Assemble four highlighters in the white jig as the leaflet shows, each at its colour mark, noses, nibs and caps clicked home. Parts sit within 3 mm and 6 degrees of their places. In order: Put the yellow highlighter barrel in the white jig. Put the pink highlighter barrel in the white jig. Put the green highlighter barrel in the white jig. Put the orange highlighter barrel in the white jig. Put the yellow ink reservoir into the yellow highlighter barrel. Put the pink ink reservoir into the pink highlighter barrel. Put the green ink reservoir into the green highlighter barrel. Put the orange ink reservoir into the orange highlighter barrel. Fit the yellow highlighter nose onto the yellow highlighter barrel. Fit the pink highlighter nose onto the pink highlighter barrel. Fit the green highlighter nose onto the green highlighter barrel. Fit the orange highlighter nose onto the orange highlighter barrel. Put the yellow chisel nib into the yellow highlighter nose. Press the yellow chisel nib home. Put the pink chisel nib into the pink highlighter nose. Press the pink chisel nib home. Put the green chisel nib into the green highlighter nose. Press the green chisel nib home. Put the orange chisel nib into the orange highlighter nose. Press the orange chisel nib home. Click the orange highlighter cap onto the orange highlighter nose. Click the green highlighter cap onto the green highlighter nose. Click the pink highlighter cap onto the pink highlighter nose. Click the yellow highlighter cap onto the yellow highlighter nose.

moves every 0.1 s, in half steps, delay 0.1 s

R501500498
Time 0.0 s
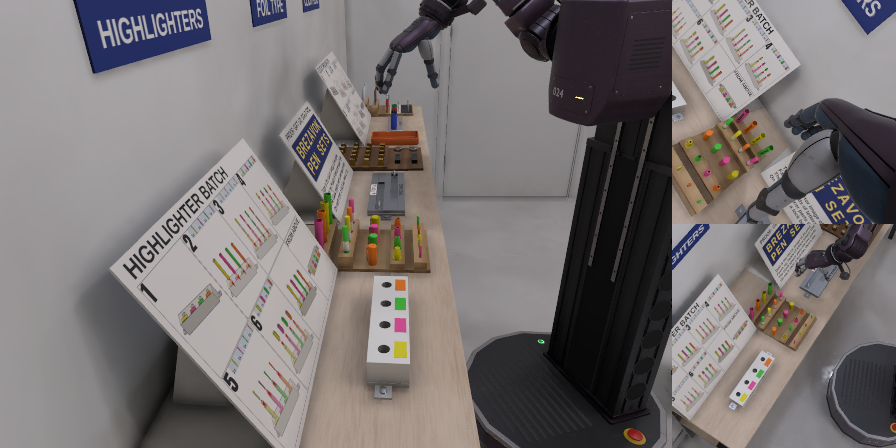C527 R532543473500600500403500477081t513490603i518589604m503590605r489590602l476588586e565473541

B500503499
B502509495
B504519490
B505529486
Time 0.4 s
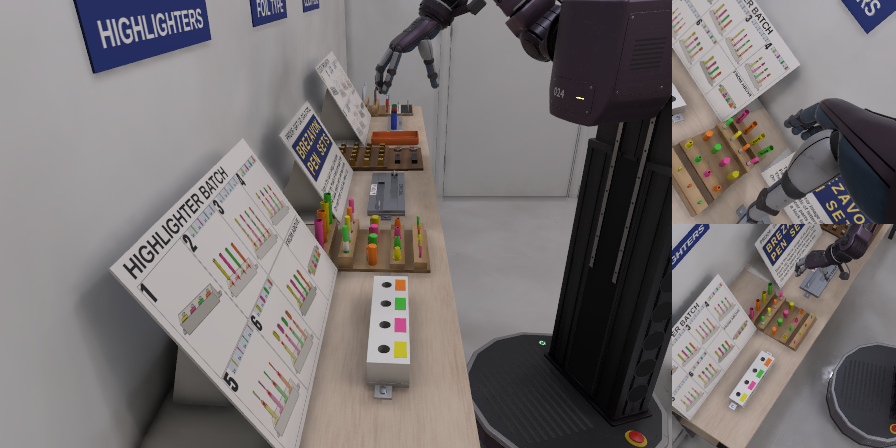C527 R532543472500600499402500478081t513490603i518589604m503590605r489590602l476588586e565474540

B507538482
B509546478
B510553473
B511558471
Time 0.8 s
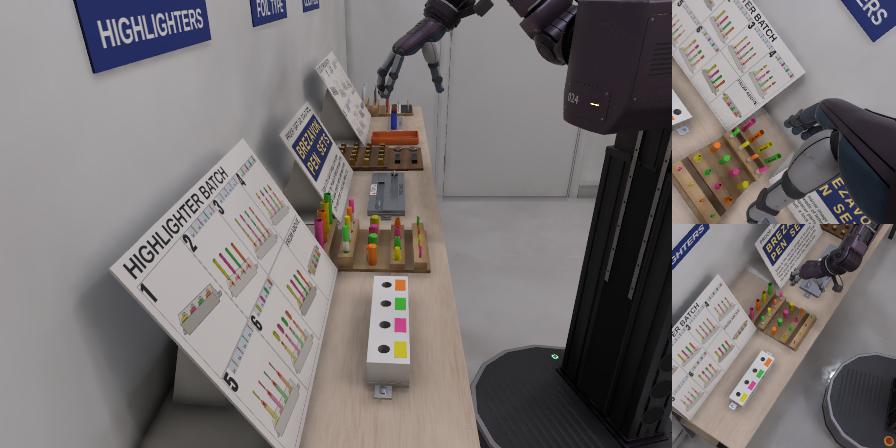C527 R532543460500600500401500484081t513490603i518589604m503590605r489590602l476588586e568473528

B513564468
B513567467
B514570465
B514570466
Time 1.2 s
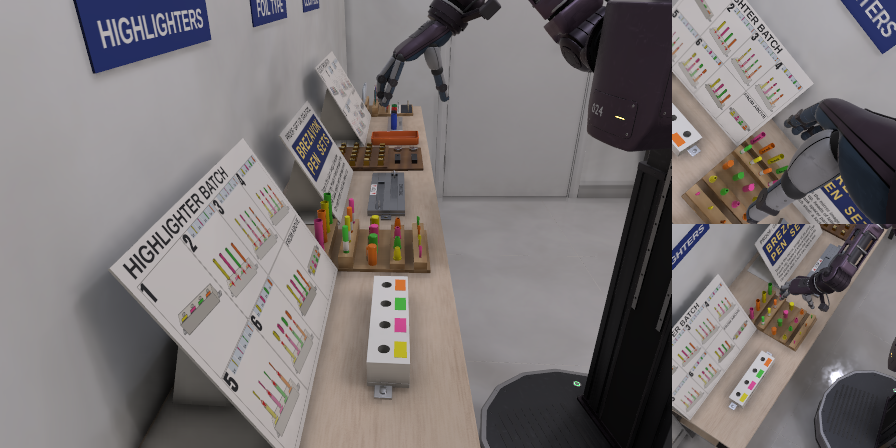C527 R530543446500600500400500492081t513490603i518589604m503590605r489590602l476588586e572473508

B514569466
B513566467
B513563469
B511558471
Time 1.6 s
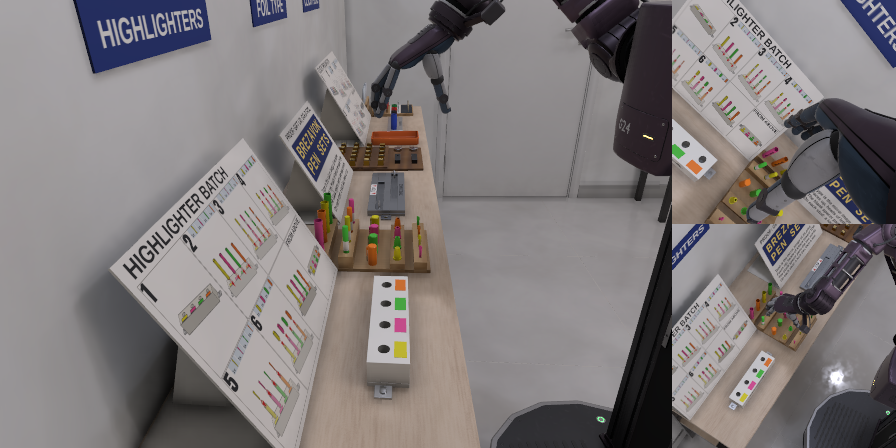C527 R526543427500600500400500502081t513490603i518589604m503590605r489590602l476588586e575474486

B510552474
B508544478
B507537482
B505528486
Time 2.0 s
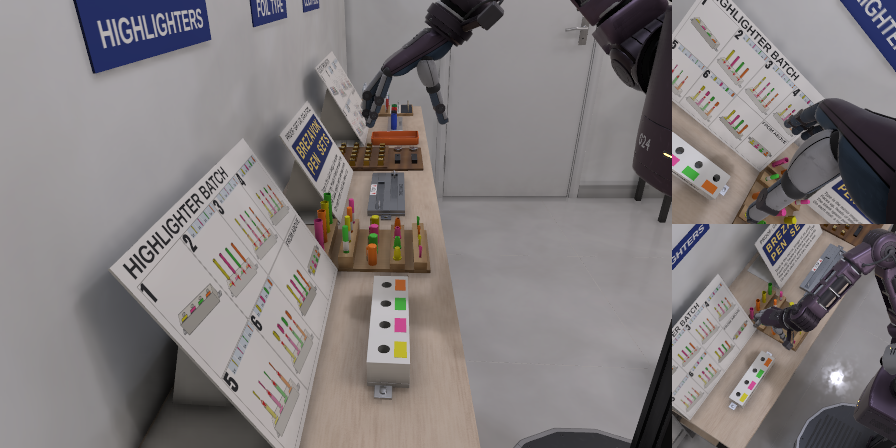C527 R521543412500600500401500510081t513490603i518589604m503590605r489590602l476588586e575474468

B504519491
B502509496
hold
hold
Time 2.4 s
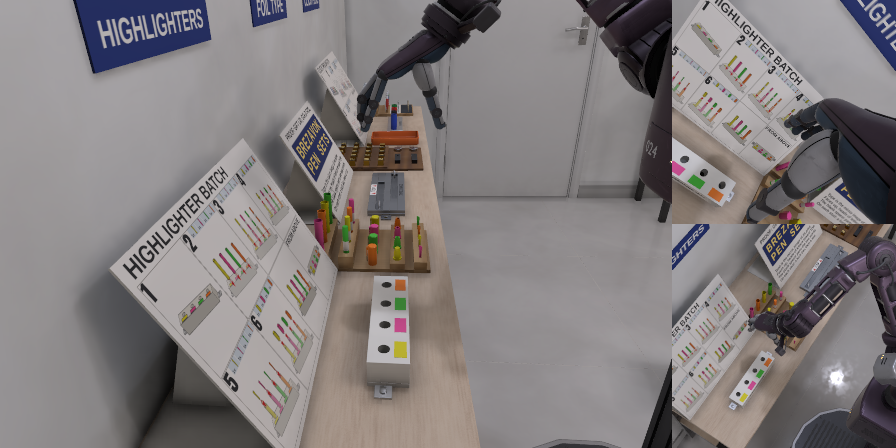C527 R520543408500600500401500512081t513490603i518589604m503590605r489590602l476588586e574474461

hold
hold
hold
hold
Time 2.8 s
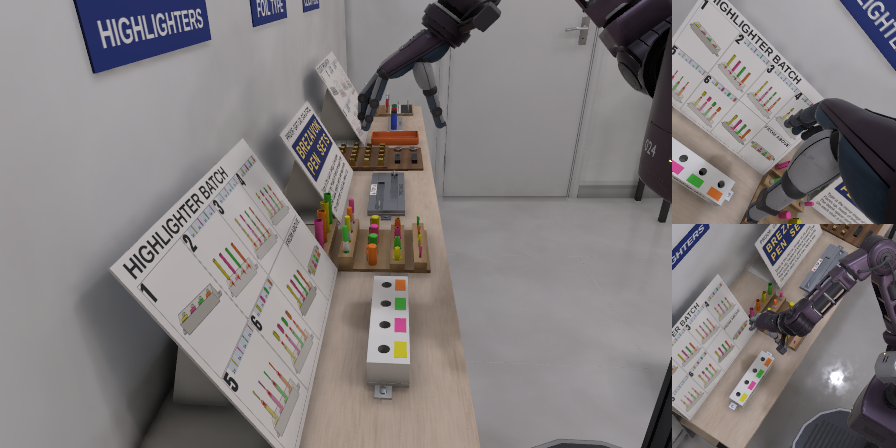C527 R520543409500600500401500512081t513490603i518589604m503590605r489590602l476588586e574474462

Rr500496501
Ri501500500m501500500r500476499l501487505
Ri502500500r501449481l504461502
Rm502500500r502450459l506447481
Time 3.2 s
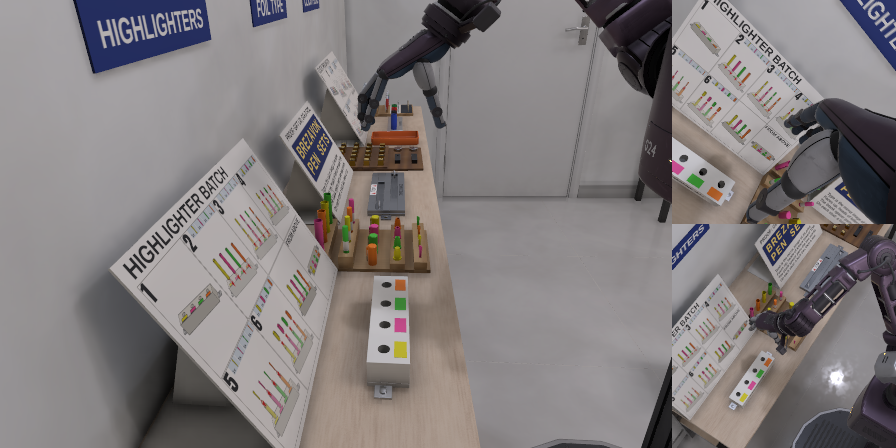C527 R520543409500600500401500512081t513490603i518589604m504590605r489574603l477580589e574474461

Rr503471456l505460461
Rl503483465
hold
hold
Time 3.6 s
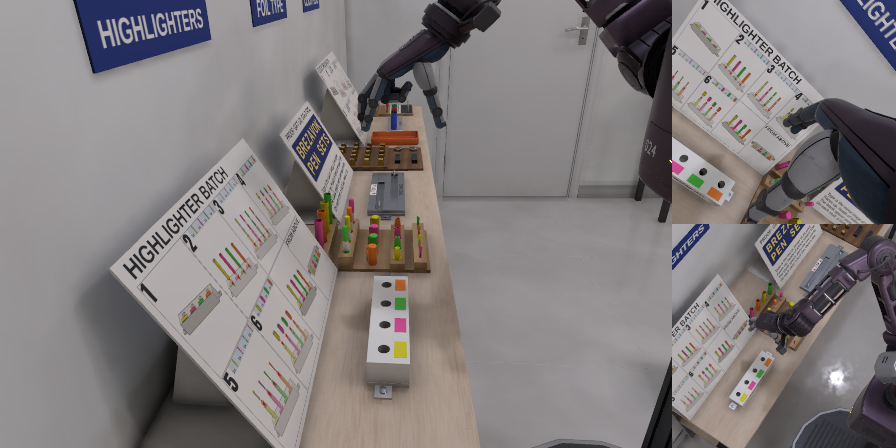C527 R520543409500600500401500512081t513489603i520589604m505590605r491534557l482532554e574474461

R495508511500496500500t500509501i500488501m500491500r500500499l500501497
R488516526500490500500t500512501i500485501m500488500
R479530548500484500500t500513501i500487500m500488500
R470536561500480500500t500512500i500489500m500488500e493558574
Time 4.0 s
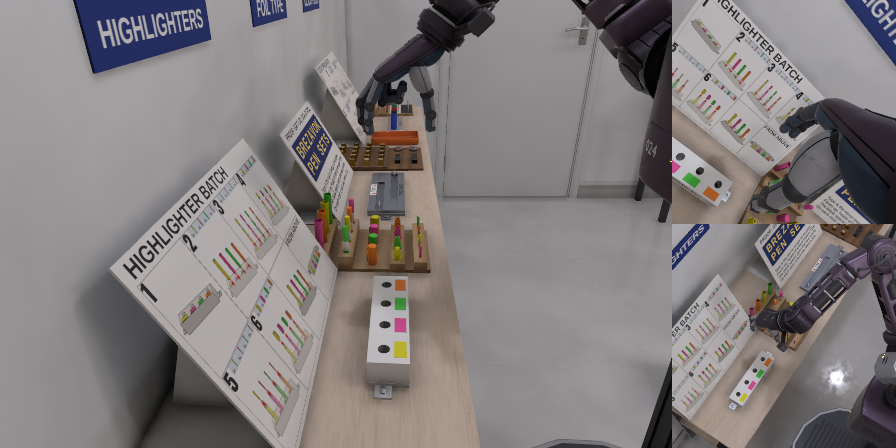C527 R518545412500600500400500508067t513499605i520576605m505580605r491534556l482533551e574475464

R464546574500478500500t500512500i500488500m500488500e494582591
R460550584500478500500t500513500i500488500m500488500e501590591
R460554588502478501500t500511500i500495500m500489500e508592584
R459554590502478501500t500503500i500496500m500495500e514584571
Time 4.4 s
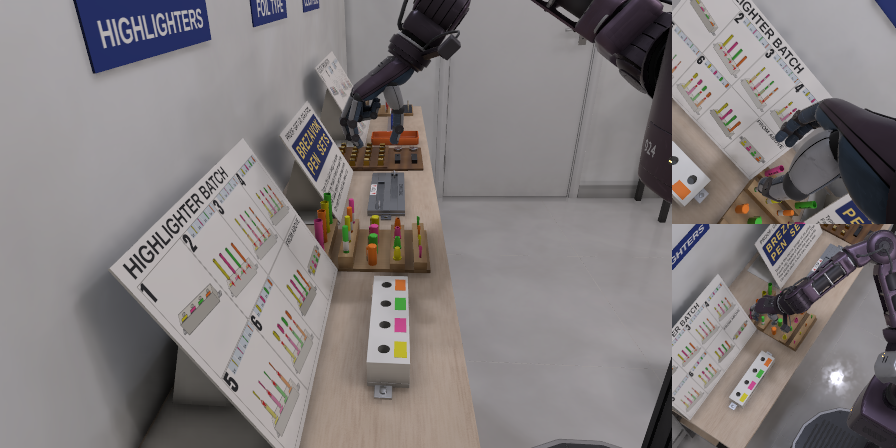C527 R511554427501600500400501494039t513513605i520563605m505566605r491534556l482533550e573489479

R459556590502478501500t500503500m500496500
R459556590500478500500t500504499i500496499m500497499r500500499
R459554590499478502500t501518496i499491498m500491497r500500498l501500498e514570540
R459554590499478502500t500506499i500497499m500497499r500500499l501500499
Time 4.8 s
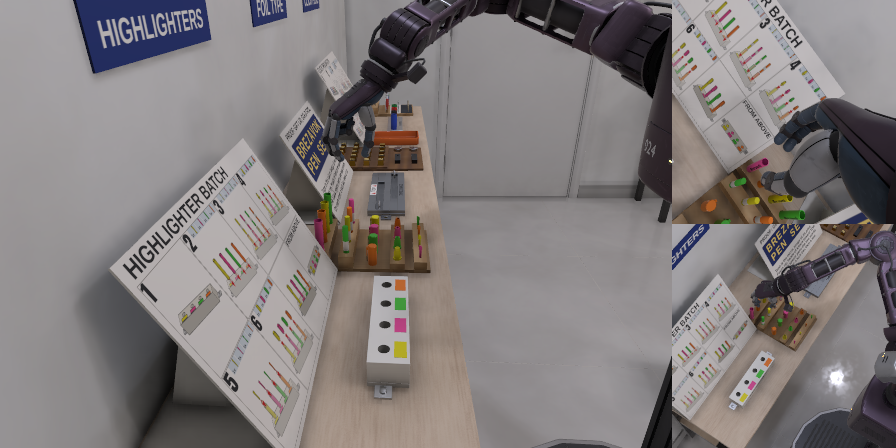C527 R503565445501600500402501479028t513519604i520559605m505560605r491534555l482533550e575503491

R460556591502478501500t500497501i501502501m500502501r500500501l501500500
R461558587502476501500i501505501r500500501
R466560575502476501500
R470562564501478503500
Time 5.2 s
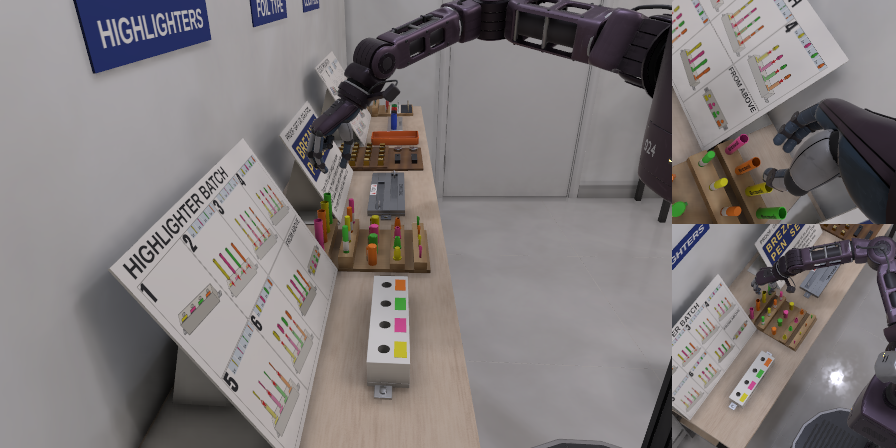C527 R494576462501600500407501464027t513520604i520559605m505560605r491534555l482533550e576515495

R480560546501478503500
R486554529502478501500
R494542513502480501500
R497532505502484501500
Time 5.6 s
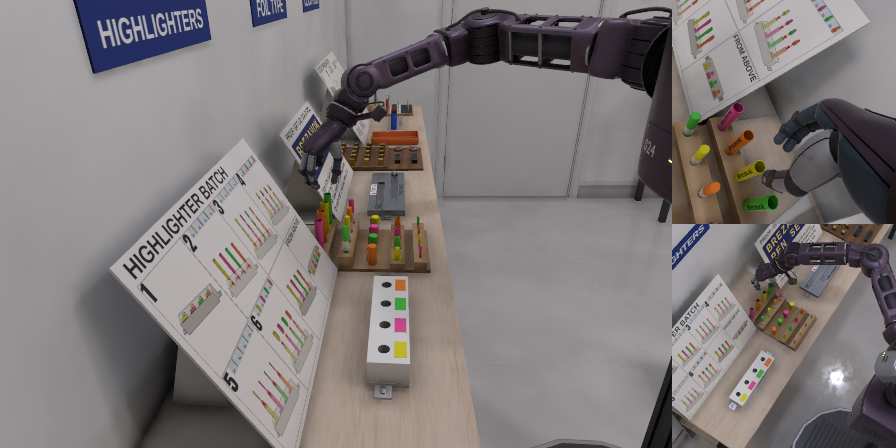C527 R491586470500600499412500453029t513519605i520560605m505560605r491534555l482533550e573526495

R500518500
hold
hold
hold
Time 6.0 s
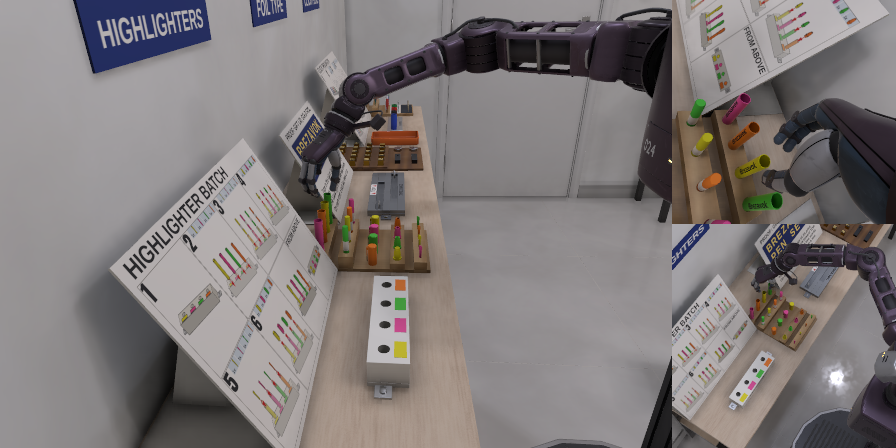C527 R490591471500600500415500447029t513519605i520560605m505560605r491534555l482533550e572530494

hold
hold
R502496497
hold
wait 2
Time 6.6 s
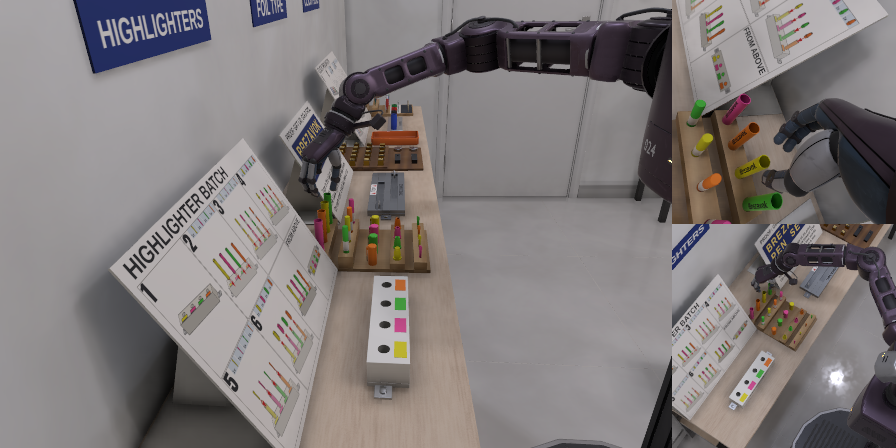C527 R490590471500600500415500447029t513519605i520560605m505560605r491534555l482533550e572530494

R503516495
R503536492
R502554494
R500556496t500504500i500496500m500496500e489526491
R501548498t500506499i500499500m500498499r500500499l500500499
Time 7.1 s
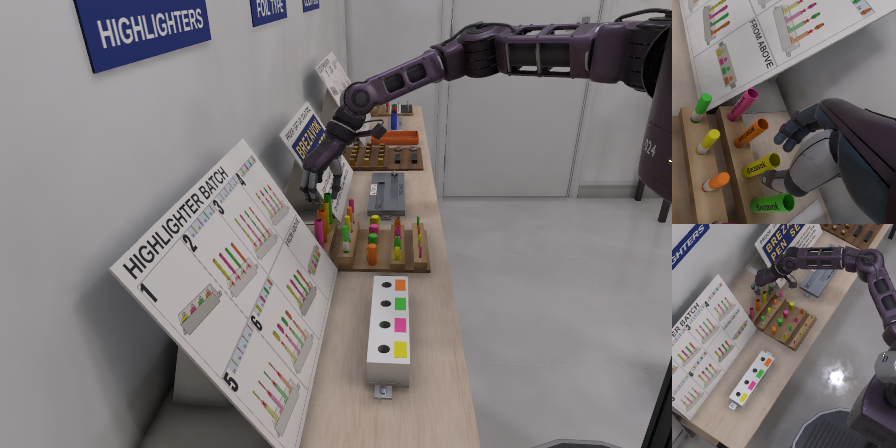C527 R490596471500600500415500447029t513519605i520560605m505560605r491534555l482533550e571533493

R501536498t500503500i500497500m500497500r501500500l500499500
R501520498t500504499i500499500m500499500r500500499l500500499
Rt500499500i500498500r500500501l500500501
Rt500503500m500499500r499500500l500501500
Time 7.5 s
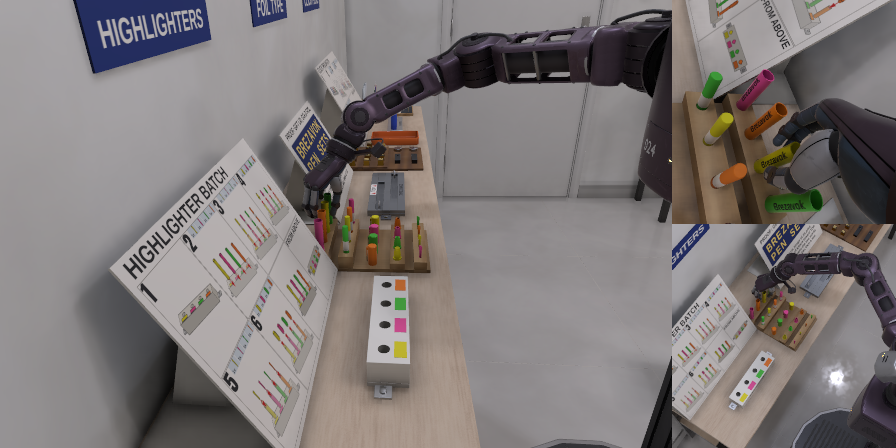C527 R490604471500600500415500447021t513523604i520557605m505557605r492534555l482533550e570537492

Ri500496500m500496500r500500501l500500501
Rt500503500i500496500m500495500
Rt500504500i500496500m500495500
Ri500496500m500495500
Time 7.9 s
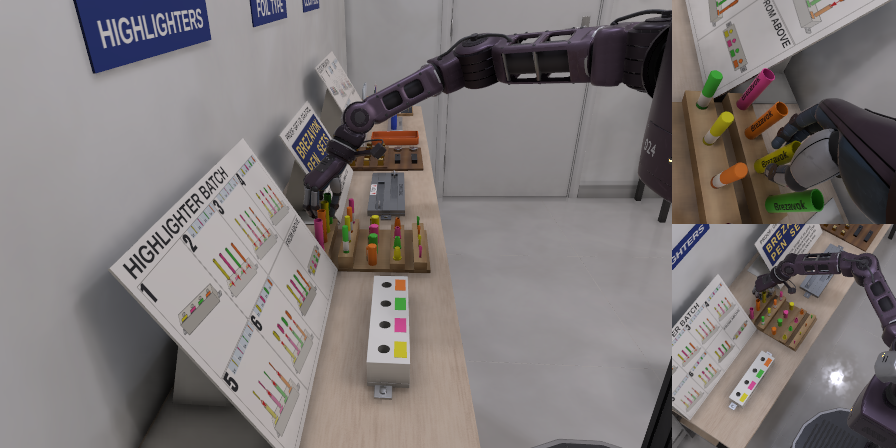C527 R490604471500600500415500447015t513526604i520554605m505554605r492534556l482533550e570537492

Rt500503500i500496500m500495500
Rt500499500i500495500m500500499
Rt500501500i500498500m500499500
Rt500505498m500498499r500500499l500500499
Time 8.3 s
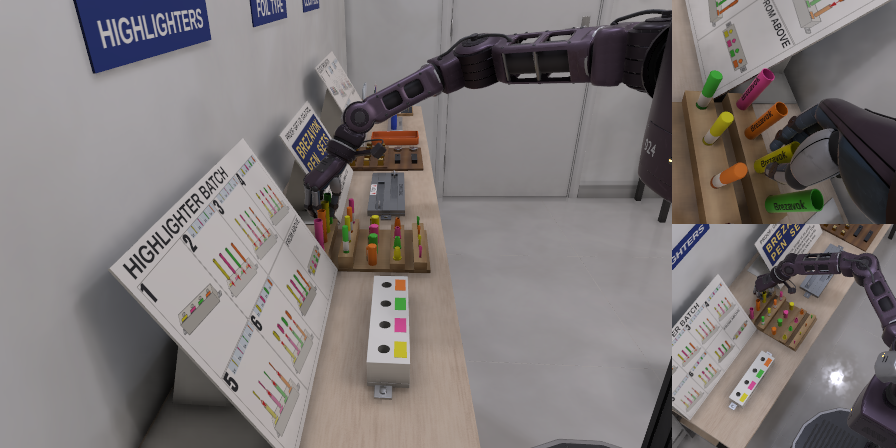C527 R490604471500600500415500447011t513526605i520549606m505551605r492534556l482533550e570537492

Ri499500499r500500498l500500498
Rm500497499r500500497
Rt500505499i499498499l501500498
hold
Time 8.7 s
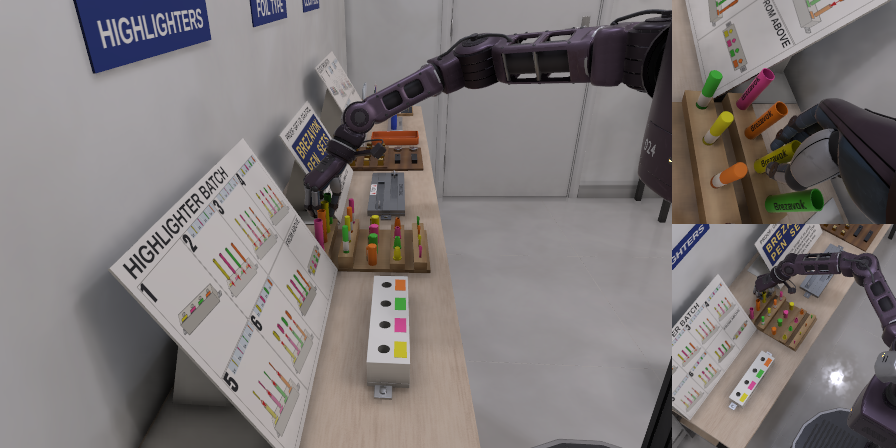C527 R490604471500600500415500447010t513527604i520550605m505550605r492534554l482533549e570537492

Rr500501499
hold
R502492497
R502482497
R504468498
R502456497
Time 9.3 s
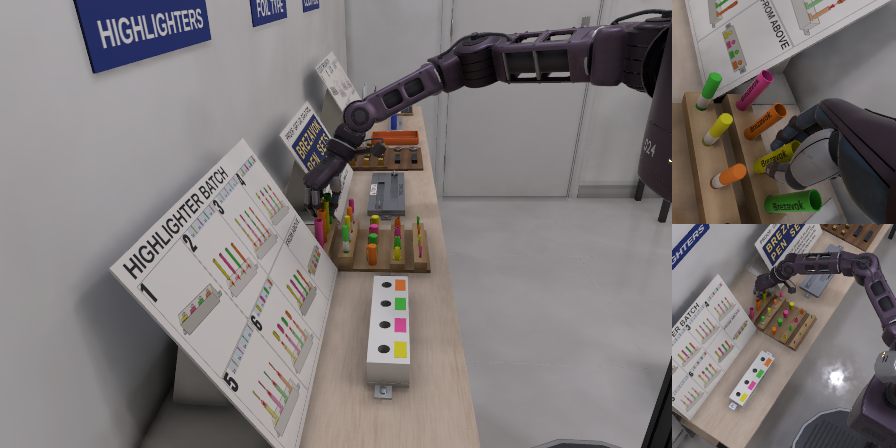C527 R490604471500600500415500447010t513527604i520550605m506550605r492534552l483533548e570536492

R502434497
R499408497
R504390486e513440509
R507388467e509436504
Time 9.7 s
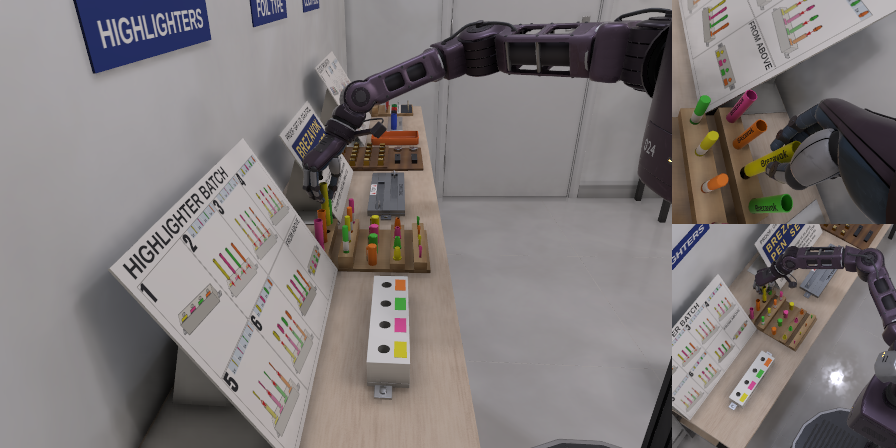C527 R490594470500600500415500447010t513527604i520550605m506550605r492534552l483533548e572530494

R515410436e506442499
R520446406e500454493
R523484386e486468484
R524506378e476472475
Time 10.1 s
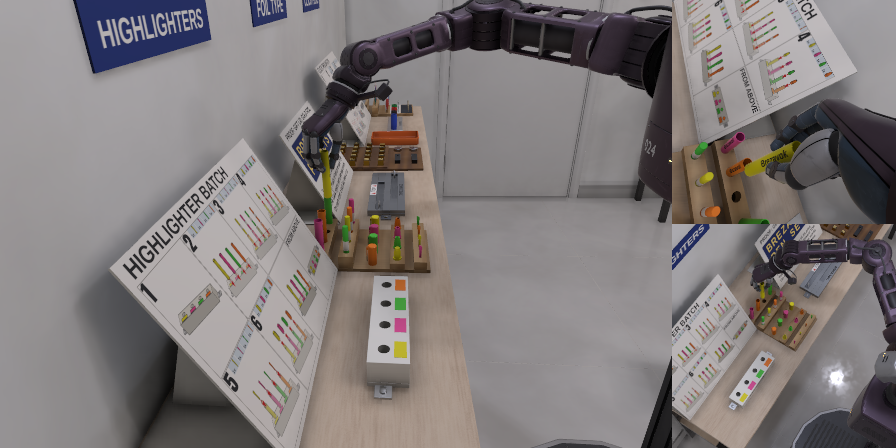C527 R492575460500600500415500447010t513528604i520550605m506550605r492535552l483533548e573519494

R524518375e467476467
R525524376e461480461
R524524378e457482453
R525524376
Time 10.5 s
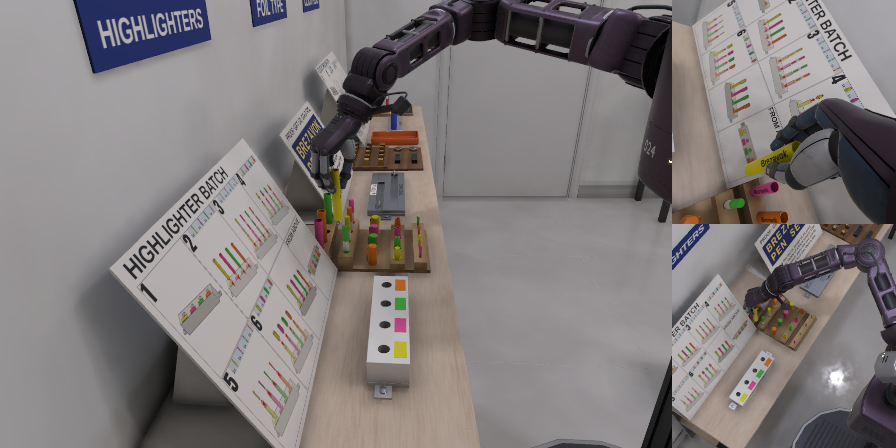C527 R497577437500600501415500447010t513528604i520550605m506550605r492535552l483533548e567514488

R526522374
R525522376
R525524376
R525524376
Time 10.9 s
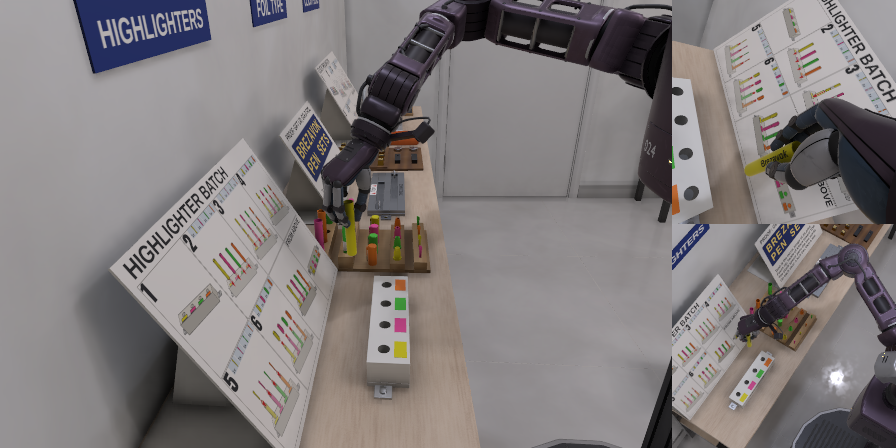C527 R502582414500600501415500447010t513528604i520550605m506550605r492535552l483533548e558513477

R525524380e454516423
R523522386
R520522399
R518522414
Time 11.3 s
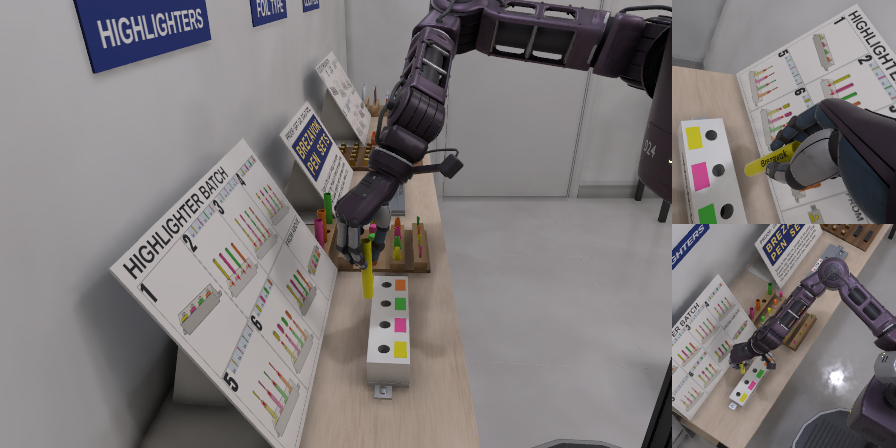C527 R506586391500600500415500447010t513528604i520550605m506550605r492535552l483533548e549516461

R513520435
R512518455
R507514474
hold
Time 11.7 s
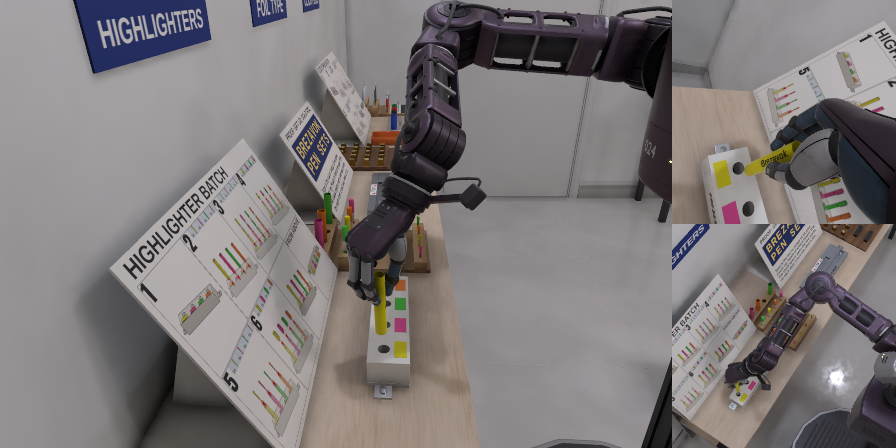C527 R509590378500600500415500447010t513528604i520550605m506550605r492535552l483533548e545521451

R502502497
hold
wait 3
R501502498
hold
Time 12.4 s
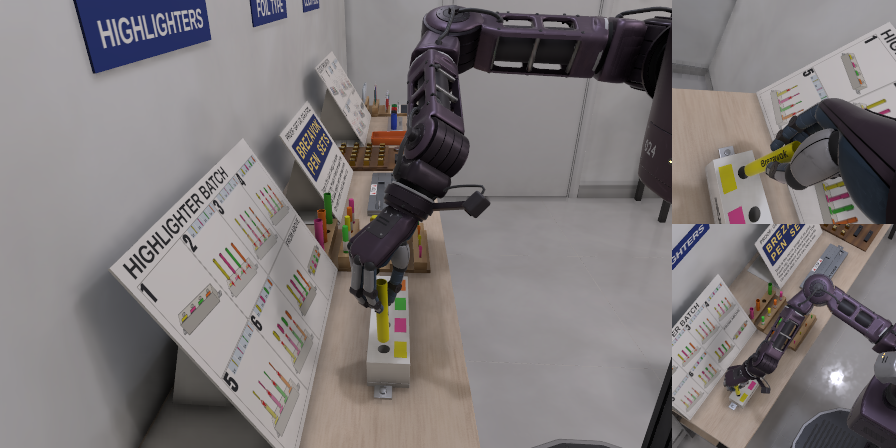C527 R509592376500600500415500447010t513528604i520550605m506550605r492535552l483533548e544522450

hold
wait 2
R504502498
R506508499
R508510498
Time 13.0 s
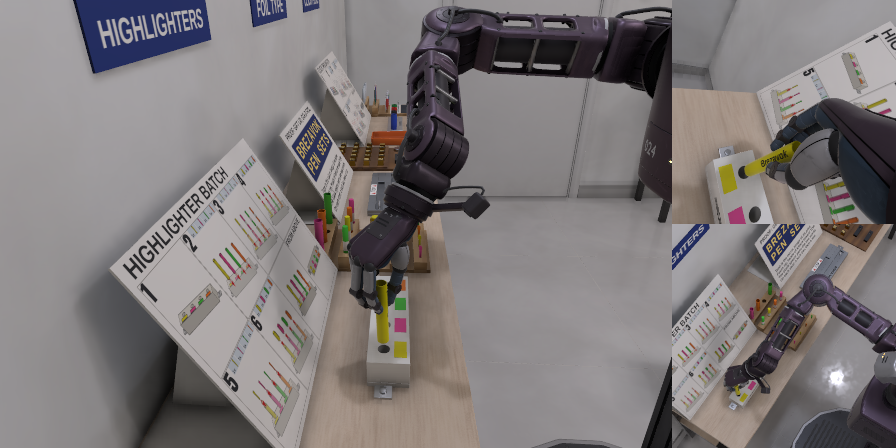C527 R509592376500600500415500447010t513528604i520550605m506550605r492535552l483533548e544523450

R506512499
R501512498
R498512499t500504500i500499500m500497499r500500499l500501499
R497510498e499500494
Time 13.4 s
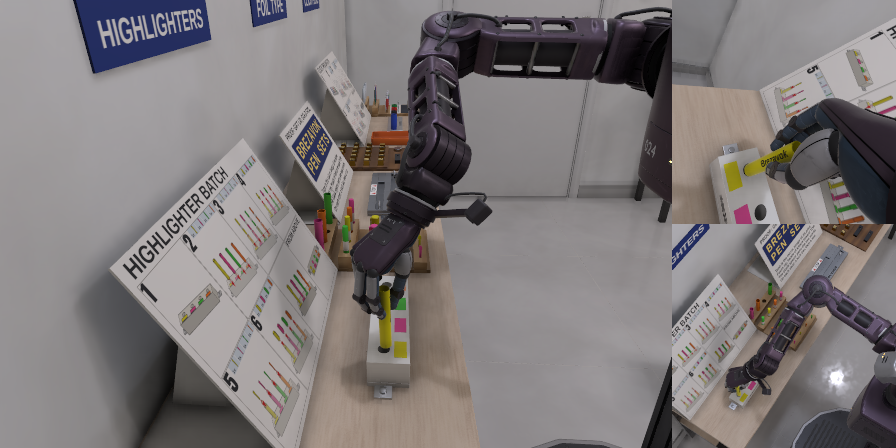C527 R510594376500600500415500447010t513528604i520550605m506550605r492535552l483533548e544524450

R499510497
R501510498
R501508498
hold
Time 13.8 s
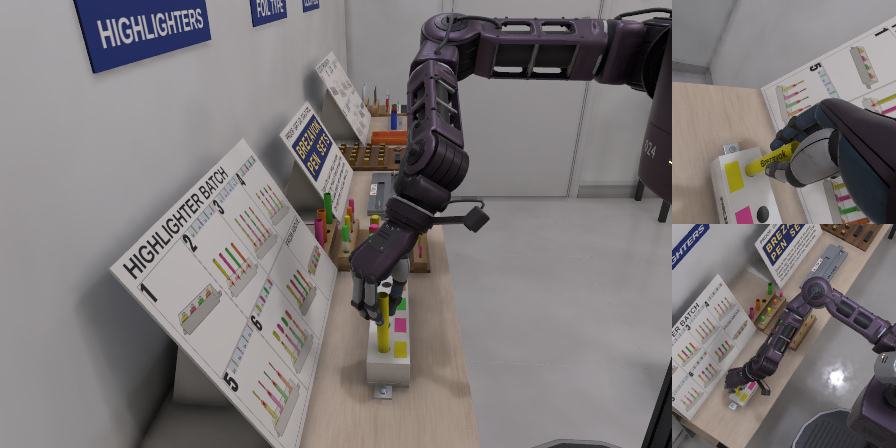C527 R509597376500600500415500447010t513527605i520550605m506550606r492534551l482534547e544525449

hold
R503500499
hold
R503502499
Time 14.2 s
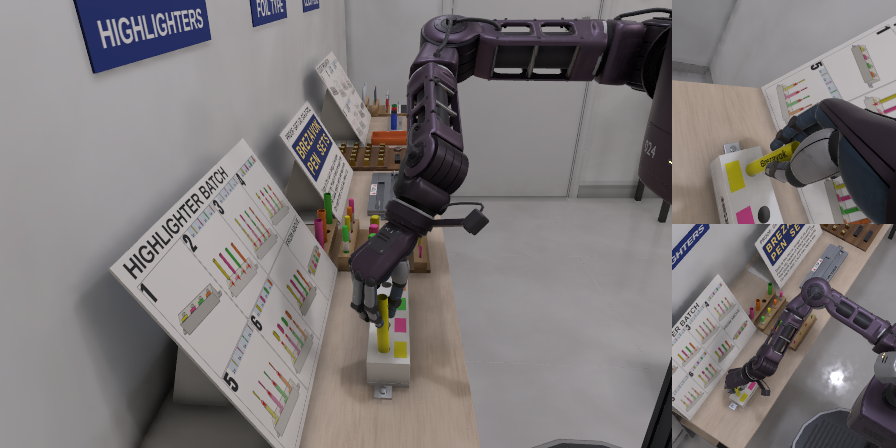C527 R509597376500600500415500447010t513527605i520550606m506550606r492534551l482534547e544526449

R501516498
R503530499
R503536499
R504534498t500503499
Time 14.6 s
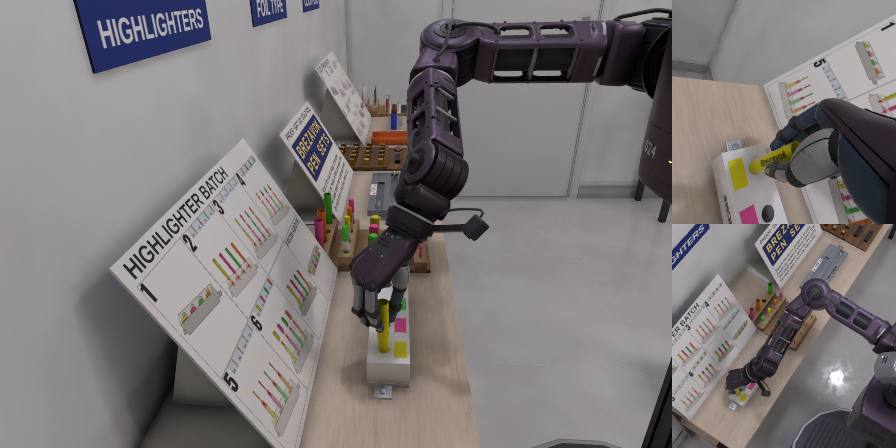C527 R509600376500600500415500447010t513527605i520550606m506550606r492534551l482534547e544528449

R502520497t500501500i500499500m500499500
Rt500499500i500501500m500501500
Rt500497500i500504500m500504500
Rt500495500i500506500m500506500
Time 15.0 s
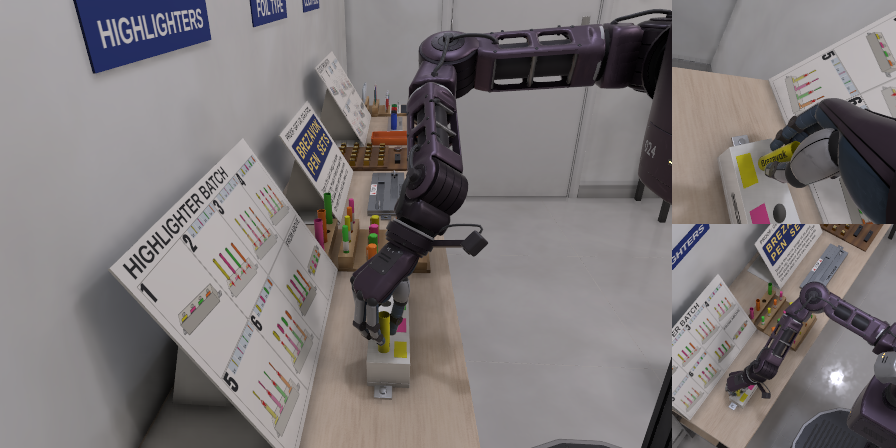C527 R510605376500600500415500447011t513527605i520551606m506550606r492534551l482534547e544531448

Rt500490499i500510500m500510500r500500502l500500501
Rt500493499i500507500m500507500
Ri500504500
Rt500499500r500500502l500500501
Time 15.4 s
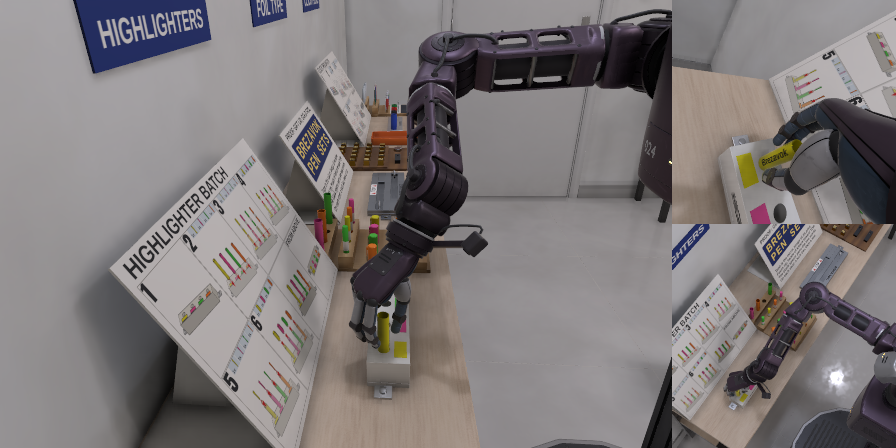C527 R510605376500600500415500447028t513519605i520560606m506559606r492534553l482534547e544532448

Rl500500501
Rt500501500l500500501
Rr500499501l500500501
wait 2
R501486498l500499501
R501470498
R501448498
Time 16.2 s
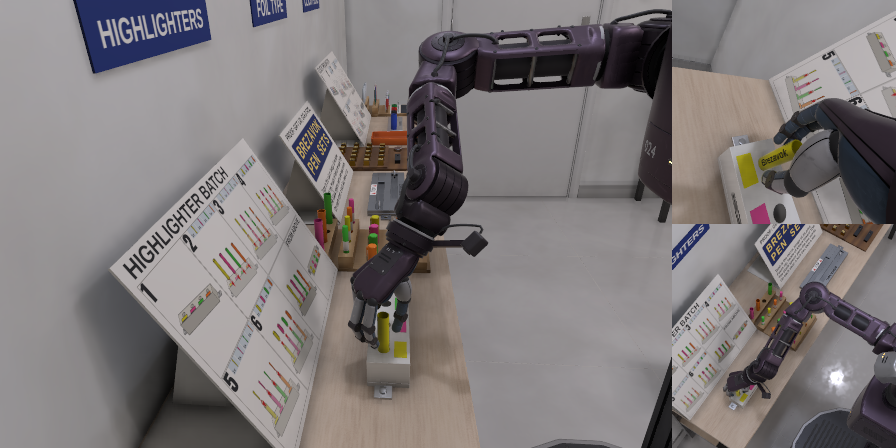C527 R510604376500600500415500447029t513518604i520560606m506560606r492533555l482534549e544531448

R502434501e505444508
R500412507500504500500e508428510
R495400518500510500500
R488410547500516500500
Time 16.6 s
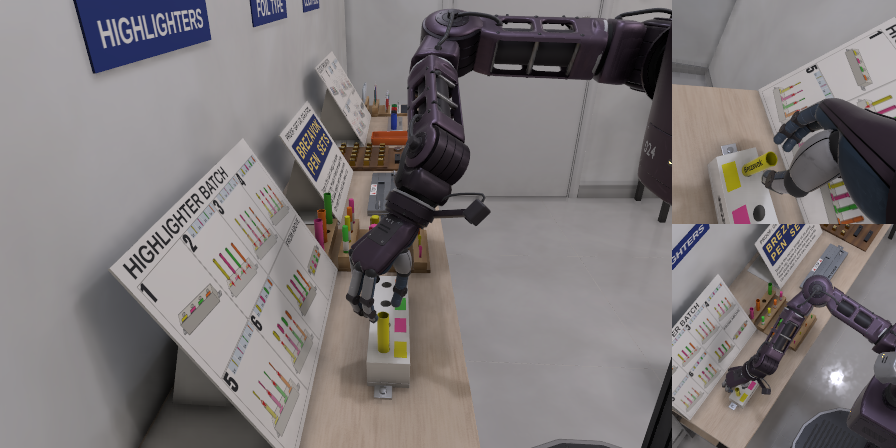C527 R509592377500600500415500447029t513519604i520560606m506560606r492533555l482533550e544522450

R481432578500522500500
R473468601500524500500
R469496611501524498500e531494570
R468516613501522498500e530506567
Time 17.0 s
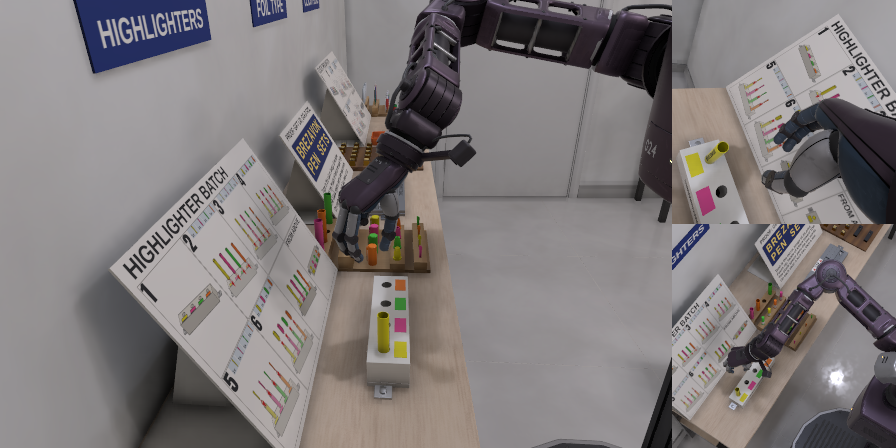C527 R506578390500600500409499459029t513519604i520560606m506560606r492533555l482533550e549513460

R467520614500524500500e531510563
R469520614502524501500e532516561
R468520615502524501500e532514554
R469520614502524501500e532512549
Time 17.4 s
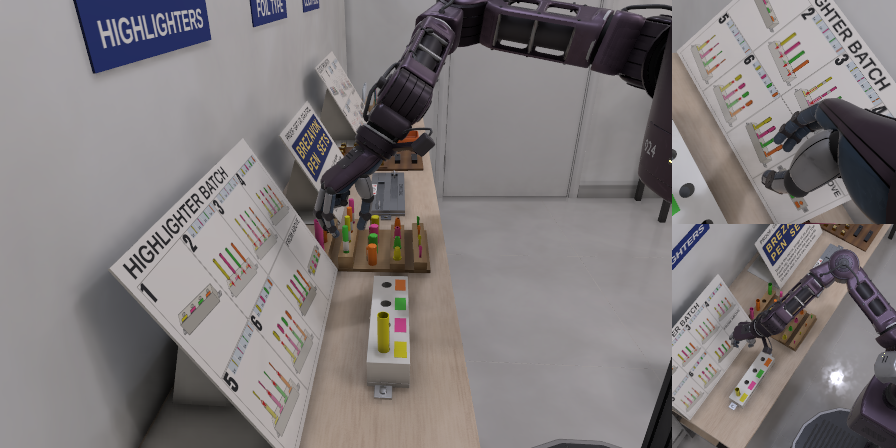C527 R499582412500600499404500474029t513519604i520560606m506560606r492533555l482533550e555515473

R469520614500524500500
R472520606500524500500
R474520600500524500500
R477518583502524501500
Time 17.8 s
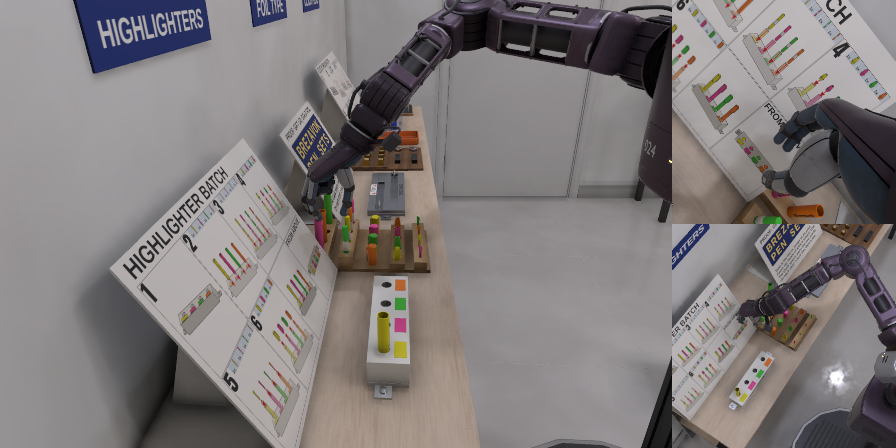C527 R493585432500600499401500487029t513519604i520560606m506560606r492533555l482533550e561518482

R481518566502522501500
R487516546502520501500
R492514531502516501500e498502499
R497508515e498502499
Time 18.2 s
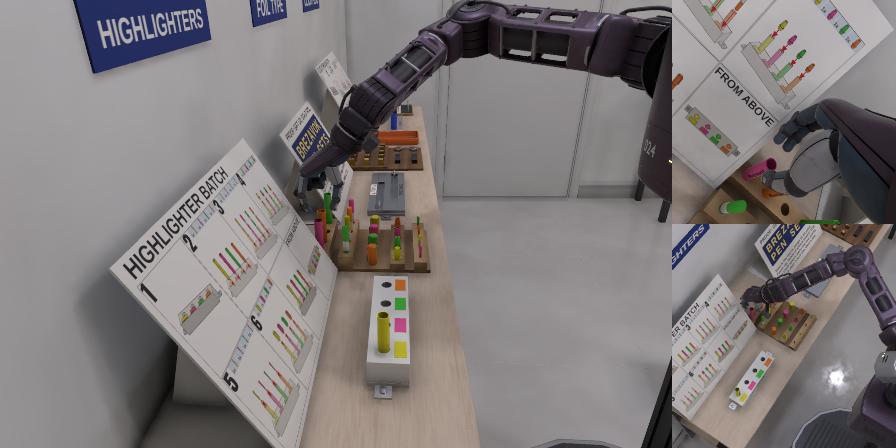C527 R489589447500600500400500502029t513519604i520560606m506560606r492533555l482533550e563521485

R501502503500504500500e500500500
hold
hold
hold
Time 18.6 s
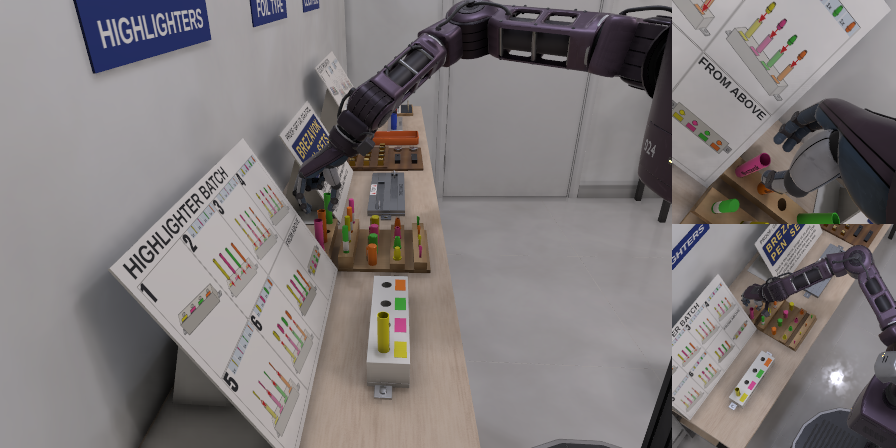C527 R488591450500600500400500509029t513519604i520560606m506560606r492533555l482533550e563521485

hold
R500498496
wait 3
R498516496
R496536495
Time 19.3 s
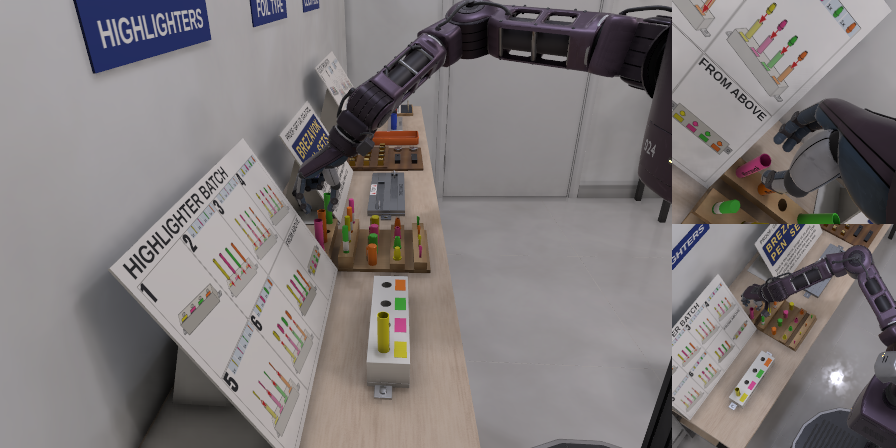C527 R488591450500600500400500509029t513519604i520560606m506560606r492533555l482533550e563521485

R496552495
R500556496t500504500i500496500m500496500
R501548498i500497499m499497499r500500499l500500499
R502536497i500496500m500496500r499500500l501500500
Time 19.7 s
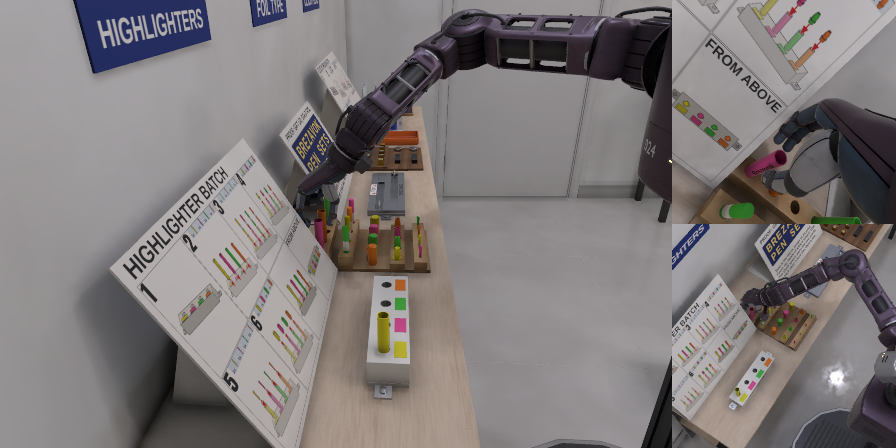C527 R487599450500600500400500508028t513519604i520560606m506560606r492533555l482533550e561527483

R501518498t500503499m500498499
Rt500499500i500501500m500501500r500500501l500500501
R501500498t499500500i500499500m499500500
Rt500503501i500495500m500496501
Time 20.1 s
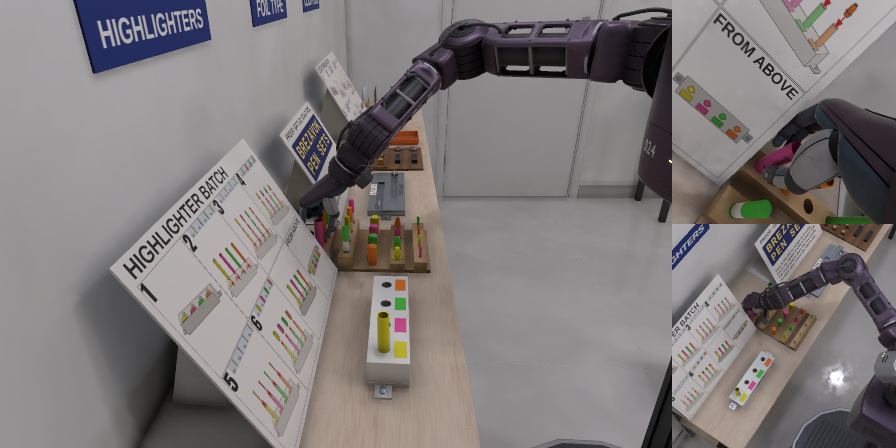C527 R487604450500600500400500508022t513523604i520557605m505557605r492533556l482533550e560530483

Ri500495500
Rt500505500i500494500m500495500
Rt500506500i500494500m500494500
Rt500506500i500495500m500494500
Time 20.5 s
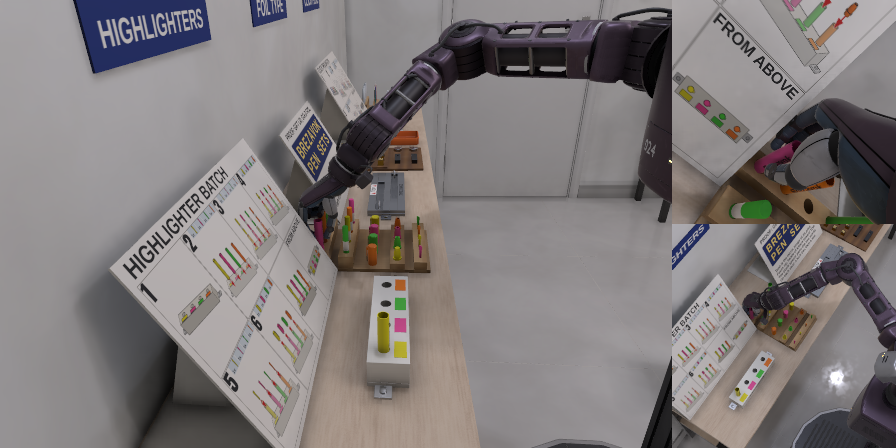C527 R487605450500600500400500509013t513526605i520551606m505552606r492533556l482533550e560530483

Rt500500499i500495500m500499500
Rt500505498i499498499m500498498r500501499l501500499
Rr500500498l501500498
hold
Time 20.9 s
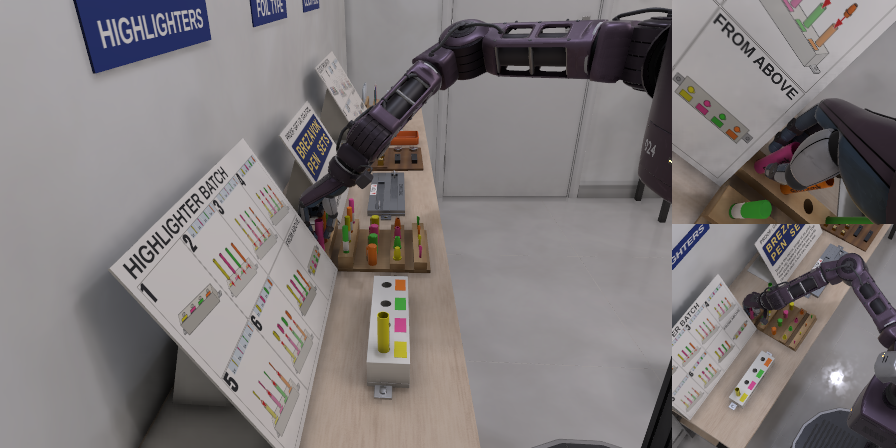C527 R487604450500600500400500508010t512526605i520548606m505550606r492534555l482533550e560530483

Rt501505499r500500498l500500498
hold
hold
R501486498r500501498l500501499
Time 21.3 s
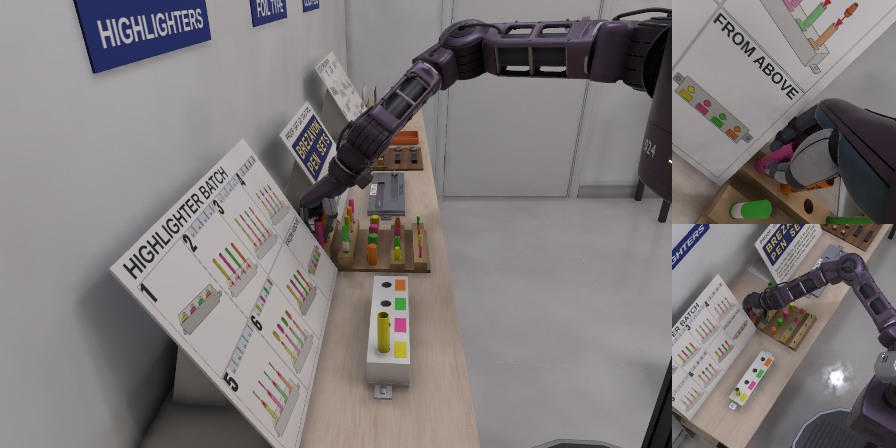C527 R487605450500600500400500508010t513527605i520549606m505551605r492534553l482533548e560530483

R501474498e502480501
R502460497e502468501
R503450495e505464503
R506426487
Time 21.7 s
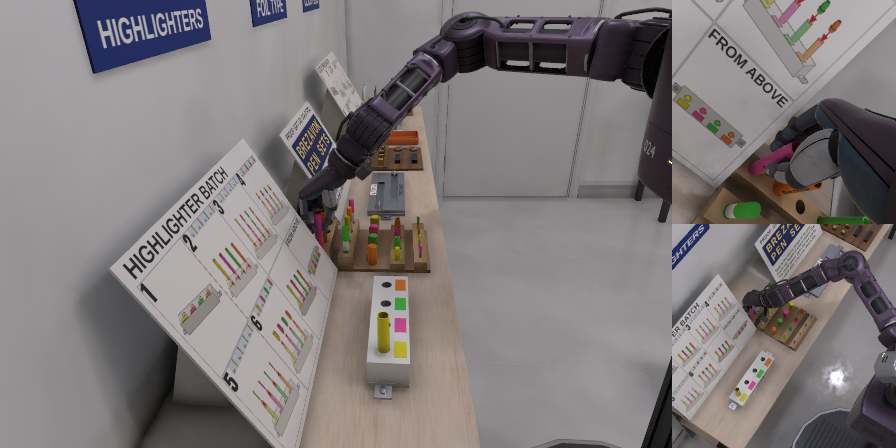C527 R487601450500600500400500508010t513527605i520549606m505551605r492535551l482534547e560527483

R510412473
R522420443
R534446415
R541478396e477478466
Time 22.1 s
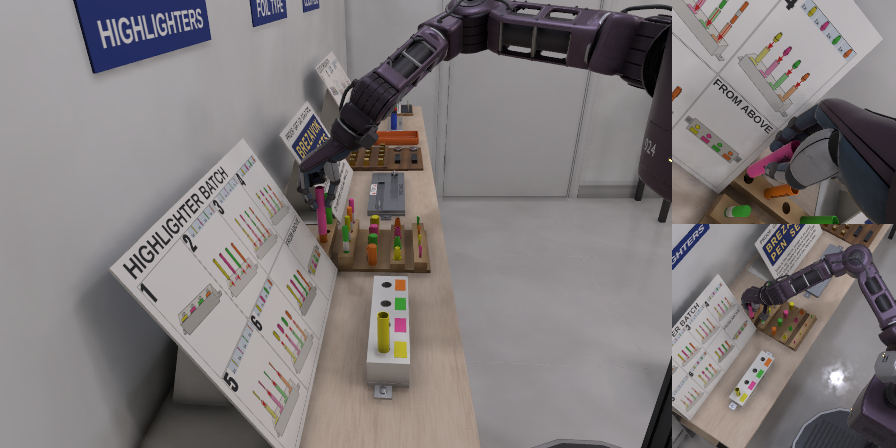C527 R490585443500600500400500509010t513527605i520549606m505551605r492535551l482534547e562519483

R542502391
R544514388501500498500
R546518389
R544518388e458508432
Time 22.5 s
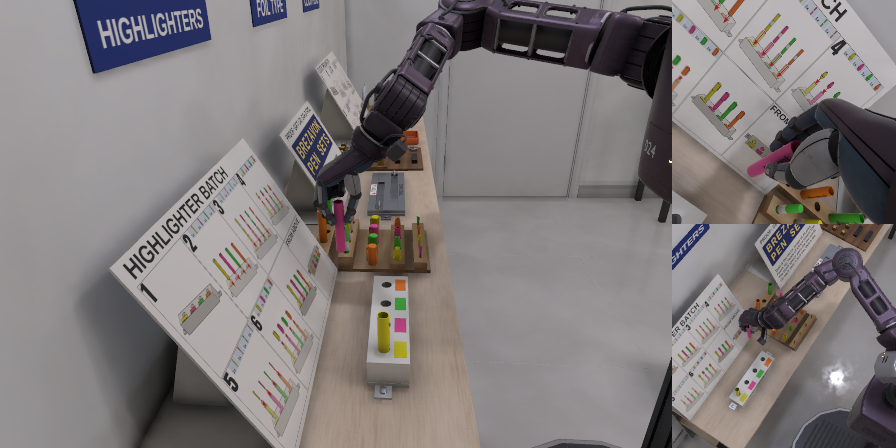C527 R498585422500600500400500509010t513527605i520549606m505551605r492535551l482534547e556516476

R544518391e460508426
R542518394e464508427
R539518403e468512427
R533518419e475502429
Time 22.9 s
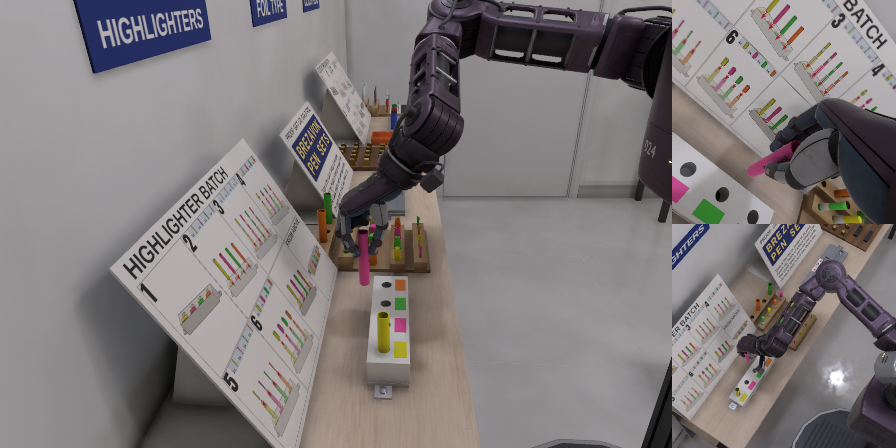C527 R505588404500600500400500509010t513527605i520549606m505551605r492535551l482534547e549518462

R526518434e480496435
R519516453e488494449
R513516468e492504468
R508510484
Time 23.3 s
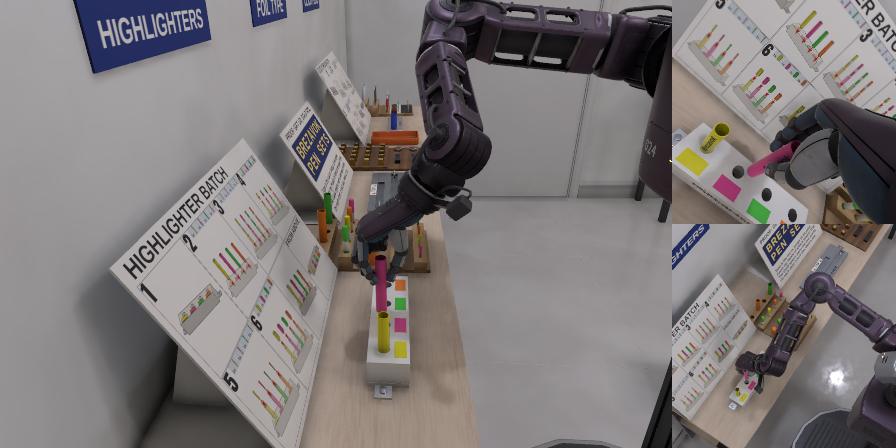C527 R511592390500600500400500509010t513527605i520549606m505551605r492535551l482534547e545518450

Rt499505499
hold
hold
hold
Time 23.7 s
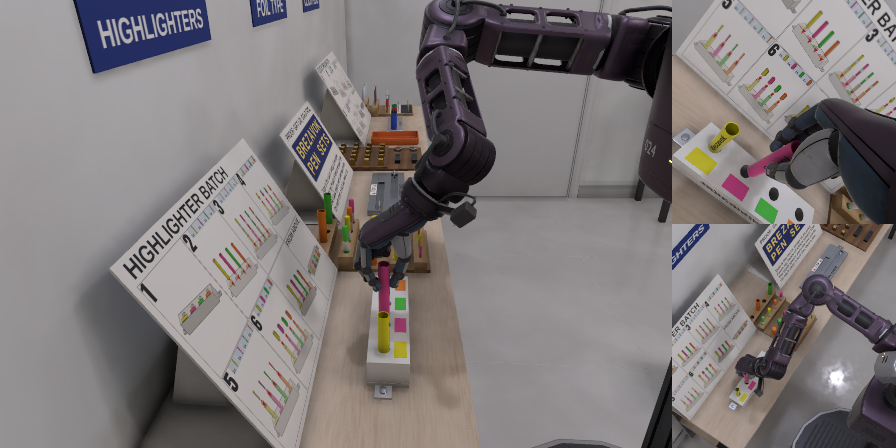C527 R511593389500600500400500509010t512527605i520549606m505551605r492535551l482534547e544519448

hold
R502500501
hold
hold
hold
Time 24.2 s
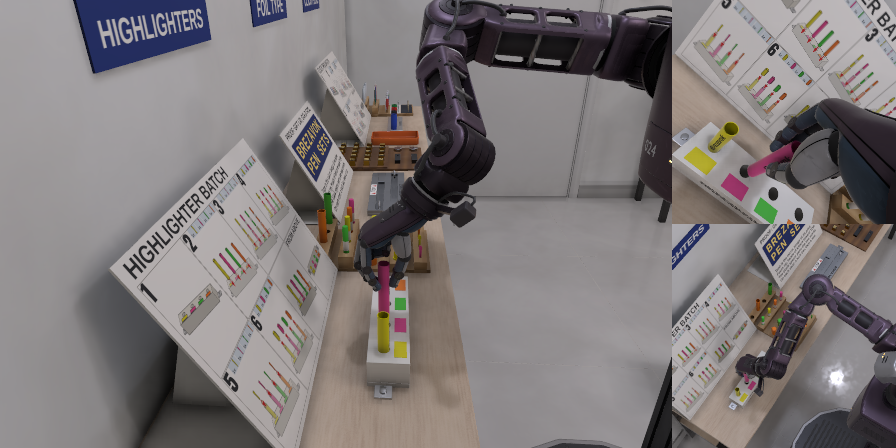C527 R511593390500600500400500509010t512527605i520549606m505551605r492535551l482534547e544519448

hold
R502500494
R504502491
R506504487
R503508492
R501510498
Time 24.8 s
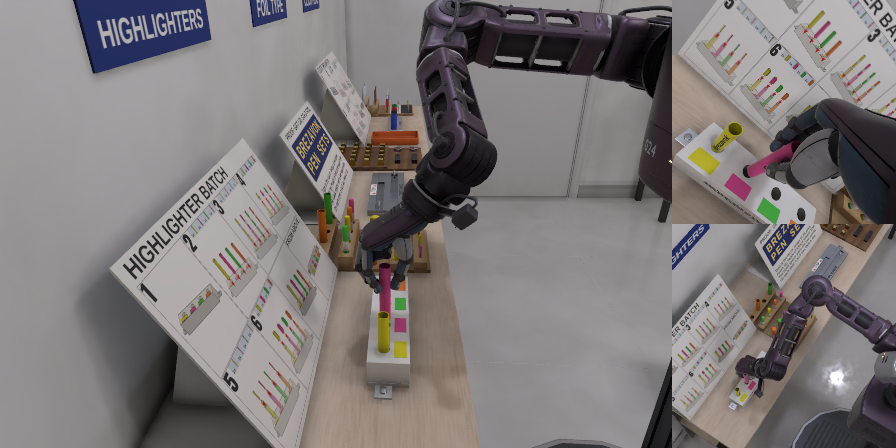C527 R511594389500600500400500509010t512527605i520549606m505551605r492535551l482534547e544519447

R499512502t501505498
R499512502
R500510500
R501508498
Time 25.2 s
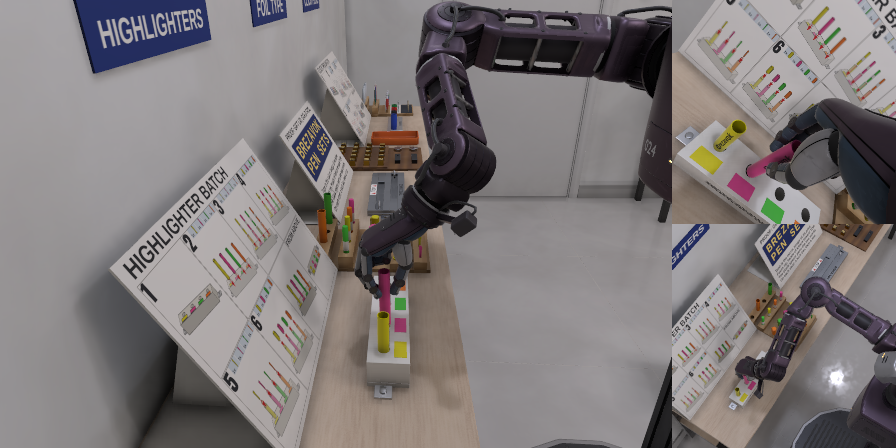C527 R511596388500600500400500509010t512527604i520549606m505551605r492535551l482534547e544521447

R501506498
hold
hold
hold
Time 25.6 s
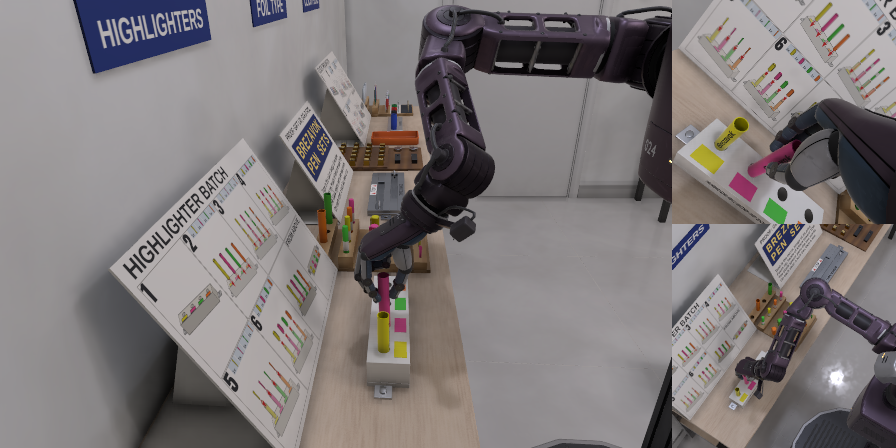C527 R511597389500600500400500508010t513527604i520549606m505551605r492535551l482534547e544522447

R503514499
R504530500
R504538500
R503532499t501503499m500498499
R501520498t500501500i500499500m500499500
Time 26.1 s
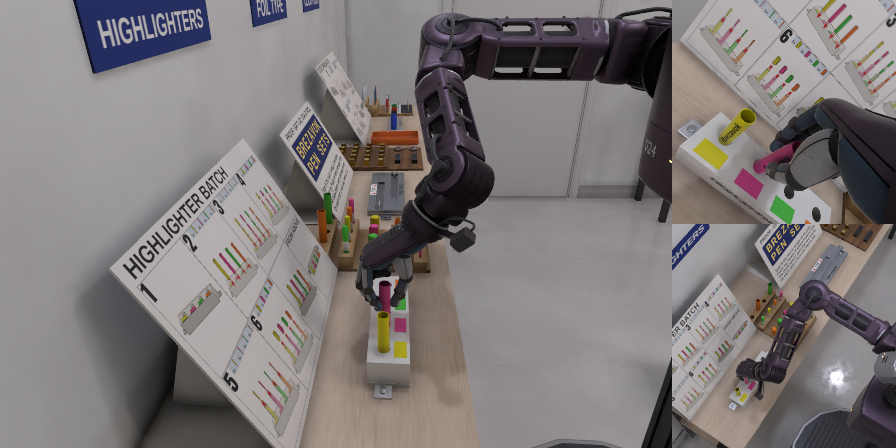C527 R511601389500600500400500509010t513527604i520549606m505551605r492535551l482534547e543526446

Rt500499500i500501500m500501500
Rt500497500i500504500m500504500
Rt500495500i500506500m500506500
Rt500492500i500510500m500509500r500500502l500500501
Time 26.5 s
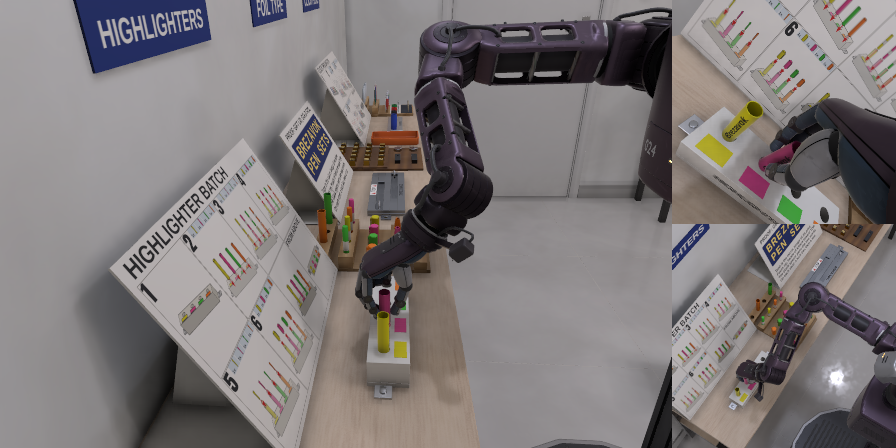C527 R511605389500600500400500509013t513526604i520551606m505552605r492535551l482534547e543528446

Rt500494500m500506500
hold
Rt500499500r500500502l500500501
Rl500500501
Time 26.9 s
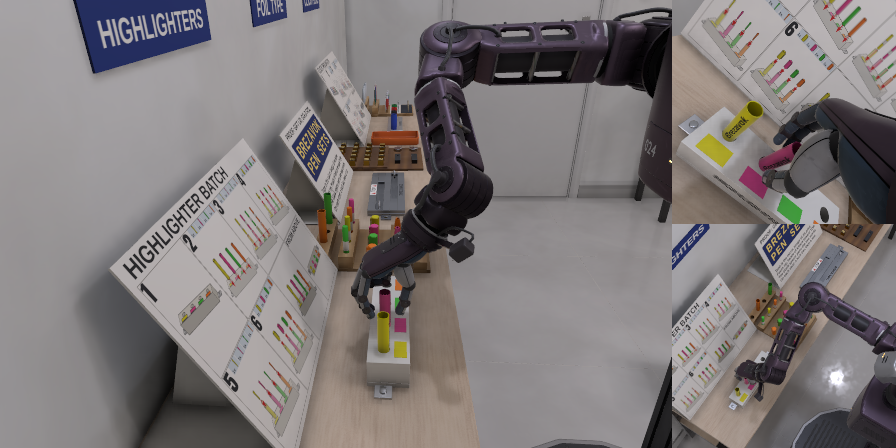C527 R511604389500600500400500509029t513519604i520560606m505560605r492534554l482534548e543528446

hold
Rr500499501
Rl500499501
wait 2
R501486498e500484496
R501470498
R502448497
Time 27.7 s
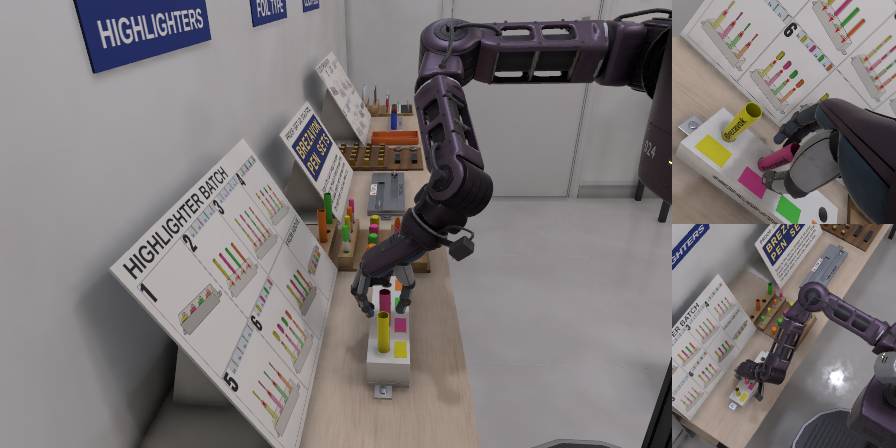C527 R511603389500600500400500509029t513518604i520561606m505560605r492533555l482533550e543527446

R503432499500498500500
R501414506500494500500
R498404518500490500500e519430536
R493408543500484500500
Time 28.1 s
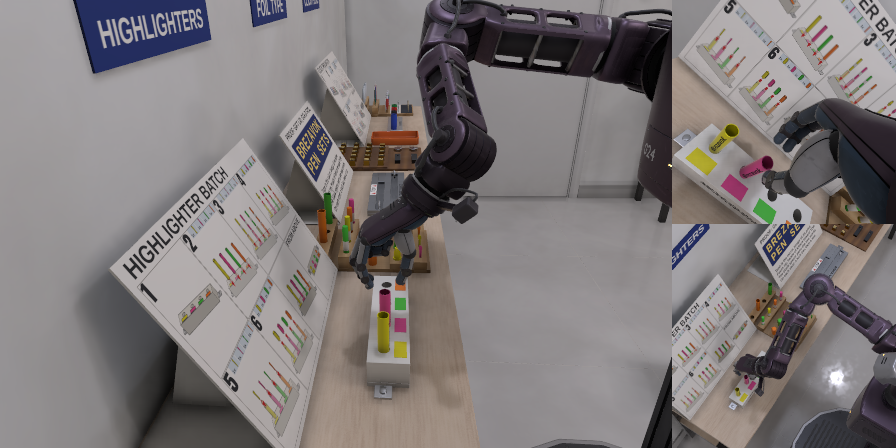C527 R511592389500600500400500507029t513518604i520561606m505560605r492533555l482533550e545519448

R487428572500482500500
R481462595500480500500
R478490607500478500500e551494602
R478508612500478500500e552508596
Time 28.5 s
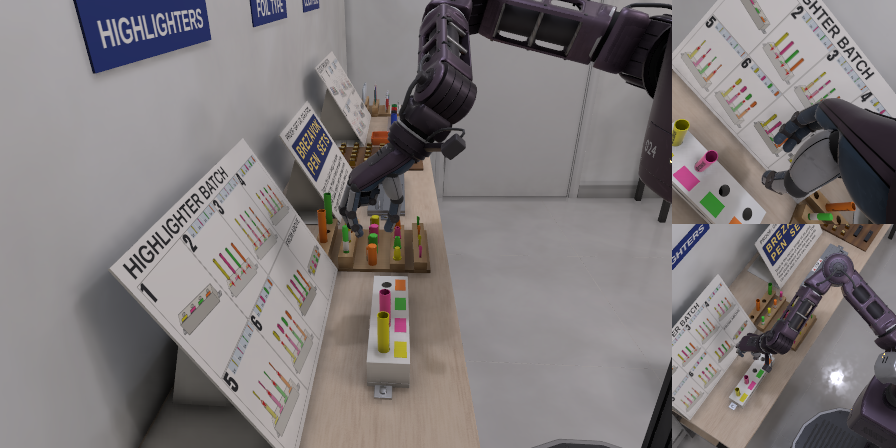C527 R508578404500600500400500494029t513518604i520561606m505560605r492533555l482533550e551509463

R478512612500478500500e555510588
R479514610500480500500e552514574
R479516610502480501500e551512564
R479516610502478501500e553524562
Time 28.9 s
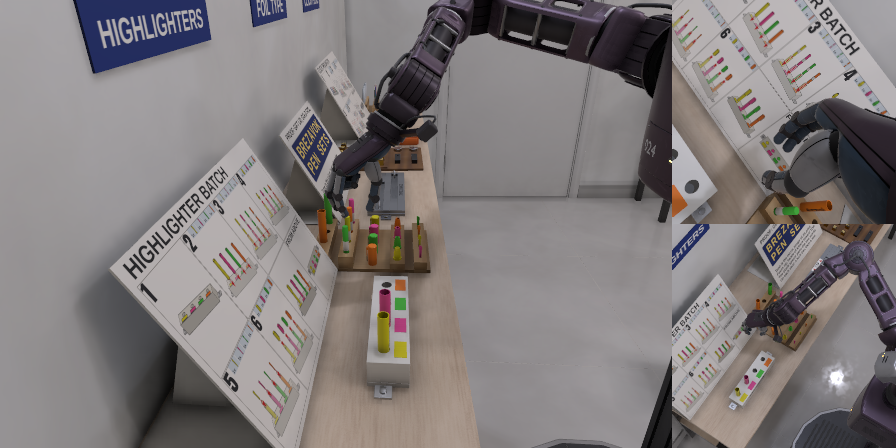C527 R503580426500600500402500479029t513518604i520561606m505560605r492533555l482533550e562511481

R478516612500478500500e548530555
R478516612500478500500e545532548
R478516612502478501500e537524536
R477514609502478501500e529532528
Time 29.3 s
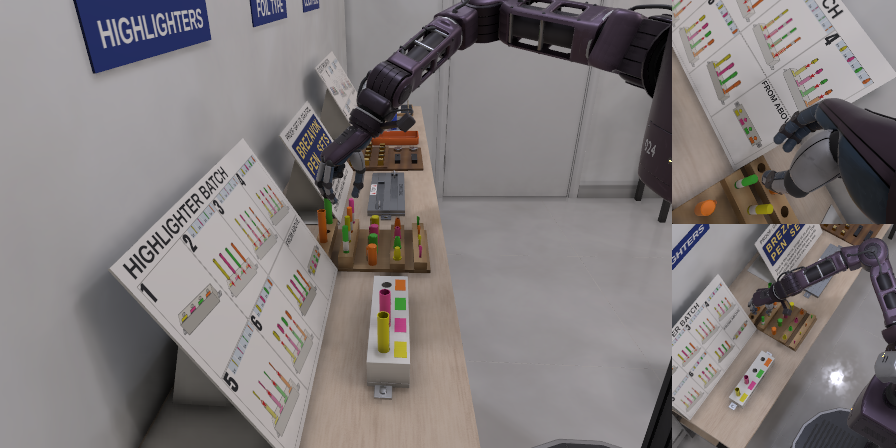C527 R499584448500600499406500465029t513518604i520561606m505560605r492533555l482533550e571515491

R477514609502478501500e521544523
R479514606502478501500e517548518
R481516595502478501500
R485514578502478501500
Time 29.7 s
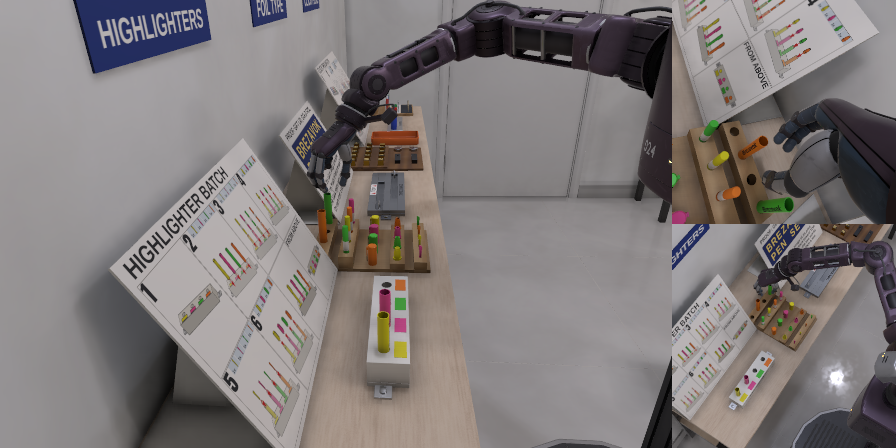C527 R494587469500600500412500453029t513518604i520561606m505560605r492533555l482533550e575523496

R489514562500478500500
R492514542500482500500
R494512527502486501500
R497508512502490501500
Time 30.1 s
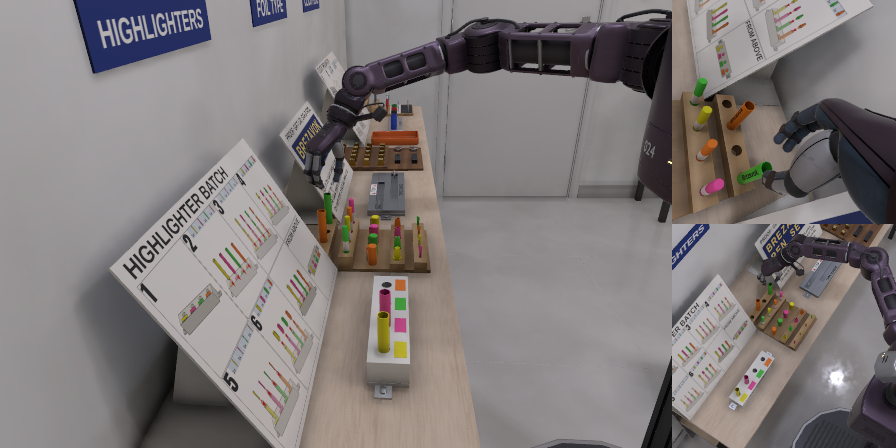C527 R492590480500600499419500442029t513518604i520561606m505560605r492533555l482533550e574530495

hold
hold
hold
hold
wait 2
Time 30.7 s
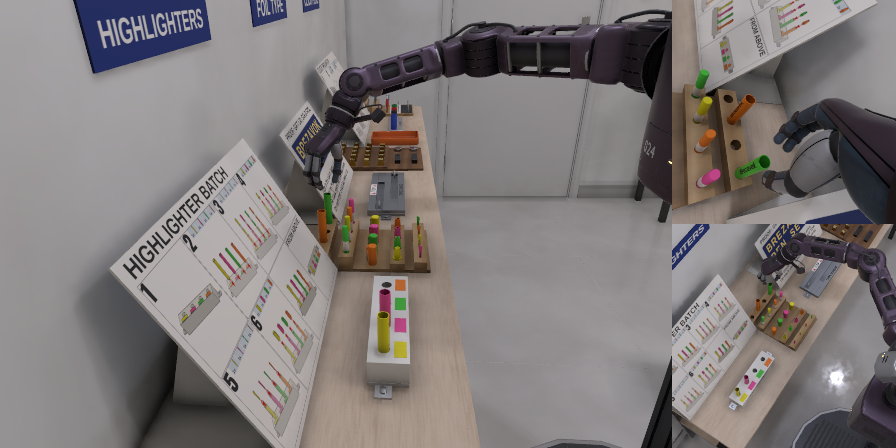C527 R491591482500600500421500439029t513518604i520561606m505560605r492533555l482533550e573532495

R504496498
hold
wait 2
R500518496
R500538493
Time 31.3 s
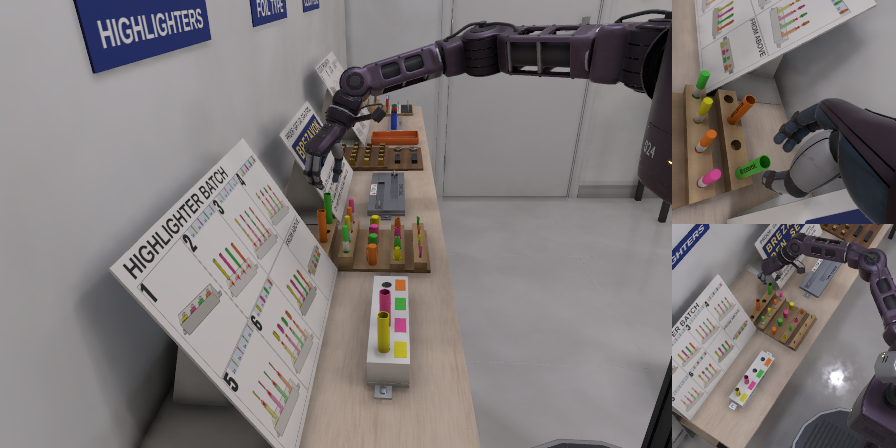C527 R491590482500600500421500439029t513518604i520561606m505560605r492533555l482533550e573532495

R502554494
R500556496t500504500i500496500m500496500
R501550498i500497499m500498499r500500499
R501538498i500496500m500497500r499500500e494516491
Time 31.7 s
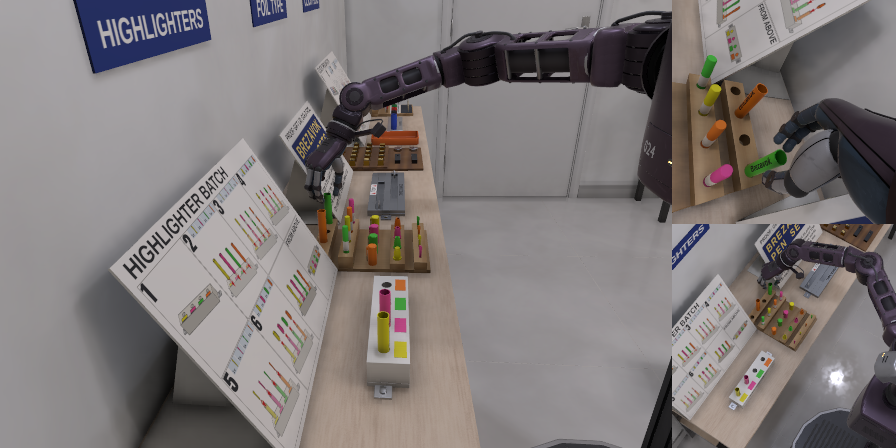C527 R491599481500600500421500439028t513519604i520560606m505559605r492533555l482533550e572537493

R501520498t500503499i500497499m500498499
R502506497t500499500i500501500m500501500r500500501
Rt500503500i500499500m500499500r500500499
Ri500496501m500496501r500501500
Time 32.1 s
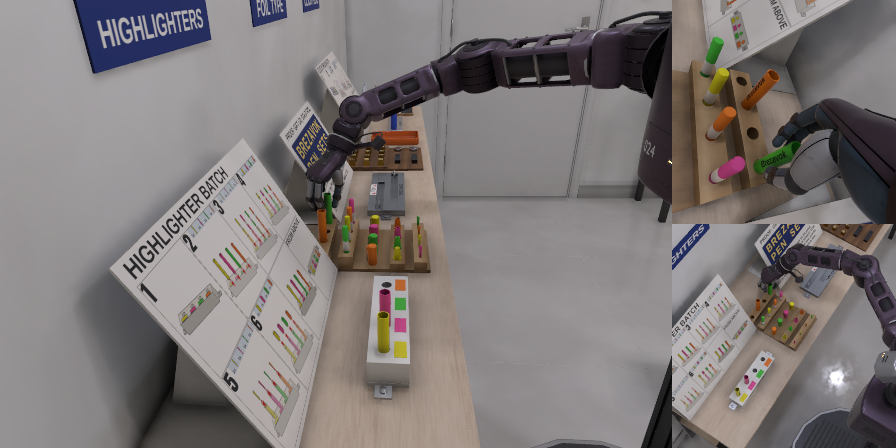C527 R491605481500600500421500439021t513523604i520556605m505557605r491533555l482533550e571539492

Rt500504500i500496500
Rt500504500i500494500m500495500r500500501
Ri500494500m500494500
Rt500503500m500494500
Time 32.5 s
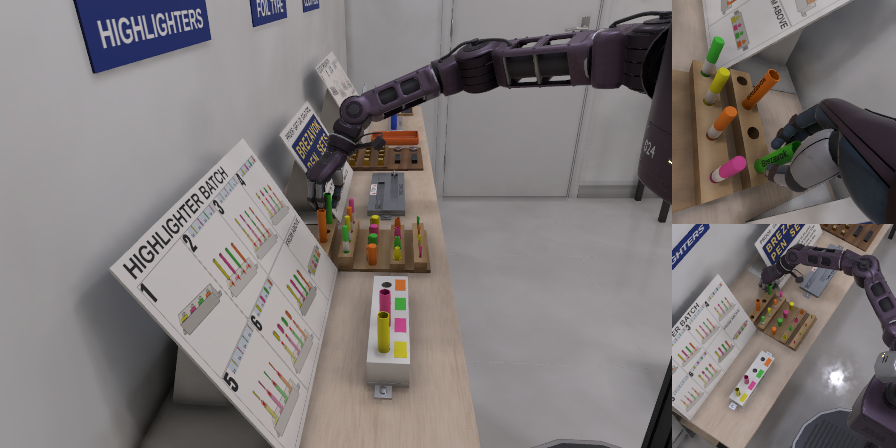C527 R491605481500600500421500439014t513526604i520552605m505553606r491534555l482533550e571539492

Rt500499500i500494500m500497500
Rt500504499i499498499m500499499r500500499
Rr500500498l501500499
Rl501500498
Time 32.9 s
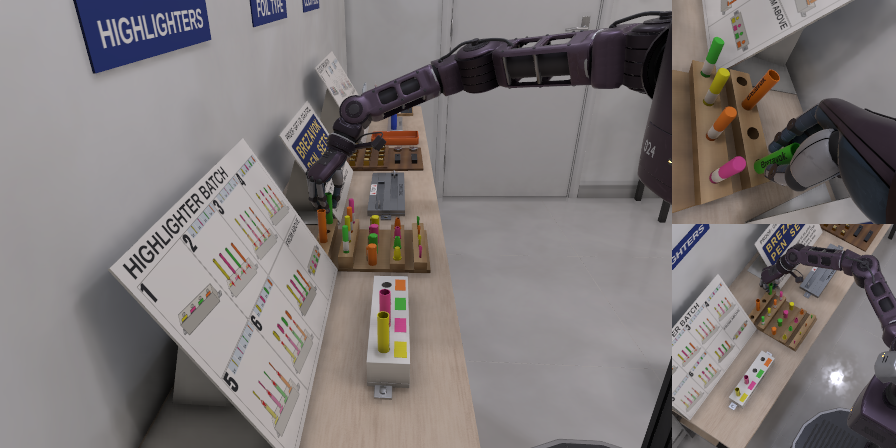C527 R491604481500600500421500439011t513525605i521548606m506549606r491534556l482533550e571539492

Rr500500498
hold
hold
R501488498t501504499r500501498l500501499
R501474498
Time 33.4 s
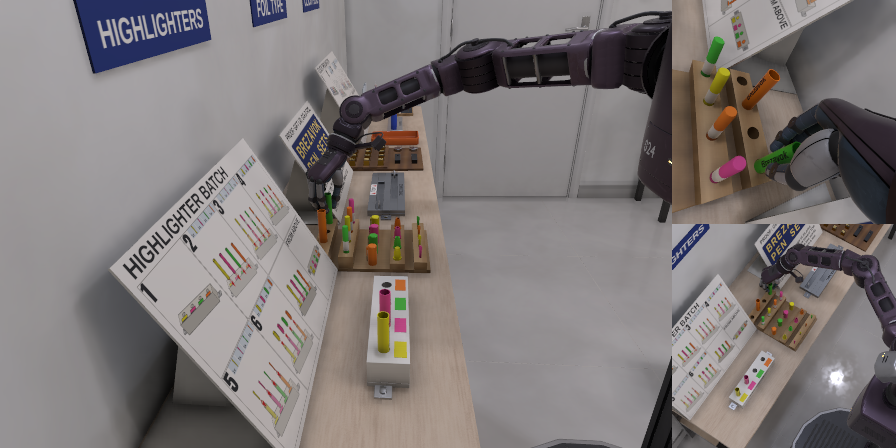C527 R491605481500600500421500439011t512526604i520549606m506550606r492534553l482533548e571539492

R502460497
R503448495
R504426491
R506408480
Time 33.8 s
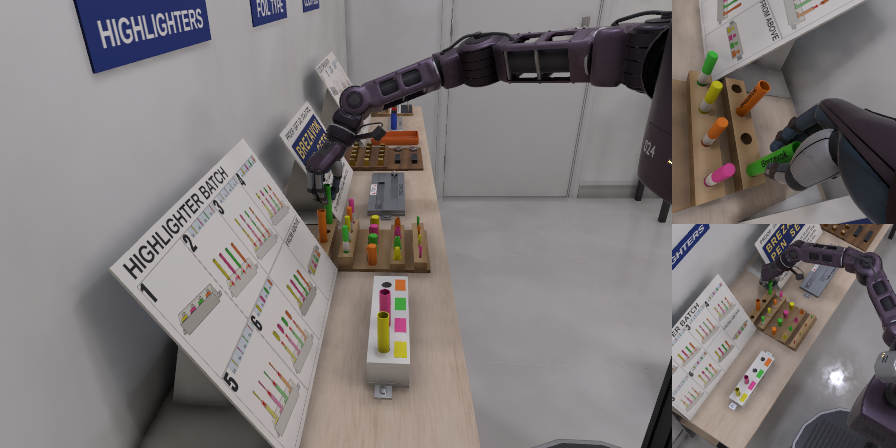C527 R491598481500600500421500439011t513527604i520549606m506550606r492534552l482534547e572536494

R513410451e520444513
R520428425e515444510
R526458400
R530484391
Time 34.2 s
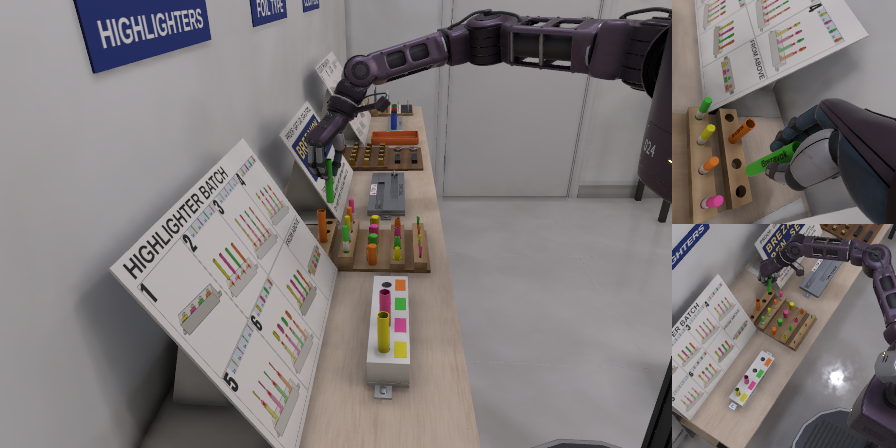C527 R493584475500600500421500439011t513527604i520549606m506550606r492534552l482534547e575526496

R532502385
R530508384
R531510382e475470477
R530510384500502500500
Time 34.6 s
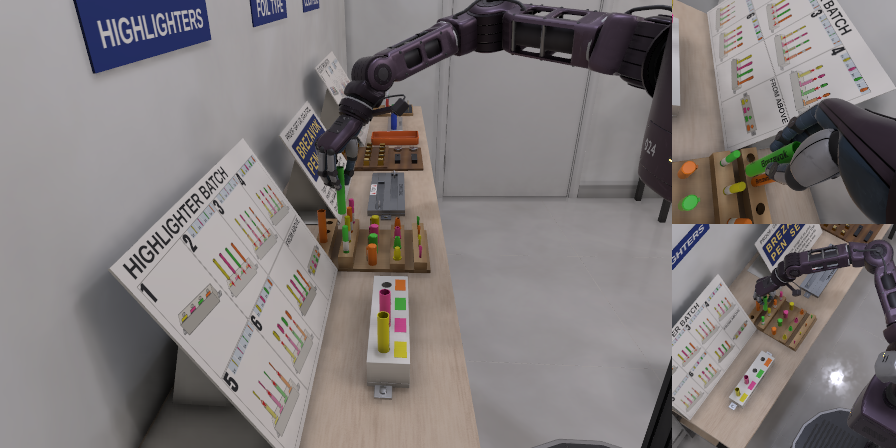C527 R499581452500600500421500439011t513527604i520549606m506550606r492534552l482534547e574520495

R530508384
R532508385
R532510385498500499500
R531512386e453498451
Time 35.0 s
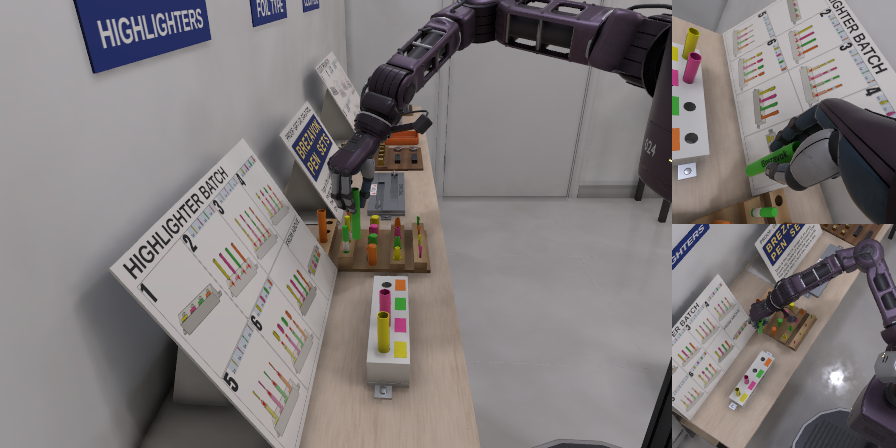C527 R505583430500600501420500440011t513527604i520549606m506550606r492534552l482534547e567515488

R529516393e454504449
R525520402
R521528423
R516532442
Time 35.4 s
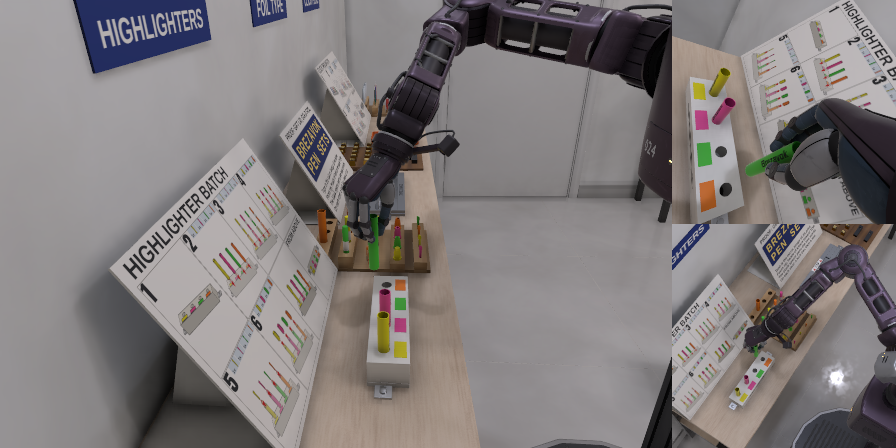C527 R510586410500600500420500439011t513527604i520549606m506550606r492534552l482534547e558516478

R511532464
R506528480
R503518492
hold
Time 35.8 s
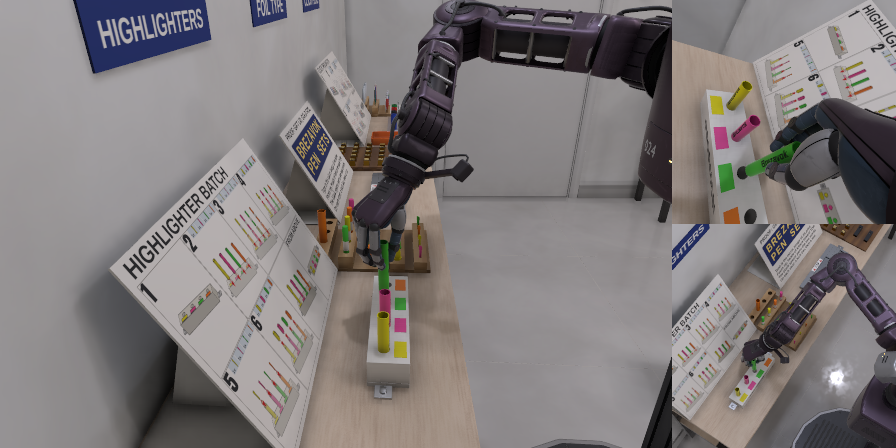C527 R512592402500600500420500440011t513527604i520549606m506550606r492534552l482534547e554521473

hold
hold
R504500498
R508502498
R510504499
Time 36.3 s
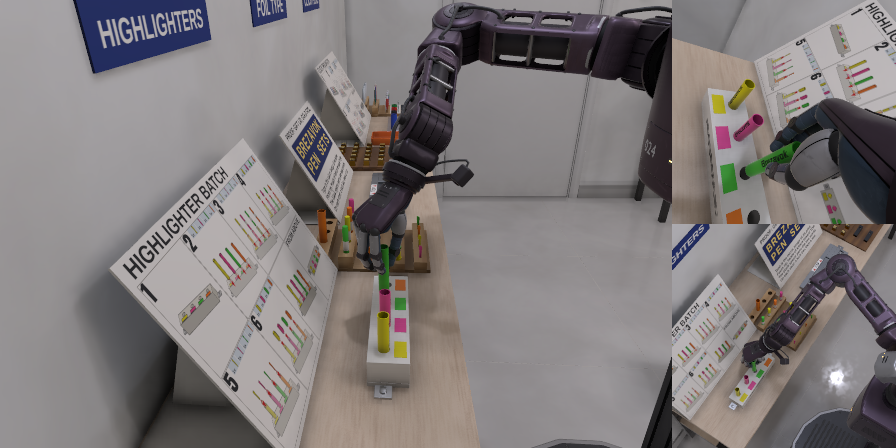C527 R512593402500600500420500440011t513527604i520549606m506550606r492534552l482534547e554522473

R506506499
R501510498
R497512498
R497512498
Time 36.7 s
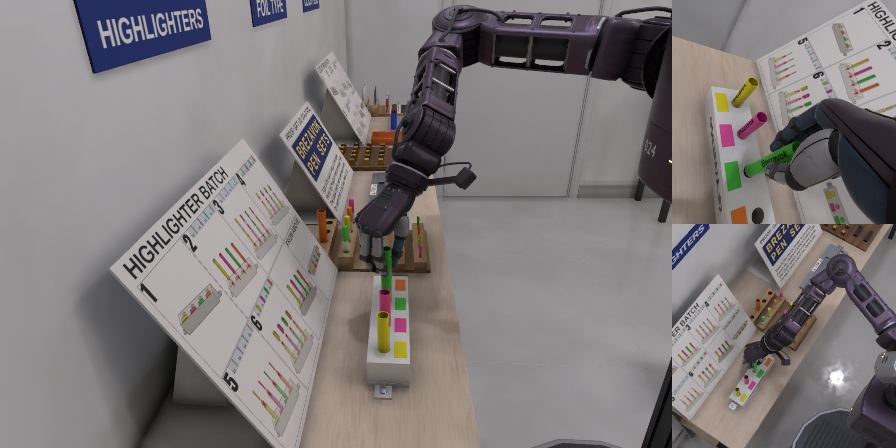C527 R513595402500600500420500440011t513527604i520549606m506550606r492534552l482534547e554523474

R498510499
R501508498t499504499
hold
hold
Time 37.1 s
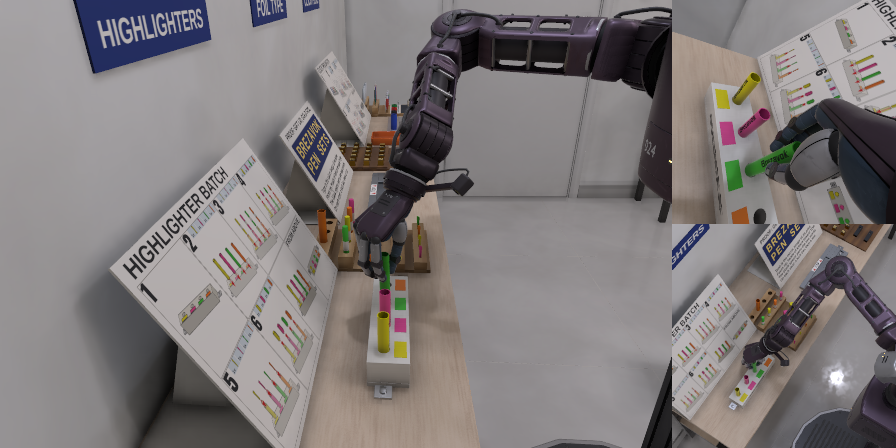C527 R513597402500600500420500440010t513527604i520549606m506550606r492534552l482534547e554525473

hold
R504516498
R504532498
R504540498
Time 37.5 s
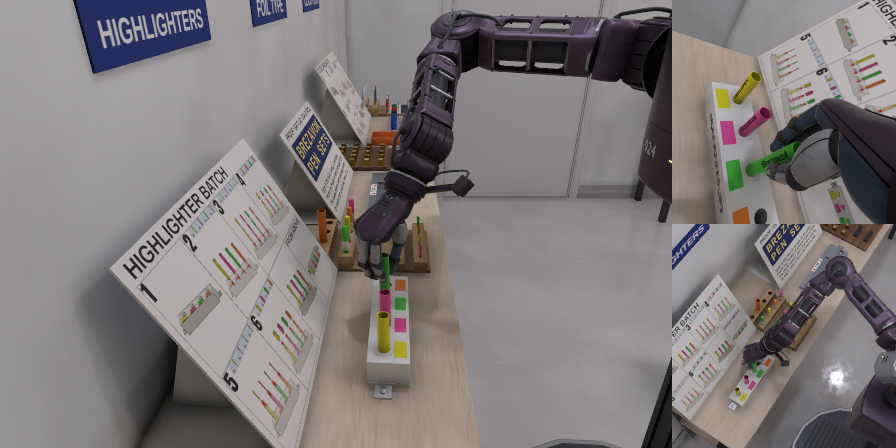C527 R513598402500600500420500440010t512527604i520549606m506550606r492534552l482534547e553526473

R504532498t501502500i500499500
R504520498t500501500m500499500
Rt500499500i500501500m500501500
R501500498t500497500i500503500m500504500
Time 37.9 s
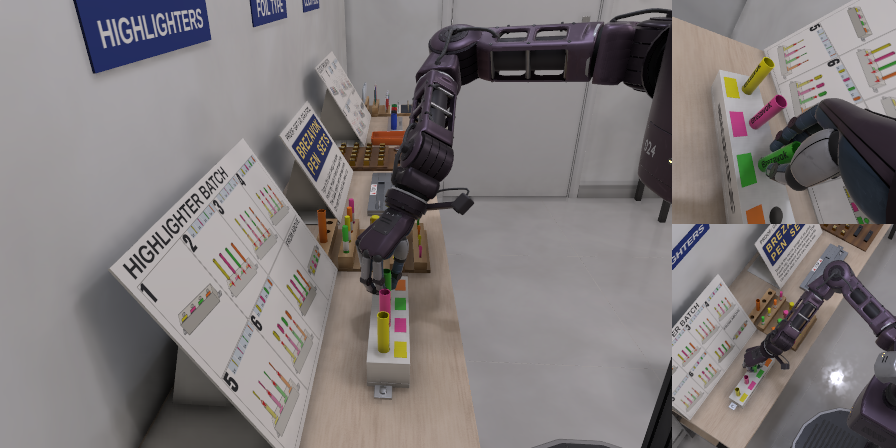C527 R513604402500600500420500440011t512527604i520550606m506550606r492534552l482534547e553531473

Rt500495500i500506500m500506500
Rt500492500i500510500m500510500r500500502l500500501
Rt500494500m500507500l500499502
Rt501497500
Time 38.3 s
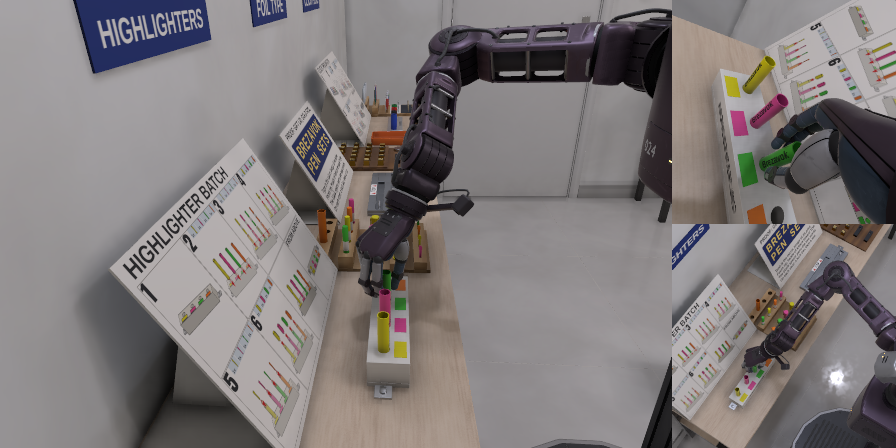C527 R513605402500600500420500440022t512522605i520555606m506557606r492534552l482534547e553531473

Rr500500502l500499502
hold
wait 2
R501486498e498484499
R501470498m500499500e501470498
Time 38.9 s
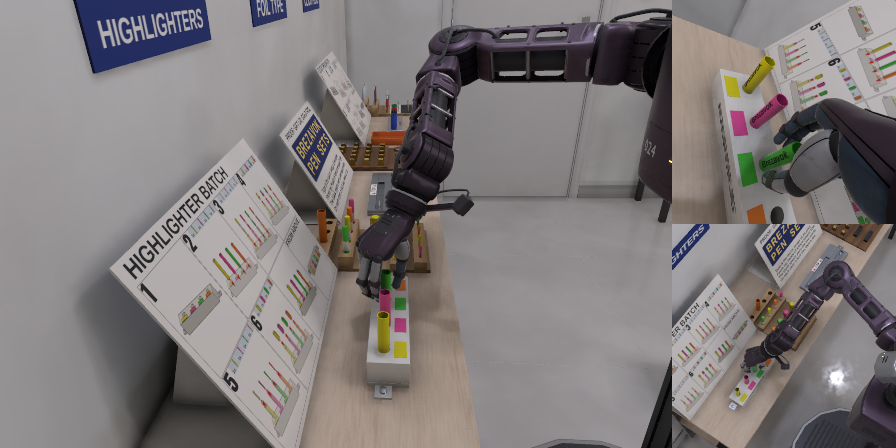C527 R513605402500600500420500440030t513519605i520560606m506561606r492534555l482533550e553531473

R501448498
R501434498500502500500
R500412504500508500500
R495400516500514500500
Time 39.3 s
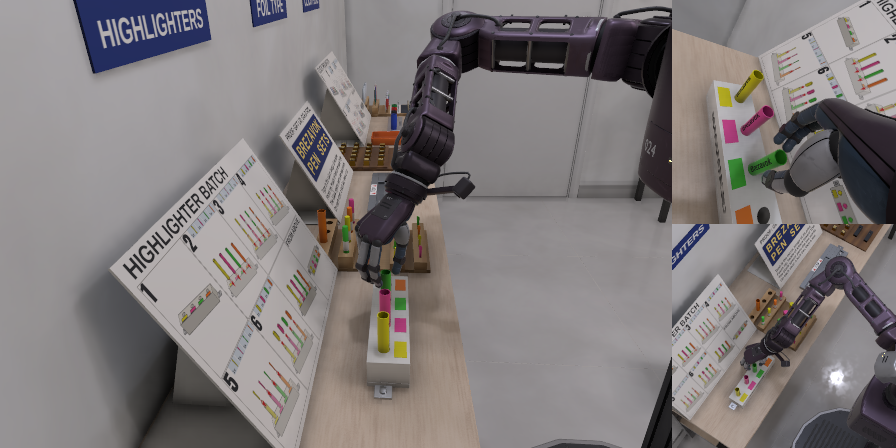C527 R513596402500600500420500440029t513519605i520560606m506560606r492534555l482533550e554524473

R483410544500522500500e530434524
R472434573500526500500
R463470595501530498500
R459500604501530498500
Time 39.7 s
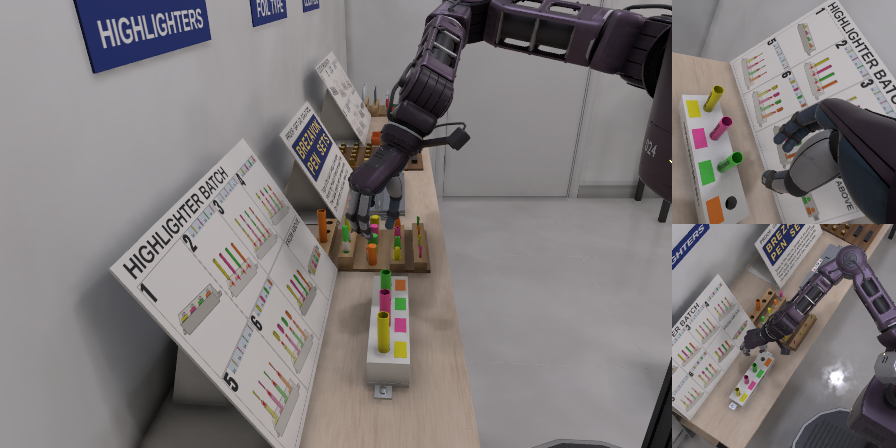C527 R510580410500600500413499451029t513519605i520560606m506560606r492534555l482533550e559513478

R458520606502530501500
R458524606502530501500e528518535
R459524607502530501500e523514527
R459524607500530500500
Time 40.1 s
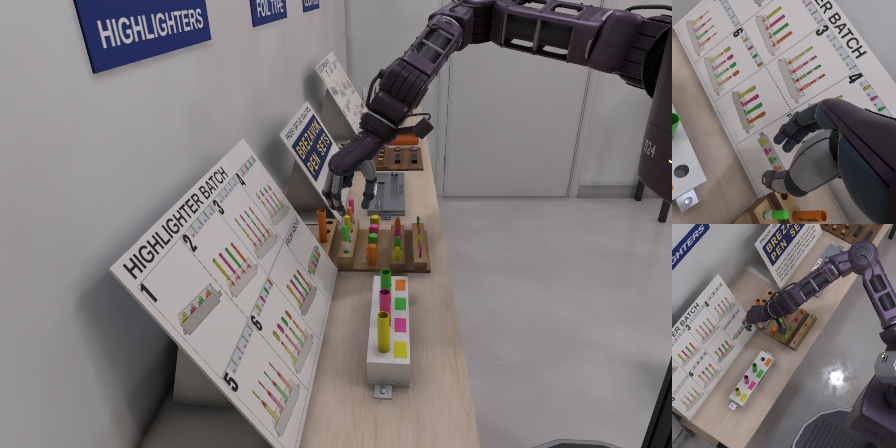C527 R502582430500600500405500469029t513519605i520560606m506560606r492534555l482533550e565515486

R461522601502530501500
R465522591502530501500
R472520577502532501500
R477520561500530500500
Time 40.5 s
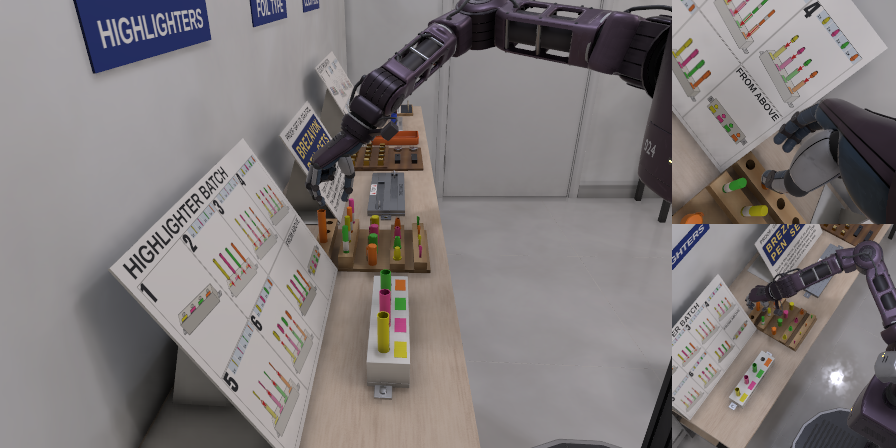C527 R494586450500600500401500489029t513519605i520560606m506560606r492534555l482533550e568519490

R483516544502526501500
R489514528502520501500
R495508511502512501500
hold
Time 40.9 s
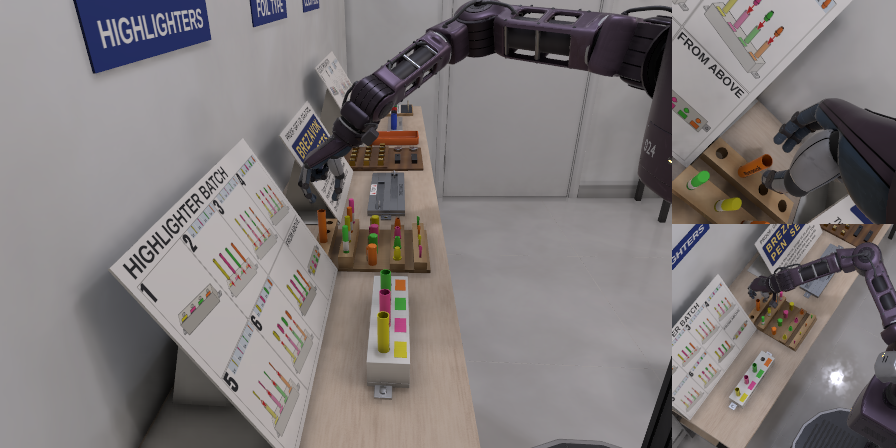C527 R490590460500600500400500505029t513519605i520560606m506560606r492534555l482533550e568522490

hold
hold
R498518496e493502493
R496538495
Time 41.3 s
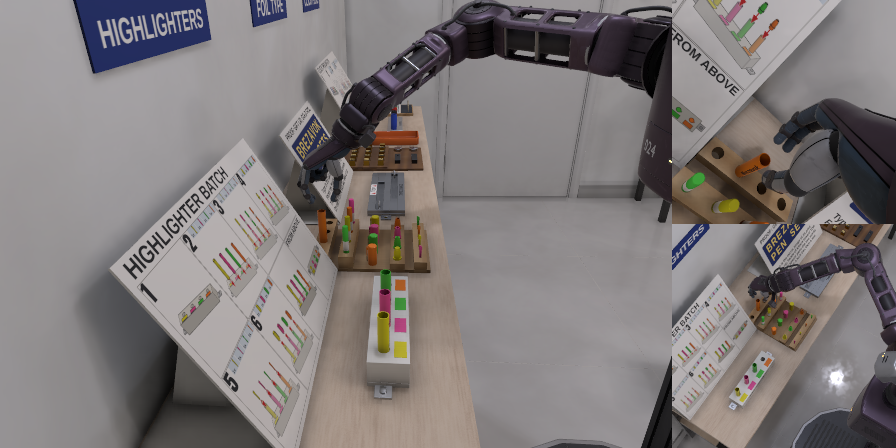C527 R489590461500600500400500508029t513519605i520560606m506560606r492534555l482533550e568522490

R496552495
R499556497t500502500i500498500m500499500
R499548497t500504499i500496499m500497499
R501538498t500504500
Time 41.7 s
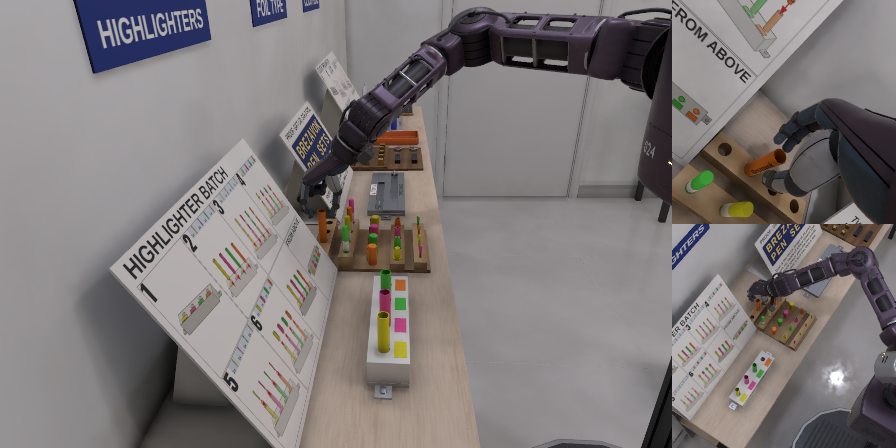C527 R489598460500600500400500509029t513519605i520560606m506560606r492534555l482533550e565526488

R502520497t500504499i500497499m500497499
Rt500501500i500499500m500499500
Rt500502500i500499500m500499500
Rt500502501i500497501m500496501
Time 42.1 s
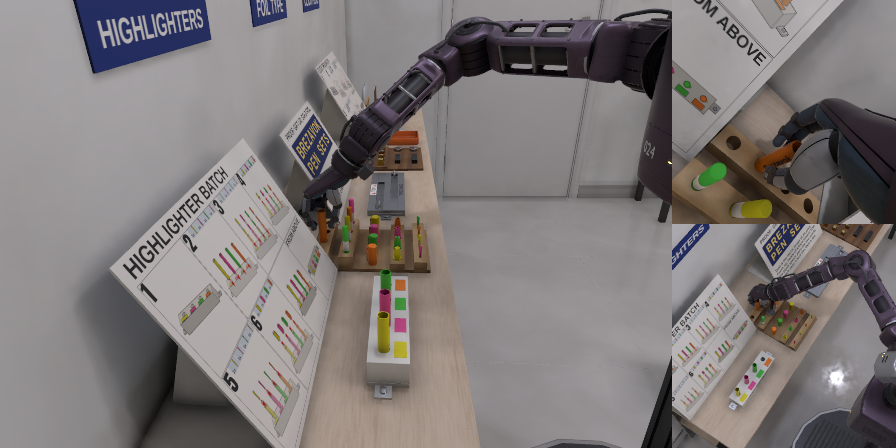C527 R489605460500600500400500508021t513523604i520556605m506556605r492534555l482533550e564529487

Rt500503500i500496500
Rt500504500i500496500m500495500
Rt500505500i500494500m500494500
Rm500494500
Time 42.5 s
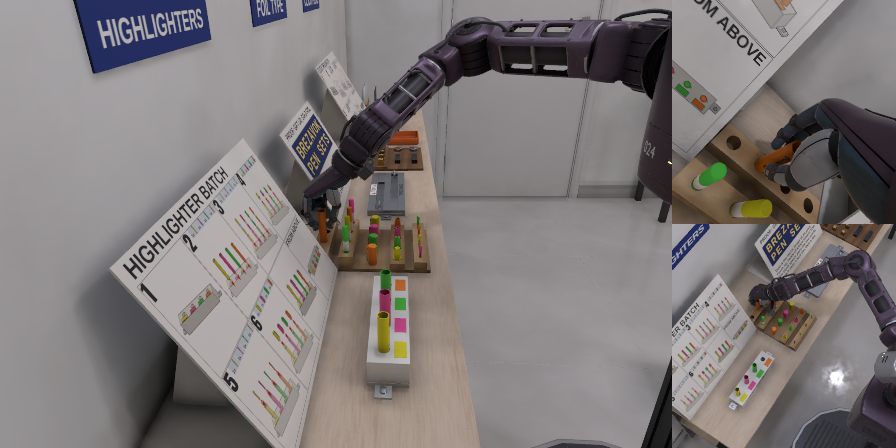C527 R489605460500600500400500508013t513526604i520552605m506552606r492534555l482533550e564529487

Rt500499500i500495500m500499500
Rt500503499i500498500m500498499
Rt500506498i499499499m499497498r500500499l501500499
Rt500507498i499499499r500500498l501501498
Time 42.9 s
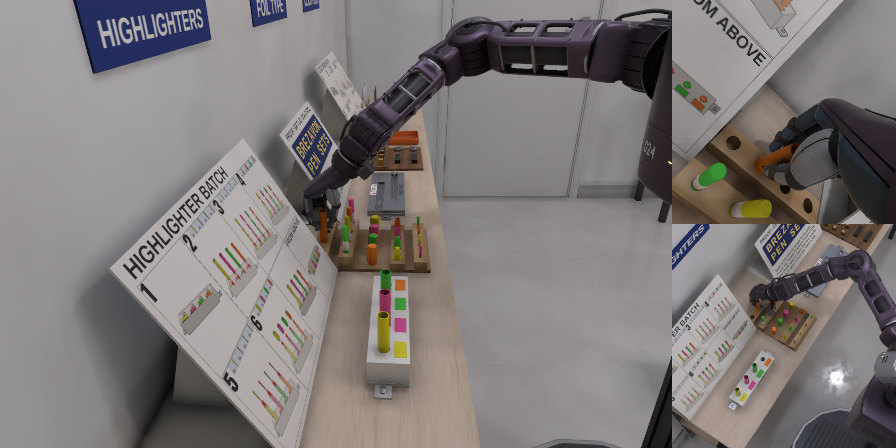C527 R489604460500600500400500508011t513526605i520549606m506550606r492534555l482533550e565529487

hold
Rt500505499m500497499r500500498
R501498498
hold
hold
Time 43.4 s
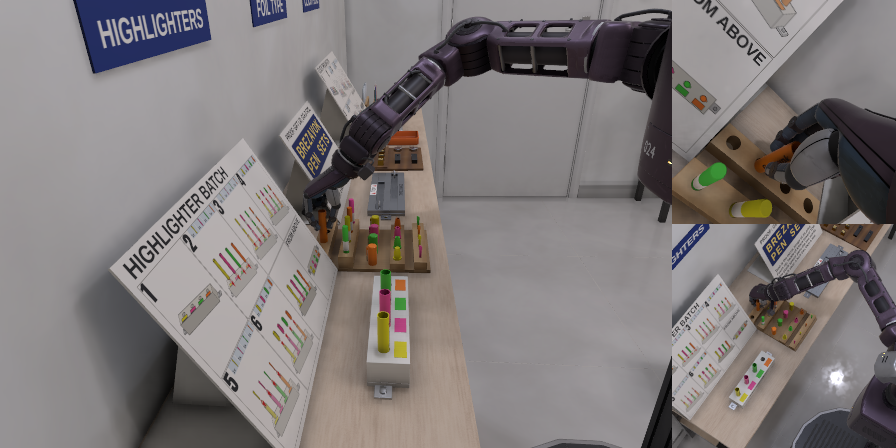C527 R489605460500600500400500508010t513527605i520550606m505550606r492534552l482534548e565529487

R501488498
R501476498
R501460498
R502446497
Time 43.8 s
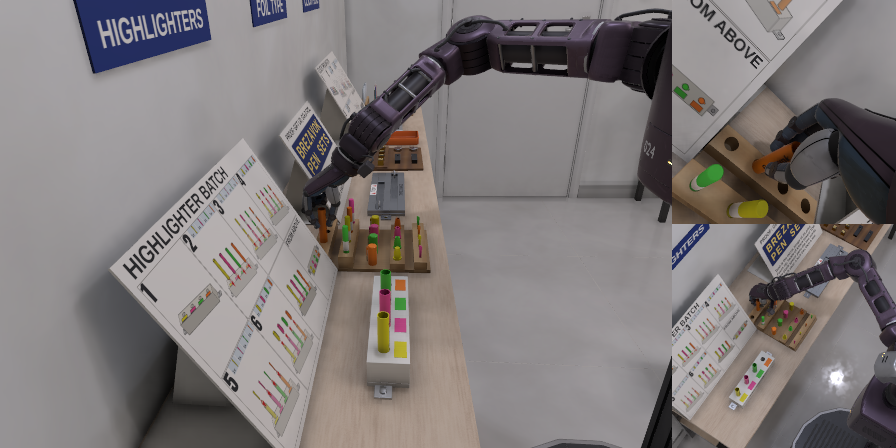C527 R488604460500600500400500508010t513527605i520550606m505550606r492534552l482534548e565528488

R505422492e512456508
R509404482e516444508
R525406457e514444504
R540430431e508456498
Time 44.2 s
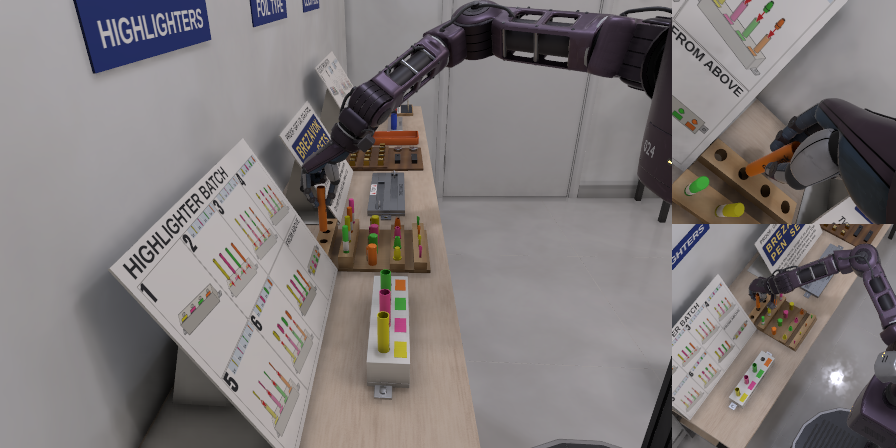C527 R489592460500600500400500508010t513527605i520550606m505550606r492534552l482534548e567521489

R552466408e497474491
R558498395e483490482
R562520390e469504470
R561526391e463508464
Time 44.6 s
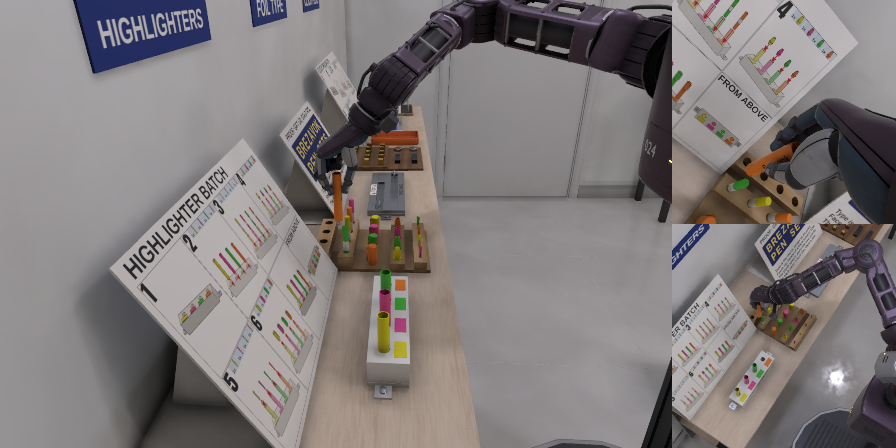C527 R498581444499600500400499509010t513527605i520550606m505550606r492534552l482534548e567515488

R556528398e459510457
R554530406
R545532419
R536532437498500499500
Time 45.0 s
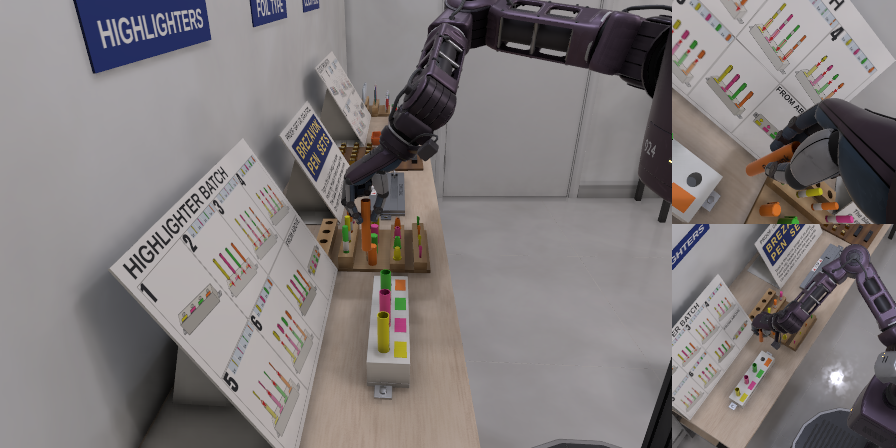C527 R508585427500600500400499509010t513527605i520550606m505550606r492534552l482534548e559517480

R524530459t499505499i500497499r500500499l500500499
R515528476
R508518488
hold
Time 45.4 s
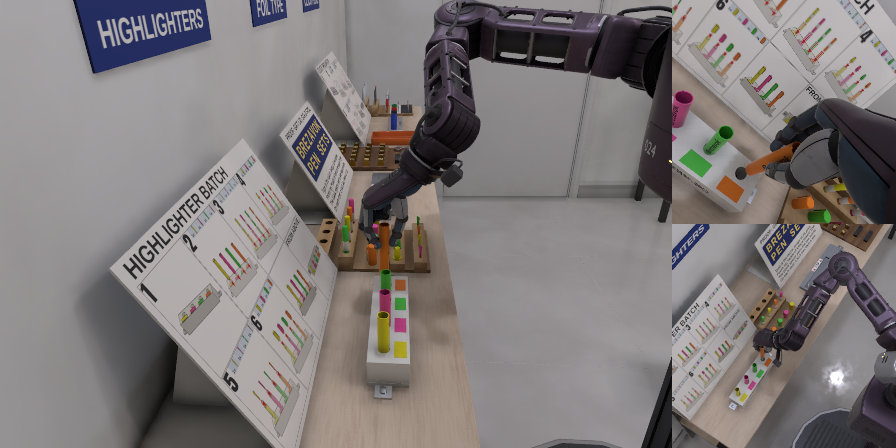C527 R514592416500600500400500509010t513527605i520549605m505550606r492534552l482534547e555521474

hold
hold
hold
hold
R500500500
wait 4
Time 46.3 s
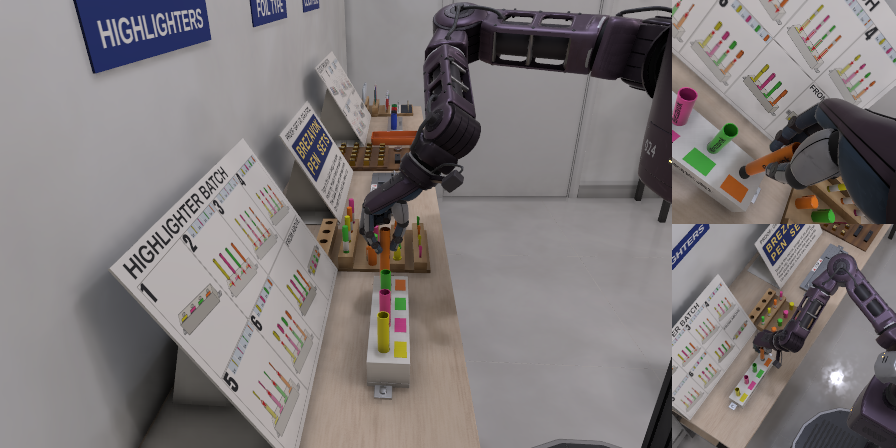C527 R514593415500600500400500509010t512527605i520549605m505550606r492534551l482534547e554522474

R505500496
R509502494
R510506492
R503508495
R499510497
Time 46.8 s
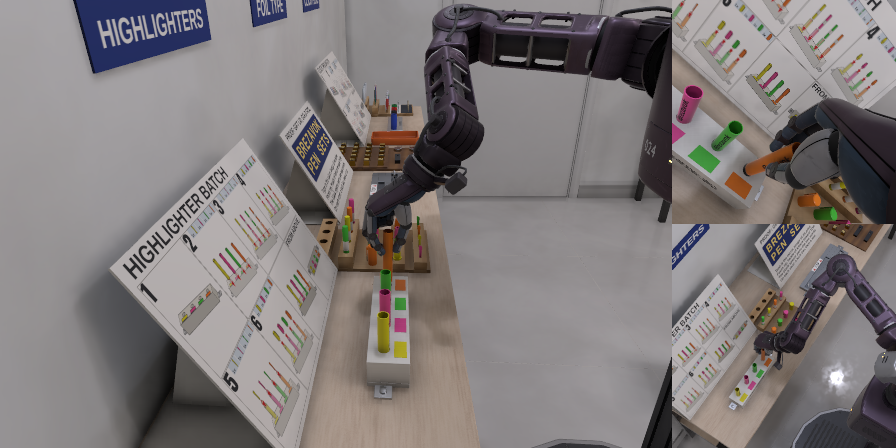C527 R516594415500600500400500509010t512527605i520549605m505550606r492534551l482534547e554523474

R497512501
R499512502e497502493
R500510500e498500496
R502506497
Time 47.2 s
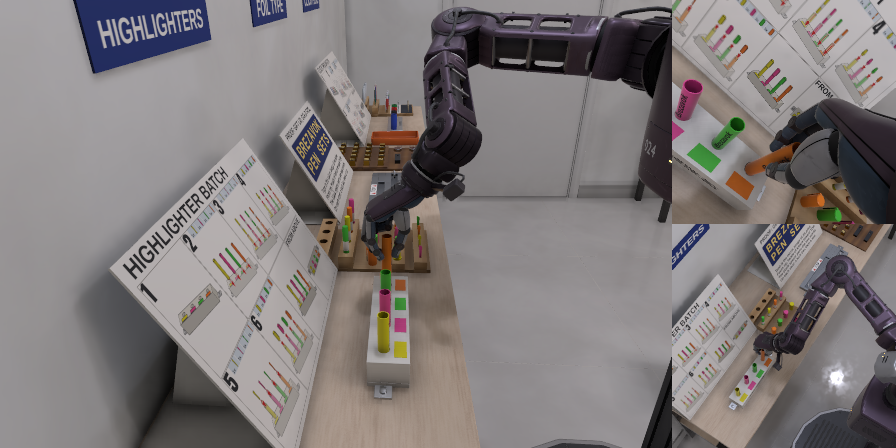C527 R515597415500600500400500509010t512527605i520549605m505550606r492534551l482534547e554524473

R502504497
hold
R501500498t501506498
hold
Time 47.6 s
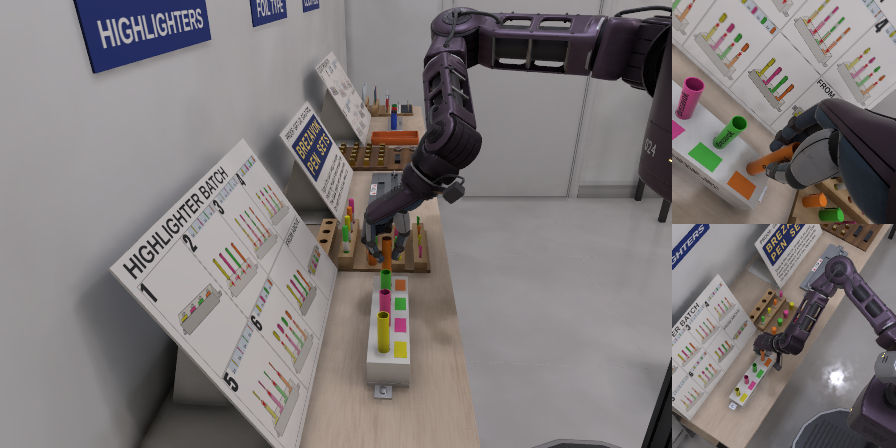C527 R515597415500600500400500509010t512527605i520549605m505550606r492534551l482534547e553524473

hold
R502514497
R500528496
R500536496
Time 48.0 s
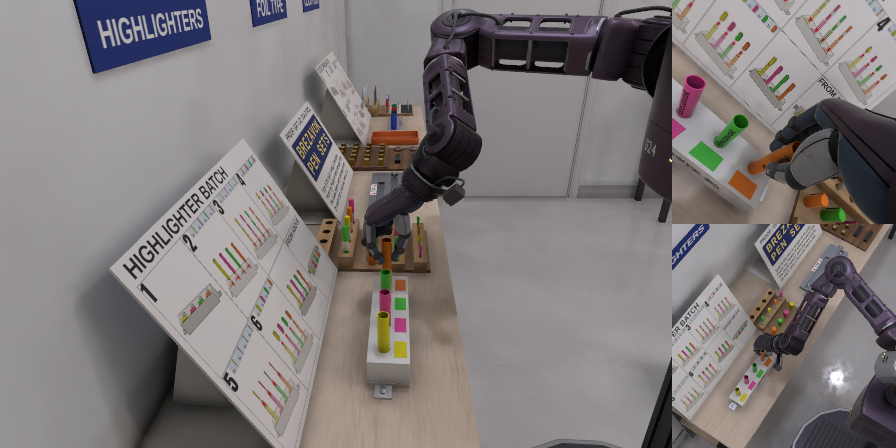C527 R515598415500600500400500509010t513527604i520549605m505550606r492534551l482534547e553525473

R499534497t500504499m500498499
R501522498t500502500i500499500m500499500
Rt500499500i500501500m500501500
Rt500497500i500503500m500503500
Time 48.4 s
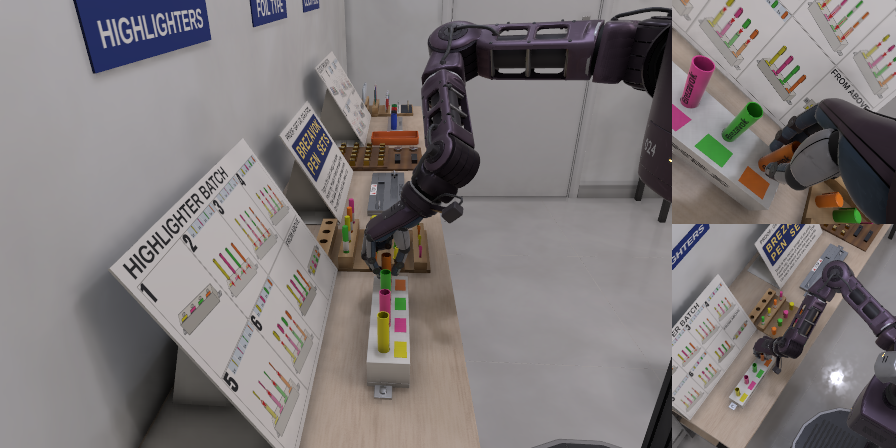C527 R515605415500600500400500508011t513527605i520549605m505550606r492534551l482534547e553530472

Rt500495500i500505500m500505500
Rt500491500i500510500m500510500r500500502l500500501
Rt500494500l500499502
hold
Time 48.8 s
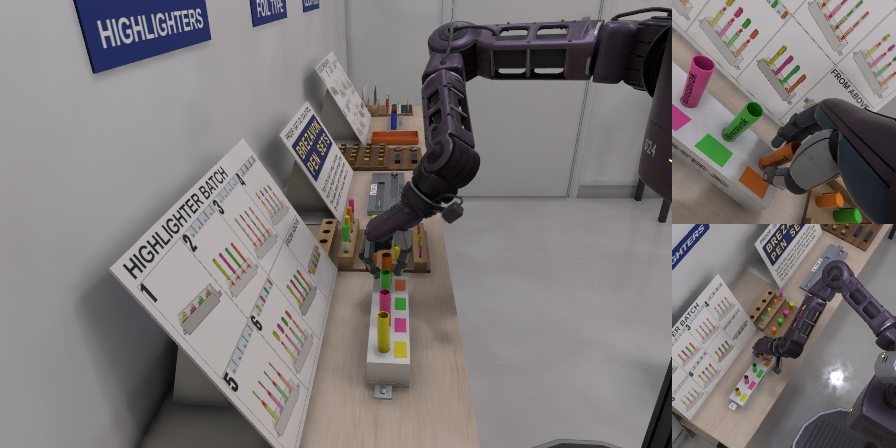C527 R515605415500600500400500509021t513522605i520555605m505555606r492534552l482534547e553530472

Rr500500502l500499502
Rm500500499
Rr500500502
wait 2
R501486498
R501470498
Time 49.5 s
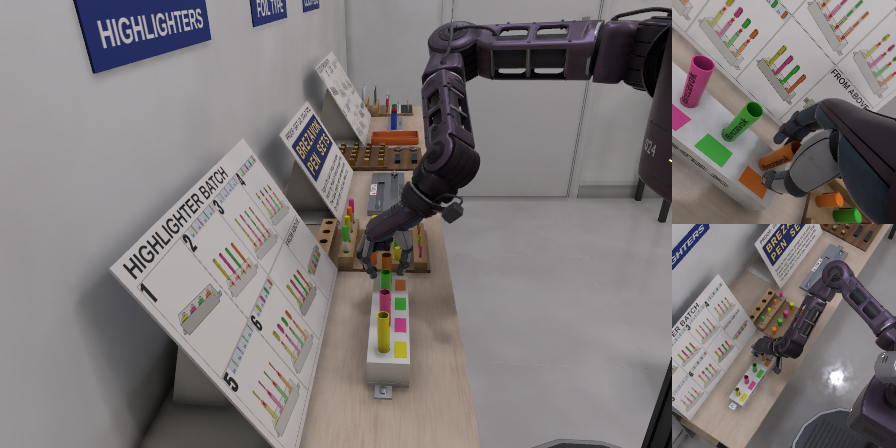C527 R515605415500600500400500509030t513518605i520560605m505560605r492534555l482532550e553530472

R501448498e506462506
R501434498t500503500i499497500m500497500e507450504
R501416503502498501500t500505499i499498500m500499500r500500499e514438511
R497406512502496501500t500503500i500497500m500497500r499500500e524436522
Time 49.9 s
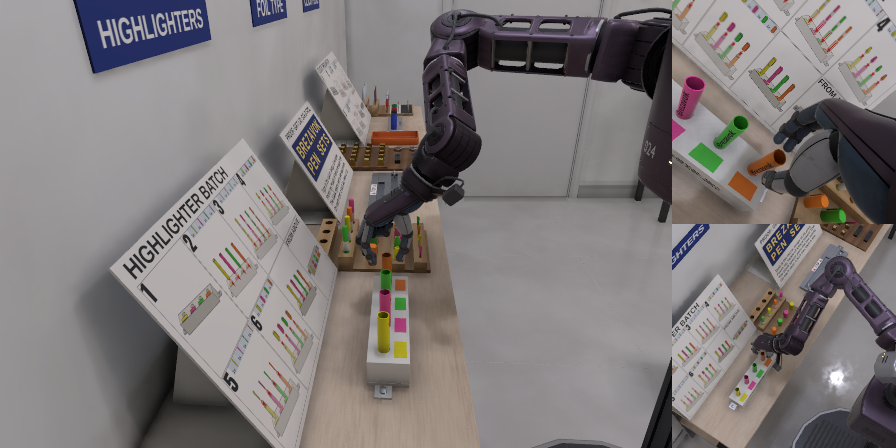C527 R515596415500600500400500509029t513519605i520560605m505560605r492534555l482532550e554524473

R490418541500492500500t500504500m500499500r500500499e541446540
R481442571501490498500t500499500i500499500m500501500r500500501
R475480591501490498500t500499500m500499500
R472510599500490500500t500499500
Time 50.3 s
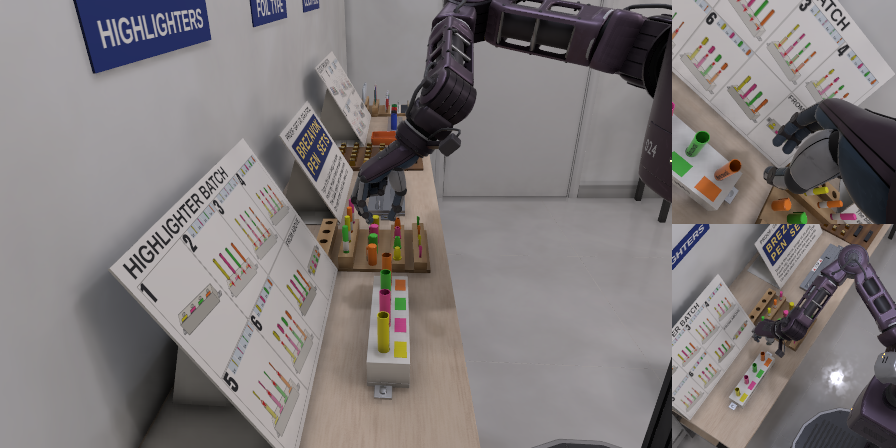C527 R513581422500600500400500504022t513523604i520557605m505558605r492534555l482532550e561513480

R471530600500490500500
R472536599500490500500e546524546
R475534591500490500500e536518533
R476532582502490501500
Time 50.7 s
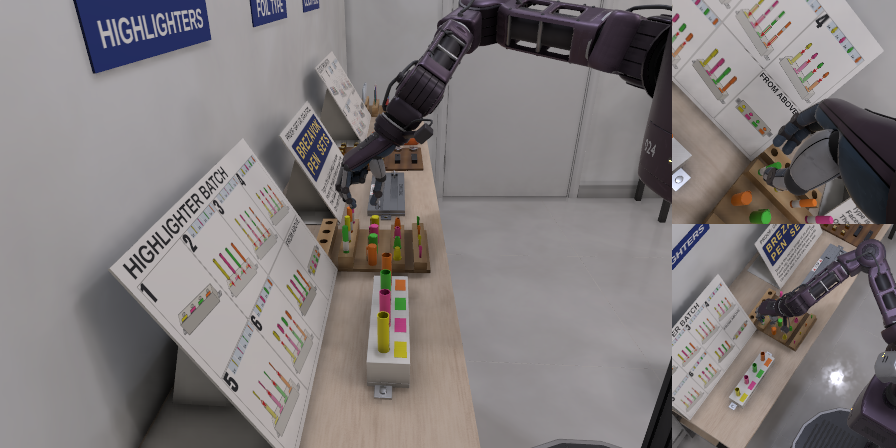C527 R507584439500600500400500498023t513522604i520557605m505557605r492534556l482532550e570517491

R480528568501490503500
R484526554501492503500e520526517
R489522538500492500500e515528514
R494518525500494500500e507518507
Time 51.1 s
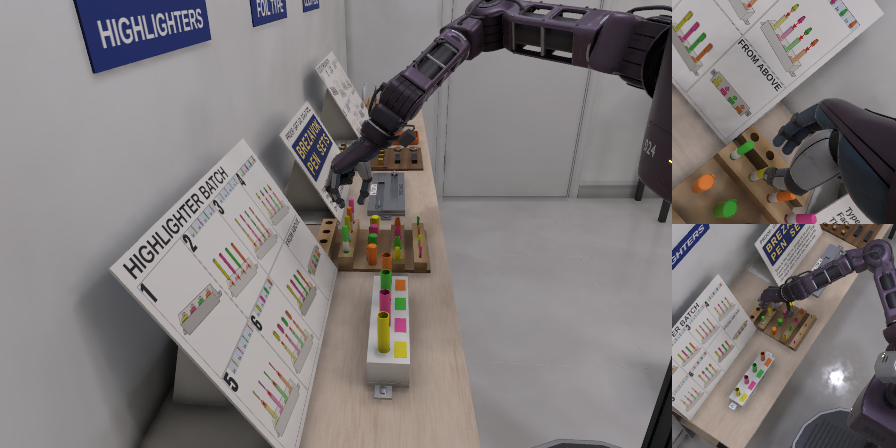C527 R502591455499600500400499491023t513522604i520557605m505557605r492534556l482532550e575520496

R498508511e502504501
Re502500501
hold
hold
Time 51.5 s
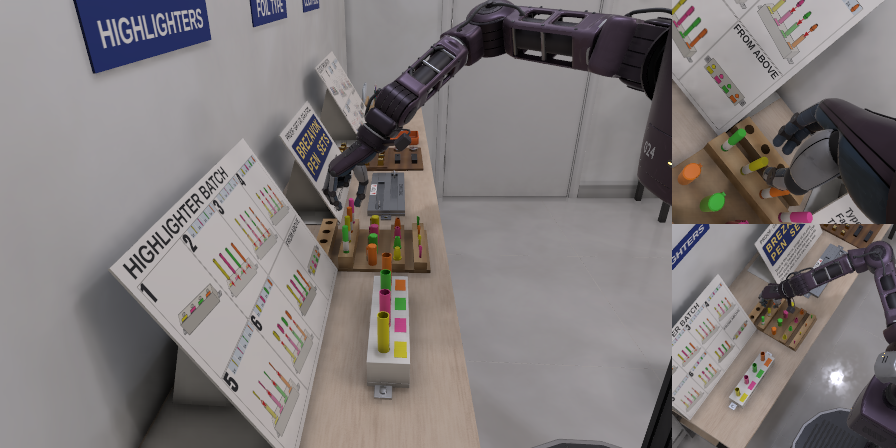C527 R501593459500600500401500488023t513522604i520557605m505557605r492534556l482532550e576523497

hold
R498516496
R496532495t500503500i500496500m500497500
R499540494t500502500i500499500m500499500r500500499
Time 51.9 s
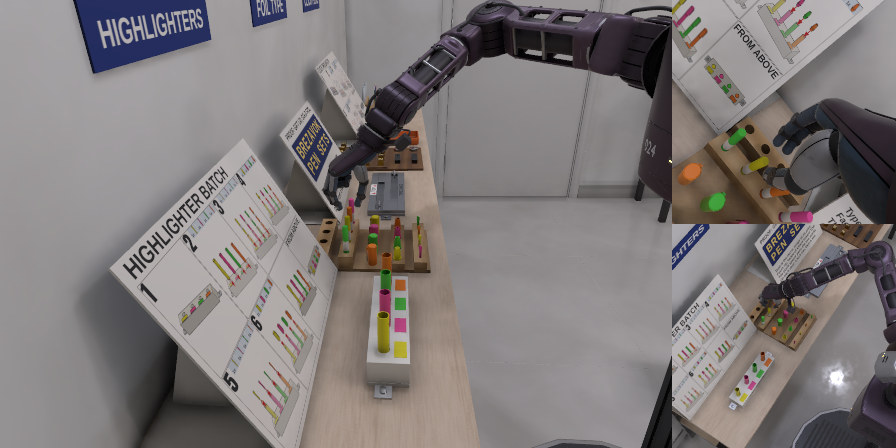C527 R501594459500600500401500488023t513522604i520557605m505557605r492534556l482532550e576523496

R500534496500498500500t500503500i500497500m500497500
R502520497m500499500
Rt500499500i500499500m500501500
Rt500502500i500499500m500499500
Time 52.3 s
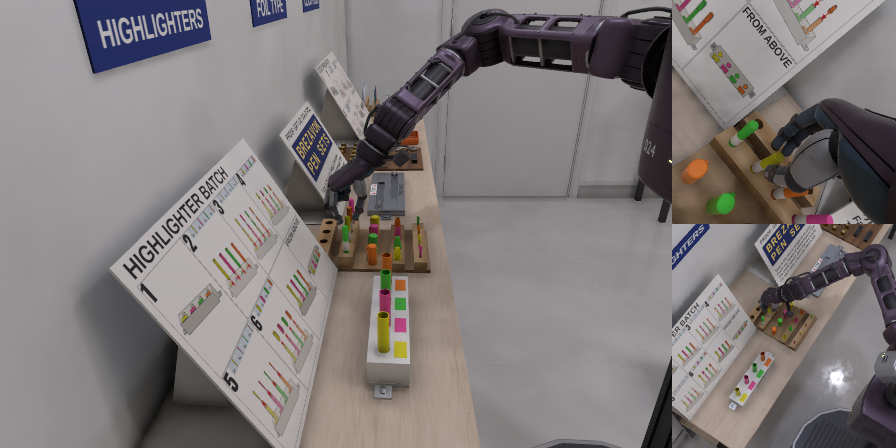C527 R501601459500600500401500487017t513525604i520554605m505554605r492534555l482532550e574527495

Rt500504500i500495500m500496500
hold
Rt500504500i500494500m500496500
Rt500504500i500494500m500496500
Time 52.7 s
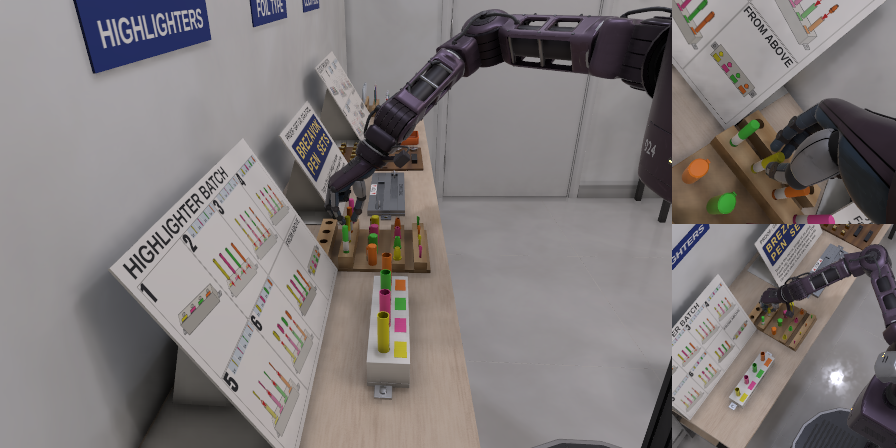C527 R501601458500600500401500487010t513528604i520550606m505551605r492534555l482532550e574527495

Rt500504500i500494500m500496500
Rt500504500i500494499m500495500
R501500498t500502499i500498499m500499500
Rm500500499r500500499
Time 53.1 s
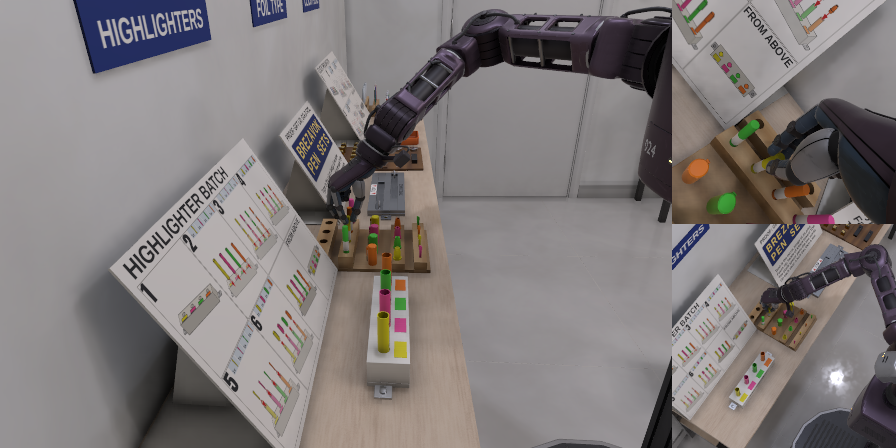C527 R501601458500600500401500487004t513529605i520544606m505548606r492534555l482532550e574527496

Rl500501499
hold
hold
R501488498
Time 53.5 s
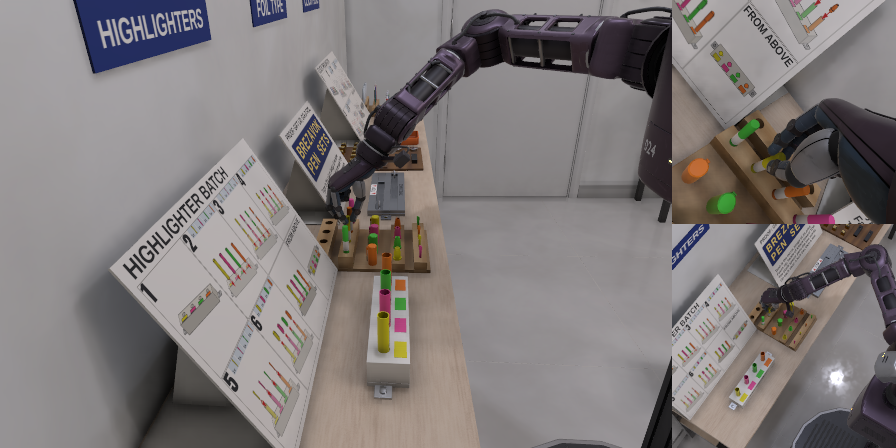C527 R501601459500600500401500487005t513530604i520545605m505549605r492534554l482533549e574527496

R501474498
R501460498
R502448497
R502426494
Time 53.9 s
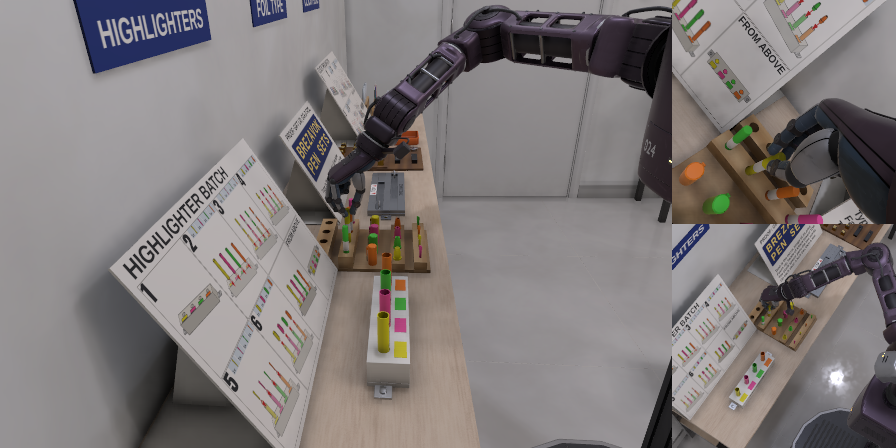C527 R501596459500600500401500487005t513530604i520545605m505549605r492534554l482533549e575525496

R503406485
R503400462e503446492
R508410436501500498500
R508436410
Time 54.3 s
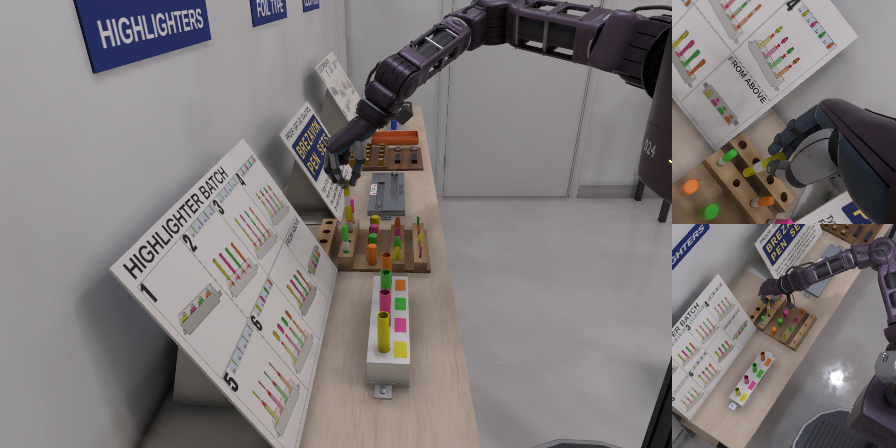C527 R501579454499600500401499487005t513530604i520545605m505549605r492534554l482533549e577517496

R510460392
R510482385
R511490383e444480443
R512494379e441480433
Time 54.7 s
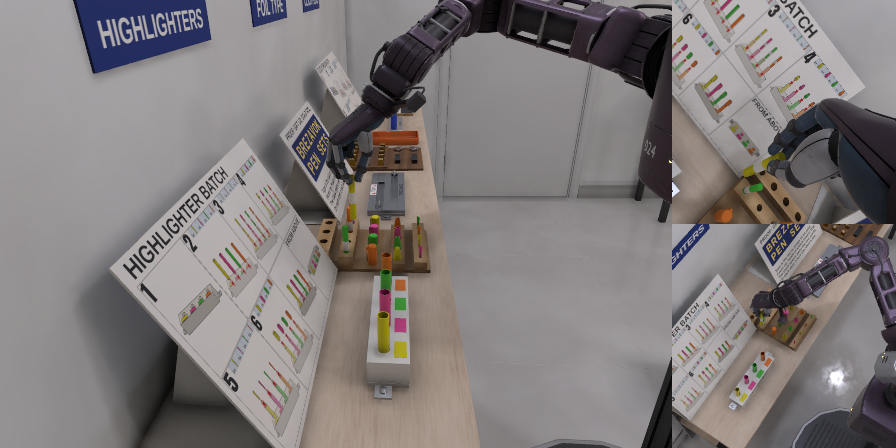C527 R503572437500600500401500488005t513530604i520545605m505549605r492534554l482533549e570511489

R512494379e442480427
R512494379
R512494379
R512494382
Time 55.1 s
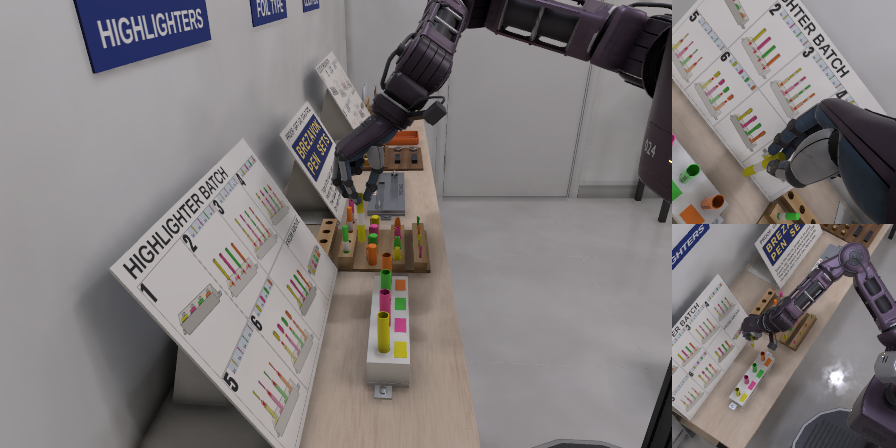C527 R505571412500600500401500488005t513530604i520545605m505549605r492534554l482533549e559507475

R512494382e457490408
R512494389
R511496398
R510500411
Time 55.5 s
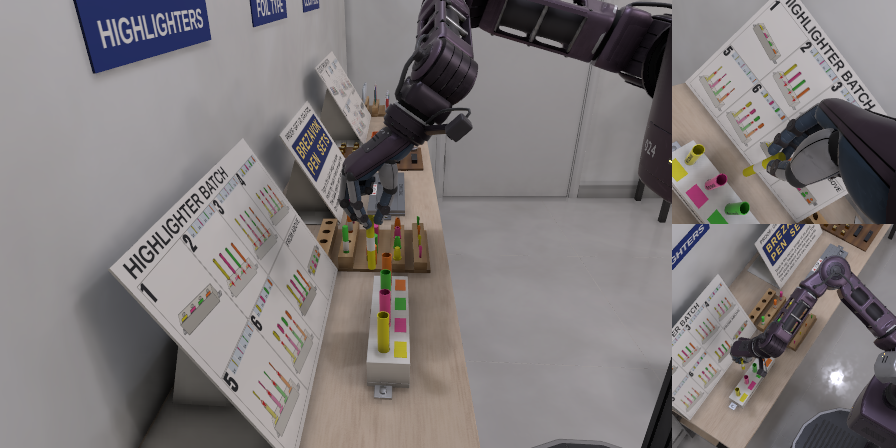C527 R507570390500600500401500488005t513530604i520545605m505549605r492534554l482533549e550506458

R508504429
R506508449
R505510467
R502508482
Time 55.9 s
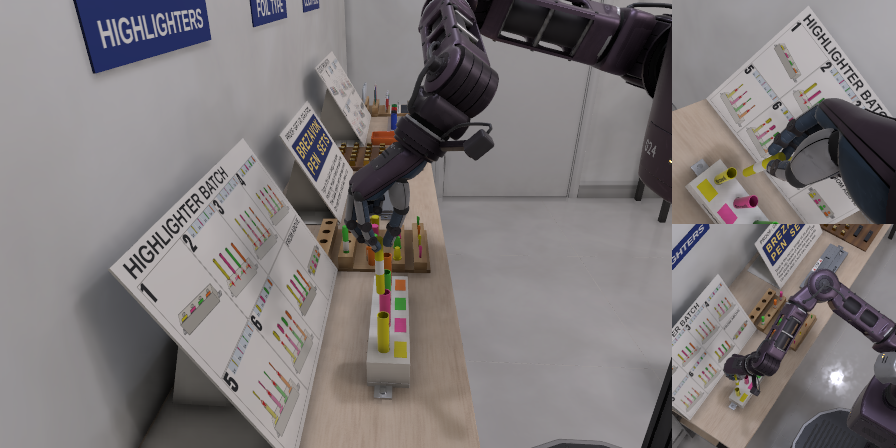C527 R509571378500600501401500488005t513530604i520545605m505549605r492534554l482533549e546507445

R503502492
hold
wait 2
R501500498
R501504498
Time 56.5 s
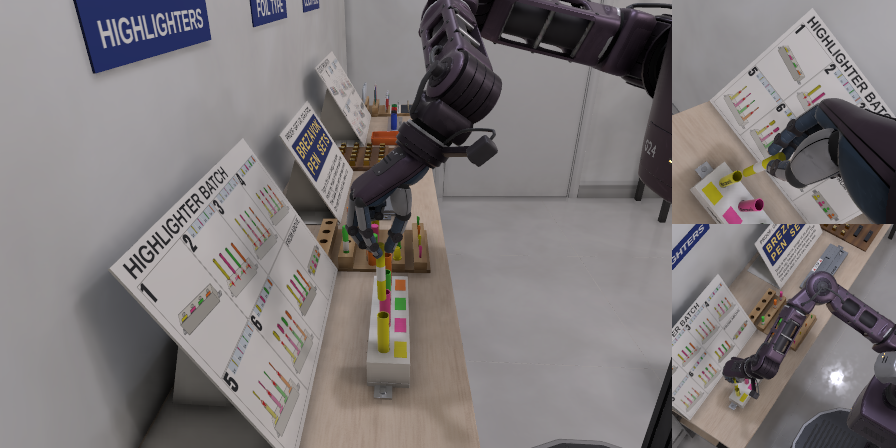C527 R509572376500600500401500487005t513530604i520545605m505549605r492534554l482533549e546508443

R504510498
R505512496e499500494
R505512496
R505510496
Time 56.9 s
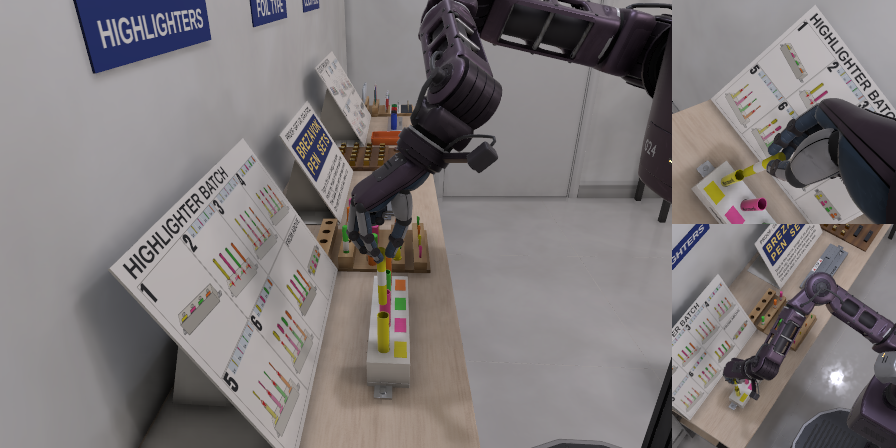C527 R509574376500600500401500487005t513530604i520545605m505549605r492534554l482533549e546509443

R505512496
R504512498
R504512498
R501512498
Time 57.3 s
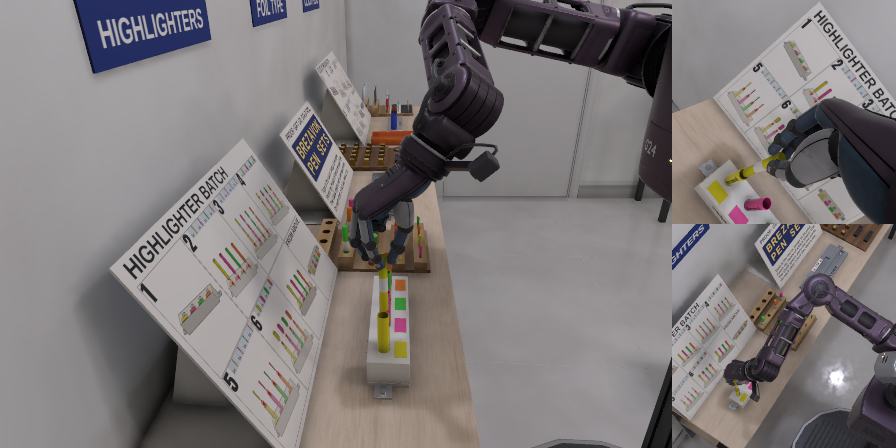C527 R510576376500600500401500487005t513530604i520545605m505549605r492534554l482533549e545510442

R500512500
R497512501
R497512501
R500510500
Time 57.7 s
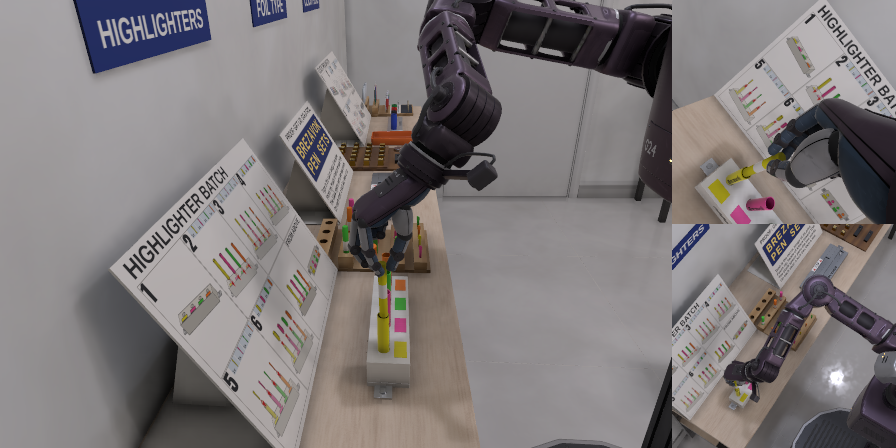C527 R509578376500600500401500487005t513530604i520545605m505549605r492534554l482533549e545511442

R501506498
hold
hold
R503502499
R503514499
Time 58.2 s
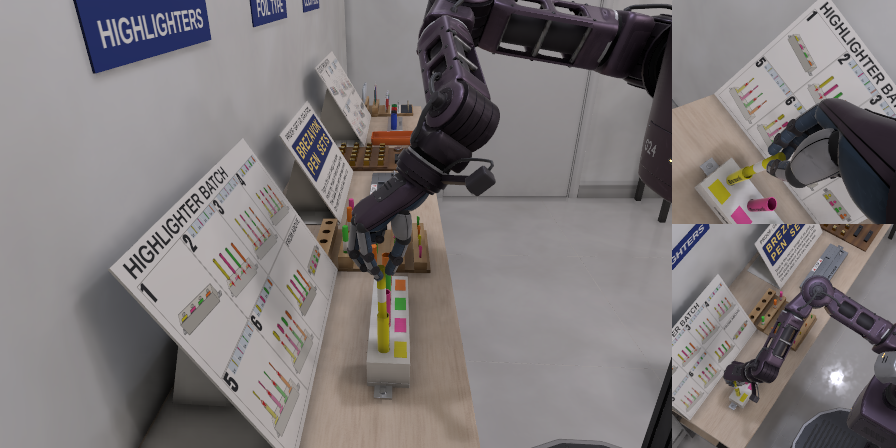C527 R509580376500600500401500487005t513530604i520545605m505549605r492534554l482533549e544512442

R503528499
R504538498
R504544498
R502546497e495526490
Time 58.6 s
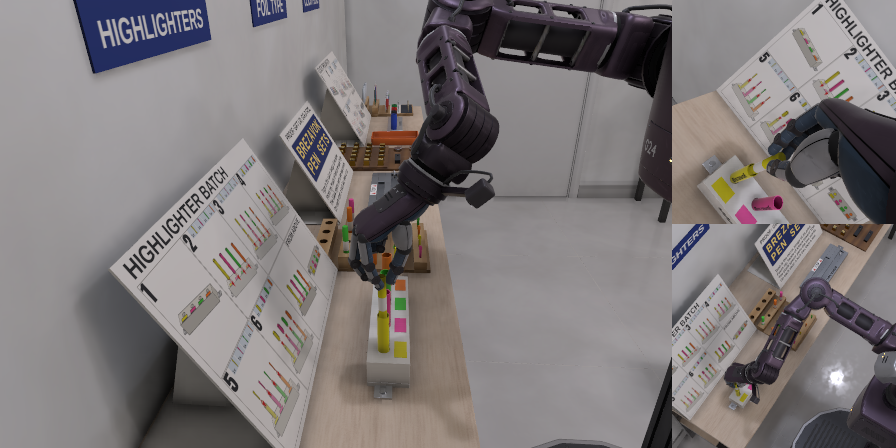C527 R509583376500600500401500487005t513530604i520545605m505549605r492534554l482533549e544515442

R501544498
R503538499
R503530499t501502500r500500499
Rt500501500i500499500
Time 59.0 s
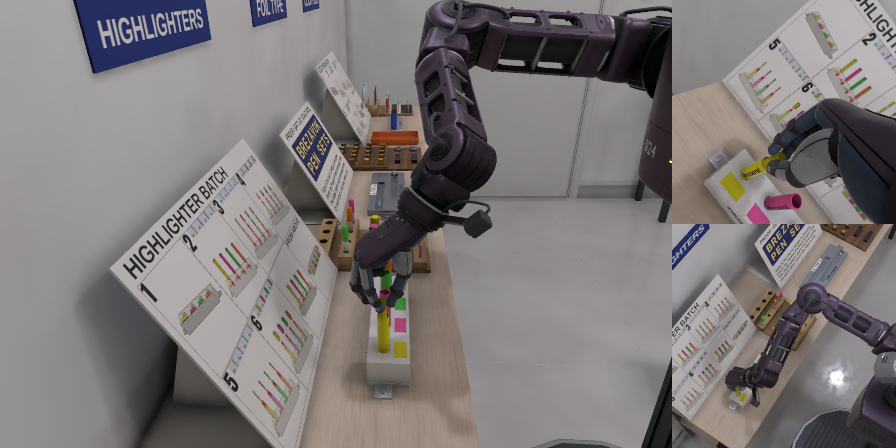C527 R509593376500600500401500487005t513530604i520545605m505549605r492534554l482533549e543521440

R501506498t500499500i500501500m500501500r500500501
Rt500497500i500503500m500504500r500500501
Rt500495500i500506500m500506500
Rt500495500i500509500m500506500l500500501
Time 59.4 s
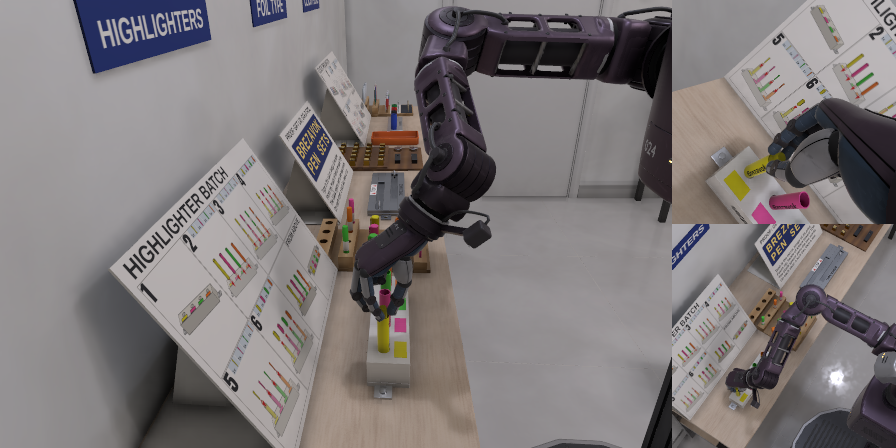C527 R509595376500600500401500487007t513529605i520546605m505550605r492534554l482533549e543522440

Rt500497500m500502500r500500501
hold
hold
Ri499500500
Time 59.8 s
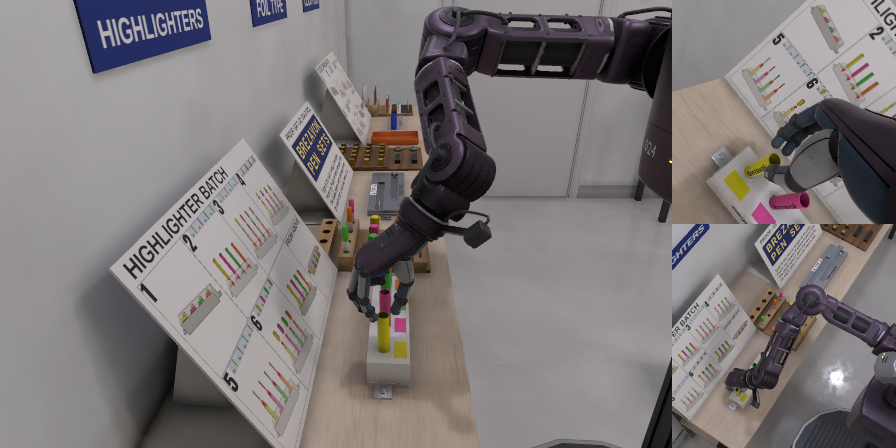C527 R509595376500600500401500487018t513524605i520555605m505555605r492534555l482533549e543522440

hold
hold
R501492498t500498500i500502500m500503500l501499501
R502482501
R501470520t500498500
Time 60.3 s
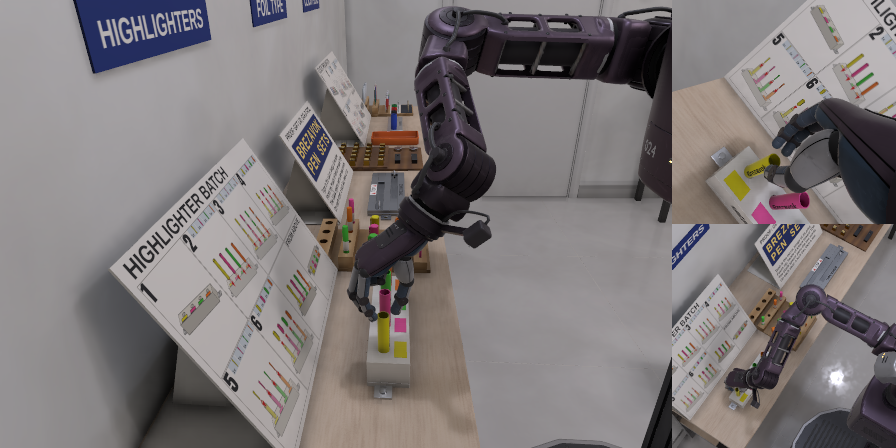C527 R509595376500600500401500487018t513524605i520555605m505555605r492534555l482533550e543522440

R501466543
R500474574e516472567
R498484596e525474587
R497494612e531486596
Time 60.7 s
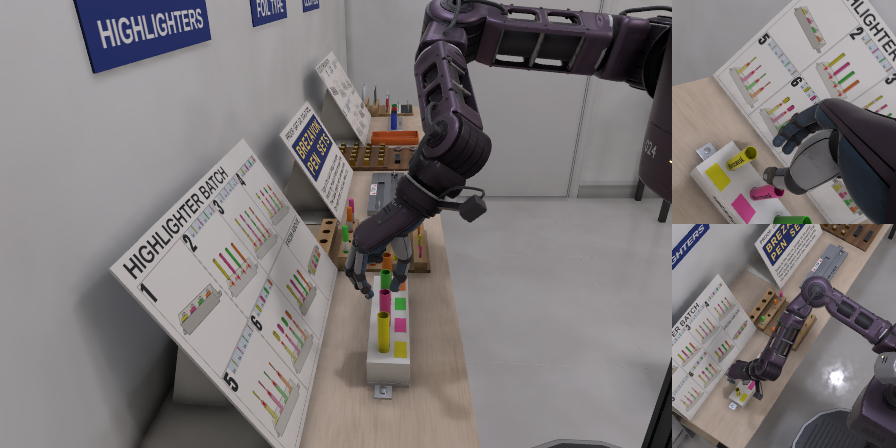C527 R509589383500600500401500488022t513522605i520557605m505557605r492534555l482532550e544518448

R497500619e539492602
R498504620e546496601
R498504618e550498592
R496502617e555498588
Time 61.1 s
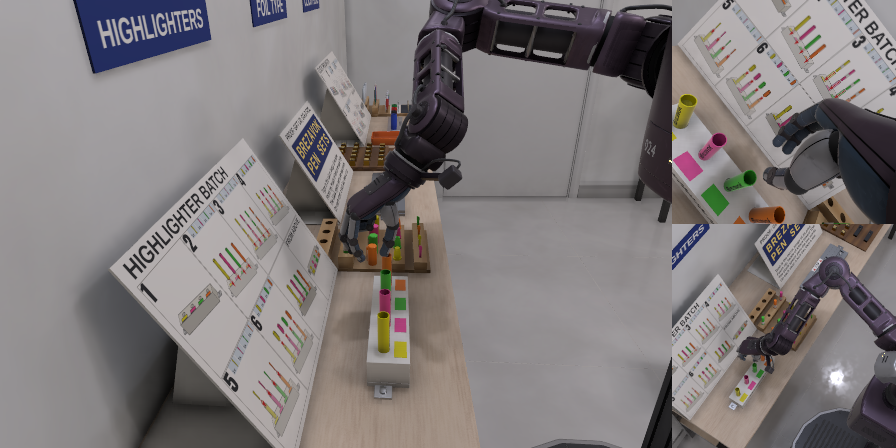C527 R508589403500600500401500487023t513522605i520557605m505557605r492534555l482532550e551516467

R498504618e560500584
R498504618e566514583
R496504617e569520578
R497504619
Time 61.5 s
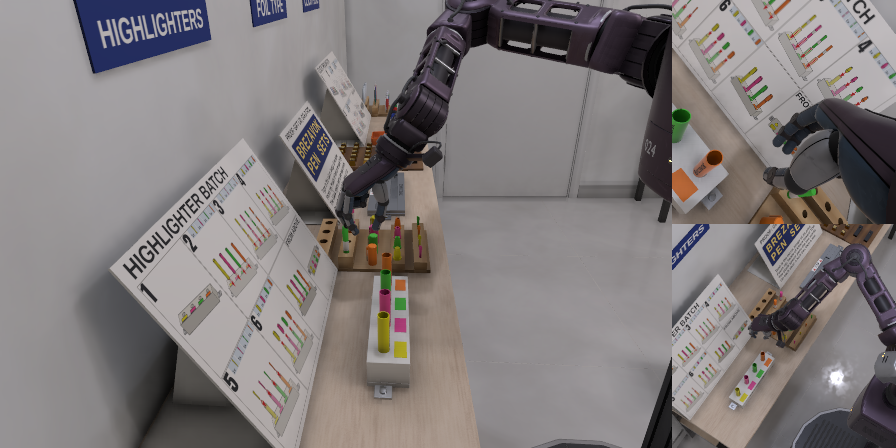C527 R507590429500600500401500487023t513522605i520557605m505557605r492534555l482532550e563516484

R497502619e571522563
R497502619e566520552
R496502617e565526547
R496504609
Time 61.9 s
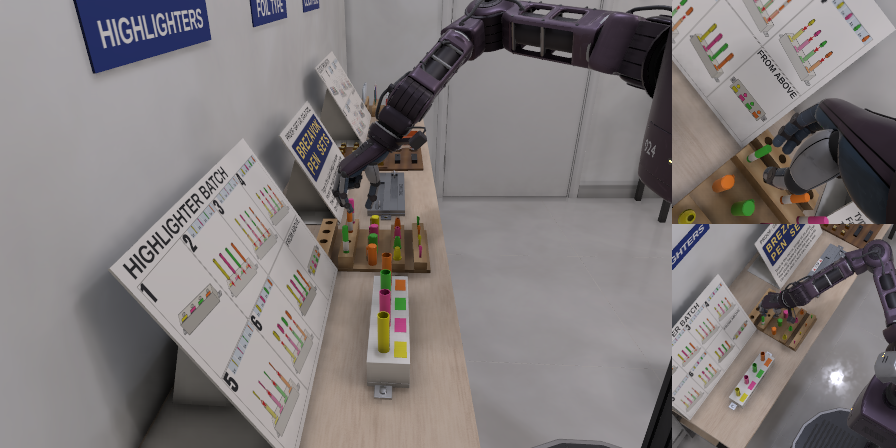C527 R506591452500600500401500487023t513522605i520557605m505557605r492534555l482532550e576520496

R497506600
R499506587502502501500
R499506571
R499508549
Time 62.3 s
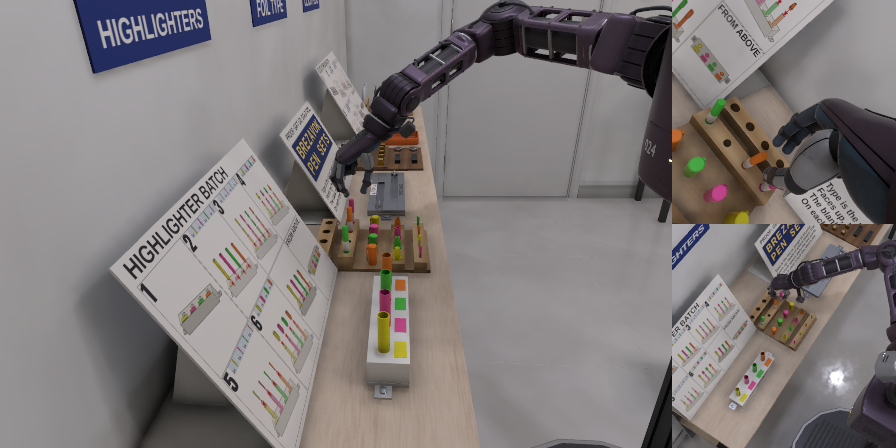C527 R505592470500600500401500487023t513522605i520557605m505557605r492534555l482532550e585523502

R498510532
R500508514
R501502506
hold
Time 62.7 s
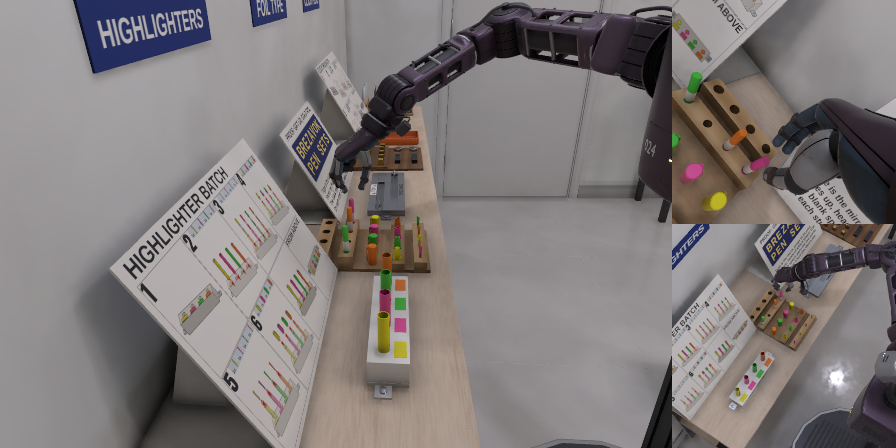C527 R505594480500600500401500488023t513522605i520557605m505557605r492534555l482532550e587525503

hold
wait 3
R500500496
hold
hold
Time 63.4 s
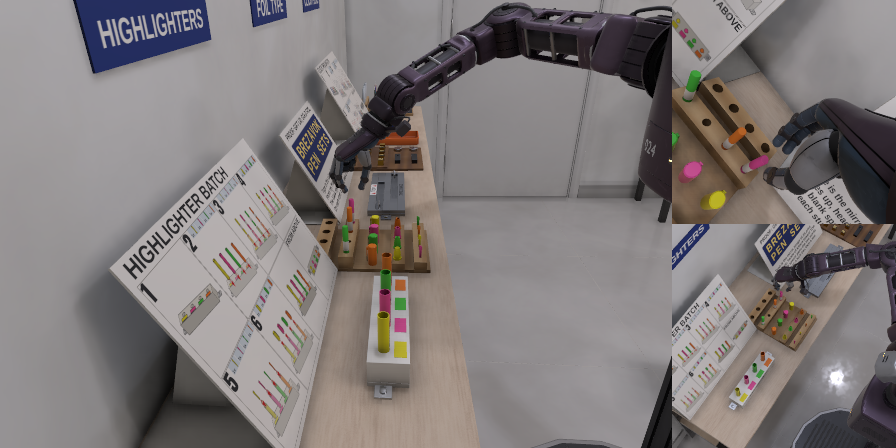C527 R505593480500600500401500488023t513522605i520557605m505557605r492534555l482532550e587525503

R502498497
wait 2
R498516496
R496532495t500503500i500497500m500496500
R496538495i500498499m500499500r500500499l500500499
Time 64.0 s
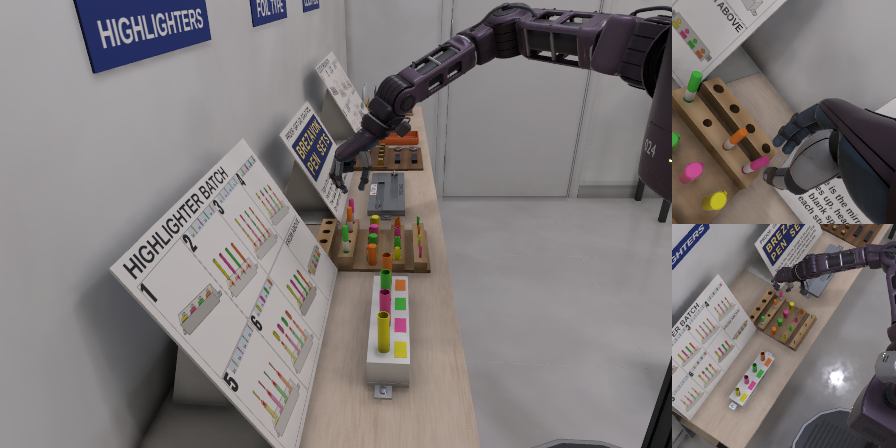C527 R505594480500600500401500488023t513522605i520557605m505557605r492534555l482532550e586525503

R498532496i500497500m500497500r499500500
R500520496t500503499m501500500r500500499
Rt500501500i500501500m500501500r500500501
Ri500499500m500499500
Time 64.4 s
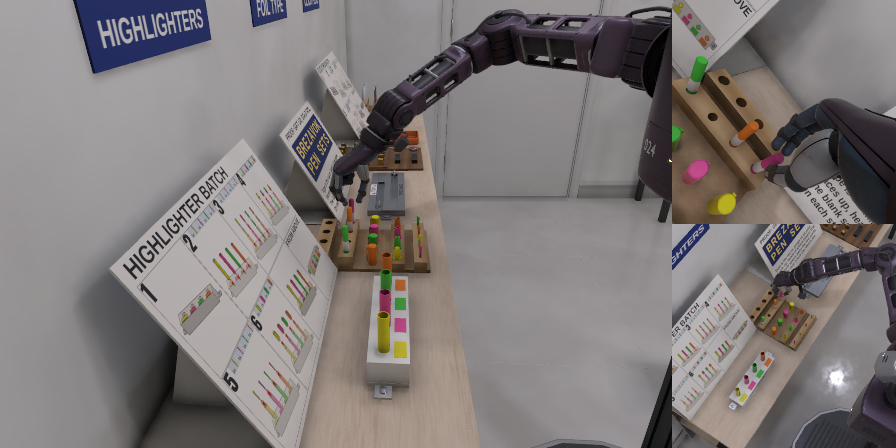C527 R504600479500600500401500488017t513525605i520554605m505555605r491534555l482532550e584528502

Rt500503500i500495500m500496500
Rt500504500i500496500
Rt500505500i500495500m500496500
Rt500504500i500495500m500495500
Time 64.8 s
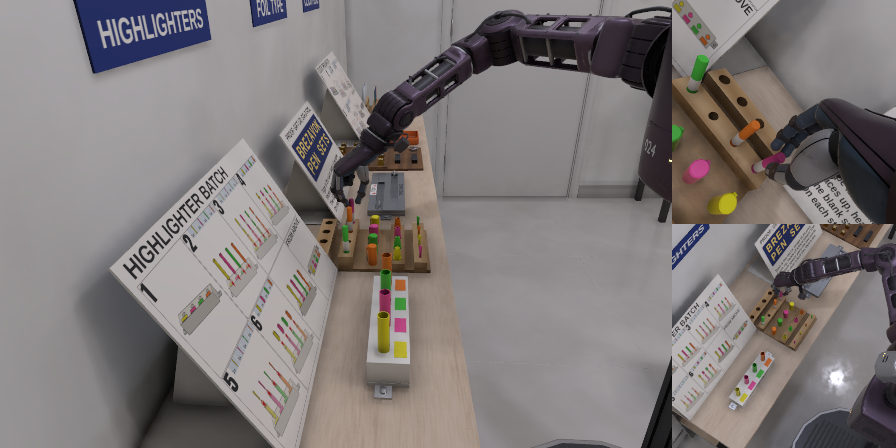C527 R504601479500600500401500488011t513528604i520551605m506552605r492534556l482532550e584528502

Rt500504500i500495500
Rt500501500i500494500
Rt500502499i500499499m500499499r500500499
hold
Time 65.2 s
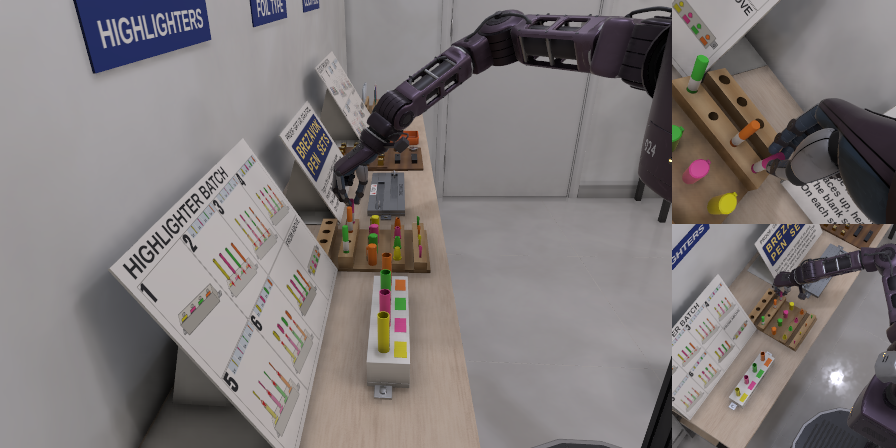C527 R504601479500600500401500488005t513530605i520546606m506549606r492534556l482532550e584528502

Rt500503499r500500498l500501499
hold
hold
R501488498
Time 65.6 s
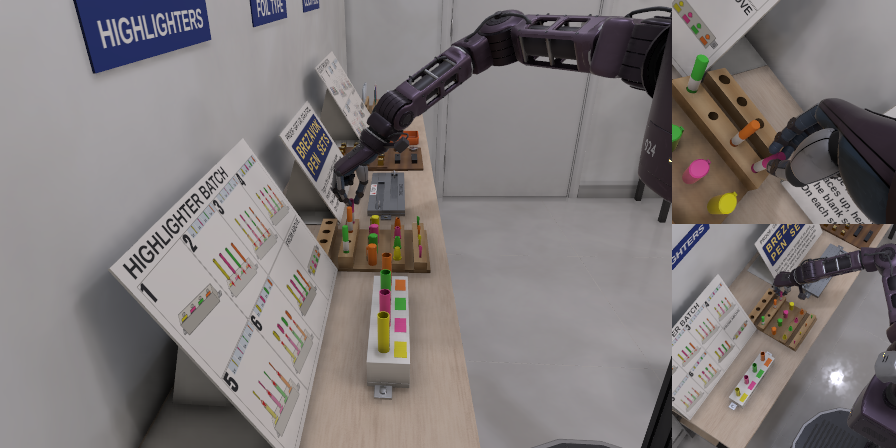C527 R504601479500600500401500488005t513530604i520547605m506549605r492534554l482533549e584528502

R501474498
R501460498
R502446497
R502422494
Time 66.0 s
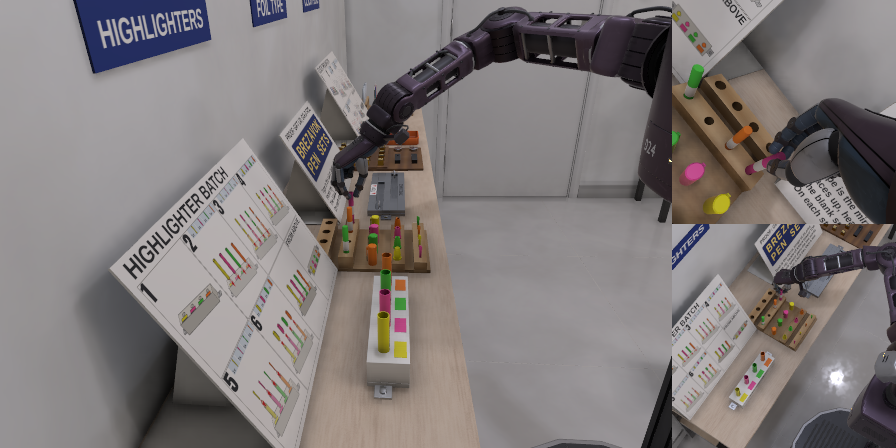C527 R504596479500600500401500488005t513530604i520547605m506549605r492534554l482533549e585526502

R501398487
R505392463
R506402435e500454493
R507430404
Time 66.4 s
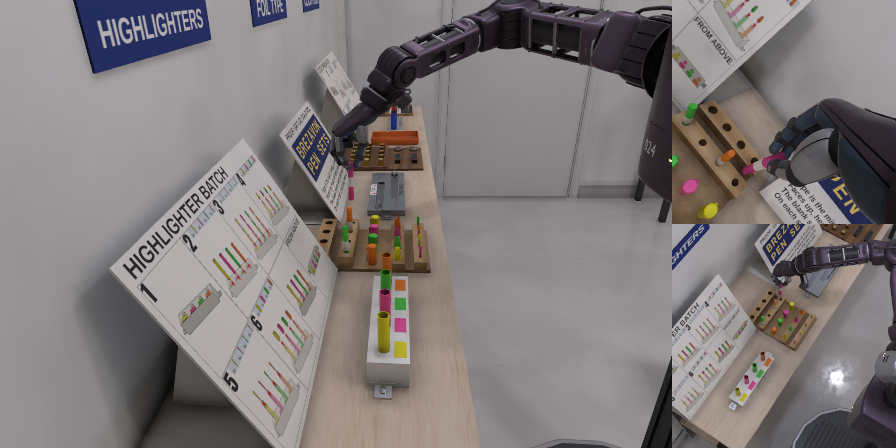C527 R504580477499600500401500488005t513530604i520547605m506549605r492534554l482533549e588521503

R508460384
R509482372
R510492371
R510496371498498499500e437478454
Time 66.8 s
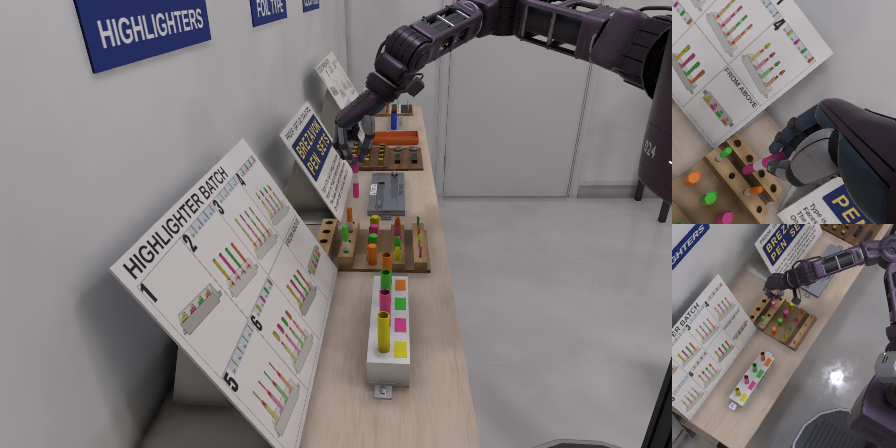C527 R506570457500600501401500488005t513530604i520547605m506549605r492534554l482533549e582514499

R510498371e434478448
R510496371e432478439
R511496369e428484427
R510498371e431484419
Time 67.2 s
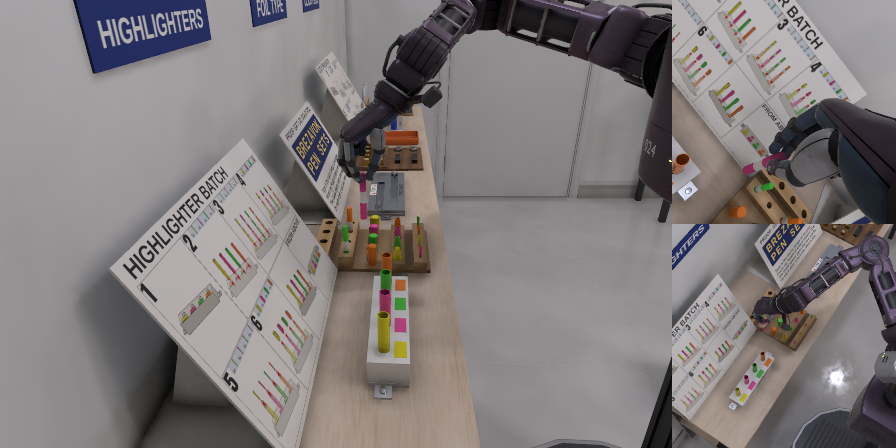C527 R508570429500600500401500488005t513530604i520547605m506549605r492534554l482533549e569510489

R510498371e434486414
R509498375499500502500e440488412
R510496385
R509500401
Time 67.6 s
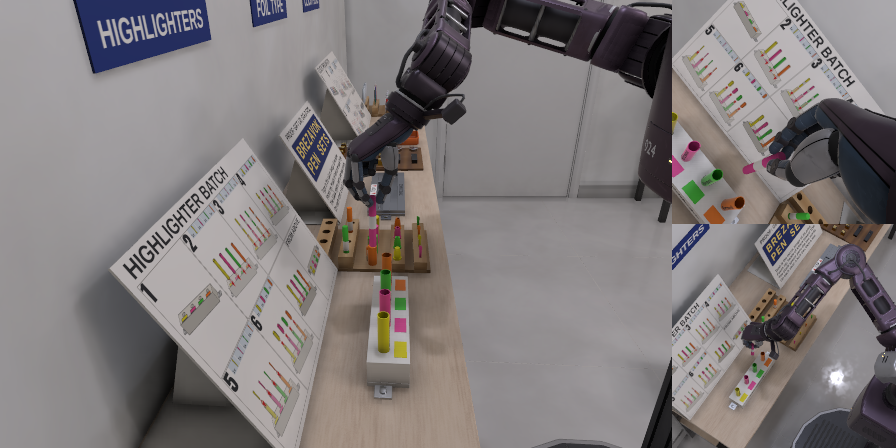C527 R510569405500600500401500488005t513530604i520547605m506549605r492534554l482533549e557507472

R508504417
R506510439
R503510462
R503508481
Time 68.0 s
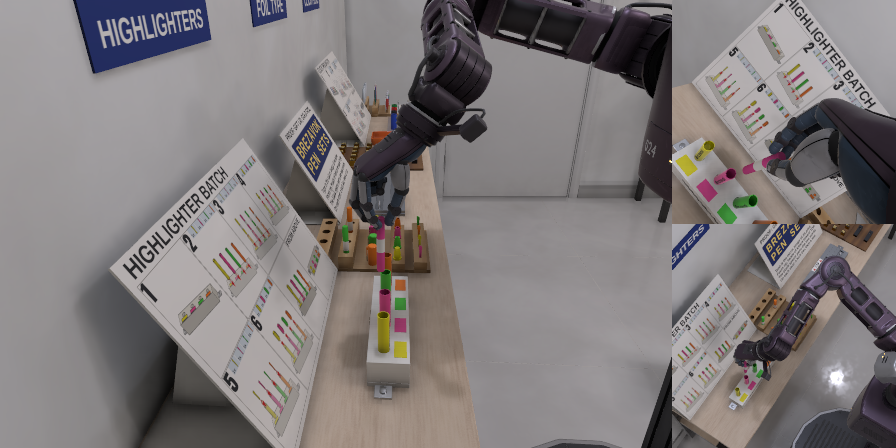C527 R511570390500600500401500488005t513530604i520547605m506549605r492534554l482533549e550507458

hold
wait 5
R503500499
hold
hold
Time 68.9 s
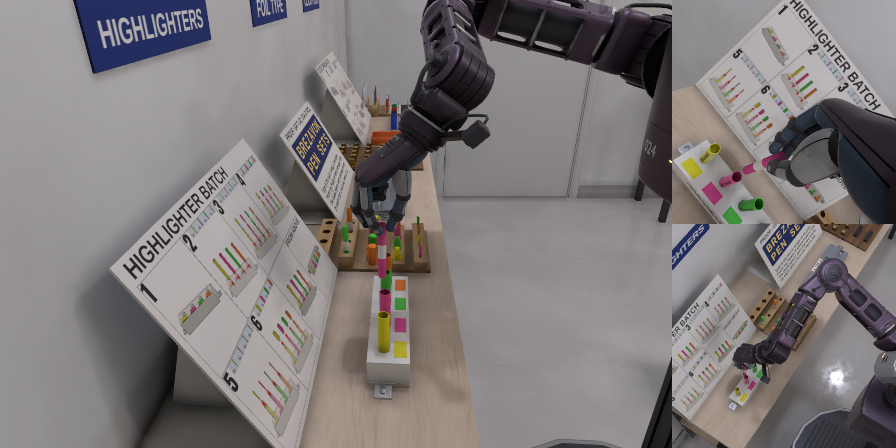C527 R511571389500600500401500488005t513530604i520547605m506549605r492534554l482533549e549508456

hold
R501500498
R501504498
R504508498
R507510497
R507512497
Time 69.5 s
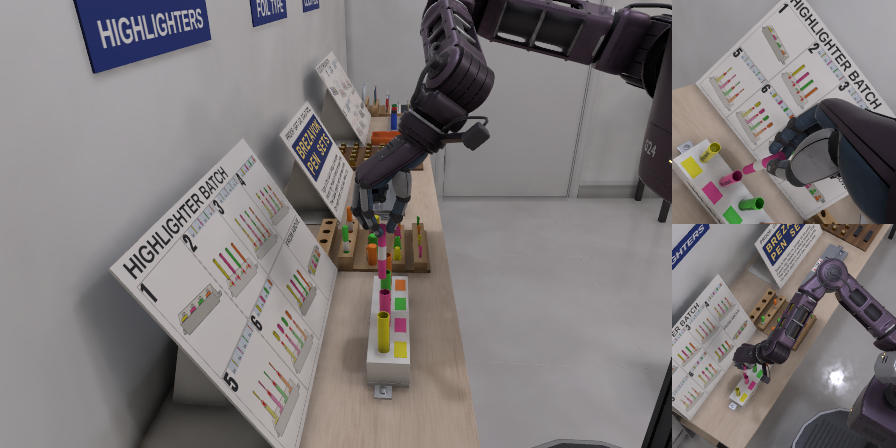C527 R511572389500600500401500488005t513530604i520547605m506549605r492534554l482533549e549509457

R506512499
R506512499
R506510499e499500497
R504512498
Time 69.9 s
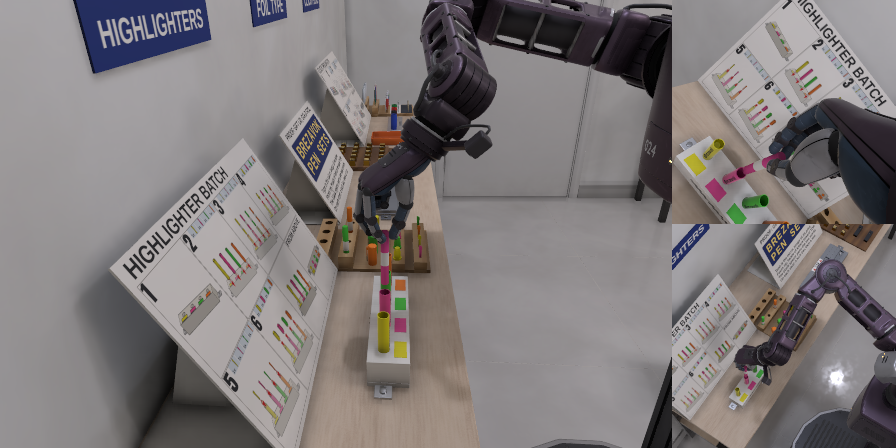C527 R512575389500600500401500488005t513530604i520547605m506549605r492534554l482533549e548510457

R502512497
R501512498
R497510501
R497510501
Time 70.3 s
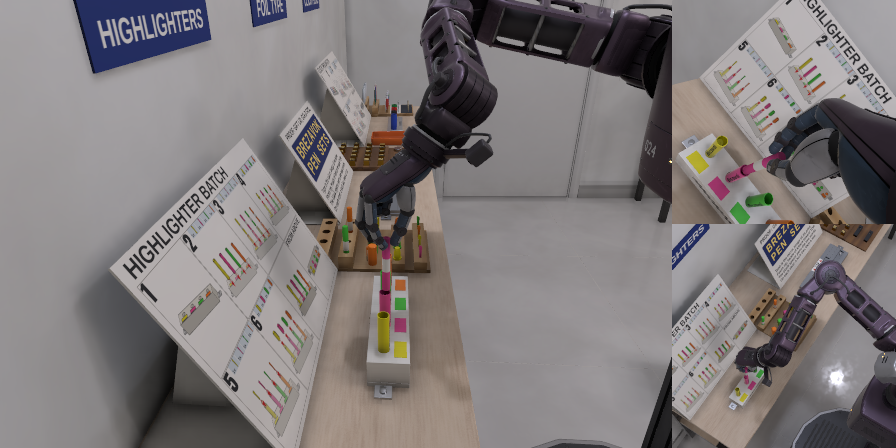C527 R512577389500600500401500488005t513530604i520547605m506549605r492534554l482533549e548511456

R500510500
R501510498
hold
hold
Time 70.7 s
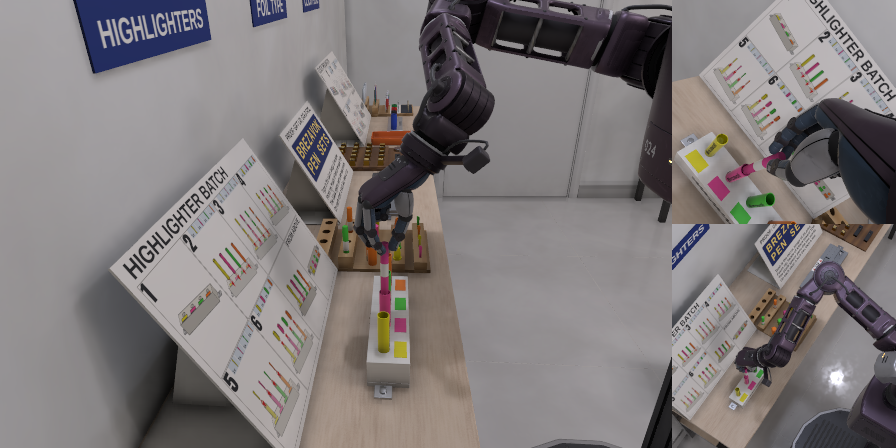C527 R512579390500600500401500488005t513530604i520547605m506549605r492534554l482533549e548513456

hold
R502514497
R503528495
R502540494
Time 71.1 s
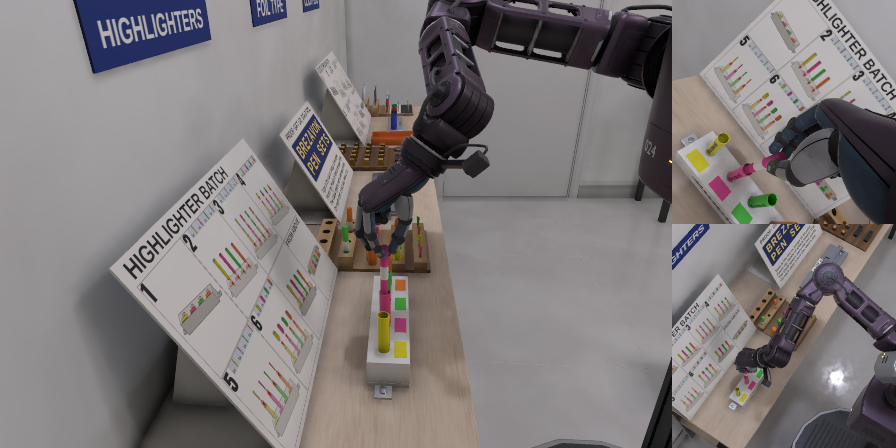C527 R512581390500600500401500488005t513530604i520547605m506549605r492534554l482533549e547513456

R500544496
R500546496e492530490
R500544496e493526488
R502538497
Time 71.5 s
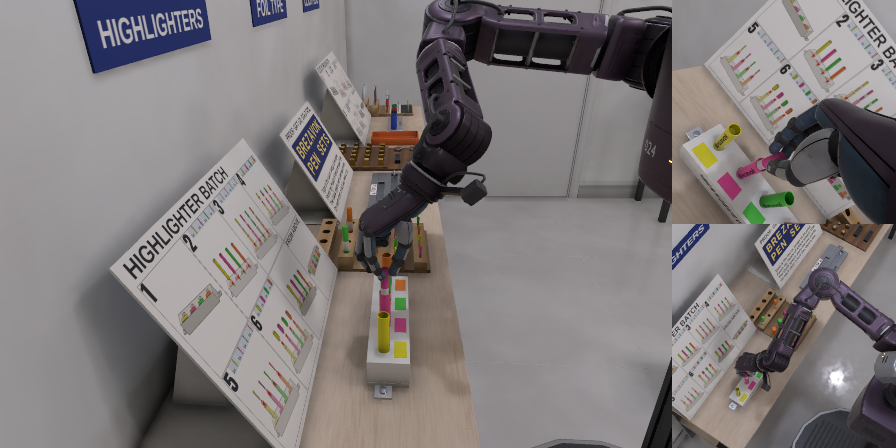C527 R512589389500600500401500488005t513530604i520547605m506549605r492534554l482533549e546519455

R504530498
R501516498t500501500m500499500
R501506498t500499500i500501500m500501500
Rt500497500i500504500m500504500
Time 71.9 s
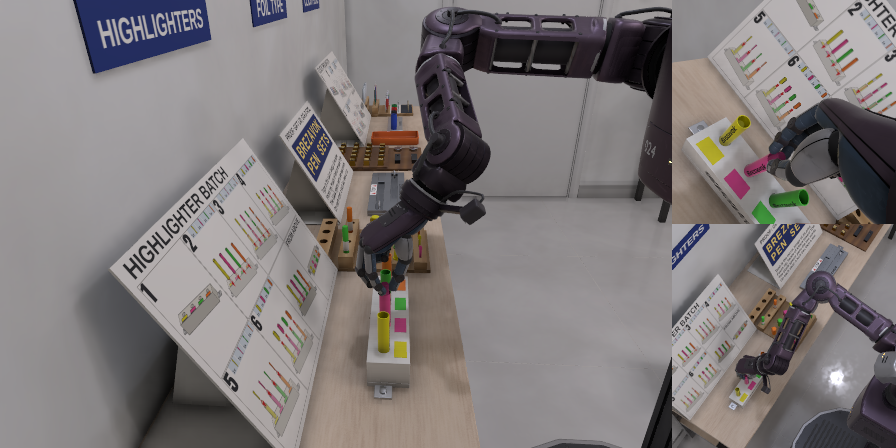C527 R512594389500600500401500488005t513530604i520547605m506549605r492534554l482533549e545523454

Rt500495500i500506500m500505500
Ri500506500
Rr500500501l500500501
Rt500498500
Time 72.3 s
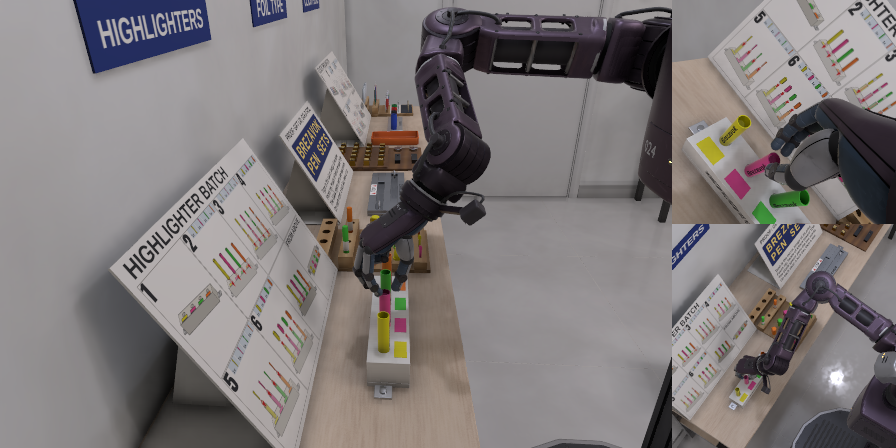C527 R512595389500600500401500488015t513525605i520553605m506554605r492534554l482533549e545523454

hold
Ri500501500r500500501
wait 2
R501492498t500497500i500503500m500503500
R501482503
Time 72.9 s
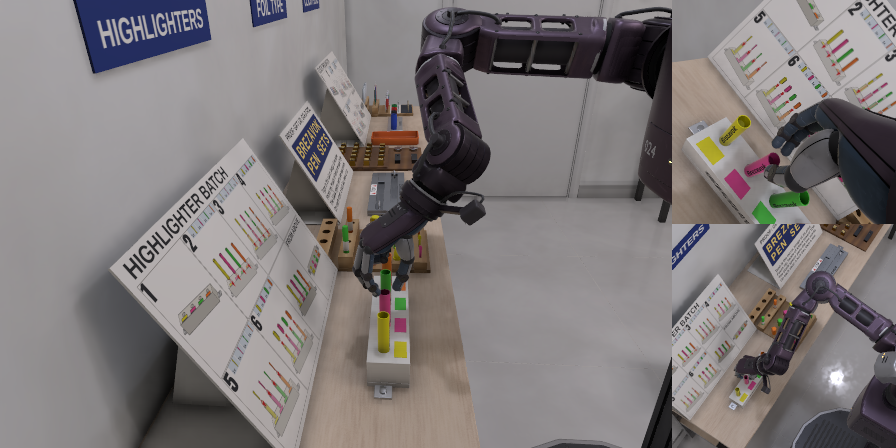C527 R512595389500600500401500488018t513524605i520554605m506554605r492534555l482533550e545523454

R497472519
R493468543
R487474575e529474566
R482486602e540482585
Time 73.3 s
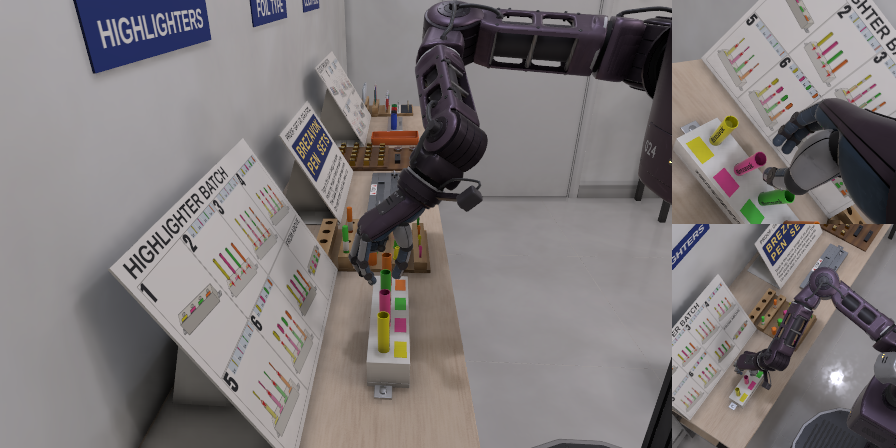C527 R511590392500600500401500488023t513521605i520557605m506557605r492534555l482533550e547520458

R480498616e547490590
R480506620e550498585
R480508620
R480508620
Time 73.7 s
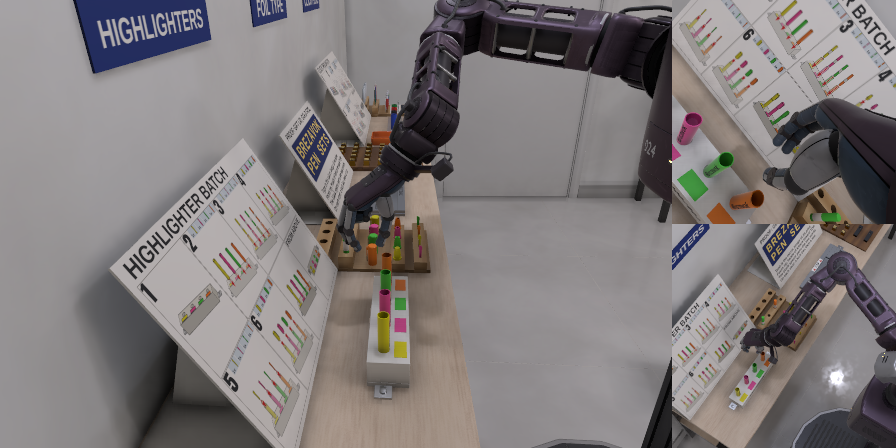C527 R507589414500600499401500488023t513521605i520557605m506557605r492534555l482533550e555518474

R481506614
R482508605
R485508590
R487510572e529512528
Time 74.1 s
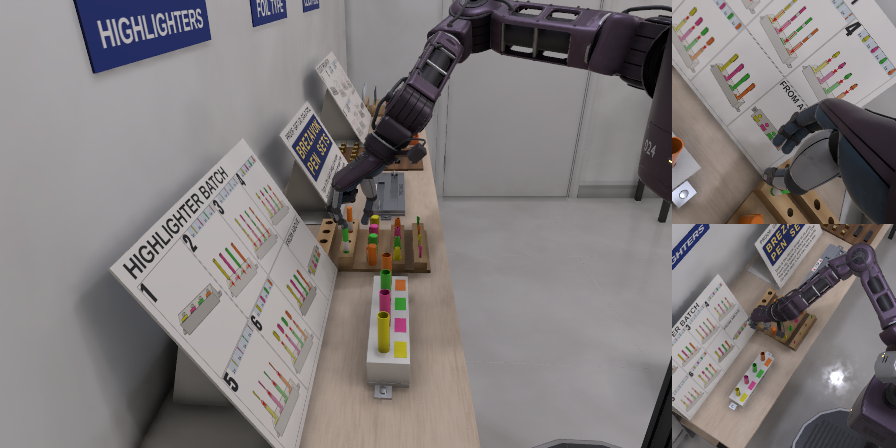C527 R503591434500600499401500487023t513521605i520557605m506557605r492534555l482533550e565519487

R491510551e520516520
R495510533503500499500e513514513
R499506516
hold
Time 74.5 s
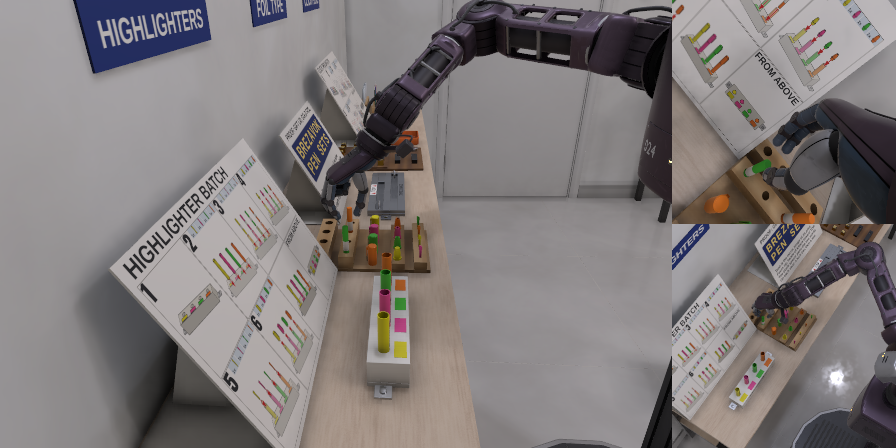C527 R500593448500600500401500488023t513521605i520557605m506557605r492534555l482533550e570521492

hold
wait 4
R500498496
hold
hold
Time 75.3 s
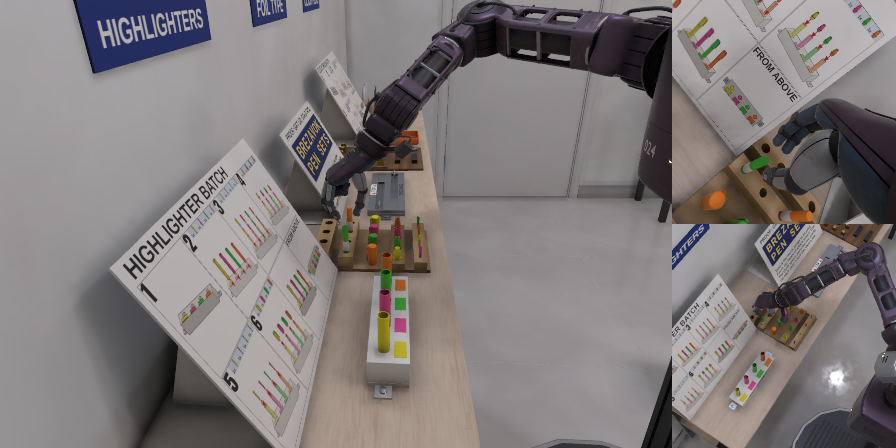C527 R500594449500600500401500488023t513521605i520557605m506557605r492534555l482533550e570522492

hold
R499516497
R498534496t500504500i500496500m499496500
R498540496i499500500m499499499r500500499
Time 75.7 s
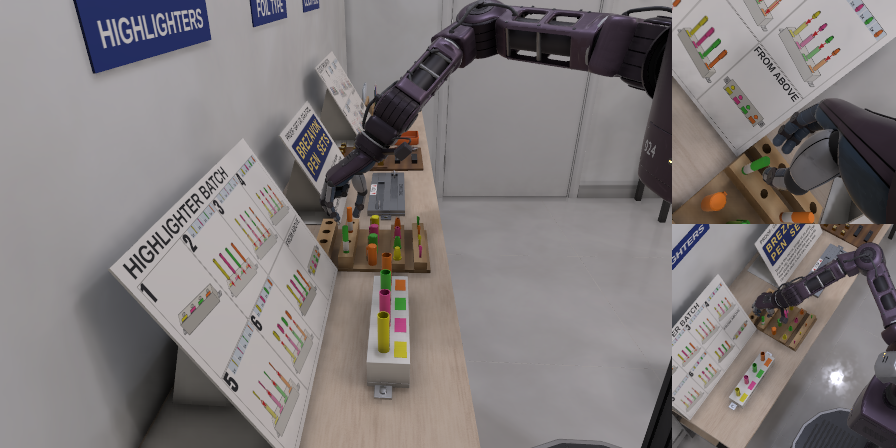C527 R500595448500600501401500488023t513521605i520557605m506557605r492534555l482533550e570522492

R499532497i500497500m500497500r500501500
R501518498t500502499i499500500m500499500r500500499
R502508497t500501500i500498501r500500501
Rt500502500i500501500r500500499
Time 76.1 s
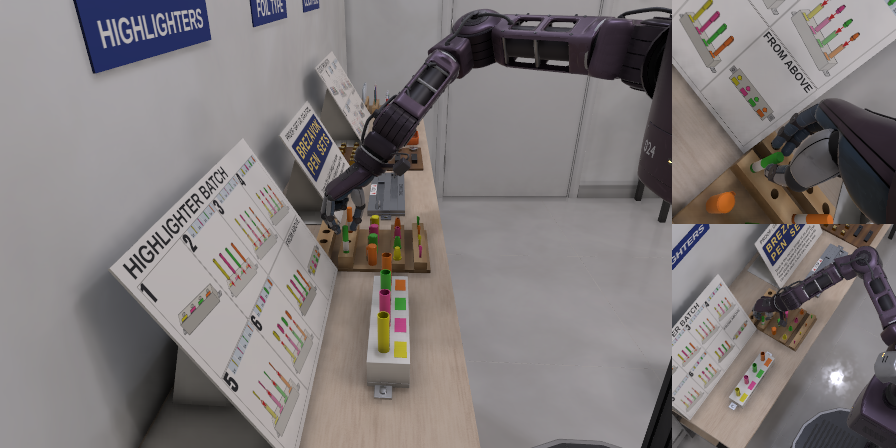C527 R499601448500600500401500488017t513525604i520555605m505554605r492534555l482533550e568526491

Rt500503500i500496500m500496500r500500501
Rt500504500i500494500m500495500
Rt500504500i500495500m500495500
Rt499504500i500494500m500495500
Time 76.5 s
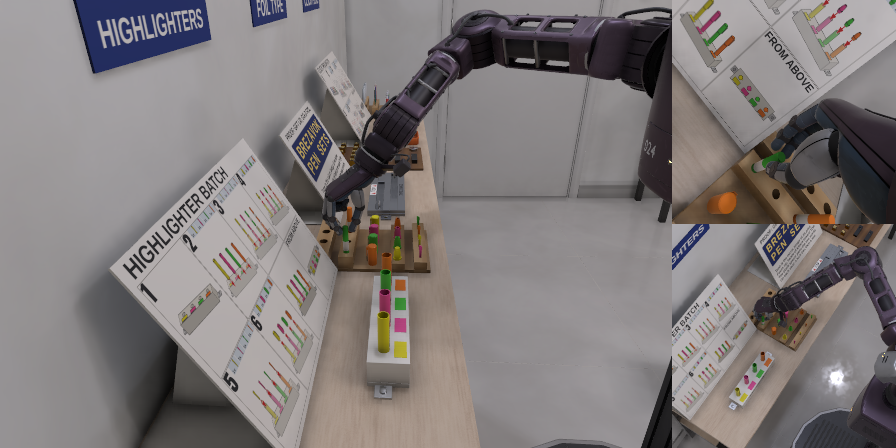C527 R500601448500600500401500488011t513528604i520552605m505551605r492534556l482533550e568527491

Rt499504500i500494500m500495500
Rt500499500m500500499
Rt500501499m500499499
Rt500503499i500499499m500498499r500500499
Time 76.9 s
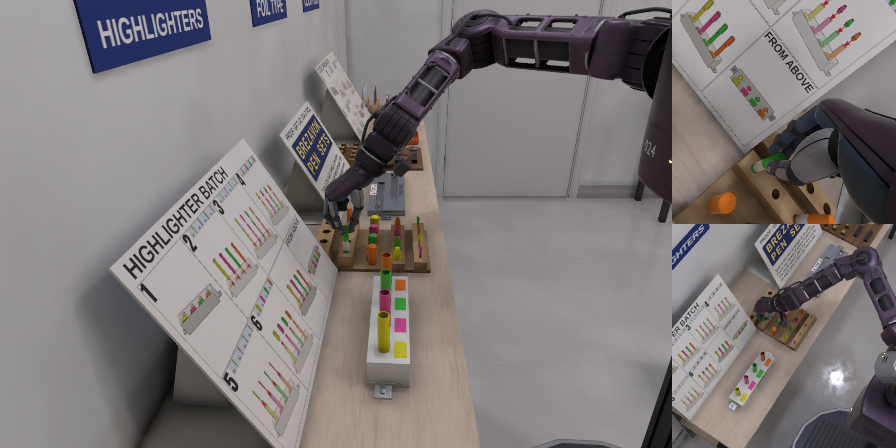C527 R500601448500600500401500488005t513529605i520546606m505548605r492534556l482533550e568527491

Rt500504499i500500499r500500498l501500499
hold
hold
R501486498r500500499
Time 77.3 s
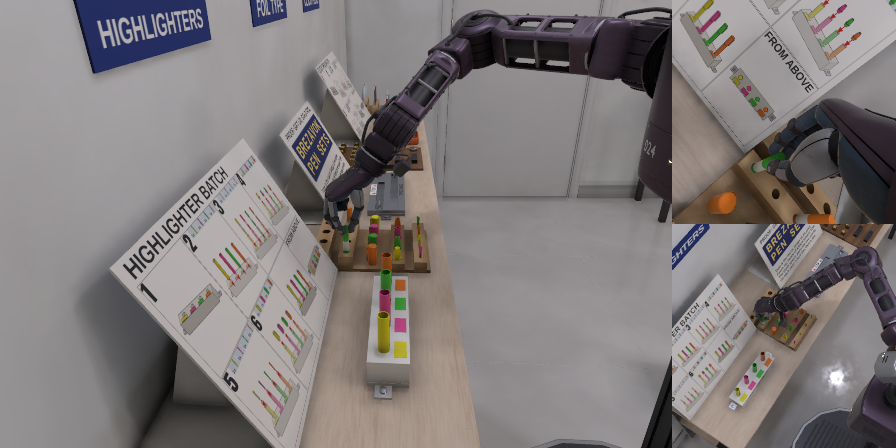C527 R500601448500600500401500488005t513530605i520546605m505548605r492534554l482533549e568527491

R501474498
R501460498
R502450497e508466503
R503430488
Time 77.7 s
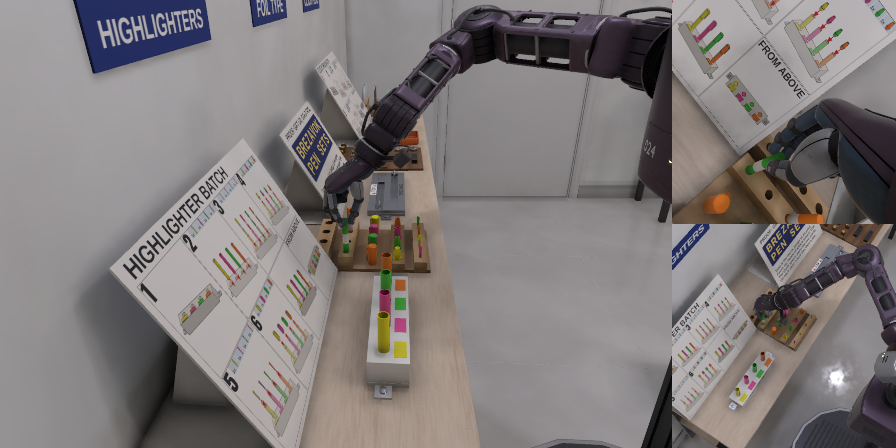C527 R499596448500600500401500488005t513530605i520546605m505548605r492534554l482533549e569524491

R507414474
R515414450498500499500
R522426429
R525446409e476462468
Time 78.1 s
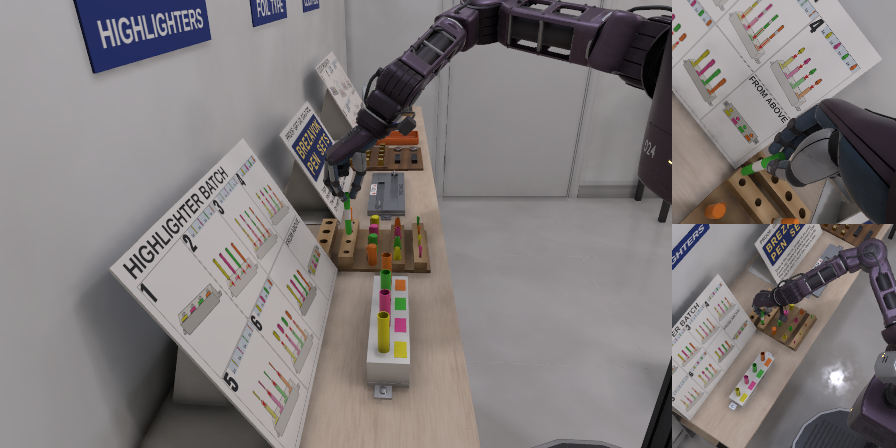C527 R501583444500600500401500488005t513530605i520546605m505548605r492534554l482533549e570516491

R527460399e464466456
R529472393e459472450
R528476394e458476444
R527480403
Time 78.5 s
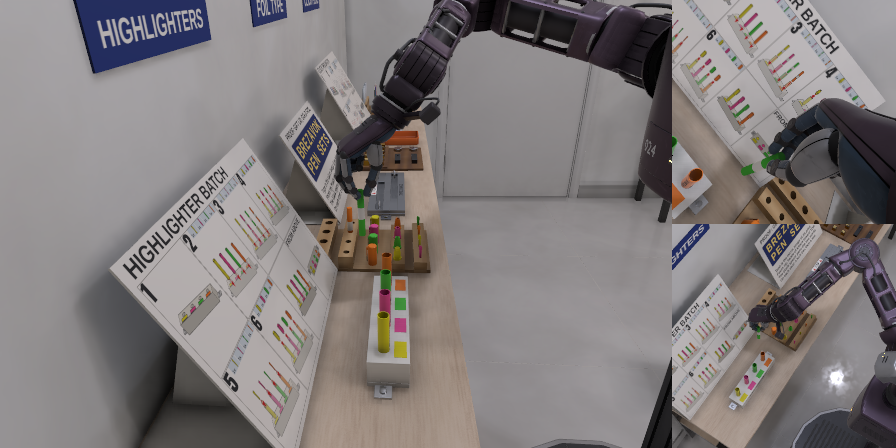C527 R507573423500600500401500488005t513530605i520546605m505548605r492534554l482533549e564510483

R526482412
R523488424
R518492435
R513500454
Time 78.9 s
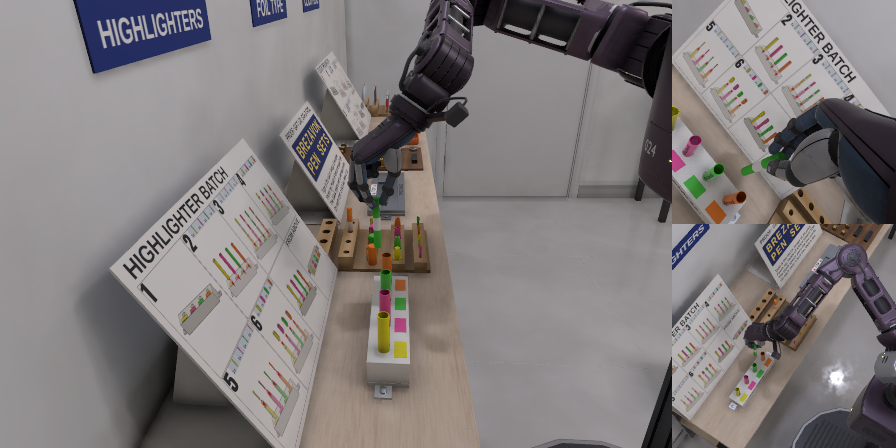C527 R511571407500600500401500488005t513530605i520546605m505548605r492534554l482533549e557506473

R508504469
R505506484
R503502492
hold
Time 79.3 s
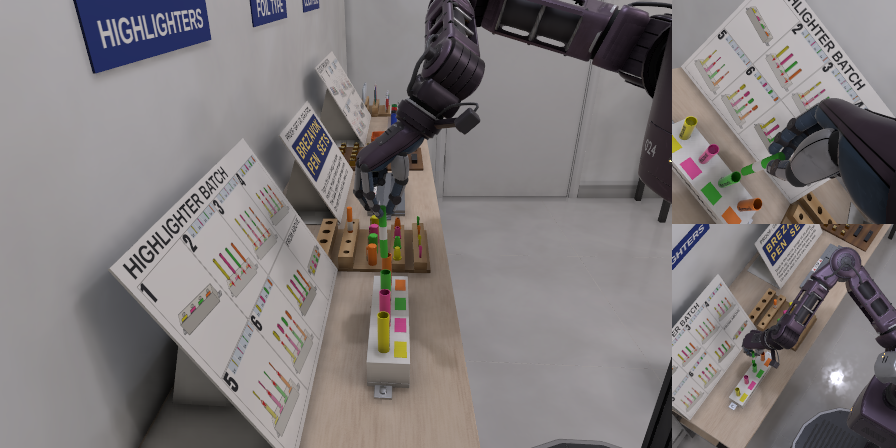C527 R512571402500600500401500488005t513530605i520546605m505548605r492534554l482533549e554506468

hold
R502502497
R504506498
R504510498
R506512499
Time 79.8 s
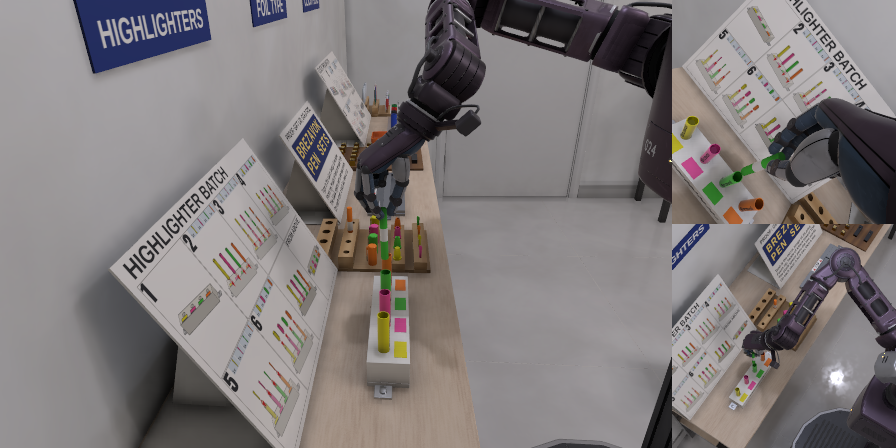C527 R513572402500600500401500488005t513530605i520546605m505548605r492534554l482533549e554507468

R504512498e498502496
R504512498
R504512498
R504512498
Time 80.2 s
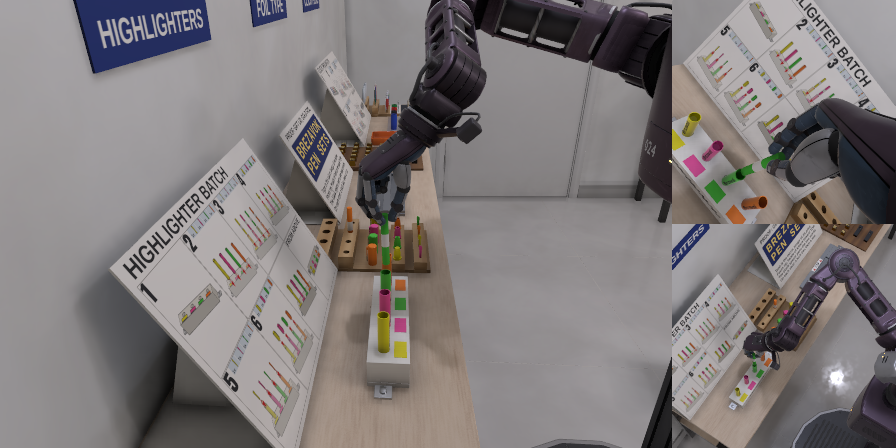C527 R513574402500600500401500488005t513530605i520546605m505548605r492534554l482533549e554508467

R503512499
R500512500
R498512499
R497512501
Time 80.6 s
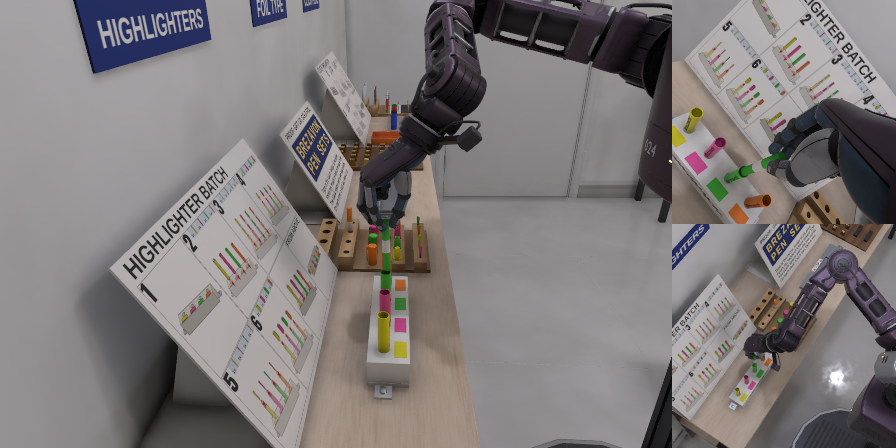C527 R513577402500600500401500488005t513530605i520546605m505548605r492534554l482533549e553509467

R498510499
R501510498
R502506497
R502504497
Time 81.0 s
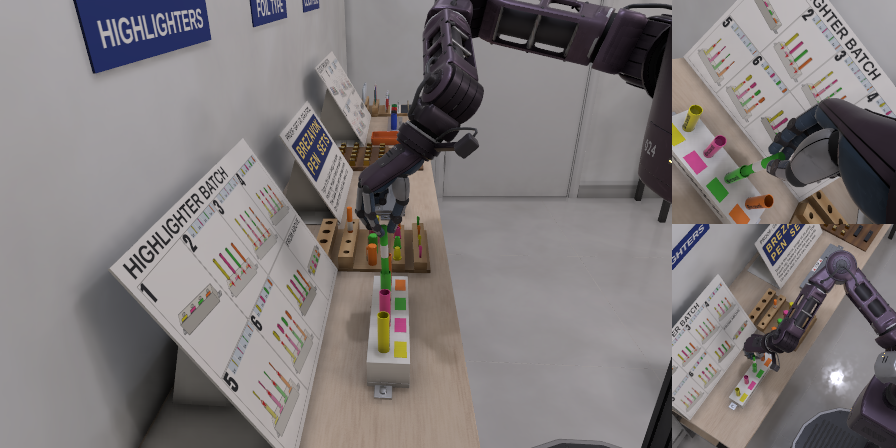C527 R513579403500600500401500488005t513530605i520546605m505548605r492534554l482533549e553511467

hold
hold
R501500498
R502512497
R503528495
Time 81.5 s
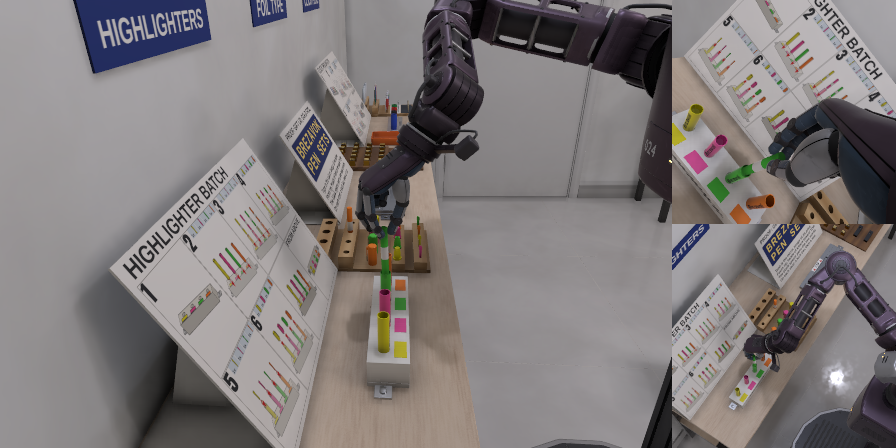C527 R513580403500600500401500488005t513530605i520546605m505548605r492534554l482533549e553511467

R503540495
R502544494e489528491
R502546494e489528488
R503544495e490526489
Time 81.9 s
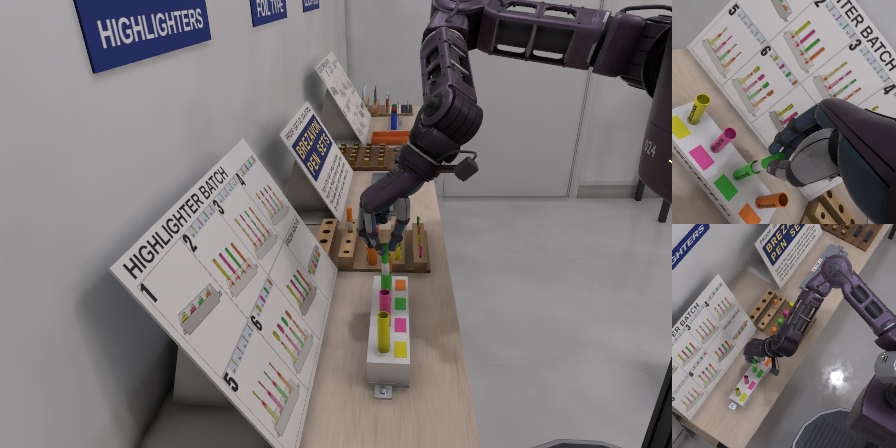C527 R513587402500600500401500488005t513530605i520546605m505548605r492534554l482533549e551516466

R502538497
R501528498t501502500
R501516498t500501500m500499500
Rt500499500i500501500m500501500
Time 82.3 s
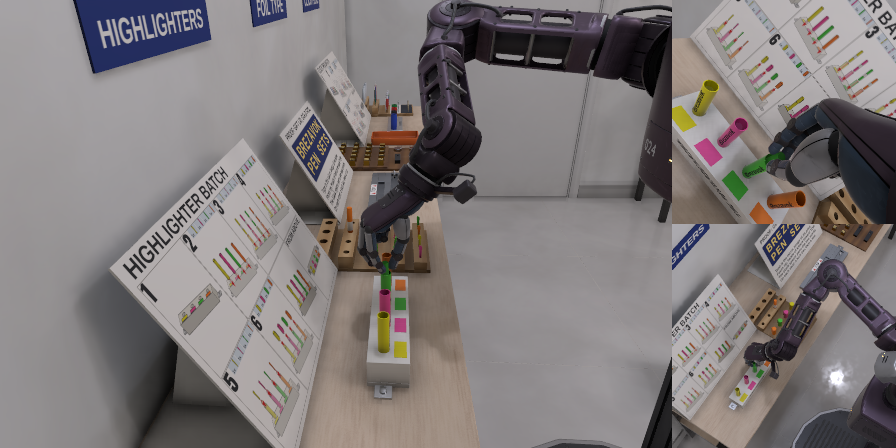C527 R513594402500600500401500488005t513530605i520546605m505548605r492534554l482533549e550521465

Rt500497500i500504500m500504500
Rt500495500i500506500m500506500
Rt500495500i500507500m500506500r500500501l500500501
Rt500497500
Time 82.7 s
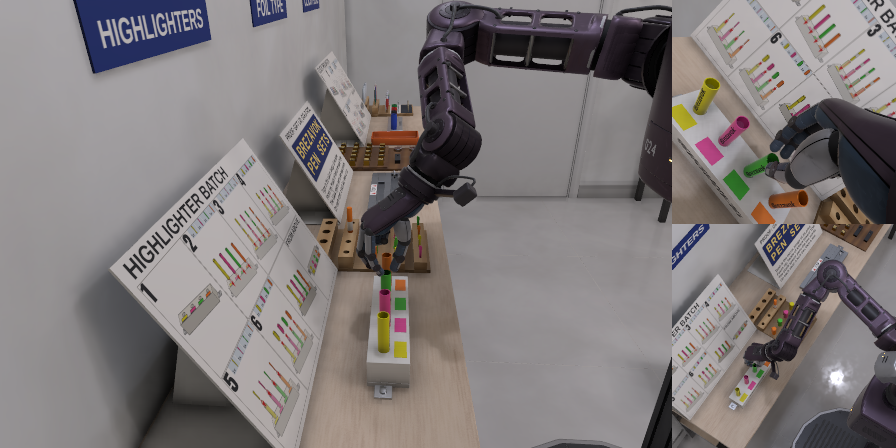C527 R513595402500600500401500488013t513526605i520550605m505552606r492534554l482533549e549521465

Rm500501500
Rr500500501
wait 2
R502492497t500498500i500503500m500503500
R502484501
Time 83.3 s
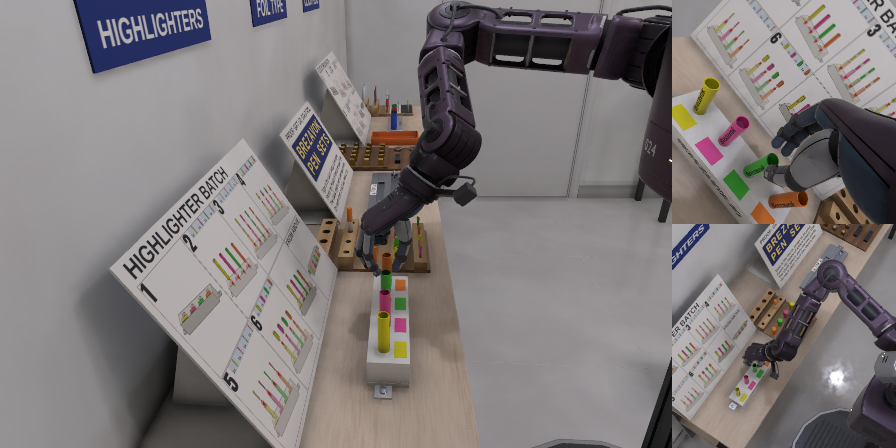C527 R513595402500600500401500488018t513524605i520554605m505554606r492534555l482533549e550521465

R499476521
R494476546
R492482576
R488492597e549488572
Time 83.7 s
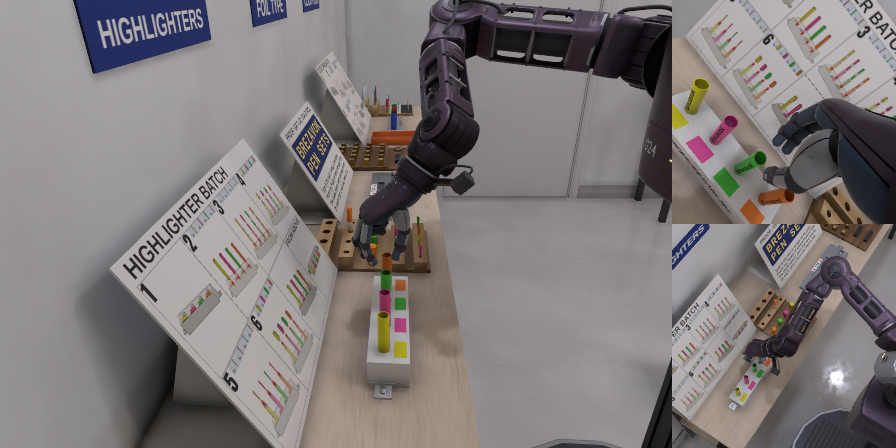C527 R512591406500600500401500488023t513522605i520557605m505557606r492534555l482533549e552519469

R486498610e557490575
R486500614502500501500e560494572
R486502614
R486502614e565516566
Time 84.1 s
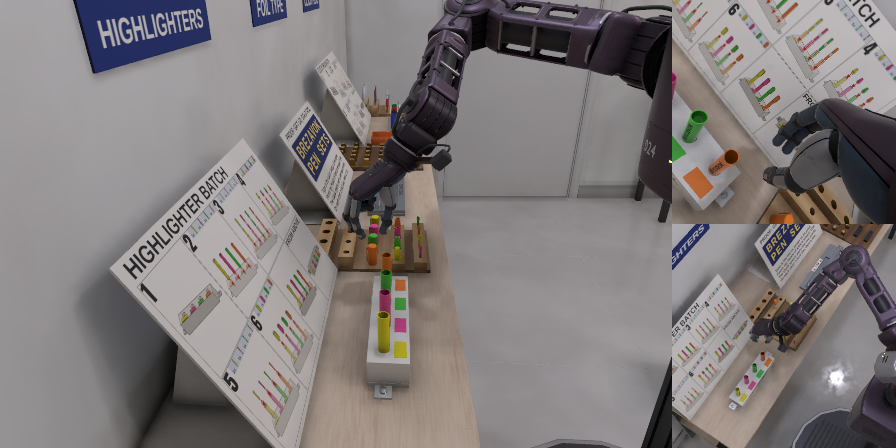C527 R510590426500600500401500488023t513522605i520557605m505557606r492534555l482533549e562517483

R486502614
R487502613e562520552
R487502606e554520542
R488504597e544514531
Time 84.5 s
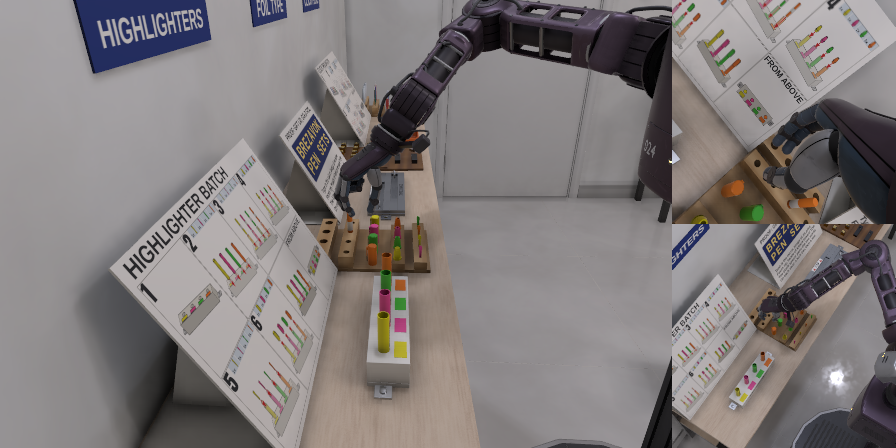C527 R506591448500600500401500487023t513522605i520557605m505557606r492534555l482533549e574520495

R488506581e532508521
R491506566e524512515
R494508546e518514512
R497508531e513514509
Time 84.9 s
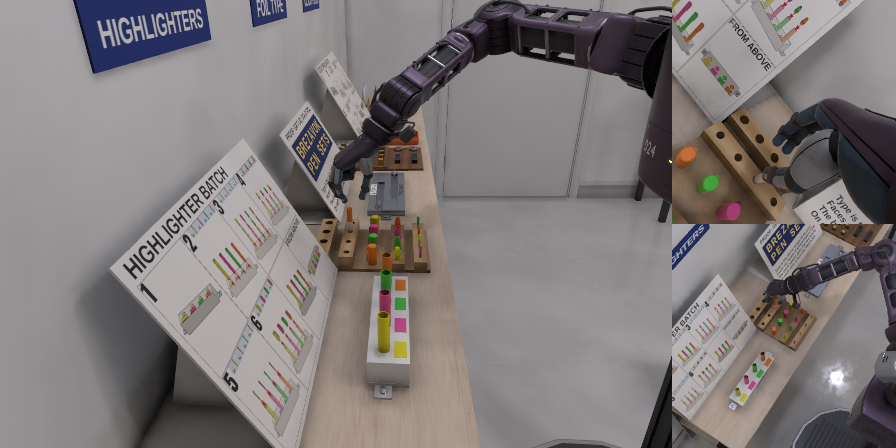C527 R504592465500600500401500487023t513522605i520557605m505557606r492534555l482533549e581522499

R499506513e508512505
R500502504e503504502
Re502502501
hold
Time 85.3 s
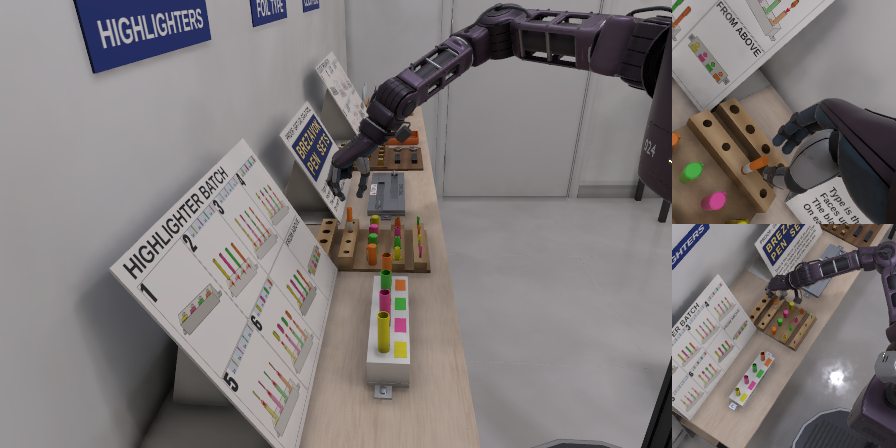C527 R503593469500600500401500488023t513522605i520557605m505557606r492534555l482533549e582525501

hold
hold
R499516494
R497532493t500502500i500498500m500498500
R496540495t500504499i499499500m500498499r500500499
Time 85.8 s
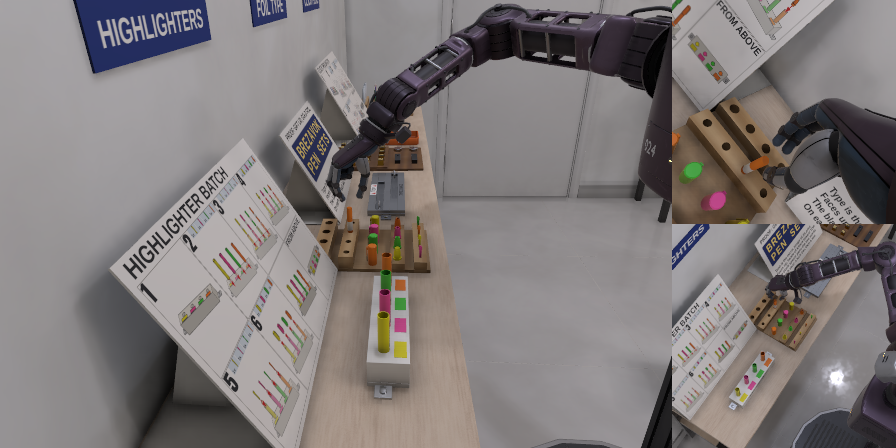C527 R503594469500600500401500488023t513522605i520557605m505557606r492534555l482533549e582525500

R499532497t500503500i500497500m500496500r500500501
R501518498t500503500i500499500m500499500r500500499
R501506498t500502500l500500499
Rt499500500i500499500m500499500r499500500l500499501
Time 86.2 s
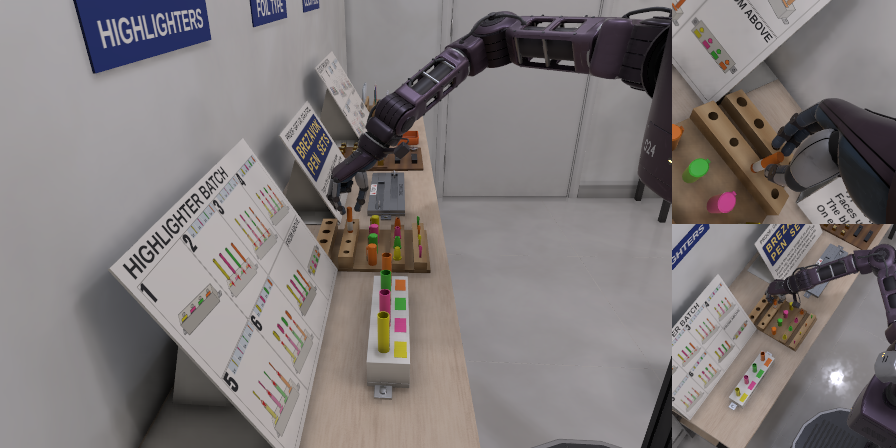C527 R503601469500600500401500488017t513525605i520555605m505554605r492534555l482533550e580528499

Rt500505500i500495500m500495500r500500501
hold
Rt500505500i500495500m500494500
Rt500505500i500495500m500494500
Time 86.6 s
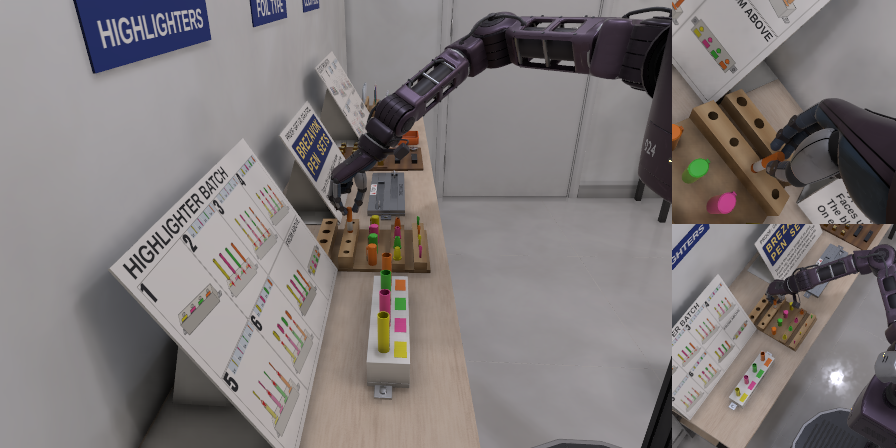C527 R502601469500600500401500488008t513530605i520551605m505550606r492534556l482532550e580528499

Rt500505500i500495500m500494500
Rt500500499i500494500m500500499
Rt500504498i499498499m500497498
Rt500505498r500500499l500501499
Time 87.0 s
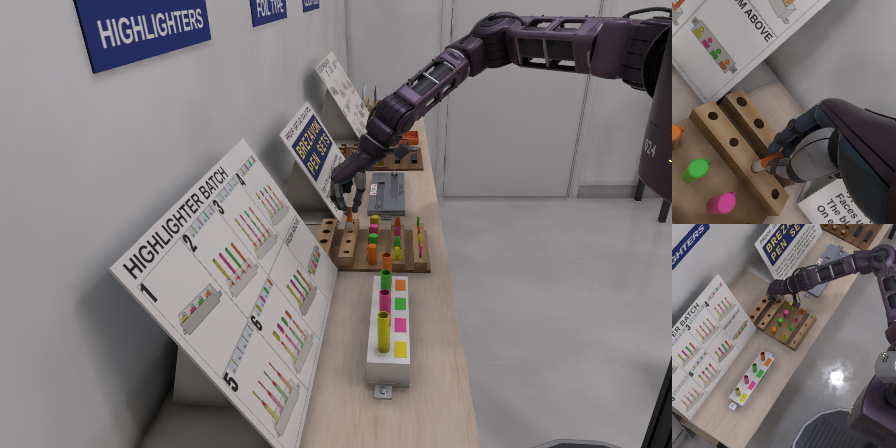C527 R502601469500600500401500488005t513530606i521547606m505548606r492534556l482532550e580528499

Ri499501499r500500498
Rl500501498
Ri500499500
hold
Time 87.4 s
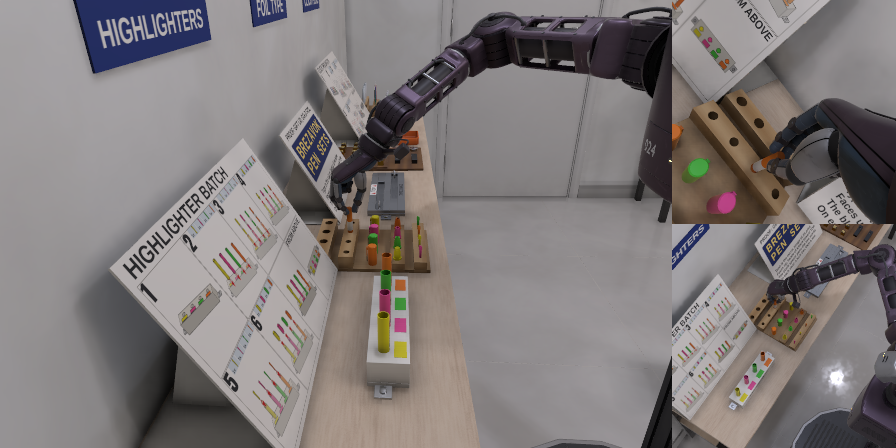C527 R502601469500600500401500488004t513531605i520548605m506548606r492534554l482533549e580528499

hold
R502488497
R502476497
R501460498
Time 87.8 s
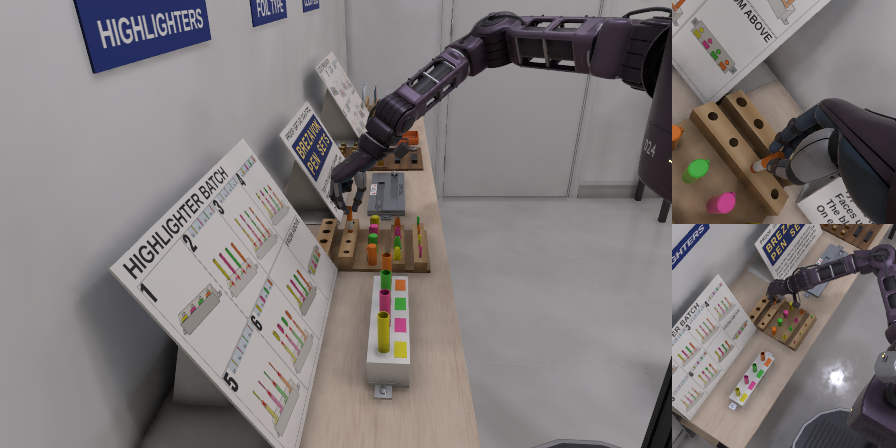C527 R502600469500600500401500488004t513531605i520547606m506548606r492534554l482533548e580528499

R502448497
R503424488e514462504
R506406473
R512406444
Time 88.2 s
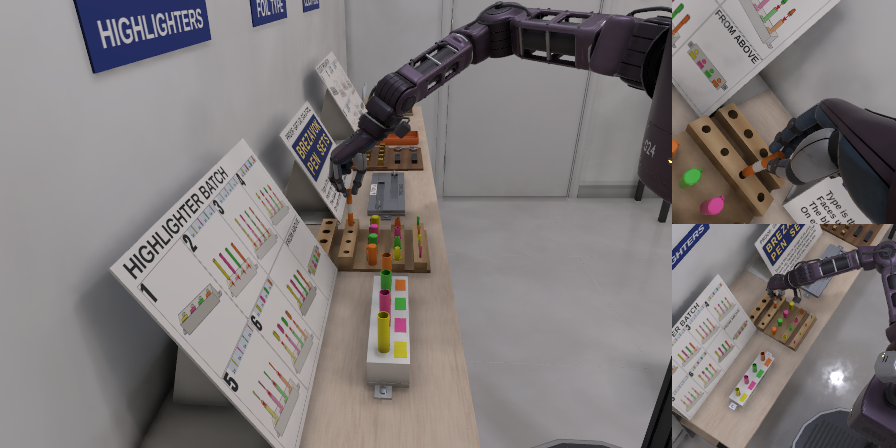C527 R503588468500600500401500488004t513531605i520547606m506548606r492534554l482533548e582524500

R518420417
R522446395
R523464384e458468468
R526478379
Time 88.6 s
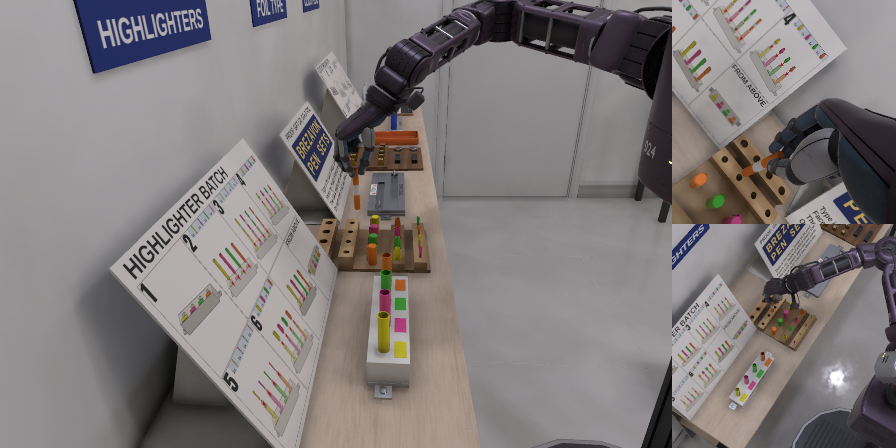C527 R506575455500600500401500488004t513531605i520547606m506548606r492534554l482533548e581517499

R526480379
R525484383
R523486391
R519492408e451482447
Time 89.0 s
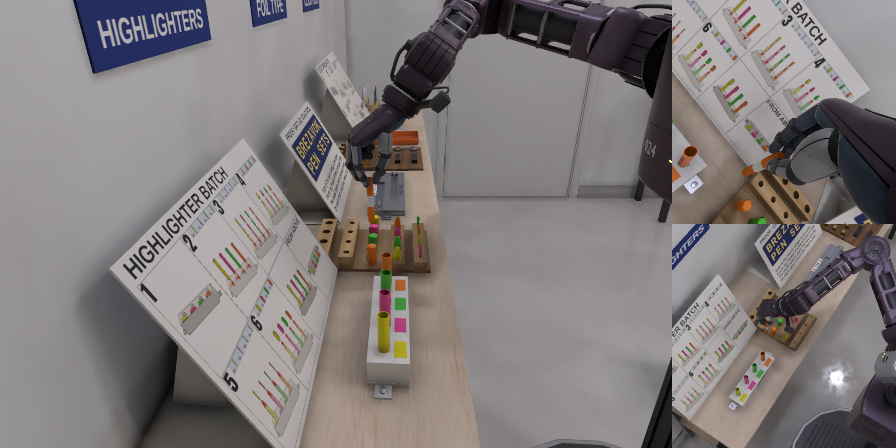C527 R510571432500600500401500488004t513531605i520547606m506548606r492534554l482533548e570512490

R517496423
R514502445
R509506463
R505506482
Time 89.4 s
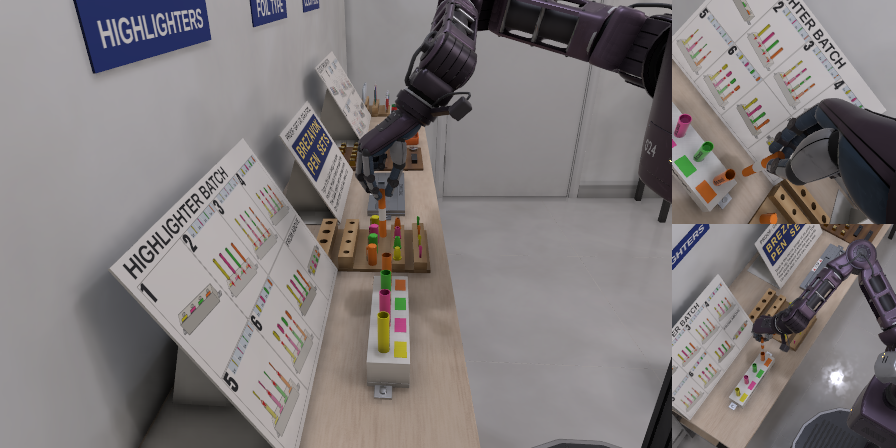C527 R514571416500600500401500488004t513531605i520547606m506548606r492534554l482533548e562509481

hold
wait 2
R502502497
R504506498
R505510496
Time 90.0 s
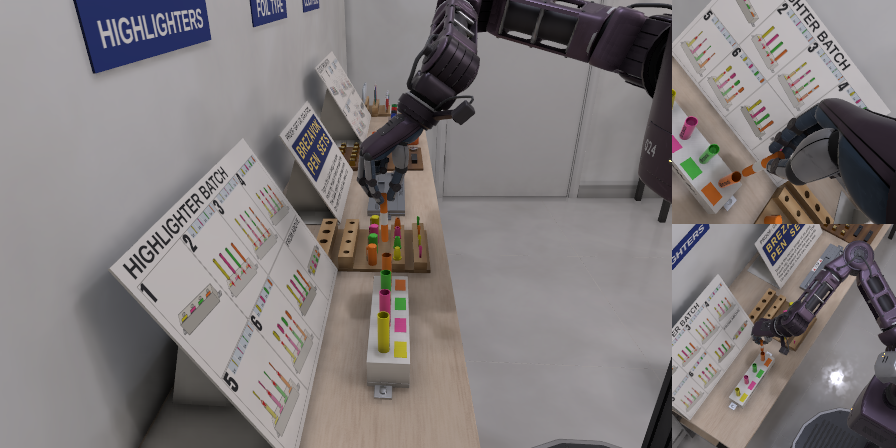C527 R514572415500600500401500488004t513531605i520547606m506548606r492534554l482533548e561510479

R505512496
R505512496
R505512496
R505512496
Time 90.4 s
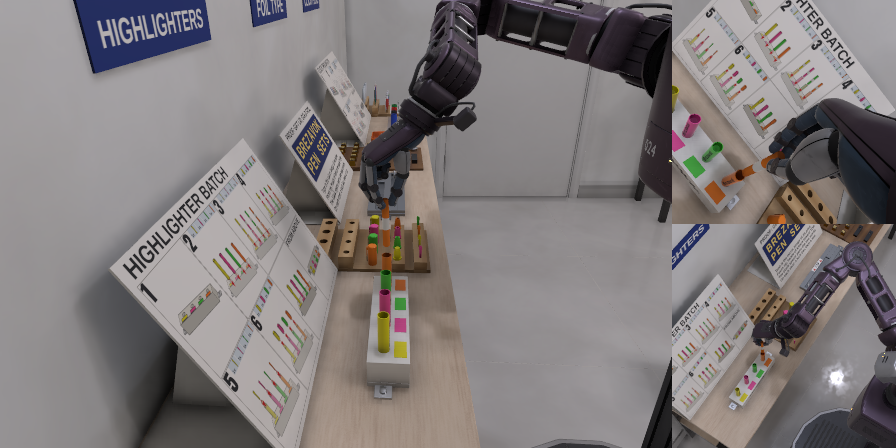C527 R515574414500600500401500488004t513531605i520547606m506548606r492534554l482533548e560511479

R505512496
R501512498
R498510499
R497512501
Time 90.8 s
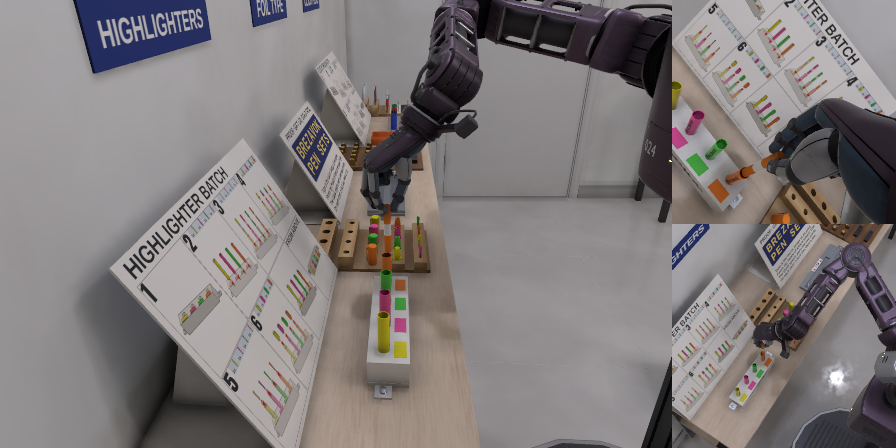C527 R515576414500600500401500488004t513531605i520547606m506548606r492534554l482533548e560513479

R498512499
R498510499
R499508497
hold
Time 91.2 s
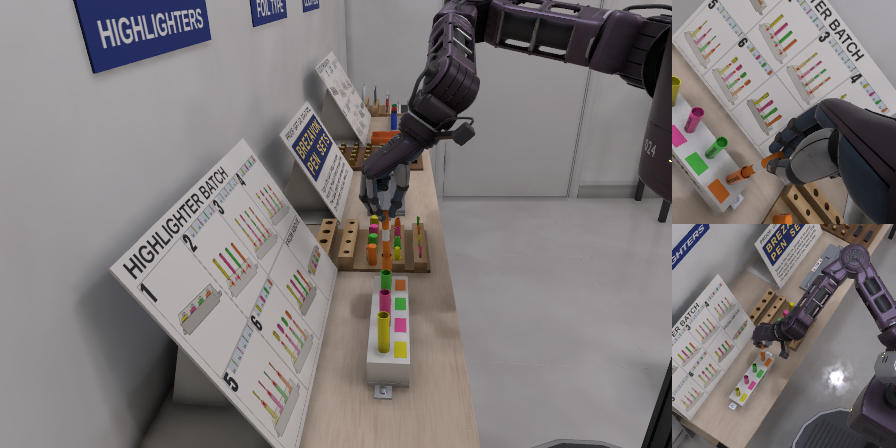C527 R515578415500600500401500488004t513531605i520547606m506548606r492534554l482533548e559514479

hold
hold
R504514498
R504528498
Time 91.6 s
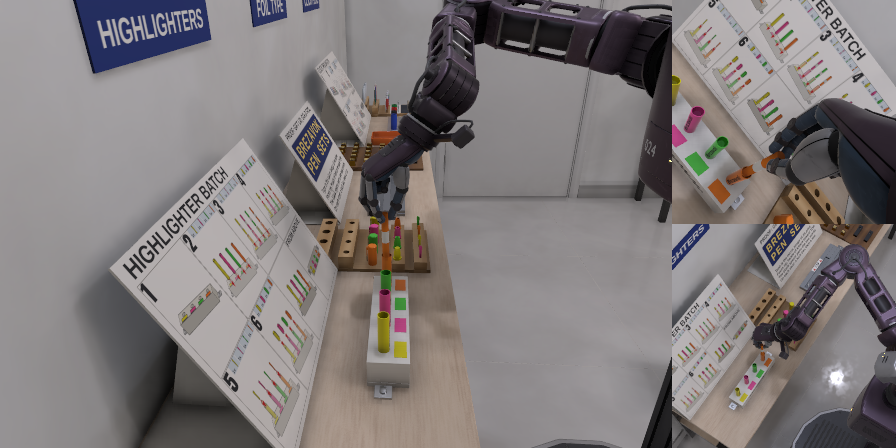C527 R515579415500600500401500488004t513531605i520547606m506548606r492534554l482533548e559515479

R504542498e492524495
R503544499e494524498
R504546498e494526498
R502544497e494530498
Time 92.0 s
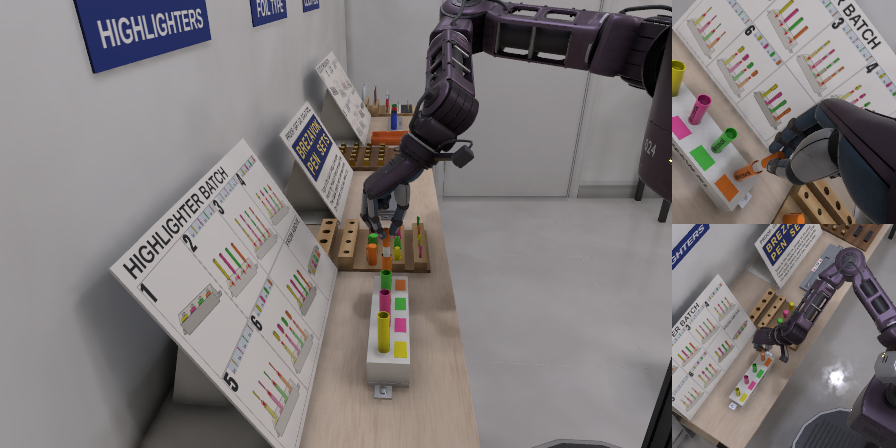C527 R515587415500600500401500488004t513531605i520547606m506548606r492534554l482533548e558519479

R502538497e493526493
R501530498t499503499m500498499
R501516498t500501500i500499500m500499500
Rt500499500i500501500m500501500
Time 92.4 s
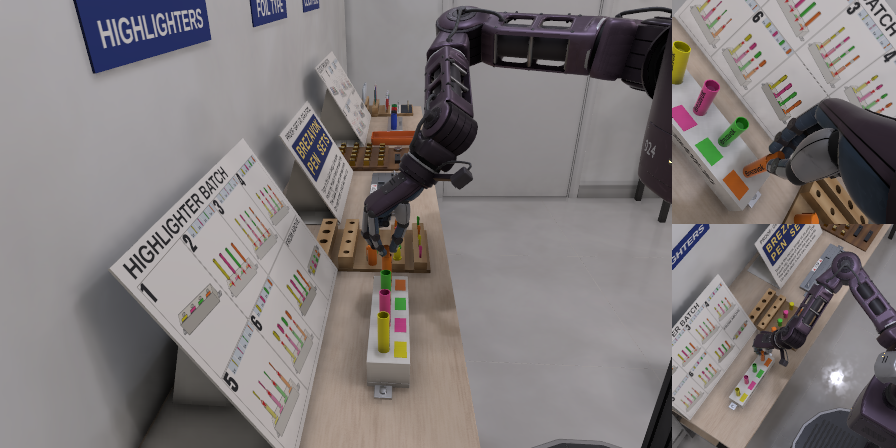C527 R515594414500600500401500488005t513531605i520547606m506548606r492534554l482533548e557524478

Rt500497500i500504500m500503500
Rt500495500i500506500m500505500
Rt500494500i500507500m500507500r500500501l500500501
Rt500496500i500504500m500504500
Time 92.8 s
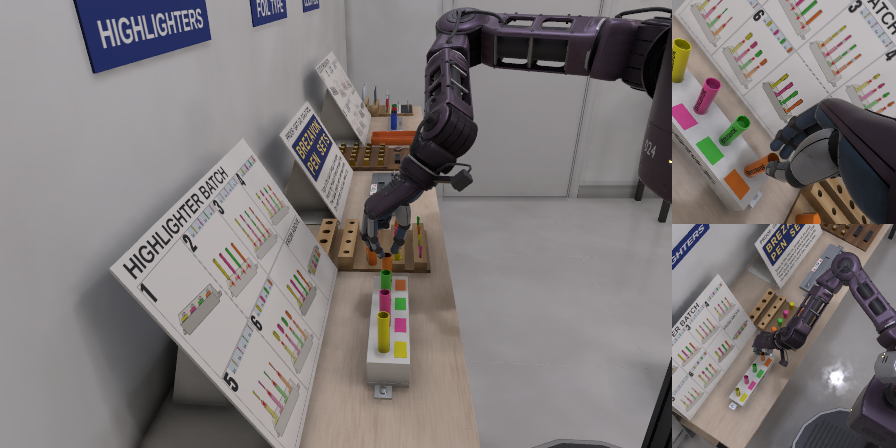C527 R515595414500600500401500488012t513527605i520552606m506552606r492534554l482533548e557524478

hold
Rr500500501
Rl500499501
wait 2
R501492498t500497500i500503500m500503500
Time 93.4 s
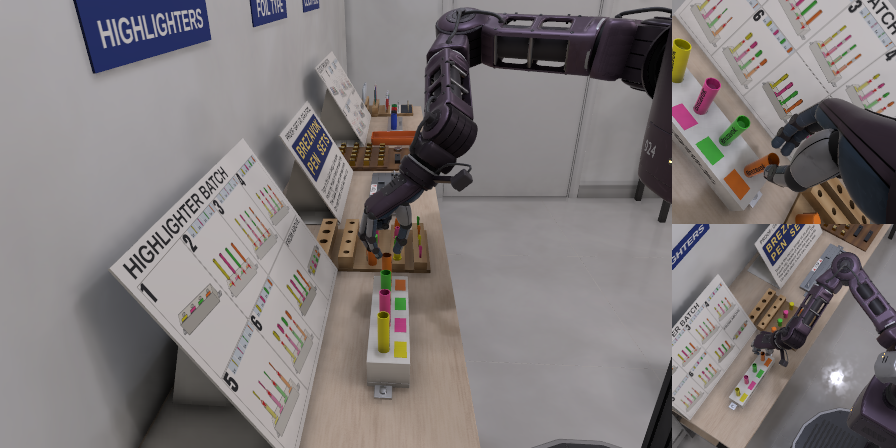C527 R515595414500600500401500488018t513524605i520555606m506555606r492534555l482533550e557524478

R503484502
R508474517500494500500
R514476540500486500500
R522496569500478500500
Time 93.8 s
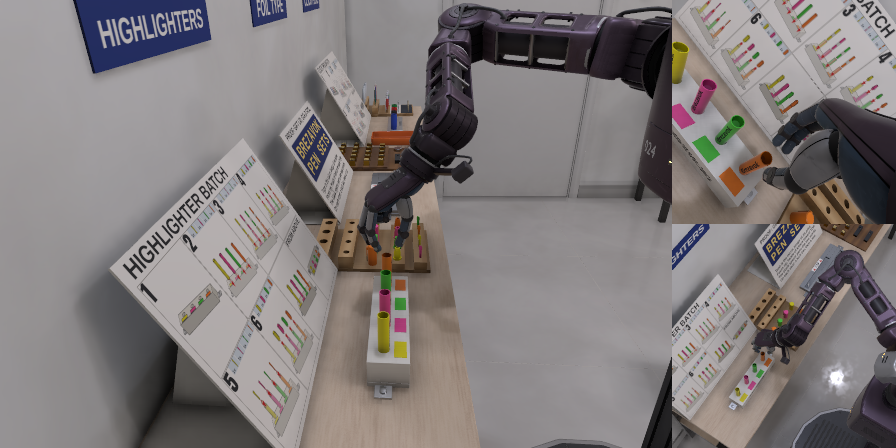C527 R516591417500600500401500485024t513521605i520557606m506558606r492534555l482533550e558523479

R528524589500472500500e578504579
R530542593500470500500e579514570
R527548587500468500500e577520562
R524546573500470500500e568528549
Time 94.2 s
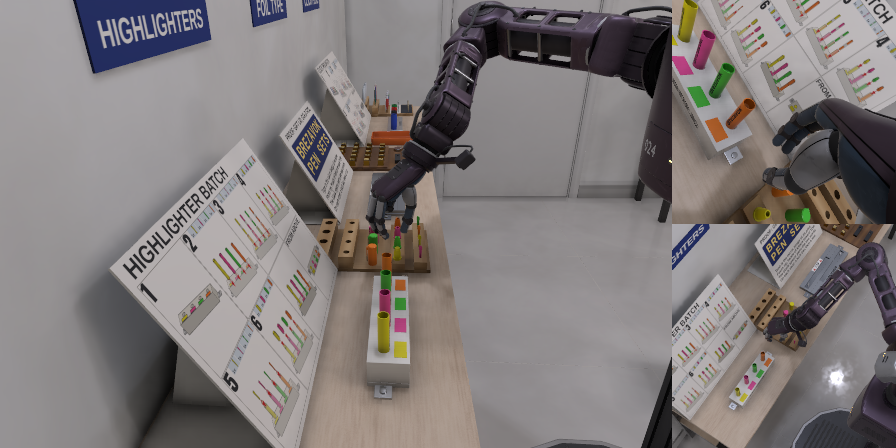C527 R521596433500600500405500468024t513521605i520558606m506558606r492534555l482533550e571523493

R519540560500470500500e557530537
R513532542500474500500e538524522
R509524527500478500500e525516514
R505514510e512508508
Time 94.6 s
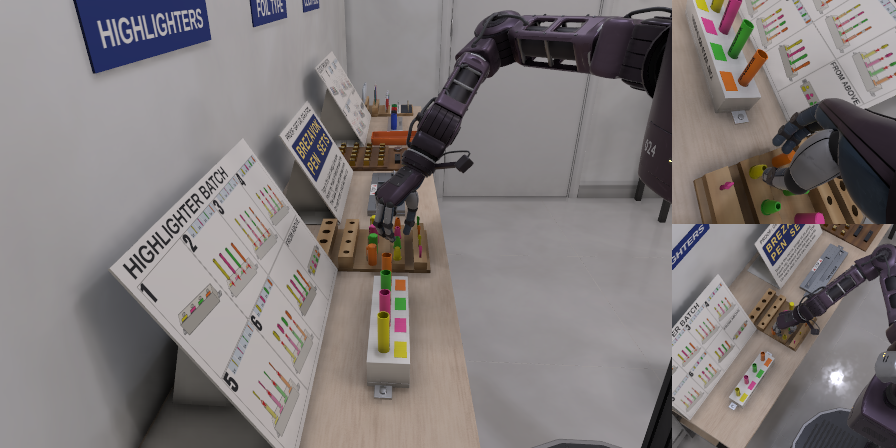C527 R523603444500600500412500452024t513521605i520558606m506558606r492534555l482533550e582528501

Re503500499
R501500498
hold
hold
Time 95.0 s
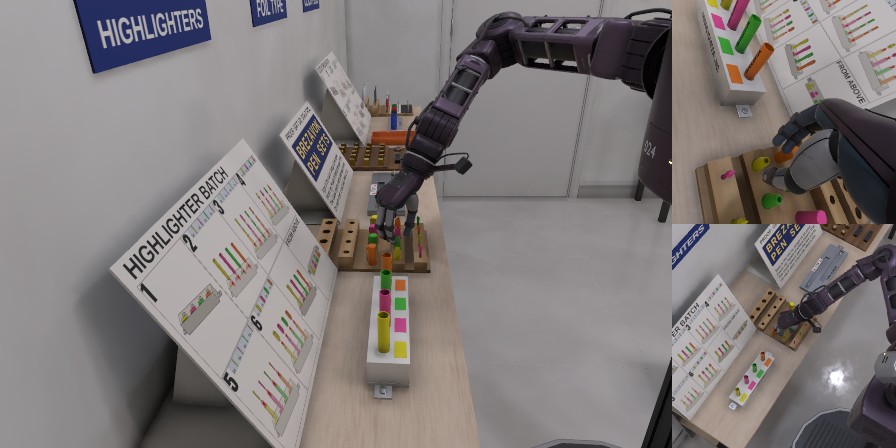C527 R524605445500600500415500447024t513521605i520558606m506558606r492534555l482533550e583529501

R499518494
R497536493t500503499i500498499m500498499
R497544493t500507498i499496499m499496498r500500499l501500499
R499536497t500502500i500499500m500499500r499500500l501500500
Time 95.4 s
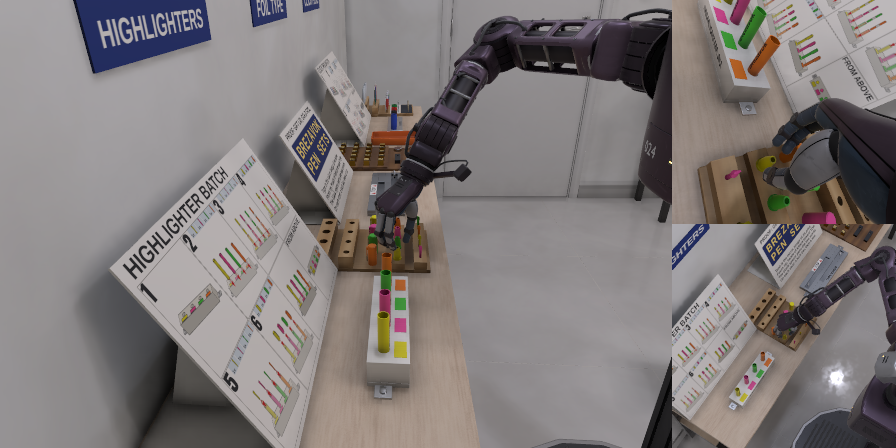C527 R524609445500600500415500447022t513522604i520556605m506557605r492534555l482533550e582531501

R501522498t500504500i500498500m500498500r500500499l500500499
Rt500503500i500499500m500499500r500500498l500500498
Rt500504499i500498499m500498499
Rt500503500i500496500m500496500r500500501l500500501
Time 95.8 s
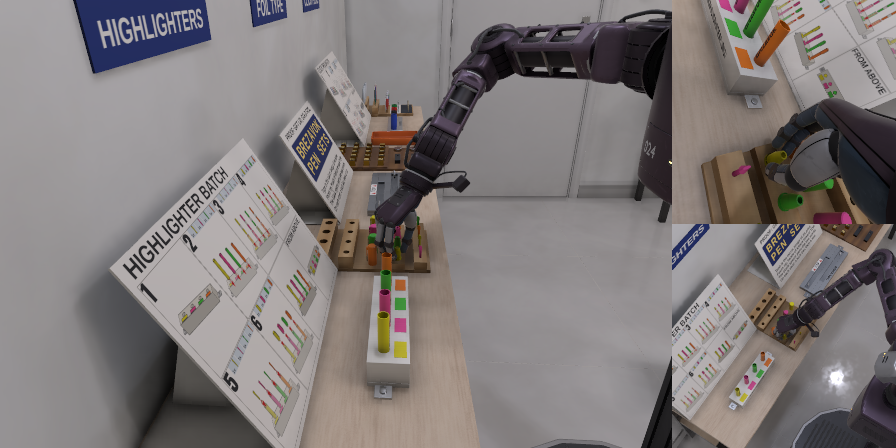C527 R523613445500600500415500447014t513527604i520554605m505554605r492533554l482533549e581534500

hold
Rm500496501
Rt500503500i500496500m500496500
Ri500496500m500495500
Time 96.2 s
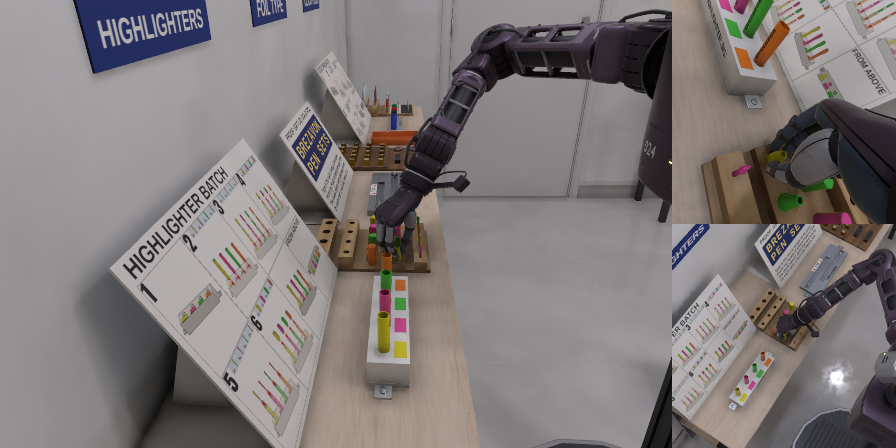C527 R524613445500600500415500447009t513529604i520551605m505551605r492533555l482533550e581534500

Rt500499500i500495500m500500499
Rt500502499i499499499m500498499
Rt500506498i499499499m500497498r500501499l501501499
Ri499501499m500497499r500500498l501500498
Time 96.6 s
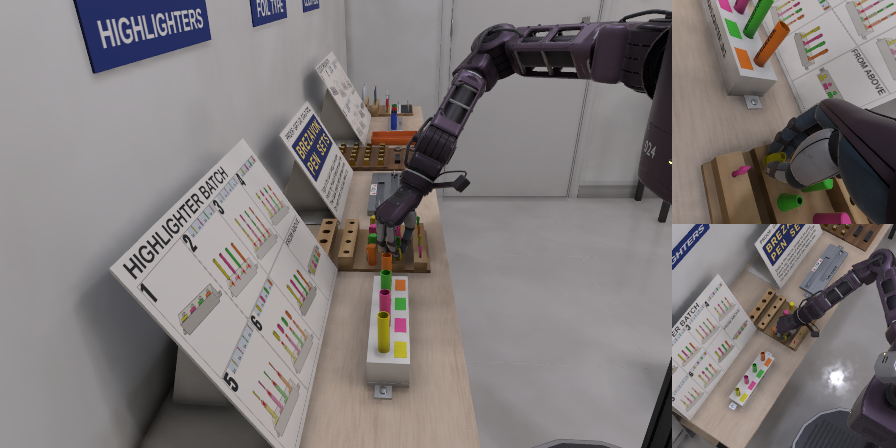C527 R523613445500600500415500447008t513528604i520548605m506549605r492533555l482533550e581534500

Rt500505499r500500497
Ri500499500l500500498
Ri500498500
Rr500501499l500501499
hold
R499492497
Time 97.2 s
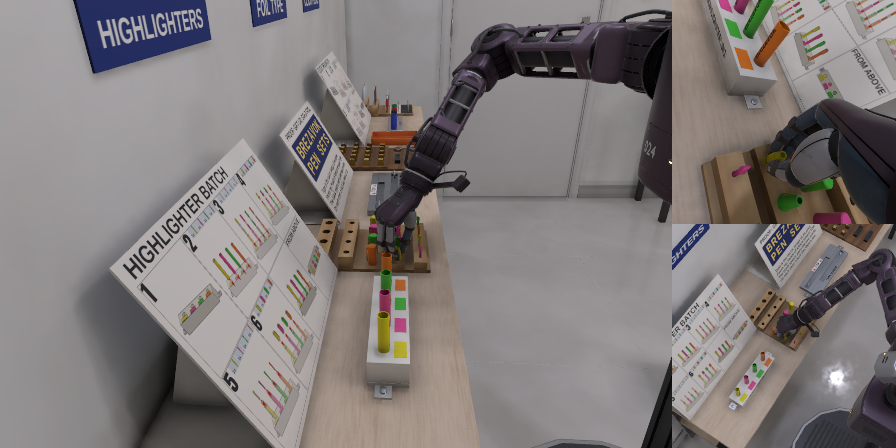C527 R523613445500600500415500447007t513530604i520549605m506549605r492534552l482533547e581534500

R501476498
R500452496
R501430491
R496418476e505464503
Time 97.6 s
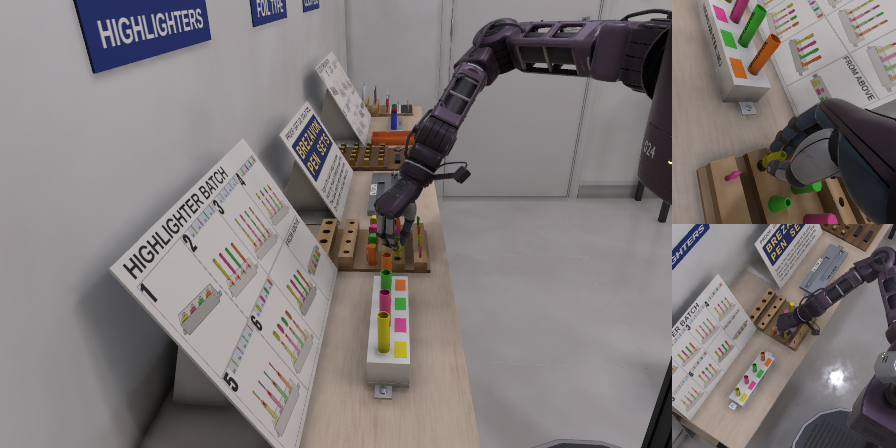C527 R523607445500600500415500447007t513530604i520549605m506549605r492534552l482534547e582532501

R490412453e488468492
R484422425501498498500
R481446404
R477464392
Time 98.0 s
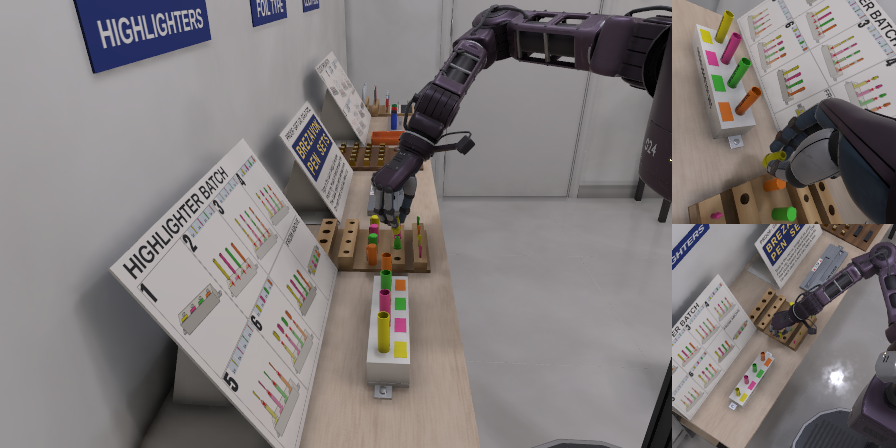C527 R521592435500600500415500447007t513530604i520549605m506549605r492534552l482534547e580525499

R477478385t501504499r500500499l500500499
R477486385e419498426
R475488384e421492416
R475488384
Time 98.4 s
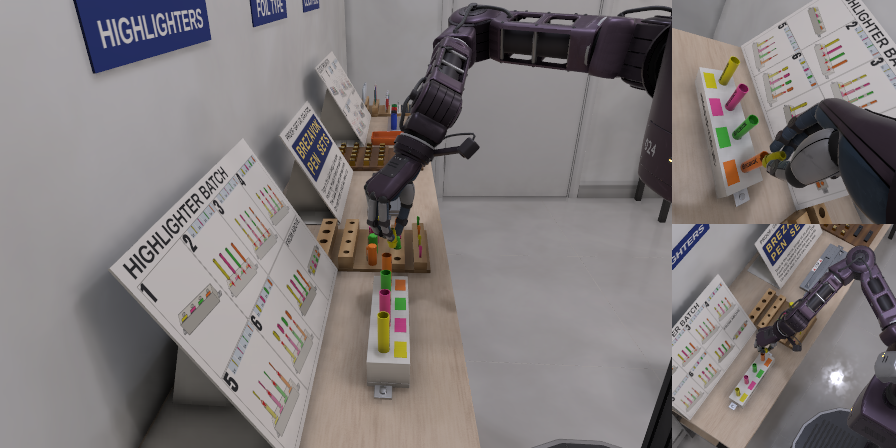C527 R517588413501600500415501447007t513530604i520549605m506549605r492534551l482534546e564524487

R478488383
R479488389
R479490396
R482494410e464500420
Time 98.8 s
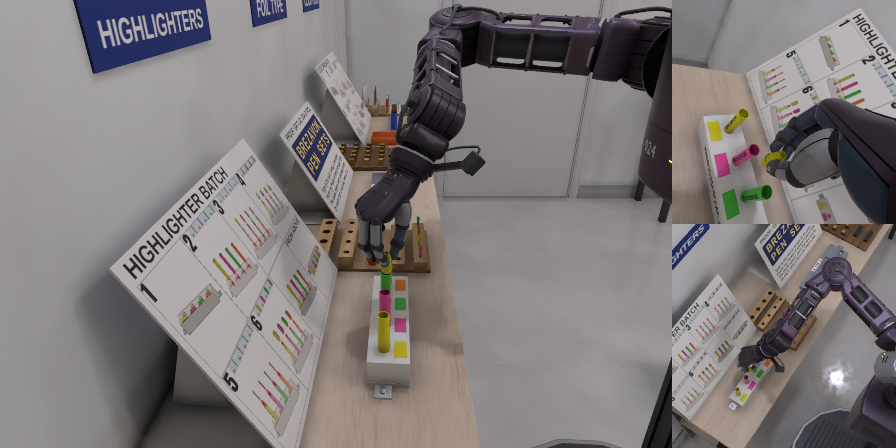C527 R513586394501600500415501447007t513530604i520549605m506549605r492534551l482534546e551523469

R486496422e473496430
R489500440
R492506457
R496508476
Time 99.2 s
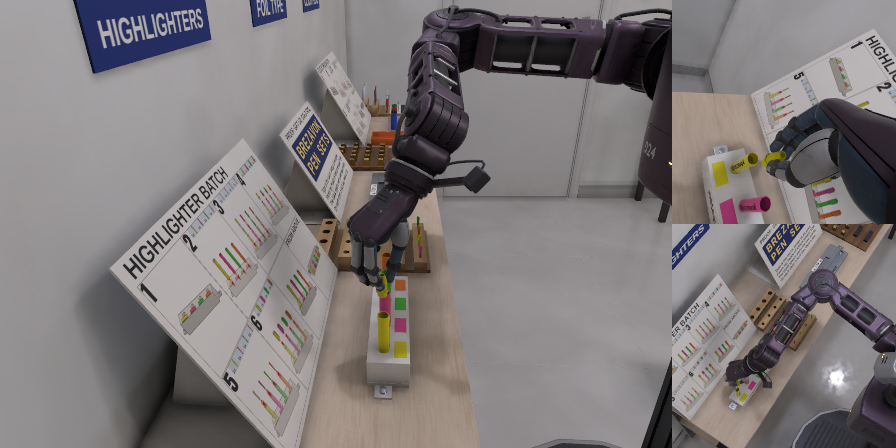C527 R509585378501600500415501447007t513530604i520549605m506549605r492534551l482534546e546523455

hold
R502500497
hold
hold
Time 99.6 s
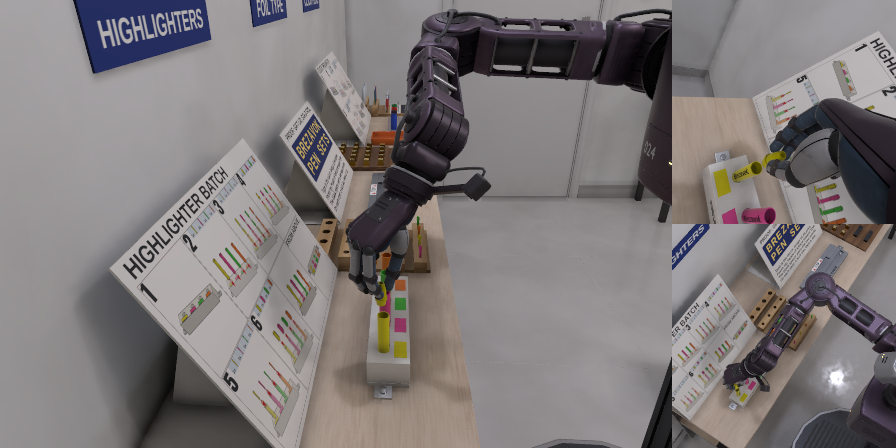C527 R509586376501600500415500447007t513530604i520549605m506549605r492534551l482534546e545524452

R501500498
R503504499
R506508499
R507512497
R507512497
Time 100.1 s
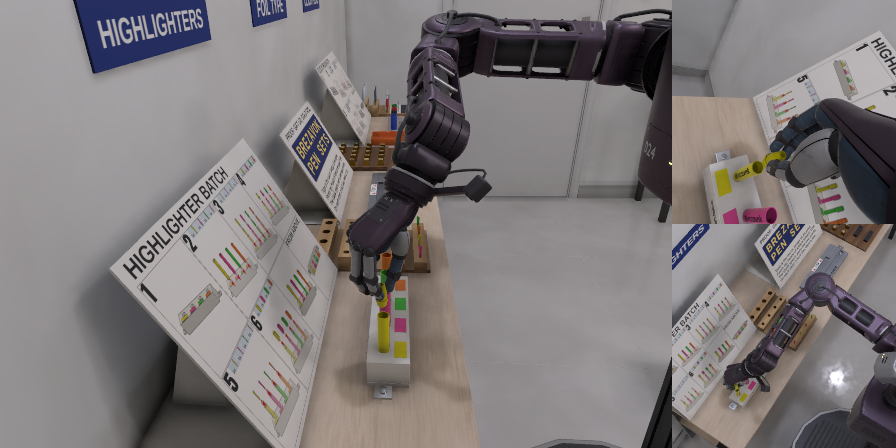C527 R509587376500600500415500447007t513530604i520549605m506549605r492534551l482534546e545525452

R508512498
R506510499
R501510498
R498510499
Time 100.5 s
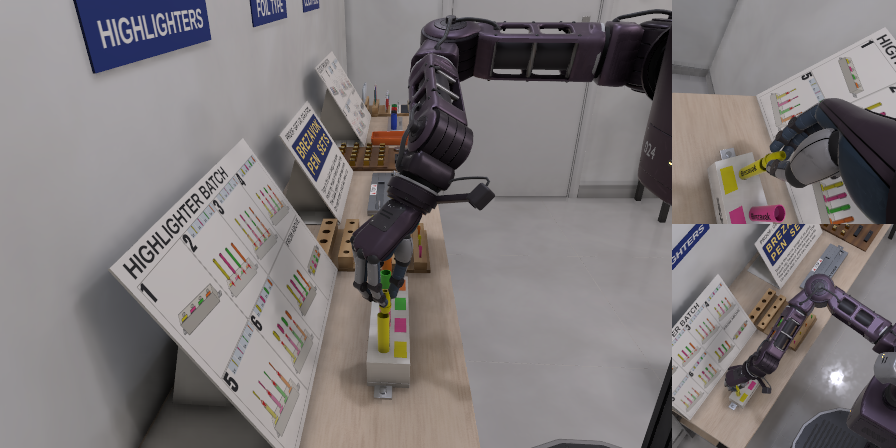C527 R510589376500600500415500447007t513530604i520549605m506549605r492534551l482534546e545526452

R497512498
R498510499
R501508498
R501504498
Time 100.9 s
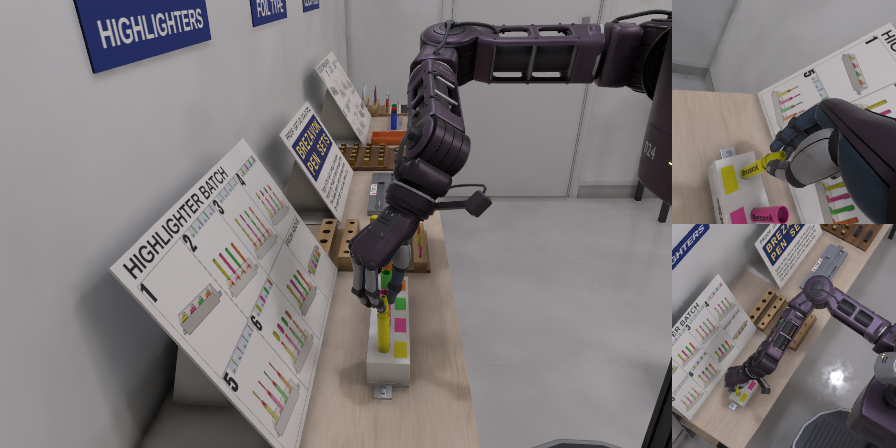C527 R509592376501600500415501447007t513530604i520549605m506549605r492534551l482534546e544528452

hold
hold
R503500499
R503508499
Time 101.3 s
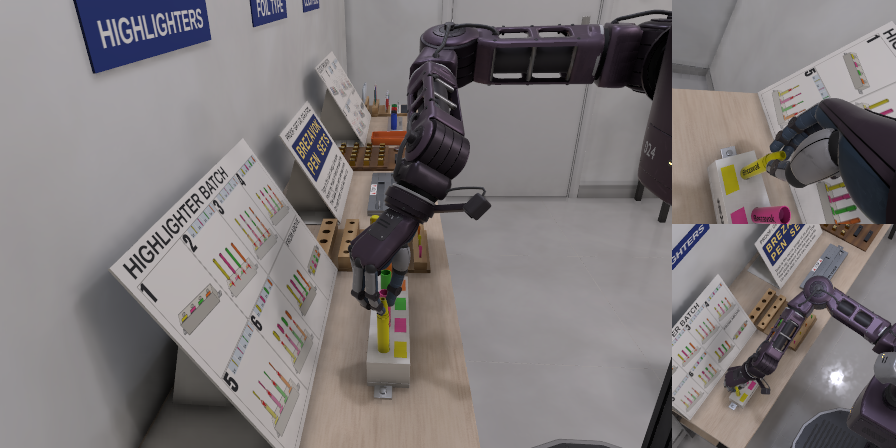C527 R509592376500600500415500447007t513530604i520549605m506549605r492534551l482534546e544528452

R503516499
R503522499
R503524499
R503518499
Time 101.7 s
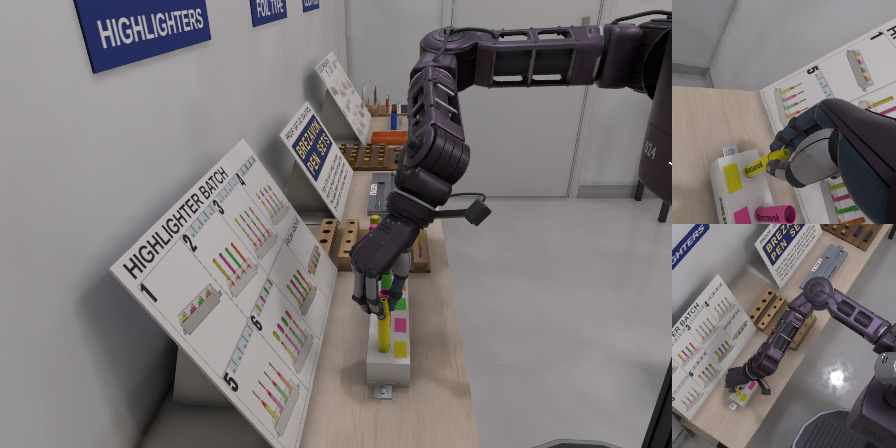C527 R510594376500600500415500447006t513529604i520549605m505548604r492534551l482534546e544530452

R503516499t499505498m500500501
hold
hold
hold
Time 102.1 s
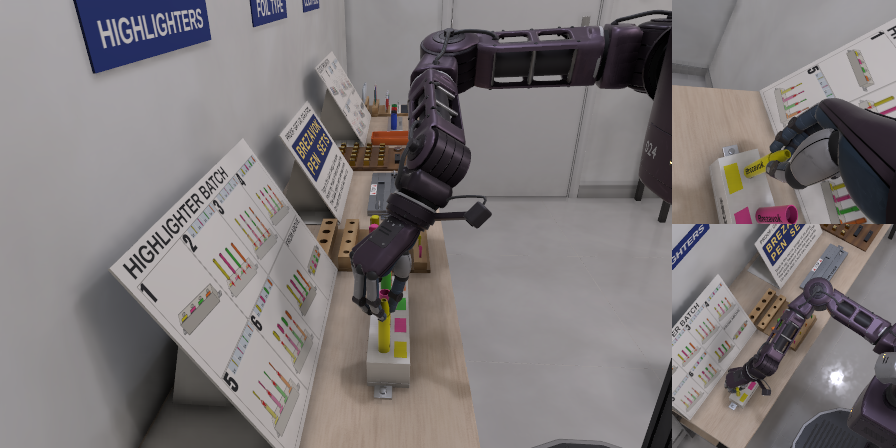C527 R510595376500600500415499447006t513529604i520548605m505547603r492534551l482534546e544531452

R503504499
R503496499t499504499m500501502
R501494498t500501500m500500501
R501496498t500498500i500501500m500500499
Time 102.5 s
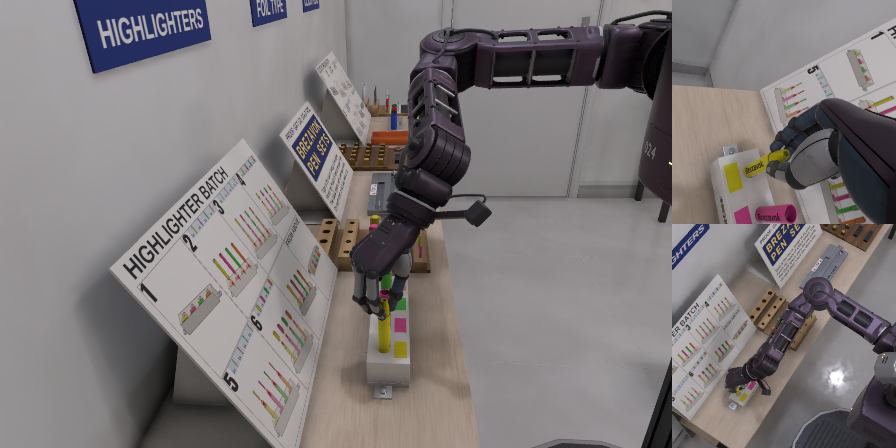C527 R510594376500600500415500447007t513529604i520549605m505548604r492534551l482534546e544530452

Rt500496500i500503500m500502499
Rt500495500i500505500m500505499
Rt500494500i500508500m500509501r500500502l500500501
Rr500499502l500499502
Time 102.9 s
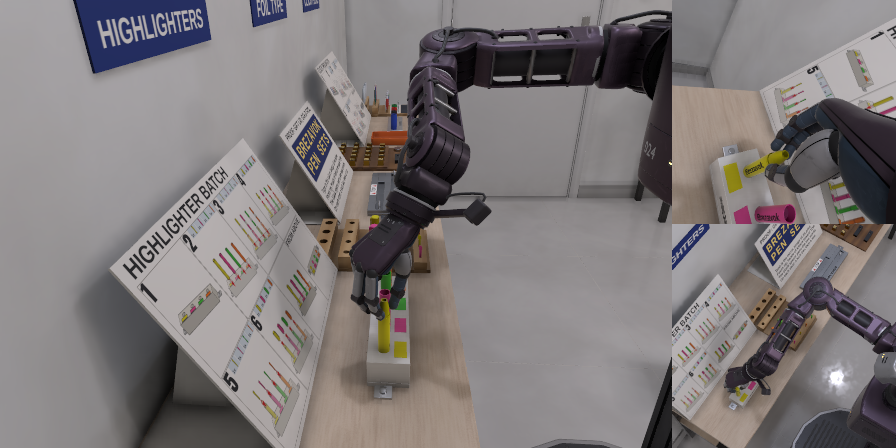C527 R510594376500600500415500447015t513524604i520552605m505551603r492534551l482534546e544530452

Rm500505502r500499503l500499503
R501496498i500502500
R501476498m500501501r500500502
R503452499l500500501e502458504
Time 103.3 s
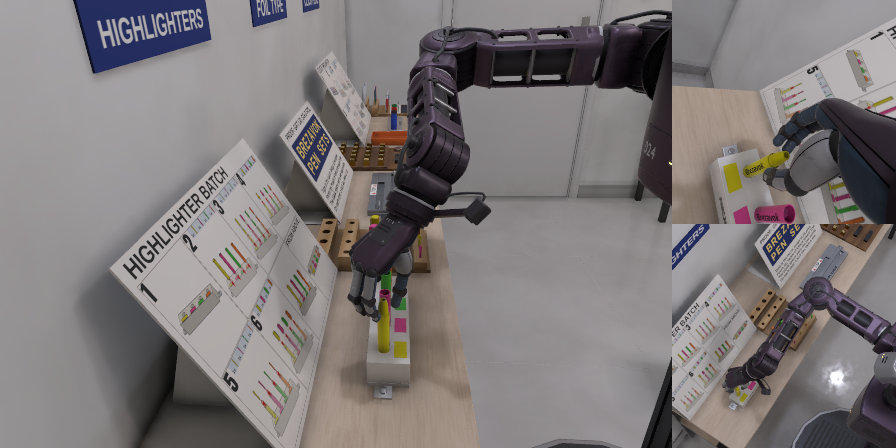C527 R510594376501600500415500447024t513521604i520558605m505557605r492533554l482533549e544530452

R503426507e505446510
R507414519r500500501e513438525
R512426548
R517450580
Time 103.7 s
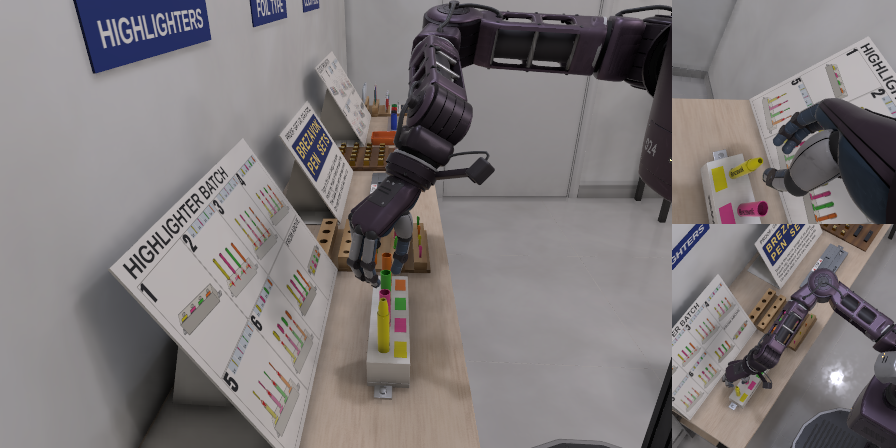C527 R510580378500600500415500447025t513521604i520558605m505558605r492533555l482533550e545521454

R522484602
R525512609e550504596
R523532608e553516591
R523536608502500501500e560518588
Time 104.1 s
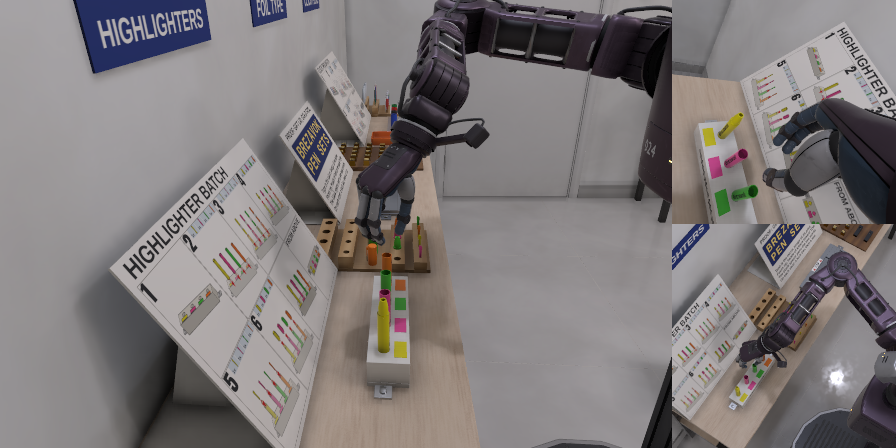C527 R514578398500600500415500447025t513521604i520558605m505558605r492533555l482533550e553518471

R523536608e566520586
R523536608e570520579
R523534608e575518572
R523534608
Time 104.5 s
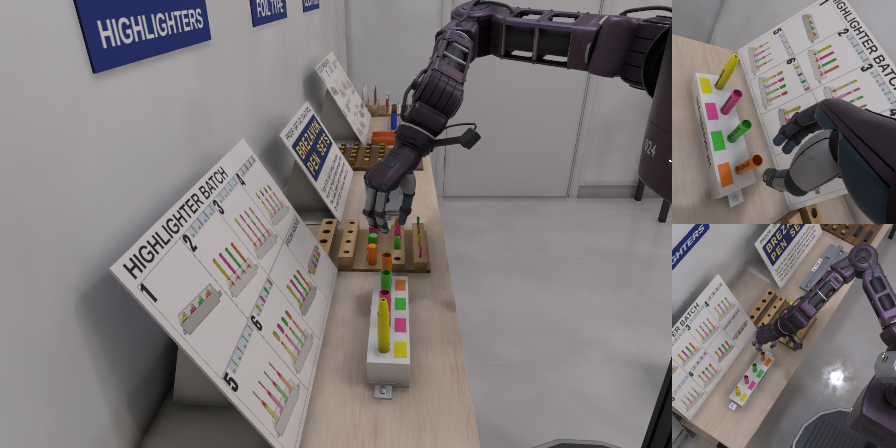C527 R518585419499600500415499447025t513521604i520558605m505558605r492533555l482533550e565522488

R523534608
R523536608
R522534607
R523534605
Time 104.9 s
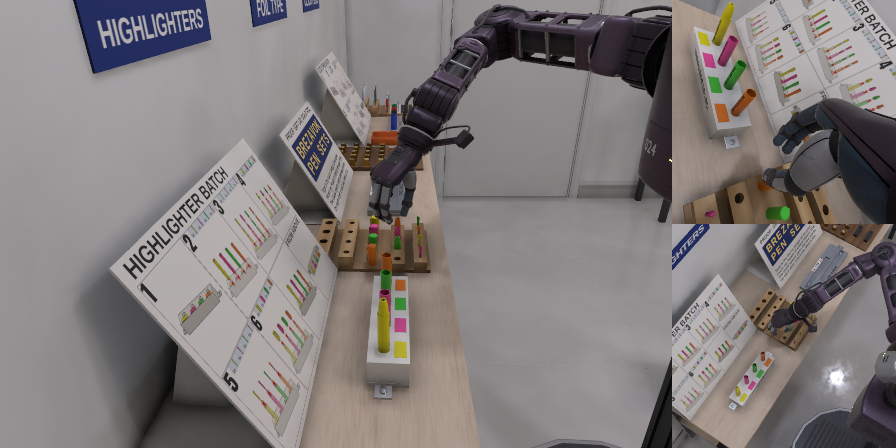C527 R522592440499600500415500447025t513521604i520558605m505558605r492533555l482533550e581525500

R520534598
R518536590
R514534574
R513534558
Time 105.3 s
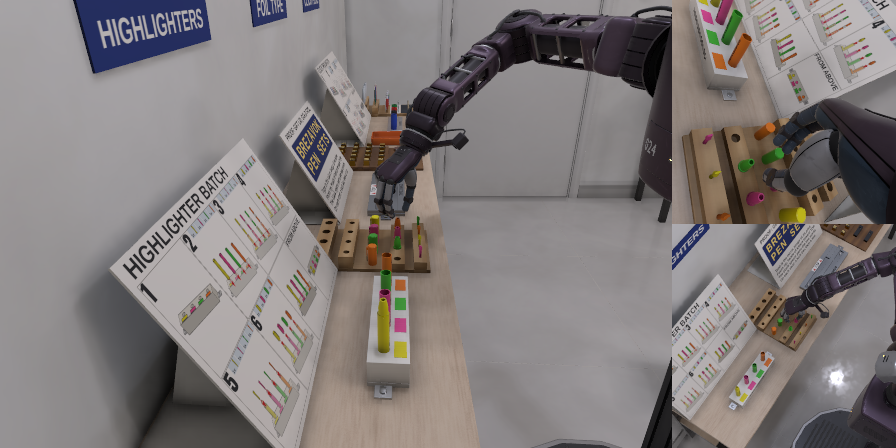C527 R525599459500600500415500447025t513521604i520558605m505558605r492533555l482533550e594528506

R508530536
R506526520
R503514507
hold
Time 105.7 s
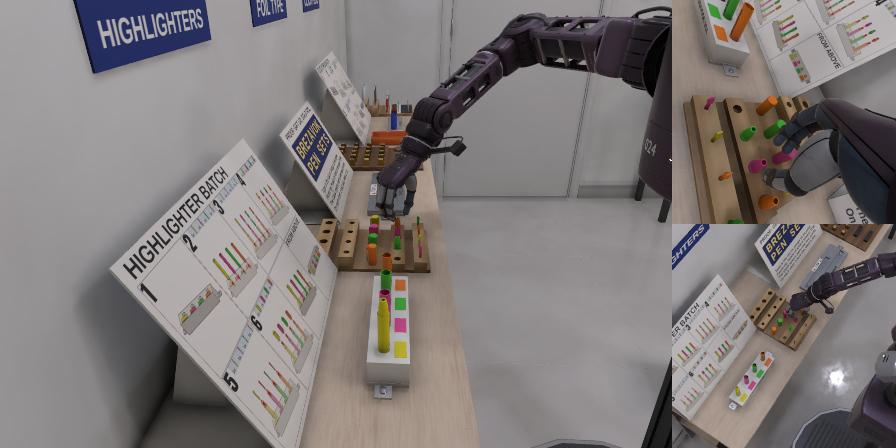C527 R527604466500600500415500447025t513521604i520558605m505558605r492533555l482533550e598530507

hold
hold
R499520494
R497540491t500504500i500496500m500497500
R495548492i500498499m500498499r500501499
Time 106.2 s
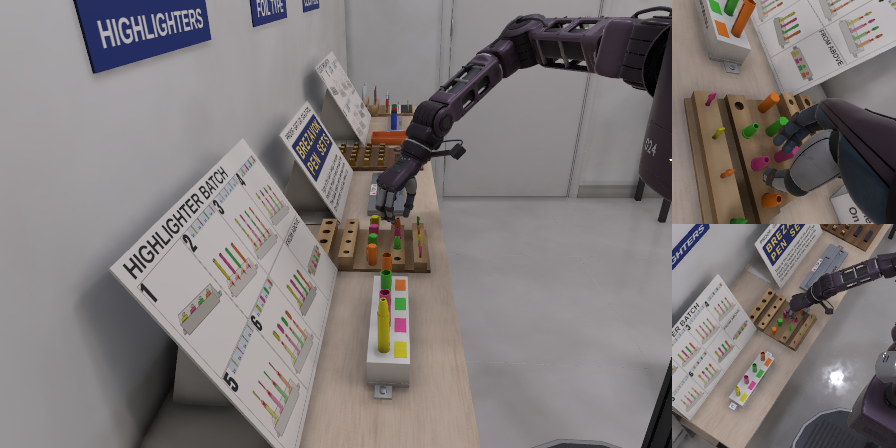C527 R527607466500600500415500447024t513521604i520558605m505558605r492533555l482533550e598531507

R498538496i500497500m500497500r499500500
R501522498t500503500m500498500
Rt499500500m500499500r500500501
Rt500503499m500498499r500501500
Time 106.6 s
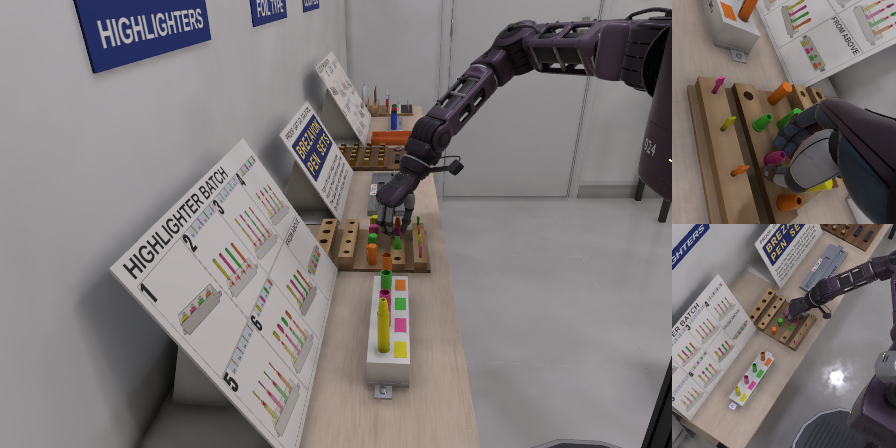C527 R526613466500600500415500447017t513525604i520555605m505554605r491533555l482533550e594533506

Rt500504500i500495500m500495500
Rt500503500
Rt500502501i500495500
Rt500503500i500495500m500495500
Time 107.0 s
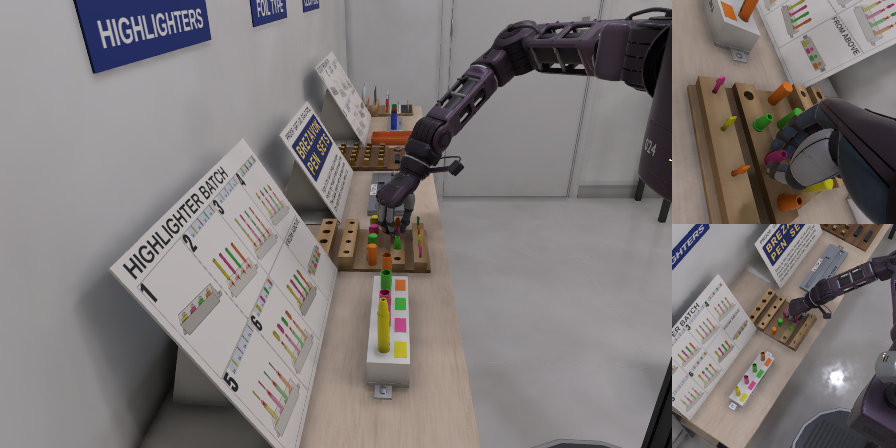C527 R526613466500600500415500447010t513528604i520550605m505550605r491534555l482533550e594534506

Rt500504500i500495500m500495500r500499500
Rt500501500i500499500m500499500
Rt500506499i499498499m500499499
Rt500507498r500500498l501501498
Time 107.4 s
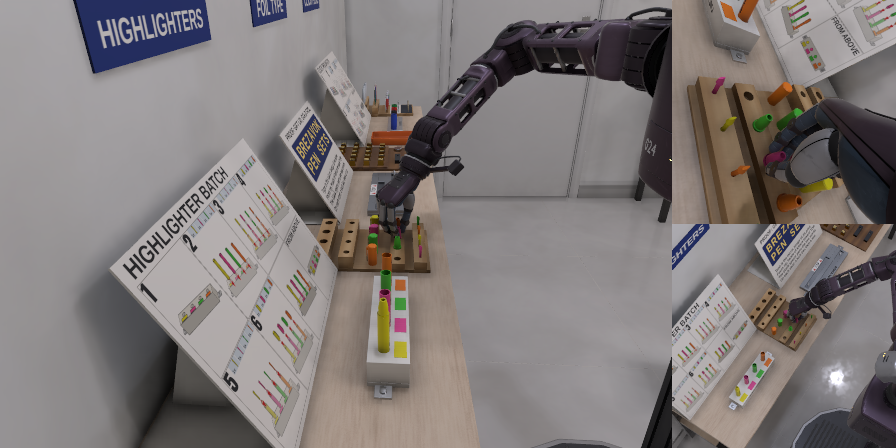C527 R526613466500600500415500447008t513528605i520548606m505548606r492533555l482533550e594534506

Rt501508498i499496499m500497499
Rm500496498r500500497
Rt501506498l500500498
Rr500500498
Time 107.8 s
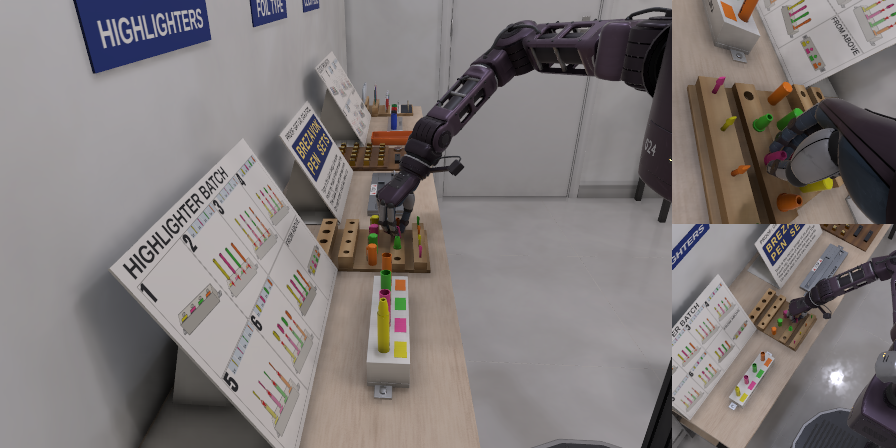C527 R526613466500600500415500447006t513530605i520548606m506548605r492534553l482534548e594534506

hold
hold
R500484496
R500464496
R499438487r500501499l500500499
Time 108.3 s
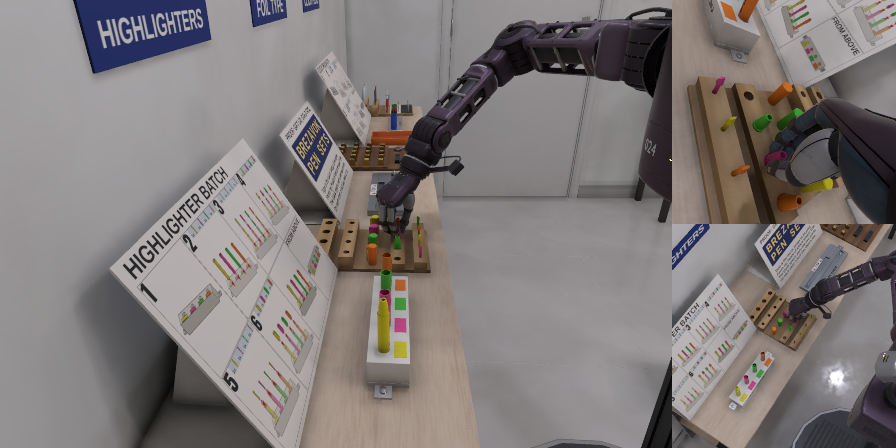C527 R526613466500600500415500447006t513529605i520548606m506548605r492533551l482534546e594533506

R497426472
R490424441
R483436413
R477454392e434484474
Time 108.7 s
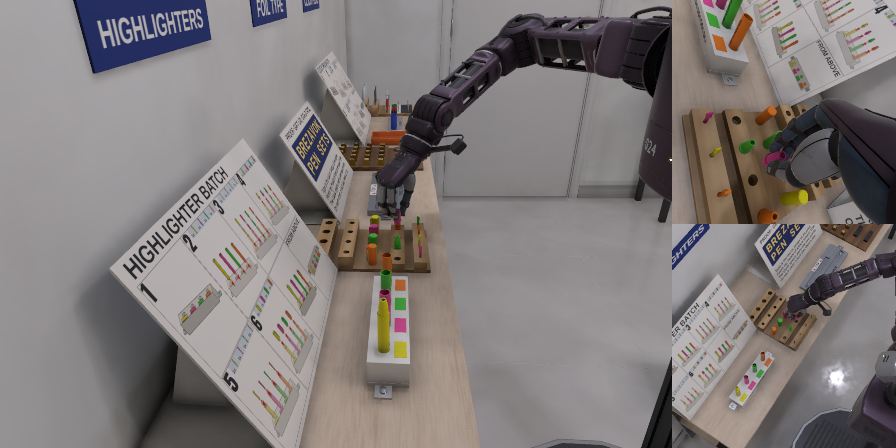C527 R525600461499600500415500447006t512529605i520548606m506548605r492534550l482534545e596530507

R475468384e418488464
R476476382e414492456
R477476381e414492452
R477480381
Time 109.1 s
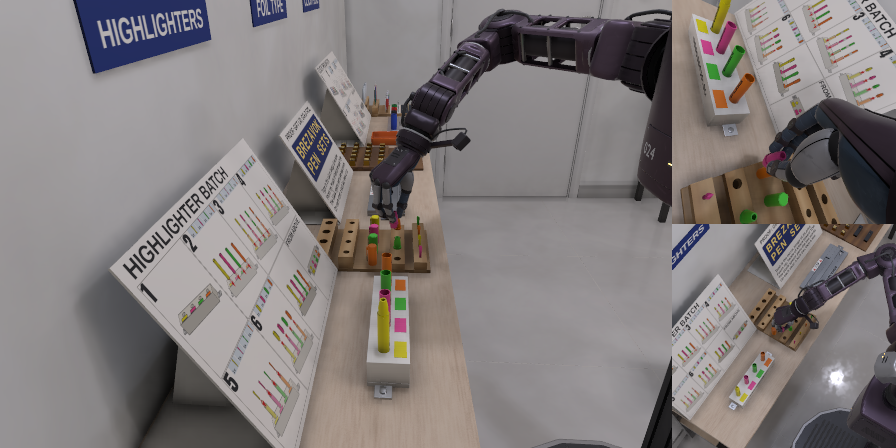C527 R521593442500600501415500447006t512529605i520548606m506548605r492534550l482534545e582527500

R475480379
R476480382
R477478381e422492421
R480480387e430490417
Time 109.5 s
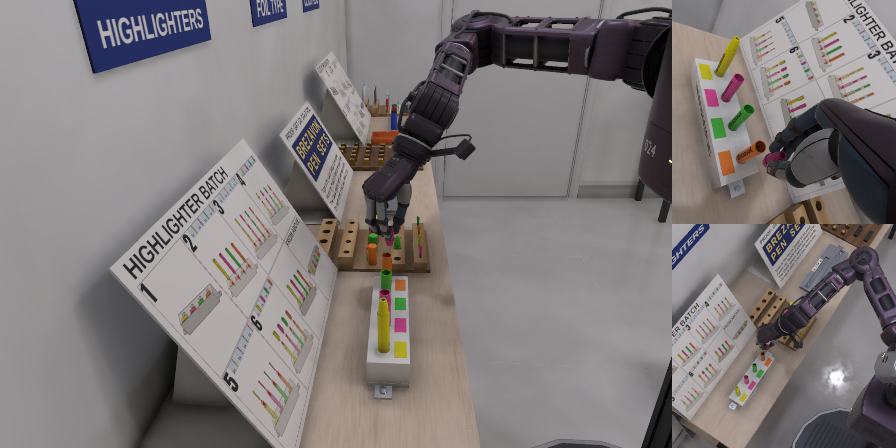C527 R516589417500600501415500447006t512529605i520548606m506548605r492534550l482534545e565527488

R480484394
R484490411
R487492428
R491500447
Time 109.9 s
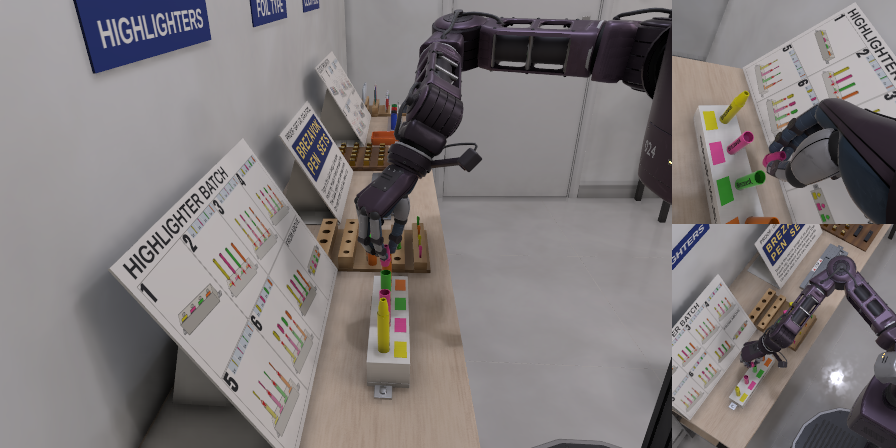C527 R513586399500600501415500447006t512529605i520548606m506548605r492534550l482534545e553526472

R495504463
R499506480t502506498m499497499
hold
hold
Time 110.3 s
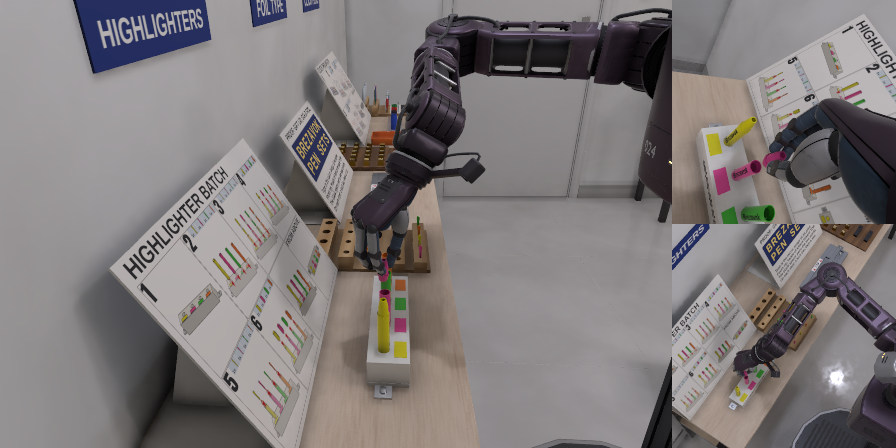C527 R511586389500600500415500447006t513529604i520548606m505548605r492534550l482534545e549527465

hold
Rt501506499m500498500
hold
R501500498
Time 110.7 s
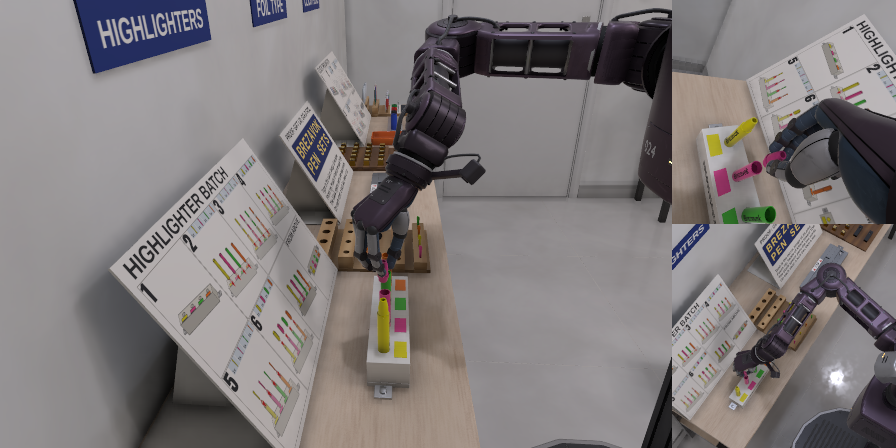C527 R511586389500600500415500447006t513529604i520548606m505547605r492534550l482534545e549527465

Rl501500501
hold
hold
R503502499
R506506499
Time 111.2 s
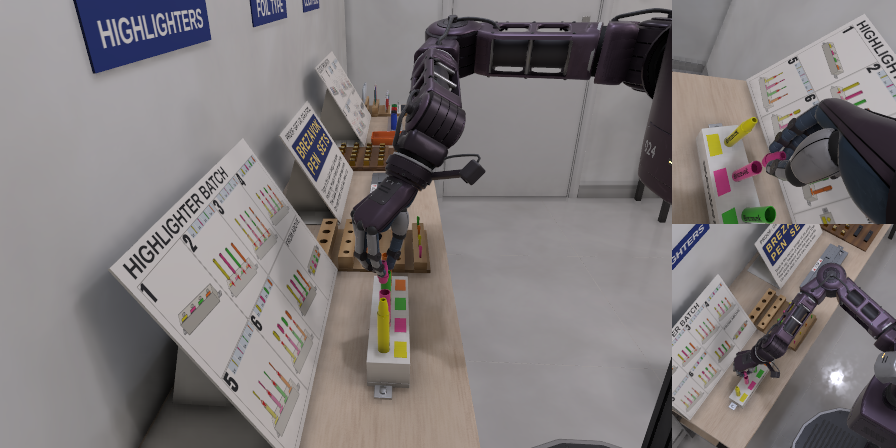C527 R511586389500600500415500447006t513529605i520548606m505547606r492534551l482533546e549527465

R507510500
R508510498
R507510497
R507510497
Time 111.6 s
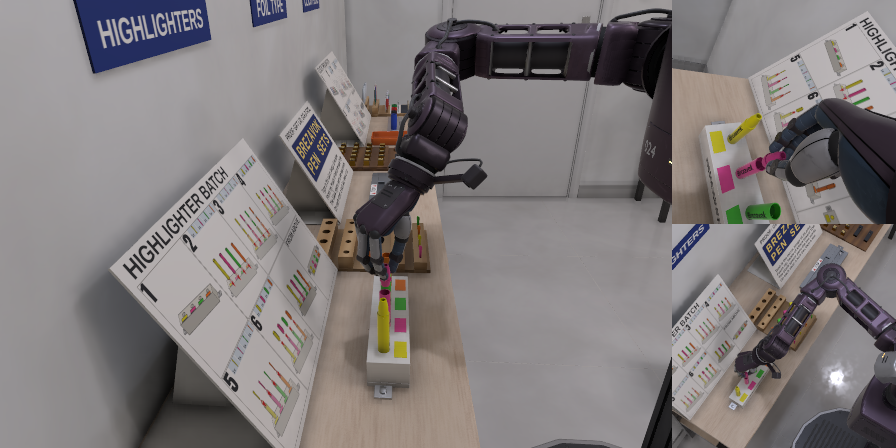C527 R512588389500600500415500447006t513529605i520548606m505547606r492534551l482534546e549528465

R502512497
R498512499
R497512498
R497510498
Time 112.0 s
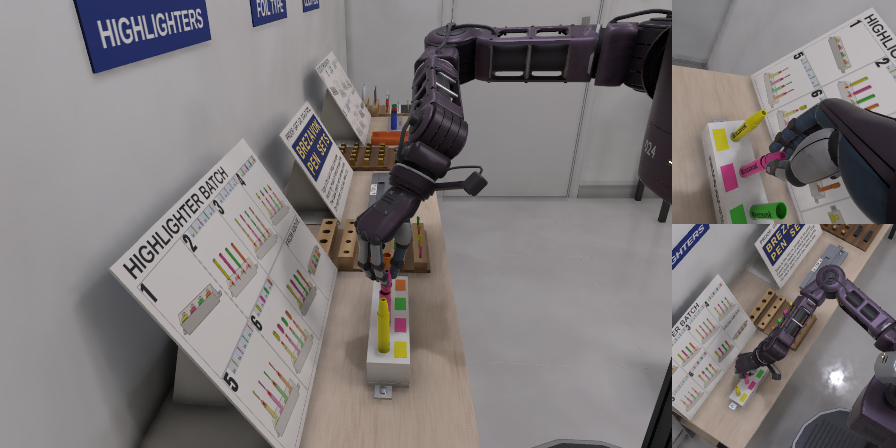C527 R512591389500600500415500447006t513529605i520548606m505547606r492534551l482534546e549530465

R499508497
R501506498
Re498492499
hold
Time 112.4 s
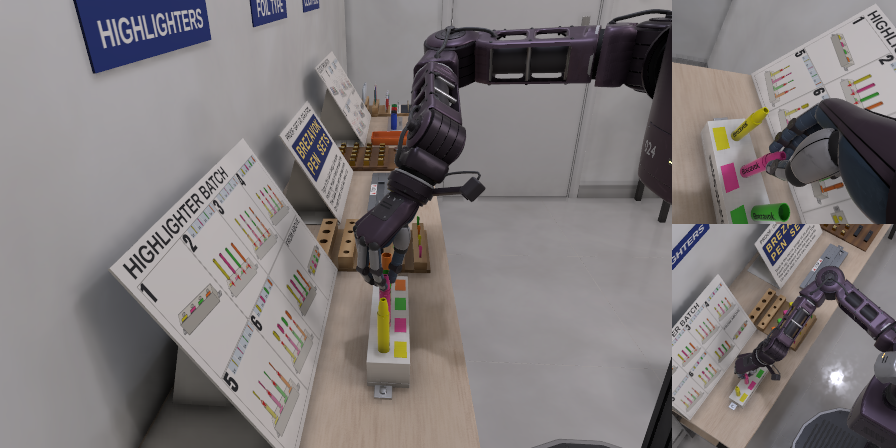C527 R511592389500600500415500447006t513529605i520548606m505547606r492534551l482534546e549531465

hold
hold
R501506498
R502514497t500505498m500498498
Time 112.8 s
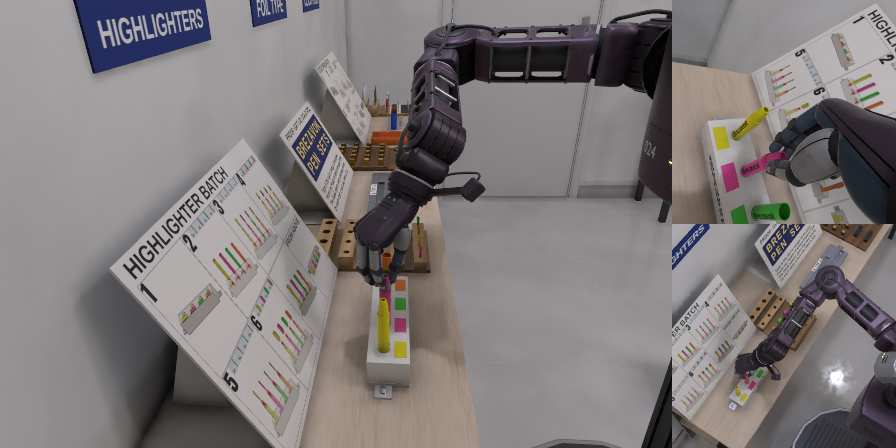C527 R511592389500600500415500447006t513529605i520548606m505547606r492534551l482534546e549530465

R502522497
R502524497
R501520498
Rt500506499m501500502
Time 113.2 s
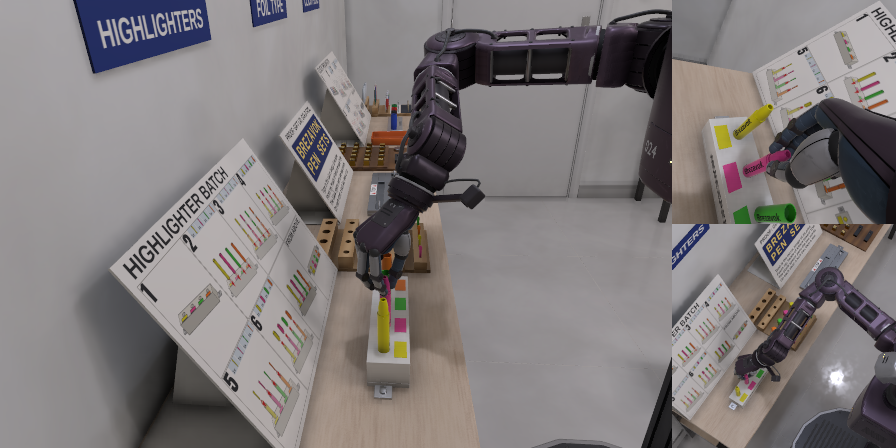C527 R511595389499600500415499447005t513529604i520547606m505546603r492534551l482534546e549532464

hold
Rl500500499
Ri500497499m500501502
R503510499
R503500499
R503496499t500504499i499499499m500501501
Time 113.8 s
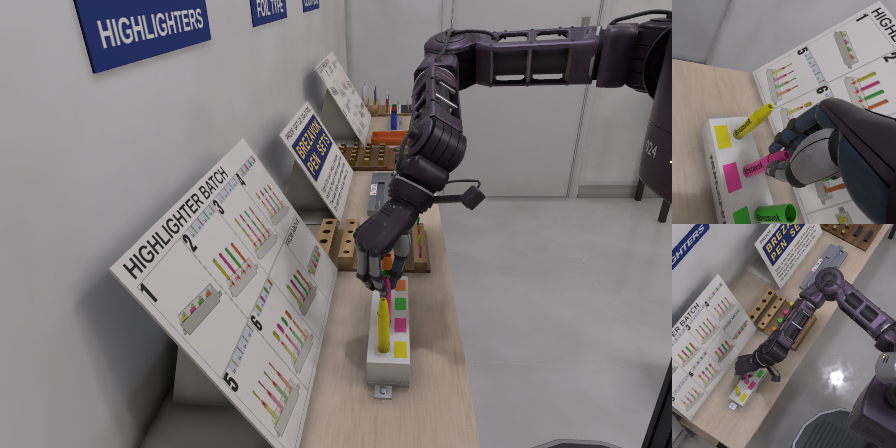C527 R511595389499600500415499447005t513528605i520546605m505545604r492534550l482534545e549532464

R501496498499500497500t500499500i499500500m500499499
Rt500497500i499502500m500501499
Rt500495500i500504500m500503499
Rt500491500i501511500m500511501r500500501l500500501
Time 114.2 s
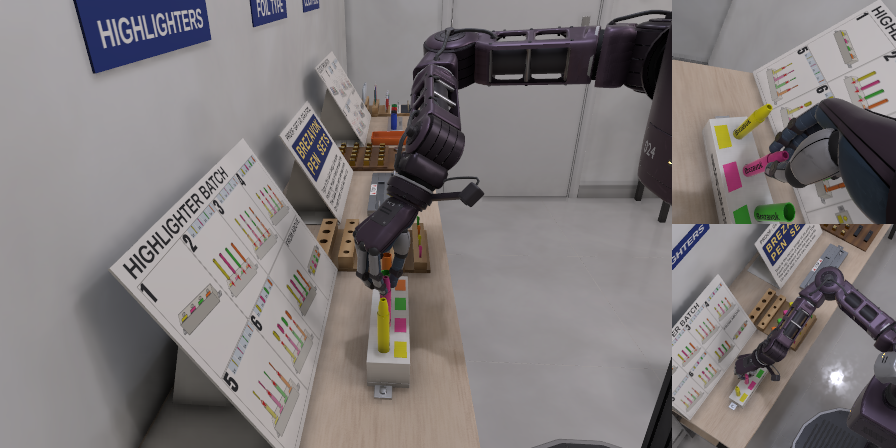C527 R511594389500600500415500447007t513527605i520548606m505546604r492534550l482533545e549532465

Rt500494500i500510500r500499502l500500502
Ri500506500r500499504l500500503
Rt500500499
hold
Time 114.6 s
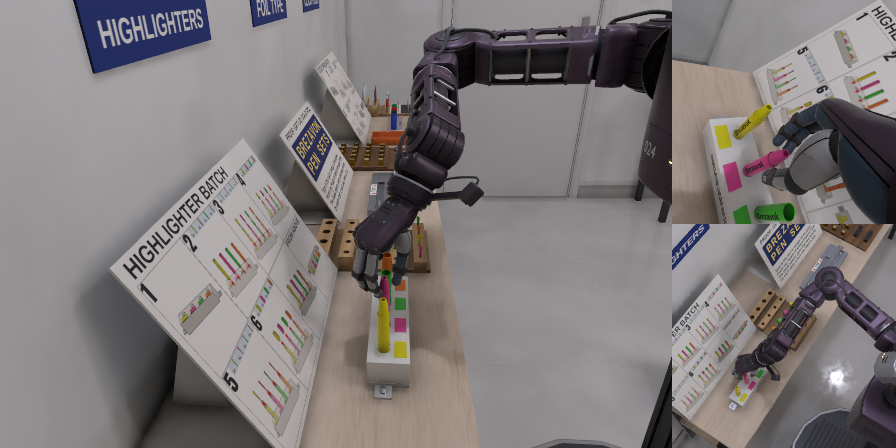C527 R511594389500600500415500447025t513520605i520558606m505557605r492534552l482533547e549531465

Rr500500501l500500501
R502486497r500500501l500500501
R502464497m500501500
R503438502t500501501
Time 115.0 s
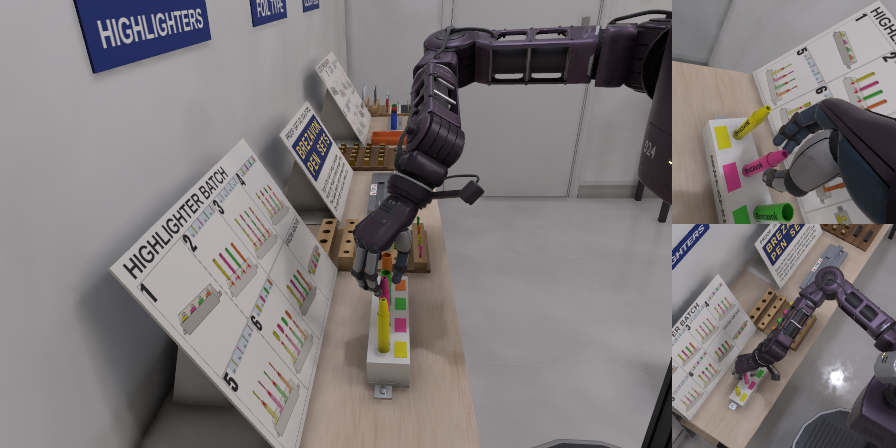C527 R511594389500600500415500447025t513520604i520558606m505557605r492533555l482533549e549531465

R505420510l500499501
R509424534t500501500
R515448565e537462560
R520482591e552480579
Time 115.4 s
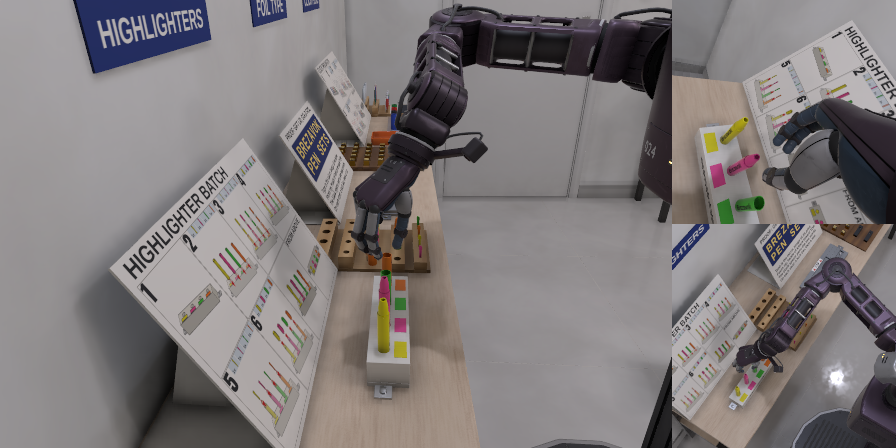C527 R512580392500600500415500447024t513521605i520558606m505558605r492533555l482533550e551523468

R525516602
R525538602m500499500
R525548602
R523548601
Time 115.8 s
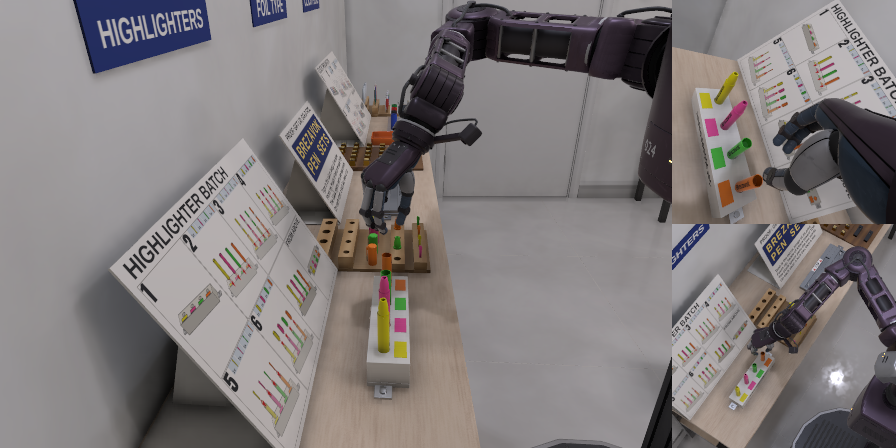C527 R516582413500600500415500447024t513521604i520558606m505558605r492533555l482532550e562523484

R523550601e575520565
R525548602
R523548601
R523546598
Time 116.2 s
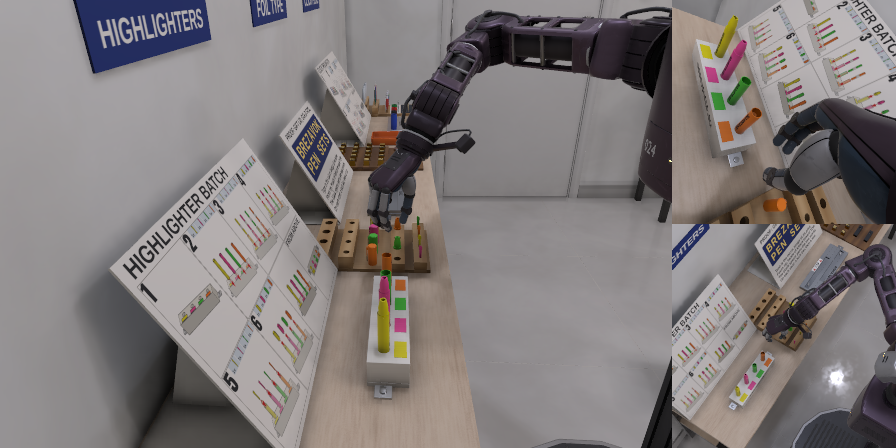C527 R521592433500600500415500447024t513521604i520558606m505557605r492533555l482532550e576527497

R520544591
R518540579
R515536565
R512530548
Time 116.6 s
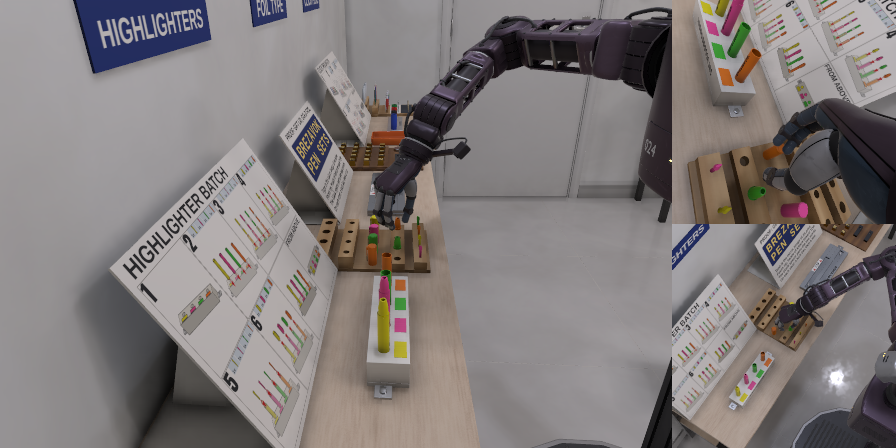C527 R524600450500600500415500447024t513521604i520558606m505557605r492533555l482532550e588531504

R507524530
R505516515
R503508507
R502502501
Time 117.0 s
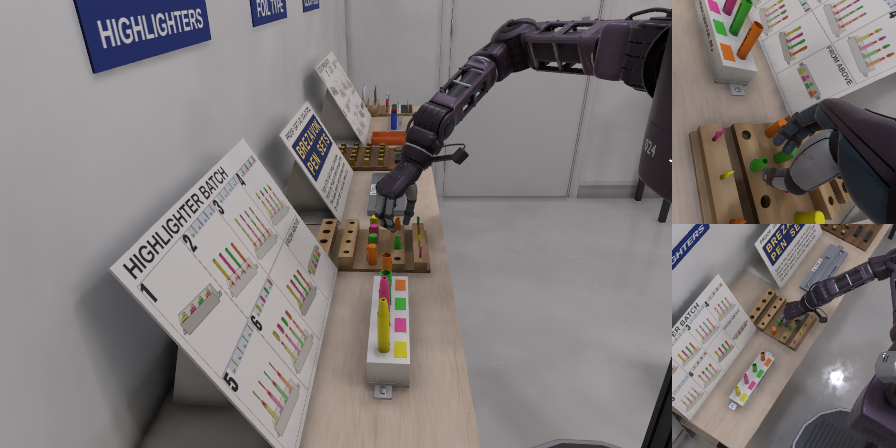C527 R525604456500600500415500447024t513521604i520558606m505557605r492533555l482532550e592532505

hold
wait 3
R500498496
hold
R499498497
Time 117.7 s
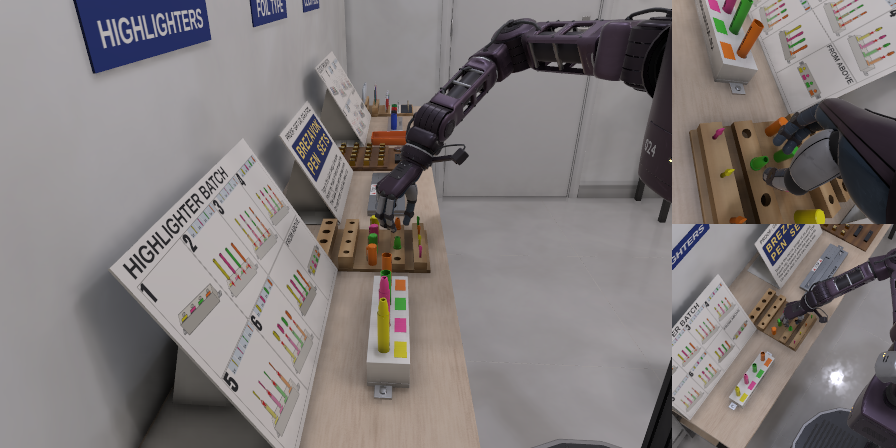C527 R525605456500600500415500447024t513521604i520558606m505557605r492533555l482532550e593532505

hold
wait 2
R499520494e491504496
R497538491t500501500i500498500e481510493
R497546491t500505499i500497499m500499500r500501499l501500499
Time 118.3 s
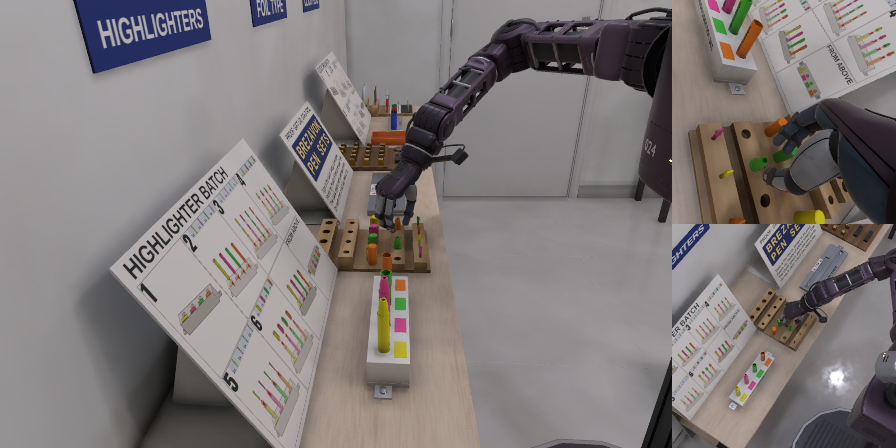C527 R525605456500600500415500447024t513521604i520558606m505557605r492533555l482532550e592532505

R498540496t500503500i500497500m500497500r500501500l501500500
R501524498t500503500i500498500m500499500l500500499
Rt500500501m500498500r500500501l500500501
Rt500503500i500498500r500499500l500501500
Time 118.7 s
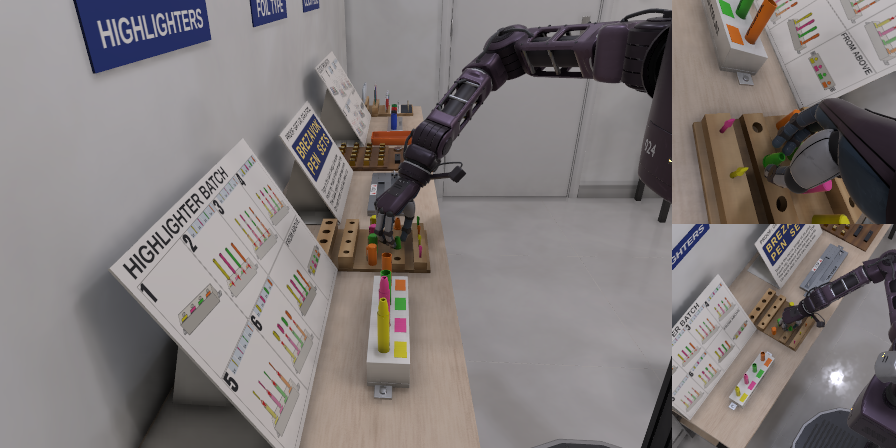C527 R525613455500600500415500447018t513525604i520555605m505555605r492534555l482532550e589535504

Ri500495500m500496500
Rt499505500i500495500m500496501
Ri500495500m500496500
Rt500504500i500494500m500495500l500499500
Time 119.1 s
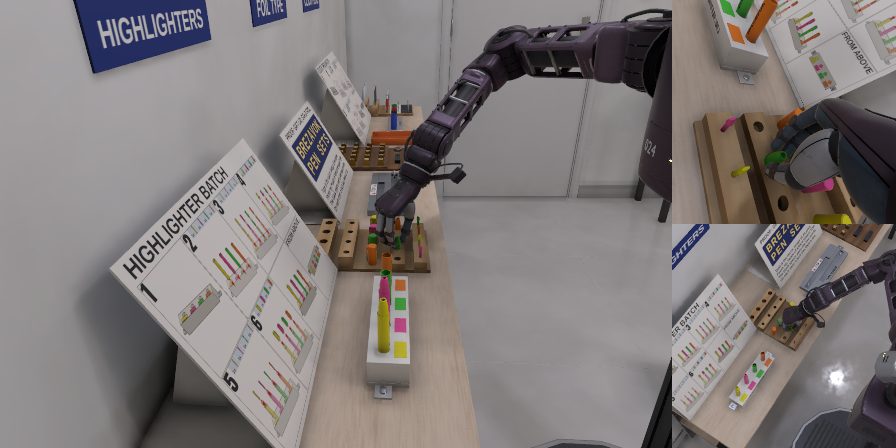C527 R525613455500600500415500447011t513528604i520551605m505552605r492533555l482533550e589535504

Rt500500499i500494500m500495500
Ri500499500m500495500
Rt501506499i499498499m500499499r500501500
Rt501509498i499498498r500501498l500501498
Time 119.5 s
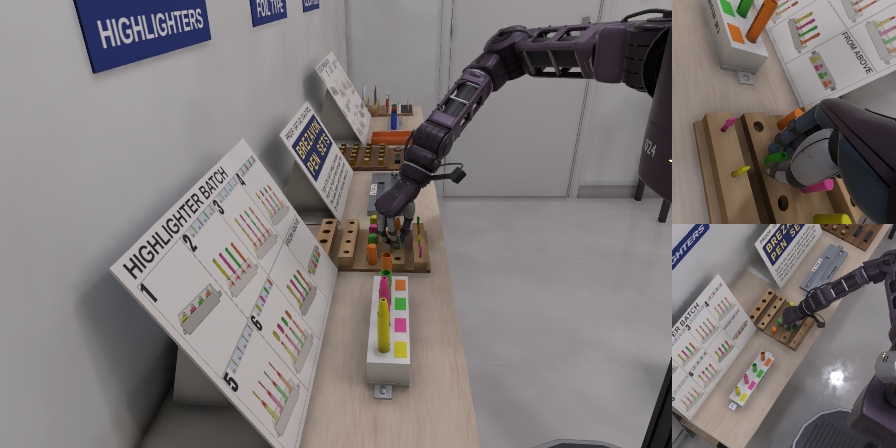C527 R525613455500600500415500447007t512527604i521547606m505548606r492533555l482533550e589535504

Rt501508499r500500498l501500498
Rt501506499i499497499r500500497
Rt501504499m500498499l500500498
hold
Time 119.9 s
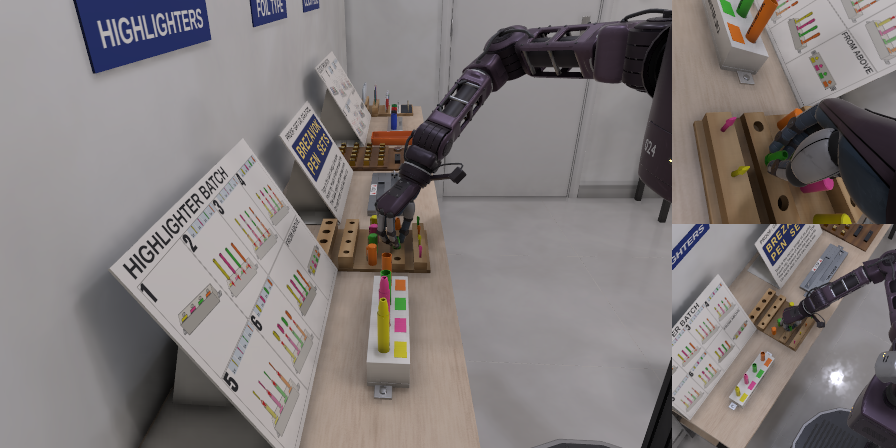C527 R525613455500600500415500447006t512530605i520548605m505550605r492534553l483533548e589535504

hold
R501482498
R500464496
R497438486
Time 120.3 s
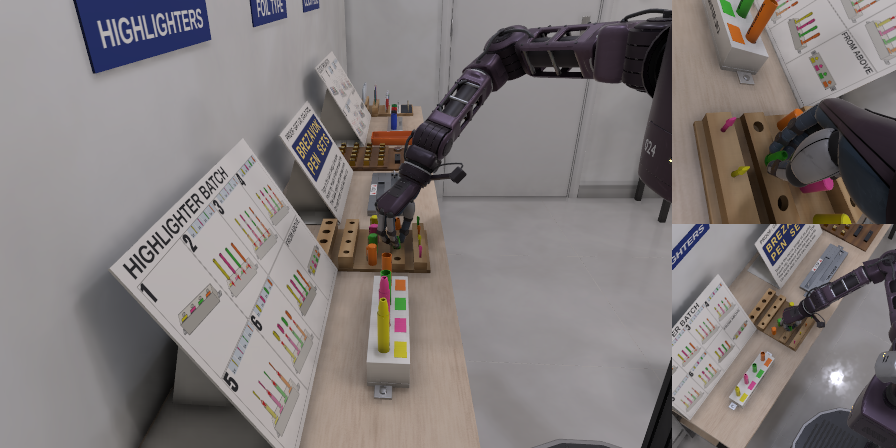C527 R525612455500600500415500447006t512530605i520548606m505549605r492534552l482533546e589535504

R494424472
R488422445
R482430417e455474481
R476446394t501505499r500501499l500501499e427478462
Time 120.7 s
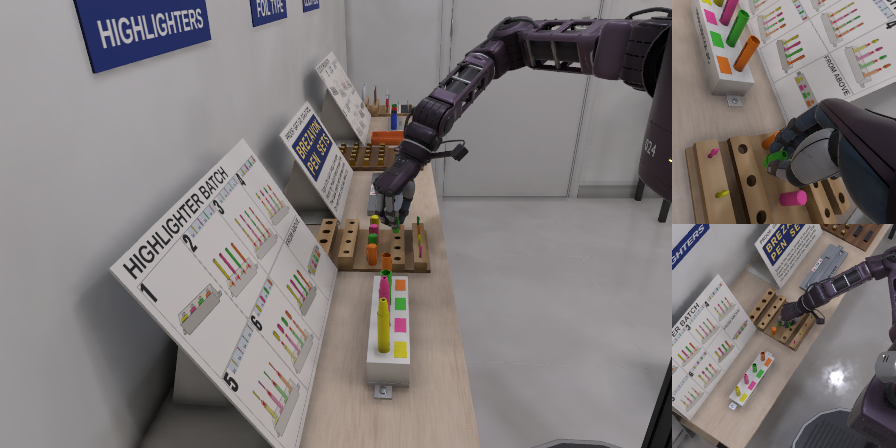C527 R524600451500600500415500447006t512530605i520548606m505549605r492534552l482533546e589530504

R472458384t501506498
R473468380
R474468381
R477474388
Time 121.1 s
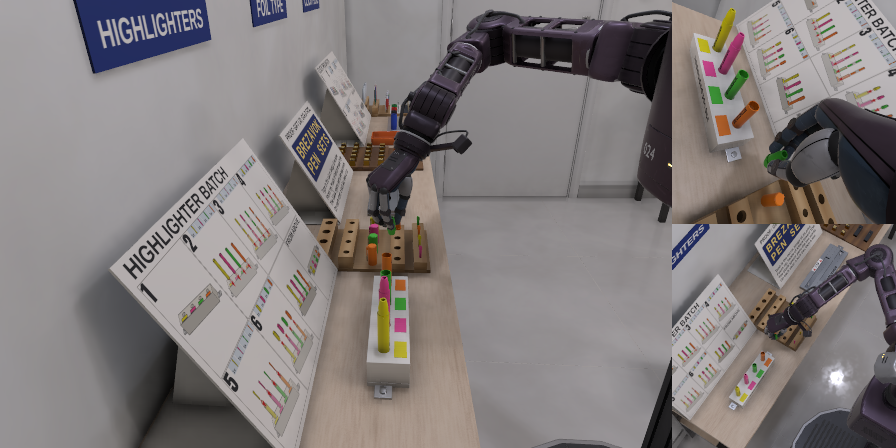C527 R519591430500600500415500447006t512530604i520548606m505549605r492535551l482534546e574527496

R477476395
R479482410e442490439
R484488425e454492446
R490496446e468498461
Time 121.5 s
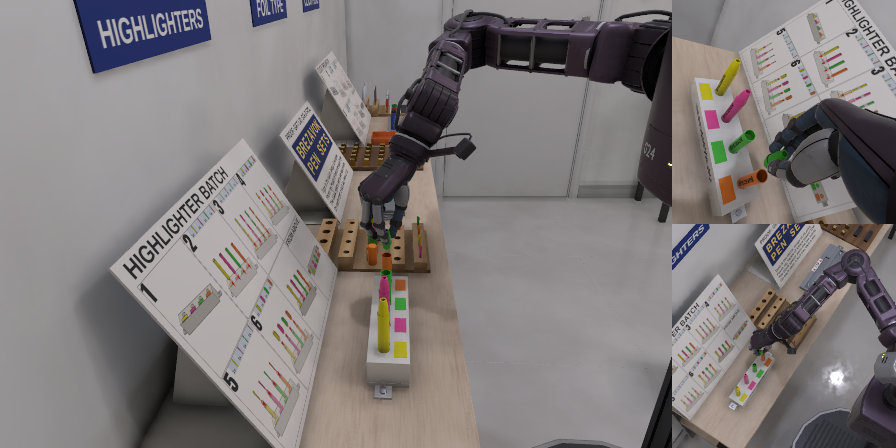C527 R514586410501600500415501447006t512530604i520548606m505549605r492535551l482534546e560526482

R496504462e480506473
R498504482
hold
hold
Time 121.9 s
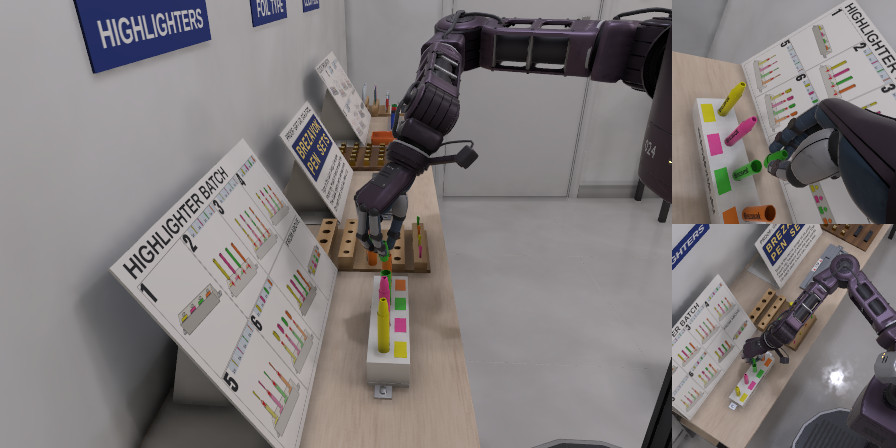C527 R513586402501600500415500447006t512530604i520548606m505549605r492535551l482534546e555526476

R502500497
hold
R502502497
R504504498t502505499m500497499
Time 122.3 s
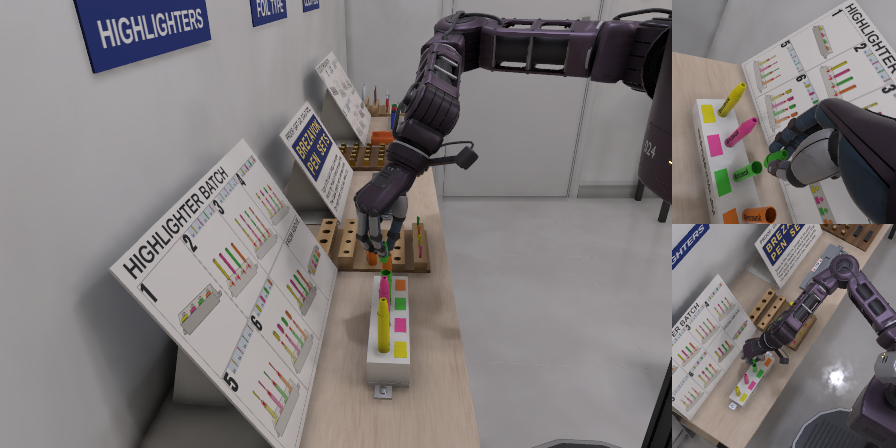C527 R513586402500600500415500447006t512530604i520548606m505549605r492535551l482534546e555526476

R507508497
R508510495
R508512495
R508512495
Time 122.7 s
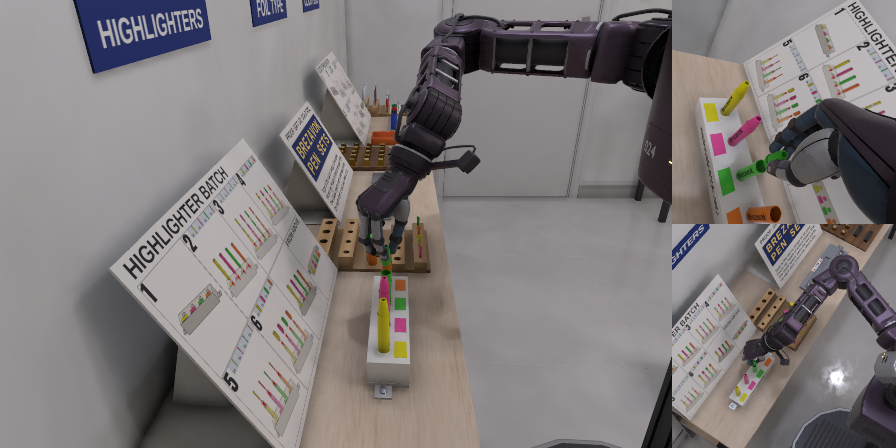C527 R514588401500600500415500447006t513530605i520548606m505549605r492535551l482534546e555527476

R504512498
R501510498
R497510498
R497512498
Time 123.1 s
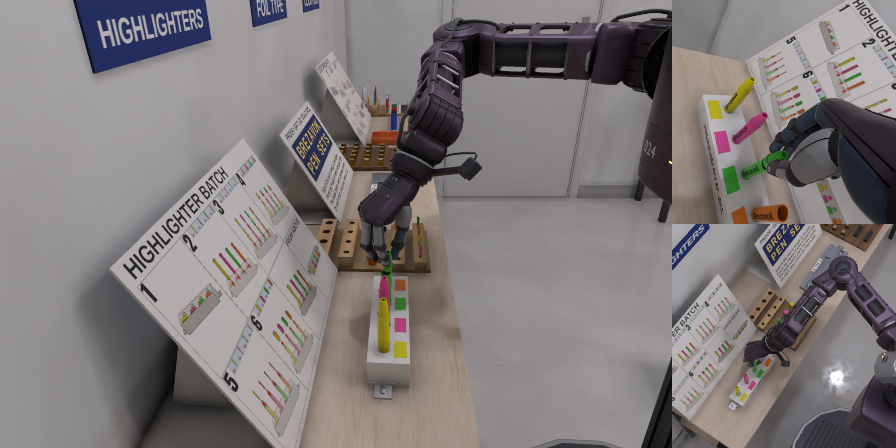C527 R514590401500600500415500447006t513530605i520548606m505549605r492535551l482534546e555529476

R497510498
R501508498
hold
hold
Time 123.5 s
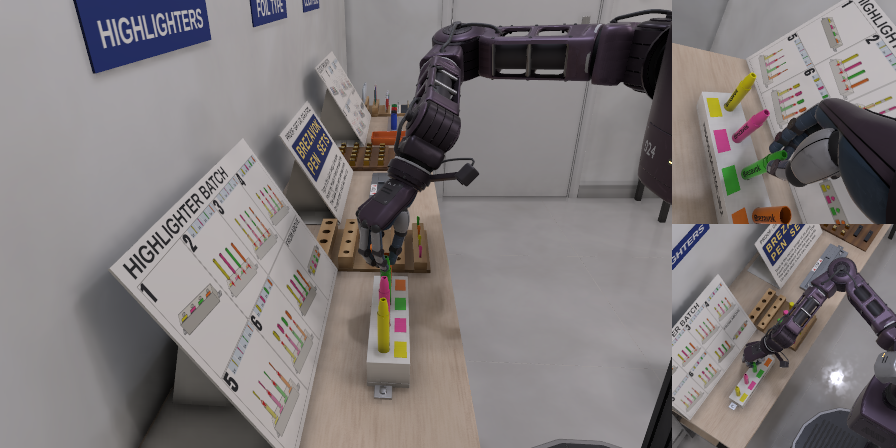C527 R513592401500600500415500447006t513530605i520548606m505549605r492535551l482534546e555530475

R501500498
hold
hold
R503506499
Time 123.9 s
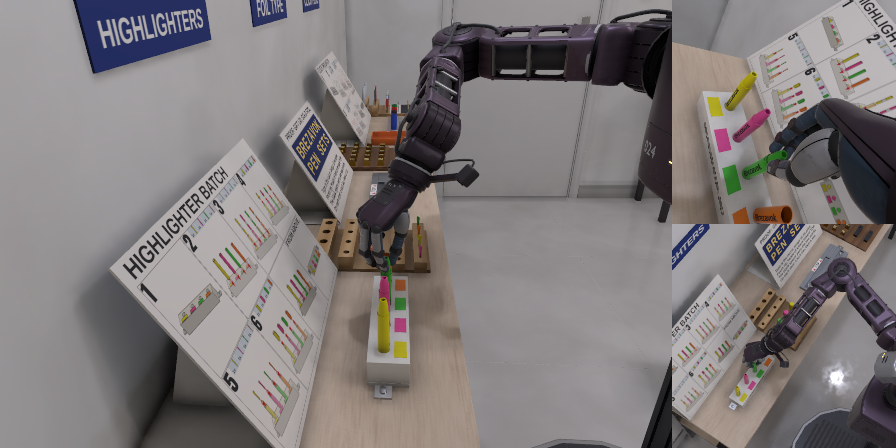C527 R513593401500600500415500447006t513530605i520548606m505549605r492535551l482534546e555531476

R503514499
R503520499
R503524499
R503520499t500505499m500499500
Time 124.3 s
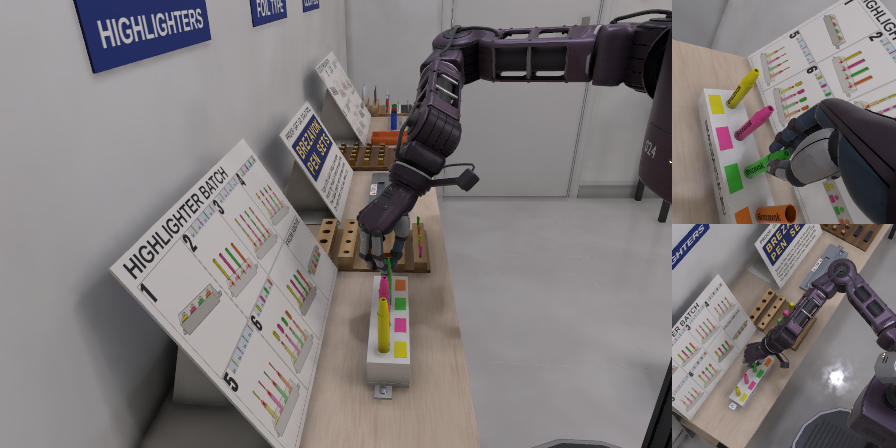C527 R513594401500600500415500447005t513530605i520547606m505548604r492535551l482534546e555532476

hold
hold
R502504501
R502496501t500505498i500499499m500501501
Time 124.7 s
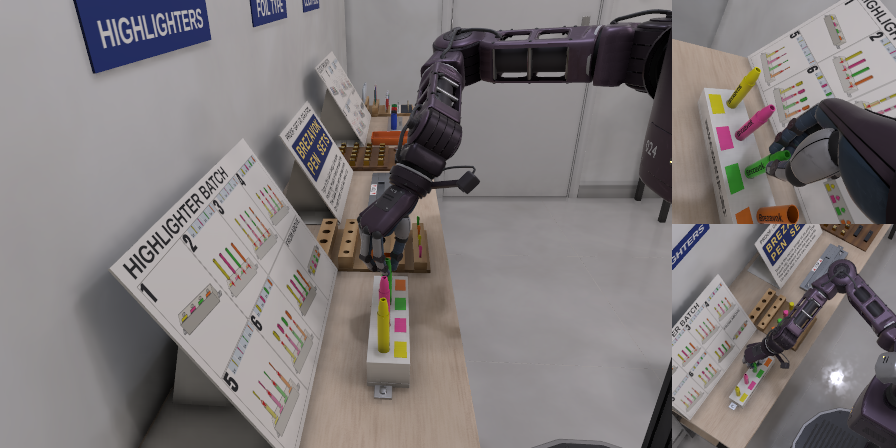C527 R513595401499600499415499447006t513529605i520547605m505547603r492535551l482534546e555533476

R503496499t500502500i500499500m500500501
Rt500498500i500501500m500500499
R502498497t500496500i500502500m500502499
Rt500494500i500505500m500505500
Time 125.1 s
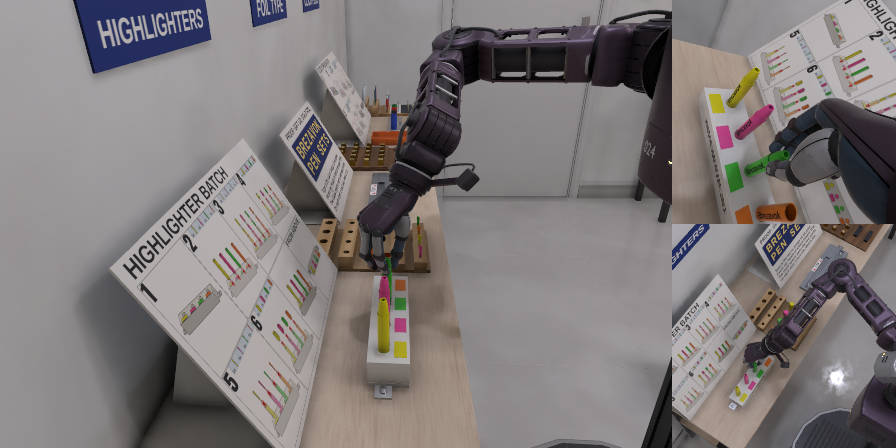C527 R514594402500600500415500447008t513528605i520548606m505548604r492535551l482534546e555532476

Rt500492500i500511500m500512501r500500502l500500501
Rt500494500i500509500m500509501
Ri500505500m500504501
Rt500500499r500500502l500500501
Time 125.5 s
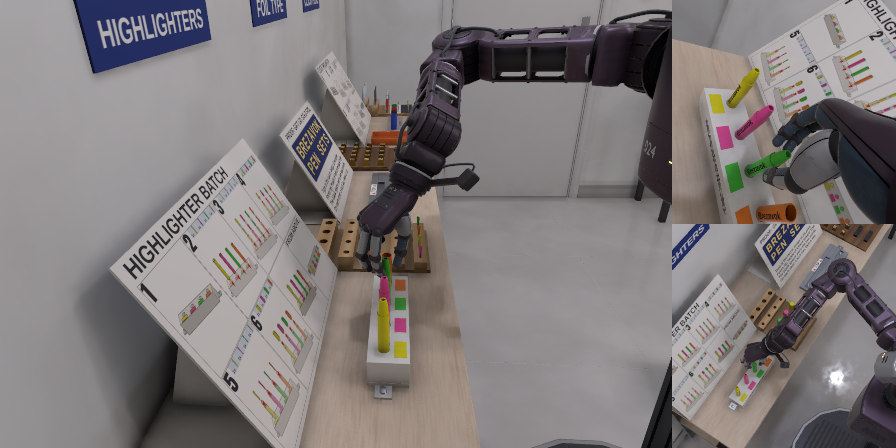C527 R514594402500600500415500447025t513520605i520558606m505559605r492535552l482534546e555532476

Rl500500501
R501496498l500500501
R501476498r500499502l501499503e499478502
R502450501i500499500
R505424508
R508414522
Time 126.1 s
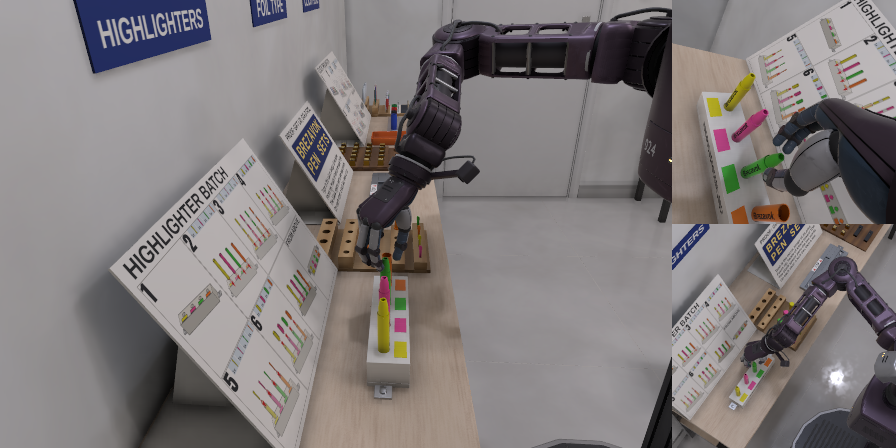C527 R514590402500600500415500447024t513521604i520558606m505558605r492534555l482533549e555528476

R514432556
R519464588e564476570
R523504608i500501500e578496579
R523530612
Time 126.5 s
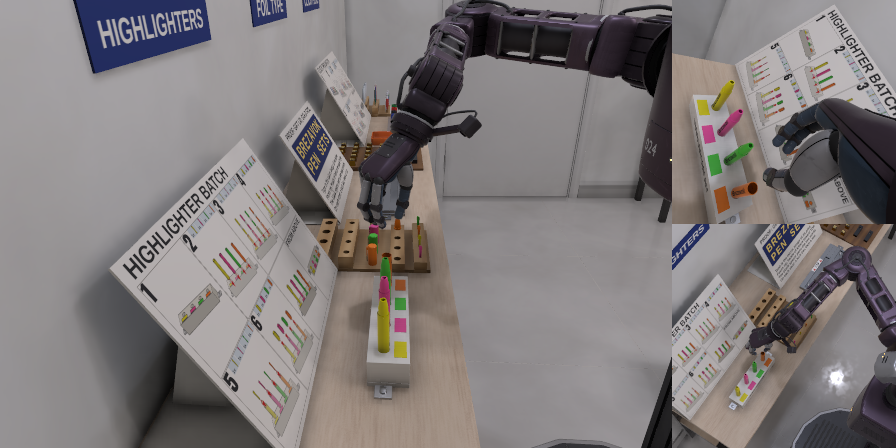C527 R516577412500600500415500447024t513521604i520557606m505558605r492534555l482533550e563521485

R524544611
R524548611
R525548612502500501500
R524548613
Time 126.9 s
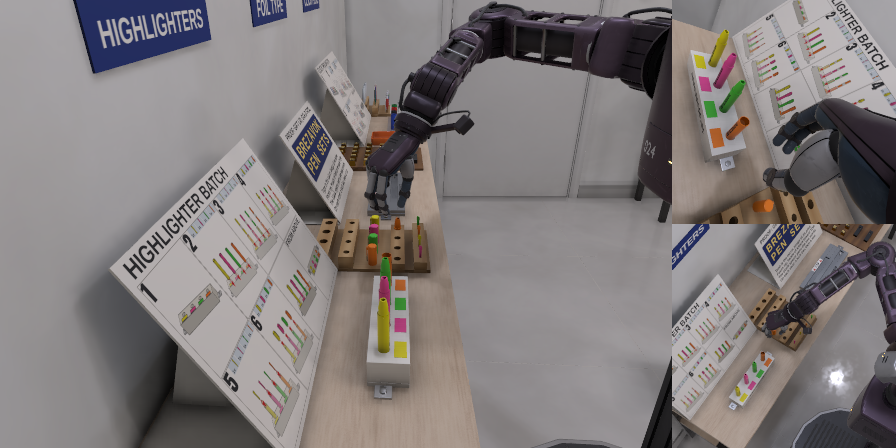C527 R519583431500600500415500447024t513521604i520558606m505558605r492534555l482533550e579525498

R524546611e580516535
R522546610e572510525
R521544604
R520544598
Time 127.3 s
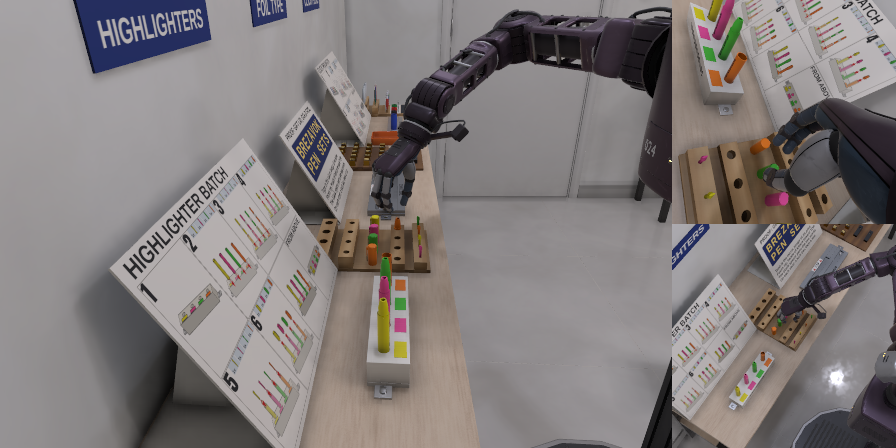C527 R524594456500600500415500447024t513521604i520558606m505558605r492534555l482533550e594528506

R518538583
R514534566
R510526544
R508522529
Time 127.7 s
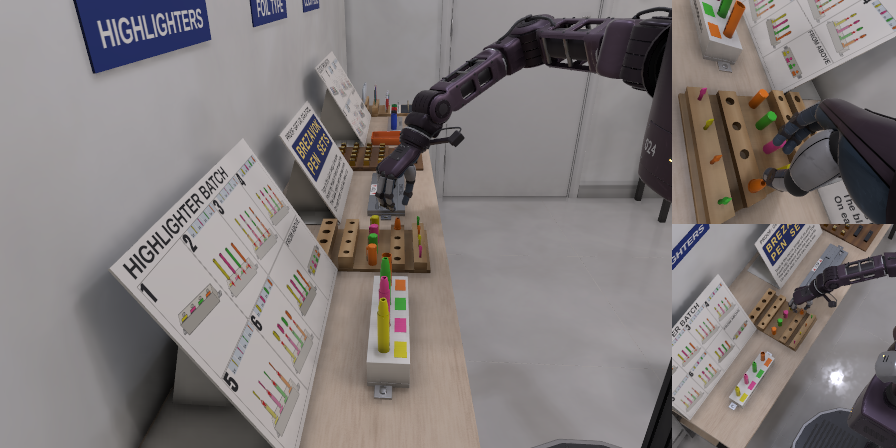C527 R527601473500600500415499447024t513521604i520558606m505558605r492534555l482533550e603531508

R503512514
hold
hold
hold
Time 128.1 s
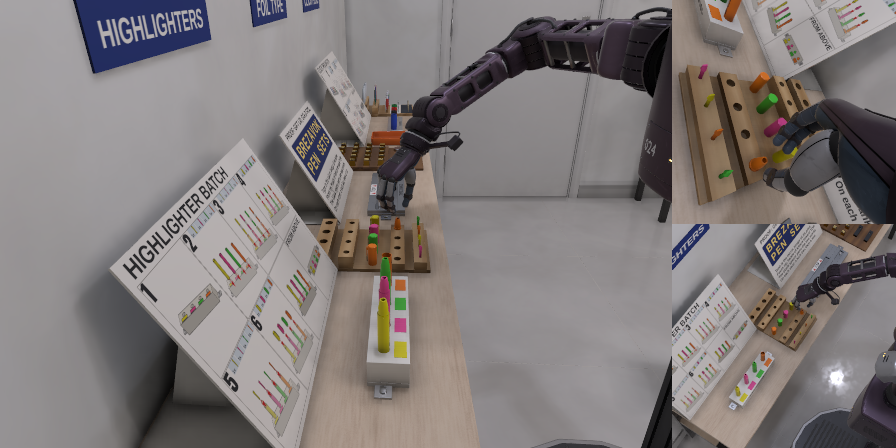C527 R528604477500600500415500447024t513521604i520558606m505558605r492534555l482533550e604532509

R499520494
R498538492t500503500i500497500m500497500
R498548492i500497499m500498499r500500499l500500499
R499538494i500497500m500497500r499500500l500499500
R500524496t500502500i500498500l500500499
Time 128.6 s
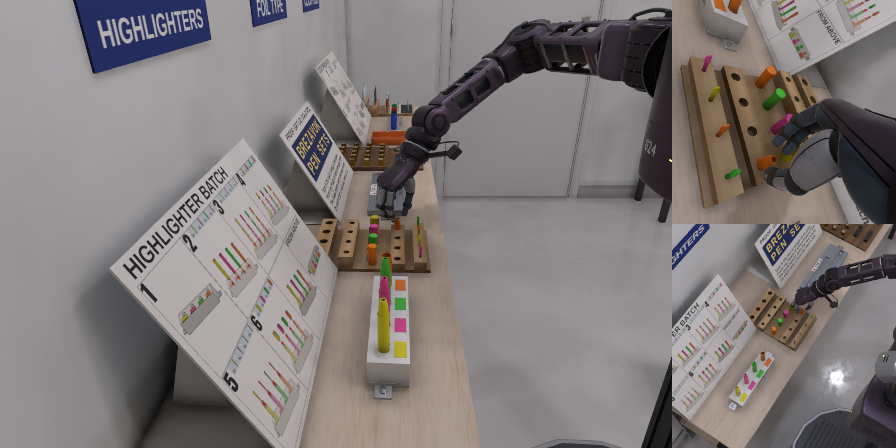C527 R528610476500600500415500447020t513523604i520556605m505556605r492534555l482533550e601534508

R501508498t500501500i500499500l500500501
Rt500503499i500498499l500501500
Rt500503500i500495500m500496500l500500501
Rm500495500
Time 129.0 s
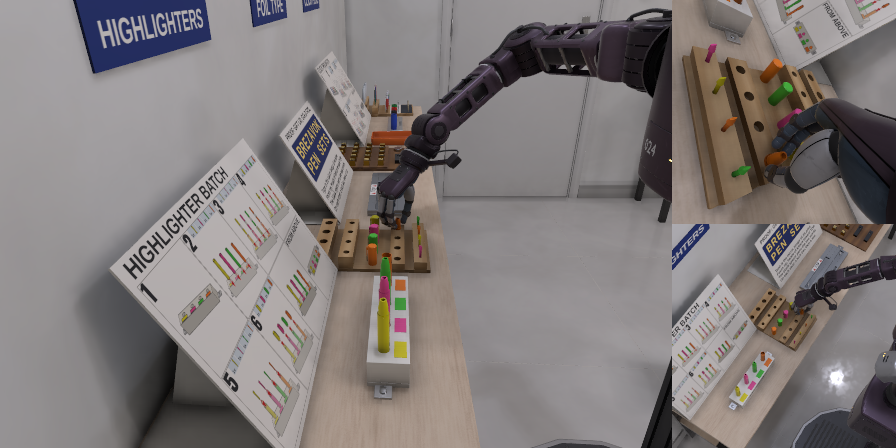C527 R528613476500600500415500447017t513524604i520554605m505554605r491533555l482533550e600535508

Rt500502501
Rt500503501i500495500m500495500
Rt500503500i500495500m500495500
Rt500501500i500494500m500495500
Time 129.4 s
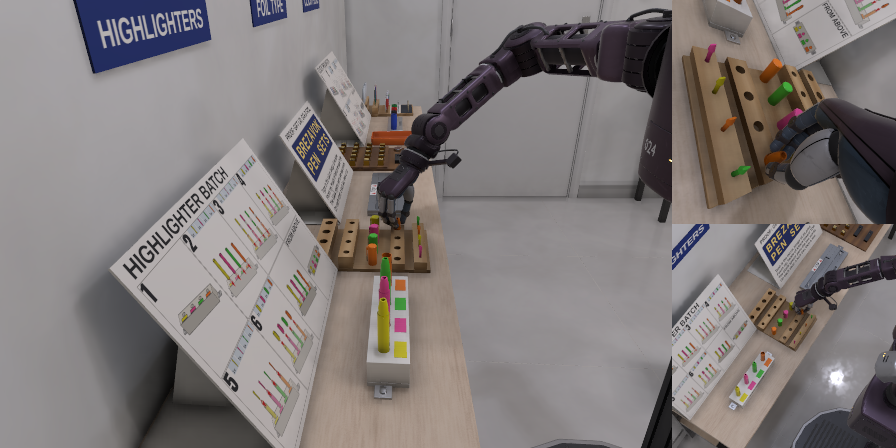C527 R528613476500600500415500447010t513527604i520549605m505550605r491533556l482533550e600535508

Rt500504499i499498499m500499499
Rt500508498i499498499m500499499r500501498l501500498
Rr501500497
Rt501508498i499497499m500497499
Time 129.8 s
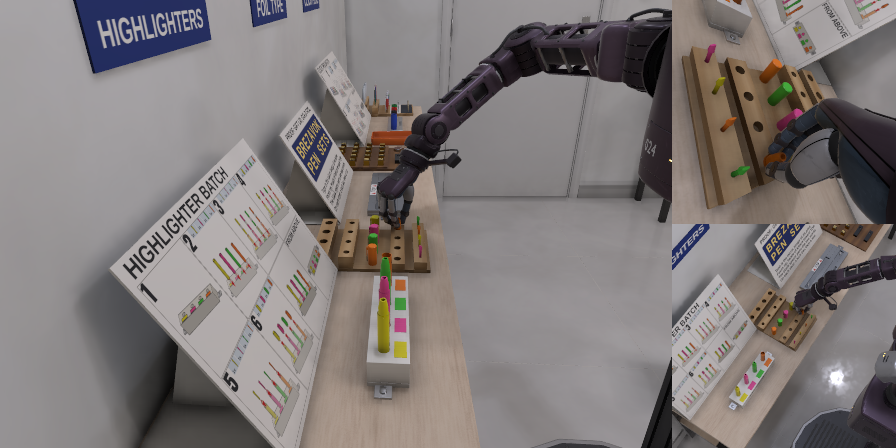C527 R528613476500600500415500447007t513528605i520547606m505547605r491534555l482533550e600535508

Ri499496498r500500498l500500498
Rm500496498r500500498l500500498
hold
hold
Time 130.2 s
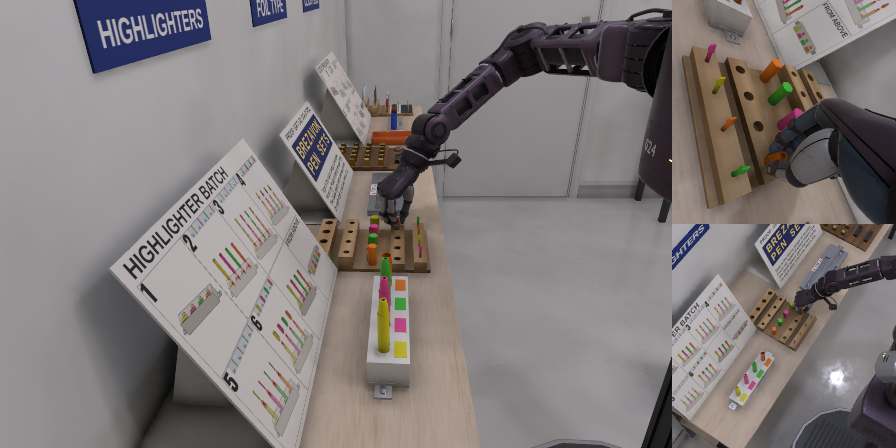C527 R528613476500600500415500447006t512529605i520547605m505548606r492534552l482533548e600535508

R499482497
R500464496i499496499m500497499r500501499l500501499
R499440487
R496428473e511476505
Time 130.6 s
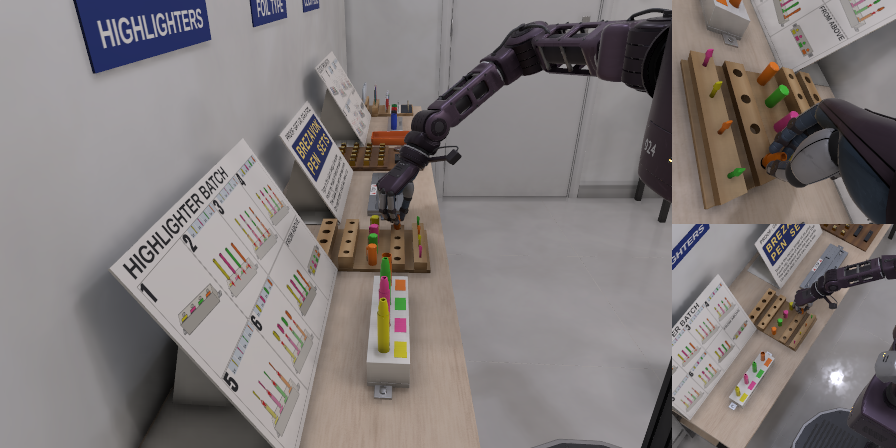C527 R527610476500600500415500447005t512529605i520547605m505547605r492534551l482533546e601534508

R489424447e494474501
R483432420e472472492
R480450399e451480487
R476464389
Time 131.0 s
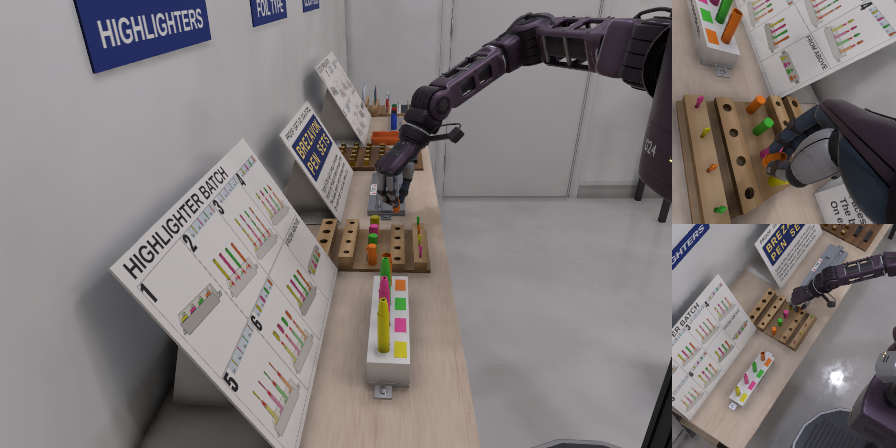C527 R526597467499600500415500447006t512529605i520547605m505547605r492534550l482534546e600529508

R476472387
R476474387
R477474385
R476476387e416488453
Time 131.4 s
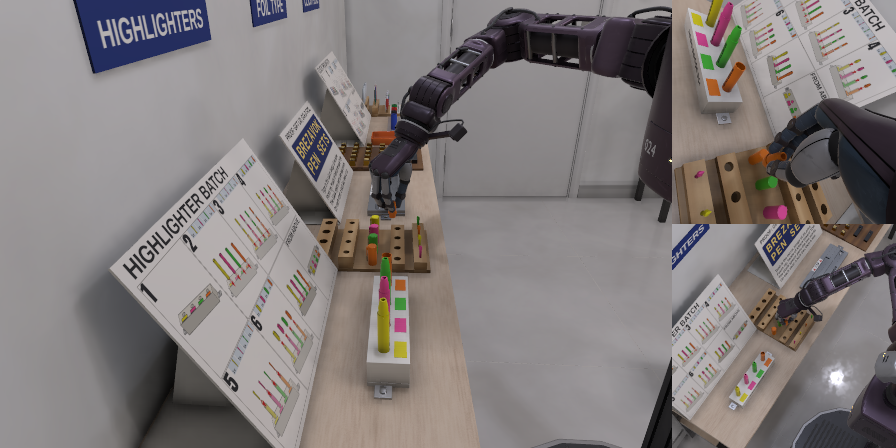C527 R521591446500600501415500447006t512529605i520547605m505547605r492534550l482534546e587527503

R478478390e419488448
R479482403t502507498e428490446
R485486416
R487490432
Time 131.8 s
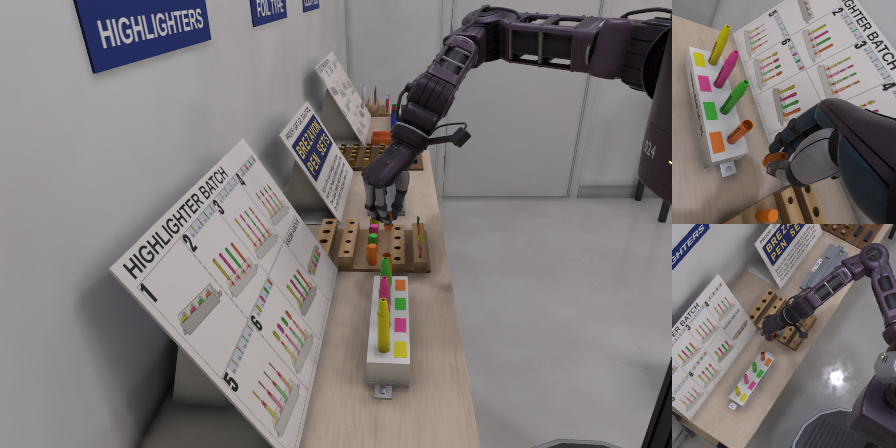C527 R517587426500600500415500447006t513529605i520547606m505547605r492534550l482534546e571525493

R490500449
R494506465
R498506482
hold
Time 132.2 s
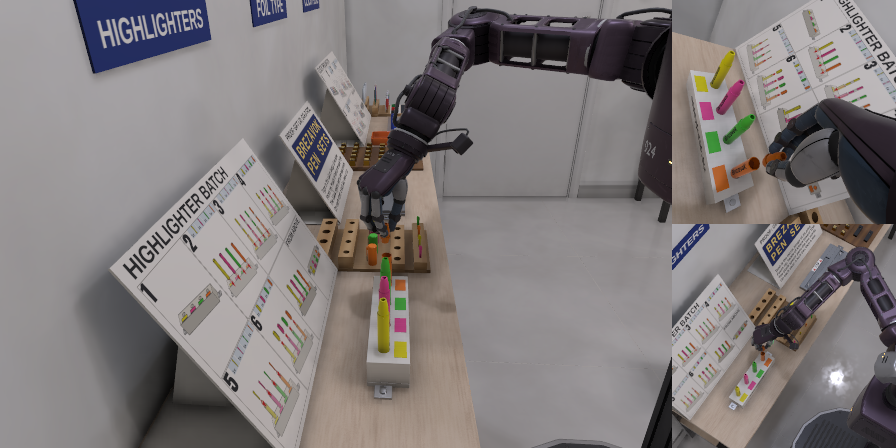C527 R514586415500600500415500447006t513529605i520547606m505547605r492534550l482534546e564525486

hold
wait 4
R503500499
hold
hold
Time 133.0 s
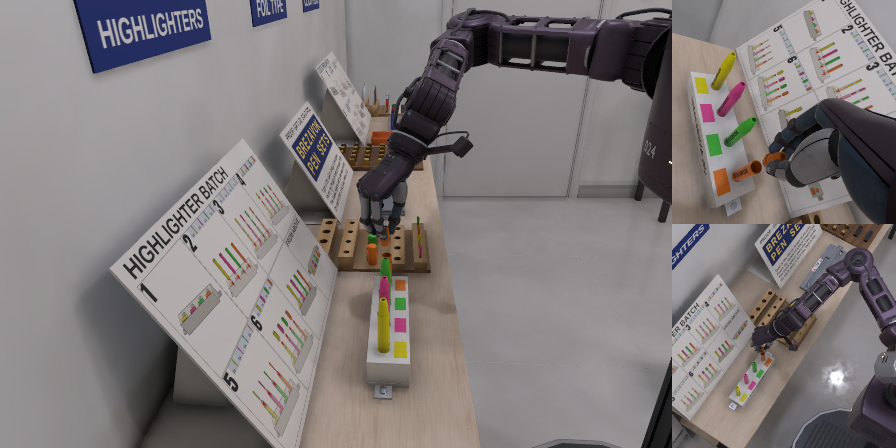C527 R514586415500600500415500447006t513529605i520547606m505547605r492534550l482534546e563526486

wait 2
R504502498
R505506496
R507510497
R507512497
R507512497
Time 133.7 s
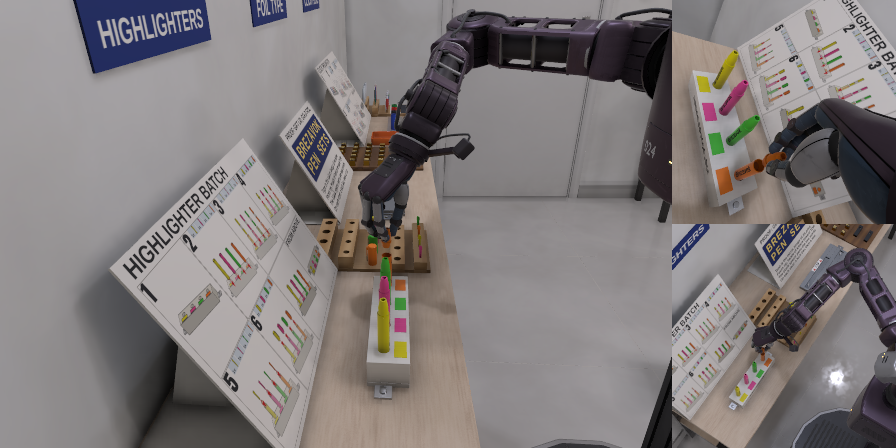C527 R515588415500600500415500447006t513529605i520547606m505547605r492534550l482534546e563527486

R504512498
R501510498
R498510499
R497512498
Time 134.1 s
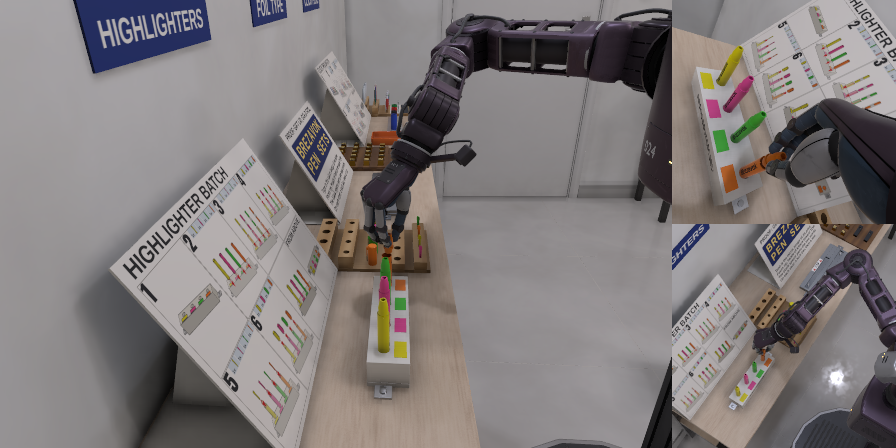C527 R516590415500600500415500447006t513529605i520547606m505547605r492534550l482534546e563528486

R497510498
R499508497
hold
hold
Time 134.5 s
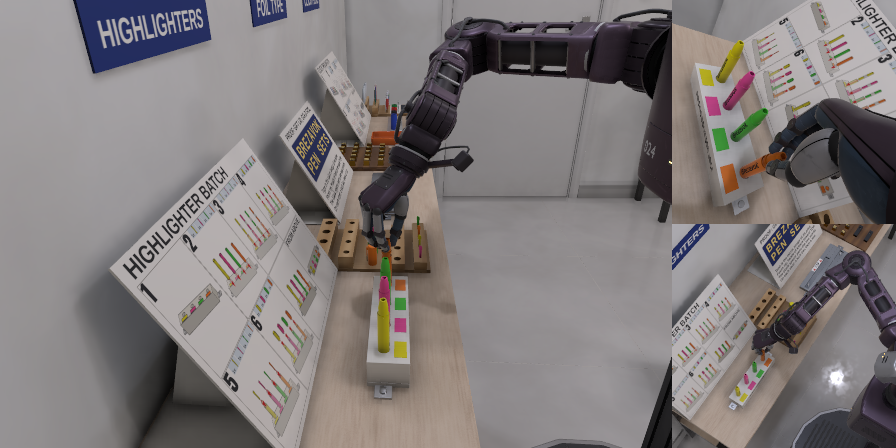C527 R515592415500600500415500447006t513529605i520547606m505547605r492534550l482534546e563529486

R501500498
hold
hold
R501508498
R500514496
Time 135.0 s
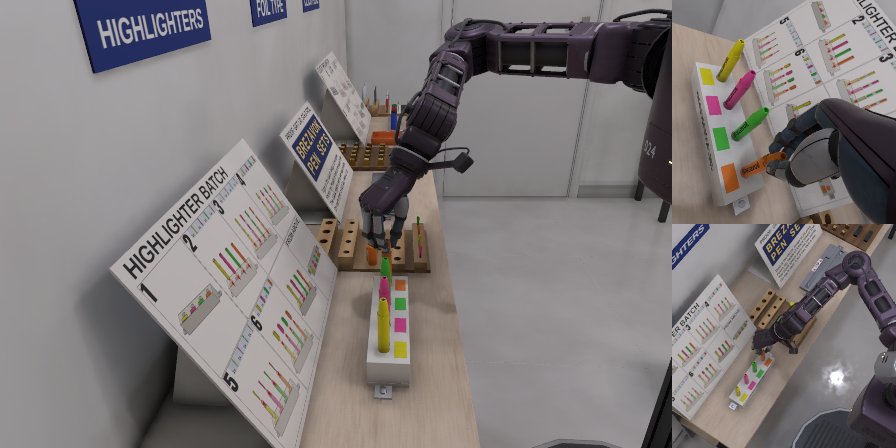C527 R515592415500600500415500447006t513529605i520547606m505547605r492534550l482534546e563530486

R500520496
R501524498
R501520498501500498500
R503518499i500498499
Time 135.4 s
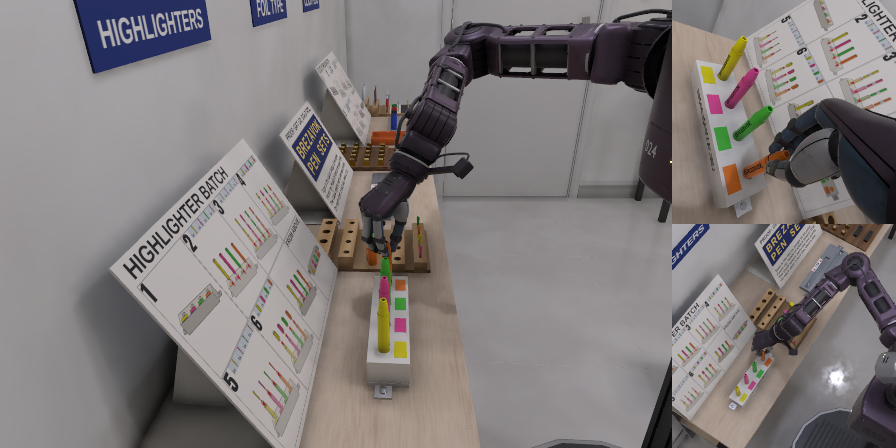C527 R515594414499600500415499447005t513529605i520546605m505546605r492534550l482534546e563531485

hold
hold
R503506502
R503498499t501506499m500499501
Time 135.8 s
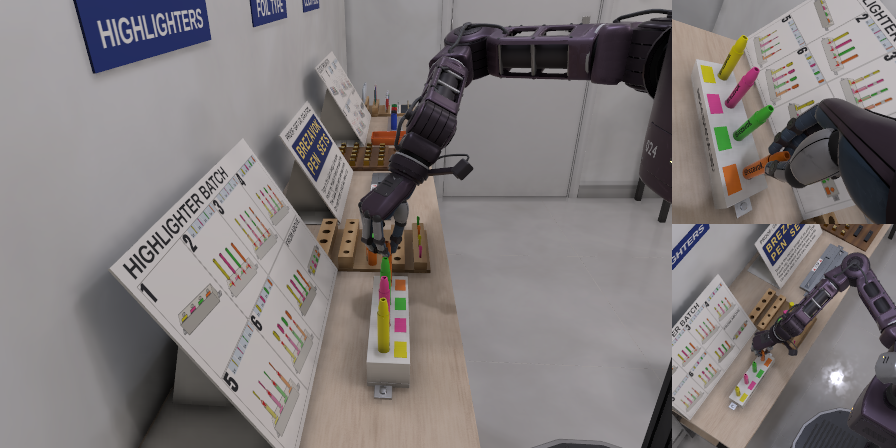C527 R515595414499600500415499447005t514528605i520546605m505546603r492534550l482534546e562532485

R503496499t500502500i500499500
Rt500498500i500501500m500501499
R501498498t500496500i500503500m500503499
Rt500495499i500505499m500505499
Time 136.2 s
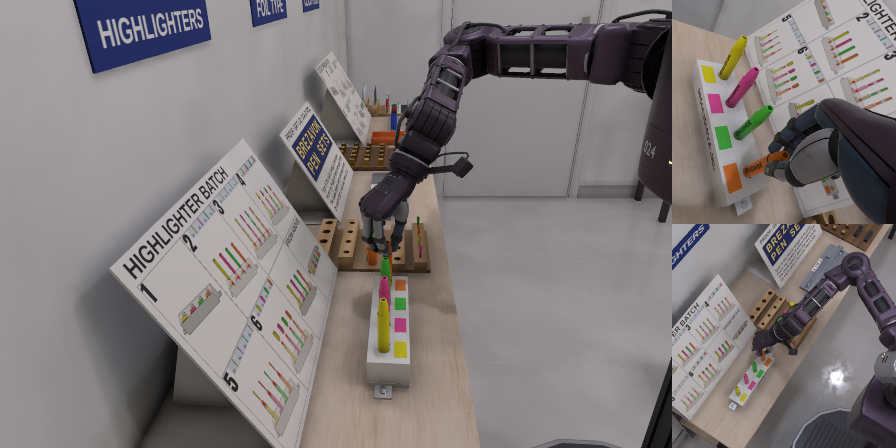C527 R515594415500600500415500447007t514527605i521547605m505546604r492534550l482534546e563531485

Rt499492500i500511500m500511501r500500502l500500501
Rt499495499i500509500m500509501r500499504l500500502
Rt499498500i499506501
Rm500502501
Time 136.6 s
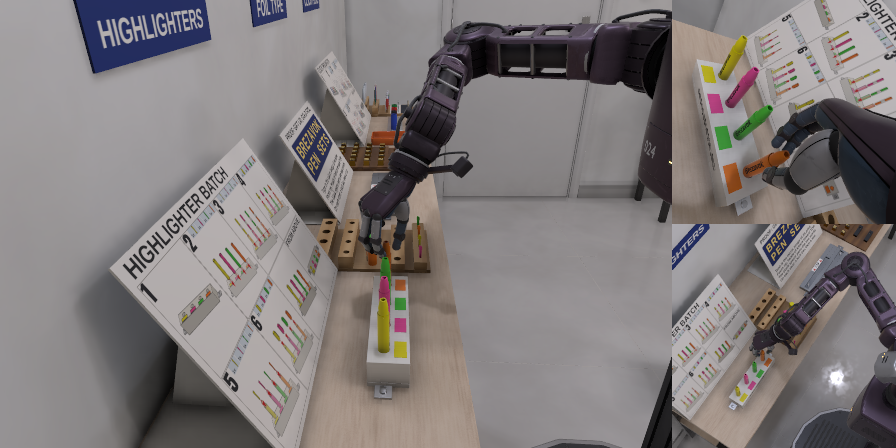C527 R515594415500600500415500447023t513520605i521556605m505556604r492534552l482534547e563531485

Rr500500502l500499502
R501496498l500499502
R501476498
R503452499t500504500i500496500m500496500e506460506
R506426506500502500500t500506499i500497499m500498499r500500499
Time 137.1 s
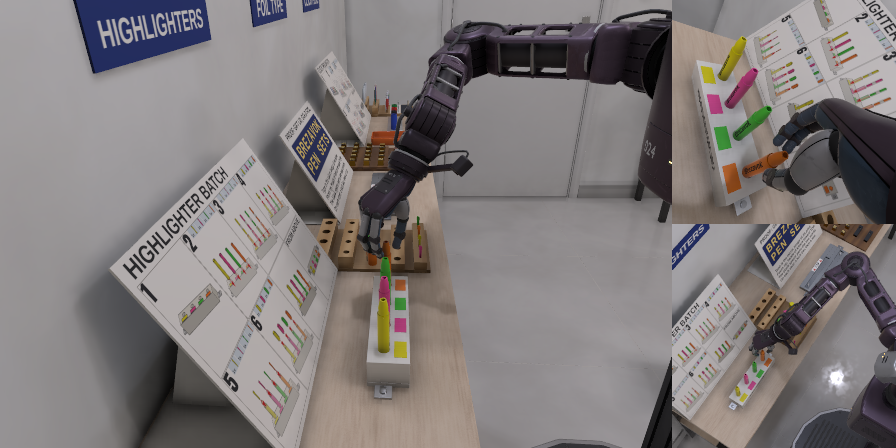C527 R515593415500600500415500447025t513520605i520558606m505558605r492533556l482533549e563530485

R511418516500504500500t500503500i500497500m500497500r499500500
R527444543500506500500t500504499i500497499m500498499r500500499
R542482572500506500500t500499500i500501500m500501500r500501500
R551522587500508500500t500504499i500498499m500499499r500500499
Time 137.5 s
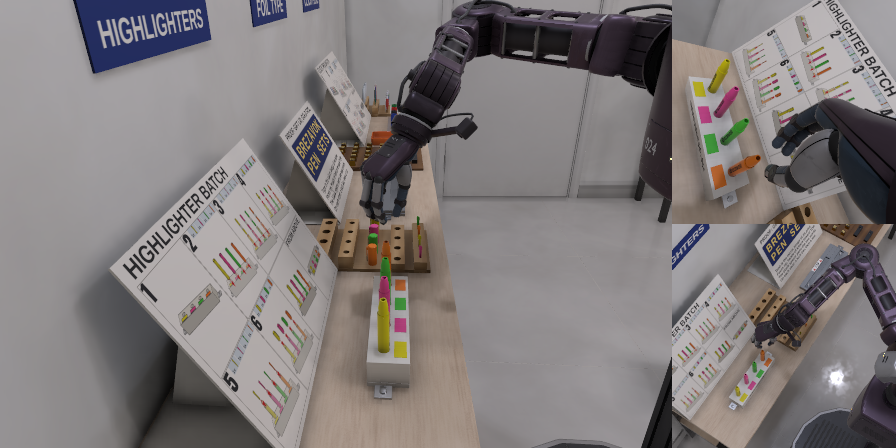C527 R517580418500600500414500449017t513525604i520554605m505555605r492533555l482533550e567521489

R551548587501508498500t500499501i500500501m500500501r500500501
R549562582501508498500
R546564580501508498500
R544562576500510500500t500499500
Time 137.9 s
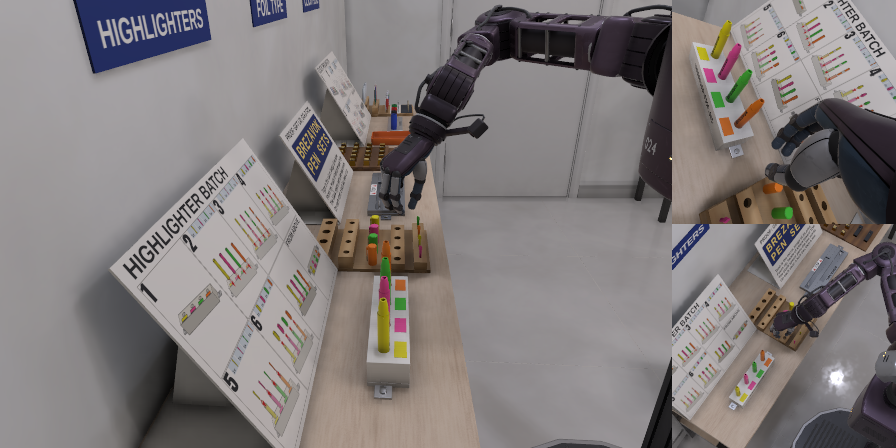C527 R525585434500600500412500453015t513526604i520554605m505554605r492534555l482533550e583527501

R540556571500508500500
R533548559500508500500
R526542548501508498500
R518534531501508498500
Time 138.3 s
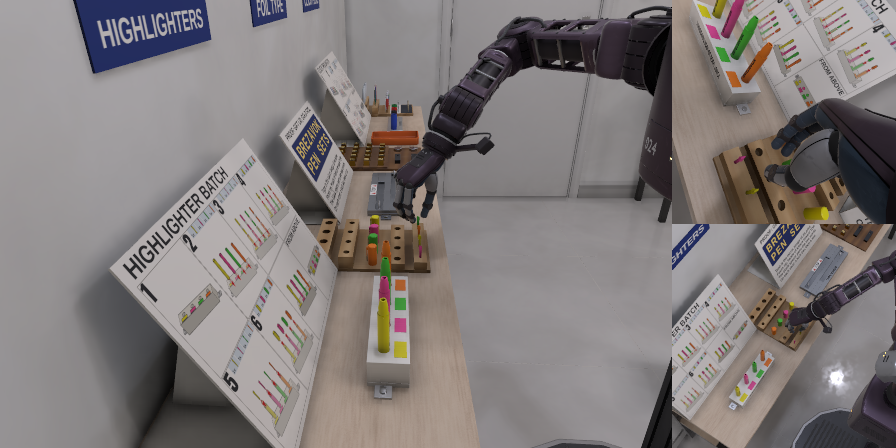C527 R533596448500600500409500458017t513525605i520554606m505554606r492534556l482533550e597532507

R512526518500506500500
R506514509
R503506502
hold
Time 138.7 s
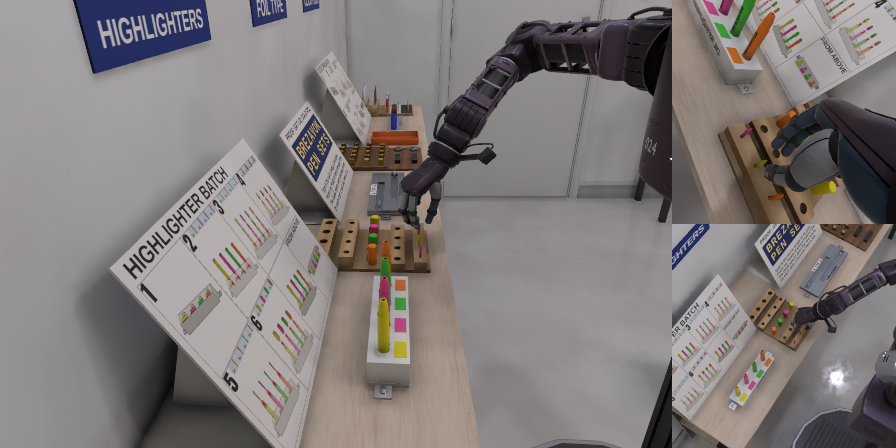C527 R536603454500600500408500462017t513525605i520554606m505554606r492534556l482533550e601534508

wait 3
R499498497
hold
hold
R499500497
hold
hold
R495518497
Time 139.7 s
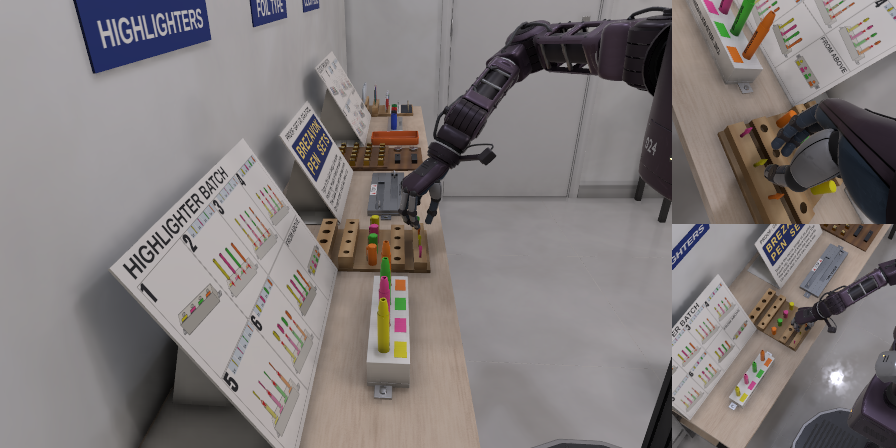C527 R536603454500600500408500462017t513525605i520554606m505554606r492534556l482533550e601534508

R493536496t500502500i500498500m500499500e478510493
R493544496t500503499i500497499m500498499r500500499
R498538496t500501500m500499500
R501522498t500502499m500499499
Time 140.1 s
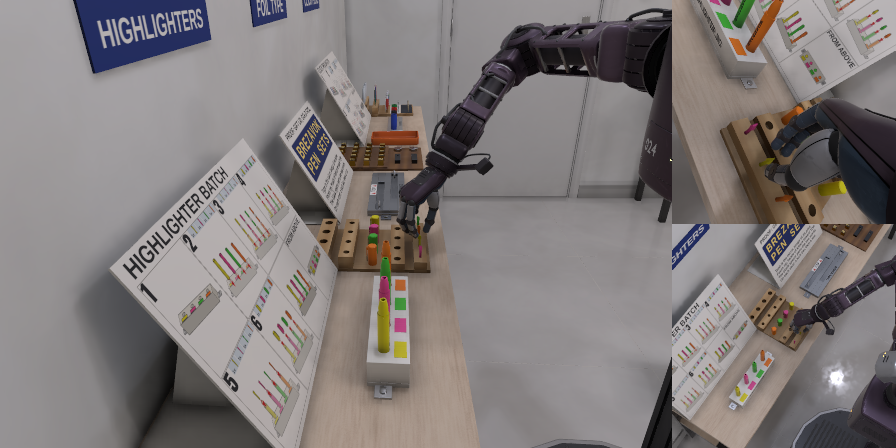C527 R535608454500600500408500462014t513526604i520552606m505554605r492534556l482533550e598535507

Rm500499500r500500499l501500499
R501500498
Rt500502501i500497501m500496501r500500501l500500501
Rl500500501
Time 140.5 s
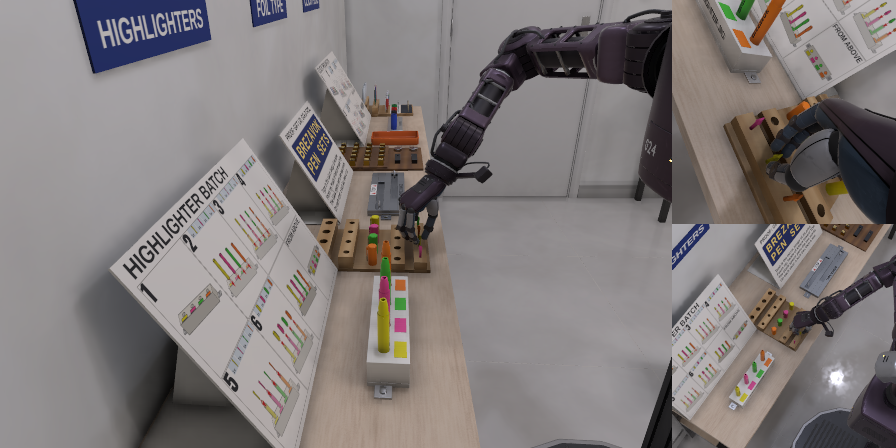C527 R535611454500600500408500462011t513528604i520550605m505552605r492534555l482533549e597537507

Rt500503501i500495500m500495500
Rt500505500i500493500m500494500
Rt500506500m500494500
Rt500506500m500495500
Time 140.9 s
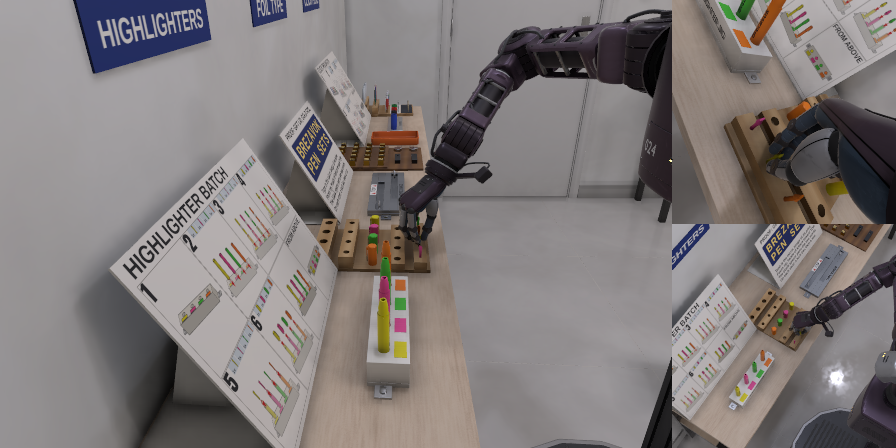C527 R535611454500600500408500462003t513531605i520546606m505547606r492534556l482533550e597537507

Rt500503499m500499499r500500499
Rl500500499
Ri499498499r500500498
hold
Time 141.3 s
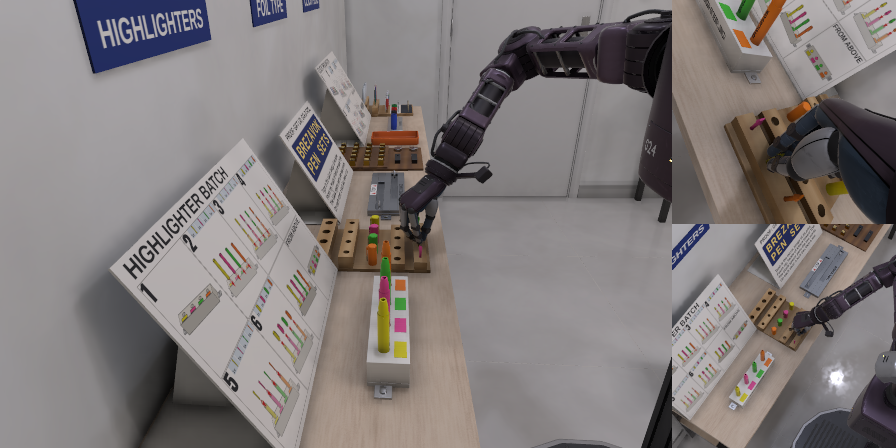C527 R535611454500600500408500462000t513532605i520544606m505544606r492534555l482533550e597537507

hold
hold
R499476497
R499448497
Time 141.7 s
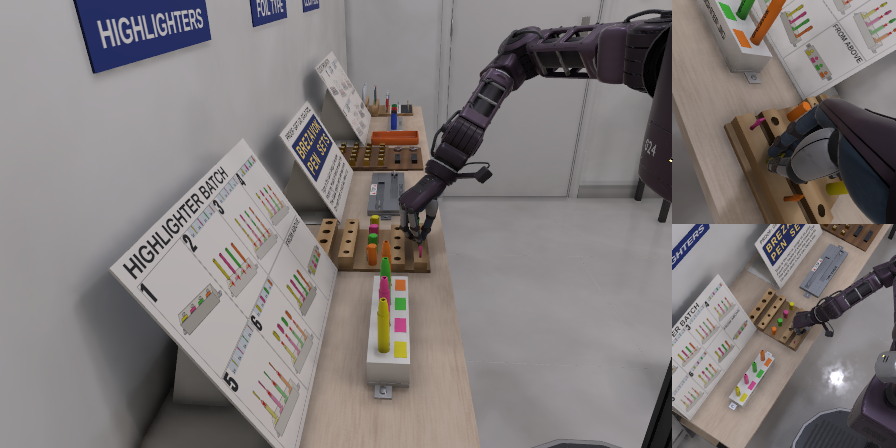C527 R535611454500600500408500462000t513532605i520543606m505545605r492534554l482533549e597537507

R498422492502504501500
R496410483500508500500
R489408462500512500500
R480414439500514500500
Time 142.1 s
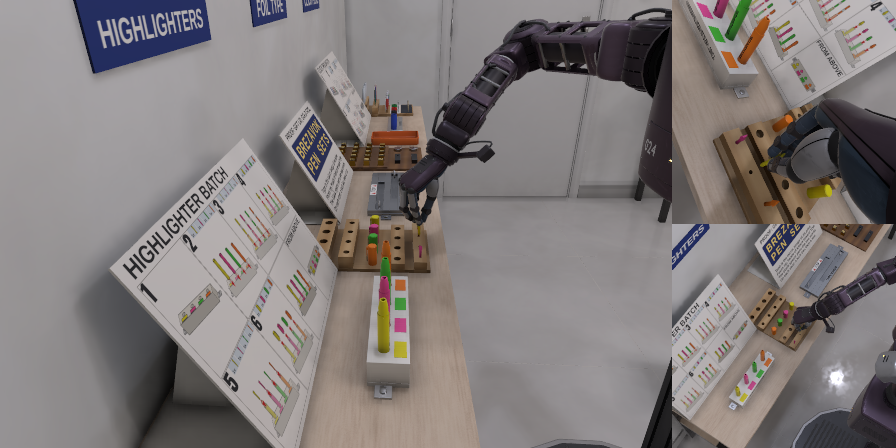C527 R535599453500600500407500464000t513532605i520543606m505545605r492534554l482533549e600532508

R472436415501514498500
R464456401501514498500e390474453
R463472391500514500500e379478436
R463480388502516501500e380480427
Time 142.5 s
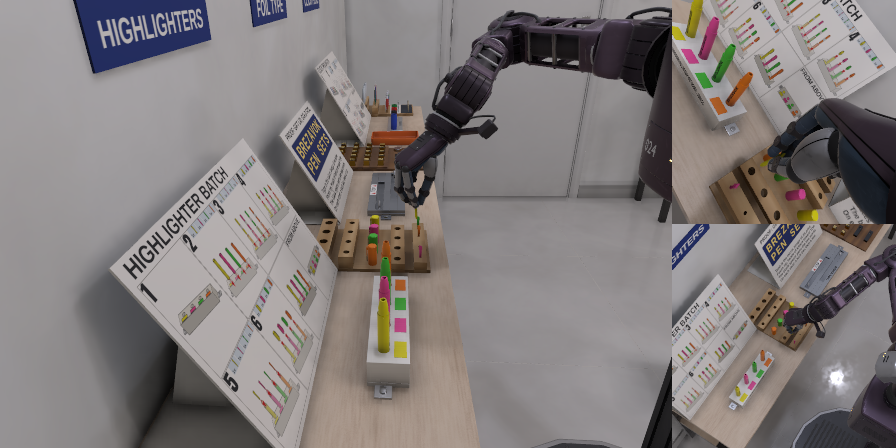C527 R530586439501600500404501473000t513532605i520543606m505545605r492534554l482533549e586528503

R463484388500516500500e386488412
R463484388499516502500e395478401
R464484386499514502500e405456389
R463484388501514503500e417436378
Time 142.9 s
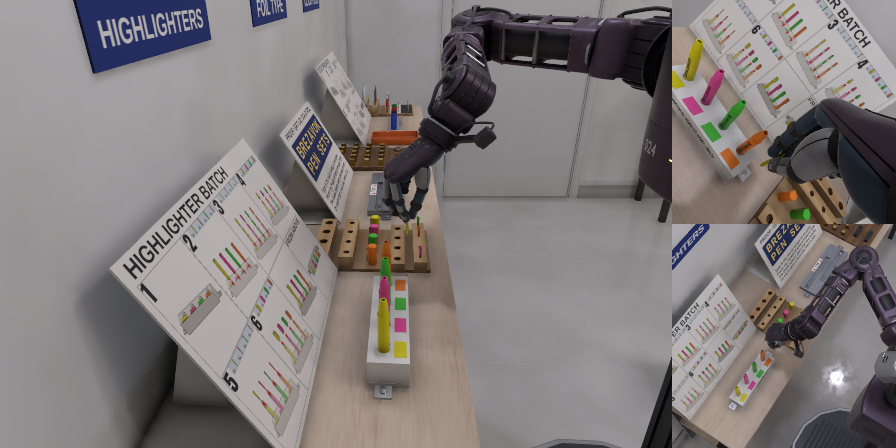C527 R523582418501600500401501484000t513532605i520543606m505545605r492534554l482533549e563524486

R465484389500514500500e434424367
R463484391500516500500e448434367
R466484397500516500500e464446372
R471486405499516502500e473470383
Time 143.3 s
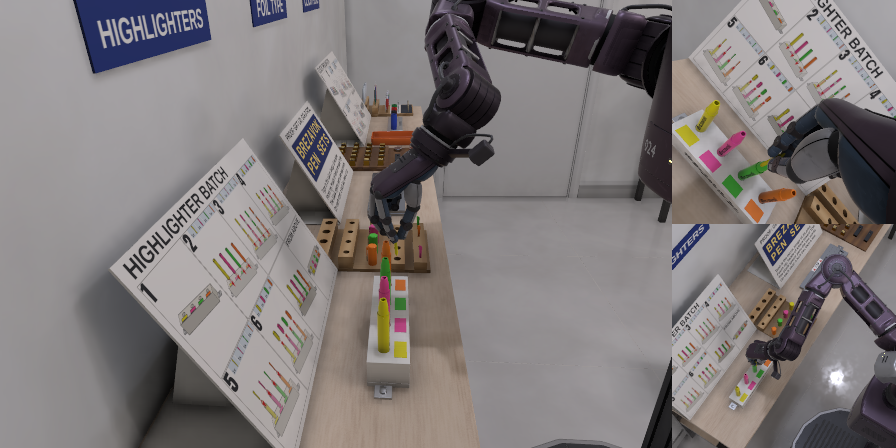C527 R516579396501600500400501493000t513532605i520543606m505545605r492534554l482533549e550511461

R476492420501514503500e481490407
R481498433500514500500e487502425
R485504453500512500500
R490506467499510502500
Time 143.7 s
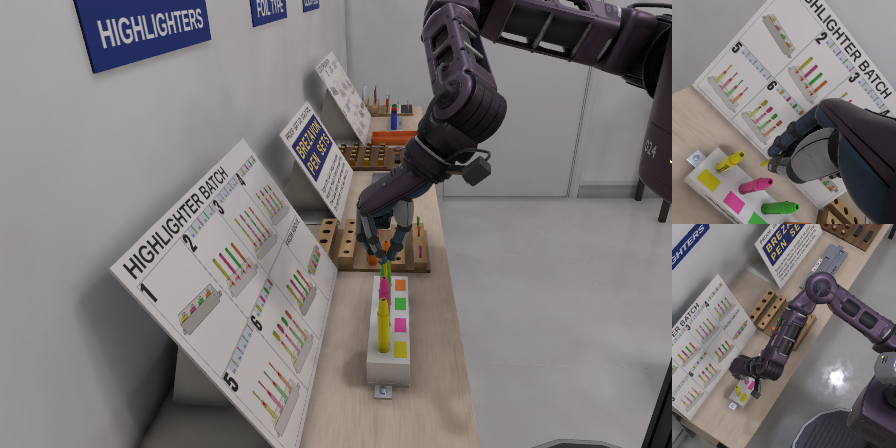C527 R510578380500600500400500503000t513532605i520543606m505545605r492534554l482533549e546508442

R496506483499506502500
hold
hold
hold
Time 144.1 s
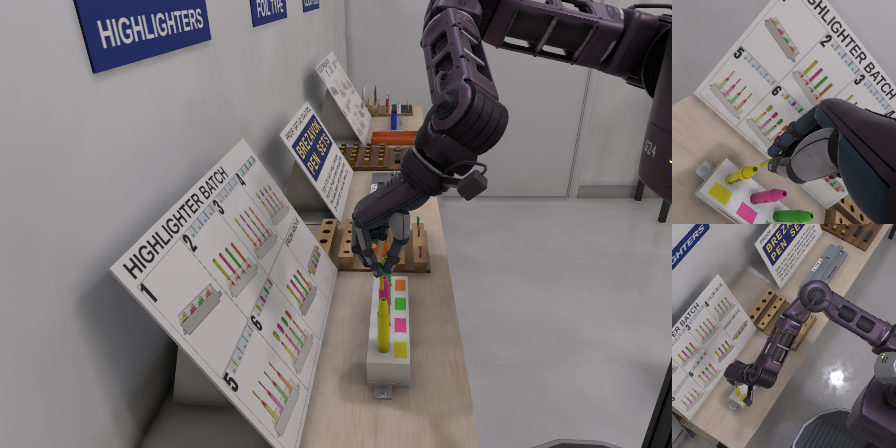C527 R509579376500600500400500508000t513532605i520543606m505545605r492534554l482533549e545509437

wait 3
R502498501
hold
R503500499
hold
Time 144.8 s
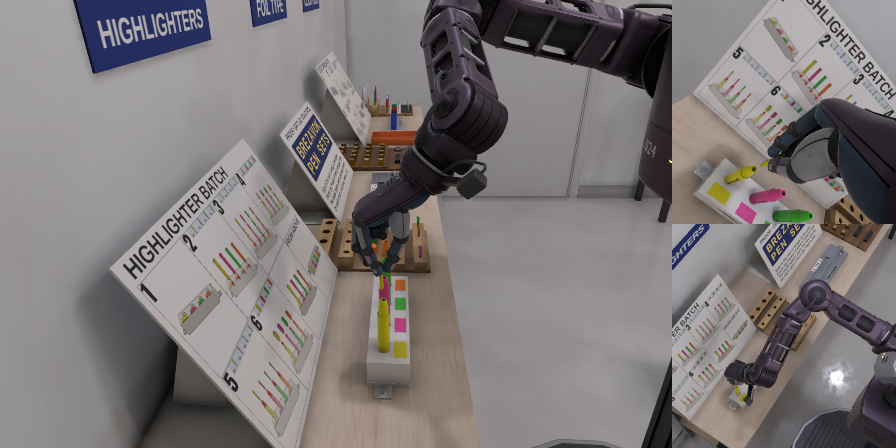C527 R509579377500600500400500508000t513532605i520543606m505545605r492534554l482533549e545509437

hold
R504502498
R505504496
R506508494
R506510494
R504512498
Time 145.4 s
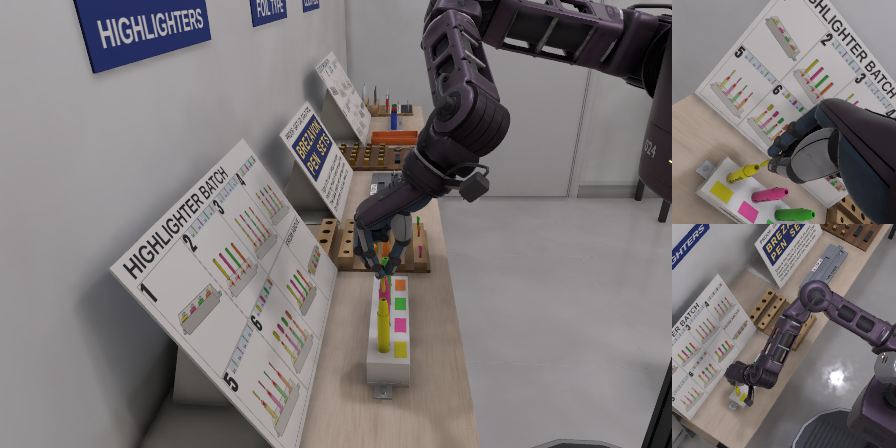C527 R510580376500600500400500508000t513532605i520543606m505545605r492534554l482533549e545510436

R500512500
R498512503
R498512503
R499510502
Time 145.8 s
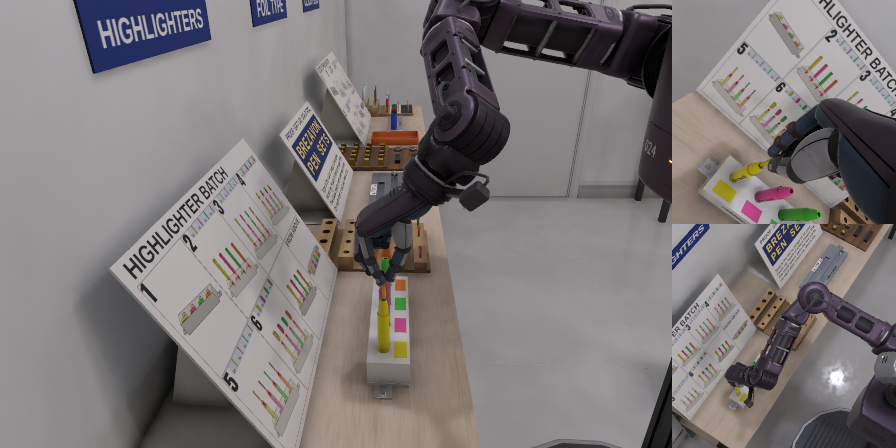C527 R510582376500600500400500508000t513532605i520543606m505545605r492534554l482533549e544511436

R501510498
hold
hold
hold
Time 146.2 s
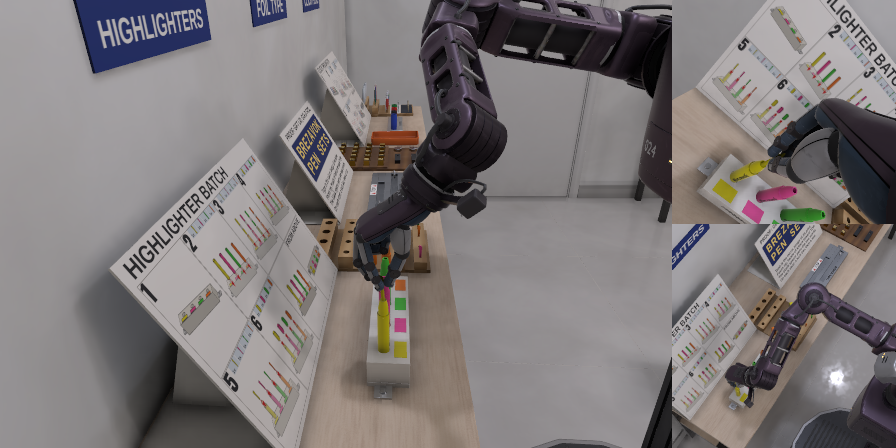C527 R509584376500600500400500508000t513532605i520543606m505545605r492534554l482533549e544513436

R504510498
R505518496
R504522498
R502518497t500502499r500501499l500500499
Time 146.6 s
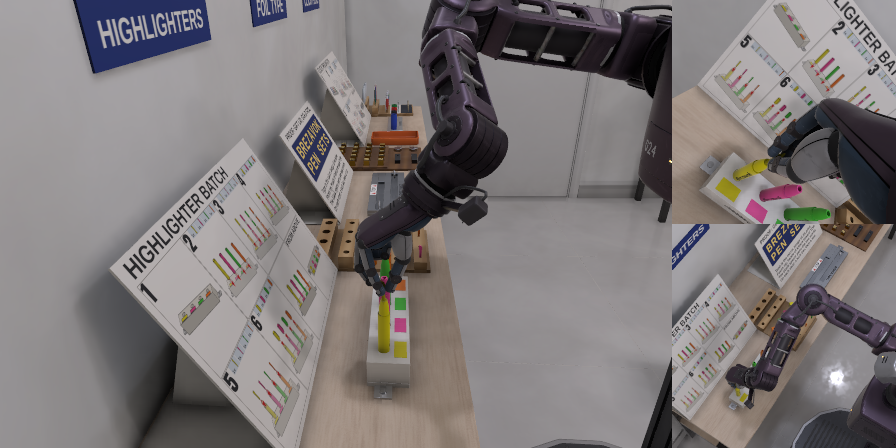C527 R510586376500600500400500508000t513532605i520543606m505545605r492534554l482533549e544514436

R501512498t500499500i500502500m500502500r500501500
Rt500494500i501510501m500508500r500500501l500500501
Rt500491500i501514501m500511500
Rt500491500i500511500r500500502
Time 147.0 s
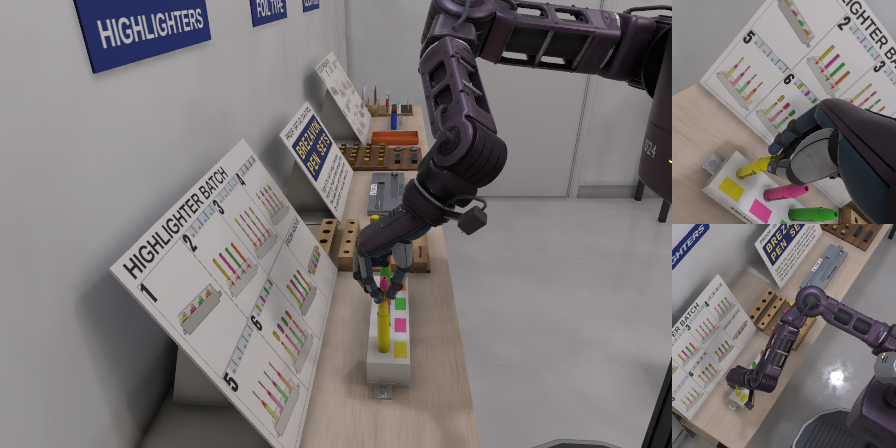C527 R510589376500600500400500508003t512531605i520546606m505547605r492534554l482533548e543516435

Rm500505500
hold
hold
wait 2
R501500498502464501500t500495500i500505500m500505500e503490521
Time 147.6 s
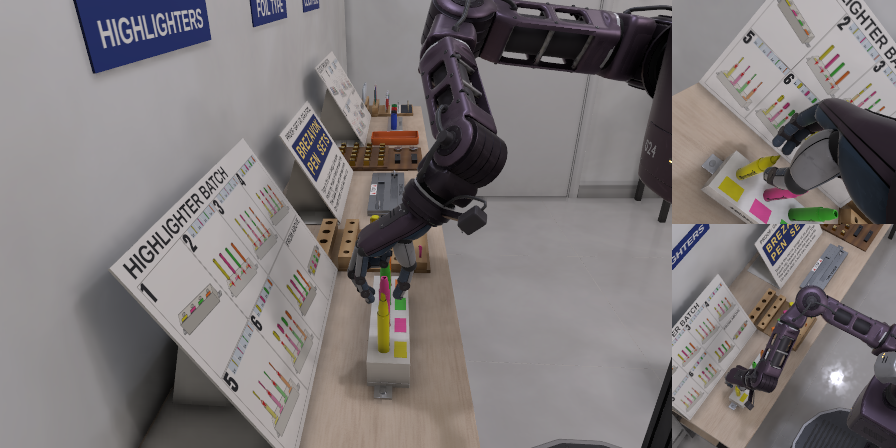C527 R510589376500600500400500508022t512522605i520557606m505556605r492534556l482533550e543516435

R501500498500428500500t500492500i500507500m500508500
R503498499500404500500t500493500e507508574
R502502501500406500500
R501522498500436500500
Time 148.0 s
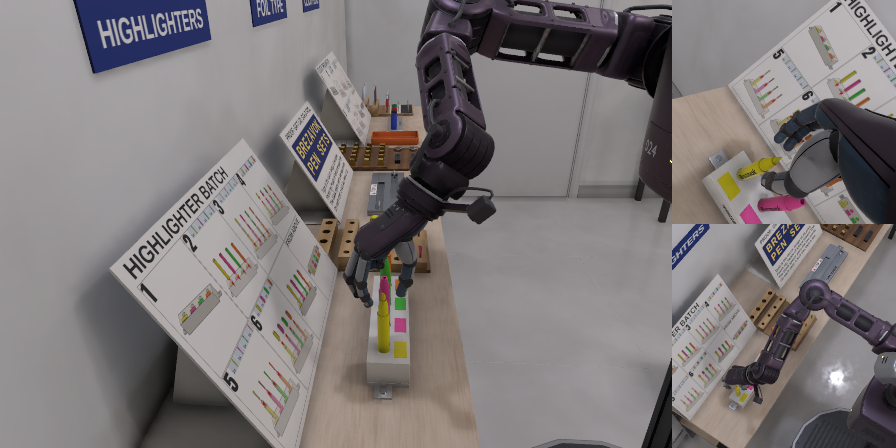C527 R510589376500600500404500471034t512516605i520563606m505563605r492534556l482533550e544515443

R500544496
R500562496
R502570497e494568498
R501564498
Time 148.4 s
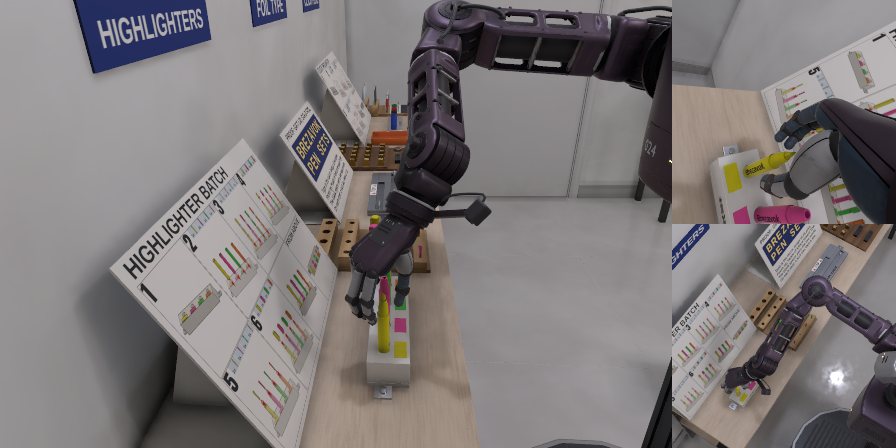C527 R510594376500600501416501446037t512515605i520564606m505564605r492534556l482533550e544522447

R503554499
R500538500e502546504
R501528498e503534507
R500522500
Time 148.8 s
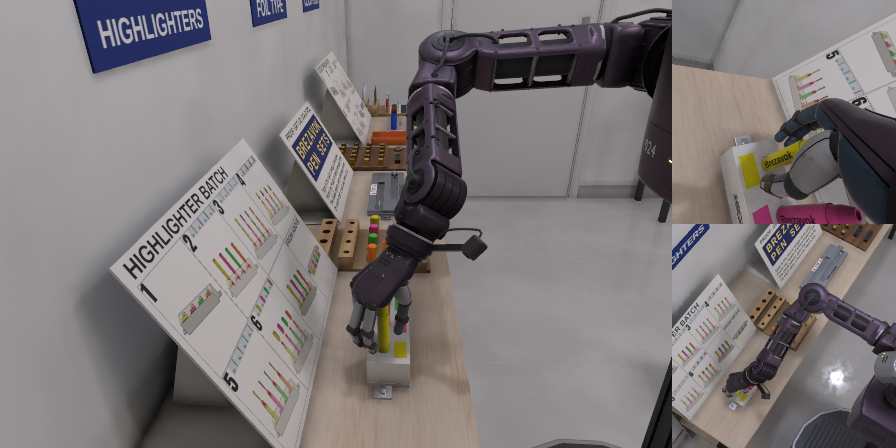C527 R510607376500600500416501446037t512514605i520564606m505564605r492534556l482533550e543532447

R503520499
hold
R503516499
hold
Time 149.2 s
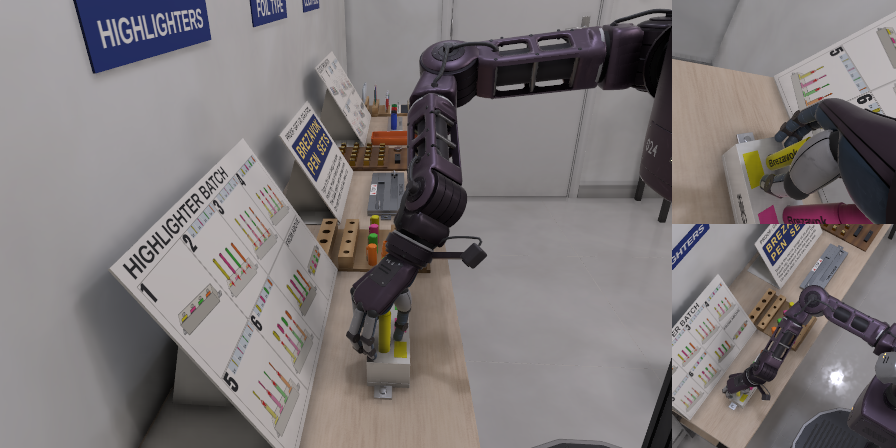C527 R509609376500600500416500446037t512514605i520564606m505564605r492534556l482533550e544535448

hold
hold
R503496499
R503476499
R501446498
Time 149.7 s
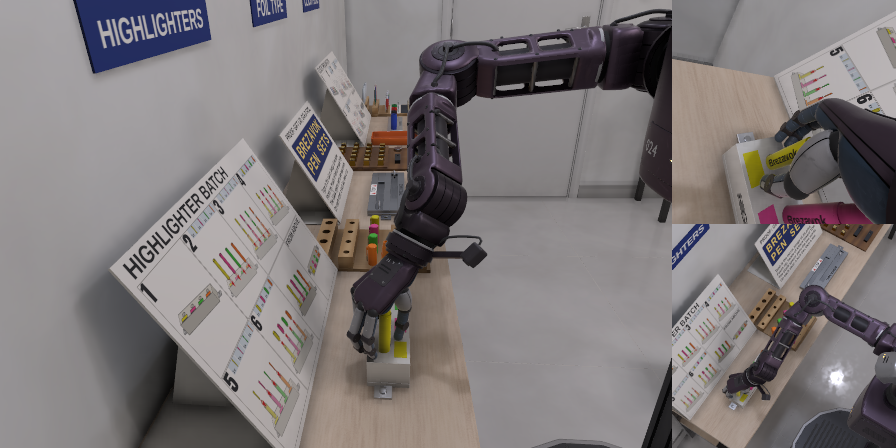C527 R510608376500600501416500446037t512514605i520564606m505564605r492534556l482533550e544535448

R501416498
R502396497e505418508
R503386499t500506500i500493500m500494500e509410508
R503378502m500490500e516408513
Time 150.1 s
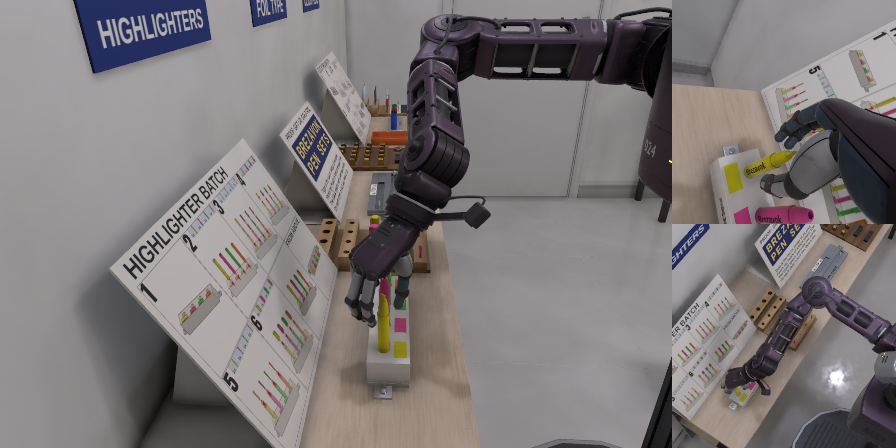C527 R509592376500600500416500446037t512515605i520564606m505564605r492534556l482533550e544525449

R507382514500502500500t500506500i500493500m500495500e522416521
R519410544500504500500t500505500i500495500m500495500
R531450577500506500500t500505500
R540498600501508498500t500502499i500497499r500500499
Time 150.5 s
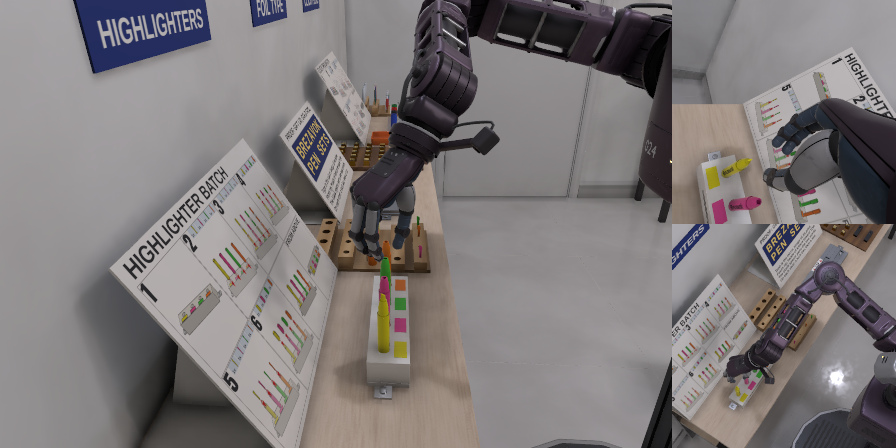C527 R512572381500600500415500447021t512522605i520555606m505556605r492534556l482533550e548509454

R541534605501508498500t500502499m500498499l500500499
R541554605501508498500t500501500i500500499m500499500r500499500l501500500e543530592
R543558604501506498500i500501500r500500501e550534589
R543556604500506500500l500500501e558538587
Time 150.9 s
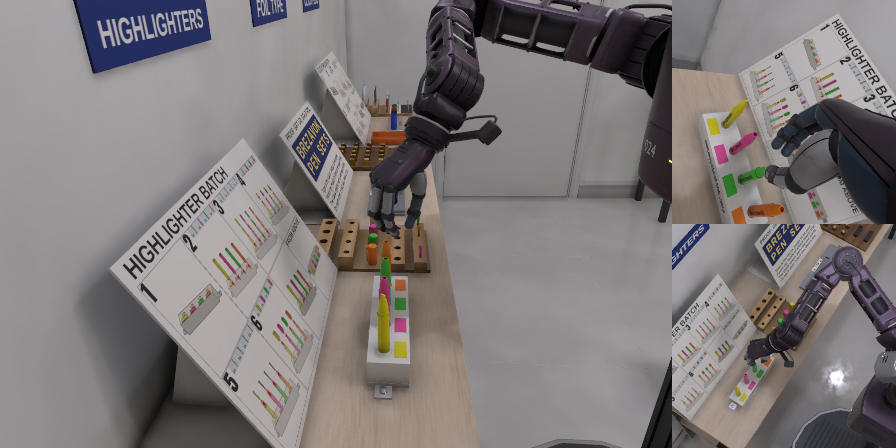C527 R518577399500600500413500451017t513524604i520553605m505554605r492534555l482533549e556511472

R544556602500506500500
R541556603501508498500
R541556603501508498500
R540554597502506501500
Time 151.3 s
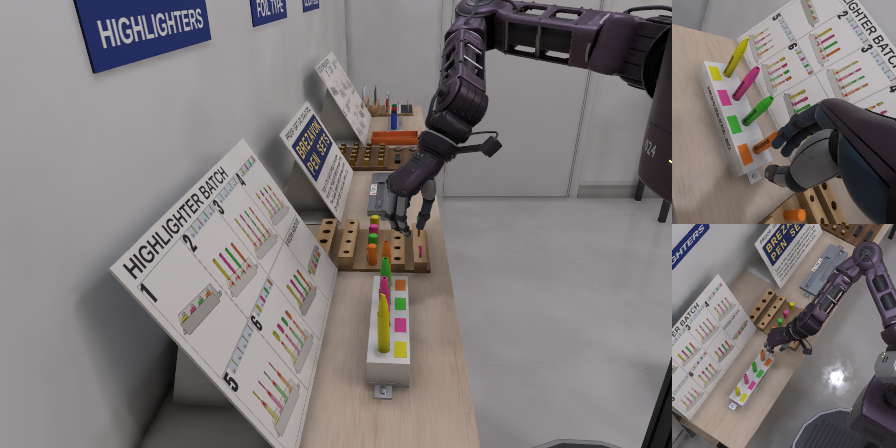C527 R527589422500600500410500456017t513525604i520554605m505554605r492534556l482533550e568519490

R537552590502506501500
R532546576501506498500
R525538561501508498500
R518532542
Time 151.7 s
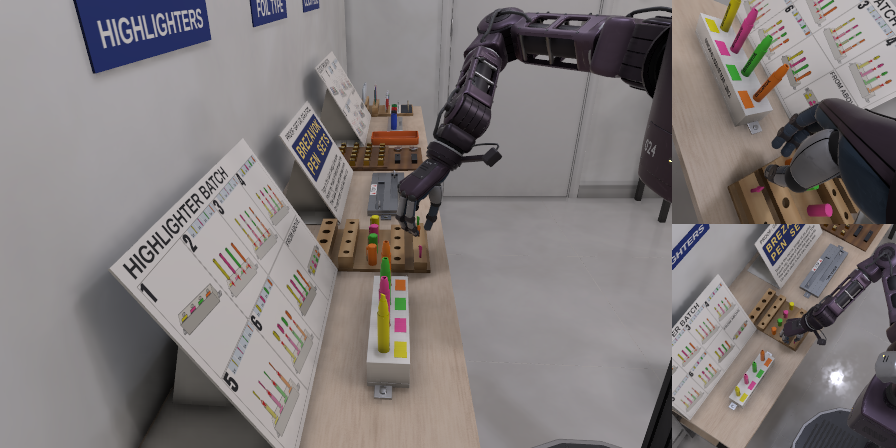C527 R533599439500600500409500460017t513525604i520554605m505554605r492534556l482533550e583527501

R511524526502504501500
R507514512
R502506504500502500500
hold
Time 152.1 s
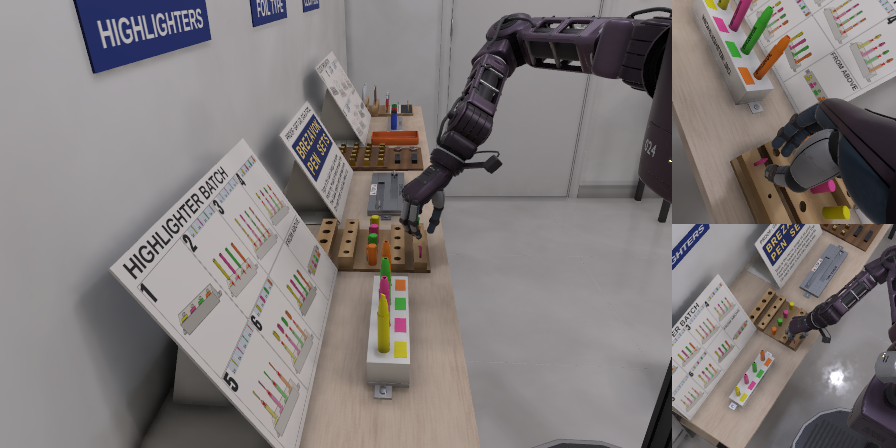C527 R535603444500600501408500462017t513525604i520554605m505554605r492534556l482533550e589530504

hold
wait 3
R498498496
hold
hold
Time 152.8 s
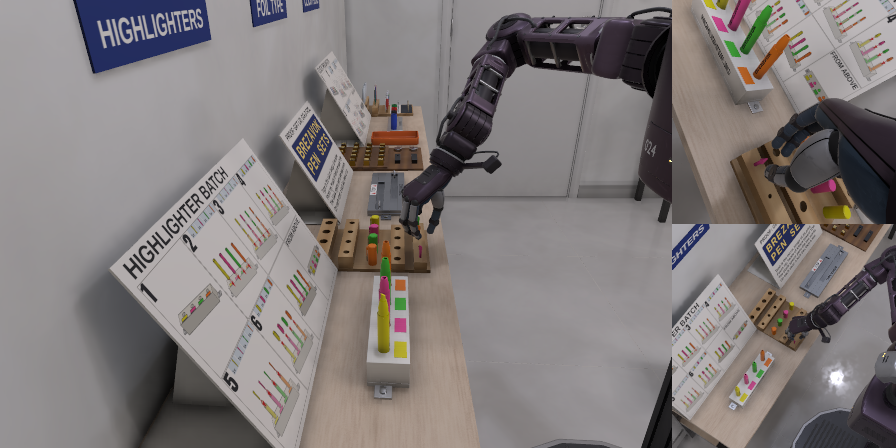C527 R535603444500600500407500462017t513525604i520554605m505554605r492534556l482533550e589530504

R501500498
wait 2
R498518496
R496538495t500501500i500499500
R496546495t500502499m500499499r500500499l500500499
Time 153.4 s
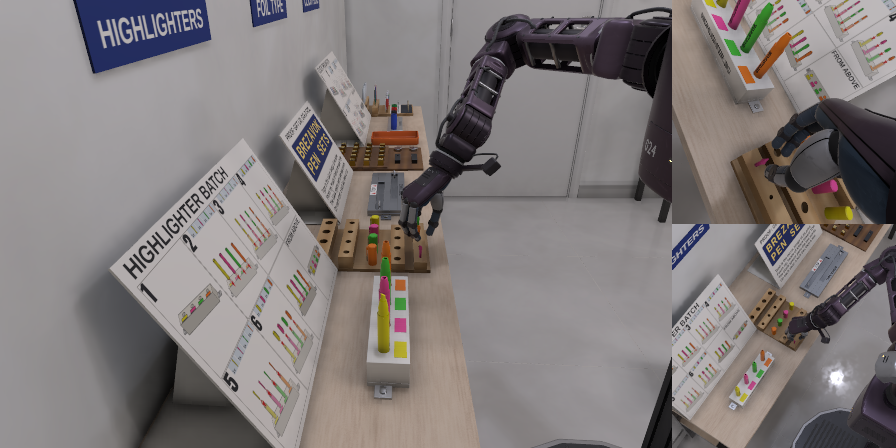C527 R535604444500600500407500462017t513525604i520554605m505554605r492534556l482533550e589530504

R498538496t500503500i500497500m500498500l501500500
R499522497i499500500l501500499
R501508498t500501500i500501500m500499500r500500499
Rt500499500i500501500r499500500l500500501
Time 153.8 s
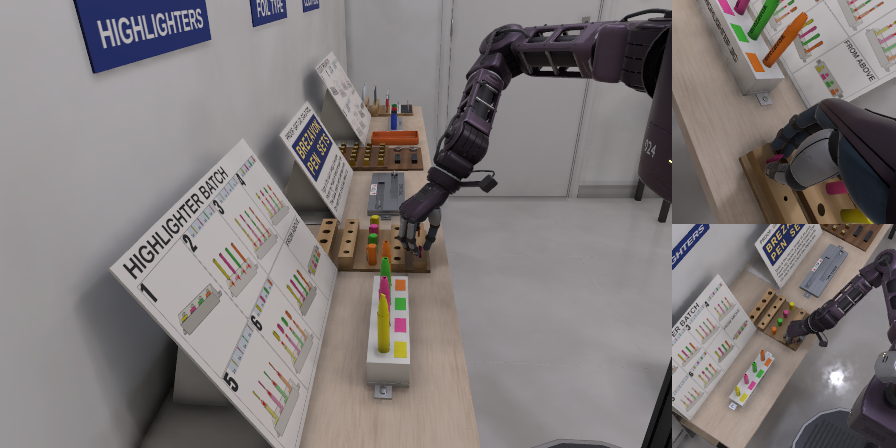C527 R534611443500600500407500462012t513527604i520552605m505552605r492534555l483533550e586535503

Rt500501500i500498500m500499500l499500500
Rt500504500i500496500m500496500r500500501l500500501
Ri500496500m500495500
Rt500504500i500495500m500495500
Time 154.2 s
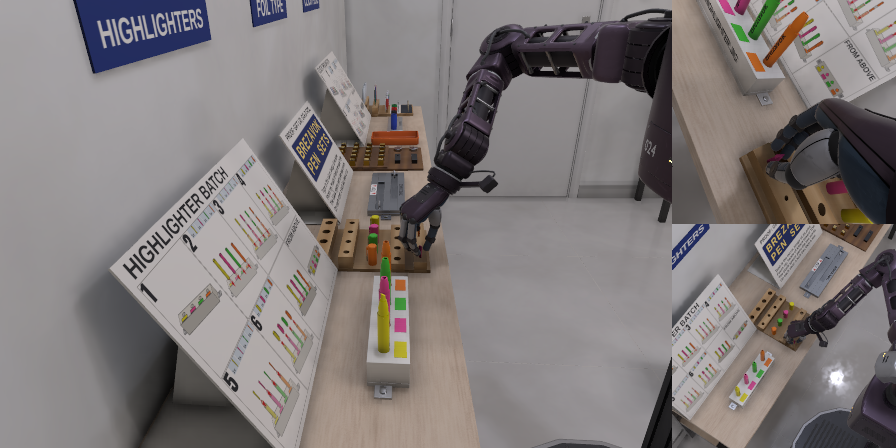C527 R534611443500600500407500462009t513529604i520551605m505550605r492534555l482533550e586535503

Rt500504500i500495500m500495500
Rt500504500i500495500m500495500
Rt500504500i500495500m500496500
Rt500502499i500499499m500499499
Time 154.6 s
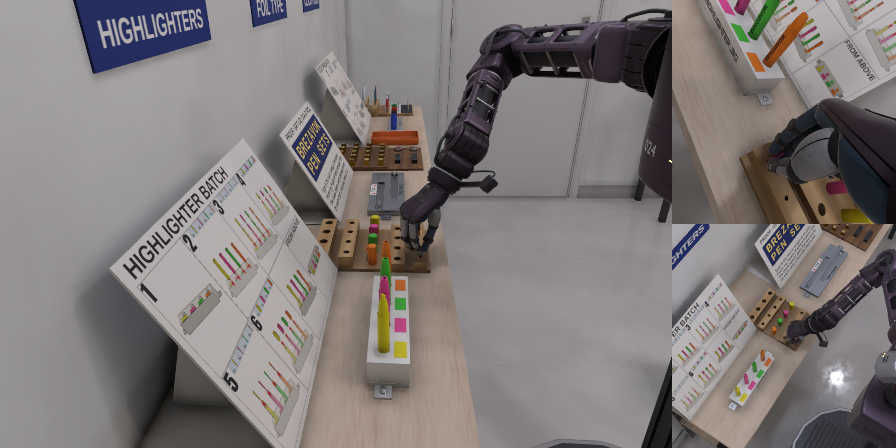C527 R534611443500600500407500462000t513532605i520546606m505544606r492534556l482533550e586535503

Rm500501499r500500499l500500499
Rr500500498l500500498
hold
Rm500499500
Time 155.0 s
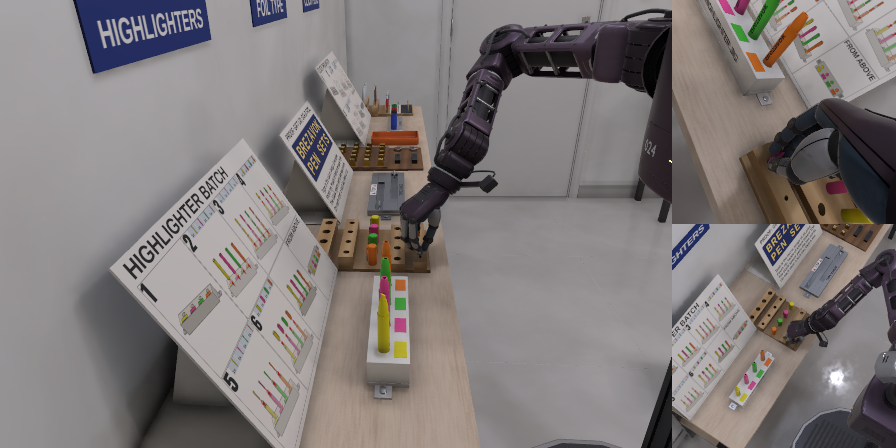C527 R534611443500600500407500462000t513533604i520546605m505545605r492534554l482533549e586535503

hold
Rr500500499
R501486498
R501464498
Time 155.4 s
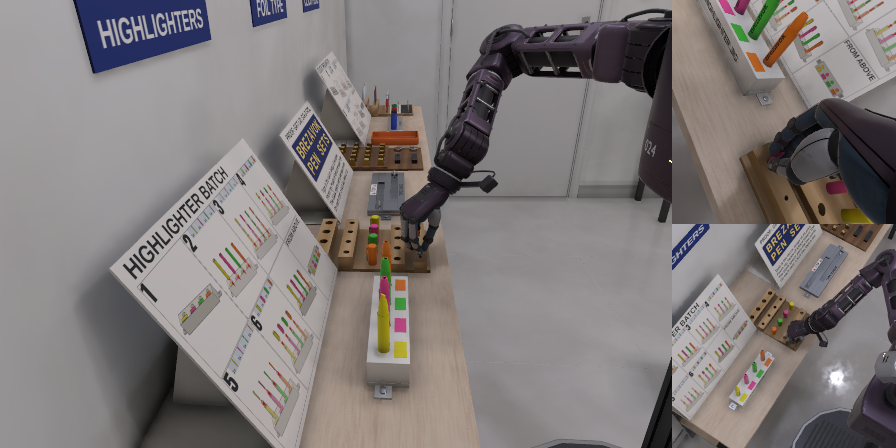C527 R534611443500600500407500462000t513533604i520546605m505544605r492534553l482533548e586535503

R499436494500502500500
R496416488500506500500
R488408471500512500500
R479410448500516500500t501501500
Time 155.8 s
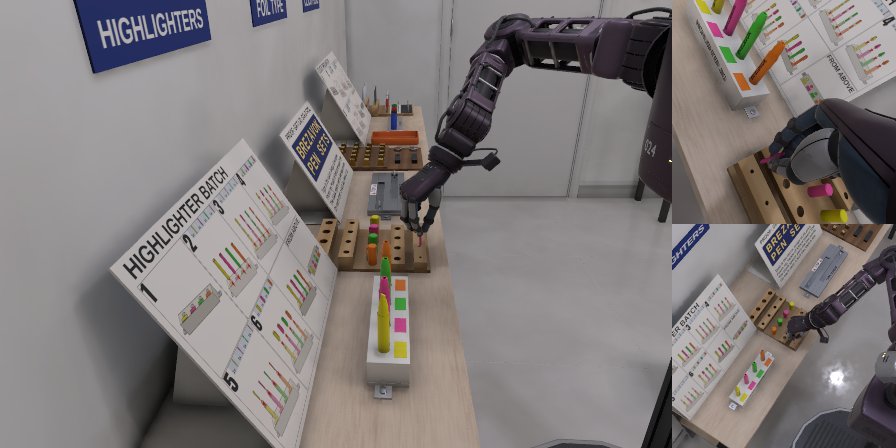C527 R534599442500600500406500465000t513533604i520546605m505544605r492534553l482533548e588530504

R468424424500518500500e422456455
R460440407500520500500
R455456400500520500500
R456466395500520500500
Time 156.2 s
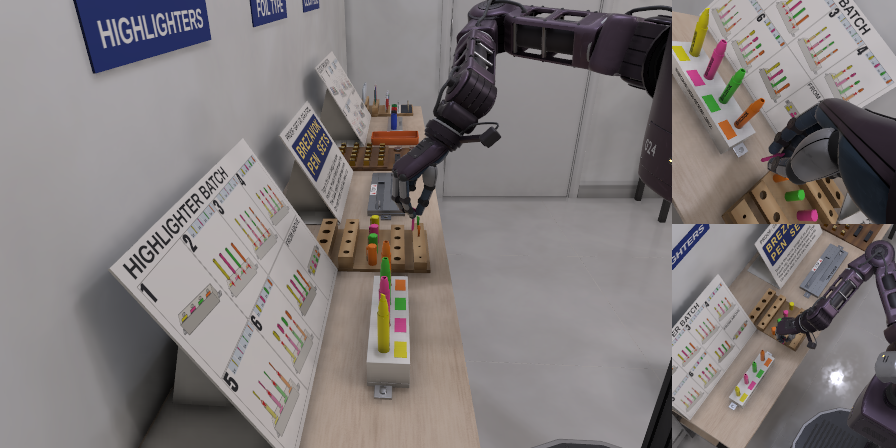C527 R527585428500600500403500477000t513533604i520546605m505544605r492534553l482533548e576522496

R456470395500520500500e406476402
R455470392500520500500e415462388
R456470395502518501500e429446381
R459474402502518501500e446442382
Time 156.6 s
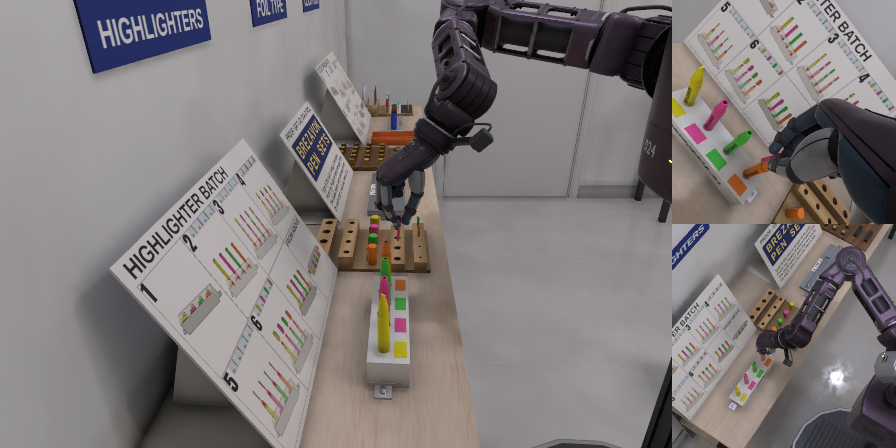C527 R519579408501600500401501490000t513533604i520546605m505544605r492534553l482533548e557517477

R466482416501520503500e461456394
R472492429499520502500e472468403
R480504446499518502500e481480426
R487512465500514500500
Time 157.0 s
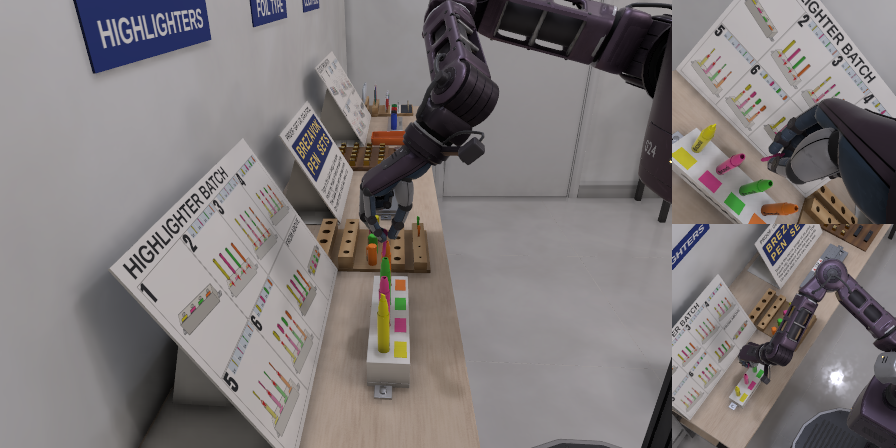C527 R512576392500600500400500503000t513533604i520546605m505544605r492534553l482533548e549508456

R493514481500510500500
R498508492
hold
Rt500502499
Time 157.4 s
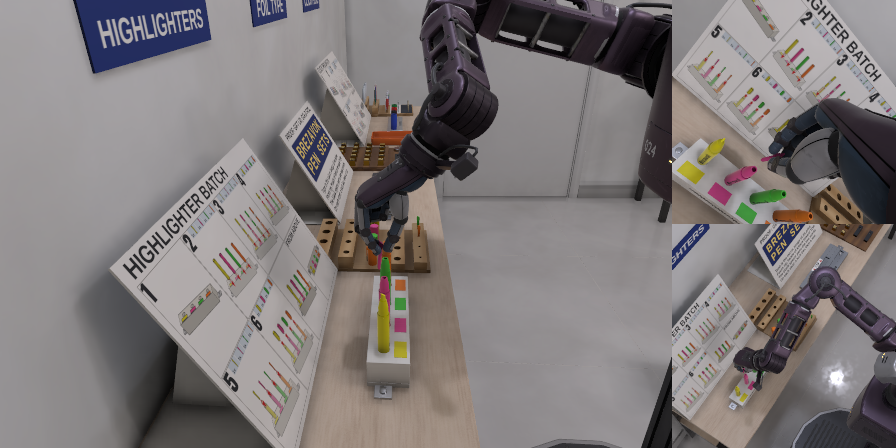C527 R511579389501600500400501509000t513533604i520546605m505544605r492534553l482533548e547508449

hold
hold
hold
Rt500501500
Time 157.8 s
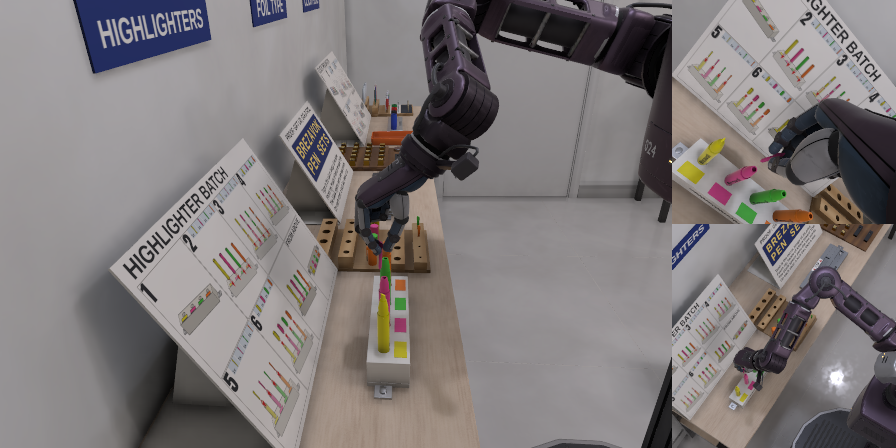C527 R511579389500600500400500509000t513533604i520546605m505544605r492534553l482533548e547508449

R503500499
hold
hold
hold
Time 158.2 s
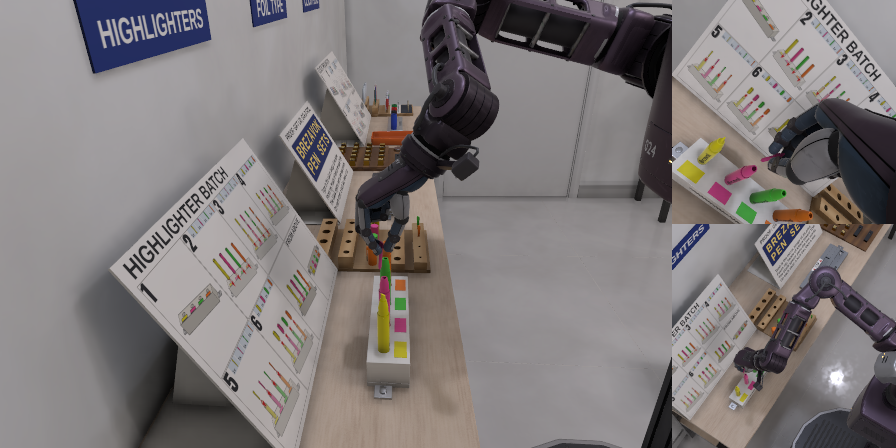C527 R511579389500600500400500509000t513533604i520546605m505544605r492534553l482533548e547508449

R503500499
R507504497
R511506498
R511508498
R511508498
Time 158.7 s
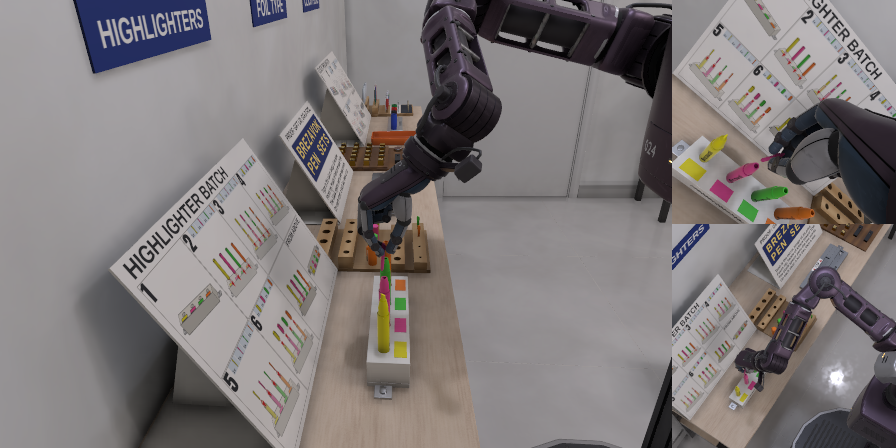C527 R512579389500600500400500509000t513533604i520546605m505544605r492534553l482533548e547508449

R508510498
R503510499
R499512502
R496510502
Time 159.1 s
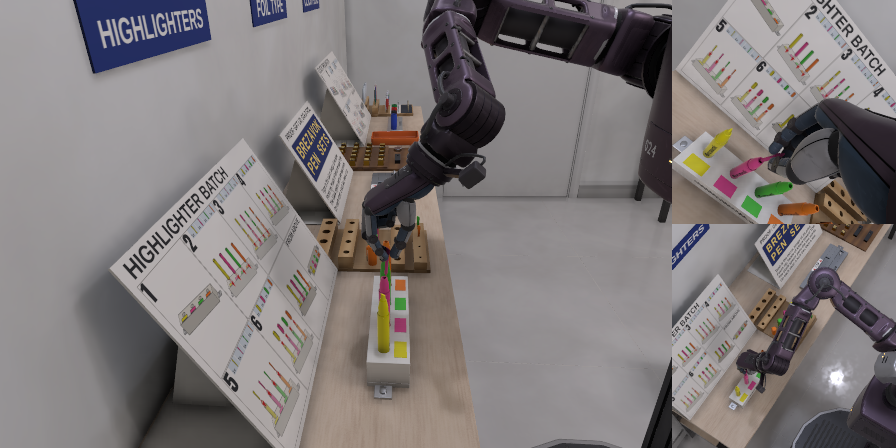C527 R513582389500600500400500508000t513533604i520546605m505544605r492534553l482533548e546509449

R499512502
R501510498
R504508498
hold
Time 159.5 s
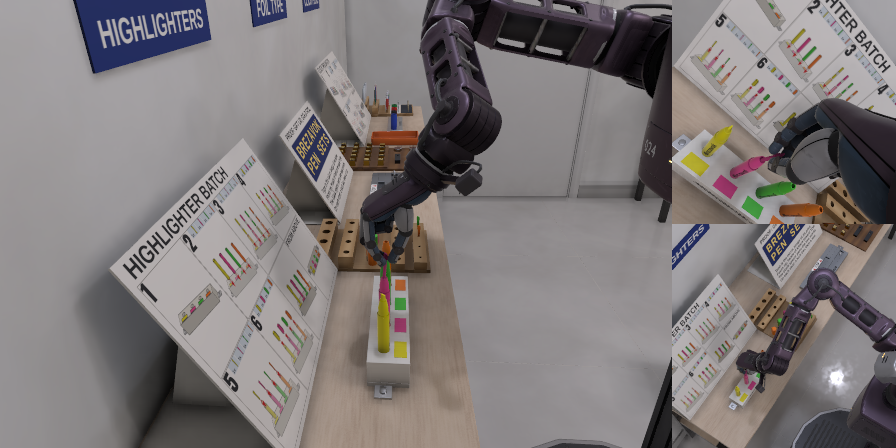C527 R512584390500600500400500509000t513533604i520546605m505544605r492534553l482533548e546511449

hold
hold
R498508496
R496518495
R496524495
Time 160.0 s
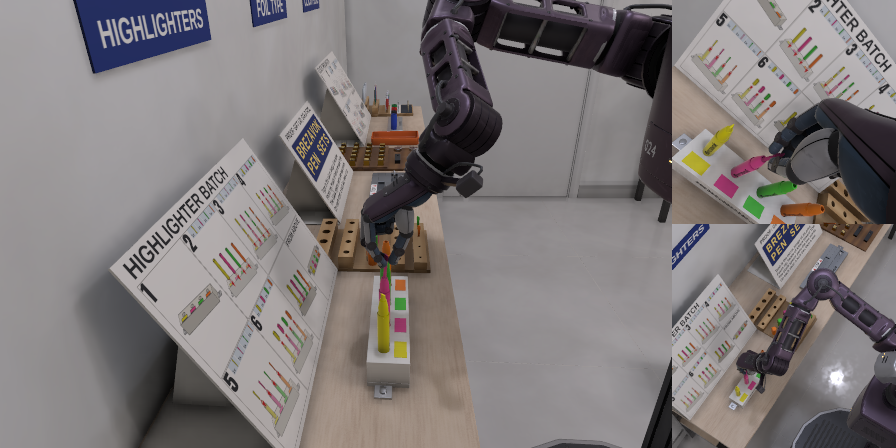C527 R512584390500600500400500509000t513533604i520546605m505544605r492534553l482533548e546512449

R499520497
R501512498t500501500
Rt500499500i500501500m500501500
Rt500497500i500504500m500504500
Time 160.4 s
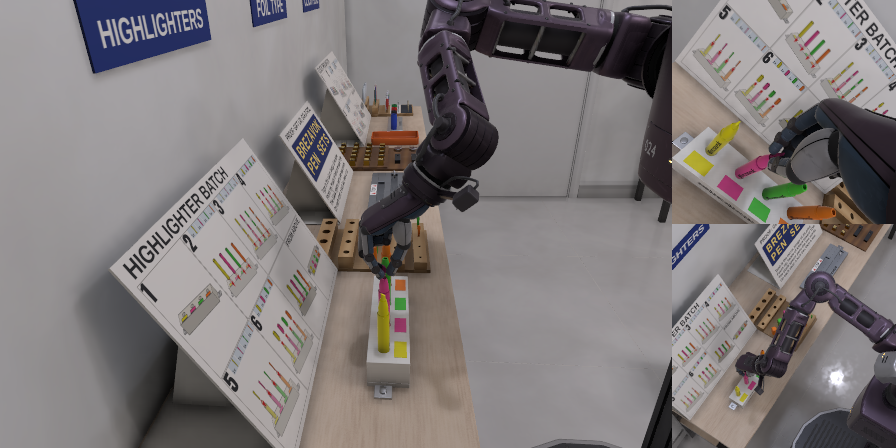C527 R512588389500600500400500508000t513532604i520546605m505544605r492534553l482533548e545515448

Rt500494500i500506500m500506500
Rt500491500i500510500m500512500r500500501l500500501
Ri500507500m500509500r500500502
Rt500495500
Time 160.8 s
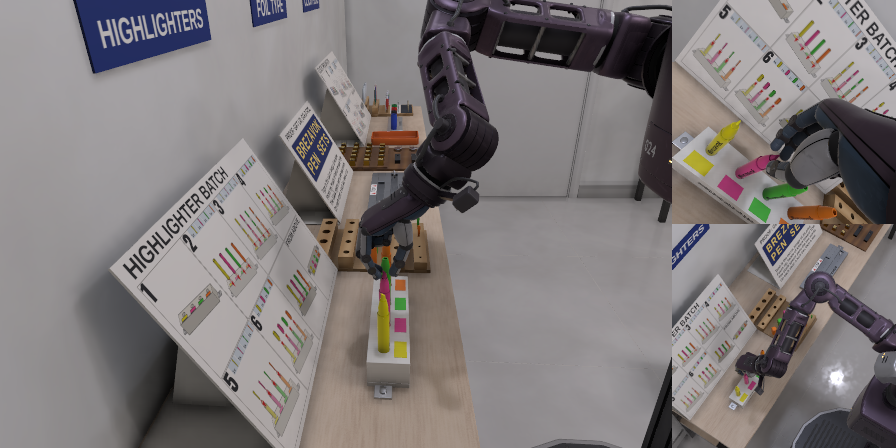C527 R512589389500600500400500509009t513529604i520551605m505549605r492534553l482533548e545515448

Rl500500501
hold
hold
hold
R502500497500464500500t500493500i500506500m500506500
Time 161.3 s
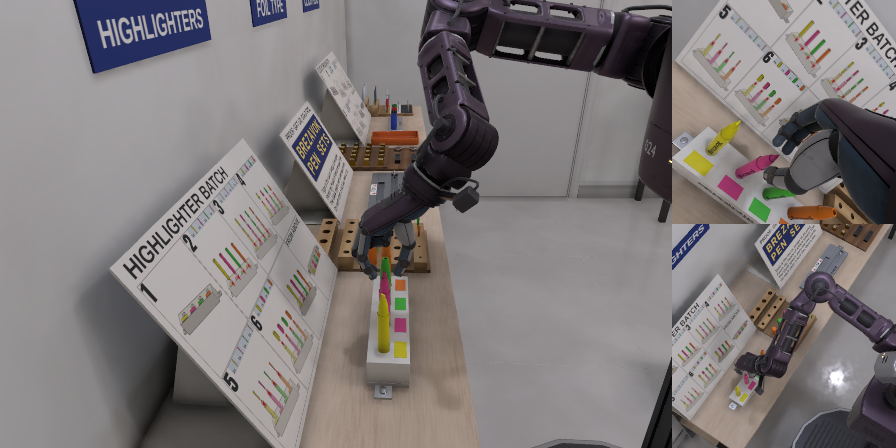C527 R512588389500600500400500508021t513522604i520556605m505556605r492534555l482533550e545515448

R502500497500426500500t500492500i500508500m500508500e513514561
R502498501500402500500
R502502501499406502500
R499520497499436502500
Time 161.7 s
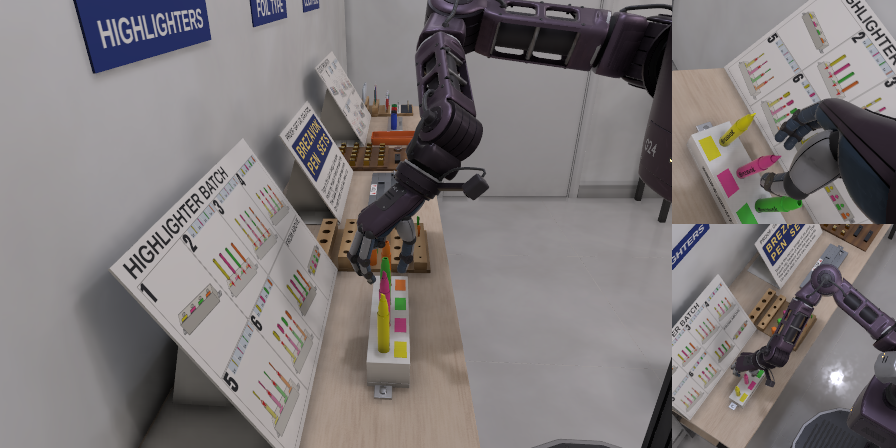C527 R512589389501600501404501471035t513516604i520563605m505563605r492534555l482533550e547516456

R498542492e498524503
R497562491
R499570494
R501566498
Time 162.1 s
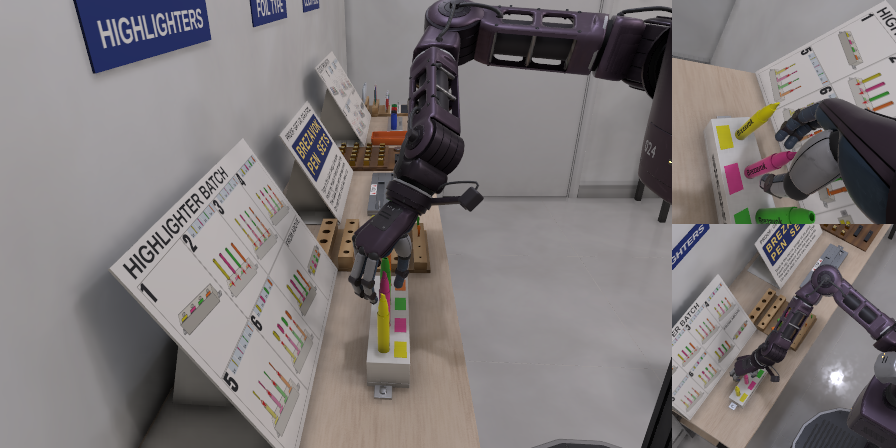C527 R511597388500600501416500445037t513515604i520564605m505564605r492534555l482533550e547520459

R503554499
R501538498
R501528498
R501522498
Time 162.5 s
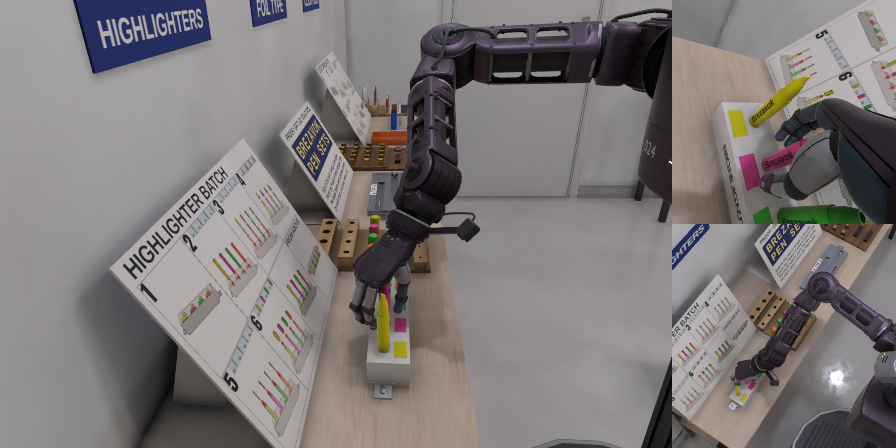C527 R511607388500600500416500446037t513515604i520564605m505564605r492534555l482533550e546530458

R503520499
R503516499
hold
hold
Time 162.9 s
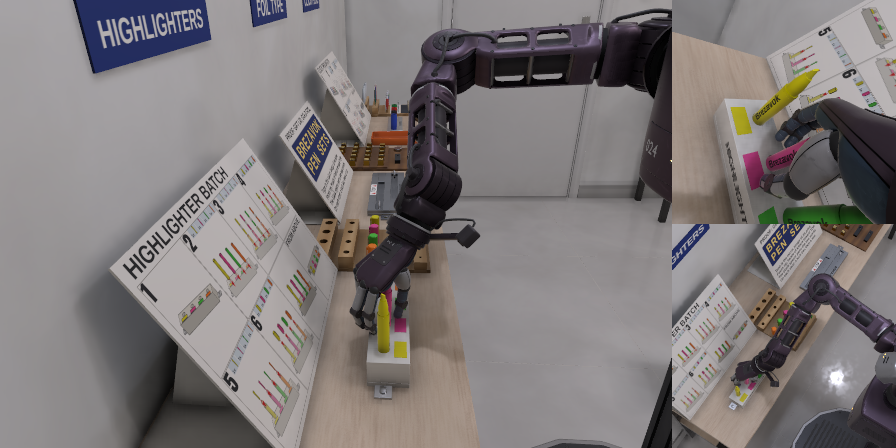C527 R511609388499600500416500446037t513515604i520564605m505564605r492534555l482533550e546532458

hold
R503494499
R503474499
R501446498e502448504
R501418498e505426503
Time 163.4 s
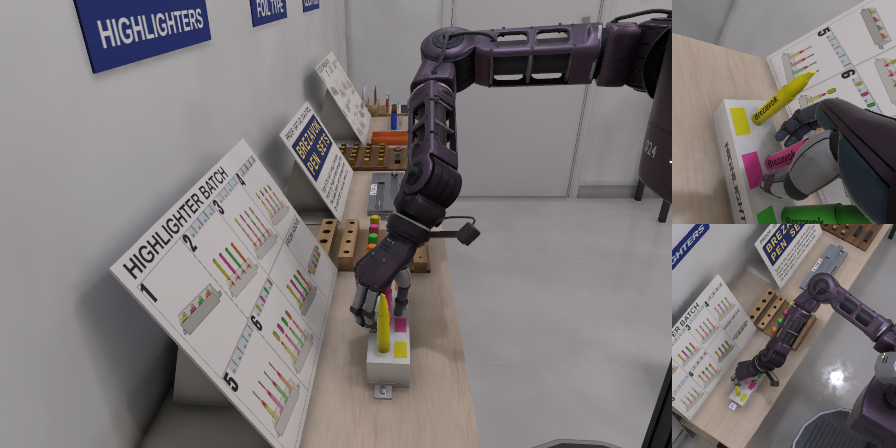C527 R511607388500600500416500446037t513515604i520564605m505564605r492534555l482533550e546531458

R502396497e511410505
R503386499t500505500i500495500m500494500e518410509
R503382502i500490500m500490500e524408511
R507386512500502500500t500505500m500495500e531414518
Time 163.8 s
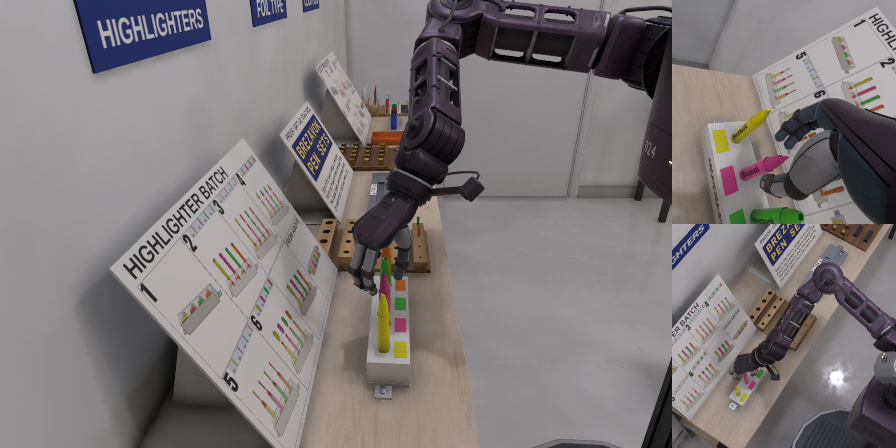C527 R511592388500600500416500446037t513515604i520564605m505564605r492534555l482533550e548515459

R516408539500504500500t500504500i500496500m500495500e542430539
R527436570500504500500t500504500i500498500m500497500
R533480593500506500500
R535514604501506498500t499500500i499500500m500499500
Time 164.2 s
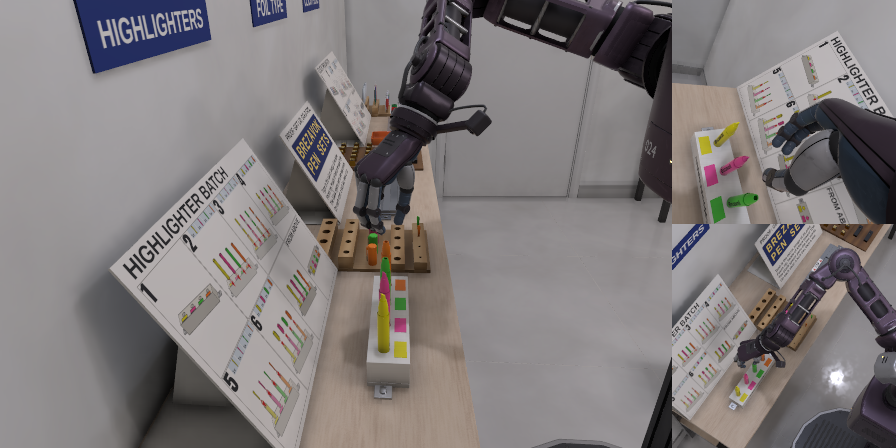C527 R513571395499600500415499447022t513521604i520555605m505555605r492534555l482533550e556502467

R536538607501506498500t500501500i499499500m500499500l500500499
R535544604501504498500t500502500i500499500l501500500e560532584
R536546602500506500500i500499500e567544584
R536546602500506500500m500499500r500500499l500500499e576560582
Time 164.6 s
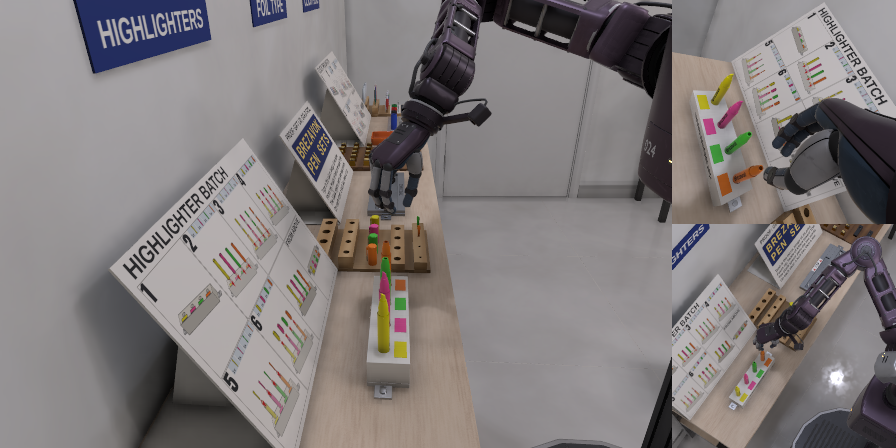C527 R520576416500600500413499451019t513523604i520554605m505554605r492534555l482533549e567506484

R536546602501506498500m500501500r500500501l500500501e587570582
R536544602503506499500m500501500e591562569
R536544602r500500501l500500501e600558562
R536544602500506500500e600554548
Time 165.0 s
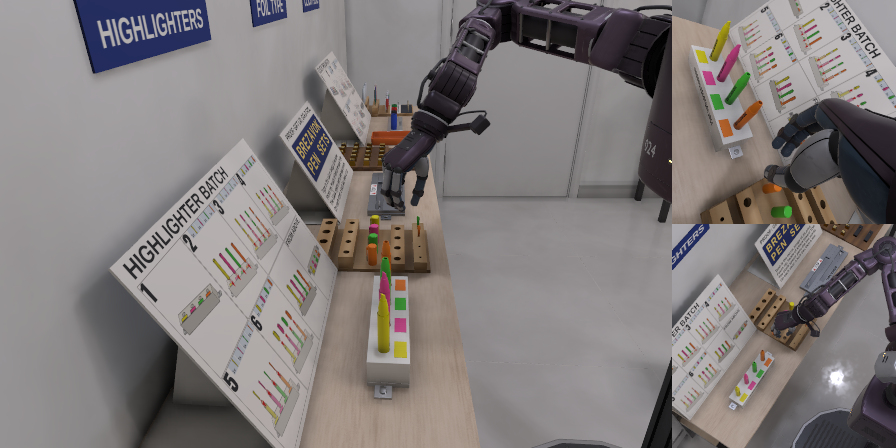C527 R526585436500600500411499454017t513524604i520554605m505554605r492534556l482533550e582518500

R535544604500506500500e604548541
R534544603500506500500e598542530
R532542597501506498500e587534520
R531540589501506498500e575526513
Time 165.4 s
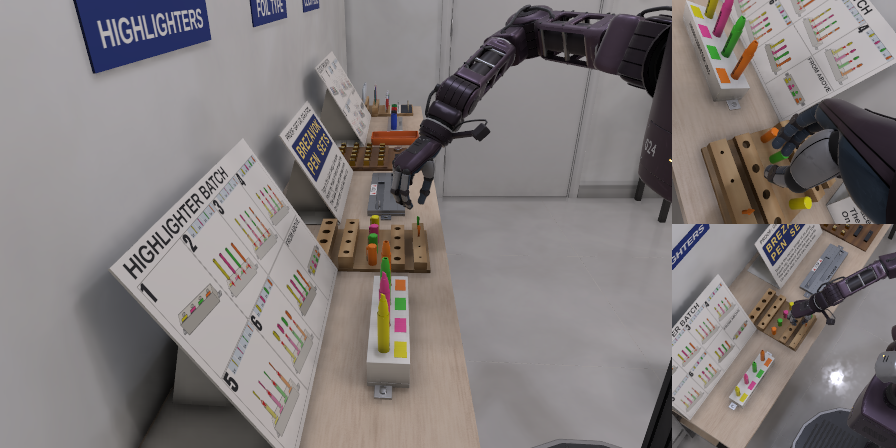C527 R533593456499600499410499457017t513524604i520554605m505554605r492534556l482533550e602527508

R524536573502506501500
R520532558502506501500
R514526540
R510520525501504498500
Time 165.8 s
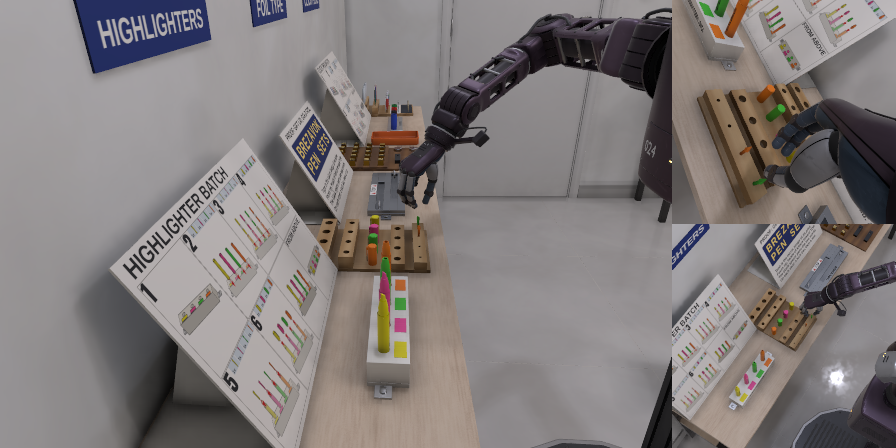C527 R538600472499600500408499461017t513524604i520554605m505554605r492534556l482533550e614531510

R504512512
R501504503
hold
hold
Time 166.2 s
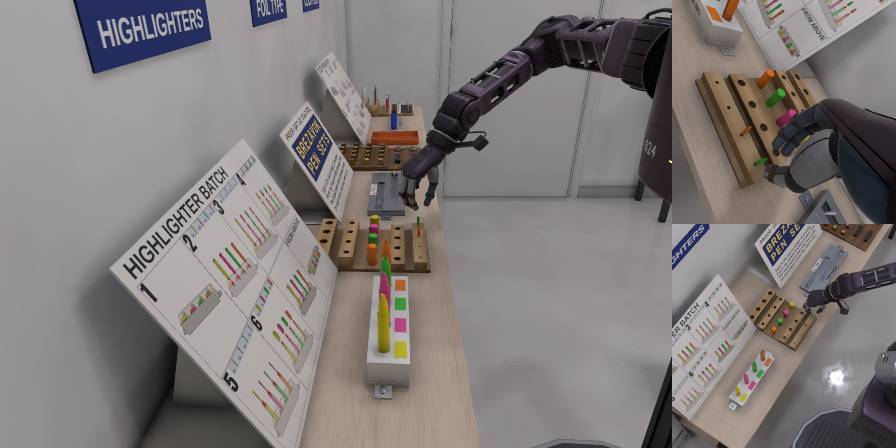C527 R539603475500600500407500462017t513524604i520554605m505554605r492534556l482533550e616532510

hold
hold
R498498496
hold
hold
R499500497
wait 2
R499518494
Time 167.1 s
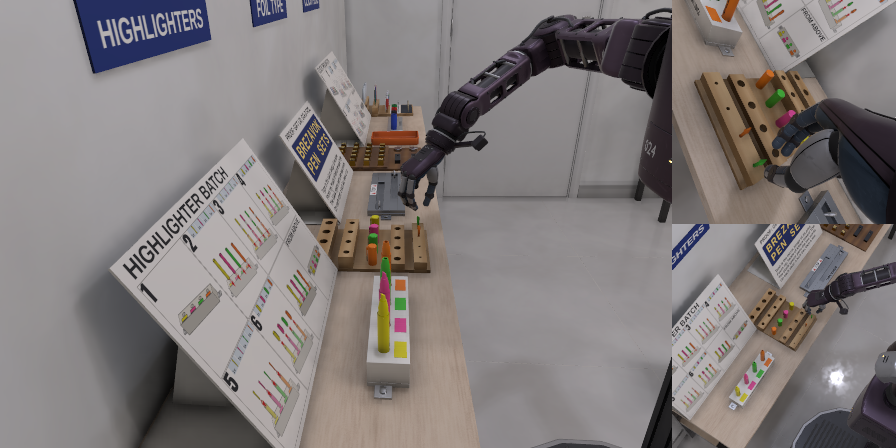C527 R539603475500600500407500462017t513524604i520554605m505554605r492534556l482533550e615532510

R497538493t500501500i500499500m500499500
R497546493t500502500i500500501r500500499l500500499
R498538496t500503500i500498500m500497500l501500500
R499522497i500499500m500499500l500500499
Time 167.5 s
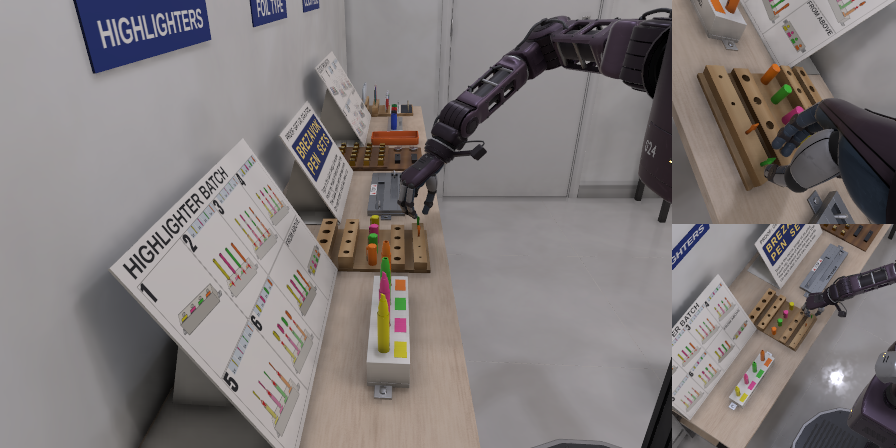C527 R538609475500600500407500462016t513525604i520553605m505554605r492534556l482533550e612533510

Rt499500500l500500501
Rt500502500i500498500m500499500l500500499
Rt500504500i500496500m500495500r500500501l500500501
Ri500495500
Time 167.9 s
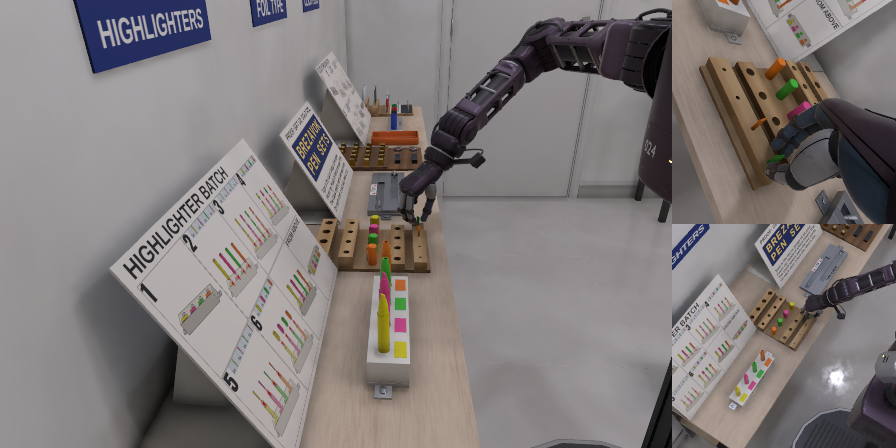C527 R538612474500600500407500462013t513527604i520552605m505552605r492534555l482533550e610533510

Rt500505500i500495500m500495500
Rt500504500i500495500m500495500
Rt500504500i500495500m500495500
Ri500495500m500495500
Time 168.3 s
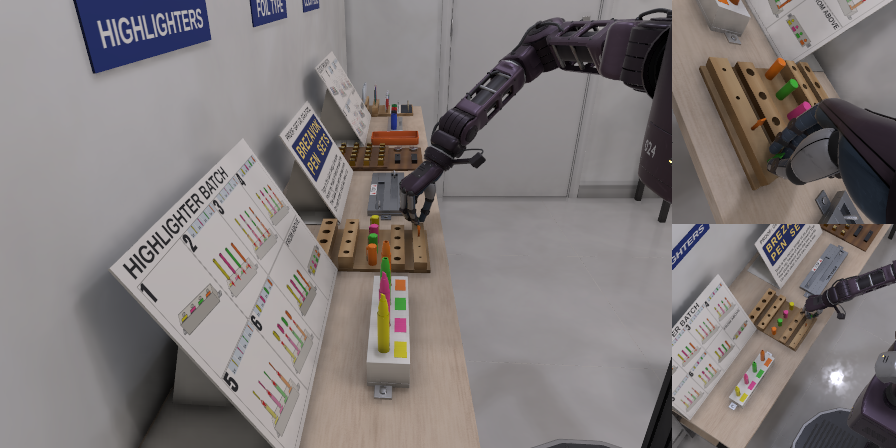C527 R538612474500600500407500462002t513532605i520547606m505546605r492534556l482533551e610533510

Rt500502499i500499499m500500499r500500499l500500499
Ri499500499r500500498l500500498
Ri499500499
Ri500502499
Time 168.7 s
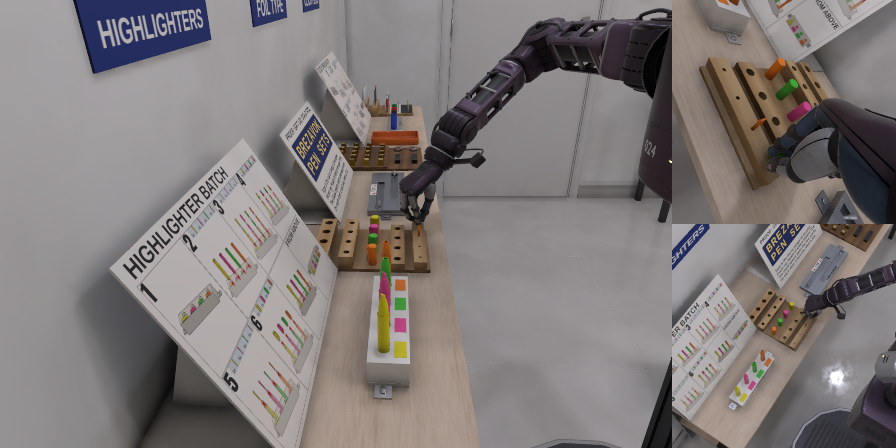C527 R538612474500600500407500462000t513532605i520543606m506545605r492534555l482533550e610533510

hold
Ri500501499m500499500r500500499
R499486497
R499462497
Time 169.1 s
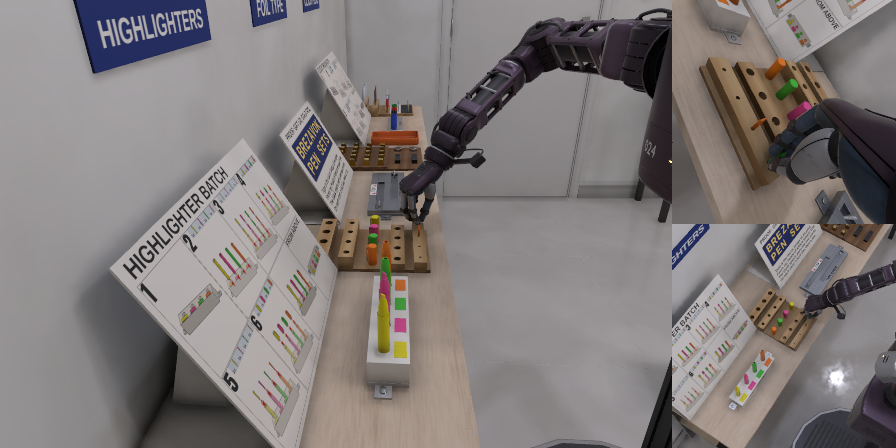C527 R538612474500600500407500462000t513533604i520545605m506546605r492534554l482533549e610533510

R497436493500502500500
R496416483500506500500
R487412461500510500500
R477418435500514500500
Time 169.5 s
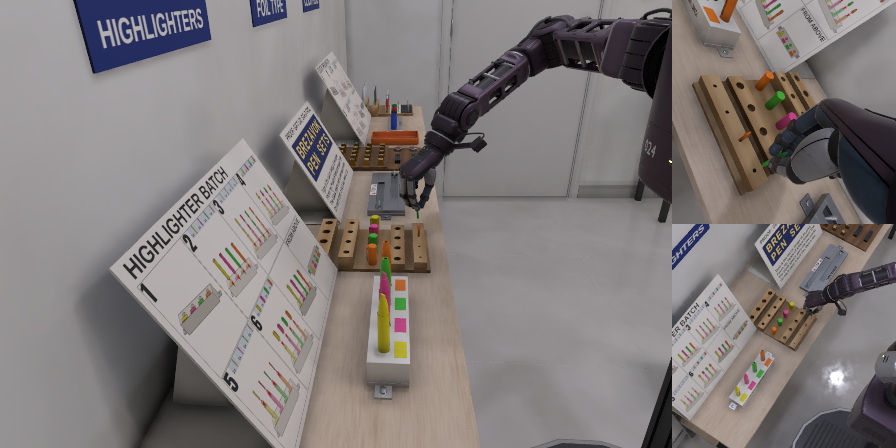C527 R538601473500600500407500464000t513533604i520545605m506545605r492534553l482533549e614532510

R466434409500516500500
R461454394500516500500
R458468387500516500500
R459474386500518500500
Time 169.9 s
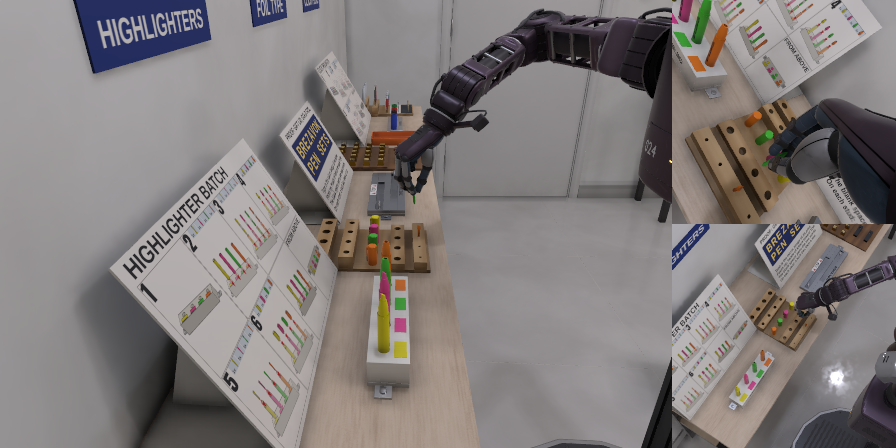C527 R533588458500600500404500473000t513533604i520545605m506545605r492534553l482533549e604528509

R459476386499518502500e374478447
R459476386499518502500
R459476386499516502500
R461476387500516500500e388482411
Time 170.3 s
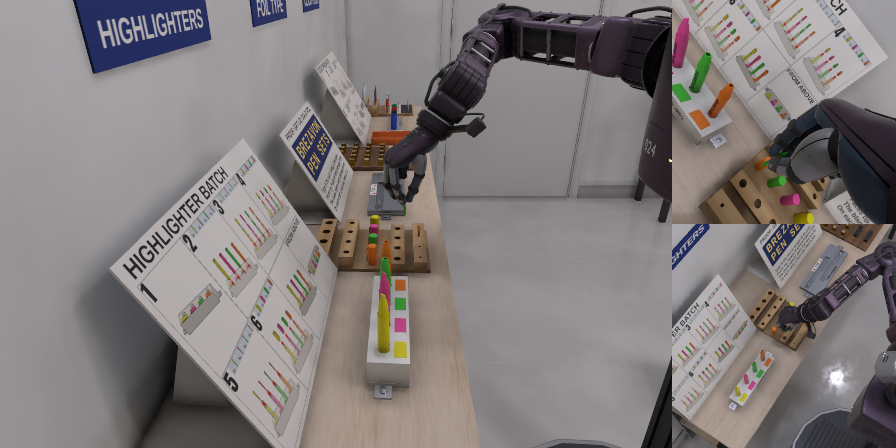C527 R525583437499600500401500485000t513533604i520545605m506545605r492534553l482533549e579525499

R462478390500516500500e398460401
R464478393500518500500e412436393
R470482407500518500500e432428392
R474488422499518502500e451432399
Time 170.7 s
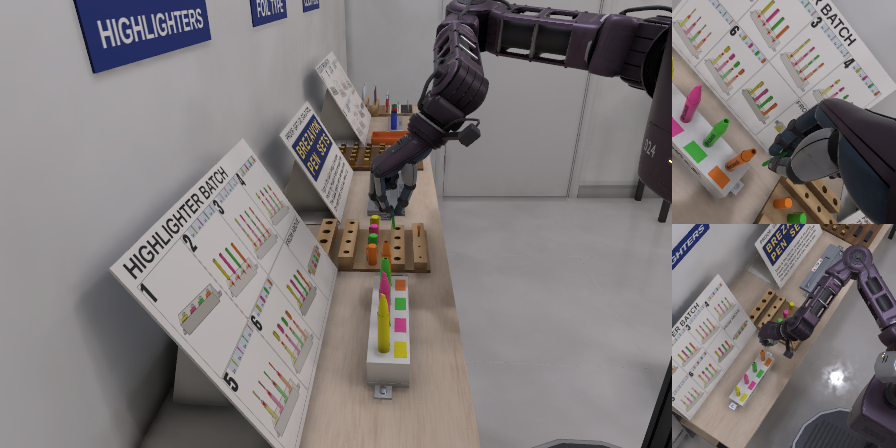C527 R517579416500600500400500496000t513533604i520545605m506545605r492534553l482533549e559518480

R480494442499516502500e467456419
R487502458500512500500e476482444
R493504474500508500500
hold
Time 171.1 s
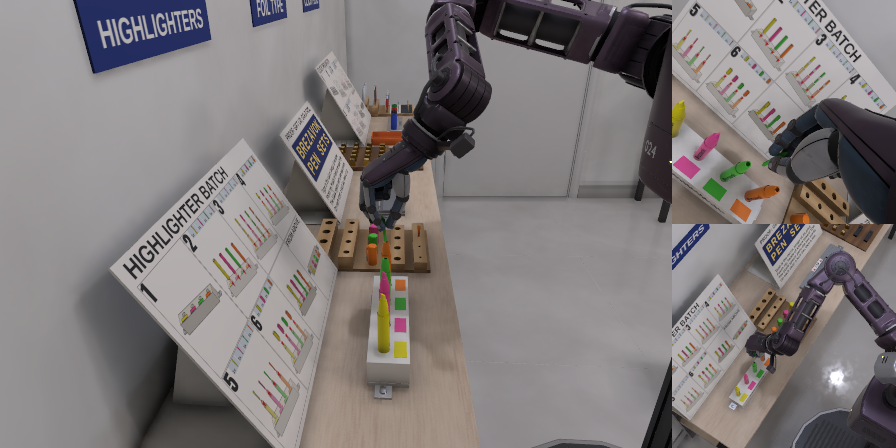C527 R513578403500600500400500507000t513533604i520545605m506545605r492534553l482533549e552508464

hold
R501500498
hold
R502500497
R505504496
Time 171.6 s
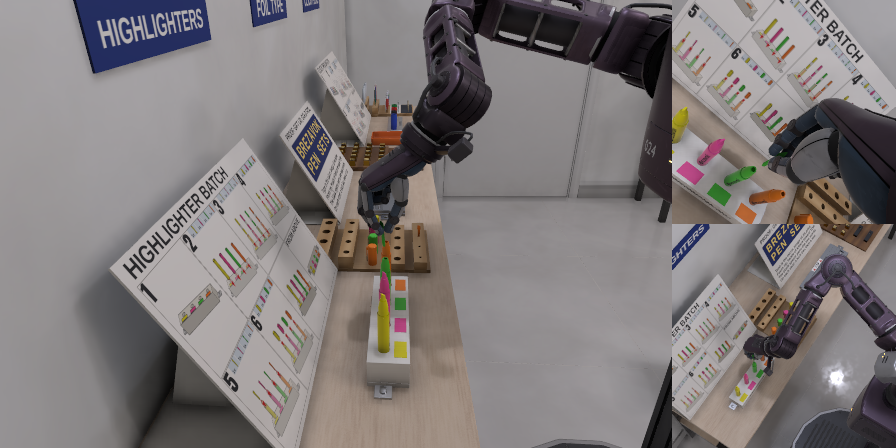C527 R512578402500600500400500508000t513533604i520545605m506545605r492534553l482533549e551509462

R506506494e497500493
R507510493e497496491
R507510493e498492489
R506510494
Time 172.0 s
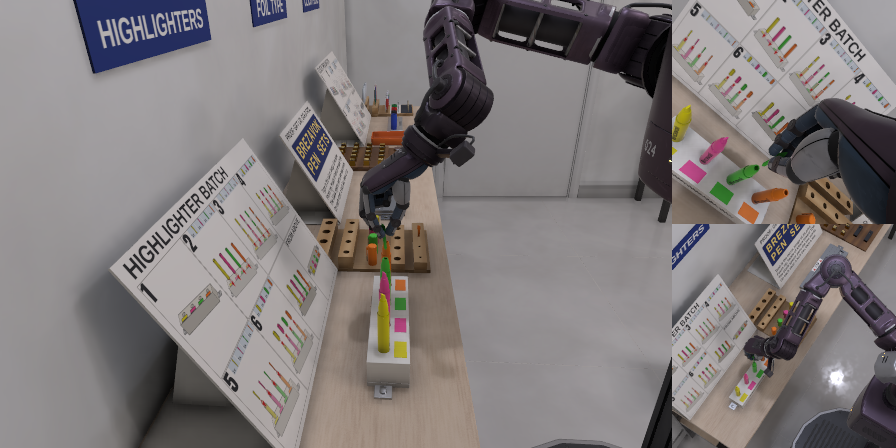C527 R513580402500600500400500508000t513533604i520545605m506545605r492534553l482533549e550509461

R501510498
R500510500e499500494
R497510501e499498494
R498510499e499496494
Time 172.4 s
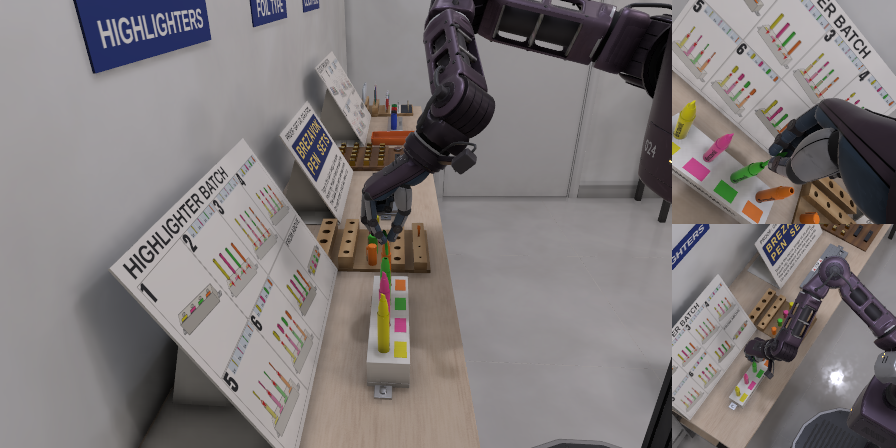C527 R513582401500600500400500508000t513533604i520545605m506545605r492534553l482533549e550509460

R500510500e498504496
R501508498
hold
hold
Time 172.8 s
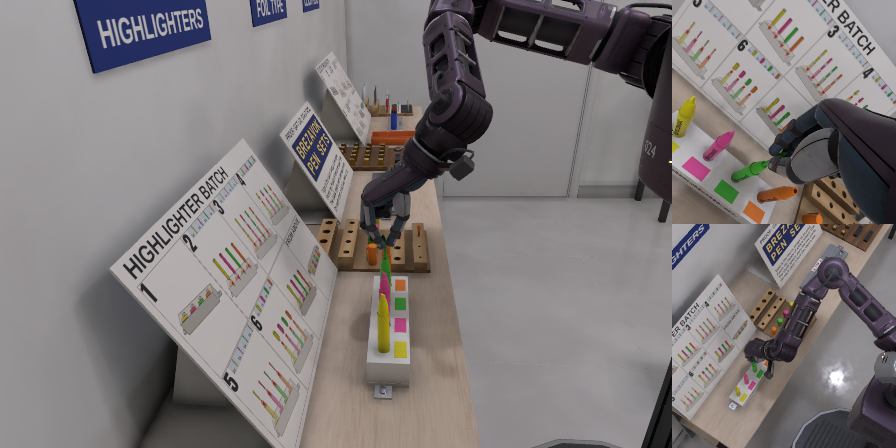C527 R513584402500600500400500508000t513533604i520545605m506545605r492534553l482533549e550509459

hold
hold
hold
R504500498
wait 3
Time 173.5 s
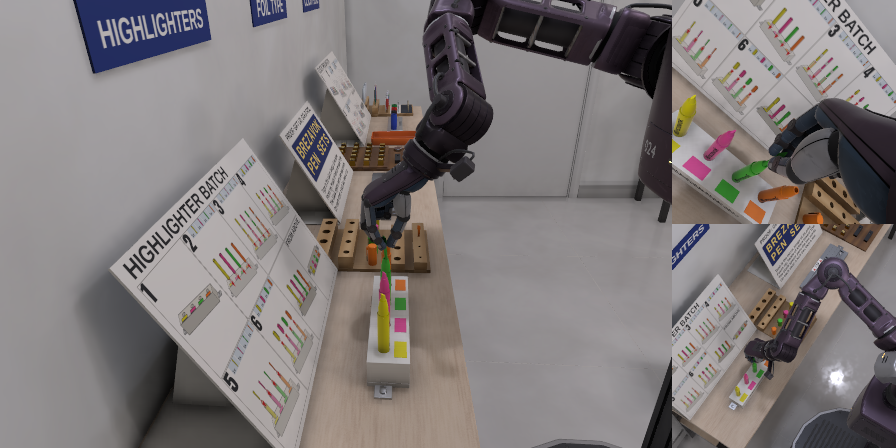C527 R513584402500600500400500508000t513533604i520545605m506545605r492534553l482533549e550509459

R503508499
R503518499
R501524498
R501520498
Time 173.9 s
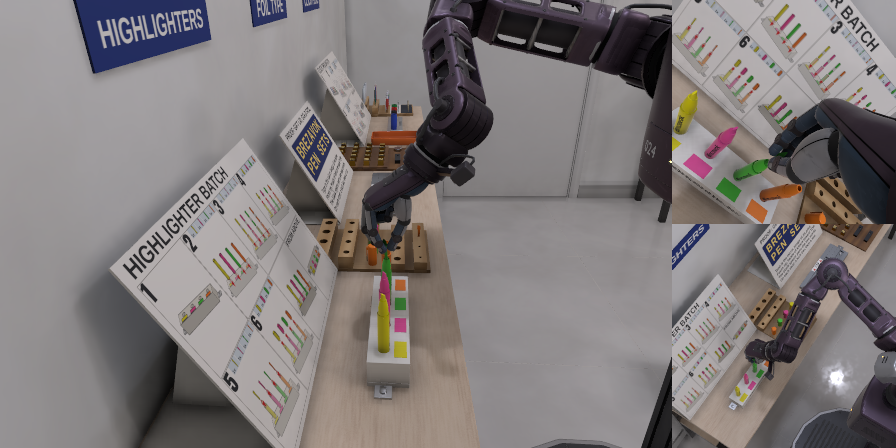C527 R513586402500600500400500508000t513533604i520545605m506545605r492534553l482533549e549510459

R501512498t500498500i500502500m500503500
Rt500493500i501508500m500508500r500500502l501500501
Rt500489500i500511500m500511500
R501498498l500500501
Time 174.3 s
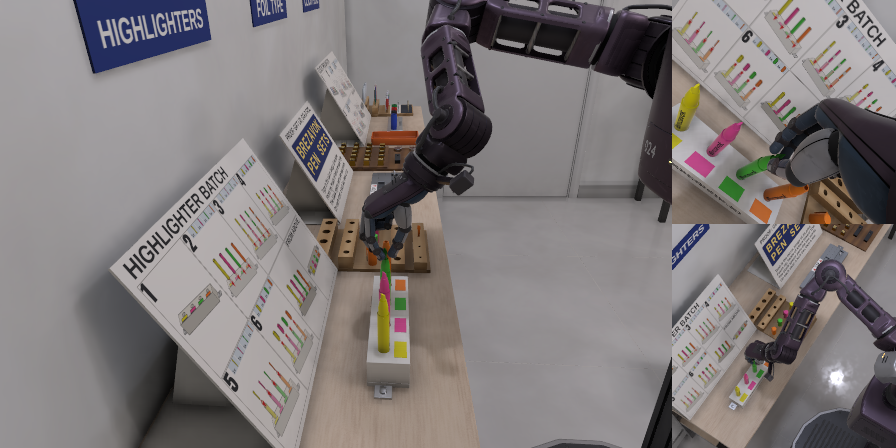C527 R513589402500600500400500508004t513531604i520547605m506548605r492534553l482533549e549512459

hold
Ri500502500
hold
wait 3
R501500498500464500500t500492500i500508500m500508500
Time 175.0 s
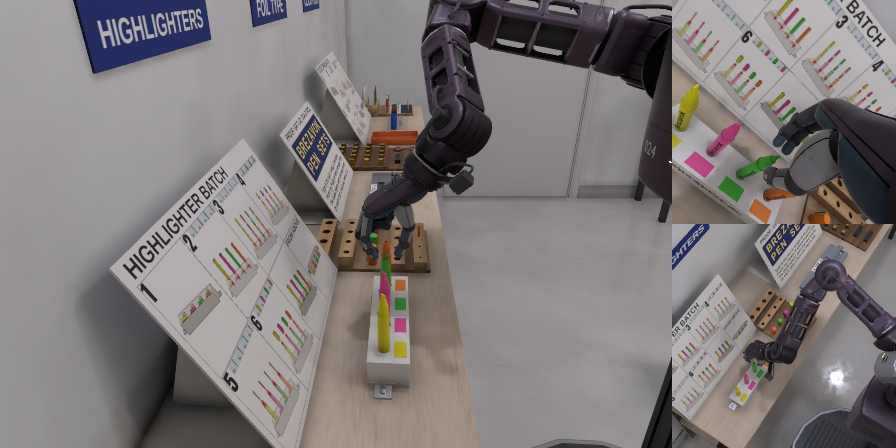C527 R513588402500600500400500508022t513522604i520556605m506556605r492534555l482533550e549512459

R501500498500428500500e521492545
R503498499500404500500i500506500
R503502499500406500500
R500520496500436500500e510518528
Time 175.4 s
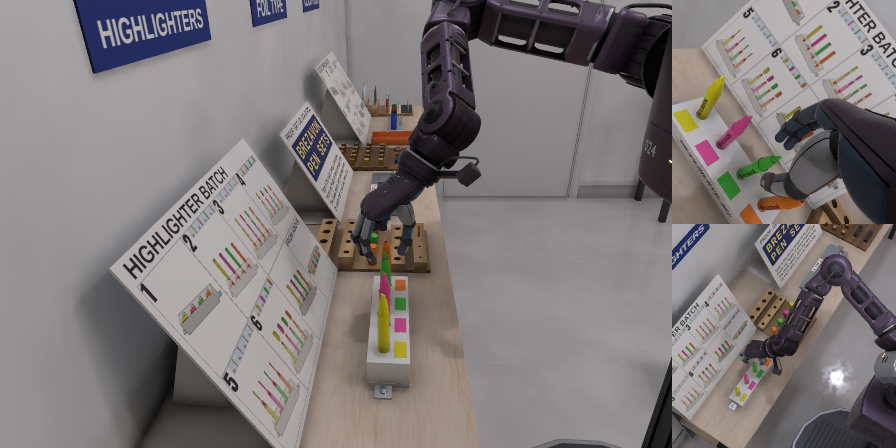C527 R513589402500600500404500471036t513515604i520564605m506564605r492534555l482533550e552511465

R497542493499470502500
R499562494
R499570497500500500500
R501564498
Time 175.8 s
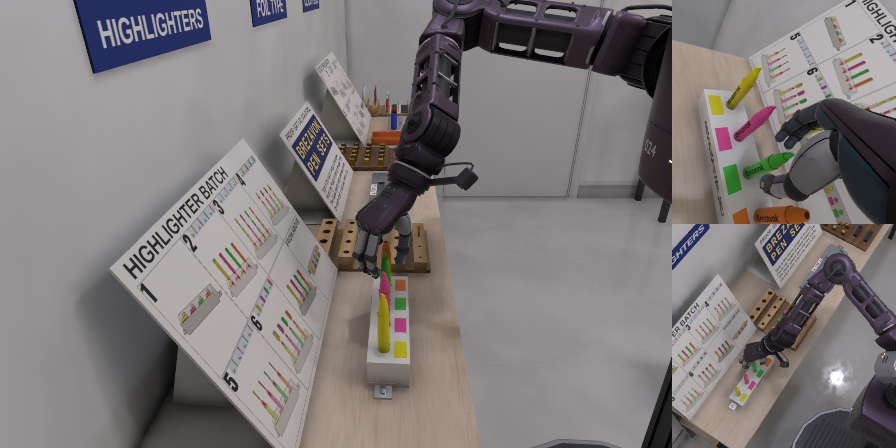C527 R513594401500600500416500446037t513514604i520564605m506564605r492534555l482533550e552517469

R502554497
R502538497
R501528498
R501522498
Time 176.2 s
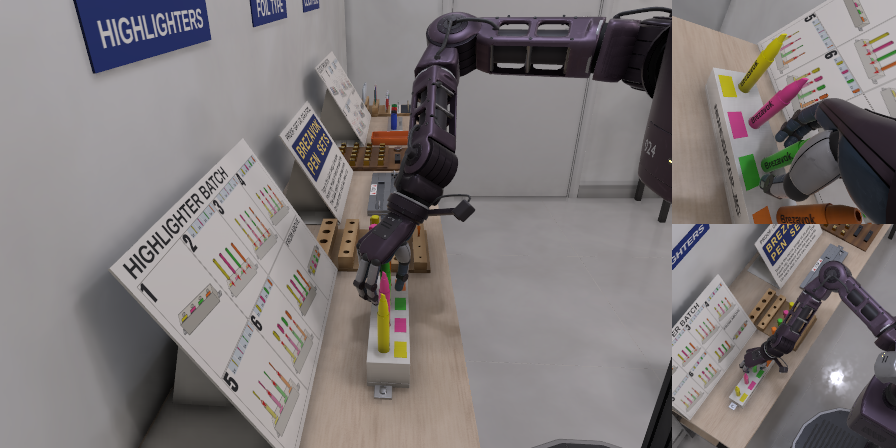C527 R513606401500600500416500446037t513514604i520564605m506564605r492534555l482533550e551527469

R501518498
R503516499
hold
hold
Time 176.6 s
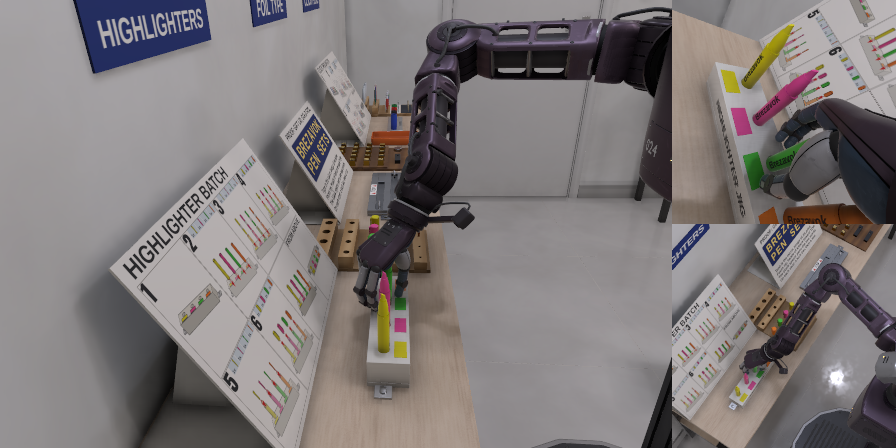C527 R513608401500600500416499446037t513514604i520564605m506564605r492534555l482533550e551529468

hold
hold
R503494499
R503474499e502470501
R501446498
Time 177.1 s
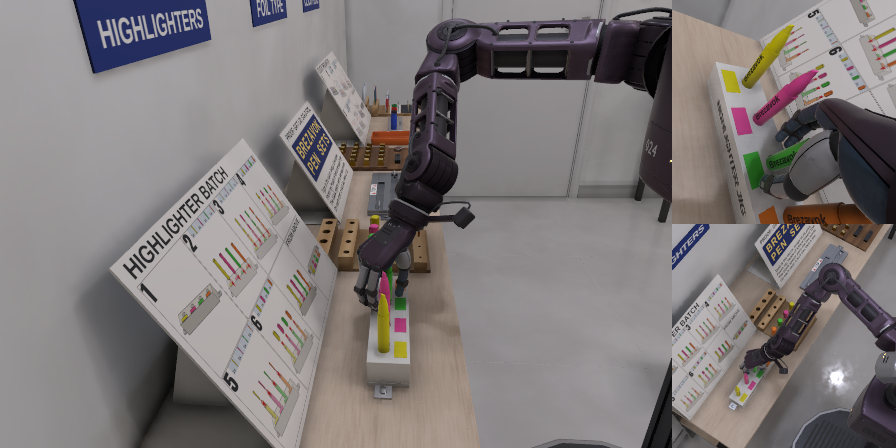C527 R513608401500600500416500446037t513514604i520564605m506564605r492534555l482533550e551529469

R501418498
R501396498
R501386498t500506500i500495500m500494500e522400500
R503382502t500503500i500499500m500499500e529396500
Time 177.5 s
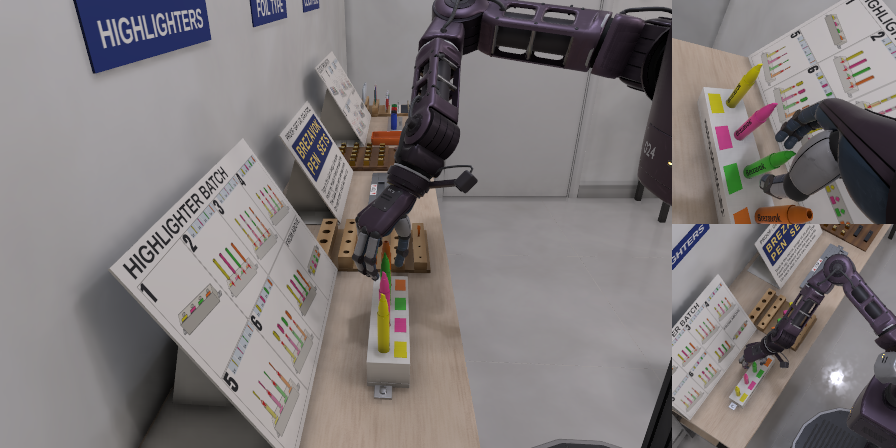C527 R513595402500600500416500446037t513514604i520564605m506564605r492534555l482533550e552517469

R508386510500502500500m500499500r500500499l500500499e539404506
R520412539500504500500t500504500i500495500m500495500r500500501l501500500e551436535
R531448570501506498500i500496500m500495500e560482572
R537496593501508498500i500495500m500495500l500500501e562524592
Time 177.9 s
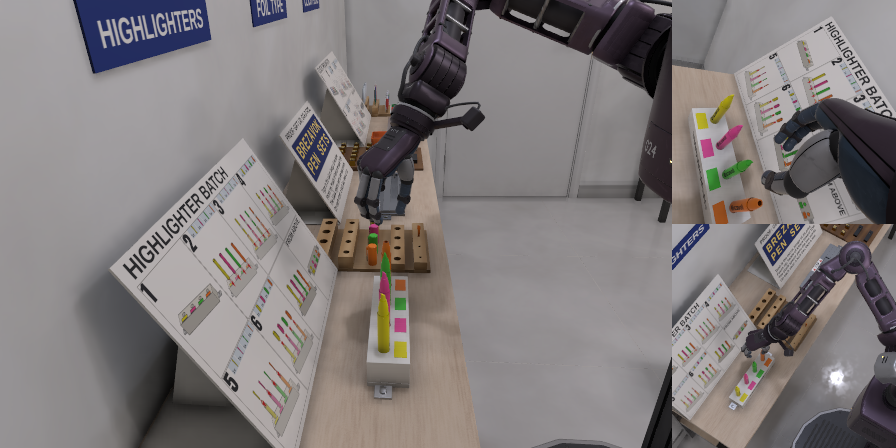C527 R515573406500600500415499447028t513519604i520560605m506559605r492534555l482533549e560500472

R540532600501508498500t500503500i500495500m500496500e561558597
R541552598500508500500t500503500i500496500e566570590
R541556595500506500500e573576583
R541558595502506501500t500501500m500499500r500500499l500500499e581572574
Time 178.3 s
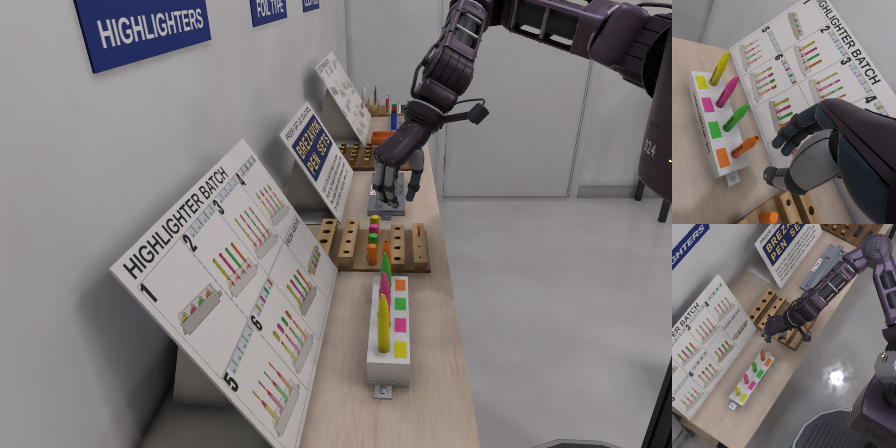C527 R522577423500600499413500451020t513522604i520555605m506555605r492534556l482533550e572508490

R541558595503506499500m500499500r500500498e588572566
R541558595501508498500t500501500i500499500r500500499e593572555
R541556595501508498500e597564546
R539554592500508500500e593542536
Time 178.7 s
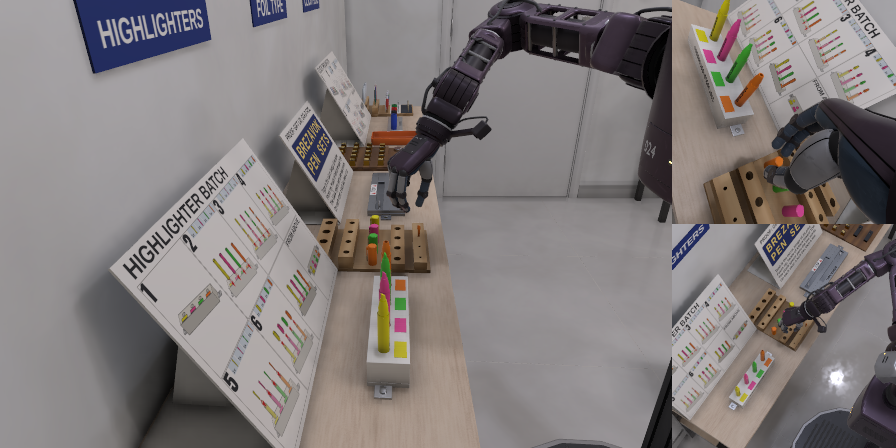C527 R530590444500600500410500456017t513524604i520553605m506554605r492534555l482533549e588522503

R535550582500506500500t499501500i500501500m500501500r499500501l500500501e581536526
R528546568500506500500e565528513
R522540555503508499500
R517530537
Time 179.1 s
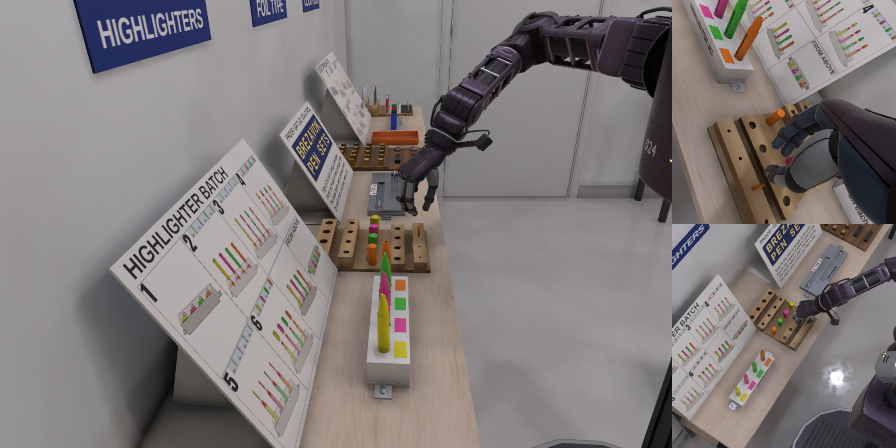C527 R536599460500600500408500460017t512525604i520554605m506554605r491534555l482533550e604530509

R511524524500504500500
R505514510500502500500
R502506504500502500500
R501500498
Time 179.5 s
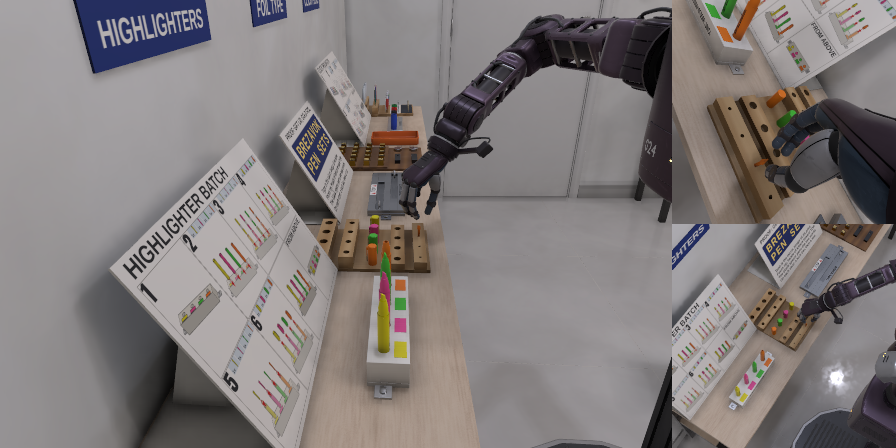C527 R538603465500600500407500462017t512525604i520554605m506554605r491534556l482533550e609531510

hold
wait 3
R497500498
hold
hold
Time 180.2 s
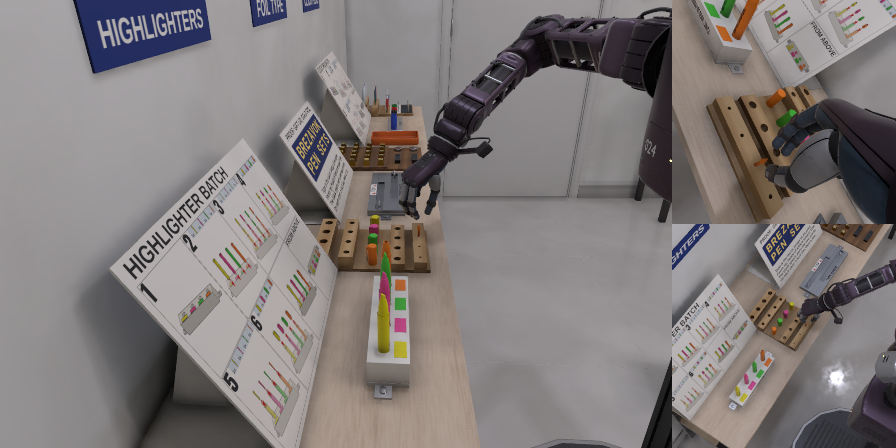C527 R538603465500600500407500463017t512525604i520554605m506554605r491534556l482533550e609532510

hold
R498518496
R494536494t500501500i500499500m500499500
R494542494r500500499l501500499
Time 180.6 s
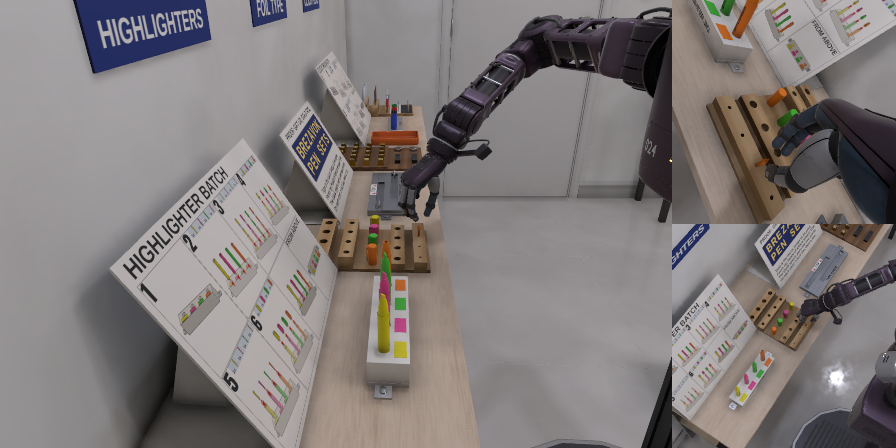C527 R538604465500600500407500463017t512525604i520554605m506554605r491534556l482533550e608532509

R498536496t500502500i500497500m500497500r501500500l501500500
R501522498i500499500m500499500r500500499l501500499
Ri500498500m500498500r500500501l500500501
Rt500501500r500500499l500500499
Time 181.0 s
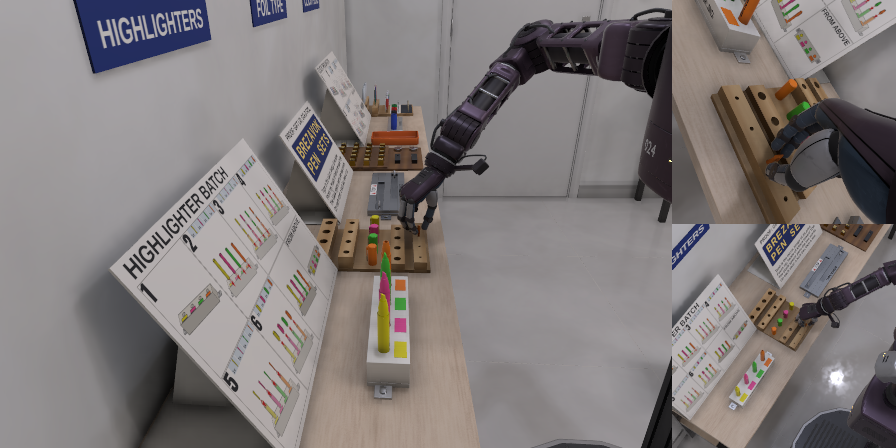C527 R537611464500600500407500463013t513527604i520552605m506552605r492534555l482533550e604534509

Rt500503500i500496500m500495500r500500501l500500501
Rt500504500i500495500m500495500
Rt500504500i500495500m500495500
Rt500504500i500495500m500494500
Rt500504500i500495500m500495500
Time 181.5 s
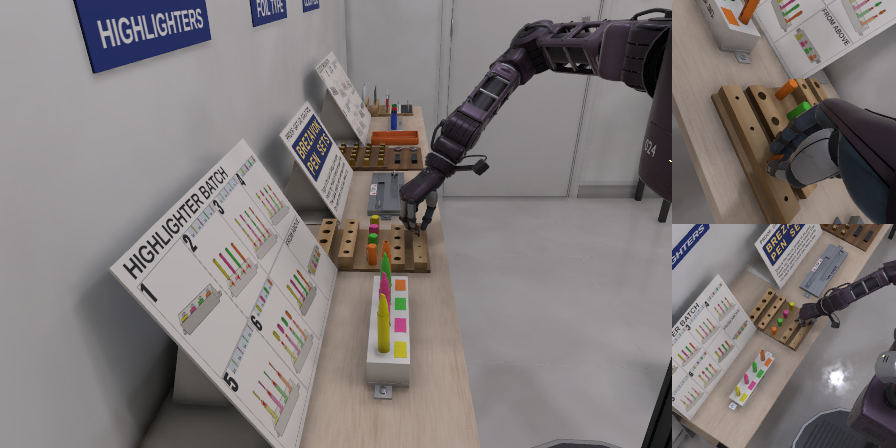C527 R537611464500600500407500463004t513530604i520547605m506547605r492534556l482533551e604534509

Rt500504500i500495500
Rt500502499i500499499m500499499r500500499l500500499
Rt500501499i499500499r500500498l500500498
Ri499500499
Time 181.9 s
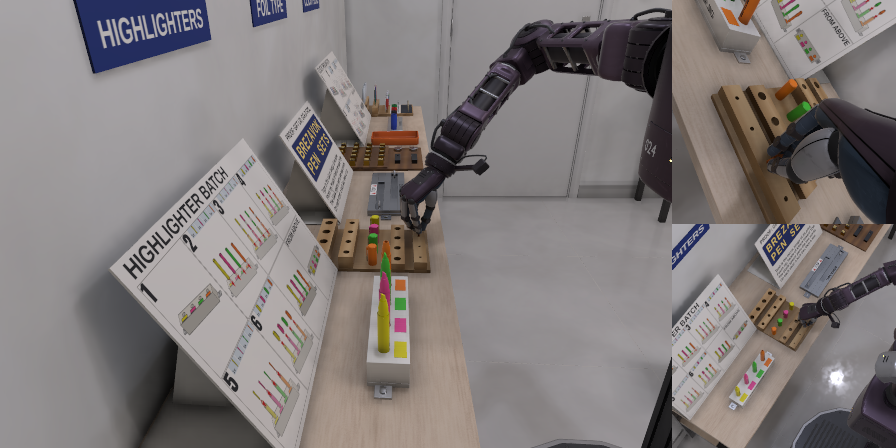C527 R537611464500600500407500463000t513532605i520544606m506544606r492534556l482533551e604534509

Ri500501499r500500498
hold
hold
R499476497i500503500l500501499
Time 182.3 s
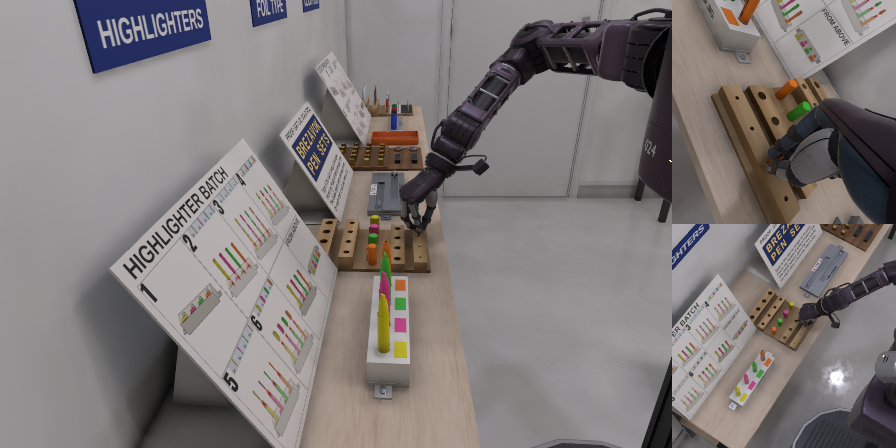C527 R537611464500600500407500463000t512530604i519542605m506544605r492534554l482533549e604534509

R499448497
R496420488500506500500
R490410475500510500500
R478410450500516500500
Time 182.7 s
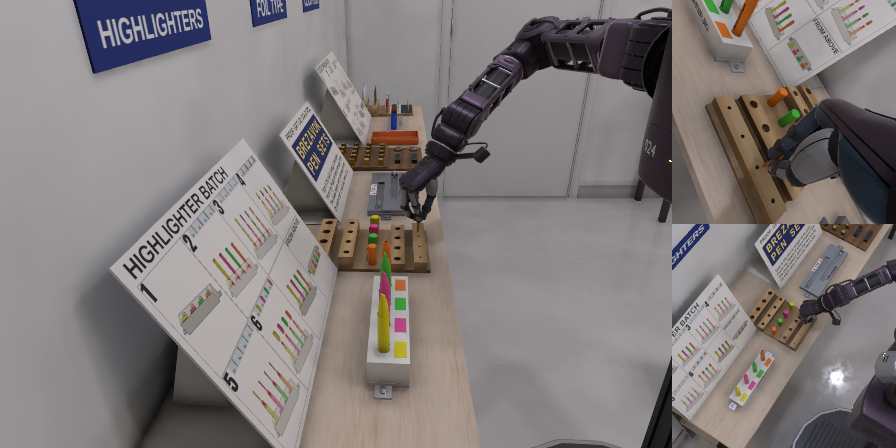C527 R537603464500600500407500464000t512530604i519542606m506544605r492534553l482533548e607532509

R465420425500520500500e435470487
R455438407500522500500e400466474
R449452395500522500500
R449464391500522500500
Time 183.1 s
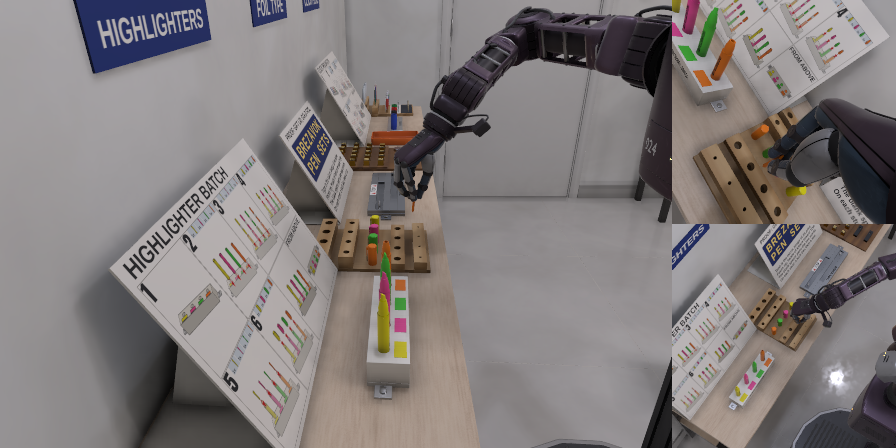C527 R531588451500600500403500475000t512530604i519542606m506544605r492534553l482534548e596526507

R450466389500522500500
R454470394500522500500e384476418
R457472401500524500500e398472418
R463478414502524501500e416462417
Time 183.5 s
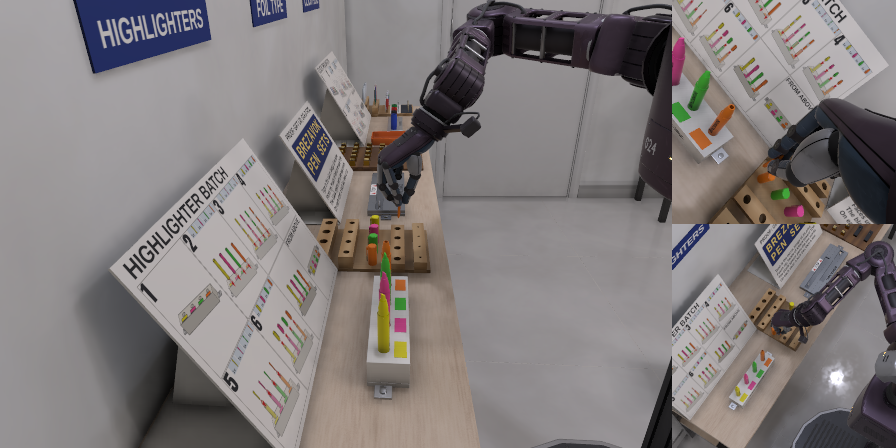C527 R521581431500600500401500490000t512530604i519542606m506544605r492534553l482534548e572522494

R469484430501522503500e433456419
R479496451501518503500e454462435
R487502465500514500500e470474454
R495504482500508500500
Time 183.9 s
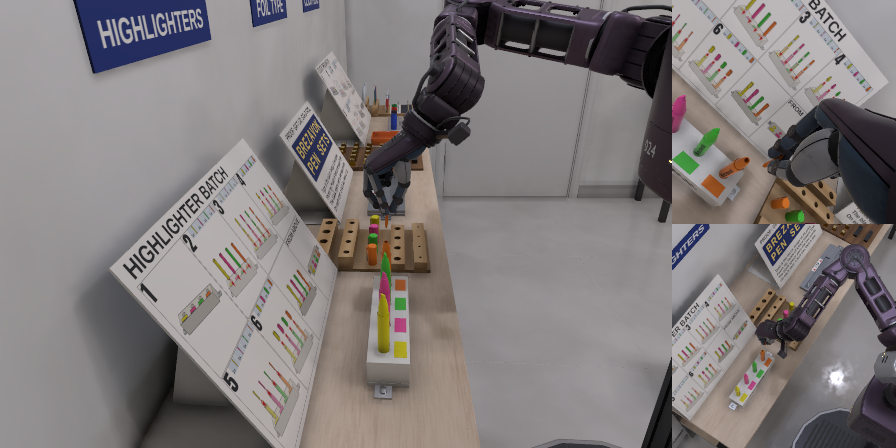C527 R515578418500600500400500503000t512530604i519542606m506544605r492534553l482534548e559515479

R498500492500504500500
hold
hold
hold
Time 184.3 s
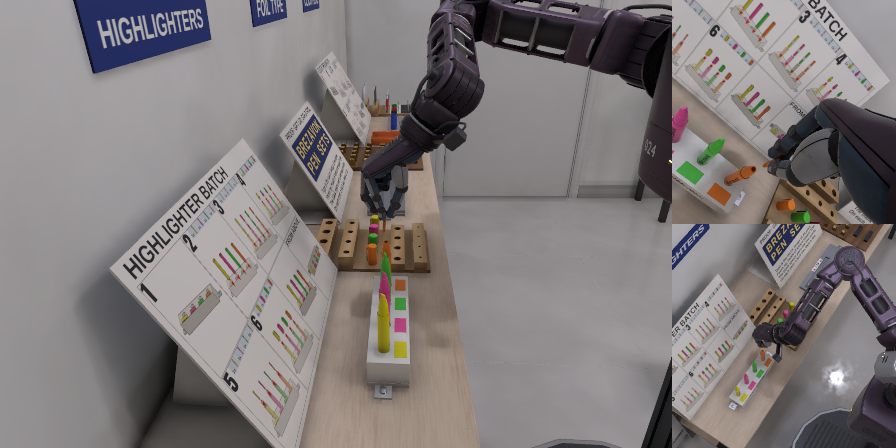C527 R514579415500600500400500509000t512530604i519542606m506544605r492534553l482534548e557514475

hold
R502502497
R504504493
R505506492e495498492
R507508490e495496492
R507508490e495496490
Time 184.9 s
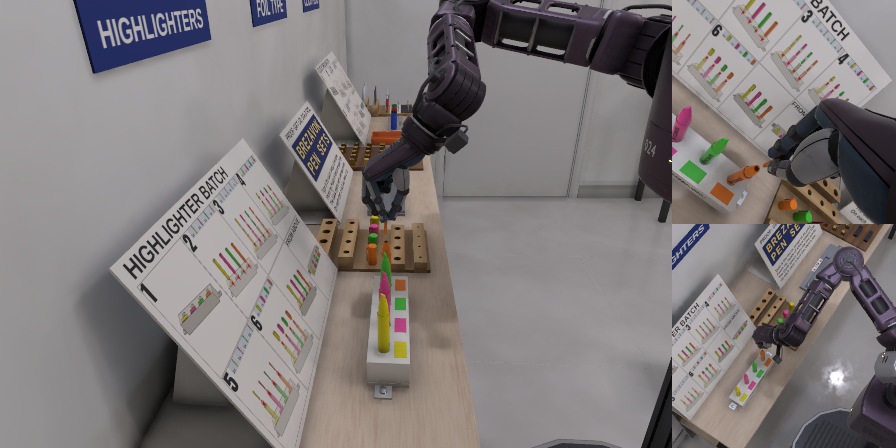C527 R515580414500600500400500509000t512530604i519542606m506544605r492534553l482534548e556514475

R504510493e495500492
R501510498e498498496
R499512502e499498497
R498512503e499498497
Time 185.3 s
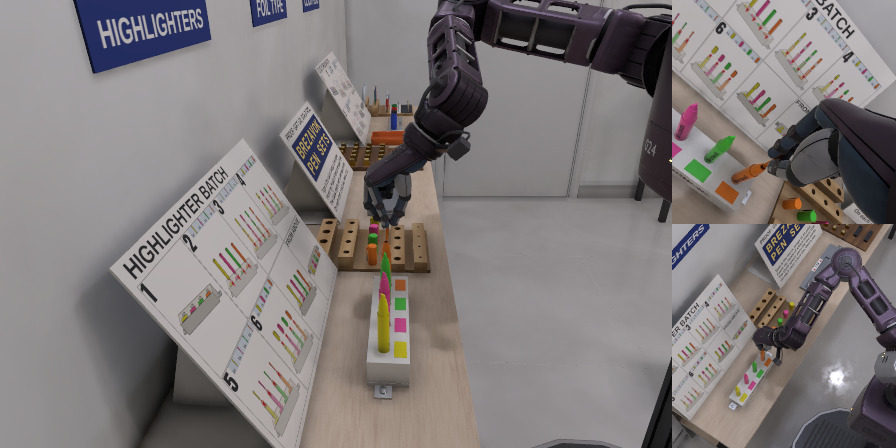C527 R515582414500600500400500509000t512530604i519542606m506544605r492534553l482534548e555513473

R498510499
R501510498
hold
hold
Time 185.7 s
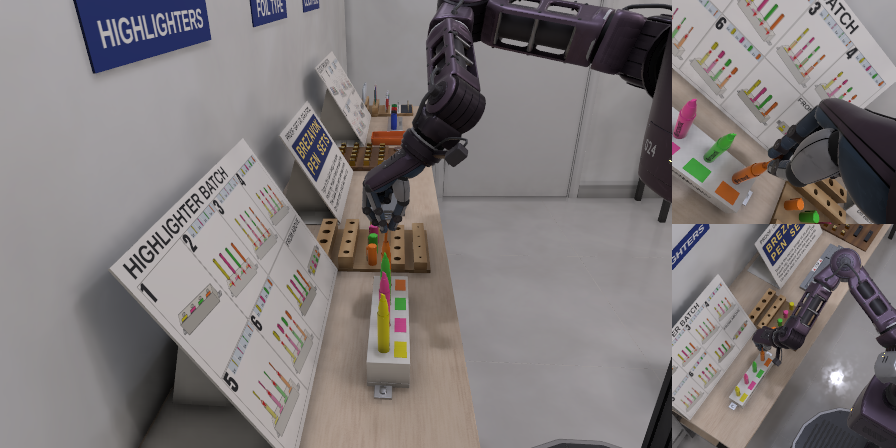C527 R515584414500600500400500509000t512530604i519542606m506544605r492534553l482534548e555513473

hold
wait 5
R501508498
R500518500
R500524500
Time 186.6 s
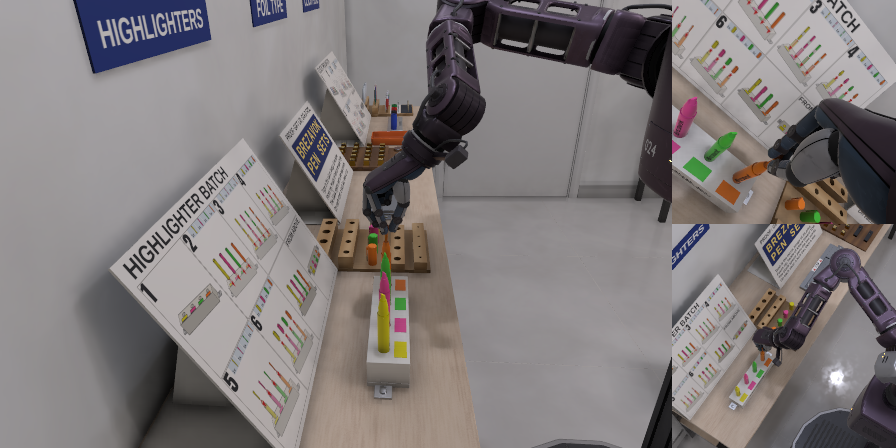C527 R515585414500600500400500509000t512530604i519542606m506544605r492534553l482534548e555514473

R500520500i501503501
R501512498t500501500i500501500
Rt500499500m500501500
Rt500496500i500502500m500503500
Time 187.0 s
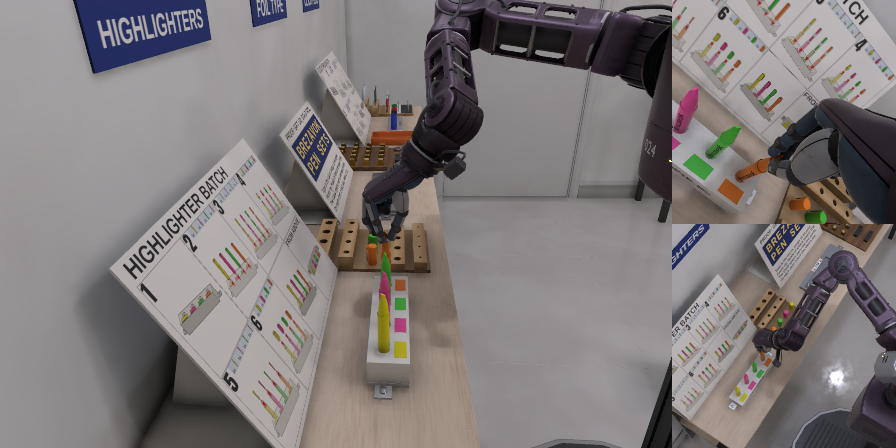C527 R514588414500600500400500508001t512530604i519544606m506544605r492534553l482534548e554517473

Rt500494500i499504501m500506500
Rt500489500i499517500m500513500r500500501l500500501
Rt500494500i500514500m500510500r500500502
Rt501498500i501508499
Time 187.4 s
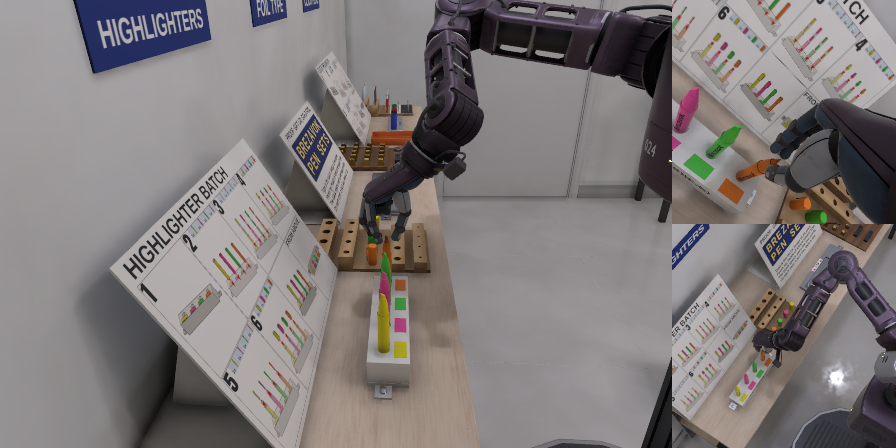C527 R514588414500600500400500508018t512522605i518553607m506553605r492534554l482533548e554517473

Ri501501499l500500501
hold
hold
Rl501500501
Rl501499501
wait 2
R501500498500464500500t500492500i500507500m500507500
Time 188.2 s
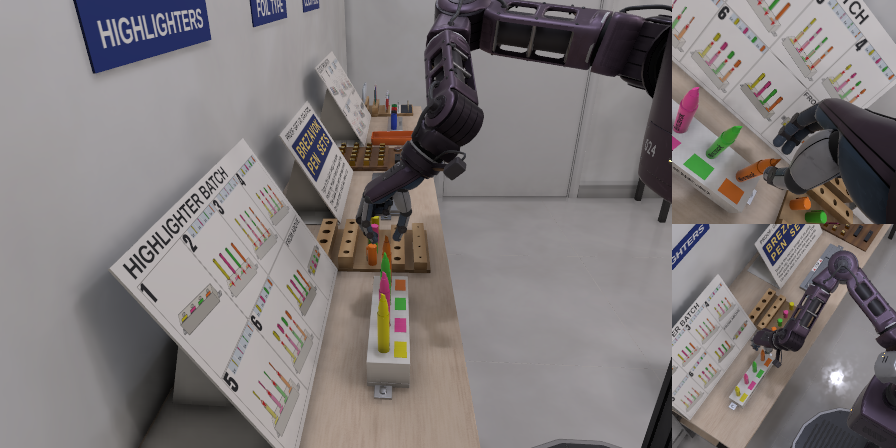C527 R514588414500600500400500508022t513522604i519557605m506557605r492534555l482533550e554517473

R501500498500426500500e531492541
R503498499500404500500
R503500499500406500500
R502520497499436502500e517512525
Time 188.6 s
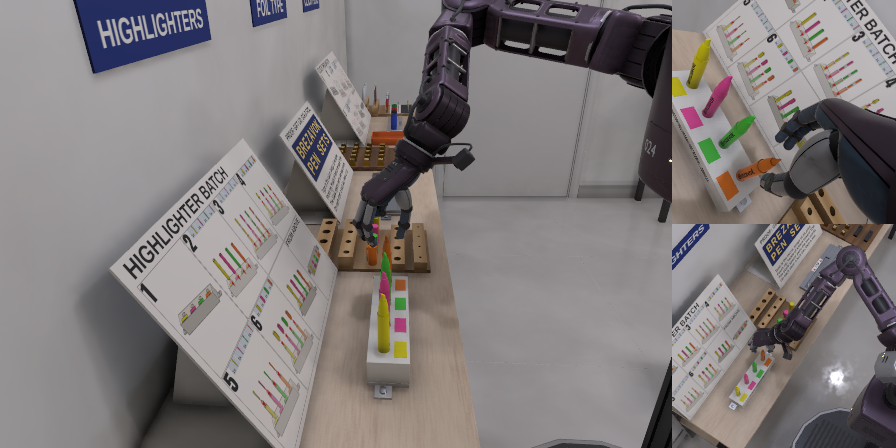C527 R515589414500600500404501471035t513515605i519563605m506563605r492534555l482533550e558515478

R500542496e501540510
R502564497
R501570498
R502564497
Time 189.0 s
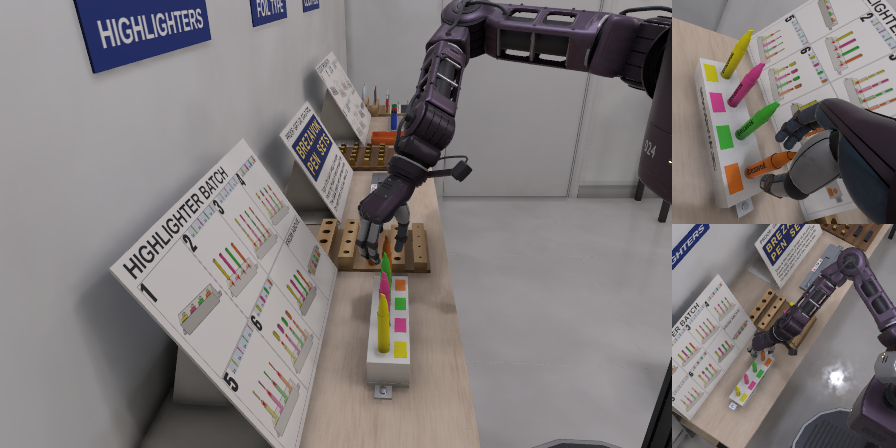C527 R515597414500600500416500445037t513515604i519564605m506564605r492534555l482533550e560520481

R501550498500500500500
R501538498
R501528498
R502522497
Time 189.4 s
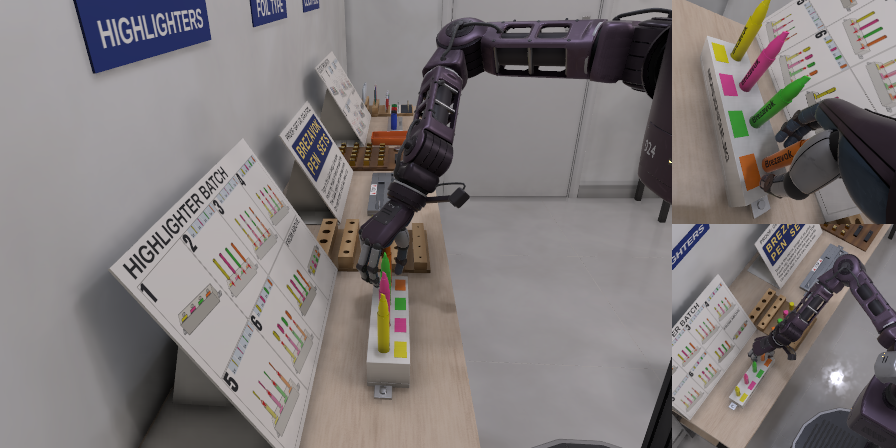C527 R515607414500600500416500445037t513515604i519564605m506564605r492534555l482533550e558529480

R501520498
hold
R502516501
hold
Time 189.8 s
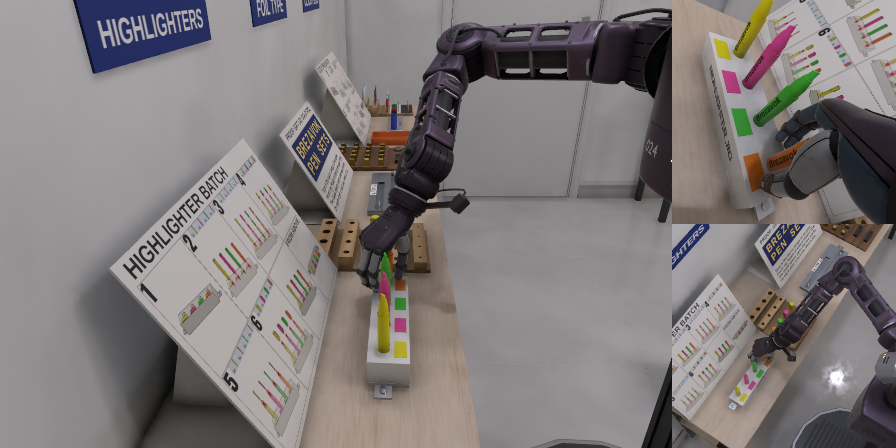C527 R515609414500600500416499445037t513515604i519564605m506564605r492534555l482533550e558531480

hold
R502496501
R502476501
R502446501e506450506
R501416498
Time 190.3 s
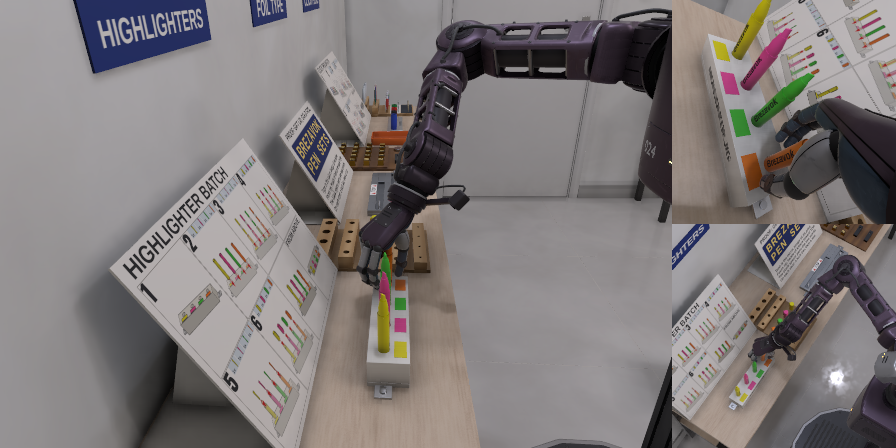C527 R515606414500600500416500445037t513515604i519564605m506564605r492534555l482533550e558530480

R502396497
R502390497500498500500t500505500i500495500m500496500
R501398503500490500500t500503500i500499500m499499500l500500499
R500418512501480498500t500504500i500496500m500496500l500501500
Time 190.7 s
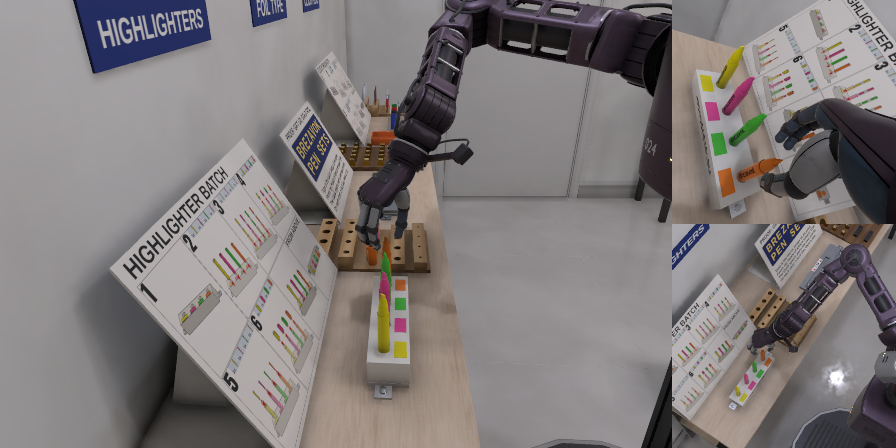C527 R515589414500600500416500445035t513515605i519563605m506563605r492534555l482533550e561516482

R498452532501470498500i500499500m500499500l500500499e535476527
R495484552500462500500t499500500i501500500m500499500l500500501e537522543
R496516562500458500500t500502500i500499500m500499500l500500499e533550548
R494536561500456500500t500501500i500499500l500500501
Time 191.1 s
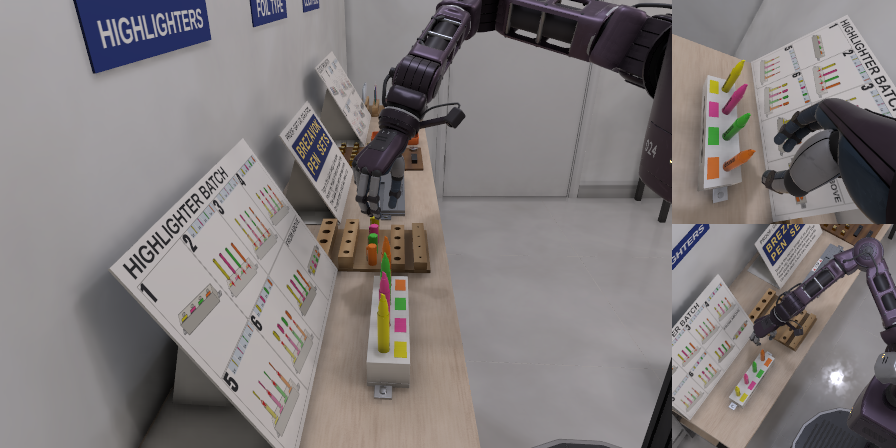C527 R514579421500600500430500429029t512519605i520561605m505560605r492534555l482533550e567510486

R496548554500456500500
R495552552500456500500
R497552553500454500500
R498550551502454501500
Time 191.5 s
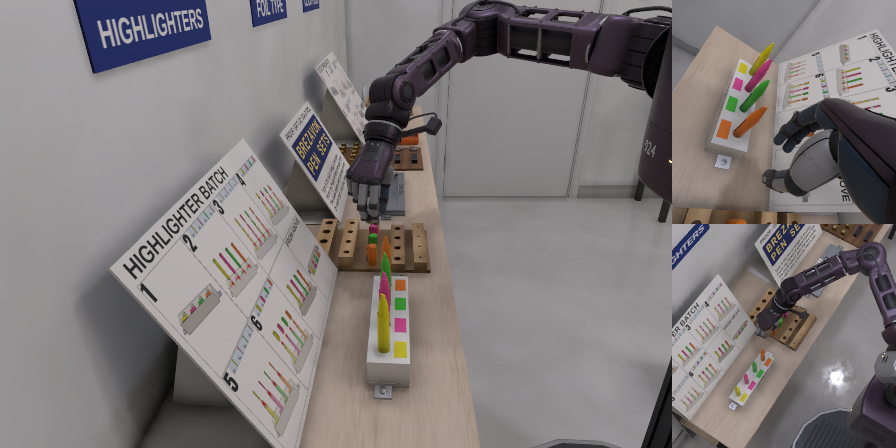C527 R513588432501600500453500412027t513519605i520559605m506559605r492534555l482533551e571522492

R497546546501456503500l500500499
R497542541501456503500
R497536534500456500500
R499532528500456500500
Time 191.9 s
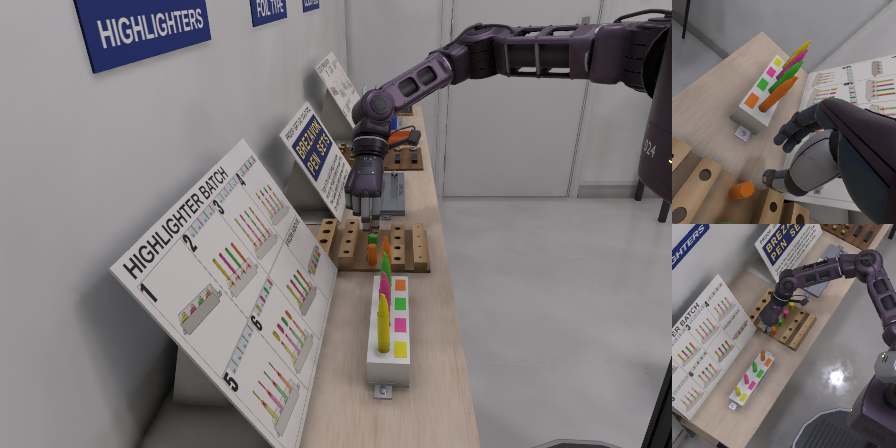C527 R512597442500600500481500402027t513520605i520559605m506559605r492534555l482533550e571533493

R498528522502458501500e476520478
R500524519502458501500e471514474
R500518512502464501500e471506474
R501514506500470500500
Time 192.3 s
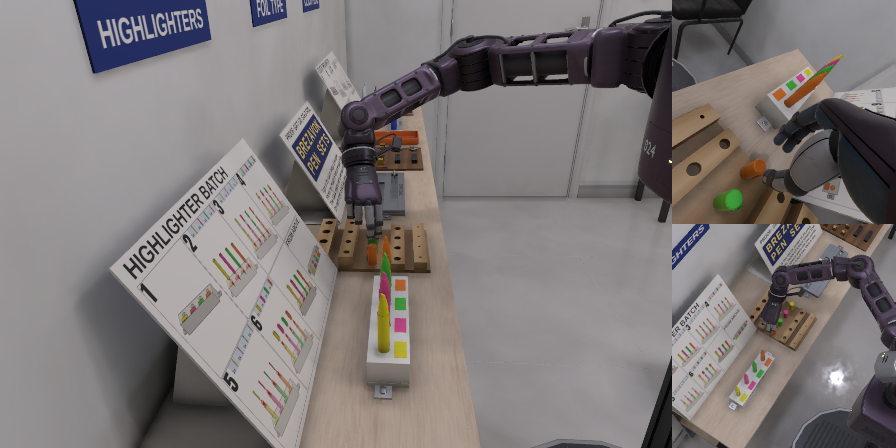C527 R511602446500600500509500400027t513520605i520559605m506559605r492534555l482533550e566537489

hold
hold
R501498498502498501500
hold
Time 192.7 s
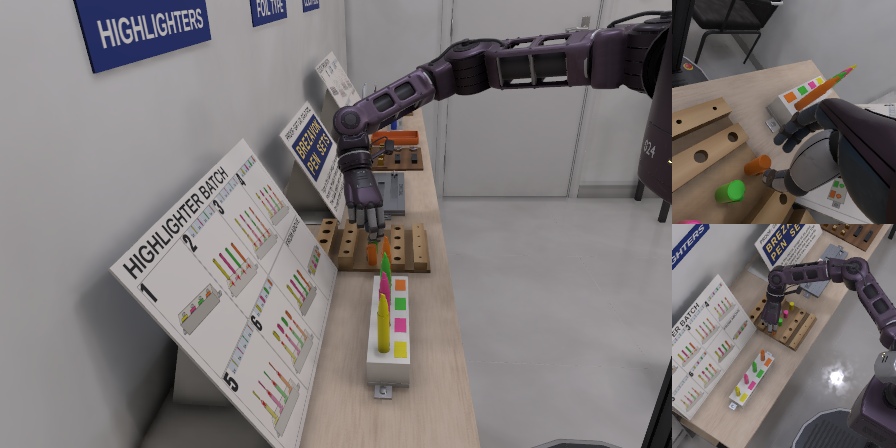C527 R511604447500600499519499402027t513520605i520559605m506559605r492534555l482533550e564538486

hold
R502520497
R505542496
R505550496t500505499i500497499m500498499
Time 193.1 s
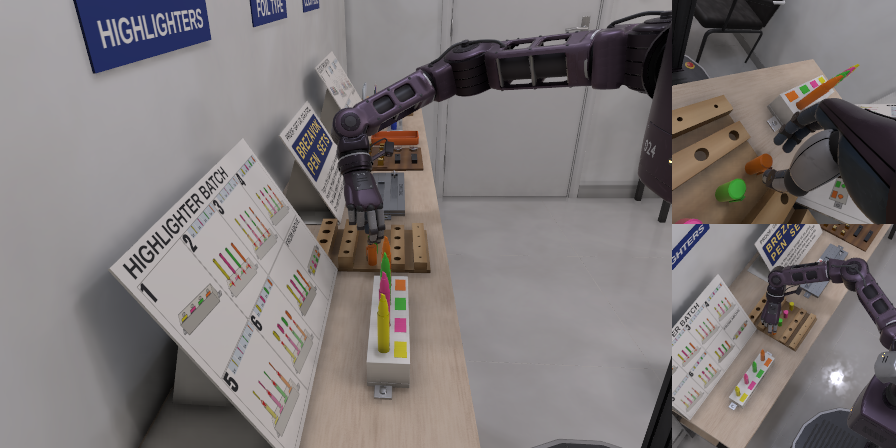C527 R511606447500600500520500402027t513520605i520559605m506559605r492534555l482533550e564539486

R502540497t500502500i500497500m500497500
R501524498t500506499i500497500m500497500
Rt501510497i500495499m500495498r500500498l501500498
Rt500502500i500499500m500499500r500501500l501500500
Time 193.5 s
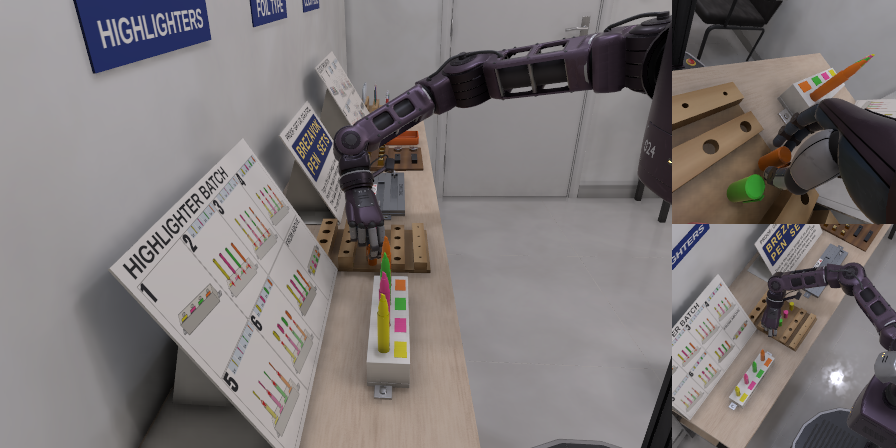C527 R512613447500600500519500402021t513523604i520557605m505557605r492534555l482533550e563544484

Rt500501501i500496500m500496500r500500501
Rt499494502
Ri500496501m500496501l500500501
Ri500496500m500496500
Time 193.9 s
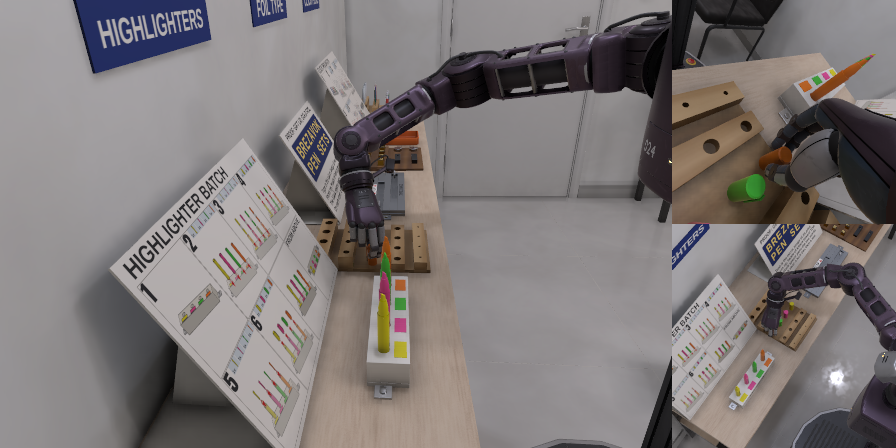C527 R512613447500600500519500402015t513525604i520552605m505552605r492534556l483533550e563544484

Rt500498500i500495500m500496500
Ri500494500m500495500
Ri500496500m500495500
Rt501506499i500498499m500499499r500500499
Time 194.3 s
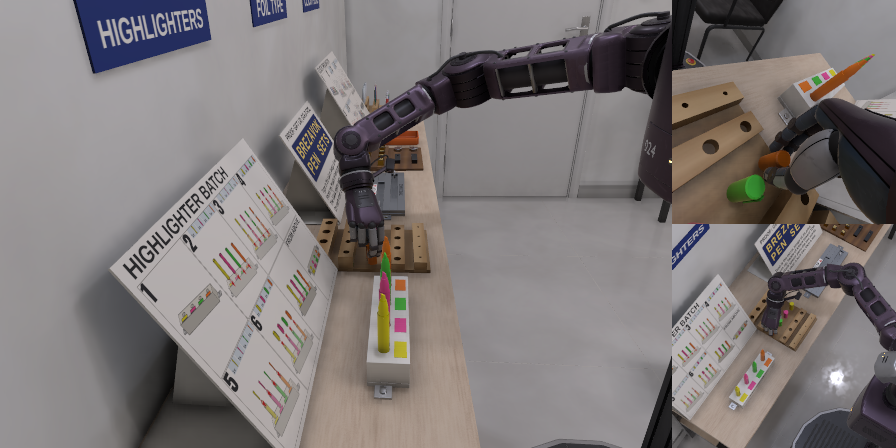C527 R512613447500600500519500402013t512522605i520548606m506548605r492534556l482533550e563544484

Rt501513497i499496497m499497497r500500498l500500498
Rt502519495i498494497m499495497r500500497
Rt501516495i498492497m499493497l501500498
Ri498491497m500492497r500500498l501500498
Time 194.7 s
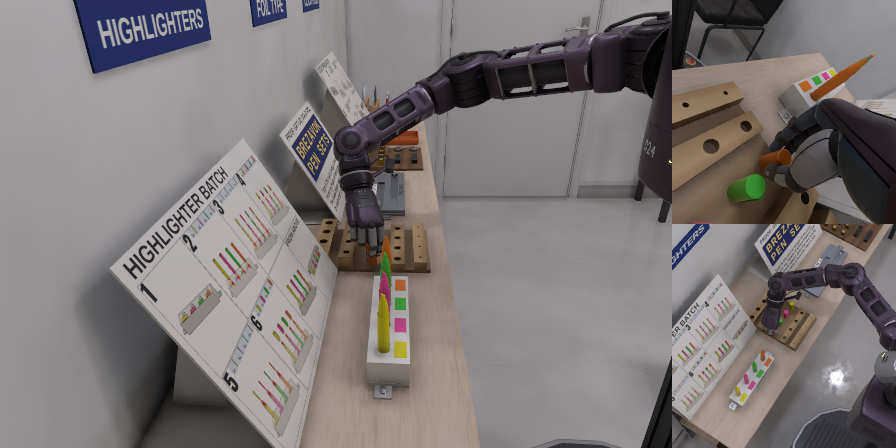C527 R512613447500600500519500402010t512526604i520548605m505548605r492534554l482533549e563544484

Ri498490496m500491496r500500498
Rr500500498l500500498
Rr500500498l500500498
hold
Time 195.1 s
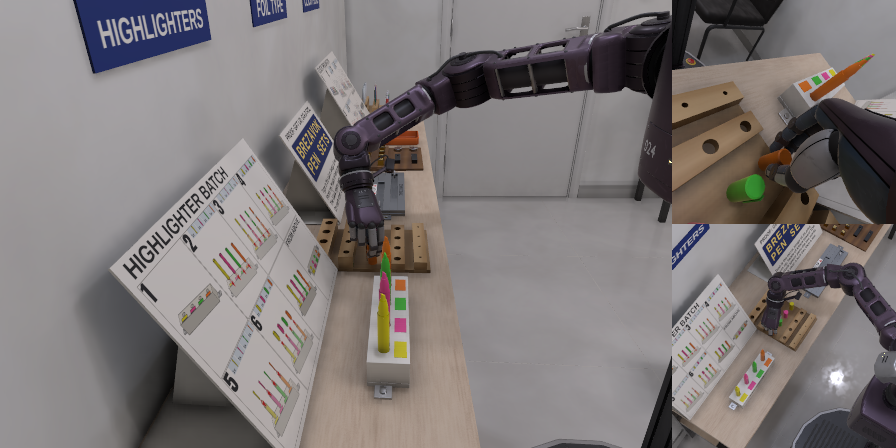C527 R512613447500600500519500402010t512526604i520547605m505548605r492533551l483533546e563544484

R501486498r500500498l500500498
R501460498
R502444497500504500500e503464514
R503446492501514498500i499492497r500501498l500501499
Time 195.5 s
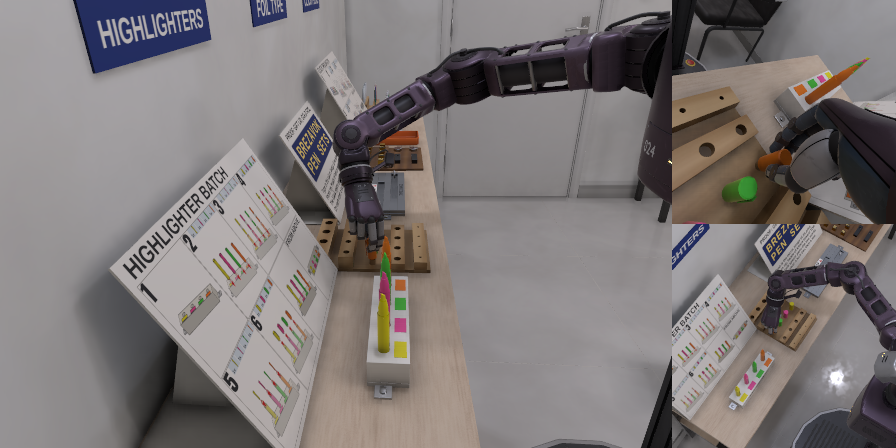C527 R512609447500600500519500402009t512525604i520547605m505548605r492533549l482533544e563542485

R503454488501524498500
R504456479500534500500
R503456473500540500500
R503458466500542500500
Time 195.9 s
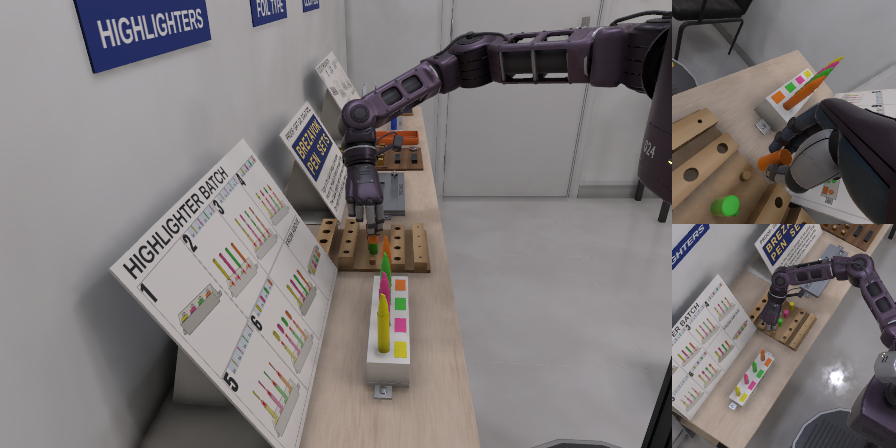C527 R512600444500600501502501400009t512525604i521547605m505548605r492534548l482534544e566536489

R503460462500540500500r499501499l500501499
R505464458500540500500
R505466458500542500500e507456504
R505468456499542502500
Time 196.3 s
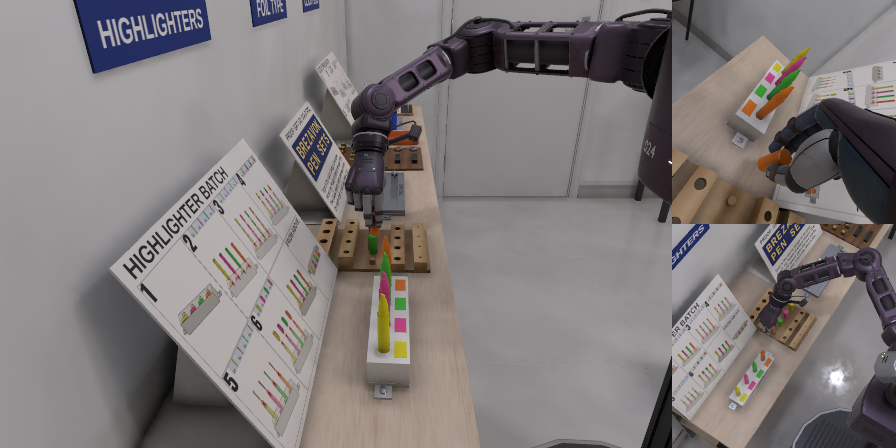C527 R512593437500600501475501403009t512525604i521547605m505548605r491535547l482535543e569530492

R505468456499542502500
R505468456500542500500
R504472457500542500500
R505474458500540500500e490452482
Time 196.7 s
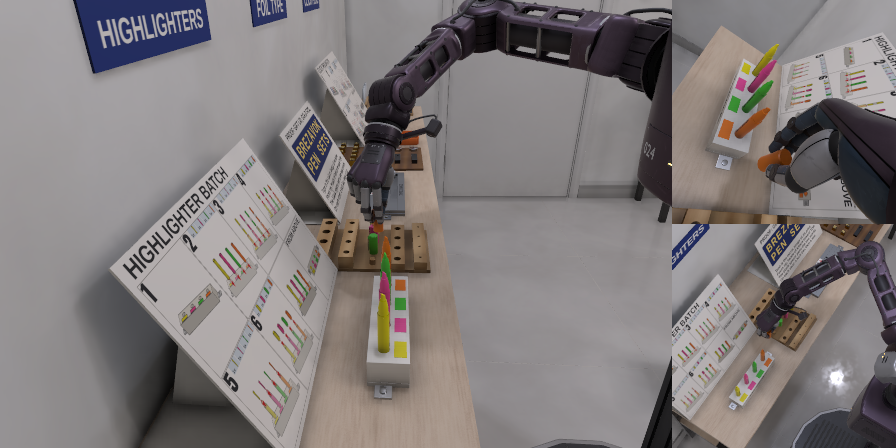C527 R513587429500600501449501414009t512525604i521547605m505548605r491535547l482535543e569520491

R506476461498540499500e491468485
R504478464498542499500e492484490
R503482466500542500500e489494488
R503482469500542500500
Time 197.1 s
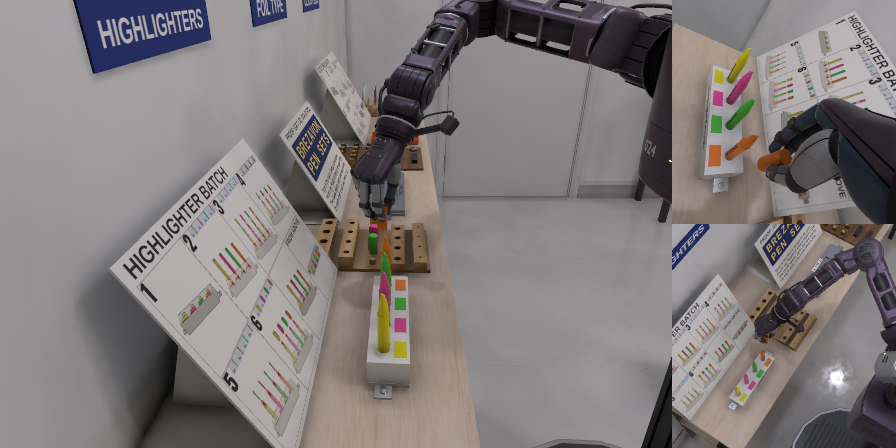C527 R514582422501600500428501431009t512525604i521547605m505548605r491535547l482535543e567512488

R501484472500542500500
R502488475499544502500
R502490478499544502500
R503492481500542500500
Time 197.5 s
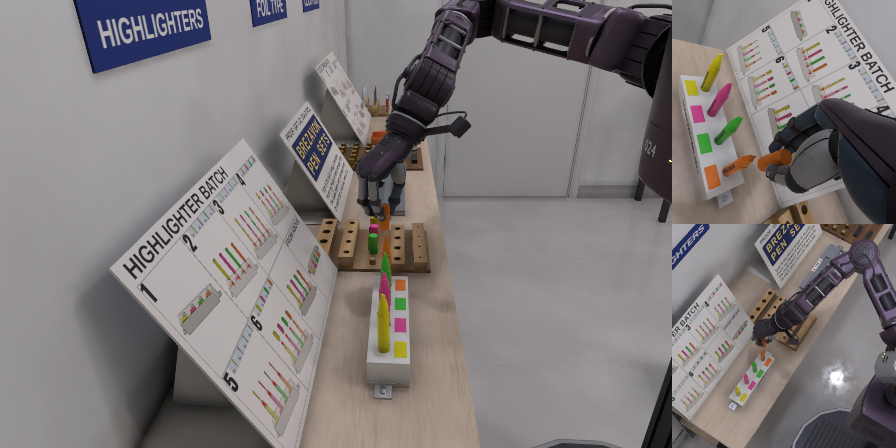C527 R514580417500600500412500453009t512525604i521547605m505548605r491535547l482535543e565512485

R501496484500538500500
R500500488502532501500
R501502491502522501500
R503502495500512500500
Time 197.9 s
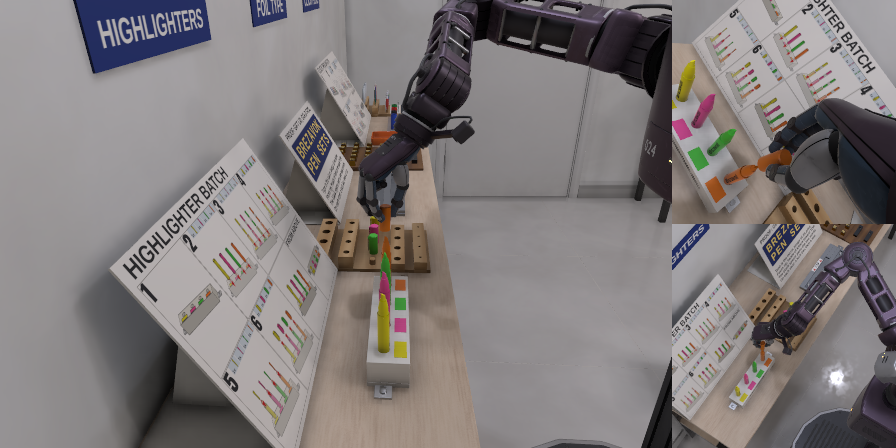C527 R514579415500600500403500476009t512525604i521547605m505548605r491535547l482535543e561513481

hold
hold
Rt503515495r500501500
R501502498
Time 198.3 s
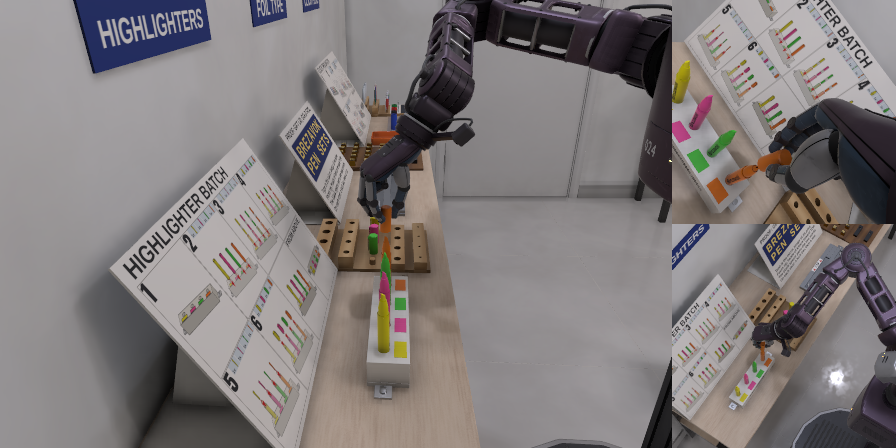C527 R514579415500600500402500479009t512525604i521547605m505548605r491535547l482535543e560514480

R504510498
R504522498e497508501
R504530498e493514493
R502534497
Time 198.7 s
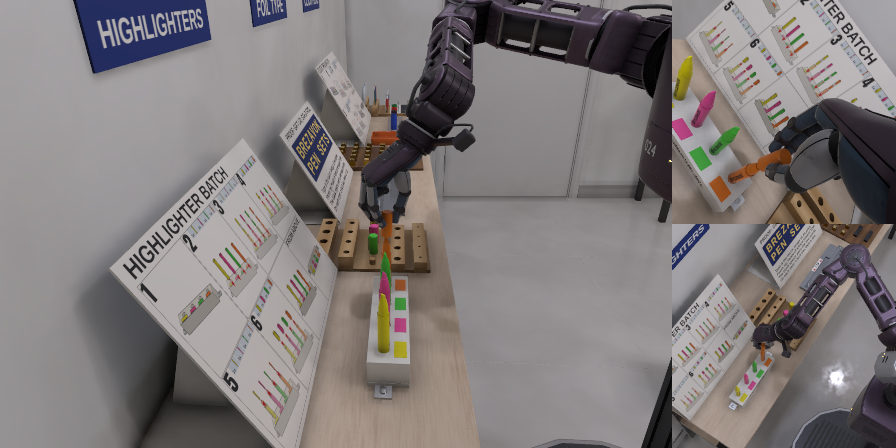C527 R515582415500600500402500479009t513526604i521547605m505548605r491536547l482535543e560515480

R502534497
R502532497
R499524497
R499520497
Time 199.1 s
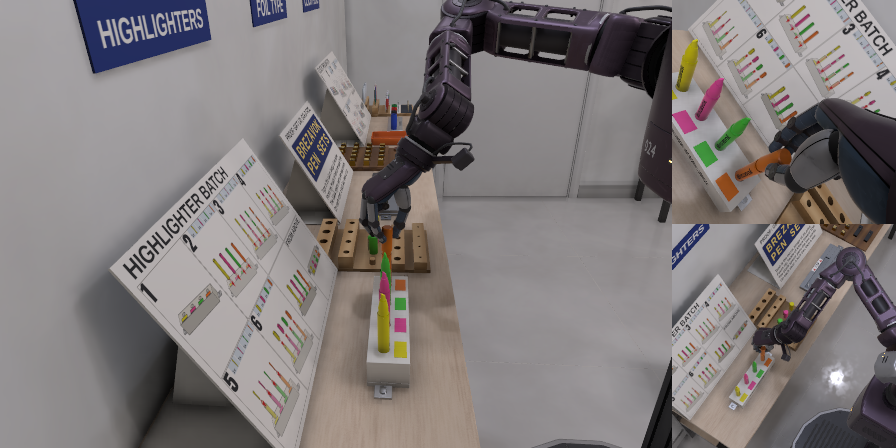C527 R515588415500600500402500479009t513526604i521547605m505548605r491536547l482535543e558519479

R501516498
R504518498t501515496
R501516498
R500514500
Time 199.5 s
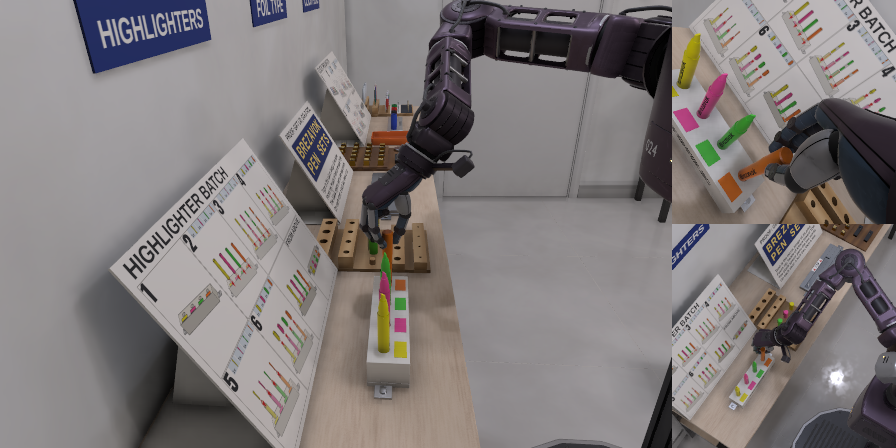C527 R515591414500600500402500479009t513525604i521547605m505547604r491536547l482535543e558521479

hold
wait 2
R501506498t501517495i498494498m500494498
R501502498t500513496i498495498m500496498
Rt500504499i499498499m500498499
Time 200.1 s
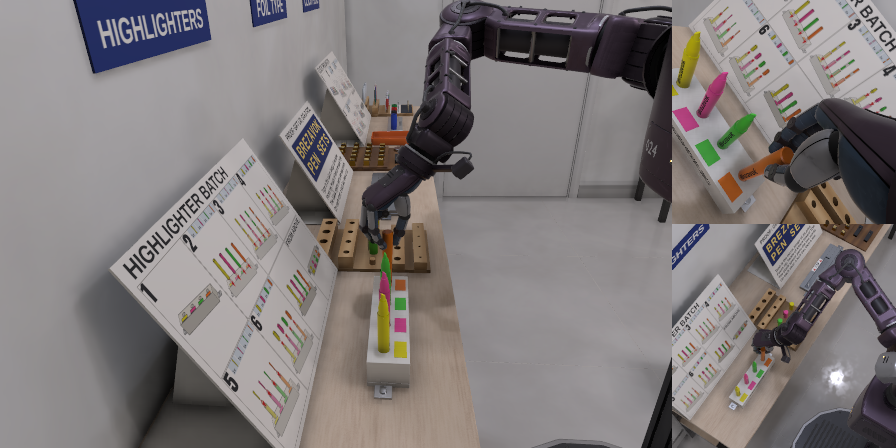C527 R515591414500600500402500479009t513525605i520546605m505546604r491536547l482535543e558521479

Rt500499500i500501500m500501500
Rt500497500i501503500m500503500
Rt500495500i501505500m500505500
R501500498t500492500i501512500m500512500r500500503l500499503
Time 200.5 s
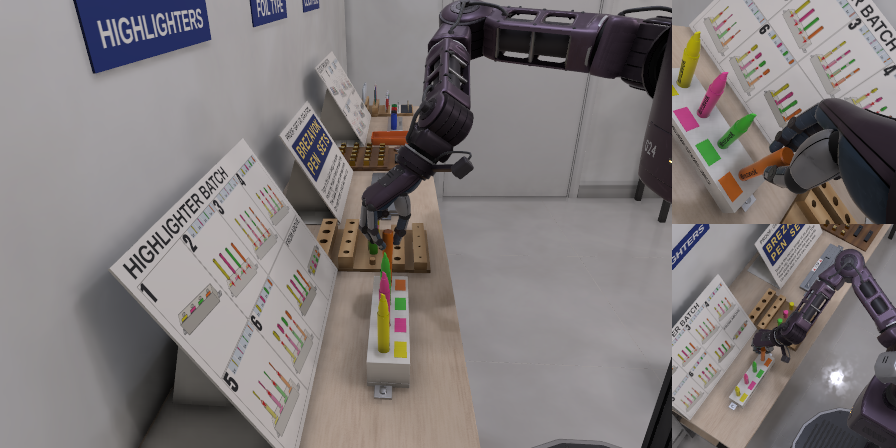C527 R515591414500600500402500479013t513523605i520548605m506548604r491536547l482535543e558521479

Rt500496500i500510501m500510501r500499503
Rt500499500r500498506l501498505
R501498498t500502500i499502500r500499503l500500503
Rr500500503l500500503
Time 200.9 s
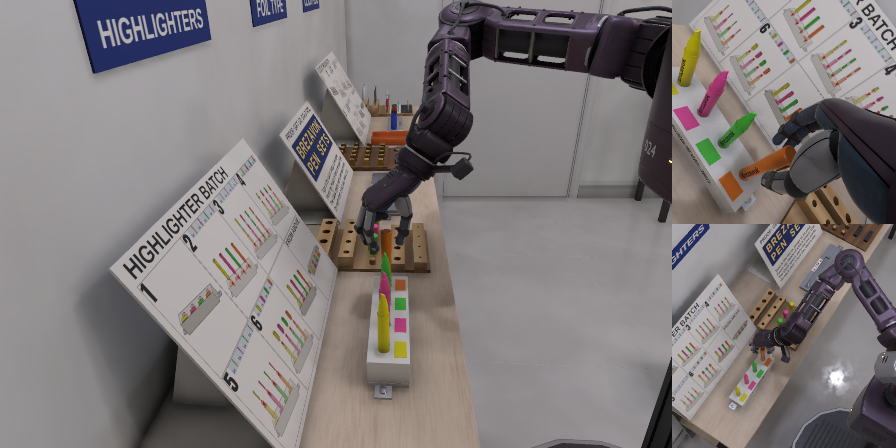C527 R515591414500600500402500479029t513517605i521558605m506558605r491535550l481534545e558521479

R501494498r500500502
R501472498
R501448498500498500500r500500502l501500501e509460501
R502438501500490500500
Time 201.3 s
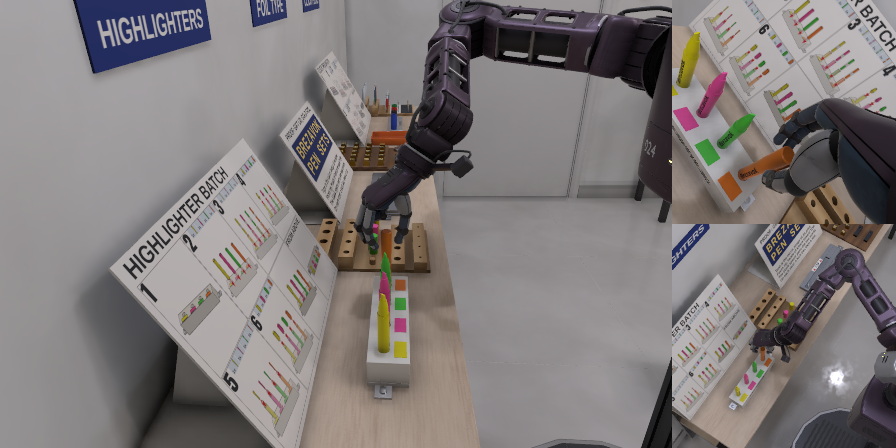C527 R514590415500600500402500479028t513519605i520559605m506559605r491534554l481534549e558520479

R503444507500482500500r500500501
R502458523501470498500l500499501
R500472540501464498500
R498492551500458500500
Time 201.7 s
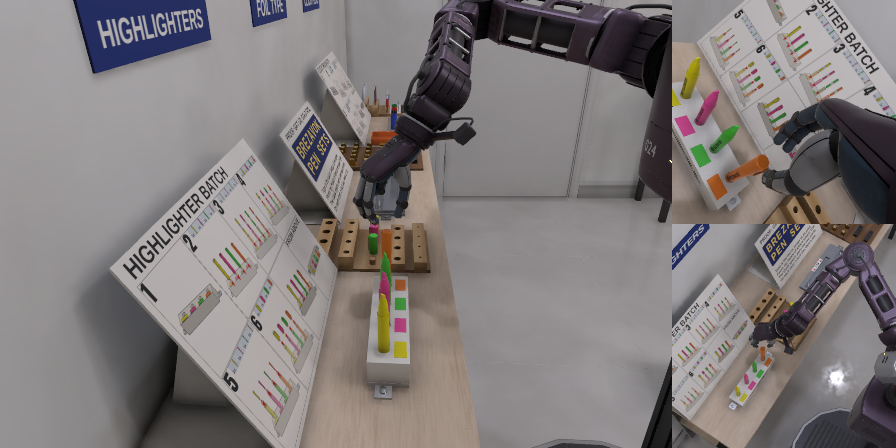C527 R515579416500600500405500468028t513519605i520559605m506559605r491534555l482533550e563512482

R499512554500458500500
R499526554500458500500
R499532554500458500500
R500534552500460500500e526532529
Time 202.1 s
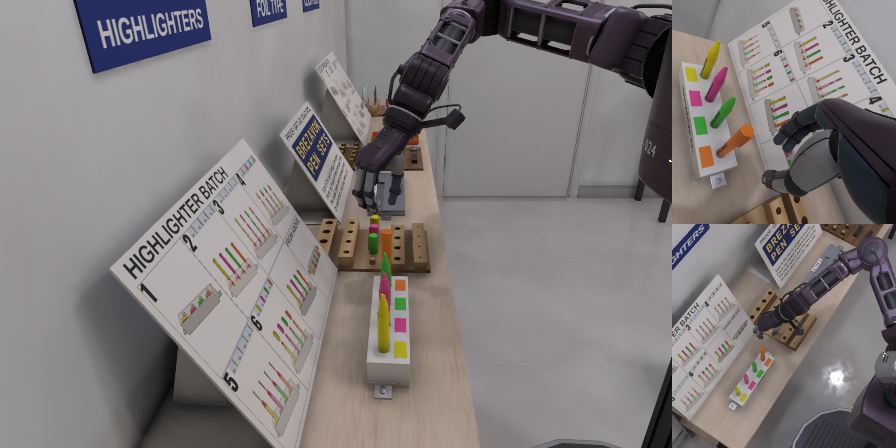C527 R514580427501600500417501444028t513519605i520559605m506559605r492534555l482533550e570513490

R500536552500458500500
R500538552500458500500
R498536551501458503500
R498536551502458501500
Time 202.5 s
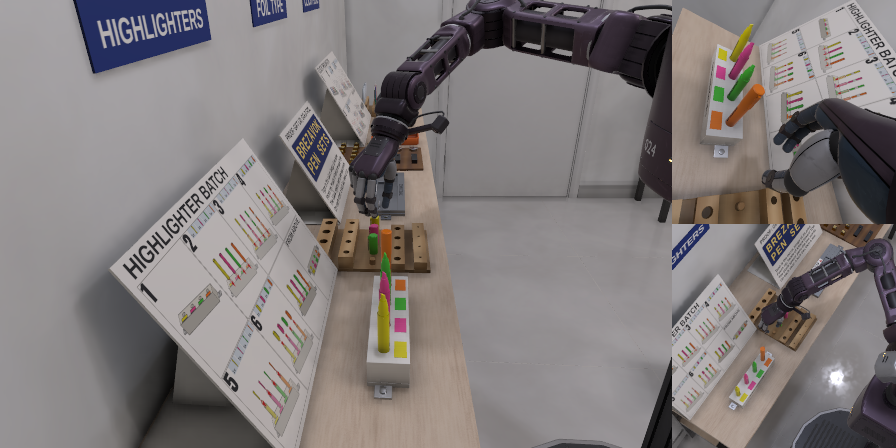C527 R514587437501600500436501423028t513519605i520559605m506559605r492534555l482533550e575520495

R499536549502458501500
R501534546500458500500
R500530540500456500500
R499528538500456500500
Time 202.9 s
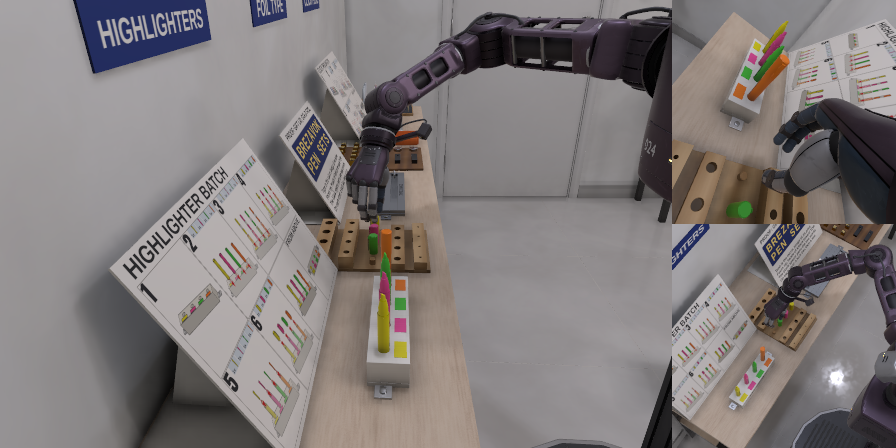C527 R513594447500600500459500409028t513519605i520559605m506559605r492534555l482533550e576529497

R500526533502458501500
R500524529502458501500
R499520523500458500500e475518479
R501518517500458500500e470512476
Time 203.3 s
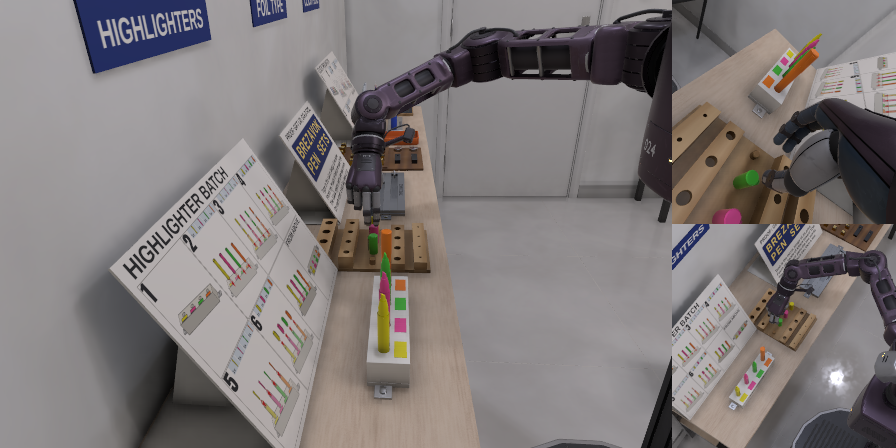C527 R513599454500600500486500401028t513519605i520559605m506559605r492534555l482533550e574535495

R500516514500460500500e471506474
R501512510502464501500e475504477
R501510506502472501500
R502504501502484501500
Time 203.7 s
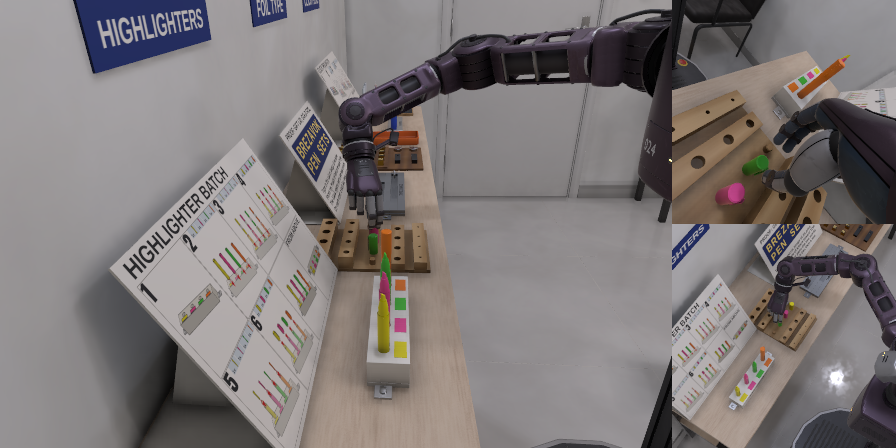C527 R513603458500600500512500401028t513519605i520559605m506559605r492534555l482533550e568537490

hold
hold
R501500498501500498500
hold
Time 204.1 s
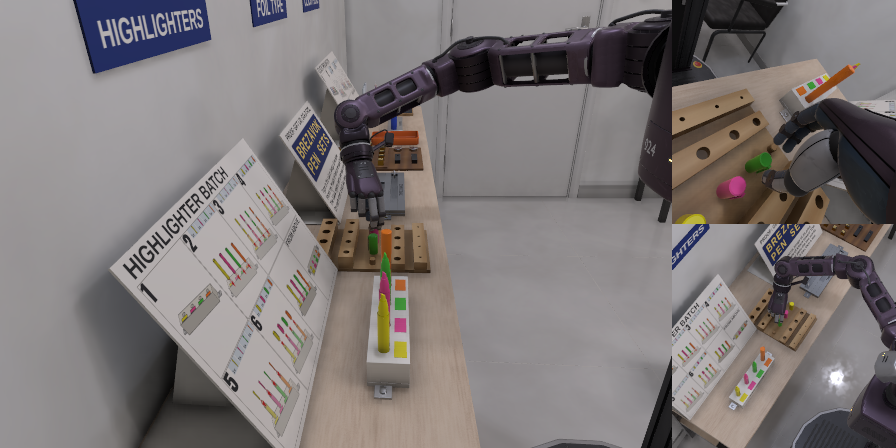C527 R513603458500600500519500402028t513519605i520559605m506559605r492534555l482533550e567538489

hold
hold
R504510493
R507524490
R505536492
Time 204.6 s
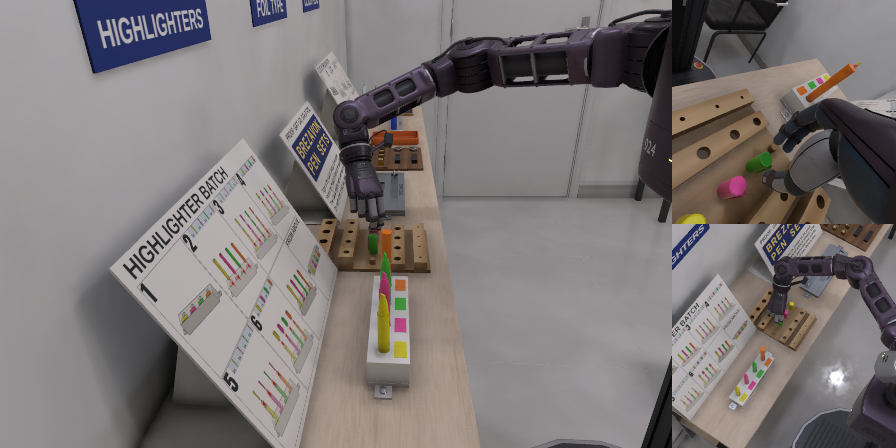C527 R513604458500600500520500402028t513519605i520559605m506559605r492534555l482533550e566538488

R503538495499500502500t500501500
R502532497t500506499i500498500m500498500l500500499
R502524497t500503500i500497500m500497500l501500500
R502514497t500506499m500497499l501500499
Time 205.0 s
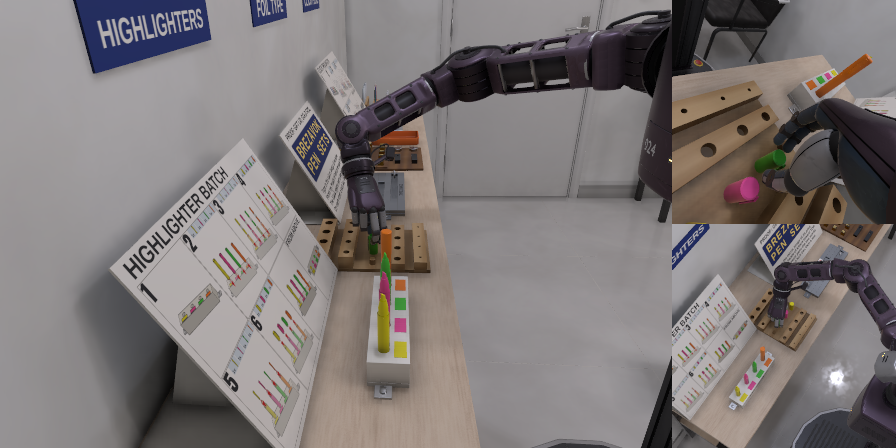C527 R513611457500600500520500402026t513520604i520559605m506559605r492534555l482533550e566542487

Rt500499500i500501500m499500500l501500500
Rt500499500i500500501m500500501
Rt500502500i500496500m500496500
Rm500495500
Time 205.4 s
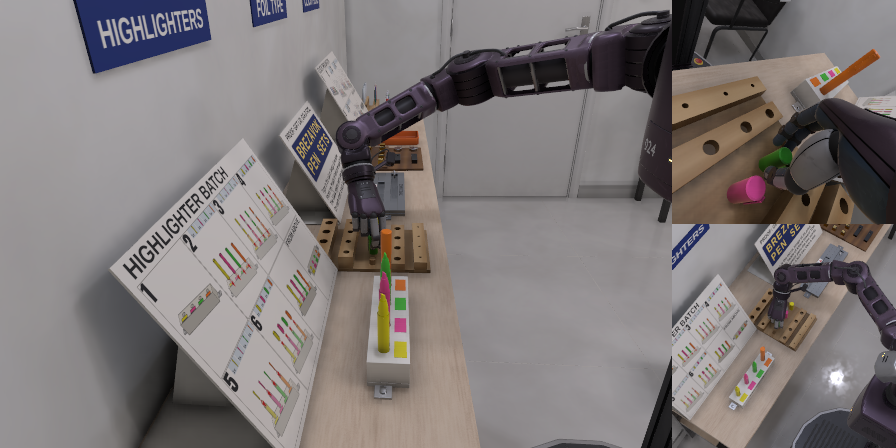C527 R513613457500600500520500402022t513523604i520558606m505557606r492534555l483533550e566544487

Ri500493500m500494500
Rt500503500i500495500m500495500
R501498498i500495500m500495500
Rt500498501i500494500m500499500
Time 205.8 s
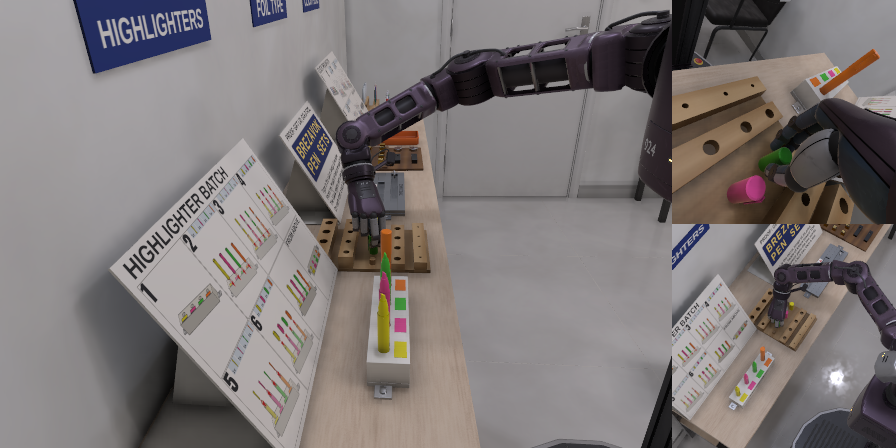C527 R513613457500600500520500402013t513526604i520551606m505551606r492534555l483533550e566543487

Rt499500500i500497500m500499500
Rt500507498i499497498m500496498
Rt501514496i498496498m500494497r500500497l500500498
hold
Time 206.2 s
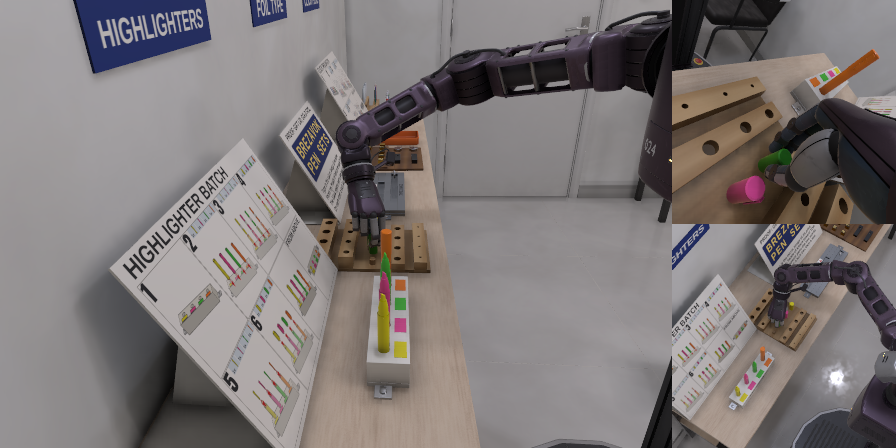C527 R513613457500600500520500402011t512525604i520548605m505550605r492534555l483533550e566543487

Ri499495498m499494497
Ri499494498r500500498l501500498
Rr500500498
Rm500494498r500500498l501500498
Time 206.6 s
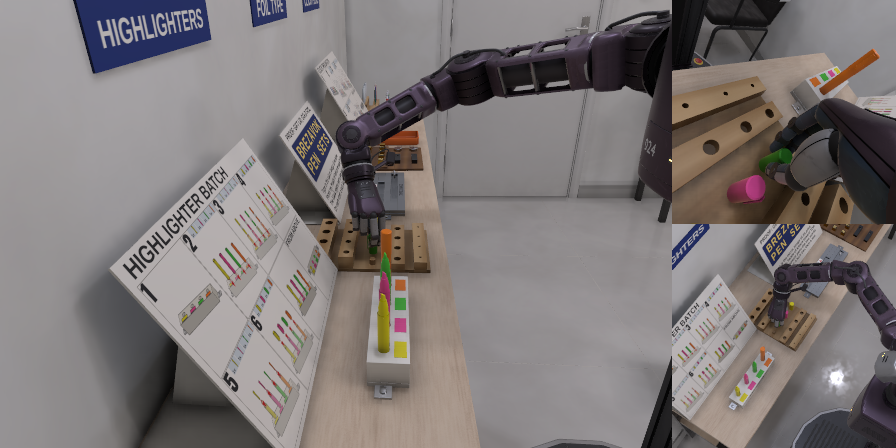C527 R513613457500600500520500402009t513527604i520548605m505550605r492534552l483533547e566543487

hold
Rr500500498l500500498
R501484498
R501460498
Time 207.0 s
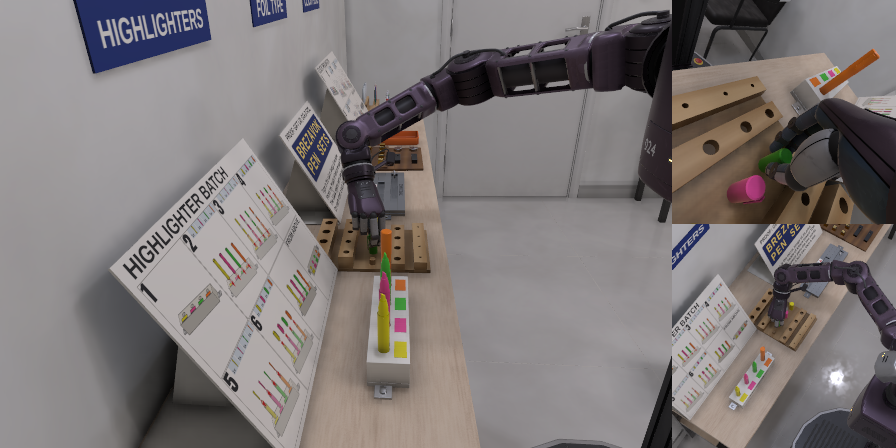C527 R513613457500600500520500402009t513527604i520548605m505550605r492534550l483533545e566543487

R501438498500506500500r500501498l500501499e510462518
R502432497500514500500
R503430492500524500500
R501428484500534500500
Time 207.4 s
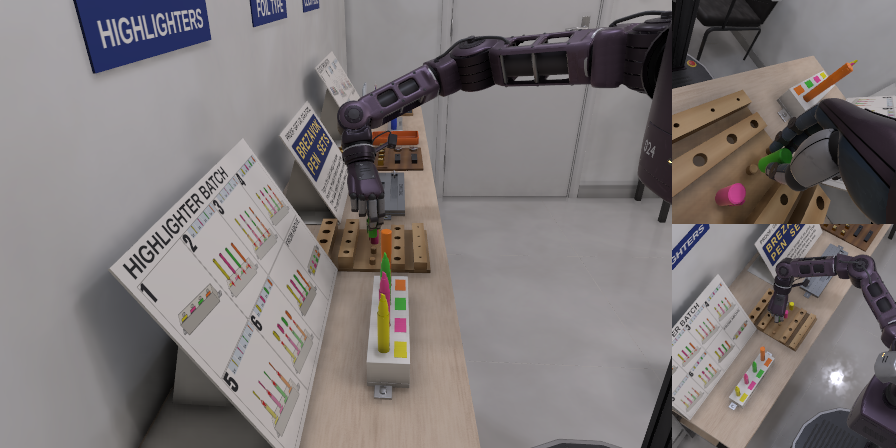C527 R513602457500600500514500401009t513527604i520548605m505550606r492535548l482534544e568538490

R500428474500538500500
R501432462500540500500
R502438449500542500500r500501499l500501499
R501450439500542500500t501513496i499494498m500493497e510458507
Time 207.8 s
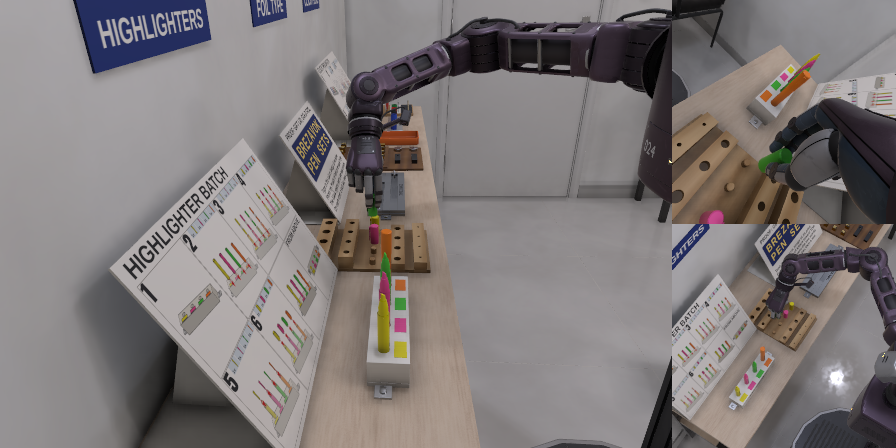C527 R513590453500600500492500400009t513527604i520548605m505550606r492535548l482534544e573530495

R500460431498542499500t501514495i499493497m500492496e503458499
R498468425498542499500t502516494i498492497m500491496l500501500e494456491
R501476422500542500500r499501500e486456484
R501478422499542502500e484452480
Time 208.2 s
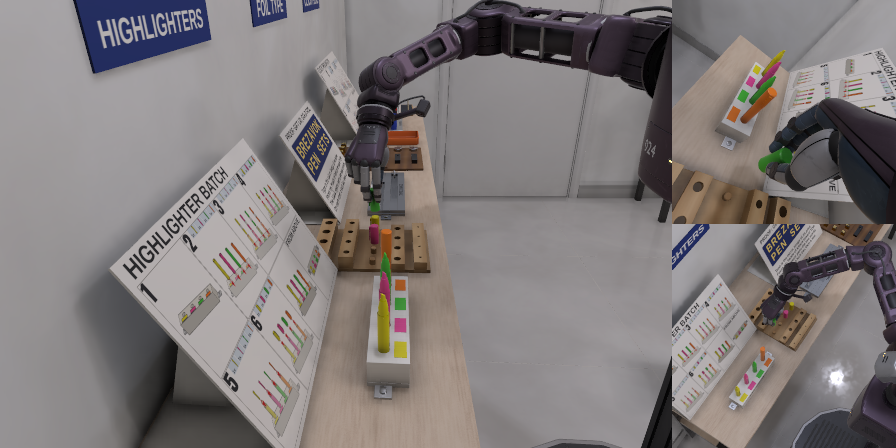C527 R513582439500600501461501408009t513527604i520548605m505549605r492536547l482535543e574522495

R501478422499540502500t501515495e476442468
R501478422498540499500e472448463
R501480422498542499500e467452455
R501482422500544500500e465460451
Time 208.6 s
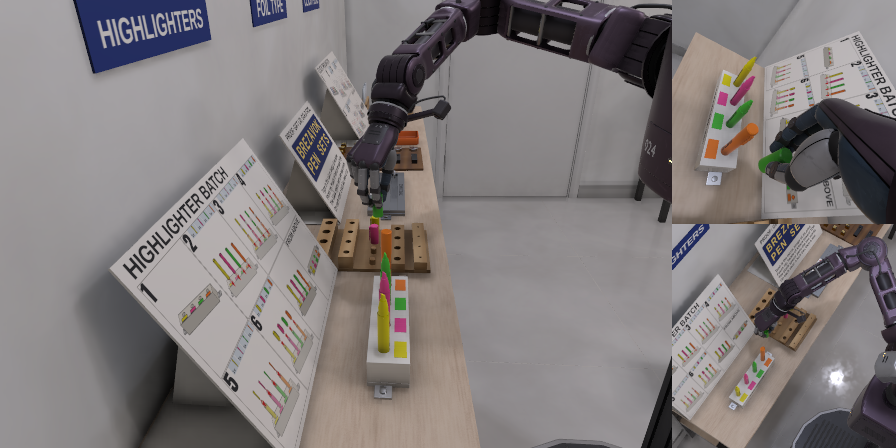C527 R513578426500600501441500419009t513527604i520548605m505549605r491536547l482535543e569512489

R500486426500544500500e464466448
R500488431500542500500e464478448
R500494438500542500500e463492450
R500500445499542502500e464502453
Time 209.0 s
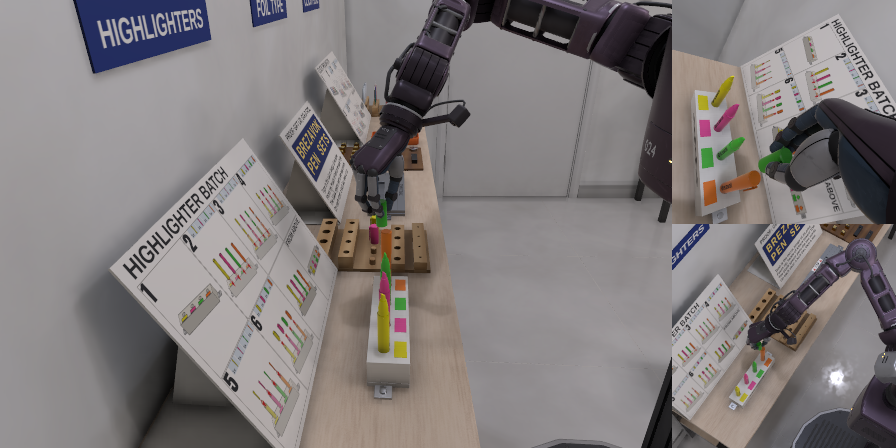C527 R513575411500600501419501441009t513527604i520548605m505549605r491536547l482535543e563505479

R499510457499544502500
R500516467499542502500
R500518478500538500500
R501516487500532500500t500513496i499494498m500493497
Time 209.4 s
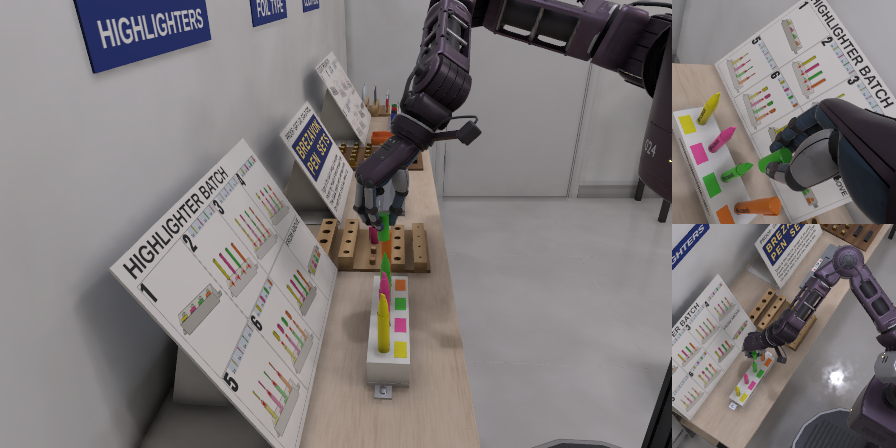C527 R512577403500600500406500466009t513527604i520548605m505549605r491536547l482535543e556506471

R502512494500524500500t500510497i499495498m500494497
hold
hold
Rt500511497
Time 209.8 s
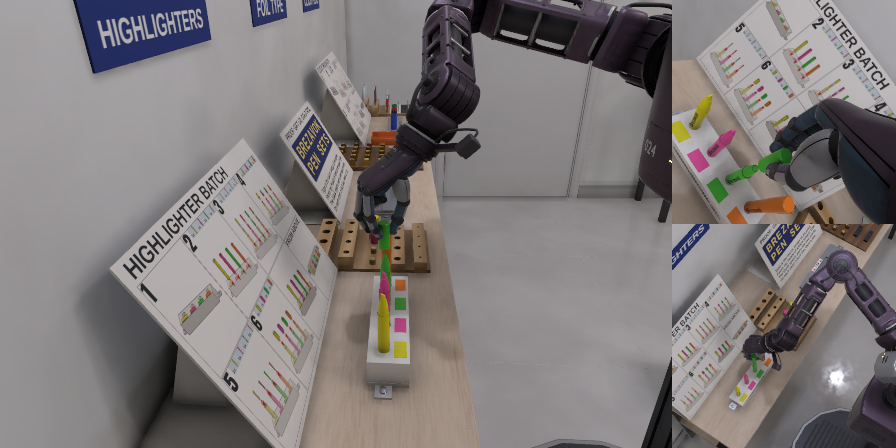C527 R512579402500600500402500479009t513527604i520548605m506549605r491536547l482535543e553509467

hold
R502500497
R503510495
R504522493
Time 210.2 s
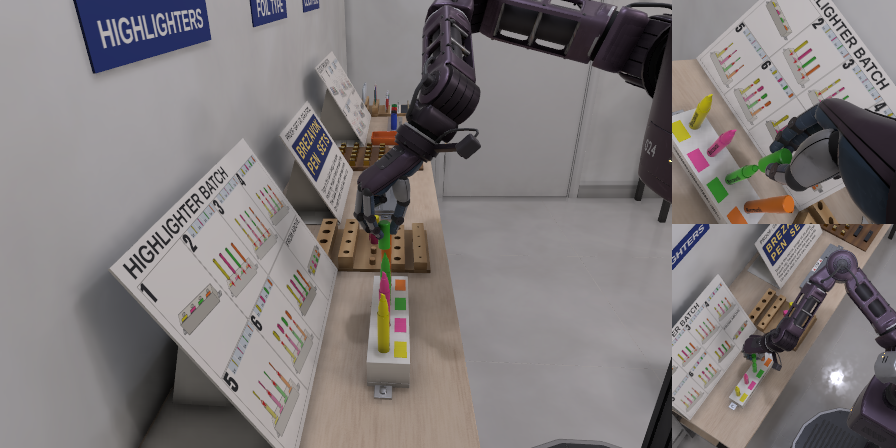C527 R513580402500600500402500479010t512526604i520548605m506549605r491536547l482535543e553509467

R503532495
R502536497e492520495
R502534497
R504530498
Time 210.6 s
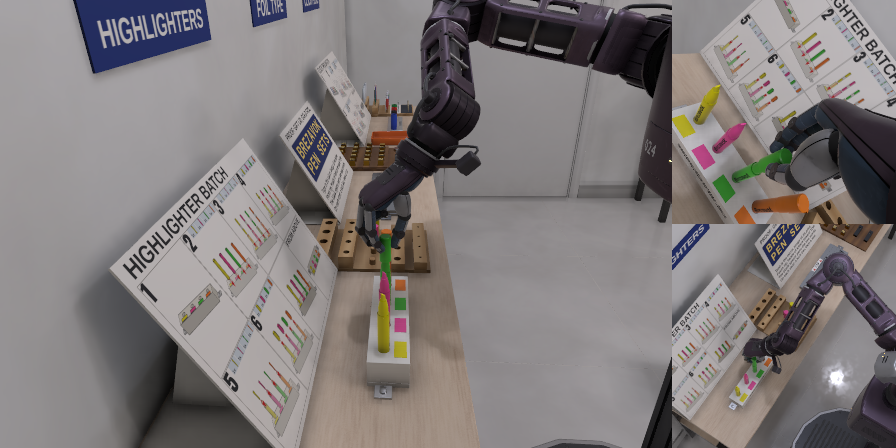C527 R513585402500600500402500479010t512526604i520548605m506549605r491536547l482535543e552512466

R502524497
R501520498
R501516498
R503518499t501514496m499494498
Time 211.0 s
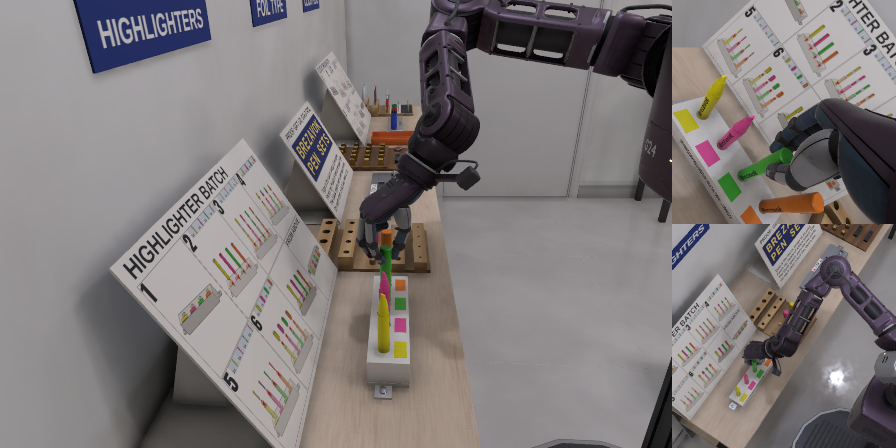C527 R513590401500600500402500479009t512526604i520548605m506549605r491536547l482535543e551516466

R503518499t501515495m499493498
Rt501517494i499495498m499493497
Rm500492496
Ri499494498m500491496
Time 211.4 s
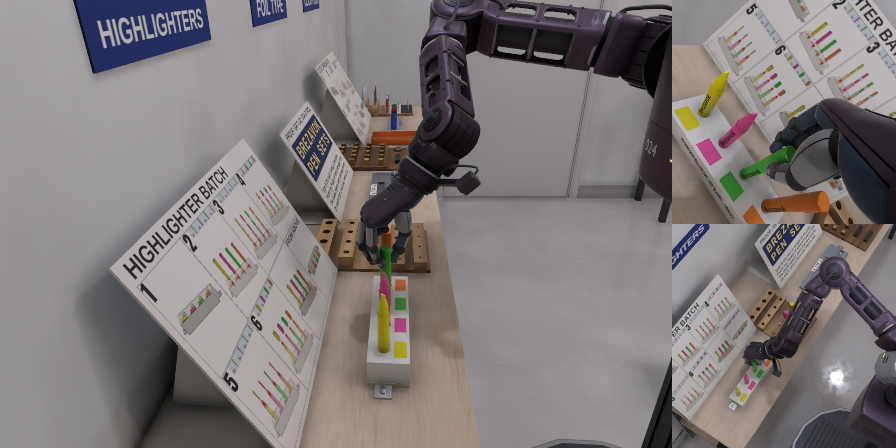C527 R513591401500600500402500479008t512528604i520547605m505550605r491536547l482535543e550517466

hold
R501506498
R501504498
Rt501508498i499497499m500495498
R501504498t500499500i499500500m500499500
Rt500498500i500502500m500502500
Rt500496500i500504500m500505500
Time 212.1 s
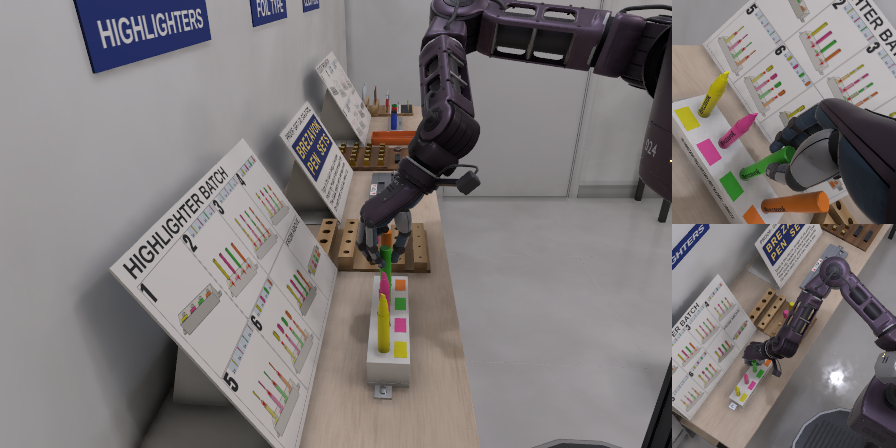C527 R513591401500600500402500479010t512526604i520548605m505550605r491536547l482535543e550517466

Rt500493500i501511500m500510500r500500501l500500501
Rt500492500i500511500r500498505l500498504
Rt500496500i500508500m500505500r500499503l500499503
Rr500498505l501498504
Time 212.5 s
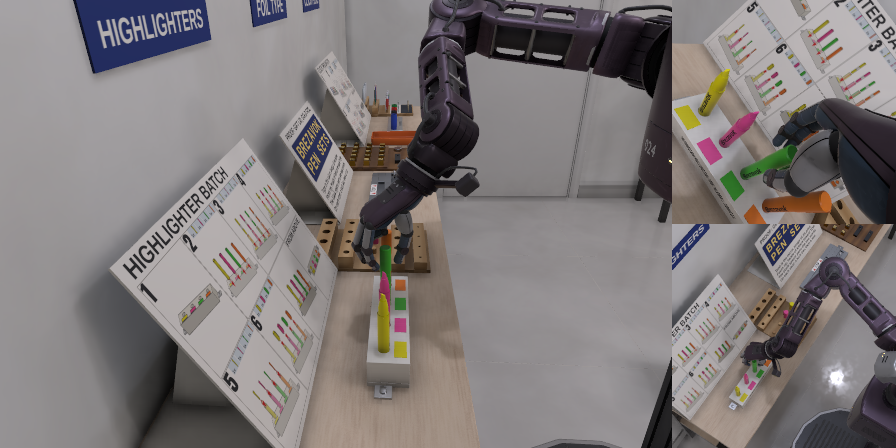C527 R513592401500600500402500479027t512519604i520558605m505559605r491535550l481534545e550517466

R501492498r500499504l501499503
R501482498
R501470498
R502460497r500500501l500500501e508470503
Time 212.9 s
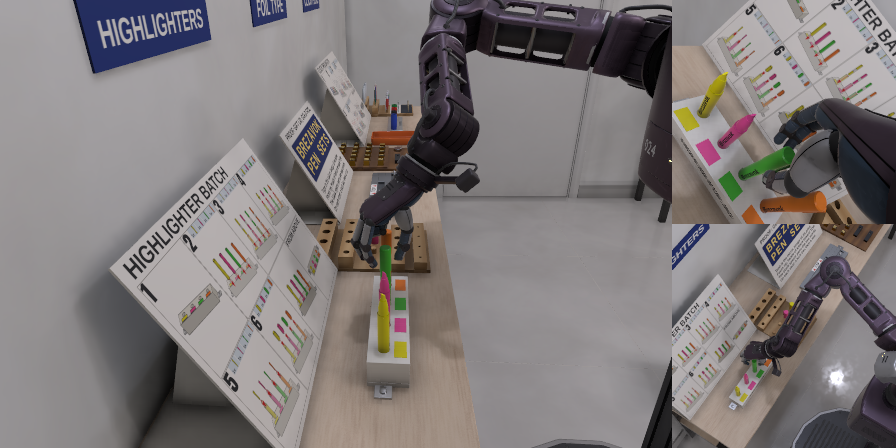C527 R513591401500600500402500479029t512519604i520560605m505560605r491534554l482533549e551517466

R503448499500494500500t501503500m500499500e515456507
R502436504500486500500t501508499i499497500m500496499r500500499l501500500
R502434518500476500500t501503500i500499500m500499500r500500501l500500501
R503442540500466500500t500498500
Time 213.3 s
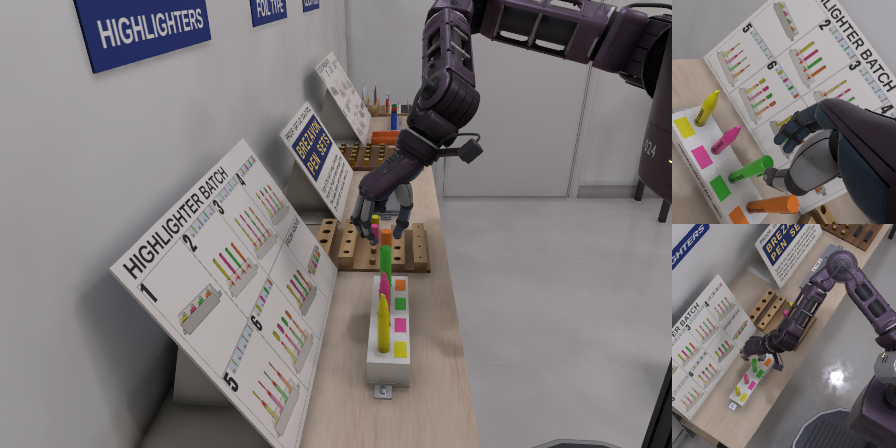C527 R513580402500600500404500473023t513523604i520559605m505558605r491534555l482533549e553509467

R503464562500462500500
R503494573500460500500
R502518578500458500500
R502532578500458500500e545534563
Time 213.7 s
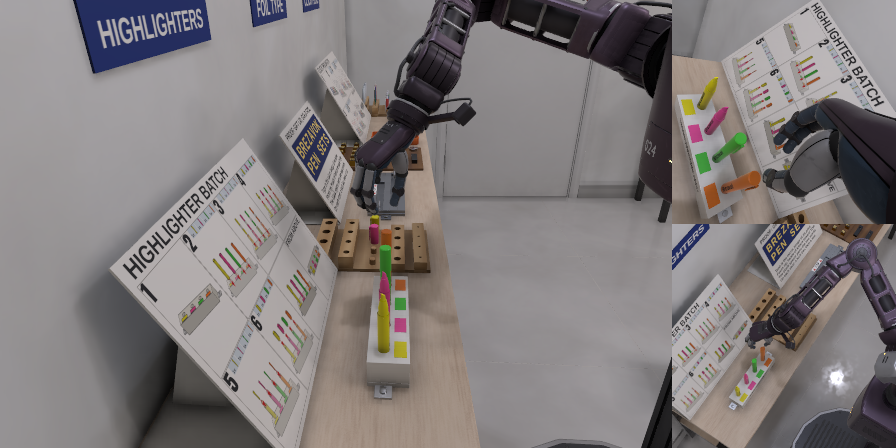C527 R513574414500600500413500450026t513520604i520559605m505559605r491534556l482533550e563505479

R503538576500458500500e541546558
R503540576502458501500e541558555
R502540575502458501500e536558544
R502538575502458501500
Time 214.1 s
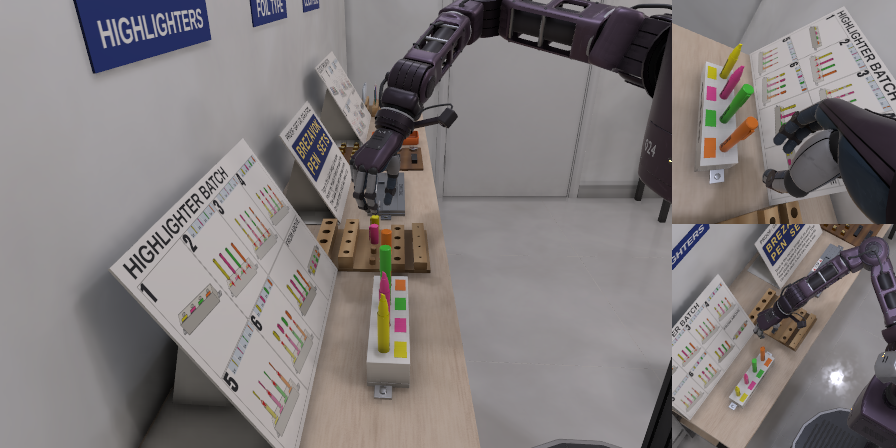C527 R514581427500600500428500431027t513520604i520559605m505559605r491534556l482533550e571513491

R503538573500458500500
R504538574500456500500
R503538576500456500500
R503538576502456501500
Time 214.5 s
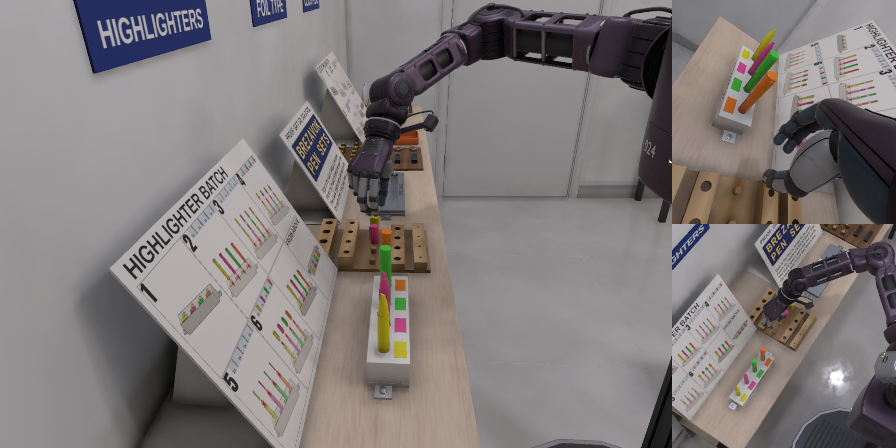C527 R514589444500600500453500412027t513520604i520559605m505559605r491534556l482533550e577524497

R504538572502458501500
R504536567502458501500
R501534560502458501500
R501530553502458501500e473520483
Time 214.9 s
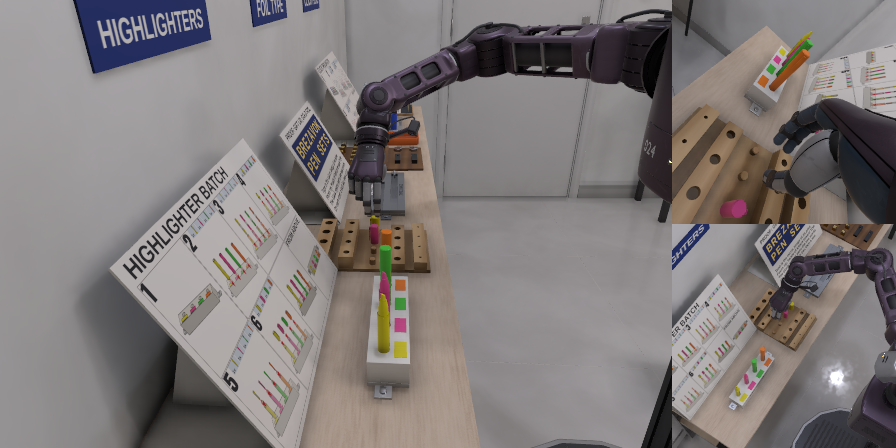C527 R514596458500600500479500402027t513520604i520559605m505559605r491534556l482533550e578533498

R501526543503458499500e467510477
R502522534503458499500e469512475
R501520524500462500500e471514474
R502516516500468500500
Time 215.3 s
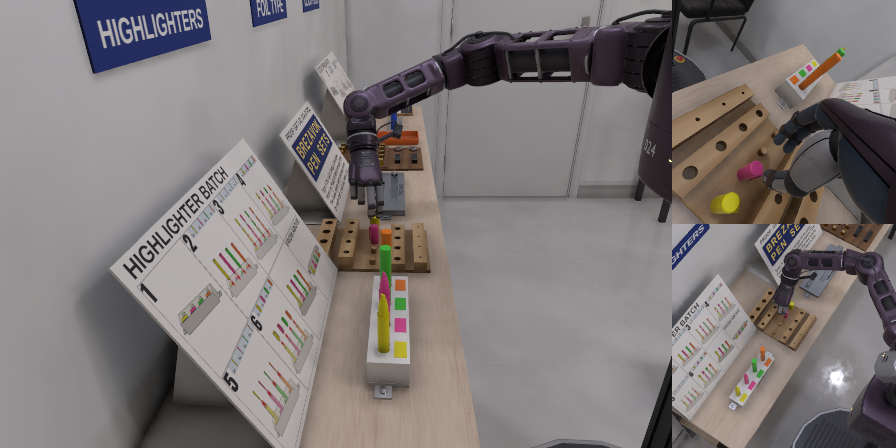C527 R514602467500600500507500400027t513520604i520559605m505559605r491534556l482533550e572536494

R502510508500478500500
hold
R501500498502496501500
hold
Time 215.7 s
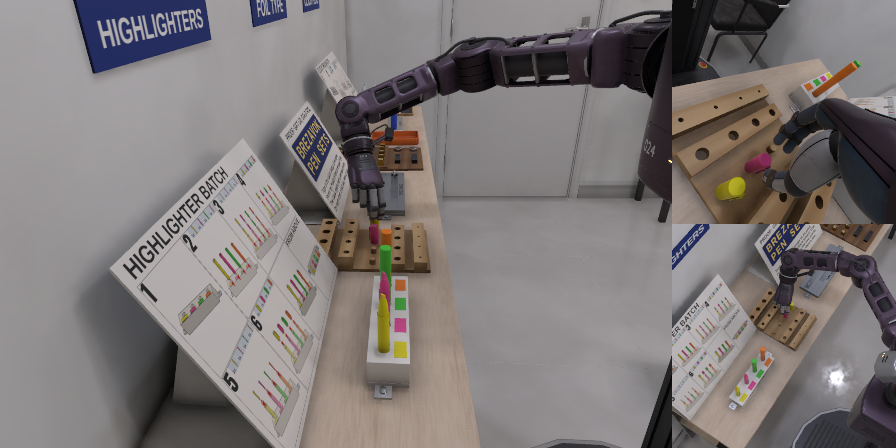C527 R514603468500600499519499402027t513520604i520559605m505559605r491534556l482533550e569538491

hold
R503512495
R505526492
R505536492501500498500
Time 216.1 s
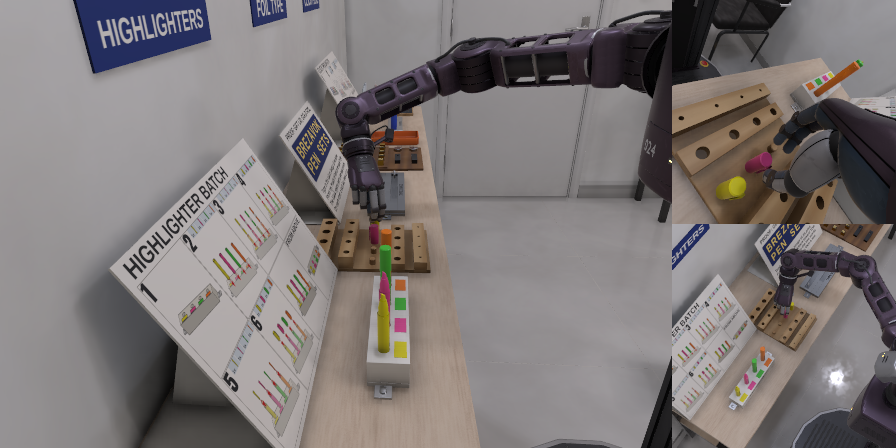C527 R514605468500600500520500402027t513520604i520559605m505559605r491534556l482533550e569538491

R503538495
R502532497t500504500i500498500m500498500r500500499l501500499
R501524498t500502500l501500500
R501514498t500505499m500498499l500500499
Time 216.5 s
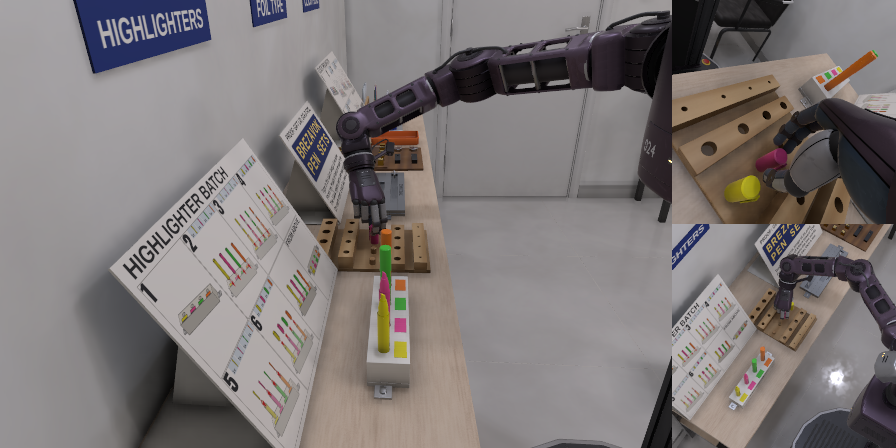C527 R515612467500600500520500402024t513521604i520558605m505558605r491534555l482533550e568543489

Rt500499500i500501500m501500500l500500501
Rt500505499i500498499m500498499l500500499
Rt500502501i500496500m500497501r500500501l501500500
Ri500497501m500496501
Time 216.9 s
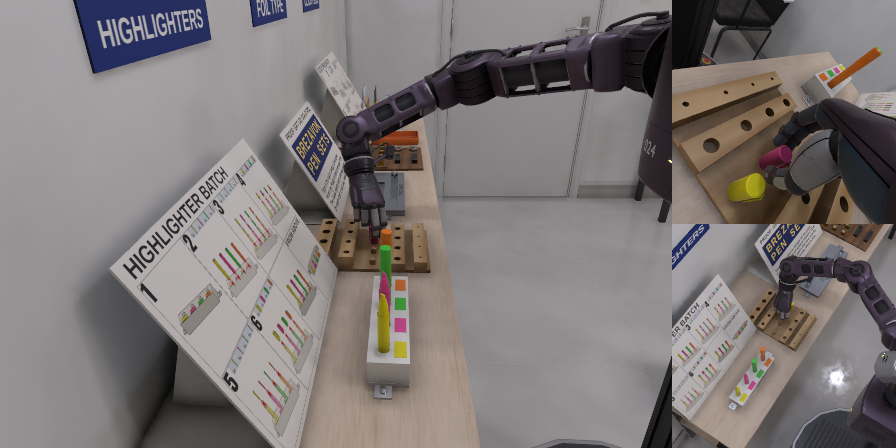C527 R514613468500600500520500402020t513524604i520557605m505556604r491534555l482533550e567544488

Rt500502501i500498501m500497501l500500501
Rt500504500i500496500m500495500
Rt500505500i500494500m500494500
Rt500505500m500494500
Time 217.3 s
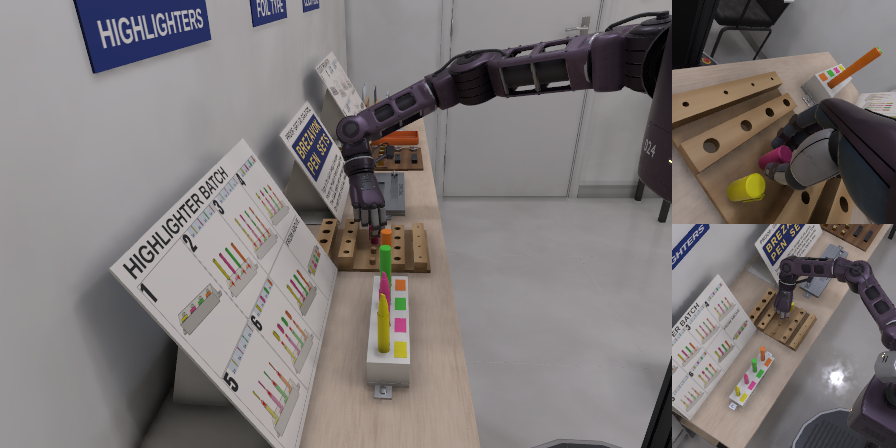C527 R514613468500600500520500402014t513526605i520553605m505552606r491534556l482533550e567544488

Rt500502499i500499499m500499499
Rt500508497i499497498m500497497r500500499l500500499
Rt501515495i499495498m500494497r500500497l501500498
R502498497t502518493i498493497m500492496
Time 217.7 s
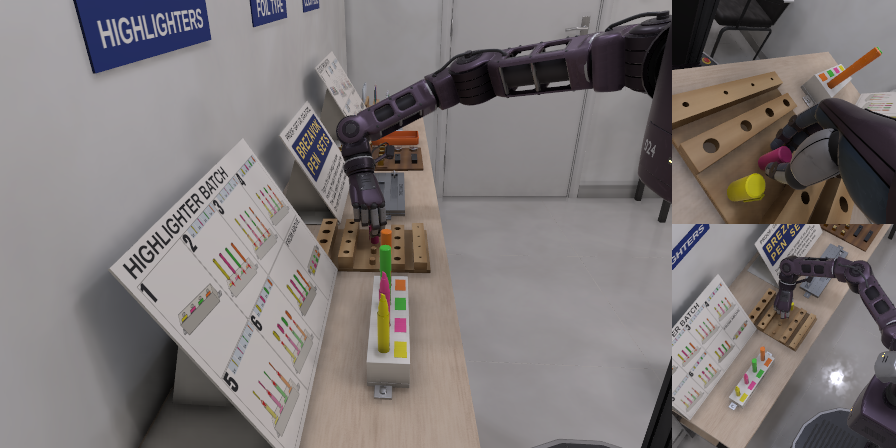C527 R514613468500600500520500402011t513527605i520551605m505550606r491534556l482533550e567544488

Rt502517494l501500498
Ri498492497m499491496r500500498l501500498
Rt501515495r500500498
Rr500500498l500500498
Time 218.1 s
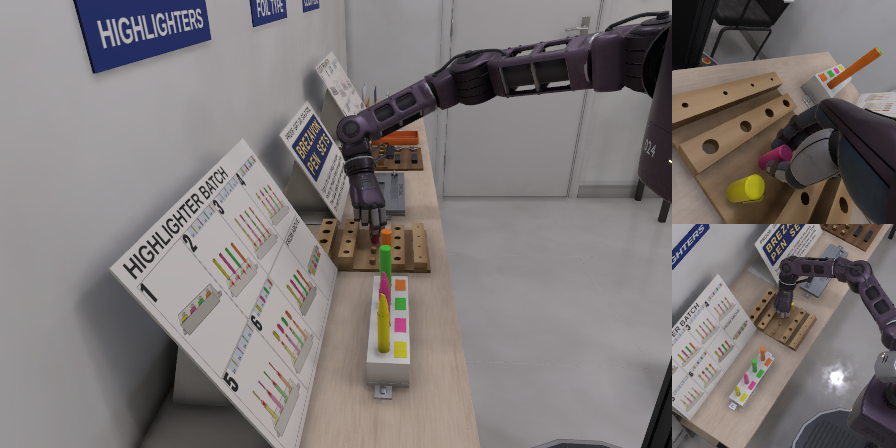C527 R515613467500600500520500402009t513529604i520551605m505550605r492534553l483533547e567544488

hold
Ri499492498r500500498l500500498
R501484498
R501460498
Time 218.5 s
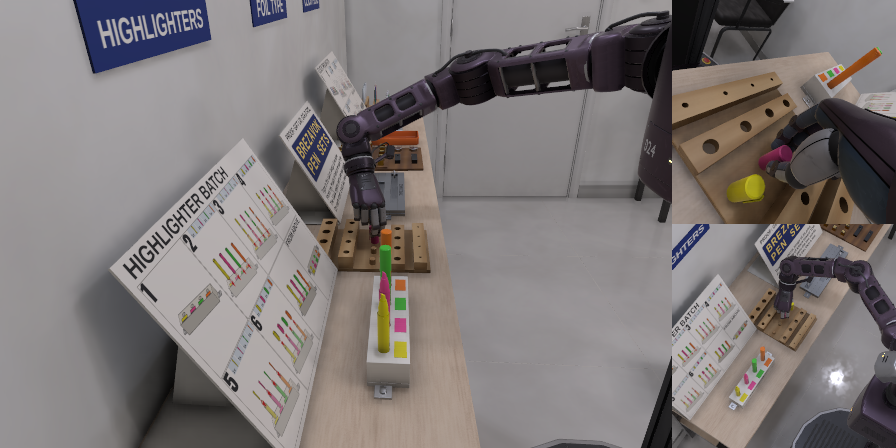C527 R515613467500600500520500402009t513529604i520551605m505550605r492533550l482533545e567544488

R502434497500506500500t501516494r500501498l500501498e513460520
R503422492500514500500e521450526
R500416481500524500500
R500414467500534500500
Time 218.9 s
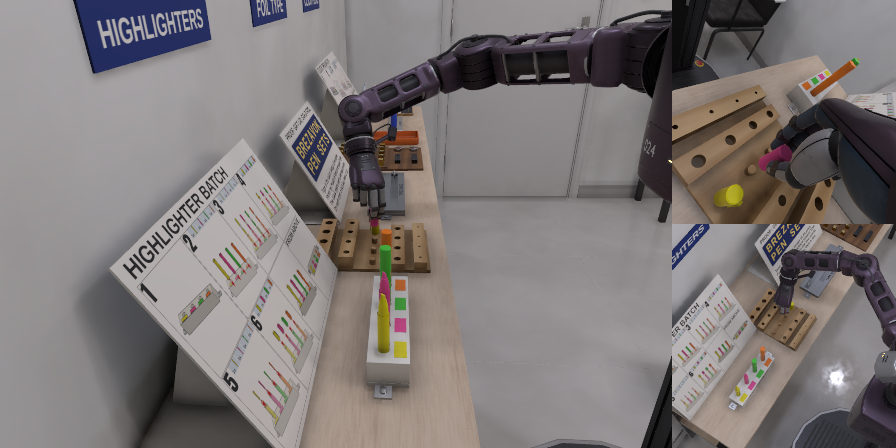C527 R515601467500600500514500401009t513529604i520551605m505550605r492534548l482534543e570537492

R499420447500538500500r500501499l500501499
R498432430499540502500
R498448415499542502500e513464509
R498464408498542499500e504462500
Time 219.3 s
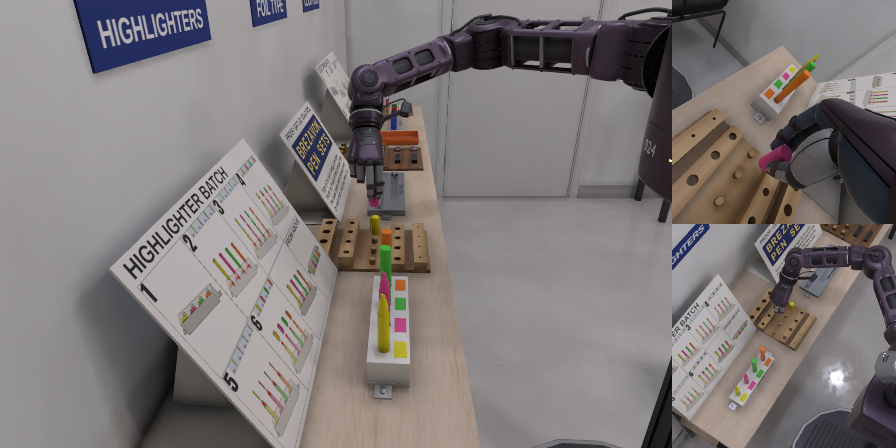C527 R514587456500600501489501401009t513529604i520551605m505550605r492535547l482535543e575529496

R495472404498542499500r500501499e491468492
R495474401500542500500e484462485
R496474400499542502500e478458479
R497476401499542502500e470444466
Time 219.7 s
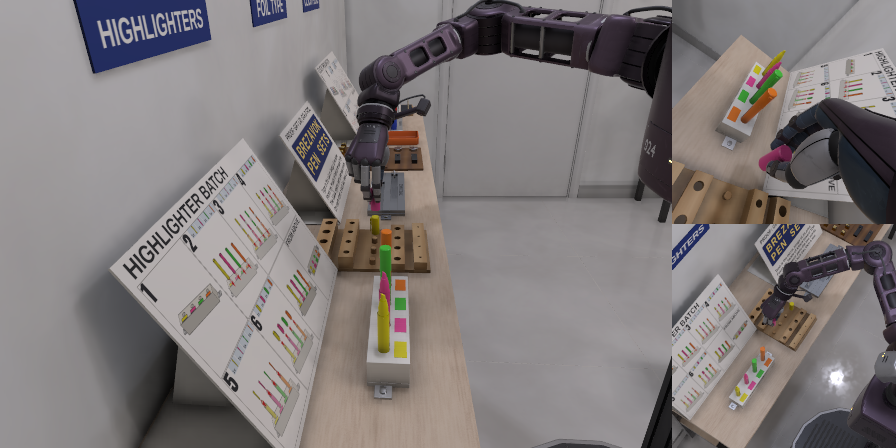C527 R513581438500600501462501408009t513529604i520551605m505550605r492536547l482535542e574522495

R497476401497542501500e464438456
R498476404498542499500e459438445
R496476402498542499500e458446440
R496476402500542500500e456452431
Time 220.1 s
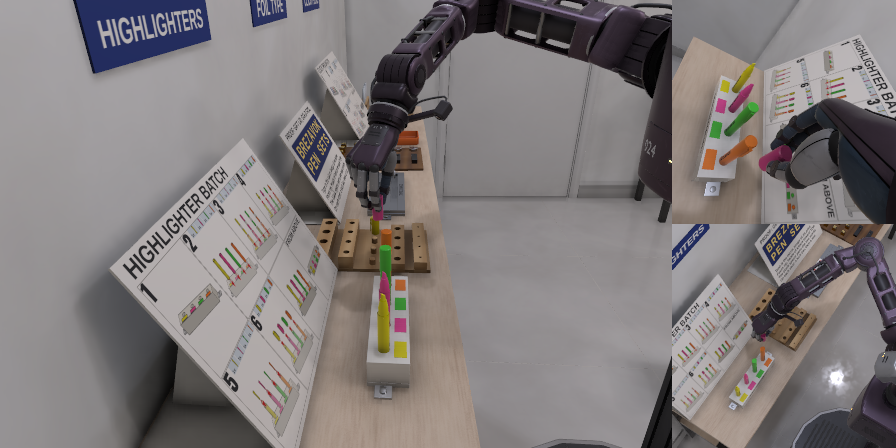C527 R512577420500600501438501422009t513529604i520551605m505550605r492536547l482535542e567510487

R495478401500542500500
R496482402499542502500
R496490410499544502500
R497500420499544502500
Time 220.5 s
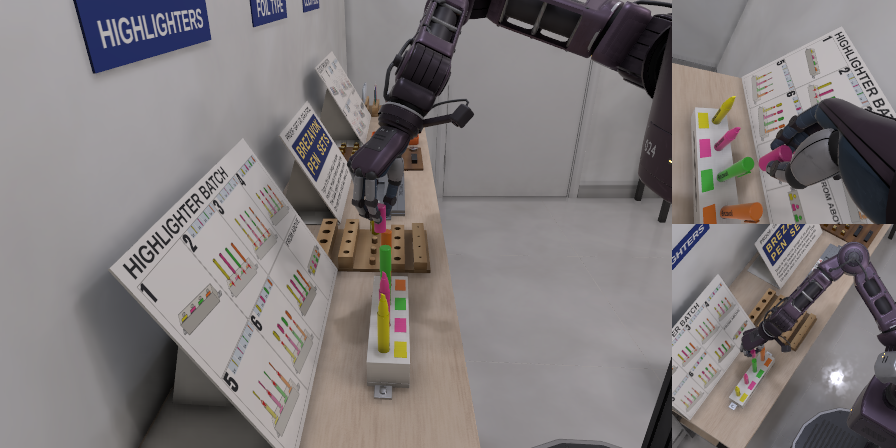C527 R512573402500600501419501441009t513529604i520551605m505550605r492536547l482535542e559503473

R496512436500544500500
R499524454500542500500
R501530469499538502500
R501528484499532502500e482514465
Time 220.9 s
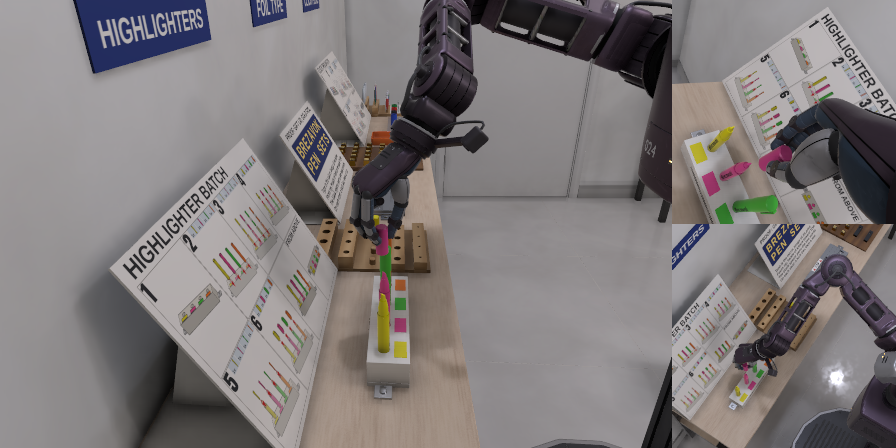C527 R511575391500600501407501463009t513529604i520551605m505550605r492536547l482535542e551505459

R502518494499522502500
R501508498500512500500
hold
hold
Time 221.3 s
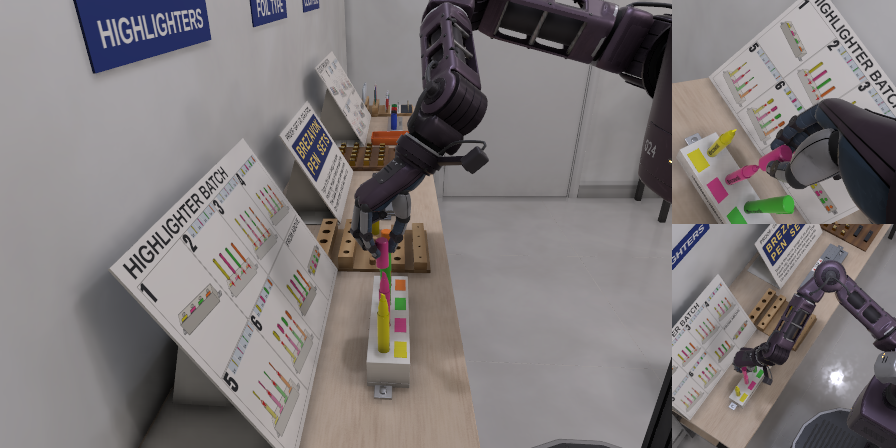C527 R511579389500600500402500479009t513529604i520551605m505550605r492536547l482535542e549507454

hold
R504510498
R507522497
R507534497
R504536498
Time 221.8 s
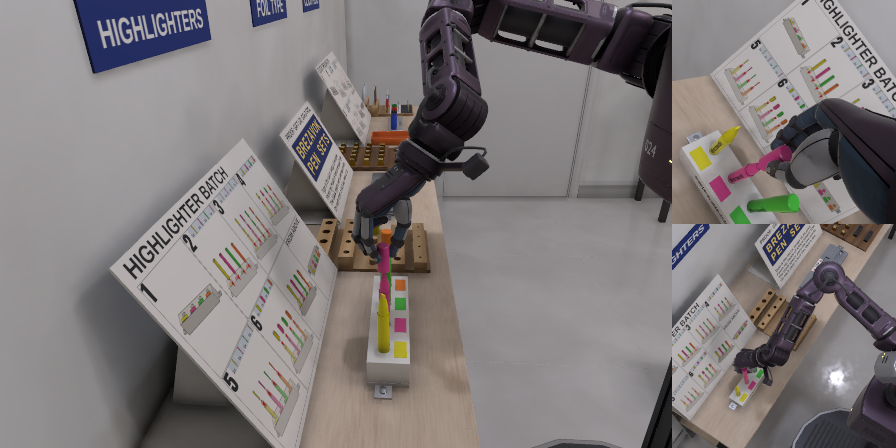C527 R511582389500600500402500479009t513529604i520551605m505550605r492536547l482535542e548508454

R504534498
R503530499
R503524499
R501520498
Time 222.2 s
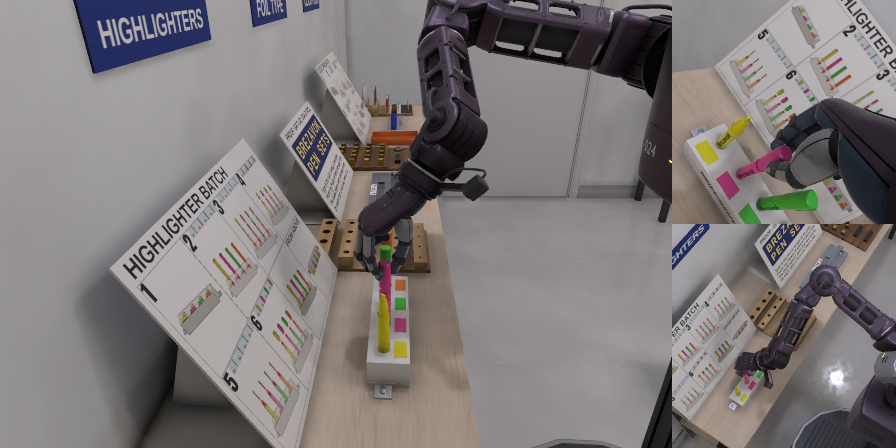C527 R512589389500600500402500479009t513529604i520551605m505550605r492536547l482535542e547513454

R501518498
R503518499
R503518499
hold
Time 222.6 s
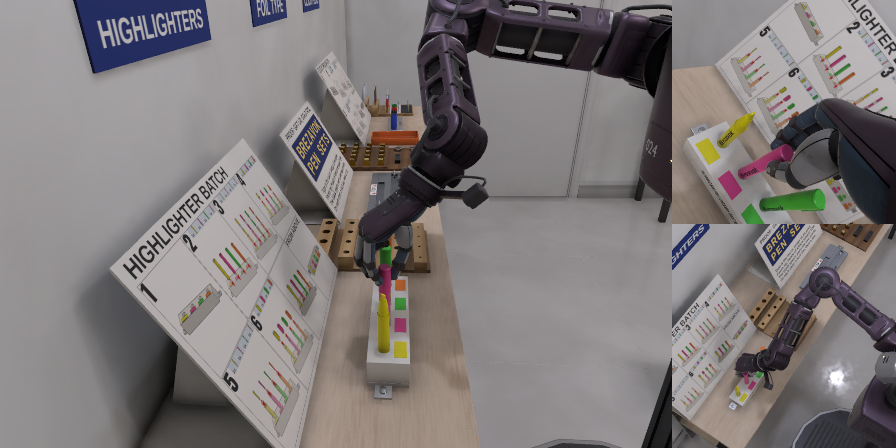C527 R512590389499600500402499479009t513529604i520551605m505550605r492536547l482535542e546515454

hold
Rt500515494i499492497m500493497
hold
R503508499
R501504498e500492496
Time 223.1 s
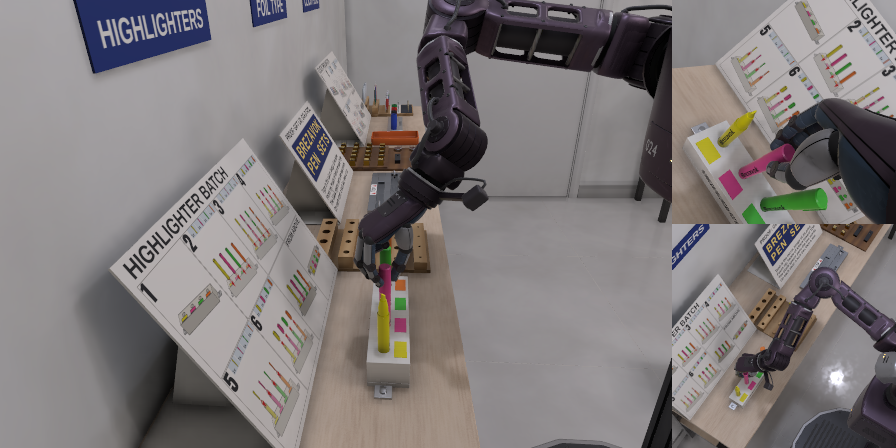C527 R512591389499600500402499479009t513528604i520550605m505549605r492536547l482535542e546516454

R501502498t500508498i499497499m500497499e500492496
Rt500500501i499500500m500499500
Rt500498500i500502500m500502500
Rt500496500i500504500m500504500
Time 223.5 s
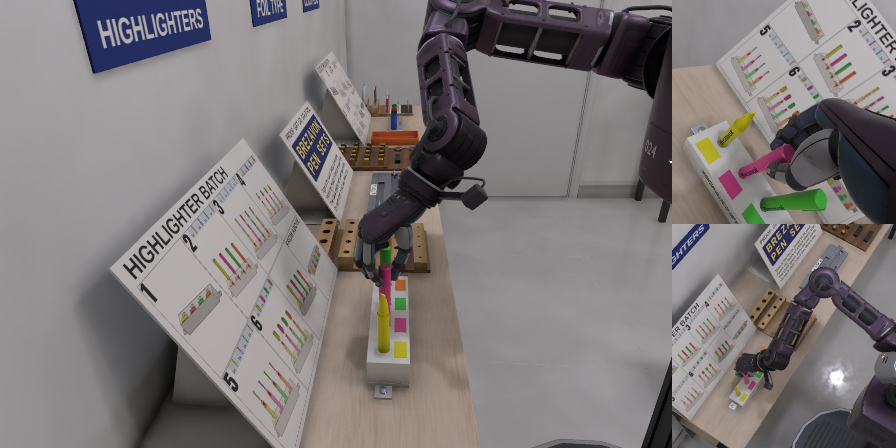C527 R511591389499600500402499479010t512528604i520550605m505550605r492536547l482535542e546515453

Rt500493499i500508500m500509500r500500501l500500501
Rt500492500i500508500m500509500r500498505l500499502
Rt500495500m500506500r500499504l501498505
Rr500498504l500499503
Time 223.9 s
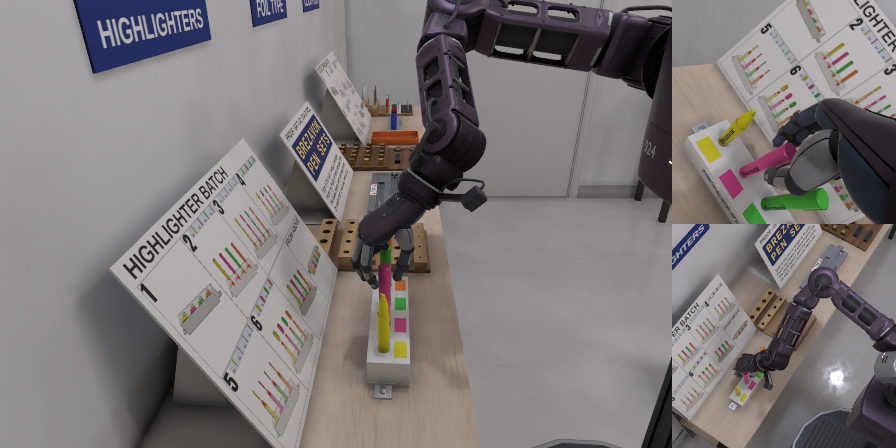C527 R512591389500600500402500479024t512521604i520557605m505557605r492535548l482535543e546515453

R501484498r500499504l500499502
R501458498r500499504l500500501
R502430501500496500500t501504500l501500504
R503412507500488500500t501509499i499497500m500497500r500501500l501500502
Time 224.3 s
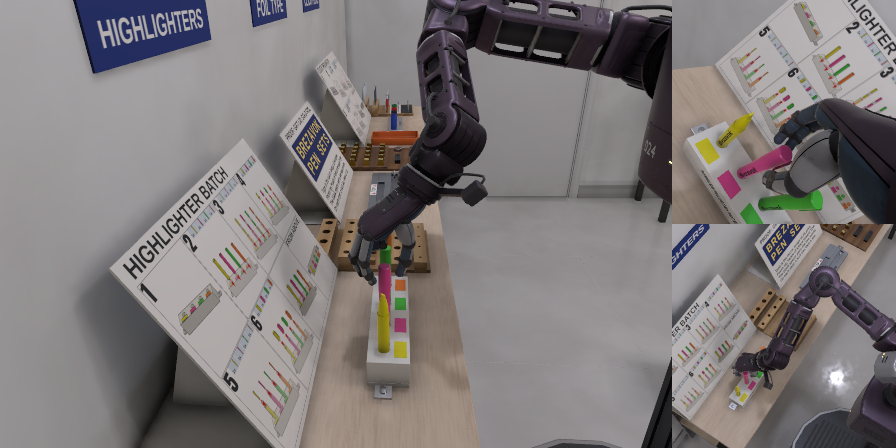C527 R511588389500600500402500479029t512519604i520560605m505560605r492533554l482533547e547513453

R505414529500480500500t501503500i499499500m500499500r500500501l500500502e537436545
R506430561500472500500t500497500l500500501e549450575
R507464588500466500500e557478596
R507500604500464500500i501501500e557506603
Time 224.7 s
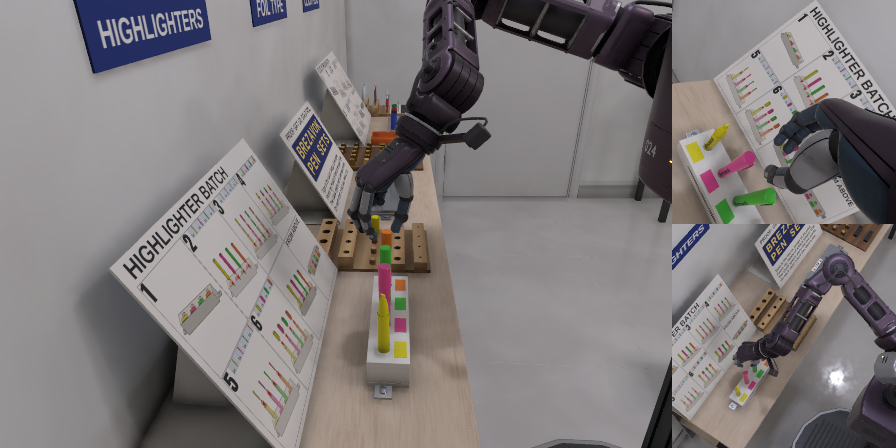C527 R512573395500600500405500468023t513523604i519559605m505558605r492533555l482533549e553502462

R507528607501464498500
R507540607501466498500e556538591
R507544607500464500500e560560591
R506544609500464500500e561566582
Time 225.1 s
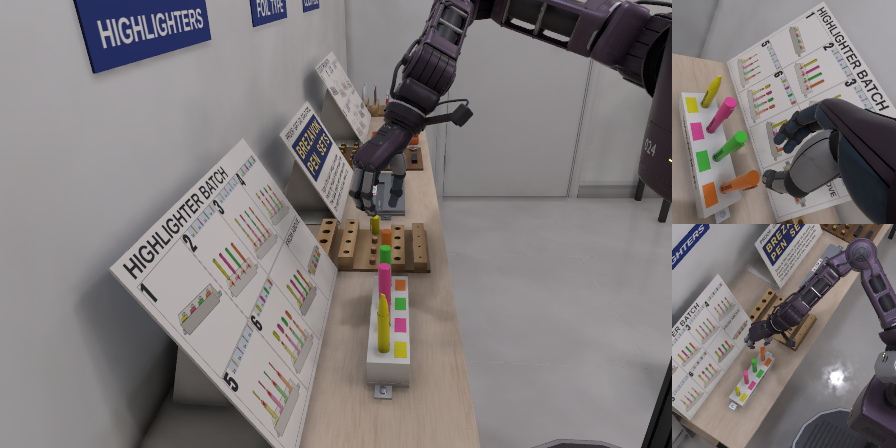C527 R513576415500600500416500446027t513519604i520560605m505559605r492533555l482533550e564505481

R507544607500464500500
R507544607502464501500
R508542605502464501500
R507542607502464501500
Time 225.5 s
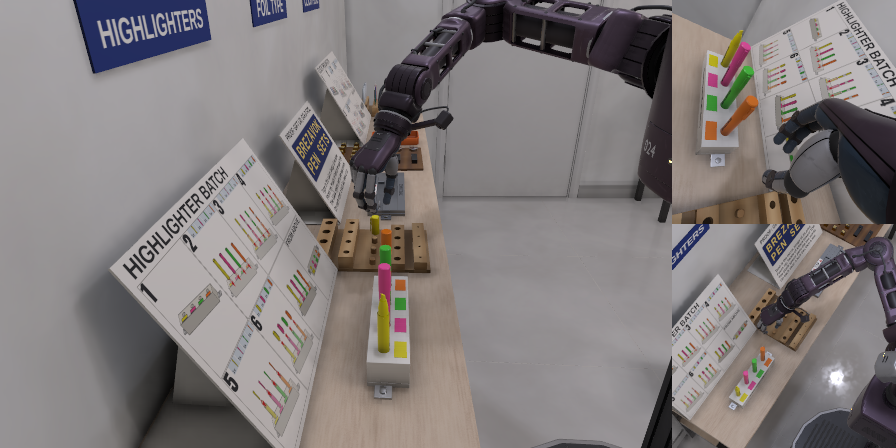C527 R514584436500600499430500428028t513519604i520560605m505559605r492533555l482533550e575517495

R507544607502464501500
R507544607502462501500
R506542601500462500500
R506540594500464500500e500534500
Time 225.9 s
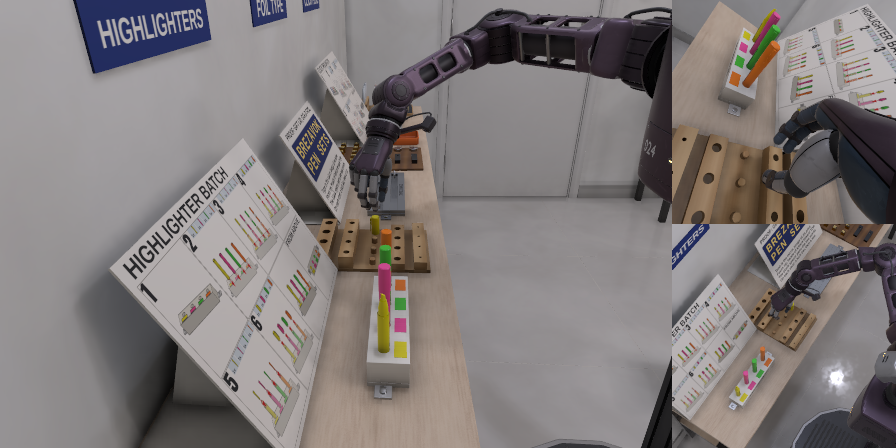C527 R515593457500600500449500414028t513519604i520560605m505559605r492533555l482533550e583528501

R506536583503464499500e488524492
R504532567503464499500e478520486
R504526550502466501500
R502522534502472501500
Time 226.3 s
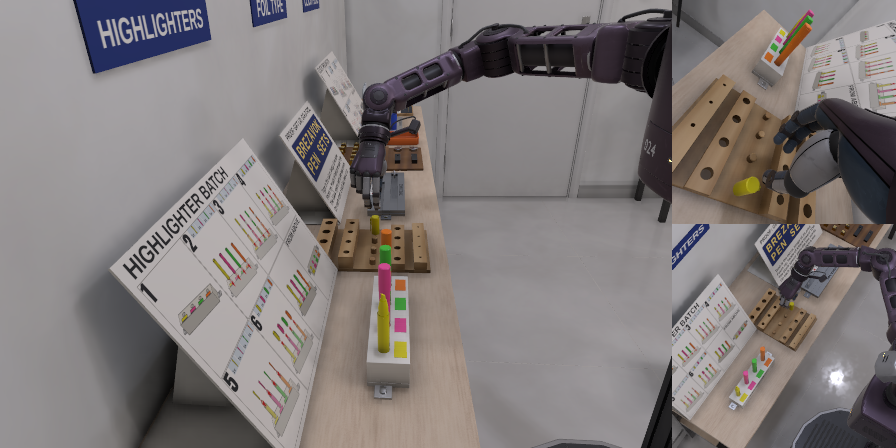C527 R516600474501600500471500404028t513519604i520560605m505559605r492533555l482533550e582534500

R502514518502480501500
R503508507
hold
hold
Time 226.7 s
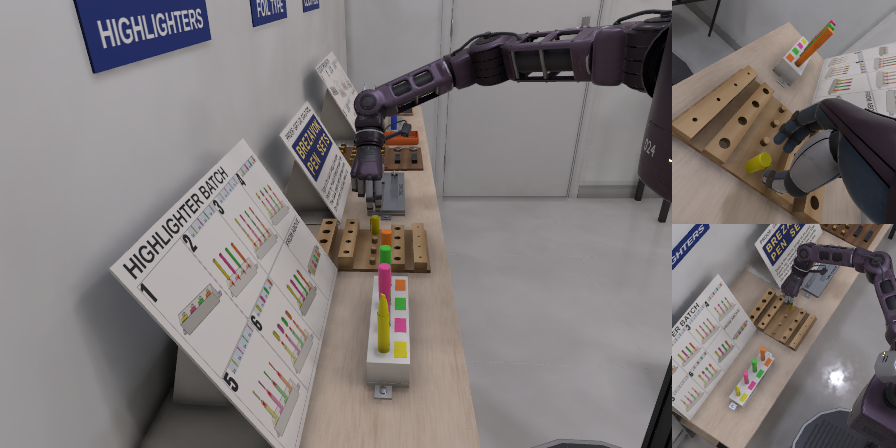C527 R516603479500600500485500401028t513519604i520560605m505559605r492533555l482533550e578537498

hold
R502512494
R502524489
R502536489
R502538494t500503500i500497500m500498500
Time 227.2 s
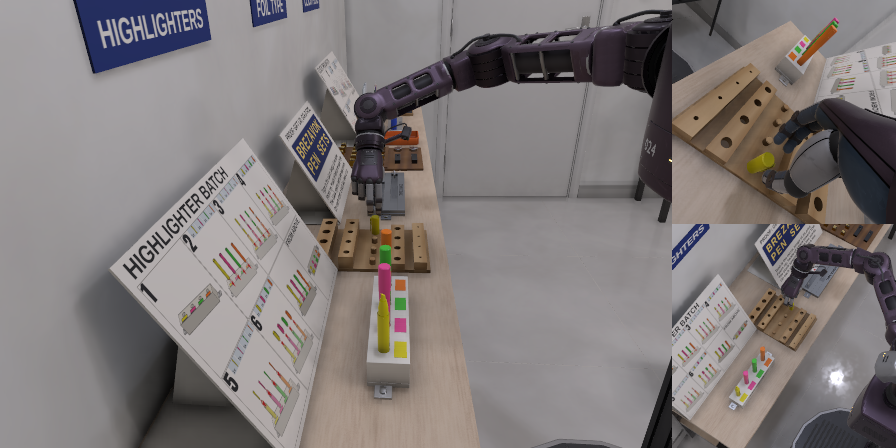C527 R516606478500600500485500401028t513519604i520560605m505559605r492533555l482533550e578538498

R502534497t500504500i499499500m500499500
R501524498t500503500i500497500m500498500
R501512498t500504499i499499500
R501504498t500500501i500499500
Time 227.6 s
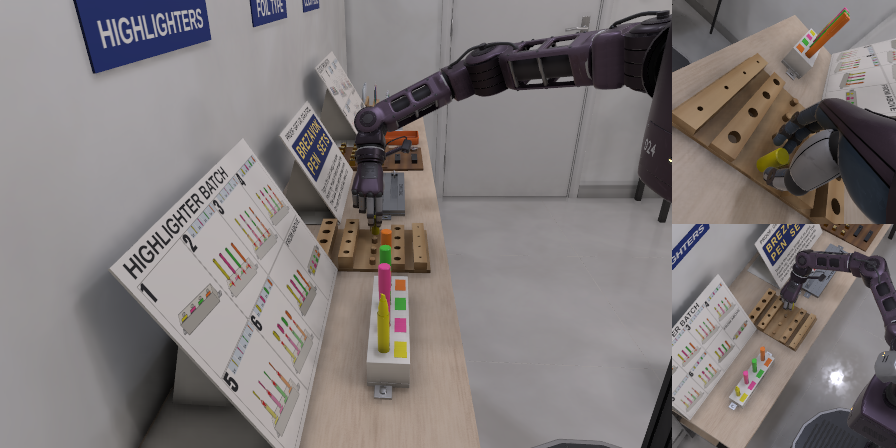C527 R516612478500600500485500401023t513522604i520558605m505558605r492533555l482533550e577542496

Rt500505499i500499500m500498500r500501499
Rt500502501i500497501m500496501r500501500
Rt500504500i500496500
Ri500495500m500496500
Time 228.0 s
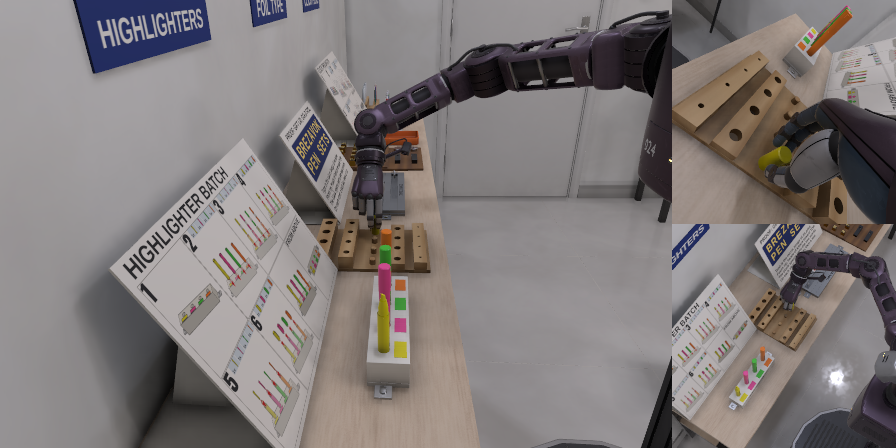C527 R516613478500600500485500401017t513526604i520556605m505555605r492534555l482533550e577542496

Rt500504500i500494500m500494500
Rt500502500
Rt500501500i500499500m500499500
Rt501508498i499498499m500498498r500500499l500500499
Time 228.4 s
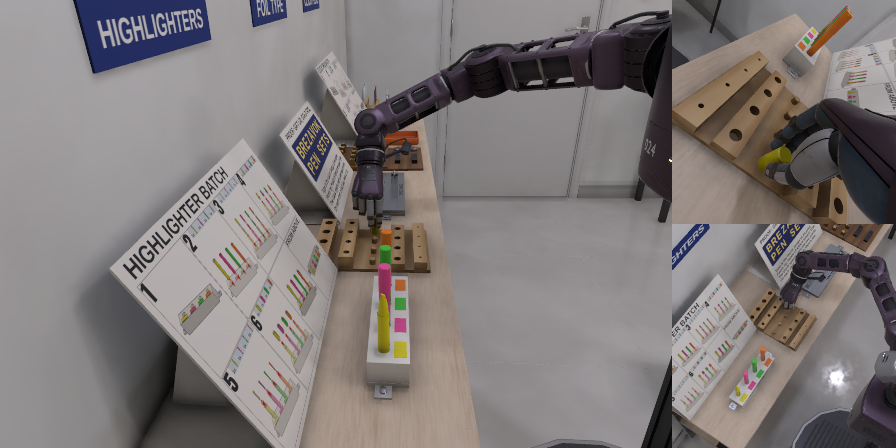C527 R516613478500600500485500401012t513526605i520551606m505550606r492534555l482533550e577542496

Rt501515495i499495498m500495497r500500497l500500498
Rt502518493i499493497m500493496
Rt501515494l501500498
Rt501515495i499491497m500491496r499500498l501500498
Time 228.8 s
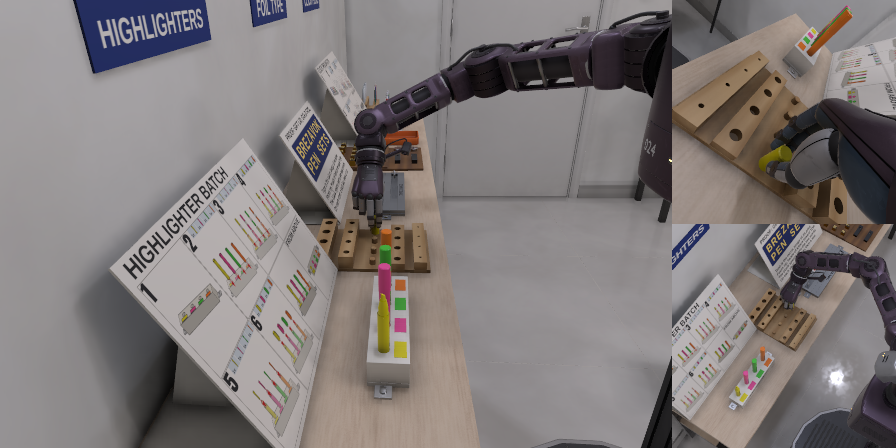C527 R516613478500600500485500401009t513529604i520551605m505551605r492534553l482533548e577542496

Ri498491497r499500498
Rr500500498l500500498
Rr500500498l500500498
R501484498
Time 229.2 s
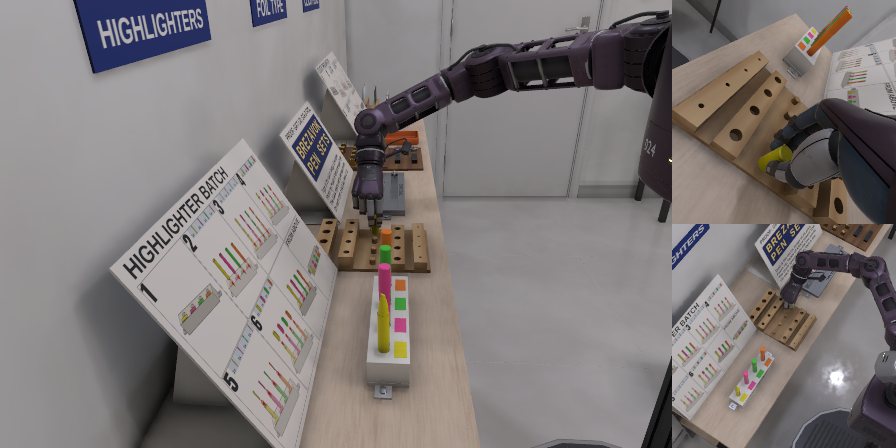C527 R516613478500600500485500401009t513529604i520550605m505551605r491534551l483533547e577542496

R501460498t501516494r500500498l500500498
R502430497500506500500
R502408494500514500500e528446523
R500398481500524500500r500501499l500501499
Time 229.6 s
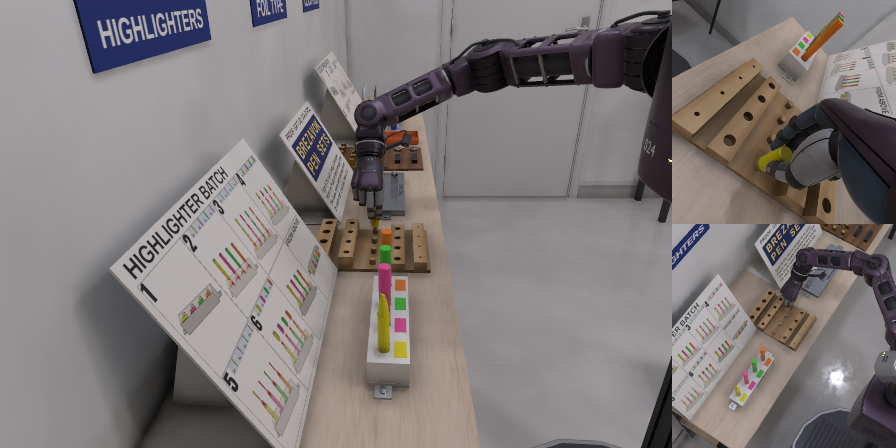C527 R516607478500600500484500401009t513529604i520550605m505551605r492534549l482533544e578539498

R498396463500534500500
R496410436500538500500
R495430411500540500500
R494454391498542499500r500501499l500501500e501460498
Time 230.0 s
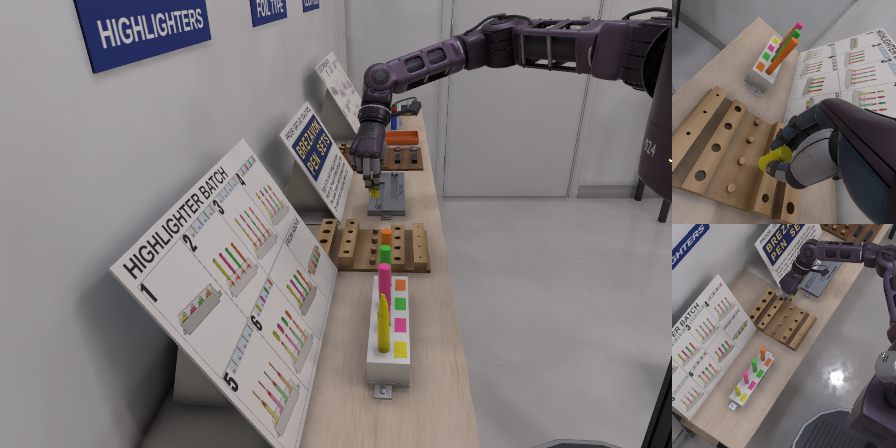C527 R516588472500600501465501406009t513529604i520550605m505551605r492535548l482534543e585529502

R492472383498542499500
R491480378497542501500
R491484378499542502500
R493484379499542502500
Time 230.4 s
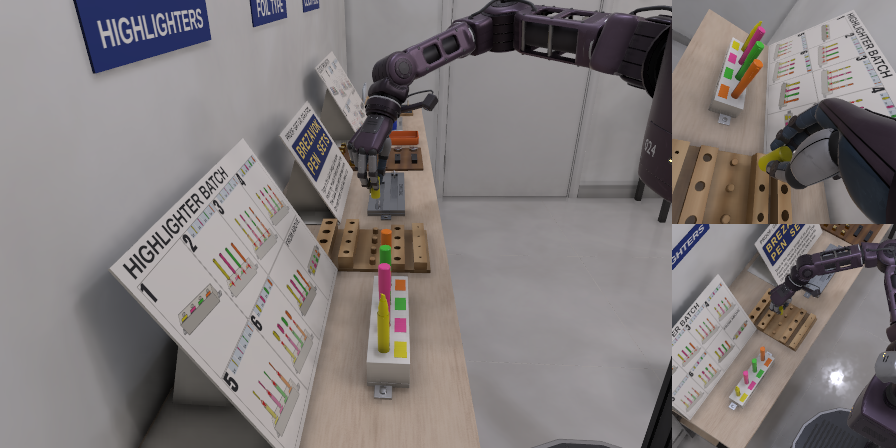C527 R514581451500600501440501420009t513529604i520550605m505551605r492536547l482535543e582521500

R493484379498544499500
R492484376498544499500
R492486380500542500500e428470427
R492484380499542502500e426480419
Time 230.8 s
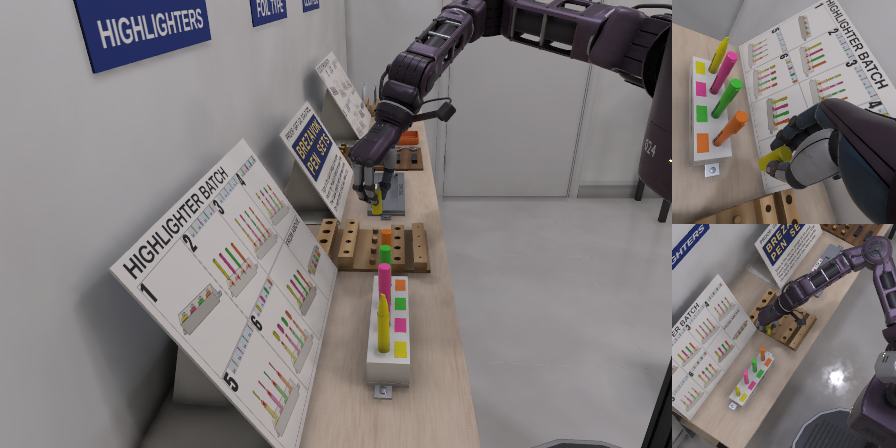C527 R513578428501600501421501439009t513529604i520550605m505551605r492536547l482535543e571512490

R492484380499544502500e425488406
R493484379499544502500e429490397
R491486378499542502500e433490383
R492488383499542502500e443492378
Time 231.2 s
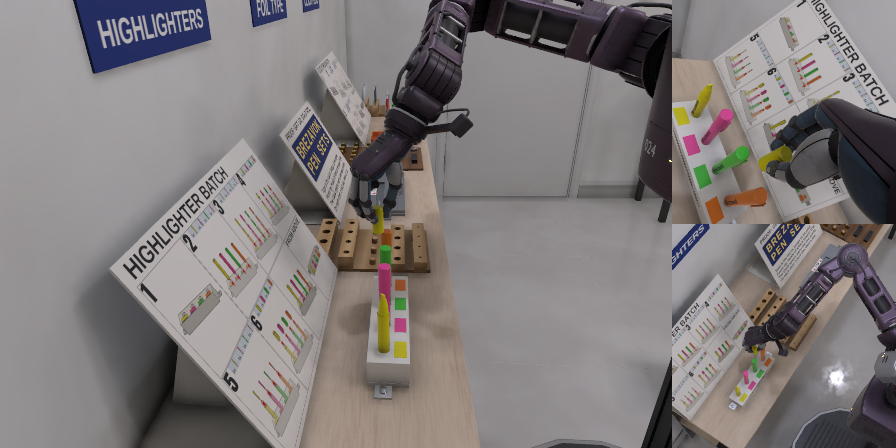C527 R511576405500600501407501464009t513529604i520550605m505551605r492536547l482535543e556509472

R492494390500542500500e453498377
R494504406500542500500e464506386
R496516421500542500500e474506393
R499524447499538502500e486500410
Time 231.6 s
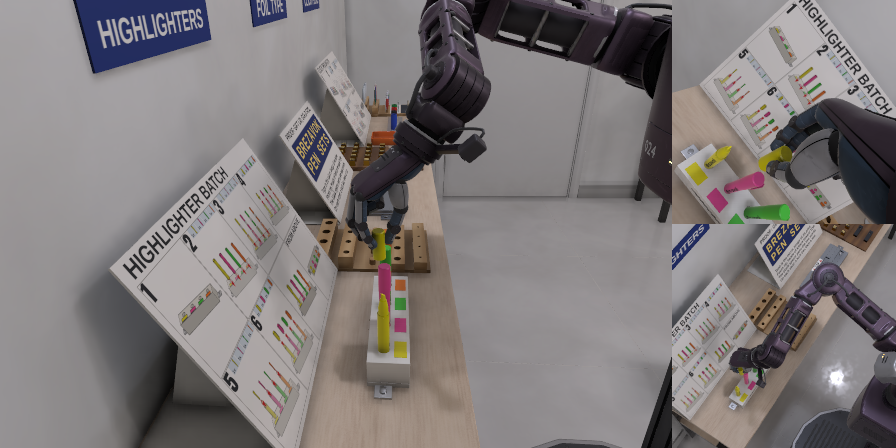C527 R509574386501600501401501487009t513529604i520550605m505551605r492536547l482535543e547508449

R501526469501532503500e494498432
R501520487501522503500e497500460
hold
R501504498500504500500
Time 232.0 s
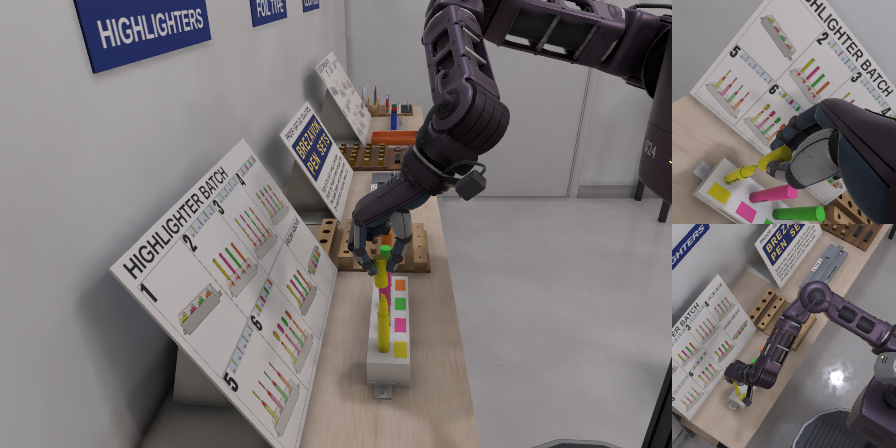C527 R509579376500600500401500512009t513529604i520550605m505551605r492536547l482535543e545508435

hold
hold
R505510496
R506522494
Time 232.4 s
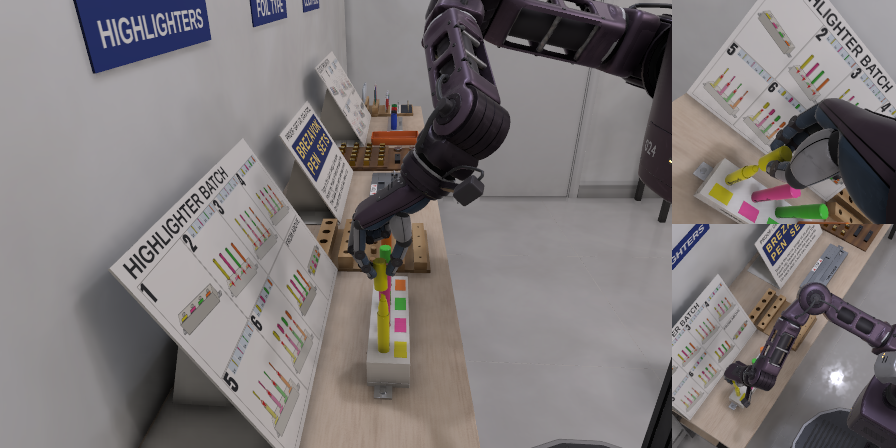C527 R509580376500600500401500514009t513529604i520550605m505551605r492536547l482535543e545509434

R506530494
R504534498e493530500
R504534498e493532500
R503530499
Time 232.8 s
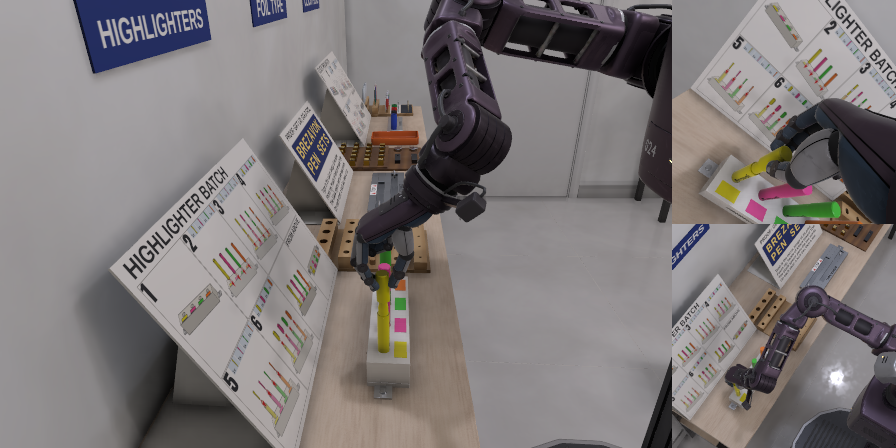C527 R510585376500600500401500514009t513529604i520550605m505551605r492536547l482535543e544512433

R503524499
R503520499e496524502
R501518498e497524505
R503520499
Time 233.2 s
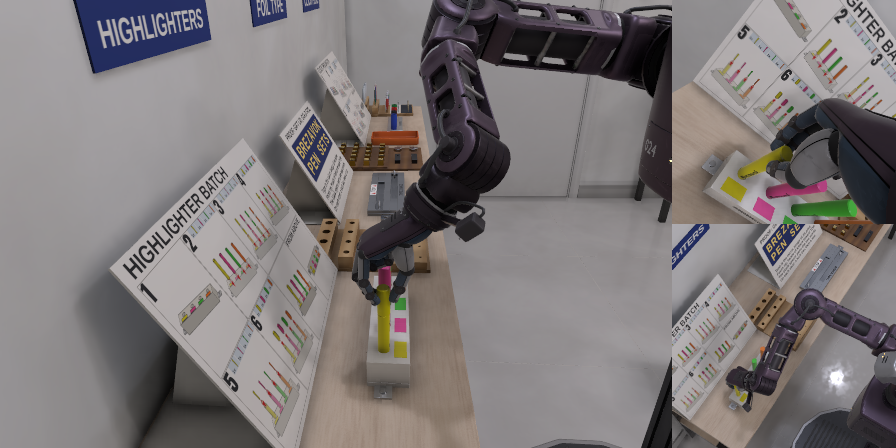C527 R510590376500600500401500514009t513529604i520550605m505551605r492536547l482535543e543517433

hold
Ri499494498
hold
hold
R500506500
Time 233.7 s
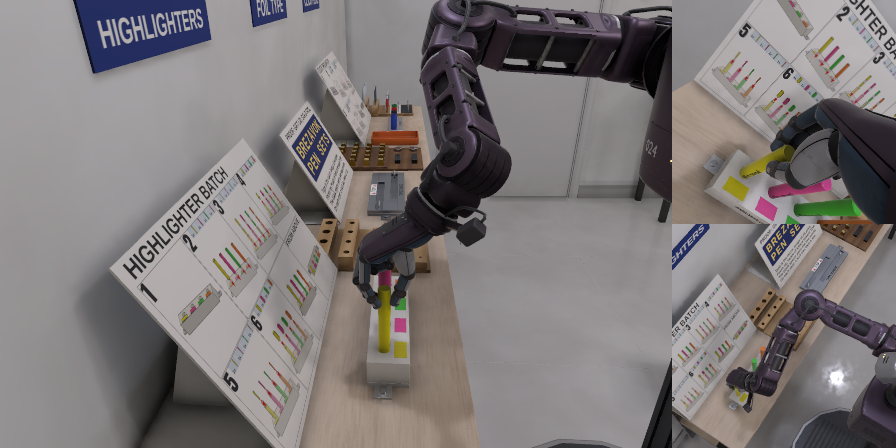C527 R510591376499600500401499514009t513529604i520549605m505550605r492536547l482535543e543519434

R500502500t501512496i499496499m500493498
Rt500504499i500499500m500498499
R501502498t500499500i500501500m500501500
Rt500497500i500503500m500503500
Rt500495500i500505500m500505500
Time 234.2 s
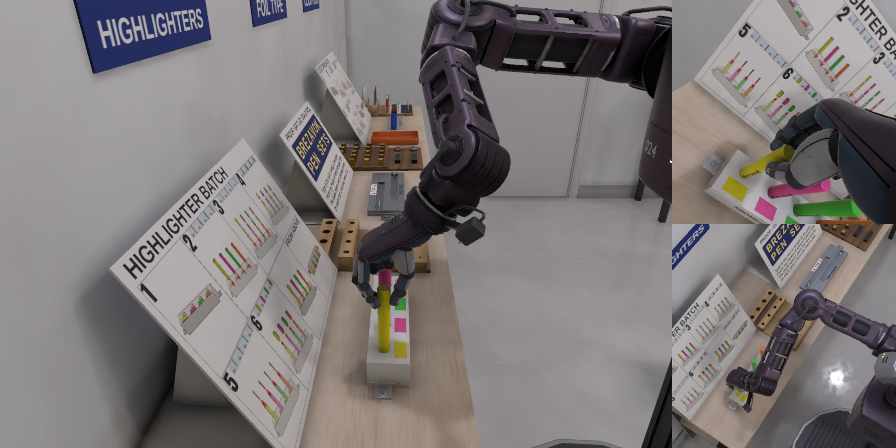C527 R510591376500600500401500514011t513528604i520550605m505551605r492536547l482535543e543519434

Rt500491500i500509500m500509500r500500503l500500501
Rt500493500m500507500r500499503l501498505
Rm500504500r500498506l500499503
Rr500500503
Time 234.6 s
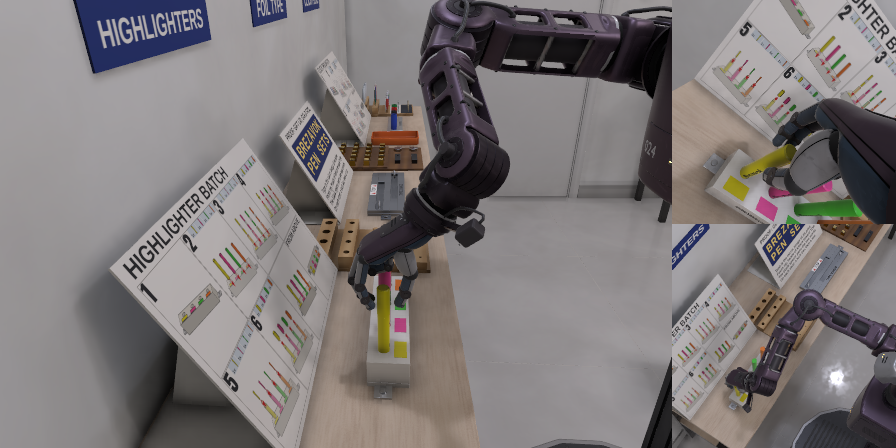C527 R510591376500600500401500514026t513520604i520558605m505559605r492535549l482534545e543519434

Rr500500503l500499502
R501496498r500500502l501499503
R501482498
R503462499t500494500i500506500m500506500r500500502e507460500
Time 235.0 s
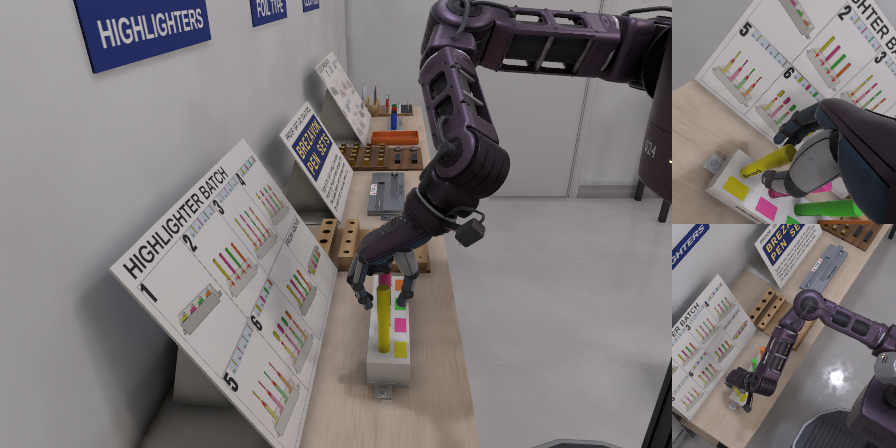C527 R510591376500600500401500514029t513519604i520560605m505560605r492534553l482533548e543519434

R508436498t500484500i500516500m500516500r500500501l500500501e514432497
R517418496e521416497
R536412492e525416497
R553418491e528420497
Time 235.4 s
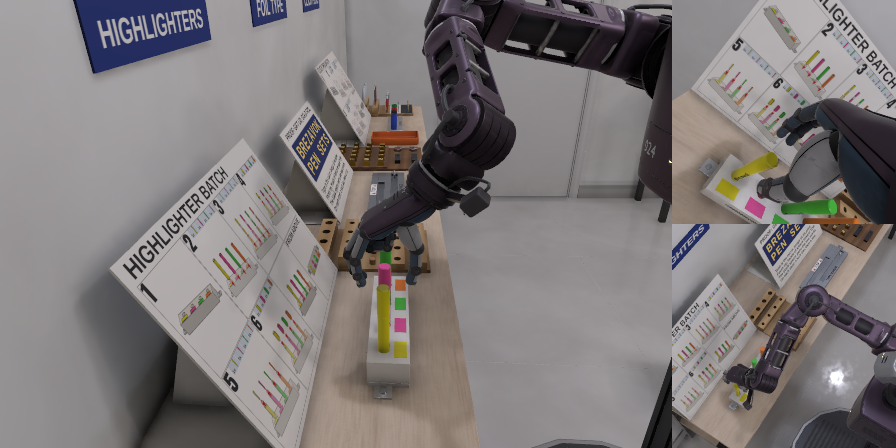C527 R511580375500600500401500514054t513507605i520573605m505573605r492534555l482533550e545508433

R559432490e529428492
R556448491e527440491
R543464492e520460494
R529474495
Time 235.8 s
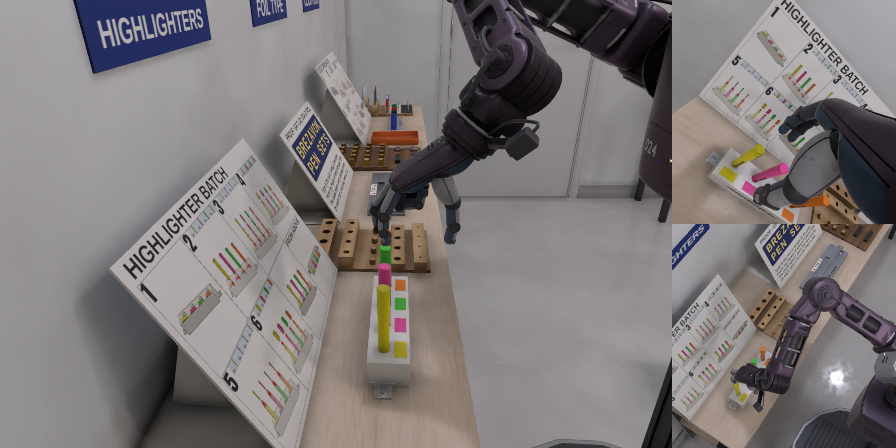C527 R521567374500600500401500514061t513503604i520576605m505576605r492534555l482533550e550494432

R517486496
hold
hold
hold
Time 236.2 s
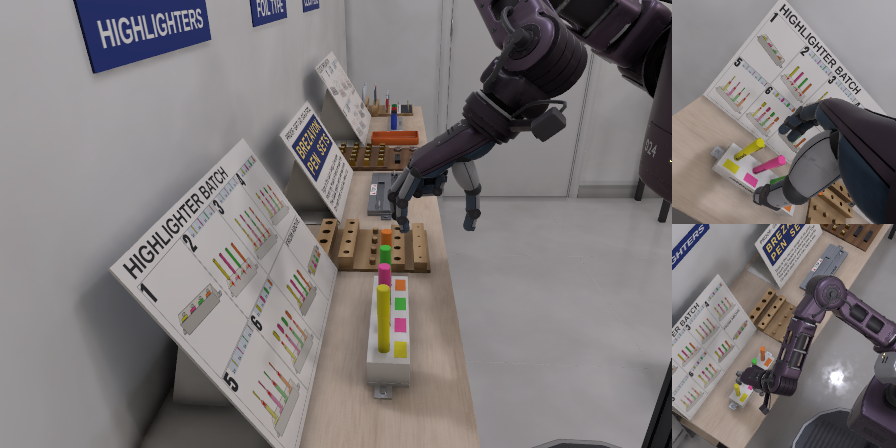C527 R525563374500600500401500514061t513502604i520576605m505576605r492534555l482533550e552491432

hold
hold
hold
hold
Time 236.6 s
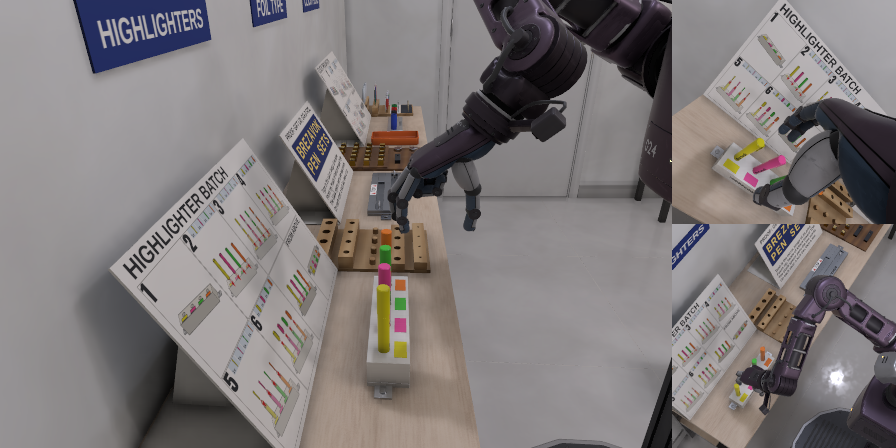C527 R525564374500600500401500514061t513502604i520576605m505576605r492534555l482533550e552491432

hold
hold
hold
hold
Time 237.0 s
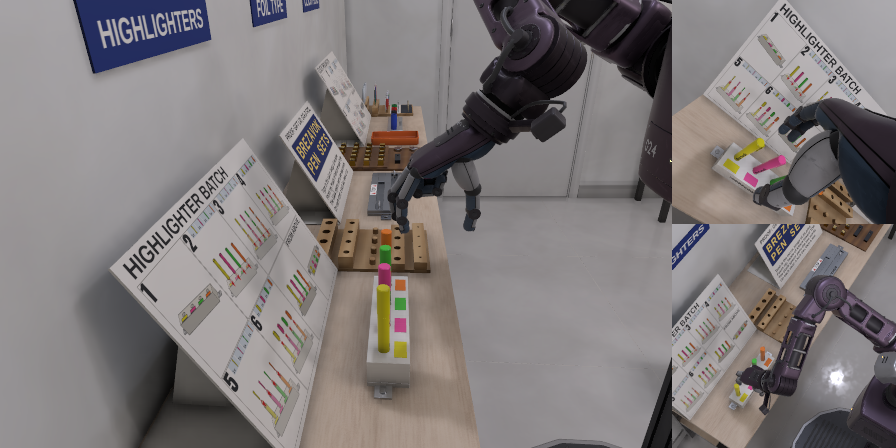C527 R525564374500600500401500514061t513502604i520576605m505576605r492534555l482533550e552491432

done
